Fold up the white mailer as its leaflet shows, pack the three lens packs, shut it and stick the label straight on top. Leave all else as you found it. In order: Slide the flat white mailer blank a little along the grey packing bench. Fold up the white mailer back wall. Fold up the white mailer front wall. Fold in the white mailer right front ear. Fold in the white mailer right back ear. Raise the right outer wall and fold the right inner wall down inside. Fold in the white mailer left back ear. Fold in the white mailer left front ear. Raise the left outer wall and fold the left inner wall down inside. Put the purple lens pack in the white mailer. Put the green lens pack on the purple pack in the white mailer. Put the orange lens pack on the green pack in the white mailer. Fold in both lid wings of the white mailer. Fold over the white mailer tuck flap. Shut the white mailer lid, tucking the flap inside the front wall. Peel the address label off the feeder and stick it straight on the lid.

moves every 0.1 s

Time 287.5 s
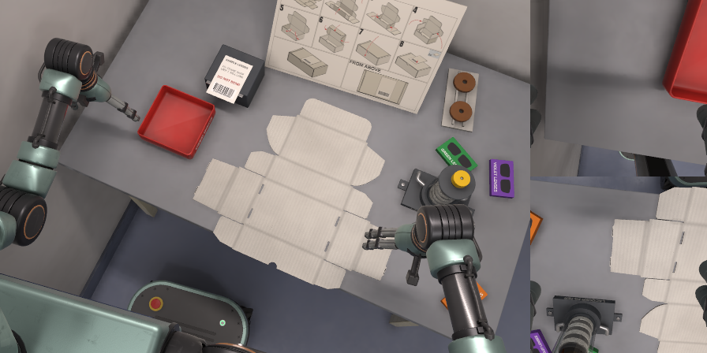C573 R574758293500600500403500526126t500425646i512574647m488574647e570675217 L409783380500600500597500474126t500575645i512426647m488426647e388732303

R499498498t500501500i500499500m500499500 L499499499t500499500i500501500m500501500
R497499500501501500500t500509500i500491500m500491500 L501499499501503499500t500491500i500509500m500509500
R494499503502502501500t500512500i500488500m500488500 L503498499502507497500t500488500i500512500m500512500
R487501508504504504500t500511500i500489500m500489500 L508496499504516493500t500489500i500511500m500511500
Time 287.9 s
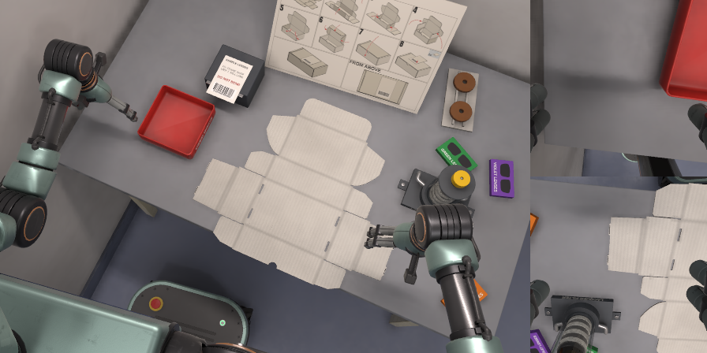C573 R572758294498600502404498528112t500435646i512564647m488564647e569676216 L410783380503600502594498467113t500566646i512436647m488436647e388733303

R481502514507507506500t500508499i500490499m500490499 L513494500506526490500t500491500i500511500m500511500
R476503519509509508500t500507500i500489500m500489500 L518492499509534488500t500493500i500511500m500511500
R473503522510510509500t500506500i500489500m500489500 L520490499513537487500t500494500i500511500m500511500
R471503524510510510500t500506500i500488500m500488500 L521488499516538486500t500494500i500511500m500511500
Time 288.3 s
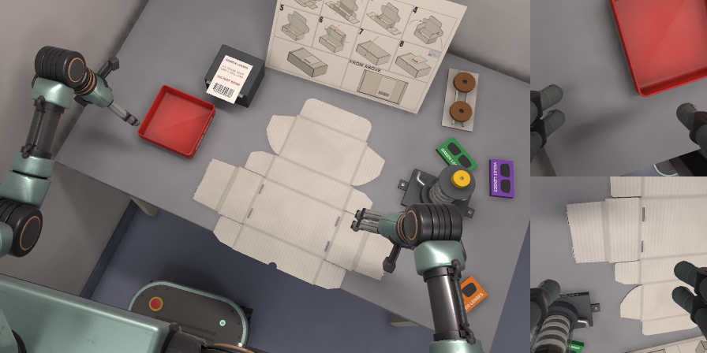C573 R562760303487598515410482539092t500443646i512552647m488552647e566688215 L419779380523597511567492426092t500557646i512448647m488448647e385735299

R471502525509510510500t500507500i500489500m500489500 L520488498518538487500t500494500i500511500m500511500
R471502525508511511500t500507500i500489500m500489500 L518487498520537488500t500493500i500511500m500511500
R472502524508511511500t500508500i500489500m500489500 L518485498522535488500t500492500i500511500m500511500
R472501524507511511500t500509500i500495500m500495500 L517483497524534488500t500491500i500505500m500505500
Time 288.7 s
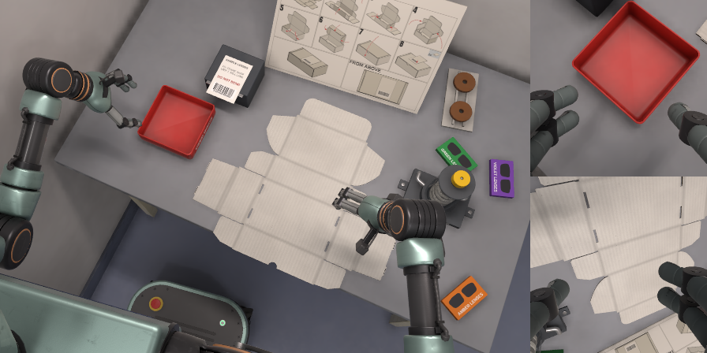C573 R551761314476593529421464549071t500451646i512539647m488539647e560702217 L428773380547586520520512403072t500549646i512460647m488460647e381737293

R472500524507510511500t500509500i500495500m500495500 L516482495526532489500t500491500i500505500m500505500
R473500523506510511500t500509500 L515482494527529490500t500491500
R473500522505510511500t500499500i500499500m500499500 L514481494528527490500t500492500
R473500522505510511500t500506499i500493499m500493499 L511481494528523490500t500495499i500507499m500507499
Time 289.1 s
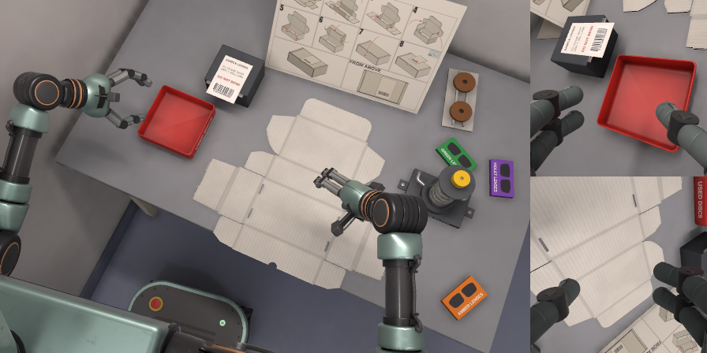C573 R539761324466585540436448557062t500458646i512537647m488537647e552715221 L435765378568568527486548414059t500539646i512463647m488463647e375739287

R473500523505510512500t500504500i500499500m500499500 L509481495527520490500i500501500m500501500
R473499523504510512500t500507499i500496499m500496499 L506484496522515492500t500494499i500505499m500505499
R473499523503510512500t500502500i500502500m500502500 L503489497515509495500t500499500i500498500m500498500
R472499523502509513500i500502500m500502500 L501494498508504497500
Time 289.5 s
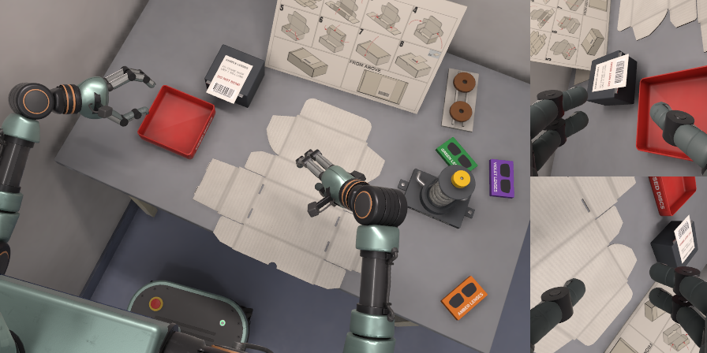C573 R528761334458576550455435562053t500463645i512534646m488534646e542725226 L438759377579554531477572434052t500535645i512466646m488466646e370740283

R473498522502509513500 L500498498503502499500
R473498522502509512500
R473498522502510512500 L499499499500500500500t500501500
R472498522501510513500
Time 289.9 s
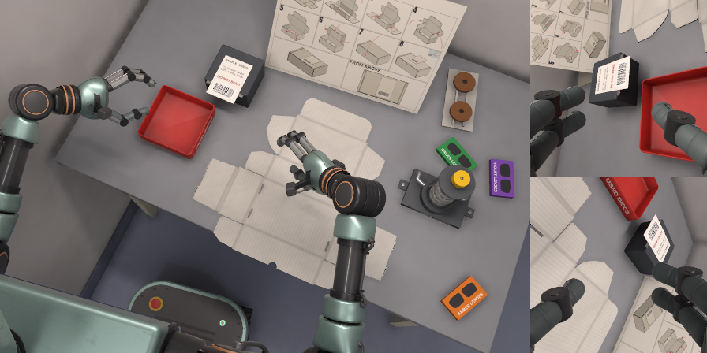C573 R516761344452567557477428565056t500463645i512535646m488535646e530733233 L438759377579553531477573435055t500537645i512465646m488465646e370740283

R472498522500509513500
R472498522500508512500
R472498522500509512500
R473497522499509512500
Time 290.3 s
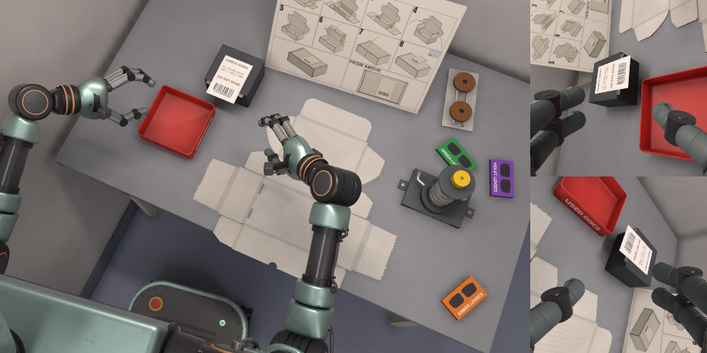C573 R505760354449558563499426567056t500463645i512535646m488535646e518738240 L438759377579553531477573435055t500537645i512465646m488465646e370740283

R474497520499508511500
R479498515499506509500
R487499509499503506500
R493498504500502503500
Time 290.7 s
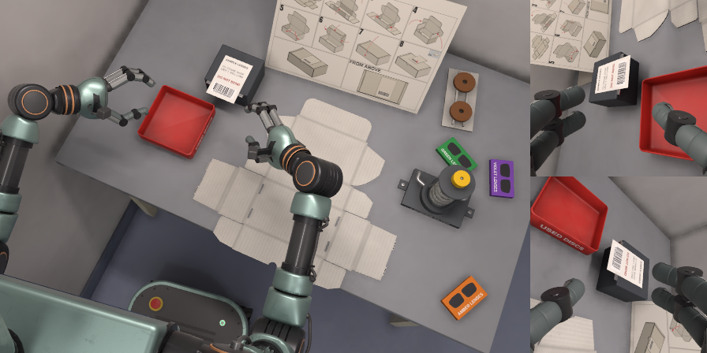C573 R497759360447553566512428568056t500463645i512535646m488535646e509740245 L438759377579553531477573435055t500537645i512465646m488465646e370740283

hold
R499499499
R500499499
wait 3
R500499498 L500498498
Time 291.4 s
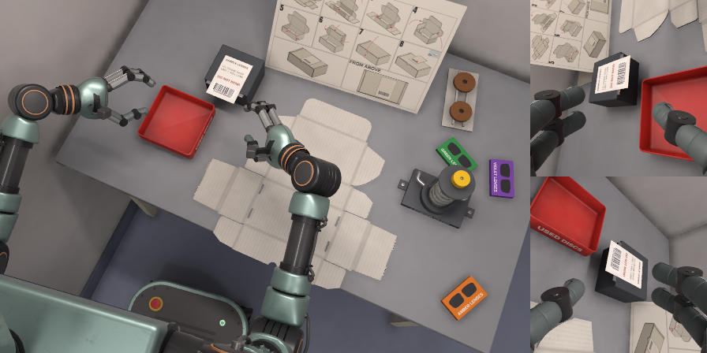C573 R497759361447553566512427568056t500463645i512535646m488535646e508740245 L438759377579553531477573435055t500537645i512465646m488465646e370740283

hold
hold
hold
B499499500
B494496498
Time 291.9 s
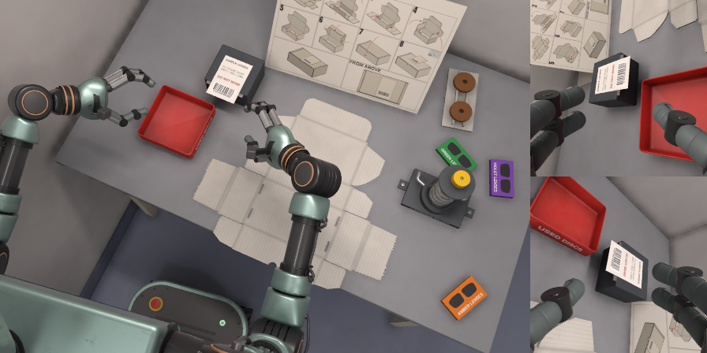C573 R497759360447553566512427568056t500463645i512535646m488535646e508740245 L438759376579553531477572435055t500537645i512465646m488465646e370740283

B485489494
L500498497 B473482489
B464475485
B456470482
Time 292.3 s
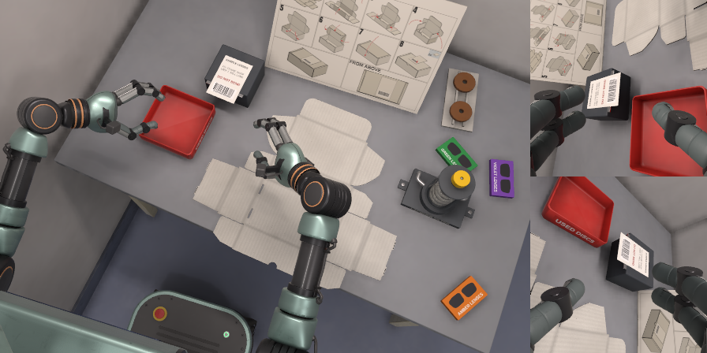C573 R504759348449553568514428568056t500463645i512535646m488535646e512740231 L445759366580553528475572436055t500537645i512465646m488465646e375740273

B450466480
R501499499 B446464478
B445463478
B446464478
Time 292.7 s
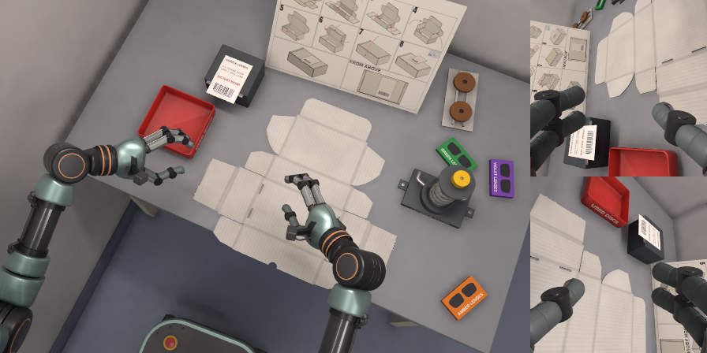C573 R519759317453553571518427566056t500463645i512535646m488535646e520740201 L462759339582553523471573438055t500537645i512465646m488465646e386740251

B449465479
B456470482
B463474485
B471481488
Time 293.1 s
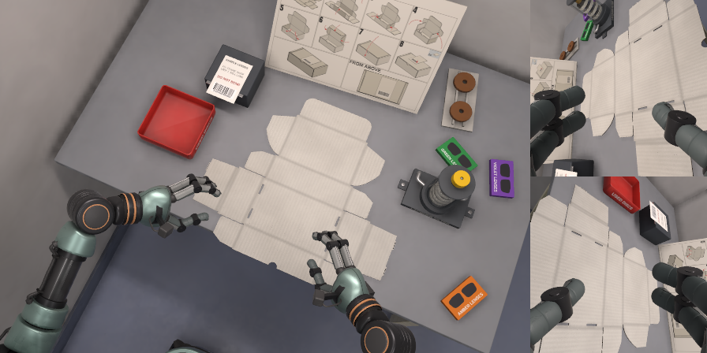C573 R532759289457553573522427565056t500463645i512535646m488535646e526740175 L475759314583553519468573439055t500537645i512465646m488465646e395740232

B482488492
hold
hold
hold
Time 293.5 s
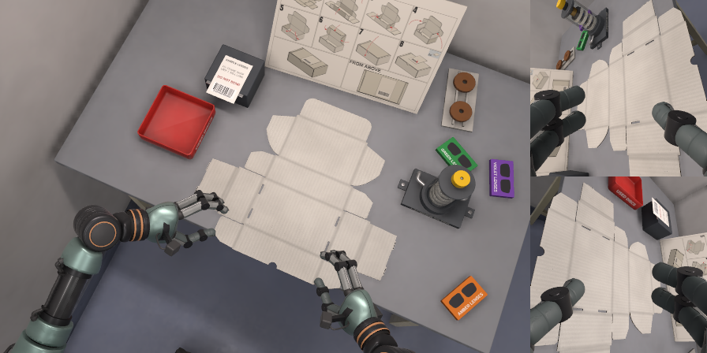C573 R534759283458553574523427565056t500463645i512535646m488535646e527740168 L478759308583553518467573440055t500537645i512465646m488465646e396740227

hold
hold
hold
hold
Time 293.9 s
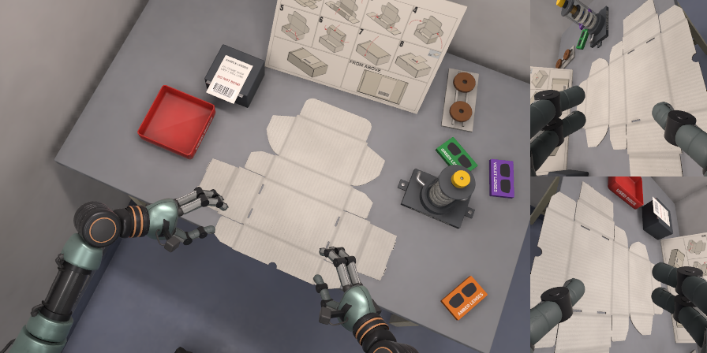C573 R534759284458553574523427565056t500463645i512535646m488535646e527740168 L478759309583553518467573440055t500537645i512465646m488465646e396740227

hold
hold
hold
hold
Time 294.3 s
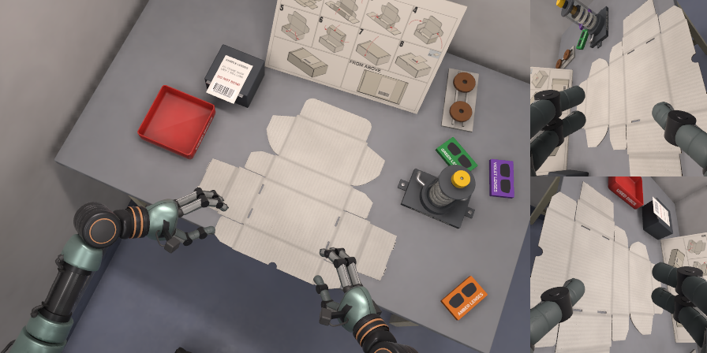C573 R534759284458553574523427565056t500463645i512535646m488535646e527740168 L478759309583553518467572440055t500537645i512465646m488465646e396740227

R499500498 L499500498
R499504498e500505501 L499504498e500505501
R500510499e501512501 L499510499e501512501
R500517499e501518501 L500517499e501519501
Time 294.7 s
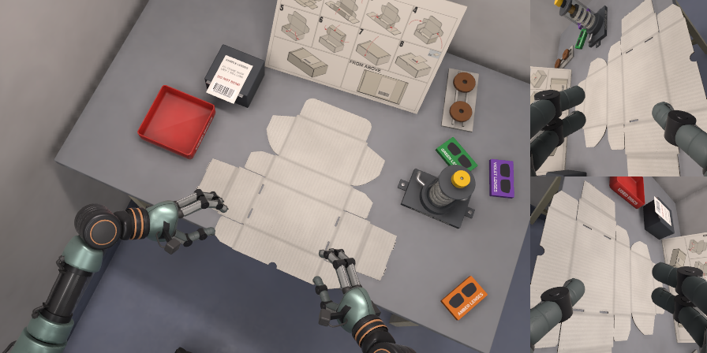C573 R534762283458553574523427565056t500463645i512535646m488535646e527742168 L478762309583553518467573440055t500537645i512465646m488465646e396742227

R500521500e500521501 L500521500e501521501
R500526499e499522501 L500526499e501522500
R500524499e499521501 L500524499e501521500
R499522498e500521501 L499522499e501521500
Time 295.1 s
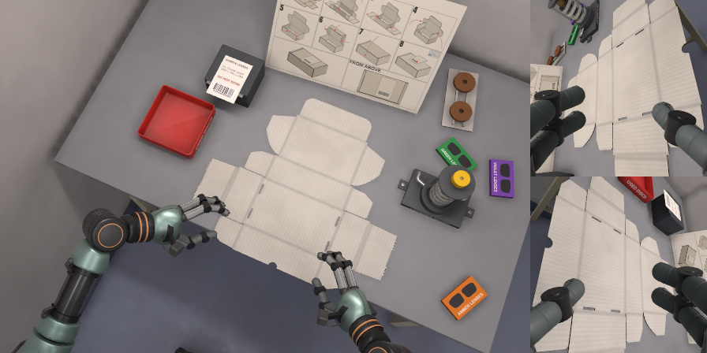C573 R534772284458553574523427565056t500463645i512535646m488535646e527751168 L478772309583553518467573440055t500537645i512465646m488465646e396751227

R499521499e500522501 L499520499e501522501
R499520499e500522501 L499520499e501522501
R500520500e500521501 L500521499e501522501
R500520499e500521501 L500521499e501521501
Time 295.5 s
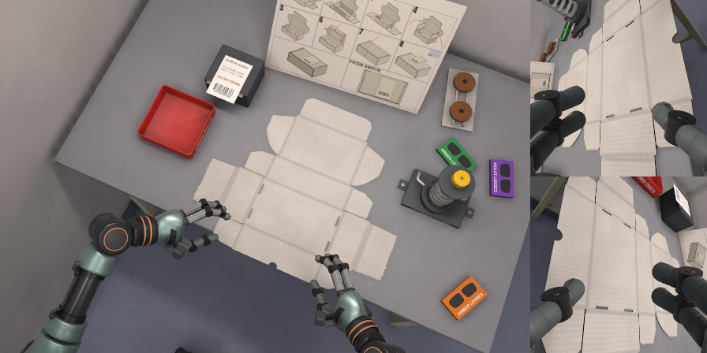C573 R534781284458553574523427565056t500463645i512535646m488535646e526760168 L478781309583553518467573440055t500537645i512465646m488465646e396760227

R500521499e500521501 L500521499e501521501
R500519499e500521501 L499519499e500521501
R499518499e500521501 L499518499e500521501
R499520499e500522501 L499520499e501522501
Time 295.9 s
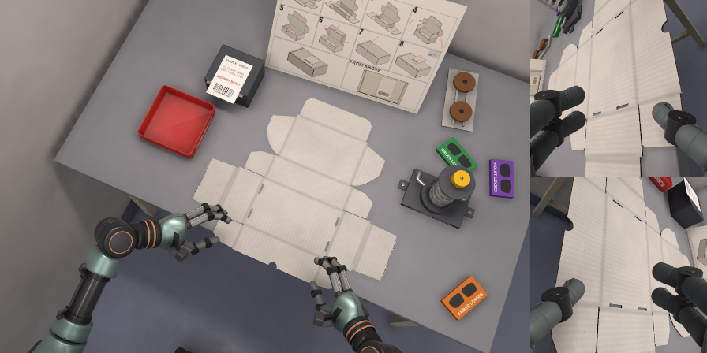C573 R534790284458553574523427565056t500463645i512535646m488535646e527769168 L478790309583553518467573440055t500537645i512465646m488465646e396769227

R499521499e500522501 L500520499e501522501
R500521499e500522501 L500521499e501522501
R500522499e500522501 L500521499e501522501
R500520499e501522501 L500520499e501522501
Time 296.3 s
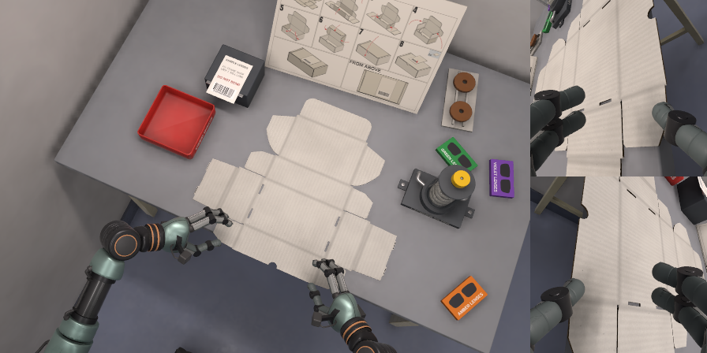C573 R534799284458553574523427565056t500463645i512535646m488535646e527779168 L478799309583553518467573440055t500537645i512465646m488465646e396779227

R500515499e501521502 L500515499e500521502
R500508500e501515502 L499509500e500515502
hold
hold
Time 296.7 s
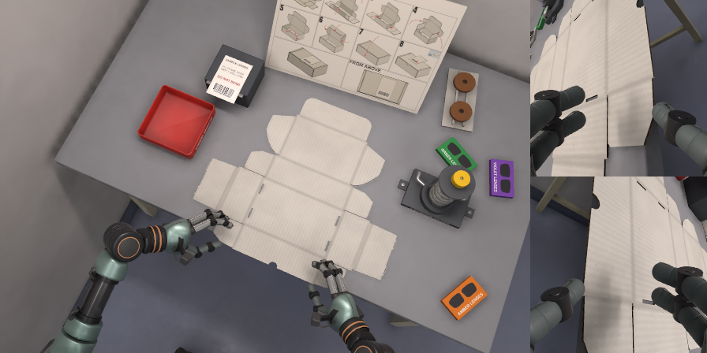C573 R534804284458553574523427565056t500463645i512535646m488535646e527785168 L478804309583553518467572440055t500537645i512465646m488465646e396785227

R499500499 L500499499
hold
hold
R500497502498501504500 L500497501497499499500
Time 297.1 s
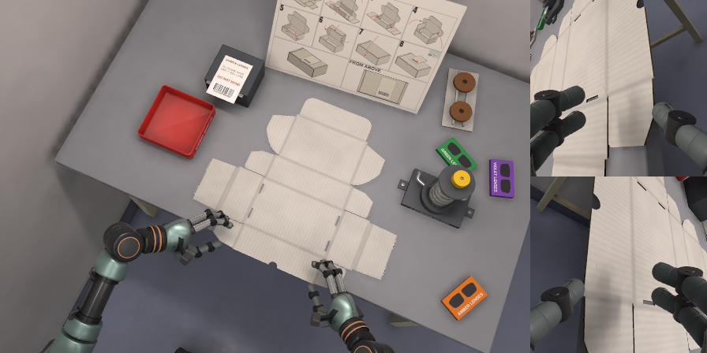C573 R534804284458553574523427565056t500463645i512535646m488535646e527785168 L478804309583553518467573440055t500537645i512465646m488465646e396785227

R502494505496503508500 L501494504492498499500
R507491512493506513500 L504492512486496498500
R511491518491508517500 L507492519482494498500
R517492525489510517500 L510493526480492498500
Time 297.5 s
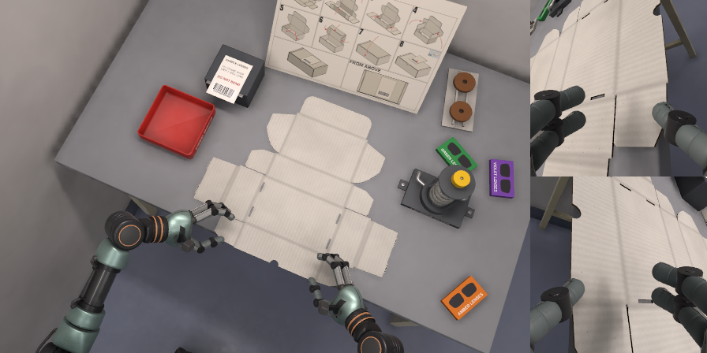C573 R536801289455552572540439569056t500463645i512535646m488535646e531783175 L480801314584553513473561426055t500537645i512465646m488465646e399783235

R522496528488511515500 L511496530480491499500
R524497528488512513500 L511497532481489500500
R524498526488512512500 L510498531482489501500
R523499524488512511500 L509498528483489501500
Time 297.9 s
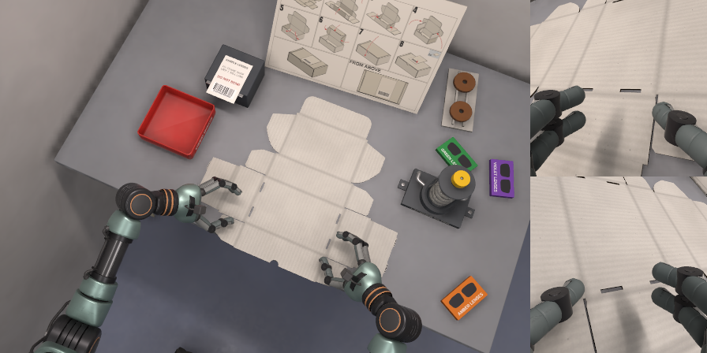C573 R546800300455556570561462569056t500463645i512535646m488535646e537777188 L484800327582556509485538409055t500537645i512465646m488465646e406777248

R522498523488513511500 L509498528483488502500
R521498521489514511500 L508498527484488502500
R521498520489514511500 L507497526485488502500
R521497519489514511500 L507497525485488502500
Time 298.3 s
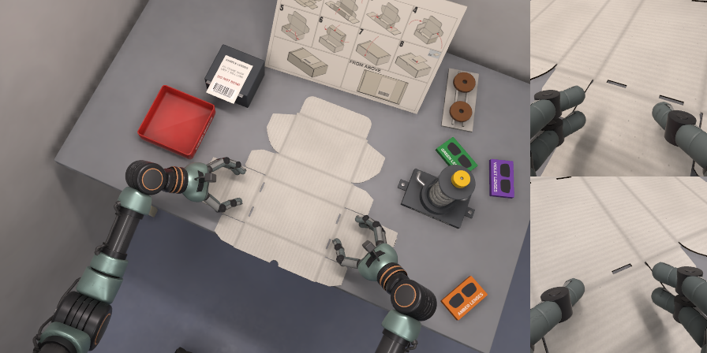C573 R555800310459560568578485560056t500463645i512535646m488535646e541769200 L488800339580560509500514401055t500537645i512465646m488465646e413769259

R519497518490514511500 L507497523486487502500
R515501514492513509500 L506500519489489502500
R511504511494510506500 L505503514492491502500
R505509506496506503500 L503509507495494501500
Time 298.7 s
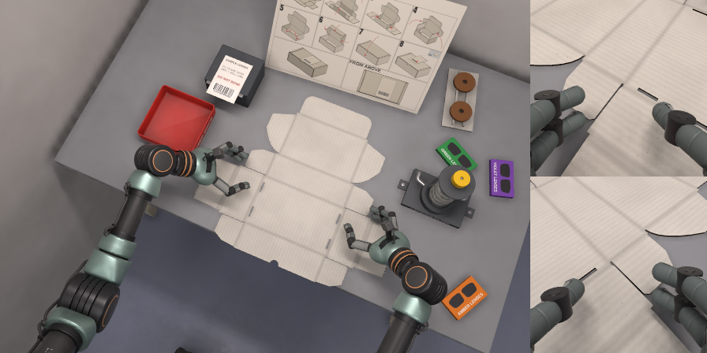C573 R562801317462563568589503546056t500463645i512535646m488535646e544761208 L490801348577564510516497401055t500537645i512465646m488465646e418760266

R501513501498504502500 L502514500497496501500
R498514498 L501514497
R497511497 L500512496
R498506498 L500506497
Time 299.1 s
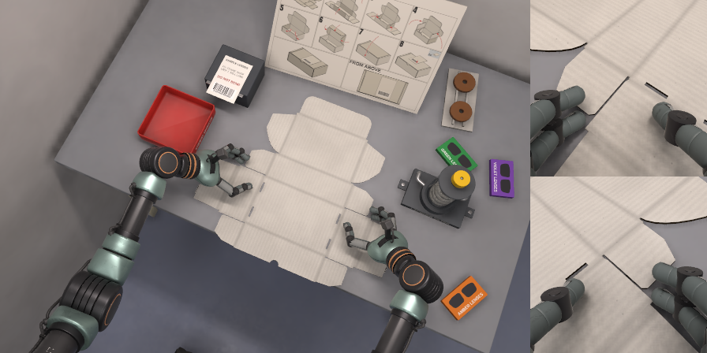C573 R562806318464564568590505543056t500463645i512535646m488535646e544761209 L491806348576564512519495402055t500537645i512465646m488465646e419760267

hold
hold
R499504498
Lm500500501
Rm500500501
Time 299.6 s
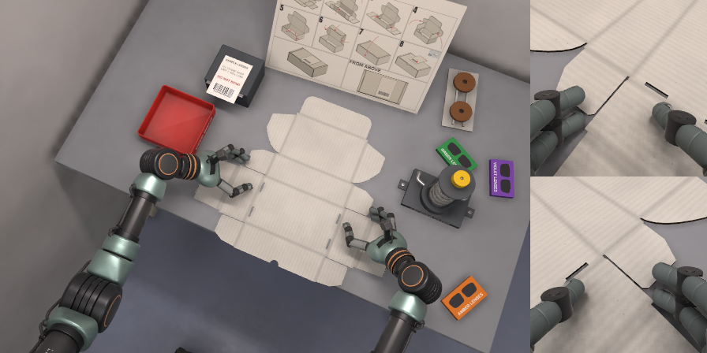C573 R562806318464564568590504543056t500463645i512535646m488536646e544761209 L491806348576564512519496402056t500537645i512465646m488464646e419760266

hold
R499500498499499500500 L499499499499500500500
R499496499m500500501 L500495500
R499492499 L500490501
R500489499 L499488501
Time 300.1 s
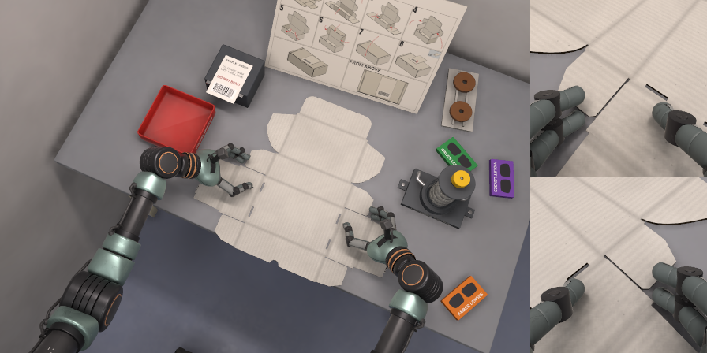C573 R562805318464564567590505544056t500463645i512535646m488536647e544761209 L492805348576564512519495402056t500537645i512465646m488464647e419760267

R502490501 L497494500
R503493503m500500499 L498502499
R502500503 L500509499
R500508500499500501500 L501510498
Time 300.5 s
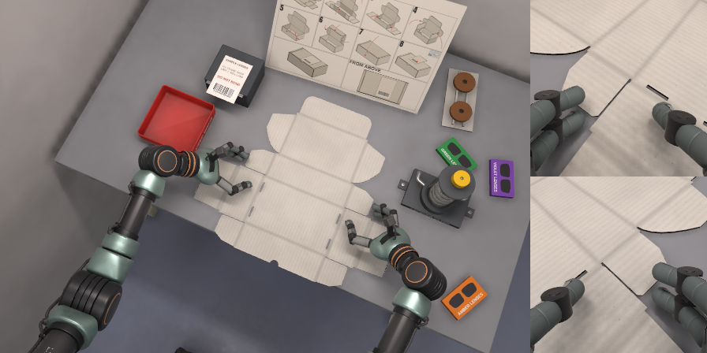C573 R563803319464564567590505544056t500463645i512535646m488536647e545759210 L491805349576564512519495402056t500537645i512465646m488464647e419759267

R498511499 L501506497
R497509499500500500500
R498505499501500499500
Lm500501500
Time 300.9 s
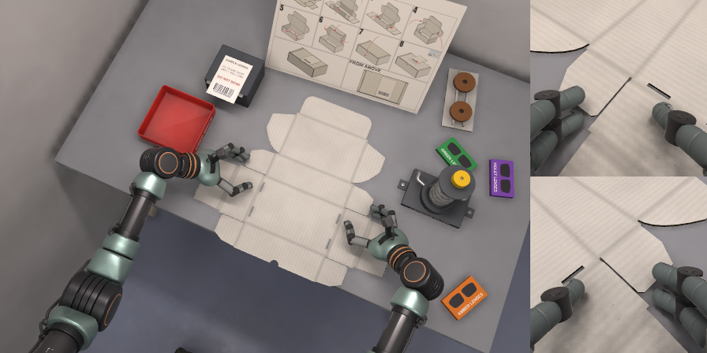C573 R563806319464564568590505544056t500463645i512535646m488536646e544759211 L491806348576564512520496402056t500537645i512465646m488463647e420759267

Rm500500501
hold
R498503498 L500503497499501500500
R496503494499499501500 L499503493
R494503489499497501500m500501501 L498502488499502500500m500502500
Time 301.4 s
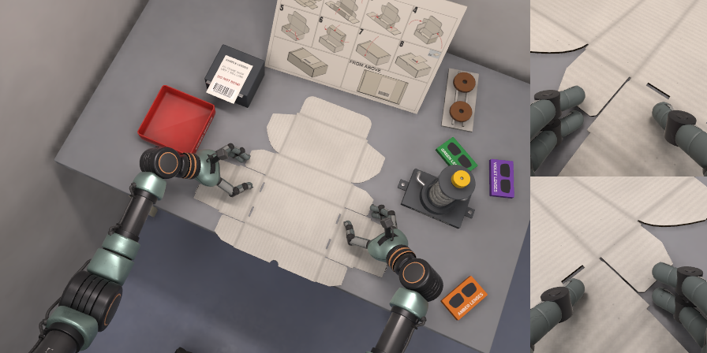C573 R562806319464564568590504544057t500463645i512535646m488537647e544760210 L491806348576564512519496402057t500537645i512465646m488462647e419760267

R492503481499494501500 L498502481498504500500
R491503475499492501500 L497502475498506500500
R493503471499490501500m500497500 L494502472499508500500m500504500
R494503468498488501500m500496500 L492502471499509500500
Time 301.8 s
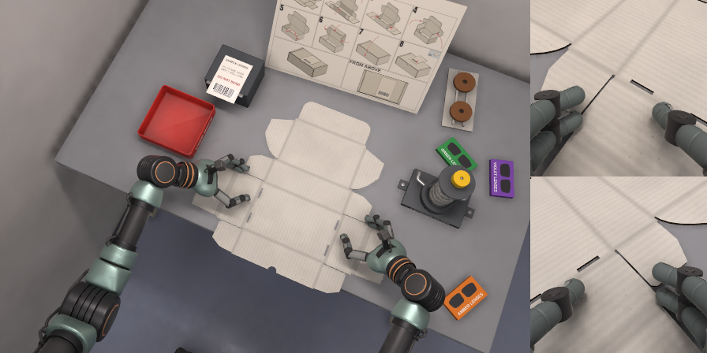C573 R560806310457564564585504553058t500463645i512535646m488539647e544765204 L490806339577564506511496401057t500537645i512465646m488462647e417766261

R495503467498488501500m500495500 L492502472498509500500m500505500
R496503468499488501500 L493502472498509500500
R497503470499489501500m500494500 L493502474499509500500
R497503474498490501500 L494502477499508500500m500504500
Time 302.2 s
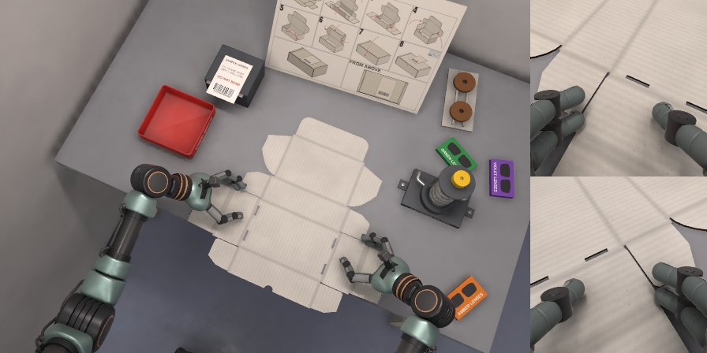C573 R558806298447564556575503566057t500463645i512535646m488538647e547767197 L487806329577564497499496400056t500537645i512465646m488463647e413770256

R497503481498493501500m500494499 L495502484499506501500m500504500
R497503487498495501500 L497502489
R498503492m500495499 L498502494499502500500
R498503495499499501500
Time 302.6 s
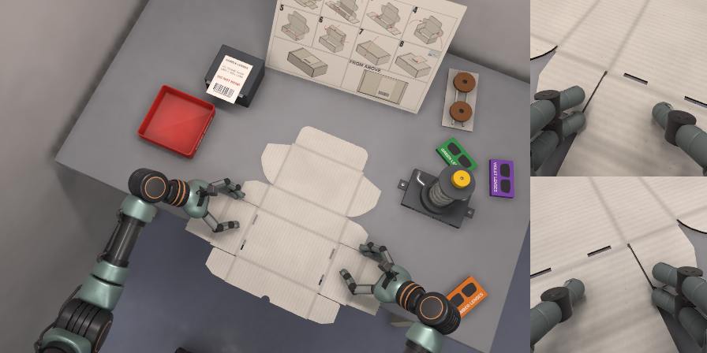C573 R558806293443564551569504572056t500463645i512535646m488535646e548768195 L486806324576564493494496400056t500537645i512465646m488464647e412772254

L499502498
hold
hold
L499502496
R499502498m500497501 L498502495
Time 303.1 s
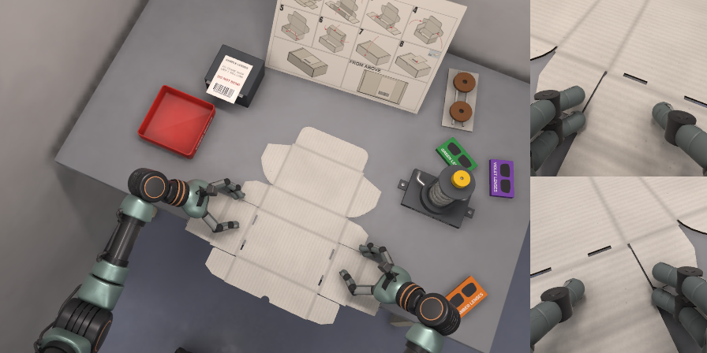C573 R558806292443564552569504572056t500463645i512535646m488535646e548768195 L486806324577564492493496400056t500537645i512465646m488464646e412772254

L498502495
Lm500503500
R501499500 L498498501
R503494503 L499492505498500501500
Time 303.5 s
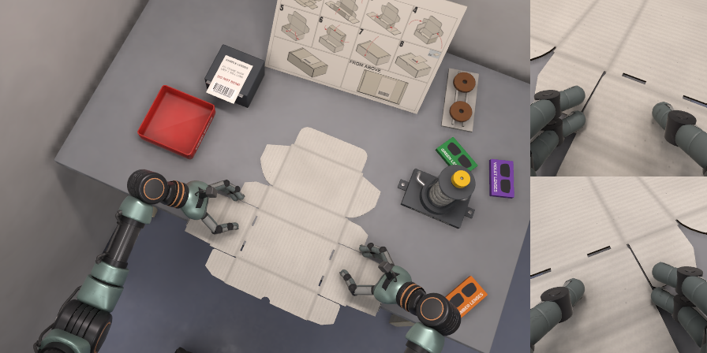C573 R558806292443564551569504572055t500463645i512535646m488535647e549768195 L486806324576564492493496400055t500537645i512465646m488465647e412772254

R503485504 L499483507497497500500m500502500
R498477503500499500500m500501500 L499477507494494499500m500499500
R485481501501496498500m500503500 L499482510486485498500m500498500
R469492500502494497500 L500490515477476497500m500497500
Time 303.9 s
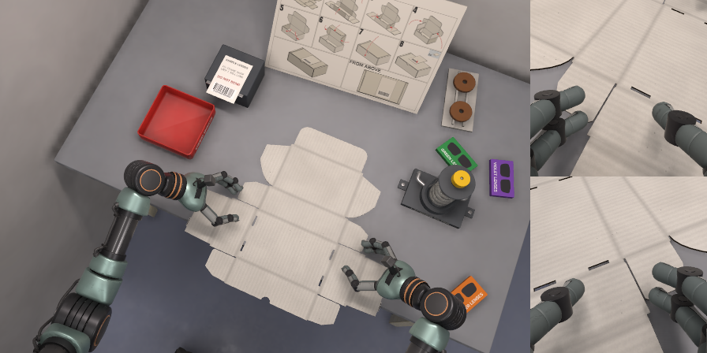C573 R557799294442565550568504573055t500463645i512535646m488534647e549767197 L486799327578563493504485401055t500537645i512465646m488466647e412770257

R456501501504493496500 L500496518472471495500m500498500
R449504501505492496500 L500497520469470494500
R445505500505492496500 L500498519467470493500
R448505499504494496500 L500498519468470492500
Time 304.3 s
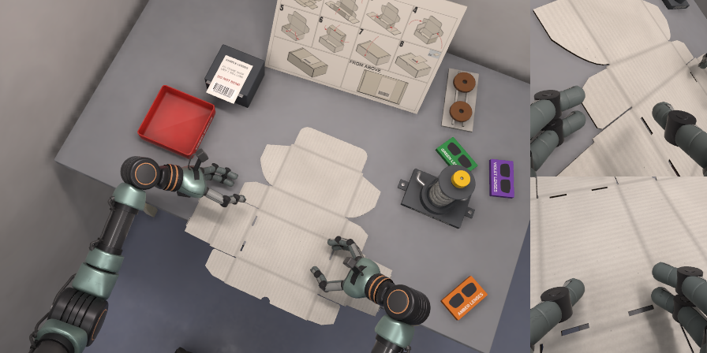C573 R537801294441565548559495580056t500463645i512535646m488535647e536774195 L486798336584555502538444427055t500537645i512465646m488464647e410768260

R453504498504495498500 L500498518467471491500
R459502498504496499500 L499498518466471490500
R471501498503498499500 L499498518467474490500
R482501498 L499499515471477490500
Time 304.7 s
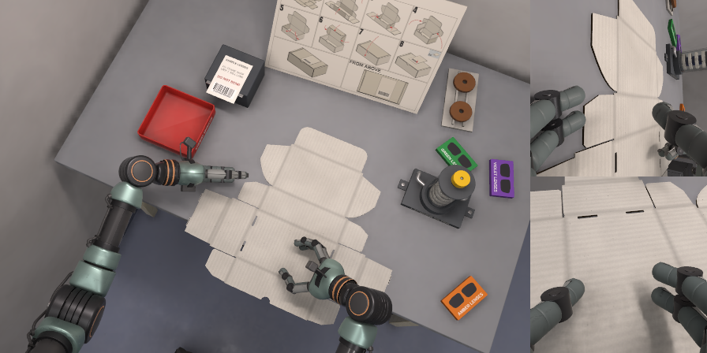C573 R520802294440564548555489583056t500463645i512535646m488535647e523779194 L486797344588546512548414481055t500537645i512465646m488464647e410767261

R492500499501500500500 L499498511479483493500
L499499506487489495500
L500498502494495497500
hold
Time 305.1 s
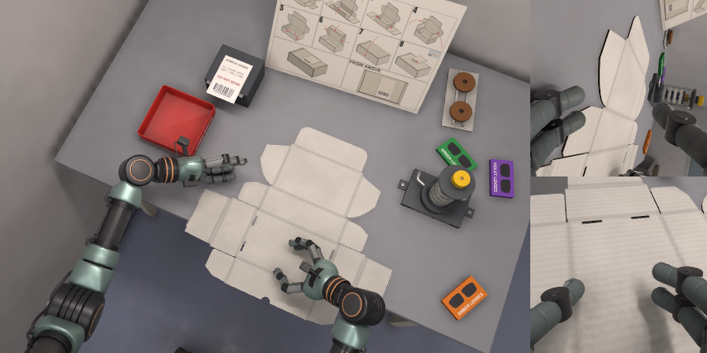C573 R518802294440564549555489583056t500463645i512535646m488535647e521779193 L486797348589542518541409508055t500537645i512465646m488464647e409767262

L500499499500500500500
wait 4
L500498498
hold
hold
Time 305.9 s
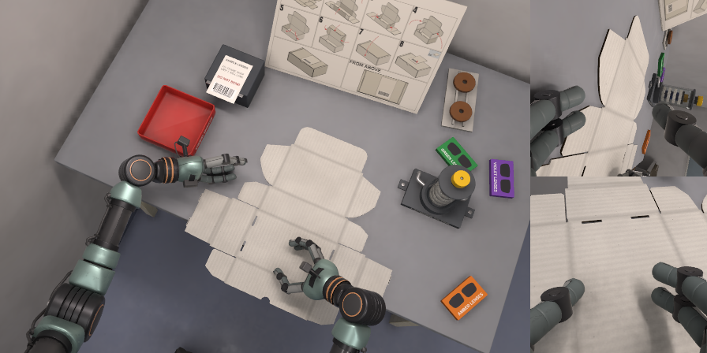C573 R518802294440564549555489583056t500463645i512535646m488535647e521779193 L486797348589542518541409508055t500537645i512465646m488464647e409767261

hold
R500504499499500501500
R500508499498500501500
R500511499498500501500
R500512499
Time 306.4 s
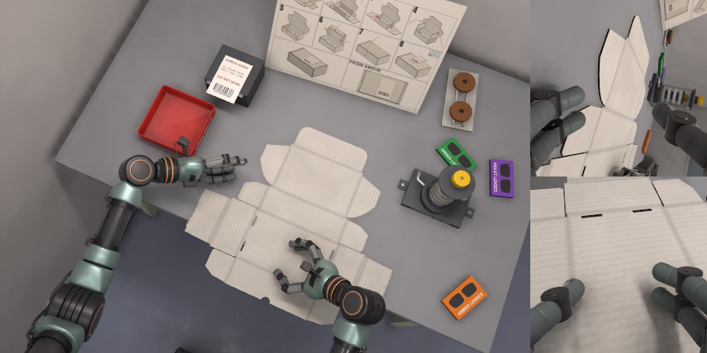C573 R518805294440564547555491583056t500463645i512535646m488535647e521779194 L486797348589542518541409508055t500537645i512465646m488464647e409767261

R500509498504500498500
R499507496510501495500
R498506495515501492500m500502500
R499507495518500490500
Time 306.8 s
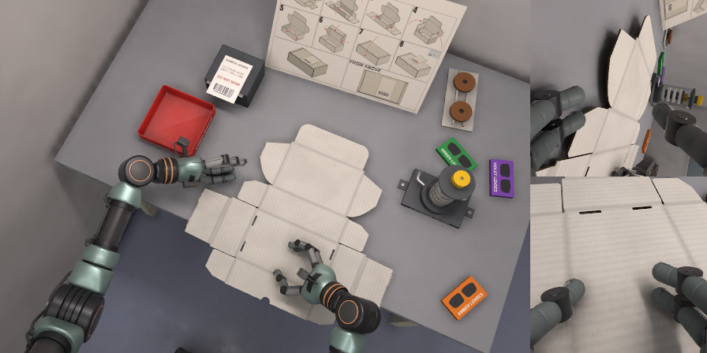C573 R517806293443561556555477580055t500463645i512535646m488535647e519781188 L486797348589542518541409508055t500537645i512465646m488464647e409767262

R499507497515500491500 L501503500
R500507498511501494500m500502500 L503506500
R501507499 L510507498500501500500
Rt500499501 L518505494
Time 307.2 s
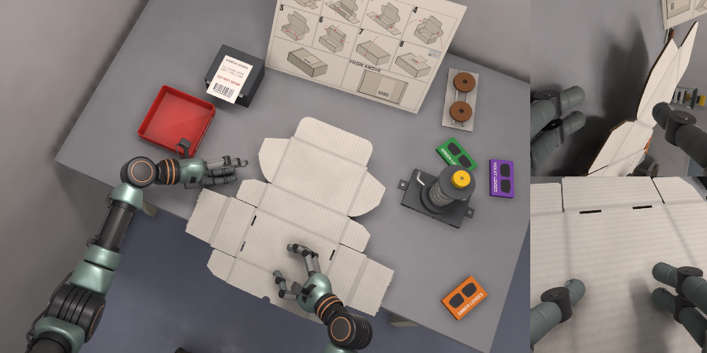C573 R517806292448554566552459575055t500463645i512535646m488536646e516784182 L487798347589542518541409508055t500537645i512465646m488464647e411766262

R501507500500500499500m500502501 L526503490
L530503486500501501500
L531501486
R501507501 L531500486500501500500
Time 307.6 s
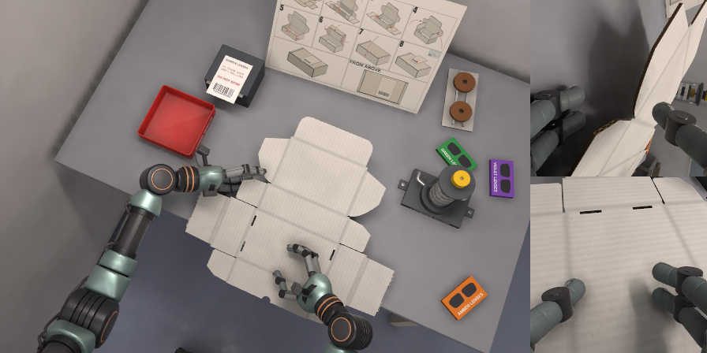C573 R517806292448554566552459575055t500463645i512535646m488536646e516784182 L499800342589542516542409507055t500537645i512465646m488464647e418767259

L530499487500501500500
L530499487500502500500
R501507501497500500500m500503501 L526499489
R501507501494500502500 L520500491
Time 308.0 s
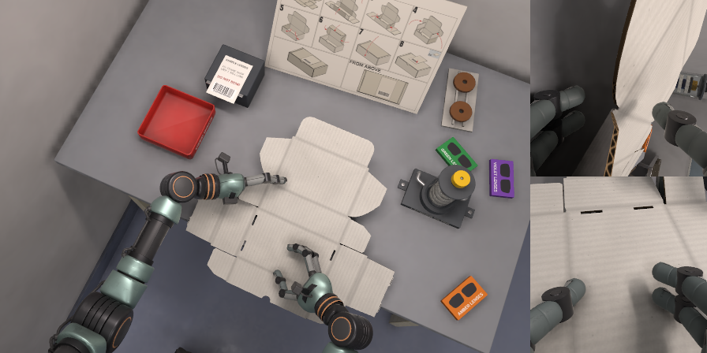C573 R517806292447555565552460575055t500464645i512535646m488536646e516784182 L510799337590542514542409506056t500537645i512465646m488464646e425766257

R501507502489500505500t500498501
R502507503484500507500 L503500499
R502507503480500509500
R502507503477500510500 L500499500500500500500
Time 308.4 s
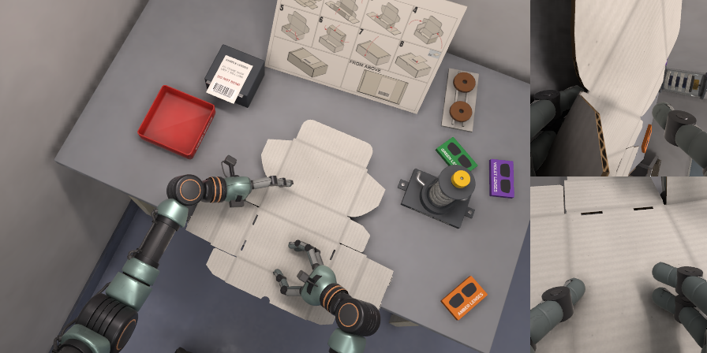C573 R518806294442560554555481581056t500462646i512535646m488536646e520781190 L513800336590542515542409506056t500537645i512465646m488464647e426767257

R501509501479500510500t500500499 L500498498503502501500
R501511499481500509500 L500498496508504501500
R500514497485500507500t500501499 L498497493516508502500
R499515496489500505500m500505503 L497496490523511503500
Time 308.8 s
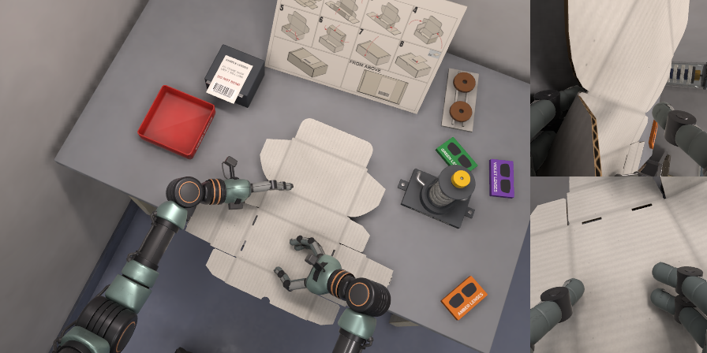C573 R518804295435563541556503583055t500463645i512535646m488534645e525776198 L513800334590541514542410492056t500537645i512465646m488464646e426768255

R499516495492500504500 L497494488527514504500
L496493487530515504500
Rm500507503 L495492485533516504500m500503500
Rm500508503 L495492484535517503500m500506500
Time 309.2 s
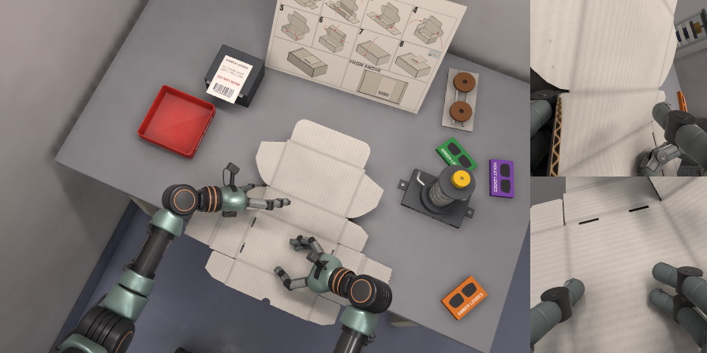C573 R518805295433563540555506583055t500463645i512535646m488533645e526775199 L511798329591539512540425447060t500537645i512461647m488459647e423772250

Rm500509504 L494494484535518504500i500504500m500507500
Rm500509504 L494497484535518504500i500505500m500508500
Rm500509503 L493500485534517504500i500506500m500508500
Rm500510503 L492503485533516503500m500508500
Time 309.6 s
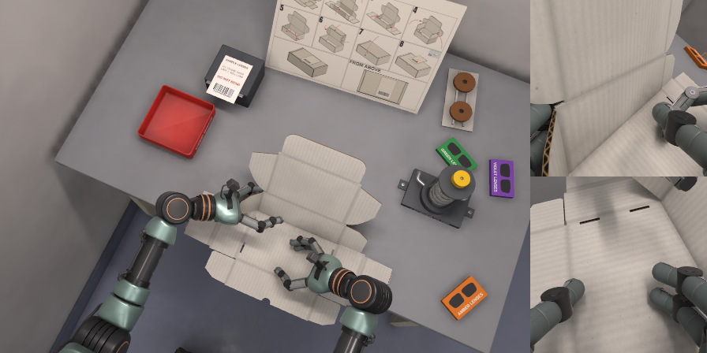C573 R518805295433563540556506583055t500463645i512535646m488534647e526775199 L508797322592539509524463410059t500537645i512461647m488462647e421776245

L492505486533517503500i500507499
L492506488532517503500m500507499
Rm500511502 L493506490533517504500i500507500
L494507493532516504500i500507500
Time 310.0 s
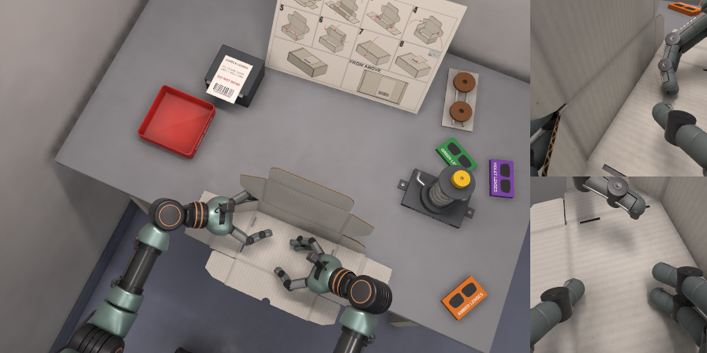C573 R518805295434563540556506583055t500463645i512535646m488534647e526775199 L504800318592539505502509400056t500537645i512463646m488466647e417778242

Rm500512502 L496508498527515504500m500504499
L499510501522513504500
L502511501514509503500i500507500m500502499
Rm500512502 L503513498507505503500
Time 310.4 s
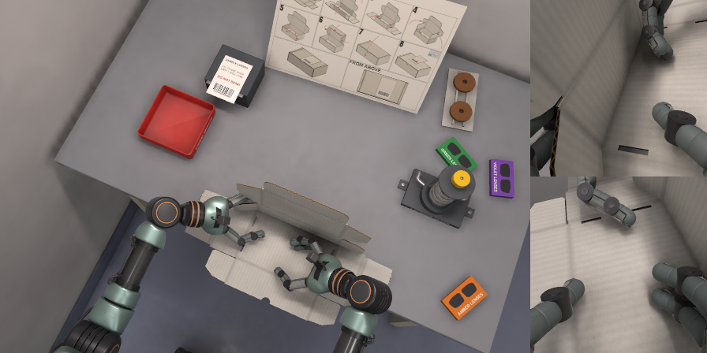C573 R518805295434563540556506583056t500463645i512535646m488535646e526775199 L502804318592540502486538408054t500537645i512463646m488468646e416777244

L503514498502502503500m500497500
L502513498i500507500m500496500
L501514499m500496501
Rm500510503 Lt500502501
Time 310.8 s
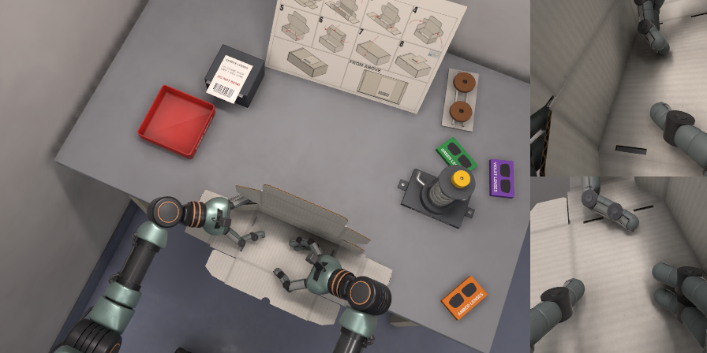C573 R518805294434563540556506583057t500463645i512535646m488538646e526775199 L502805317592540501484539409054t500535645i512463647m488465646e417777245

Lt500503501
Rm500509503 Lt500504501
R500513499t500504500i500496500m500501501 L501513500500499502500i500508499
R499508498t500512500i500488500m500489500 L501513500499500502500t500505502
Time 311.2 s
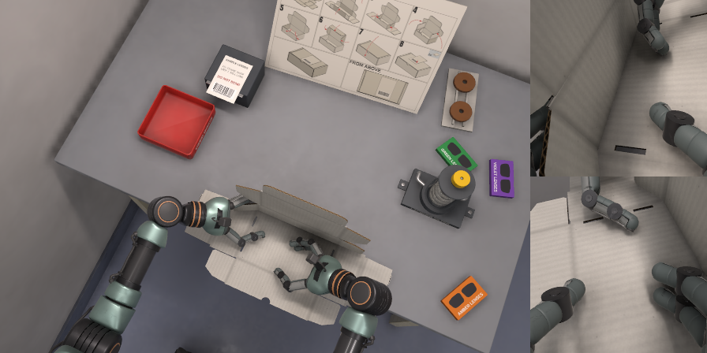C573 R518805294434563540556506583054t500464645i512534647m488537647e526775199 L502805317592540500484538409054t500534645i512463647m488464647e417777245

R499501498494500502500m500488500 Lt500506502
R498491497497499502500t500507500i500495500 L501513500498500503500
R496484495502498501500t500505500i500496500m500488499 L501514500498500503500
R492486489509496499500t500507498i500494499m500497498 Lt500506501
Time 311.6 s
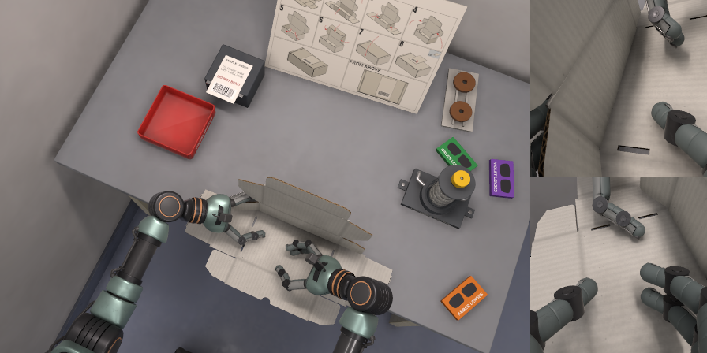C573 R517800293433563539554506584034t500475645i512525647m488525647e525776199 L503805318591541497482534408056t500536645i512464647m488464647e417776247

R488495482513495497500t500514496i500488497m500494497
R486502478516494496500t500502500i500499500m500498500
R486503477518494496500t500504499i500498499m500494499
R487504476518494495500t500493503i500505502m500500502
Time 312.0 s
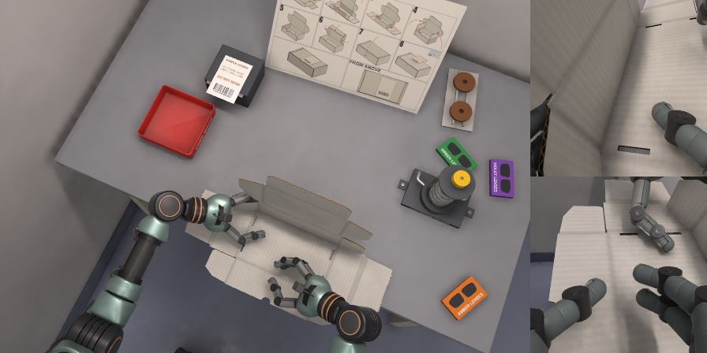C573 R511801284433556548547482587022t500481644i512520645m488521645e519782186 L503805318591541497482534408056t500537645i512464647m488464647e418775248

R487504476517495494500m500501501
R488505477517496493500 Lt500506501
R489506477517497493500 Li500507498
R492507479517499491500t500499500
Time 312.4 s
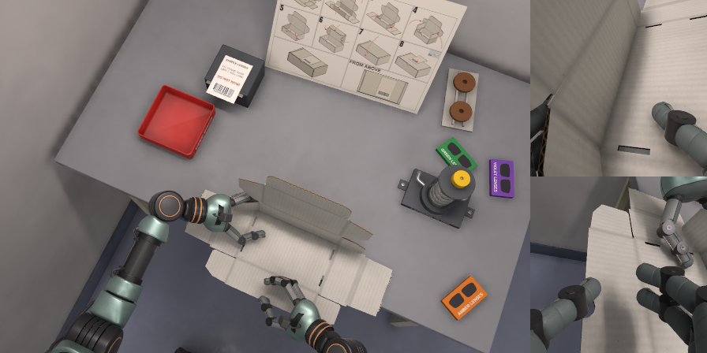C573 R506803274436550558539456581029t500476646i512523647m488523646e512786171 L503805318591541497482534408056t500537645i512464647m488464647e418775248

R495509481517501489500
R498511484517502487500
R502513485517504485500 Li500507499
R507513490515505484500
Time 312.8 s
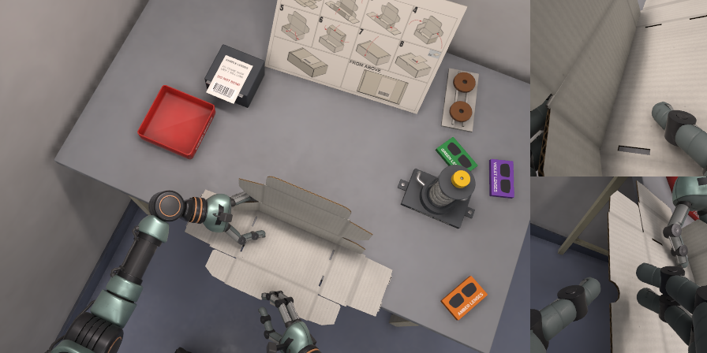C573 R506807267448546572531431566030t500476646i512523647m488523647e504787155 L503805318591541497481534408056t500537645i512464646m488464647e418775248

R510511496513506486500
R510509504508504490500
R509505510503502495500 Lt500507501
R509497516
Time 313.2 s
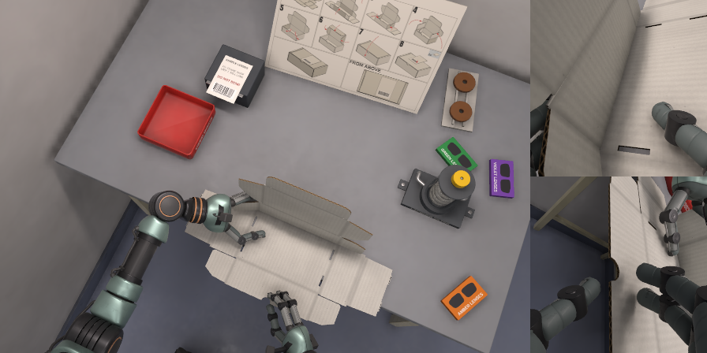C573 R510810270457544579524421557030t500476646i512523647m488523647e502786151 L503805318591541497482535408056t500537645i512464646m488464647e418775248

R509490519499501501500
R507481515494500503500
R505475510489500505500 Li500507500
R506473511488500505500
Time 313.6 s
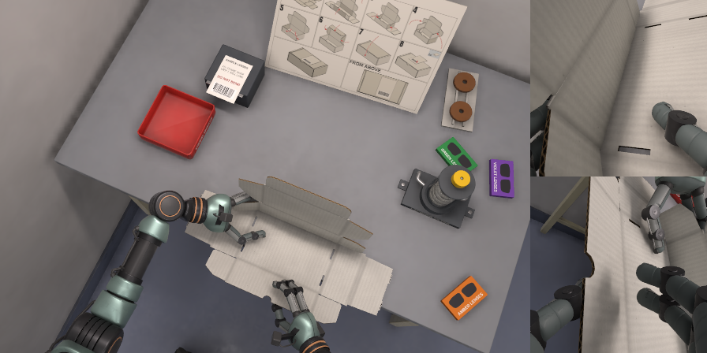C573 R513803275456550574528429564034t500472647i512523647m488523647e505787159 L503805318591541497482535408056t500537645i512464646m488464647e418775248

R507474516488500506500t500504499
R509478521488500506500t500506498
R511483524489500505500t500508498 Li500506499
R512490526490500505500t500509498
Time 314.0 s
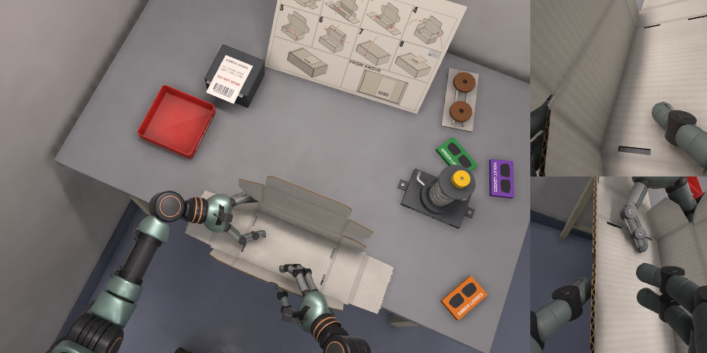C573 R516796283451558565532442575034t500471646i512523647m488523647e512786174 L503805319591541498482535408056t500537645i512464647m488464647e418775248

R512495527490501505500t500509498
R511500525491501504500t500509498
R509504521492501503500t500509498 Lt500508501
R507505515494500503500t500509498
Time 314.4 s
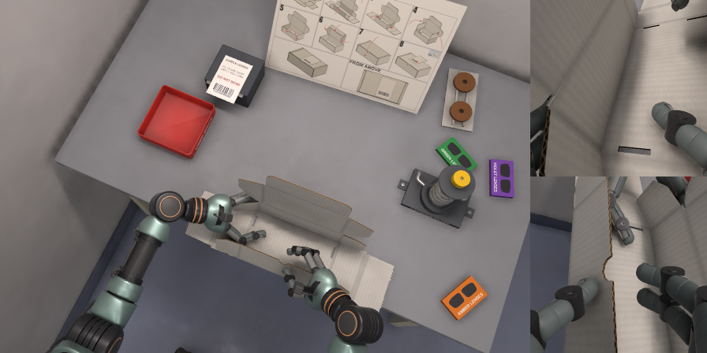C573 R520796292448563558536455582031t500474646i512523647m488523647e519782188 L503805319591541498482535408055t500537645i512464647m488464647e418775248

R504503510497500502500t500509498
R502502505
hold
R501499499
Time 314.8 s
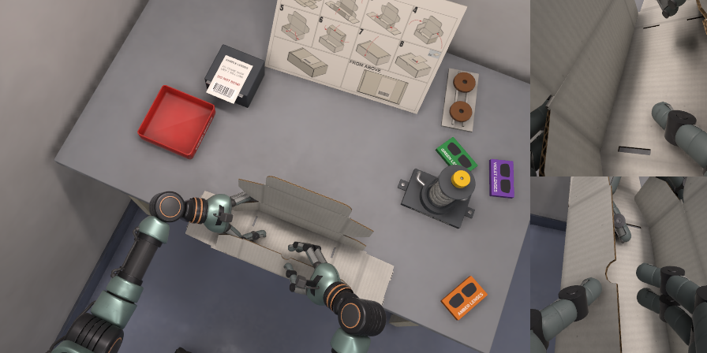C573 R520797293447564556536457583028t500477645i512523647m488523647e520780190 L503805319591541498483535408055t500536645i512464647m488464647e418775247

R500497496502500499500
R500495489505500497500 Li500506499
R501493482507500497500t500503499
R503493473509500496500t500501499
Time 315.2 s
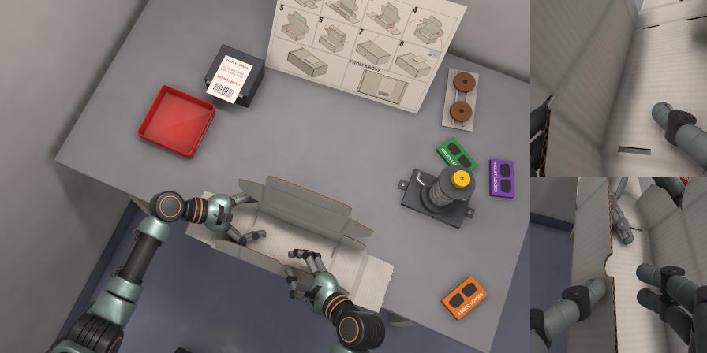C573 R521794288449561561534450579025t500481644i512523647m488523647e519783185 L503805319591540498482535408056t500537645i512464646m488464647e418775247

R506495469509500496500
R507496469508500497500t500499500
R508497472506500498500t500498500
R506499479504500498500t500498501
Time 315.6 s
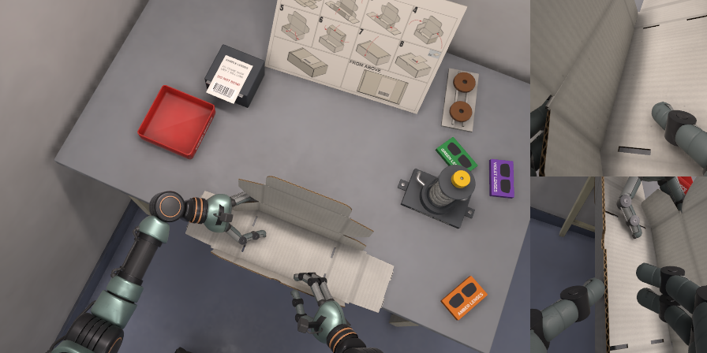C573 R524793276453557567532440573026t500479644i512523647m488523647e523786169 L503805318591541498482535408055t500536645i512464646m488464647e418775248

R504499488t500497501 Li500505500
R501499495501500500500t500497501
hold
hold
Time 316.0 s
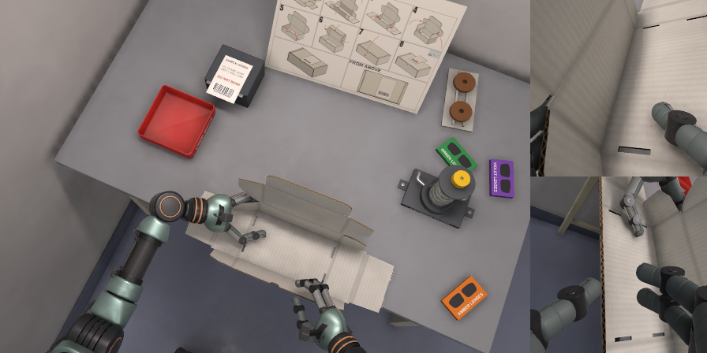C573 R524792274453556568532439572029t500476645i512523647m488523647e525786164 L503805319591541498482535408056t500536645i512464647m488464647e418775248

hold
Li500506499
Lt500507501
R501501501
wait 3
R503497499t500504500i500494500m500495500
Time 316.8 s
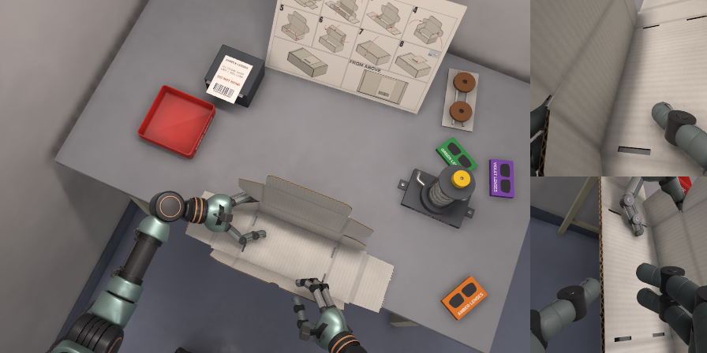C573 R524793274453556568532439572029t500476645i512523647m488523647e525786164 L503805318591541498482534408056t500536645i512464647m488464647e418775248

R506495497501501501500
R511492493t500504500
R514492489500500500500t500504500i500494500m500495500
R516495485500494495500t500504500i500494500m500495500
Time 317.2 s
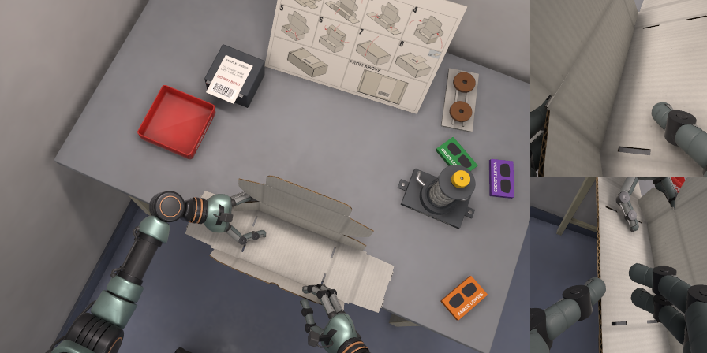C573 R529790270453556568532438572018t500481645i512516647m488517647e531784160 L503805318591541498482535408056t500536645i512464647m488464647e418775248

R515500483500486490500t500504500i500494500m500495500
R512506483501477485500t500504500i500494500m500495500
R510510483502469482500t500504500i500494500m500495500
R510513483504466482500t500504500i500494500m500495500
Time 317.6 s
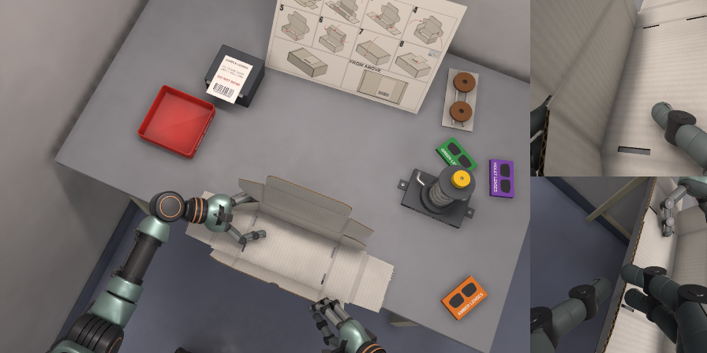C573 R534793263445566551490434574007t500486645i512509647m488511647e542780161 L503805318591541498482534408055t500536645i512464647m488464647e418775248

R510514485506467484500t500504500i500494499m500495500
R510516488508468487500t500504500m500495500
R511517491509470490500t500504500m500495500
R512519495511472492500t500504500i500499500m500496500
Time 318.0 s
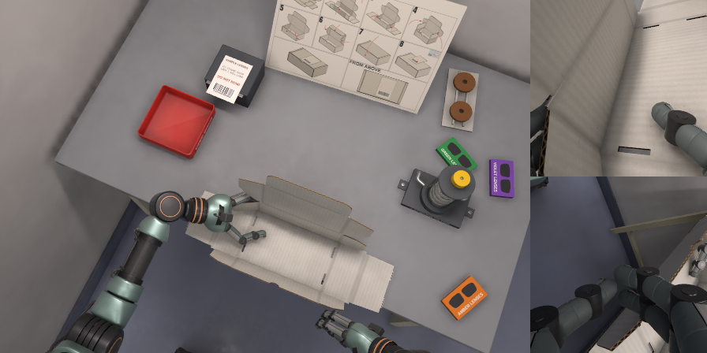C573 R538800257438571533449431552000t500490645i512504646m488506647e545779166 L503805318591541498482534408055t500536645i512464647m488464647e418775248

R512519499512475494500t500504500
R514514506511480497500t500502499i500498499m500498499
R517506512509487499500t500510495i500491496m500491496
R518495520505493500500t500518490i500484492m500484492
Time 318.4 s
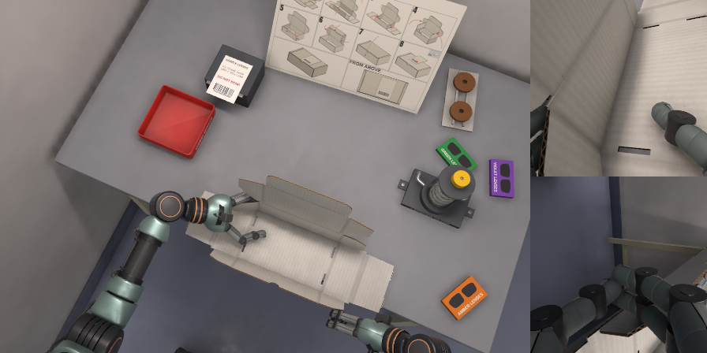C573 R545805260433569527437427527000t500494644i512502645m488502646e548776174 L503805318591541498482534408055t500536645i512464647m488464647e418775248

R517486526502498501500t500524485i500480489m500480489
R509482532501500501500t500517490i500486493m500486493
R500483535501501502500t500510495i500492496m500492496
R487488533501501502500t500503498i500498499m500498499
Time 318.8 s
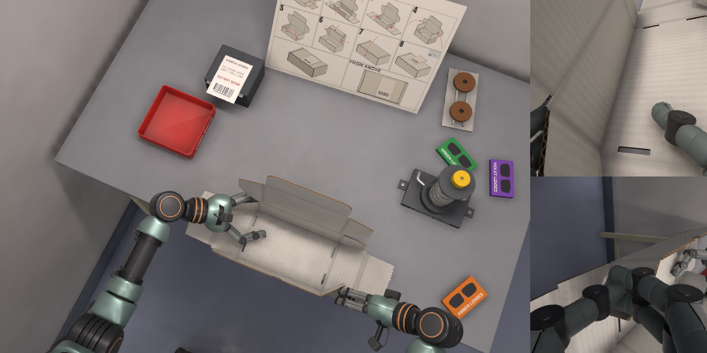C573 R547798274430566528439425525000t500496643i512501645m488500645e549771188 L503805318591541498482534408055t500536645i512464647m488464647e418775248

R479491528501500502500t500497501i500502501m500502501
R478495519501500502500i500502501m500502501
R484498510
R496500502m500501500
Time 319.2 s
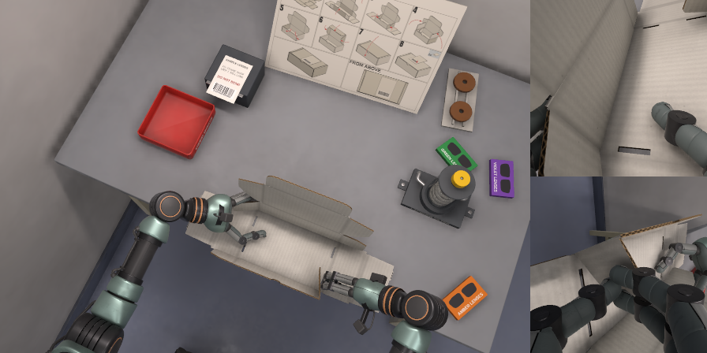C573 R539796280429564528440424524000t500493644i512501645m488502646e544771195 L503805318591541498482534408055t500536645i512464646m488464647e418775247

R507501496
R516502492500500499500
R521503492500500497500
R524503498500499496500
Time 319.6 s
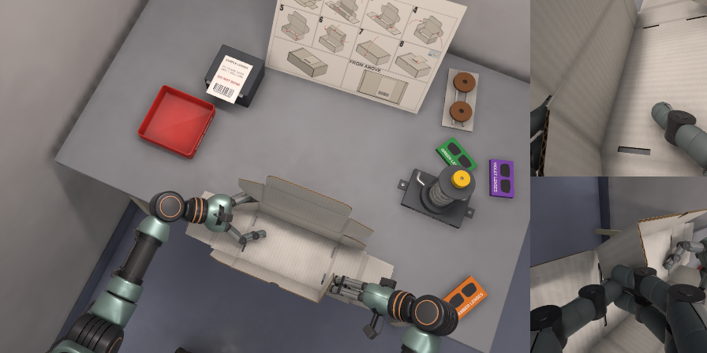C573 R546797278431566528438425524000t500494644i512502646m488503646e547770193 L503805318591541498482535408055t500536645i512464646m488464647e418775247

R524503506500499496500
R525502511499500497500
R525502513498502498500
R526501516497506499500
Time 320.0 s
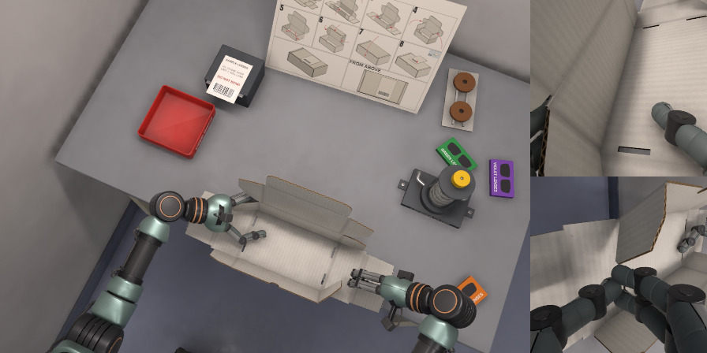C573 R557798282433569528436428526000t500494644i512502646m488503646e552763199 L503805318591541498482534408055t500536645i512464646m488464647e418775247

R527502520498511500500m500499500
R529502527500517500500 Li500506500
R529503534501520499500
R521502536501520498500
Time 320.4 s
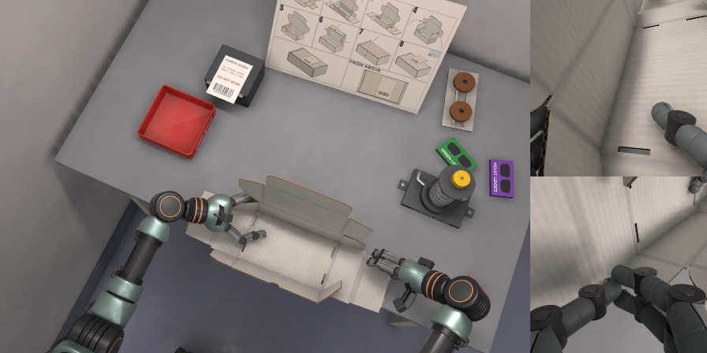C573 R569799295442569542444428541000t500494644i512502646m488502646e555755206 L503805318591541498482535408055t500536645i512464647m488464647e418775247

R509502534500518499500t500501500
R495502525499512500500i500499500
R485501514499507501500
R481501505 Li500506499
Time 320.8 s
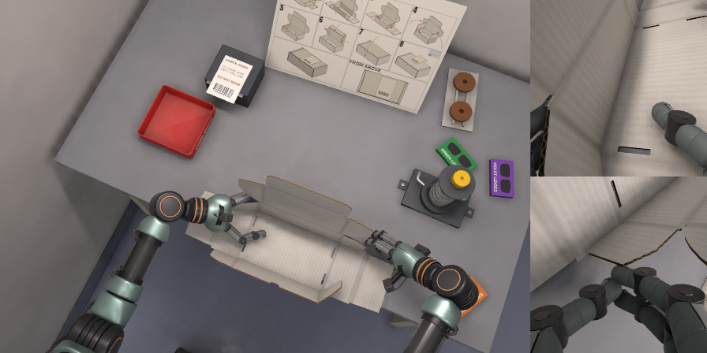C573 R566800304448570550451428550000t500494644i512502646m488502646e552754209 L503805318591541498482534408055t500536645i512464647m488464647e418775247

R481501498501500500500
R485500488502496500500
R486500479502493502500
R482500476502491502500 L499513497
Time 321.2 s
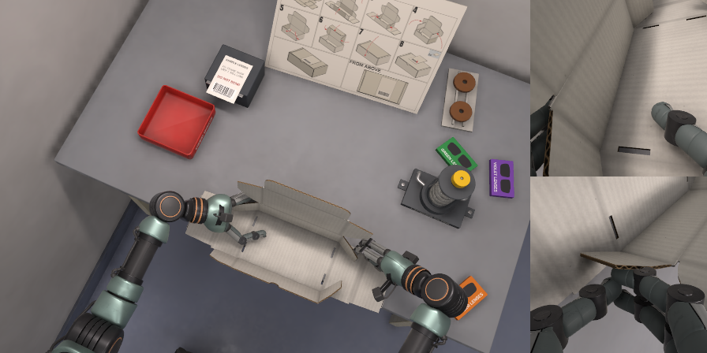C573 R560800298445568548449427545000t500494644i512502646m488502646e549761204 L503805318591541498482535408055t500536645i512465646m488464647e418775247

R476500480502491502500
R468500490502490503500
R466499501502489503500 Li500504500
R468499509502489503500
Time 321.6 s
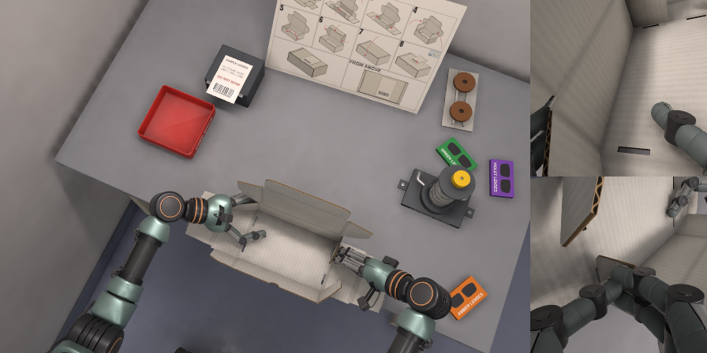C573 R546800295436564542446424535000t500494644i512502646m488502646e545766201 L503805318591541498482535408055t500536645i512465647m488464647e418775247

R475500514502490503500
R482501514501492502500 Li500504499
R488500513501494501500
R494499509500496501500
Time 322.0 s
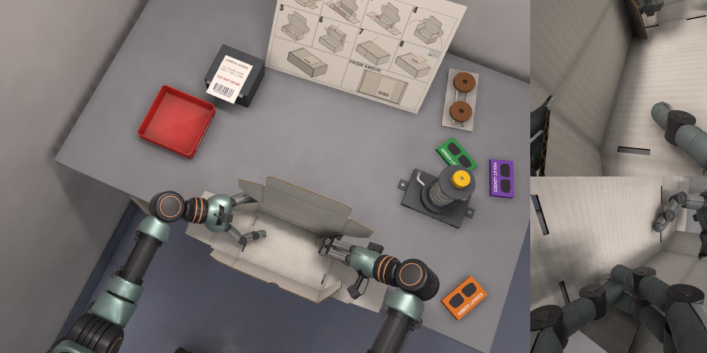C573 R539800300430562535445421527000t500494644i512502646m488502646e542762209 L503805318591541498482535408055t500536645i512464646m488464647e418775247

R498500505
R500501501
R500501498500502500500
R502502493499504500500
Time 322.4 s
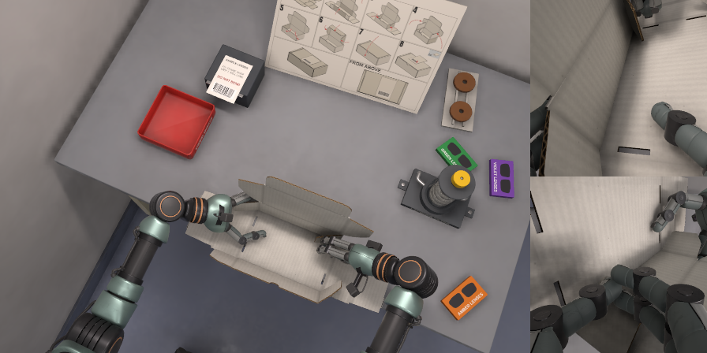C573 R539800300430562536445421528000t500494644i512502646m488502646e542761210 L503805318591541497482534408055t500536645i512464646m488464647e418775247

R505502488498505499500
R513499485499505498500
R521494483500503497500
R530491475499498497500 Lt500508501i500505500
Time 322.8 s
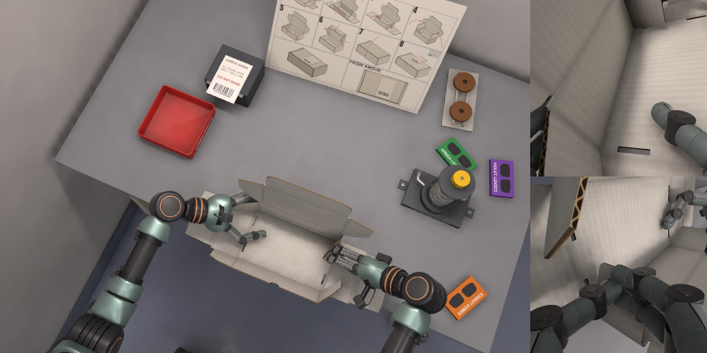C573 R546799294434565539444424532000t500494644i512502646m488502646e544766203 L503805318591541497482534408055t500536645i512464646m488464647e418775247

R534490467498493496500
R532491462498491496500
R525494463498492497500
R516498471499494498500
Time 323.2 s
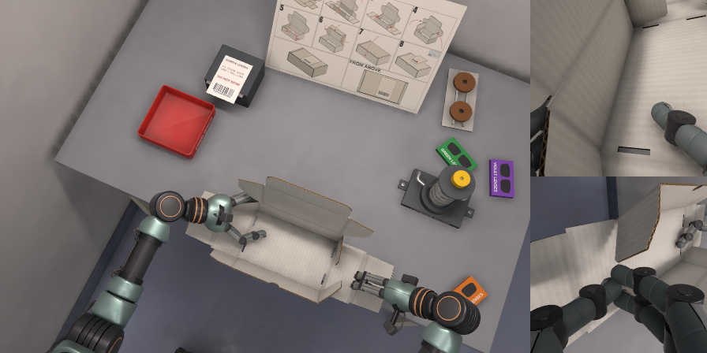C573 R558796278434569529437428528000t500494644i512502646m488502646e553764196 L503805318591541498482535408055t500536645i512464647m488464647e418775247

R510499480499496499500
R504500491
hold
R499500500500499500500
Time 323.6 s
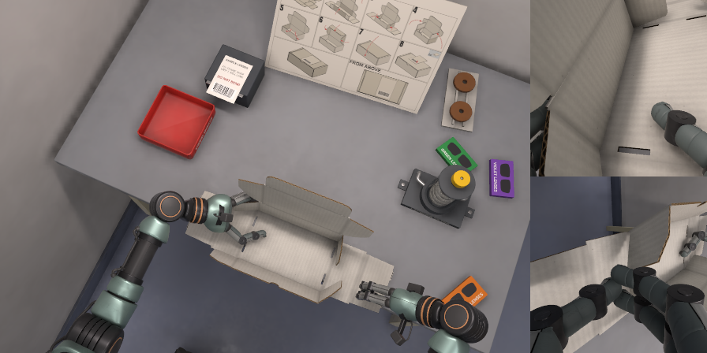C573 R560796275433569527436428526000t500494644i512502646m488502646e555765193 L503805318591541498482535408055t500536645i512464647m488464647e418775247

hold
hold
R500500501 L498513498
R497500504 L495513500 B499499498
R494500509500499500500 L491513504501498502500 B497496495
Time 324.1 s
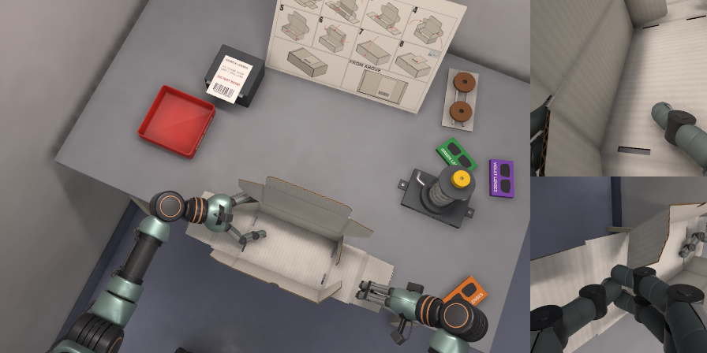C573 R559796275433569527436428526000t500494644i512502646m488502646e555764193 L503805318591541497482534408055t500536645i512464647m488464647e418775248

R490500514500498500500 L485513508t500508501 B495493492
R487499518500498500500 L481513511501497502500 B493491490
R485500520500498500500 L479513513502497503500 B492490488
R483499523500497500500 L476513515502496502500 B491489487
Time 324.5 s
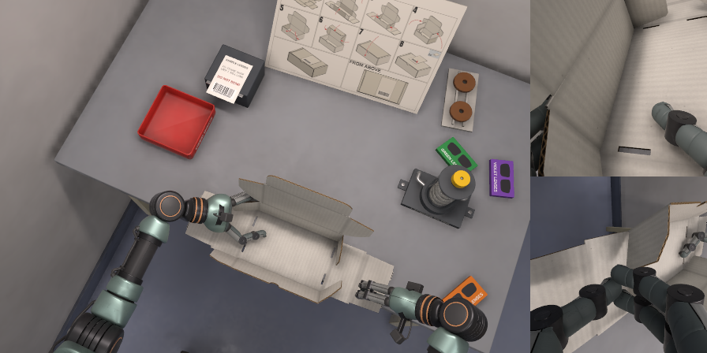C573 R559796275433569527436428526000t500494644i512502646m488502646e554762194 L503805319591541498482534408056t500537645i512464647m488464647e418775247

R483499523500497500500 L476513515501497502500i500505499 B491489486
R485499521500498500500 L478513514501497502500 B492490488
R486500519500498499500 L481513512501497502500 B493491489
R489500515 L484513508 B495493491
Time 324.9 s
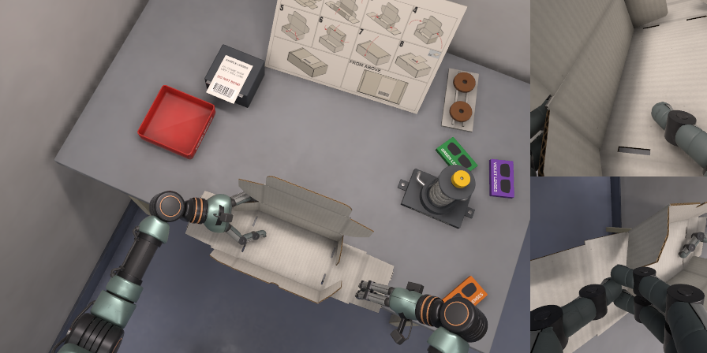C573 R559796275433569527436428526000t500494644i512502646m488502646e554758194 L503805318591541498482535408055t500536645i512464647m488464647e418773247

R493500509500499500500 L489513505 B496495494
R497500504 L494513501501499502500i500505499
hold
hold
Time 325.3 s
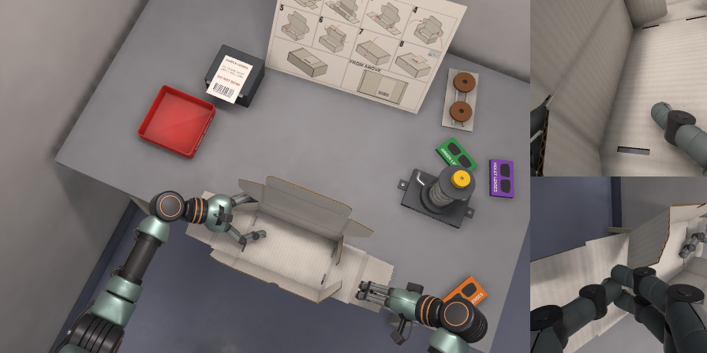C573 R559796275433569527436428526000t500494644i512502646m488502646e554757194 L503805318591541498482535408055t500536645i512464647m488464647e419772247

hold
hold
hold
R498502498498503502500t500498500i500503500m500502500 L499506499500500501500
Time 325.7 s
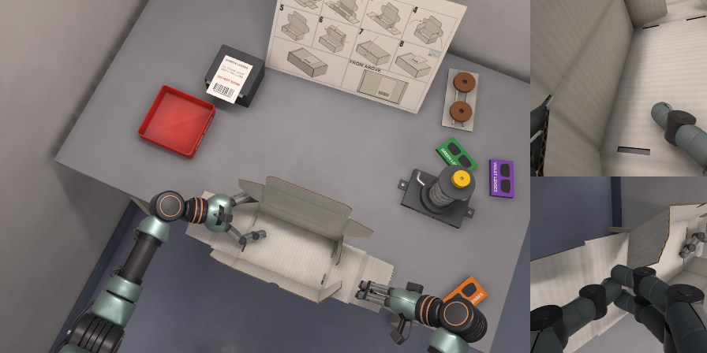C573 R559796275433569527436428526000t500494644i512502646m488502646e554757194 L503805318591541497482534408055t500536645i512464646m488464647e419773247

R495505495496506505500t500486502i500515502m500515502 L499512499501499502500
R492510489493511509500t500476501i500522501m500523501 L498513498503499502500
R489512484491515512500t500473501i500526501m500527501 L497514496504498502500
R487516481489518514500t500480499i500522499m500523499 L497514497504498502500t500506501
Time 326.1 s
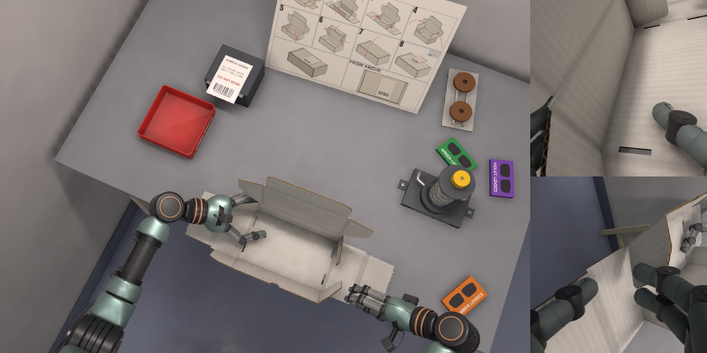C573 R555800270429563532452424544037t500470646i512524647m488524647e552763187 L503805318591540499483536408055t500537645i512464646m488464647e419773247

R487516481488519514500i500516499 L498513498504498502500
R486517481488519515500m500508499
R486516482488520515500t500498500m500504500
R487517483487521515500
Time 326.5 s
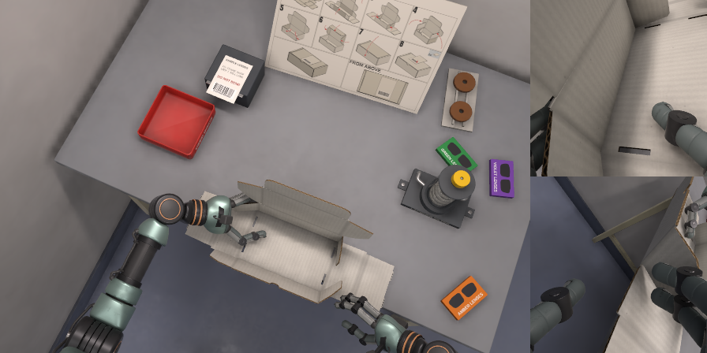C573 R550807262428555542484428567055t500463645i512535647m488535647e549773174 L503805318592540500484537408055t500537645i512465646m488464647e418773246

R487517484487522515500
R488518486487524516500
R489518488487526517500
R492518490487529519500
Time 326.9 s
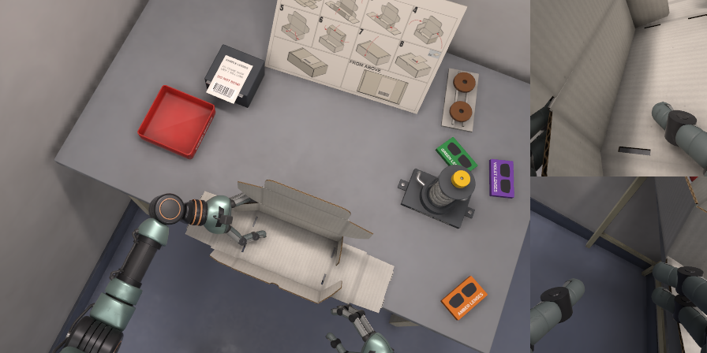C573 R545814257434548557526443578056t500463645i512536647m488536647e543781159 L503805318592540500484537409055t500537645i512465646m488464647e418773246

R494519491487531522500 Lt500507502
R497519493487531524500 Li500503500
R498518497487531525500
R498514506490524521500 L498514499t500507501
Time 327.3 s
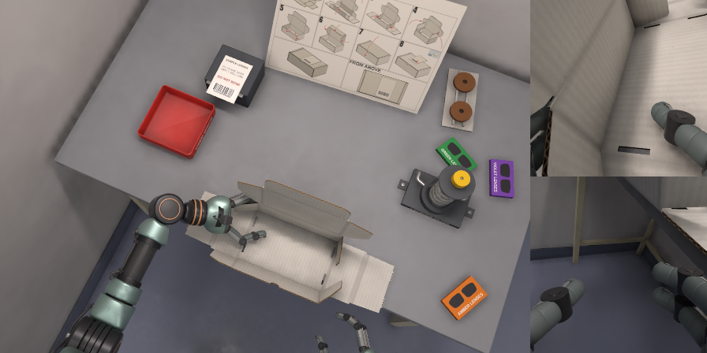C573 R544822255448540576573475563056t500463645i512536647m488536647e535784145 L503805318592540500483537409055t500536646i512464647m488464647e418773246

R498510514494515514500
R501502521498507506500
R503495523499502502500
R503486518497501504500
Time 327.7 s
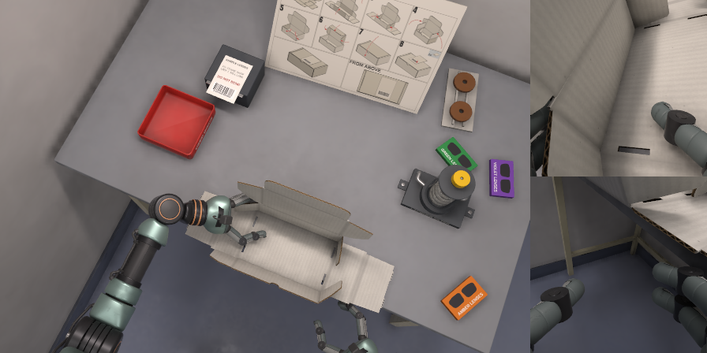C573 R545821264452538579581484557056t500463645i512536647m488536647e532785150 L503805318592540500484537409055t500536646i512464647m488464647e418773246

R501478510495503507500
R499477505498508504500
R498479504501512501500
R498483502501513501500 Li500503499
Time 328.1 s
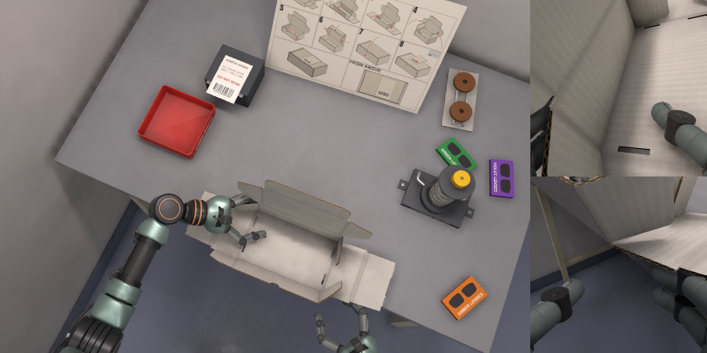C573 R544813266460538583588490547056t500463645i512535646m488536647e530785149 L503805318592540500484537409055t500536646i512464647m488464647e418773246

R500484503500511503500
R499482506498503504500i500501500
R497478509496496505500 Lt500507500
R493480510492497504500
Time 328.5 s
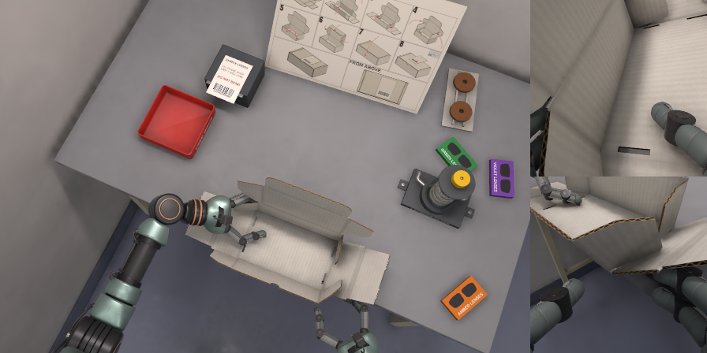C573 R544805268460539583590498544056t500463645i512536646m488536647e529786149 L503805318592540500484537408056t500536645i512463647m488464647e418773246

R489486508489501502500
R490490506489505498500 Lt500507501
R494491506490506496500 Li500504499
R497492507493501496500
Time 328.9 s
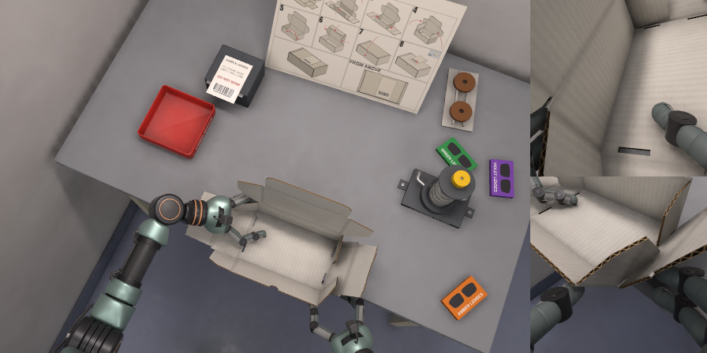C573 R541801271467552578593502538057t500463645i512537646m488536647e524786155 L503805318592540500484537408056t500536645i512463646m488464647e418773246

R499494509496494497500i500500501
R501496512500488497500 Li500505500
R502496515502486495500i500499501 Lt500507502
R501496513501488492500
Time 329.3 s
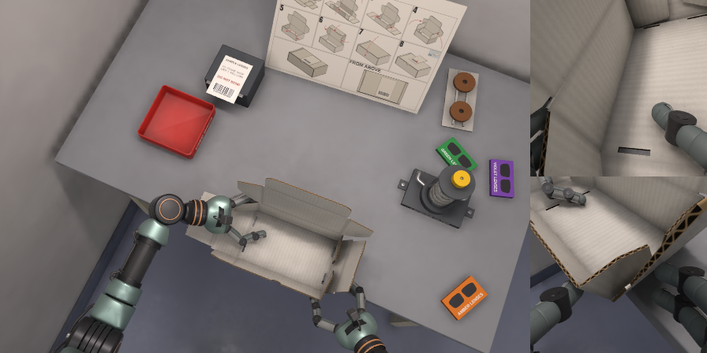C573 R541799275458555572586497552058t500462645i512537647m488536647e528784164 L503805318592540500484537408056t500536645i512464647m488464647e418773246

R499496510498492489500i500498500
R498498508495496486500t500501501
R499498507495498485500 Li500505499
R499494505500496488500
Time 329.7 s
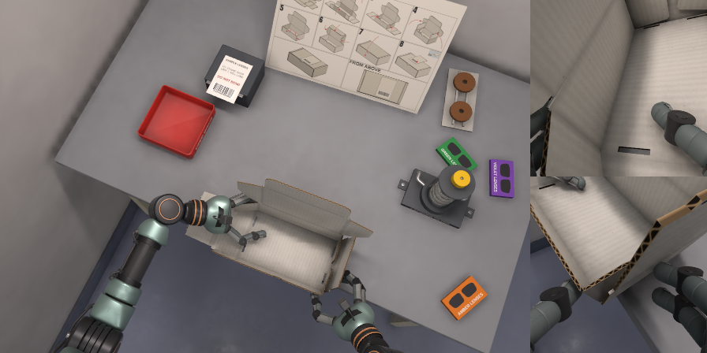C573 R541798278466566567581484557058t500461646i512536647m488536647e525782171 L503805318592540500484537408055t500536645i512464647m488464647e418773246

R499488504507492490500t500503500i500498499
R498486503514488492500
R497488502517486492500
R498494500515490494500
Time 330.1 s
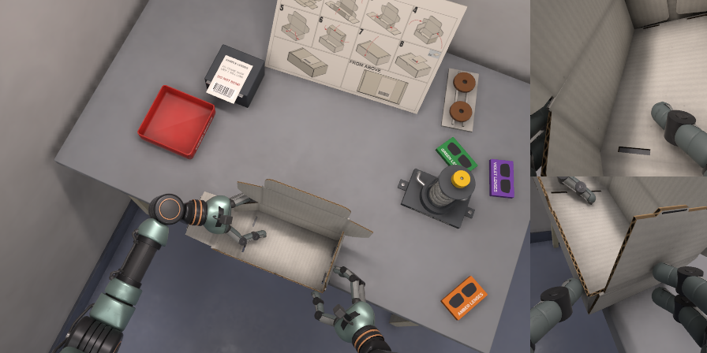C573 R540793279462557573568463564057t500462646i512536646m488536647e526782170 L503805318592540500484537408055t500536645i512464647m488464647e418773246

R499500500511495496500t500504499i500499500
R499502500506498498500
hold
hold
hold
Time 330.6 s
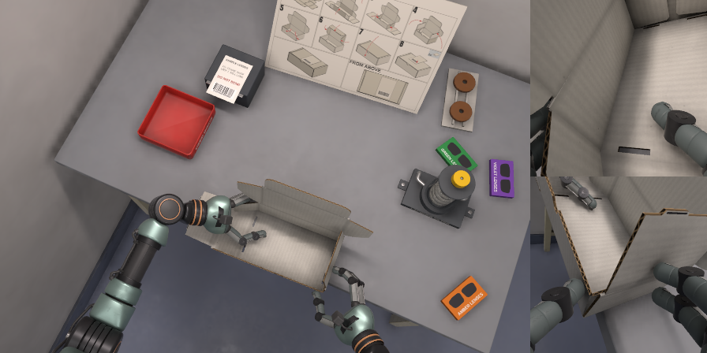C573 R540793278461552576565457563056t500463645i512536646m488536647e526783167 L503805318592540500484537408055t500536645i512464647m488464647e418773246

R500501503500497498500 L498513498503499502500
R499501505501494496500 L498513498504499502500
R498498506500491494500 Lt500508501
R497495507499490492500
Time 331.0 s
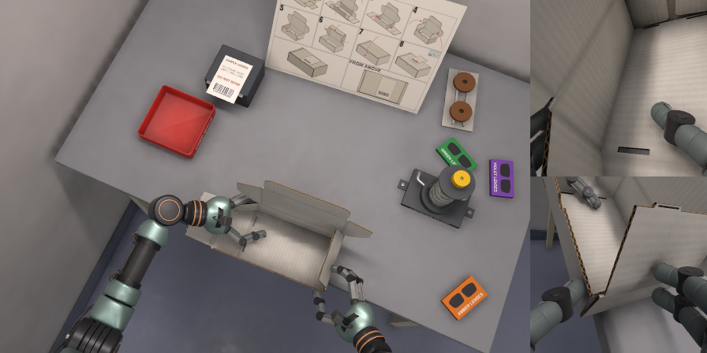C573 R539793279458553574558454567055t500463645i512536646m488536647e527782169 L503805318592540501484538409055t500536645i512464647m488464647e418774245

R495497508495493491500
R494500507491498491500
R496499506487501493500
R498499506485503496500
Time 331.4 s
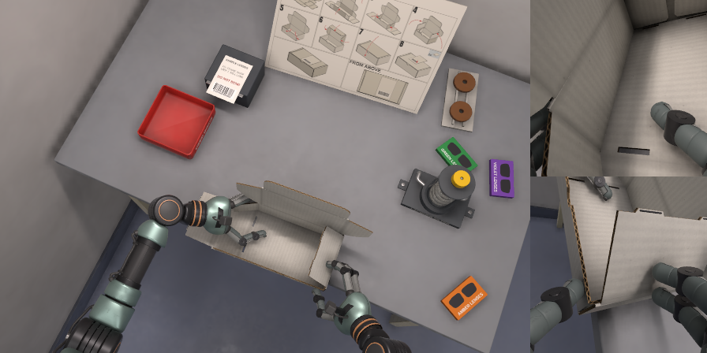C573 R538792281461566565549455575056t500463645i512535646m488536647e525779177 L503805318592539501485538409055t500536645i512464647m488464647e418774245

R500502504485504500500i500500501
R501506502488504502500
R502511501491503502500 Lt500509501
R502514500494502501500
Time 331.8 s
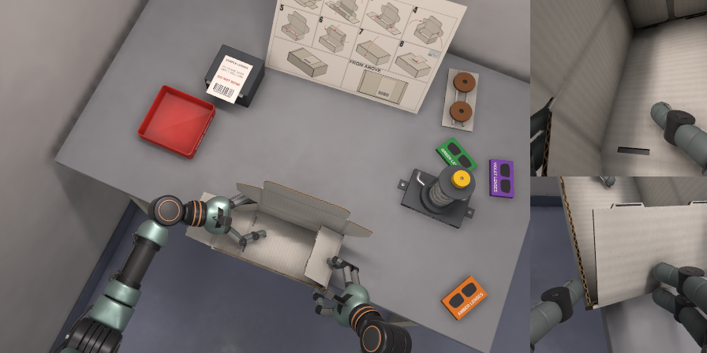C573 R538793282464575556553468578057t500463645i512537647m488537647e525776184 L503805318592539501485538409055t500536645i512464647m488464647e418774245

R500516501
R499516502497499501500t500502500
R498515501i500497501m500498500
Ri500496501m500497501
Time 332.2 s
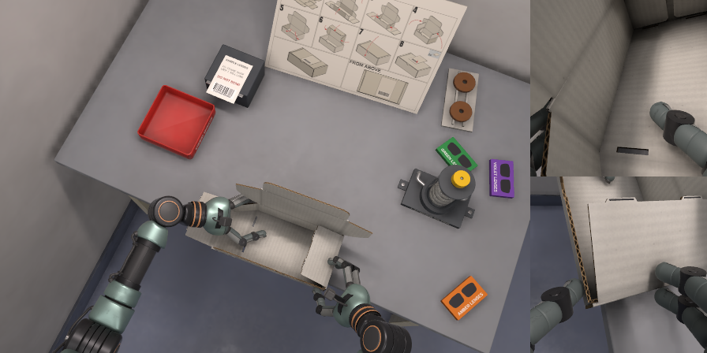C573 R539794282464575556553467578058t500463645i512538647m488538646e525776183 L503805318592539501485539409054t500535645i512463647m488464647e418774245

Lt500511501
R499514502m500496501 Lt500511500
Ri500495500 Li500506499
Ri500495500m500495501
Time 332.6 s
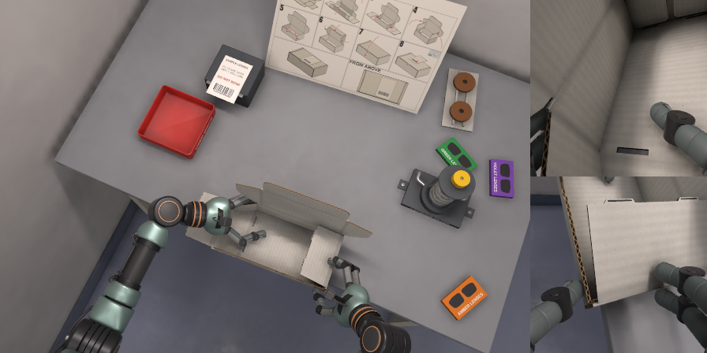C573 R539794282464575556553467578058t500463645i512538647m488538646e525777183 L503805318592539502485539409054t500535645i512464647m488464647e418774245

R499513501495499501500i500495500m500495502 Lt500511501
R499510501 Lt500511501
R499506501496499501500t500502500i500494500m500494502
R499502501497498501500
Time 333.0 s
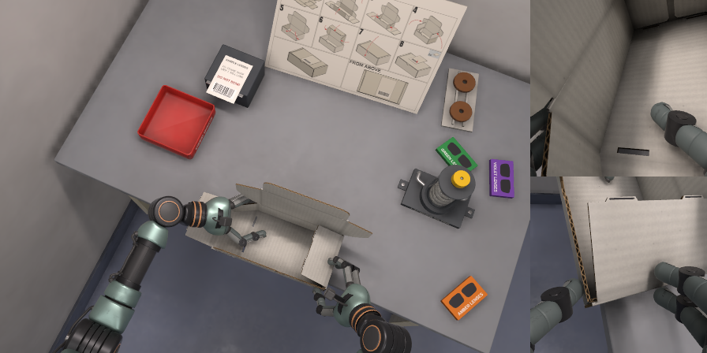C573 R539794282465575556553467578058t500463646i512537647m488537647e525776184 L503805318592539502485539409055t500536645i512464646m488464647e418774245

R499498501499498501500 Lt500511501
R498495501503497501500
R498494501507496502500 Lt500511502
R497495500512495502500m500497499
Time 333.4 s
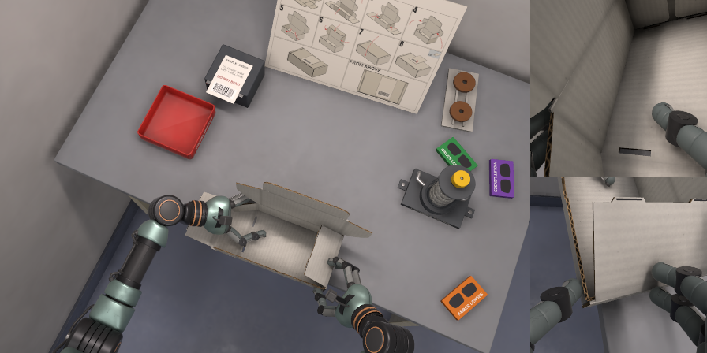C573 R539792282462572558551464578055t500462646i512534647m488533648e526777182 L503805318592539501485538409055t500537645i512465646m488464647e418774245

R498500498514496502500m500501499 Li500504500
R500502497511497502500i500498499m500503499
R500503498507499501500i500499499 Lt500510501
R500502500502500498500i500500499 Li500503500
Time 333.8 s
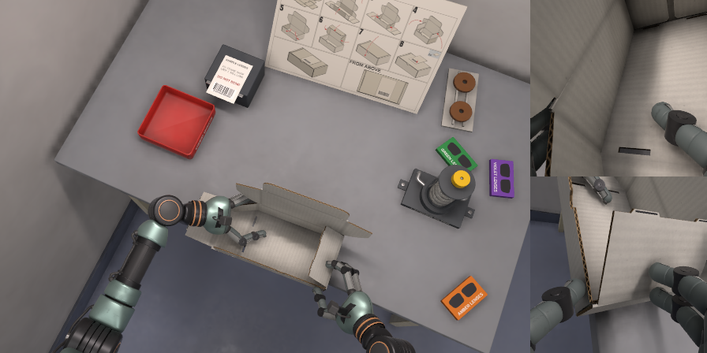C573 R538792281458561567549453574053t500464645i512533646m488534647e527780176 L503805318592539501485538409055t500536645i512465647m488464647e418774245

R498501502497501497500
R499499503491502497500i500501500m500501500
R500499503486503498500
R501502503486504499500i500502501
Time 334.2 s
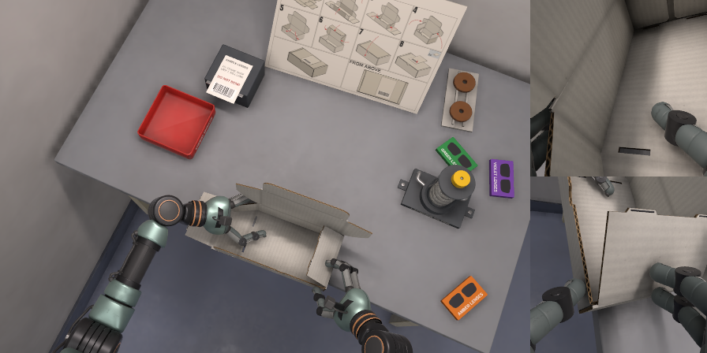C573 R538792282462570561549459577054t500464646i512534646m488535647e525778180 L503805318592539501485539409055t500536645i512465647m488464647e418774245

R502506502488504501500i500502501
R502511501492503502500i500502501
R502513500495502502500t500501500 Li500502499
R501516501497500501500
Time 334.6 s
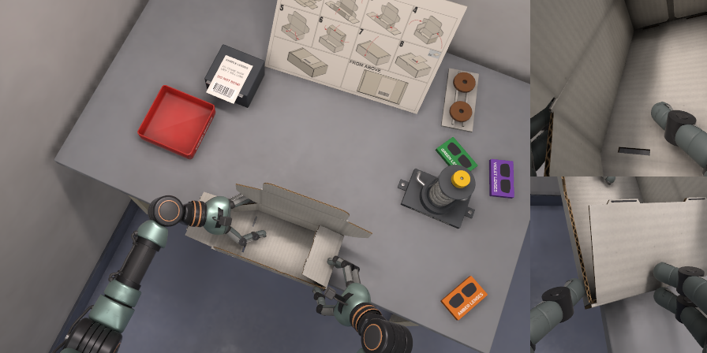C573 R539794282464575555553468579057t500464646i512537647m488538647e525776184 L503805318592539501485539409055t500536645i512464647m488464647e418774245

R499515502497498500500
R499515501m500497500
Rt500501500
Ri500498500m500496501
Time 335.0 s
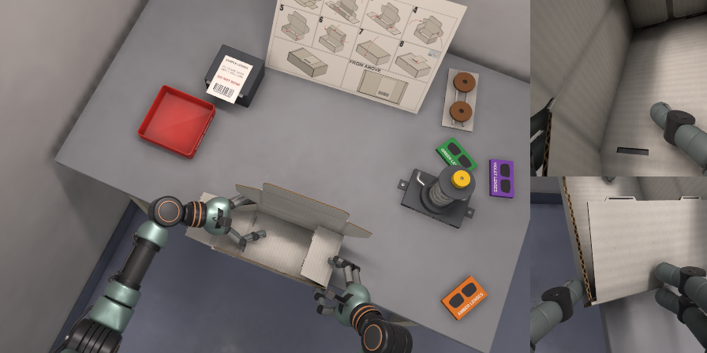C573 R539794282464575556552467579058t500463646i512538646m488539646e525776184 L503805318592539502485539409055t500535645i512463646m488464647e418774245

Ri500497500
Rm500495502
Li500504500
R498513501i500496501m500494502 Lt500512502
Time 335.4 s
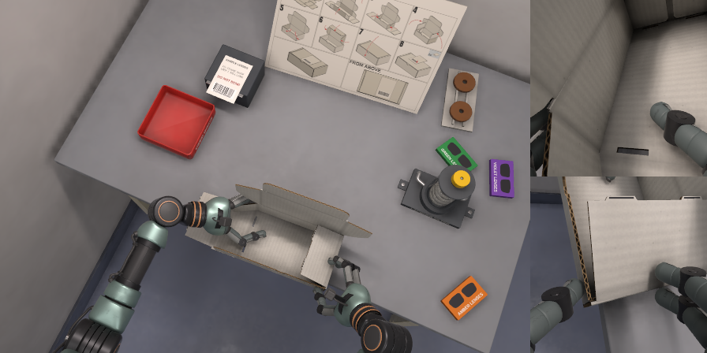C573 R539794282464575556552466579058t500463646i512538646m488538646e525776184 L503805318592539502485539409054t500535645i512463646m488464647e418774245

R498510501 L499513500501500503500t500512501
R498506501t500501500m500494502 L499514500500500503500
R498502501496500502500t500501499i500495500m500493501 Lt500512501
R497498501499499502500i500495500 Lt500512501
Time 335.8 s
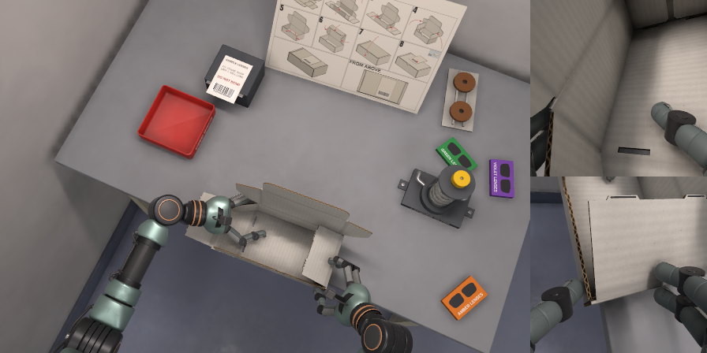C573 R539794282464576555553468579058t500463646i512537647m488537648e525776184 L503805318592539501484538409055t500536645i512465647m488464647e418774246

R497495501503498501500m500493500
R498494500507497501500i500495500
R497495499512495502500t500501500
R498500498514495502500i500498500m500501499 Lt500510501i500502499
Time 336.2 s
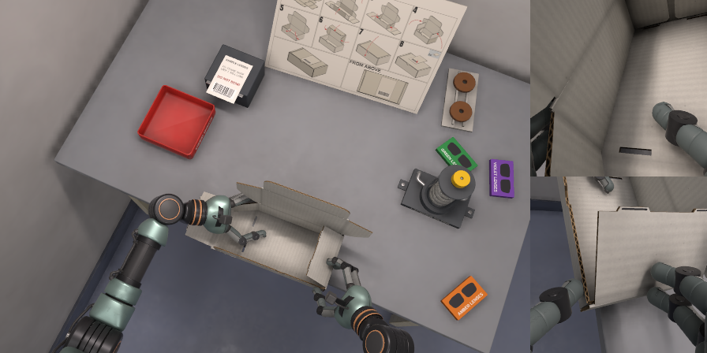C573 R538792282461569561550461577053t500462645i512534647m488531648e526778181 L503805318592540500484538409056t500537645i512465647m488464647e418774246

R500502498511497502500m500504499
R500503499507499501500
R500502500502500499500i500500499 Lt500510501
R499501501497500497500m500502500 L498514498i500502500
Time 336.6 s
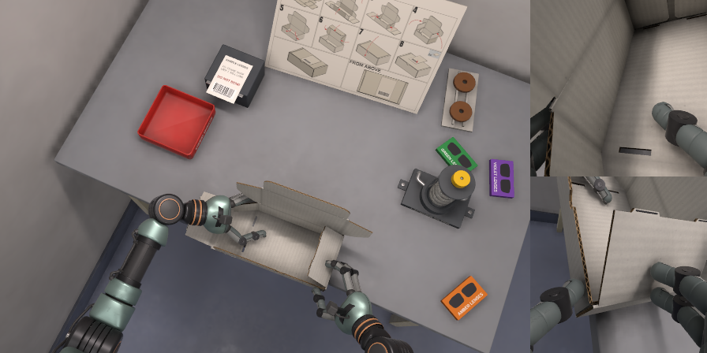C573 R538792281459562567549453574055t500463645i512534647m488535647e526780176 L503805318592540500484538409056t500537645i512465646m488464647e418774246

R499499503491501496500t500501501i500500499
R500499504487503497500 Lt500509501
R501502503486504500500i500501500 Li500502500
R502506502488504502500t500502500
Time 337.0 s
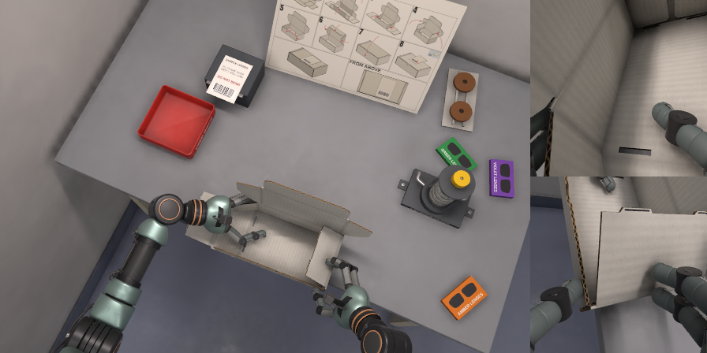C573 R538792282463573558550463578056t500462646i512535646m488536647e525777182 L503805318592540500484538409056t500537645i512464646m488464647e418774246

R502511501492504502500i500501501
R502514500495503501500i500501501 Li500502500
R500516501497500501500t500503500 Lt500509501
R499515502498498501500t500502500m500499500
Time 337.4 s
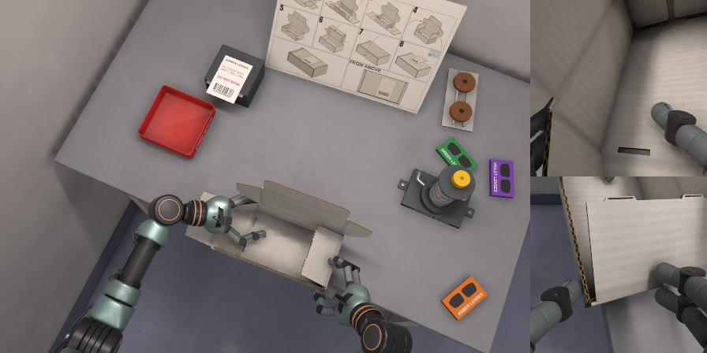C573 R539794282464575555553468578059t500462646i512537646m488538646e525776184 L503805318592540501484538409055t500536645i512464647m488464647e418773246

R499515502t500504499i500497500m500497500
Rt500507499i500494500m500494500
Rt500508499
hold
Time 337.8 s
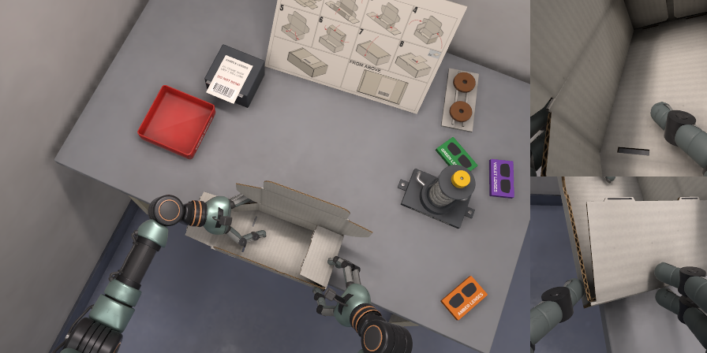C573 R539794282464574556552467578057t500464646i512537646m488538645e525776184 L503805318592540501485538409055t500536645i512463647m488464647e418773246

R498513502495499501500t500506499i500495500
Rt500504499i500496500m500495501
Rt500503499i500497500m500496501
Rt500502499
R498512501t500502500i500498500m500497501 Li500504499
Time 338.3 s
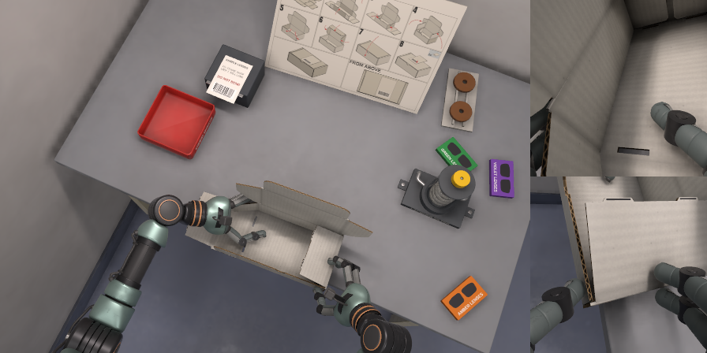C573 R539794282464575556552467578057t500464645i512537646m488538645e525776184 L503805318592540501484538409055t500536645i512463647m488464647e418774246

R499509501496500502500 Lt500510501
R499505500t500503500i500497500m500496501
R499502500t500504499i500496500
R498500501498499502500
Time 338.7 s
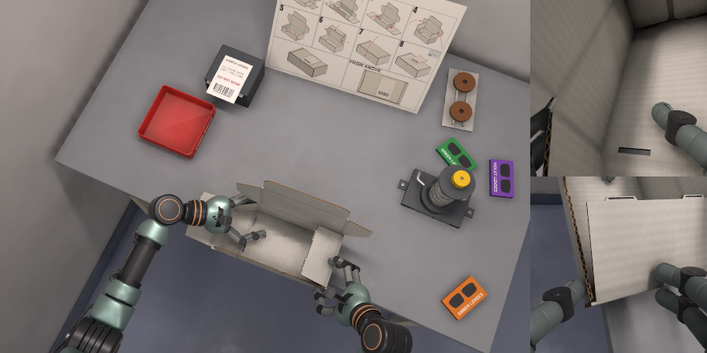C573 R539794282464575555553468579056t500465645i512537646m488538646e525776184 L503805318592540501484538409055t500536645i512464646m488464647e418774246

R496500501502497504500
R494499502506494508500t500502500 Li500503500
R492498503510490511500i500497500
R491495504513489514500t500501500m500497500
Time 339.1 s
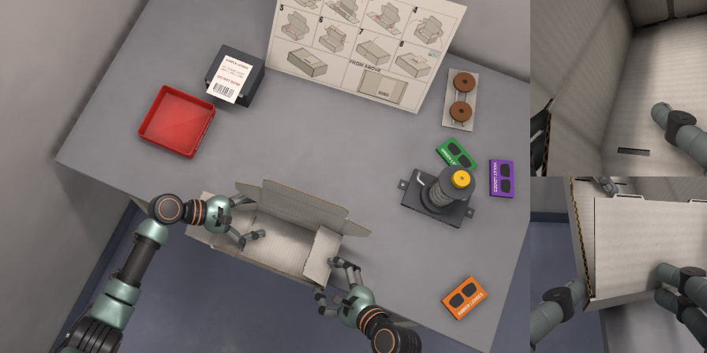C573 R539793282452565558551466579056t500465645i512537646m488537646e529777181 L502805319592540500484537409055t500536645i512464646m488464647e418774246

R492493503515490516500 Lt500510502
R495492502515492517500m500498501
R503496500513495516500
R509501498510498514500t500501500 Lt500511502
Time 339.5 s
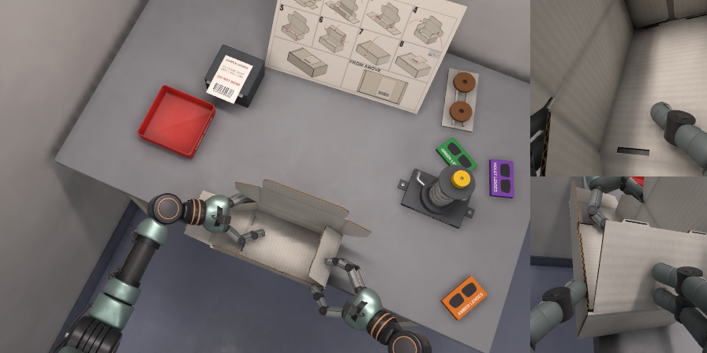C573 R538790282434540564552463577054t500464645i512535646m488536646e537777177 L502805319592540500484538409055t500536645i512463647m488464647e418773246

R510507497505500511500 Li500504500
R507511497501501508500i500501500
R504512498498501505500t500501500 Li500505500
R503514499494501503500m500500501
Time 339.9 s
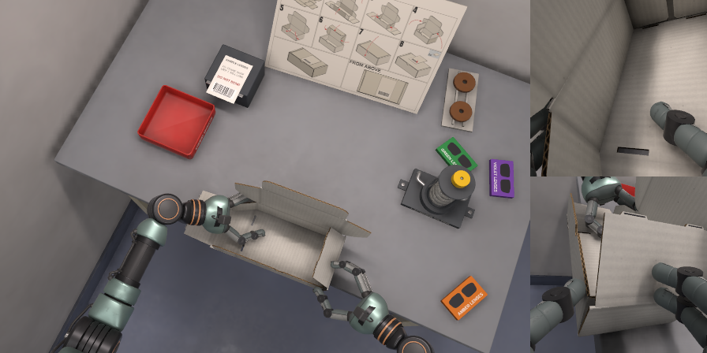C573 R540792281431531566556466575056t500464645i512535646m488538646e540777175 L502805318592540501484538409054t500535645i512464647m488464647e418773246

R502516500490501503500m500499500
R500518501487500502500 Lt500512501
R498520501486500499500
R497518501487500495500t500502500i500499501m500495501 Lt500513501i500505499
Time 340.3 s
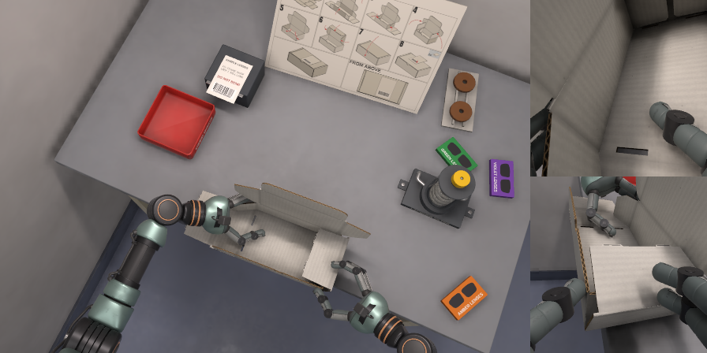C573 R540793281433539563557473578057t500464645i512535646m488540645e540776177 L502805318592540501484538409054t500535645i512464647m488464647e418773246

R498518502487502489500t500503500i500498501
R498517504486503484500
R499518504485504483500i500499500 Lt500514501
R499519504484505483500t500501500m500495502
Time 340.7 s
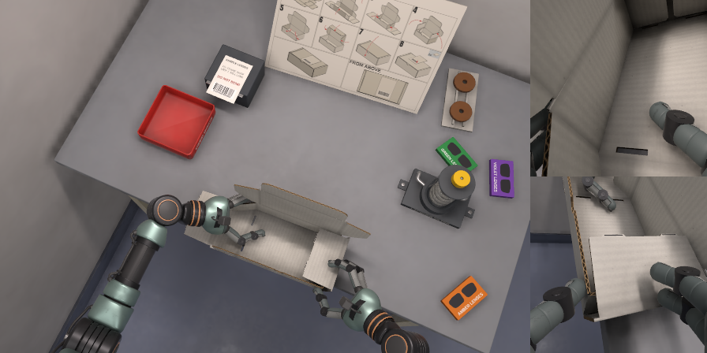C573 R539793282448560561554468578055t500465645i512534647m488540644e534777179 L502805318592540501484539409054t500535645i512464647m488464647e418773246

R498519503485505486500i500501500
R497519503487504489500m500496502 Lt500514500
R498518502489503493500t500501500 Lt500515500i500505499
R498518502491502497500i500501500
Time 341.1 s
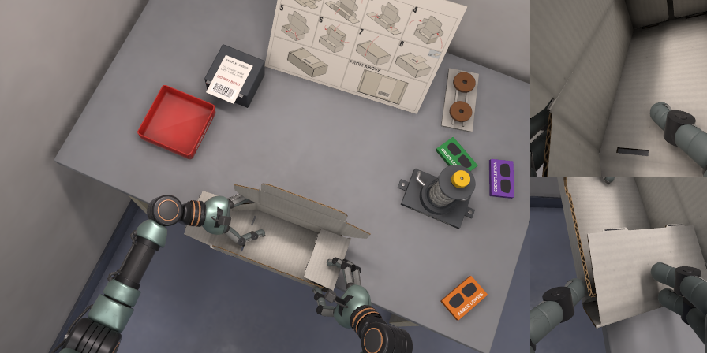C573 R539794282464574557552465578056t500464645i512534647m488541644e526777183 L502805318592540501485539409054t500535645i512464647m488464647e418773246

hold
hold
R500518501496499504500t500501500 Li500504499
R500518501498498506500 Lt500515501
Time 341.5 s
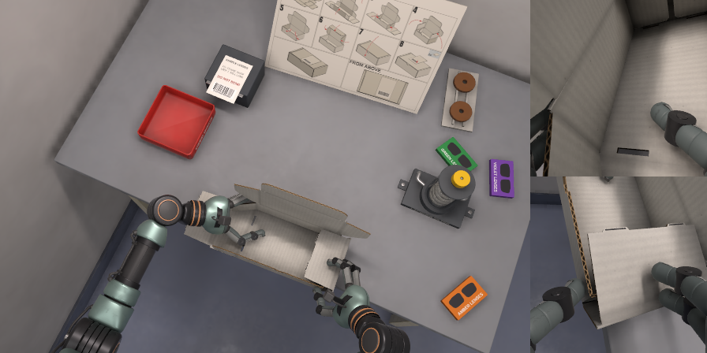C573 R539794282465573558553464577057t500464645i512535647m488541644e525777183 L502805318592540501485539409054t500535645i512465646m488464647e418774246

R499517501501496508500t500501500
R499515501503495510500t500501500
R499513502503495510500
R498510503502495508500
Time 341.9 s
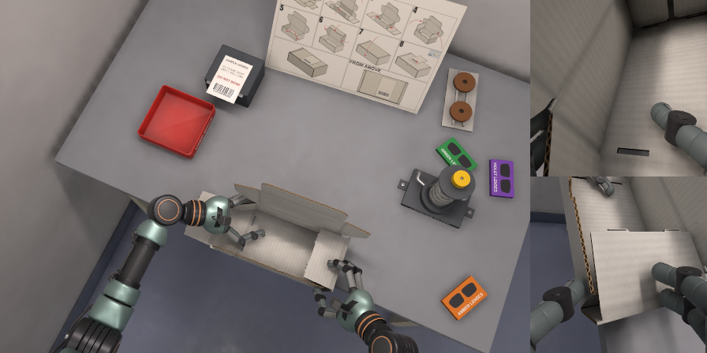C573 R539794281455564563552461576057t500464646i512535647m488541644e529778178 L502805318592540501484538409054t500536645i512465646m488464647e418774246

R497509504503494509500 Li500503500
R497509504505493511500
R498510502506492512500m500496502
R498511501506491512500
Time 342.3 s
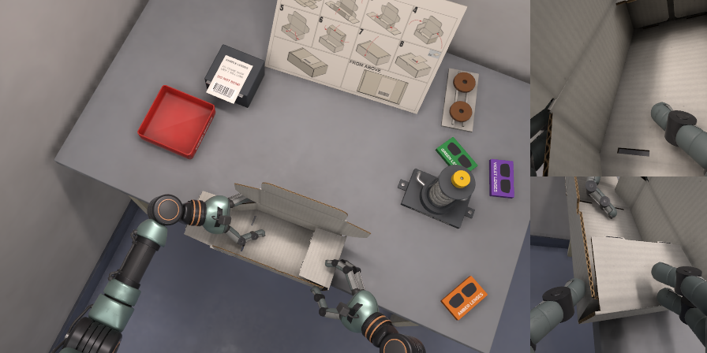C573 R538794282442549565549458576056t500464646i512535647m488540645e534778176 L502805319592540501484538409055t500536645i512464646m488464647e418774246

R498510501505492512500t500501500 Lt500515502
R499509502504493511500
R499508502502495508500
R500507502501497505500
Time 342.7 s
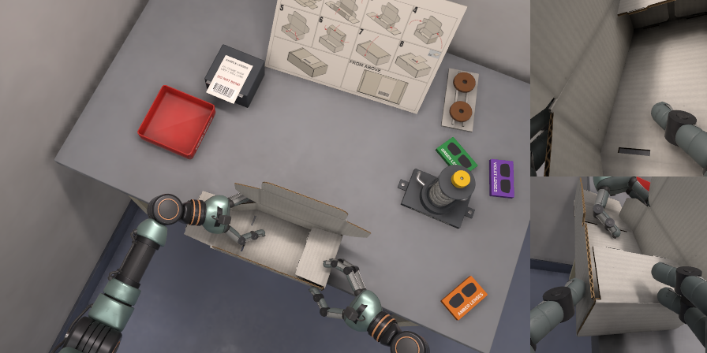C573 R537794282431536563548457577056t500464646i512535647m488540646e538777177 L502805319592540501484538409055t500536645i512465646m488464647e418773246

hold
R500506502498499502500t500500499 Lt500514501
Li500502500
hold
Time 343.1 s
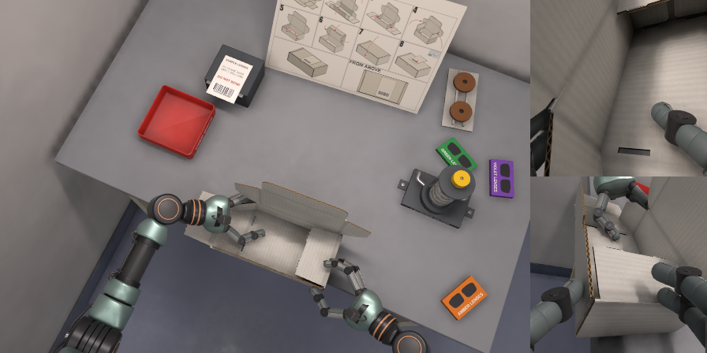C573 R537794282430534563548457576057t500463645i512535647m488540646e538776177 L502805319592540501484538409055t500536645i512464647m488464647e418773246

R500506501497500500500t500503500i500499499m500495500 Lt500516501i500500501m500498500
Rt500504500i500498499m500494500 L501516498500500503500i500499500
Rt500505500 L501518498498500503500t500517501
Rt500504500i500499500 L501521499495501504500
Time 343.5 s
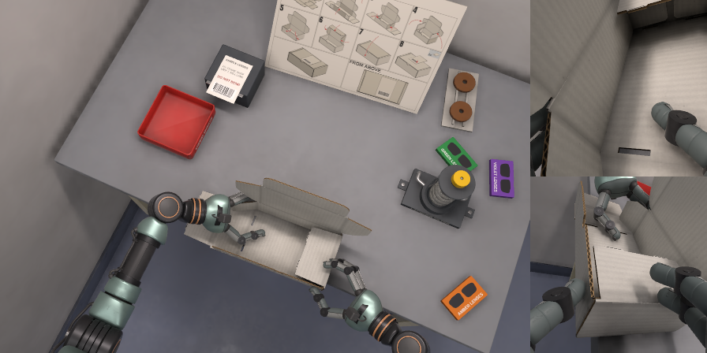C573 R537794282430534563548457577055t500465645i512533646m488540646e538776177 L502805319592540499483535408057t500536645i512463647m488462647e418773247

Rt500502500 L501524500493501504500
Ri500501500m500494500 L502523501492502504500i500500499
Rt500501500 L502520500493503504500t500518501i500499500
Rm500495500 L502515498495503504500t500518500
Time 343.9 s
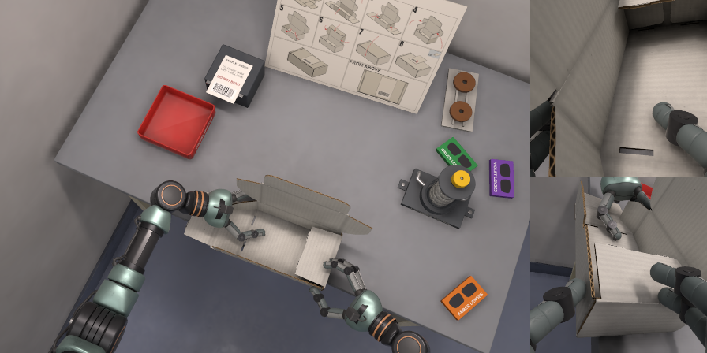C573 R537794282430534563548457577056t500465645i512534646m488541646e538776177 L503806320591541490478524406058t500537645i512463646m488462647e422767253

Rt500501500i500501501 L501509495497502503500
Rt500501500 L500500495
Rm500496501 L495492498
L480486505t500507500
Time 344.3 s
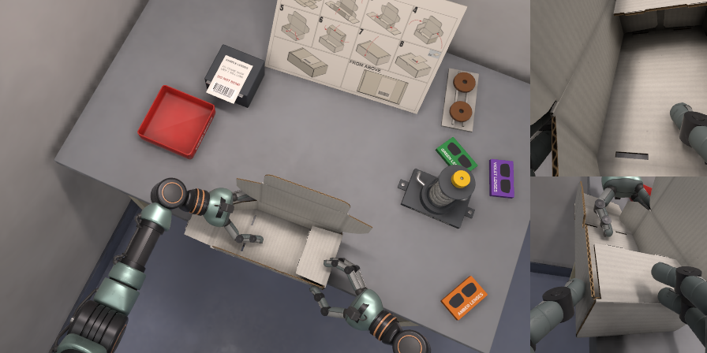C573 R537794282430534563547456577057t500464645i512535647m488541646e538776177 L502803319590543487476522405074t500553645i512462647m488462647e422767253

L465484510t500491501
Rt500501500 L456484510t500487500
Ri500501500 L457486507t500487500
L468492503
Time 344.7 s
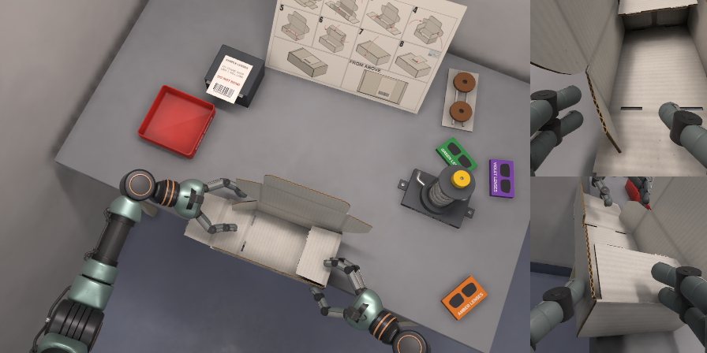C573 R537794282430534563547457577057t500464645i512535647m488541646e538776177 L485797323589543488477522405063t500541646i512462647m488462647e410768254

L479495502
L491499501
Ri500499500
Rm500494500 L500500500
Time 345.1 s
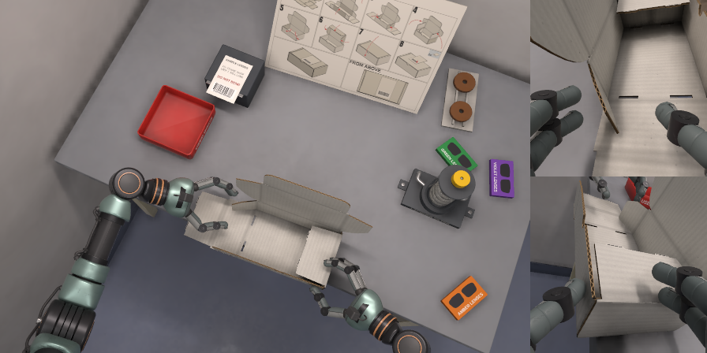C573 R537794282430534563547457577057t500464645i512535647m488541646e538776177 L481797323589543488476522405061t500540646i512462647m488462647e406768254

hold
Lt500496500i500504500m500504500
L497499498t500495500i500505500m500505500
L494498495499499500500t500495500i500505500m500505500
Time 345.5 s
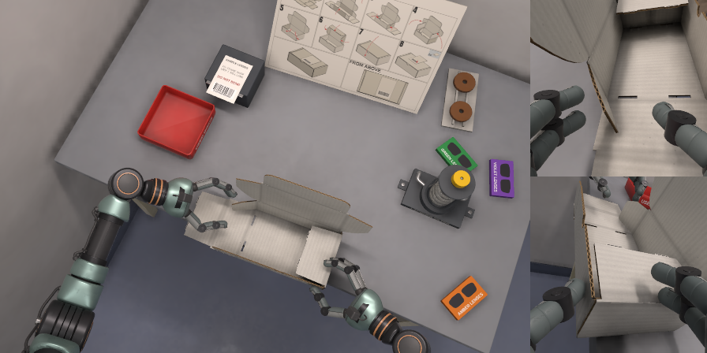C573 R537794282430534563547457577057t500464645i512535647m488541646e538776177 L480796322589543488477522405054t500536646i512465647m488465647e405768254

L489496490498499500500t500495500i500505500m500505500
L487493486t500495500i500505500m500505500
Ri500501500m500495501 L493487486503502500500t500495500i500505500m500506500
L500483487510506500500t500495500i500505500m500506500
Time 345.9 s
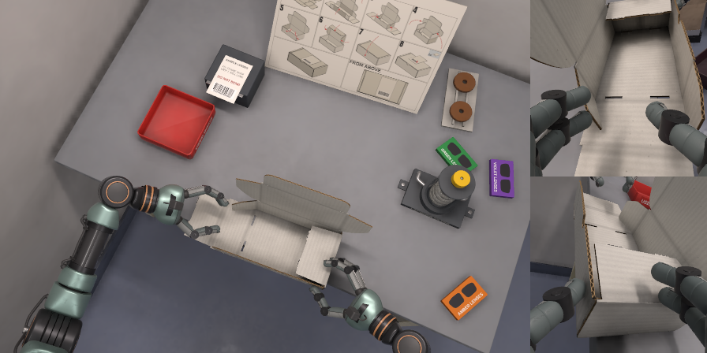C573 R537794282430534563547457577057t500464645i512535647m488541646e538776177 L477792317589543488476524406044t500531646i512470647m488471647e398770250

Rm500495500 L507483486521515500500t500495500i500505500m500506500
L510486485531523501500t500495500i500505500m500506500
Ri500499500m500494500 L511490485536528501500t500495500i500505500m500506500
Rt500502500 L509494485536530501500t500495500i500505500m500506500
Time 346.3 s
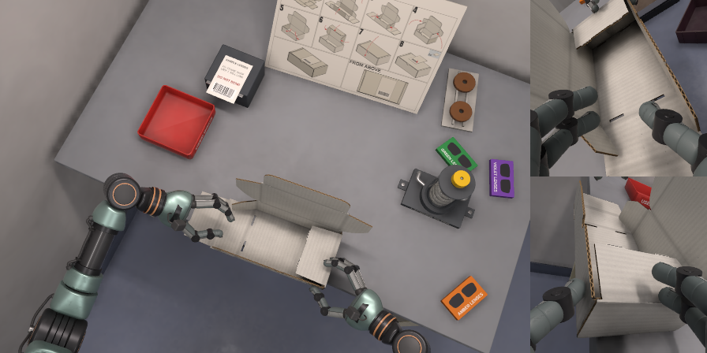C573 R537794282430534563547457577057t500464645i512535647m488541646e538776177 L480787311583552480448559438032t500525646i512475647m488478647e401771250

L508496486536531502500t500495500i500505500m500506500
L508497488535531502500t500495500i500505500m500506500
Rt500501500 L510495490535533502500t500495500i500505500m500506500
L513494493532531502500t500495500i500505500m500506500
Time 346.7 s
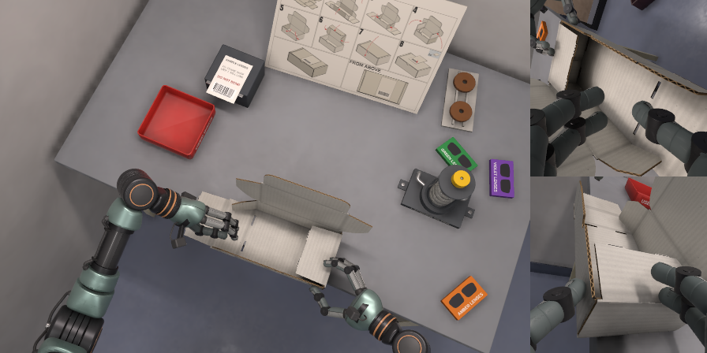C573 R537794282430534563547457577056t500465646i512535647m488541646e538776177 L484786306571566475432573502020t500519646i512481647m488484647e409770251

L523492496524521503500t500495500i500505500m500506500
Ri500501500 L533490498515511502500t500495500i500506500m500506500
Rt500500499m500495500 L541488496508504501500t500495500i500505500m500506500
L545488493504501500500t500495500i500506500m500506500
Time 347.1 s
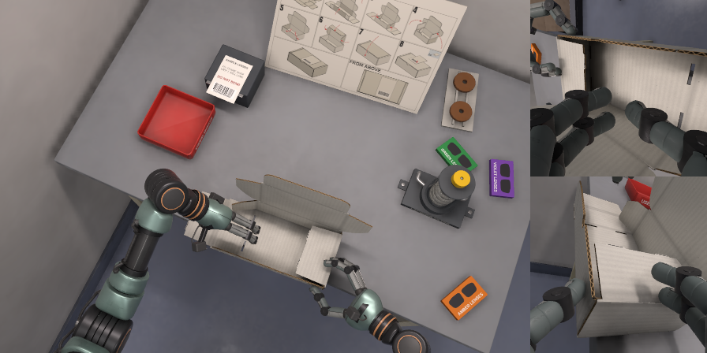C573 R537794282430534563547456577057t500464645i512535647m488541646e538776177 L498782305565573478432569527008t500514646i512487647m488491647e424768252

L548489489501500499500t500495500i500506500m500506500
Rt500502500i500499499m500493500 L547490486t500495500i500506500
Rt500505500i500497499m500492500 L547492483499500499500t500495500i500506500
Rt500506500m500491500 L545498482498500500500t500499499i500502499m500502499
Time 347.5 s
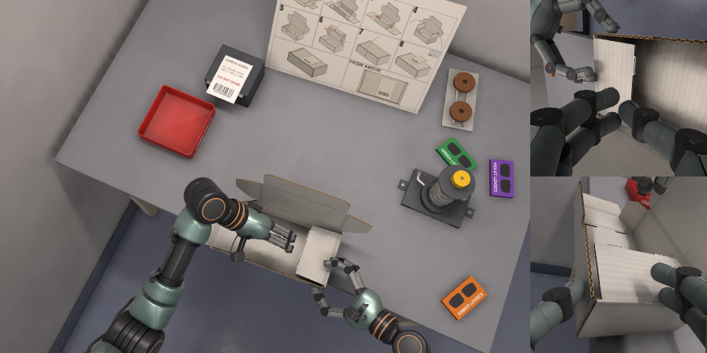C573 R537794282430534563547456576056t500465645i512534646m488541646e538776177 L518778298566572478433570527000t500508646i512493647m488496647e440765248

Rt500505500 L536511486498500501500t500492497i500506497m500506497
Rt500503500m500492500 L526523491498500501500t500484492i500513494m500513494
Rt500501500i500501500m500493500 L515530497t500476486i500519490m500519489
L509531499t500479488i500516492m500517491
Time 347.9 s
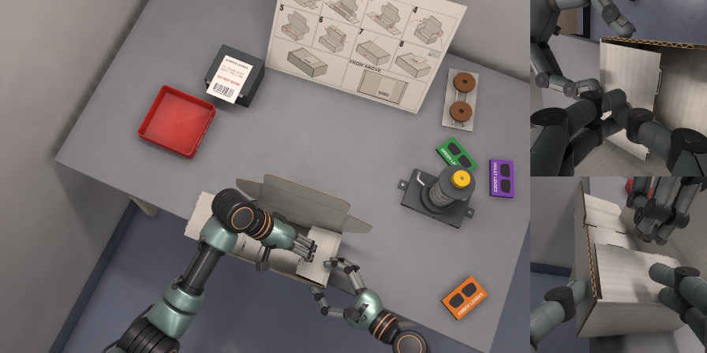C573 R537795282430534563547456577054t500466645i512533646m488541646e538776177 L528788295565572476432569525000t500502643i512498645m488499645e448763245

Rt500501500m500494500 L504531500500500499500t500487492i500510495m500512494
Rt500500499i500501501 L502528500499500497500t500494496i500504498m500506497
Rt500499500i500501501 L504525499499499497500t500501499i500499500m500501499
L507523497499499497500t500503501i500497501m500499500
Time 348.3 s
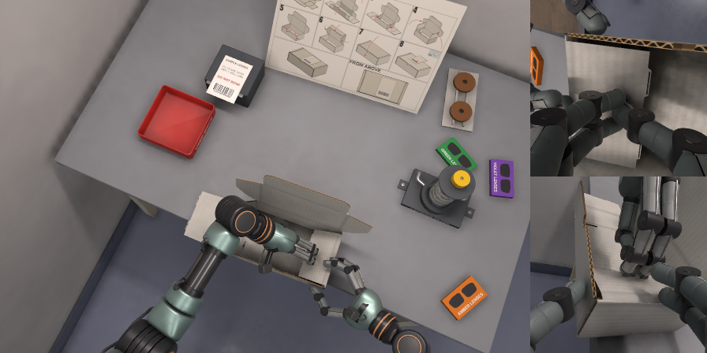C573 R537795282430534563547457577056t500465645i512534647m488541646e538776177 L530799295568569476435572524000t500504643i512497645m488498646e446765243

Ri500501500 L509518495499500497500t500498499i500501500m500503499
L508513496499500498500t500487494i500509496m500511495
Rt500501500 L505506498t500478486i500517491m500518490
Rt500502500 Li500517491m500518490
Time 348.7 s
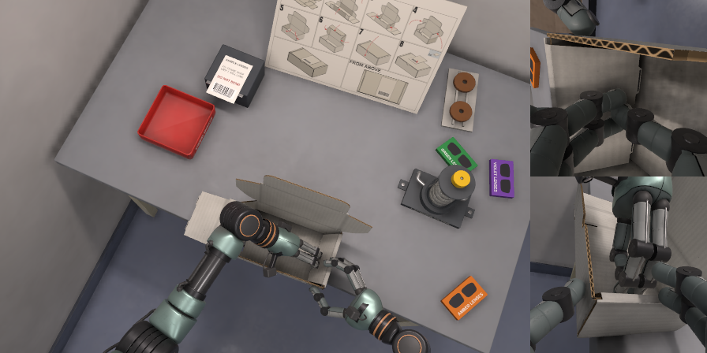C573 R537795282430534563547457577057t500464645i512535647m488541646e538776177 L532804294569568475437574523000t500502642i512498644m488499645e447765243

Ri500499500m500493500 Lt500480487
Lt500481488
hold
R500504500 Lt500482488i500514492m500516491
R500500500501500500500m500494500 Lt500488492i500510495m500511494
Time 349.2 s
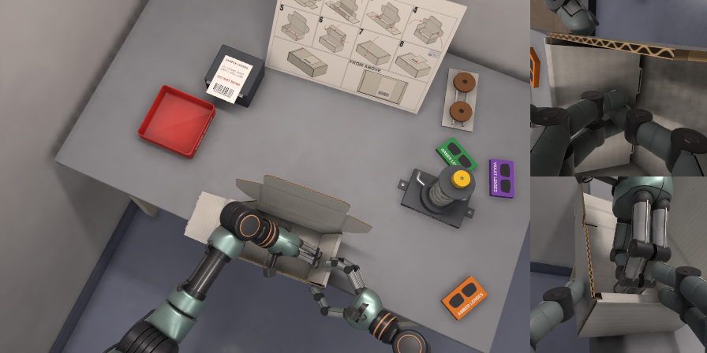C573 R537795283430534563547457577056t500464645i512534647m488541646e538776177 L532803294569568475437574523000t500501642i512499644m488500645e447765243

R501496500505501499500t500501500 Lt500494496i500505498m500506497
R502495498507504502500i500501500 Lt500500499i500499500m500501499
R503495496507507505500t500501500m500497500 Lt500504501i500495501m500497501
R503498495504510506500t500498500i500502500 Li500496501m500497501
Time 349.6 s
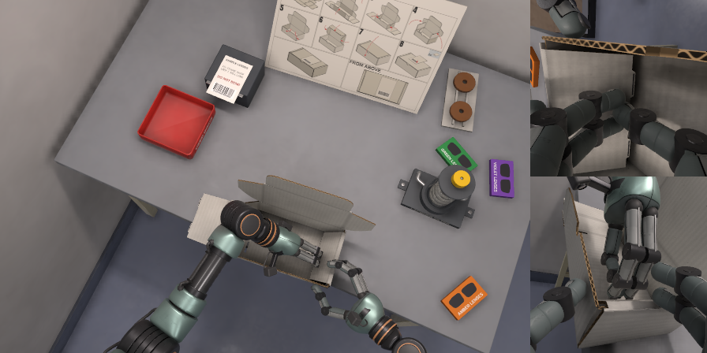C573 R539793282434526570554452569054t500465646i512535647m488536646e538778173 L533804294569568475437574523000t500504643i512497645m488498645e447765243

R504501495498511507500 Lt500503501
R503503497494508505500 Lm500498501
R501502499496504502500
hold
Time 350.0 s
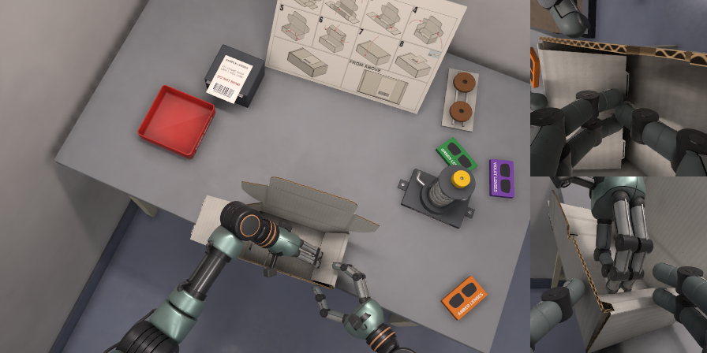C573 R540794281439526575563458565056t500463645i512536647m488536646e536781168 L533804294569568475437574523000t500506643i512495646m488497646e447765243

hold
R500499500 Li500501500
Rm500499501
hold
R499500499 Lt500499500m500500501
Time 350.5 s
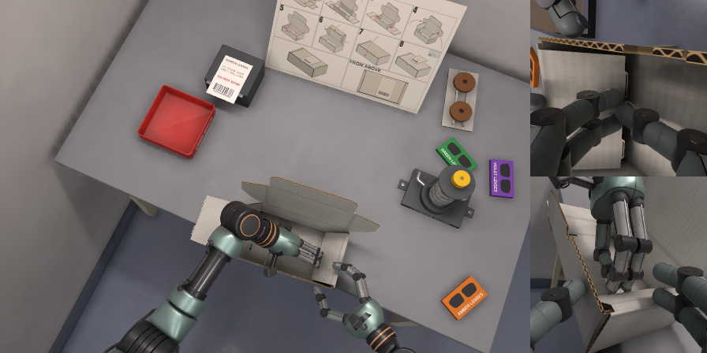C573 R540794281439526575563458565056t500463645i512536647m488536647e536781168 L533804294569568475437574523000t500507643i512495646m488497646e447765243

hold
R499501499498501501500 Lt500491496i500507497m500507497
R500505499493502503500 L500499498t500493497i500506497m500505497
R500507499488502503500 Lt500500501i500501500m500500499
R500509501484498500500m500498499 Lm500499501
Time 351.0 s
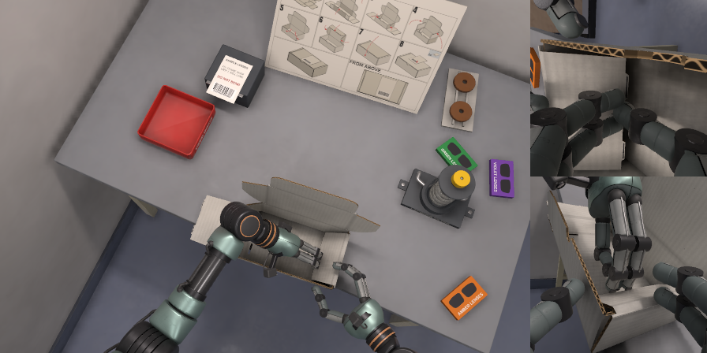C573 R540793281440529575565464567057t500463645i512536647m488538647e536780169 L532803293569568475437574523000t500505643i512497645m488498645e447765242

R500510503483495498500 L500500500t500501501m500499501
R500511504487494498500m500495500
R499512502492495498500
Rm500496501 Lm500501500
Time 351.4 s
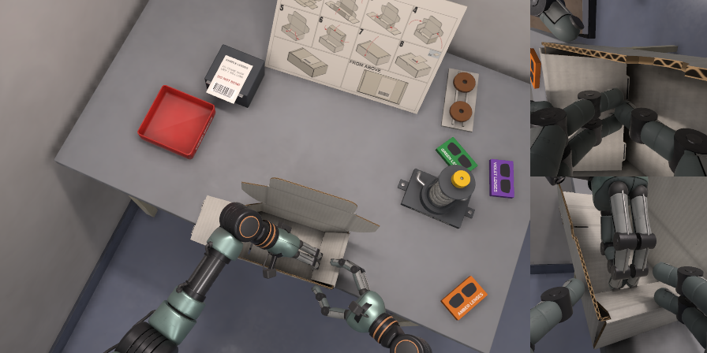C573 R540793282437541566558470575057t500463645i512536647m488537645e537777176 L532803293569568475437574523000t500506644i512496646m488497646e447765243

Rm500496501
R499512499495500502500
Rm500495502
Lt500499500
hold
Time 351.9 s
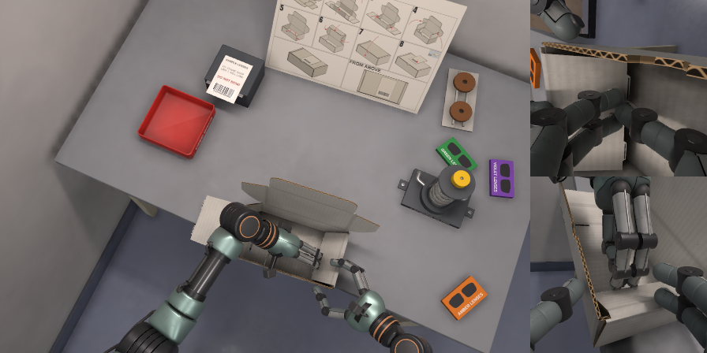C573 R540793282437542565558469575057t500463645i512536647m488537646e537777176 L532803293569568475437574523000t500506644i512496646m488497646e447765243

Rm500494502
L501501502
L501502503
Rm500494501
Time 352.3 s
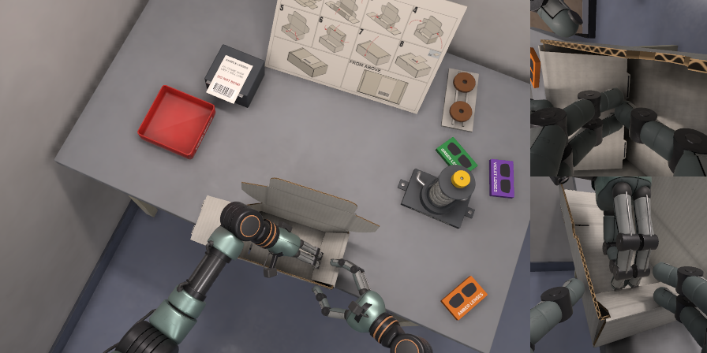C573 R540793282437542565558469575057t500463645i512536647m488537647e537777176 L533803294569568475437574523000t500505644i512496646m488497647e447764243

hold
Lm500501499
Rm500494501
Rm500493501 L502501500
L505501500499498500500
L507502500
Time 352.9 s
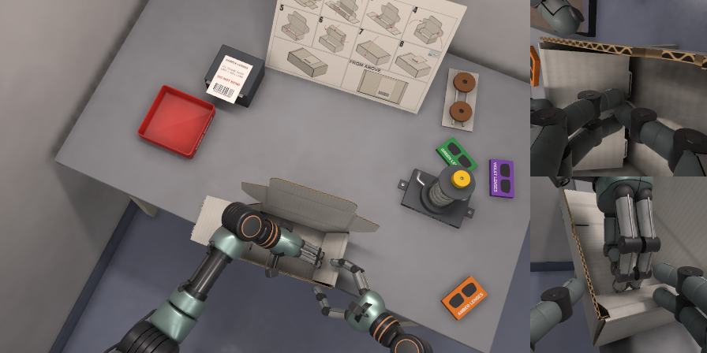C573 R540793282437542566558469575057t500463645i512536647m488537647e537777176 L534804294570567476436574522000t500505644i512496646m488497646e448764243

L507504500500498500500m500501500
Rm500493500 L506506500
L504508500t500499500
L502509500
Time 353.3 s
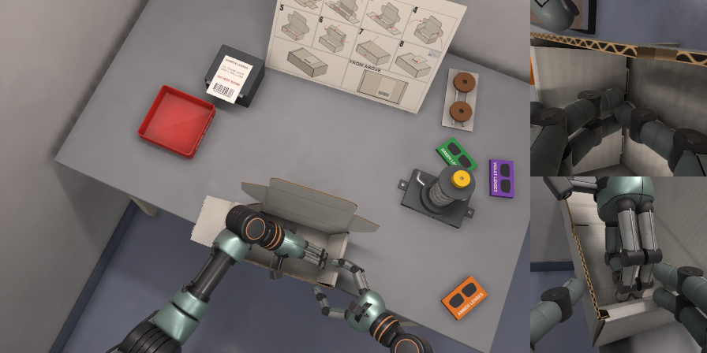C573 R540793282437542566558469575056t500463645i512536647m488536646e537777176 L536806294570568477436574521000t500505644i512496646m488497646e449764243

L501508500
L500506500
Lt500496498i500503498m500504498
Lt500488493i500511495m500512494
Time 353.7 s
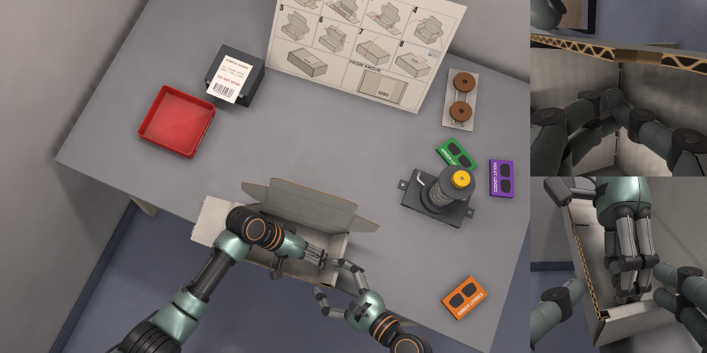C573 R540793282437542565558469575057t500463645i512536647m488537646e537777176 L536808294570567477436574522000t500504644i512496646m488497646e449764243

Lt500479487i500518490m500519489
Lt500479486i500518490m500519489
Rm500492501 Lt500480487
hold
L501502500
L501503500
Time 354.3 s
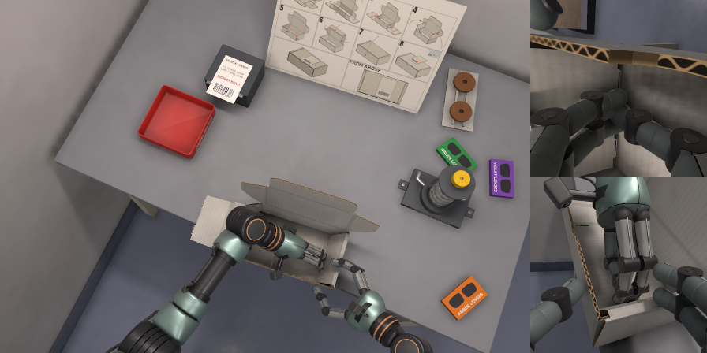C573 R540793282437542565558469575057t500463645i512536647m488537647e537777176 L536808294570568477436574522000t500501642i512498644m488499645e449764243

L501505500t500482488
L501507500
hold
Rm500491500 L501507500499500499500
hold
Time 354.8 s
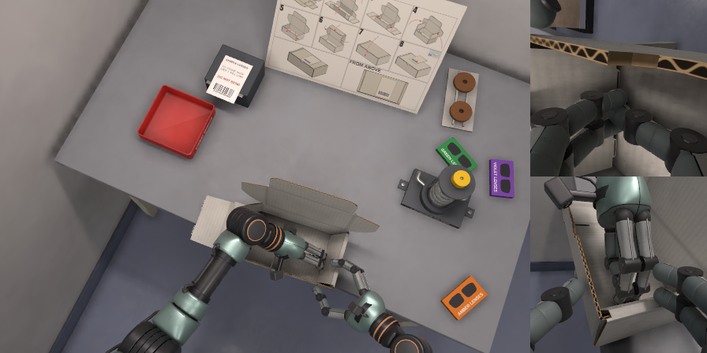C573 R540793282437542565558469575057t500463645i512536647m488537647e537777176 L536808294570568477435573522000t500500642i512498644m488499645e449763243

hold
R499511500499499500500
R498509499505498498500m500490500
R498505497513497495500
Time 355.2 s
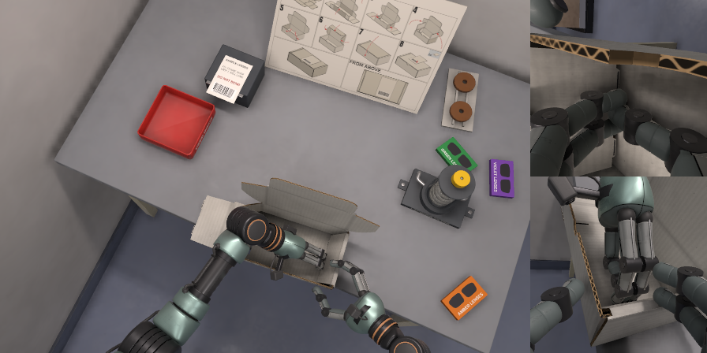C573 R540794282438539568556462574057t500463645i512536647m488537647e537778175 L536808294569568478435573521000t500500642i512498644m488499645e449763243

R498501495521496494500
R501497494524500499500m500491499
R505496492523504505500m500499499
R508500492515507507500m500506500
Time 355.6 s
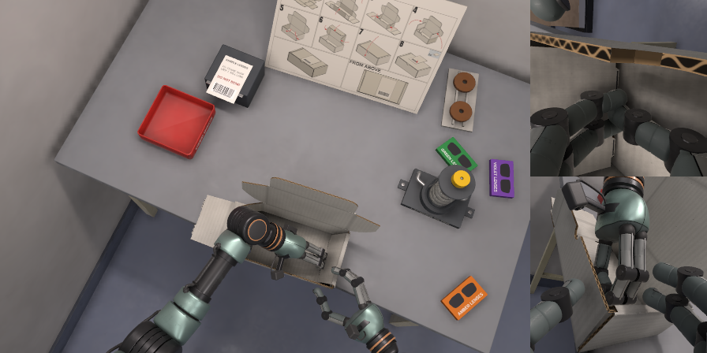C573 R541792279439516578557441557052t500463645i512536647m488528646e536781166 L536808294569569478435573521000t500500642i512498644m488499645e449764243

R509503495506508507500m500508500
R507503499496507508500
R505502501489506508500
R505506501484505507500
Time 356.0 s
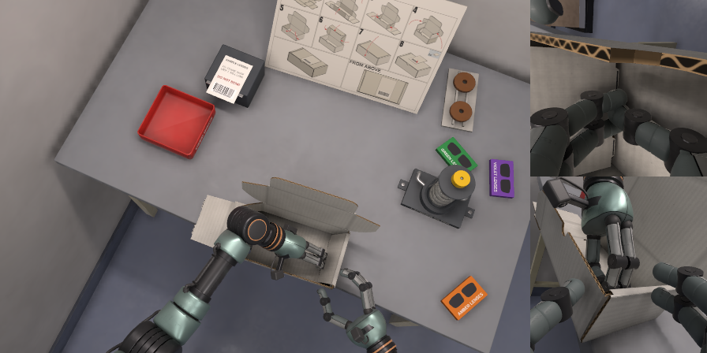C573 R544794279446516583569452554056t500463645i512536647m488535647e535782162 L536808294569568478435573521000t500500642i512498644m488499645e449764243

R505510501481503506500
R504507504479497504500
R502501507479492501500
R501498509484489498500
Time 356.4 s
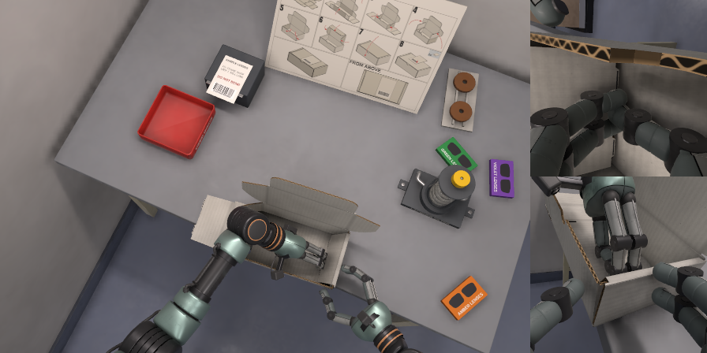C573 R545796280441537571566472569056t500463645i512536647m488536647e539780168 L536808294569568478435573521000t500500642i512498644m488499645e449764243

R499499508490489496500
R498499505496491496500
R498499503499493497500
R499499502500496499500
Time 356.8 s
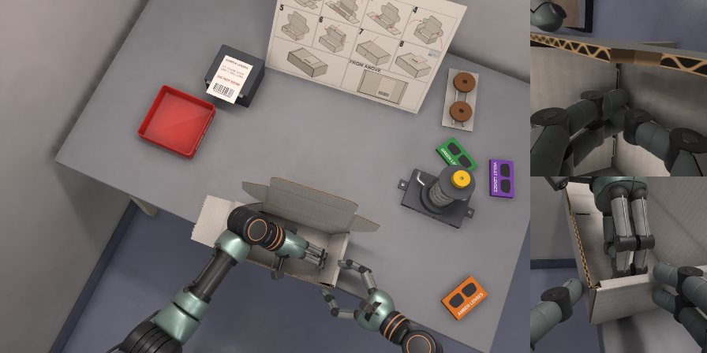C573 R545796282435544562556474578056t500463645i512536647m488536646e542775177 L536808294569569478435573521000t500500642i512499644m488499645e449764243

hold
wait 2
Rm500501501 L501503499
L502500500
R499497500502499502500 L503496501
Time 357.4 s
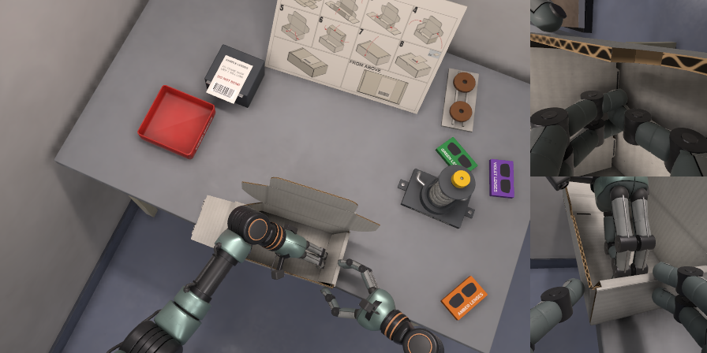C573 R545796282434544561556474579056t500463645i512536647m488536647e542774178 L536808294569569477435573521000t500500642i512499644m488500645e449763243

R499495498503499505500 L503492500
R498496497505498509500 L503490500
R497499496507497512500 L502490500
R498503497508497513500
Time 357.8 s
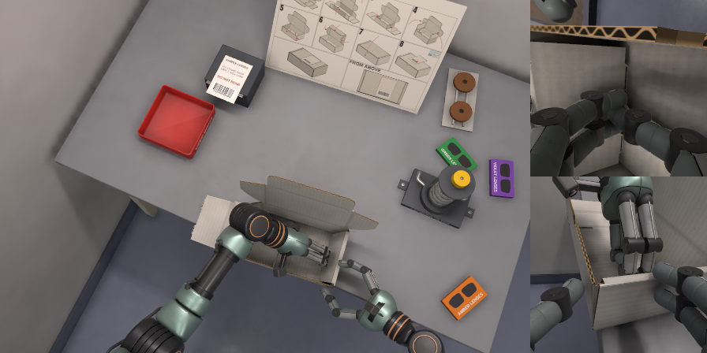C573 R544795282428532562557476578057t500463645i512536647m488538647e544774178 L538805295570567477436574521000t500500642i512499644m488500645e450762244

R499505499509498513500m500498500 L500497500
R500505501508499510500
R501504501507500508500m500497499 L499499499
R500502500505501505500
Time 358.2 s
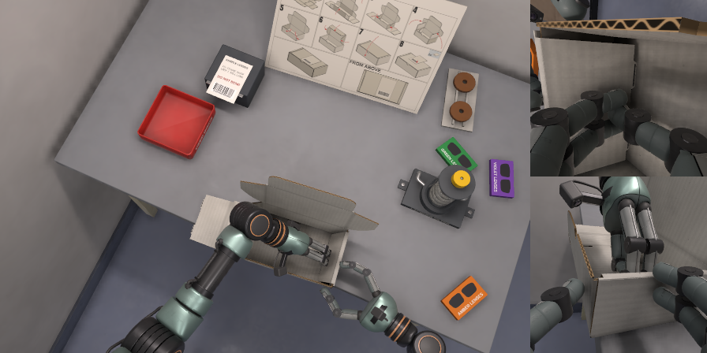C573 R545797282424512563560476577057t500463645i512536647m488536647e546772180 L538805295570567477436574521000t500500642i512499644m488500645e450762244

R500500500503501503500 Lt500487492i500511494m500512493
R498500500 L502498498t500493496i500506497m500507497
R496499500 L505498497t500500499i500501499m500502499
R494499500 L508497496t500505502i500496502m500497502
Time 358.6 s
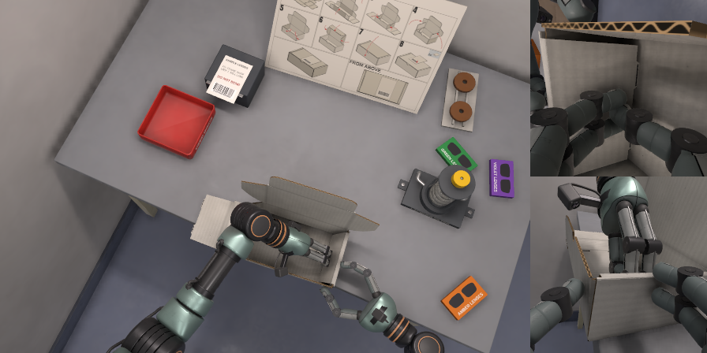C573 R545797282424509564561476575056t500463645i512536647m488536646e546772180 L539805295570567477436574521000t500502642i512498644m488499645e450762244

R492499500 L508497496t500504501m500497501
R491499500m500498501 L511497494t500503501
R489499501 L513497493
R488499501m500494502 L514498492
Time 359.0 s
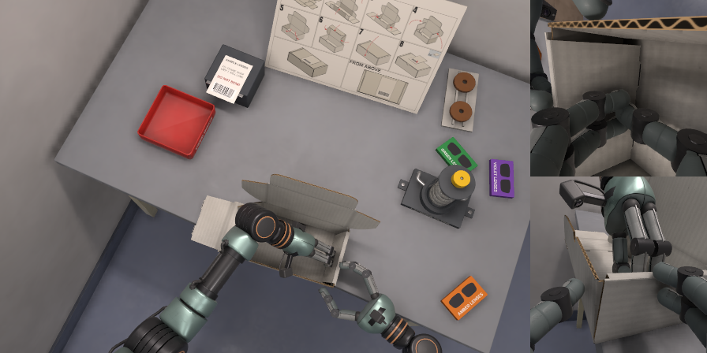C573 R544797282425509566562475574059t500463645i512536647m488541646e545773179 L541804294570568477436573521000t500506643i512501643m488502644e452760244

R487499502 L515499491t500501500i500493503m500494503
Rm500490501 L514500491
R488497503501496501500i500497500m500488501 L515500490t500501500m500493503
Rm500486501 Li500491503
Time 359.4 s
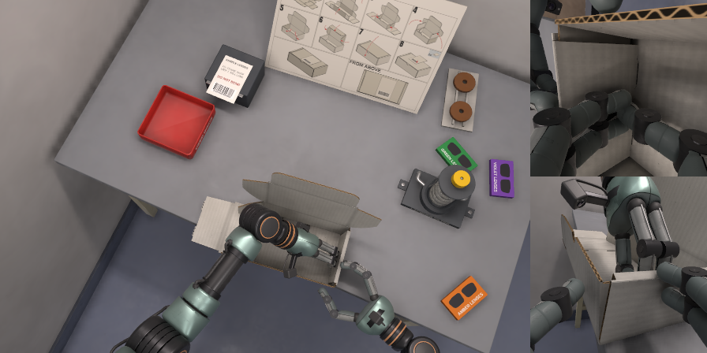C573 R544798281426509567564476573062t500463645i512539647m488544646e544774177 L543804294571567477436574521000t500508643i512502643m488503644e453759245

R487497504501495500500i500495500m500484501 Lt500501500m500492502
R486497503500495499500i500495500m500482501
R485496503499495498500i500494500m500481501 Li500490503m500491502
R484495503497495496500m500479501 Lt500501500m500490503
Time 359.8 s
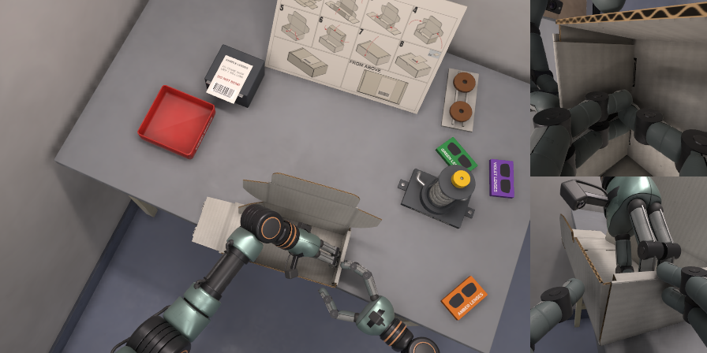C573 R544798281427510568564476573062t500463646i512539647m488544646e544774177 L544804294571567477437574521000t500508643i512502643m488503643e453759245

R483494503495495493500i500493500m500477500
R483494504493495490500i500492500m500476500 Lt500501501i500489504
R482495504492495487500m500474499 Lt500501501m500489504
R483494506490495484500i500492499m500473498 Lt500502501
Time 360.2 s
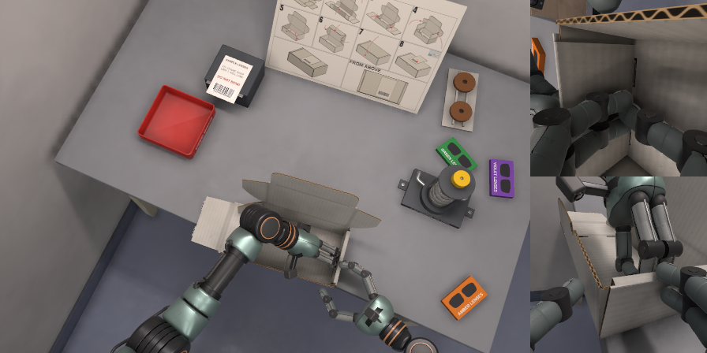C573 R544797281431527567562475574061t500463646i512538647m488543647e542776174 L544804294571567477437574521000t500509642i512503642m488504643e453759245

R483493507489496484500i500492499m500472497 Li500488504
R483495507490496485500m500471497 Lm500488504
R482498505491496487500m500471497
R483503503492495490500 Li500487505
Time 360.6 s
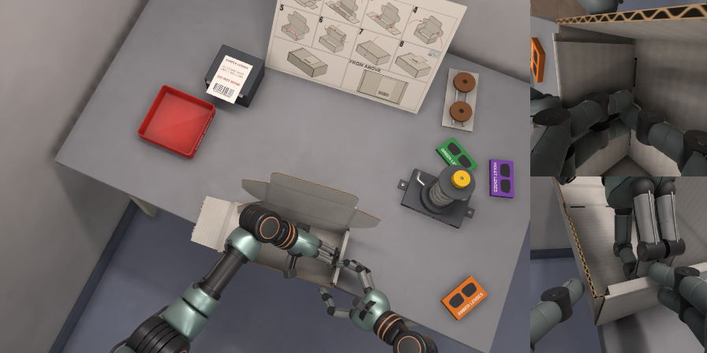C573 R543796282443552563559473576057t500463646i512533646m488540647e538777177 L543804294571567477437575521000t500509642i512503642m488504642e453759245

R484507503494495493500i500498500m500471496
R486511503495494496500i500498501
R487513503496494498500i500499501m500471496
R488513502i500500501m500471496 L510499493
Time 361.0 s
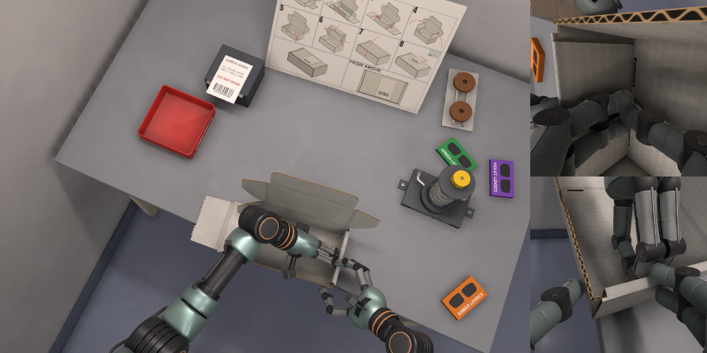C573 R543796283449560561557470577056t500463646i512532646m488538646e536776179 L543804294571567477437575521000t500509642i512503642m488504642e453759245

R489512502m500471496 L506499494t500502501i500486505
R490511502i500502502 L502500496
R492510501i500503502m500471496 L499500497
R493510500t500501500i500505502m500472495 L496499498
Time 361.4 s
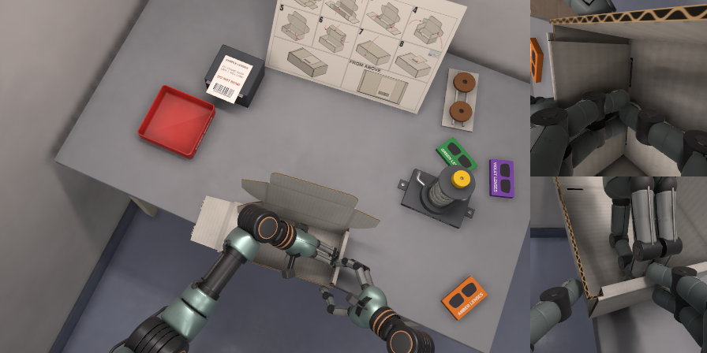C573 R544796283448560561555469577054t500461646i512530646m488536647e536776179 L542805294571567477437574521000t500510642i512499643m488500644e452760245

R495510500t500502500i500507502 L495498498
R497511499i500509502 L497498499t500490496i500500499m500502499
R499512498t500503500i500511501m500474495 Lt500480490i500511494m500512494
R499513498i500512501 Lt500476487i500517491m500518491
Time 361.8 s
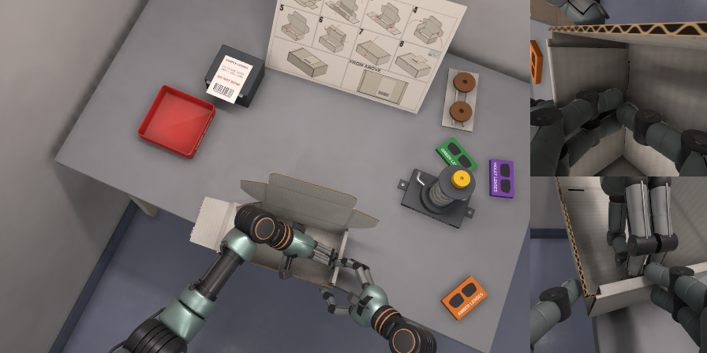C573 R544796283446560560554469579054t500461646i512529647m488535647e537775180 L541804293571567477437574521000t500505641i512496644m488497644e452761244

R499514497495499501500t500504500i500514501m500475495 Lt500484491i500513494m500514493
R499515497t500504499i500515501 Lt500492496i500507497m500508496
R499515498i500516500m500475495 Lt500511505i500494504m500493504
Ri500517500m500475495
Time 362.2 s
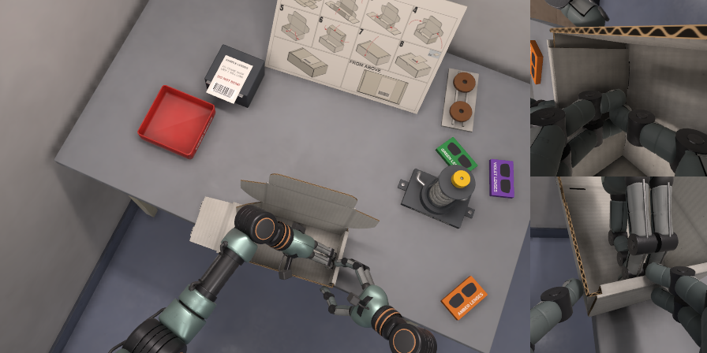C573 R544796283446560560553469579053t500462645i512530646m488535647e537775180 L541804293570567477436574521000t500503641i512497644m488498645e452761244

R499515498i500518500m500475495 Lm500493503
Ri500519500m500475495 Li500498501m500497501
Ri500520500 Lt500501501m500499500
Rt500502500i500508501m500485498 Lt500502501i500501500
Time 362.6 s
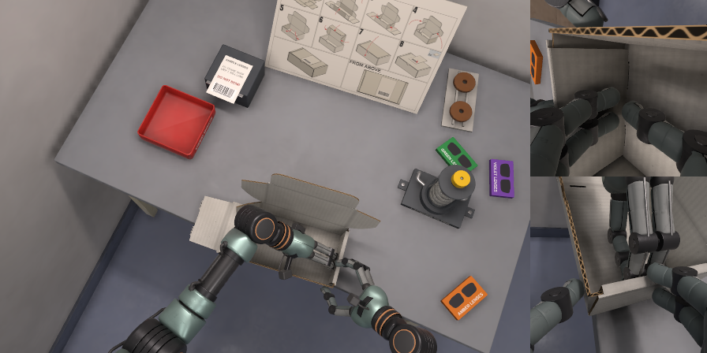C573 R544796283447560560553469579053t500463645i512531646m488536647e537775180 L541804293570567477436574521002t500512644i512493647m488493647e452761244

R498515499493501500500t500503500i500510501m500486498 Lt500495497i500506497m500507497
R498515500492502498500i500501501m500494500 Lt500484491i500514492m500515492
R498515500490504495500t500506499i500497500 Lt500477486i500520489m500520489
R498514500489506493500i500496500 Lt500481489i500516491
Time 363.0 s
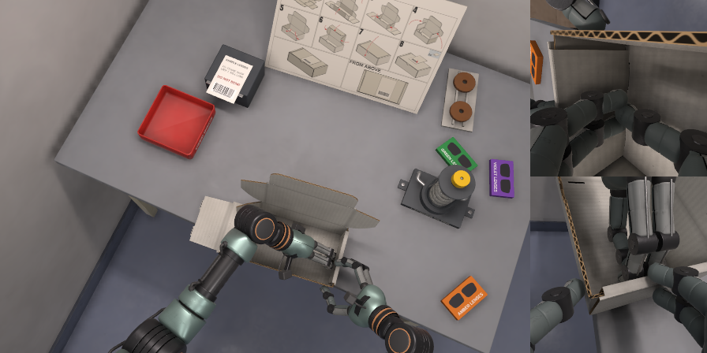C573 R544796283451564559554469578053t500464645i512532646m488537647e535776181 L541804293570567477436574521000t500505641i512500643m488500644e452760244

R499514499490506494500 Lt500489494i500509496m500509495
R500513499491505496500t500503500 Lt500496498i500503499m500504498
Rt500502500i500497501m500495499 Lt500502501i500499501m500499501
Rt500500501m500496499 Lt500508503i500494502m500495502
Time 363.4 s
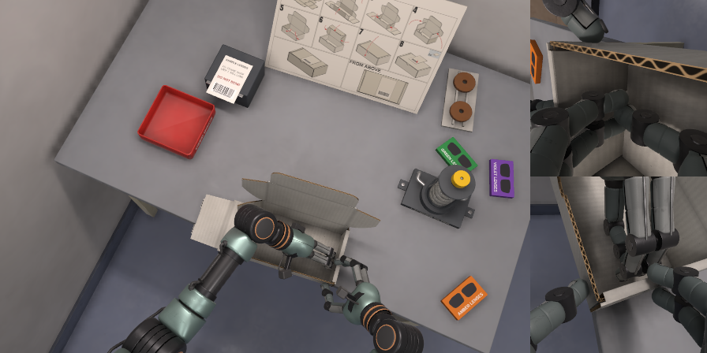C573 R543796284460571558556469577049t500467645i512531645m488536647e531776182 L541804294570567477436574521000t500506641i512499644m488500644e452761244

Ri500498501 Li500495502m500495502
Rt500499500m500497500
Rt500499500 Lt500498499i500501499m500502499
Ri500498501 Lt500486494i500510495m500511495
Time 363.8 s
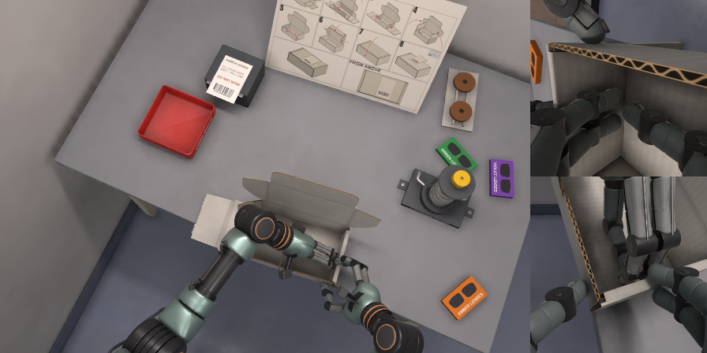C573 R543796284460571558556469577050t500466645i512531645m488536646e531776182 L541804294570567477436574521000t500512644i512495645m488496646e452761244

R501512497t500502500i500497501m500495500 Lt500477488i500518491m500518491
R501508495t500510498i500490500m500489499 L499498500i500516492m500516491
R502502493t500520494i500483497m500481496 L495494500t500489494i500509496m500510495
R502493491t500526491i500477495m500475494 L487489503t500505504i500494503m500494503
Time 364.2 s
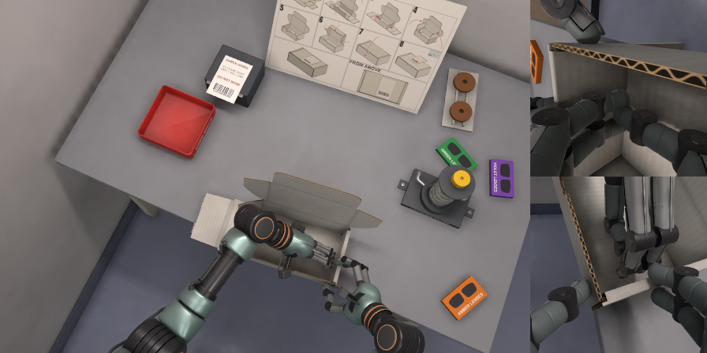C573 R544796283460572557556470577043t500472644i512531646m488533646e531776182 L540804294570567477436574521000t500504641i512500643m488501644e451761244

R501483489 L477485508t500506504
R500475492498499500500t500521492i500478494m500481495 L466485516500498499500i500495503m500494503
R498474497499497500500t500486507i500509504m500508504 L458487524500496499500t500501502
R495484506500494499500t500482509 L454491529501496500500m500499501
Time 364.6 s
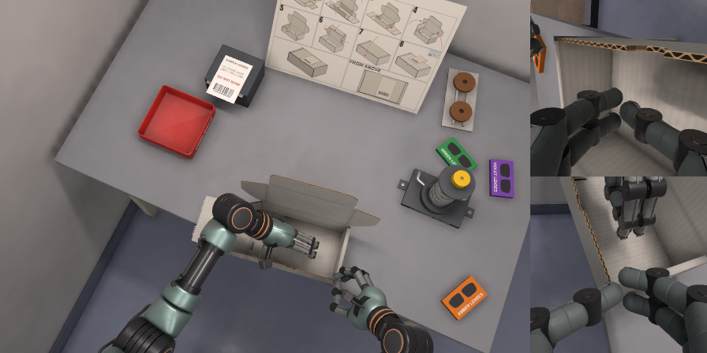C573 R544788280459573555555472579000t500493637i512509641m488511641e533775183 L527798300571567479436574519000t500510645i512495647m488495647e443766245

R494494511501493499500 L463493525501496501500t500497500
R496499508 L480496514t500500499i500502499m500502499
Ri500503501 Lt500489494i500510495m500510495
Lt500481489i500518491m500518491
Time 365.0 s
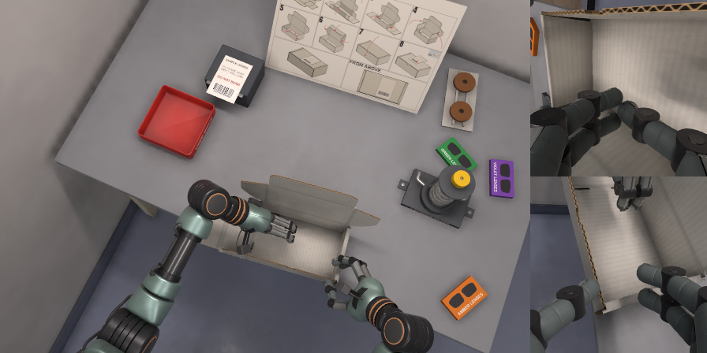C573 R543786283456573552550471582031t500475646i512523646m488524646e533773187 L517797307572567482435574517000t500507644i512496646m488496646e437766248

R498499501500498500500 L493496502t500477486i500520489m500520489
R494502512501493498500 L472491514501498501500t500485492i500512494m500513494
R489505522502488496500 L453487525502496502500t500493496i500506497m500506497
R487506524502486496500 L448488527502496503500t500499500i500501500m500501500
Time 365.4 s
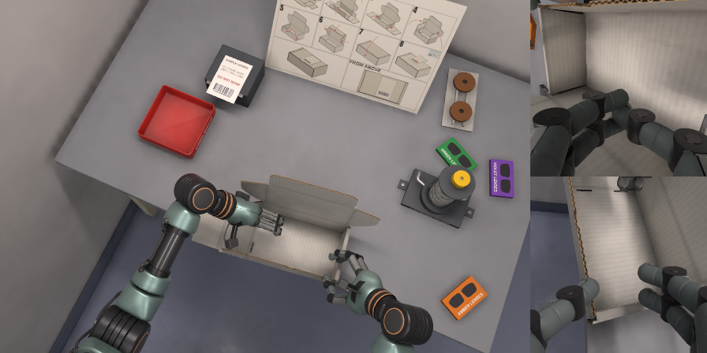C573 R541788288453573549541469586032t500475646i512524647m488524646e533769192 L508794312571569485433572517000t500504643i512499645m488500645e431767251

R487506521502485496500 L451490527501496504500t500504501i500497501m500498501
R489506516502486495500 L458495528501493504500m500498501
R489507513501486494500 L466501531501490503500
R489507512501487494500 L481509534500487501500m500499500
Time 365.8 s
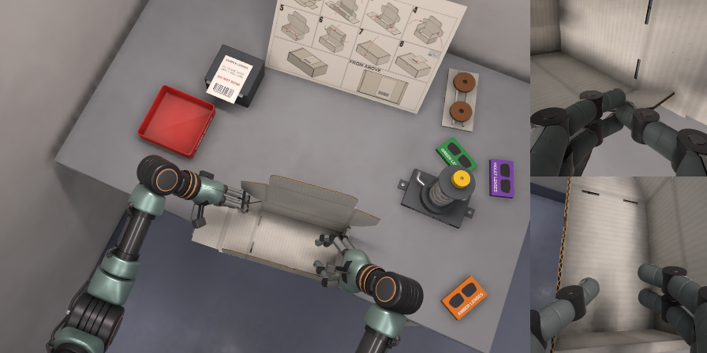C573 R535791296449576540520465592032t500475646i512524647m488524646e533762201 L489792325568573493428569511000t500507643i512497646m488498646e419764257

R489508511501487495500 L496513534499485499500
R490509511501487494500 L507514529499485498500
R490508510502488494500 L512511521500488497500i500501500
R490508508503489495500 L512506512500492497500
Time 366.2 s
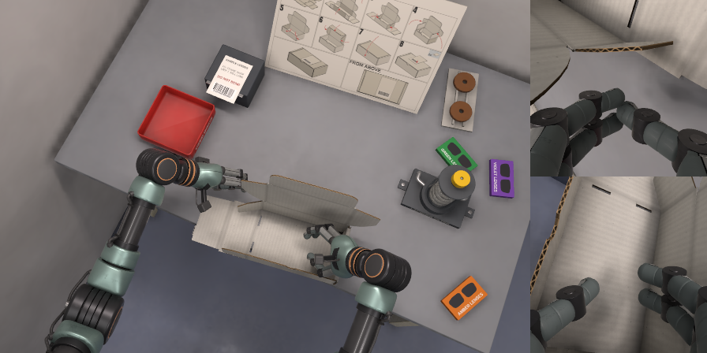C573 R531795301448579532499463593032t500475646i512524647m488524646e532754208 L490798338570571505429571496000t500507643i512497646m488497646e421761260

R491511506502491496500 L508502505500495498500t500500501m500501500
R493514504501494497500 L504500501
R496516502501496498500 Lt500499501i500501500
R499514499 Lt500499500
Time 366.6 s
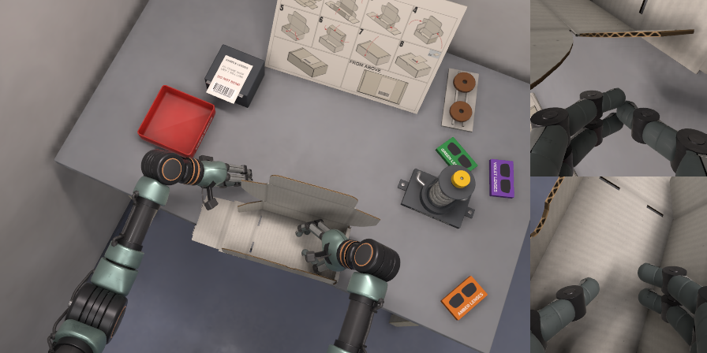C573 R528801303449581528488461591032t500475646i512524647m488524646e532749211 L493799340571569508431572492000t500507644i512497646m488497646e422760261

R501509498
R500504497500501500500
R500500498 Lm500502499
Li500502499
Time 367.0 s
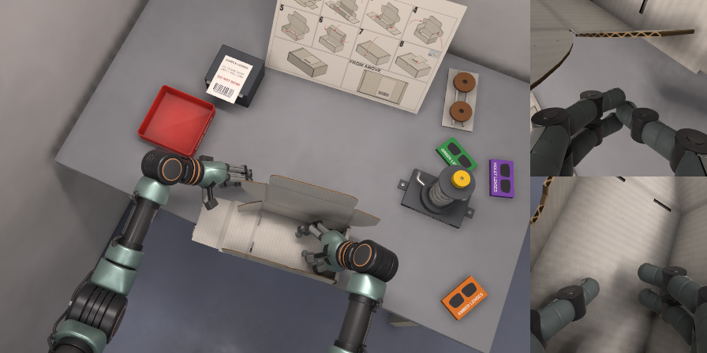C573 R528804303449581528488461591032t500475646i512524647m488524646e532749211 L493799340571569508431572492000t500507644i512497646m488497646e422760261

hold
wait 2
R500498497 L500497497
R499497496
L500498497
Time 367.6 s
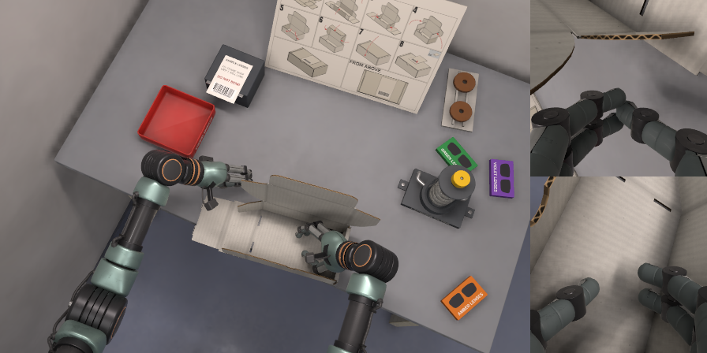C573 R528804303449581528488461591032t500475646i512524647m488524646e532750211 L493798340571570508431572492000t500507644i512497646m488498646e422761260

hold
hold
hold
hold
R499498497 B501498502
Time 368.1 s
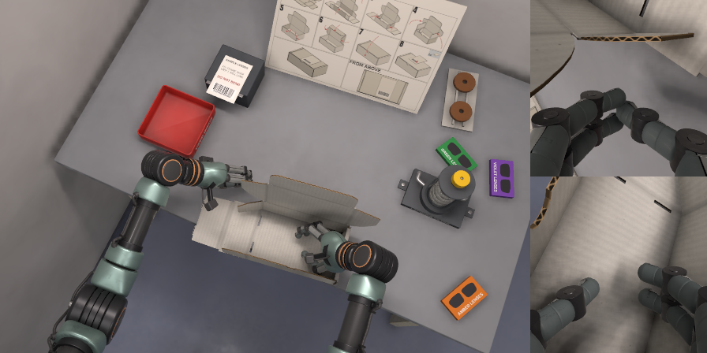C573 R528803303449581528488461591032t500475646i512524647m488524646e532750211 L493798340571570508431572492000t500507644i512497646m488498646e422761260

R498498496500501500500 L500498498500501500500 B502495504
R498499495 L500498498 B504492506
R499500494500502501500 L500499497500502500500 B505490508
R498499494 L500499497 B506488509
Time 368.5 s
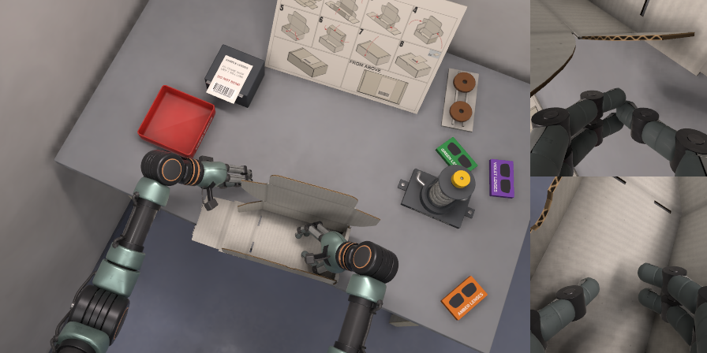C573 R528803303449581528489461591032t500475646i512524647m488524646e533752210 L493798340572569508431572492000t500507644i512497646m488498646e424760260

R496499494500502500500 L499499497500502500500 B506487510
R496499494500502500500 L499498496500502500500 B506487511
R496499494501503500500 L499498496500502500500 B506486512
R496498494 L499499497500502500500 B506487511
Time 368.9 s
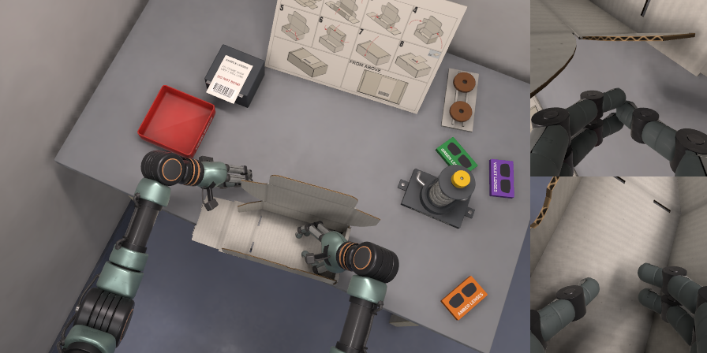C573 R528803303449581529489461591032t500475646i512524647m488524646e535757209 L493798340572569508431572492000t500507644i512497646m488498646e426760259

R496499494500502500500 L499499497500502500500 B506488510
R497499495 L500499497500502500500 B505490508
R497500496500501500500 B504491507
R498499497500501500500 B503494505
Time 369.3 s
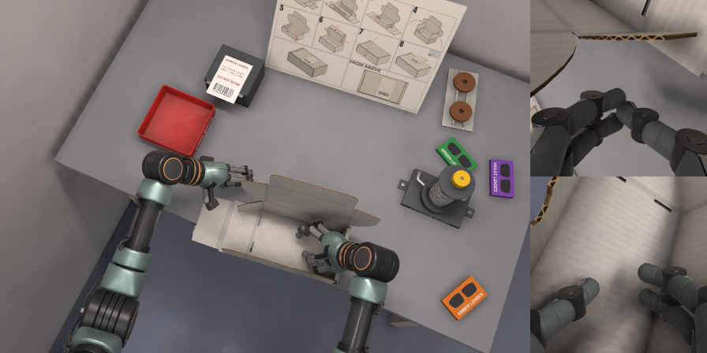C573 R528804303449581528488461591032t500475646i512524647m488524646e536760209 L493798340571569508431572492000t500507644i512497646m488498646e429760258

L499498498501501500500 B501497503
R499498498
L499499498500500500500
hold
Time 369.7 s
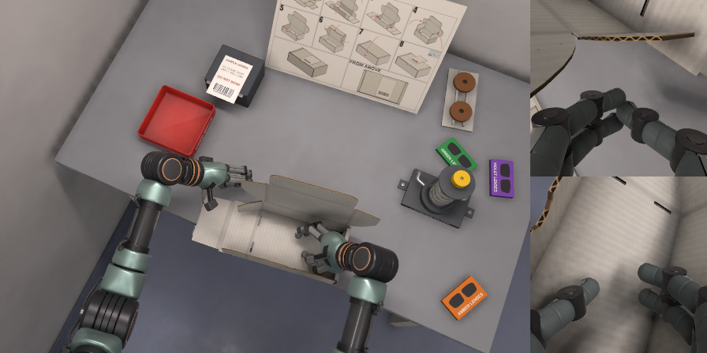C573 R528803303449581528488461591032t500475646i512524647m488524646e536760209 L493798340572569508431572492000t500507644i512497646m488498646e429760258

hold
hold
L500498499
hold
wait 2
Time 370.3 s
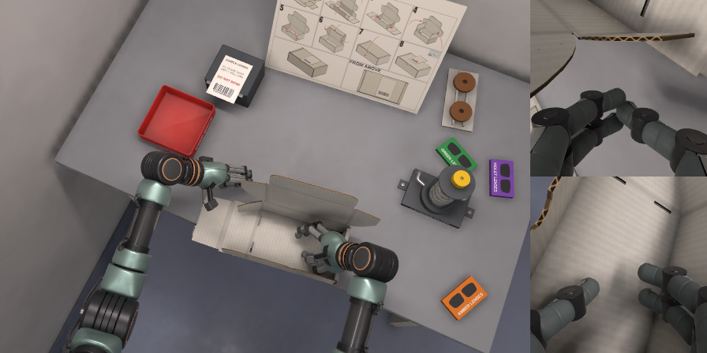C573 R528803303449581528488461591032t500475646i512524647m488524646e536760209 L493798340571569508431572492000t500507644i512497646m488498646e429760258

R501498501500499500500
R502498502
R502502502500499500500 L500499497500499500500
R501508500500499500500 L499500494
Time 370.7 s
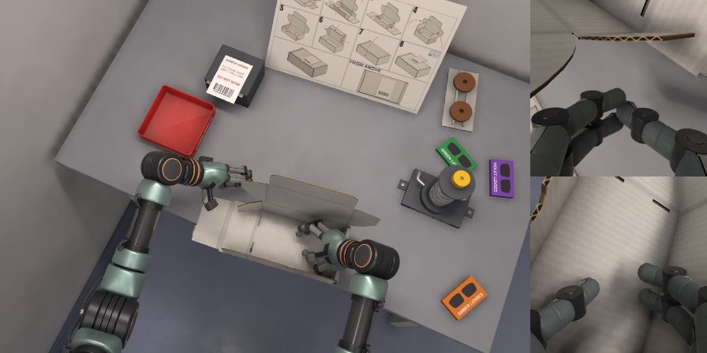C573 R528804304448581527487461591032t500475646i512524647m488524646e537758210 L493798340571569509431572492000t500507644i512497646m488498646e429760258

R500511499 L498502487
R500512499 L496502482500500499500
Rt500497501 L492503476500503499500
R501510500t500495502 L490503473500506498500
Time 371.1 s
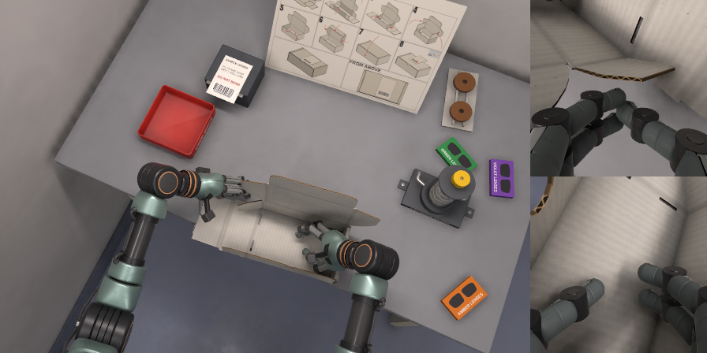C573 R528805303448581527487461591027t500480643i512524647m488524646e538757211 L491799332572569508432573493000t500507644i512498646m488498646e425766252

Rt500493503 L496502470500509498500t500499500
Rt500492503 L504500468500510497500
Rt500491503 L517499470499511497500
Rt500490503 L526500475499511497500t500498500
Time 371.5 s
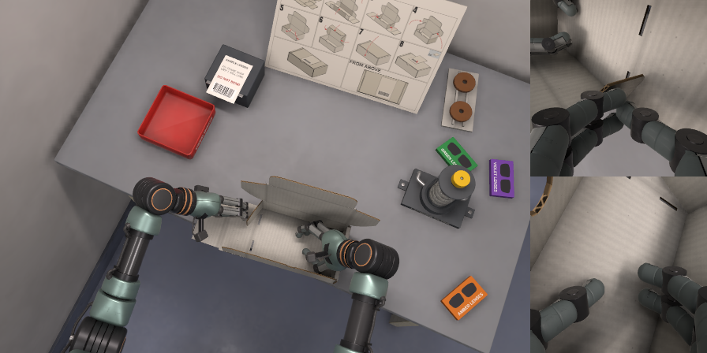C573 R528805304448581527487462591027t500480643i512524647m488524646e539757212 L492799319575566499434575502000t500507645i512498646m488498646e423771246

Rt500489504 L532499485499511497500i500501500
Rt500489504 L531499494499511497500
Rt500488504 L526499501500509497500
R500510499t500488504 L520500504500506498500t500498499
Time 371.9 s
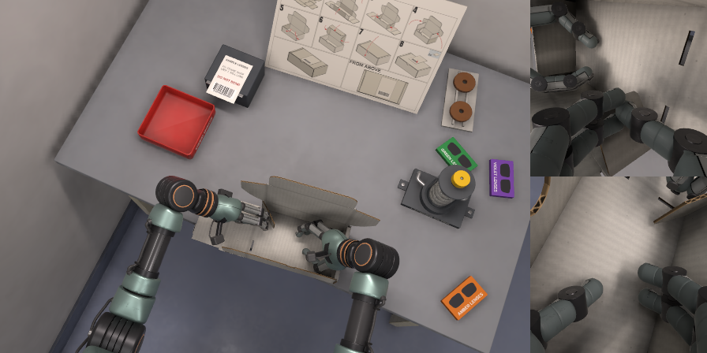C573 R528805304448581527487461591029t500478644i512524647m488524646e539757212 L504799315577563487438578511000t500506645i512497646m488498646e432768249

Rt500487504 L512500505500504499500
Rt500487504 L507500504
Rt500486504 L502501501499500500500m500501500
L499501498499498500500
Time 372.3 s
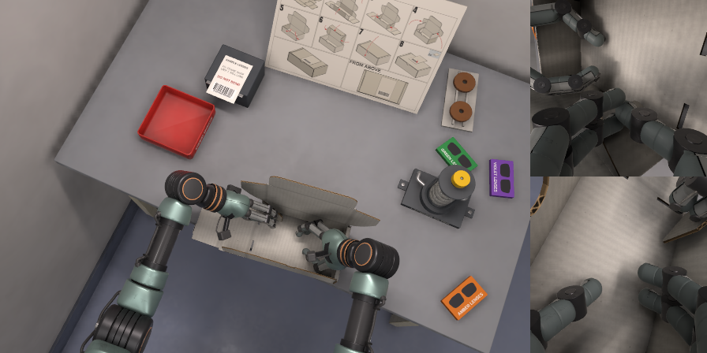C573 R528805304448581527487461591030t500477645i512524647m488524646e539757212 L507799316577562484440579513000t500506645i512497646m488498646e435765252

Rt500486504 L492501495499496501500
Rt500485504 L486500495499495502500
L477498497501496502500
L468496498503498503500
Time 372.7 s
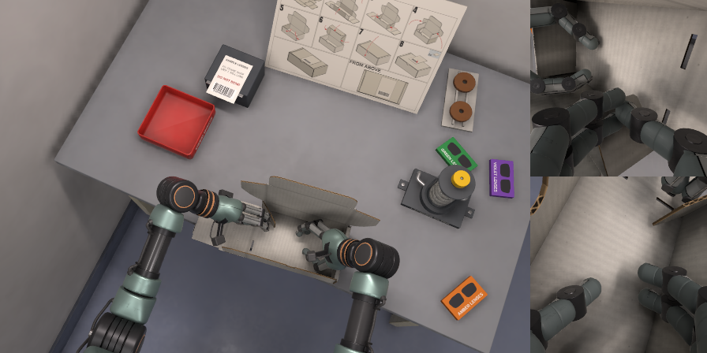C573 R528805304448581527487461591030t500477645i512524647m488524646e539757212 L502799314577563488438578509000t500506645i512497646m488497647e430769247

Rt500484503 L458495495502503504500
L453495489501508505500
L451499482500509505500
L455504476500508504500
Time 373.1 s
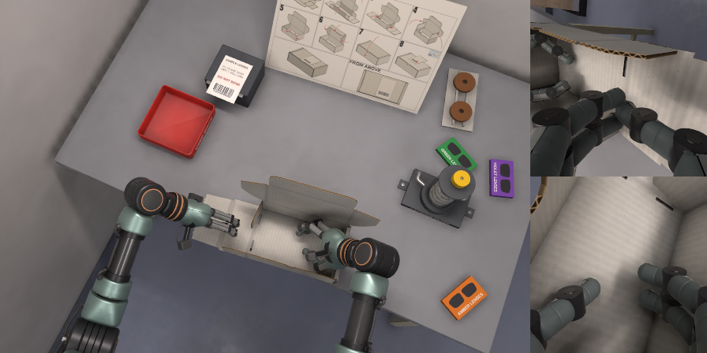C573 R528805304448581527487461591031t500476645i512524647m488524646e539757212 L482797310571568484433573516000t500506645i512497646m488497647e416771245

L467506471500506502500
L479505468500504501500
L490503470500502500500
L496502476
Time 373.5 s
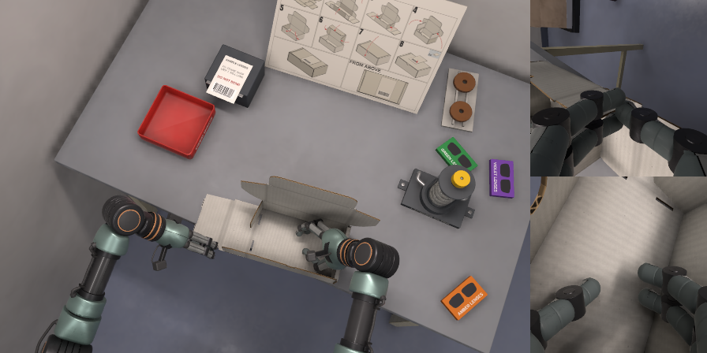C573 R528805304448581527487461591031t500476645i512524647m488524646e539757212 L472799297569570480433572520000t500506645i512497646m488497647e403775237

L501502484499500500500
L505502491
L513501496499500500500
L520501498
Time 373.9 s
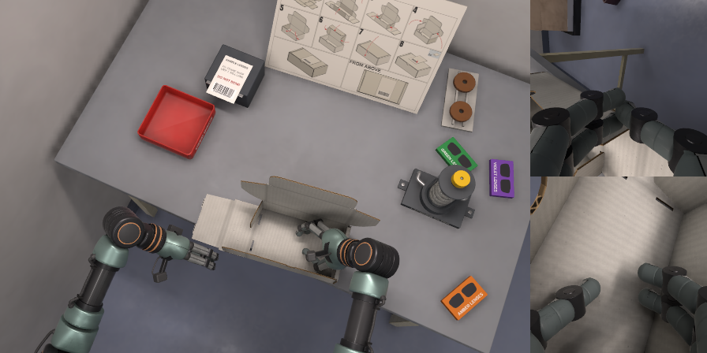C573 R528805304448581527487461591031t500476645i512524647m488524646e539757212 L474800292569570480433572519000t500506645i512497646m488497647e403777233

Rt500485503 L520498503
L515496509500500499500
L509497517
L507500524500500498500
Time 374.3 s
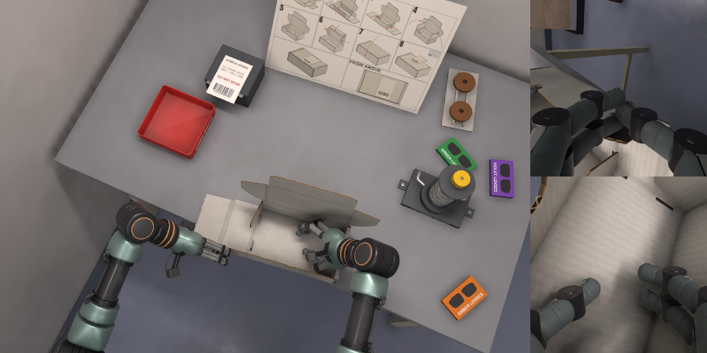C573 R528805304448581527487461591031t500476645i512524647m488524646e539757212 L480799296570569480434573519000t500506645i512497646m488497647e410777236

L514500526500500498500
L523499524499500497500
L532498516499499497500m500501499
Rt500486502 L535499506499499497500
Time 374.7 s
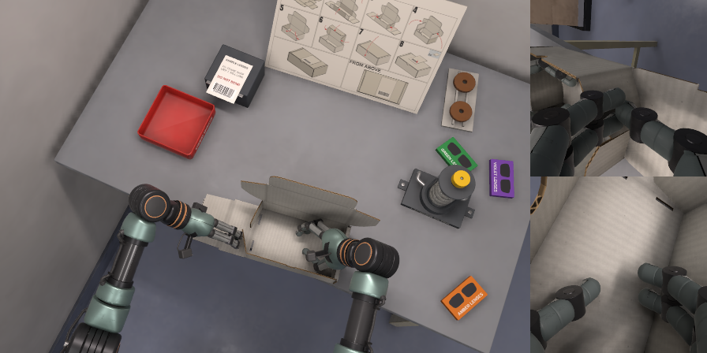C573 R528805304448581527487461591031t500476645i512524647m488524646e539757212 L488799305572566479437576518000t500506645i512497646m488498646e420773244

L535499495500500497500
L532499487500500497500
L523500484499500498500
L514501486499500498500
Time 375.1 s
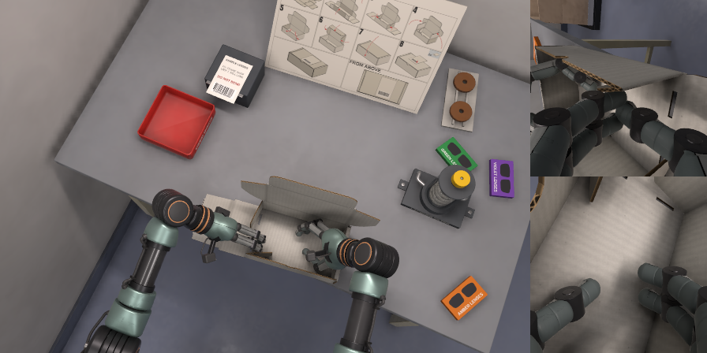C573 R528805304448581527487461591031t500476644i512524647m488524646e539757212 L501799301575562478440578518000t500506645i512498646m488497646e428774241

Rt500486504 L506501492
hold
hold
L497500504
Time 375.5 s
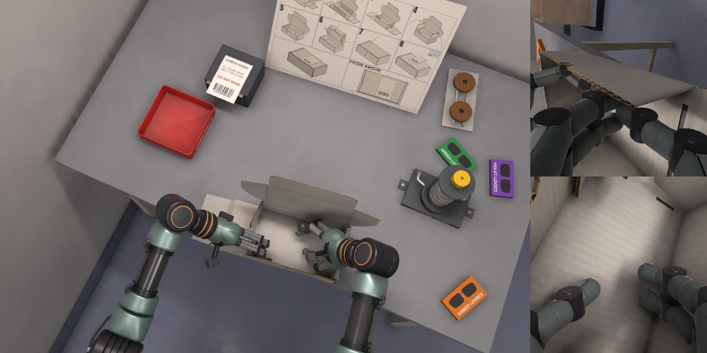C573 R528805304448581527487461591031t500476644i512524647m488524646e539757212 L502799299576562478441579517000t500506645i512498646m488497646e429775240

L491500510500500501500t500504500i500493500m500495500
L481497521501500504500t500515501i500485501m500485501
L471493528502500506500t500522501i500481500m500480500
L462492527502500507500t500520501i500478501m500478501
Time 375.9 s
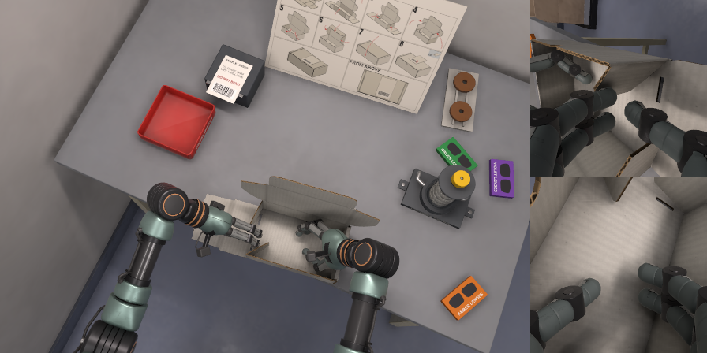C573 R528805304448581527487461591031t500476644i512524647m488524646e539757212 L495798307573565479438576519014t500518646i512487647m488487647e426771246

Rt500486504 L457494520502499507500i500484500m500484500
L457497508
L460500498502500502500
L469504493507502503500
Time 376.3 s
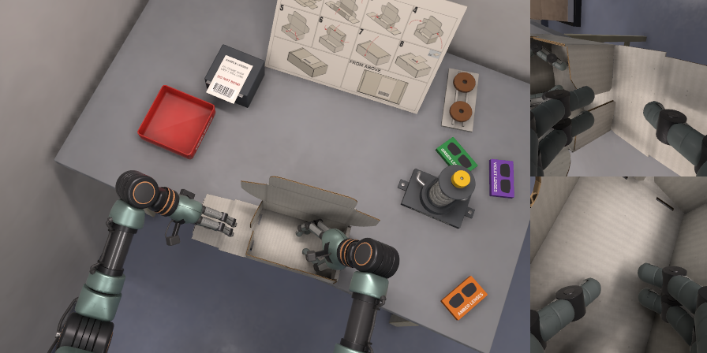C573 R528805304448581527487461591030t500477645i512524647m488524646e539757212 L477796311569570481433571520041t500530646i512472647m488471647e414769248

L479506494514502507500
L486507496518502509500
L489508497520501509500
L489509497521501510500
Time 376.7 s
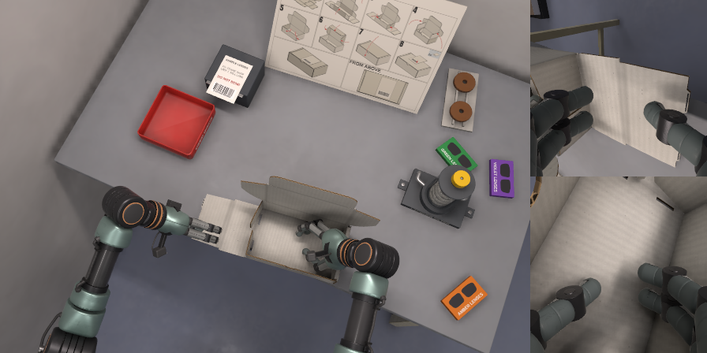C573 R528805304448581527487461591030t500477645i512524647m488524646e539757212 L469799309560580498426556537042t500530646i512471647m488471647e406773240

L488509495521501510500
L487509493521501510500
L487509490521501510500
L489510488519500509500
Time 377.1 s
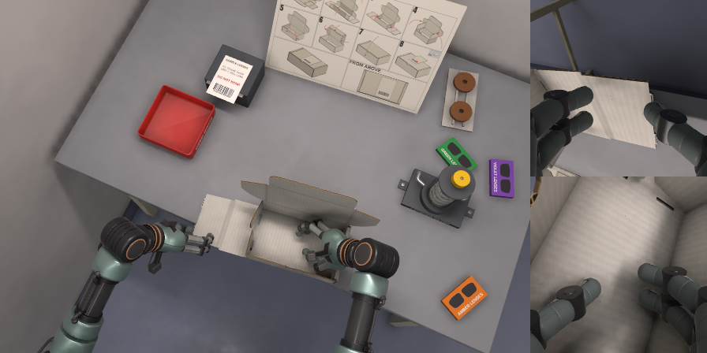C573 R528805304448581527487461591030t500477645i512524647m488524646e539757212 L463803307548585522420531552042t500530646i512471647m488471647e400778228

L490512487517499507500
L491514487515498504500
L493516487514497502500
L495520489514494499500
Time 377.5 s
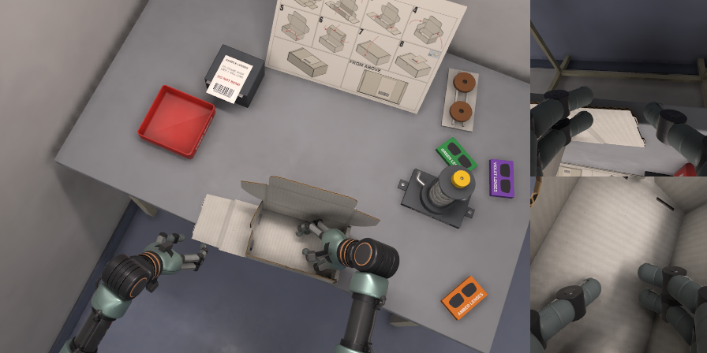C573 R528805304448581527487461591030t500477645i512524647m488524646e539757212 L459809302541581543417513555042t500530646i512471647m488471647e395782212

L497523492514491496500
L497523498514489494500
L497523503514488494500
L498518509514490494500
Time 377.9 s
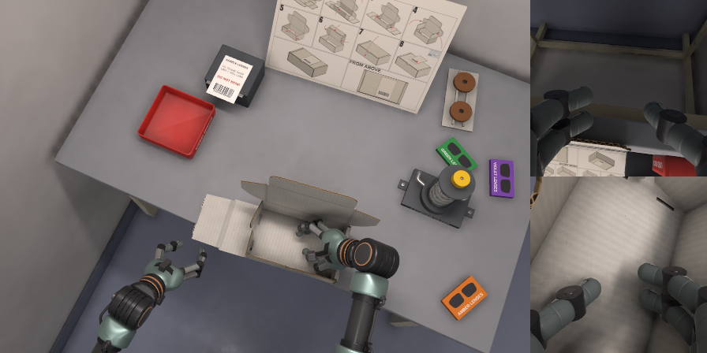C573 R528805304448581527487461591030t500477645i512524647m488524646e539757212 L457818301538567564411509544042t500530646i512471647m488471647e397783195

L501510514513493495500
Rt500485503 L503502517508496497500
L505496517
L502491512499500501500
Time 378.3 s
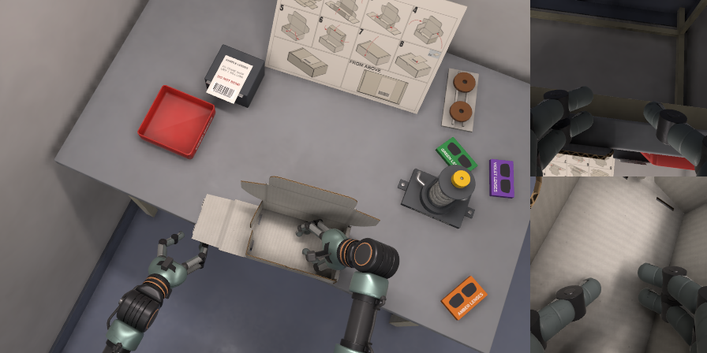C573 R528805304448581527487461591030t500477645i512524647m488524646e539757212 L458820308536557574408508539042t500530646i512471647m488471647e402785194

L498489505497501502500
L495489503494502501500
L495491506492505500500
L499487511490507497500
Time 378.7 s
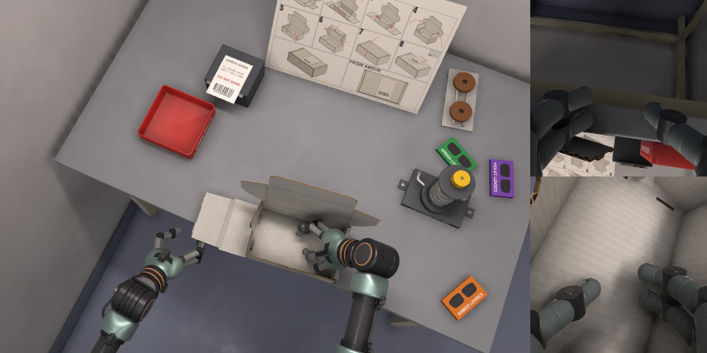C573 R528805304448581527487461591030t500477645i512524647m488524646e539757212 L457816310538563568410510542042t500530646i512471647m488471647e397783200

L504479513490509494500m500501500
L509471512490510492500
L513466510489511491500
L519464507489510490500
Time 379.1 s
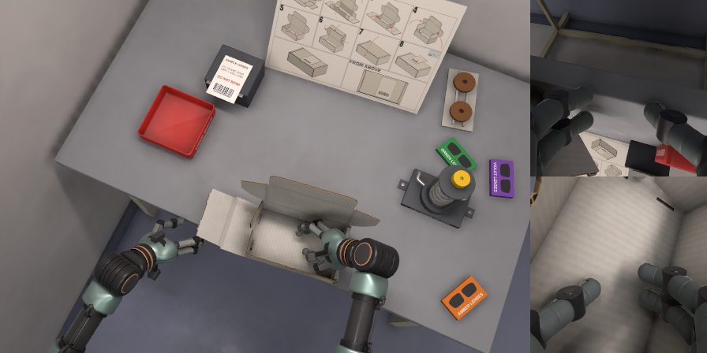C573 R528805304448581527487461591030t500477645i512524647m488524646e539757212 L459805314553567552418525551042t500530646i512471647m488471647e389778216

L523467502488509491500
L525468498487508493500
L526469496486507495500
L525473498486506498500
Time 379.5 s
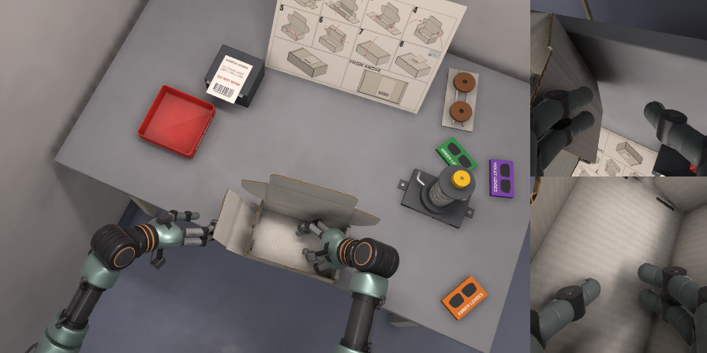C573 R528805304448581527487461591031t500476645i512524647m488524646e539757212 L469792313565568533428543554041t500530646i512471647m488472647e394776228

L523476500487504500500m500499500
L525482500485503500500
L527489497484502500500m500498500
Rt500486504 L524500497484501499500m500499500
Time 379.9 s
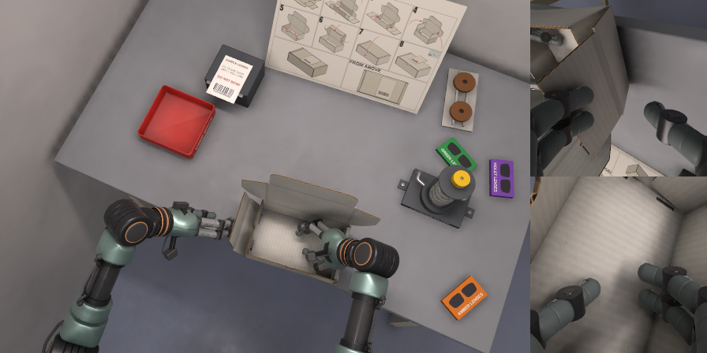C573 R528805304448581527487461591031t500476645i512524647m488524646e539757212 L480784313567573515431555547042t500530646i512472647m488471647e409775239

L517512498485500498500
L515518497484499493500i500499500
L516516495484499488500
L518512495483498484500
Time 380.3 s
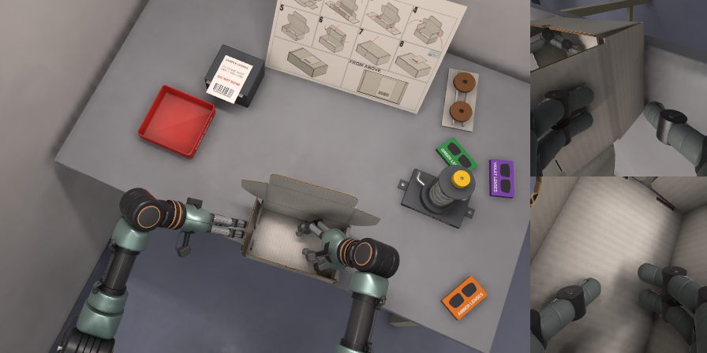C573 R528805304448581527487461591030t500477645i512524647m488524646e539757212 L487790311574567499437571532042t500530646i512472646m488471647e415774241

L520507496482497482500
L520501496487497489500
Rt500485503 L519497497494498498500i500496501
L518498497501500508500i500494502
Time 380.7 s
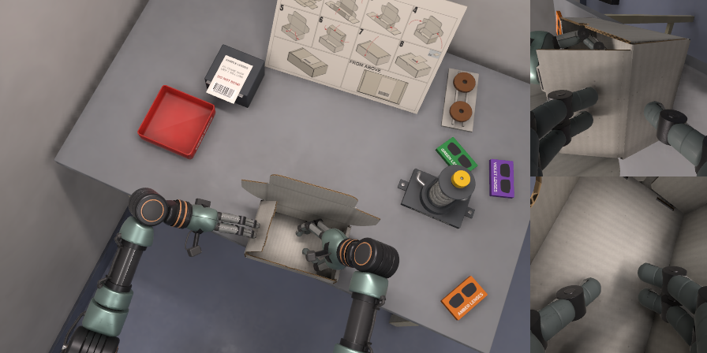C573 R528805304448581527487461591030t500477645i512524647m488524646e539757212 L494791309584553490449584516040t500530646i512475645m488471647e418774242

L516502498505501517500i500493502
L513505500506501523500i500493502
L510506501507500524500
L508506502507500524500
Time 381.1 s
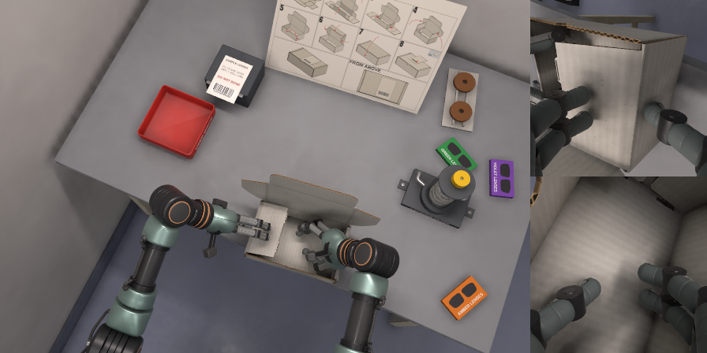C573 R528805304448581527487461591030t500476645i512524647m488524646e539757212 L499792309566574494428566522044t500530646i512468647m488471647e431773243

L507506503507499523500
L507507503507499524500i500501500
L506508502507500523500t500500499i500502500
L506507501507500521500i500503500
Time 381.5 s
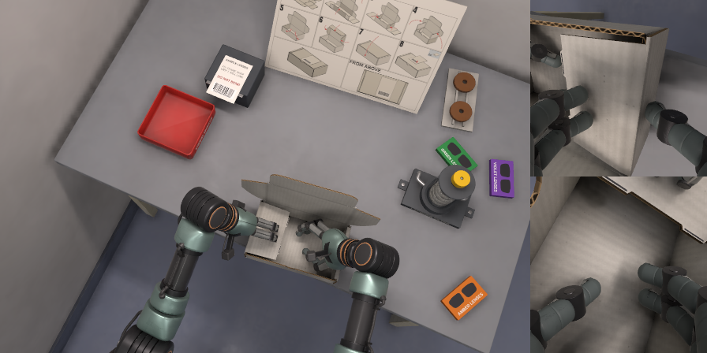C573 R528805304448581527487461591030t500477645i512524647m488524646e539757212 L501795310540592501411538526045t500531646i512467647m488471647e447769242

L504507500506499518500i500503500
L502505499505499514500t500499500m500501500
L501503499503500510500t500495499i500503499m500503499
Lt500494499i500505498m500505499
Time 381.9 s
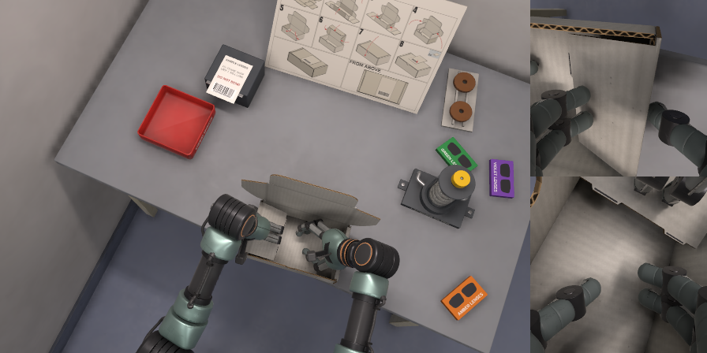C573 R528805304448581527487461591030t500477645i512524647m488524646e539757212 L502797309521597507406518528044t500531645i512469647m488472647e456767239

L499502500501500502500i500505499
hold
hold
hold
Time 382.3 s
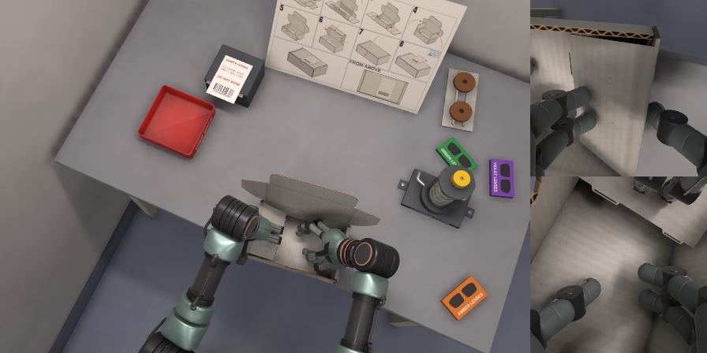C573 R528805304448581527487461591031t500476645i512524647m488524646e539757212 L502798309520598508405517528040t500529645i512470647m488474646e456767238

Rt500485502 L497508502495501500500t500495499
L494514503490503500500
L493514502492502501500t500495500m500503500
Rt500485503 L495510501i500504499m500504499
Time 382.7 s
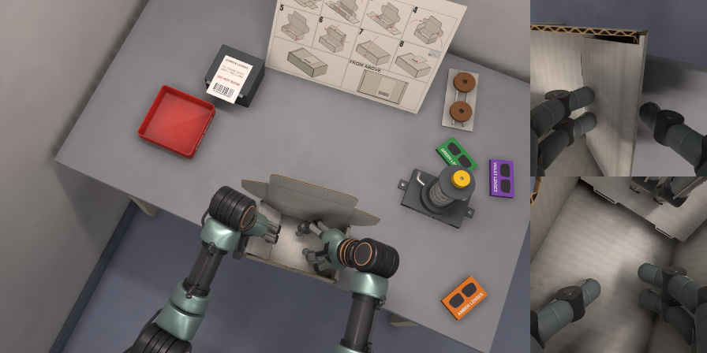C573 R528805304448581527487461591031t500476644i512524647m488524646e539757212 L500801310520598499406520529035t500525644i512473646m488475646e454765242

L498509500500500504500t500497500m500503500
Rt500486504 L500510501501500506500t500497500i500504500m500504500
L501508501502500505500t500502501i500500501m500499501
Lt500503501i500500501
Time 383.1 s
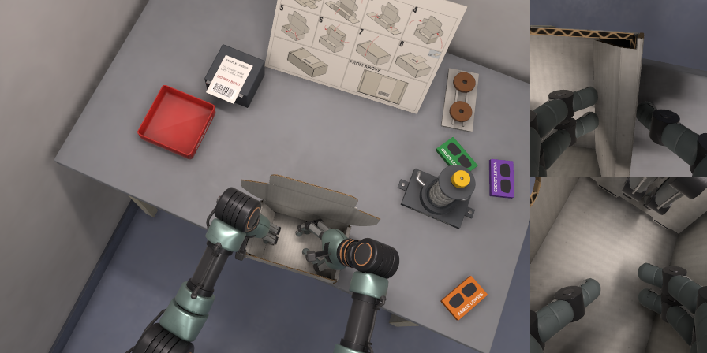C573 R528805304448581527487461591030t500476644i512524647m488524646e538757212 L500805310514599499405514529030t500523645i512475646m488476646e455765242

Lt500504501m500498501
R500500500500500500500 L500500500m500499501
Lt500501500
Rt500487503 L500500500
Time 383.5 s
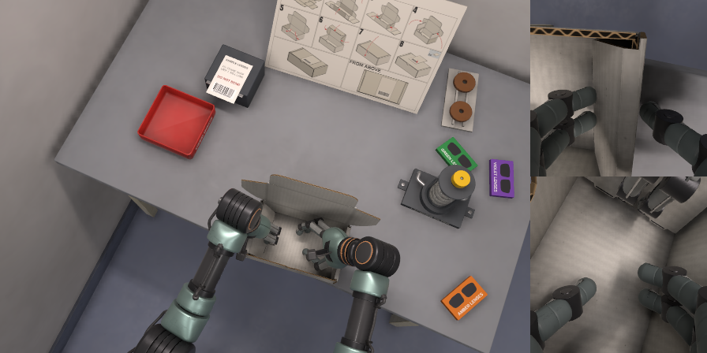C573 R529804305448581527487461591035t500472646i512524647m488524646e539756212 L500805310514599500405513529035t500526645i512474647m488474647e455765241

Rt500491502
Rt500492502 Lm500501500
Rt500493501
R499510495t500494501 L499501500500500501500i500502500
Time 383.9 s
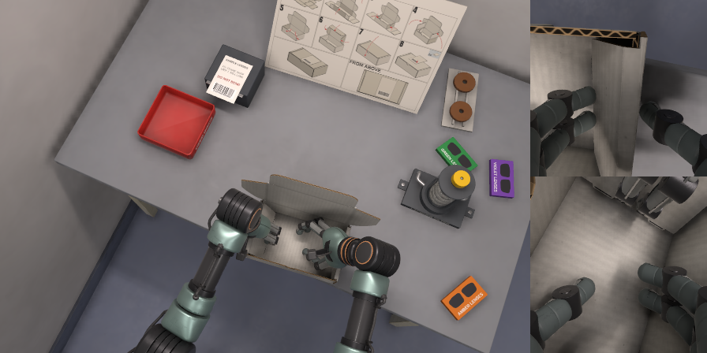C573 R529804305448581527487461591035t500472647i512524647m488524646e538757212 L500805310514599500405513529036t500526645i512474647m488474647e455765241

R499518493t500495501 L499504500500500503500m500502499
R499519493499500499500t500494501 L499504500
R499518496t500492502 Li500502500
hold
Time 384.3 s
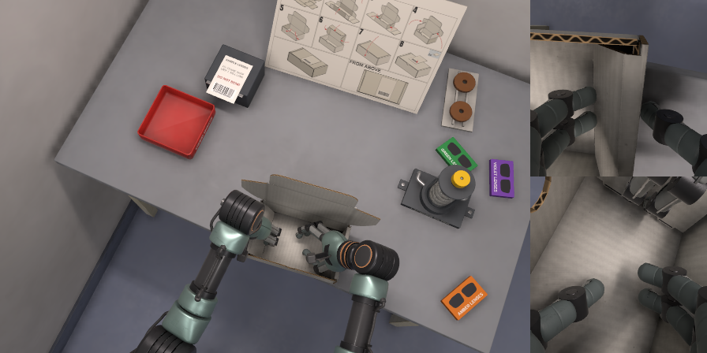C573 R528806303448581527487461591027t500480643i512524647m488524646e538757211 L500806309511599500405511529035t500526645i512474647m488475647e456764242

Rt500487504
Rt500486505 Li500502499
Rt500485505 Lt500498500
Rt500484505 L500501502500500499500t500495500i500501500m500499500
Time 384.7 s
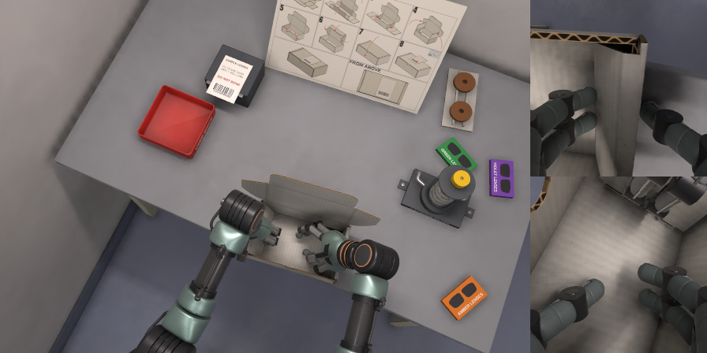C573 R528806303448581526486462591027t500479643i512524647m488524646e539757212 L500806309512599500405511529034t500526645i512475646m488475646e456764242

Rt500484505 L500500501499500497500
Rt500483505 L499500501499500496500t500495500i500500501
L497500502499500495500t500498500i500502500m500502500
Rt500483505 L497500503498500494500t500489496i500512497m500511498
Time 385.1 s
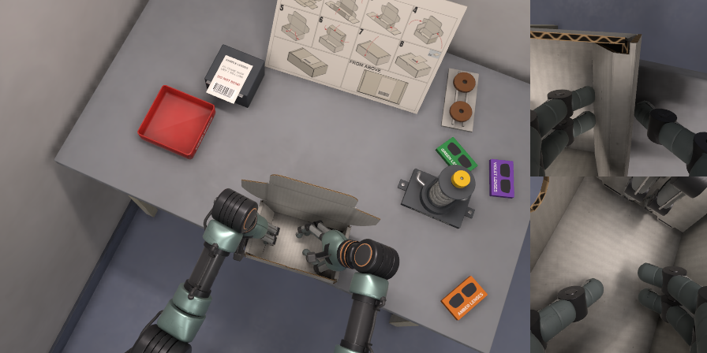C573 R528805303448581526486462591028t500479644i512524647m488524646e539757212 L499806310518598499406518529031t500521645i512473647m488474647e454766242

Rt500482505 L496500503498500494500t500479491i500520494m500518495
L496500503498500494500t500475488i500523492m500521493
Rt500482505 L496500502498501493500t500479489i500518493
Rt500482505 L495499502498501493500t500478489i500521492m500520493
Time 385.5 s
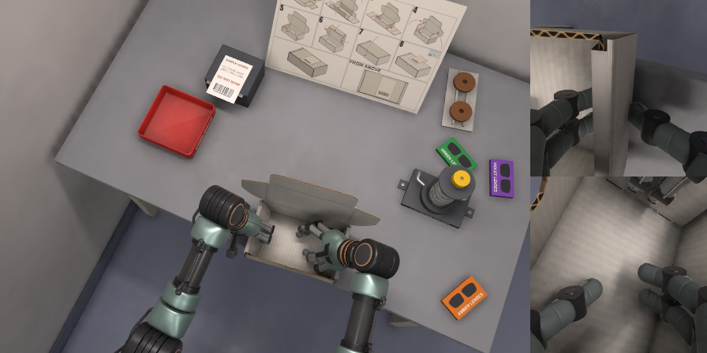C573 R528805304448581526487462591029t500478644i512524647m488524646e539757212 L498806310527596496408527529017t500514643i512480646m488480646e449767243

Rt500482505 L495499502498500495500t500479490
Rt500482505 L496499502499500497500m500519493
Lt500481491i500518493m500517493
Rt500482504 L499498501t500482491m500515494
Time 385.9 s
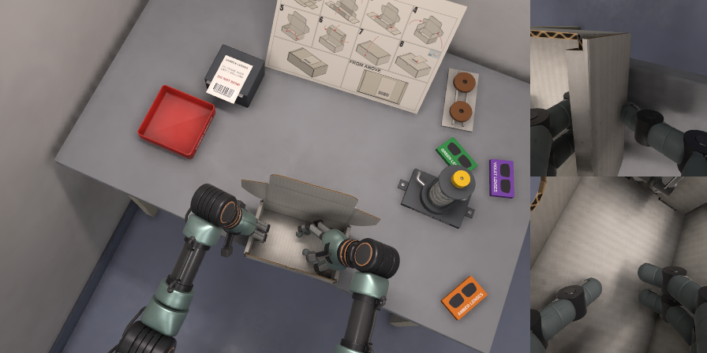C573 R529805304448581526487462591030t500477645i512524647m488524646e539757212 L497806310531595495409531528004t500509642i512487644m488487644e446768244

Li500514495m500514495
hold
Rt500481504 Lt500482491i500515494m500515494
Li500516494m500516494
hold
L500499501500500501500t500486493i500513495m500513495
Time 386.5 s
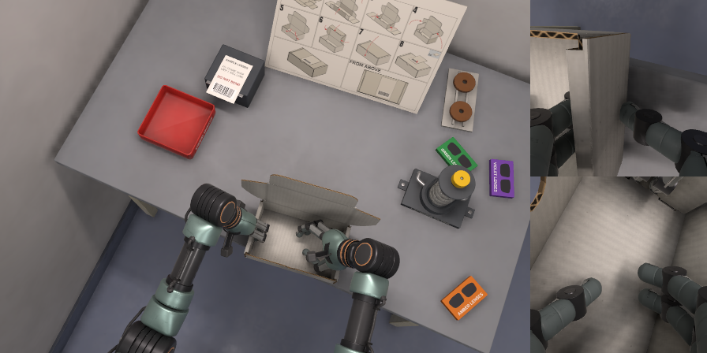C573 R529805304448581526487462591030t500477645i512524647m488524646e539757212 L497806310531595495409531528004t500508643i512487645m488487645e446768244

L501500501500500503500t500488494i500511495m500511495
L501502501501500506500t500489495i500510496m500510496
L502504501503499510500t500490495i500509496
Rt500481503 L503504500504499512500t500490496i500508497m500509497
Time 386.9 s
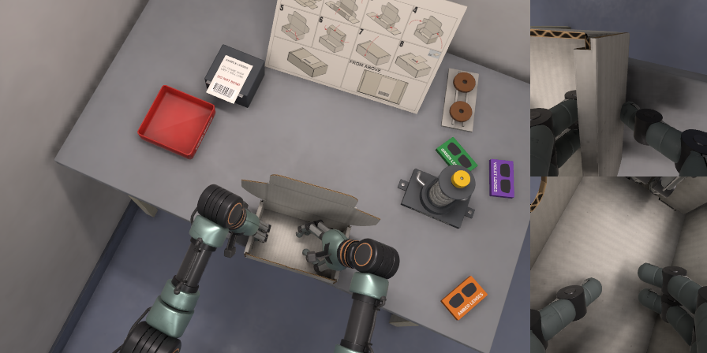C573 R529805304448581527486461591030t500477645i512524647m488524646e539757212 L497806311523597497407523528004t500509643i512487645m488487645e450767243

L503505500503499512500t500491496m500508497
L503505500502500510500i500507498
Rt500480504 L502505500501500507500
hold
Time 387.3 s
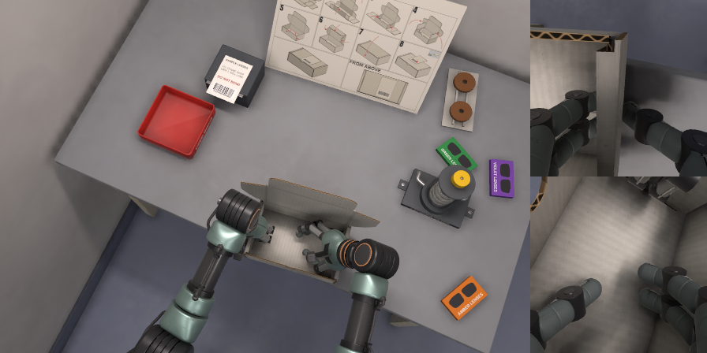C573 R528805304448581527486461591030t500477644i512524647m488524646e539757212 L497806310509600501405508529005t500509643i512488645m488488645e455765242

L501505500500500501500t500491496i500506498m500507498
Lm500506498
hold
hold
R499513498
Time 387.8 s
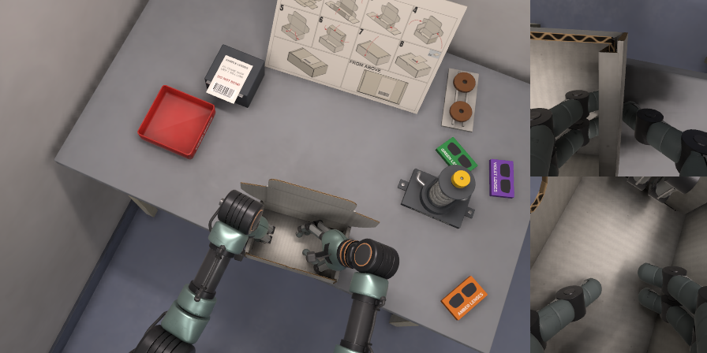C573 R528805304448581527486461591030t500477644i512524647m488524646e539757212 L497806310508600502404507529005t500509643i512488645m488488645e456765242

R499508498t500480504
R499501497 L501503500
R500493496 L500501499500500500500
R501482495 L500499501500501500500
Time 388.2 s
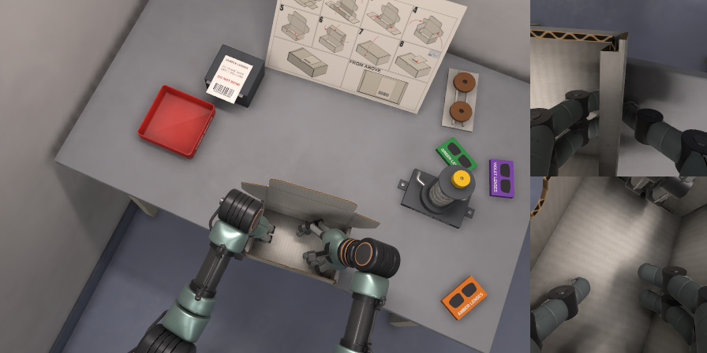C573 R529803303448582526487462592044t500463648i512524647m488524646e538758211 L497806311508600501405507529005t500509643i512488645m488488645e456765241

R502472495t500492501 L501498503500502499500
R503463494t500507499 L503498508500504499500t500490496m500508497
R504460491500501500500t500514498 L504499512501506500500
R505465488t500515497 L505499514501506500500
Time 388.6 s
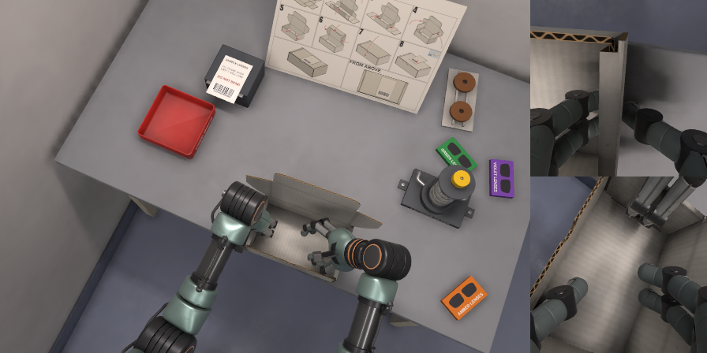C573 R531788301449581527488462591039t500468647i512524647m488524646e537758211 L499806315509600501407508535005t500509644i512488645m488487645e456762245

R505473486 L506500513500506500500
R504483488 L505500510500504500500
R502489492 L503500506500503500500
R501495496500500500500
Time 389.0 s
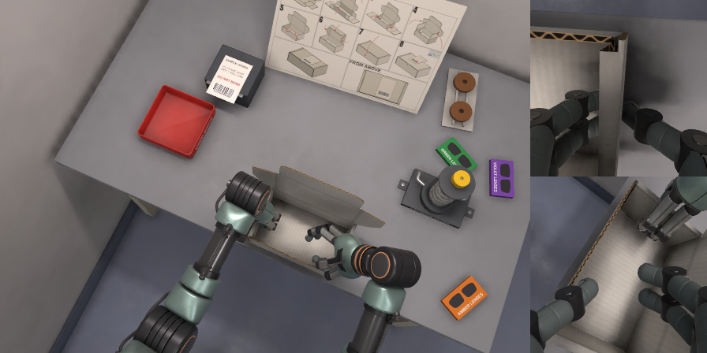C573 R532781297449581527488462592032t500474645i512524647m488524646e538760209 L501806319509600500409508540005t500509644i512488645m488487645e457757249

R500498498
hold
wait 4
R499500500
hold
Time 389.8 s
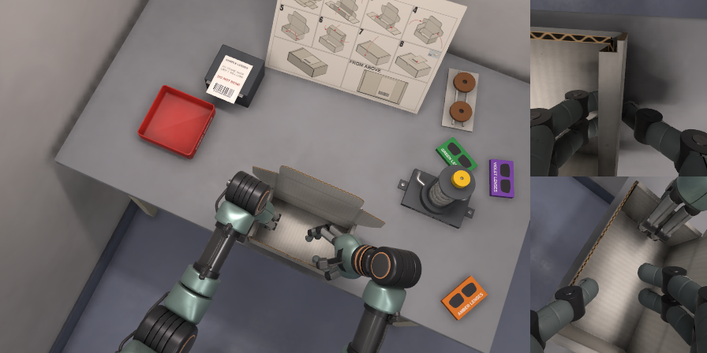C573 R532782297449581527488462592032t500475645i512524647m488524646e538760209 L501806319509600500409508540005t500509644i512487645m488487645e457757250

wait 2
L499499499t500494497i500504499m500506498
L499497499501500500500t500499500i500501500m500501500
Lt500501500i500499500m500499500
L500497499501500499500t500502500i500497500m500497500
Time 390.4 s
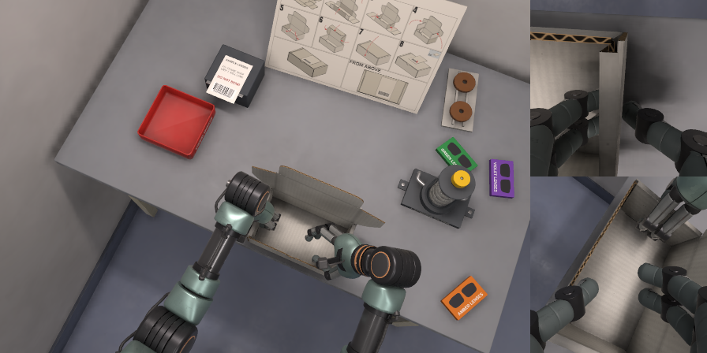C573 R532782297449581527488462592032t500475645i512524647m488524646e538759210 L501806319509600501409508540008t500511644i512486646m488486645e457757249

L500496499t500503500i500496500m500496500
L500495499501500499500t500507500i500495500m500495500
L500493499502500497500t500508501m500495501
L499490498502500495500t500507501i500497501m500498501
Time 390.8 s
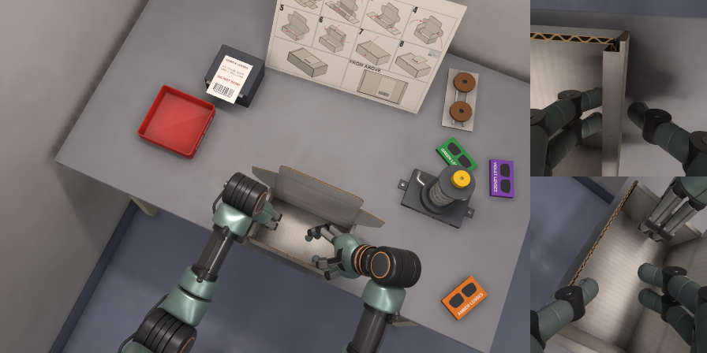C573 R532782297449581527488462592032t500475645i512524647m488524646e538759210 L501804319512599503409510541019t500517645i512482646m488481646e456758248

L498483499503501493500m500499501
L498477500504501491500
L498473501504501489500t500502500m500499500
L498472501504501490500
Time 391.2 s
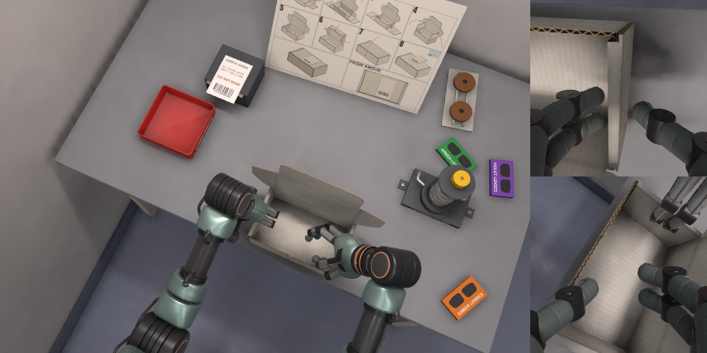C573 R532782297449581527488462592032t500475645i512524647m488524646e538759210 L500794320525596508412520543023t500521645i512480647m488480646e453762247

L498477501503501493500
L499484500502501495500
L499492499
hold
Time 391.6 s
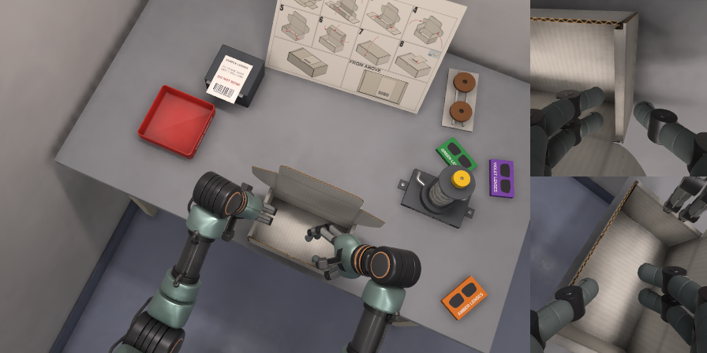C573 R532782297449581527488462592032t500475645i512524647m488524646e538759210 L500789320531595510413524544024t500521645i512480647m488480646e450763247

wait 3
Lt500497500i500504500m500504500
Lt500496500i500505500
Li500505500m500504500
Lt500496500i500505500m500504500
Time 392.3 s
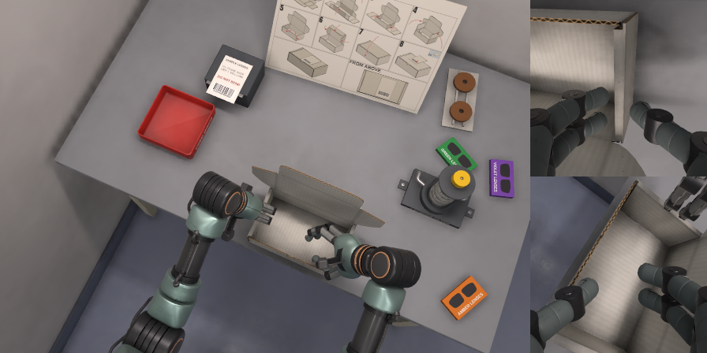C573 R532782297449581527488462592032t500475645i512524647m488524646e538759210 L500789320531595510413524544017t500518645i512485647m488483646e450763247

Lt500496500i500505500m500504500
L500499499i500505500m500504500
Lt500496500i500505500m500504500
Lt500496500i500505500m500504500
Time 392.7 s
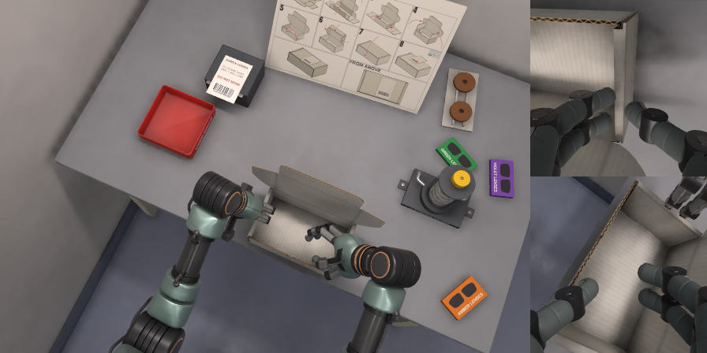C573 R532782297449581527488462592032t500475645i512524647m488524646e538759210 L500789320531595510413524544008t500514645i512490647m488488646e450763247

Li500505500m500504500
Lt500496500i500505499m500505500
Lt500496500i500504499m500505500
Li500503500m500505500
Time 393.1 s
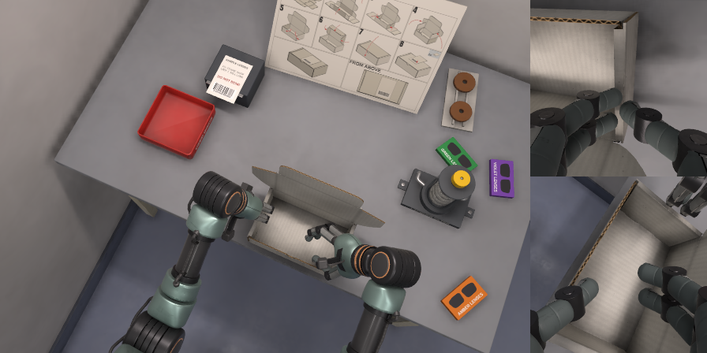C573 R532782297449581527488462592032t500475645i512524647m488524646e538759210 L500789320531595510413524544000t500509645i512495646m488493647e450763247

Lt500496500i500501500m500504500
Lt500498499i500502499m500502499
Lt500490495i500508496m500508496
L500501499500501500500t500481489i500516492m500515492
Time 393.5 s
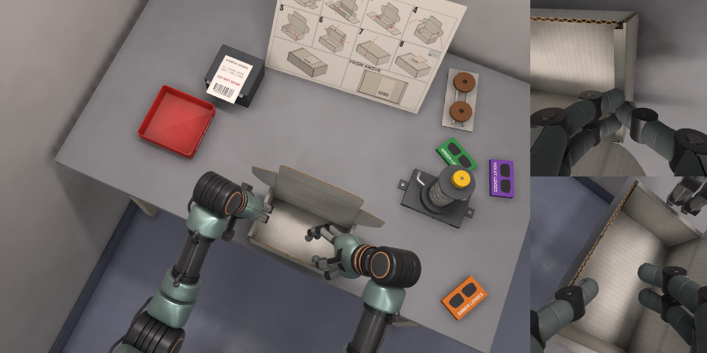C573 R532782297449581527488462592032t500475645i512524647m488524646e538759210 L500789320531595510413524544000t500505644i512497645m488497645e450763247

L500504498t500480488i500517491m500516491
L500506498t500487493i500511495m500510495
L500508498t500495498i500505498m500504499
L500508499t500502501i500499501m500498501
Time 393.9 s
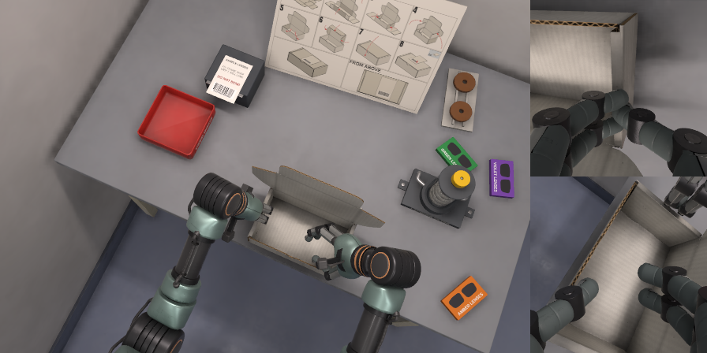C573 R532781297449581527488462592032t500475645i512524647m488524646e538759210 L500791320531594510414524545000t500504643i512500644m488498645e450764247

L500510499500500500500t500502501i500498501m500498501
L500510499t500501500
Lt500501500i500497502
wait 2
R506501499500499499500t500495500i500505500m500505500 L500502499i500496503
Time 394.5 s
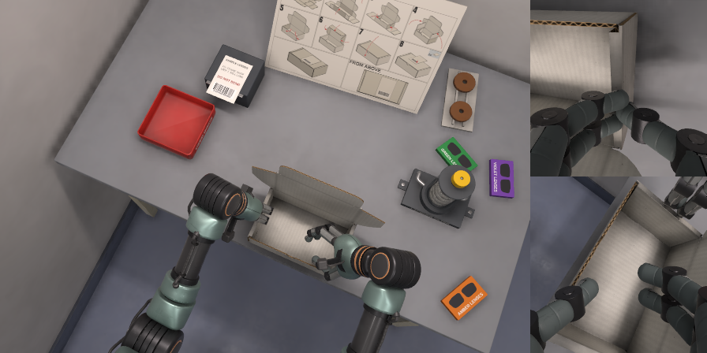C573 R532781297449581527488462591032t500475645i512524647m488524646e538759210 L500791320531594510414524545000t500507644i512500643m488497646e450763247

R513503496501496497500t500487500i500513500m500513500 L500494499t500505501i500491504m500495501
R525505491501492493500t500479500i500521500m500521500 L499480499t500513501i500483503m500487501
R534506485502489490500t500474500i500526500m500526500 L497465499501500499500t500517501i500482502m500483501
R543507481502486489500t500481500 L490454506503500498500i500484500m500485500
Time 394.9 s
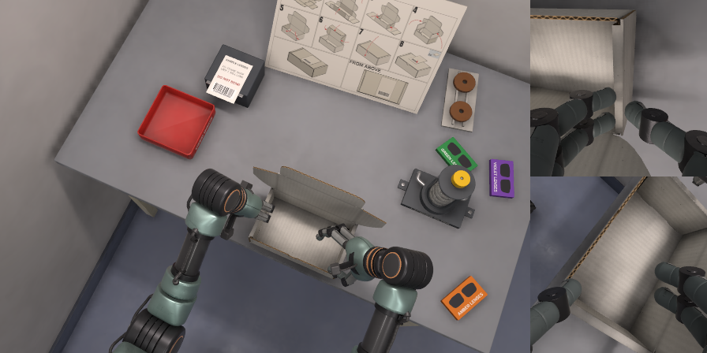C573 R542784294454585524475462589069t500456646i512542647m488542647e543759209 L500784320531594510414524545013t500517645i512487647m488487647e450762249

R547509479501485488500 L484451515504499497500i500490500
R549509480501484488500 L481453520504499497500
R548509480501484489500 L482459518504499497500i500498500
R550508479500485489500 L486467513504499498500
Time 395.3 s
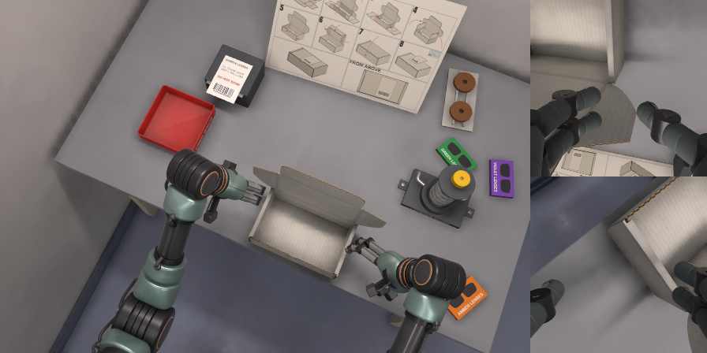C573 R562788286464592516450466580091t500445645i512553647m488553646e553758206 L493765328535592516414525545029t500524645i512477647m488478646e446755257

R549507478500486489500 L492479507
R548507477500485490500 L497490502501499499500t500499500i500501500
R549507477500485490500 L499497500
R548506477499486491500
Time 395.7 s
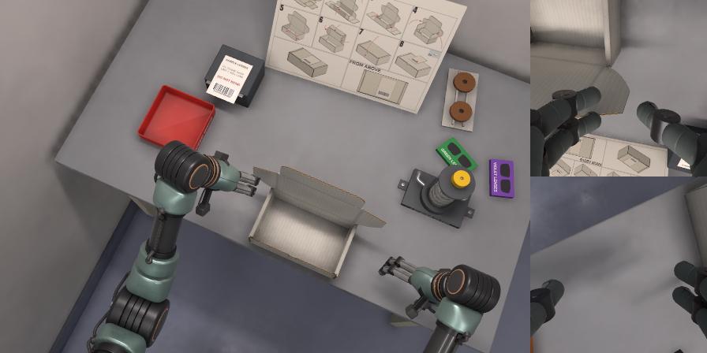C573 R583792277475596509430475567091t500445645i512553647m488554646e563757203 L491760330536591518414525545029t500524645i512478647m488478646e444753260

R548505477499485491500
R547505477499485491500 L499499499
R547505476499485491500
R548505474499486491500
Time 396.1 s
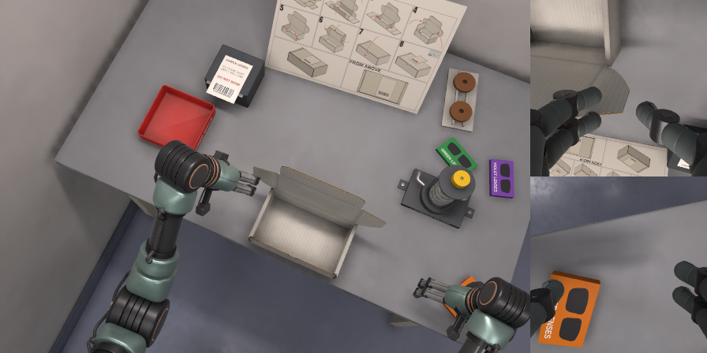C573 R604795268486599504415486550091t500445645i512553647m488554646e572754199 L491760330536591518414525545028t500523645i512478647m488478646e444753260

R547504475499486491500
R544503476499486491500
R538502479499487492500
R526501485499491495500
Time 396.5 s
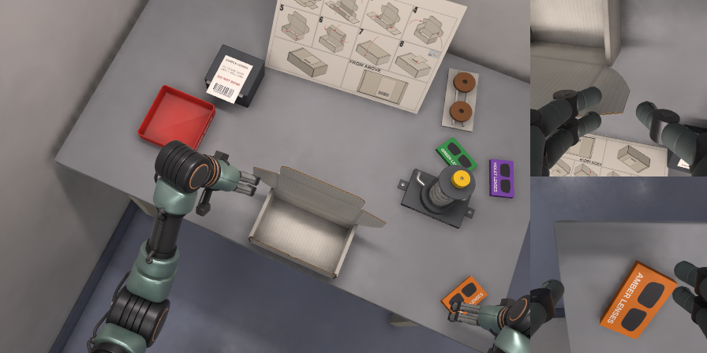C573 R623796258497600501405497532091t500445645i512553647m488554646e579752194 L491760330536591518414525545028t500523645i512478647m488478646e444753260

R517500489499495497500
R507499495500498498500
hold
hold
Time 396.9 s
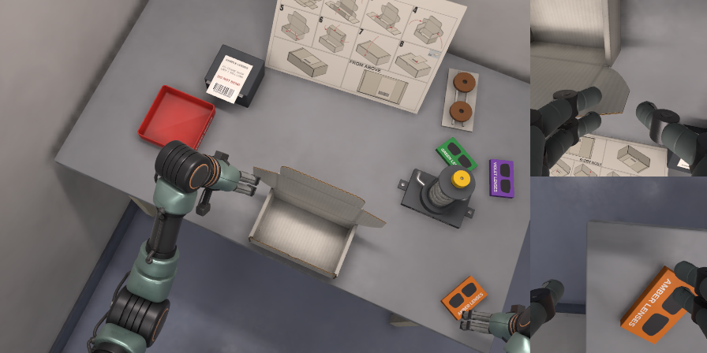C573 R628797256500600500404500528091t500445645i512553647m488554646e581752193 L491760330536591518414525545028t500523645i512478647m488478646e444753260

hold
hold
hold
R498499499
L498499499
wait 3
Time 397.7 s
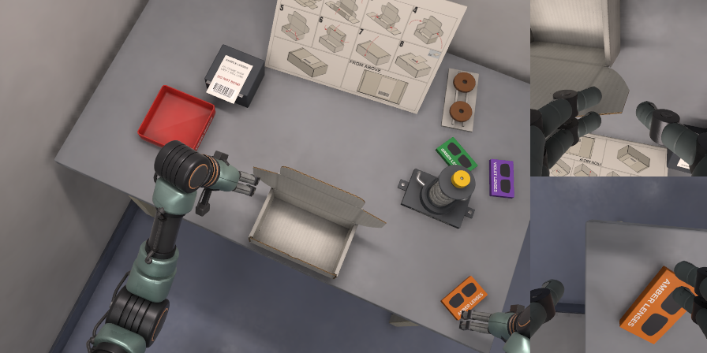C573 R628797256500600500404500528091t500445645i512553647m488554646e580752192 L491760330536591518414525545028t500523645i512478647m488478646e444753260

B502500501
B508498502
B517496505
B527494507
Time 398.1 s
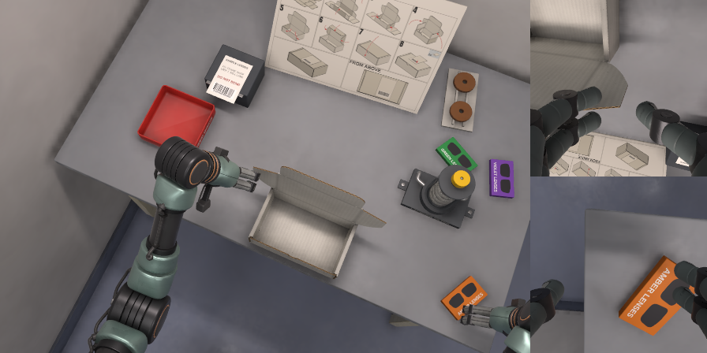C573 R629796260500600500404500527091t500445645i512553647m488554646e582752196 L491759333536591519414525544028t500523645i512478647m488478646e445753262

B537492510
B544491512
B550490514
B553489515
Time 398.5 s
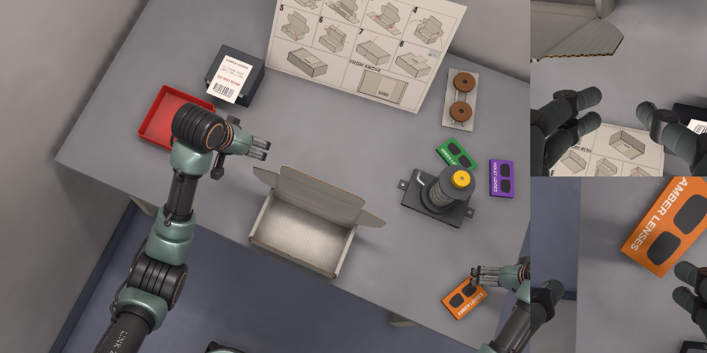C573 R637797283500600500403500523091t500445645i512553647m488554646e591752215 L497760351535591520412525541028t500523645i512478647m488478646e452752276

B557488516
B559488517
B560488517
B559488516
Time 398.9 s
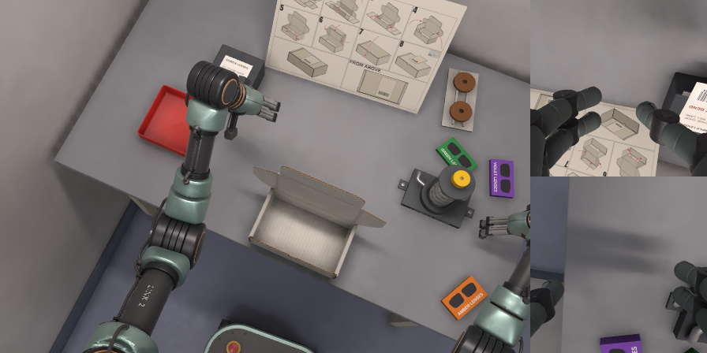C573 R645797311500600500402500519091t500445645i512553647m488554646e603752241 L502760372534591522410525536028t500523645i512478647m488478646e461753296

B555489515
B552489515
B546490513
B539492511
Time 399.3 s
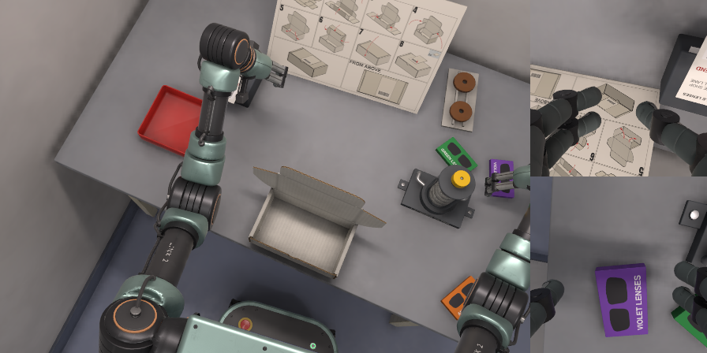C573 R652797336500600500401500515091t500445645i512553647m488554646e612752265 L506760391533591523409525533028t500523645i512478647m488478646e468753314

B530494509
B521495506
B512497503
hold
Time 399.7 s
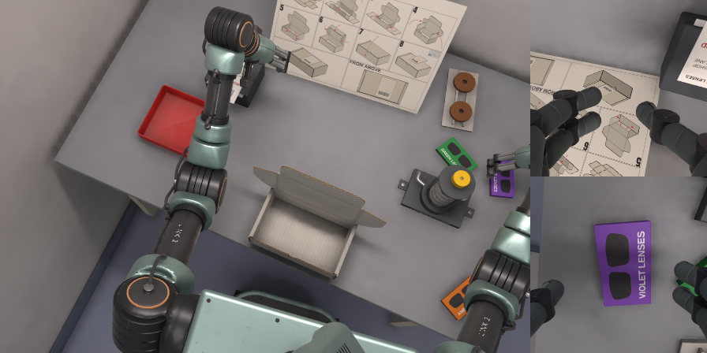C573 R654797346500600500401500513091t500445645i512553647m488554646e616752276 L507760399533591523408525531028t500523645i512478647m488478646e471753322

hold
hold
hold
hold
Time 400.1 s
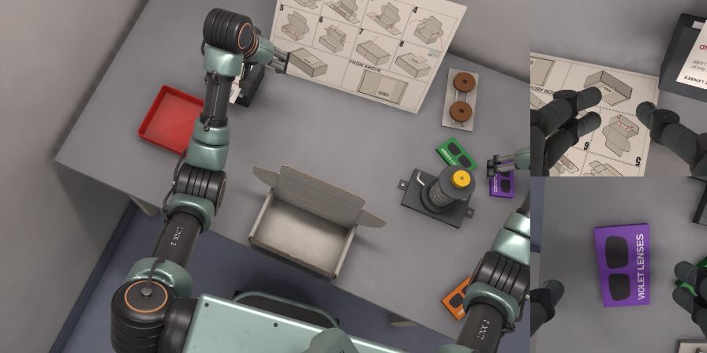C573 R653797345500600500401500513091t500445645i512553647m488554646e616752276 L507760398533591524408525531028t500523645i512478647m488478646e471753322

L500500501
hold
hold
hold
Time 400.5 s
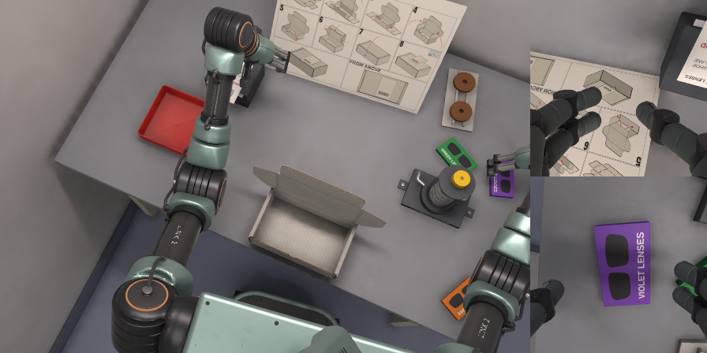C573 R653797345500600500401500513091t500445645i512553647m488554646e616752276 L507760398533591524408525531028t500523645i512478647m488478646e471753322

hold
R498505499500499500500t500506500i500498500m500497500
R496512500500498500500t500508500i500495500m500494500
R495519500
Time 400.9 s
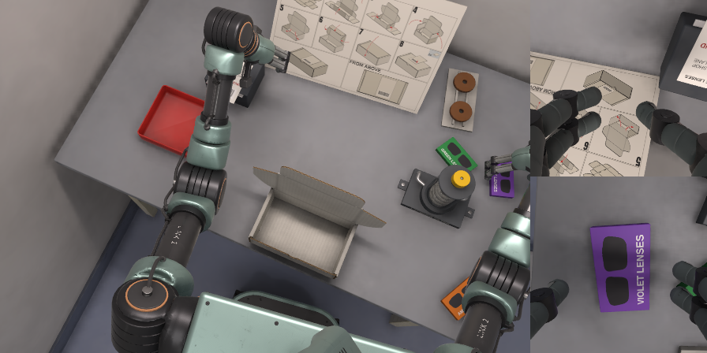C573 R653800346500600500401500511083t500451645i512551647m488550646e615753276 L507760398533591524408525531028t500523645i512478647m488478646e471753322

R496521500500499499500t500503500i500495500m500494500
R498518499i500495500m500494500
R499513499i500495500m500495500
Rt500501500i500495500m500495500
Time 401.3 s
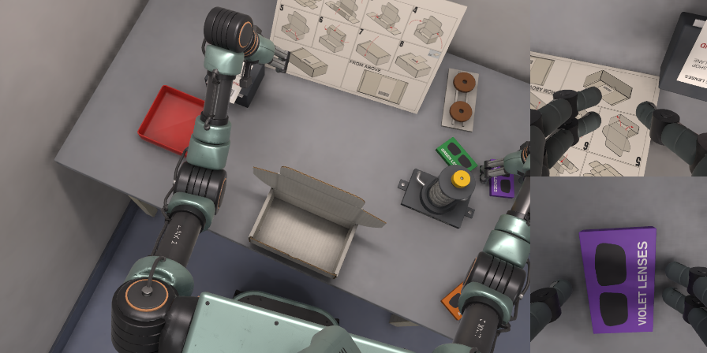C573 R652808346500600500401500511076t500452646i512546647m488544646e614754276 L507760398533591524408525531028t500523645i512478647m488478646e471753322

R499501499t500503500i500495500m500495500
Ri500495500m500495500
Rt500504500i500495500m500495500
Rt500504500i500495500m500495500
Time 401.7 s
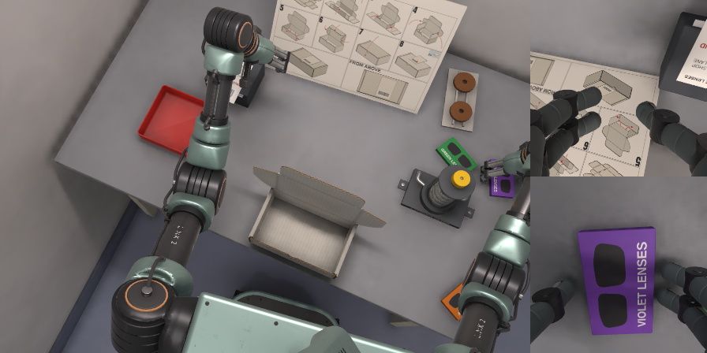C573 R652808346500600500401500511068t500456645i512542647m488539646e614754276 L507760398533591524408525531028t500523645i512478647m488478646e471753322

Rt500505500i500495500m500495500
Rt500505500i500495500m500495500
Rt500505500i500495500m500495500
Rt500505500i500495500m500495500
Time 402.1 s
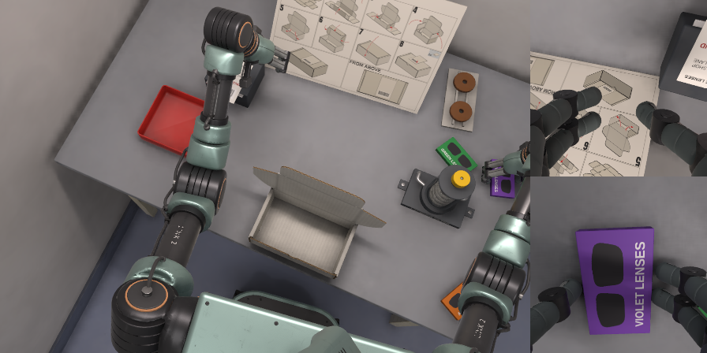C573 R652808346500600500401500511058t500461646i512537646m488534646e614754276 L507760398533591524408525531028t500523645i512478647m488478646e471753322

Rt500505500i500495500m500495500
Rt500505500i500495500m500495500
Rt500499500i500495500m500501500
R499498499t500499500i500495500
R499496499t500504500i500499500m500498500
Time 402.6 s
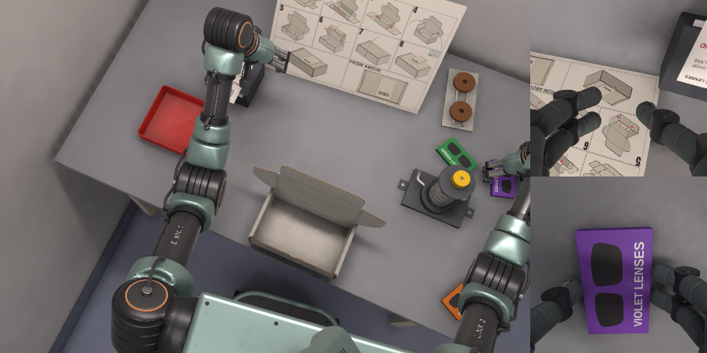C573 R652808346500600500401500511054t500462646i512533647m488534647e614754276 L507760398533591524408525531028t500523645i512478647m488478646e471753322

R499492499t500509498i500497499m500495499
R499488499t500512498i500496499m500492499
R499481499i500494499
R499475499i500492499m500492499
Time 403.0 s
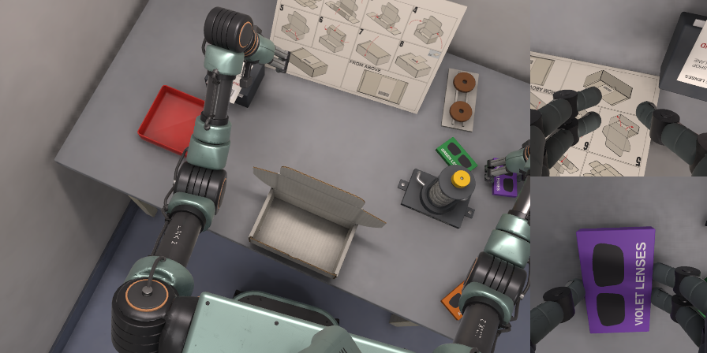C573 R652803346501600500401501511051t500465645i512534647m488533647e614754276 L507760398533591524408525531028t500523645i512478647m488478646e471753322

R499473496500501501500
R498473493501503501500
R497482486501506502500
R497492478501510502500
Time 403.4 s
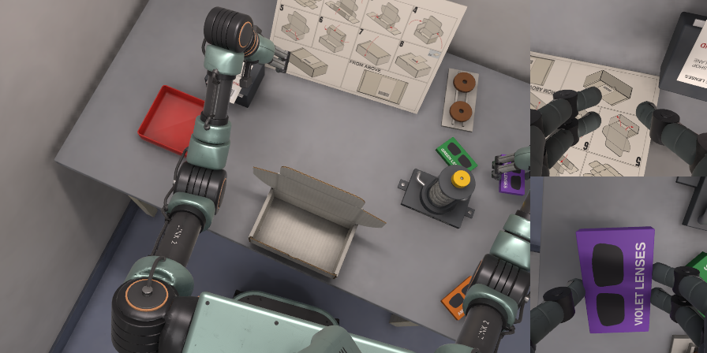C573 R651794343499600501401499515051t500465645i512533647m488533647e617754273 L507760398533591524408525531028t500523645i512478647m488478646e471753322

R496500474501511502500
R495502472502511502500
R494503472502511502500
R493503471501511501500
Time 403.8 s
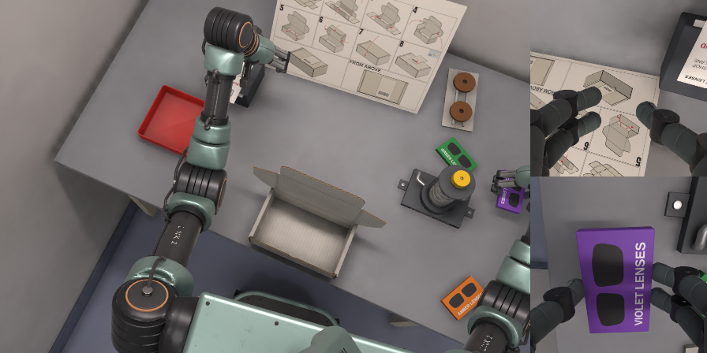C573 R650795332497600504405496531051t500465645i512533647m488533647e621761261 L507760398533591523408525531028t500523645i512478647m488478646e471753322

R492502469501511500500
R492502468500510499500
R492502467500510499500
R491502469500509499500
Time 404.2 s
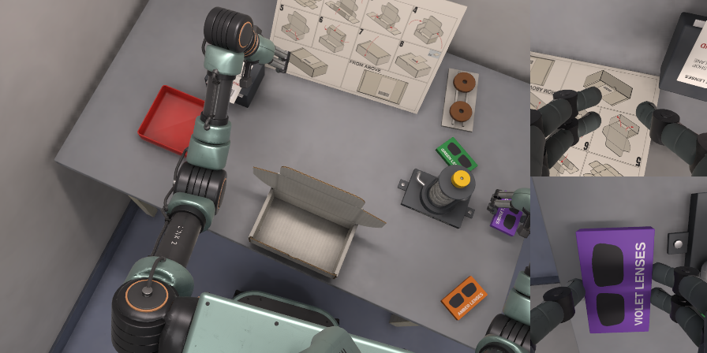C573 R647796319499600505411497545051t500465645i512533647m488533647e625764245 L507760398533591523408525531028t500523645i512478647m488478646e471753322

R492502471500508498500
R492501474499507498500
R493500480499506498500
R495500488
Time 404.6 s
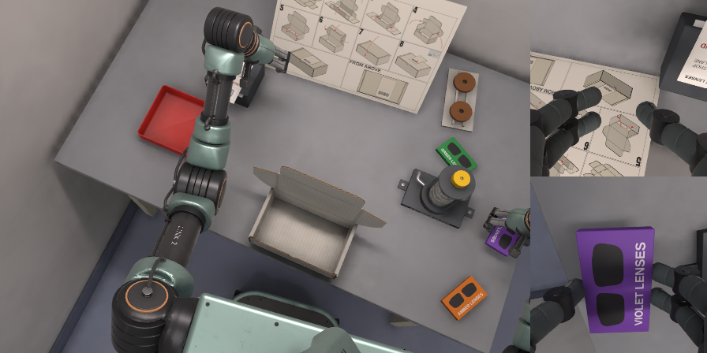C573 R644797309503600504416500554051t500465645i512533647m488533647e629764232 L507760398533591524408525531028t500523645i512478647m488478646e471753322

hold
R499499498
hold
hold
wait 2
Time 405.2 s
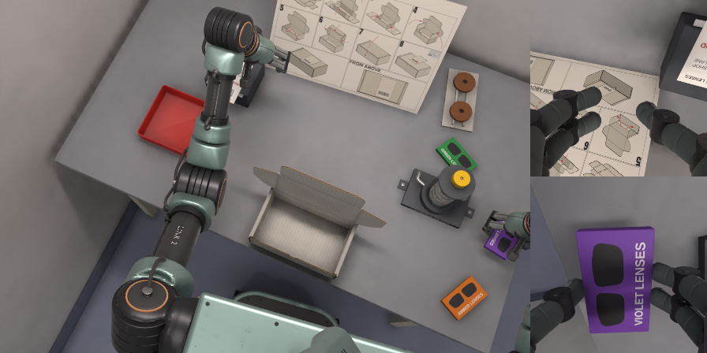C573 R644797307503600504416500555051t500465645i512533647m488533647e630763230 L507760398533591524408525531028t500523645i512478647m488478646e471753322

R500498499
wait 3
R500497499 L499497499
R500491499e499493502 L499491499e500491501
R499482499e499484502 L499482499e500482501
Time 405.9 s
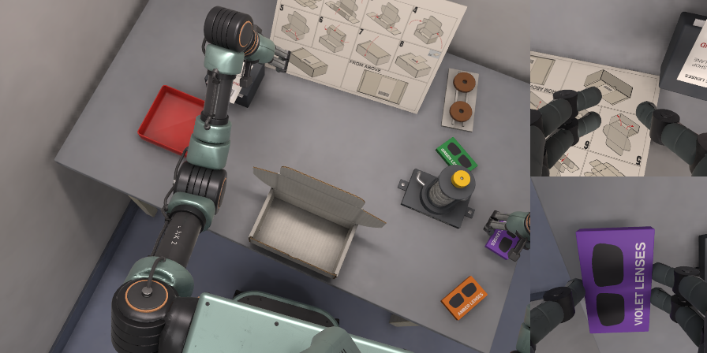C573 R644796307503600504416500555051t500465645i512533647m488533647e630762230 L507758398533591523408525531028t500523645i512478647m488478646e471751322

R499475499e499479502 L499475499e500476501
R499471499e500478503 L498472499e501474502
R499473499e500478503 L499474499e501475502
R499476499500501500500e499479502 L499476499e500477501
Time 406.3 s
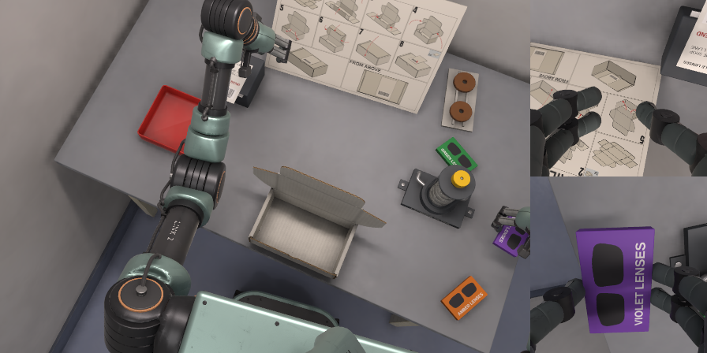C573 R644785307503600504416500555051t500465645i512533647m488533647e631752230 L507747398533591524408525531028t500523645i512478647m488478646e471741323

R498480499e498481502 L499480499e500479500
R499481499e497481502 L499481499e500480499
R499486499e496484501 L499487499e500483498
hold
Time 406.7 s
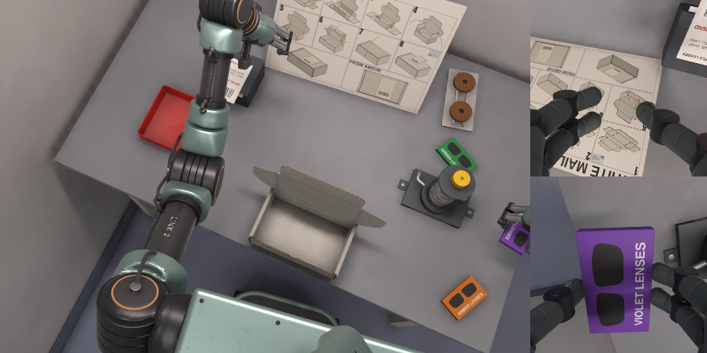C573 R644778307503600504417500556051t500465645i512533647m488533647e630744230 L507740398533591524408525531028t500523645i512478647m488478646e471733322

L499498499
hold
hold
hold
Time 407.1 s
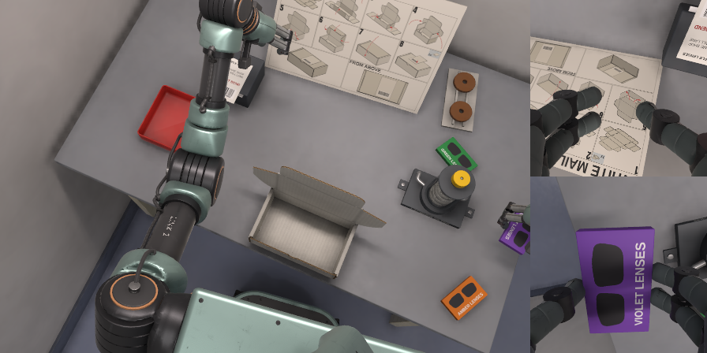C573 R644778308503600504417500556051t500465645i512533647m488533647e630743230 L507740398533591523408525531028t500523645i512478647m488478646e471733322

B499501500
B495504501
B488510504
B480517506
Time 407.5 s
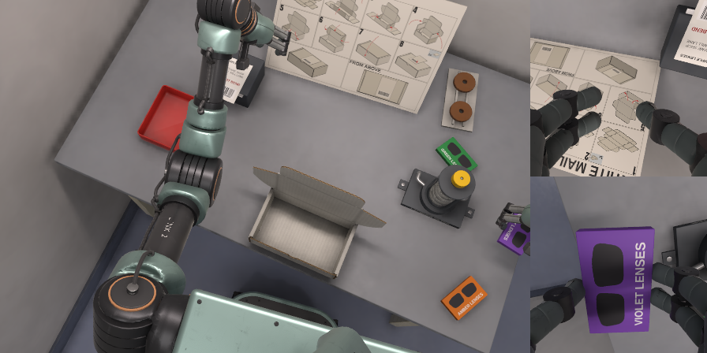C573 R642778307502600504417500555051t500465645i512533647m488533647e628743229 L505740397532592524408525531028t500523645i512478647m488478646e469733320

B473524508
B467530510
B461535512
B456539513
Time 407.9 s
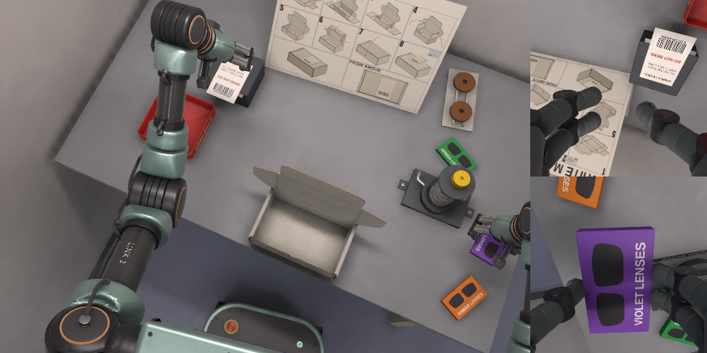C573 R624777300503600504415500553051t500465645i512533647m488533647e613743222 L484740387532591525407525528028t500523645i512478647m488478646e451733309

B451542514
B449544515
B446547516
R498497498 B446547516
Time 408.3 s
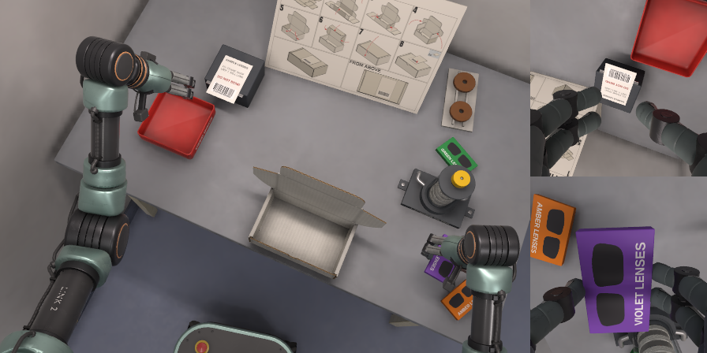C573 R598778289502600504413500549051t500465645i512533647m488533647e589743211 L454740370531592526406525524028t500523645i512478647m488478646e424733291

B448545515
B448545515
B451543515
B456538514
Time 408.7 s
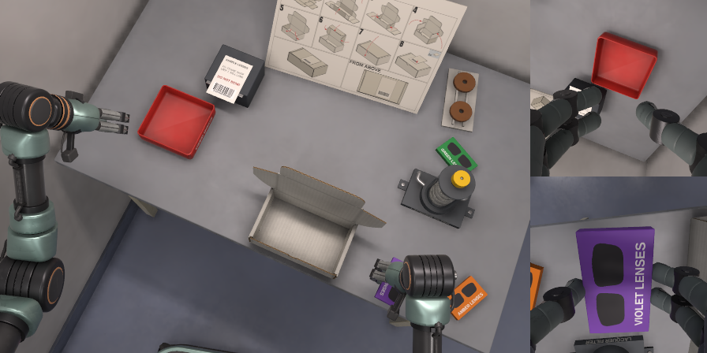C573 R570777277502600504411500545051t500465645i512533647m488533647e566743199 L423740351530591527405525520028t500523645i512478647m488478646e397733271

B461534512
B466530510
B473524508
B480518506
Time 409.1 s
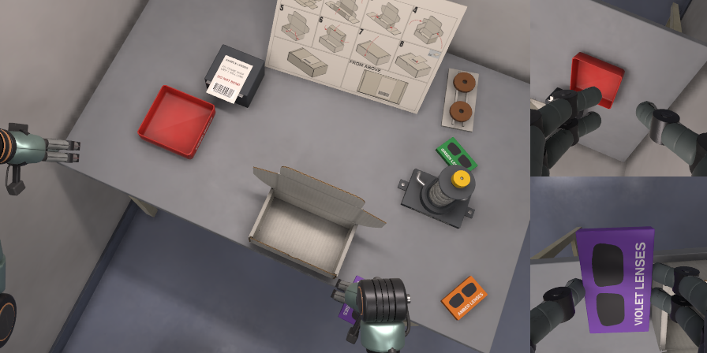C573 R552777268502600504409500542051t500465645i512533647m488533647e550743190 L403740337529591528405525517028t500523645i512478647m488478646e380733256

B487512504
B494505502
hold
hold
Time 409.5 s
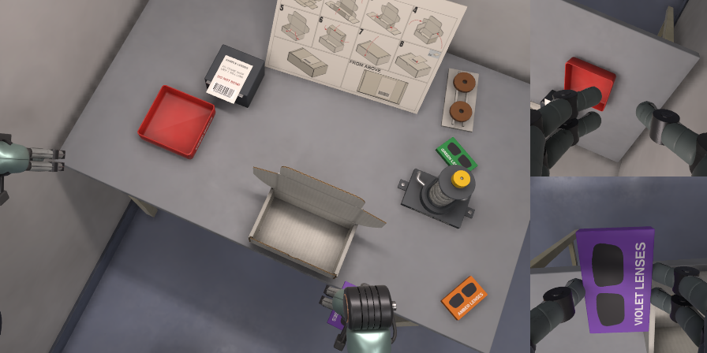C573 R548777266502600504409500542051t500465645i512533647m488533647e546743188 L398740334529591529405525516028t500523645i512478647m488478646e375733253

hold
hold
hold
hold
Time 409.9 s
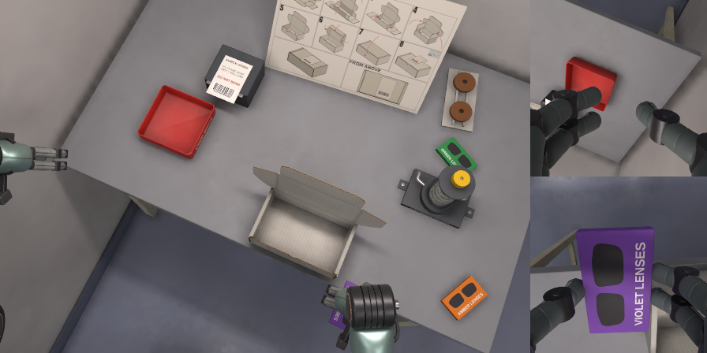C573 R548777266502600504409500542051t500465645i512533647m488533647e547743187 L399740334529591529405525516028t500523645i512478647m488478646e376733253

hold
hold
hold
hold
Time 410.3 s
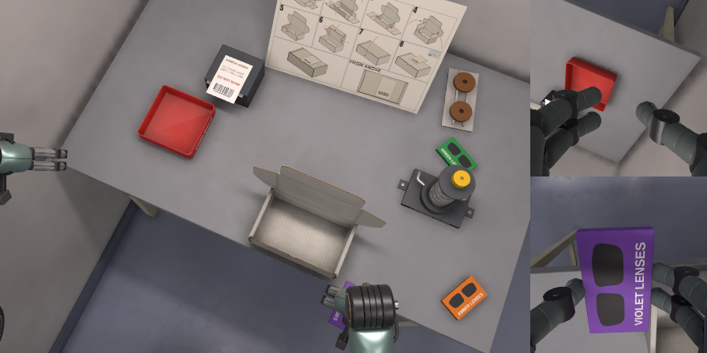C573 R548777266502600504409500542051t500465645i512533647m488533647e547743187 L399740334529591528405525516028t500523645i512478647m488478646e376733253

R498499503501500500500
R497501509502501501500
R494504521504501502500
R492506531506501502500
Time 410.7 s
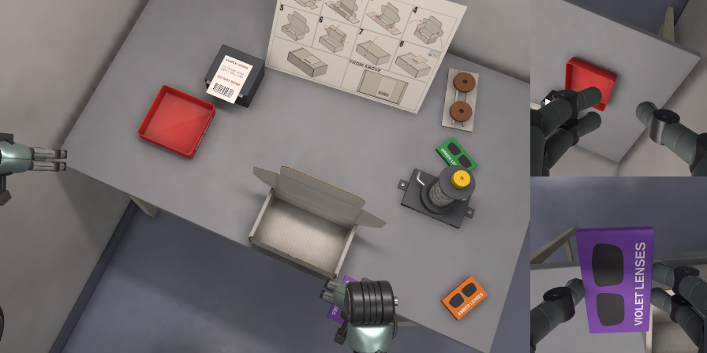C573 R547778270501600507410498543051t500465645i512533647m488533647e544745191 L399740334529591529405525516028t500523645i512478647m488478646e376733253

R490508540508501502500
R488509544509500501500
R486510544508500500500
R484511542507500500500
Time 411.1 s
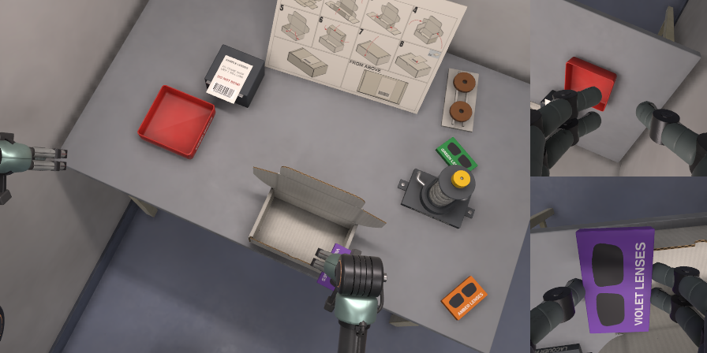C573 R543783289498598518410491542051t500465645i512533647m488533647e532749203 L399740334529591529405525516028t500523645i512478647m488478646e376733253

R483513537504500499500
R481516533500500499500
R480517525496499498500
R478519520494499498500
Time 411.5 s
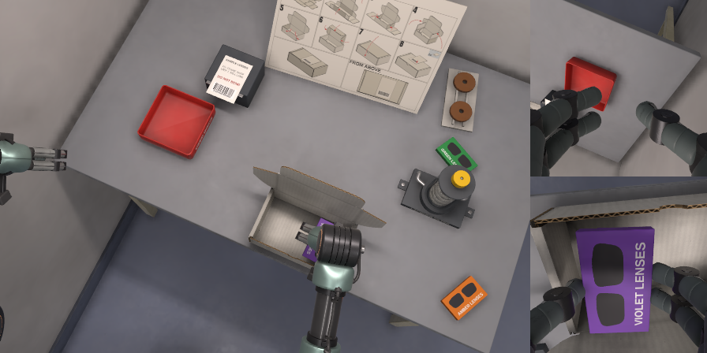C573 R535789303499598518410492542051t500465645i512533647m488533647e520749216 L399740334529591529405525516028t500523645i512478647m488478646e376733253

R479520514493499498500
R481519510493499498500
R485519507493499498500
R489518505495499499500
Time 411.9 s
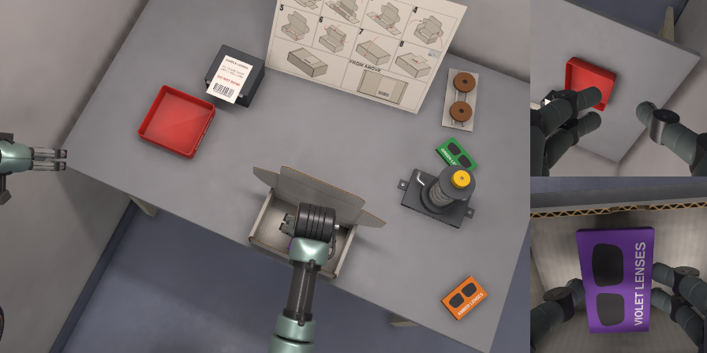C573 R527798308502600507409498541051t500465645i512533647m488533647e511746225 L398740334529591529405525516028t500523645i512478647m488478646e376733253

R494517503497500499500
R499514501
R501512501
R501509501
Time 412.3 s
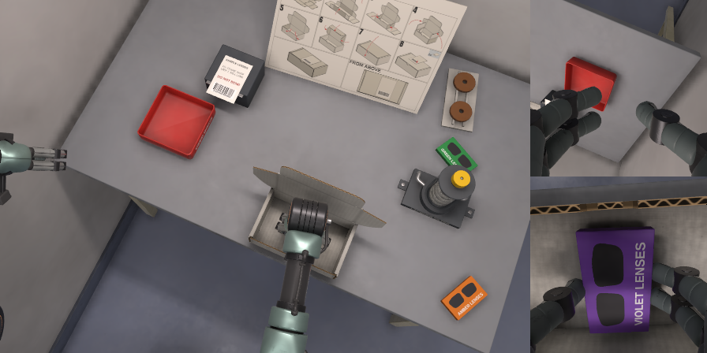C573 R526805309503600504409501541051t500465645i512533647m488533647e509743228 L399740334529591528405525516028t500523645i512478647m488478646e375733253

R501504500
hold
R500499498
hold
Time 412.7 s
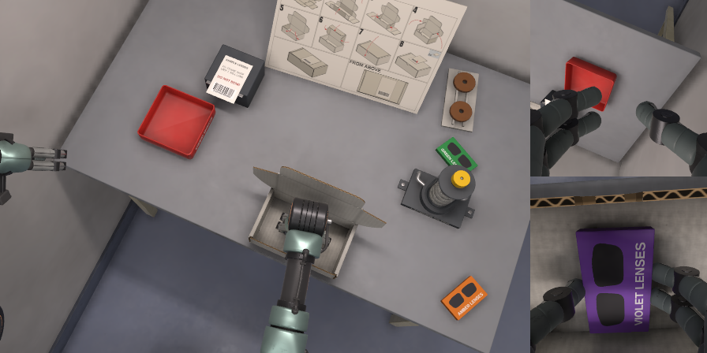C573 R527807310502600505409500541051t500465645i512533647m488533647e509743229 L398740334529591528405525516028t500523645i512478647m488478646e375733253

hold
hold
R500498499t500504499i500496499m500496499
R499497499t500501500i500499500m500499500
Rt500498500i500502500m500502500
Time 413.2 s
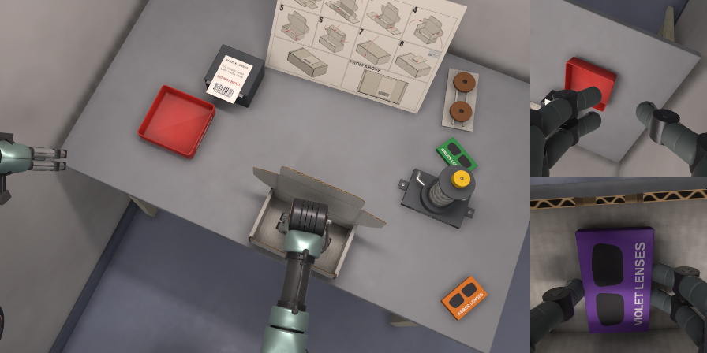C573 R527806310502600505409500541052t500464645i512533647m488533647e509743229 L398740334529591528405525516028t500523645i512478647m488478646e375733253

Rt500498500i500503500m500503500
R500496498t500497500i500504500m500504500
R499493497t500492500i500508500m500509500
R499487496t500485500i500516500m500516500
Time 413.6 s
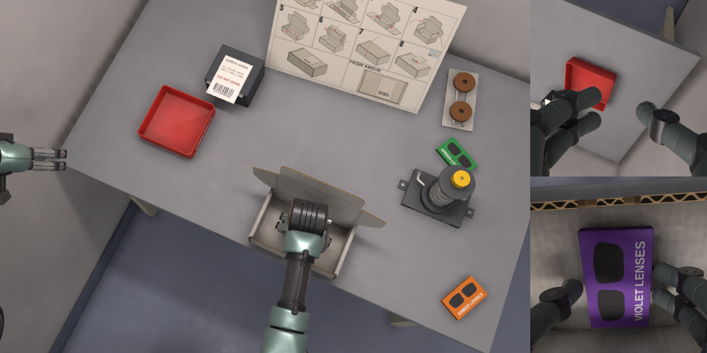C573 R526805309502600505409500541060t500460645i512537647m488537647e509744228 L398740334529591528405525516028t500523645i512478647m488478646e375733253

R498481495t500478500i500522500m500523500
R497473494t500476500i500522500m500522500
R497466492t500476500i500524500m500524500
R500459494501500501500t500485500
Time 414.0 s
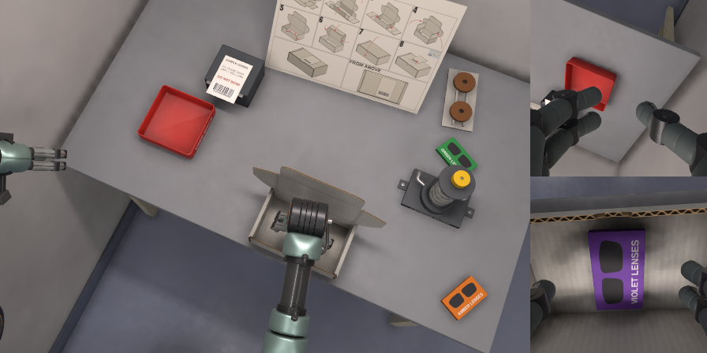C573 R525795307503600505409500541112t500434646i512563647m488563647e509745226 L399740334529591528405525516028t500523645i512478647m488478646e375733253

R504453498504500501500i500511499m500511499
R509449504507500501500t500497499
R512450506509500502500
R513450506509500502500t500499500
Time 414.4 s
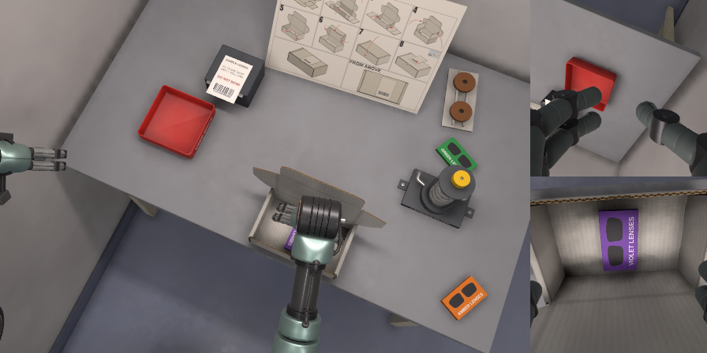C573 R529775309501599514409495541126t500426645i512573646m488573647e514743226 L398740334529591528405525516028t500523645i512478647m488478646e375733253

R514449506509499502500
R515448506511500501500
R516451507512502500500
R521457511513508498500
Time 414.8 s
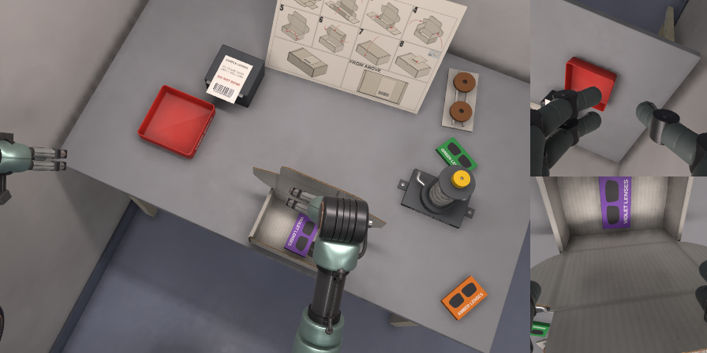C573 R535754312499596529409487540126t500425646i512573646m488573646e523738227 L399740334529591528405525516028t500523645i512478647m488478646e375733253

R527464515514514497500
R532477516514518495500
R532490515512520495500
R526497511509516495500
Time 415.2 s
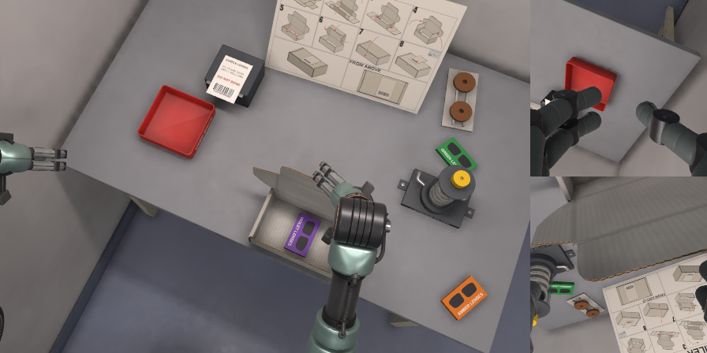C573 R548744319513588545420483558126t500425646i512573646m488573646e527735227 L399740334529591528405525516028t500523645i512478647m488478646e375733253

R517499506505511497500
R507499501502505498500
hold
R499499498
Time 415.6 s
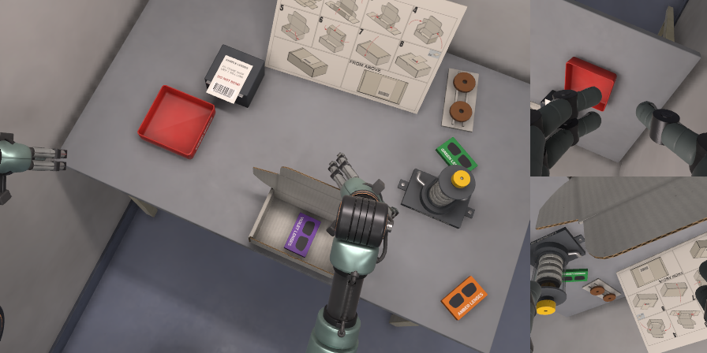C573 R553744321521586547426483565126t500425646i512573646m488573646e527735227 L399740334529591528405525516028t500523645i512478647m488478646e375733253

hold
hold
hold
B502499500
B507496498
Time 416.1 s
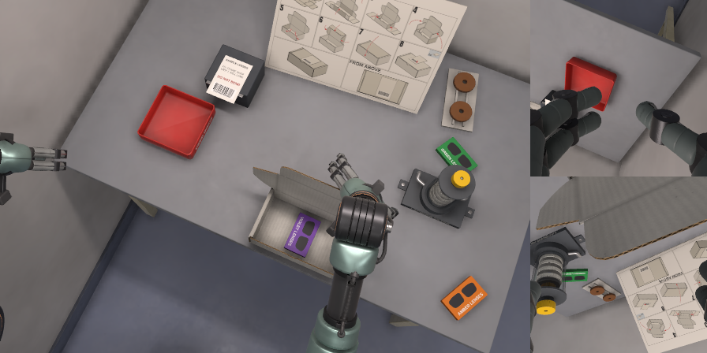C573 R553744321521586547425483564126t500425646i512573646m488573646e527735227 L399740334529591529405525516028t500523645i512478647m488478646e376733253

B516491496
B525486494
B533482492
B539478490
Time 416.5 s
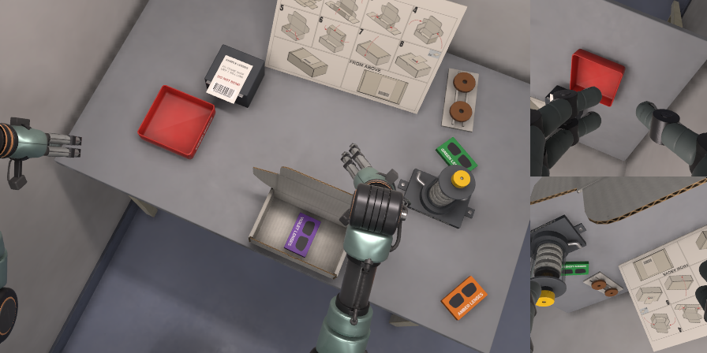C573 R561743328522586547427483566126t500425646i512573646m488573646e534735234 L407740343529591528405525518028t500523645i512478647m488478646e383733263

B545474489
B551471488
B555469486
B557468485
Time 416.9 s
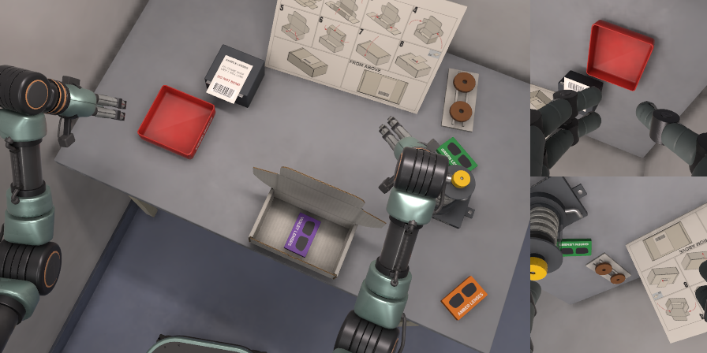C573 R581743342523586546429483568126t500425646i512573646m488573646e551735250 L428740363530591527406525521028t500523645i512478647m488478646e401733284

B558467485
B559466485
B559466485
B557467486
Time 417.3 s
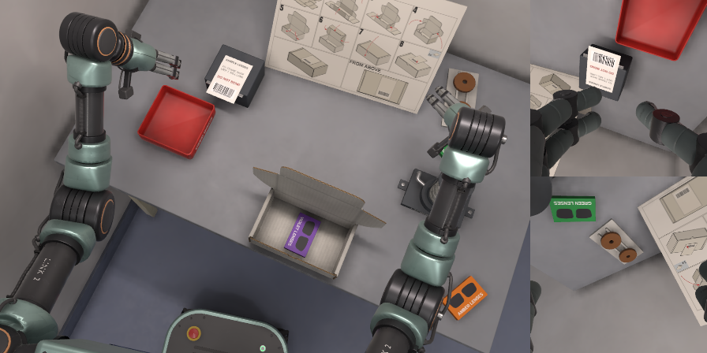C573 R606744359525586545432483571126t500425646i512573646m488573646e572735267 L454740386532591526407525525028t500523645i512478647m488478646e424733308

B552470487
B549472488
B544475489
B537479491
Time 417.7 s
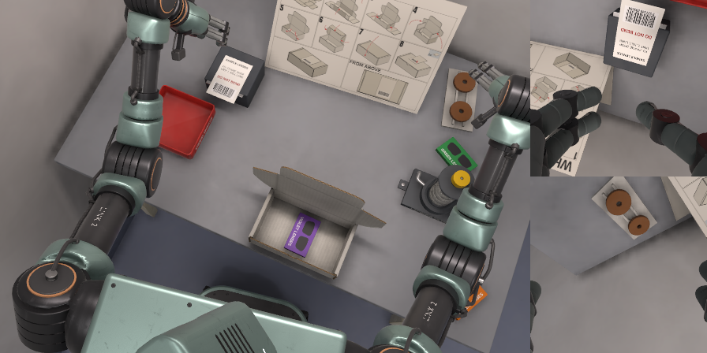C573 R628744372527586544435483574126t500425646i512573646m488573646e590736281 L477740405532592524407525529028t500523645i512478647m488478646e443733327

B530483492
B522488494
B514493496
hold
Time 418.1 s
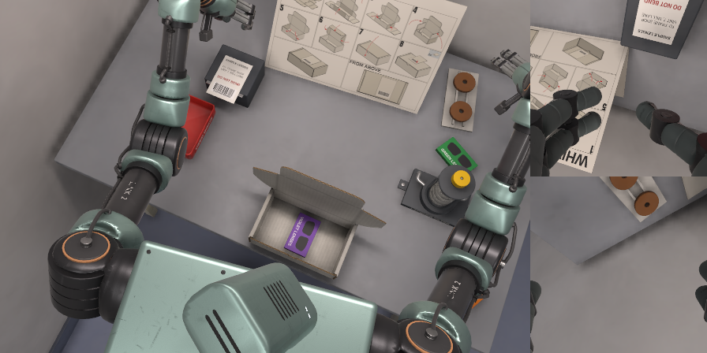C573 R639744378527586543436483575126t500425646i512573646m488573646e599736288 L488740413532592524408525530028t500523645i512478647m488478646e453733336

hold
hold
hold
hold
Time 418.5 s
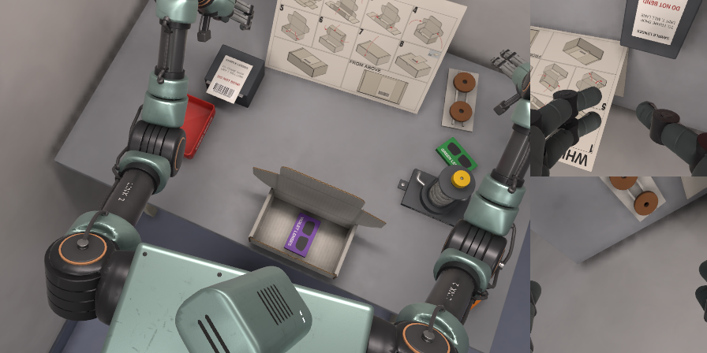C573 R638743377528586544436483575126t500425646i512573646m488573646e598736288 L487740413533591524408525531028t500523645i512478647m488478646e453733336

hold
hold
hold
hold
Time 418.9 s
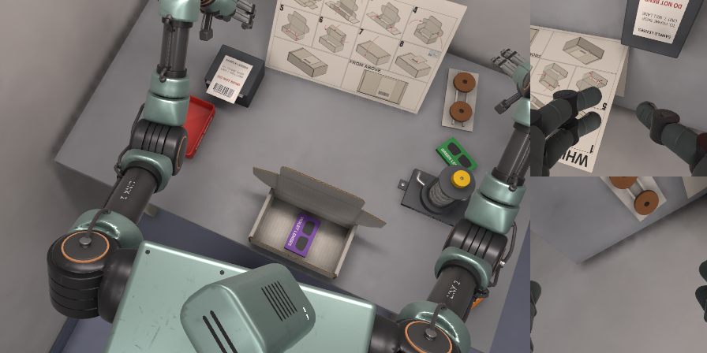C573 R638744378528586543436483575126t500425646i512573646m488573646e599735288 L488740413533591524408525531028t500523645i512478647m488478646e453733337

hold
hold
R498505498498500501500
R497511496496500502500
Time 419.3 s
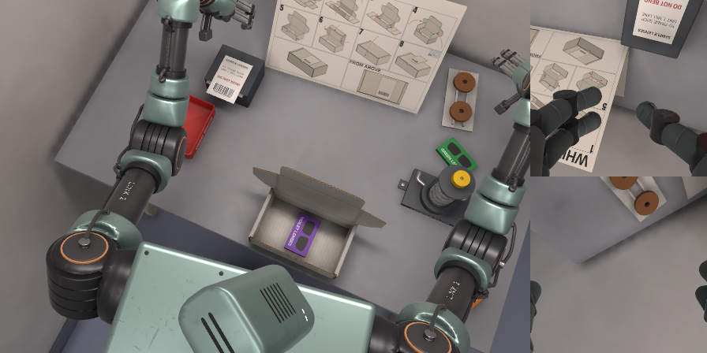C573 R638745377527586543436483575126t500425646i512573646m488573646e598735288 L488740413533591524408525531028t500523645i512478647m488478646e453733336

R494523493494501505500
R491533490491501507500
R489542487488501508500
R488547485487502509500
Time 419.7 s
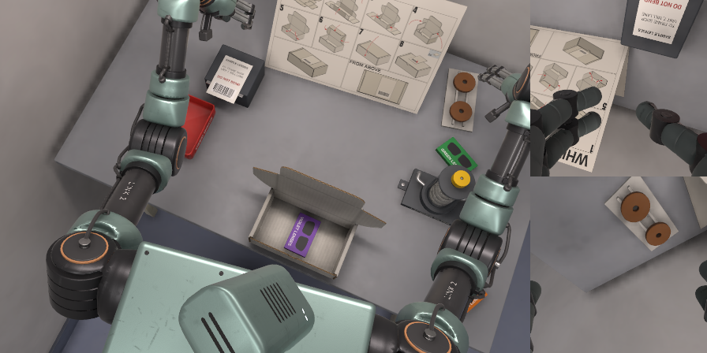C573 R635758373520593531438487578126t500425646i512573646m488573646e597737288 L488740413533591524408525531028t500523645i512478647m488478646e453733337

R488549484487502509500
R487547484488502508500
R486547482489502508500
R486546481489503507500
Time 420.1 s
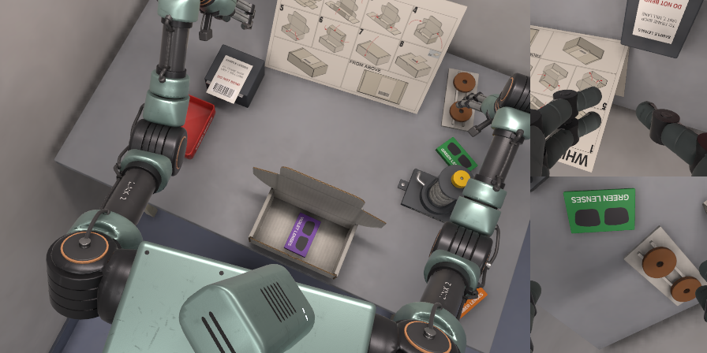C573 R630779366509599513442494581126t500425646i512573646m488573646e594740287 L488740413533591524408525531028t500523645i512478647m488478646e453733337

R488543482490502506500
R489539484492500506500
R493528489495499504500
R496516493497499502500
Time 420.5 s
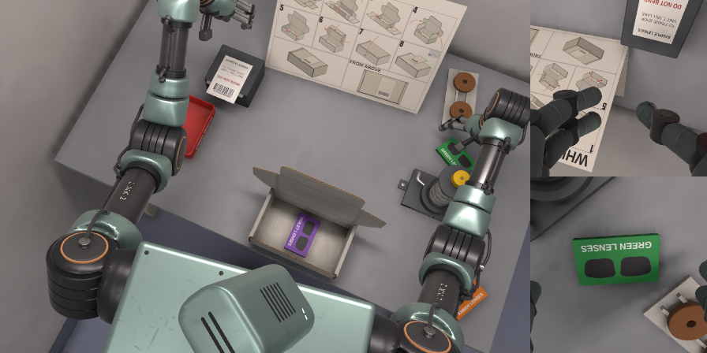C573 R625796360501600501443499582126t500425646i512573646m488573646e592742287 L488740413533591524408525531028t500523645i512478647m488478646e453733337

R498506496
R499501498
hold
hold
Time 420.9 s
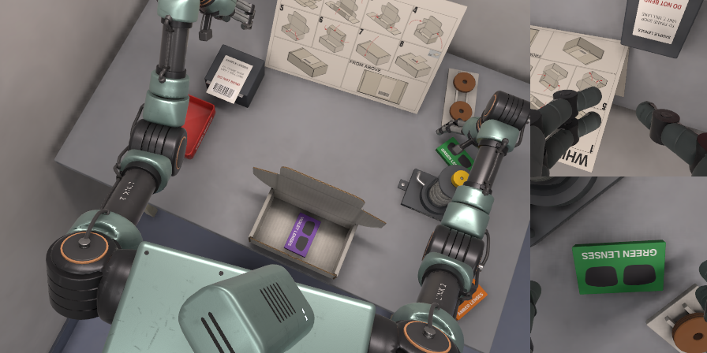C573 R625798359500600500443500582126t500425646i512573646m488573646e591742287 L488740413533591524408525531028t500523645i512478647m488478646e453733337

R500505499t500505500i500494500m500495500
R500512499
R499517499m500495500
R499519499t500503500i500495500m500495500
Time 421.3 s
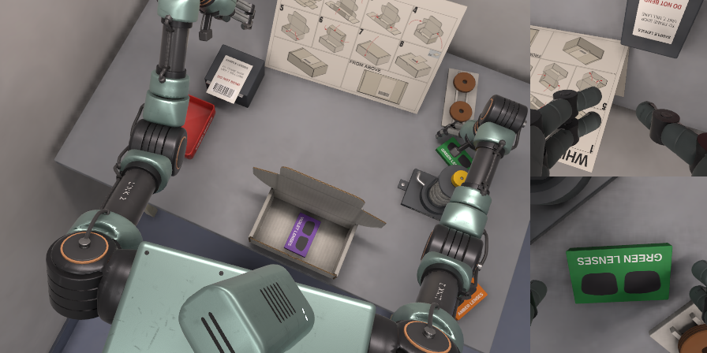C573 R625803359500600500443500582120t500430646i512567647m488568647e591742287 L488740413533591524408525531028t500523645i512478647m488478646e453733337

R499516499t500503500i500495500m500495500
R499511499t500503500i500495500m500495500
R499505499t500503500i500495500m500495500
R499501499t500503500i500495500m500495500
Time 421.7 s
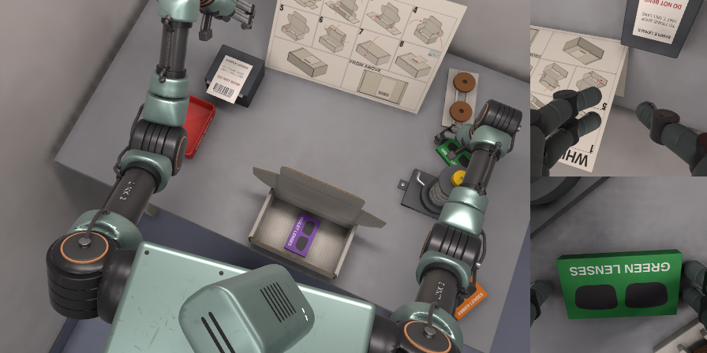C573 R625808359500600500443500582110t500434646i512561647m488562647e590742288 L488740413533591524408525531028t500523645i512478647m488478646e453733337

Rt500503500i500495500m500495500
Rt500503499i500495500m500495500
Rt500504499i500495500m500495500
Rt500504499i500495500m500495500
Rt500504500i500495500m500495500
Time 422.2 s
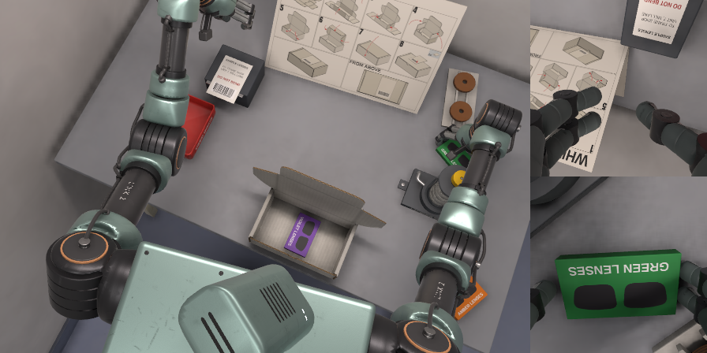C573 R625808360500600500443500582100t500439645i512555646m488556646e590742288 L488740413533591524408525531028t500523645i512478647m488478646e453733337

Rt500504500i500494500m500495500
Rt500504500i500494500m500495500
Rt500504500i500494500m500494500
Rt500499500i500499500m500494500
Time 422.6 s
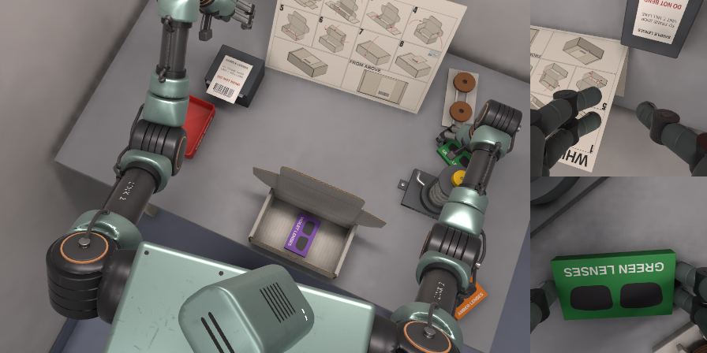C573 R625808359500600500443500582092t500442645i512551646m488552646e590742288 L488740413533591524408525531028t500523645i512478647m488478646e453733337

Rt500502501i500498501m500498501
Rt500507501i500495501m500497501
Rt500512501i500493501m500495501
R499497499i500492500m500493500
R499494499t500511501i500491500m500492500
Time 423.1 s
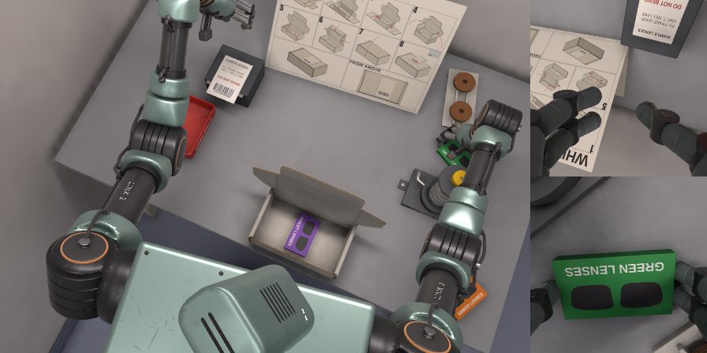C573 R625807359500600500443500582090t500444646i512551647m488551647e590742288 L488740413533591524408525531028t500523645i512478647m488478646e453733337

R500489499i500490500m500491500
R499483499i500491500
R499475499m500492500
R499469499
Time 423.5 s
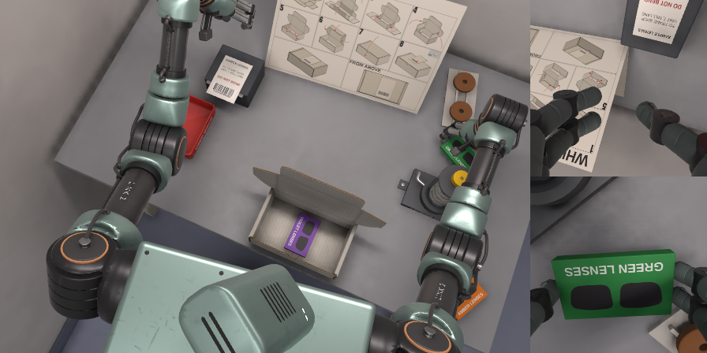C573 R625800359500600500443500582090t500444646i512550647m488550647e591742287 L488740413533591524408525531028t500523645i512478647m488478646e453733337

R495461504501498499500
R489456509503496498500
R484451515506493497500
R480450517507491496500
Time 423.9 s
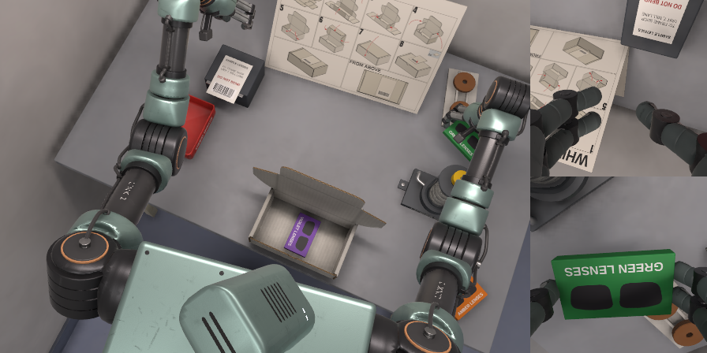C573 R621781364503600506437497577090t500444646i512550647m488550647e590742288 L488740413533591524408525531028t500523645i512478647m488478646e453733337

R478450517508490495500
R479450516509489494500
R478449515510489494500
R479449515512490494500
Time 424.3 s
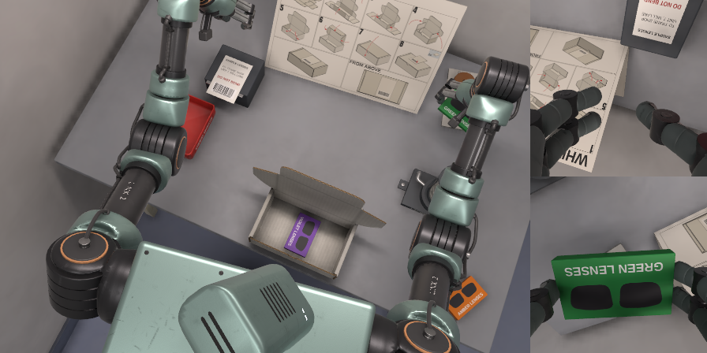C573 R612761372510597521425493566090t500444646i512550647m488550647e585741292 L488740413533591524408525531028t500523645i512478647m488478646e453733337

R478449514513491495500
R479449513513491495500
R481454511513493495500
R482458509513494495500
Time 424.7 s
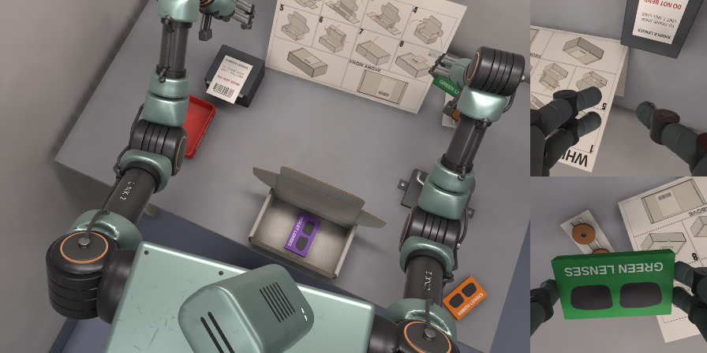C573 R604741378513591540418487555090t500444646i512550647m488550647e581740296 L488740413533591524408525531028t500523645i512478647m488478646e453733337

R487469506510495496500
R492480503506497497500
R496491501
R499497499501499500500
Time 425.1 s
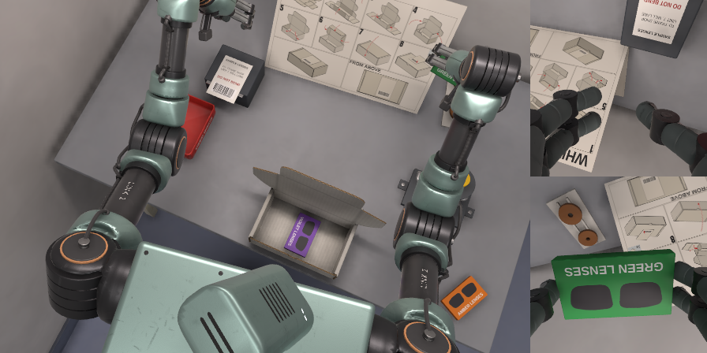C573 R600733379515587548415486551090t500444646i512550647m488550647e578739298 L488740413533591524408525531028t500523645i512478647m488478646e453733337

R500499499
hold
hold
B494502502
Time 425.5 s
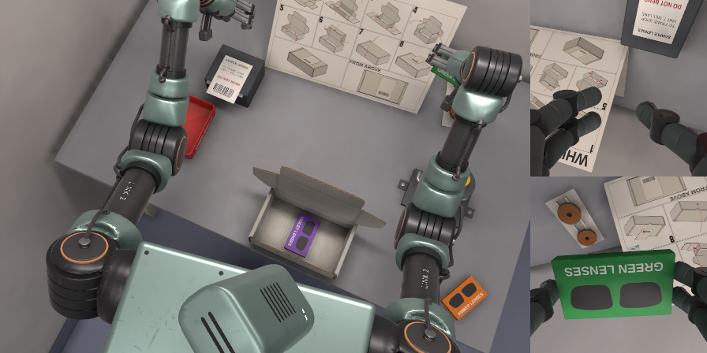C573 R601733379514587548415486550090t500444646i512550647m488550647e578739297 L488740413533591524408525531028t500523645i512478647m488478646e453733337

B485505505
B473508508
B463512510
B453515513
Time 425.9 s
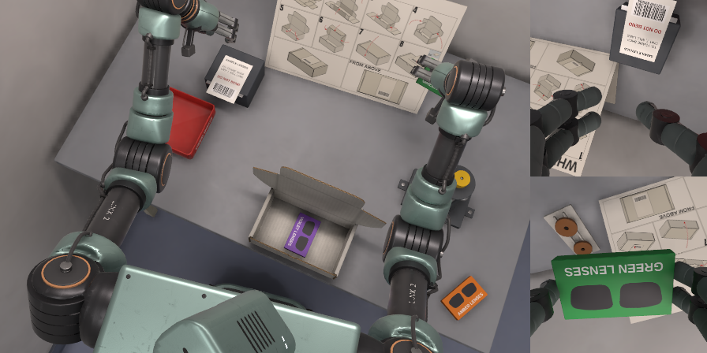C573 R591734372513587548414486548090t500444646i512550647m488550647e572740290 L477740403532592524407525528028t500523645i512478647m488478646e445733327

B445517516
B439518518
B437519519
B435520520
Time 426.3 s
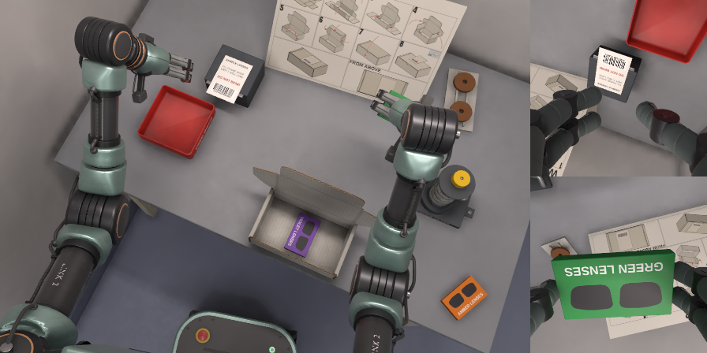C573 R569733353510587549411486544090t500444646i512550647m488550647e556740272 L454740378531591526406525523028t500523645i512478647m488478646e428733303

B434520520
B438519518
B442517517
B449515515
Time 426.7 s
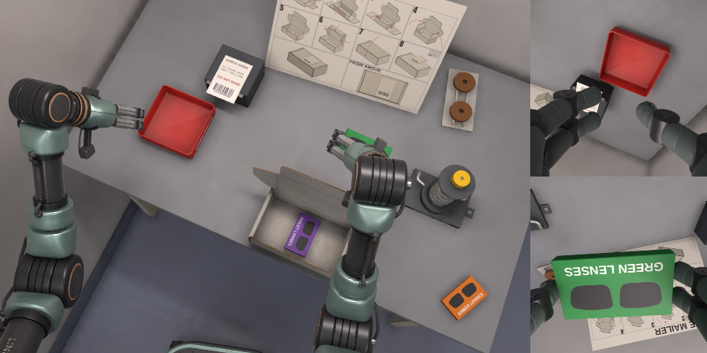C573 R548733333508586550409486539090t500444646i512550647m488550647e539739252 L432740352530591528405525518028t500523645i512478647m488478646e410733275

B457513513
B466511511
B476508508
B487504504
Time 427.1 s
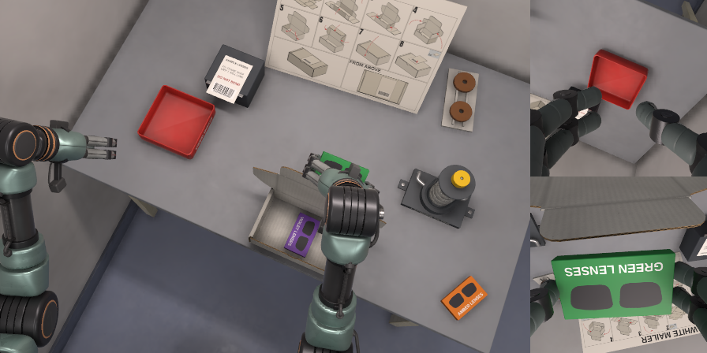C573 R538733323506586550408486536090t500444646i512550647m488550647e530739240 L421740339529591529404525516028t500523645i512478647m488478646e400733259

hold
hold
hold
hold
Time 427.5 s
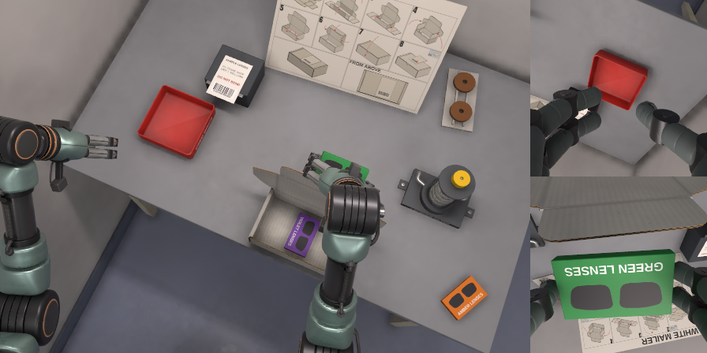C573 R539734325506587549408486536090t500444646i512550647m488550647e530739239 L422740340528592528404525515028t500523645i512478647m488478646e400733258

hold
hold
hold
hold
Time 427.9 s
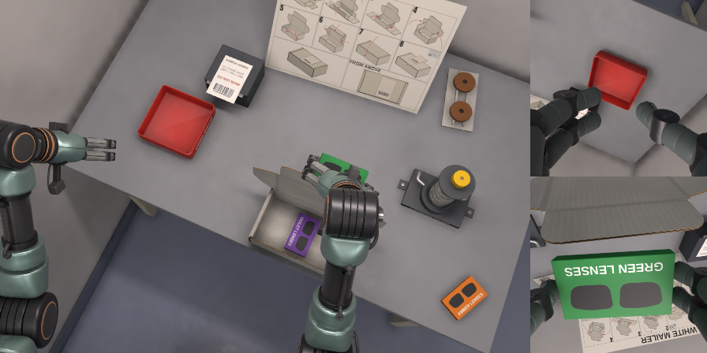C573 R539733323506587550408486536090t500444646i512550647m488550647e530739239 L422740339529591529404525515028t500523645i512478647m488478646e400733258

hold
hold
R495502495500502502500
R489508491499504504500
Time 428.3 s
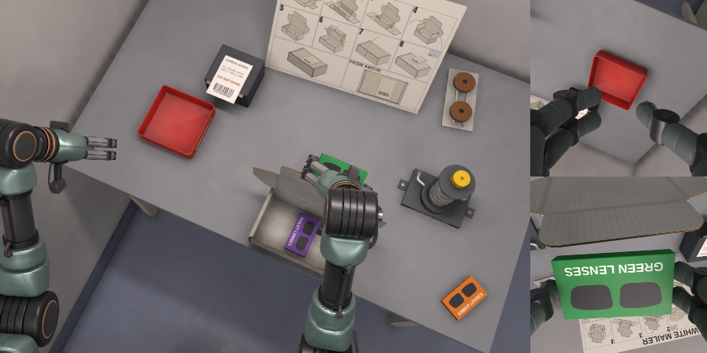C573 R538734323506587549409484538090t500444646i512550647m488550647e530740239 L422740339529591529404525515028t500523645i512478647m488478646e400733258

R481519486497506506500
R476528482495506508500
R477540481491504507500
R482548483489501505500
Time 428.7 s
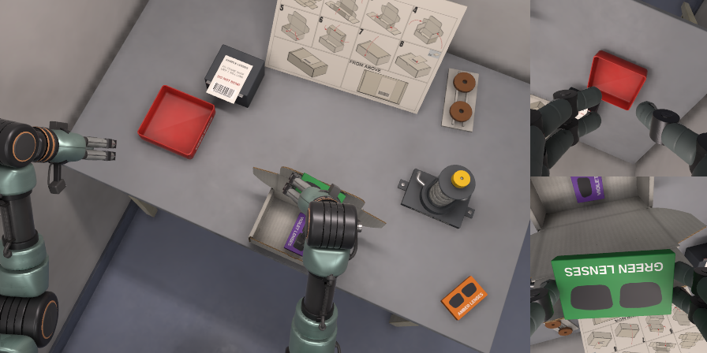C573 R528749316500592540413480546090t500444646i512550647m488550647e523746233 L422740339529591529404525515028t500523645i512478647m488478646e400733258

R489553487487499502500
R495554491487498500500
R499556492487496498500
R500556493487496498500
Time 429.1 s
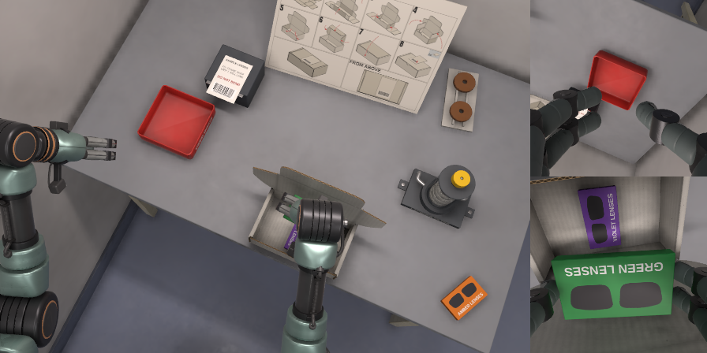C573 R527772312500597522411489545090t500444646i512550647m488550647e520751228 L422740339529591529404525515028t500523645i512478647m488478646e400733258

R499557492487496498500
R498555492488496498500
R498546493491496498500
R499537495494497498500
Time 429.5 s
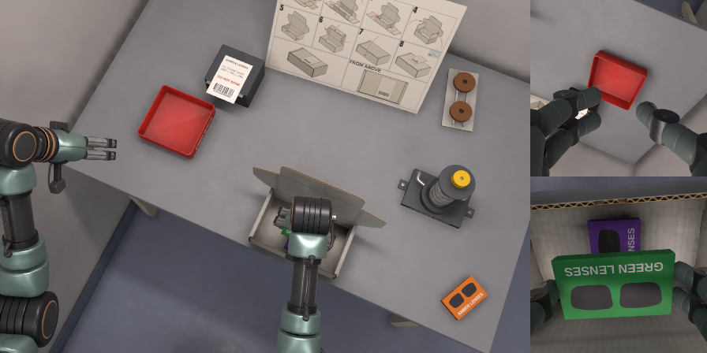C573 R526794309502600506409499541090t500444646i512550647m488550647e518752227 L422740339529591529404525515028t500523645i512478647m488478646e400733258

R499528497497499499500
R500520499
R501513501500500500500
R502509501
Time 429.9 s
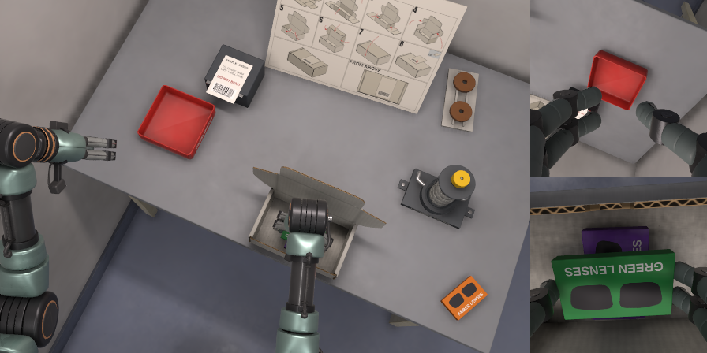C573 R526803309502600504409500541090t500444646i512550647m488550647e518752227 L422740339529591529404525515028t500523645i512478647m488478646e400733258

R501505501
hold
hold
hold
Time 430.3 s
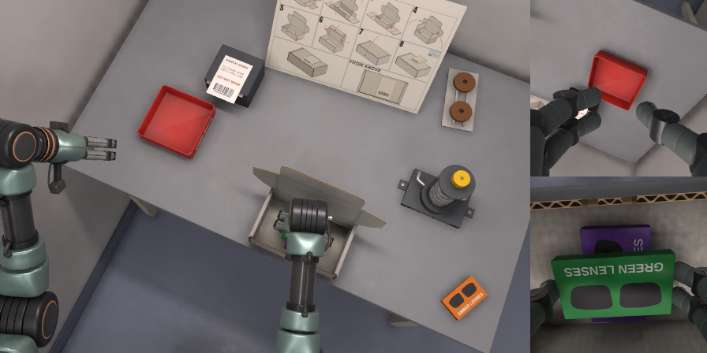C573 R526804309502600504409500541090t500444646i512550647m488550647e518752227 L422740339529591529404525515028t500523645i512478647m488478646e400733258

R500498499t500505500i500496500m500496500
R500497499t500501500i500500501m500500501
Rt500498500i500502500m500502500
Rt500497500i500503500m500503500
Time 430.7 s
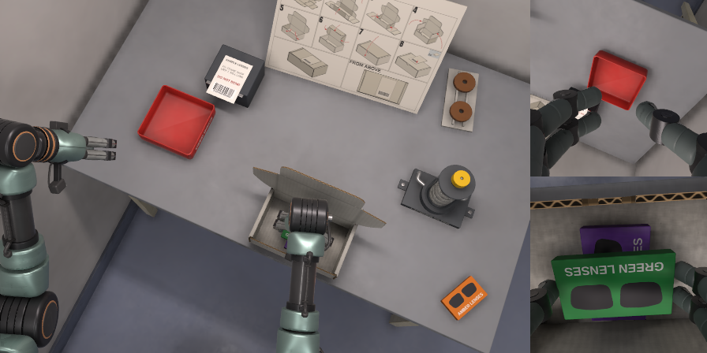C573 R526803310502600504409500541093t500442646i512552647m488552647e518752227 L422740339529591529404525515028t500523645i512478647m488478646e400733258

R500495498t500496500i500503500m500503500
R499489497t500493500i500509500m500508500
R498480495i500511500m500510500
R497473493t500496500
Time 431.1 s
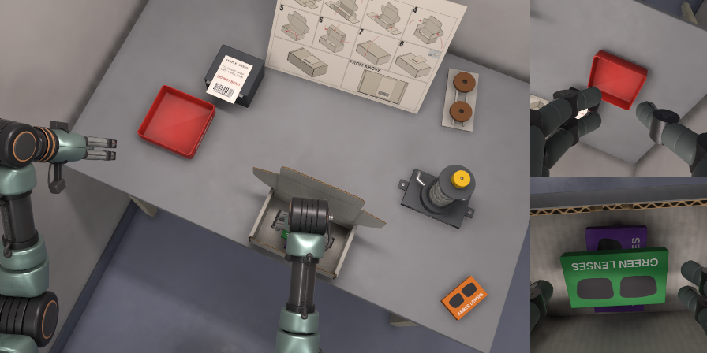C573 R526798308502600505409500541109t500435646i512561647m488560647e518752227 L422740339529591529404525515028t500523645i512478647m488478646e400733258

R499468491t500499500
R505468489
R520475488499502501500t500501500
R534485487498503501500
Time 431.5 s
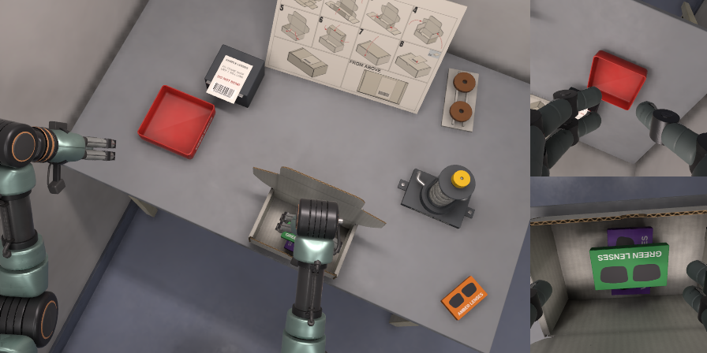C573 R531787304502600504409500542111t500435645i512563647m488563647e520753226 L422740339529591529404525516028t500523645i512478647m488478646e400733258

R543494487498503500500
R545498487498503500500
R545501487497504500500
R545502487497505500500
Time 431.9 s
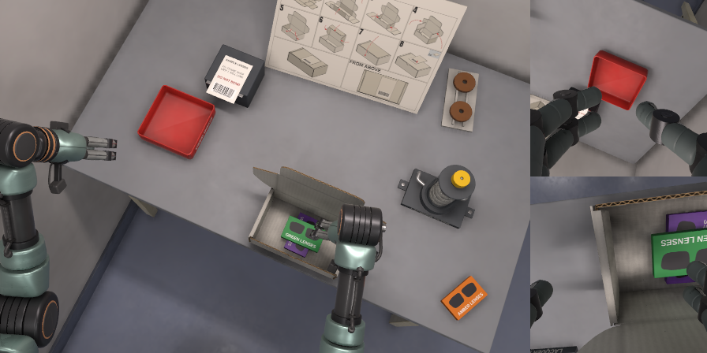C573 R550786299502600500412502547111t500435645i512563647m488563647e535751224 L422740339529591529404525516028t500523645i512478647m488478646e400733258

R546502486497505501500
R548503485498505501500
R548504484498506500500m500501500
R551506481497507500500
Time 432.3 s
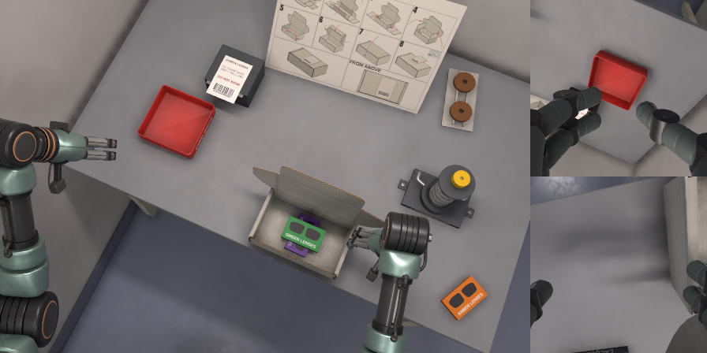C573 R570788293501600496416503554111t500435645i512563647m488563647e550748220 L422740339529591529404525516028t500523645i512478647m488478646e400733258

R551507479497508501500
R552508478498508501500
R551509478499509500500
R553509476499510500500
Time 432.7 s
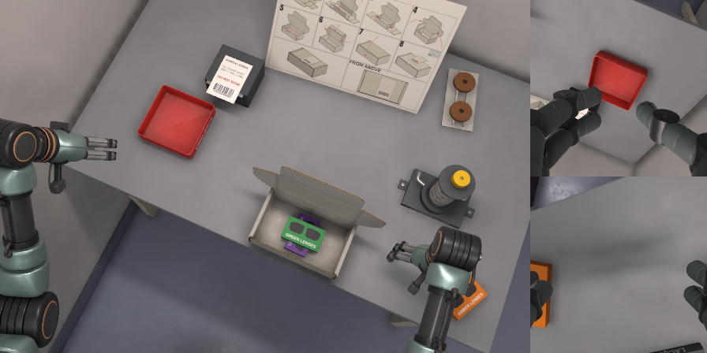C573 R592792285499600493423503564111t500435645i512563647m488564647e563742215 L422740339529591529404525516028t500523645i512478647m488478646e400733258

R552509476501511500500
R551508476502511499500
R548506477503511498500
R543504479504509498500
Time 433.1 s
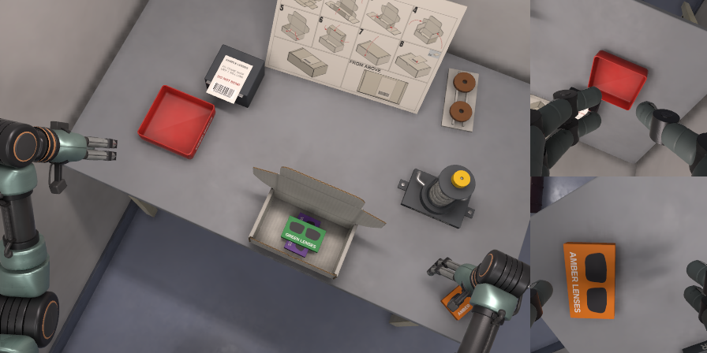C573 R613796275498600496434502575111t500435645i512563647m488564647e573736209 L422740339529591529404525516028t500523645i512478647m488478646e400733258

R531502485504507498500
R519501490503504498500
R508499495502502499500
hold
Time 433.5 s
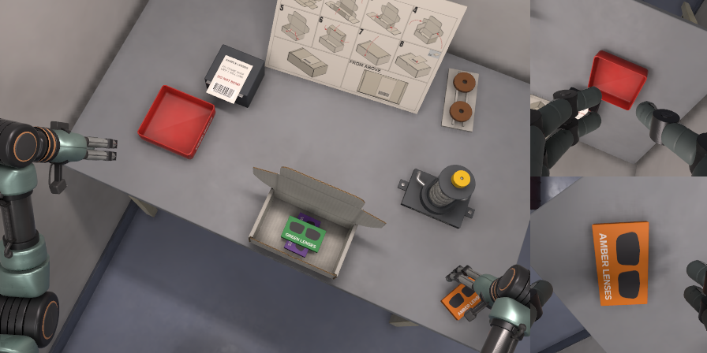C573 R621797272500600500439499579111t500435645i512563647m488564647e576733206 L422740339529591529404525515028t500523645i512478647m488478646e400733258

hold
R498499499
hold
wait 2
R497499499
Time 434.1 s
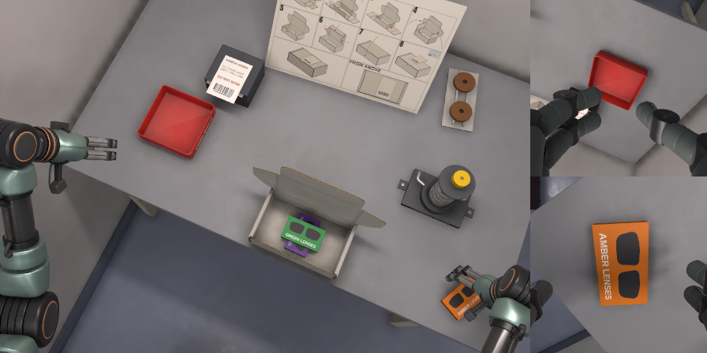C573 R621797272500600500439500579111t500435645i512563647m488564647e576733206 L422740339528591529404525515028t500523645i512478647m488478646e400733258

hold
hold
hold
R499502499t500505500i500496500m500496500
R499506499
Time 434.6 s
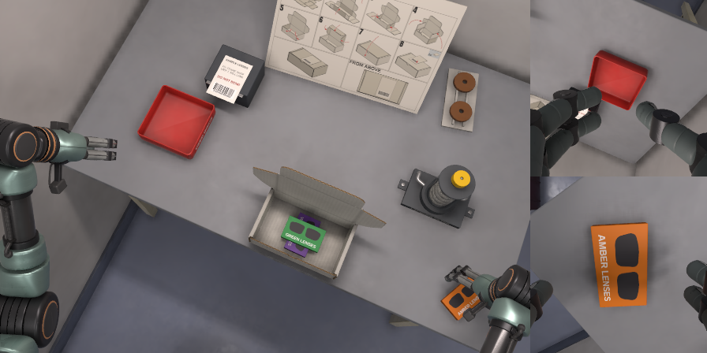C573 R621798272500600500439500579110t500436645i512563647m488563647e576733206 L422740339528591529404525515028t500523645i512478647m488478646e400733258

R498513500i500496500m500496500
R498517500t500503500i500496500m500496500
R498517500i500495500m500496500
R499514500t500502500m500496500
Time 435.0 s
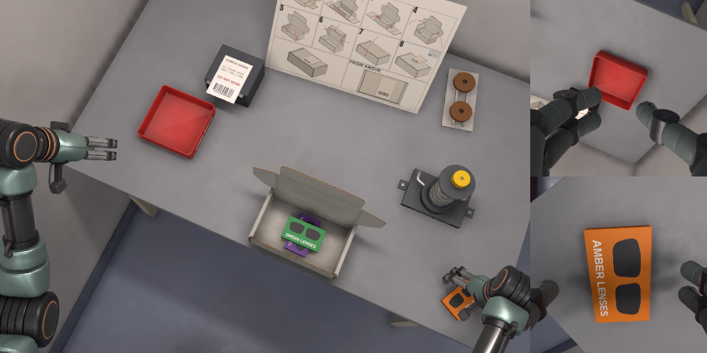C573 R621805273499600500439500579100t500441645i512558647m488558647e574734208 L422740339528591529404525515028t500523645i512478647m488478646e400733258

R499510499t500502500i500495500m500496500
R499506499t500503500i500495500m500495500
R499502498t500503500i500495500
Rt500503500i500495500m500495500
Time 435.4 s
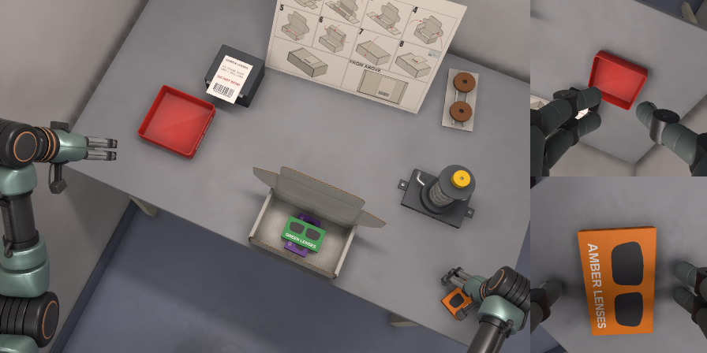C573 R621808273500600500438499579092t500444645i512553647m488553647e573735210 L422740339528591529404525515028t500523645i512478647m488478646e400733258

R499499498t500503500i500495500m500495500
Rt500503500i500495500m500495500
Rt500504500i500495500m500495500
Rt500504500i500495500m500495500
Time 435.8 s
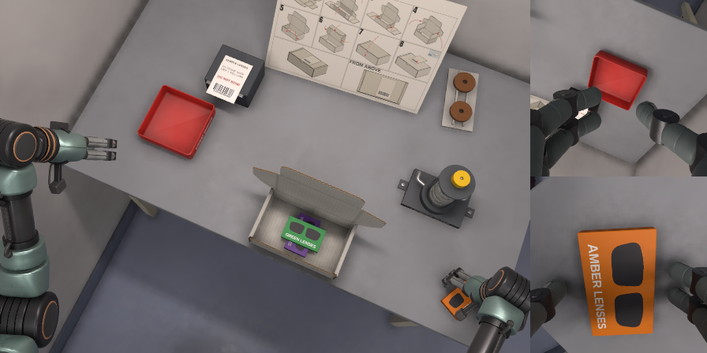C573 R620808273499600501439499579083t500448645i512548646m488549646e573735210 L422740339528591529404525515028t500523645i512478647m488478646e400733258

Rt500504500i500495500m500495500
Rt500504500i500495500m500495500
Ri500495500m500495500
Rt500503500i500495500m500495500
Rt500503500i500495500m500495500
Rt500504500i500495500m500495500
Rt500504500i500495500m500495500
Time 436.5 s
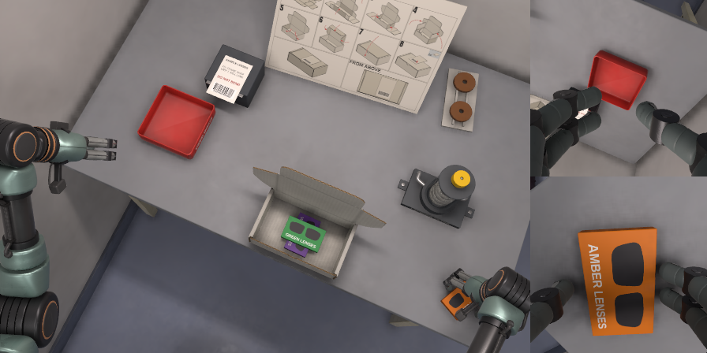C573 R621808273500600501439499579070t500454645i512540646m488542646e573735210 L422740339529591529404525515028t500523645i512478647m488478646e400733258

Rt500505500i500495500m500495500
Rt500505500i500495500m500495500
Rt500505500i500495500m500495500
Rt500505500i500495500m500495500
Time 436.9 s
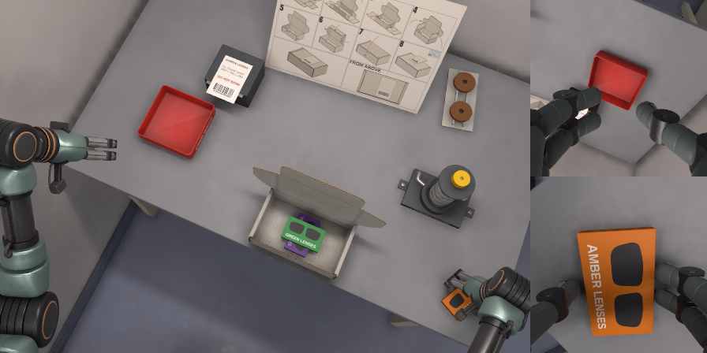C573 R621808273500600500439499579060t500460645i512536646m488537646e573735210 L422740339529591529404525515028t500523645i512478647m488478646e400733258

Rt500505500i500495500m500495500
R499497499t500505500i500495500m500495500
R499495499t500505500i500495500m500495500
R499490499t500501500i500499500m500499500
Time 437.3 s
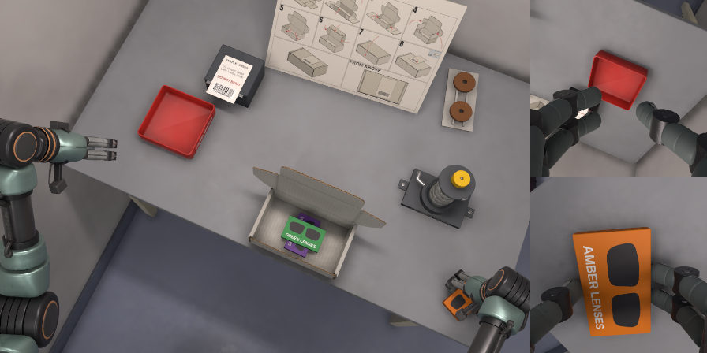C573 R621807273500600500439500579053t500463646i512533646m488533646e573735209 L422740339528591529404525515028t500523645i512478647m488478646e400733258

R498485499t500505500i500498500m500498500
R499478499t500508498i500495499m500495499
R499472499t500510498i500494499m500494499
R492470502499498500500t500510498i500492499m500492499
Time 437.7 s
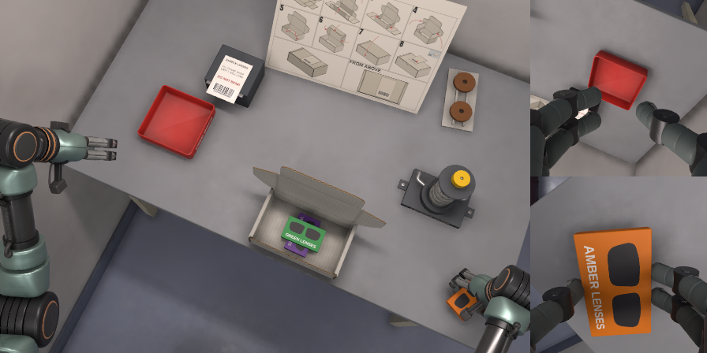C573 R621799273500600500439500579052t500464645i512533647m488533646e575734207 L422740339529591529404525516028t500523645i512478647m488478646e400733258

R481472506498495500500
R466479512497491500500
R454487516497488500500
R447493519497487500500
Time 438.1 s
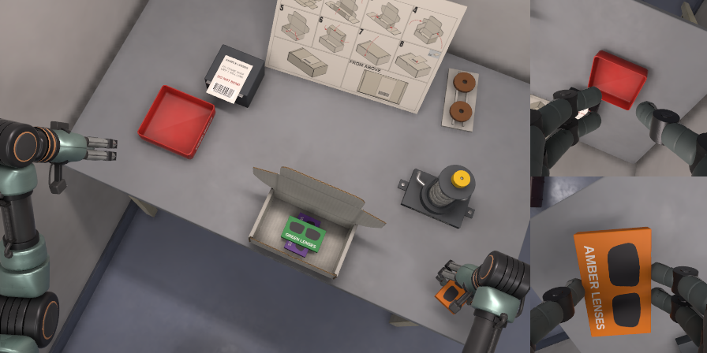C573 R608791277500600497430503571051t500464645i512532647m488533647e573736207 L422740339528591529404525515028t500523645i512478647m488478646e400733258

R445495518497487500500
R446495518498488500500
R445495518499489500500
R447495518500491500500
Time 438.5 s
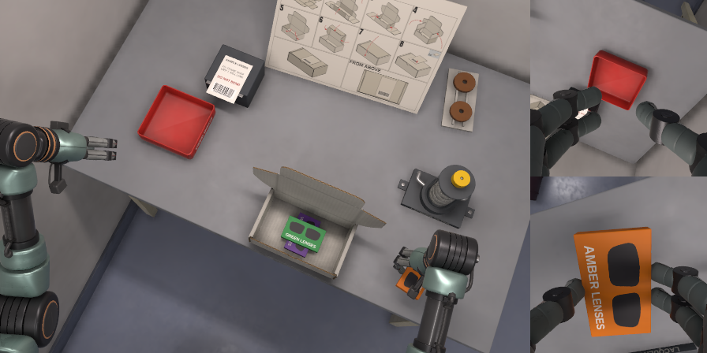C573 R586789285502600494418505557051t500464645i512532647m488533647e562744213 L422740339528591529404525515028t500523645i512478647m488478646e400733258

R449495517501492501500
R451494517501493501500
R452494517502494501500
R453495516502495501500
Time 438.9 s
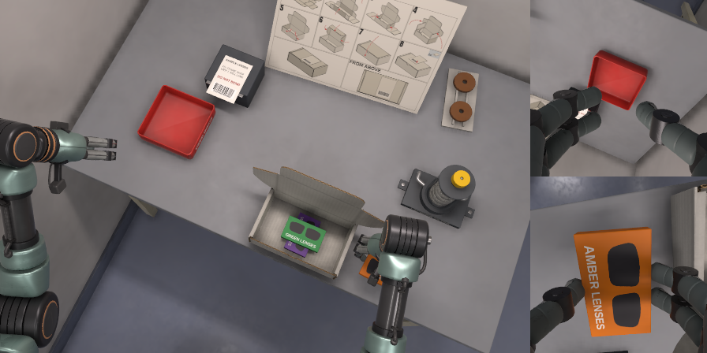C573 R565788293501600496413503549051t500464645i512532647m488533647e549749219 L422740339528591529404525515028t500523645i512478647m488478646e400733258

R454496515502496500500
R454497515503497500500
R455497515503497500500
R456497514503498500500
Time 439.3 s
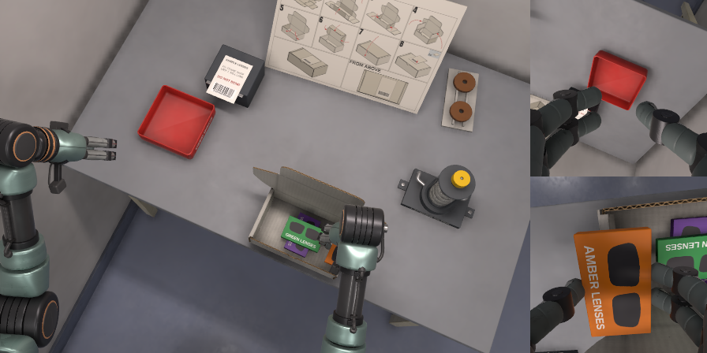C573 R546787299501600499410502544051t500464645i512532647m488533647e534752224 L422740339528591529404525515028t500523645i512478647m488478646e400733258

R458497513503498500500
R459498511503498500500
R463498509503498500500
R472497506503498500500
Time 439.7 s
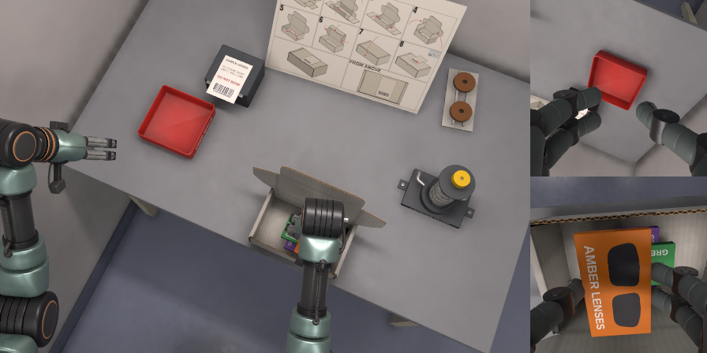C573 R529786305502600503409500542051t500464645i512532647m488533647e520752227 L422740339529591529404525515028t500523645i512478647m488478646e400733258

R483497503
R492499500
hold
hold
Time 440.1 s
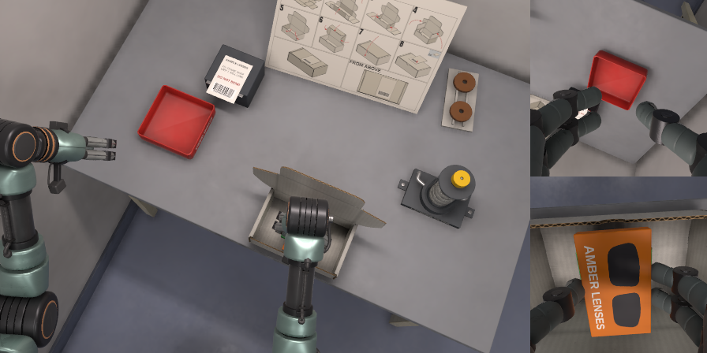C573 R524786306502600505409500541051t500464645i512532647m488533647e516752227 L422740339529591529404525516028t500523645i512478647m488478646e400733258

hold
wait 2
R501499499
R502499499
hold
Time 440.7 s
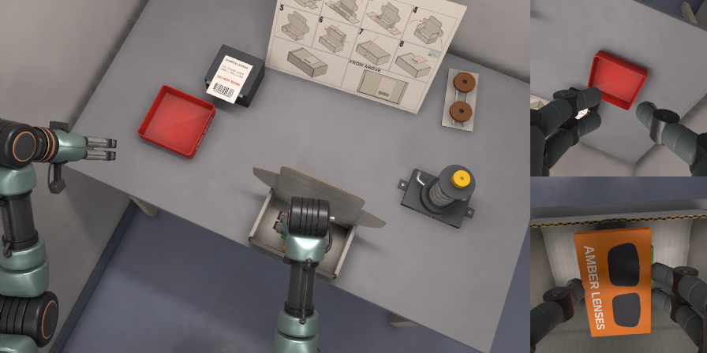C573 R525786306502600505409499541051t500464645i512532647m488533647e517752227 L422740339529591529404525515028t500523645i512478647m488478646e400733258

hold
hold
R501504501500500499500
R502511503
R503519505
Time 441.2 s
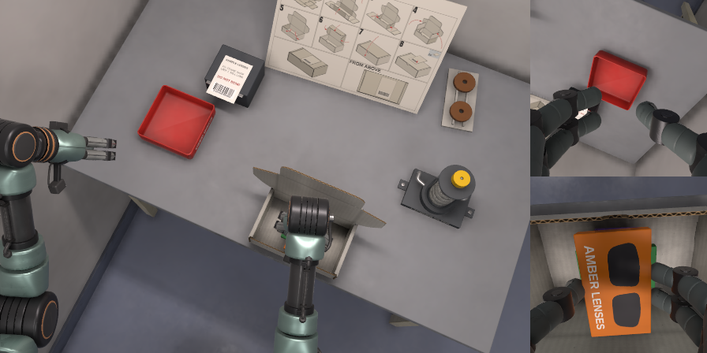C573 R525789307502600505409500541051t500464645i512532647m488533647e517752227 L422740339529591529404525515028t500523645i512478647m488478646e400733258

R504523506
R503522505
R502517503
R501513502
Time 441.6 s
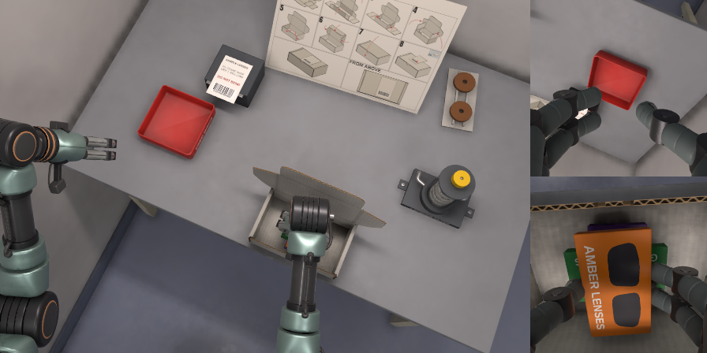C573 R526798309502600504409500541051t500464645i512532647m488533647e518752228 L422740339529591529404525515028t500523645i512478647m488478646e400733258

R501510501
R500506500
hold
hold
hold
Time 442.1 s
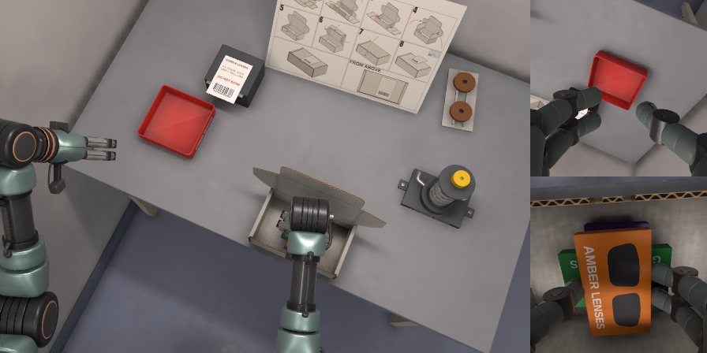C573 R526800310502600505409500541051t500464645i512532647m488533647e518752228 L422740339529591529404525515028t500523645i512478647m488478646e400733258

Rt500504499i500496499m500496499 L501500498499497499500
Rt500501500i500499500m500499500 L502502496498493497500
Rt500499500i500502500m500502500 L504504494495487494500
R500499498t500498500i500503500m500503500 L506507492493481491500
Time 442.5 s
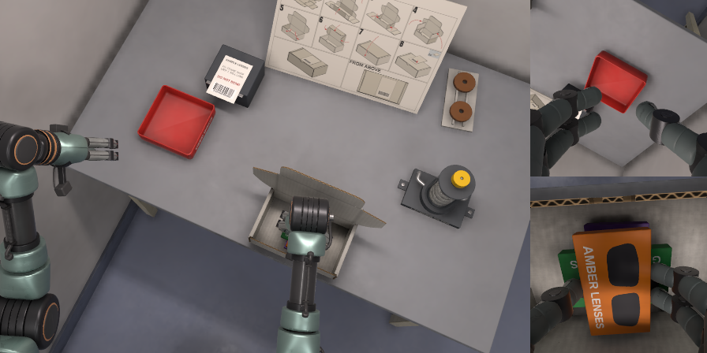C573 R526800310502600505409500541054t500463645i512533647m488534647e518752228 L423741338530591528405531501028t500523645i512478647m488478646e400734257

R500495498t500497500i500505500m500504500 L508509490491476489500
R499489497t500492500i500510500m500509500 L509509489490473488500
R498481495t500492500i500510500m500509500 L509510488489471487500
R496476492t500495500i500507500 L509510488489471487500
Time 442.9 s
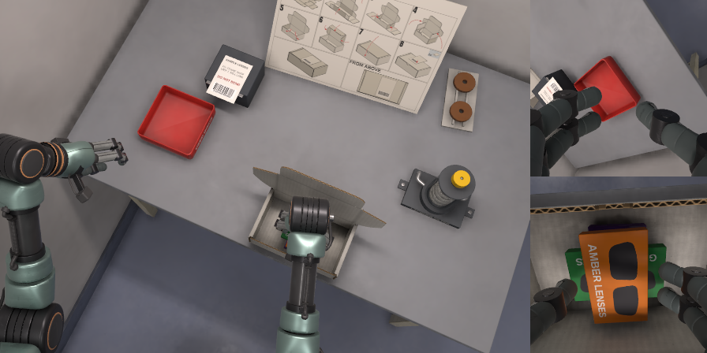C573 R526795308502600505409500541070t500456645i512542647m488542647e518752227 L427746334535589528420544460028t500523645i512478647m488478646e400739253

R496471491501505502500 L509510488488471487500
R496467491502511505500 L508510488487472487500
R498467495504519509500 L509510488486472487500
R498471498505526512500 L509510488487472487500
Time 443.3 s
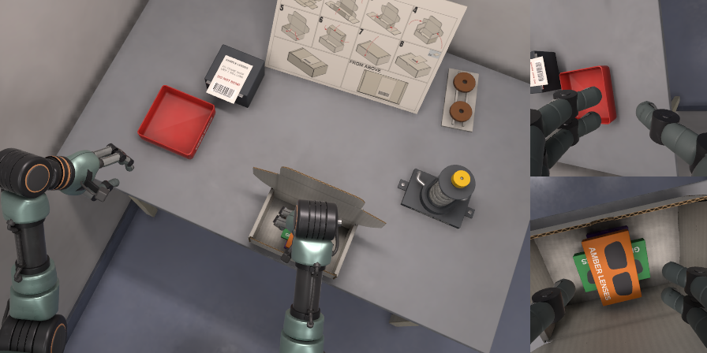C573 R524782306495599510419490558072t500455645i512544647m488544647e519753226 L431750329540587527452545425028t500523645i512478647m488478646e401744249

R500474499504529514500 L509510488486472487500
R499474499503529515500 L509509488486472488500
R499473498502529516500 L508508489486474489500
R499474498501527515500 L506507490488479490500
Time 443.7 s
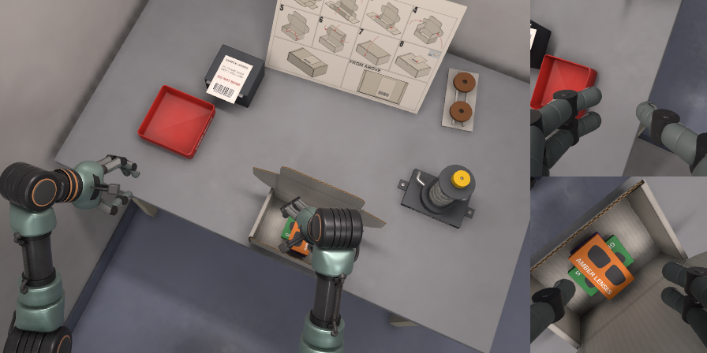C573 R524772306479596519453473584072t500455645i512544647m488544647e527753225 L435754325545585526492533406028t500523645i512478647m488478646e402748244

R499473498501527515500 L504505493491484492500
R498472497500526516500 L502503495495490495500
R498472496499525516500 L501500497498495498500
R499472496498524516500
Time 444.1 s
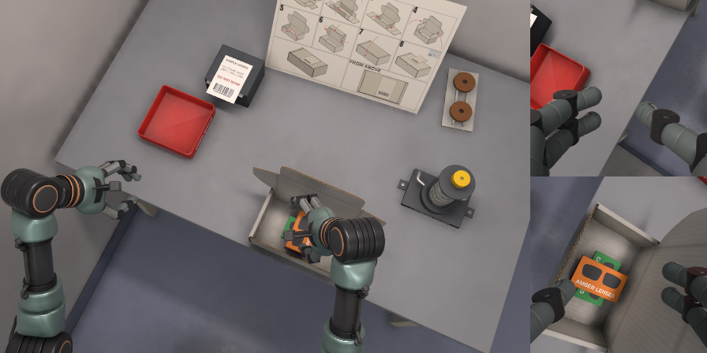C573 R523760305467590528494468595072t500455645i512544647m488544647e536752223 L436756323547584527507527404028t500523645i512478647m488478646e401750241

R499474497498522515500
R498477497498520514500
R498484497498514511500
R499489497498509507500
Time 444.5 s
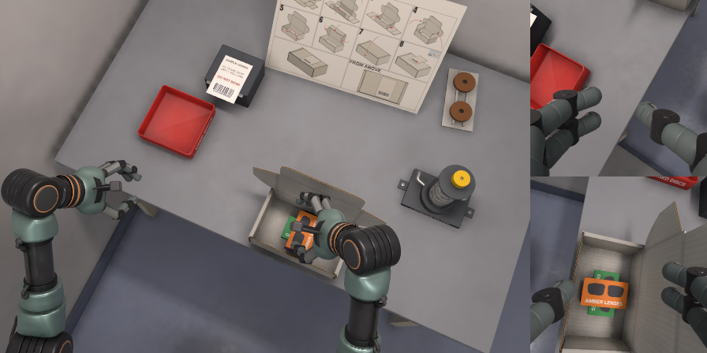C573 R522752304460585535523473593072t500455645i512544647m488544647e543751221 L436756323547584527507527404028t500523645i512478647m488478646e402750241

R499494498499504503500
hold
hold
hold
B498500495
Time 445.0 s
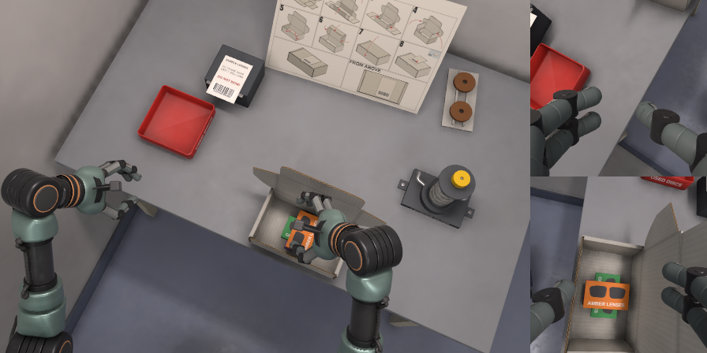C573 R522751304459584535525474593072t500455645i512544647m488544647e543750221 L436756323547584527507527404028t500523645i512478647m488478646e402750241

B492499481
B485499463
L501498496 B481499451
B481499450
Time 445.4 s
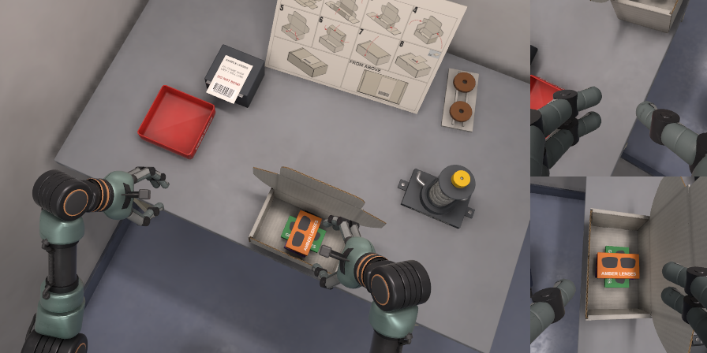C573 R536751290463584539535474590072t500455645i512544647m488544647e548750207 L453756318549584521496527404028t500523645i512478647m488478646e408750241

B485499463
B493500481
B505499491
B520497488
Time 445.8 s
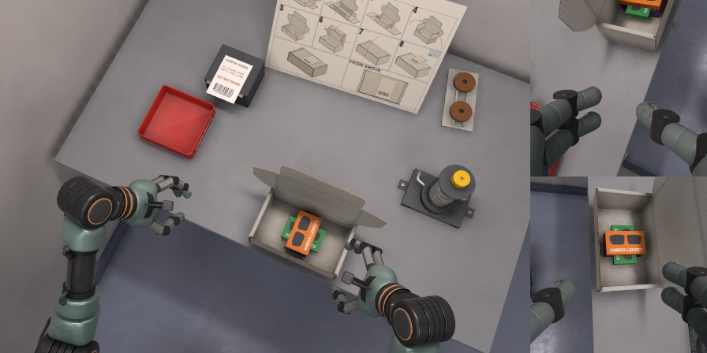C573 R543750283466584542541473587072t500455645i512544647m488544647e550750197 L461755316551584519490527404028t500523645i512478647m488478646e414750241

B534494478
B545492470
B550490466
B549490467
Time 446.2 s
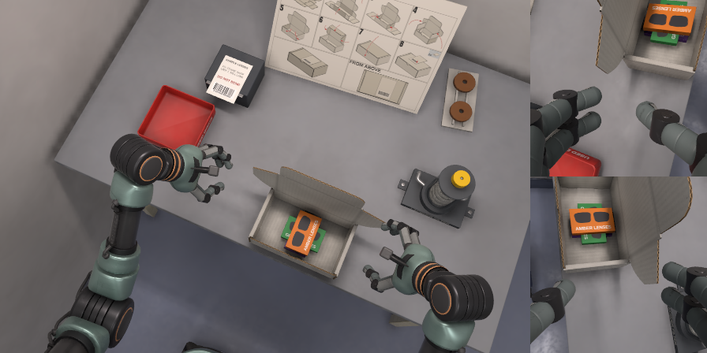C573 R563752293469584544548474584072t500455645i512544647m488544647e561750205 L485756333552584514482526405028t500523645i512478647m488478646e428750259

B543491471
B532494477
B519497485
hold
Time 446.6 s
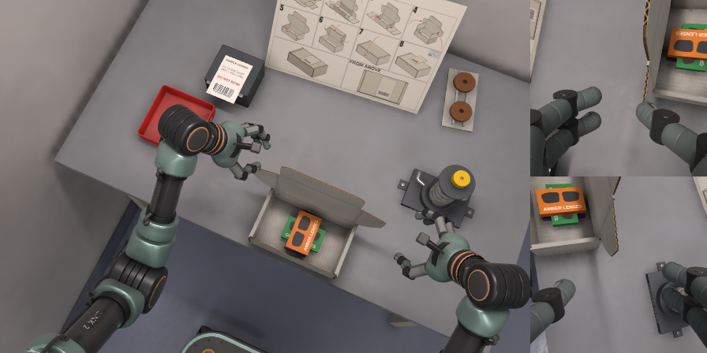C573 R577752297472584546553474581072t500455645i512544647m488544647e570750210 L501756342552585511476526407028t500523645i512478647m488478646e442750274

hold
hold
hold
hold
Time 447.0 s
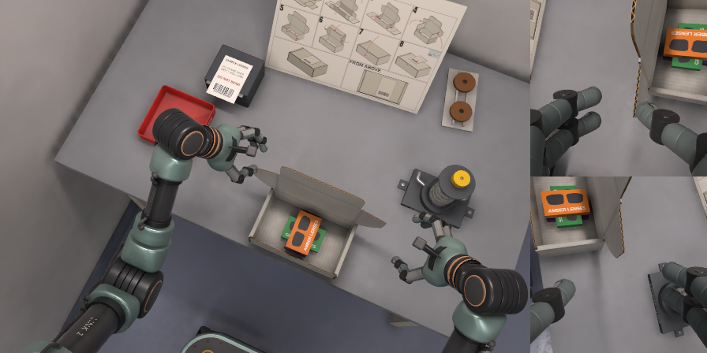C573 R575751296472584546553473581072t500455645i512544647m488544647e570750210 L499756341553584511477527407028t500523645i512478647m488478646e441750274

hold
hold
hold
hold
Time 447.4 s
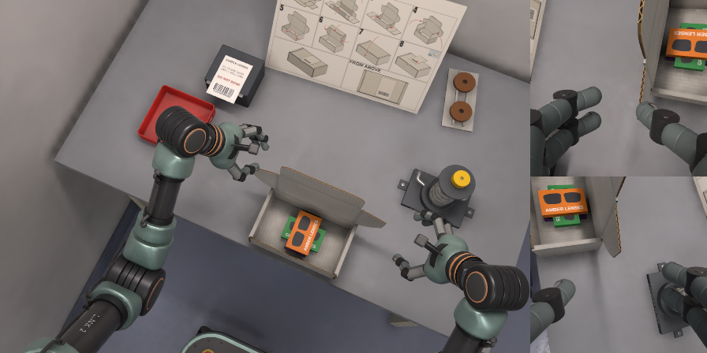C573 R576751297472584546553473581072t500455645i512544647m488544647e570750210 L499756341553584511476527407028t500523645i512478647m488478646e442750274

hold
Rt500504500i500497500m500497500 L498503497
Rt500512500i500488500m500488500 L498507495501500499500
Rt500512500 L498512493
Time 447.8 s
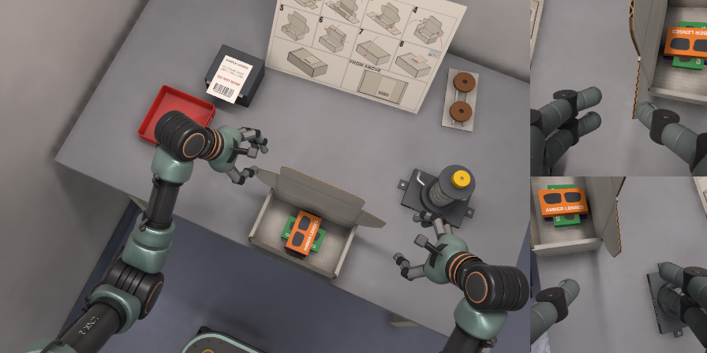C573 R576751297472584546553474581060t500461645i512538647m488538647e570750210 L499758340553584512477528407028t500523645i512478647m488478646e441751272

Rt500512500i500488500m500488500 L500516492501501499500
Rt500512500i500488500m500488500 L505519492
Rt500502500i500499500m500499500 L509520493501500500500
Rt500508498i500494499m500494499 L510518494
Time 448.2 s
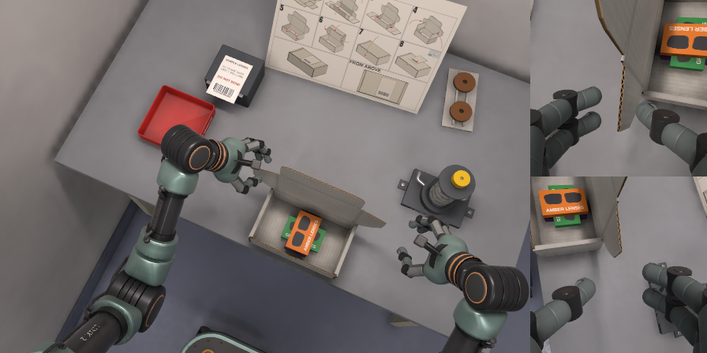C573 R576751296472584546553473581040t500471646i512528647m488528647e570750210 L502766337554584512476529407028t500523645i512478647m488478646e441755267

Rt500503500i500497500m500497500 L507514496
Rt500505500i500495500m500495500 L503507498
R498499500i500496500m500496500
R497500502t500506499i500495499m500495499
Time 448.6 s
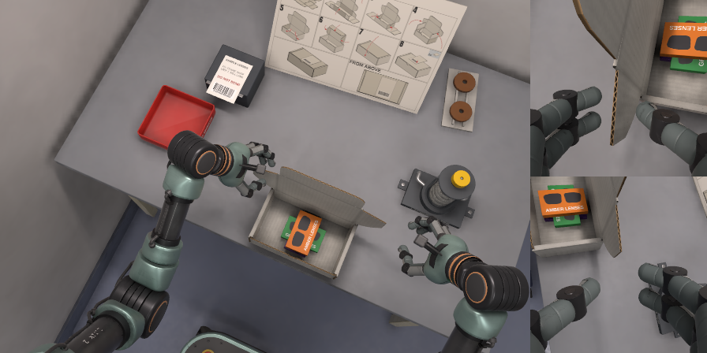C573 R575751297472584546553474581031t500476645i512524646m488524646e570750211 L503769337553584512476529407028t500523645i512478647m488478646e443756264

R495503506t500515495i500488497m500488497
R490507512501500500500t500503500i500498500m500498500
R486510518502500500500t500496501i500502501m500501501 L500499499
R484513521i500505502
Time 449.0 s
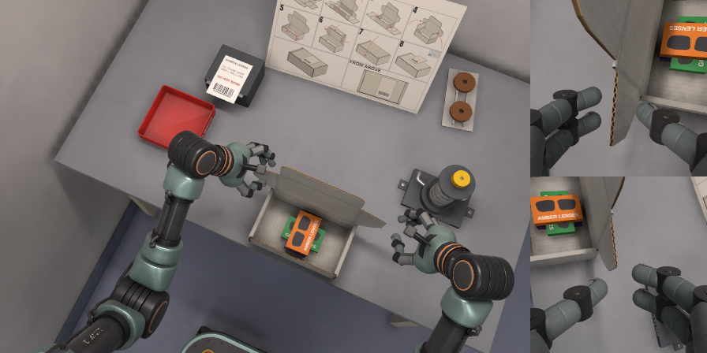C573 R571755303472584547553472580023t500480645i512520646m488520646e564752214 L503769337553584512476529407028t500523645i512478647m488478646e443756264

R484514521501500499500 L499499499
R485516516
R487517510
R488519505
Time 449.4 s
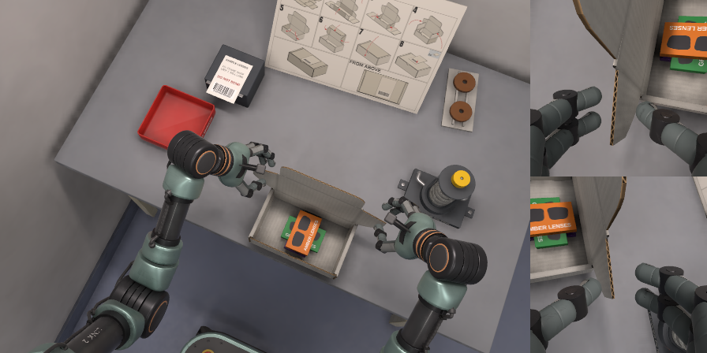C573 R566762309472584548553472580028t500477645i512522647m488521647e555753218 L503769337553584512476529407028t500523645i512478647m488478646e443756264

R489519503
R491517502
R493513501
R496507500
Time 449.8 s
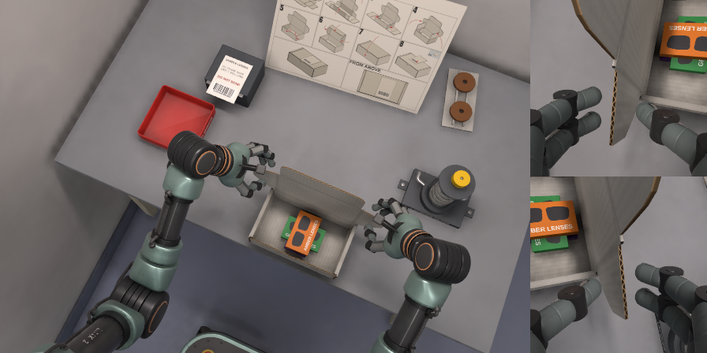C573 R562769310473584548553472580028t500477645i512522647m488521647e550756217 L503769337553584512476529407028t500523645i512478647m488478646e443756264

hold
R499499499
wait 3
Rt500504501i500495500m500495500 Lt500496500i500505500m500504500
R500499499
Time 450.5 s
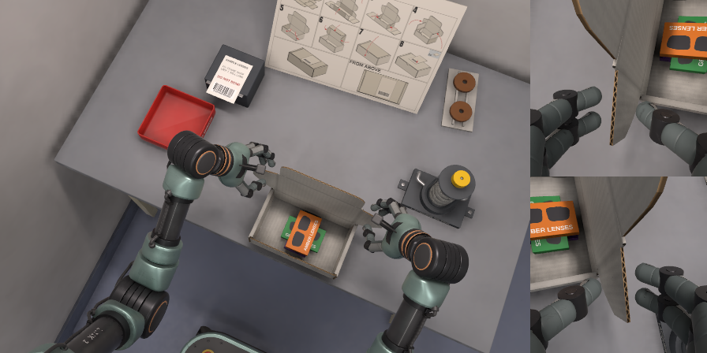C573 R562769310473584548553472580027t500477645i512521647m488521647e549756217 L503769337553584512476529407027t500523645i512479647m488478646e443756264

Rt500504500i500494500m500495500 Li500505500m500504500
Rt500506500i500494500m500495500 Lt500496500i500505500m500504500
Rt500506500i500494500m500495500 Lt500496500i500505500m500504500
Ri500494500m500495500 Li500505500m500504500
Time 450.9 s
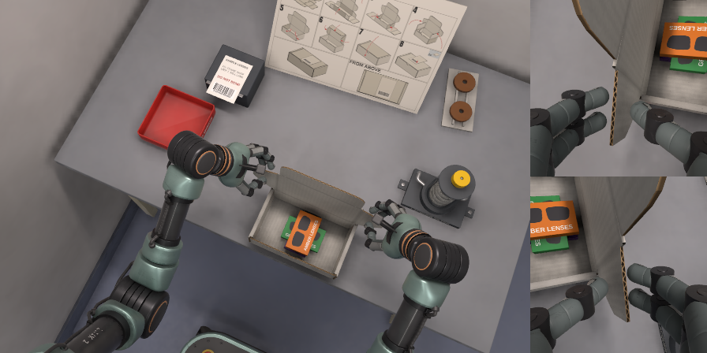C573 R562769310473584548553472580014t500484646i512514647m488515647e549756217 L503769337553584512476529407017t500518645i512485647m488483646e443756264

Rt500505500i500494500m500495500 Lt500496500i500505500m500504500
Rt500506500i500494500m500495500 Lt500496500i500505500m500504500
Rt500506500i500494500m500495500 Li500505500m500504500
Rt500506500i500494500m500495500 Lt500496500i500505500m500504500
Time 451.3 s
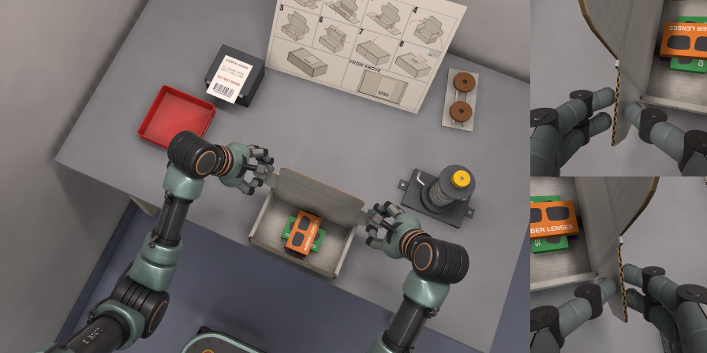C573 R562769310473584548553472580002t500490646i512509647m488509647e549756217 L503769337553584512476529407007t500513645i512490647m488488646e443756264

Rt500501499i500498499 Lt500496500i500505499m500504500
Rt500505497i500495497m500496498 Li500505499m500505500
Rt500510494i500491495m500493496 Lt500501500i500501499m500505500
Rt500514493i500489495m500491495 Lm500505500
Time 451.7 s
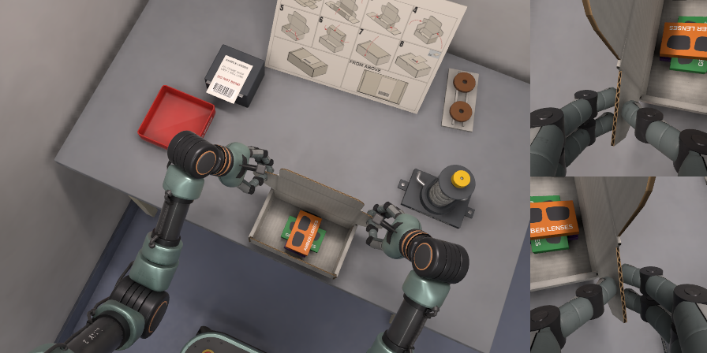C573 R562769310473584548553472580000t500491645i512507647m488507647e549756217 L503769337554584512476529407002t500511645i512493647m488492647e443756264

Lt500497499i500503499m500501499
Lt500491497i500506498m500503498
Lt500486494i500510496m500506496
Lm500508496
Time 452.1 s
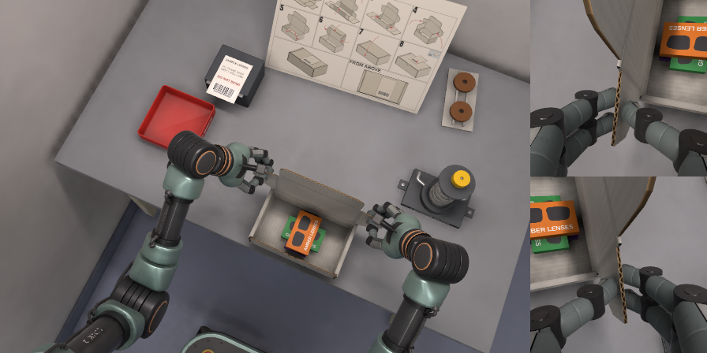C573 R562769310473584548553472580000t500491645i512507647m488507646e549756217 L503769337553584512476529407000t500510645i512493647m488493646e443756264

R499498499499503500500 L499499499499498500500i500510496
R498499498497506501500 L499498497497494501500t500489495
R496498496494513505500 L499498494492487501500
R494498493491521509500 L499498491487479501500
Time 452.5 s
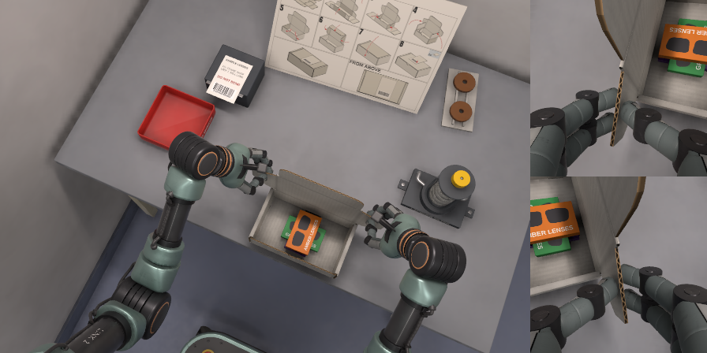C573 R562769310475585546561477576000t500492645i512506646m488508646e548756218 L503769336552585512485523404000t500509645i512494646m488493646e444756263

R493499492489527513500 L499498490482473500500
R492500492487529517500 L500500489479471498500
R491500494487528521500 L501500490476472496500m500511495
R489500495487527526500t500511495i500493497m500488495 L503500489472473493500
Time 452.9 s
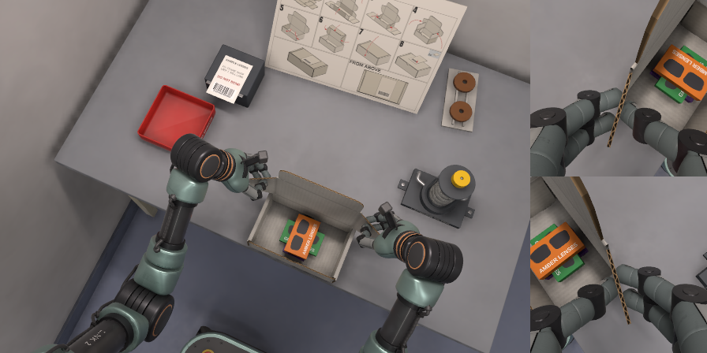C573 R559769307473587541588505548000t500492645i512505646m488509646e547756218 L502770332549587507523495403000t500509644i512495646m488491646e445756263

R488500497488527527500 L505500489472473491500
R487500499490529525500 L506500490476471491500
R486500499494531522500 L507501490480469491500
R486501499498532519500t500513494i500491496m500491497 L508501490484468489500m500509497
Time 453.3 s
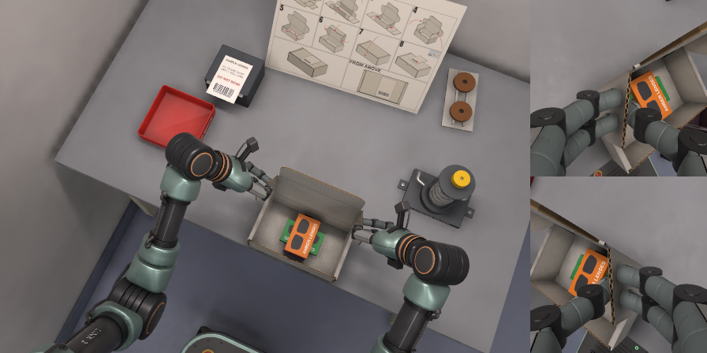C573 R555769306461581544591541506000t500491646i512506646m488508645e549757215 L504770329558581501557460428000t500510645i512495646m488493645e441757263

R488502499501526515500 L507501491489473489500
R491501499502518511500 L506500492493482491500
R493501500502510507500 L505500495496491494500
Ri500491497m500492497 L504500498498496496500t500485493i500508497m500508497
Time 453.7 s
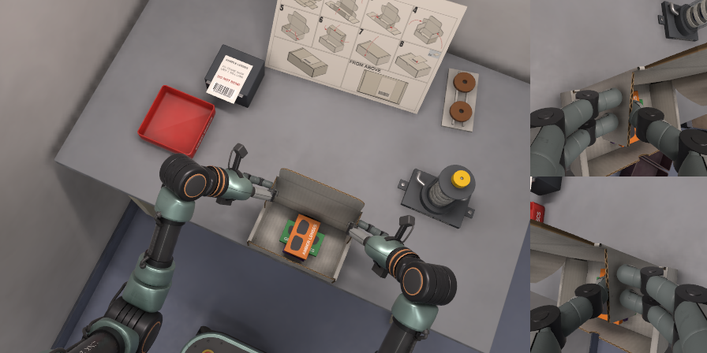C573 R553769306464575556583553482002t500489647i512507646m488508646e545761208 L506770326565575510569447451002t500512646i512494646m488493646e440761255

hold
hold
Rt500512494i500493498m500494498 L503499498t500488494i500506498m500506498
Rt500504498i500498499m500498499 Lt500496498i500502499m500502499
Rt500499500i500501500m500501500 L502499498t500501500i500499500m500499500
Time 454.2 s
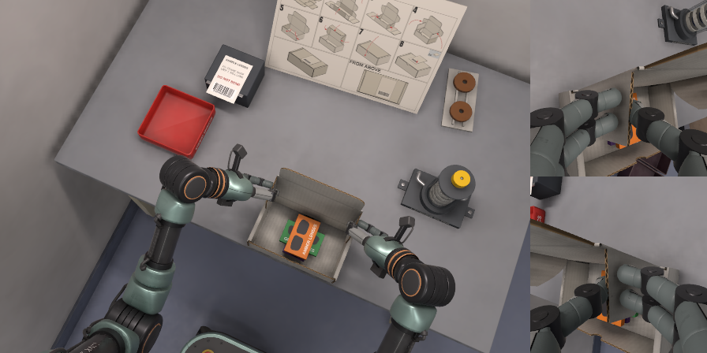C573 R553769306464575556582554481003t500488647i512507646m488508646e545761208 L506769326566575511569446452003t500513647i512494646m488492646e440761254

R497500500t500498500i500502500m500502500 L502498498t500502500i500498500m500498500
R497496498t500497499i500503500m500504500 L500495496499502499500t500503500i500497500m500497500
R496492495500498501500t500496499i500504500m500505500 L498491494500503500500t500504500i500496500m500496500
R496487490501495499500t500489499i500513500m500514500 L495486491502506500500t500511499i500486500m500487500
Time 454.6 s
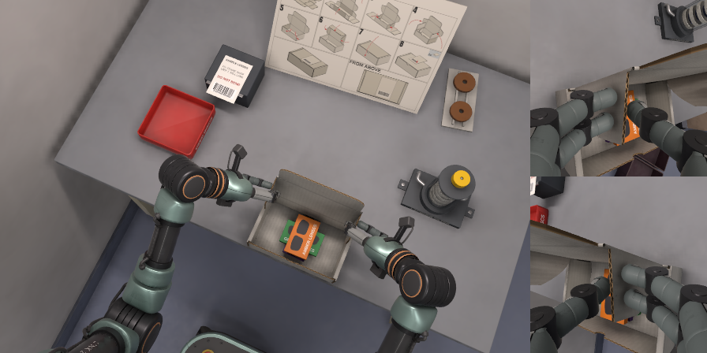C573 R552768305463574556582555482010t500485646i512511646m488513646e545761207 L506768325566574509568446451010t500516647i512490646m488488646e439761254

R498484486502491497500t500488499i500518500m500518500 L492482488505511501500i500482500m500484500
R501481484504483493500m500518500 L489480491509520502500m500484500
R504480486507476489500i500507501m500513500 L489481496513528502500i500494500m500489499
R509485495509472488500t500499500i500500501m500506500 L493487505515532502500
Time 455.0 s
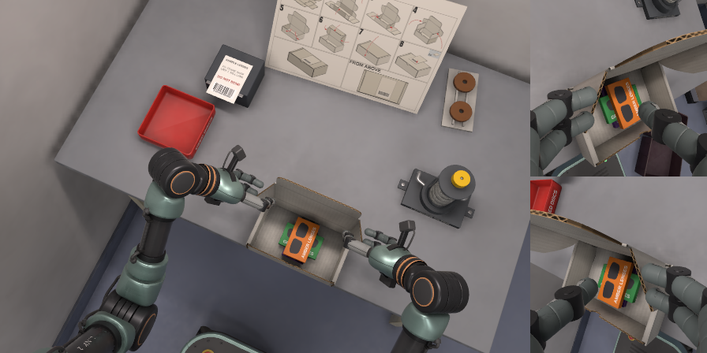C573 R552761299458575551588547505039t500474646i512527646m488532646e551760207 L502760321566575501553455428036t500525646i512474646m488471646e437759260

R512493504510471488500i500498500m500497500 L497492512516533502500i500502500m500503500
R514497509511470489500m500492501 L501493515516534500500m500506501
R514500509511471491500 L502494515515534497500m500507501
R513501508512471493500 L504493514515533494500
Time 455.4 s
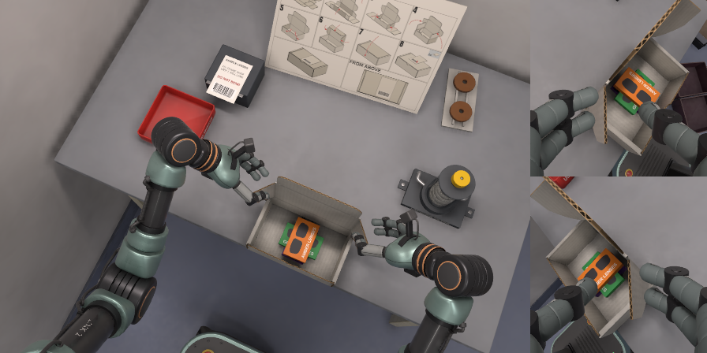C573 R557759302449575543583529547036t500474646i512525646m488528647e560755213 L502758327563577487511474404034t500526646i512475646m488474647e437753272

R512502507513472495500m500497500 L505493513515531491500
R511503506514473496500 L506493510514528488500
R512503506514475496500 L506494508512525487500
R511502505514478497500 L505495504508518489500
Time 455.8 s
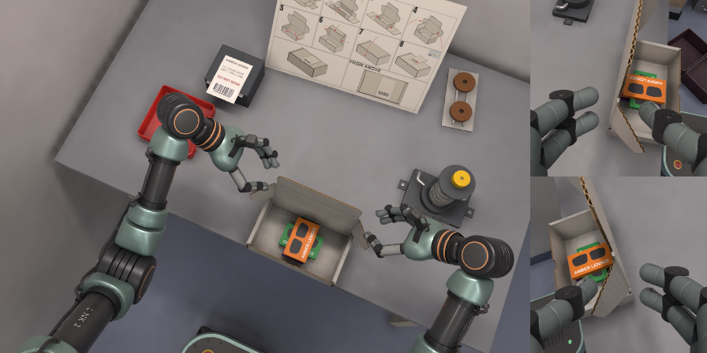C573 R562761305438571535559512580035t500474646i512525646m488525647e566749218 L505755332566570474468495405033t500526646i512476646m488476647e438747280

R510500504513482498500 L503496501505510492500
R507500502510487499500 L502498499503505496500
R504499501506492499500
R501499500503496499500
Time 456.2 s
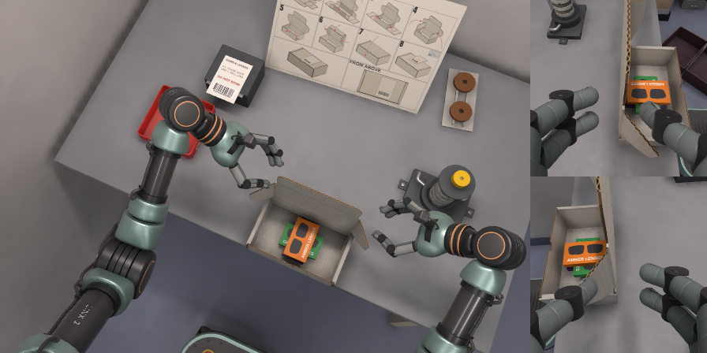C573 R566761307433567532542499591035t500474646i512525646m488525647e569745221 L506755332568567471459502409033t500526646i512476646m488476647e438745281

hold
L499499499
hold
Lt500495500i500503500m500504500
L502502496499500500500i500504500m500505500
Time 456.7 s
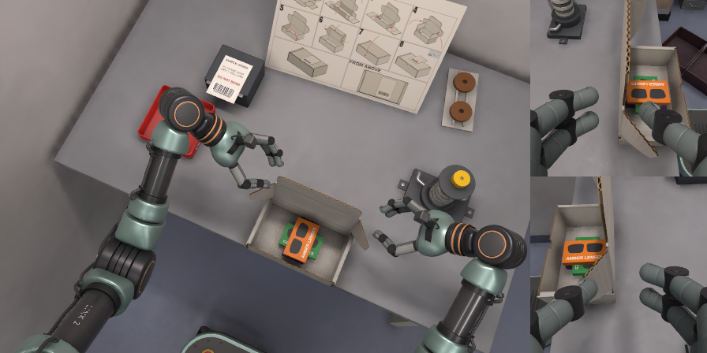C573 R566761307433567531541498591035t500474646i512525646m488525647e569745221 L506755332568567471459502409032t500525646i512476646m488476647e438745281

L506507493t500495500m500505500
L513513489499500500500t500495500i500504500m500505500
L519518488499500501500t500495500i500504500m500505500
L520519489t500495500i500504500m500505500
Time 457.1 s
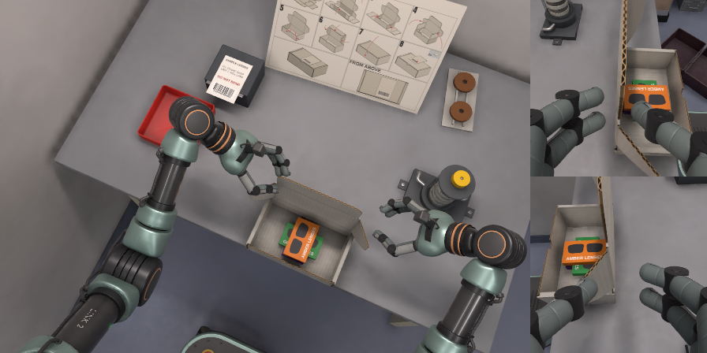C573 R566761307433567531541498591035t500474646i512525646m488525647e569745221 L511760329568567469459500409020t500518646i512481646m488482647e442747278

L518517490500500500500t500495500i500504500m500505500
L513513493t500495500i500504500m500505500
L508509495t500495500i500504500m500505500
L504504496t500495500i500504500m500505500
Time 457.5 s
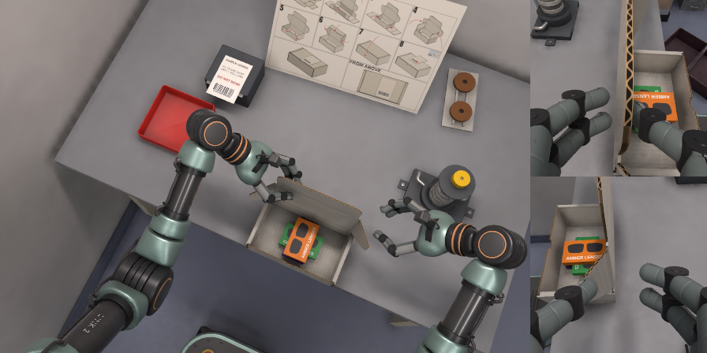C573 R566761307433567531541498591035t500474646i512525646m488525647e569745221 L518766326568567469459500409009t500513646i512485646m488488647e446749274

R499500499 Lt500495500i500504500m500505500
R500506499 Lt500495500i500504500m500505500
R499513498499500501500 Lt500495500i500504500m500505500
R496521495498500501500 Lt500500499i500504500m500501499
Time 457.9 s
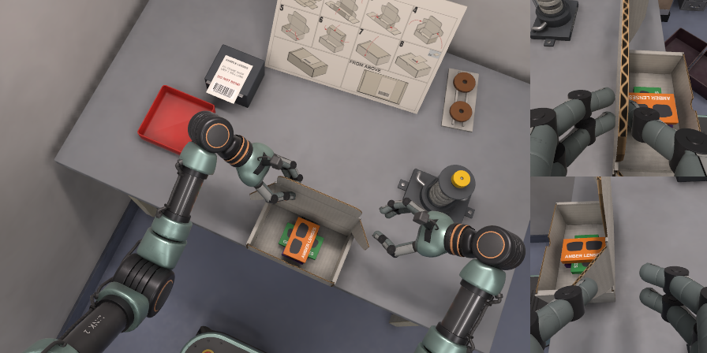C573 R566764307432567531541499591035t500474646i512525646m488525647e568745221 L518766325568567469459500409001t500508646i512489646m488491647e446749273

R491524492 Li500504500
R483519493 Li500504500
R477510496 Lt500495498i500501499m500504498
R478503501 Lt500487495i500506497m500509497
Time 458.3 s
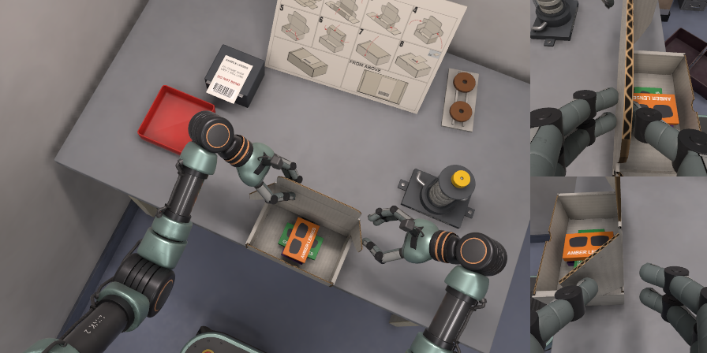C573 R560772305432567530541500591034t500474646i512525646m488525647e564750217 L518767325568567469459500409001t500510645i512492647m488492646e446749274

R483500504 Lt500480490i500511494m500515494
R492499504 Lt500479489i500514493m500517493
R497499501 Li500515493m500517492
hold
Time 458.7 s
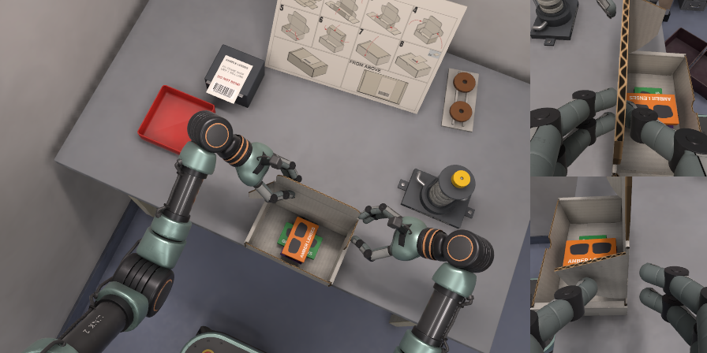C573 R556772306432567530541500591035t500474646i512525646m488525647e561751218 L518767326568567469459500409000t500507645i512492646m488492647e446749274

Lm500517492
R498499499t500505500i500496501m500495500
R495499500i500495500m500494500
R491499501t500506500m500494500 L500499499
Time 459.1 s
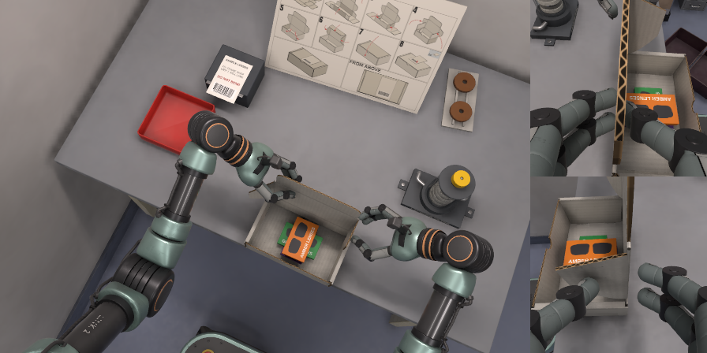C573 R555772306432567530540500591030t500476646i512523647m488522647e561751218 L518766326568567470459500409000t500507645i512492646m488492646e446749274

R489499503t500506500i500494500m500494500
R488499504t500506500i500495500m500494500
R489499506t500506500i500495500m500494500
R489499506t500506500i500500499m500499500
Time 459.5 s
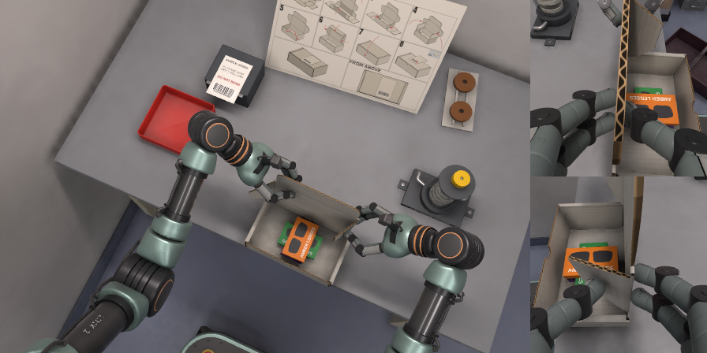C573 R551772308432567530540500591020t500481646i512518647m488517647e557752220 L518767326568567470459500409000t500507645i512492646m488492647e446749274

R491499507t500504498i500498499m500497498
R492499507t500508496i500494498m500493497
R494499507t500512494i500489497m500489496
R495499506t500512494i500489496m500489496
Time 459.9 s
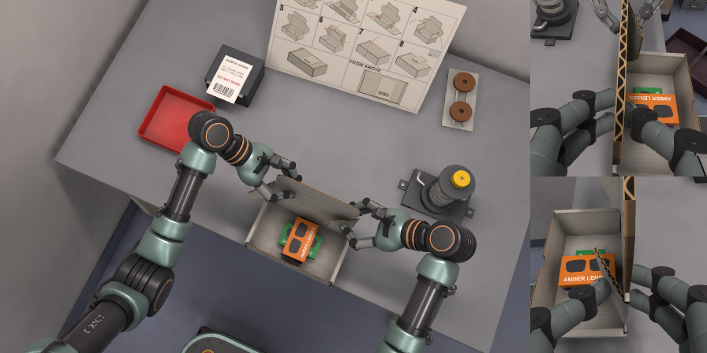C573 R548773311432567530540500591009t500487644i512513645m488512645e555751222 L518766326568567470459500409000t500507645i512492646m488492646e446749274

R496498506t500511496i500492497
R497498505i500494498m500493498
R497498504i500495499
R497498503
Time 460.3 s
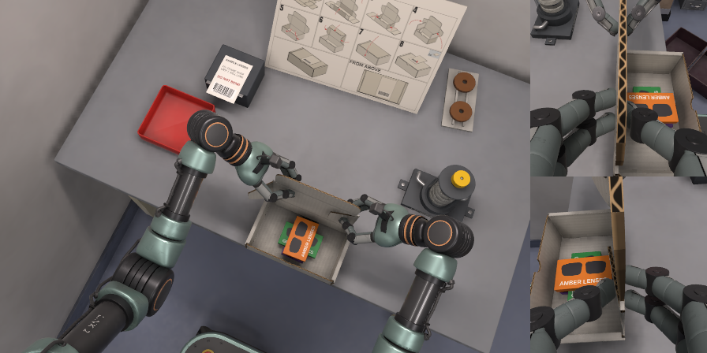C573 R548773313432567530541500591002t500491643i512510644m488510645e555750224 L518766326568567470459500409000t500507645i512492646m488493646e446749274

R497498503t500508497i500494498
Rm500492497
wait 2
L502499497t500490496i500508497m500508497
L501499497t500499500i500501500m500501500
Lt500502500i500499500m500499500
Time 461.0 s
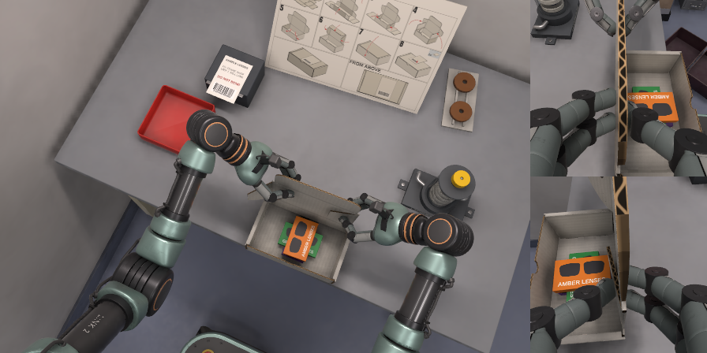C573 R548773313432567530541500591002t500491643i512509644m488509645e555750225 L517766326568567470459500409000t500507645i512492646m488492646e446749274

L501498498t500503500i500497500m500497500
L499496499t500503499i500496499m500496499
L493492502t500508500i500491500m500491500
Rt500506498i500495498m500493498 L485485506t500516500i500485500m500485500
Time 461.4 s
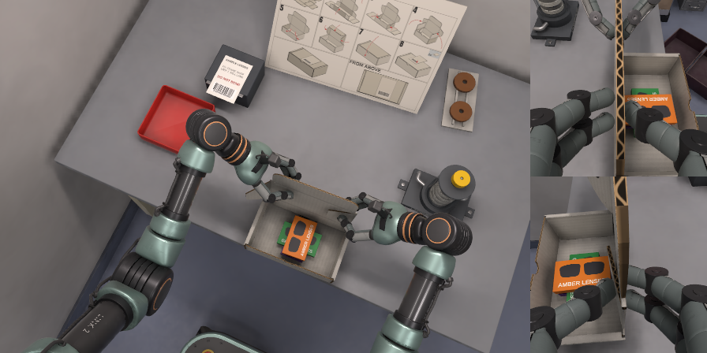C573 R547773314432567530541500591002t500491643i512510645m488510645e554750225 L517765326568567469459500409007t500512645i512487646m488488646e445749274

Rt500504499i500496499m500495499 L479480509i500487501
L473480512i500492500
Rt500505498m500494498 L471485514i500497500
Rt500506498i500495498 L470498516i500499500
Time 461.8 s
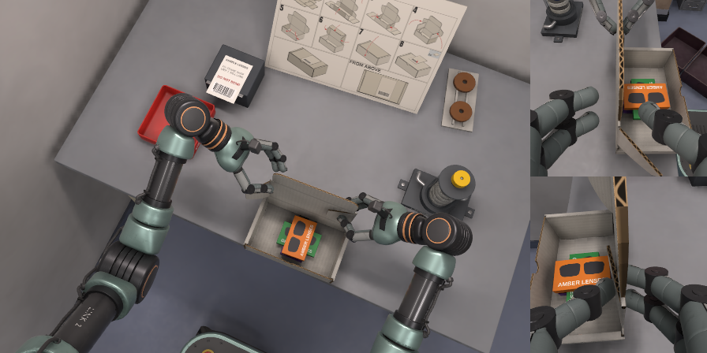C573 R547773314432567530541500591003t500490644i512510645m488510646e554750225 L506758331568567470459500409033t500526645i512476646m488476646e438746280

L473512516
L482523511
L492528504
L500526494
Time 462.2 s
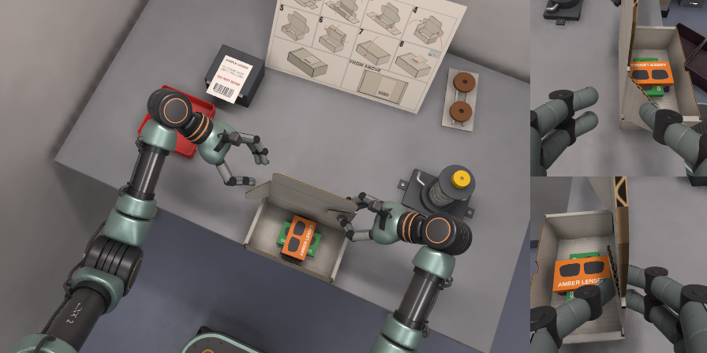C573 R547773314432567530541500591002t500490644i512510645m488510646e554750225 L499766337568567469459500409034t500526645i512475646m488475646e432746282

L504520486
L509511482
L513505481
Rt500507498i500494498m500492497 L514501486
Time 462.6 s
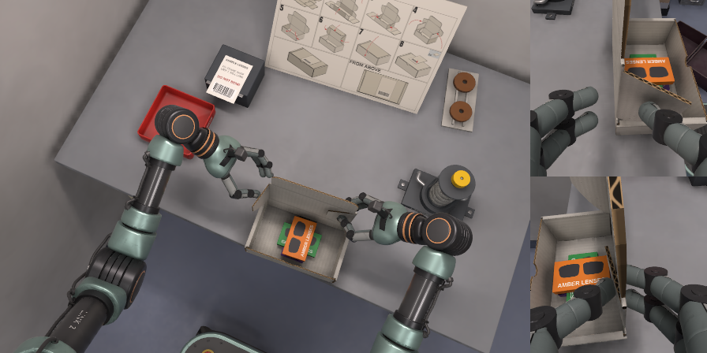C573 R547773314432567530541500591002t500490644i512509645m488510646e554750225 L502772331568567469459500409033t500525645i512475646m488475646e433751276

Rt500508497i500493497m500491497 L512500492
Rt500509496i500492497m500489496 L507499497t500501501
Rt500510495i500492496
Ri500491496m500488495 Lt500501501
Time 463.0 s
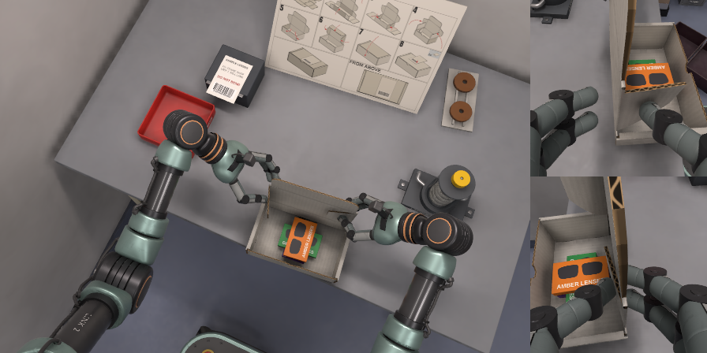C573 R547773314432567530541500591002t500491644i512509645m488510646e554749225 L505772329568567469459500409034t500526646i512475646m488475646e436751275

hold
L501499498t500496500i500503500m500504500
L503499496t500494500i500504500
L506499495i500504500m500505500
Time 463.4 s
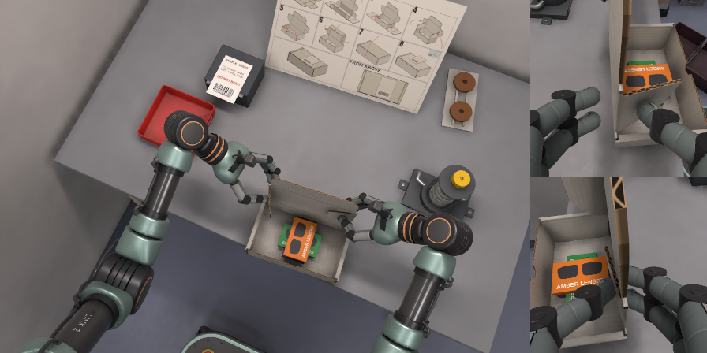C573 R547773314432567530541500591002t500491644i512509645m488510646e554749225 L506772328568567469459500409028t500523646i512478646m488478646e436751274

L509499494t500494499i500504500m500505500
L511499494t500500499i500504500m500505500
L512499494t500501500i500504500m500505500
L512499496i500504500m500505500
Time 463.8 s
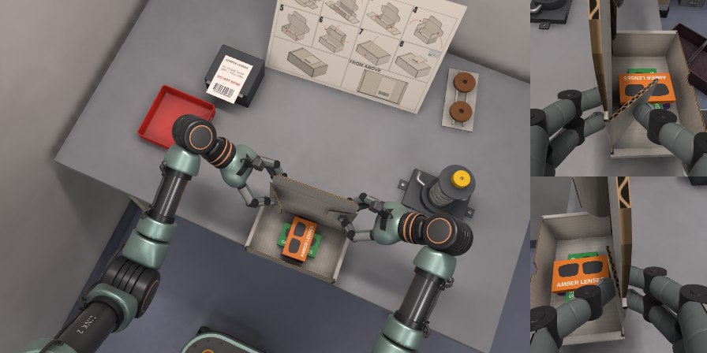C573 R548773314432567530541500591001t500490644i512509645m488509646e554749225 L510772326568567469459500409022t500521645i512482646m488483646e439752273

L512499498i500504500m500505500
L510499499i500504500m500505500
L508499500i500504500m500505500
L507498500i500504500m500499500
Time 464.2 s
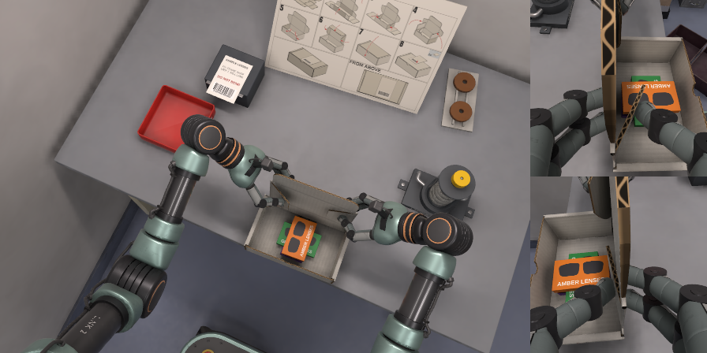C573 R547772314432567530541500591001t500490644i512509645m488509646e554749225 L514772326568567469459500409018t500522646i512486646m488488647e442751273

L506498501i500504500
Rt500508497i500493497m500491496 L505499501i500504500
Rt500506498i500494497m500493497 L504499501t500497499i500501499m500503499
L503499501t500491497i500504498m500508498
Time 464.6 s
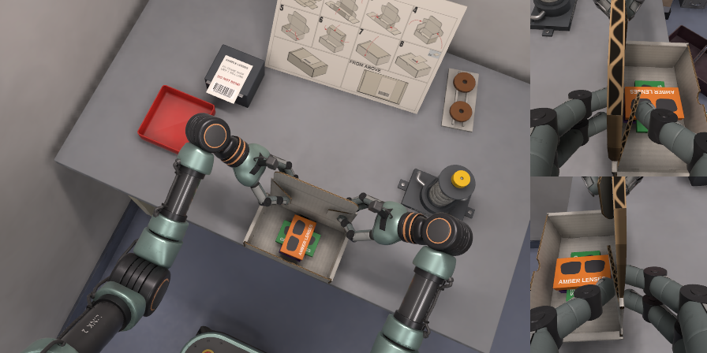C573 R547772314432567530541500591002t500490644i512509645m488509646e554750225 L516772327568567469459500409017t500521645i512489646m488487646e444749274

L502499500t500485495i500508496m500513496
Lt500486495i500510496m500511496
L500499499t500489496i500510496m500510496
Lt500495499i500506499m500506499
Li500505499
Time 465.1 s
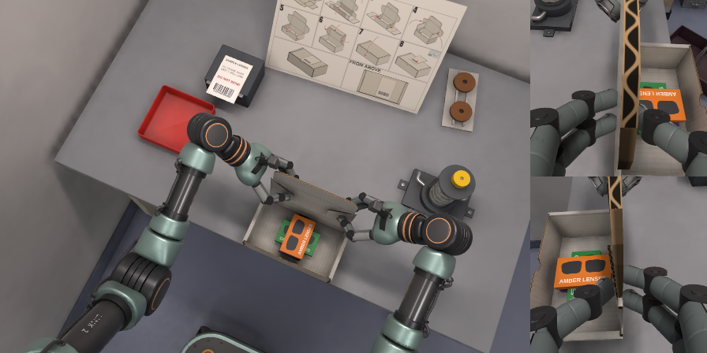C573 R547772314432567530541500591002t500490645i512509645m488508646e554750225 L517772328568567469459500409005t500515644i512493645m488493645e445749274

Lm500505498
Rt500505498i500496498m500495498 Lt500495498m500504498
R498498498499500500500t500502499i500498499m500498499 L499499497499500500500t500498499i500501499m500501499
R498498496498500501500t500499500i500501500m500501500 L498499496499500501500t500501500i500499500m500499500
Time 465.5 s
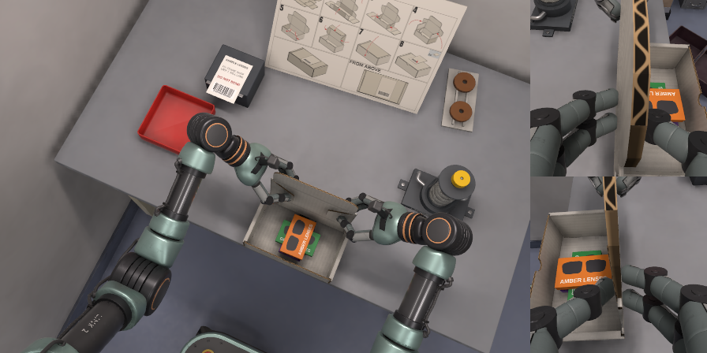C573 R547772313432567530541501591003t500489645i512509645m488509646e554750225 L517772327568567469459499409006t500516644i512493645m488493646e445749274

R498499495t500498500i500502500m500502500 L497499496t500502500i500497500m500498500
R500499495t500497500i500504500m500503500 L496499496t500503500i500496500m500497500
R501499494t500496500i500504500m500504500 L495499497t500504500i500496500m500496500
R502498494t500489500i500512501m500512500 L494499498t500514500i500482500m500481500
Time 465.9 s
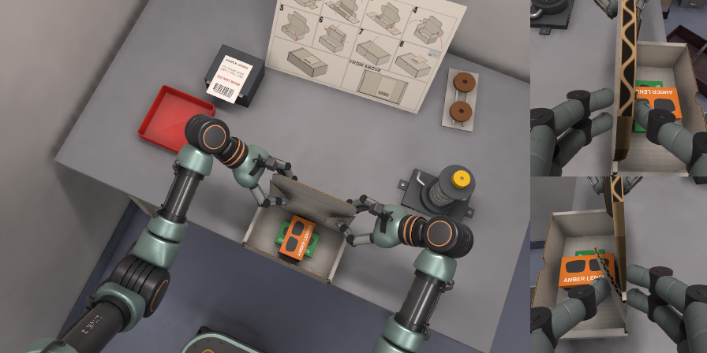C573 R547772312432567529541502591013t500484645i512514645m488514647e555750224 L515772326567567469459499409016t500521645i512488645m488488646e444750273

R501494496t500488500i500514501m500513500 L493499498t500525500i500472500m500476500
R499487499t500488500 L492499499t500536498i500470501m500469500
R495479504501499501500t500492500i500503500m500504500 L491499500t500542496i500470501m500469500
R490475509502498503500i500499500m500499500 L490499501t500539495i500472500m500470500
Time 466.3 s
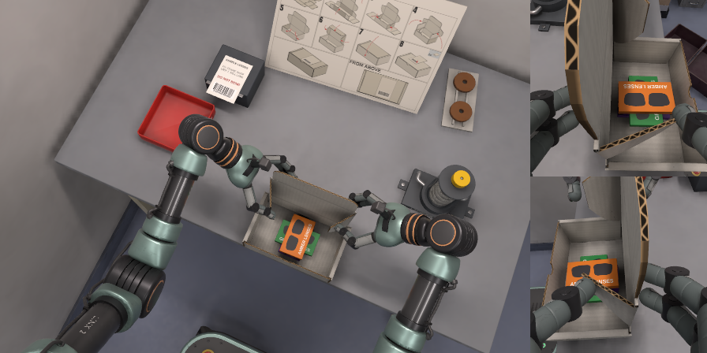C573 R546766312431566529540501592037t500471645i512525646m488525647e555749225 L512772326567567469459499409089t500560643i512455647m488455647e442751273

R480476515502497507500m500498500 L490499502t500524500i500474500m500476500
R471479518501496511500t500503500 L489499503t500506503i500476499m500480500
R472477516501497509500t500505500 L488499505
R480475511502498505500 L488499506t500500502m500489500
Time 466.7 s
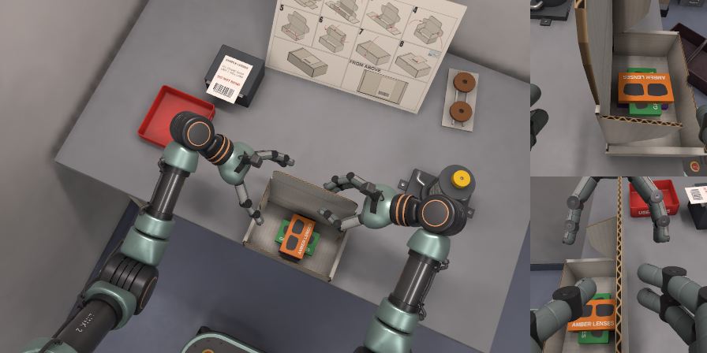C573 R536757319422557527535504593032t500474645i512523646m488523647e552745232 L507773328567567469459499409126t500574645i512428646m488431647e438751274

R489478505 L488499506t500501500i500497500
R495483501 L488499506t500501500
R498491498 L482501509500499500500
L476503511
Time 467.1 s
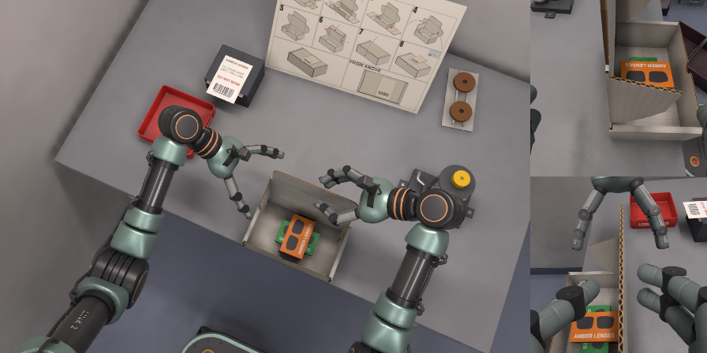C573 R534751320422556527535504594031t500476645i512523646m488523647e551743234 L501773332567567469460499408126t500575645i512426646m488426647e434750277

L473508507499500497500
R500499499 L474514501498501494500
L477526490496501491500
L480534482496501489500
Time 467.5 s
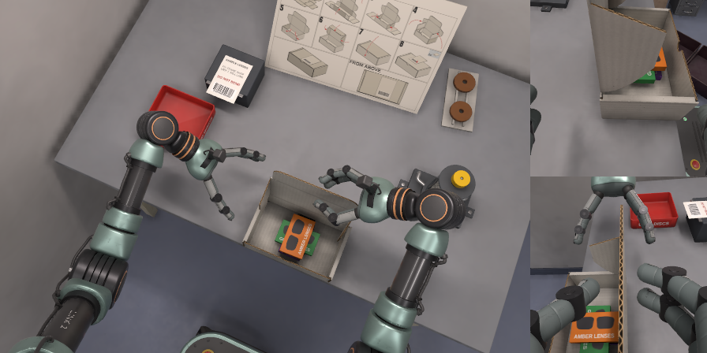C573 R534751320422556527535504594031t500476645i512523646m488523647e551743234 L491781331573559466459499409126t500575645i512426646m488426647e424751276

L485535478496500489500
L489531478497499490500
L494520483497499493500
R500499499 L496512489498499496500
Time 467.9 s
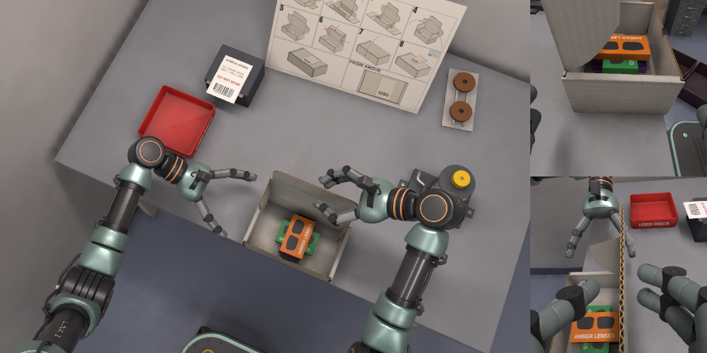C573 R534751320422556527535504594031t500476645i512523646m488523647e551743234 L487792323580547464459500409126t500575645i512426646m488426647e417756269

L498505495
hold
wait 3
L501499499
hold
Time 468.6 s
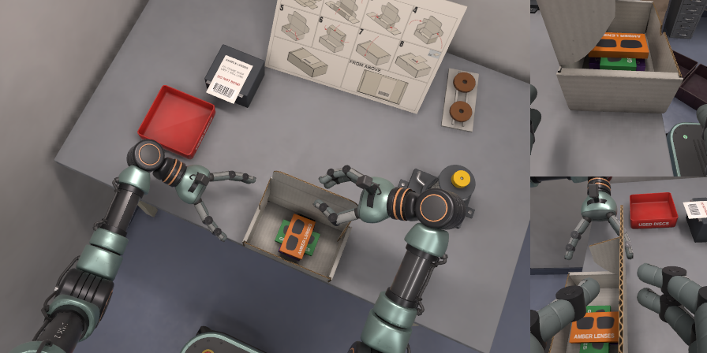C573 R534751320422556527535504594031t500476645i512523646m488523647e551743234 L487793323581547464460500408126t500575645i512426646m488426647e417757268

L501498498
hold
hold
hold
Lt500502499i500499499m500499499
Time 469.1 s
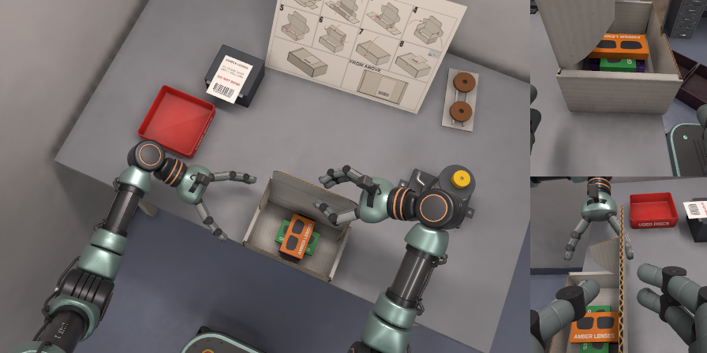C573 R534751320422556527535504594031t500476645i512523646m488523647e551743234 L487793323581547464460500408126t500575645i512426646m488426647e417757267

Lt500509495i500491496m500491495
Lt500518488i500481489m500481489
L500499499t500523483i500475485m500475484
Lt500520484i500479485m500479485
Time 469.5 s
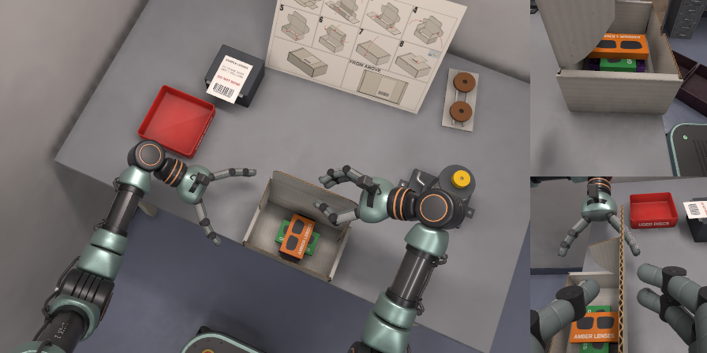C573 R534751320421556527535504594031t500476645i512523646m488523647e551743234 L487793323581547464460500408126t500594633i512406636m488407636e417757267

Li500487490
hold
hold
hold
Rt500504500i500496500m500495500 L503503497t500491508i500510506m500510506
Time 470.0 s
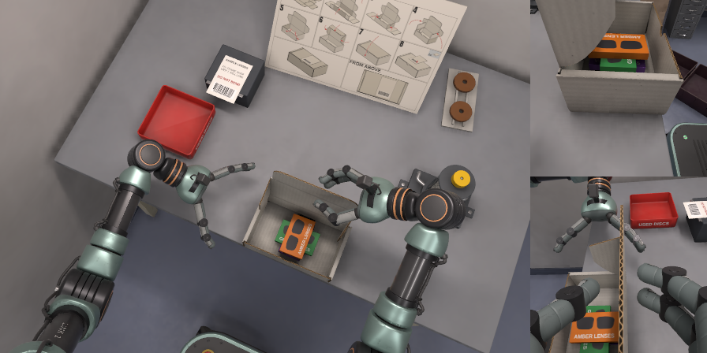C573 R534751320422556527535504594031t500476645i512523646m488523647e551743234 L487793323581547464460500408126t500602626i512398629m488400630e417757268

L506507495t500488510i500513508m500513508
Rt500504500i500496500m500495500 L513513492500499500500t500488510i500513508m500513508
Rt500504500i500496500m500495500 L519517489t500487510i500512508m500511508
Rt500504500i500496500m500495500 L521516489t500488508i500512508m500512508
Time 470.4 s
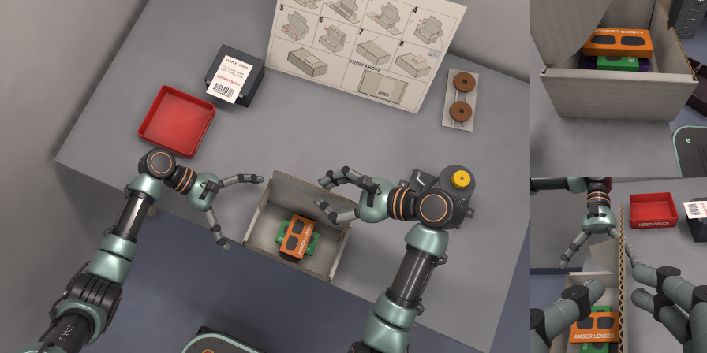C573 R534751320422556527535504594020t500481645i512519646m488517647e551743234 L493799319581547465460500408126t500588638i512413638m488414639e420758266

Rt500504500i500496500m500495500 L520512490t500488508i500512508m500512508
R500499499t500504500i500496500m500495500 L516507492t500488506i500512507m500513506
R499499500500499500500t500504500i500496500m500495500 L511504493t500490504i500511504m500506503
R499499501499499500500t500504500i500496500m500495500 L506501496i500505502m500505501
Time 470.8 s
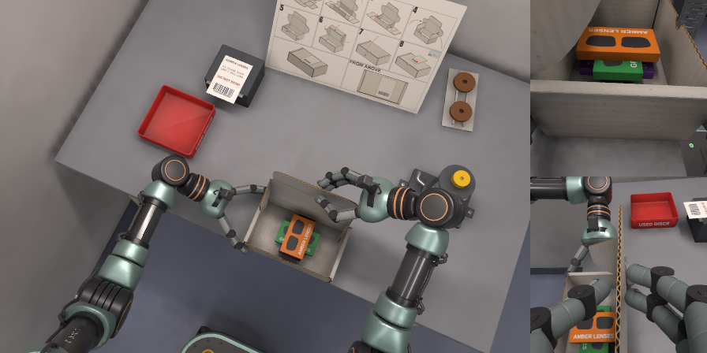C573 R534751320421556526534504594011t500485645i512514646m488512647e551743234 L499803317581547465460500408126t500575645i512425645m488426646e425759264

R499499501499499500500t500504500i500496500m500495500 Lt500502499i500499500m500503501
Rt500504500i500496500m500495500 Lt500500501i500503501m500507502
R500499499t500504500i500496500m500495500 Lt500493503i500509504m500511504
Rt500504500i500496500m500496500 Lt500488504i500512504m500513504
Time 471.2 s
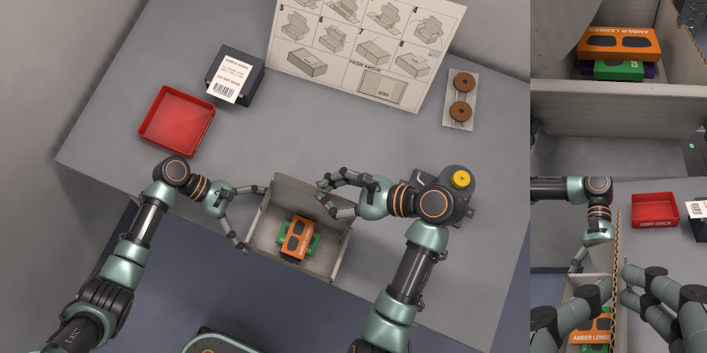C573 R534751321421556525533505594002t500489645i512510646m488507647e551742235 L499803317581547465461500408126t500576645i512427646m488430647e426759263

Rt500499500i500496500m500499499 Lt500489503i500508503m500511503
Ri500496500m500500499 Lt500486505i500510503m500514502
Rt500501500i500501500m500498499 Lt500488504i500509502m500513501
Rt500508497i500497498m500494498 Lt500490504i500507502m500511501
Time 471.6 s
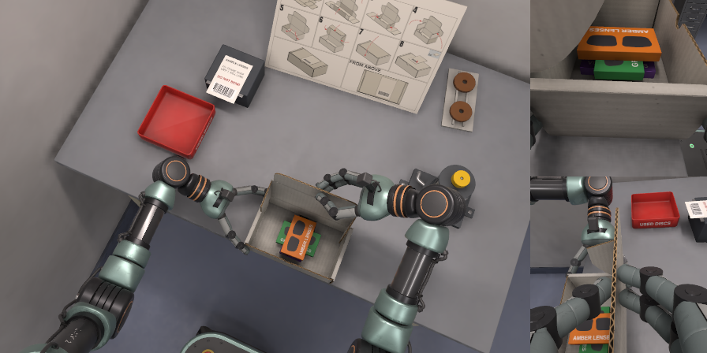C573 R534751321421556525534505594002t500488646i512507646m488507647e551742235 L499803317581547465461500408126t500576645i512429647m488431647e426759263

Rt500513495i500493497m500489496 Lt500491503i500504501m500509501
Rt500516492i500490495m500487494 Lt500493503i500502501m500507502
Rt500514493m500487494 Lt500495503i500501501m500506502
Ri500491496 Lt500496502i500501501m500505502
Lt500497501i500501500m500505501
Lt500493503i500503501m500506502
Rm500487494 Lt500491503i500504501m500507502
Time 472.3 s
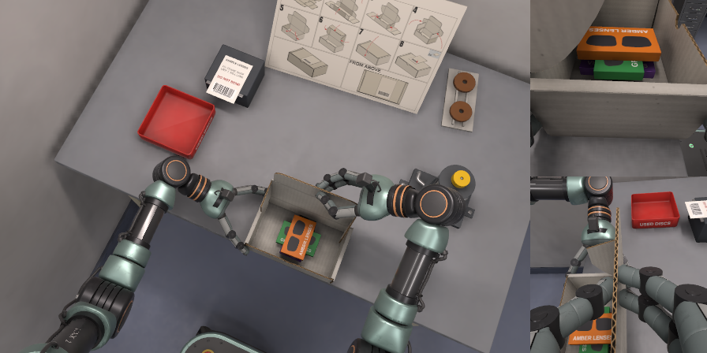C573 R534751321421556525534505594000t500491645i512506646m488506646e551742235 L500803317581547465460500408126t500577645i512428646m488430646e426759264

R500499499 Lt500493503i500503501
R503499501 L501499500t500494502i500502501
R507499503500501501500 L503499502
R509499504500502501500 L506499505t500495502
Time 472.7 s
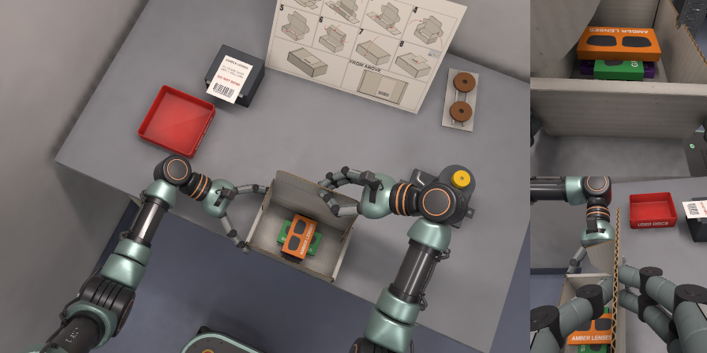C573 R535751322421555526534505594000t500491645i512506646m488505646e552741236 L500803318581547465460500408126t500576645i512428646m488430646e426759264

R508499504500502500500 L507499507500501500500
R505499502 L507499506
R502499500 L504499503500501500500i500501500
L502499501
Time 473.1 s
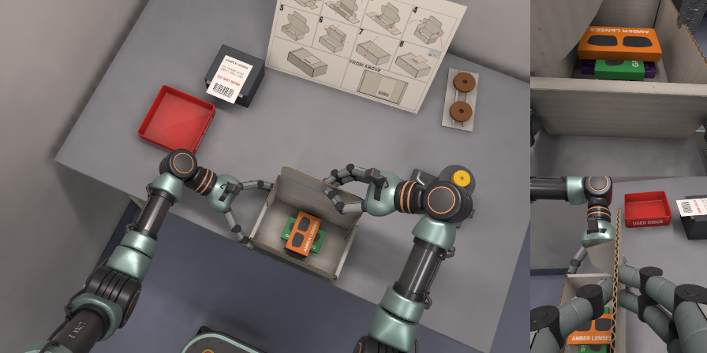C573 R537751323421556527536505593000t500491645i512506646m488505646e553740236 L503803320580547463458500409126t500577644i512428646m488431646e429756268

hold
hold
hold
R499498498501500499500t500517492i500489495m500485493
R499497496503500499500t500524487i500484492m500479489 Lt500495502
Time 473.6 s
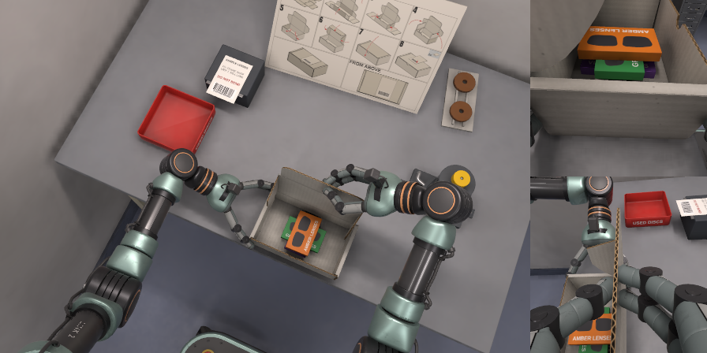C573 R537751323422556527536504593000t500491645i512506646m488505646e553740236 L503803320580547463458500409126t500577645i512428646m488431646e430756268

R498496493506500497500t500525486i500483491m500478488
R497496490509500496500
R496498488512499495500i500482491 L499499498
R496500486514499494500
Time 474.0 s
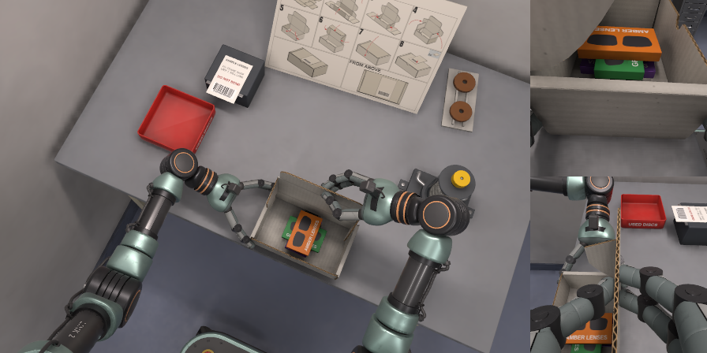C573 R536751320425556534535491593000t500492645i512506646m488505646e551746231 L503803320581547463458500409126t500577645i512428646m488431646e430756268

R496501484515498493500
R495503482516498492500
R494504482518499491500
R494503483520499491500
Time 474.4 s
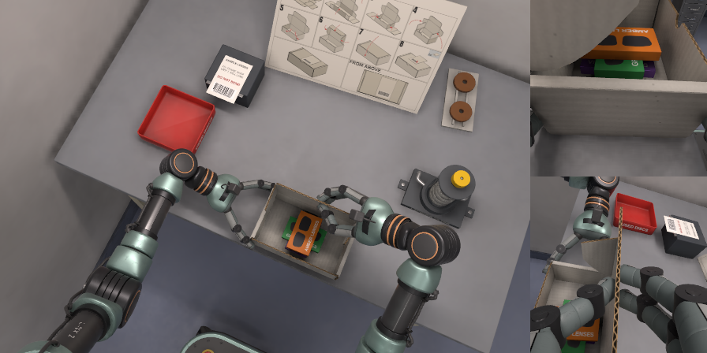C573 R534752314430555546532465588000t500491645i512507646m488504646e546754221 L503803320580547463459500409126t500576645i512428646m488431646e430756268

R494504484521499490500
R494505485522499489500
R494510485523499488500i500480489m500480489
R495514486522498488500
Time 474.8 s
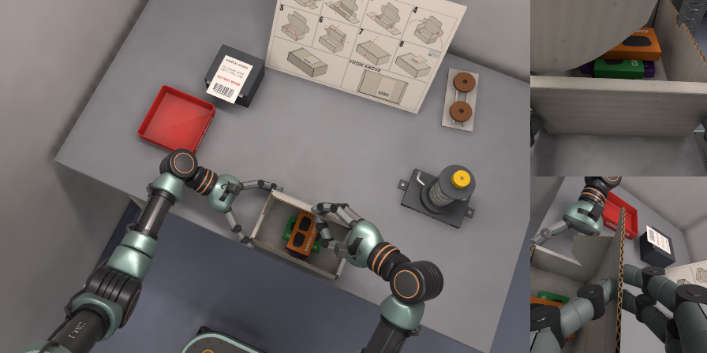C573 R531754309437547562523435572000t500492645i512508646m488503646e539762207 L503803320580547463459500409126t500576645i512428646m488431646e430756268

R496519487522499488500
R497522489523499488500t500523486i500477488
R498520492524499487500
R500516495524500486500
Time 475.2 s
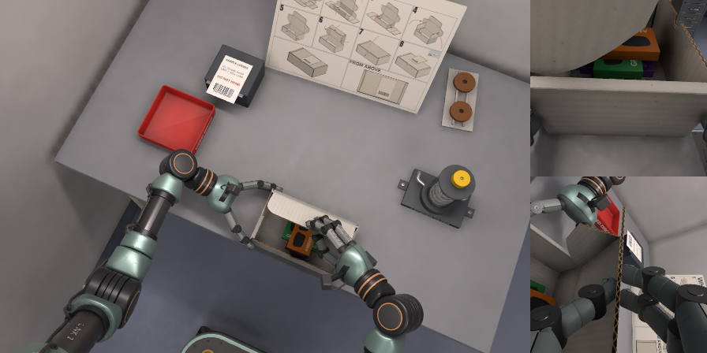C573 R530759304443532575509411545000t500493645i512508646m488505647e532767192 L503803320580547463459500409126t500576645i512428646m488430646e430756269

R501512498524500486500i500479490m500477487
R502511499523500486500
R502513500521501488500
R502516500520501489500
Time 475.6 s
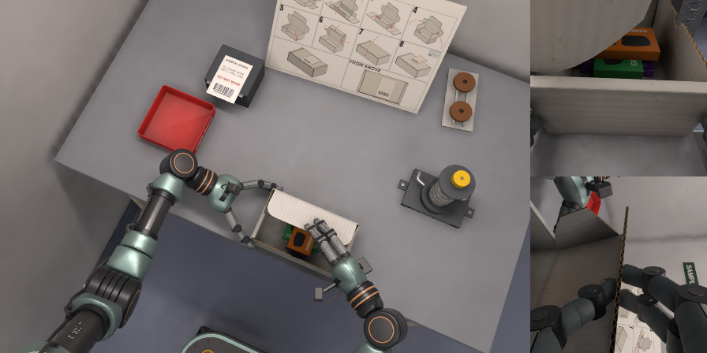C573 R530762304448515584492401513000t500492645i512508646m488505646e528767184 L503803320580547463459500409126t500576645i512428646m488430646e430756269

R501515501519500489500
R501514502518499489500
R502513504517500490500
R503512506517501491500
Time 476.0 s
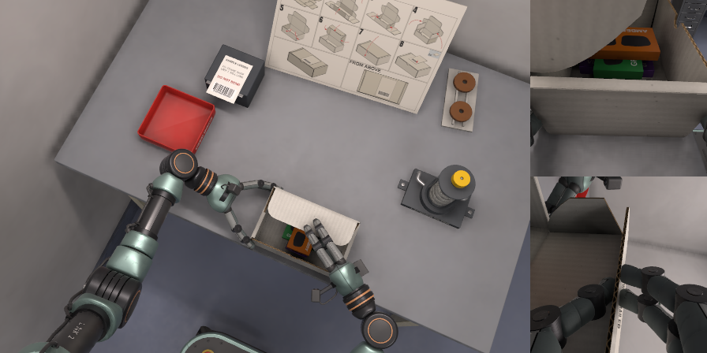C573 R530766305448499586478404486000t500492645i512508646m488505646e528767182 L503803320580547463459500409126t500576645i512428646m488430646e430756269

R505512508516502489500
R507513510516504486500
R507513511514507485500
R507511511512508485500
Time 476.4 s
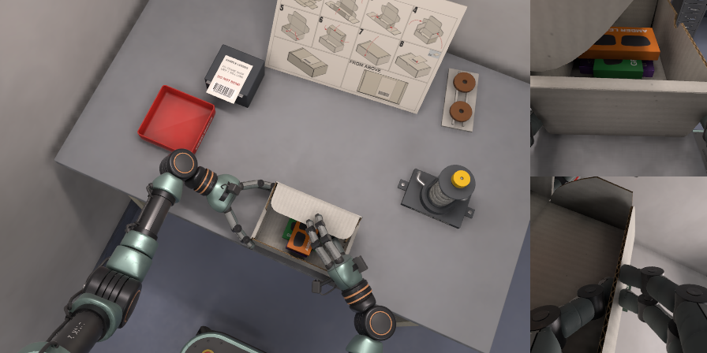C573 R532770309451487586460415465000t500492645i512507646m488505646e529767186 L503803320580547463459500409126t500576645i512428646m488430646e430756269

R506509509508507488500
R504510507504505492500i500477488
R503510505t500522487i500476488
Rt500523486i500477490m500479489 Li500505502m500509502
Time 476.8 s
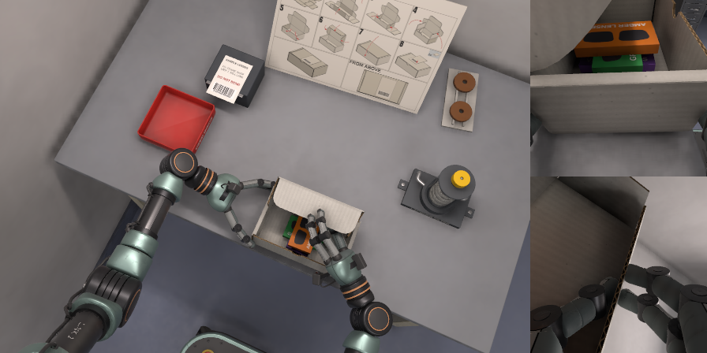C573 R533770312455484588449424460000t500493645i512511646m488505647e529767188 L503803320580547463459499409126t500575645i512424645m488429646e430756269

R502508501497501500500 Li500506503
R501507499495501502500
R501505497491499506500 Lt500498501i500507503
R500502494488498509500 Lt500497501
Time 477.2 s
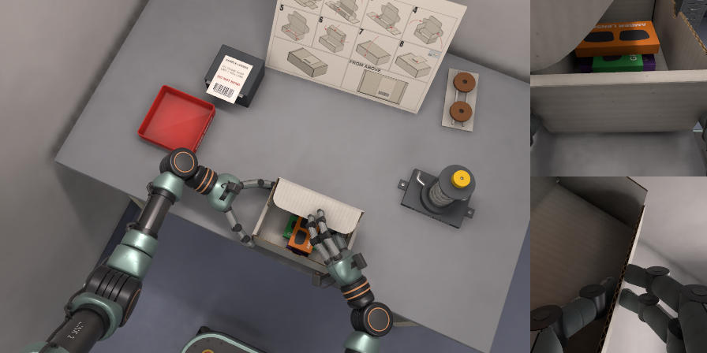C573 R533770311454487588453420463000t500493645i512510646m488506647e529767187 L503803320580547463459499409126t500575645i512425646m488430646e430756269

R499499493486497511500 Lt500494503i500509503m500511503
R498496493485496513500t500524485i500480491m500478488 L499499498501500500500t500493503i500507502
R498493494484496514500 Lt500494502i500504501m500509502
R498492494483496514500t500525484i500483492 L500499499t500494502m500508502
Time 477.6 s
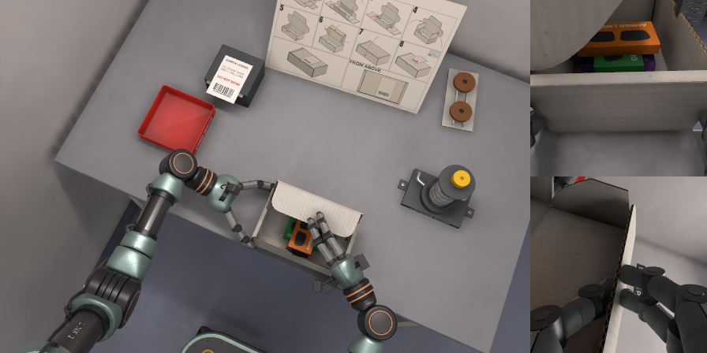C573 R532768309451496587469407478000t500492645i512508646m488506647e529767185 L503803320580547464459500409126t500576645i512428647m488432647e430756268

R497491496482497513500 Lt500495502i500502501
R497491497482498512500 Lm500507502
R497491498482498511500 Lt500496502
R498491498481498510500 Lm500506502
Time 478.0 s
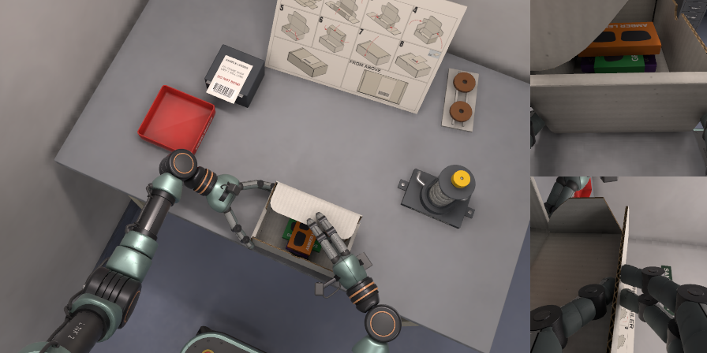C573 R531764308448508585486401501000t500493645i512508646m488506647e529767186 L503803320580547464459500409126t500577645i512428647m488432647e430756268

R500492499481500509500 Lt500494502m500507502
R501494499483501507500
R501495499488501505500 Lt500493503
R501497499492501504500
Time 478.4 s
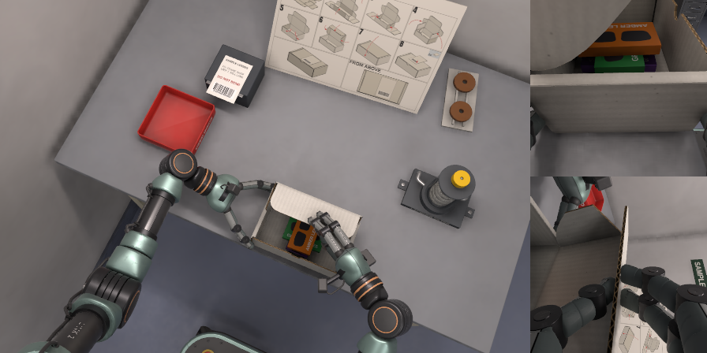C573 R531761307447522582496403523000t500493645i512508646m488506647e531767189 L503803320580547464459500409126t500576645i512428647m488432647e430756268

Lt500494502
R500500499498500501500 Lt500493503
R500501499
hold
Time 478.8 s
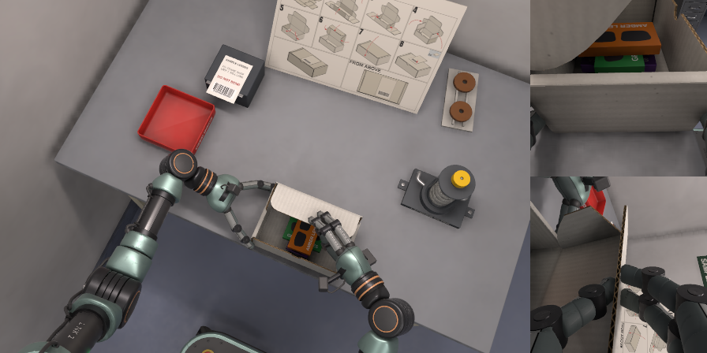C573 R531761307447524581498404527000t500493645i512508646m488506647e531767190 L503803320580547463458500409126t500576645i512428647m488432647e430756268

Rt500519489i500487495m500482491
Rt500507497i500496499m500494498
R501501498t500499500i500501500m500501500
Rt500498500i500502500m500502500
Rt500497500i500503500m500503500
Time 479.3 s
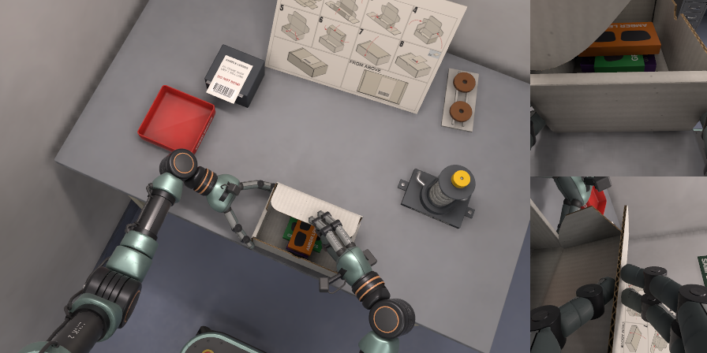C573 R532761307447524581498404527002t500491645i512510646m488509648e531767189 L503803320580547463458500409126t500576645i512428647m488432647e430756268

R501499498498499501500t500496499i500504499m500503499
R503497496496498501500t500488500i500513500m500514499
R508494492494498503500t500481500i500520500m500523498
R512492487493498504500m500522498
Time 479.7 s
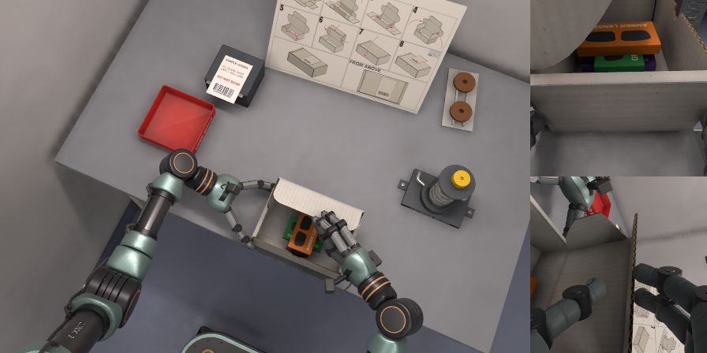C573 R534760305444528578500406533030t500477645i512524646m488524646e535767189 L503803320580547463458500409126t500576645i512428647m488432647e430756268

R515491482493499503500i500510500m500511499
R514489481494500503500i500502500m500502500
R509490485491498506500m500498501
R503491491486496511500m500498501
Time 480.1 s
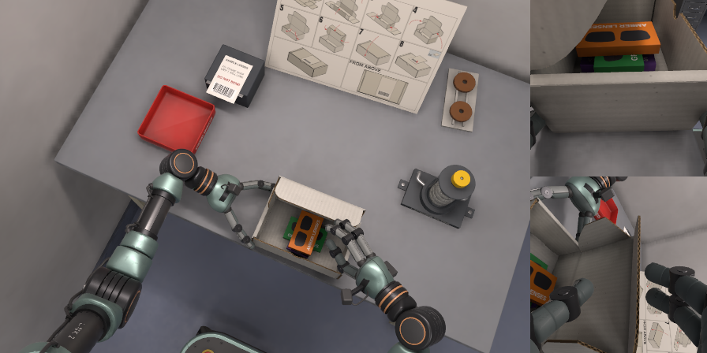C573 R539757298440533573506411545042t500470645i512529646m488530646e546766186 L503803320580547463459500409126t500576645i512428647m488432647e430756268

R497491501482495515500
R492491508479494518500 Lt500493502m500508502
R490490512478493517500
R491490513478494516500
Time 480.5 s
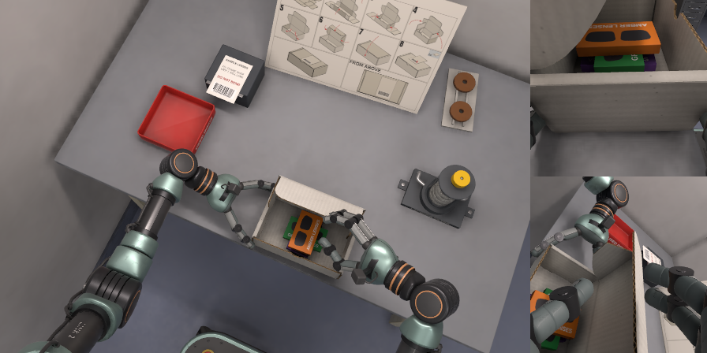C573 R536753302426537556520432571042t500470645i512529646m488529647e550763198 L503803320580547463459500409126t500576645i512428647m488432647e430756268

R494491514477495514500
R497493514477496512500
R499495515477497510500 Lt500495502m500507502
R501497514476499508500
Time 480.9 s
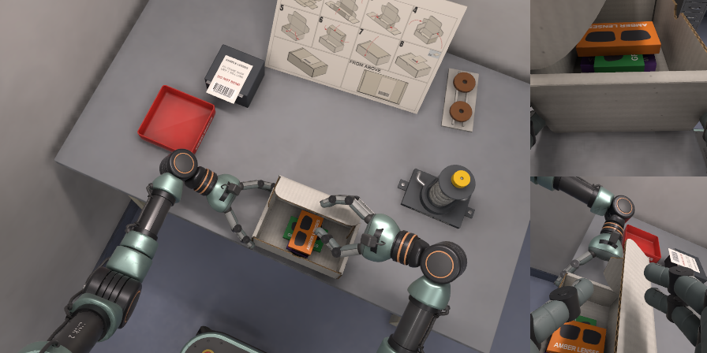C573 R534751308417539539525464590042t500470645i512529646m488529647e552756215 L503803320580547464459500409126t500576645i512428647m488432647e430756268

R502499514476500506500
R503500513477501505500
R504501512478502503500
R504501512478502502500
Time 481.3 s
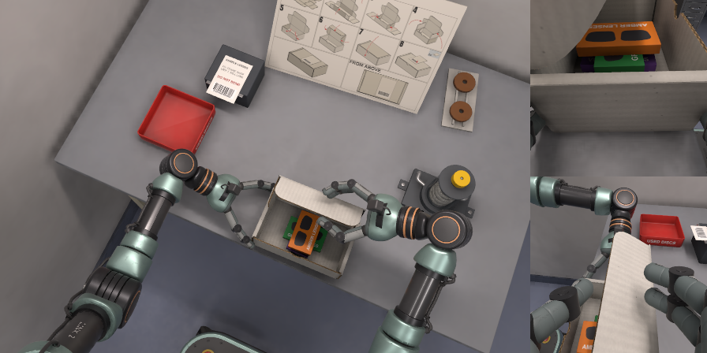C573 R536752313415545526528497596042t500470645i512529646m488529647e554748227 L503803320580547464459500409126t500576645i512428647m488432647e430756268

R504502512479503501500
R505503512479504499500
R505504510481504498500
R504503508483504497500
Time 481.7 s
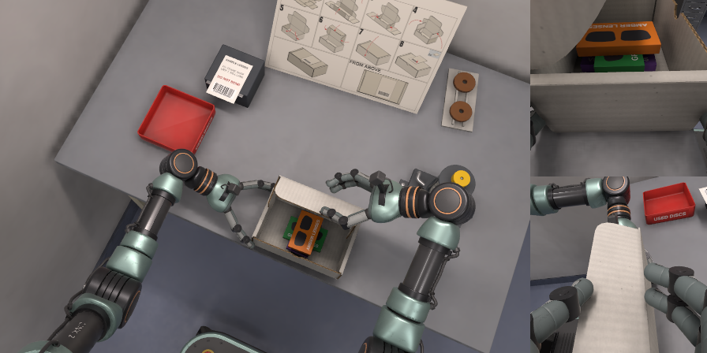C573 R538754318416552516533525591042t500470645i512529646m488529647e555739236 L503803320580547464459500409126t500576645i512428647m488432647e430756268

R503503506488504497500
R502501503493503498500
R501501501
hold
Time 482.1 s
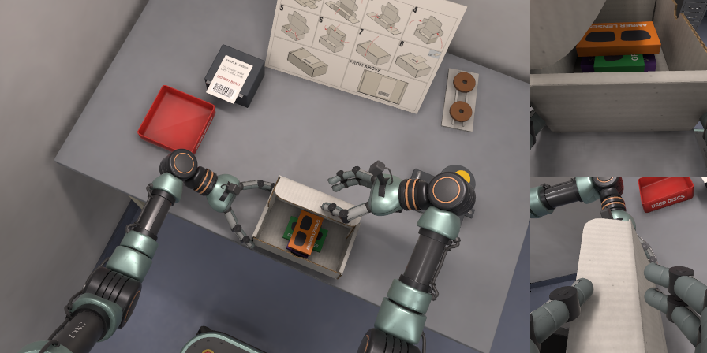C573 R539755320418555513536533587042t500470645i512529646m488529647e556735239 L503803320580547464459500409126t500576645i512428647m488432647e430756268

R500499499
hold
Lt500496501i500501500m500505501
R500499498 L500498498t500499500m500502500
L501498498t500501500i500499500m500499500
Lt500502499i500498500m500498500
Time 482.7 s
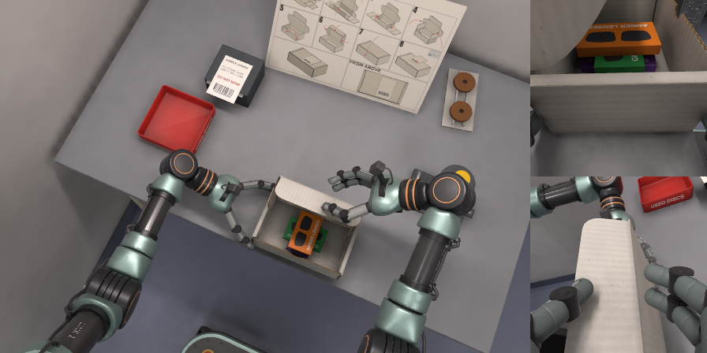C573 R539755320418555514536533587042t500470645i512529646m488529647e556735239 L503803320580547464459500409126t500578644i512427646m488431646e430757268

Lt500503498i500496499m500496500
L501499497500499500500t500504497i500495498m500496500
L503499496500498500500t500505497i500495497m500491497
L504499495500498500500t500502500i500496498
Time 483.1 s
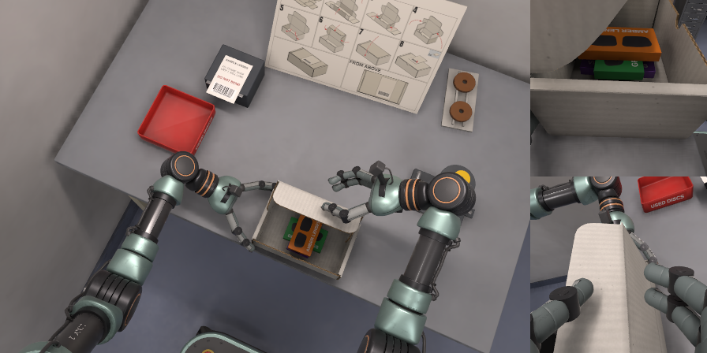C573 R539755320418555514536533587042t500470645i512529646m488529647e556735239 L504803319581547465460500408126t500582641i512422644m488424645e430757267

L505499494t500500501
L503499496500499500500
L501499498
Lt500499500
hold
Lt500491503i500505503m500504503
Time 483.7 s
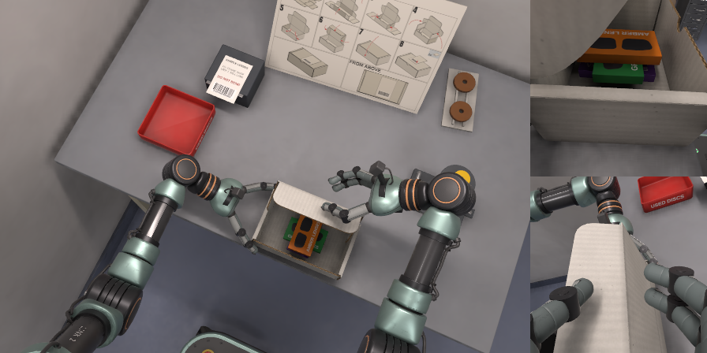C573 R539755320418555514536533587042t500470645i512529646m488529647e556735239 L505803318581547466461500408126t500580643i512421644m488421644e430758265

Lt500493503
Lt500495503i500502501m500505503
Lt500503499i500502501m500505502
Lt500498501i500507503m500506502
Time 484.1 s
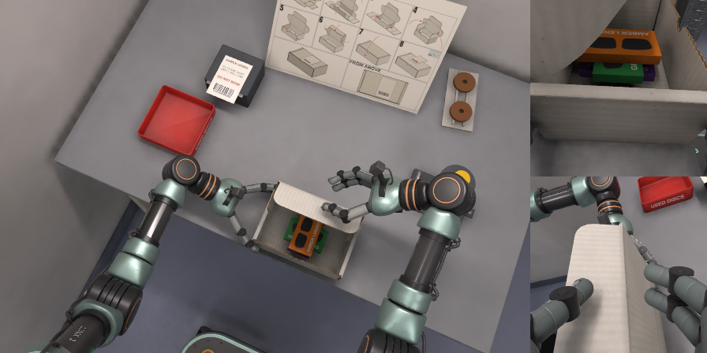C573 R539755320418555514536533587042t500470645i512529646m488529647e556735239 L505803318581547466461500408126t500578644i512422645m488426647e430758265

Lt500490503i500512504m500510503
Lt500483505i500515505m500512503
Li500512504m500510503
Lt500482506i500514504m500513503
Lt500484506i500513504
Lt500485505i500512503m500512502
Lt500486505i500510503m500510502
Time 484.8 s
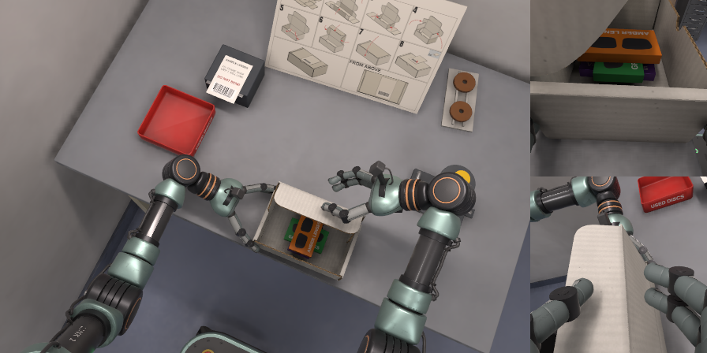C573 R539755320418555514536533587042t500470645i512529646m488529647e556735239 L505803318581547466461500408126t500575645i512428646m488430647e430758265

R499502495499500500500 Li500509503
R499506490498500500500 Lt500486505i500508503m500509503
R498511484499500500500 Lt500487505i500507503
R496513481501500500500 Lt500488504m500508502
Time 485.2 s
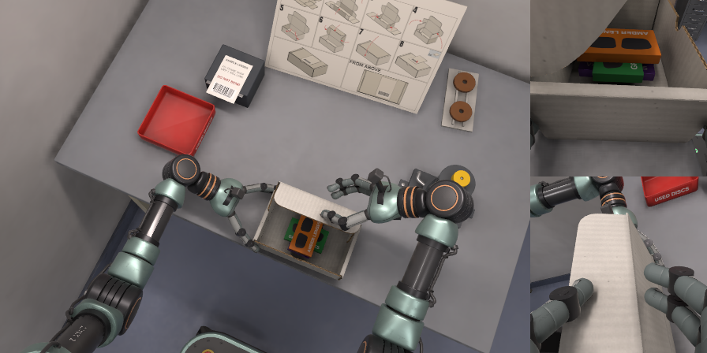C573 R538758316418555513536534587042t500470645i512529646m488529647e555738237 L505803318581547465461500408126t500576645i512427646m488429647e430758265

R495511482506500498500
R495507486511500496500 Lt500487504i500510503m500509502
R496503490514500494500
R496500492516500493500t500499501
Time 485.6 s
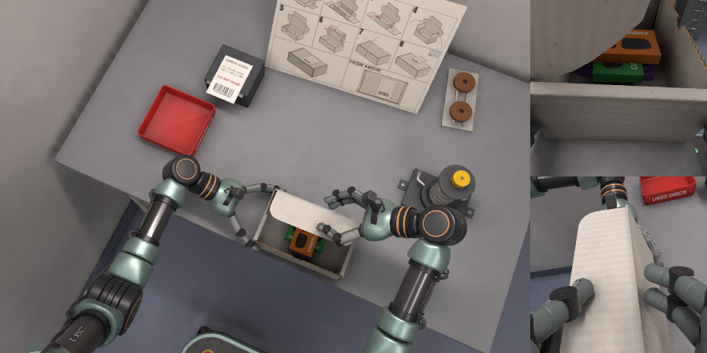C573 R537761311422558522538517591042t500470645i512529646m488529647e552748228 L505803318581547465461500408126t500575645i512427646m488430647e430758265

R496501491517500493500 Li500508503
R495503488518499493500 Lt500489504i500506502m500508502
R494506485518500492500 Lt500490504m500507502
R493509484517500492500 Li500506502
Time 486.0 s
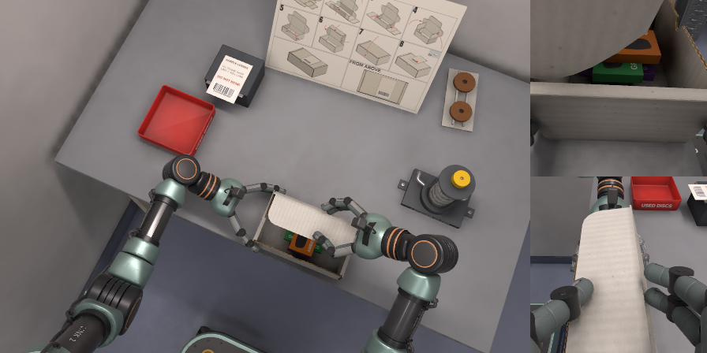C573 R535763306428559538539489591042t500470646i512529646m488530647e548756218 L505803318581547465461500408126t500576645i512427646m488429646e430758265

R493513485515500493500t500499500 Lt500491503
R494516488513499495500m500499500 Li500505502m500507502
R496518491511500496500
R498519494509500496500t500499500
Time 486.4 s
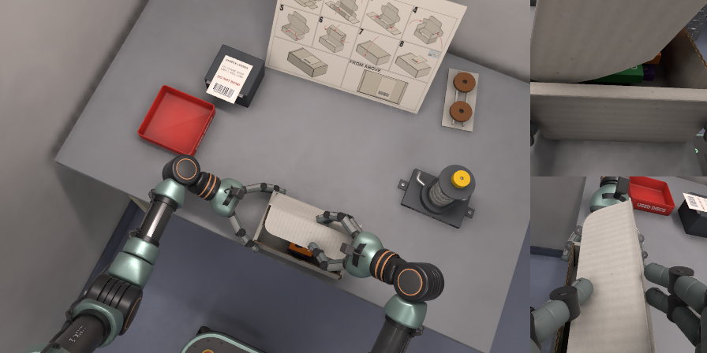C573 R533769302432556548537469588043t500470646i512529646m488530647e543762206 L505803318581547465461500408126t500575645i512427646m488429646e430758265

R499520497
R500522499500500500500 Lt500492503m500506502
R500523501m500498500 Li500505502
R500522501500500500500
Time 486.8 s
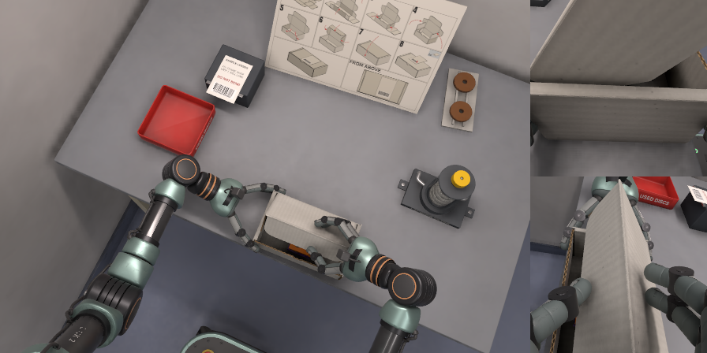C573 R533778302433555549536467587044t500468646i512529646m488530647e541763203 L505803318581547466461500408126t500575645i512426645m488429646e430758265

R499520498505500498500 Lt500493503
R498518495510500496500 Lt500493503m500507502
R497517492512501495500t500504499i500498500m500497499 Lt500492503i500507503m500508503
R496516492510501495500t500509498i500496499m500495499 Lm500509503
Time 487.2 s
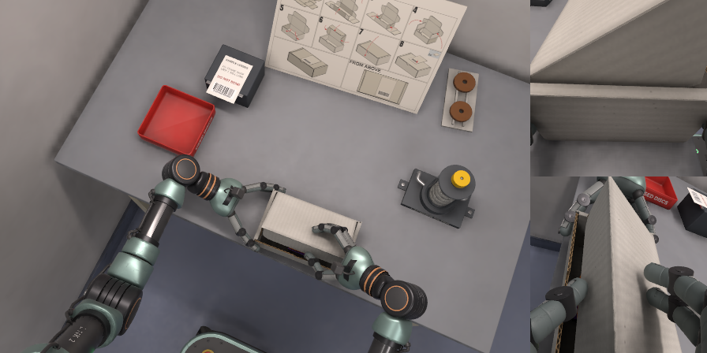C573 R532784300436552556534454582046t500466646i512528646m488531647e539765196 L505803318582547466462500408126t500575645i512425645m488428646e430758265

R496513491504500498500t500512497i500493499m500491498 Lt500491503i500508503
R496507491497500501500t500512498m500488498 Lt500490503i500509503m500511503
R497504492493500503500t500509498 Lt500490504i500510503
R497503494491500504500t500504499i500499499m500490498 Li500509503
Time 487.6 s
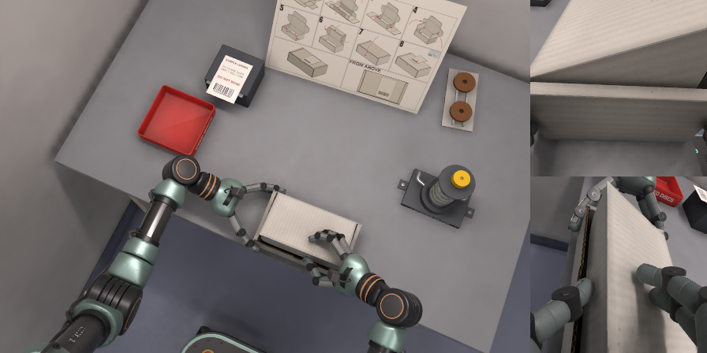C573 R531787297435553555535456583039t500472645i512522645m488533647e537766192 L505803318581547466461500408126t500575645i512427646m488429647e430758265

R498503496493500503500t500501500i500502501m500491499 Lt500490504i500507503m500509503
R498502498496500502500t500500501i500503501m500491499 Lt500490503i500505502
Ri500504501m500491499
Rt500500499m500492499 Lt500489504i500507503
R499501499498500501500t500500499m500494499 Lt500492503i500505502m500507502
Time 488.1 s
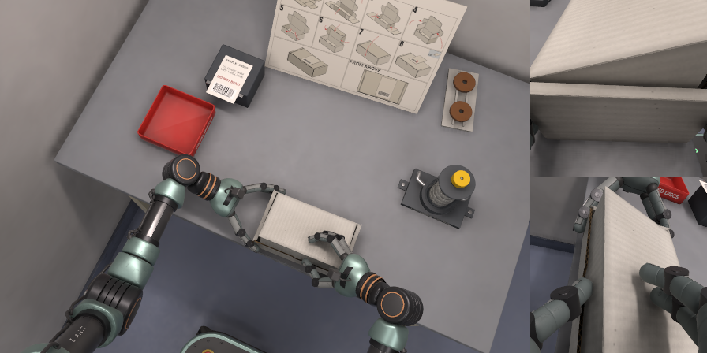C573 R531787296434554553535460585043t500470646i512525646m488534647e537766193 L505803318581547466461500408126t500575645i512427646m488429647e430758265

R499502498495500502500i500499500m500498500 Lt500498501i500502501m500502501
R498503497491500504500t500500501i500499500m500501500 Lt500501500i500499500m500499500
R498504497484500507500t500499501i500499500m500501500 Lt500502499i500498500m500498500
R499506498479500509500i500501500 Lt500503499i500497500m500497500
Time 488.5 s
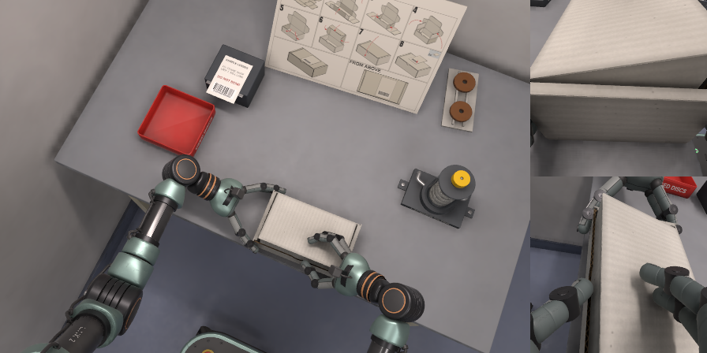C573 R530788295432556547537472588045t500470646i512525646m488537647e538766196 L505803318581547466461500408126t500578644i512424645m488428647e430758265

R499507499478500509500t500499500i500501500m500499500 Lt500503498i500497499m500496499
R500506500482500508500m500498500 Lt500508495i500493495m500491495
R500504500487500506500 L496497500t500506496i500494496
R500505499492499503500m500497500 L491494501t500503498i500496497
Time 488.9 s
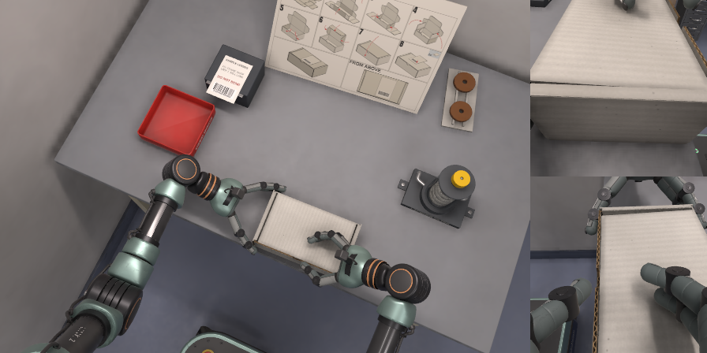C573 R530790296425558533539498592046t500469646i512526646m488538647e542763204 L505802318581547466461500408126t500584640i512419642m488421643e430758265

R499506498495500501500 L485491505t500499500
L481488508i500500501
Rm500496501 L477485510t500499501
L476484509
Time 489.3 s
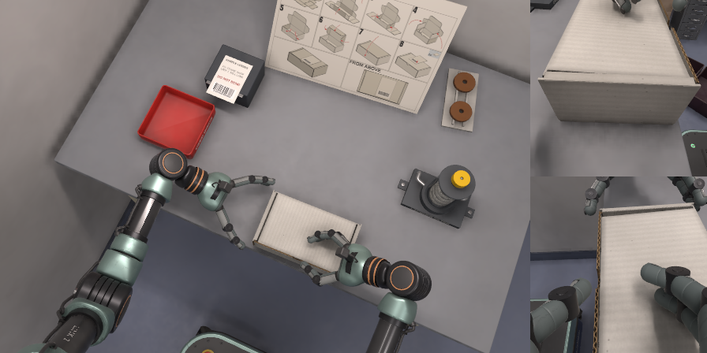C573 R530789296425558532539500592046t500469646i512526646m488538646e542763205 L497798321581547466461500408126t500583640i512417642m488418642e424758267

Rm500495501 L482487506i500501500
Rm500495501 L488492505
L494496502
hold
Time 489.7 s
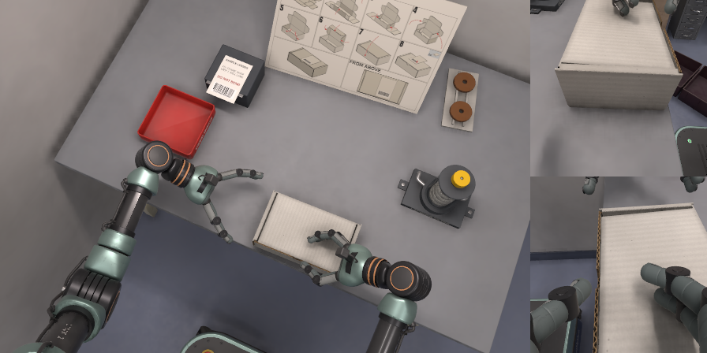C573 R530789296425558532539500592046t500469646i512526646m488538647e542763205 L491794323581547466461500408126t500583641i512418642m488418642e420757268

R499507497m500494501
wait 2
Rm500494501
L501500501
hold
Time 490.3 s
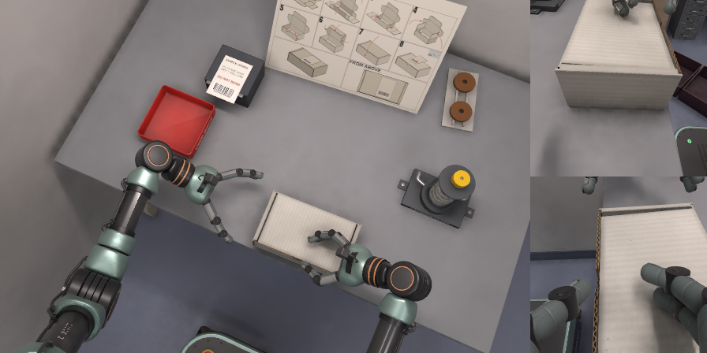C573 R530789296425558532539499592046t500469646i512526646m488537647e542763205 L492794323581547466461500408126t500583641i512418642m488418642e420757268

Rm500494501
hold
Rm500493500
hold
R498505496496499501500t500505500i500497501m500488499 L499500499501500500500t500494503i500505503m500504503
R498501495i500497500m500486499 L499500498503500500500
R498494494t500505500m500486499 L499501496508501500500m500505503
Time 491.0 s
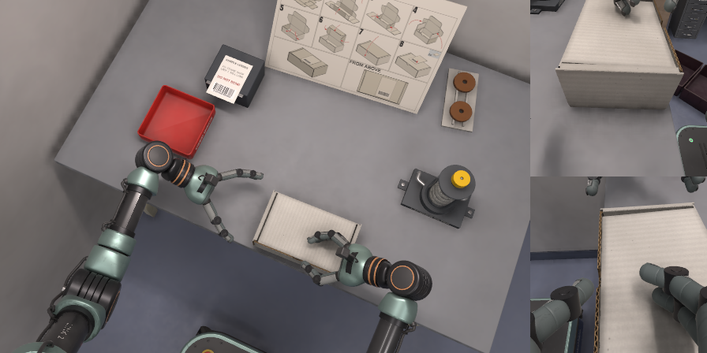C573 R530789295425559531539501592040t500472646i512524647m488534648e542763205 L491795323581548467461501408126t500580643i512421644m488420643e420757267

R498484492t500503500i500497500m500498499 L499502493513501500500t500497502i500504503m500506504
R501476493500500500500t500511497i500492498m500496498 L498503490517501500500i500504502m500507502
R505475495503501499500t500517495i500488497m500492497 L497502489519502500500i500505502m500506502
R511480505509502497500t500502500i500499500m500497500 L497503489520502501500t500497501i500507501m500507501
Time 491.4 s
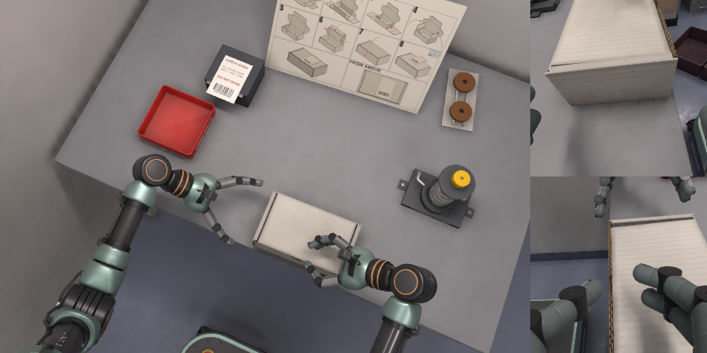C573 R531781293426559531539501592023t500482644i512518645m488525646e543763203 L491796320581554477459522411126t500577645i512425646m488427647e416761259

R516490519517503495500t500494502i500505501m500498501 L497503489521501501500t500496501i500504500m500505500
R521498532524505491500i500508502 L496502488522501501500t500496501i500505500m500505500
R524503539529507488500 L495501488522501502500t500496500i500505500m500504500
R527504542531508485500 L494501487523501503500t500495500i500505500m500504500
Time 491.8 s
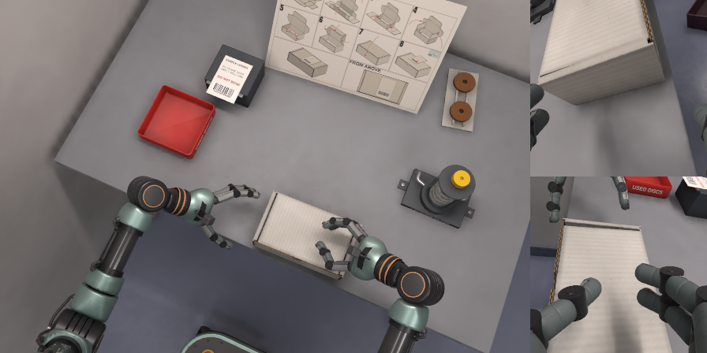C573 R539779306435554554543468584029t500477645i512522646m488523646e545763202 L489797316579561494457547423122t500572646i512432647m488433647e411764247

R529504540530509483500 L493500486524500503500i500505500m500504500
R530502538528511482500 L492498485524500504500t500496500i500504500m500504500
R531502537527513480500 L490497485523500504500t500496500i500505500m500504500
R532501534524515479500 L488495485522500505500t500496500i500504500m500504500
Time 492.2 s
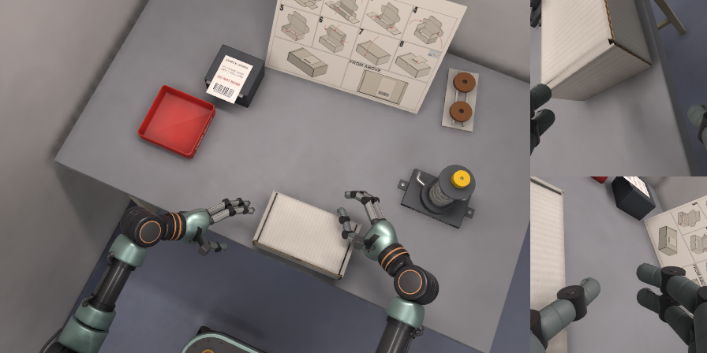C573 R552781323457539581540427556030t500476645i512523646m488523647e545763203 L486797311575564515453568444112t500567646i512438647m488438647e406766231

R532501531521516479500 L487494485522499505500t500496500i500504500m500504500
R530500527518517479500 L486493484522499506500t500496500i500505500m500504500
R527500522514517481500 L485493483520499507500t500496500i500505500m500504500
R522499515510514485500 L485492484518498506500t500496500i500505500m500504500
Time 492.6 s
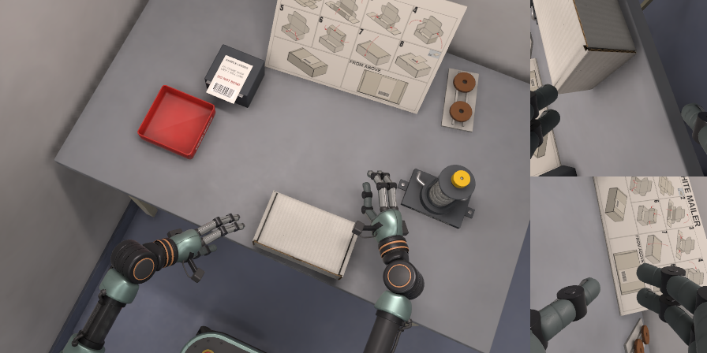C573 R566781335486524596525407527030t500476645i512523646m488523647e542762206 L480794305569563536447578466102t500562646i512443647m488443647e402764214

R515499510506510489500 L485492485516498506500t500497500i500505500m500504500
R508499505503507494500 L487493487513499506500t500497500i500505500m500504500
L491494491509499504500t500497500i500505500m500504500
L495496495505499502500t500496500i500505500m500504500
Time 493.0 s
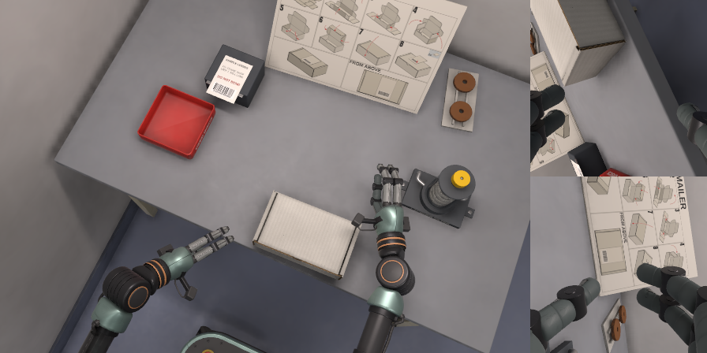C573 R570780338498519598518403519030t500476645i512523646m488523647e540762208 L474792301563560549441578480093t500558646i512449647m488447647e401760201

R500499499 Lt500496500i500505500m500504500
L499500499t500496500i500505500m500504500
Lt500496500i500505500m500504500
Lt500496500i500505500m500504500
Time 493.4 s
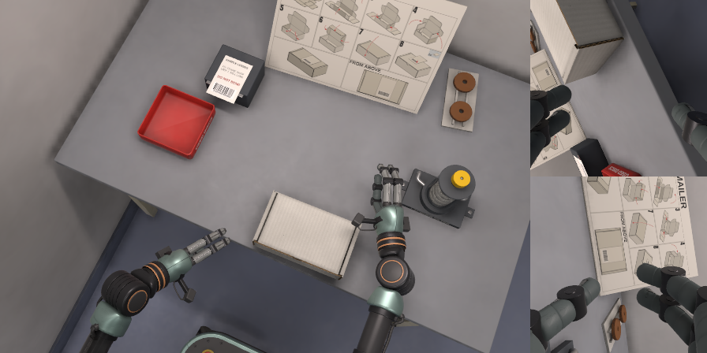C573 R570780338498520598518404519030t500476645i512523646m488523647e540762208 L474791300563560550441578481084t500553646i512454647m488451647e401759200

L500499499t500496500i500505500m500505500
Lt500496500i500505500m500505500
Lt500496500i500505500m500505500 B500502501
Lt500496500i500505500m500505500 B502509508
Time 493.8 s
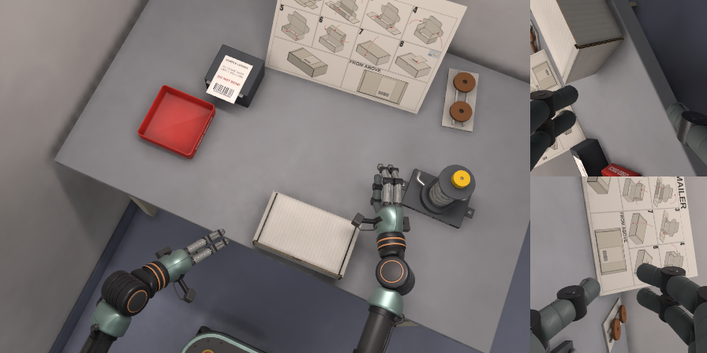C573 R570780339498519598518404519030t500476645i512523646m488523647e540762208 L474791300562560550441578480074t500549646i512460647m488457647e401759200

Lt500496500i500505500m500505500 B504522520
R497499501500500499500 Lt500496500i500505500m500505500 B507537532
R494499503 Lt500496500i500505500m500505500 B508549541
Lt500496500i500505500m500505500 B510558549
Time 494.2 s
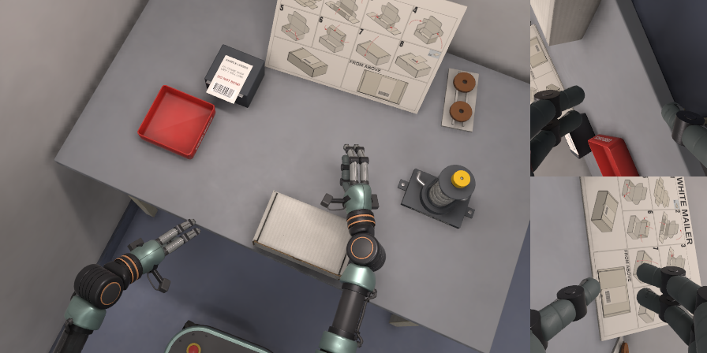C573 R546781354490519598516403521030t500476645i512523646m488523647e526762222 L453791308558560555442578476064t500544646i512465647m488462647e388759202

Lt500495500i500505500m500505500 B510562553
Lt500495500i500505500m500505500 B509561553
Lt500495500i500505500m500505500 B508558551
Lt500495500i500505500m500505500 B508550545
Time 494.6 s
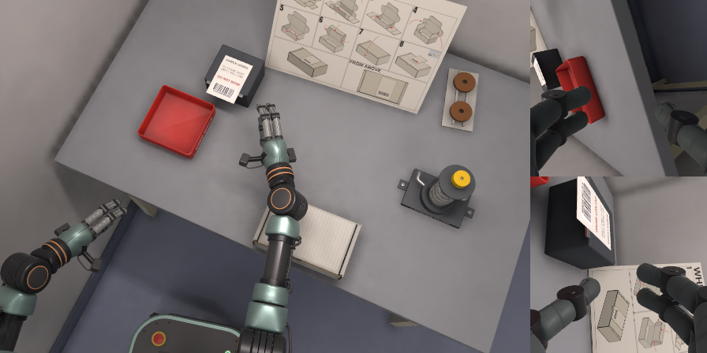C573 R497781377476520595512403523030t500476645i512523646m488523647e498762243 L412792317549560563447578467053t500539646i512470647m488467647e365759203

Lt500495500i500505500m500505500 B507539534
Lt500495500i500505500m500506500 B504525523
Lt500495500i500505500m500506500 B502512511
Lt500494500i500505500m500506500
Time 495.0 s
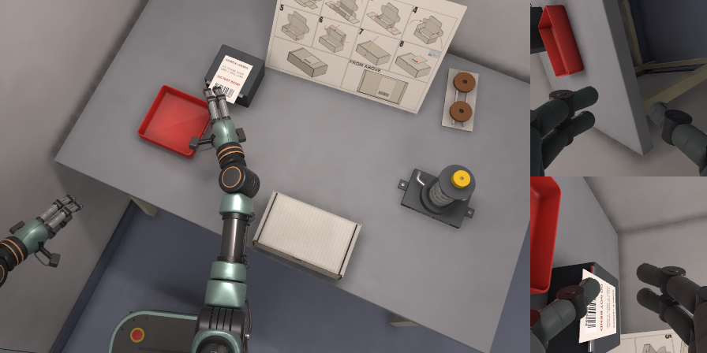C573 R472780386469520593510403524030t500476645i512523646m488523647e484762252 L392792320545560567450578463042t500534646i512476647m488473647e355759201

Lt500494500i500505500m500506500
Lt500494500i500505500m500506500
Lt500494500i500505500m500506500
Lt500494500i500505500m500506500
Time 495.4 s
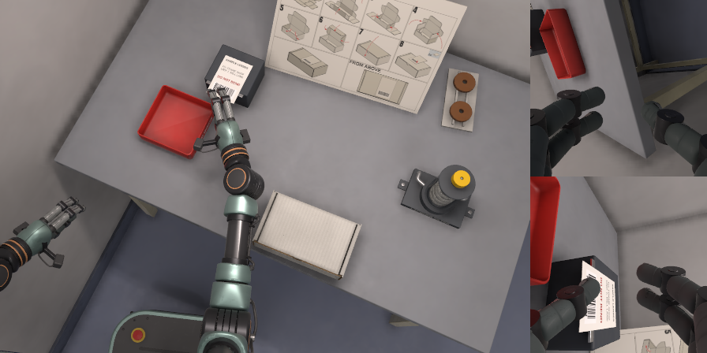C573 R474781385469519593511403524030t500476645i512523646m488523647e485762252 L394791319544560567450578463029t500527646i512481647m488480647e355759202

Lt500494500i500505500m500506500
Lt500494500i500505500m500506500
Lt500494500i500505500m500506500
Lt500494500i500505500m500506500
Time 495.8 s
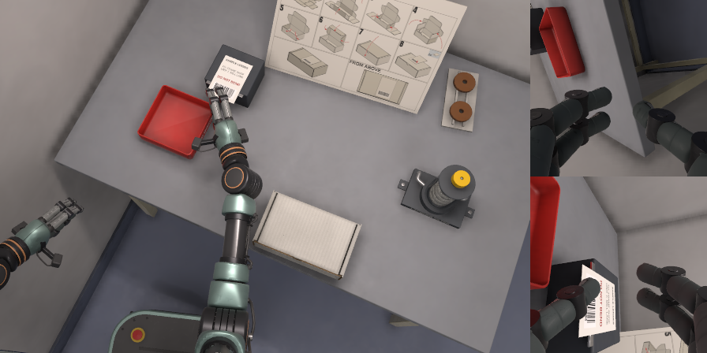C573 R473780385469519593511403524030t500476645i512523646m488523647e485762252 L393791319544560567450578463016t500520646i512487647m488487647e354759202

Lt500494500i500505500m500506500
Lt500494500i500505500m500506500
Lt500494500i500505500m500506500
Lt500494500i500505500
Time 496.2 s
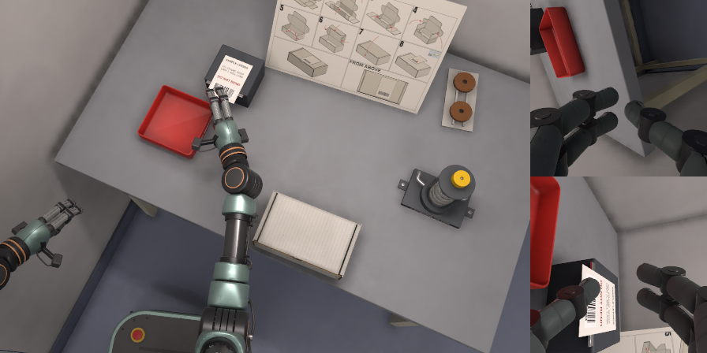C573 R473780385469519593511403524030t500476645i512523646m488523647e485762252 L393791319544560567450578463003t500513646i512492647m488493647e354759202

R500501499 Lt500494500
R500504500 Lt500496499i500501499
R501509502 Lt500492496i500506497m500506497
R503515505 Lt500485492i500512494m500512494
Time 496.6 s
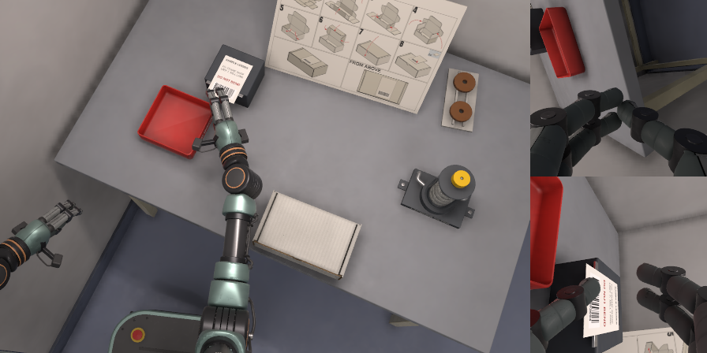C573 R473783386469519593511403524030t500476645i512523646m488523647e485762253 L393791319544560567450578463000t500507645i512496646m488496647e354759202

R505518507 Lt500477486i500519490m500519489
R506517509 Lt500483491i500514494m500514493
R507513511 Lt500491495i500508496m500508496
R507507513 Lt500498499i500503499m500503499
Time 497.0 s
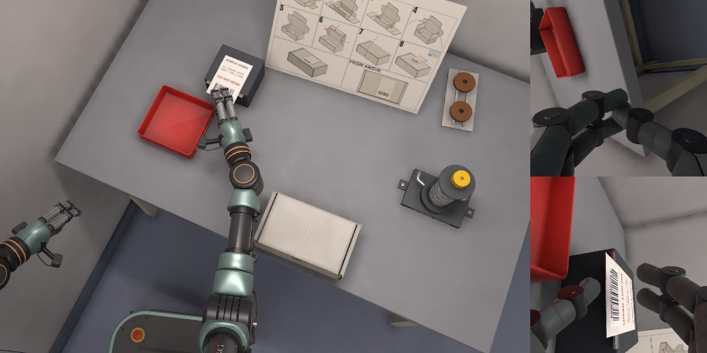C573 R476790390469519593511403524030t500476645i512523646m488523647e487759258 L393791319544560567450578463000t500503643i512499645m488499645e354759202

R507502513 Lt500502501i500499501m500499501
R505499510 Lm500499500
R503497505 Li500499500m500499500
hold
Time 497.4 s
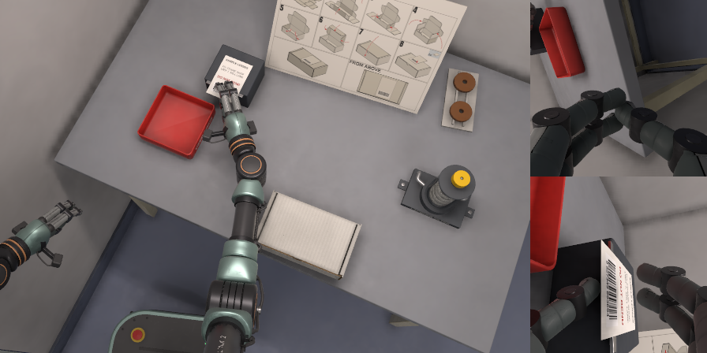C573 R478791394469519593511403524030t500476645i512523646m488523647e489756264 L393791319544560567450578463000t500506645i512497646m488497646e354759202

hold
hold
hold
R499499499t500505500i500495500m500495500
R499500499
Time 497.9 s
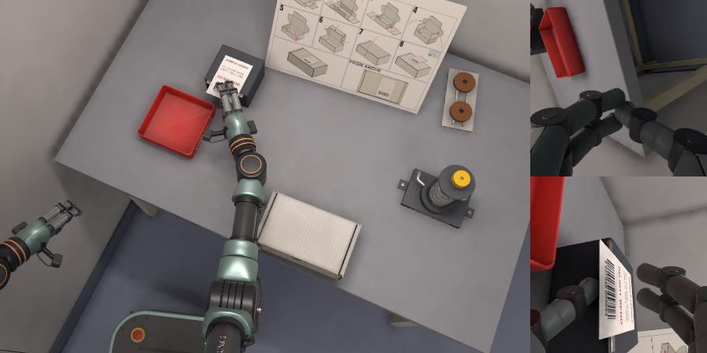C573 R478790394469519593510403524029t500477646i512522647m488522647e489756264 L393791319544560567450578463000t500506644i512497646m488497646e354759202

R499500498t500505500m500495500 Li500501500
Rt500505500i500495500m500495500
R500499497t500505500i500495500m500495500 Lm500501500
R500499497t500505500i500495500m500495500
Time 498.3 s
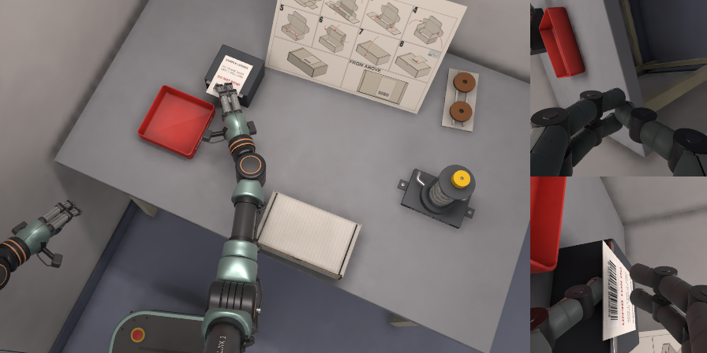C573 R478791394469519593511403524016t500483646i512516647m488516647e488756264 L393791319544560567450578463000t500506644i512497646m488497646e354759202

R500500497t500505500i500495500m500495500
Rt500505500i500495500m500495500
R499499498t500505500i500495500m500495500 Lm500501499
R499499498t500505500i500495500m500495500
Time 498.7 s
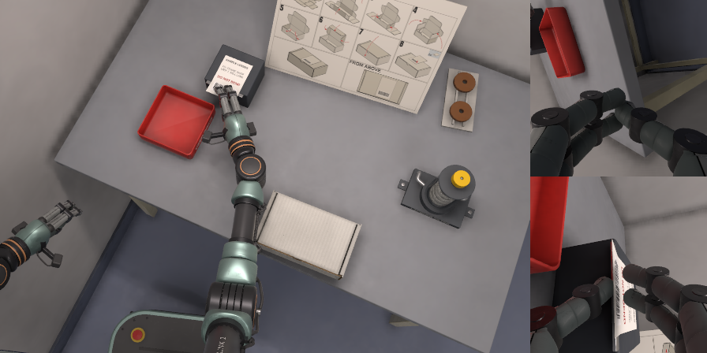C573 R478791393469519593510403524005t500489646i512511647m488511647e488756263 L393791319544560567450578463000t500506645i512497646m488497646e354759202

Rt500505500i500495500m500495500
Rt500505500i500495500m500495500 Lt500499500
Rt500503499i500498499m500498499
Rt500507496i500495497m500494497
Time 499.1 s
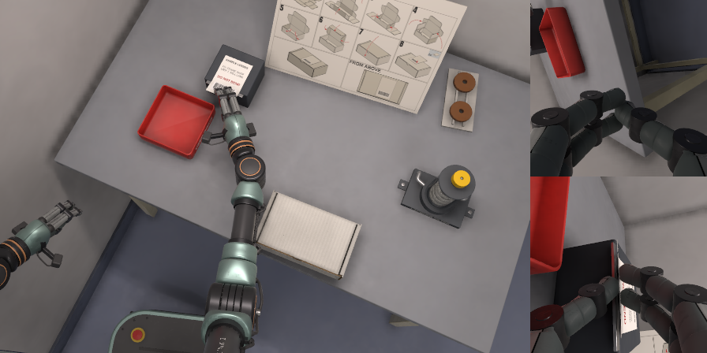C573 R477791393469519593511403524000t500492646i512508647m488508647e488756263 L393791319544560567450578463000t500505645i512497646m488497646e354759202

Rt500512493i500491495m500491495
hold
Rt500512494i500490496m500490496 L501498499
R500498498 L504495502499500497500
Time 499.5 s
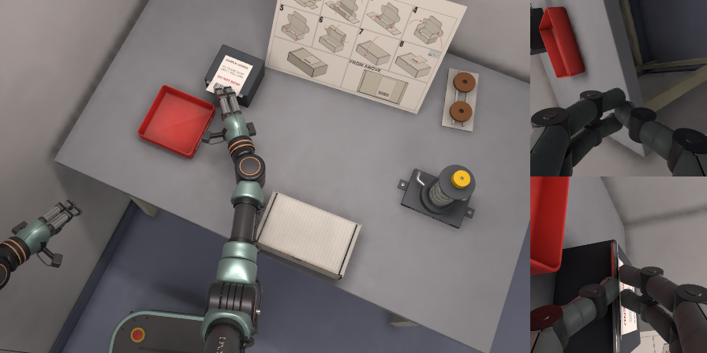C573 R477791393469519593511403524000t500493645i512507646m488507646e488756263 L393791319544560567450578463000t500505645i512497646m488497646e355759202

R500497498501500500500 L509490506498500493500
R500495498m500491496 L518482513496499487500
R500494497501500499500i500491496 L526474519495499482500
R499493496502499499500 L532467522493501479500
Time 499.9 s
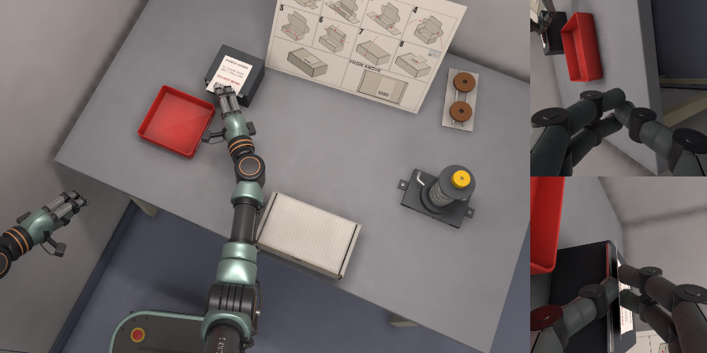C573 R477790393469519593510403523000t500493645i512506646m488506646e488757262 L400785325553555564464584459000t500505645i512497646m488497646e358763209

R498492495 L534464523492502478500
R498487494503500499500 L534461523491503478500
R496483491504500498500 L533461521491504479500
R495480489505500498500 L532461519491505480500
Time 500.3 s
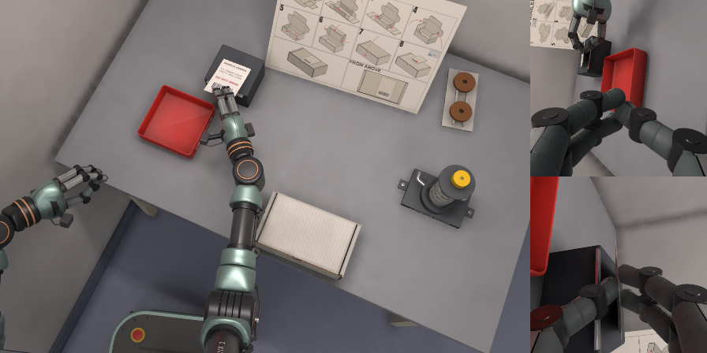C573 R476785391469515594508402519000t500493645i512506646m488506646e487759258 L415769335571543556489585449000t500505645i512497646m488497646e365767226

R494478488505500498500 L531461518491506481500
R494477487504500498500 L529462517491507483500
R493479484504498499500 L528461516491508485500
R485484475503493500500 L527462515490508486500
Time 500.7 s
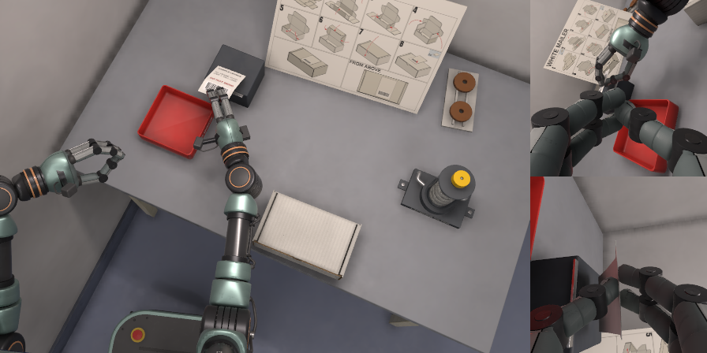C573 R474777386468511594506401513000t500493645i512506646m488506646e485762252 L428753342585530544504579438000t500505645i512497646m488497646e372767243

R477490466502487500500 L526462514490509487500
R472493459501483500500 L523463513490509489500
R470493455502481500500 L522461512490509490500
R470494453502481500500 L522461512490509490500
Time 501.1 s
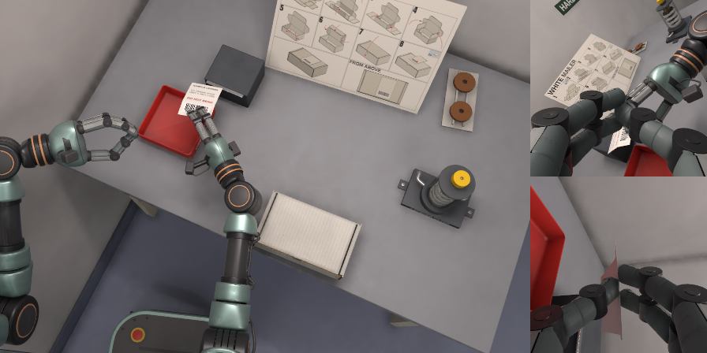C573 R463773369449509585503401512000t500493645i512506646m488506646e485765240 L438737348594520528508567426000t500505645i512497646m488497646e378762261

R473495455501482500500 L521463511490509491500
R475495457501483500500 L521461511489509492500
R478495462501485500500 L521461510488509493500
R484497472501489500500 L521462509488508493500
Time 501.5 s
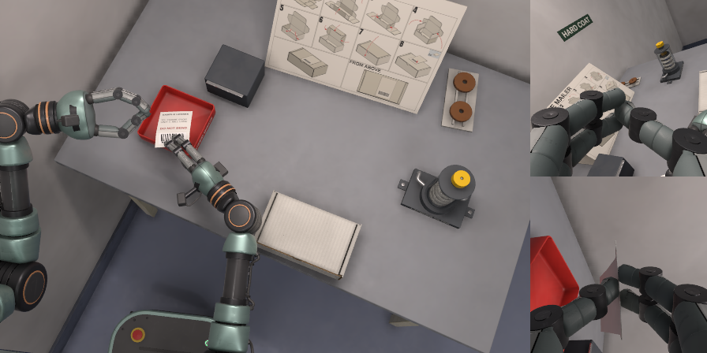C573 R452772352430508571500401511000t500493645i512506646m488506646e484767230 L448721353599512513504554416000t500505645i512497646m488497646e383754276

R491498482501493500500 L521464508489507493500
R496498491 L517472505491505495500
L511482502494503497500
R499499499 L504492500
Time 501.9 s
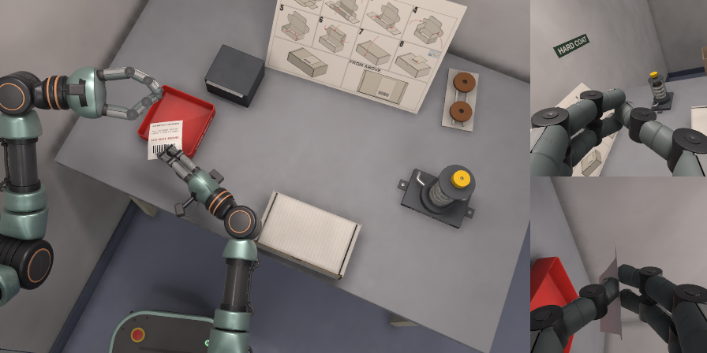C573 R450771347426508567499401511000t500493645i512506646m488506646e484767228 L455709355600505503501542409000t500505645i512497646m488497646e388746285

hold
hold
hold
hold
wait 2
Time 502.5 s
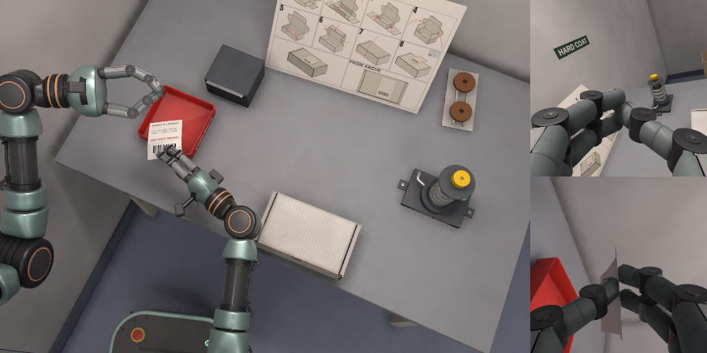C573 R450771347426508567499401511000t500493645i512506646m488506646e484767228 L455709355600505503501541409000t500505645i512497646m488497646e388746285

L499499498
hold
hold
hold
B499499497
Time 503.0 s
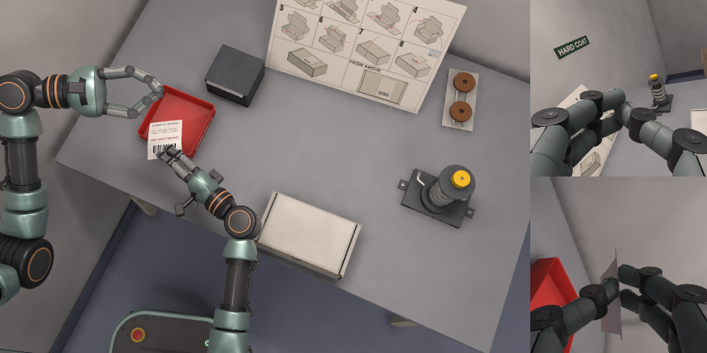C573 R450771347426508567499401511000t500493645i512506646m488506646e484767228 L455709355600505503501541409000t500505645i512497646m488497646e388746285

B497496486
B495492471
B492487456
B489483444
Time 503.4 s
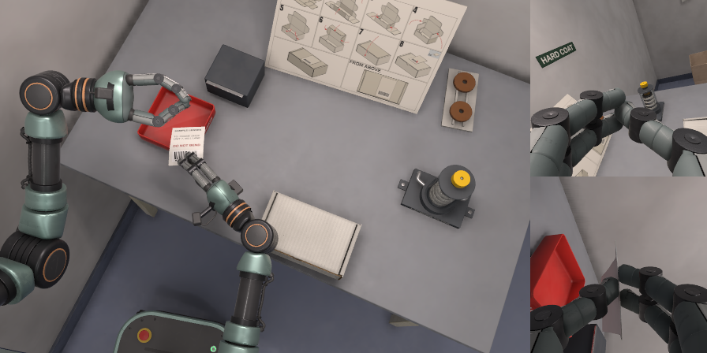C573 R465771341433508574500401511000t500493645i512506646m488506646e488767221 L471709349600505494493541409000t500505645i512497646m488497646e396746285

B486480434
B484479427
B484480426
B485480426
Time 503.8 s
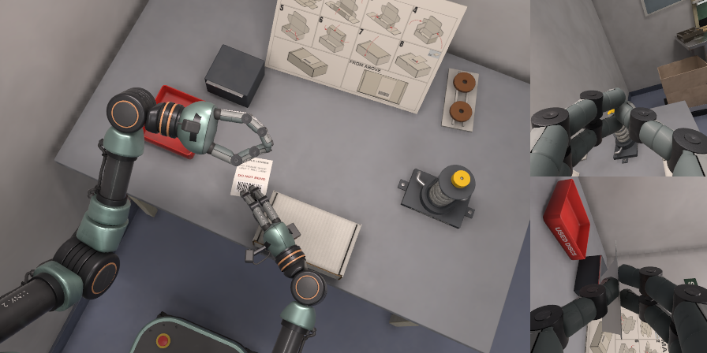C573 R500771321450508586503401510000t500493645i512506646m488506646e496767200 L508709327596505473473541413000t500505645i512497646m488497646e419746282

B486481431
B488482439
B490486450
B493490464
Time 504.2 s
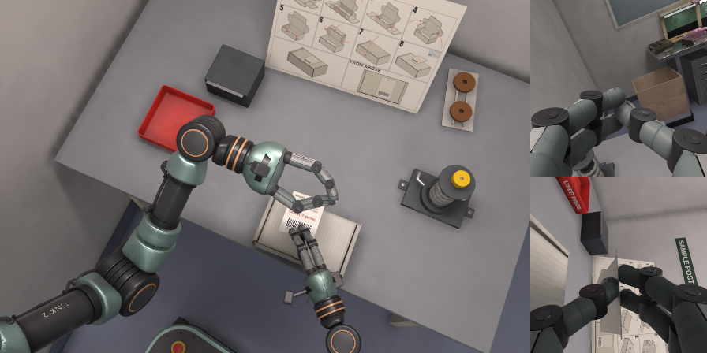C573 R524771301465507593504401509000t500493645i512506646m488506646e500767182 L533709306590505457459541419000t500505645i512497646m488497646e439746275

B495494477
hold
hold
hold
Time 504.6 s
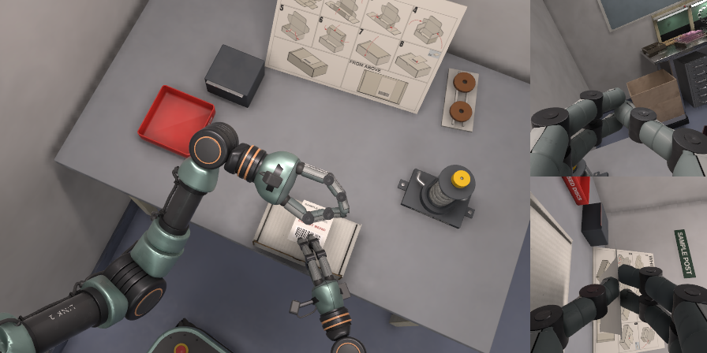C573 R526771298467508594504401510000t500493645i512506646m488506646e500767177 L535709303589505455457541420000t500505645i512497646m488497646e442746273

hold
hold
hold
hold
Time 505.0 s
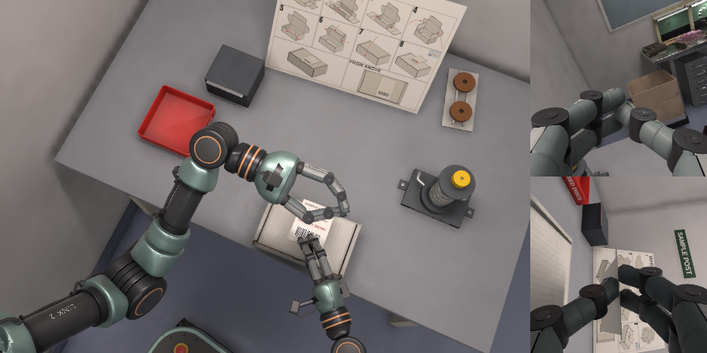C573 R526771298467508594504401510000t500493645i512506646m488506646e500767177 L535709303589505455457541420000t500505645i512497646m488497646e442746273

hold
hold
R500504501499500500500 L499506501499500501500
R500510502497499501500 L498514502499500503500
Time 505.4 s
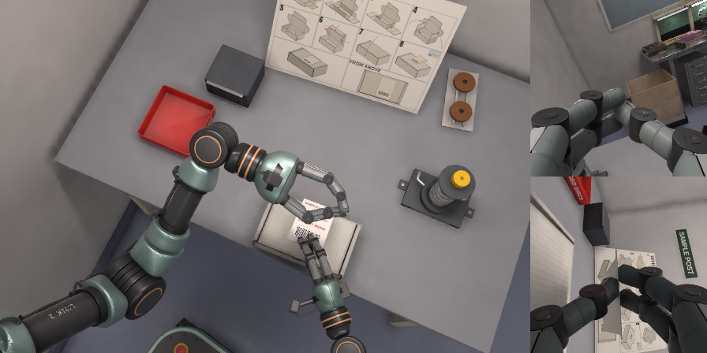C573 R526773298467509594505401511000t500493645i512506646m488506646e500767178 L535711303589505455457540419000t500505645i512497646m488497646e442746273

R500516504493499503500 L497528505498500506500
R500520505490499504500 L496540509496500509500
R500518503489499504500 L495549511495499511500
R499514500489500504500 L494554512495498512500
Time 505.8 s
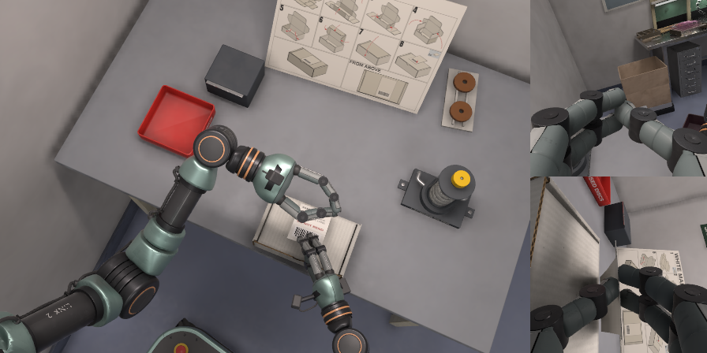C573 R527781300465520592510404524000t500493645i512506646m488506646e502767181 L534729307588515455453529417000t500505645i512497646m488497646e438749274

R499511497489500504500 L494554511495498512500
R498510496489500505500 L493553511495497512500
R498510496488500505500 L492555511496496512500
R498509496488500505500 L491555511496496512500
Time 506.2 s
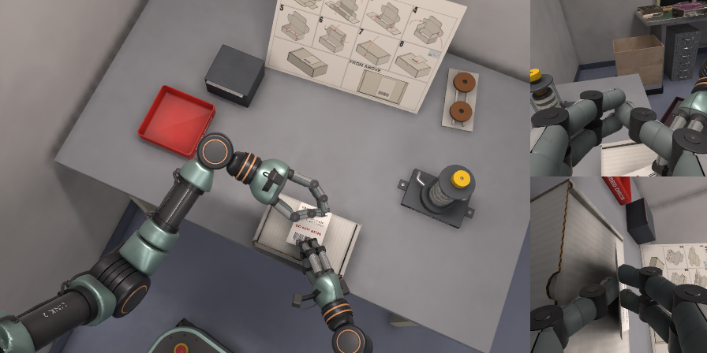C573 R526786299463532587516410540000t500493645i512506646m488506646e502767182 L531752312587527458453515413000t500505645i512497646m488497646e434751274

R498507496489500504500 L490555511496495512500
R499505497491500503500 L490555510496494511500
L492552508496494510500
R499500499 L494549506497494509500
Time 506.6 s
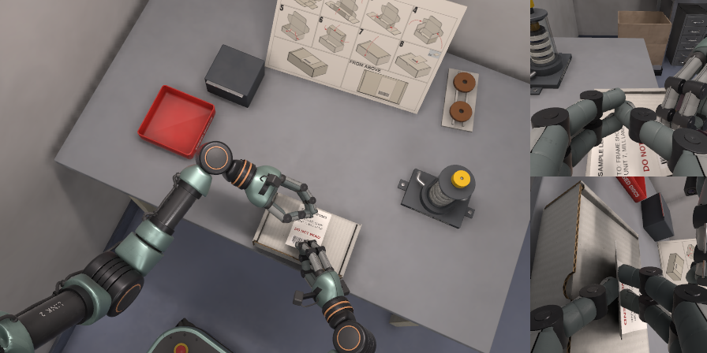C573 R526788298462539584520415549000t500493645i512506646m488506646e503766183 L527776317585537462458502409000t500505645i512497646m488497646e430753274

L498537503499496506500
L502527500499498504500
L507519497500499501500
L509516495
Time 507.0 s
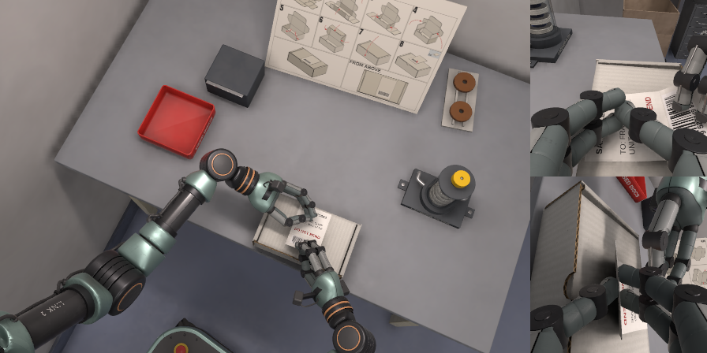C573 R526788298462539584520415549000t500493645i512506646m488506646e503766183 L529788317584540464461500408000t500505645i512497646m488497646e431752275

L506514495
L502512498
L499513498m500501500
L498515498
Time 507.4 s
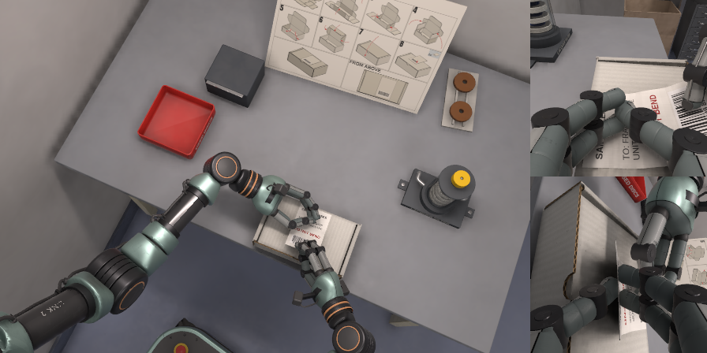C573 R526788298462539584519415549000t500493645i512506646m488506646e503766183 L531790316585539465461501408000t500506645i512497646m488499644e433750276

L498515498
Li500501499
Lt500499499m500498502
hold
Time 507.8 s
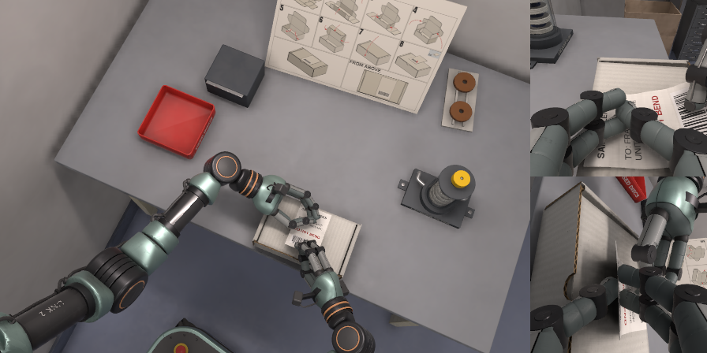C573 R525788298462539584519415549000t500493645i512506646m488506646e503766184 L531790317585539465461501408000t500506645i512498646m488500644e433750277

Rt500508496i500494497m500493496 Lt500499499i500501500
R500498500t500503499i500498499m500497499 L497515498m500497502
R500497501t500499500i500501500m500501500 L498515499
R500497501t500498500i500502500m500502500 L498515500t500499499
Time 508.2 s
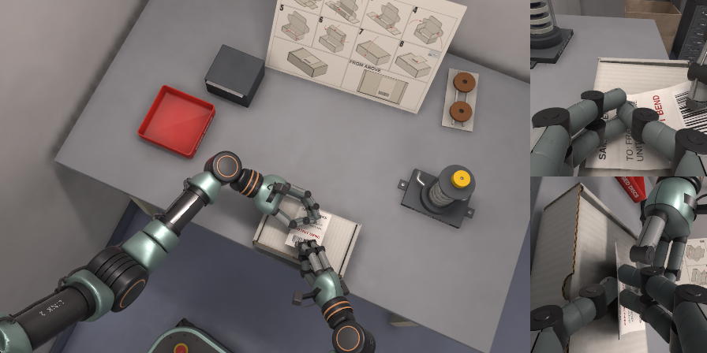C573 R526788298462539584519415549000t500493645i512507646m488507647e503766184 L531790317585539464461501408000t500507645i512498646m488501643e434749277

R500497500t500496500i500503500m500503500 L498515501m500496503
R499498498t500496500i500505500m500504500 L498515502t500499499m500495503
R498499496t500496499i500504500 L498515503
R497500494 L497514503m500493504
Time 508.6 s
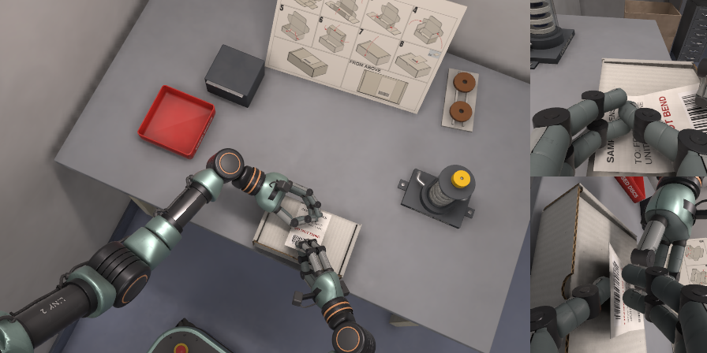C573 R526787298462539584519415549008t500487646i512511646m488511647e503766183 L532790318585538464461500408000t500509644i512498646m488504642e435748279

R496499492 L497514503t500499499
R496499490m500501500 L496514502
R495498489 L495514502
R495498488t500502498 Lm500489506
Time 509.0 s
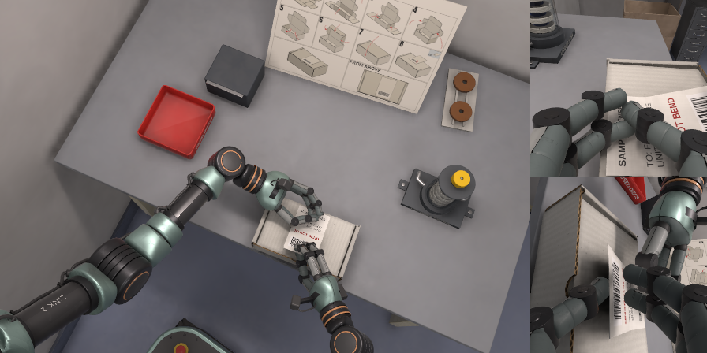C573 R524787295463539584519415548010t500485646i512512646m488512647e501767181 L532790319585538463461499408000t500511645i512498646m488508639e435746280

R495499488 Lt500497499
R495499487t500503498
R494499485 Lt500497499m500486507
R494499484t500504498 L496513502
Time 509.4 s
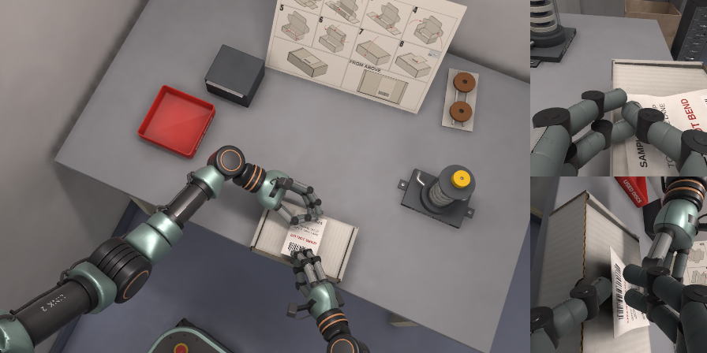C573 R522787291462539584519415548008t500487645i512512646m488512647e500767178 L532790320585539464461499408000t500511644i512498646m488507639e435746281

R495498486
Lt500499500m500488506
R500500499
hold
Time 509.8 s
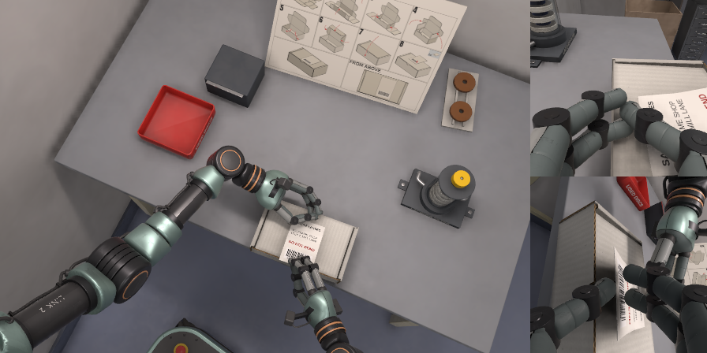C573 R521787288462539584519415549006t500489644i512512646m488512647e499767174 L532790320585539464461500408000t500510644i512498646m488505639e436746281

Lm500488506
Rt500499501
hold
R501501502 Lt500501500
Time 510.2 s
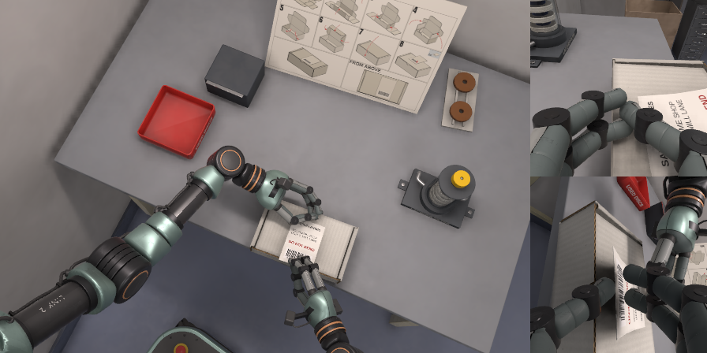C573 R521787288462539584519415549006t500488644i512512646m488512647e499767174 L532790320585539464461500408000t500509644i512498646m488505639e436746281

R502502503t500499501
hold
hold
Lm500488507
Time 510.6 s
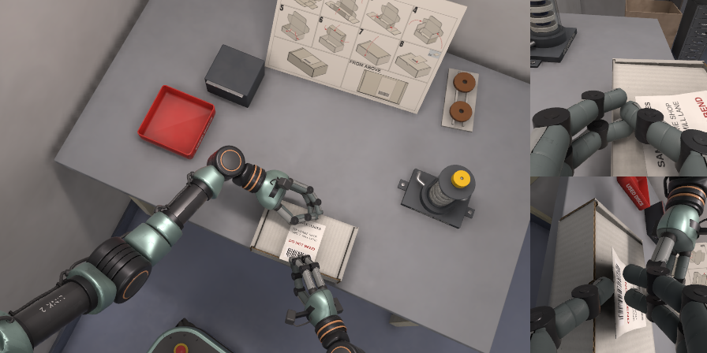C573 R522787289462539584519415549007t500488645i512512646m488512647e499767175 L532790320585539464461500408000t500510644i512498646m488505639e436746281

hold
R501500502 Lm500487507
R502501504502499500500
R502501506503498499500 Lt500501500
R503502506504498498500
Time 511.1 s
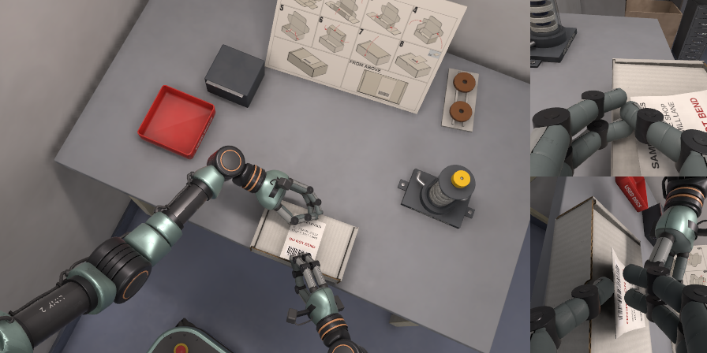C573 R522787290461537584518413546007t500488645i512512646m488512647e500767176 L532790320585539464461500408000t500510644i512498646m488505639e436746281

R503501506504499498500
Rt500499499
hold
hold
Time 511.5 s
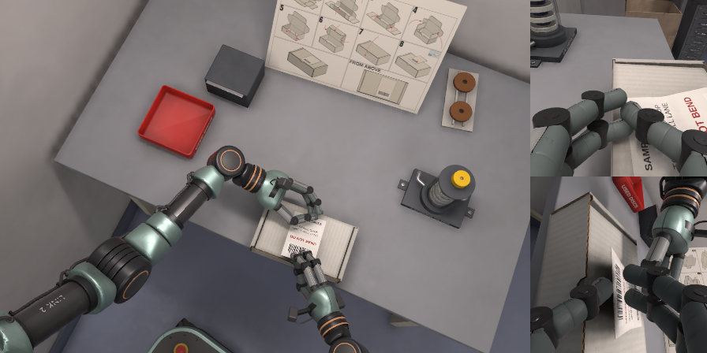C573 R523787291461535585516412544008t500487645i512512646m488512647e501767176 L532790320585539464461500408000t500510644i512498646m488505639e436746281

R501501501
Rt500501500
hold
Rt500503501i500496501m500495500
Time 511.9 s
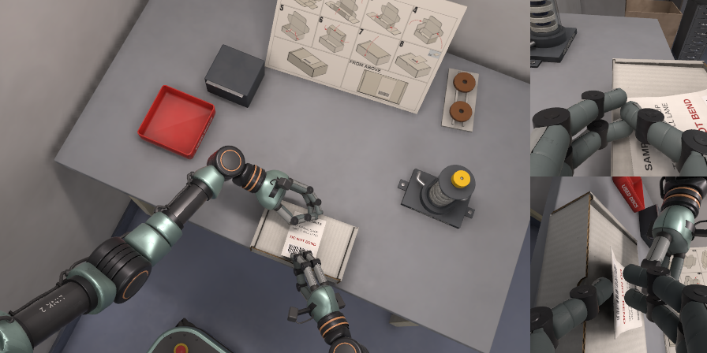C573 R523787291461535585516412544008t500487645i512512646m488512647e501767176 L532790320585539464461500408000t500510644i512498646m488505639e436746281

hold
Rt500503501i500496500m500495500
Rt500504501i500494500m500495500
Rt500505500m500496500
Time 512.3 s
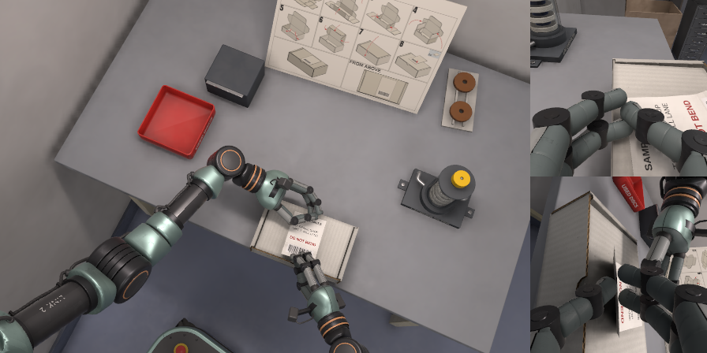C573 R523787291461535585516412544000t500491646i512507647m488506647e501767176 L532790320585539464461500408000t500510644i512498646m488505639e436746281

Rt500501500i500499500m500499500
Rt500504497i500498498m500497498
Rt500508495i500495496m500493496
Rt500512494i500492496m500490495
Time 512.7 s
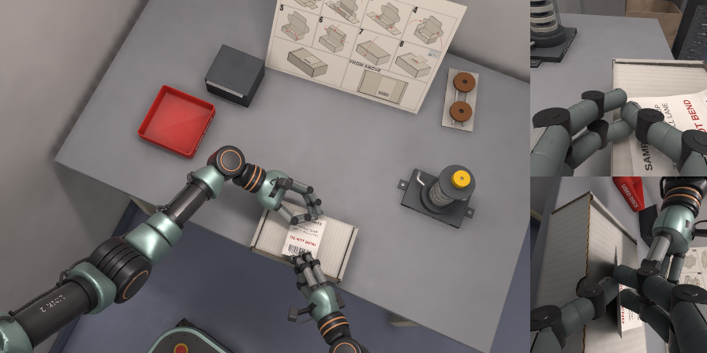C573 R523787291461535585516412544000t500492645i512503645m488506646e501767176 L532790320585539464461500408000t500510644i512498646m488505639e436746281

Ri500494497 L496514498
Rm500490495 L495516496500499503500
L494518494499499503500
Ri500494498m500489495 L492521490497498504500t500501500m500487506
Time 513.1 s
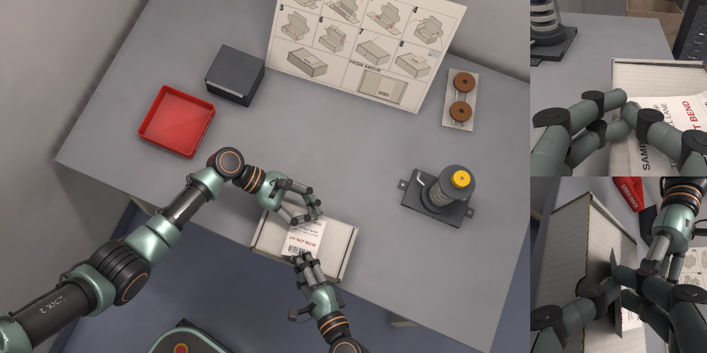C573 R523787291461535585516412544000t500493645i512503645m488506646e501767176 L532790319585539465462499407000t500510644i512498646m488503640e435747280

L491523488496497505500
L490522486497496505500t500500499i500501499m500491505
L490520486498496504500t500488495i500509496m500502502
L492516489499497503500t500479488i500516491m500514496
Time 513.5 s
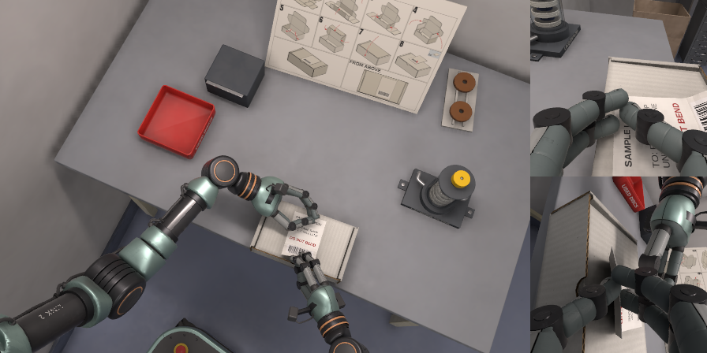C573 R523788291461535585516412544000t500493645i512503645m488505646e501767176 L530790317587540470468497405000t500507642i512500645m488493643e432752274

L494511493500499502500t500477487i500517490m500520493
L496506495500499502500t500485491i500513492m500519493
R500500499500500500500t500508496m500492496 L496501496501500501500t500494497i500508496m500511497
Rt500510495m500491496 L496496494501502500500t500500501i500503499m500506499
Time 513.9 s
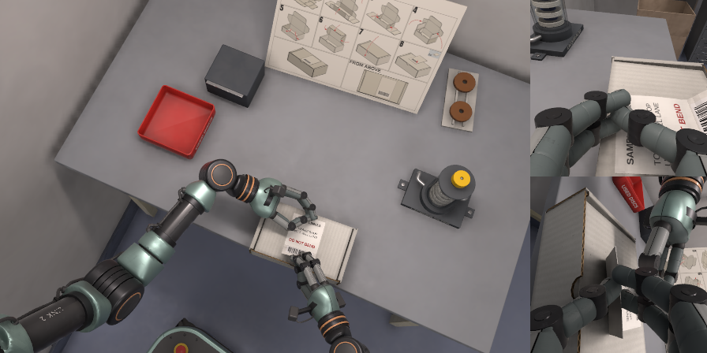C573 R523788291460535585516412544000t500494644i512503645m488505646e501767176 L529790317587540472469500405000t500503640i512501644m488496645e430754271

Ri500493497 L496493492501505500500t500506503i500498501m500502500
R500500501500501500500 L495494488500506500500t500507503i500497501m500502500
R500501502500502500500 L495498487500506500500i500497501
R500501503500503500500 L497501491499504500500m500507498
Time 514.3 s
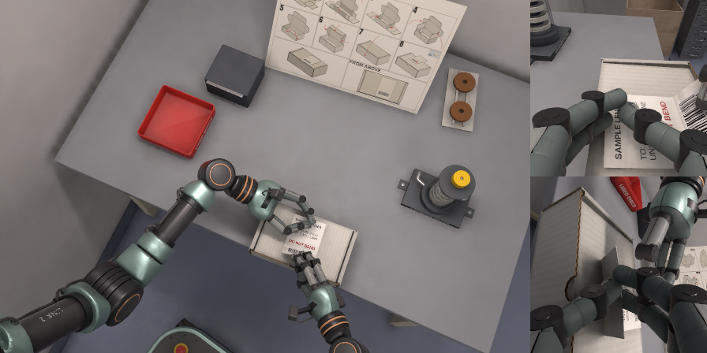C573 R523787292462534586517412543000t500494644i512504645m488504646e501767176 L528788313585541466463501407000t500509643i512498646m488487649e430755270

R500502503 Lt500502500i500499500m500512496
R500503503 Lt500489495i500508496m500521491
L499500496t500479488i500516491m500529486
Rt500508496 Lt500478487i500518490m500531484
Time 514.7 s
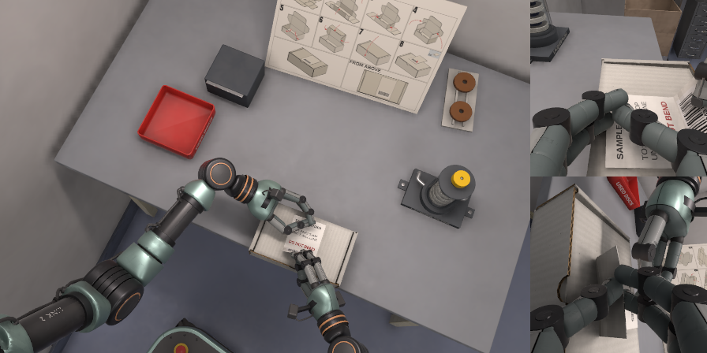C573 R523786293462534586518411543000t500495644i512505646m488505646e500767176 L528788313585541466462501407000t500501640i512500645m488490649e430754271

R500504500499501499500 Lt500486492i500514493m500527487
Rt500509496 Lt500497498i500508496m500519491
Lt500503502i500503499m500513494
L499501496t500509504i500498501m500508497
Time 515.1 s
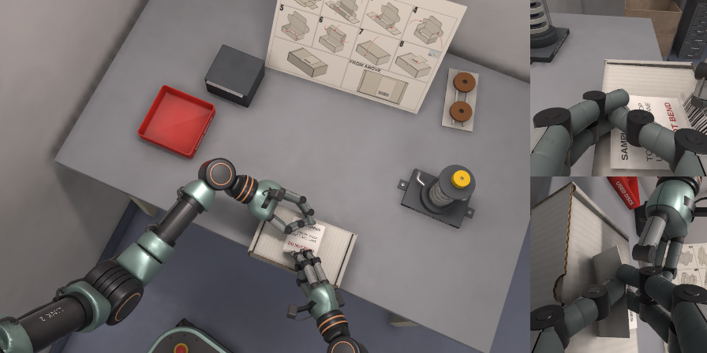C573 R523786293463534586518411543000t500496644i512507647m488506647e500767176 L528788313585540466462501407000t500501640i512500645m488492648e430754271

L500501498t500509504i500497502m500508497
L502501501t500508503i500497502m500508497
L504500505
L505499508
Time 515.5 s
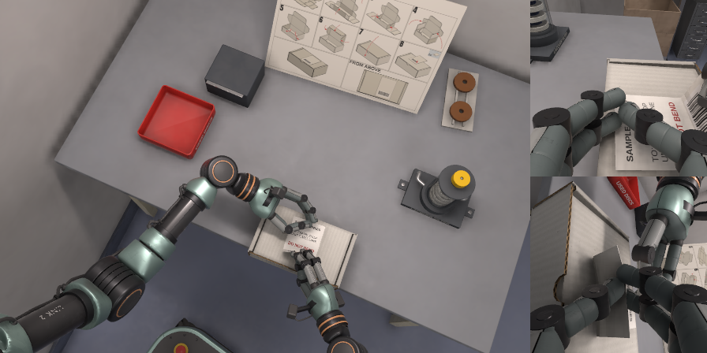C573 R523786293463534586518411543000t500496644i512507647m488506647e500767177 L529788315585540465462500408000t500509643i512497647m488497647e431753273

L505499511t500494498i500504498m500509496
L505499511t500483492i500512493m500512493
R499504499 L504498511t500476486i500518489m500517489
L504498510t500482490i500514492m500514492
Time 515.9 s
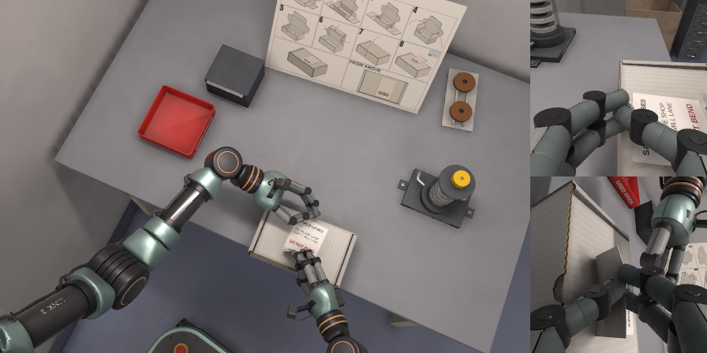C573 R523786293463534587518411543000t500496644i512507647m488505646e500767177 L531788319584540465461500408000t500503641i512500645m488501644e434749278

L503498508t500491495i500508496m500508496
L501500505t500498499i500502499m500503499
Lt500504502i500497501m500498501
Lt500505502i500496502m500497501
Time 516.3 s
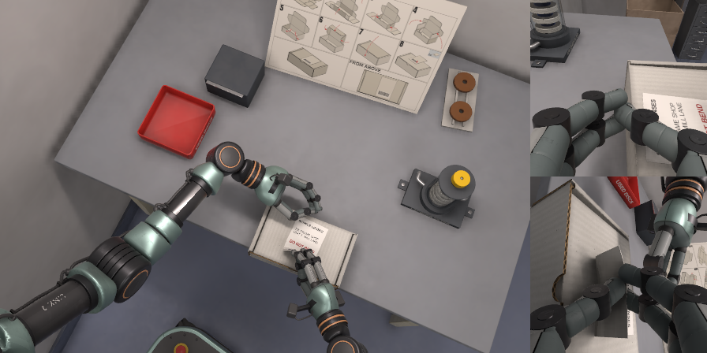C573 R523787293463534587518411543000t500497644i512508647m488506647e500767177 L532788321584540465462500408000t500506642i512498645m488499645e435746281

L500499499i500497501
L500499499
hold
Lt500495498i500505498m500504498
R500504501 L500498500t500485491i500513493m500512493
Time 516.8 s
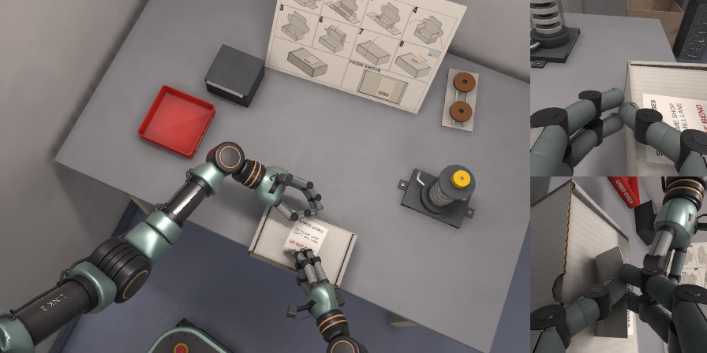C573 R523787293463534587518411543000t500497644i512508647m488506647e500767177 L532788321584540465462500408000t500508643i512497646m488498646e435746281

R502504503 L500496502t500478486i500519489m500518489
R503504506 L501494503t500484490i500514492m500514492
R503503508 L501494504t500492495i500508496m500508496
R503503508 L501496502t500499499i500502499m500502499
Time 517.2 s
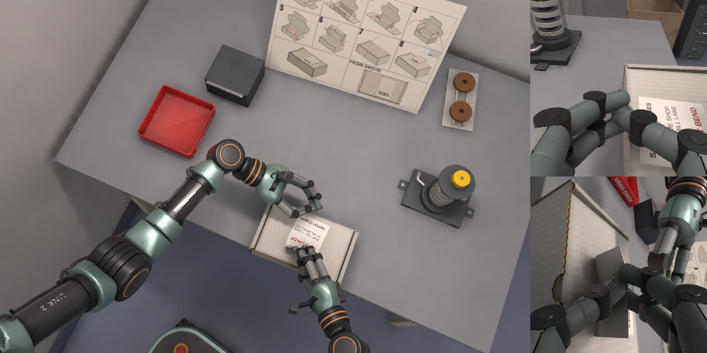C573 R524787295463534587518411543000t500497643i512508648m488506647e501767179 L532786322584540465462500408000t500503640i512501644m488501644e435745282

R502503507 Lt500505502i500497502m500497502
R501502505 Lt500506502i500496502m500496502
R500501502
R500500501
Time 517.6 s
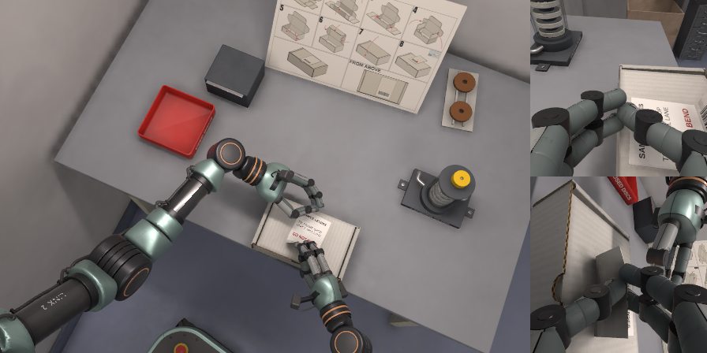C573 R525787297463534586518412543000t500497643i512508648m488506647e501767181 L532786323584540465462500408000t500508642i512497646m488498646e435745282

R500499500 Lt500499501i500501500m500501500
R500499501500499500500 Lt500504502i500498501m500498501
R500499501500497500500 Lt500504502
R501500501500496499500 L499498499t500502502
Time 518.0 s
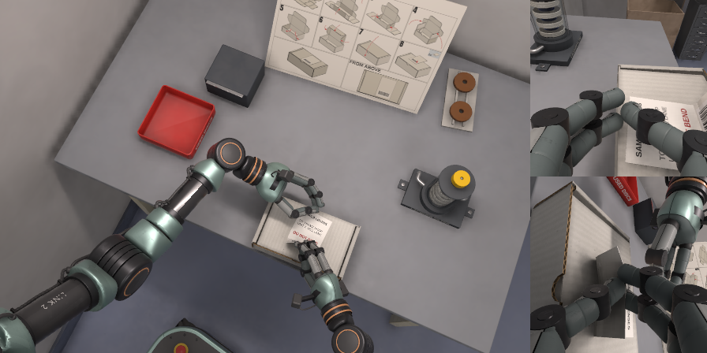C573 R525786298462535586518412544000t500497644i512507647m488505646e502767182 L533786323584540465462500408000t500512644i512496647m488496647e435745282

R501500500500497499500 Lt500500501
R500500500500498500500 Lt500499501
Lt500498501
Lt500497501
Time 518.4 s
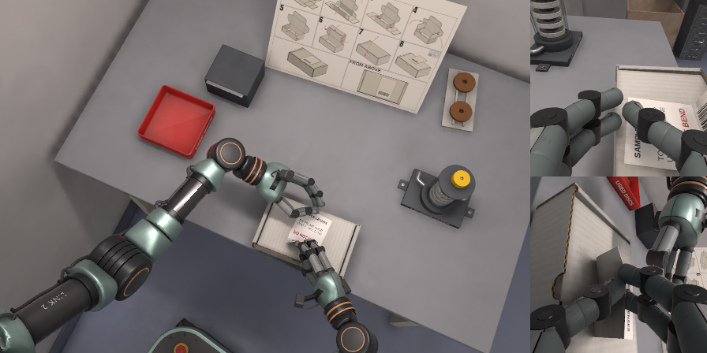C573 R526786298459535584516412544000t500497644i512507647m488505646e504766183 L533786323584540465462500408000t500512645i512495647m488495647e435745282

Lt500496500i500501500
Lt500495500
R499499500 L499500498t500492496i500507497m500507497
R499498500 L498500496t500483491i500514493m500514493
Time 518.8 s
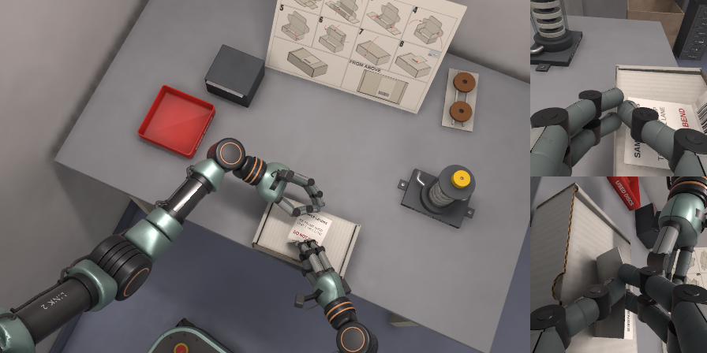C573 R526786298459535584516412544000t500497644i512507647m488505646e504766183 L532786323584540465462500408000t500507645i512496647m488496647e435746281

R499497500500499500500 L497500492t500478487i500518490m500519490
R499496499500497500500t500507496i500490495m500492496 L496500489t500484491i500513493m500513493
R500497499500495499500t500505498i500492497m500493498 L495501487t500492496i500507497m500507497
R501498500500494499500 L494500486500499500500t500499499i500501499m500501499
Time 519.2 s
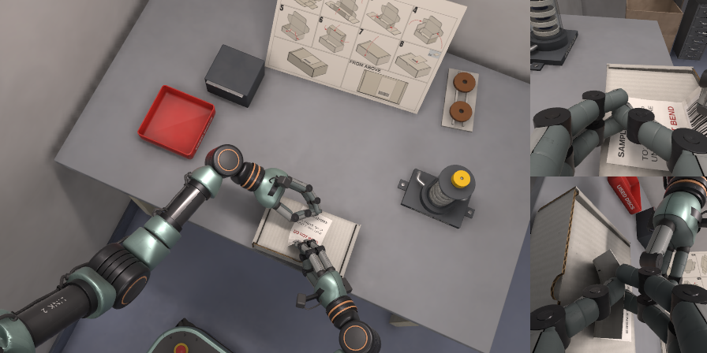C573 R525785298456535583514412545000t500497643i512506647m488504646e506766184 L531786319584540465462500408000t500503643i512499645m488499645e433749277

R502500501500494500500 L495499488t500503500i500498500m500498500
R502501500500495500500m500494497 L496499491t500502500i500499500m500499500
hold
Ri500492496
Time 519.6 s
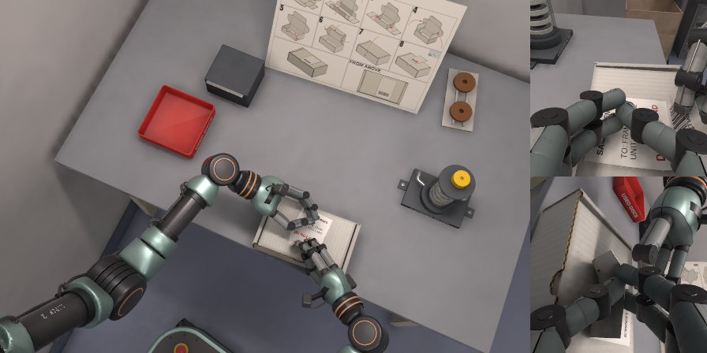C573 R526786298450535579511412546000t500497644i512507648m488504646e510765186 L530787315585541466463500407000t500506644i512497646m488497646e432753273

Rt500506496i500491495m500493496
Rt500507496i500490495m500492496
hold
Rt500503499i500495498m500497499
R500499498t500500501i500501500m500501500
Rt500498500i500502500m500502500
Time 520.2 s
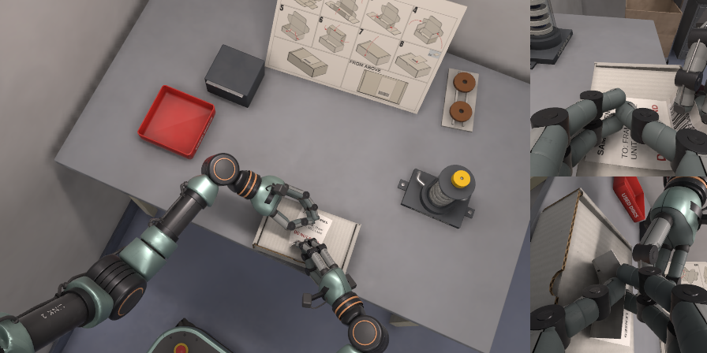C573 R526786298451535579511412546000t500497643i512507648m488505646e510765186 L530787315585541466462500407000t500506644i512497646m488497646e432753273

R500499498t500496500i500503500m500503500
R499500497t500495500i500504500m500504500 Lt500499500i500501500
R499501495t500489501i500508500m500509500 Lm500501500
R499501495t500488502m500507500
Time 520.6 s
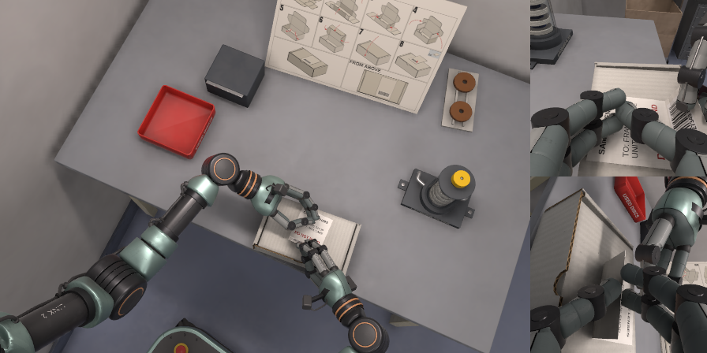C573 R526786297451535579511412546000t500492643i512511647m488509646e510765185 L530787315585541466462500407000t500506644i512498646m488497646e432753273

R500502495t500487502i500504499
Rt500490502 Lt500499500
Rt500493501m500501500
Rt500496501
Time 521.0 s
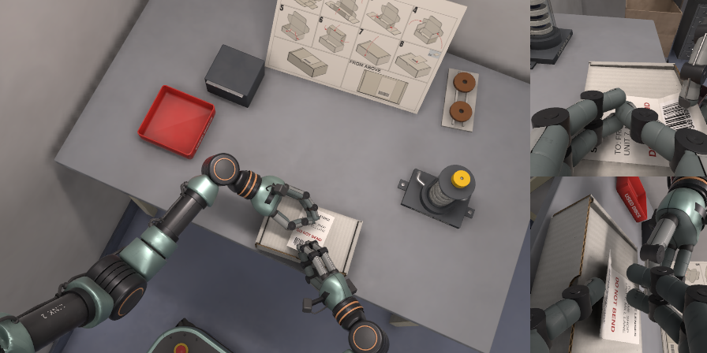C573 R526787296451535579511412546018t500480645i512515647m488514646e510766184 L530787315585541466462500407000t500506644i512498646m488498646e432753273

Rt500498501
Rt500500501
Rt500502500
Rt500503500
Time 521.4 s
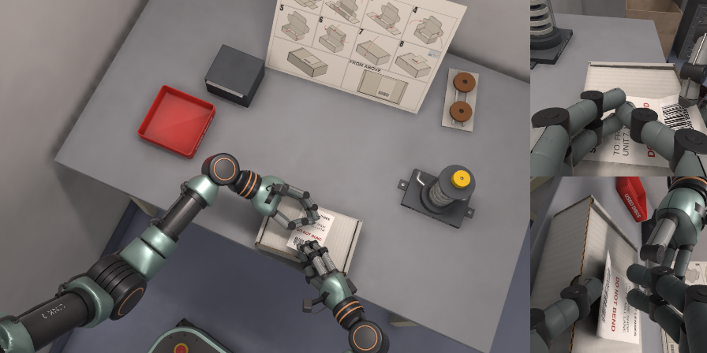C573 R526787296451535579511412546019t500479646i512515646m488514646e510766184 L530787315585541466462500407000t500506644i512497646m488498646e432753273

R499499499t500504500 L499499499
hold
R499498499t500503500
R500497500t500502500
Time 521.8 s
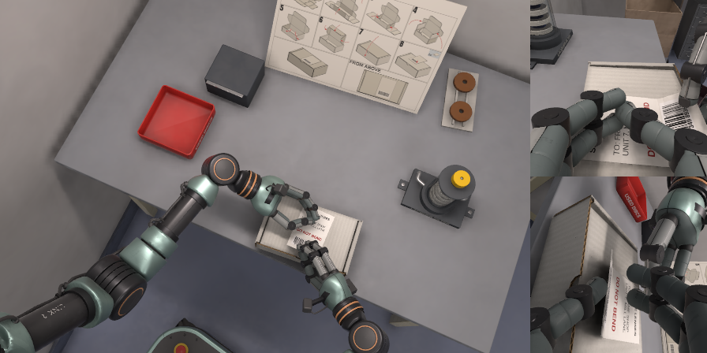C573 R526787296451535579511412546015t500482646i512515646m488514646e510766184 L530787315585541466462500407000t500506644i512497646m488498646e432753273

R501497500
R501497499t500501499
R502498499
R502499498
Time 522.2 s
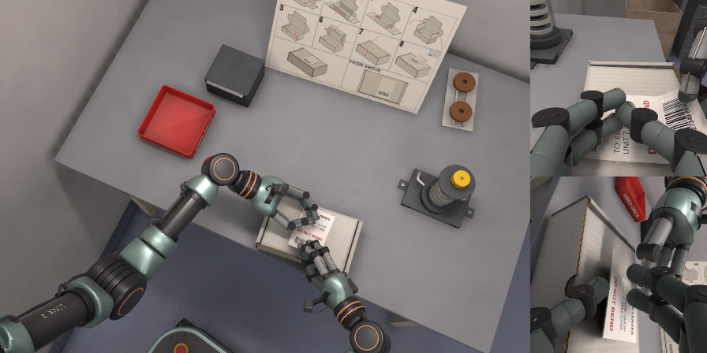C573 R527786296451535579511412546014t500484645i512515646m488514646e510765184 L530787315585541466462500407000t500506644i512497646m488498646e432753273

R502499498
hold
R500499499
hold
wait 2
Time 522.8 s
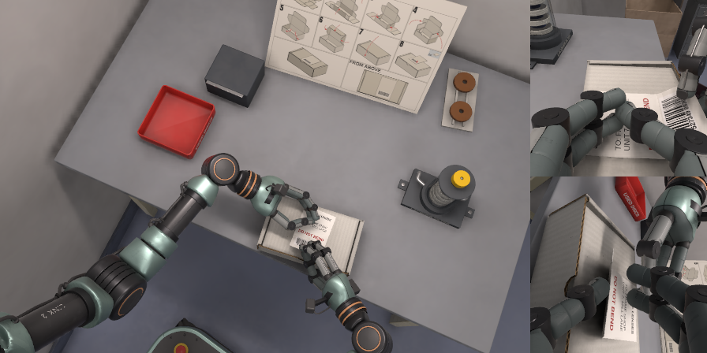C573 R528786296451535579511412546013t500484645i512515646m488514646e511765184 L530787315585541466462500407000t500506644i512497646m488498646e432753273

hold
hold
R499498498t500500501
hold
Rt500499501
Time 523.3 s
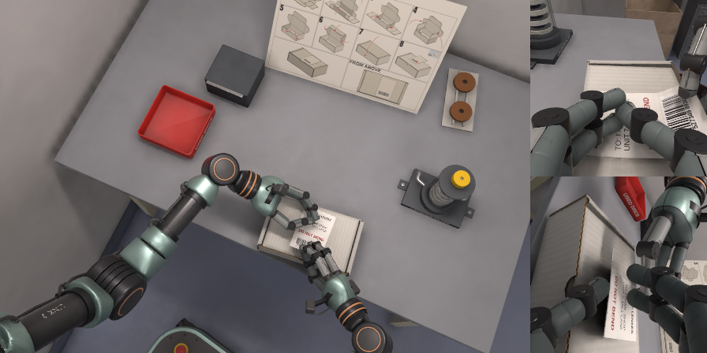C573 R528786295451535579511412546014t500484646i512515646m488514646e511765183 L530787315585541466462500407000t500506644i512497646m488498646e432753273

R499499499
hold
L498498500
L495497500500499500500
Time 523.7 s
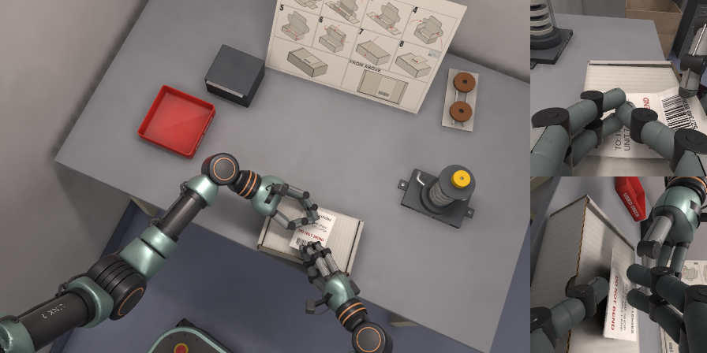C573 R528786295451535579511412546014t500483646i512515646m488514646e511765183 L530786316585541466462500407000t500506644i512497646m488498646e432753273

Rt500500499 L490497502500498500500
L484499504
L480502505500499500500
L478507505
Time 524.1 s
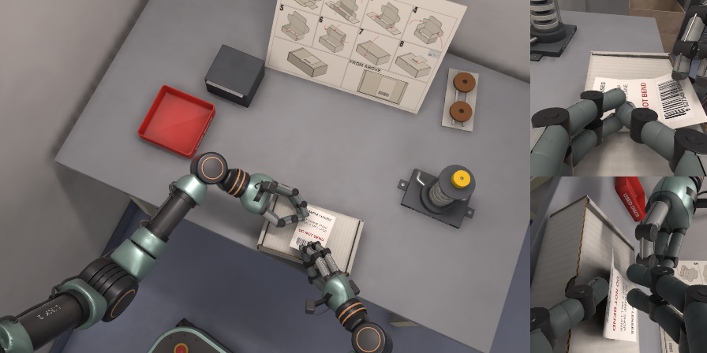C573 R528786295450535579511412546014t500483645i512515646m488514646e511765183 L523787317585541468465499406000t500506644i512497646m488498646e427755272

L482510504
L489510502
L494510500
L497510499
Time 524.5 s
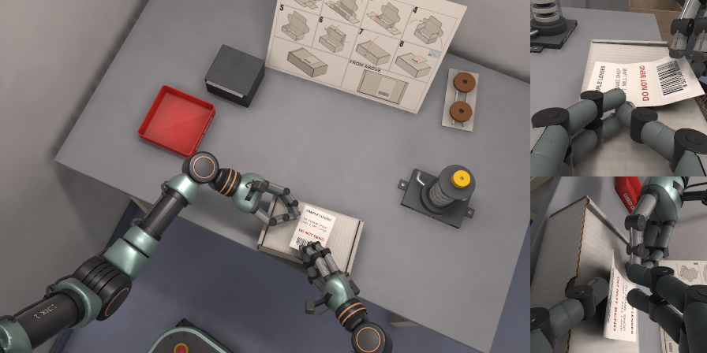C573 R528786295451535579511412546014t500484645i512515646m488514646e511765183 L519790318586540468465500406000t500506644i512497646m488498646e424756273

L497512499
L497512499
L497512499500500502500
R501500500
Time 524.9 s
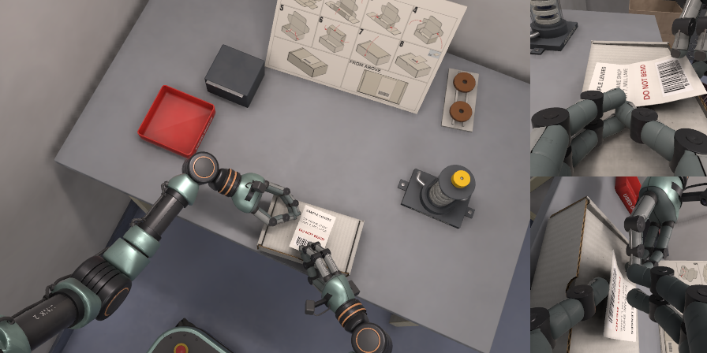C573 R528786295451535579511412546014t500484645i512515646m488514646e511765184 L520790319586539468464501407000t500506644i512497646m488499645e424756273

R502499500t500500501
R504499499
R504500499
R504500499500500500500
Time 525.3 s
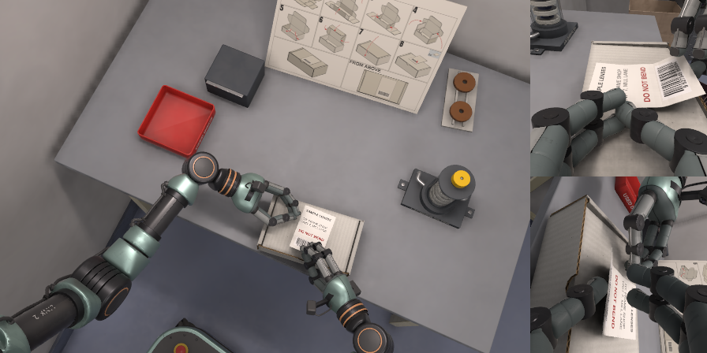C573 R528786295450535579511412546015t500482647i512515646m488514646e512765183 L520790319586539468465501407000t500506644i512497646m488499645e424756273

R504500499t500501499
Rt500502499
hold
Rt500502498
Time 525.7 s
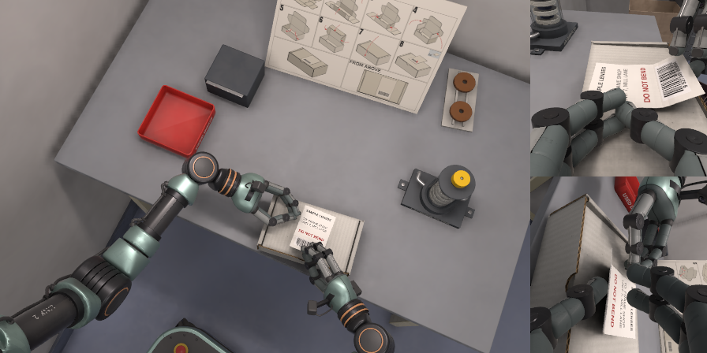C573 R529786295450535579511412546015t500483646i512515646m488514646e512765183 L520790319586539468465501407000t500506644i512497646m488499645e424756273

Rt500502498
R502498500
R501495502t500502499 Lm500499501
R500492504t500502499 Lt500500499
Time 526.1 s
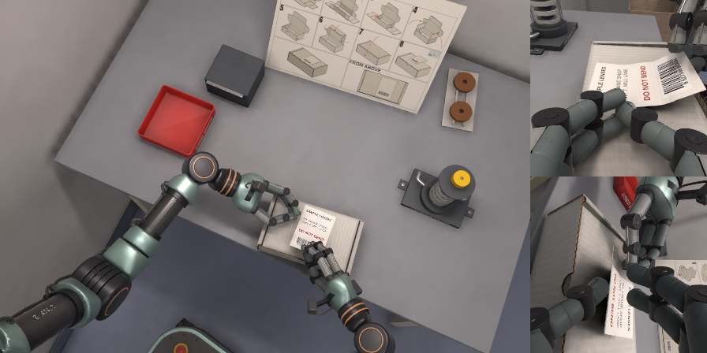C573 R529784295450535580511412546014t500484645i512515646m488514646e512765184 L520790319586539468465501407000t500506644i512497646m488499645e424756273

R500490505
R501488507
R501488508 Lt500499500
R501490508 Lt500499500m500499501
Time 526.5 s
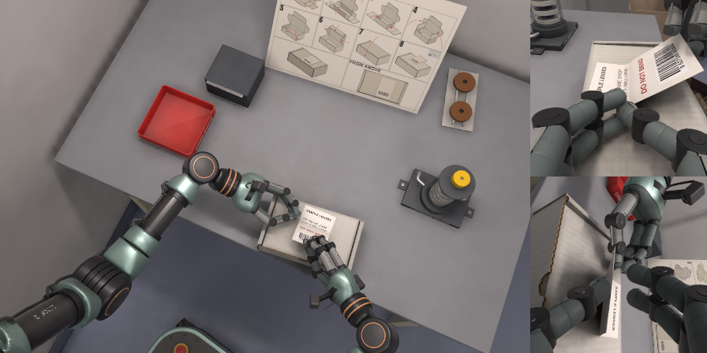C573 R530780298451535580511412546013t500485644i512515646m488514646e513765186 L520790319586539468465501407000t500507644i512498646m488499645e424756273

R500492506t500500501
R500494504
R500495502
R500497501
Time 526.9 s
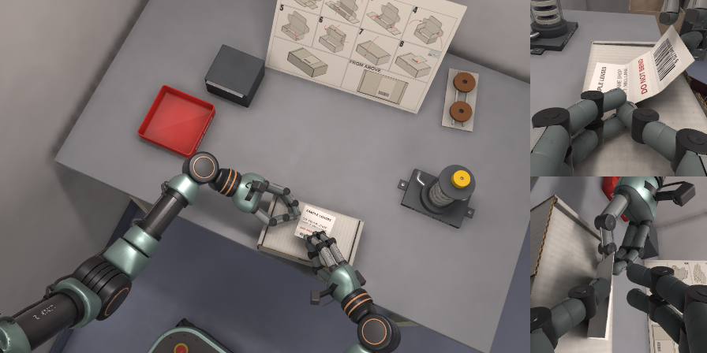C573 R530777299450535579511412546013t500485645i512515646m488514646e513764188 L520790319586539468465501407000t500507644i512498646m488499645e424756273

R500497500
R500498499
R500498499
R499498499
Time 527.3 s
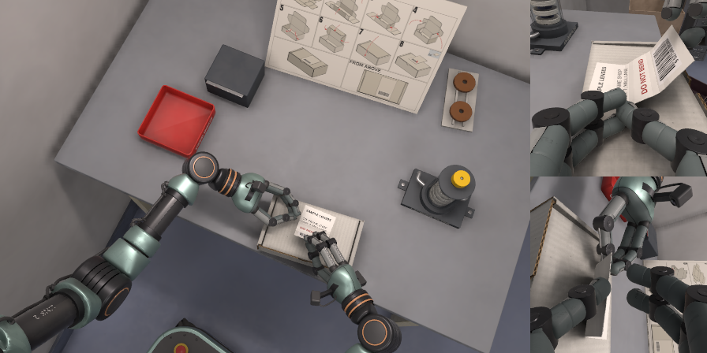C573 R530777299450535579511412546013t500485645i512515646m488514646e513764188 L520790319586539468465501407000t500507644i512498646m488499645e424756273

R499498499
R499499499
hold
hold
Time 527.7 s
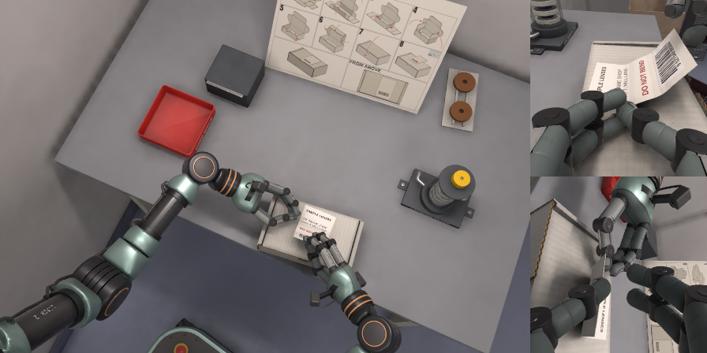C573 R529776298450535579511412546013t500485645i512515646m488514646e513764187 L520790319586539468465501407000t500507644i512498646m488499645e424756273

R500499500
hold
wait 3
Lm500498501
R500501501
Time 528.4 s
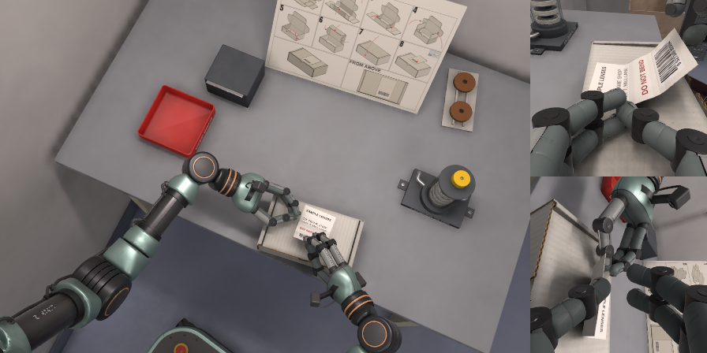C573 R529776298450535579511412546013t500485645i512515646m488514646e513764187 L520790319586539468465501407000t500507644i512498646m488499645e424756273

R500501502
hold
hold
hold
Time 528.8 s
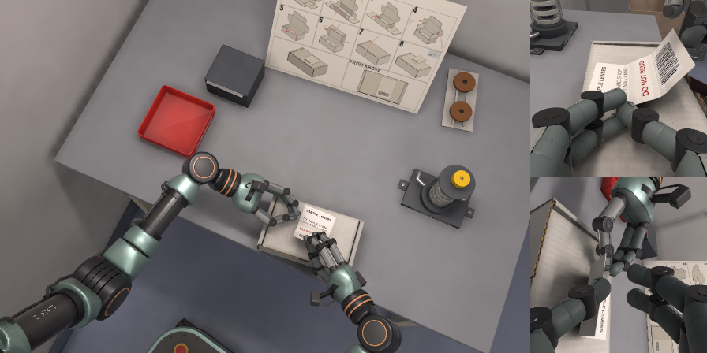C573 R529776299450535579511412546013t500485645i512515646m488514646e513764188 L520790319586539468465501407000t500507644i512498646m488498645e424756273

L496511499t500501500i500499500m500497501
R500501501 L496510499t500508501i500491501m500489502
L497508500t500516501i500485500m500482502
R500501502 L496504501499499503500t500518501i500480500m500479502
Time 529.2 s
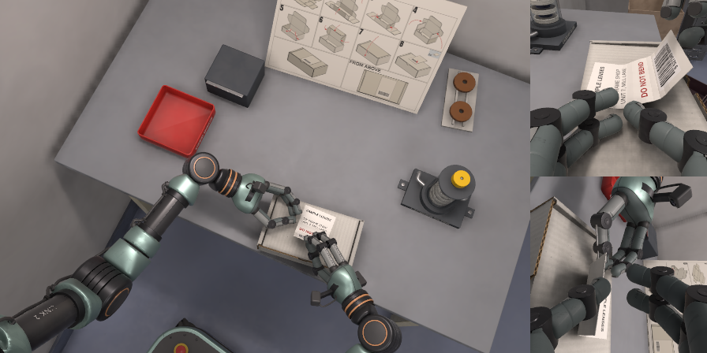C573 R530777299450535579511412546013t500485645i512515646m488514646e513764188 L520790318586539467464500407007t500516645i512489646m488494643e424756273

L496499501500500502500i500484500m500477503
L496493498502502500500m500478503
L495489493504504499500m500482502
L494486488506507497500m500494500
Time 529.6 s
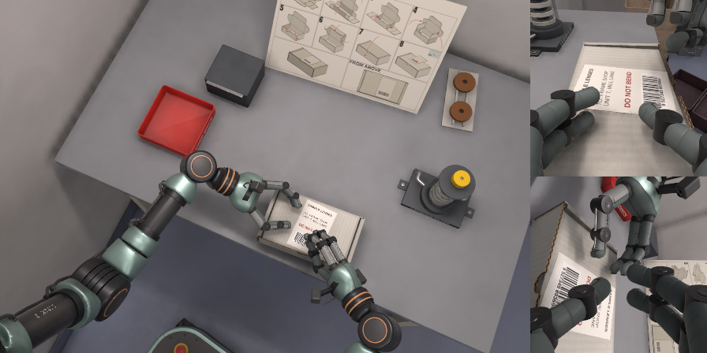C573 R530777300450535579511412546013t500485645i512515646m488514646e513764188 L518787317585540466461503408035t500526645i512476646m488470647e423757272

L495488485507510496500m500503500
L497492485508512496500t500499500m500506500
L500496488507511496500
L502498491505508497500m500503500
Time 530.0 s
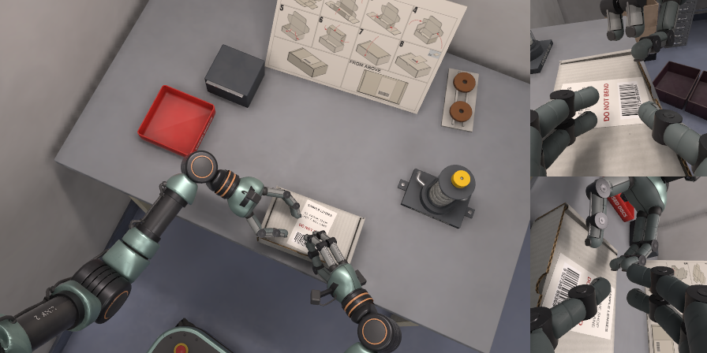C573 R530777299450535579511412546013t500485645i512515646m488514646e513764188 L517785312581540457448515416033t500525645i512476646m488475647e423757272

L502499495503504498500
hold
hold
hold
hold
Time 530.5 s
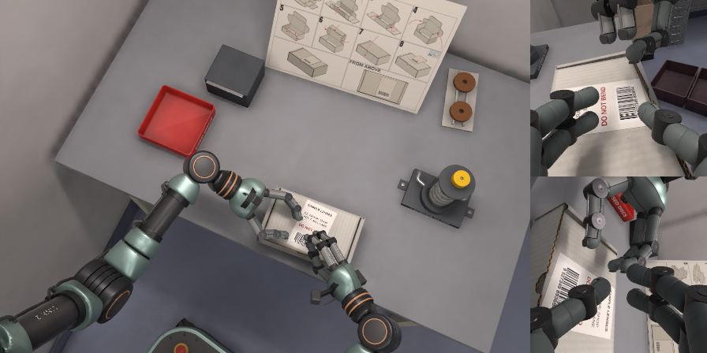C573 R530777299450535579511412546013t500485645i512515646m488514646e513764188 L518785311581540456447517417032t500525645i512476646m488476647e424757272

hold
hold
R499499498
hold
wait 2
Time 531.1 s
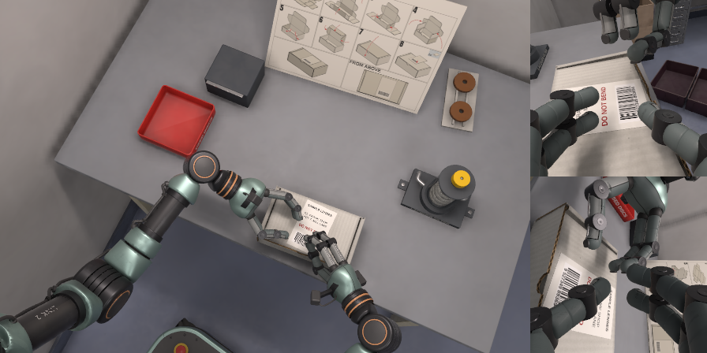C573 R530777299450535579511412546013t500485645i512515646m488514646e513764187 L518785311581540456447517417032t500525645i512476646m488476647e424757272

R502499495t500495500i500504500m500505500 L504499501498498502500
R506499490t500487500i500512500m500513500 L510499503495495503500
R513498483t500482500i500518500m500518500 L517500506492491505500
R519495477t500485500 L522502507490488506500
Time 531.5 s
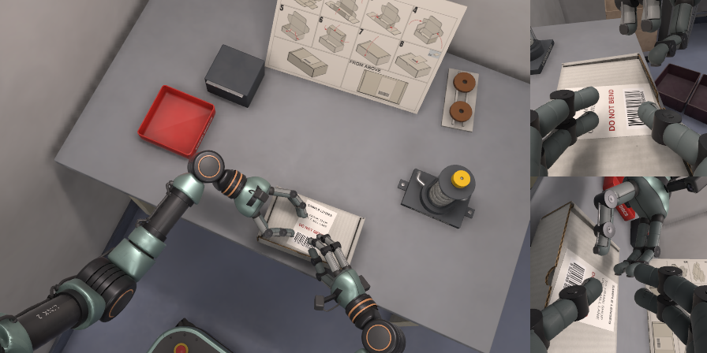C573 R532777296450535579511412546032t500475646i512524647m488524646e516764184 L522785313582540459452509413032t500525645i512476646m488476647e427755272

R524490475 L524505507492488504500
R526485475m500504500 L522509504495491502500
R527479477 L515512502498494501500
R525476480 L507511501
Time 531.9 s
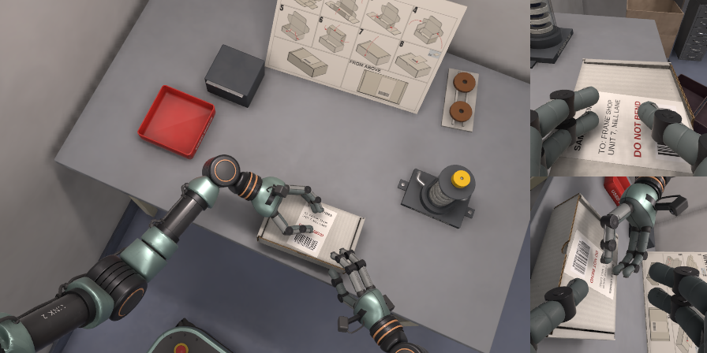C573 R543771285450535579511412546050t500466645i512533647m488532646e527762174 L531788315585540467464500407032t500525645i512476646m488476647e432753273

R524473483 L501510500
R522473486 L498508499
R516479491 L498505499m500498501
R511486495 L497501498
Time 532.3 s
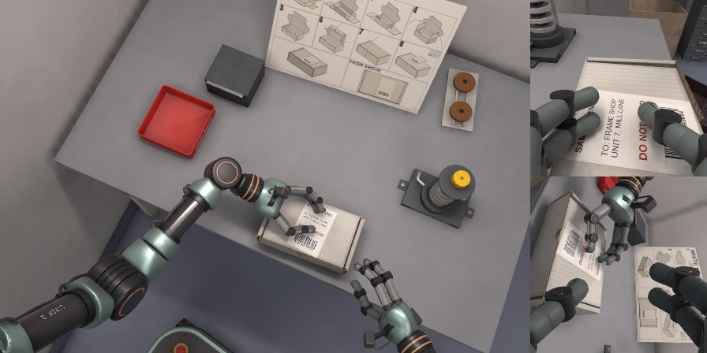C573 R553761279450535579511412546050t500466645i512533647m488533646e538756168 L532790315586540468464501407031t500525645i512476646m488477646e433752273

L493496492499505502500m500498501
R500498499 L488493484499511501500
L486497481500514500500
L487504482500513500500
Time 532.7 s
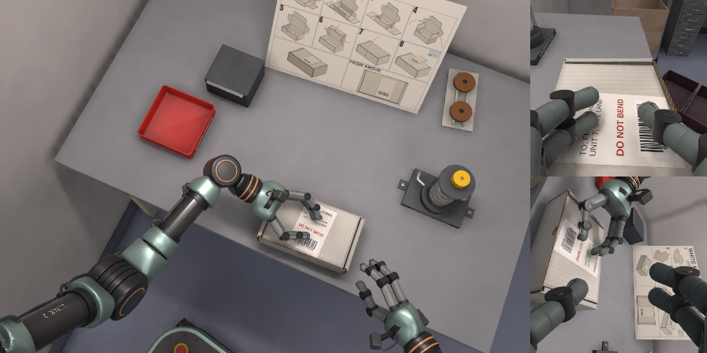C573 R554760279450535579511412546050t500466645i512533647m488533646e540755168 L528789310581541457453500412032t500525645i512476646m488475647e432753273

L492508489m500501499
R499499500 L497508496m500501499
L498506499m500502500
L498502499
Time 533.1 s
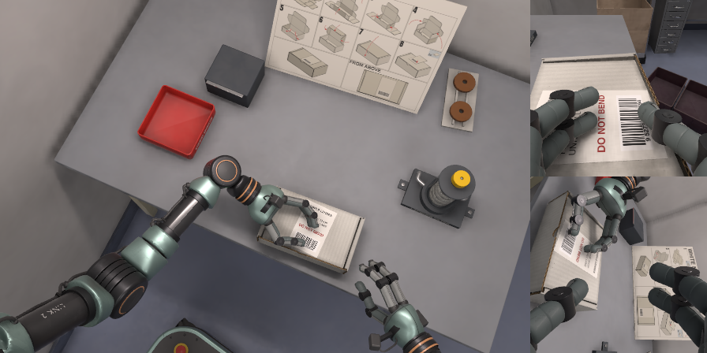C573 R554759279450535579511412546050t500466645i512533647m488533646e539755168 L527790308578540453448501415032t500525645i512476646m488475646e432752274

L496497496499502501500
L493493491500506501500
L490493485500510501500m500502500
L488496481500513500500m500501500
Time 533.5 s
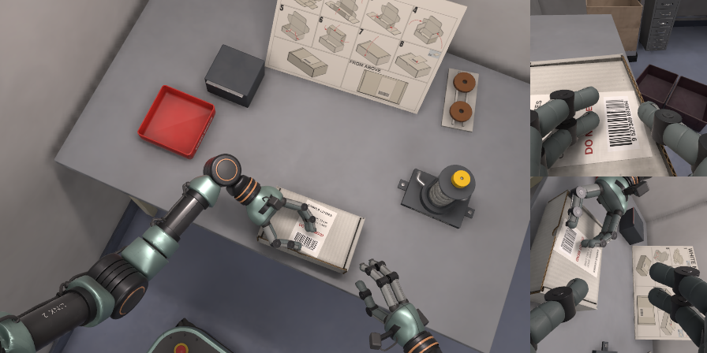C573 R554760279450535579511412546050t500466645i512533647m488533646e539755168 L524788304574541447441500419032t500525645i512476646m488476647e432752273

L489503484499511500500m500499500
L493507490500507500500m500499500
L496508496500503500500
L499507499
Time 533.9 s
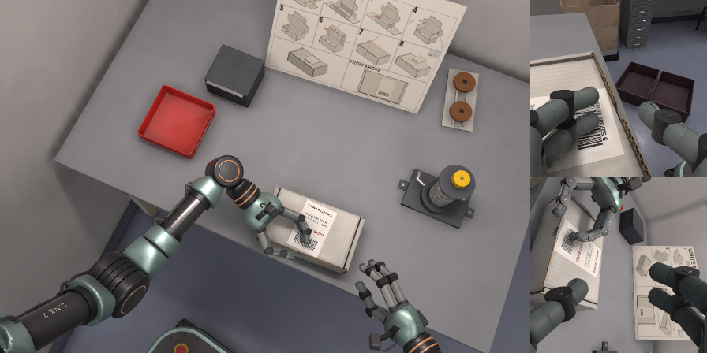C573 R554759279450535579511412546050t500466645i512533647m488533646e539755168 L522790300568540439433501426032t500525645i512476646m488476646e433751274

L498507500
hold
hold
hold
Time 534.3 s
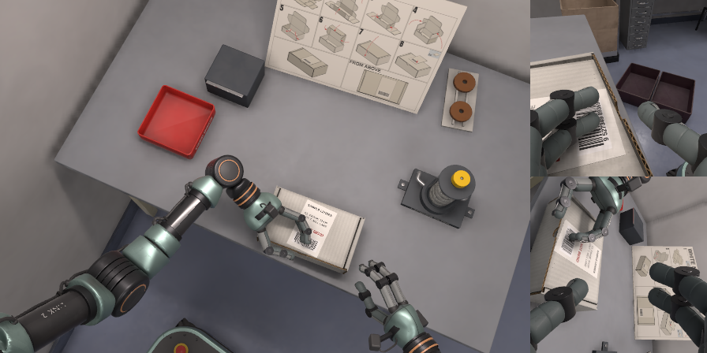C573 R554759279450535579511412546050t500466645i512533647m488533646e539755168 L522790300568540439432502426031t500525645i512476646m488477646e433751275

hold
Lm500498501
R499499501
hold
Lm500497502
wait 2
L499502499t500504500i500496500m500492501
L499497499m500491501
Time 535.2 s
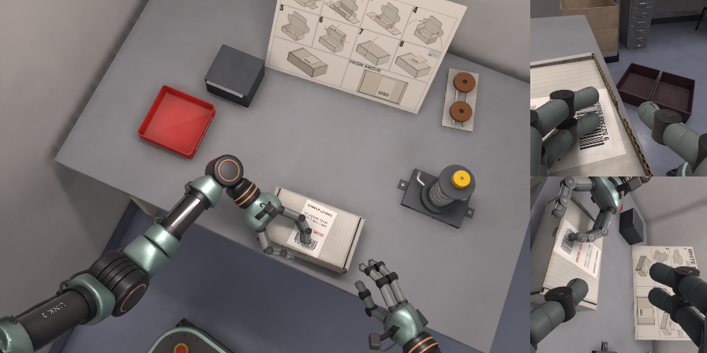C573 R554759279450535579511412546050t500466645i512533647m488533646e539755168 L522790300568540439432501426032t500525645i512475646m488477646e433751275

L498488500m500490501
L496478501
L488474501m500501500
L479475502
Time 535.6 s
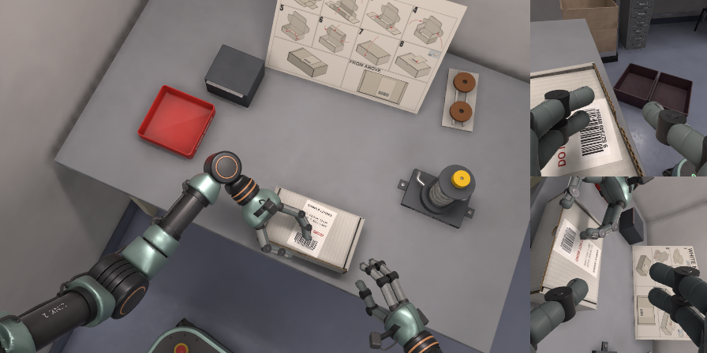C573 R554760279450535579511412546050t500466645i512533647m488533646e539755168 L520783300568541439433500426042t500529645i512472646m488468647e432753273

L472477503m500504499
R499499500 L468480504
L464481504499499500500
L460482504
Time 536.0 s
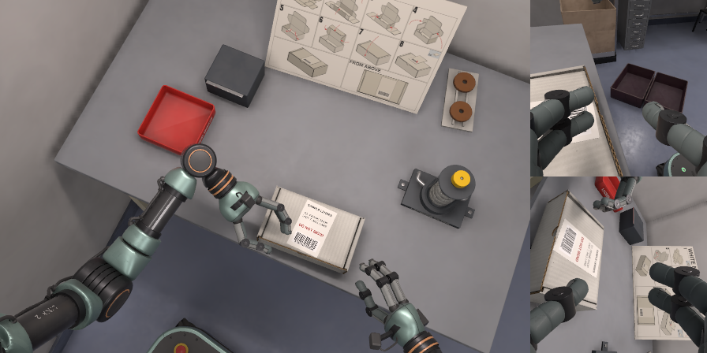C573 R554759279450535579511412546050t500466645i512533647m488533646e539755168 L508775302568541439433500425040t500529645i512472646m488472646e422757272

L459484502500500499500
L462486501
L472490499
L483494499499501500500
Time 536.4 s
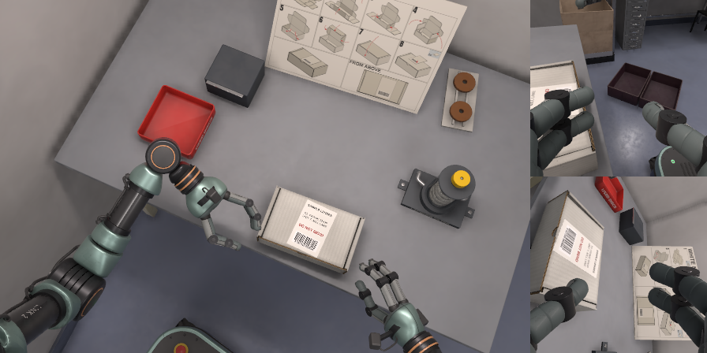C573 R554759279450535579511412546050t500466645i512533647m488533646e539755168 L492769302568541440434500425040t500529645i512472646m488472646e409760273

L492497499
hold
hold
hold
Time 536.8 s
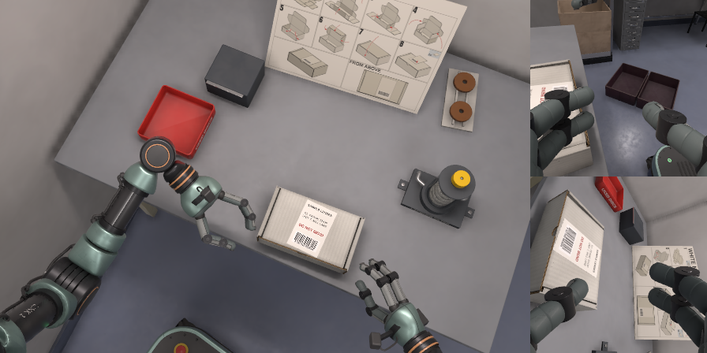C573 R554759279450535579511412546050t500466645i512533647m488533646e539755168 L491769302568540439433500426040t500529645i512472646m488472646e407760273

hold
hold
hold
hold
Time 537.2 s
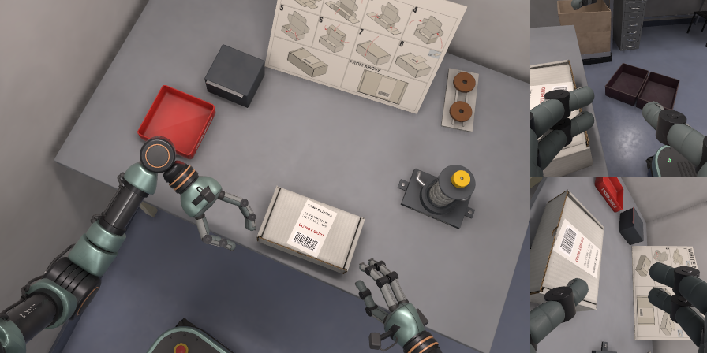C573 R554759279450535579511412546050t500466645i512533647m488533646e539755168 L491769302568540439433500426040t500529645i512472646m488472646e407760273

hold
hold
hold
hold
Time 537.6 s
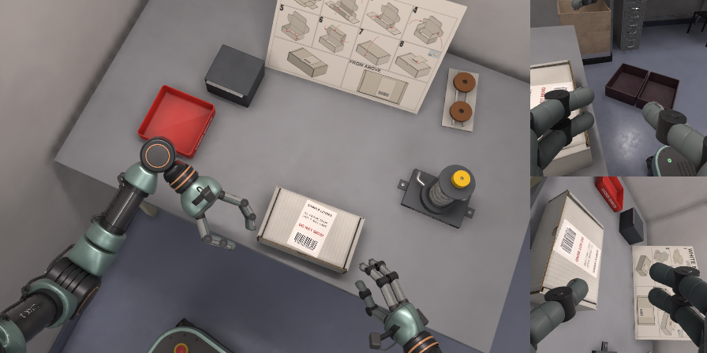C573 R554759279450535579511412546050t500466645i512533647m488533646e539755168 L491769302568540439433500426040t500529645i512472646m488472646e407760273

done
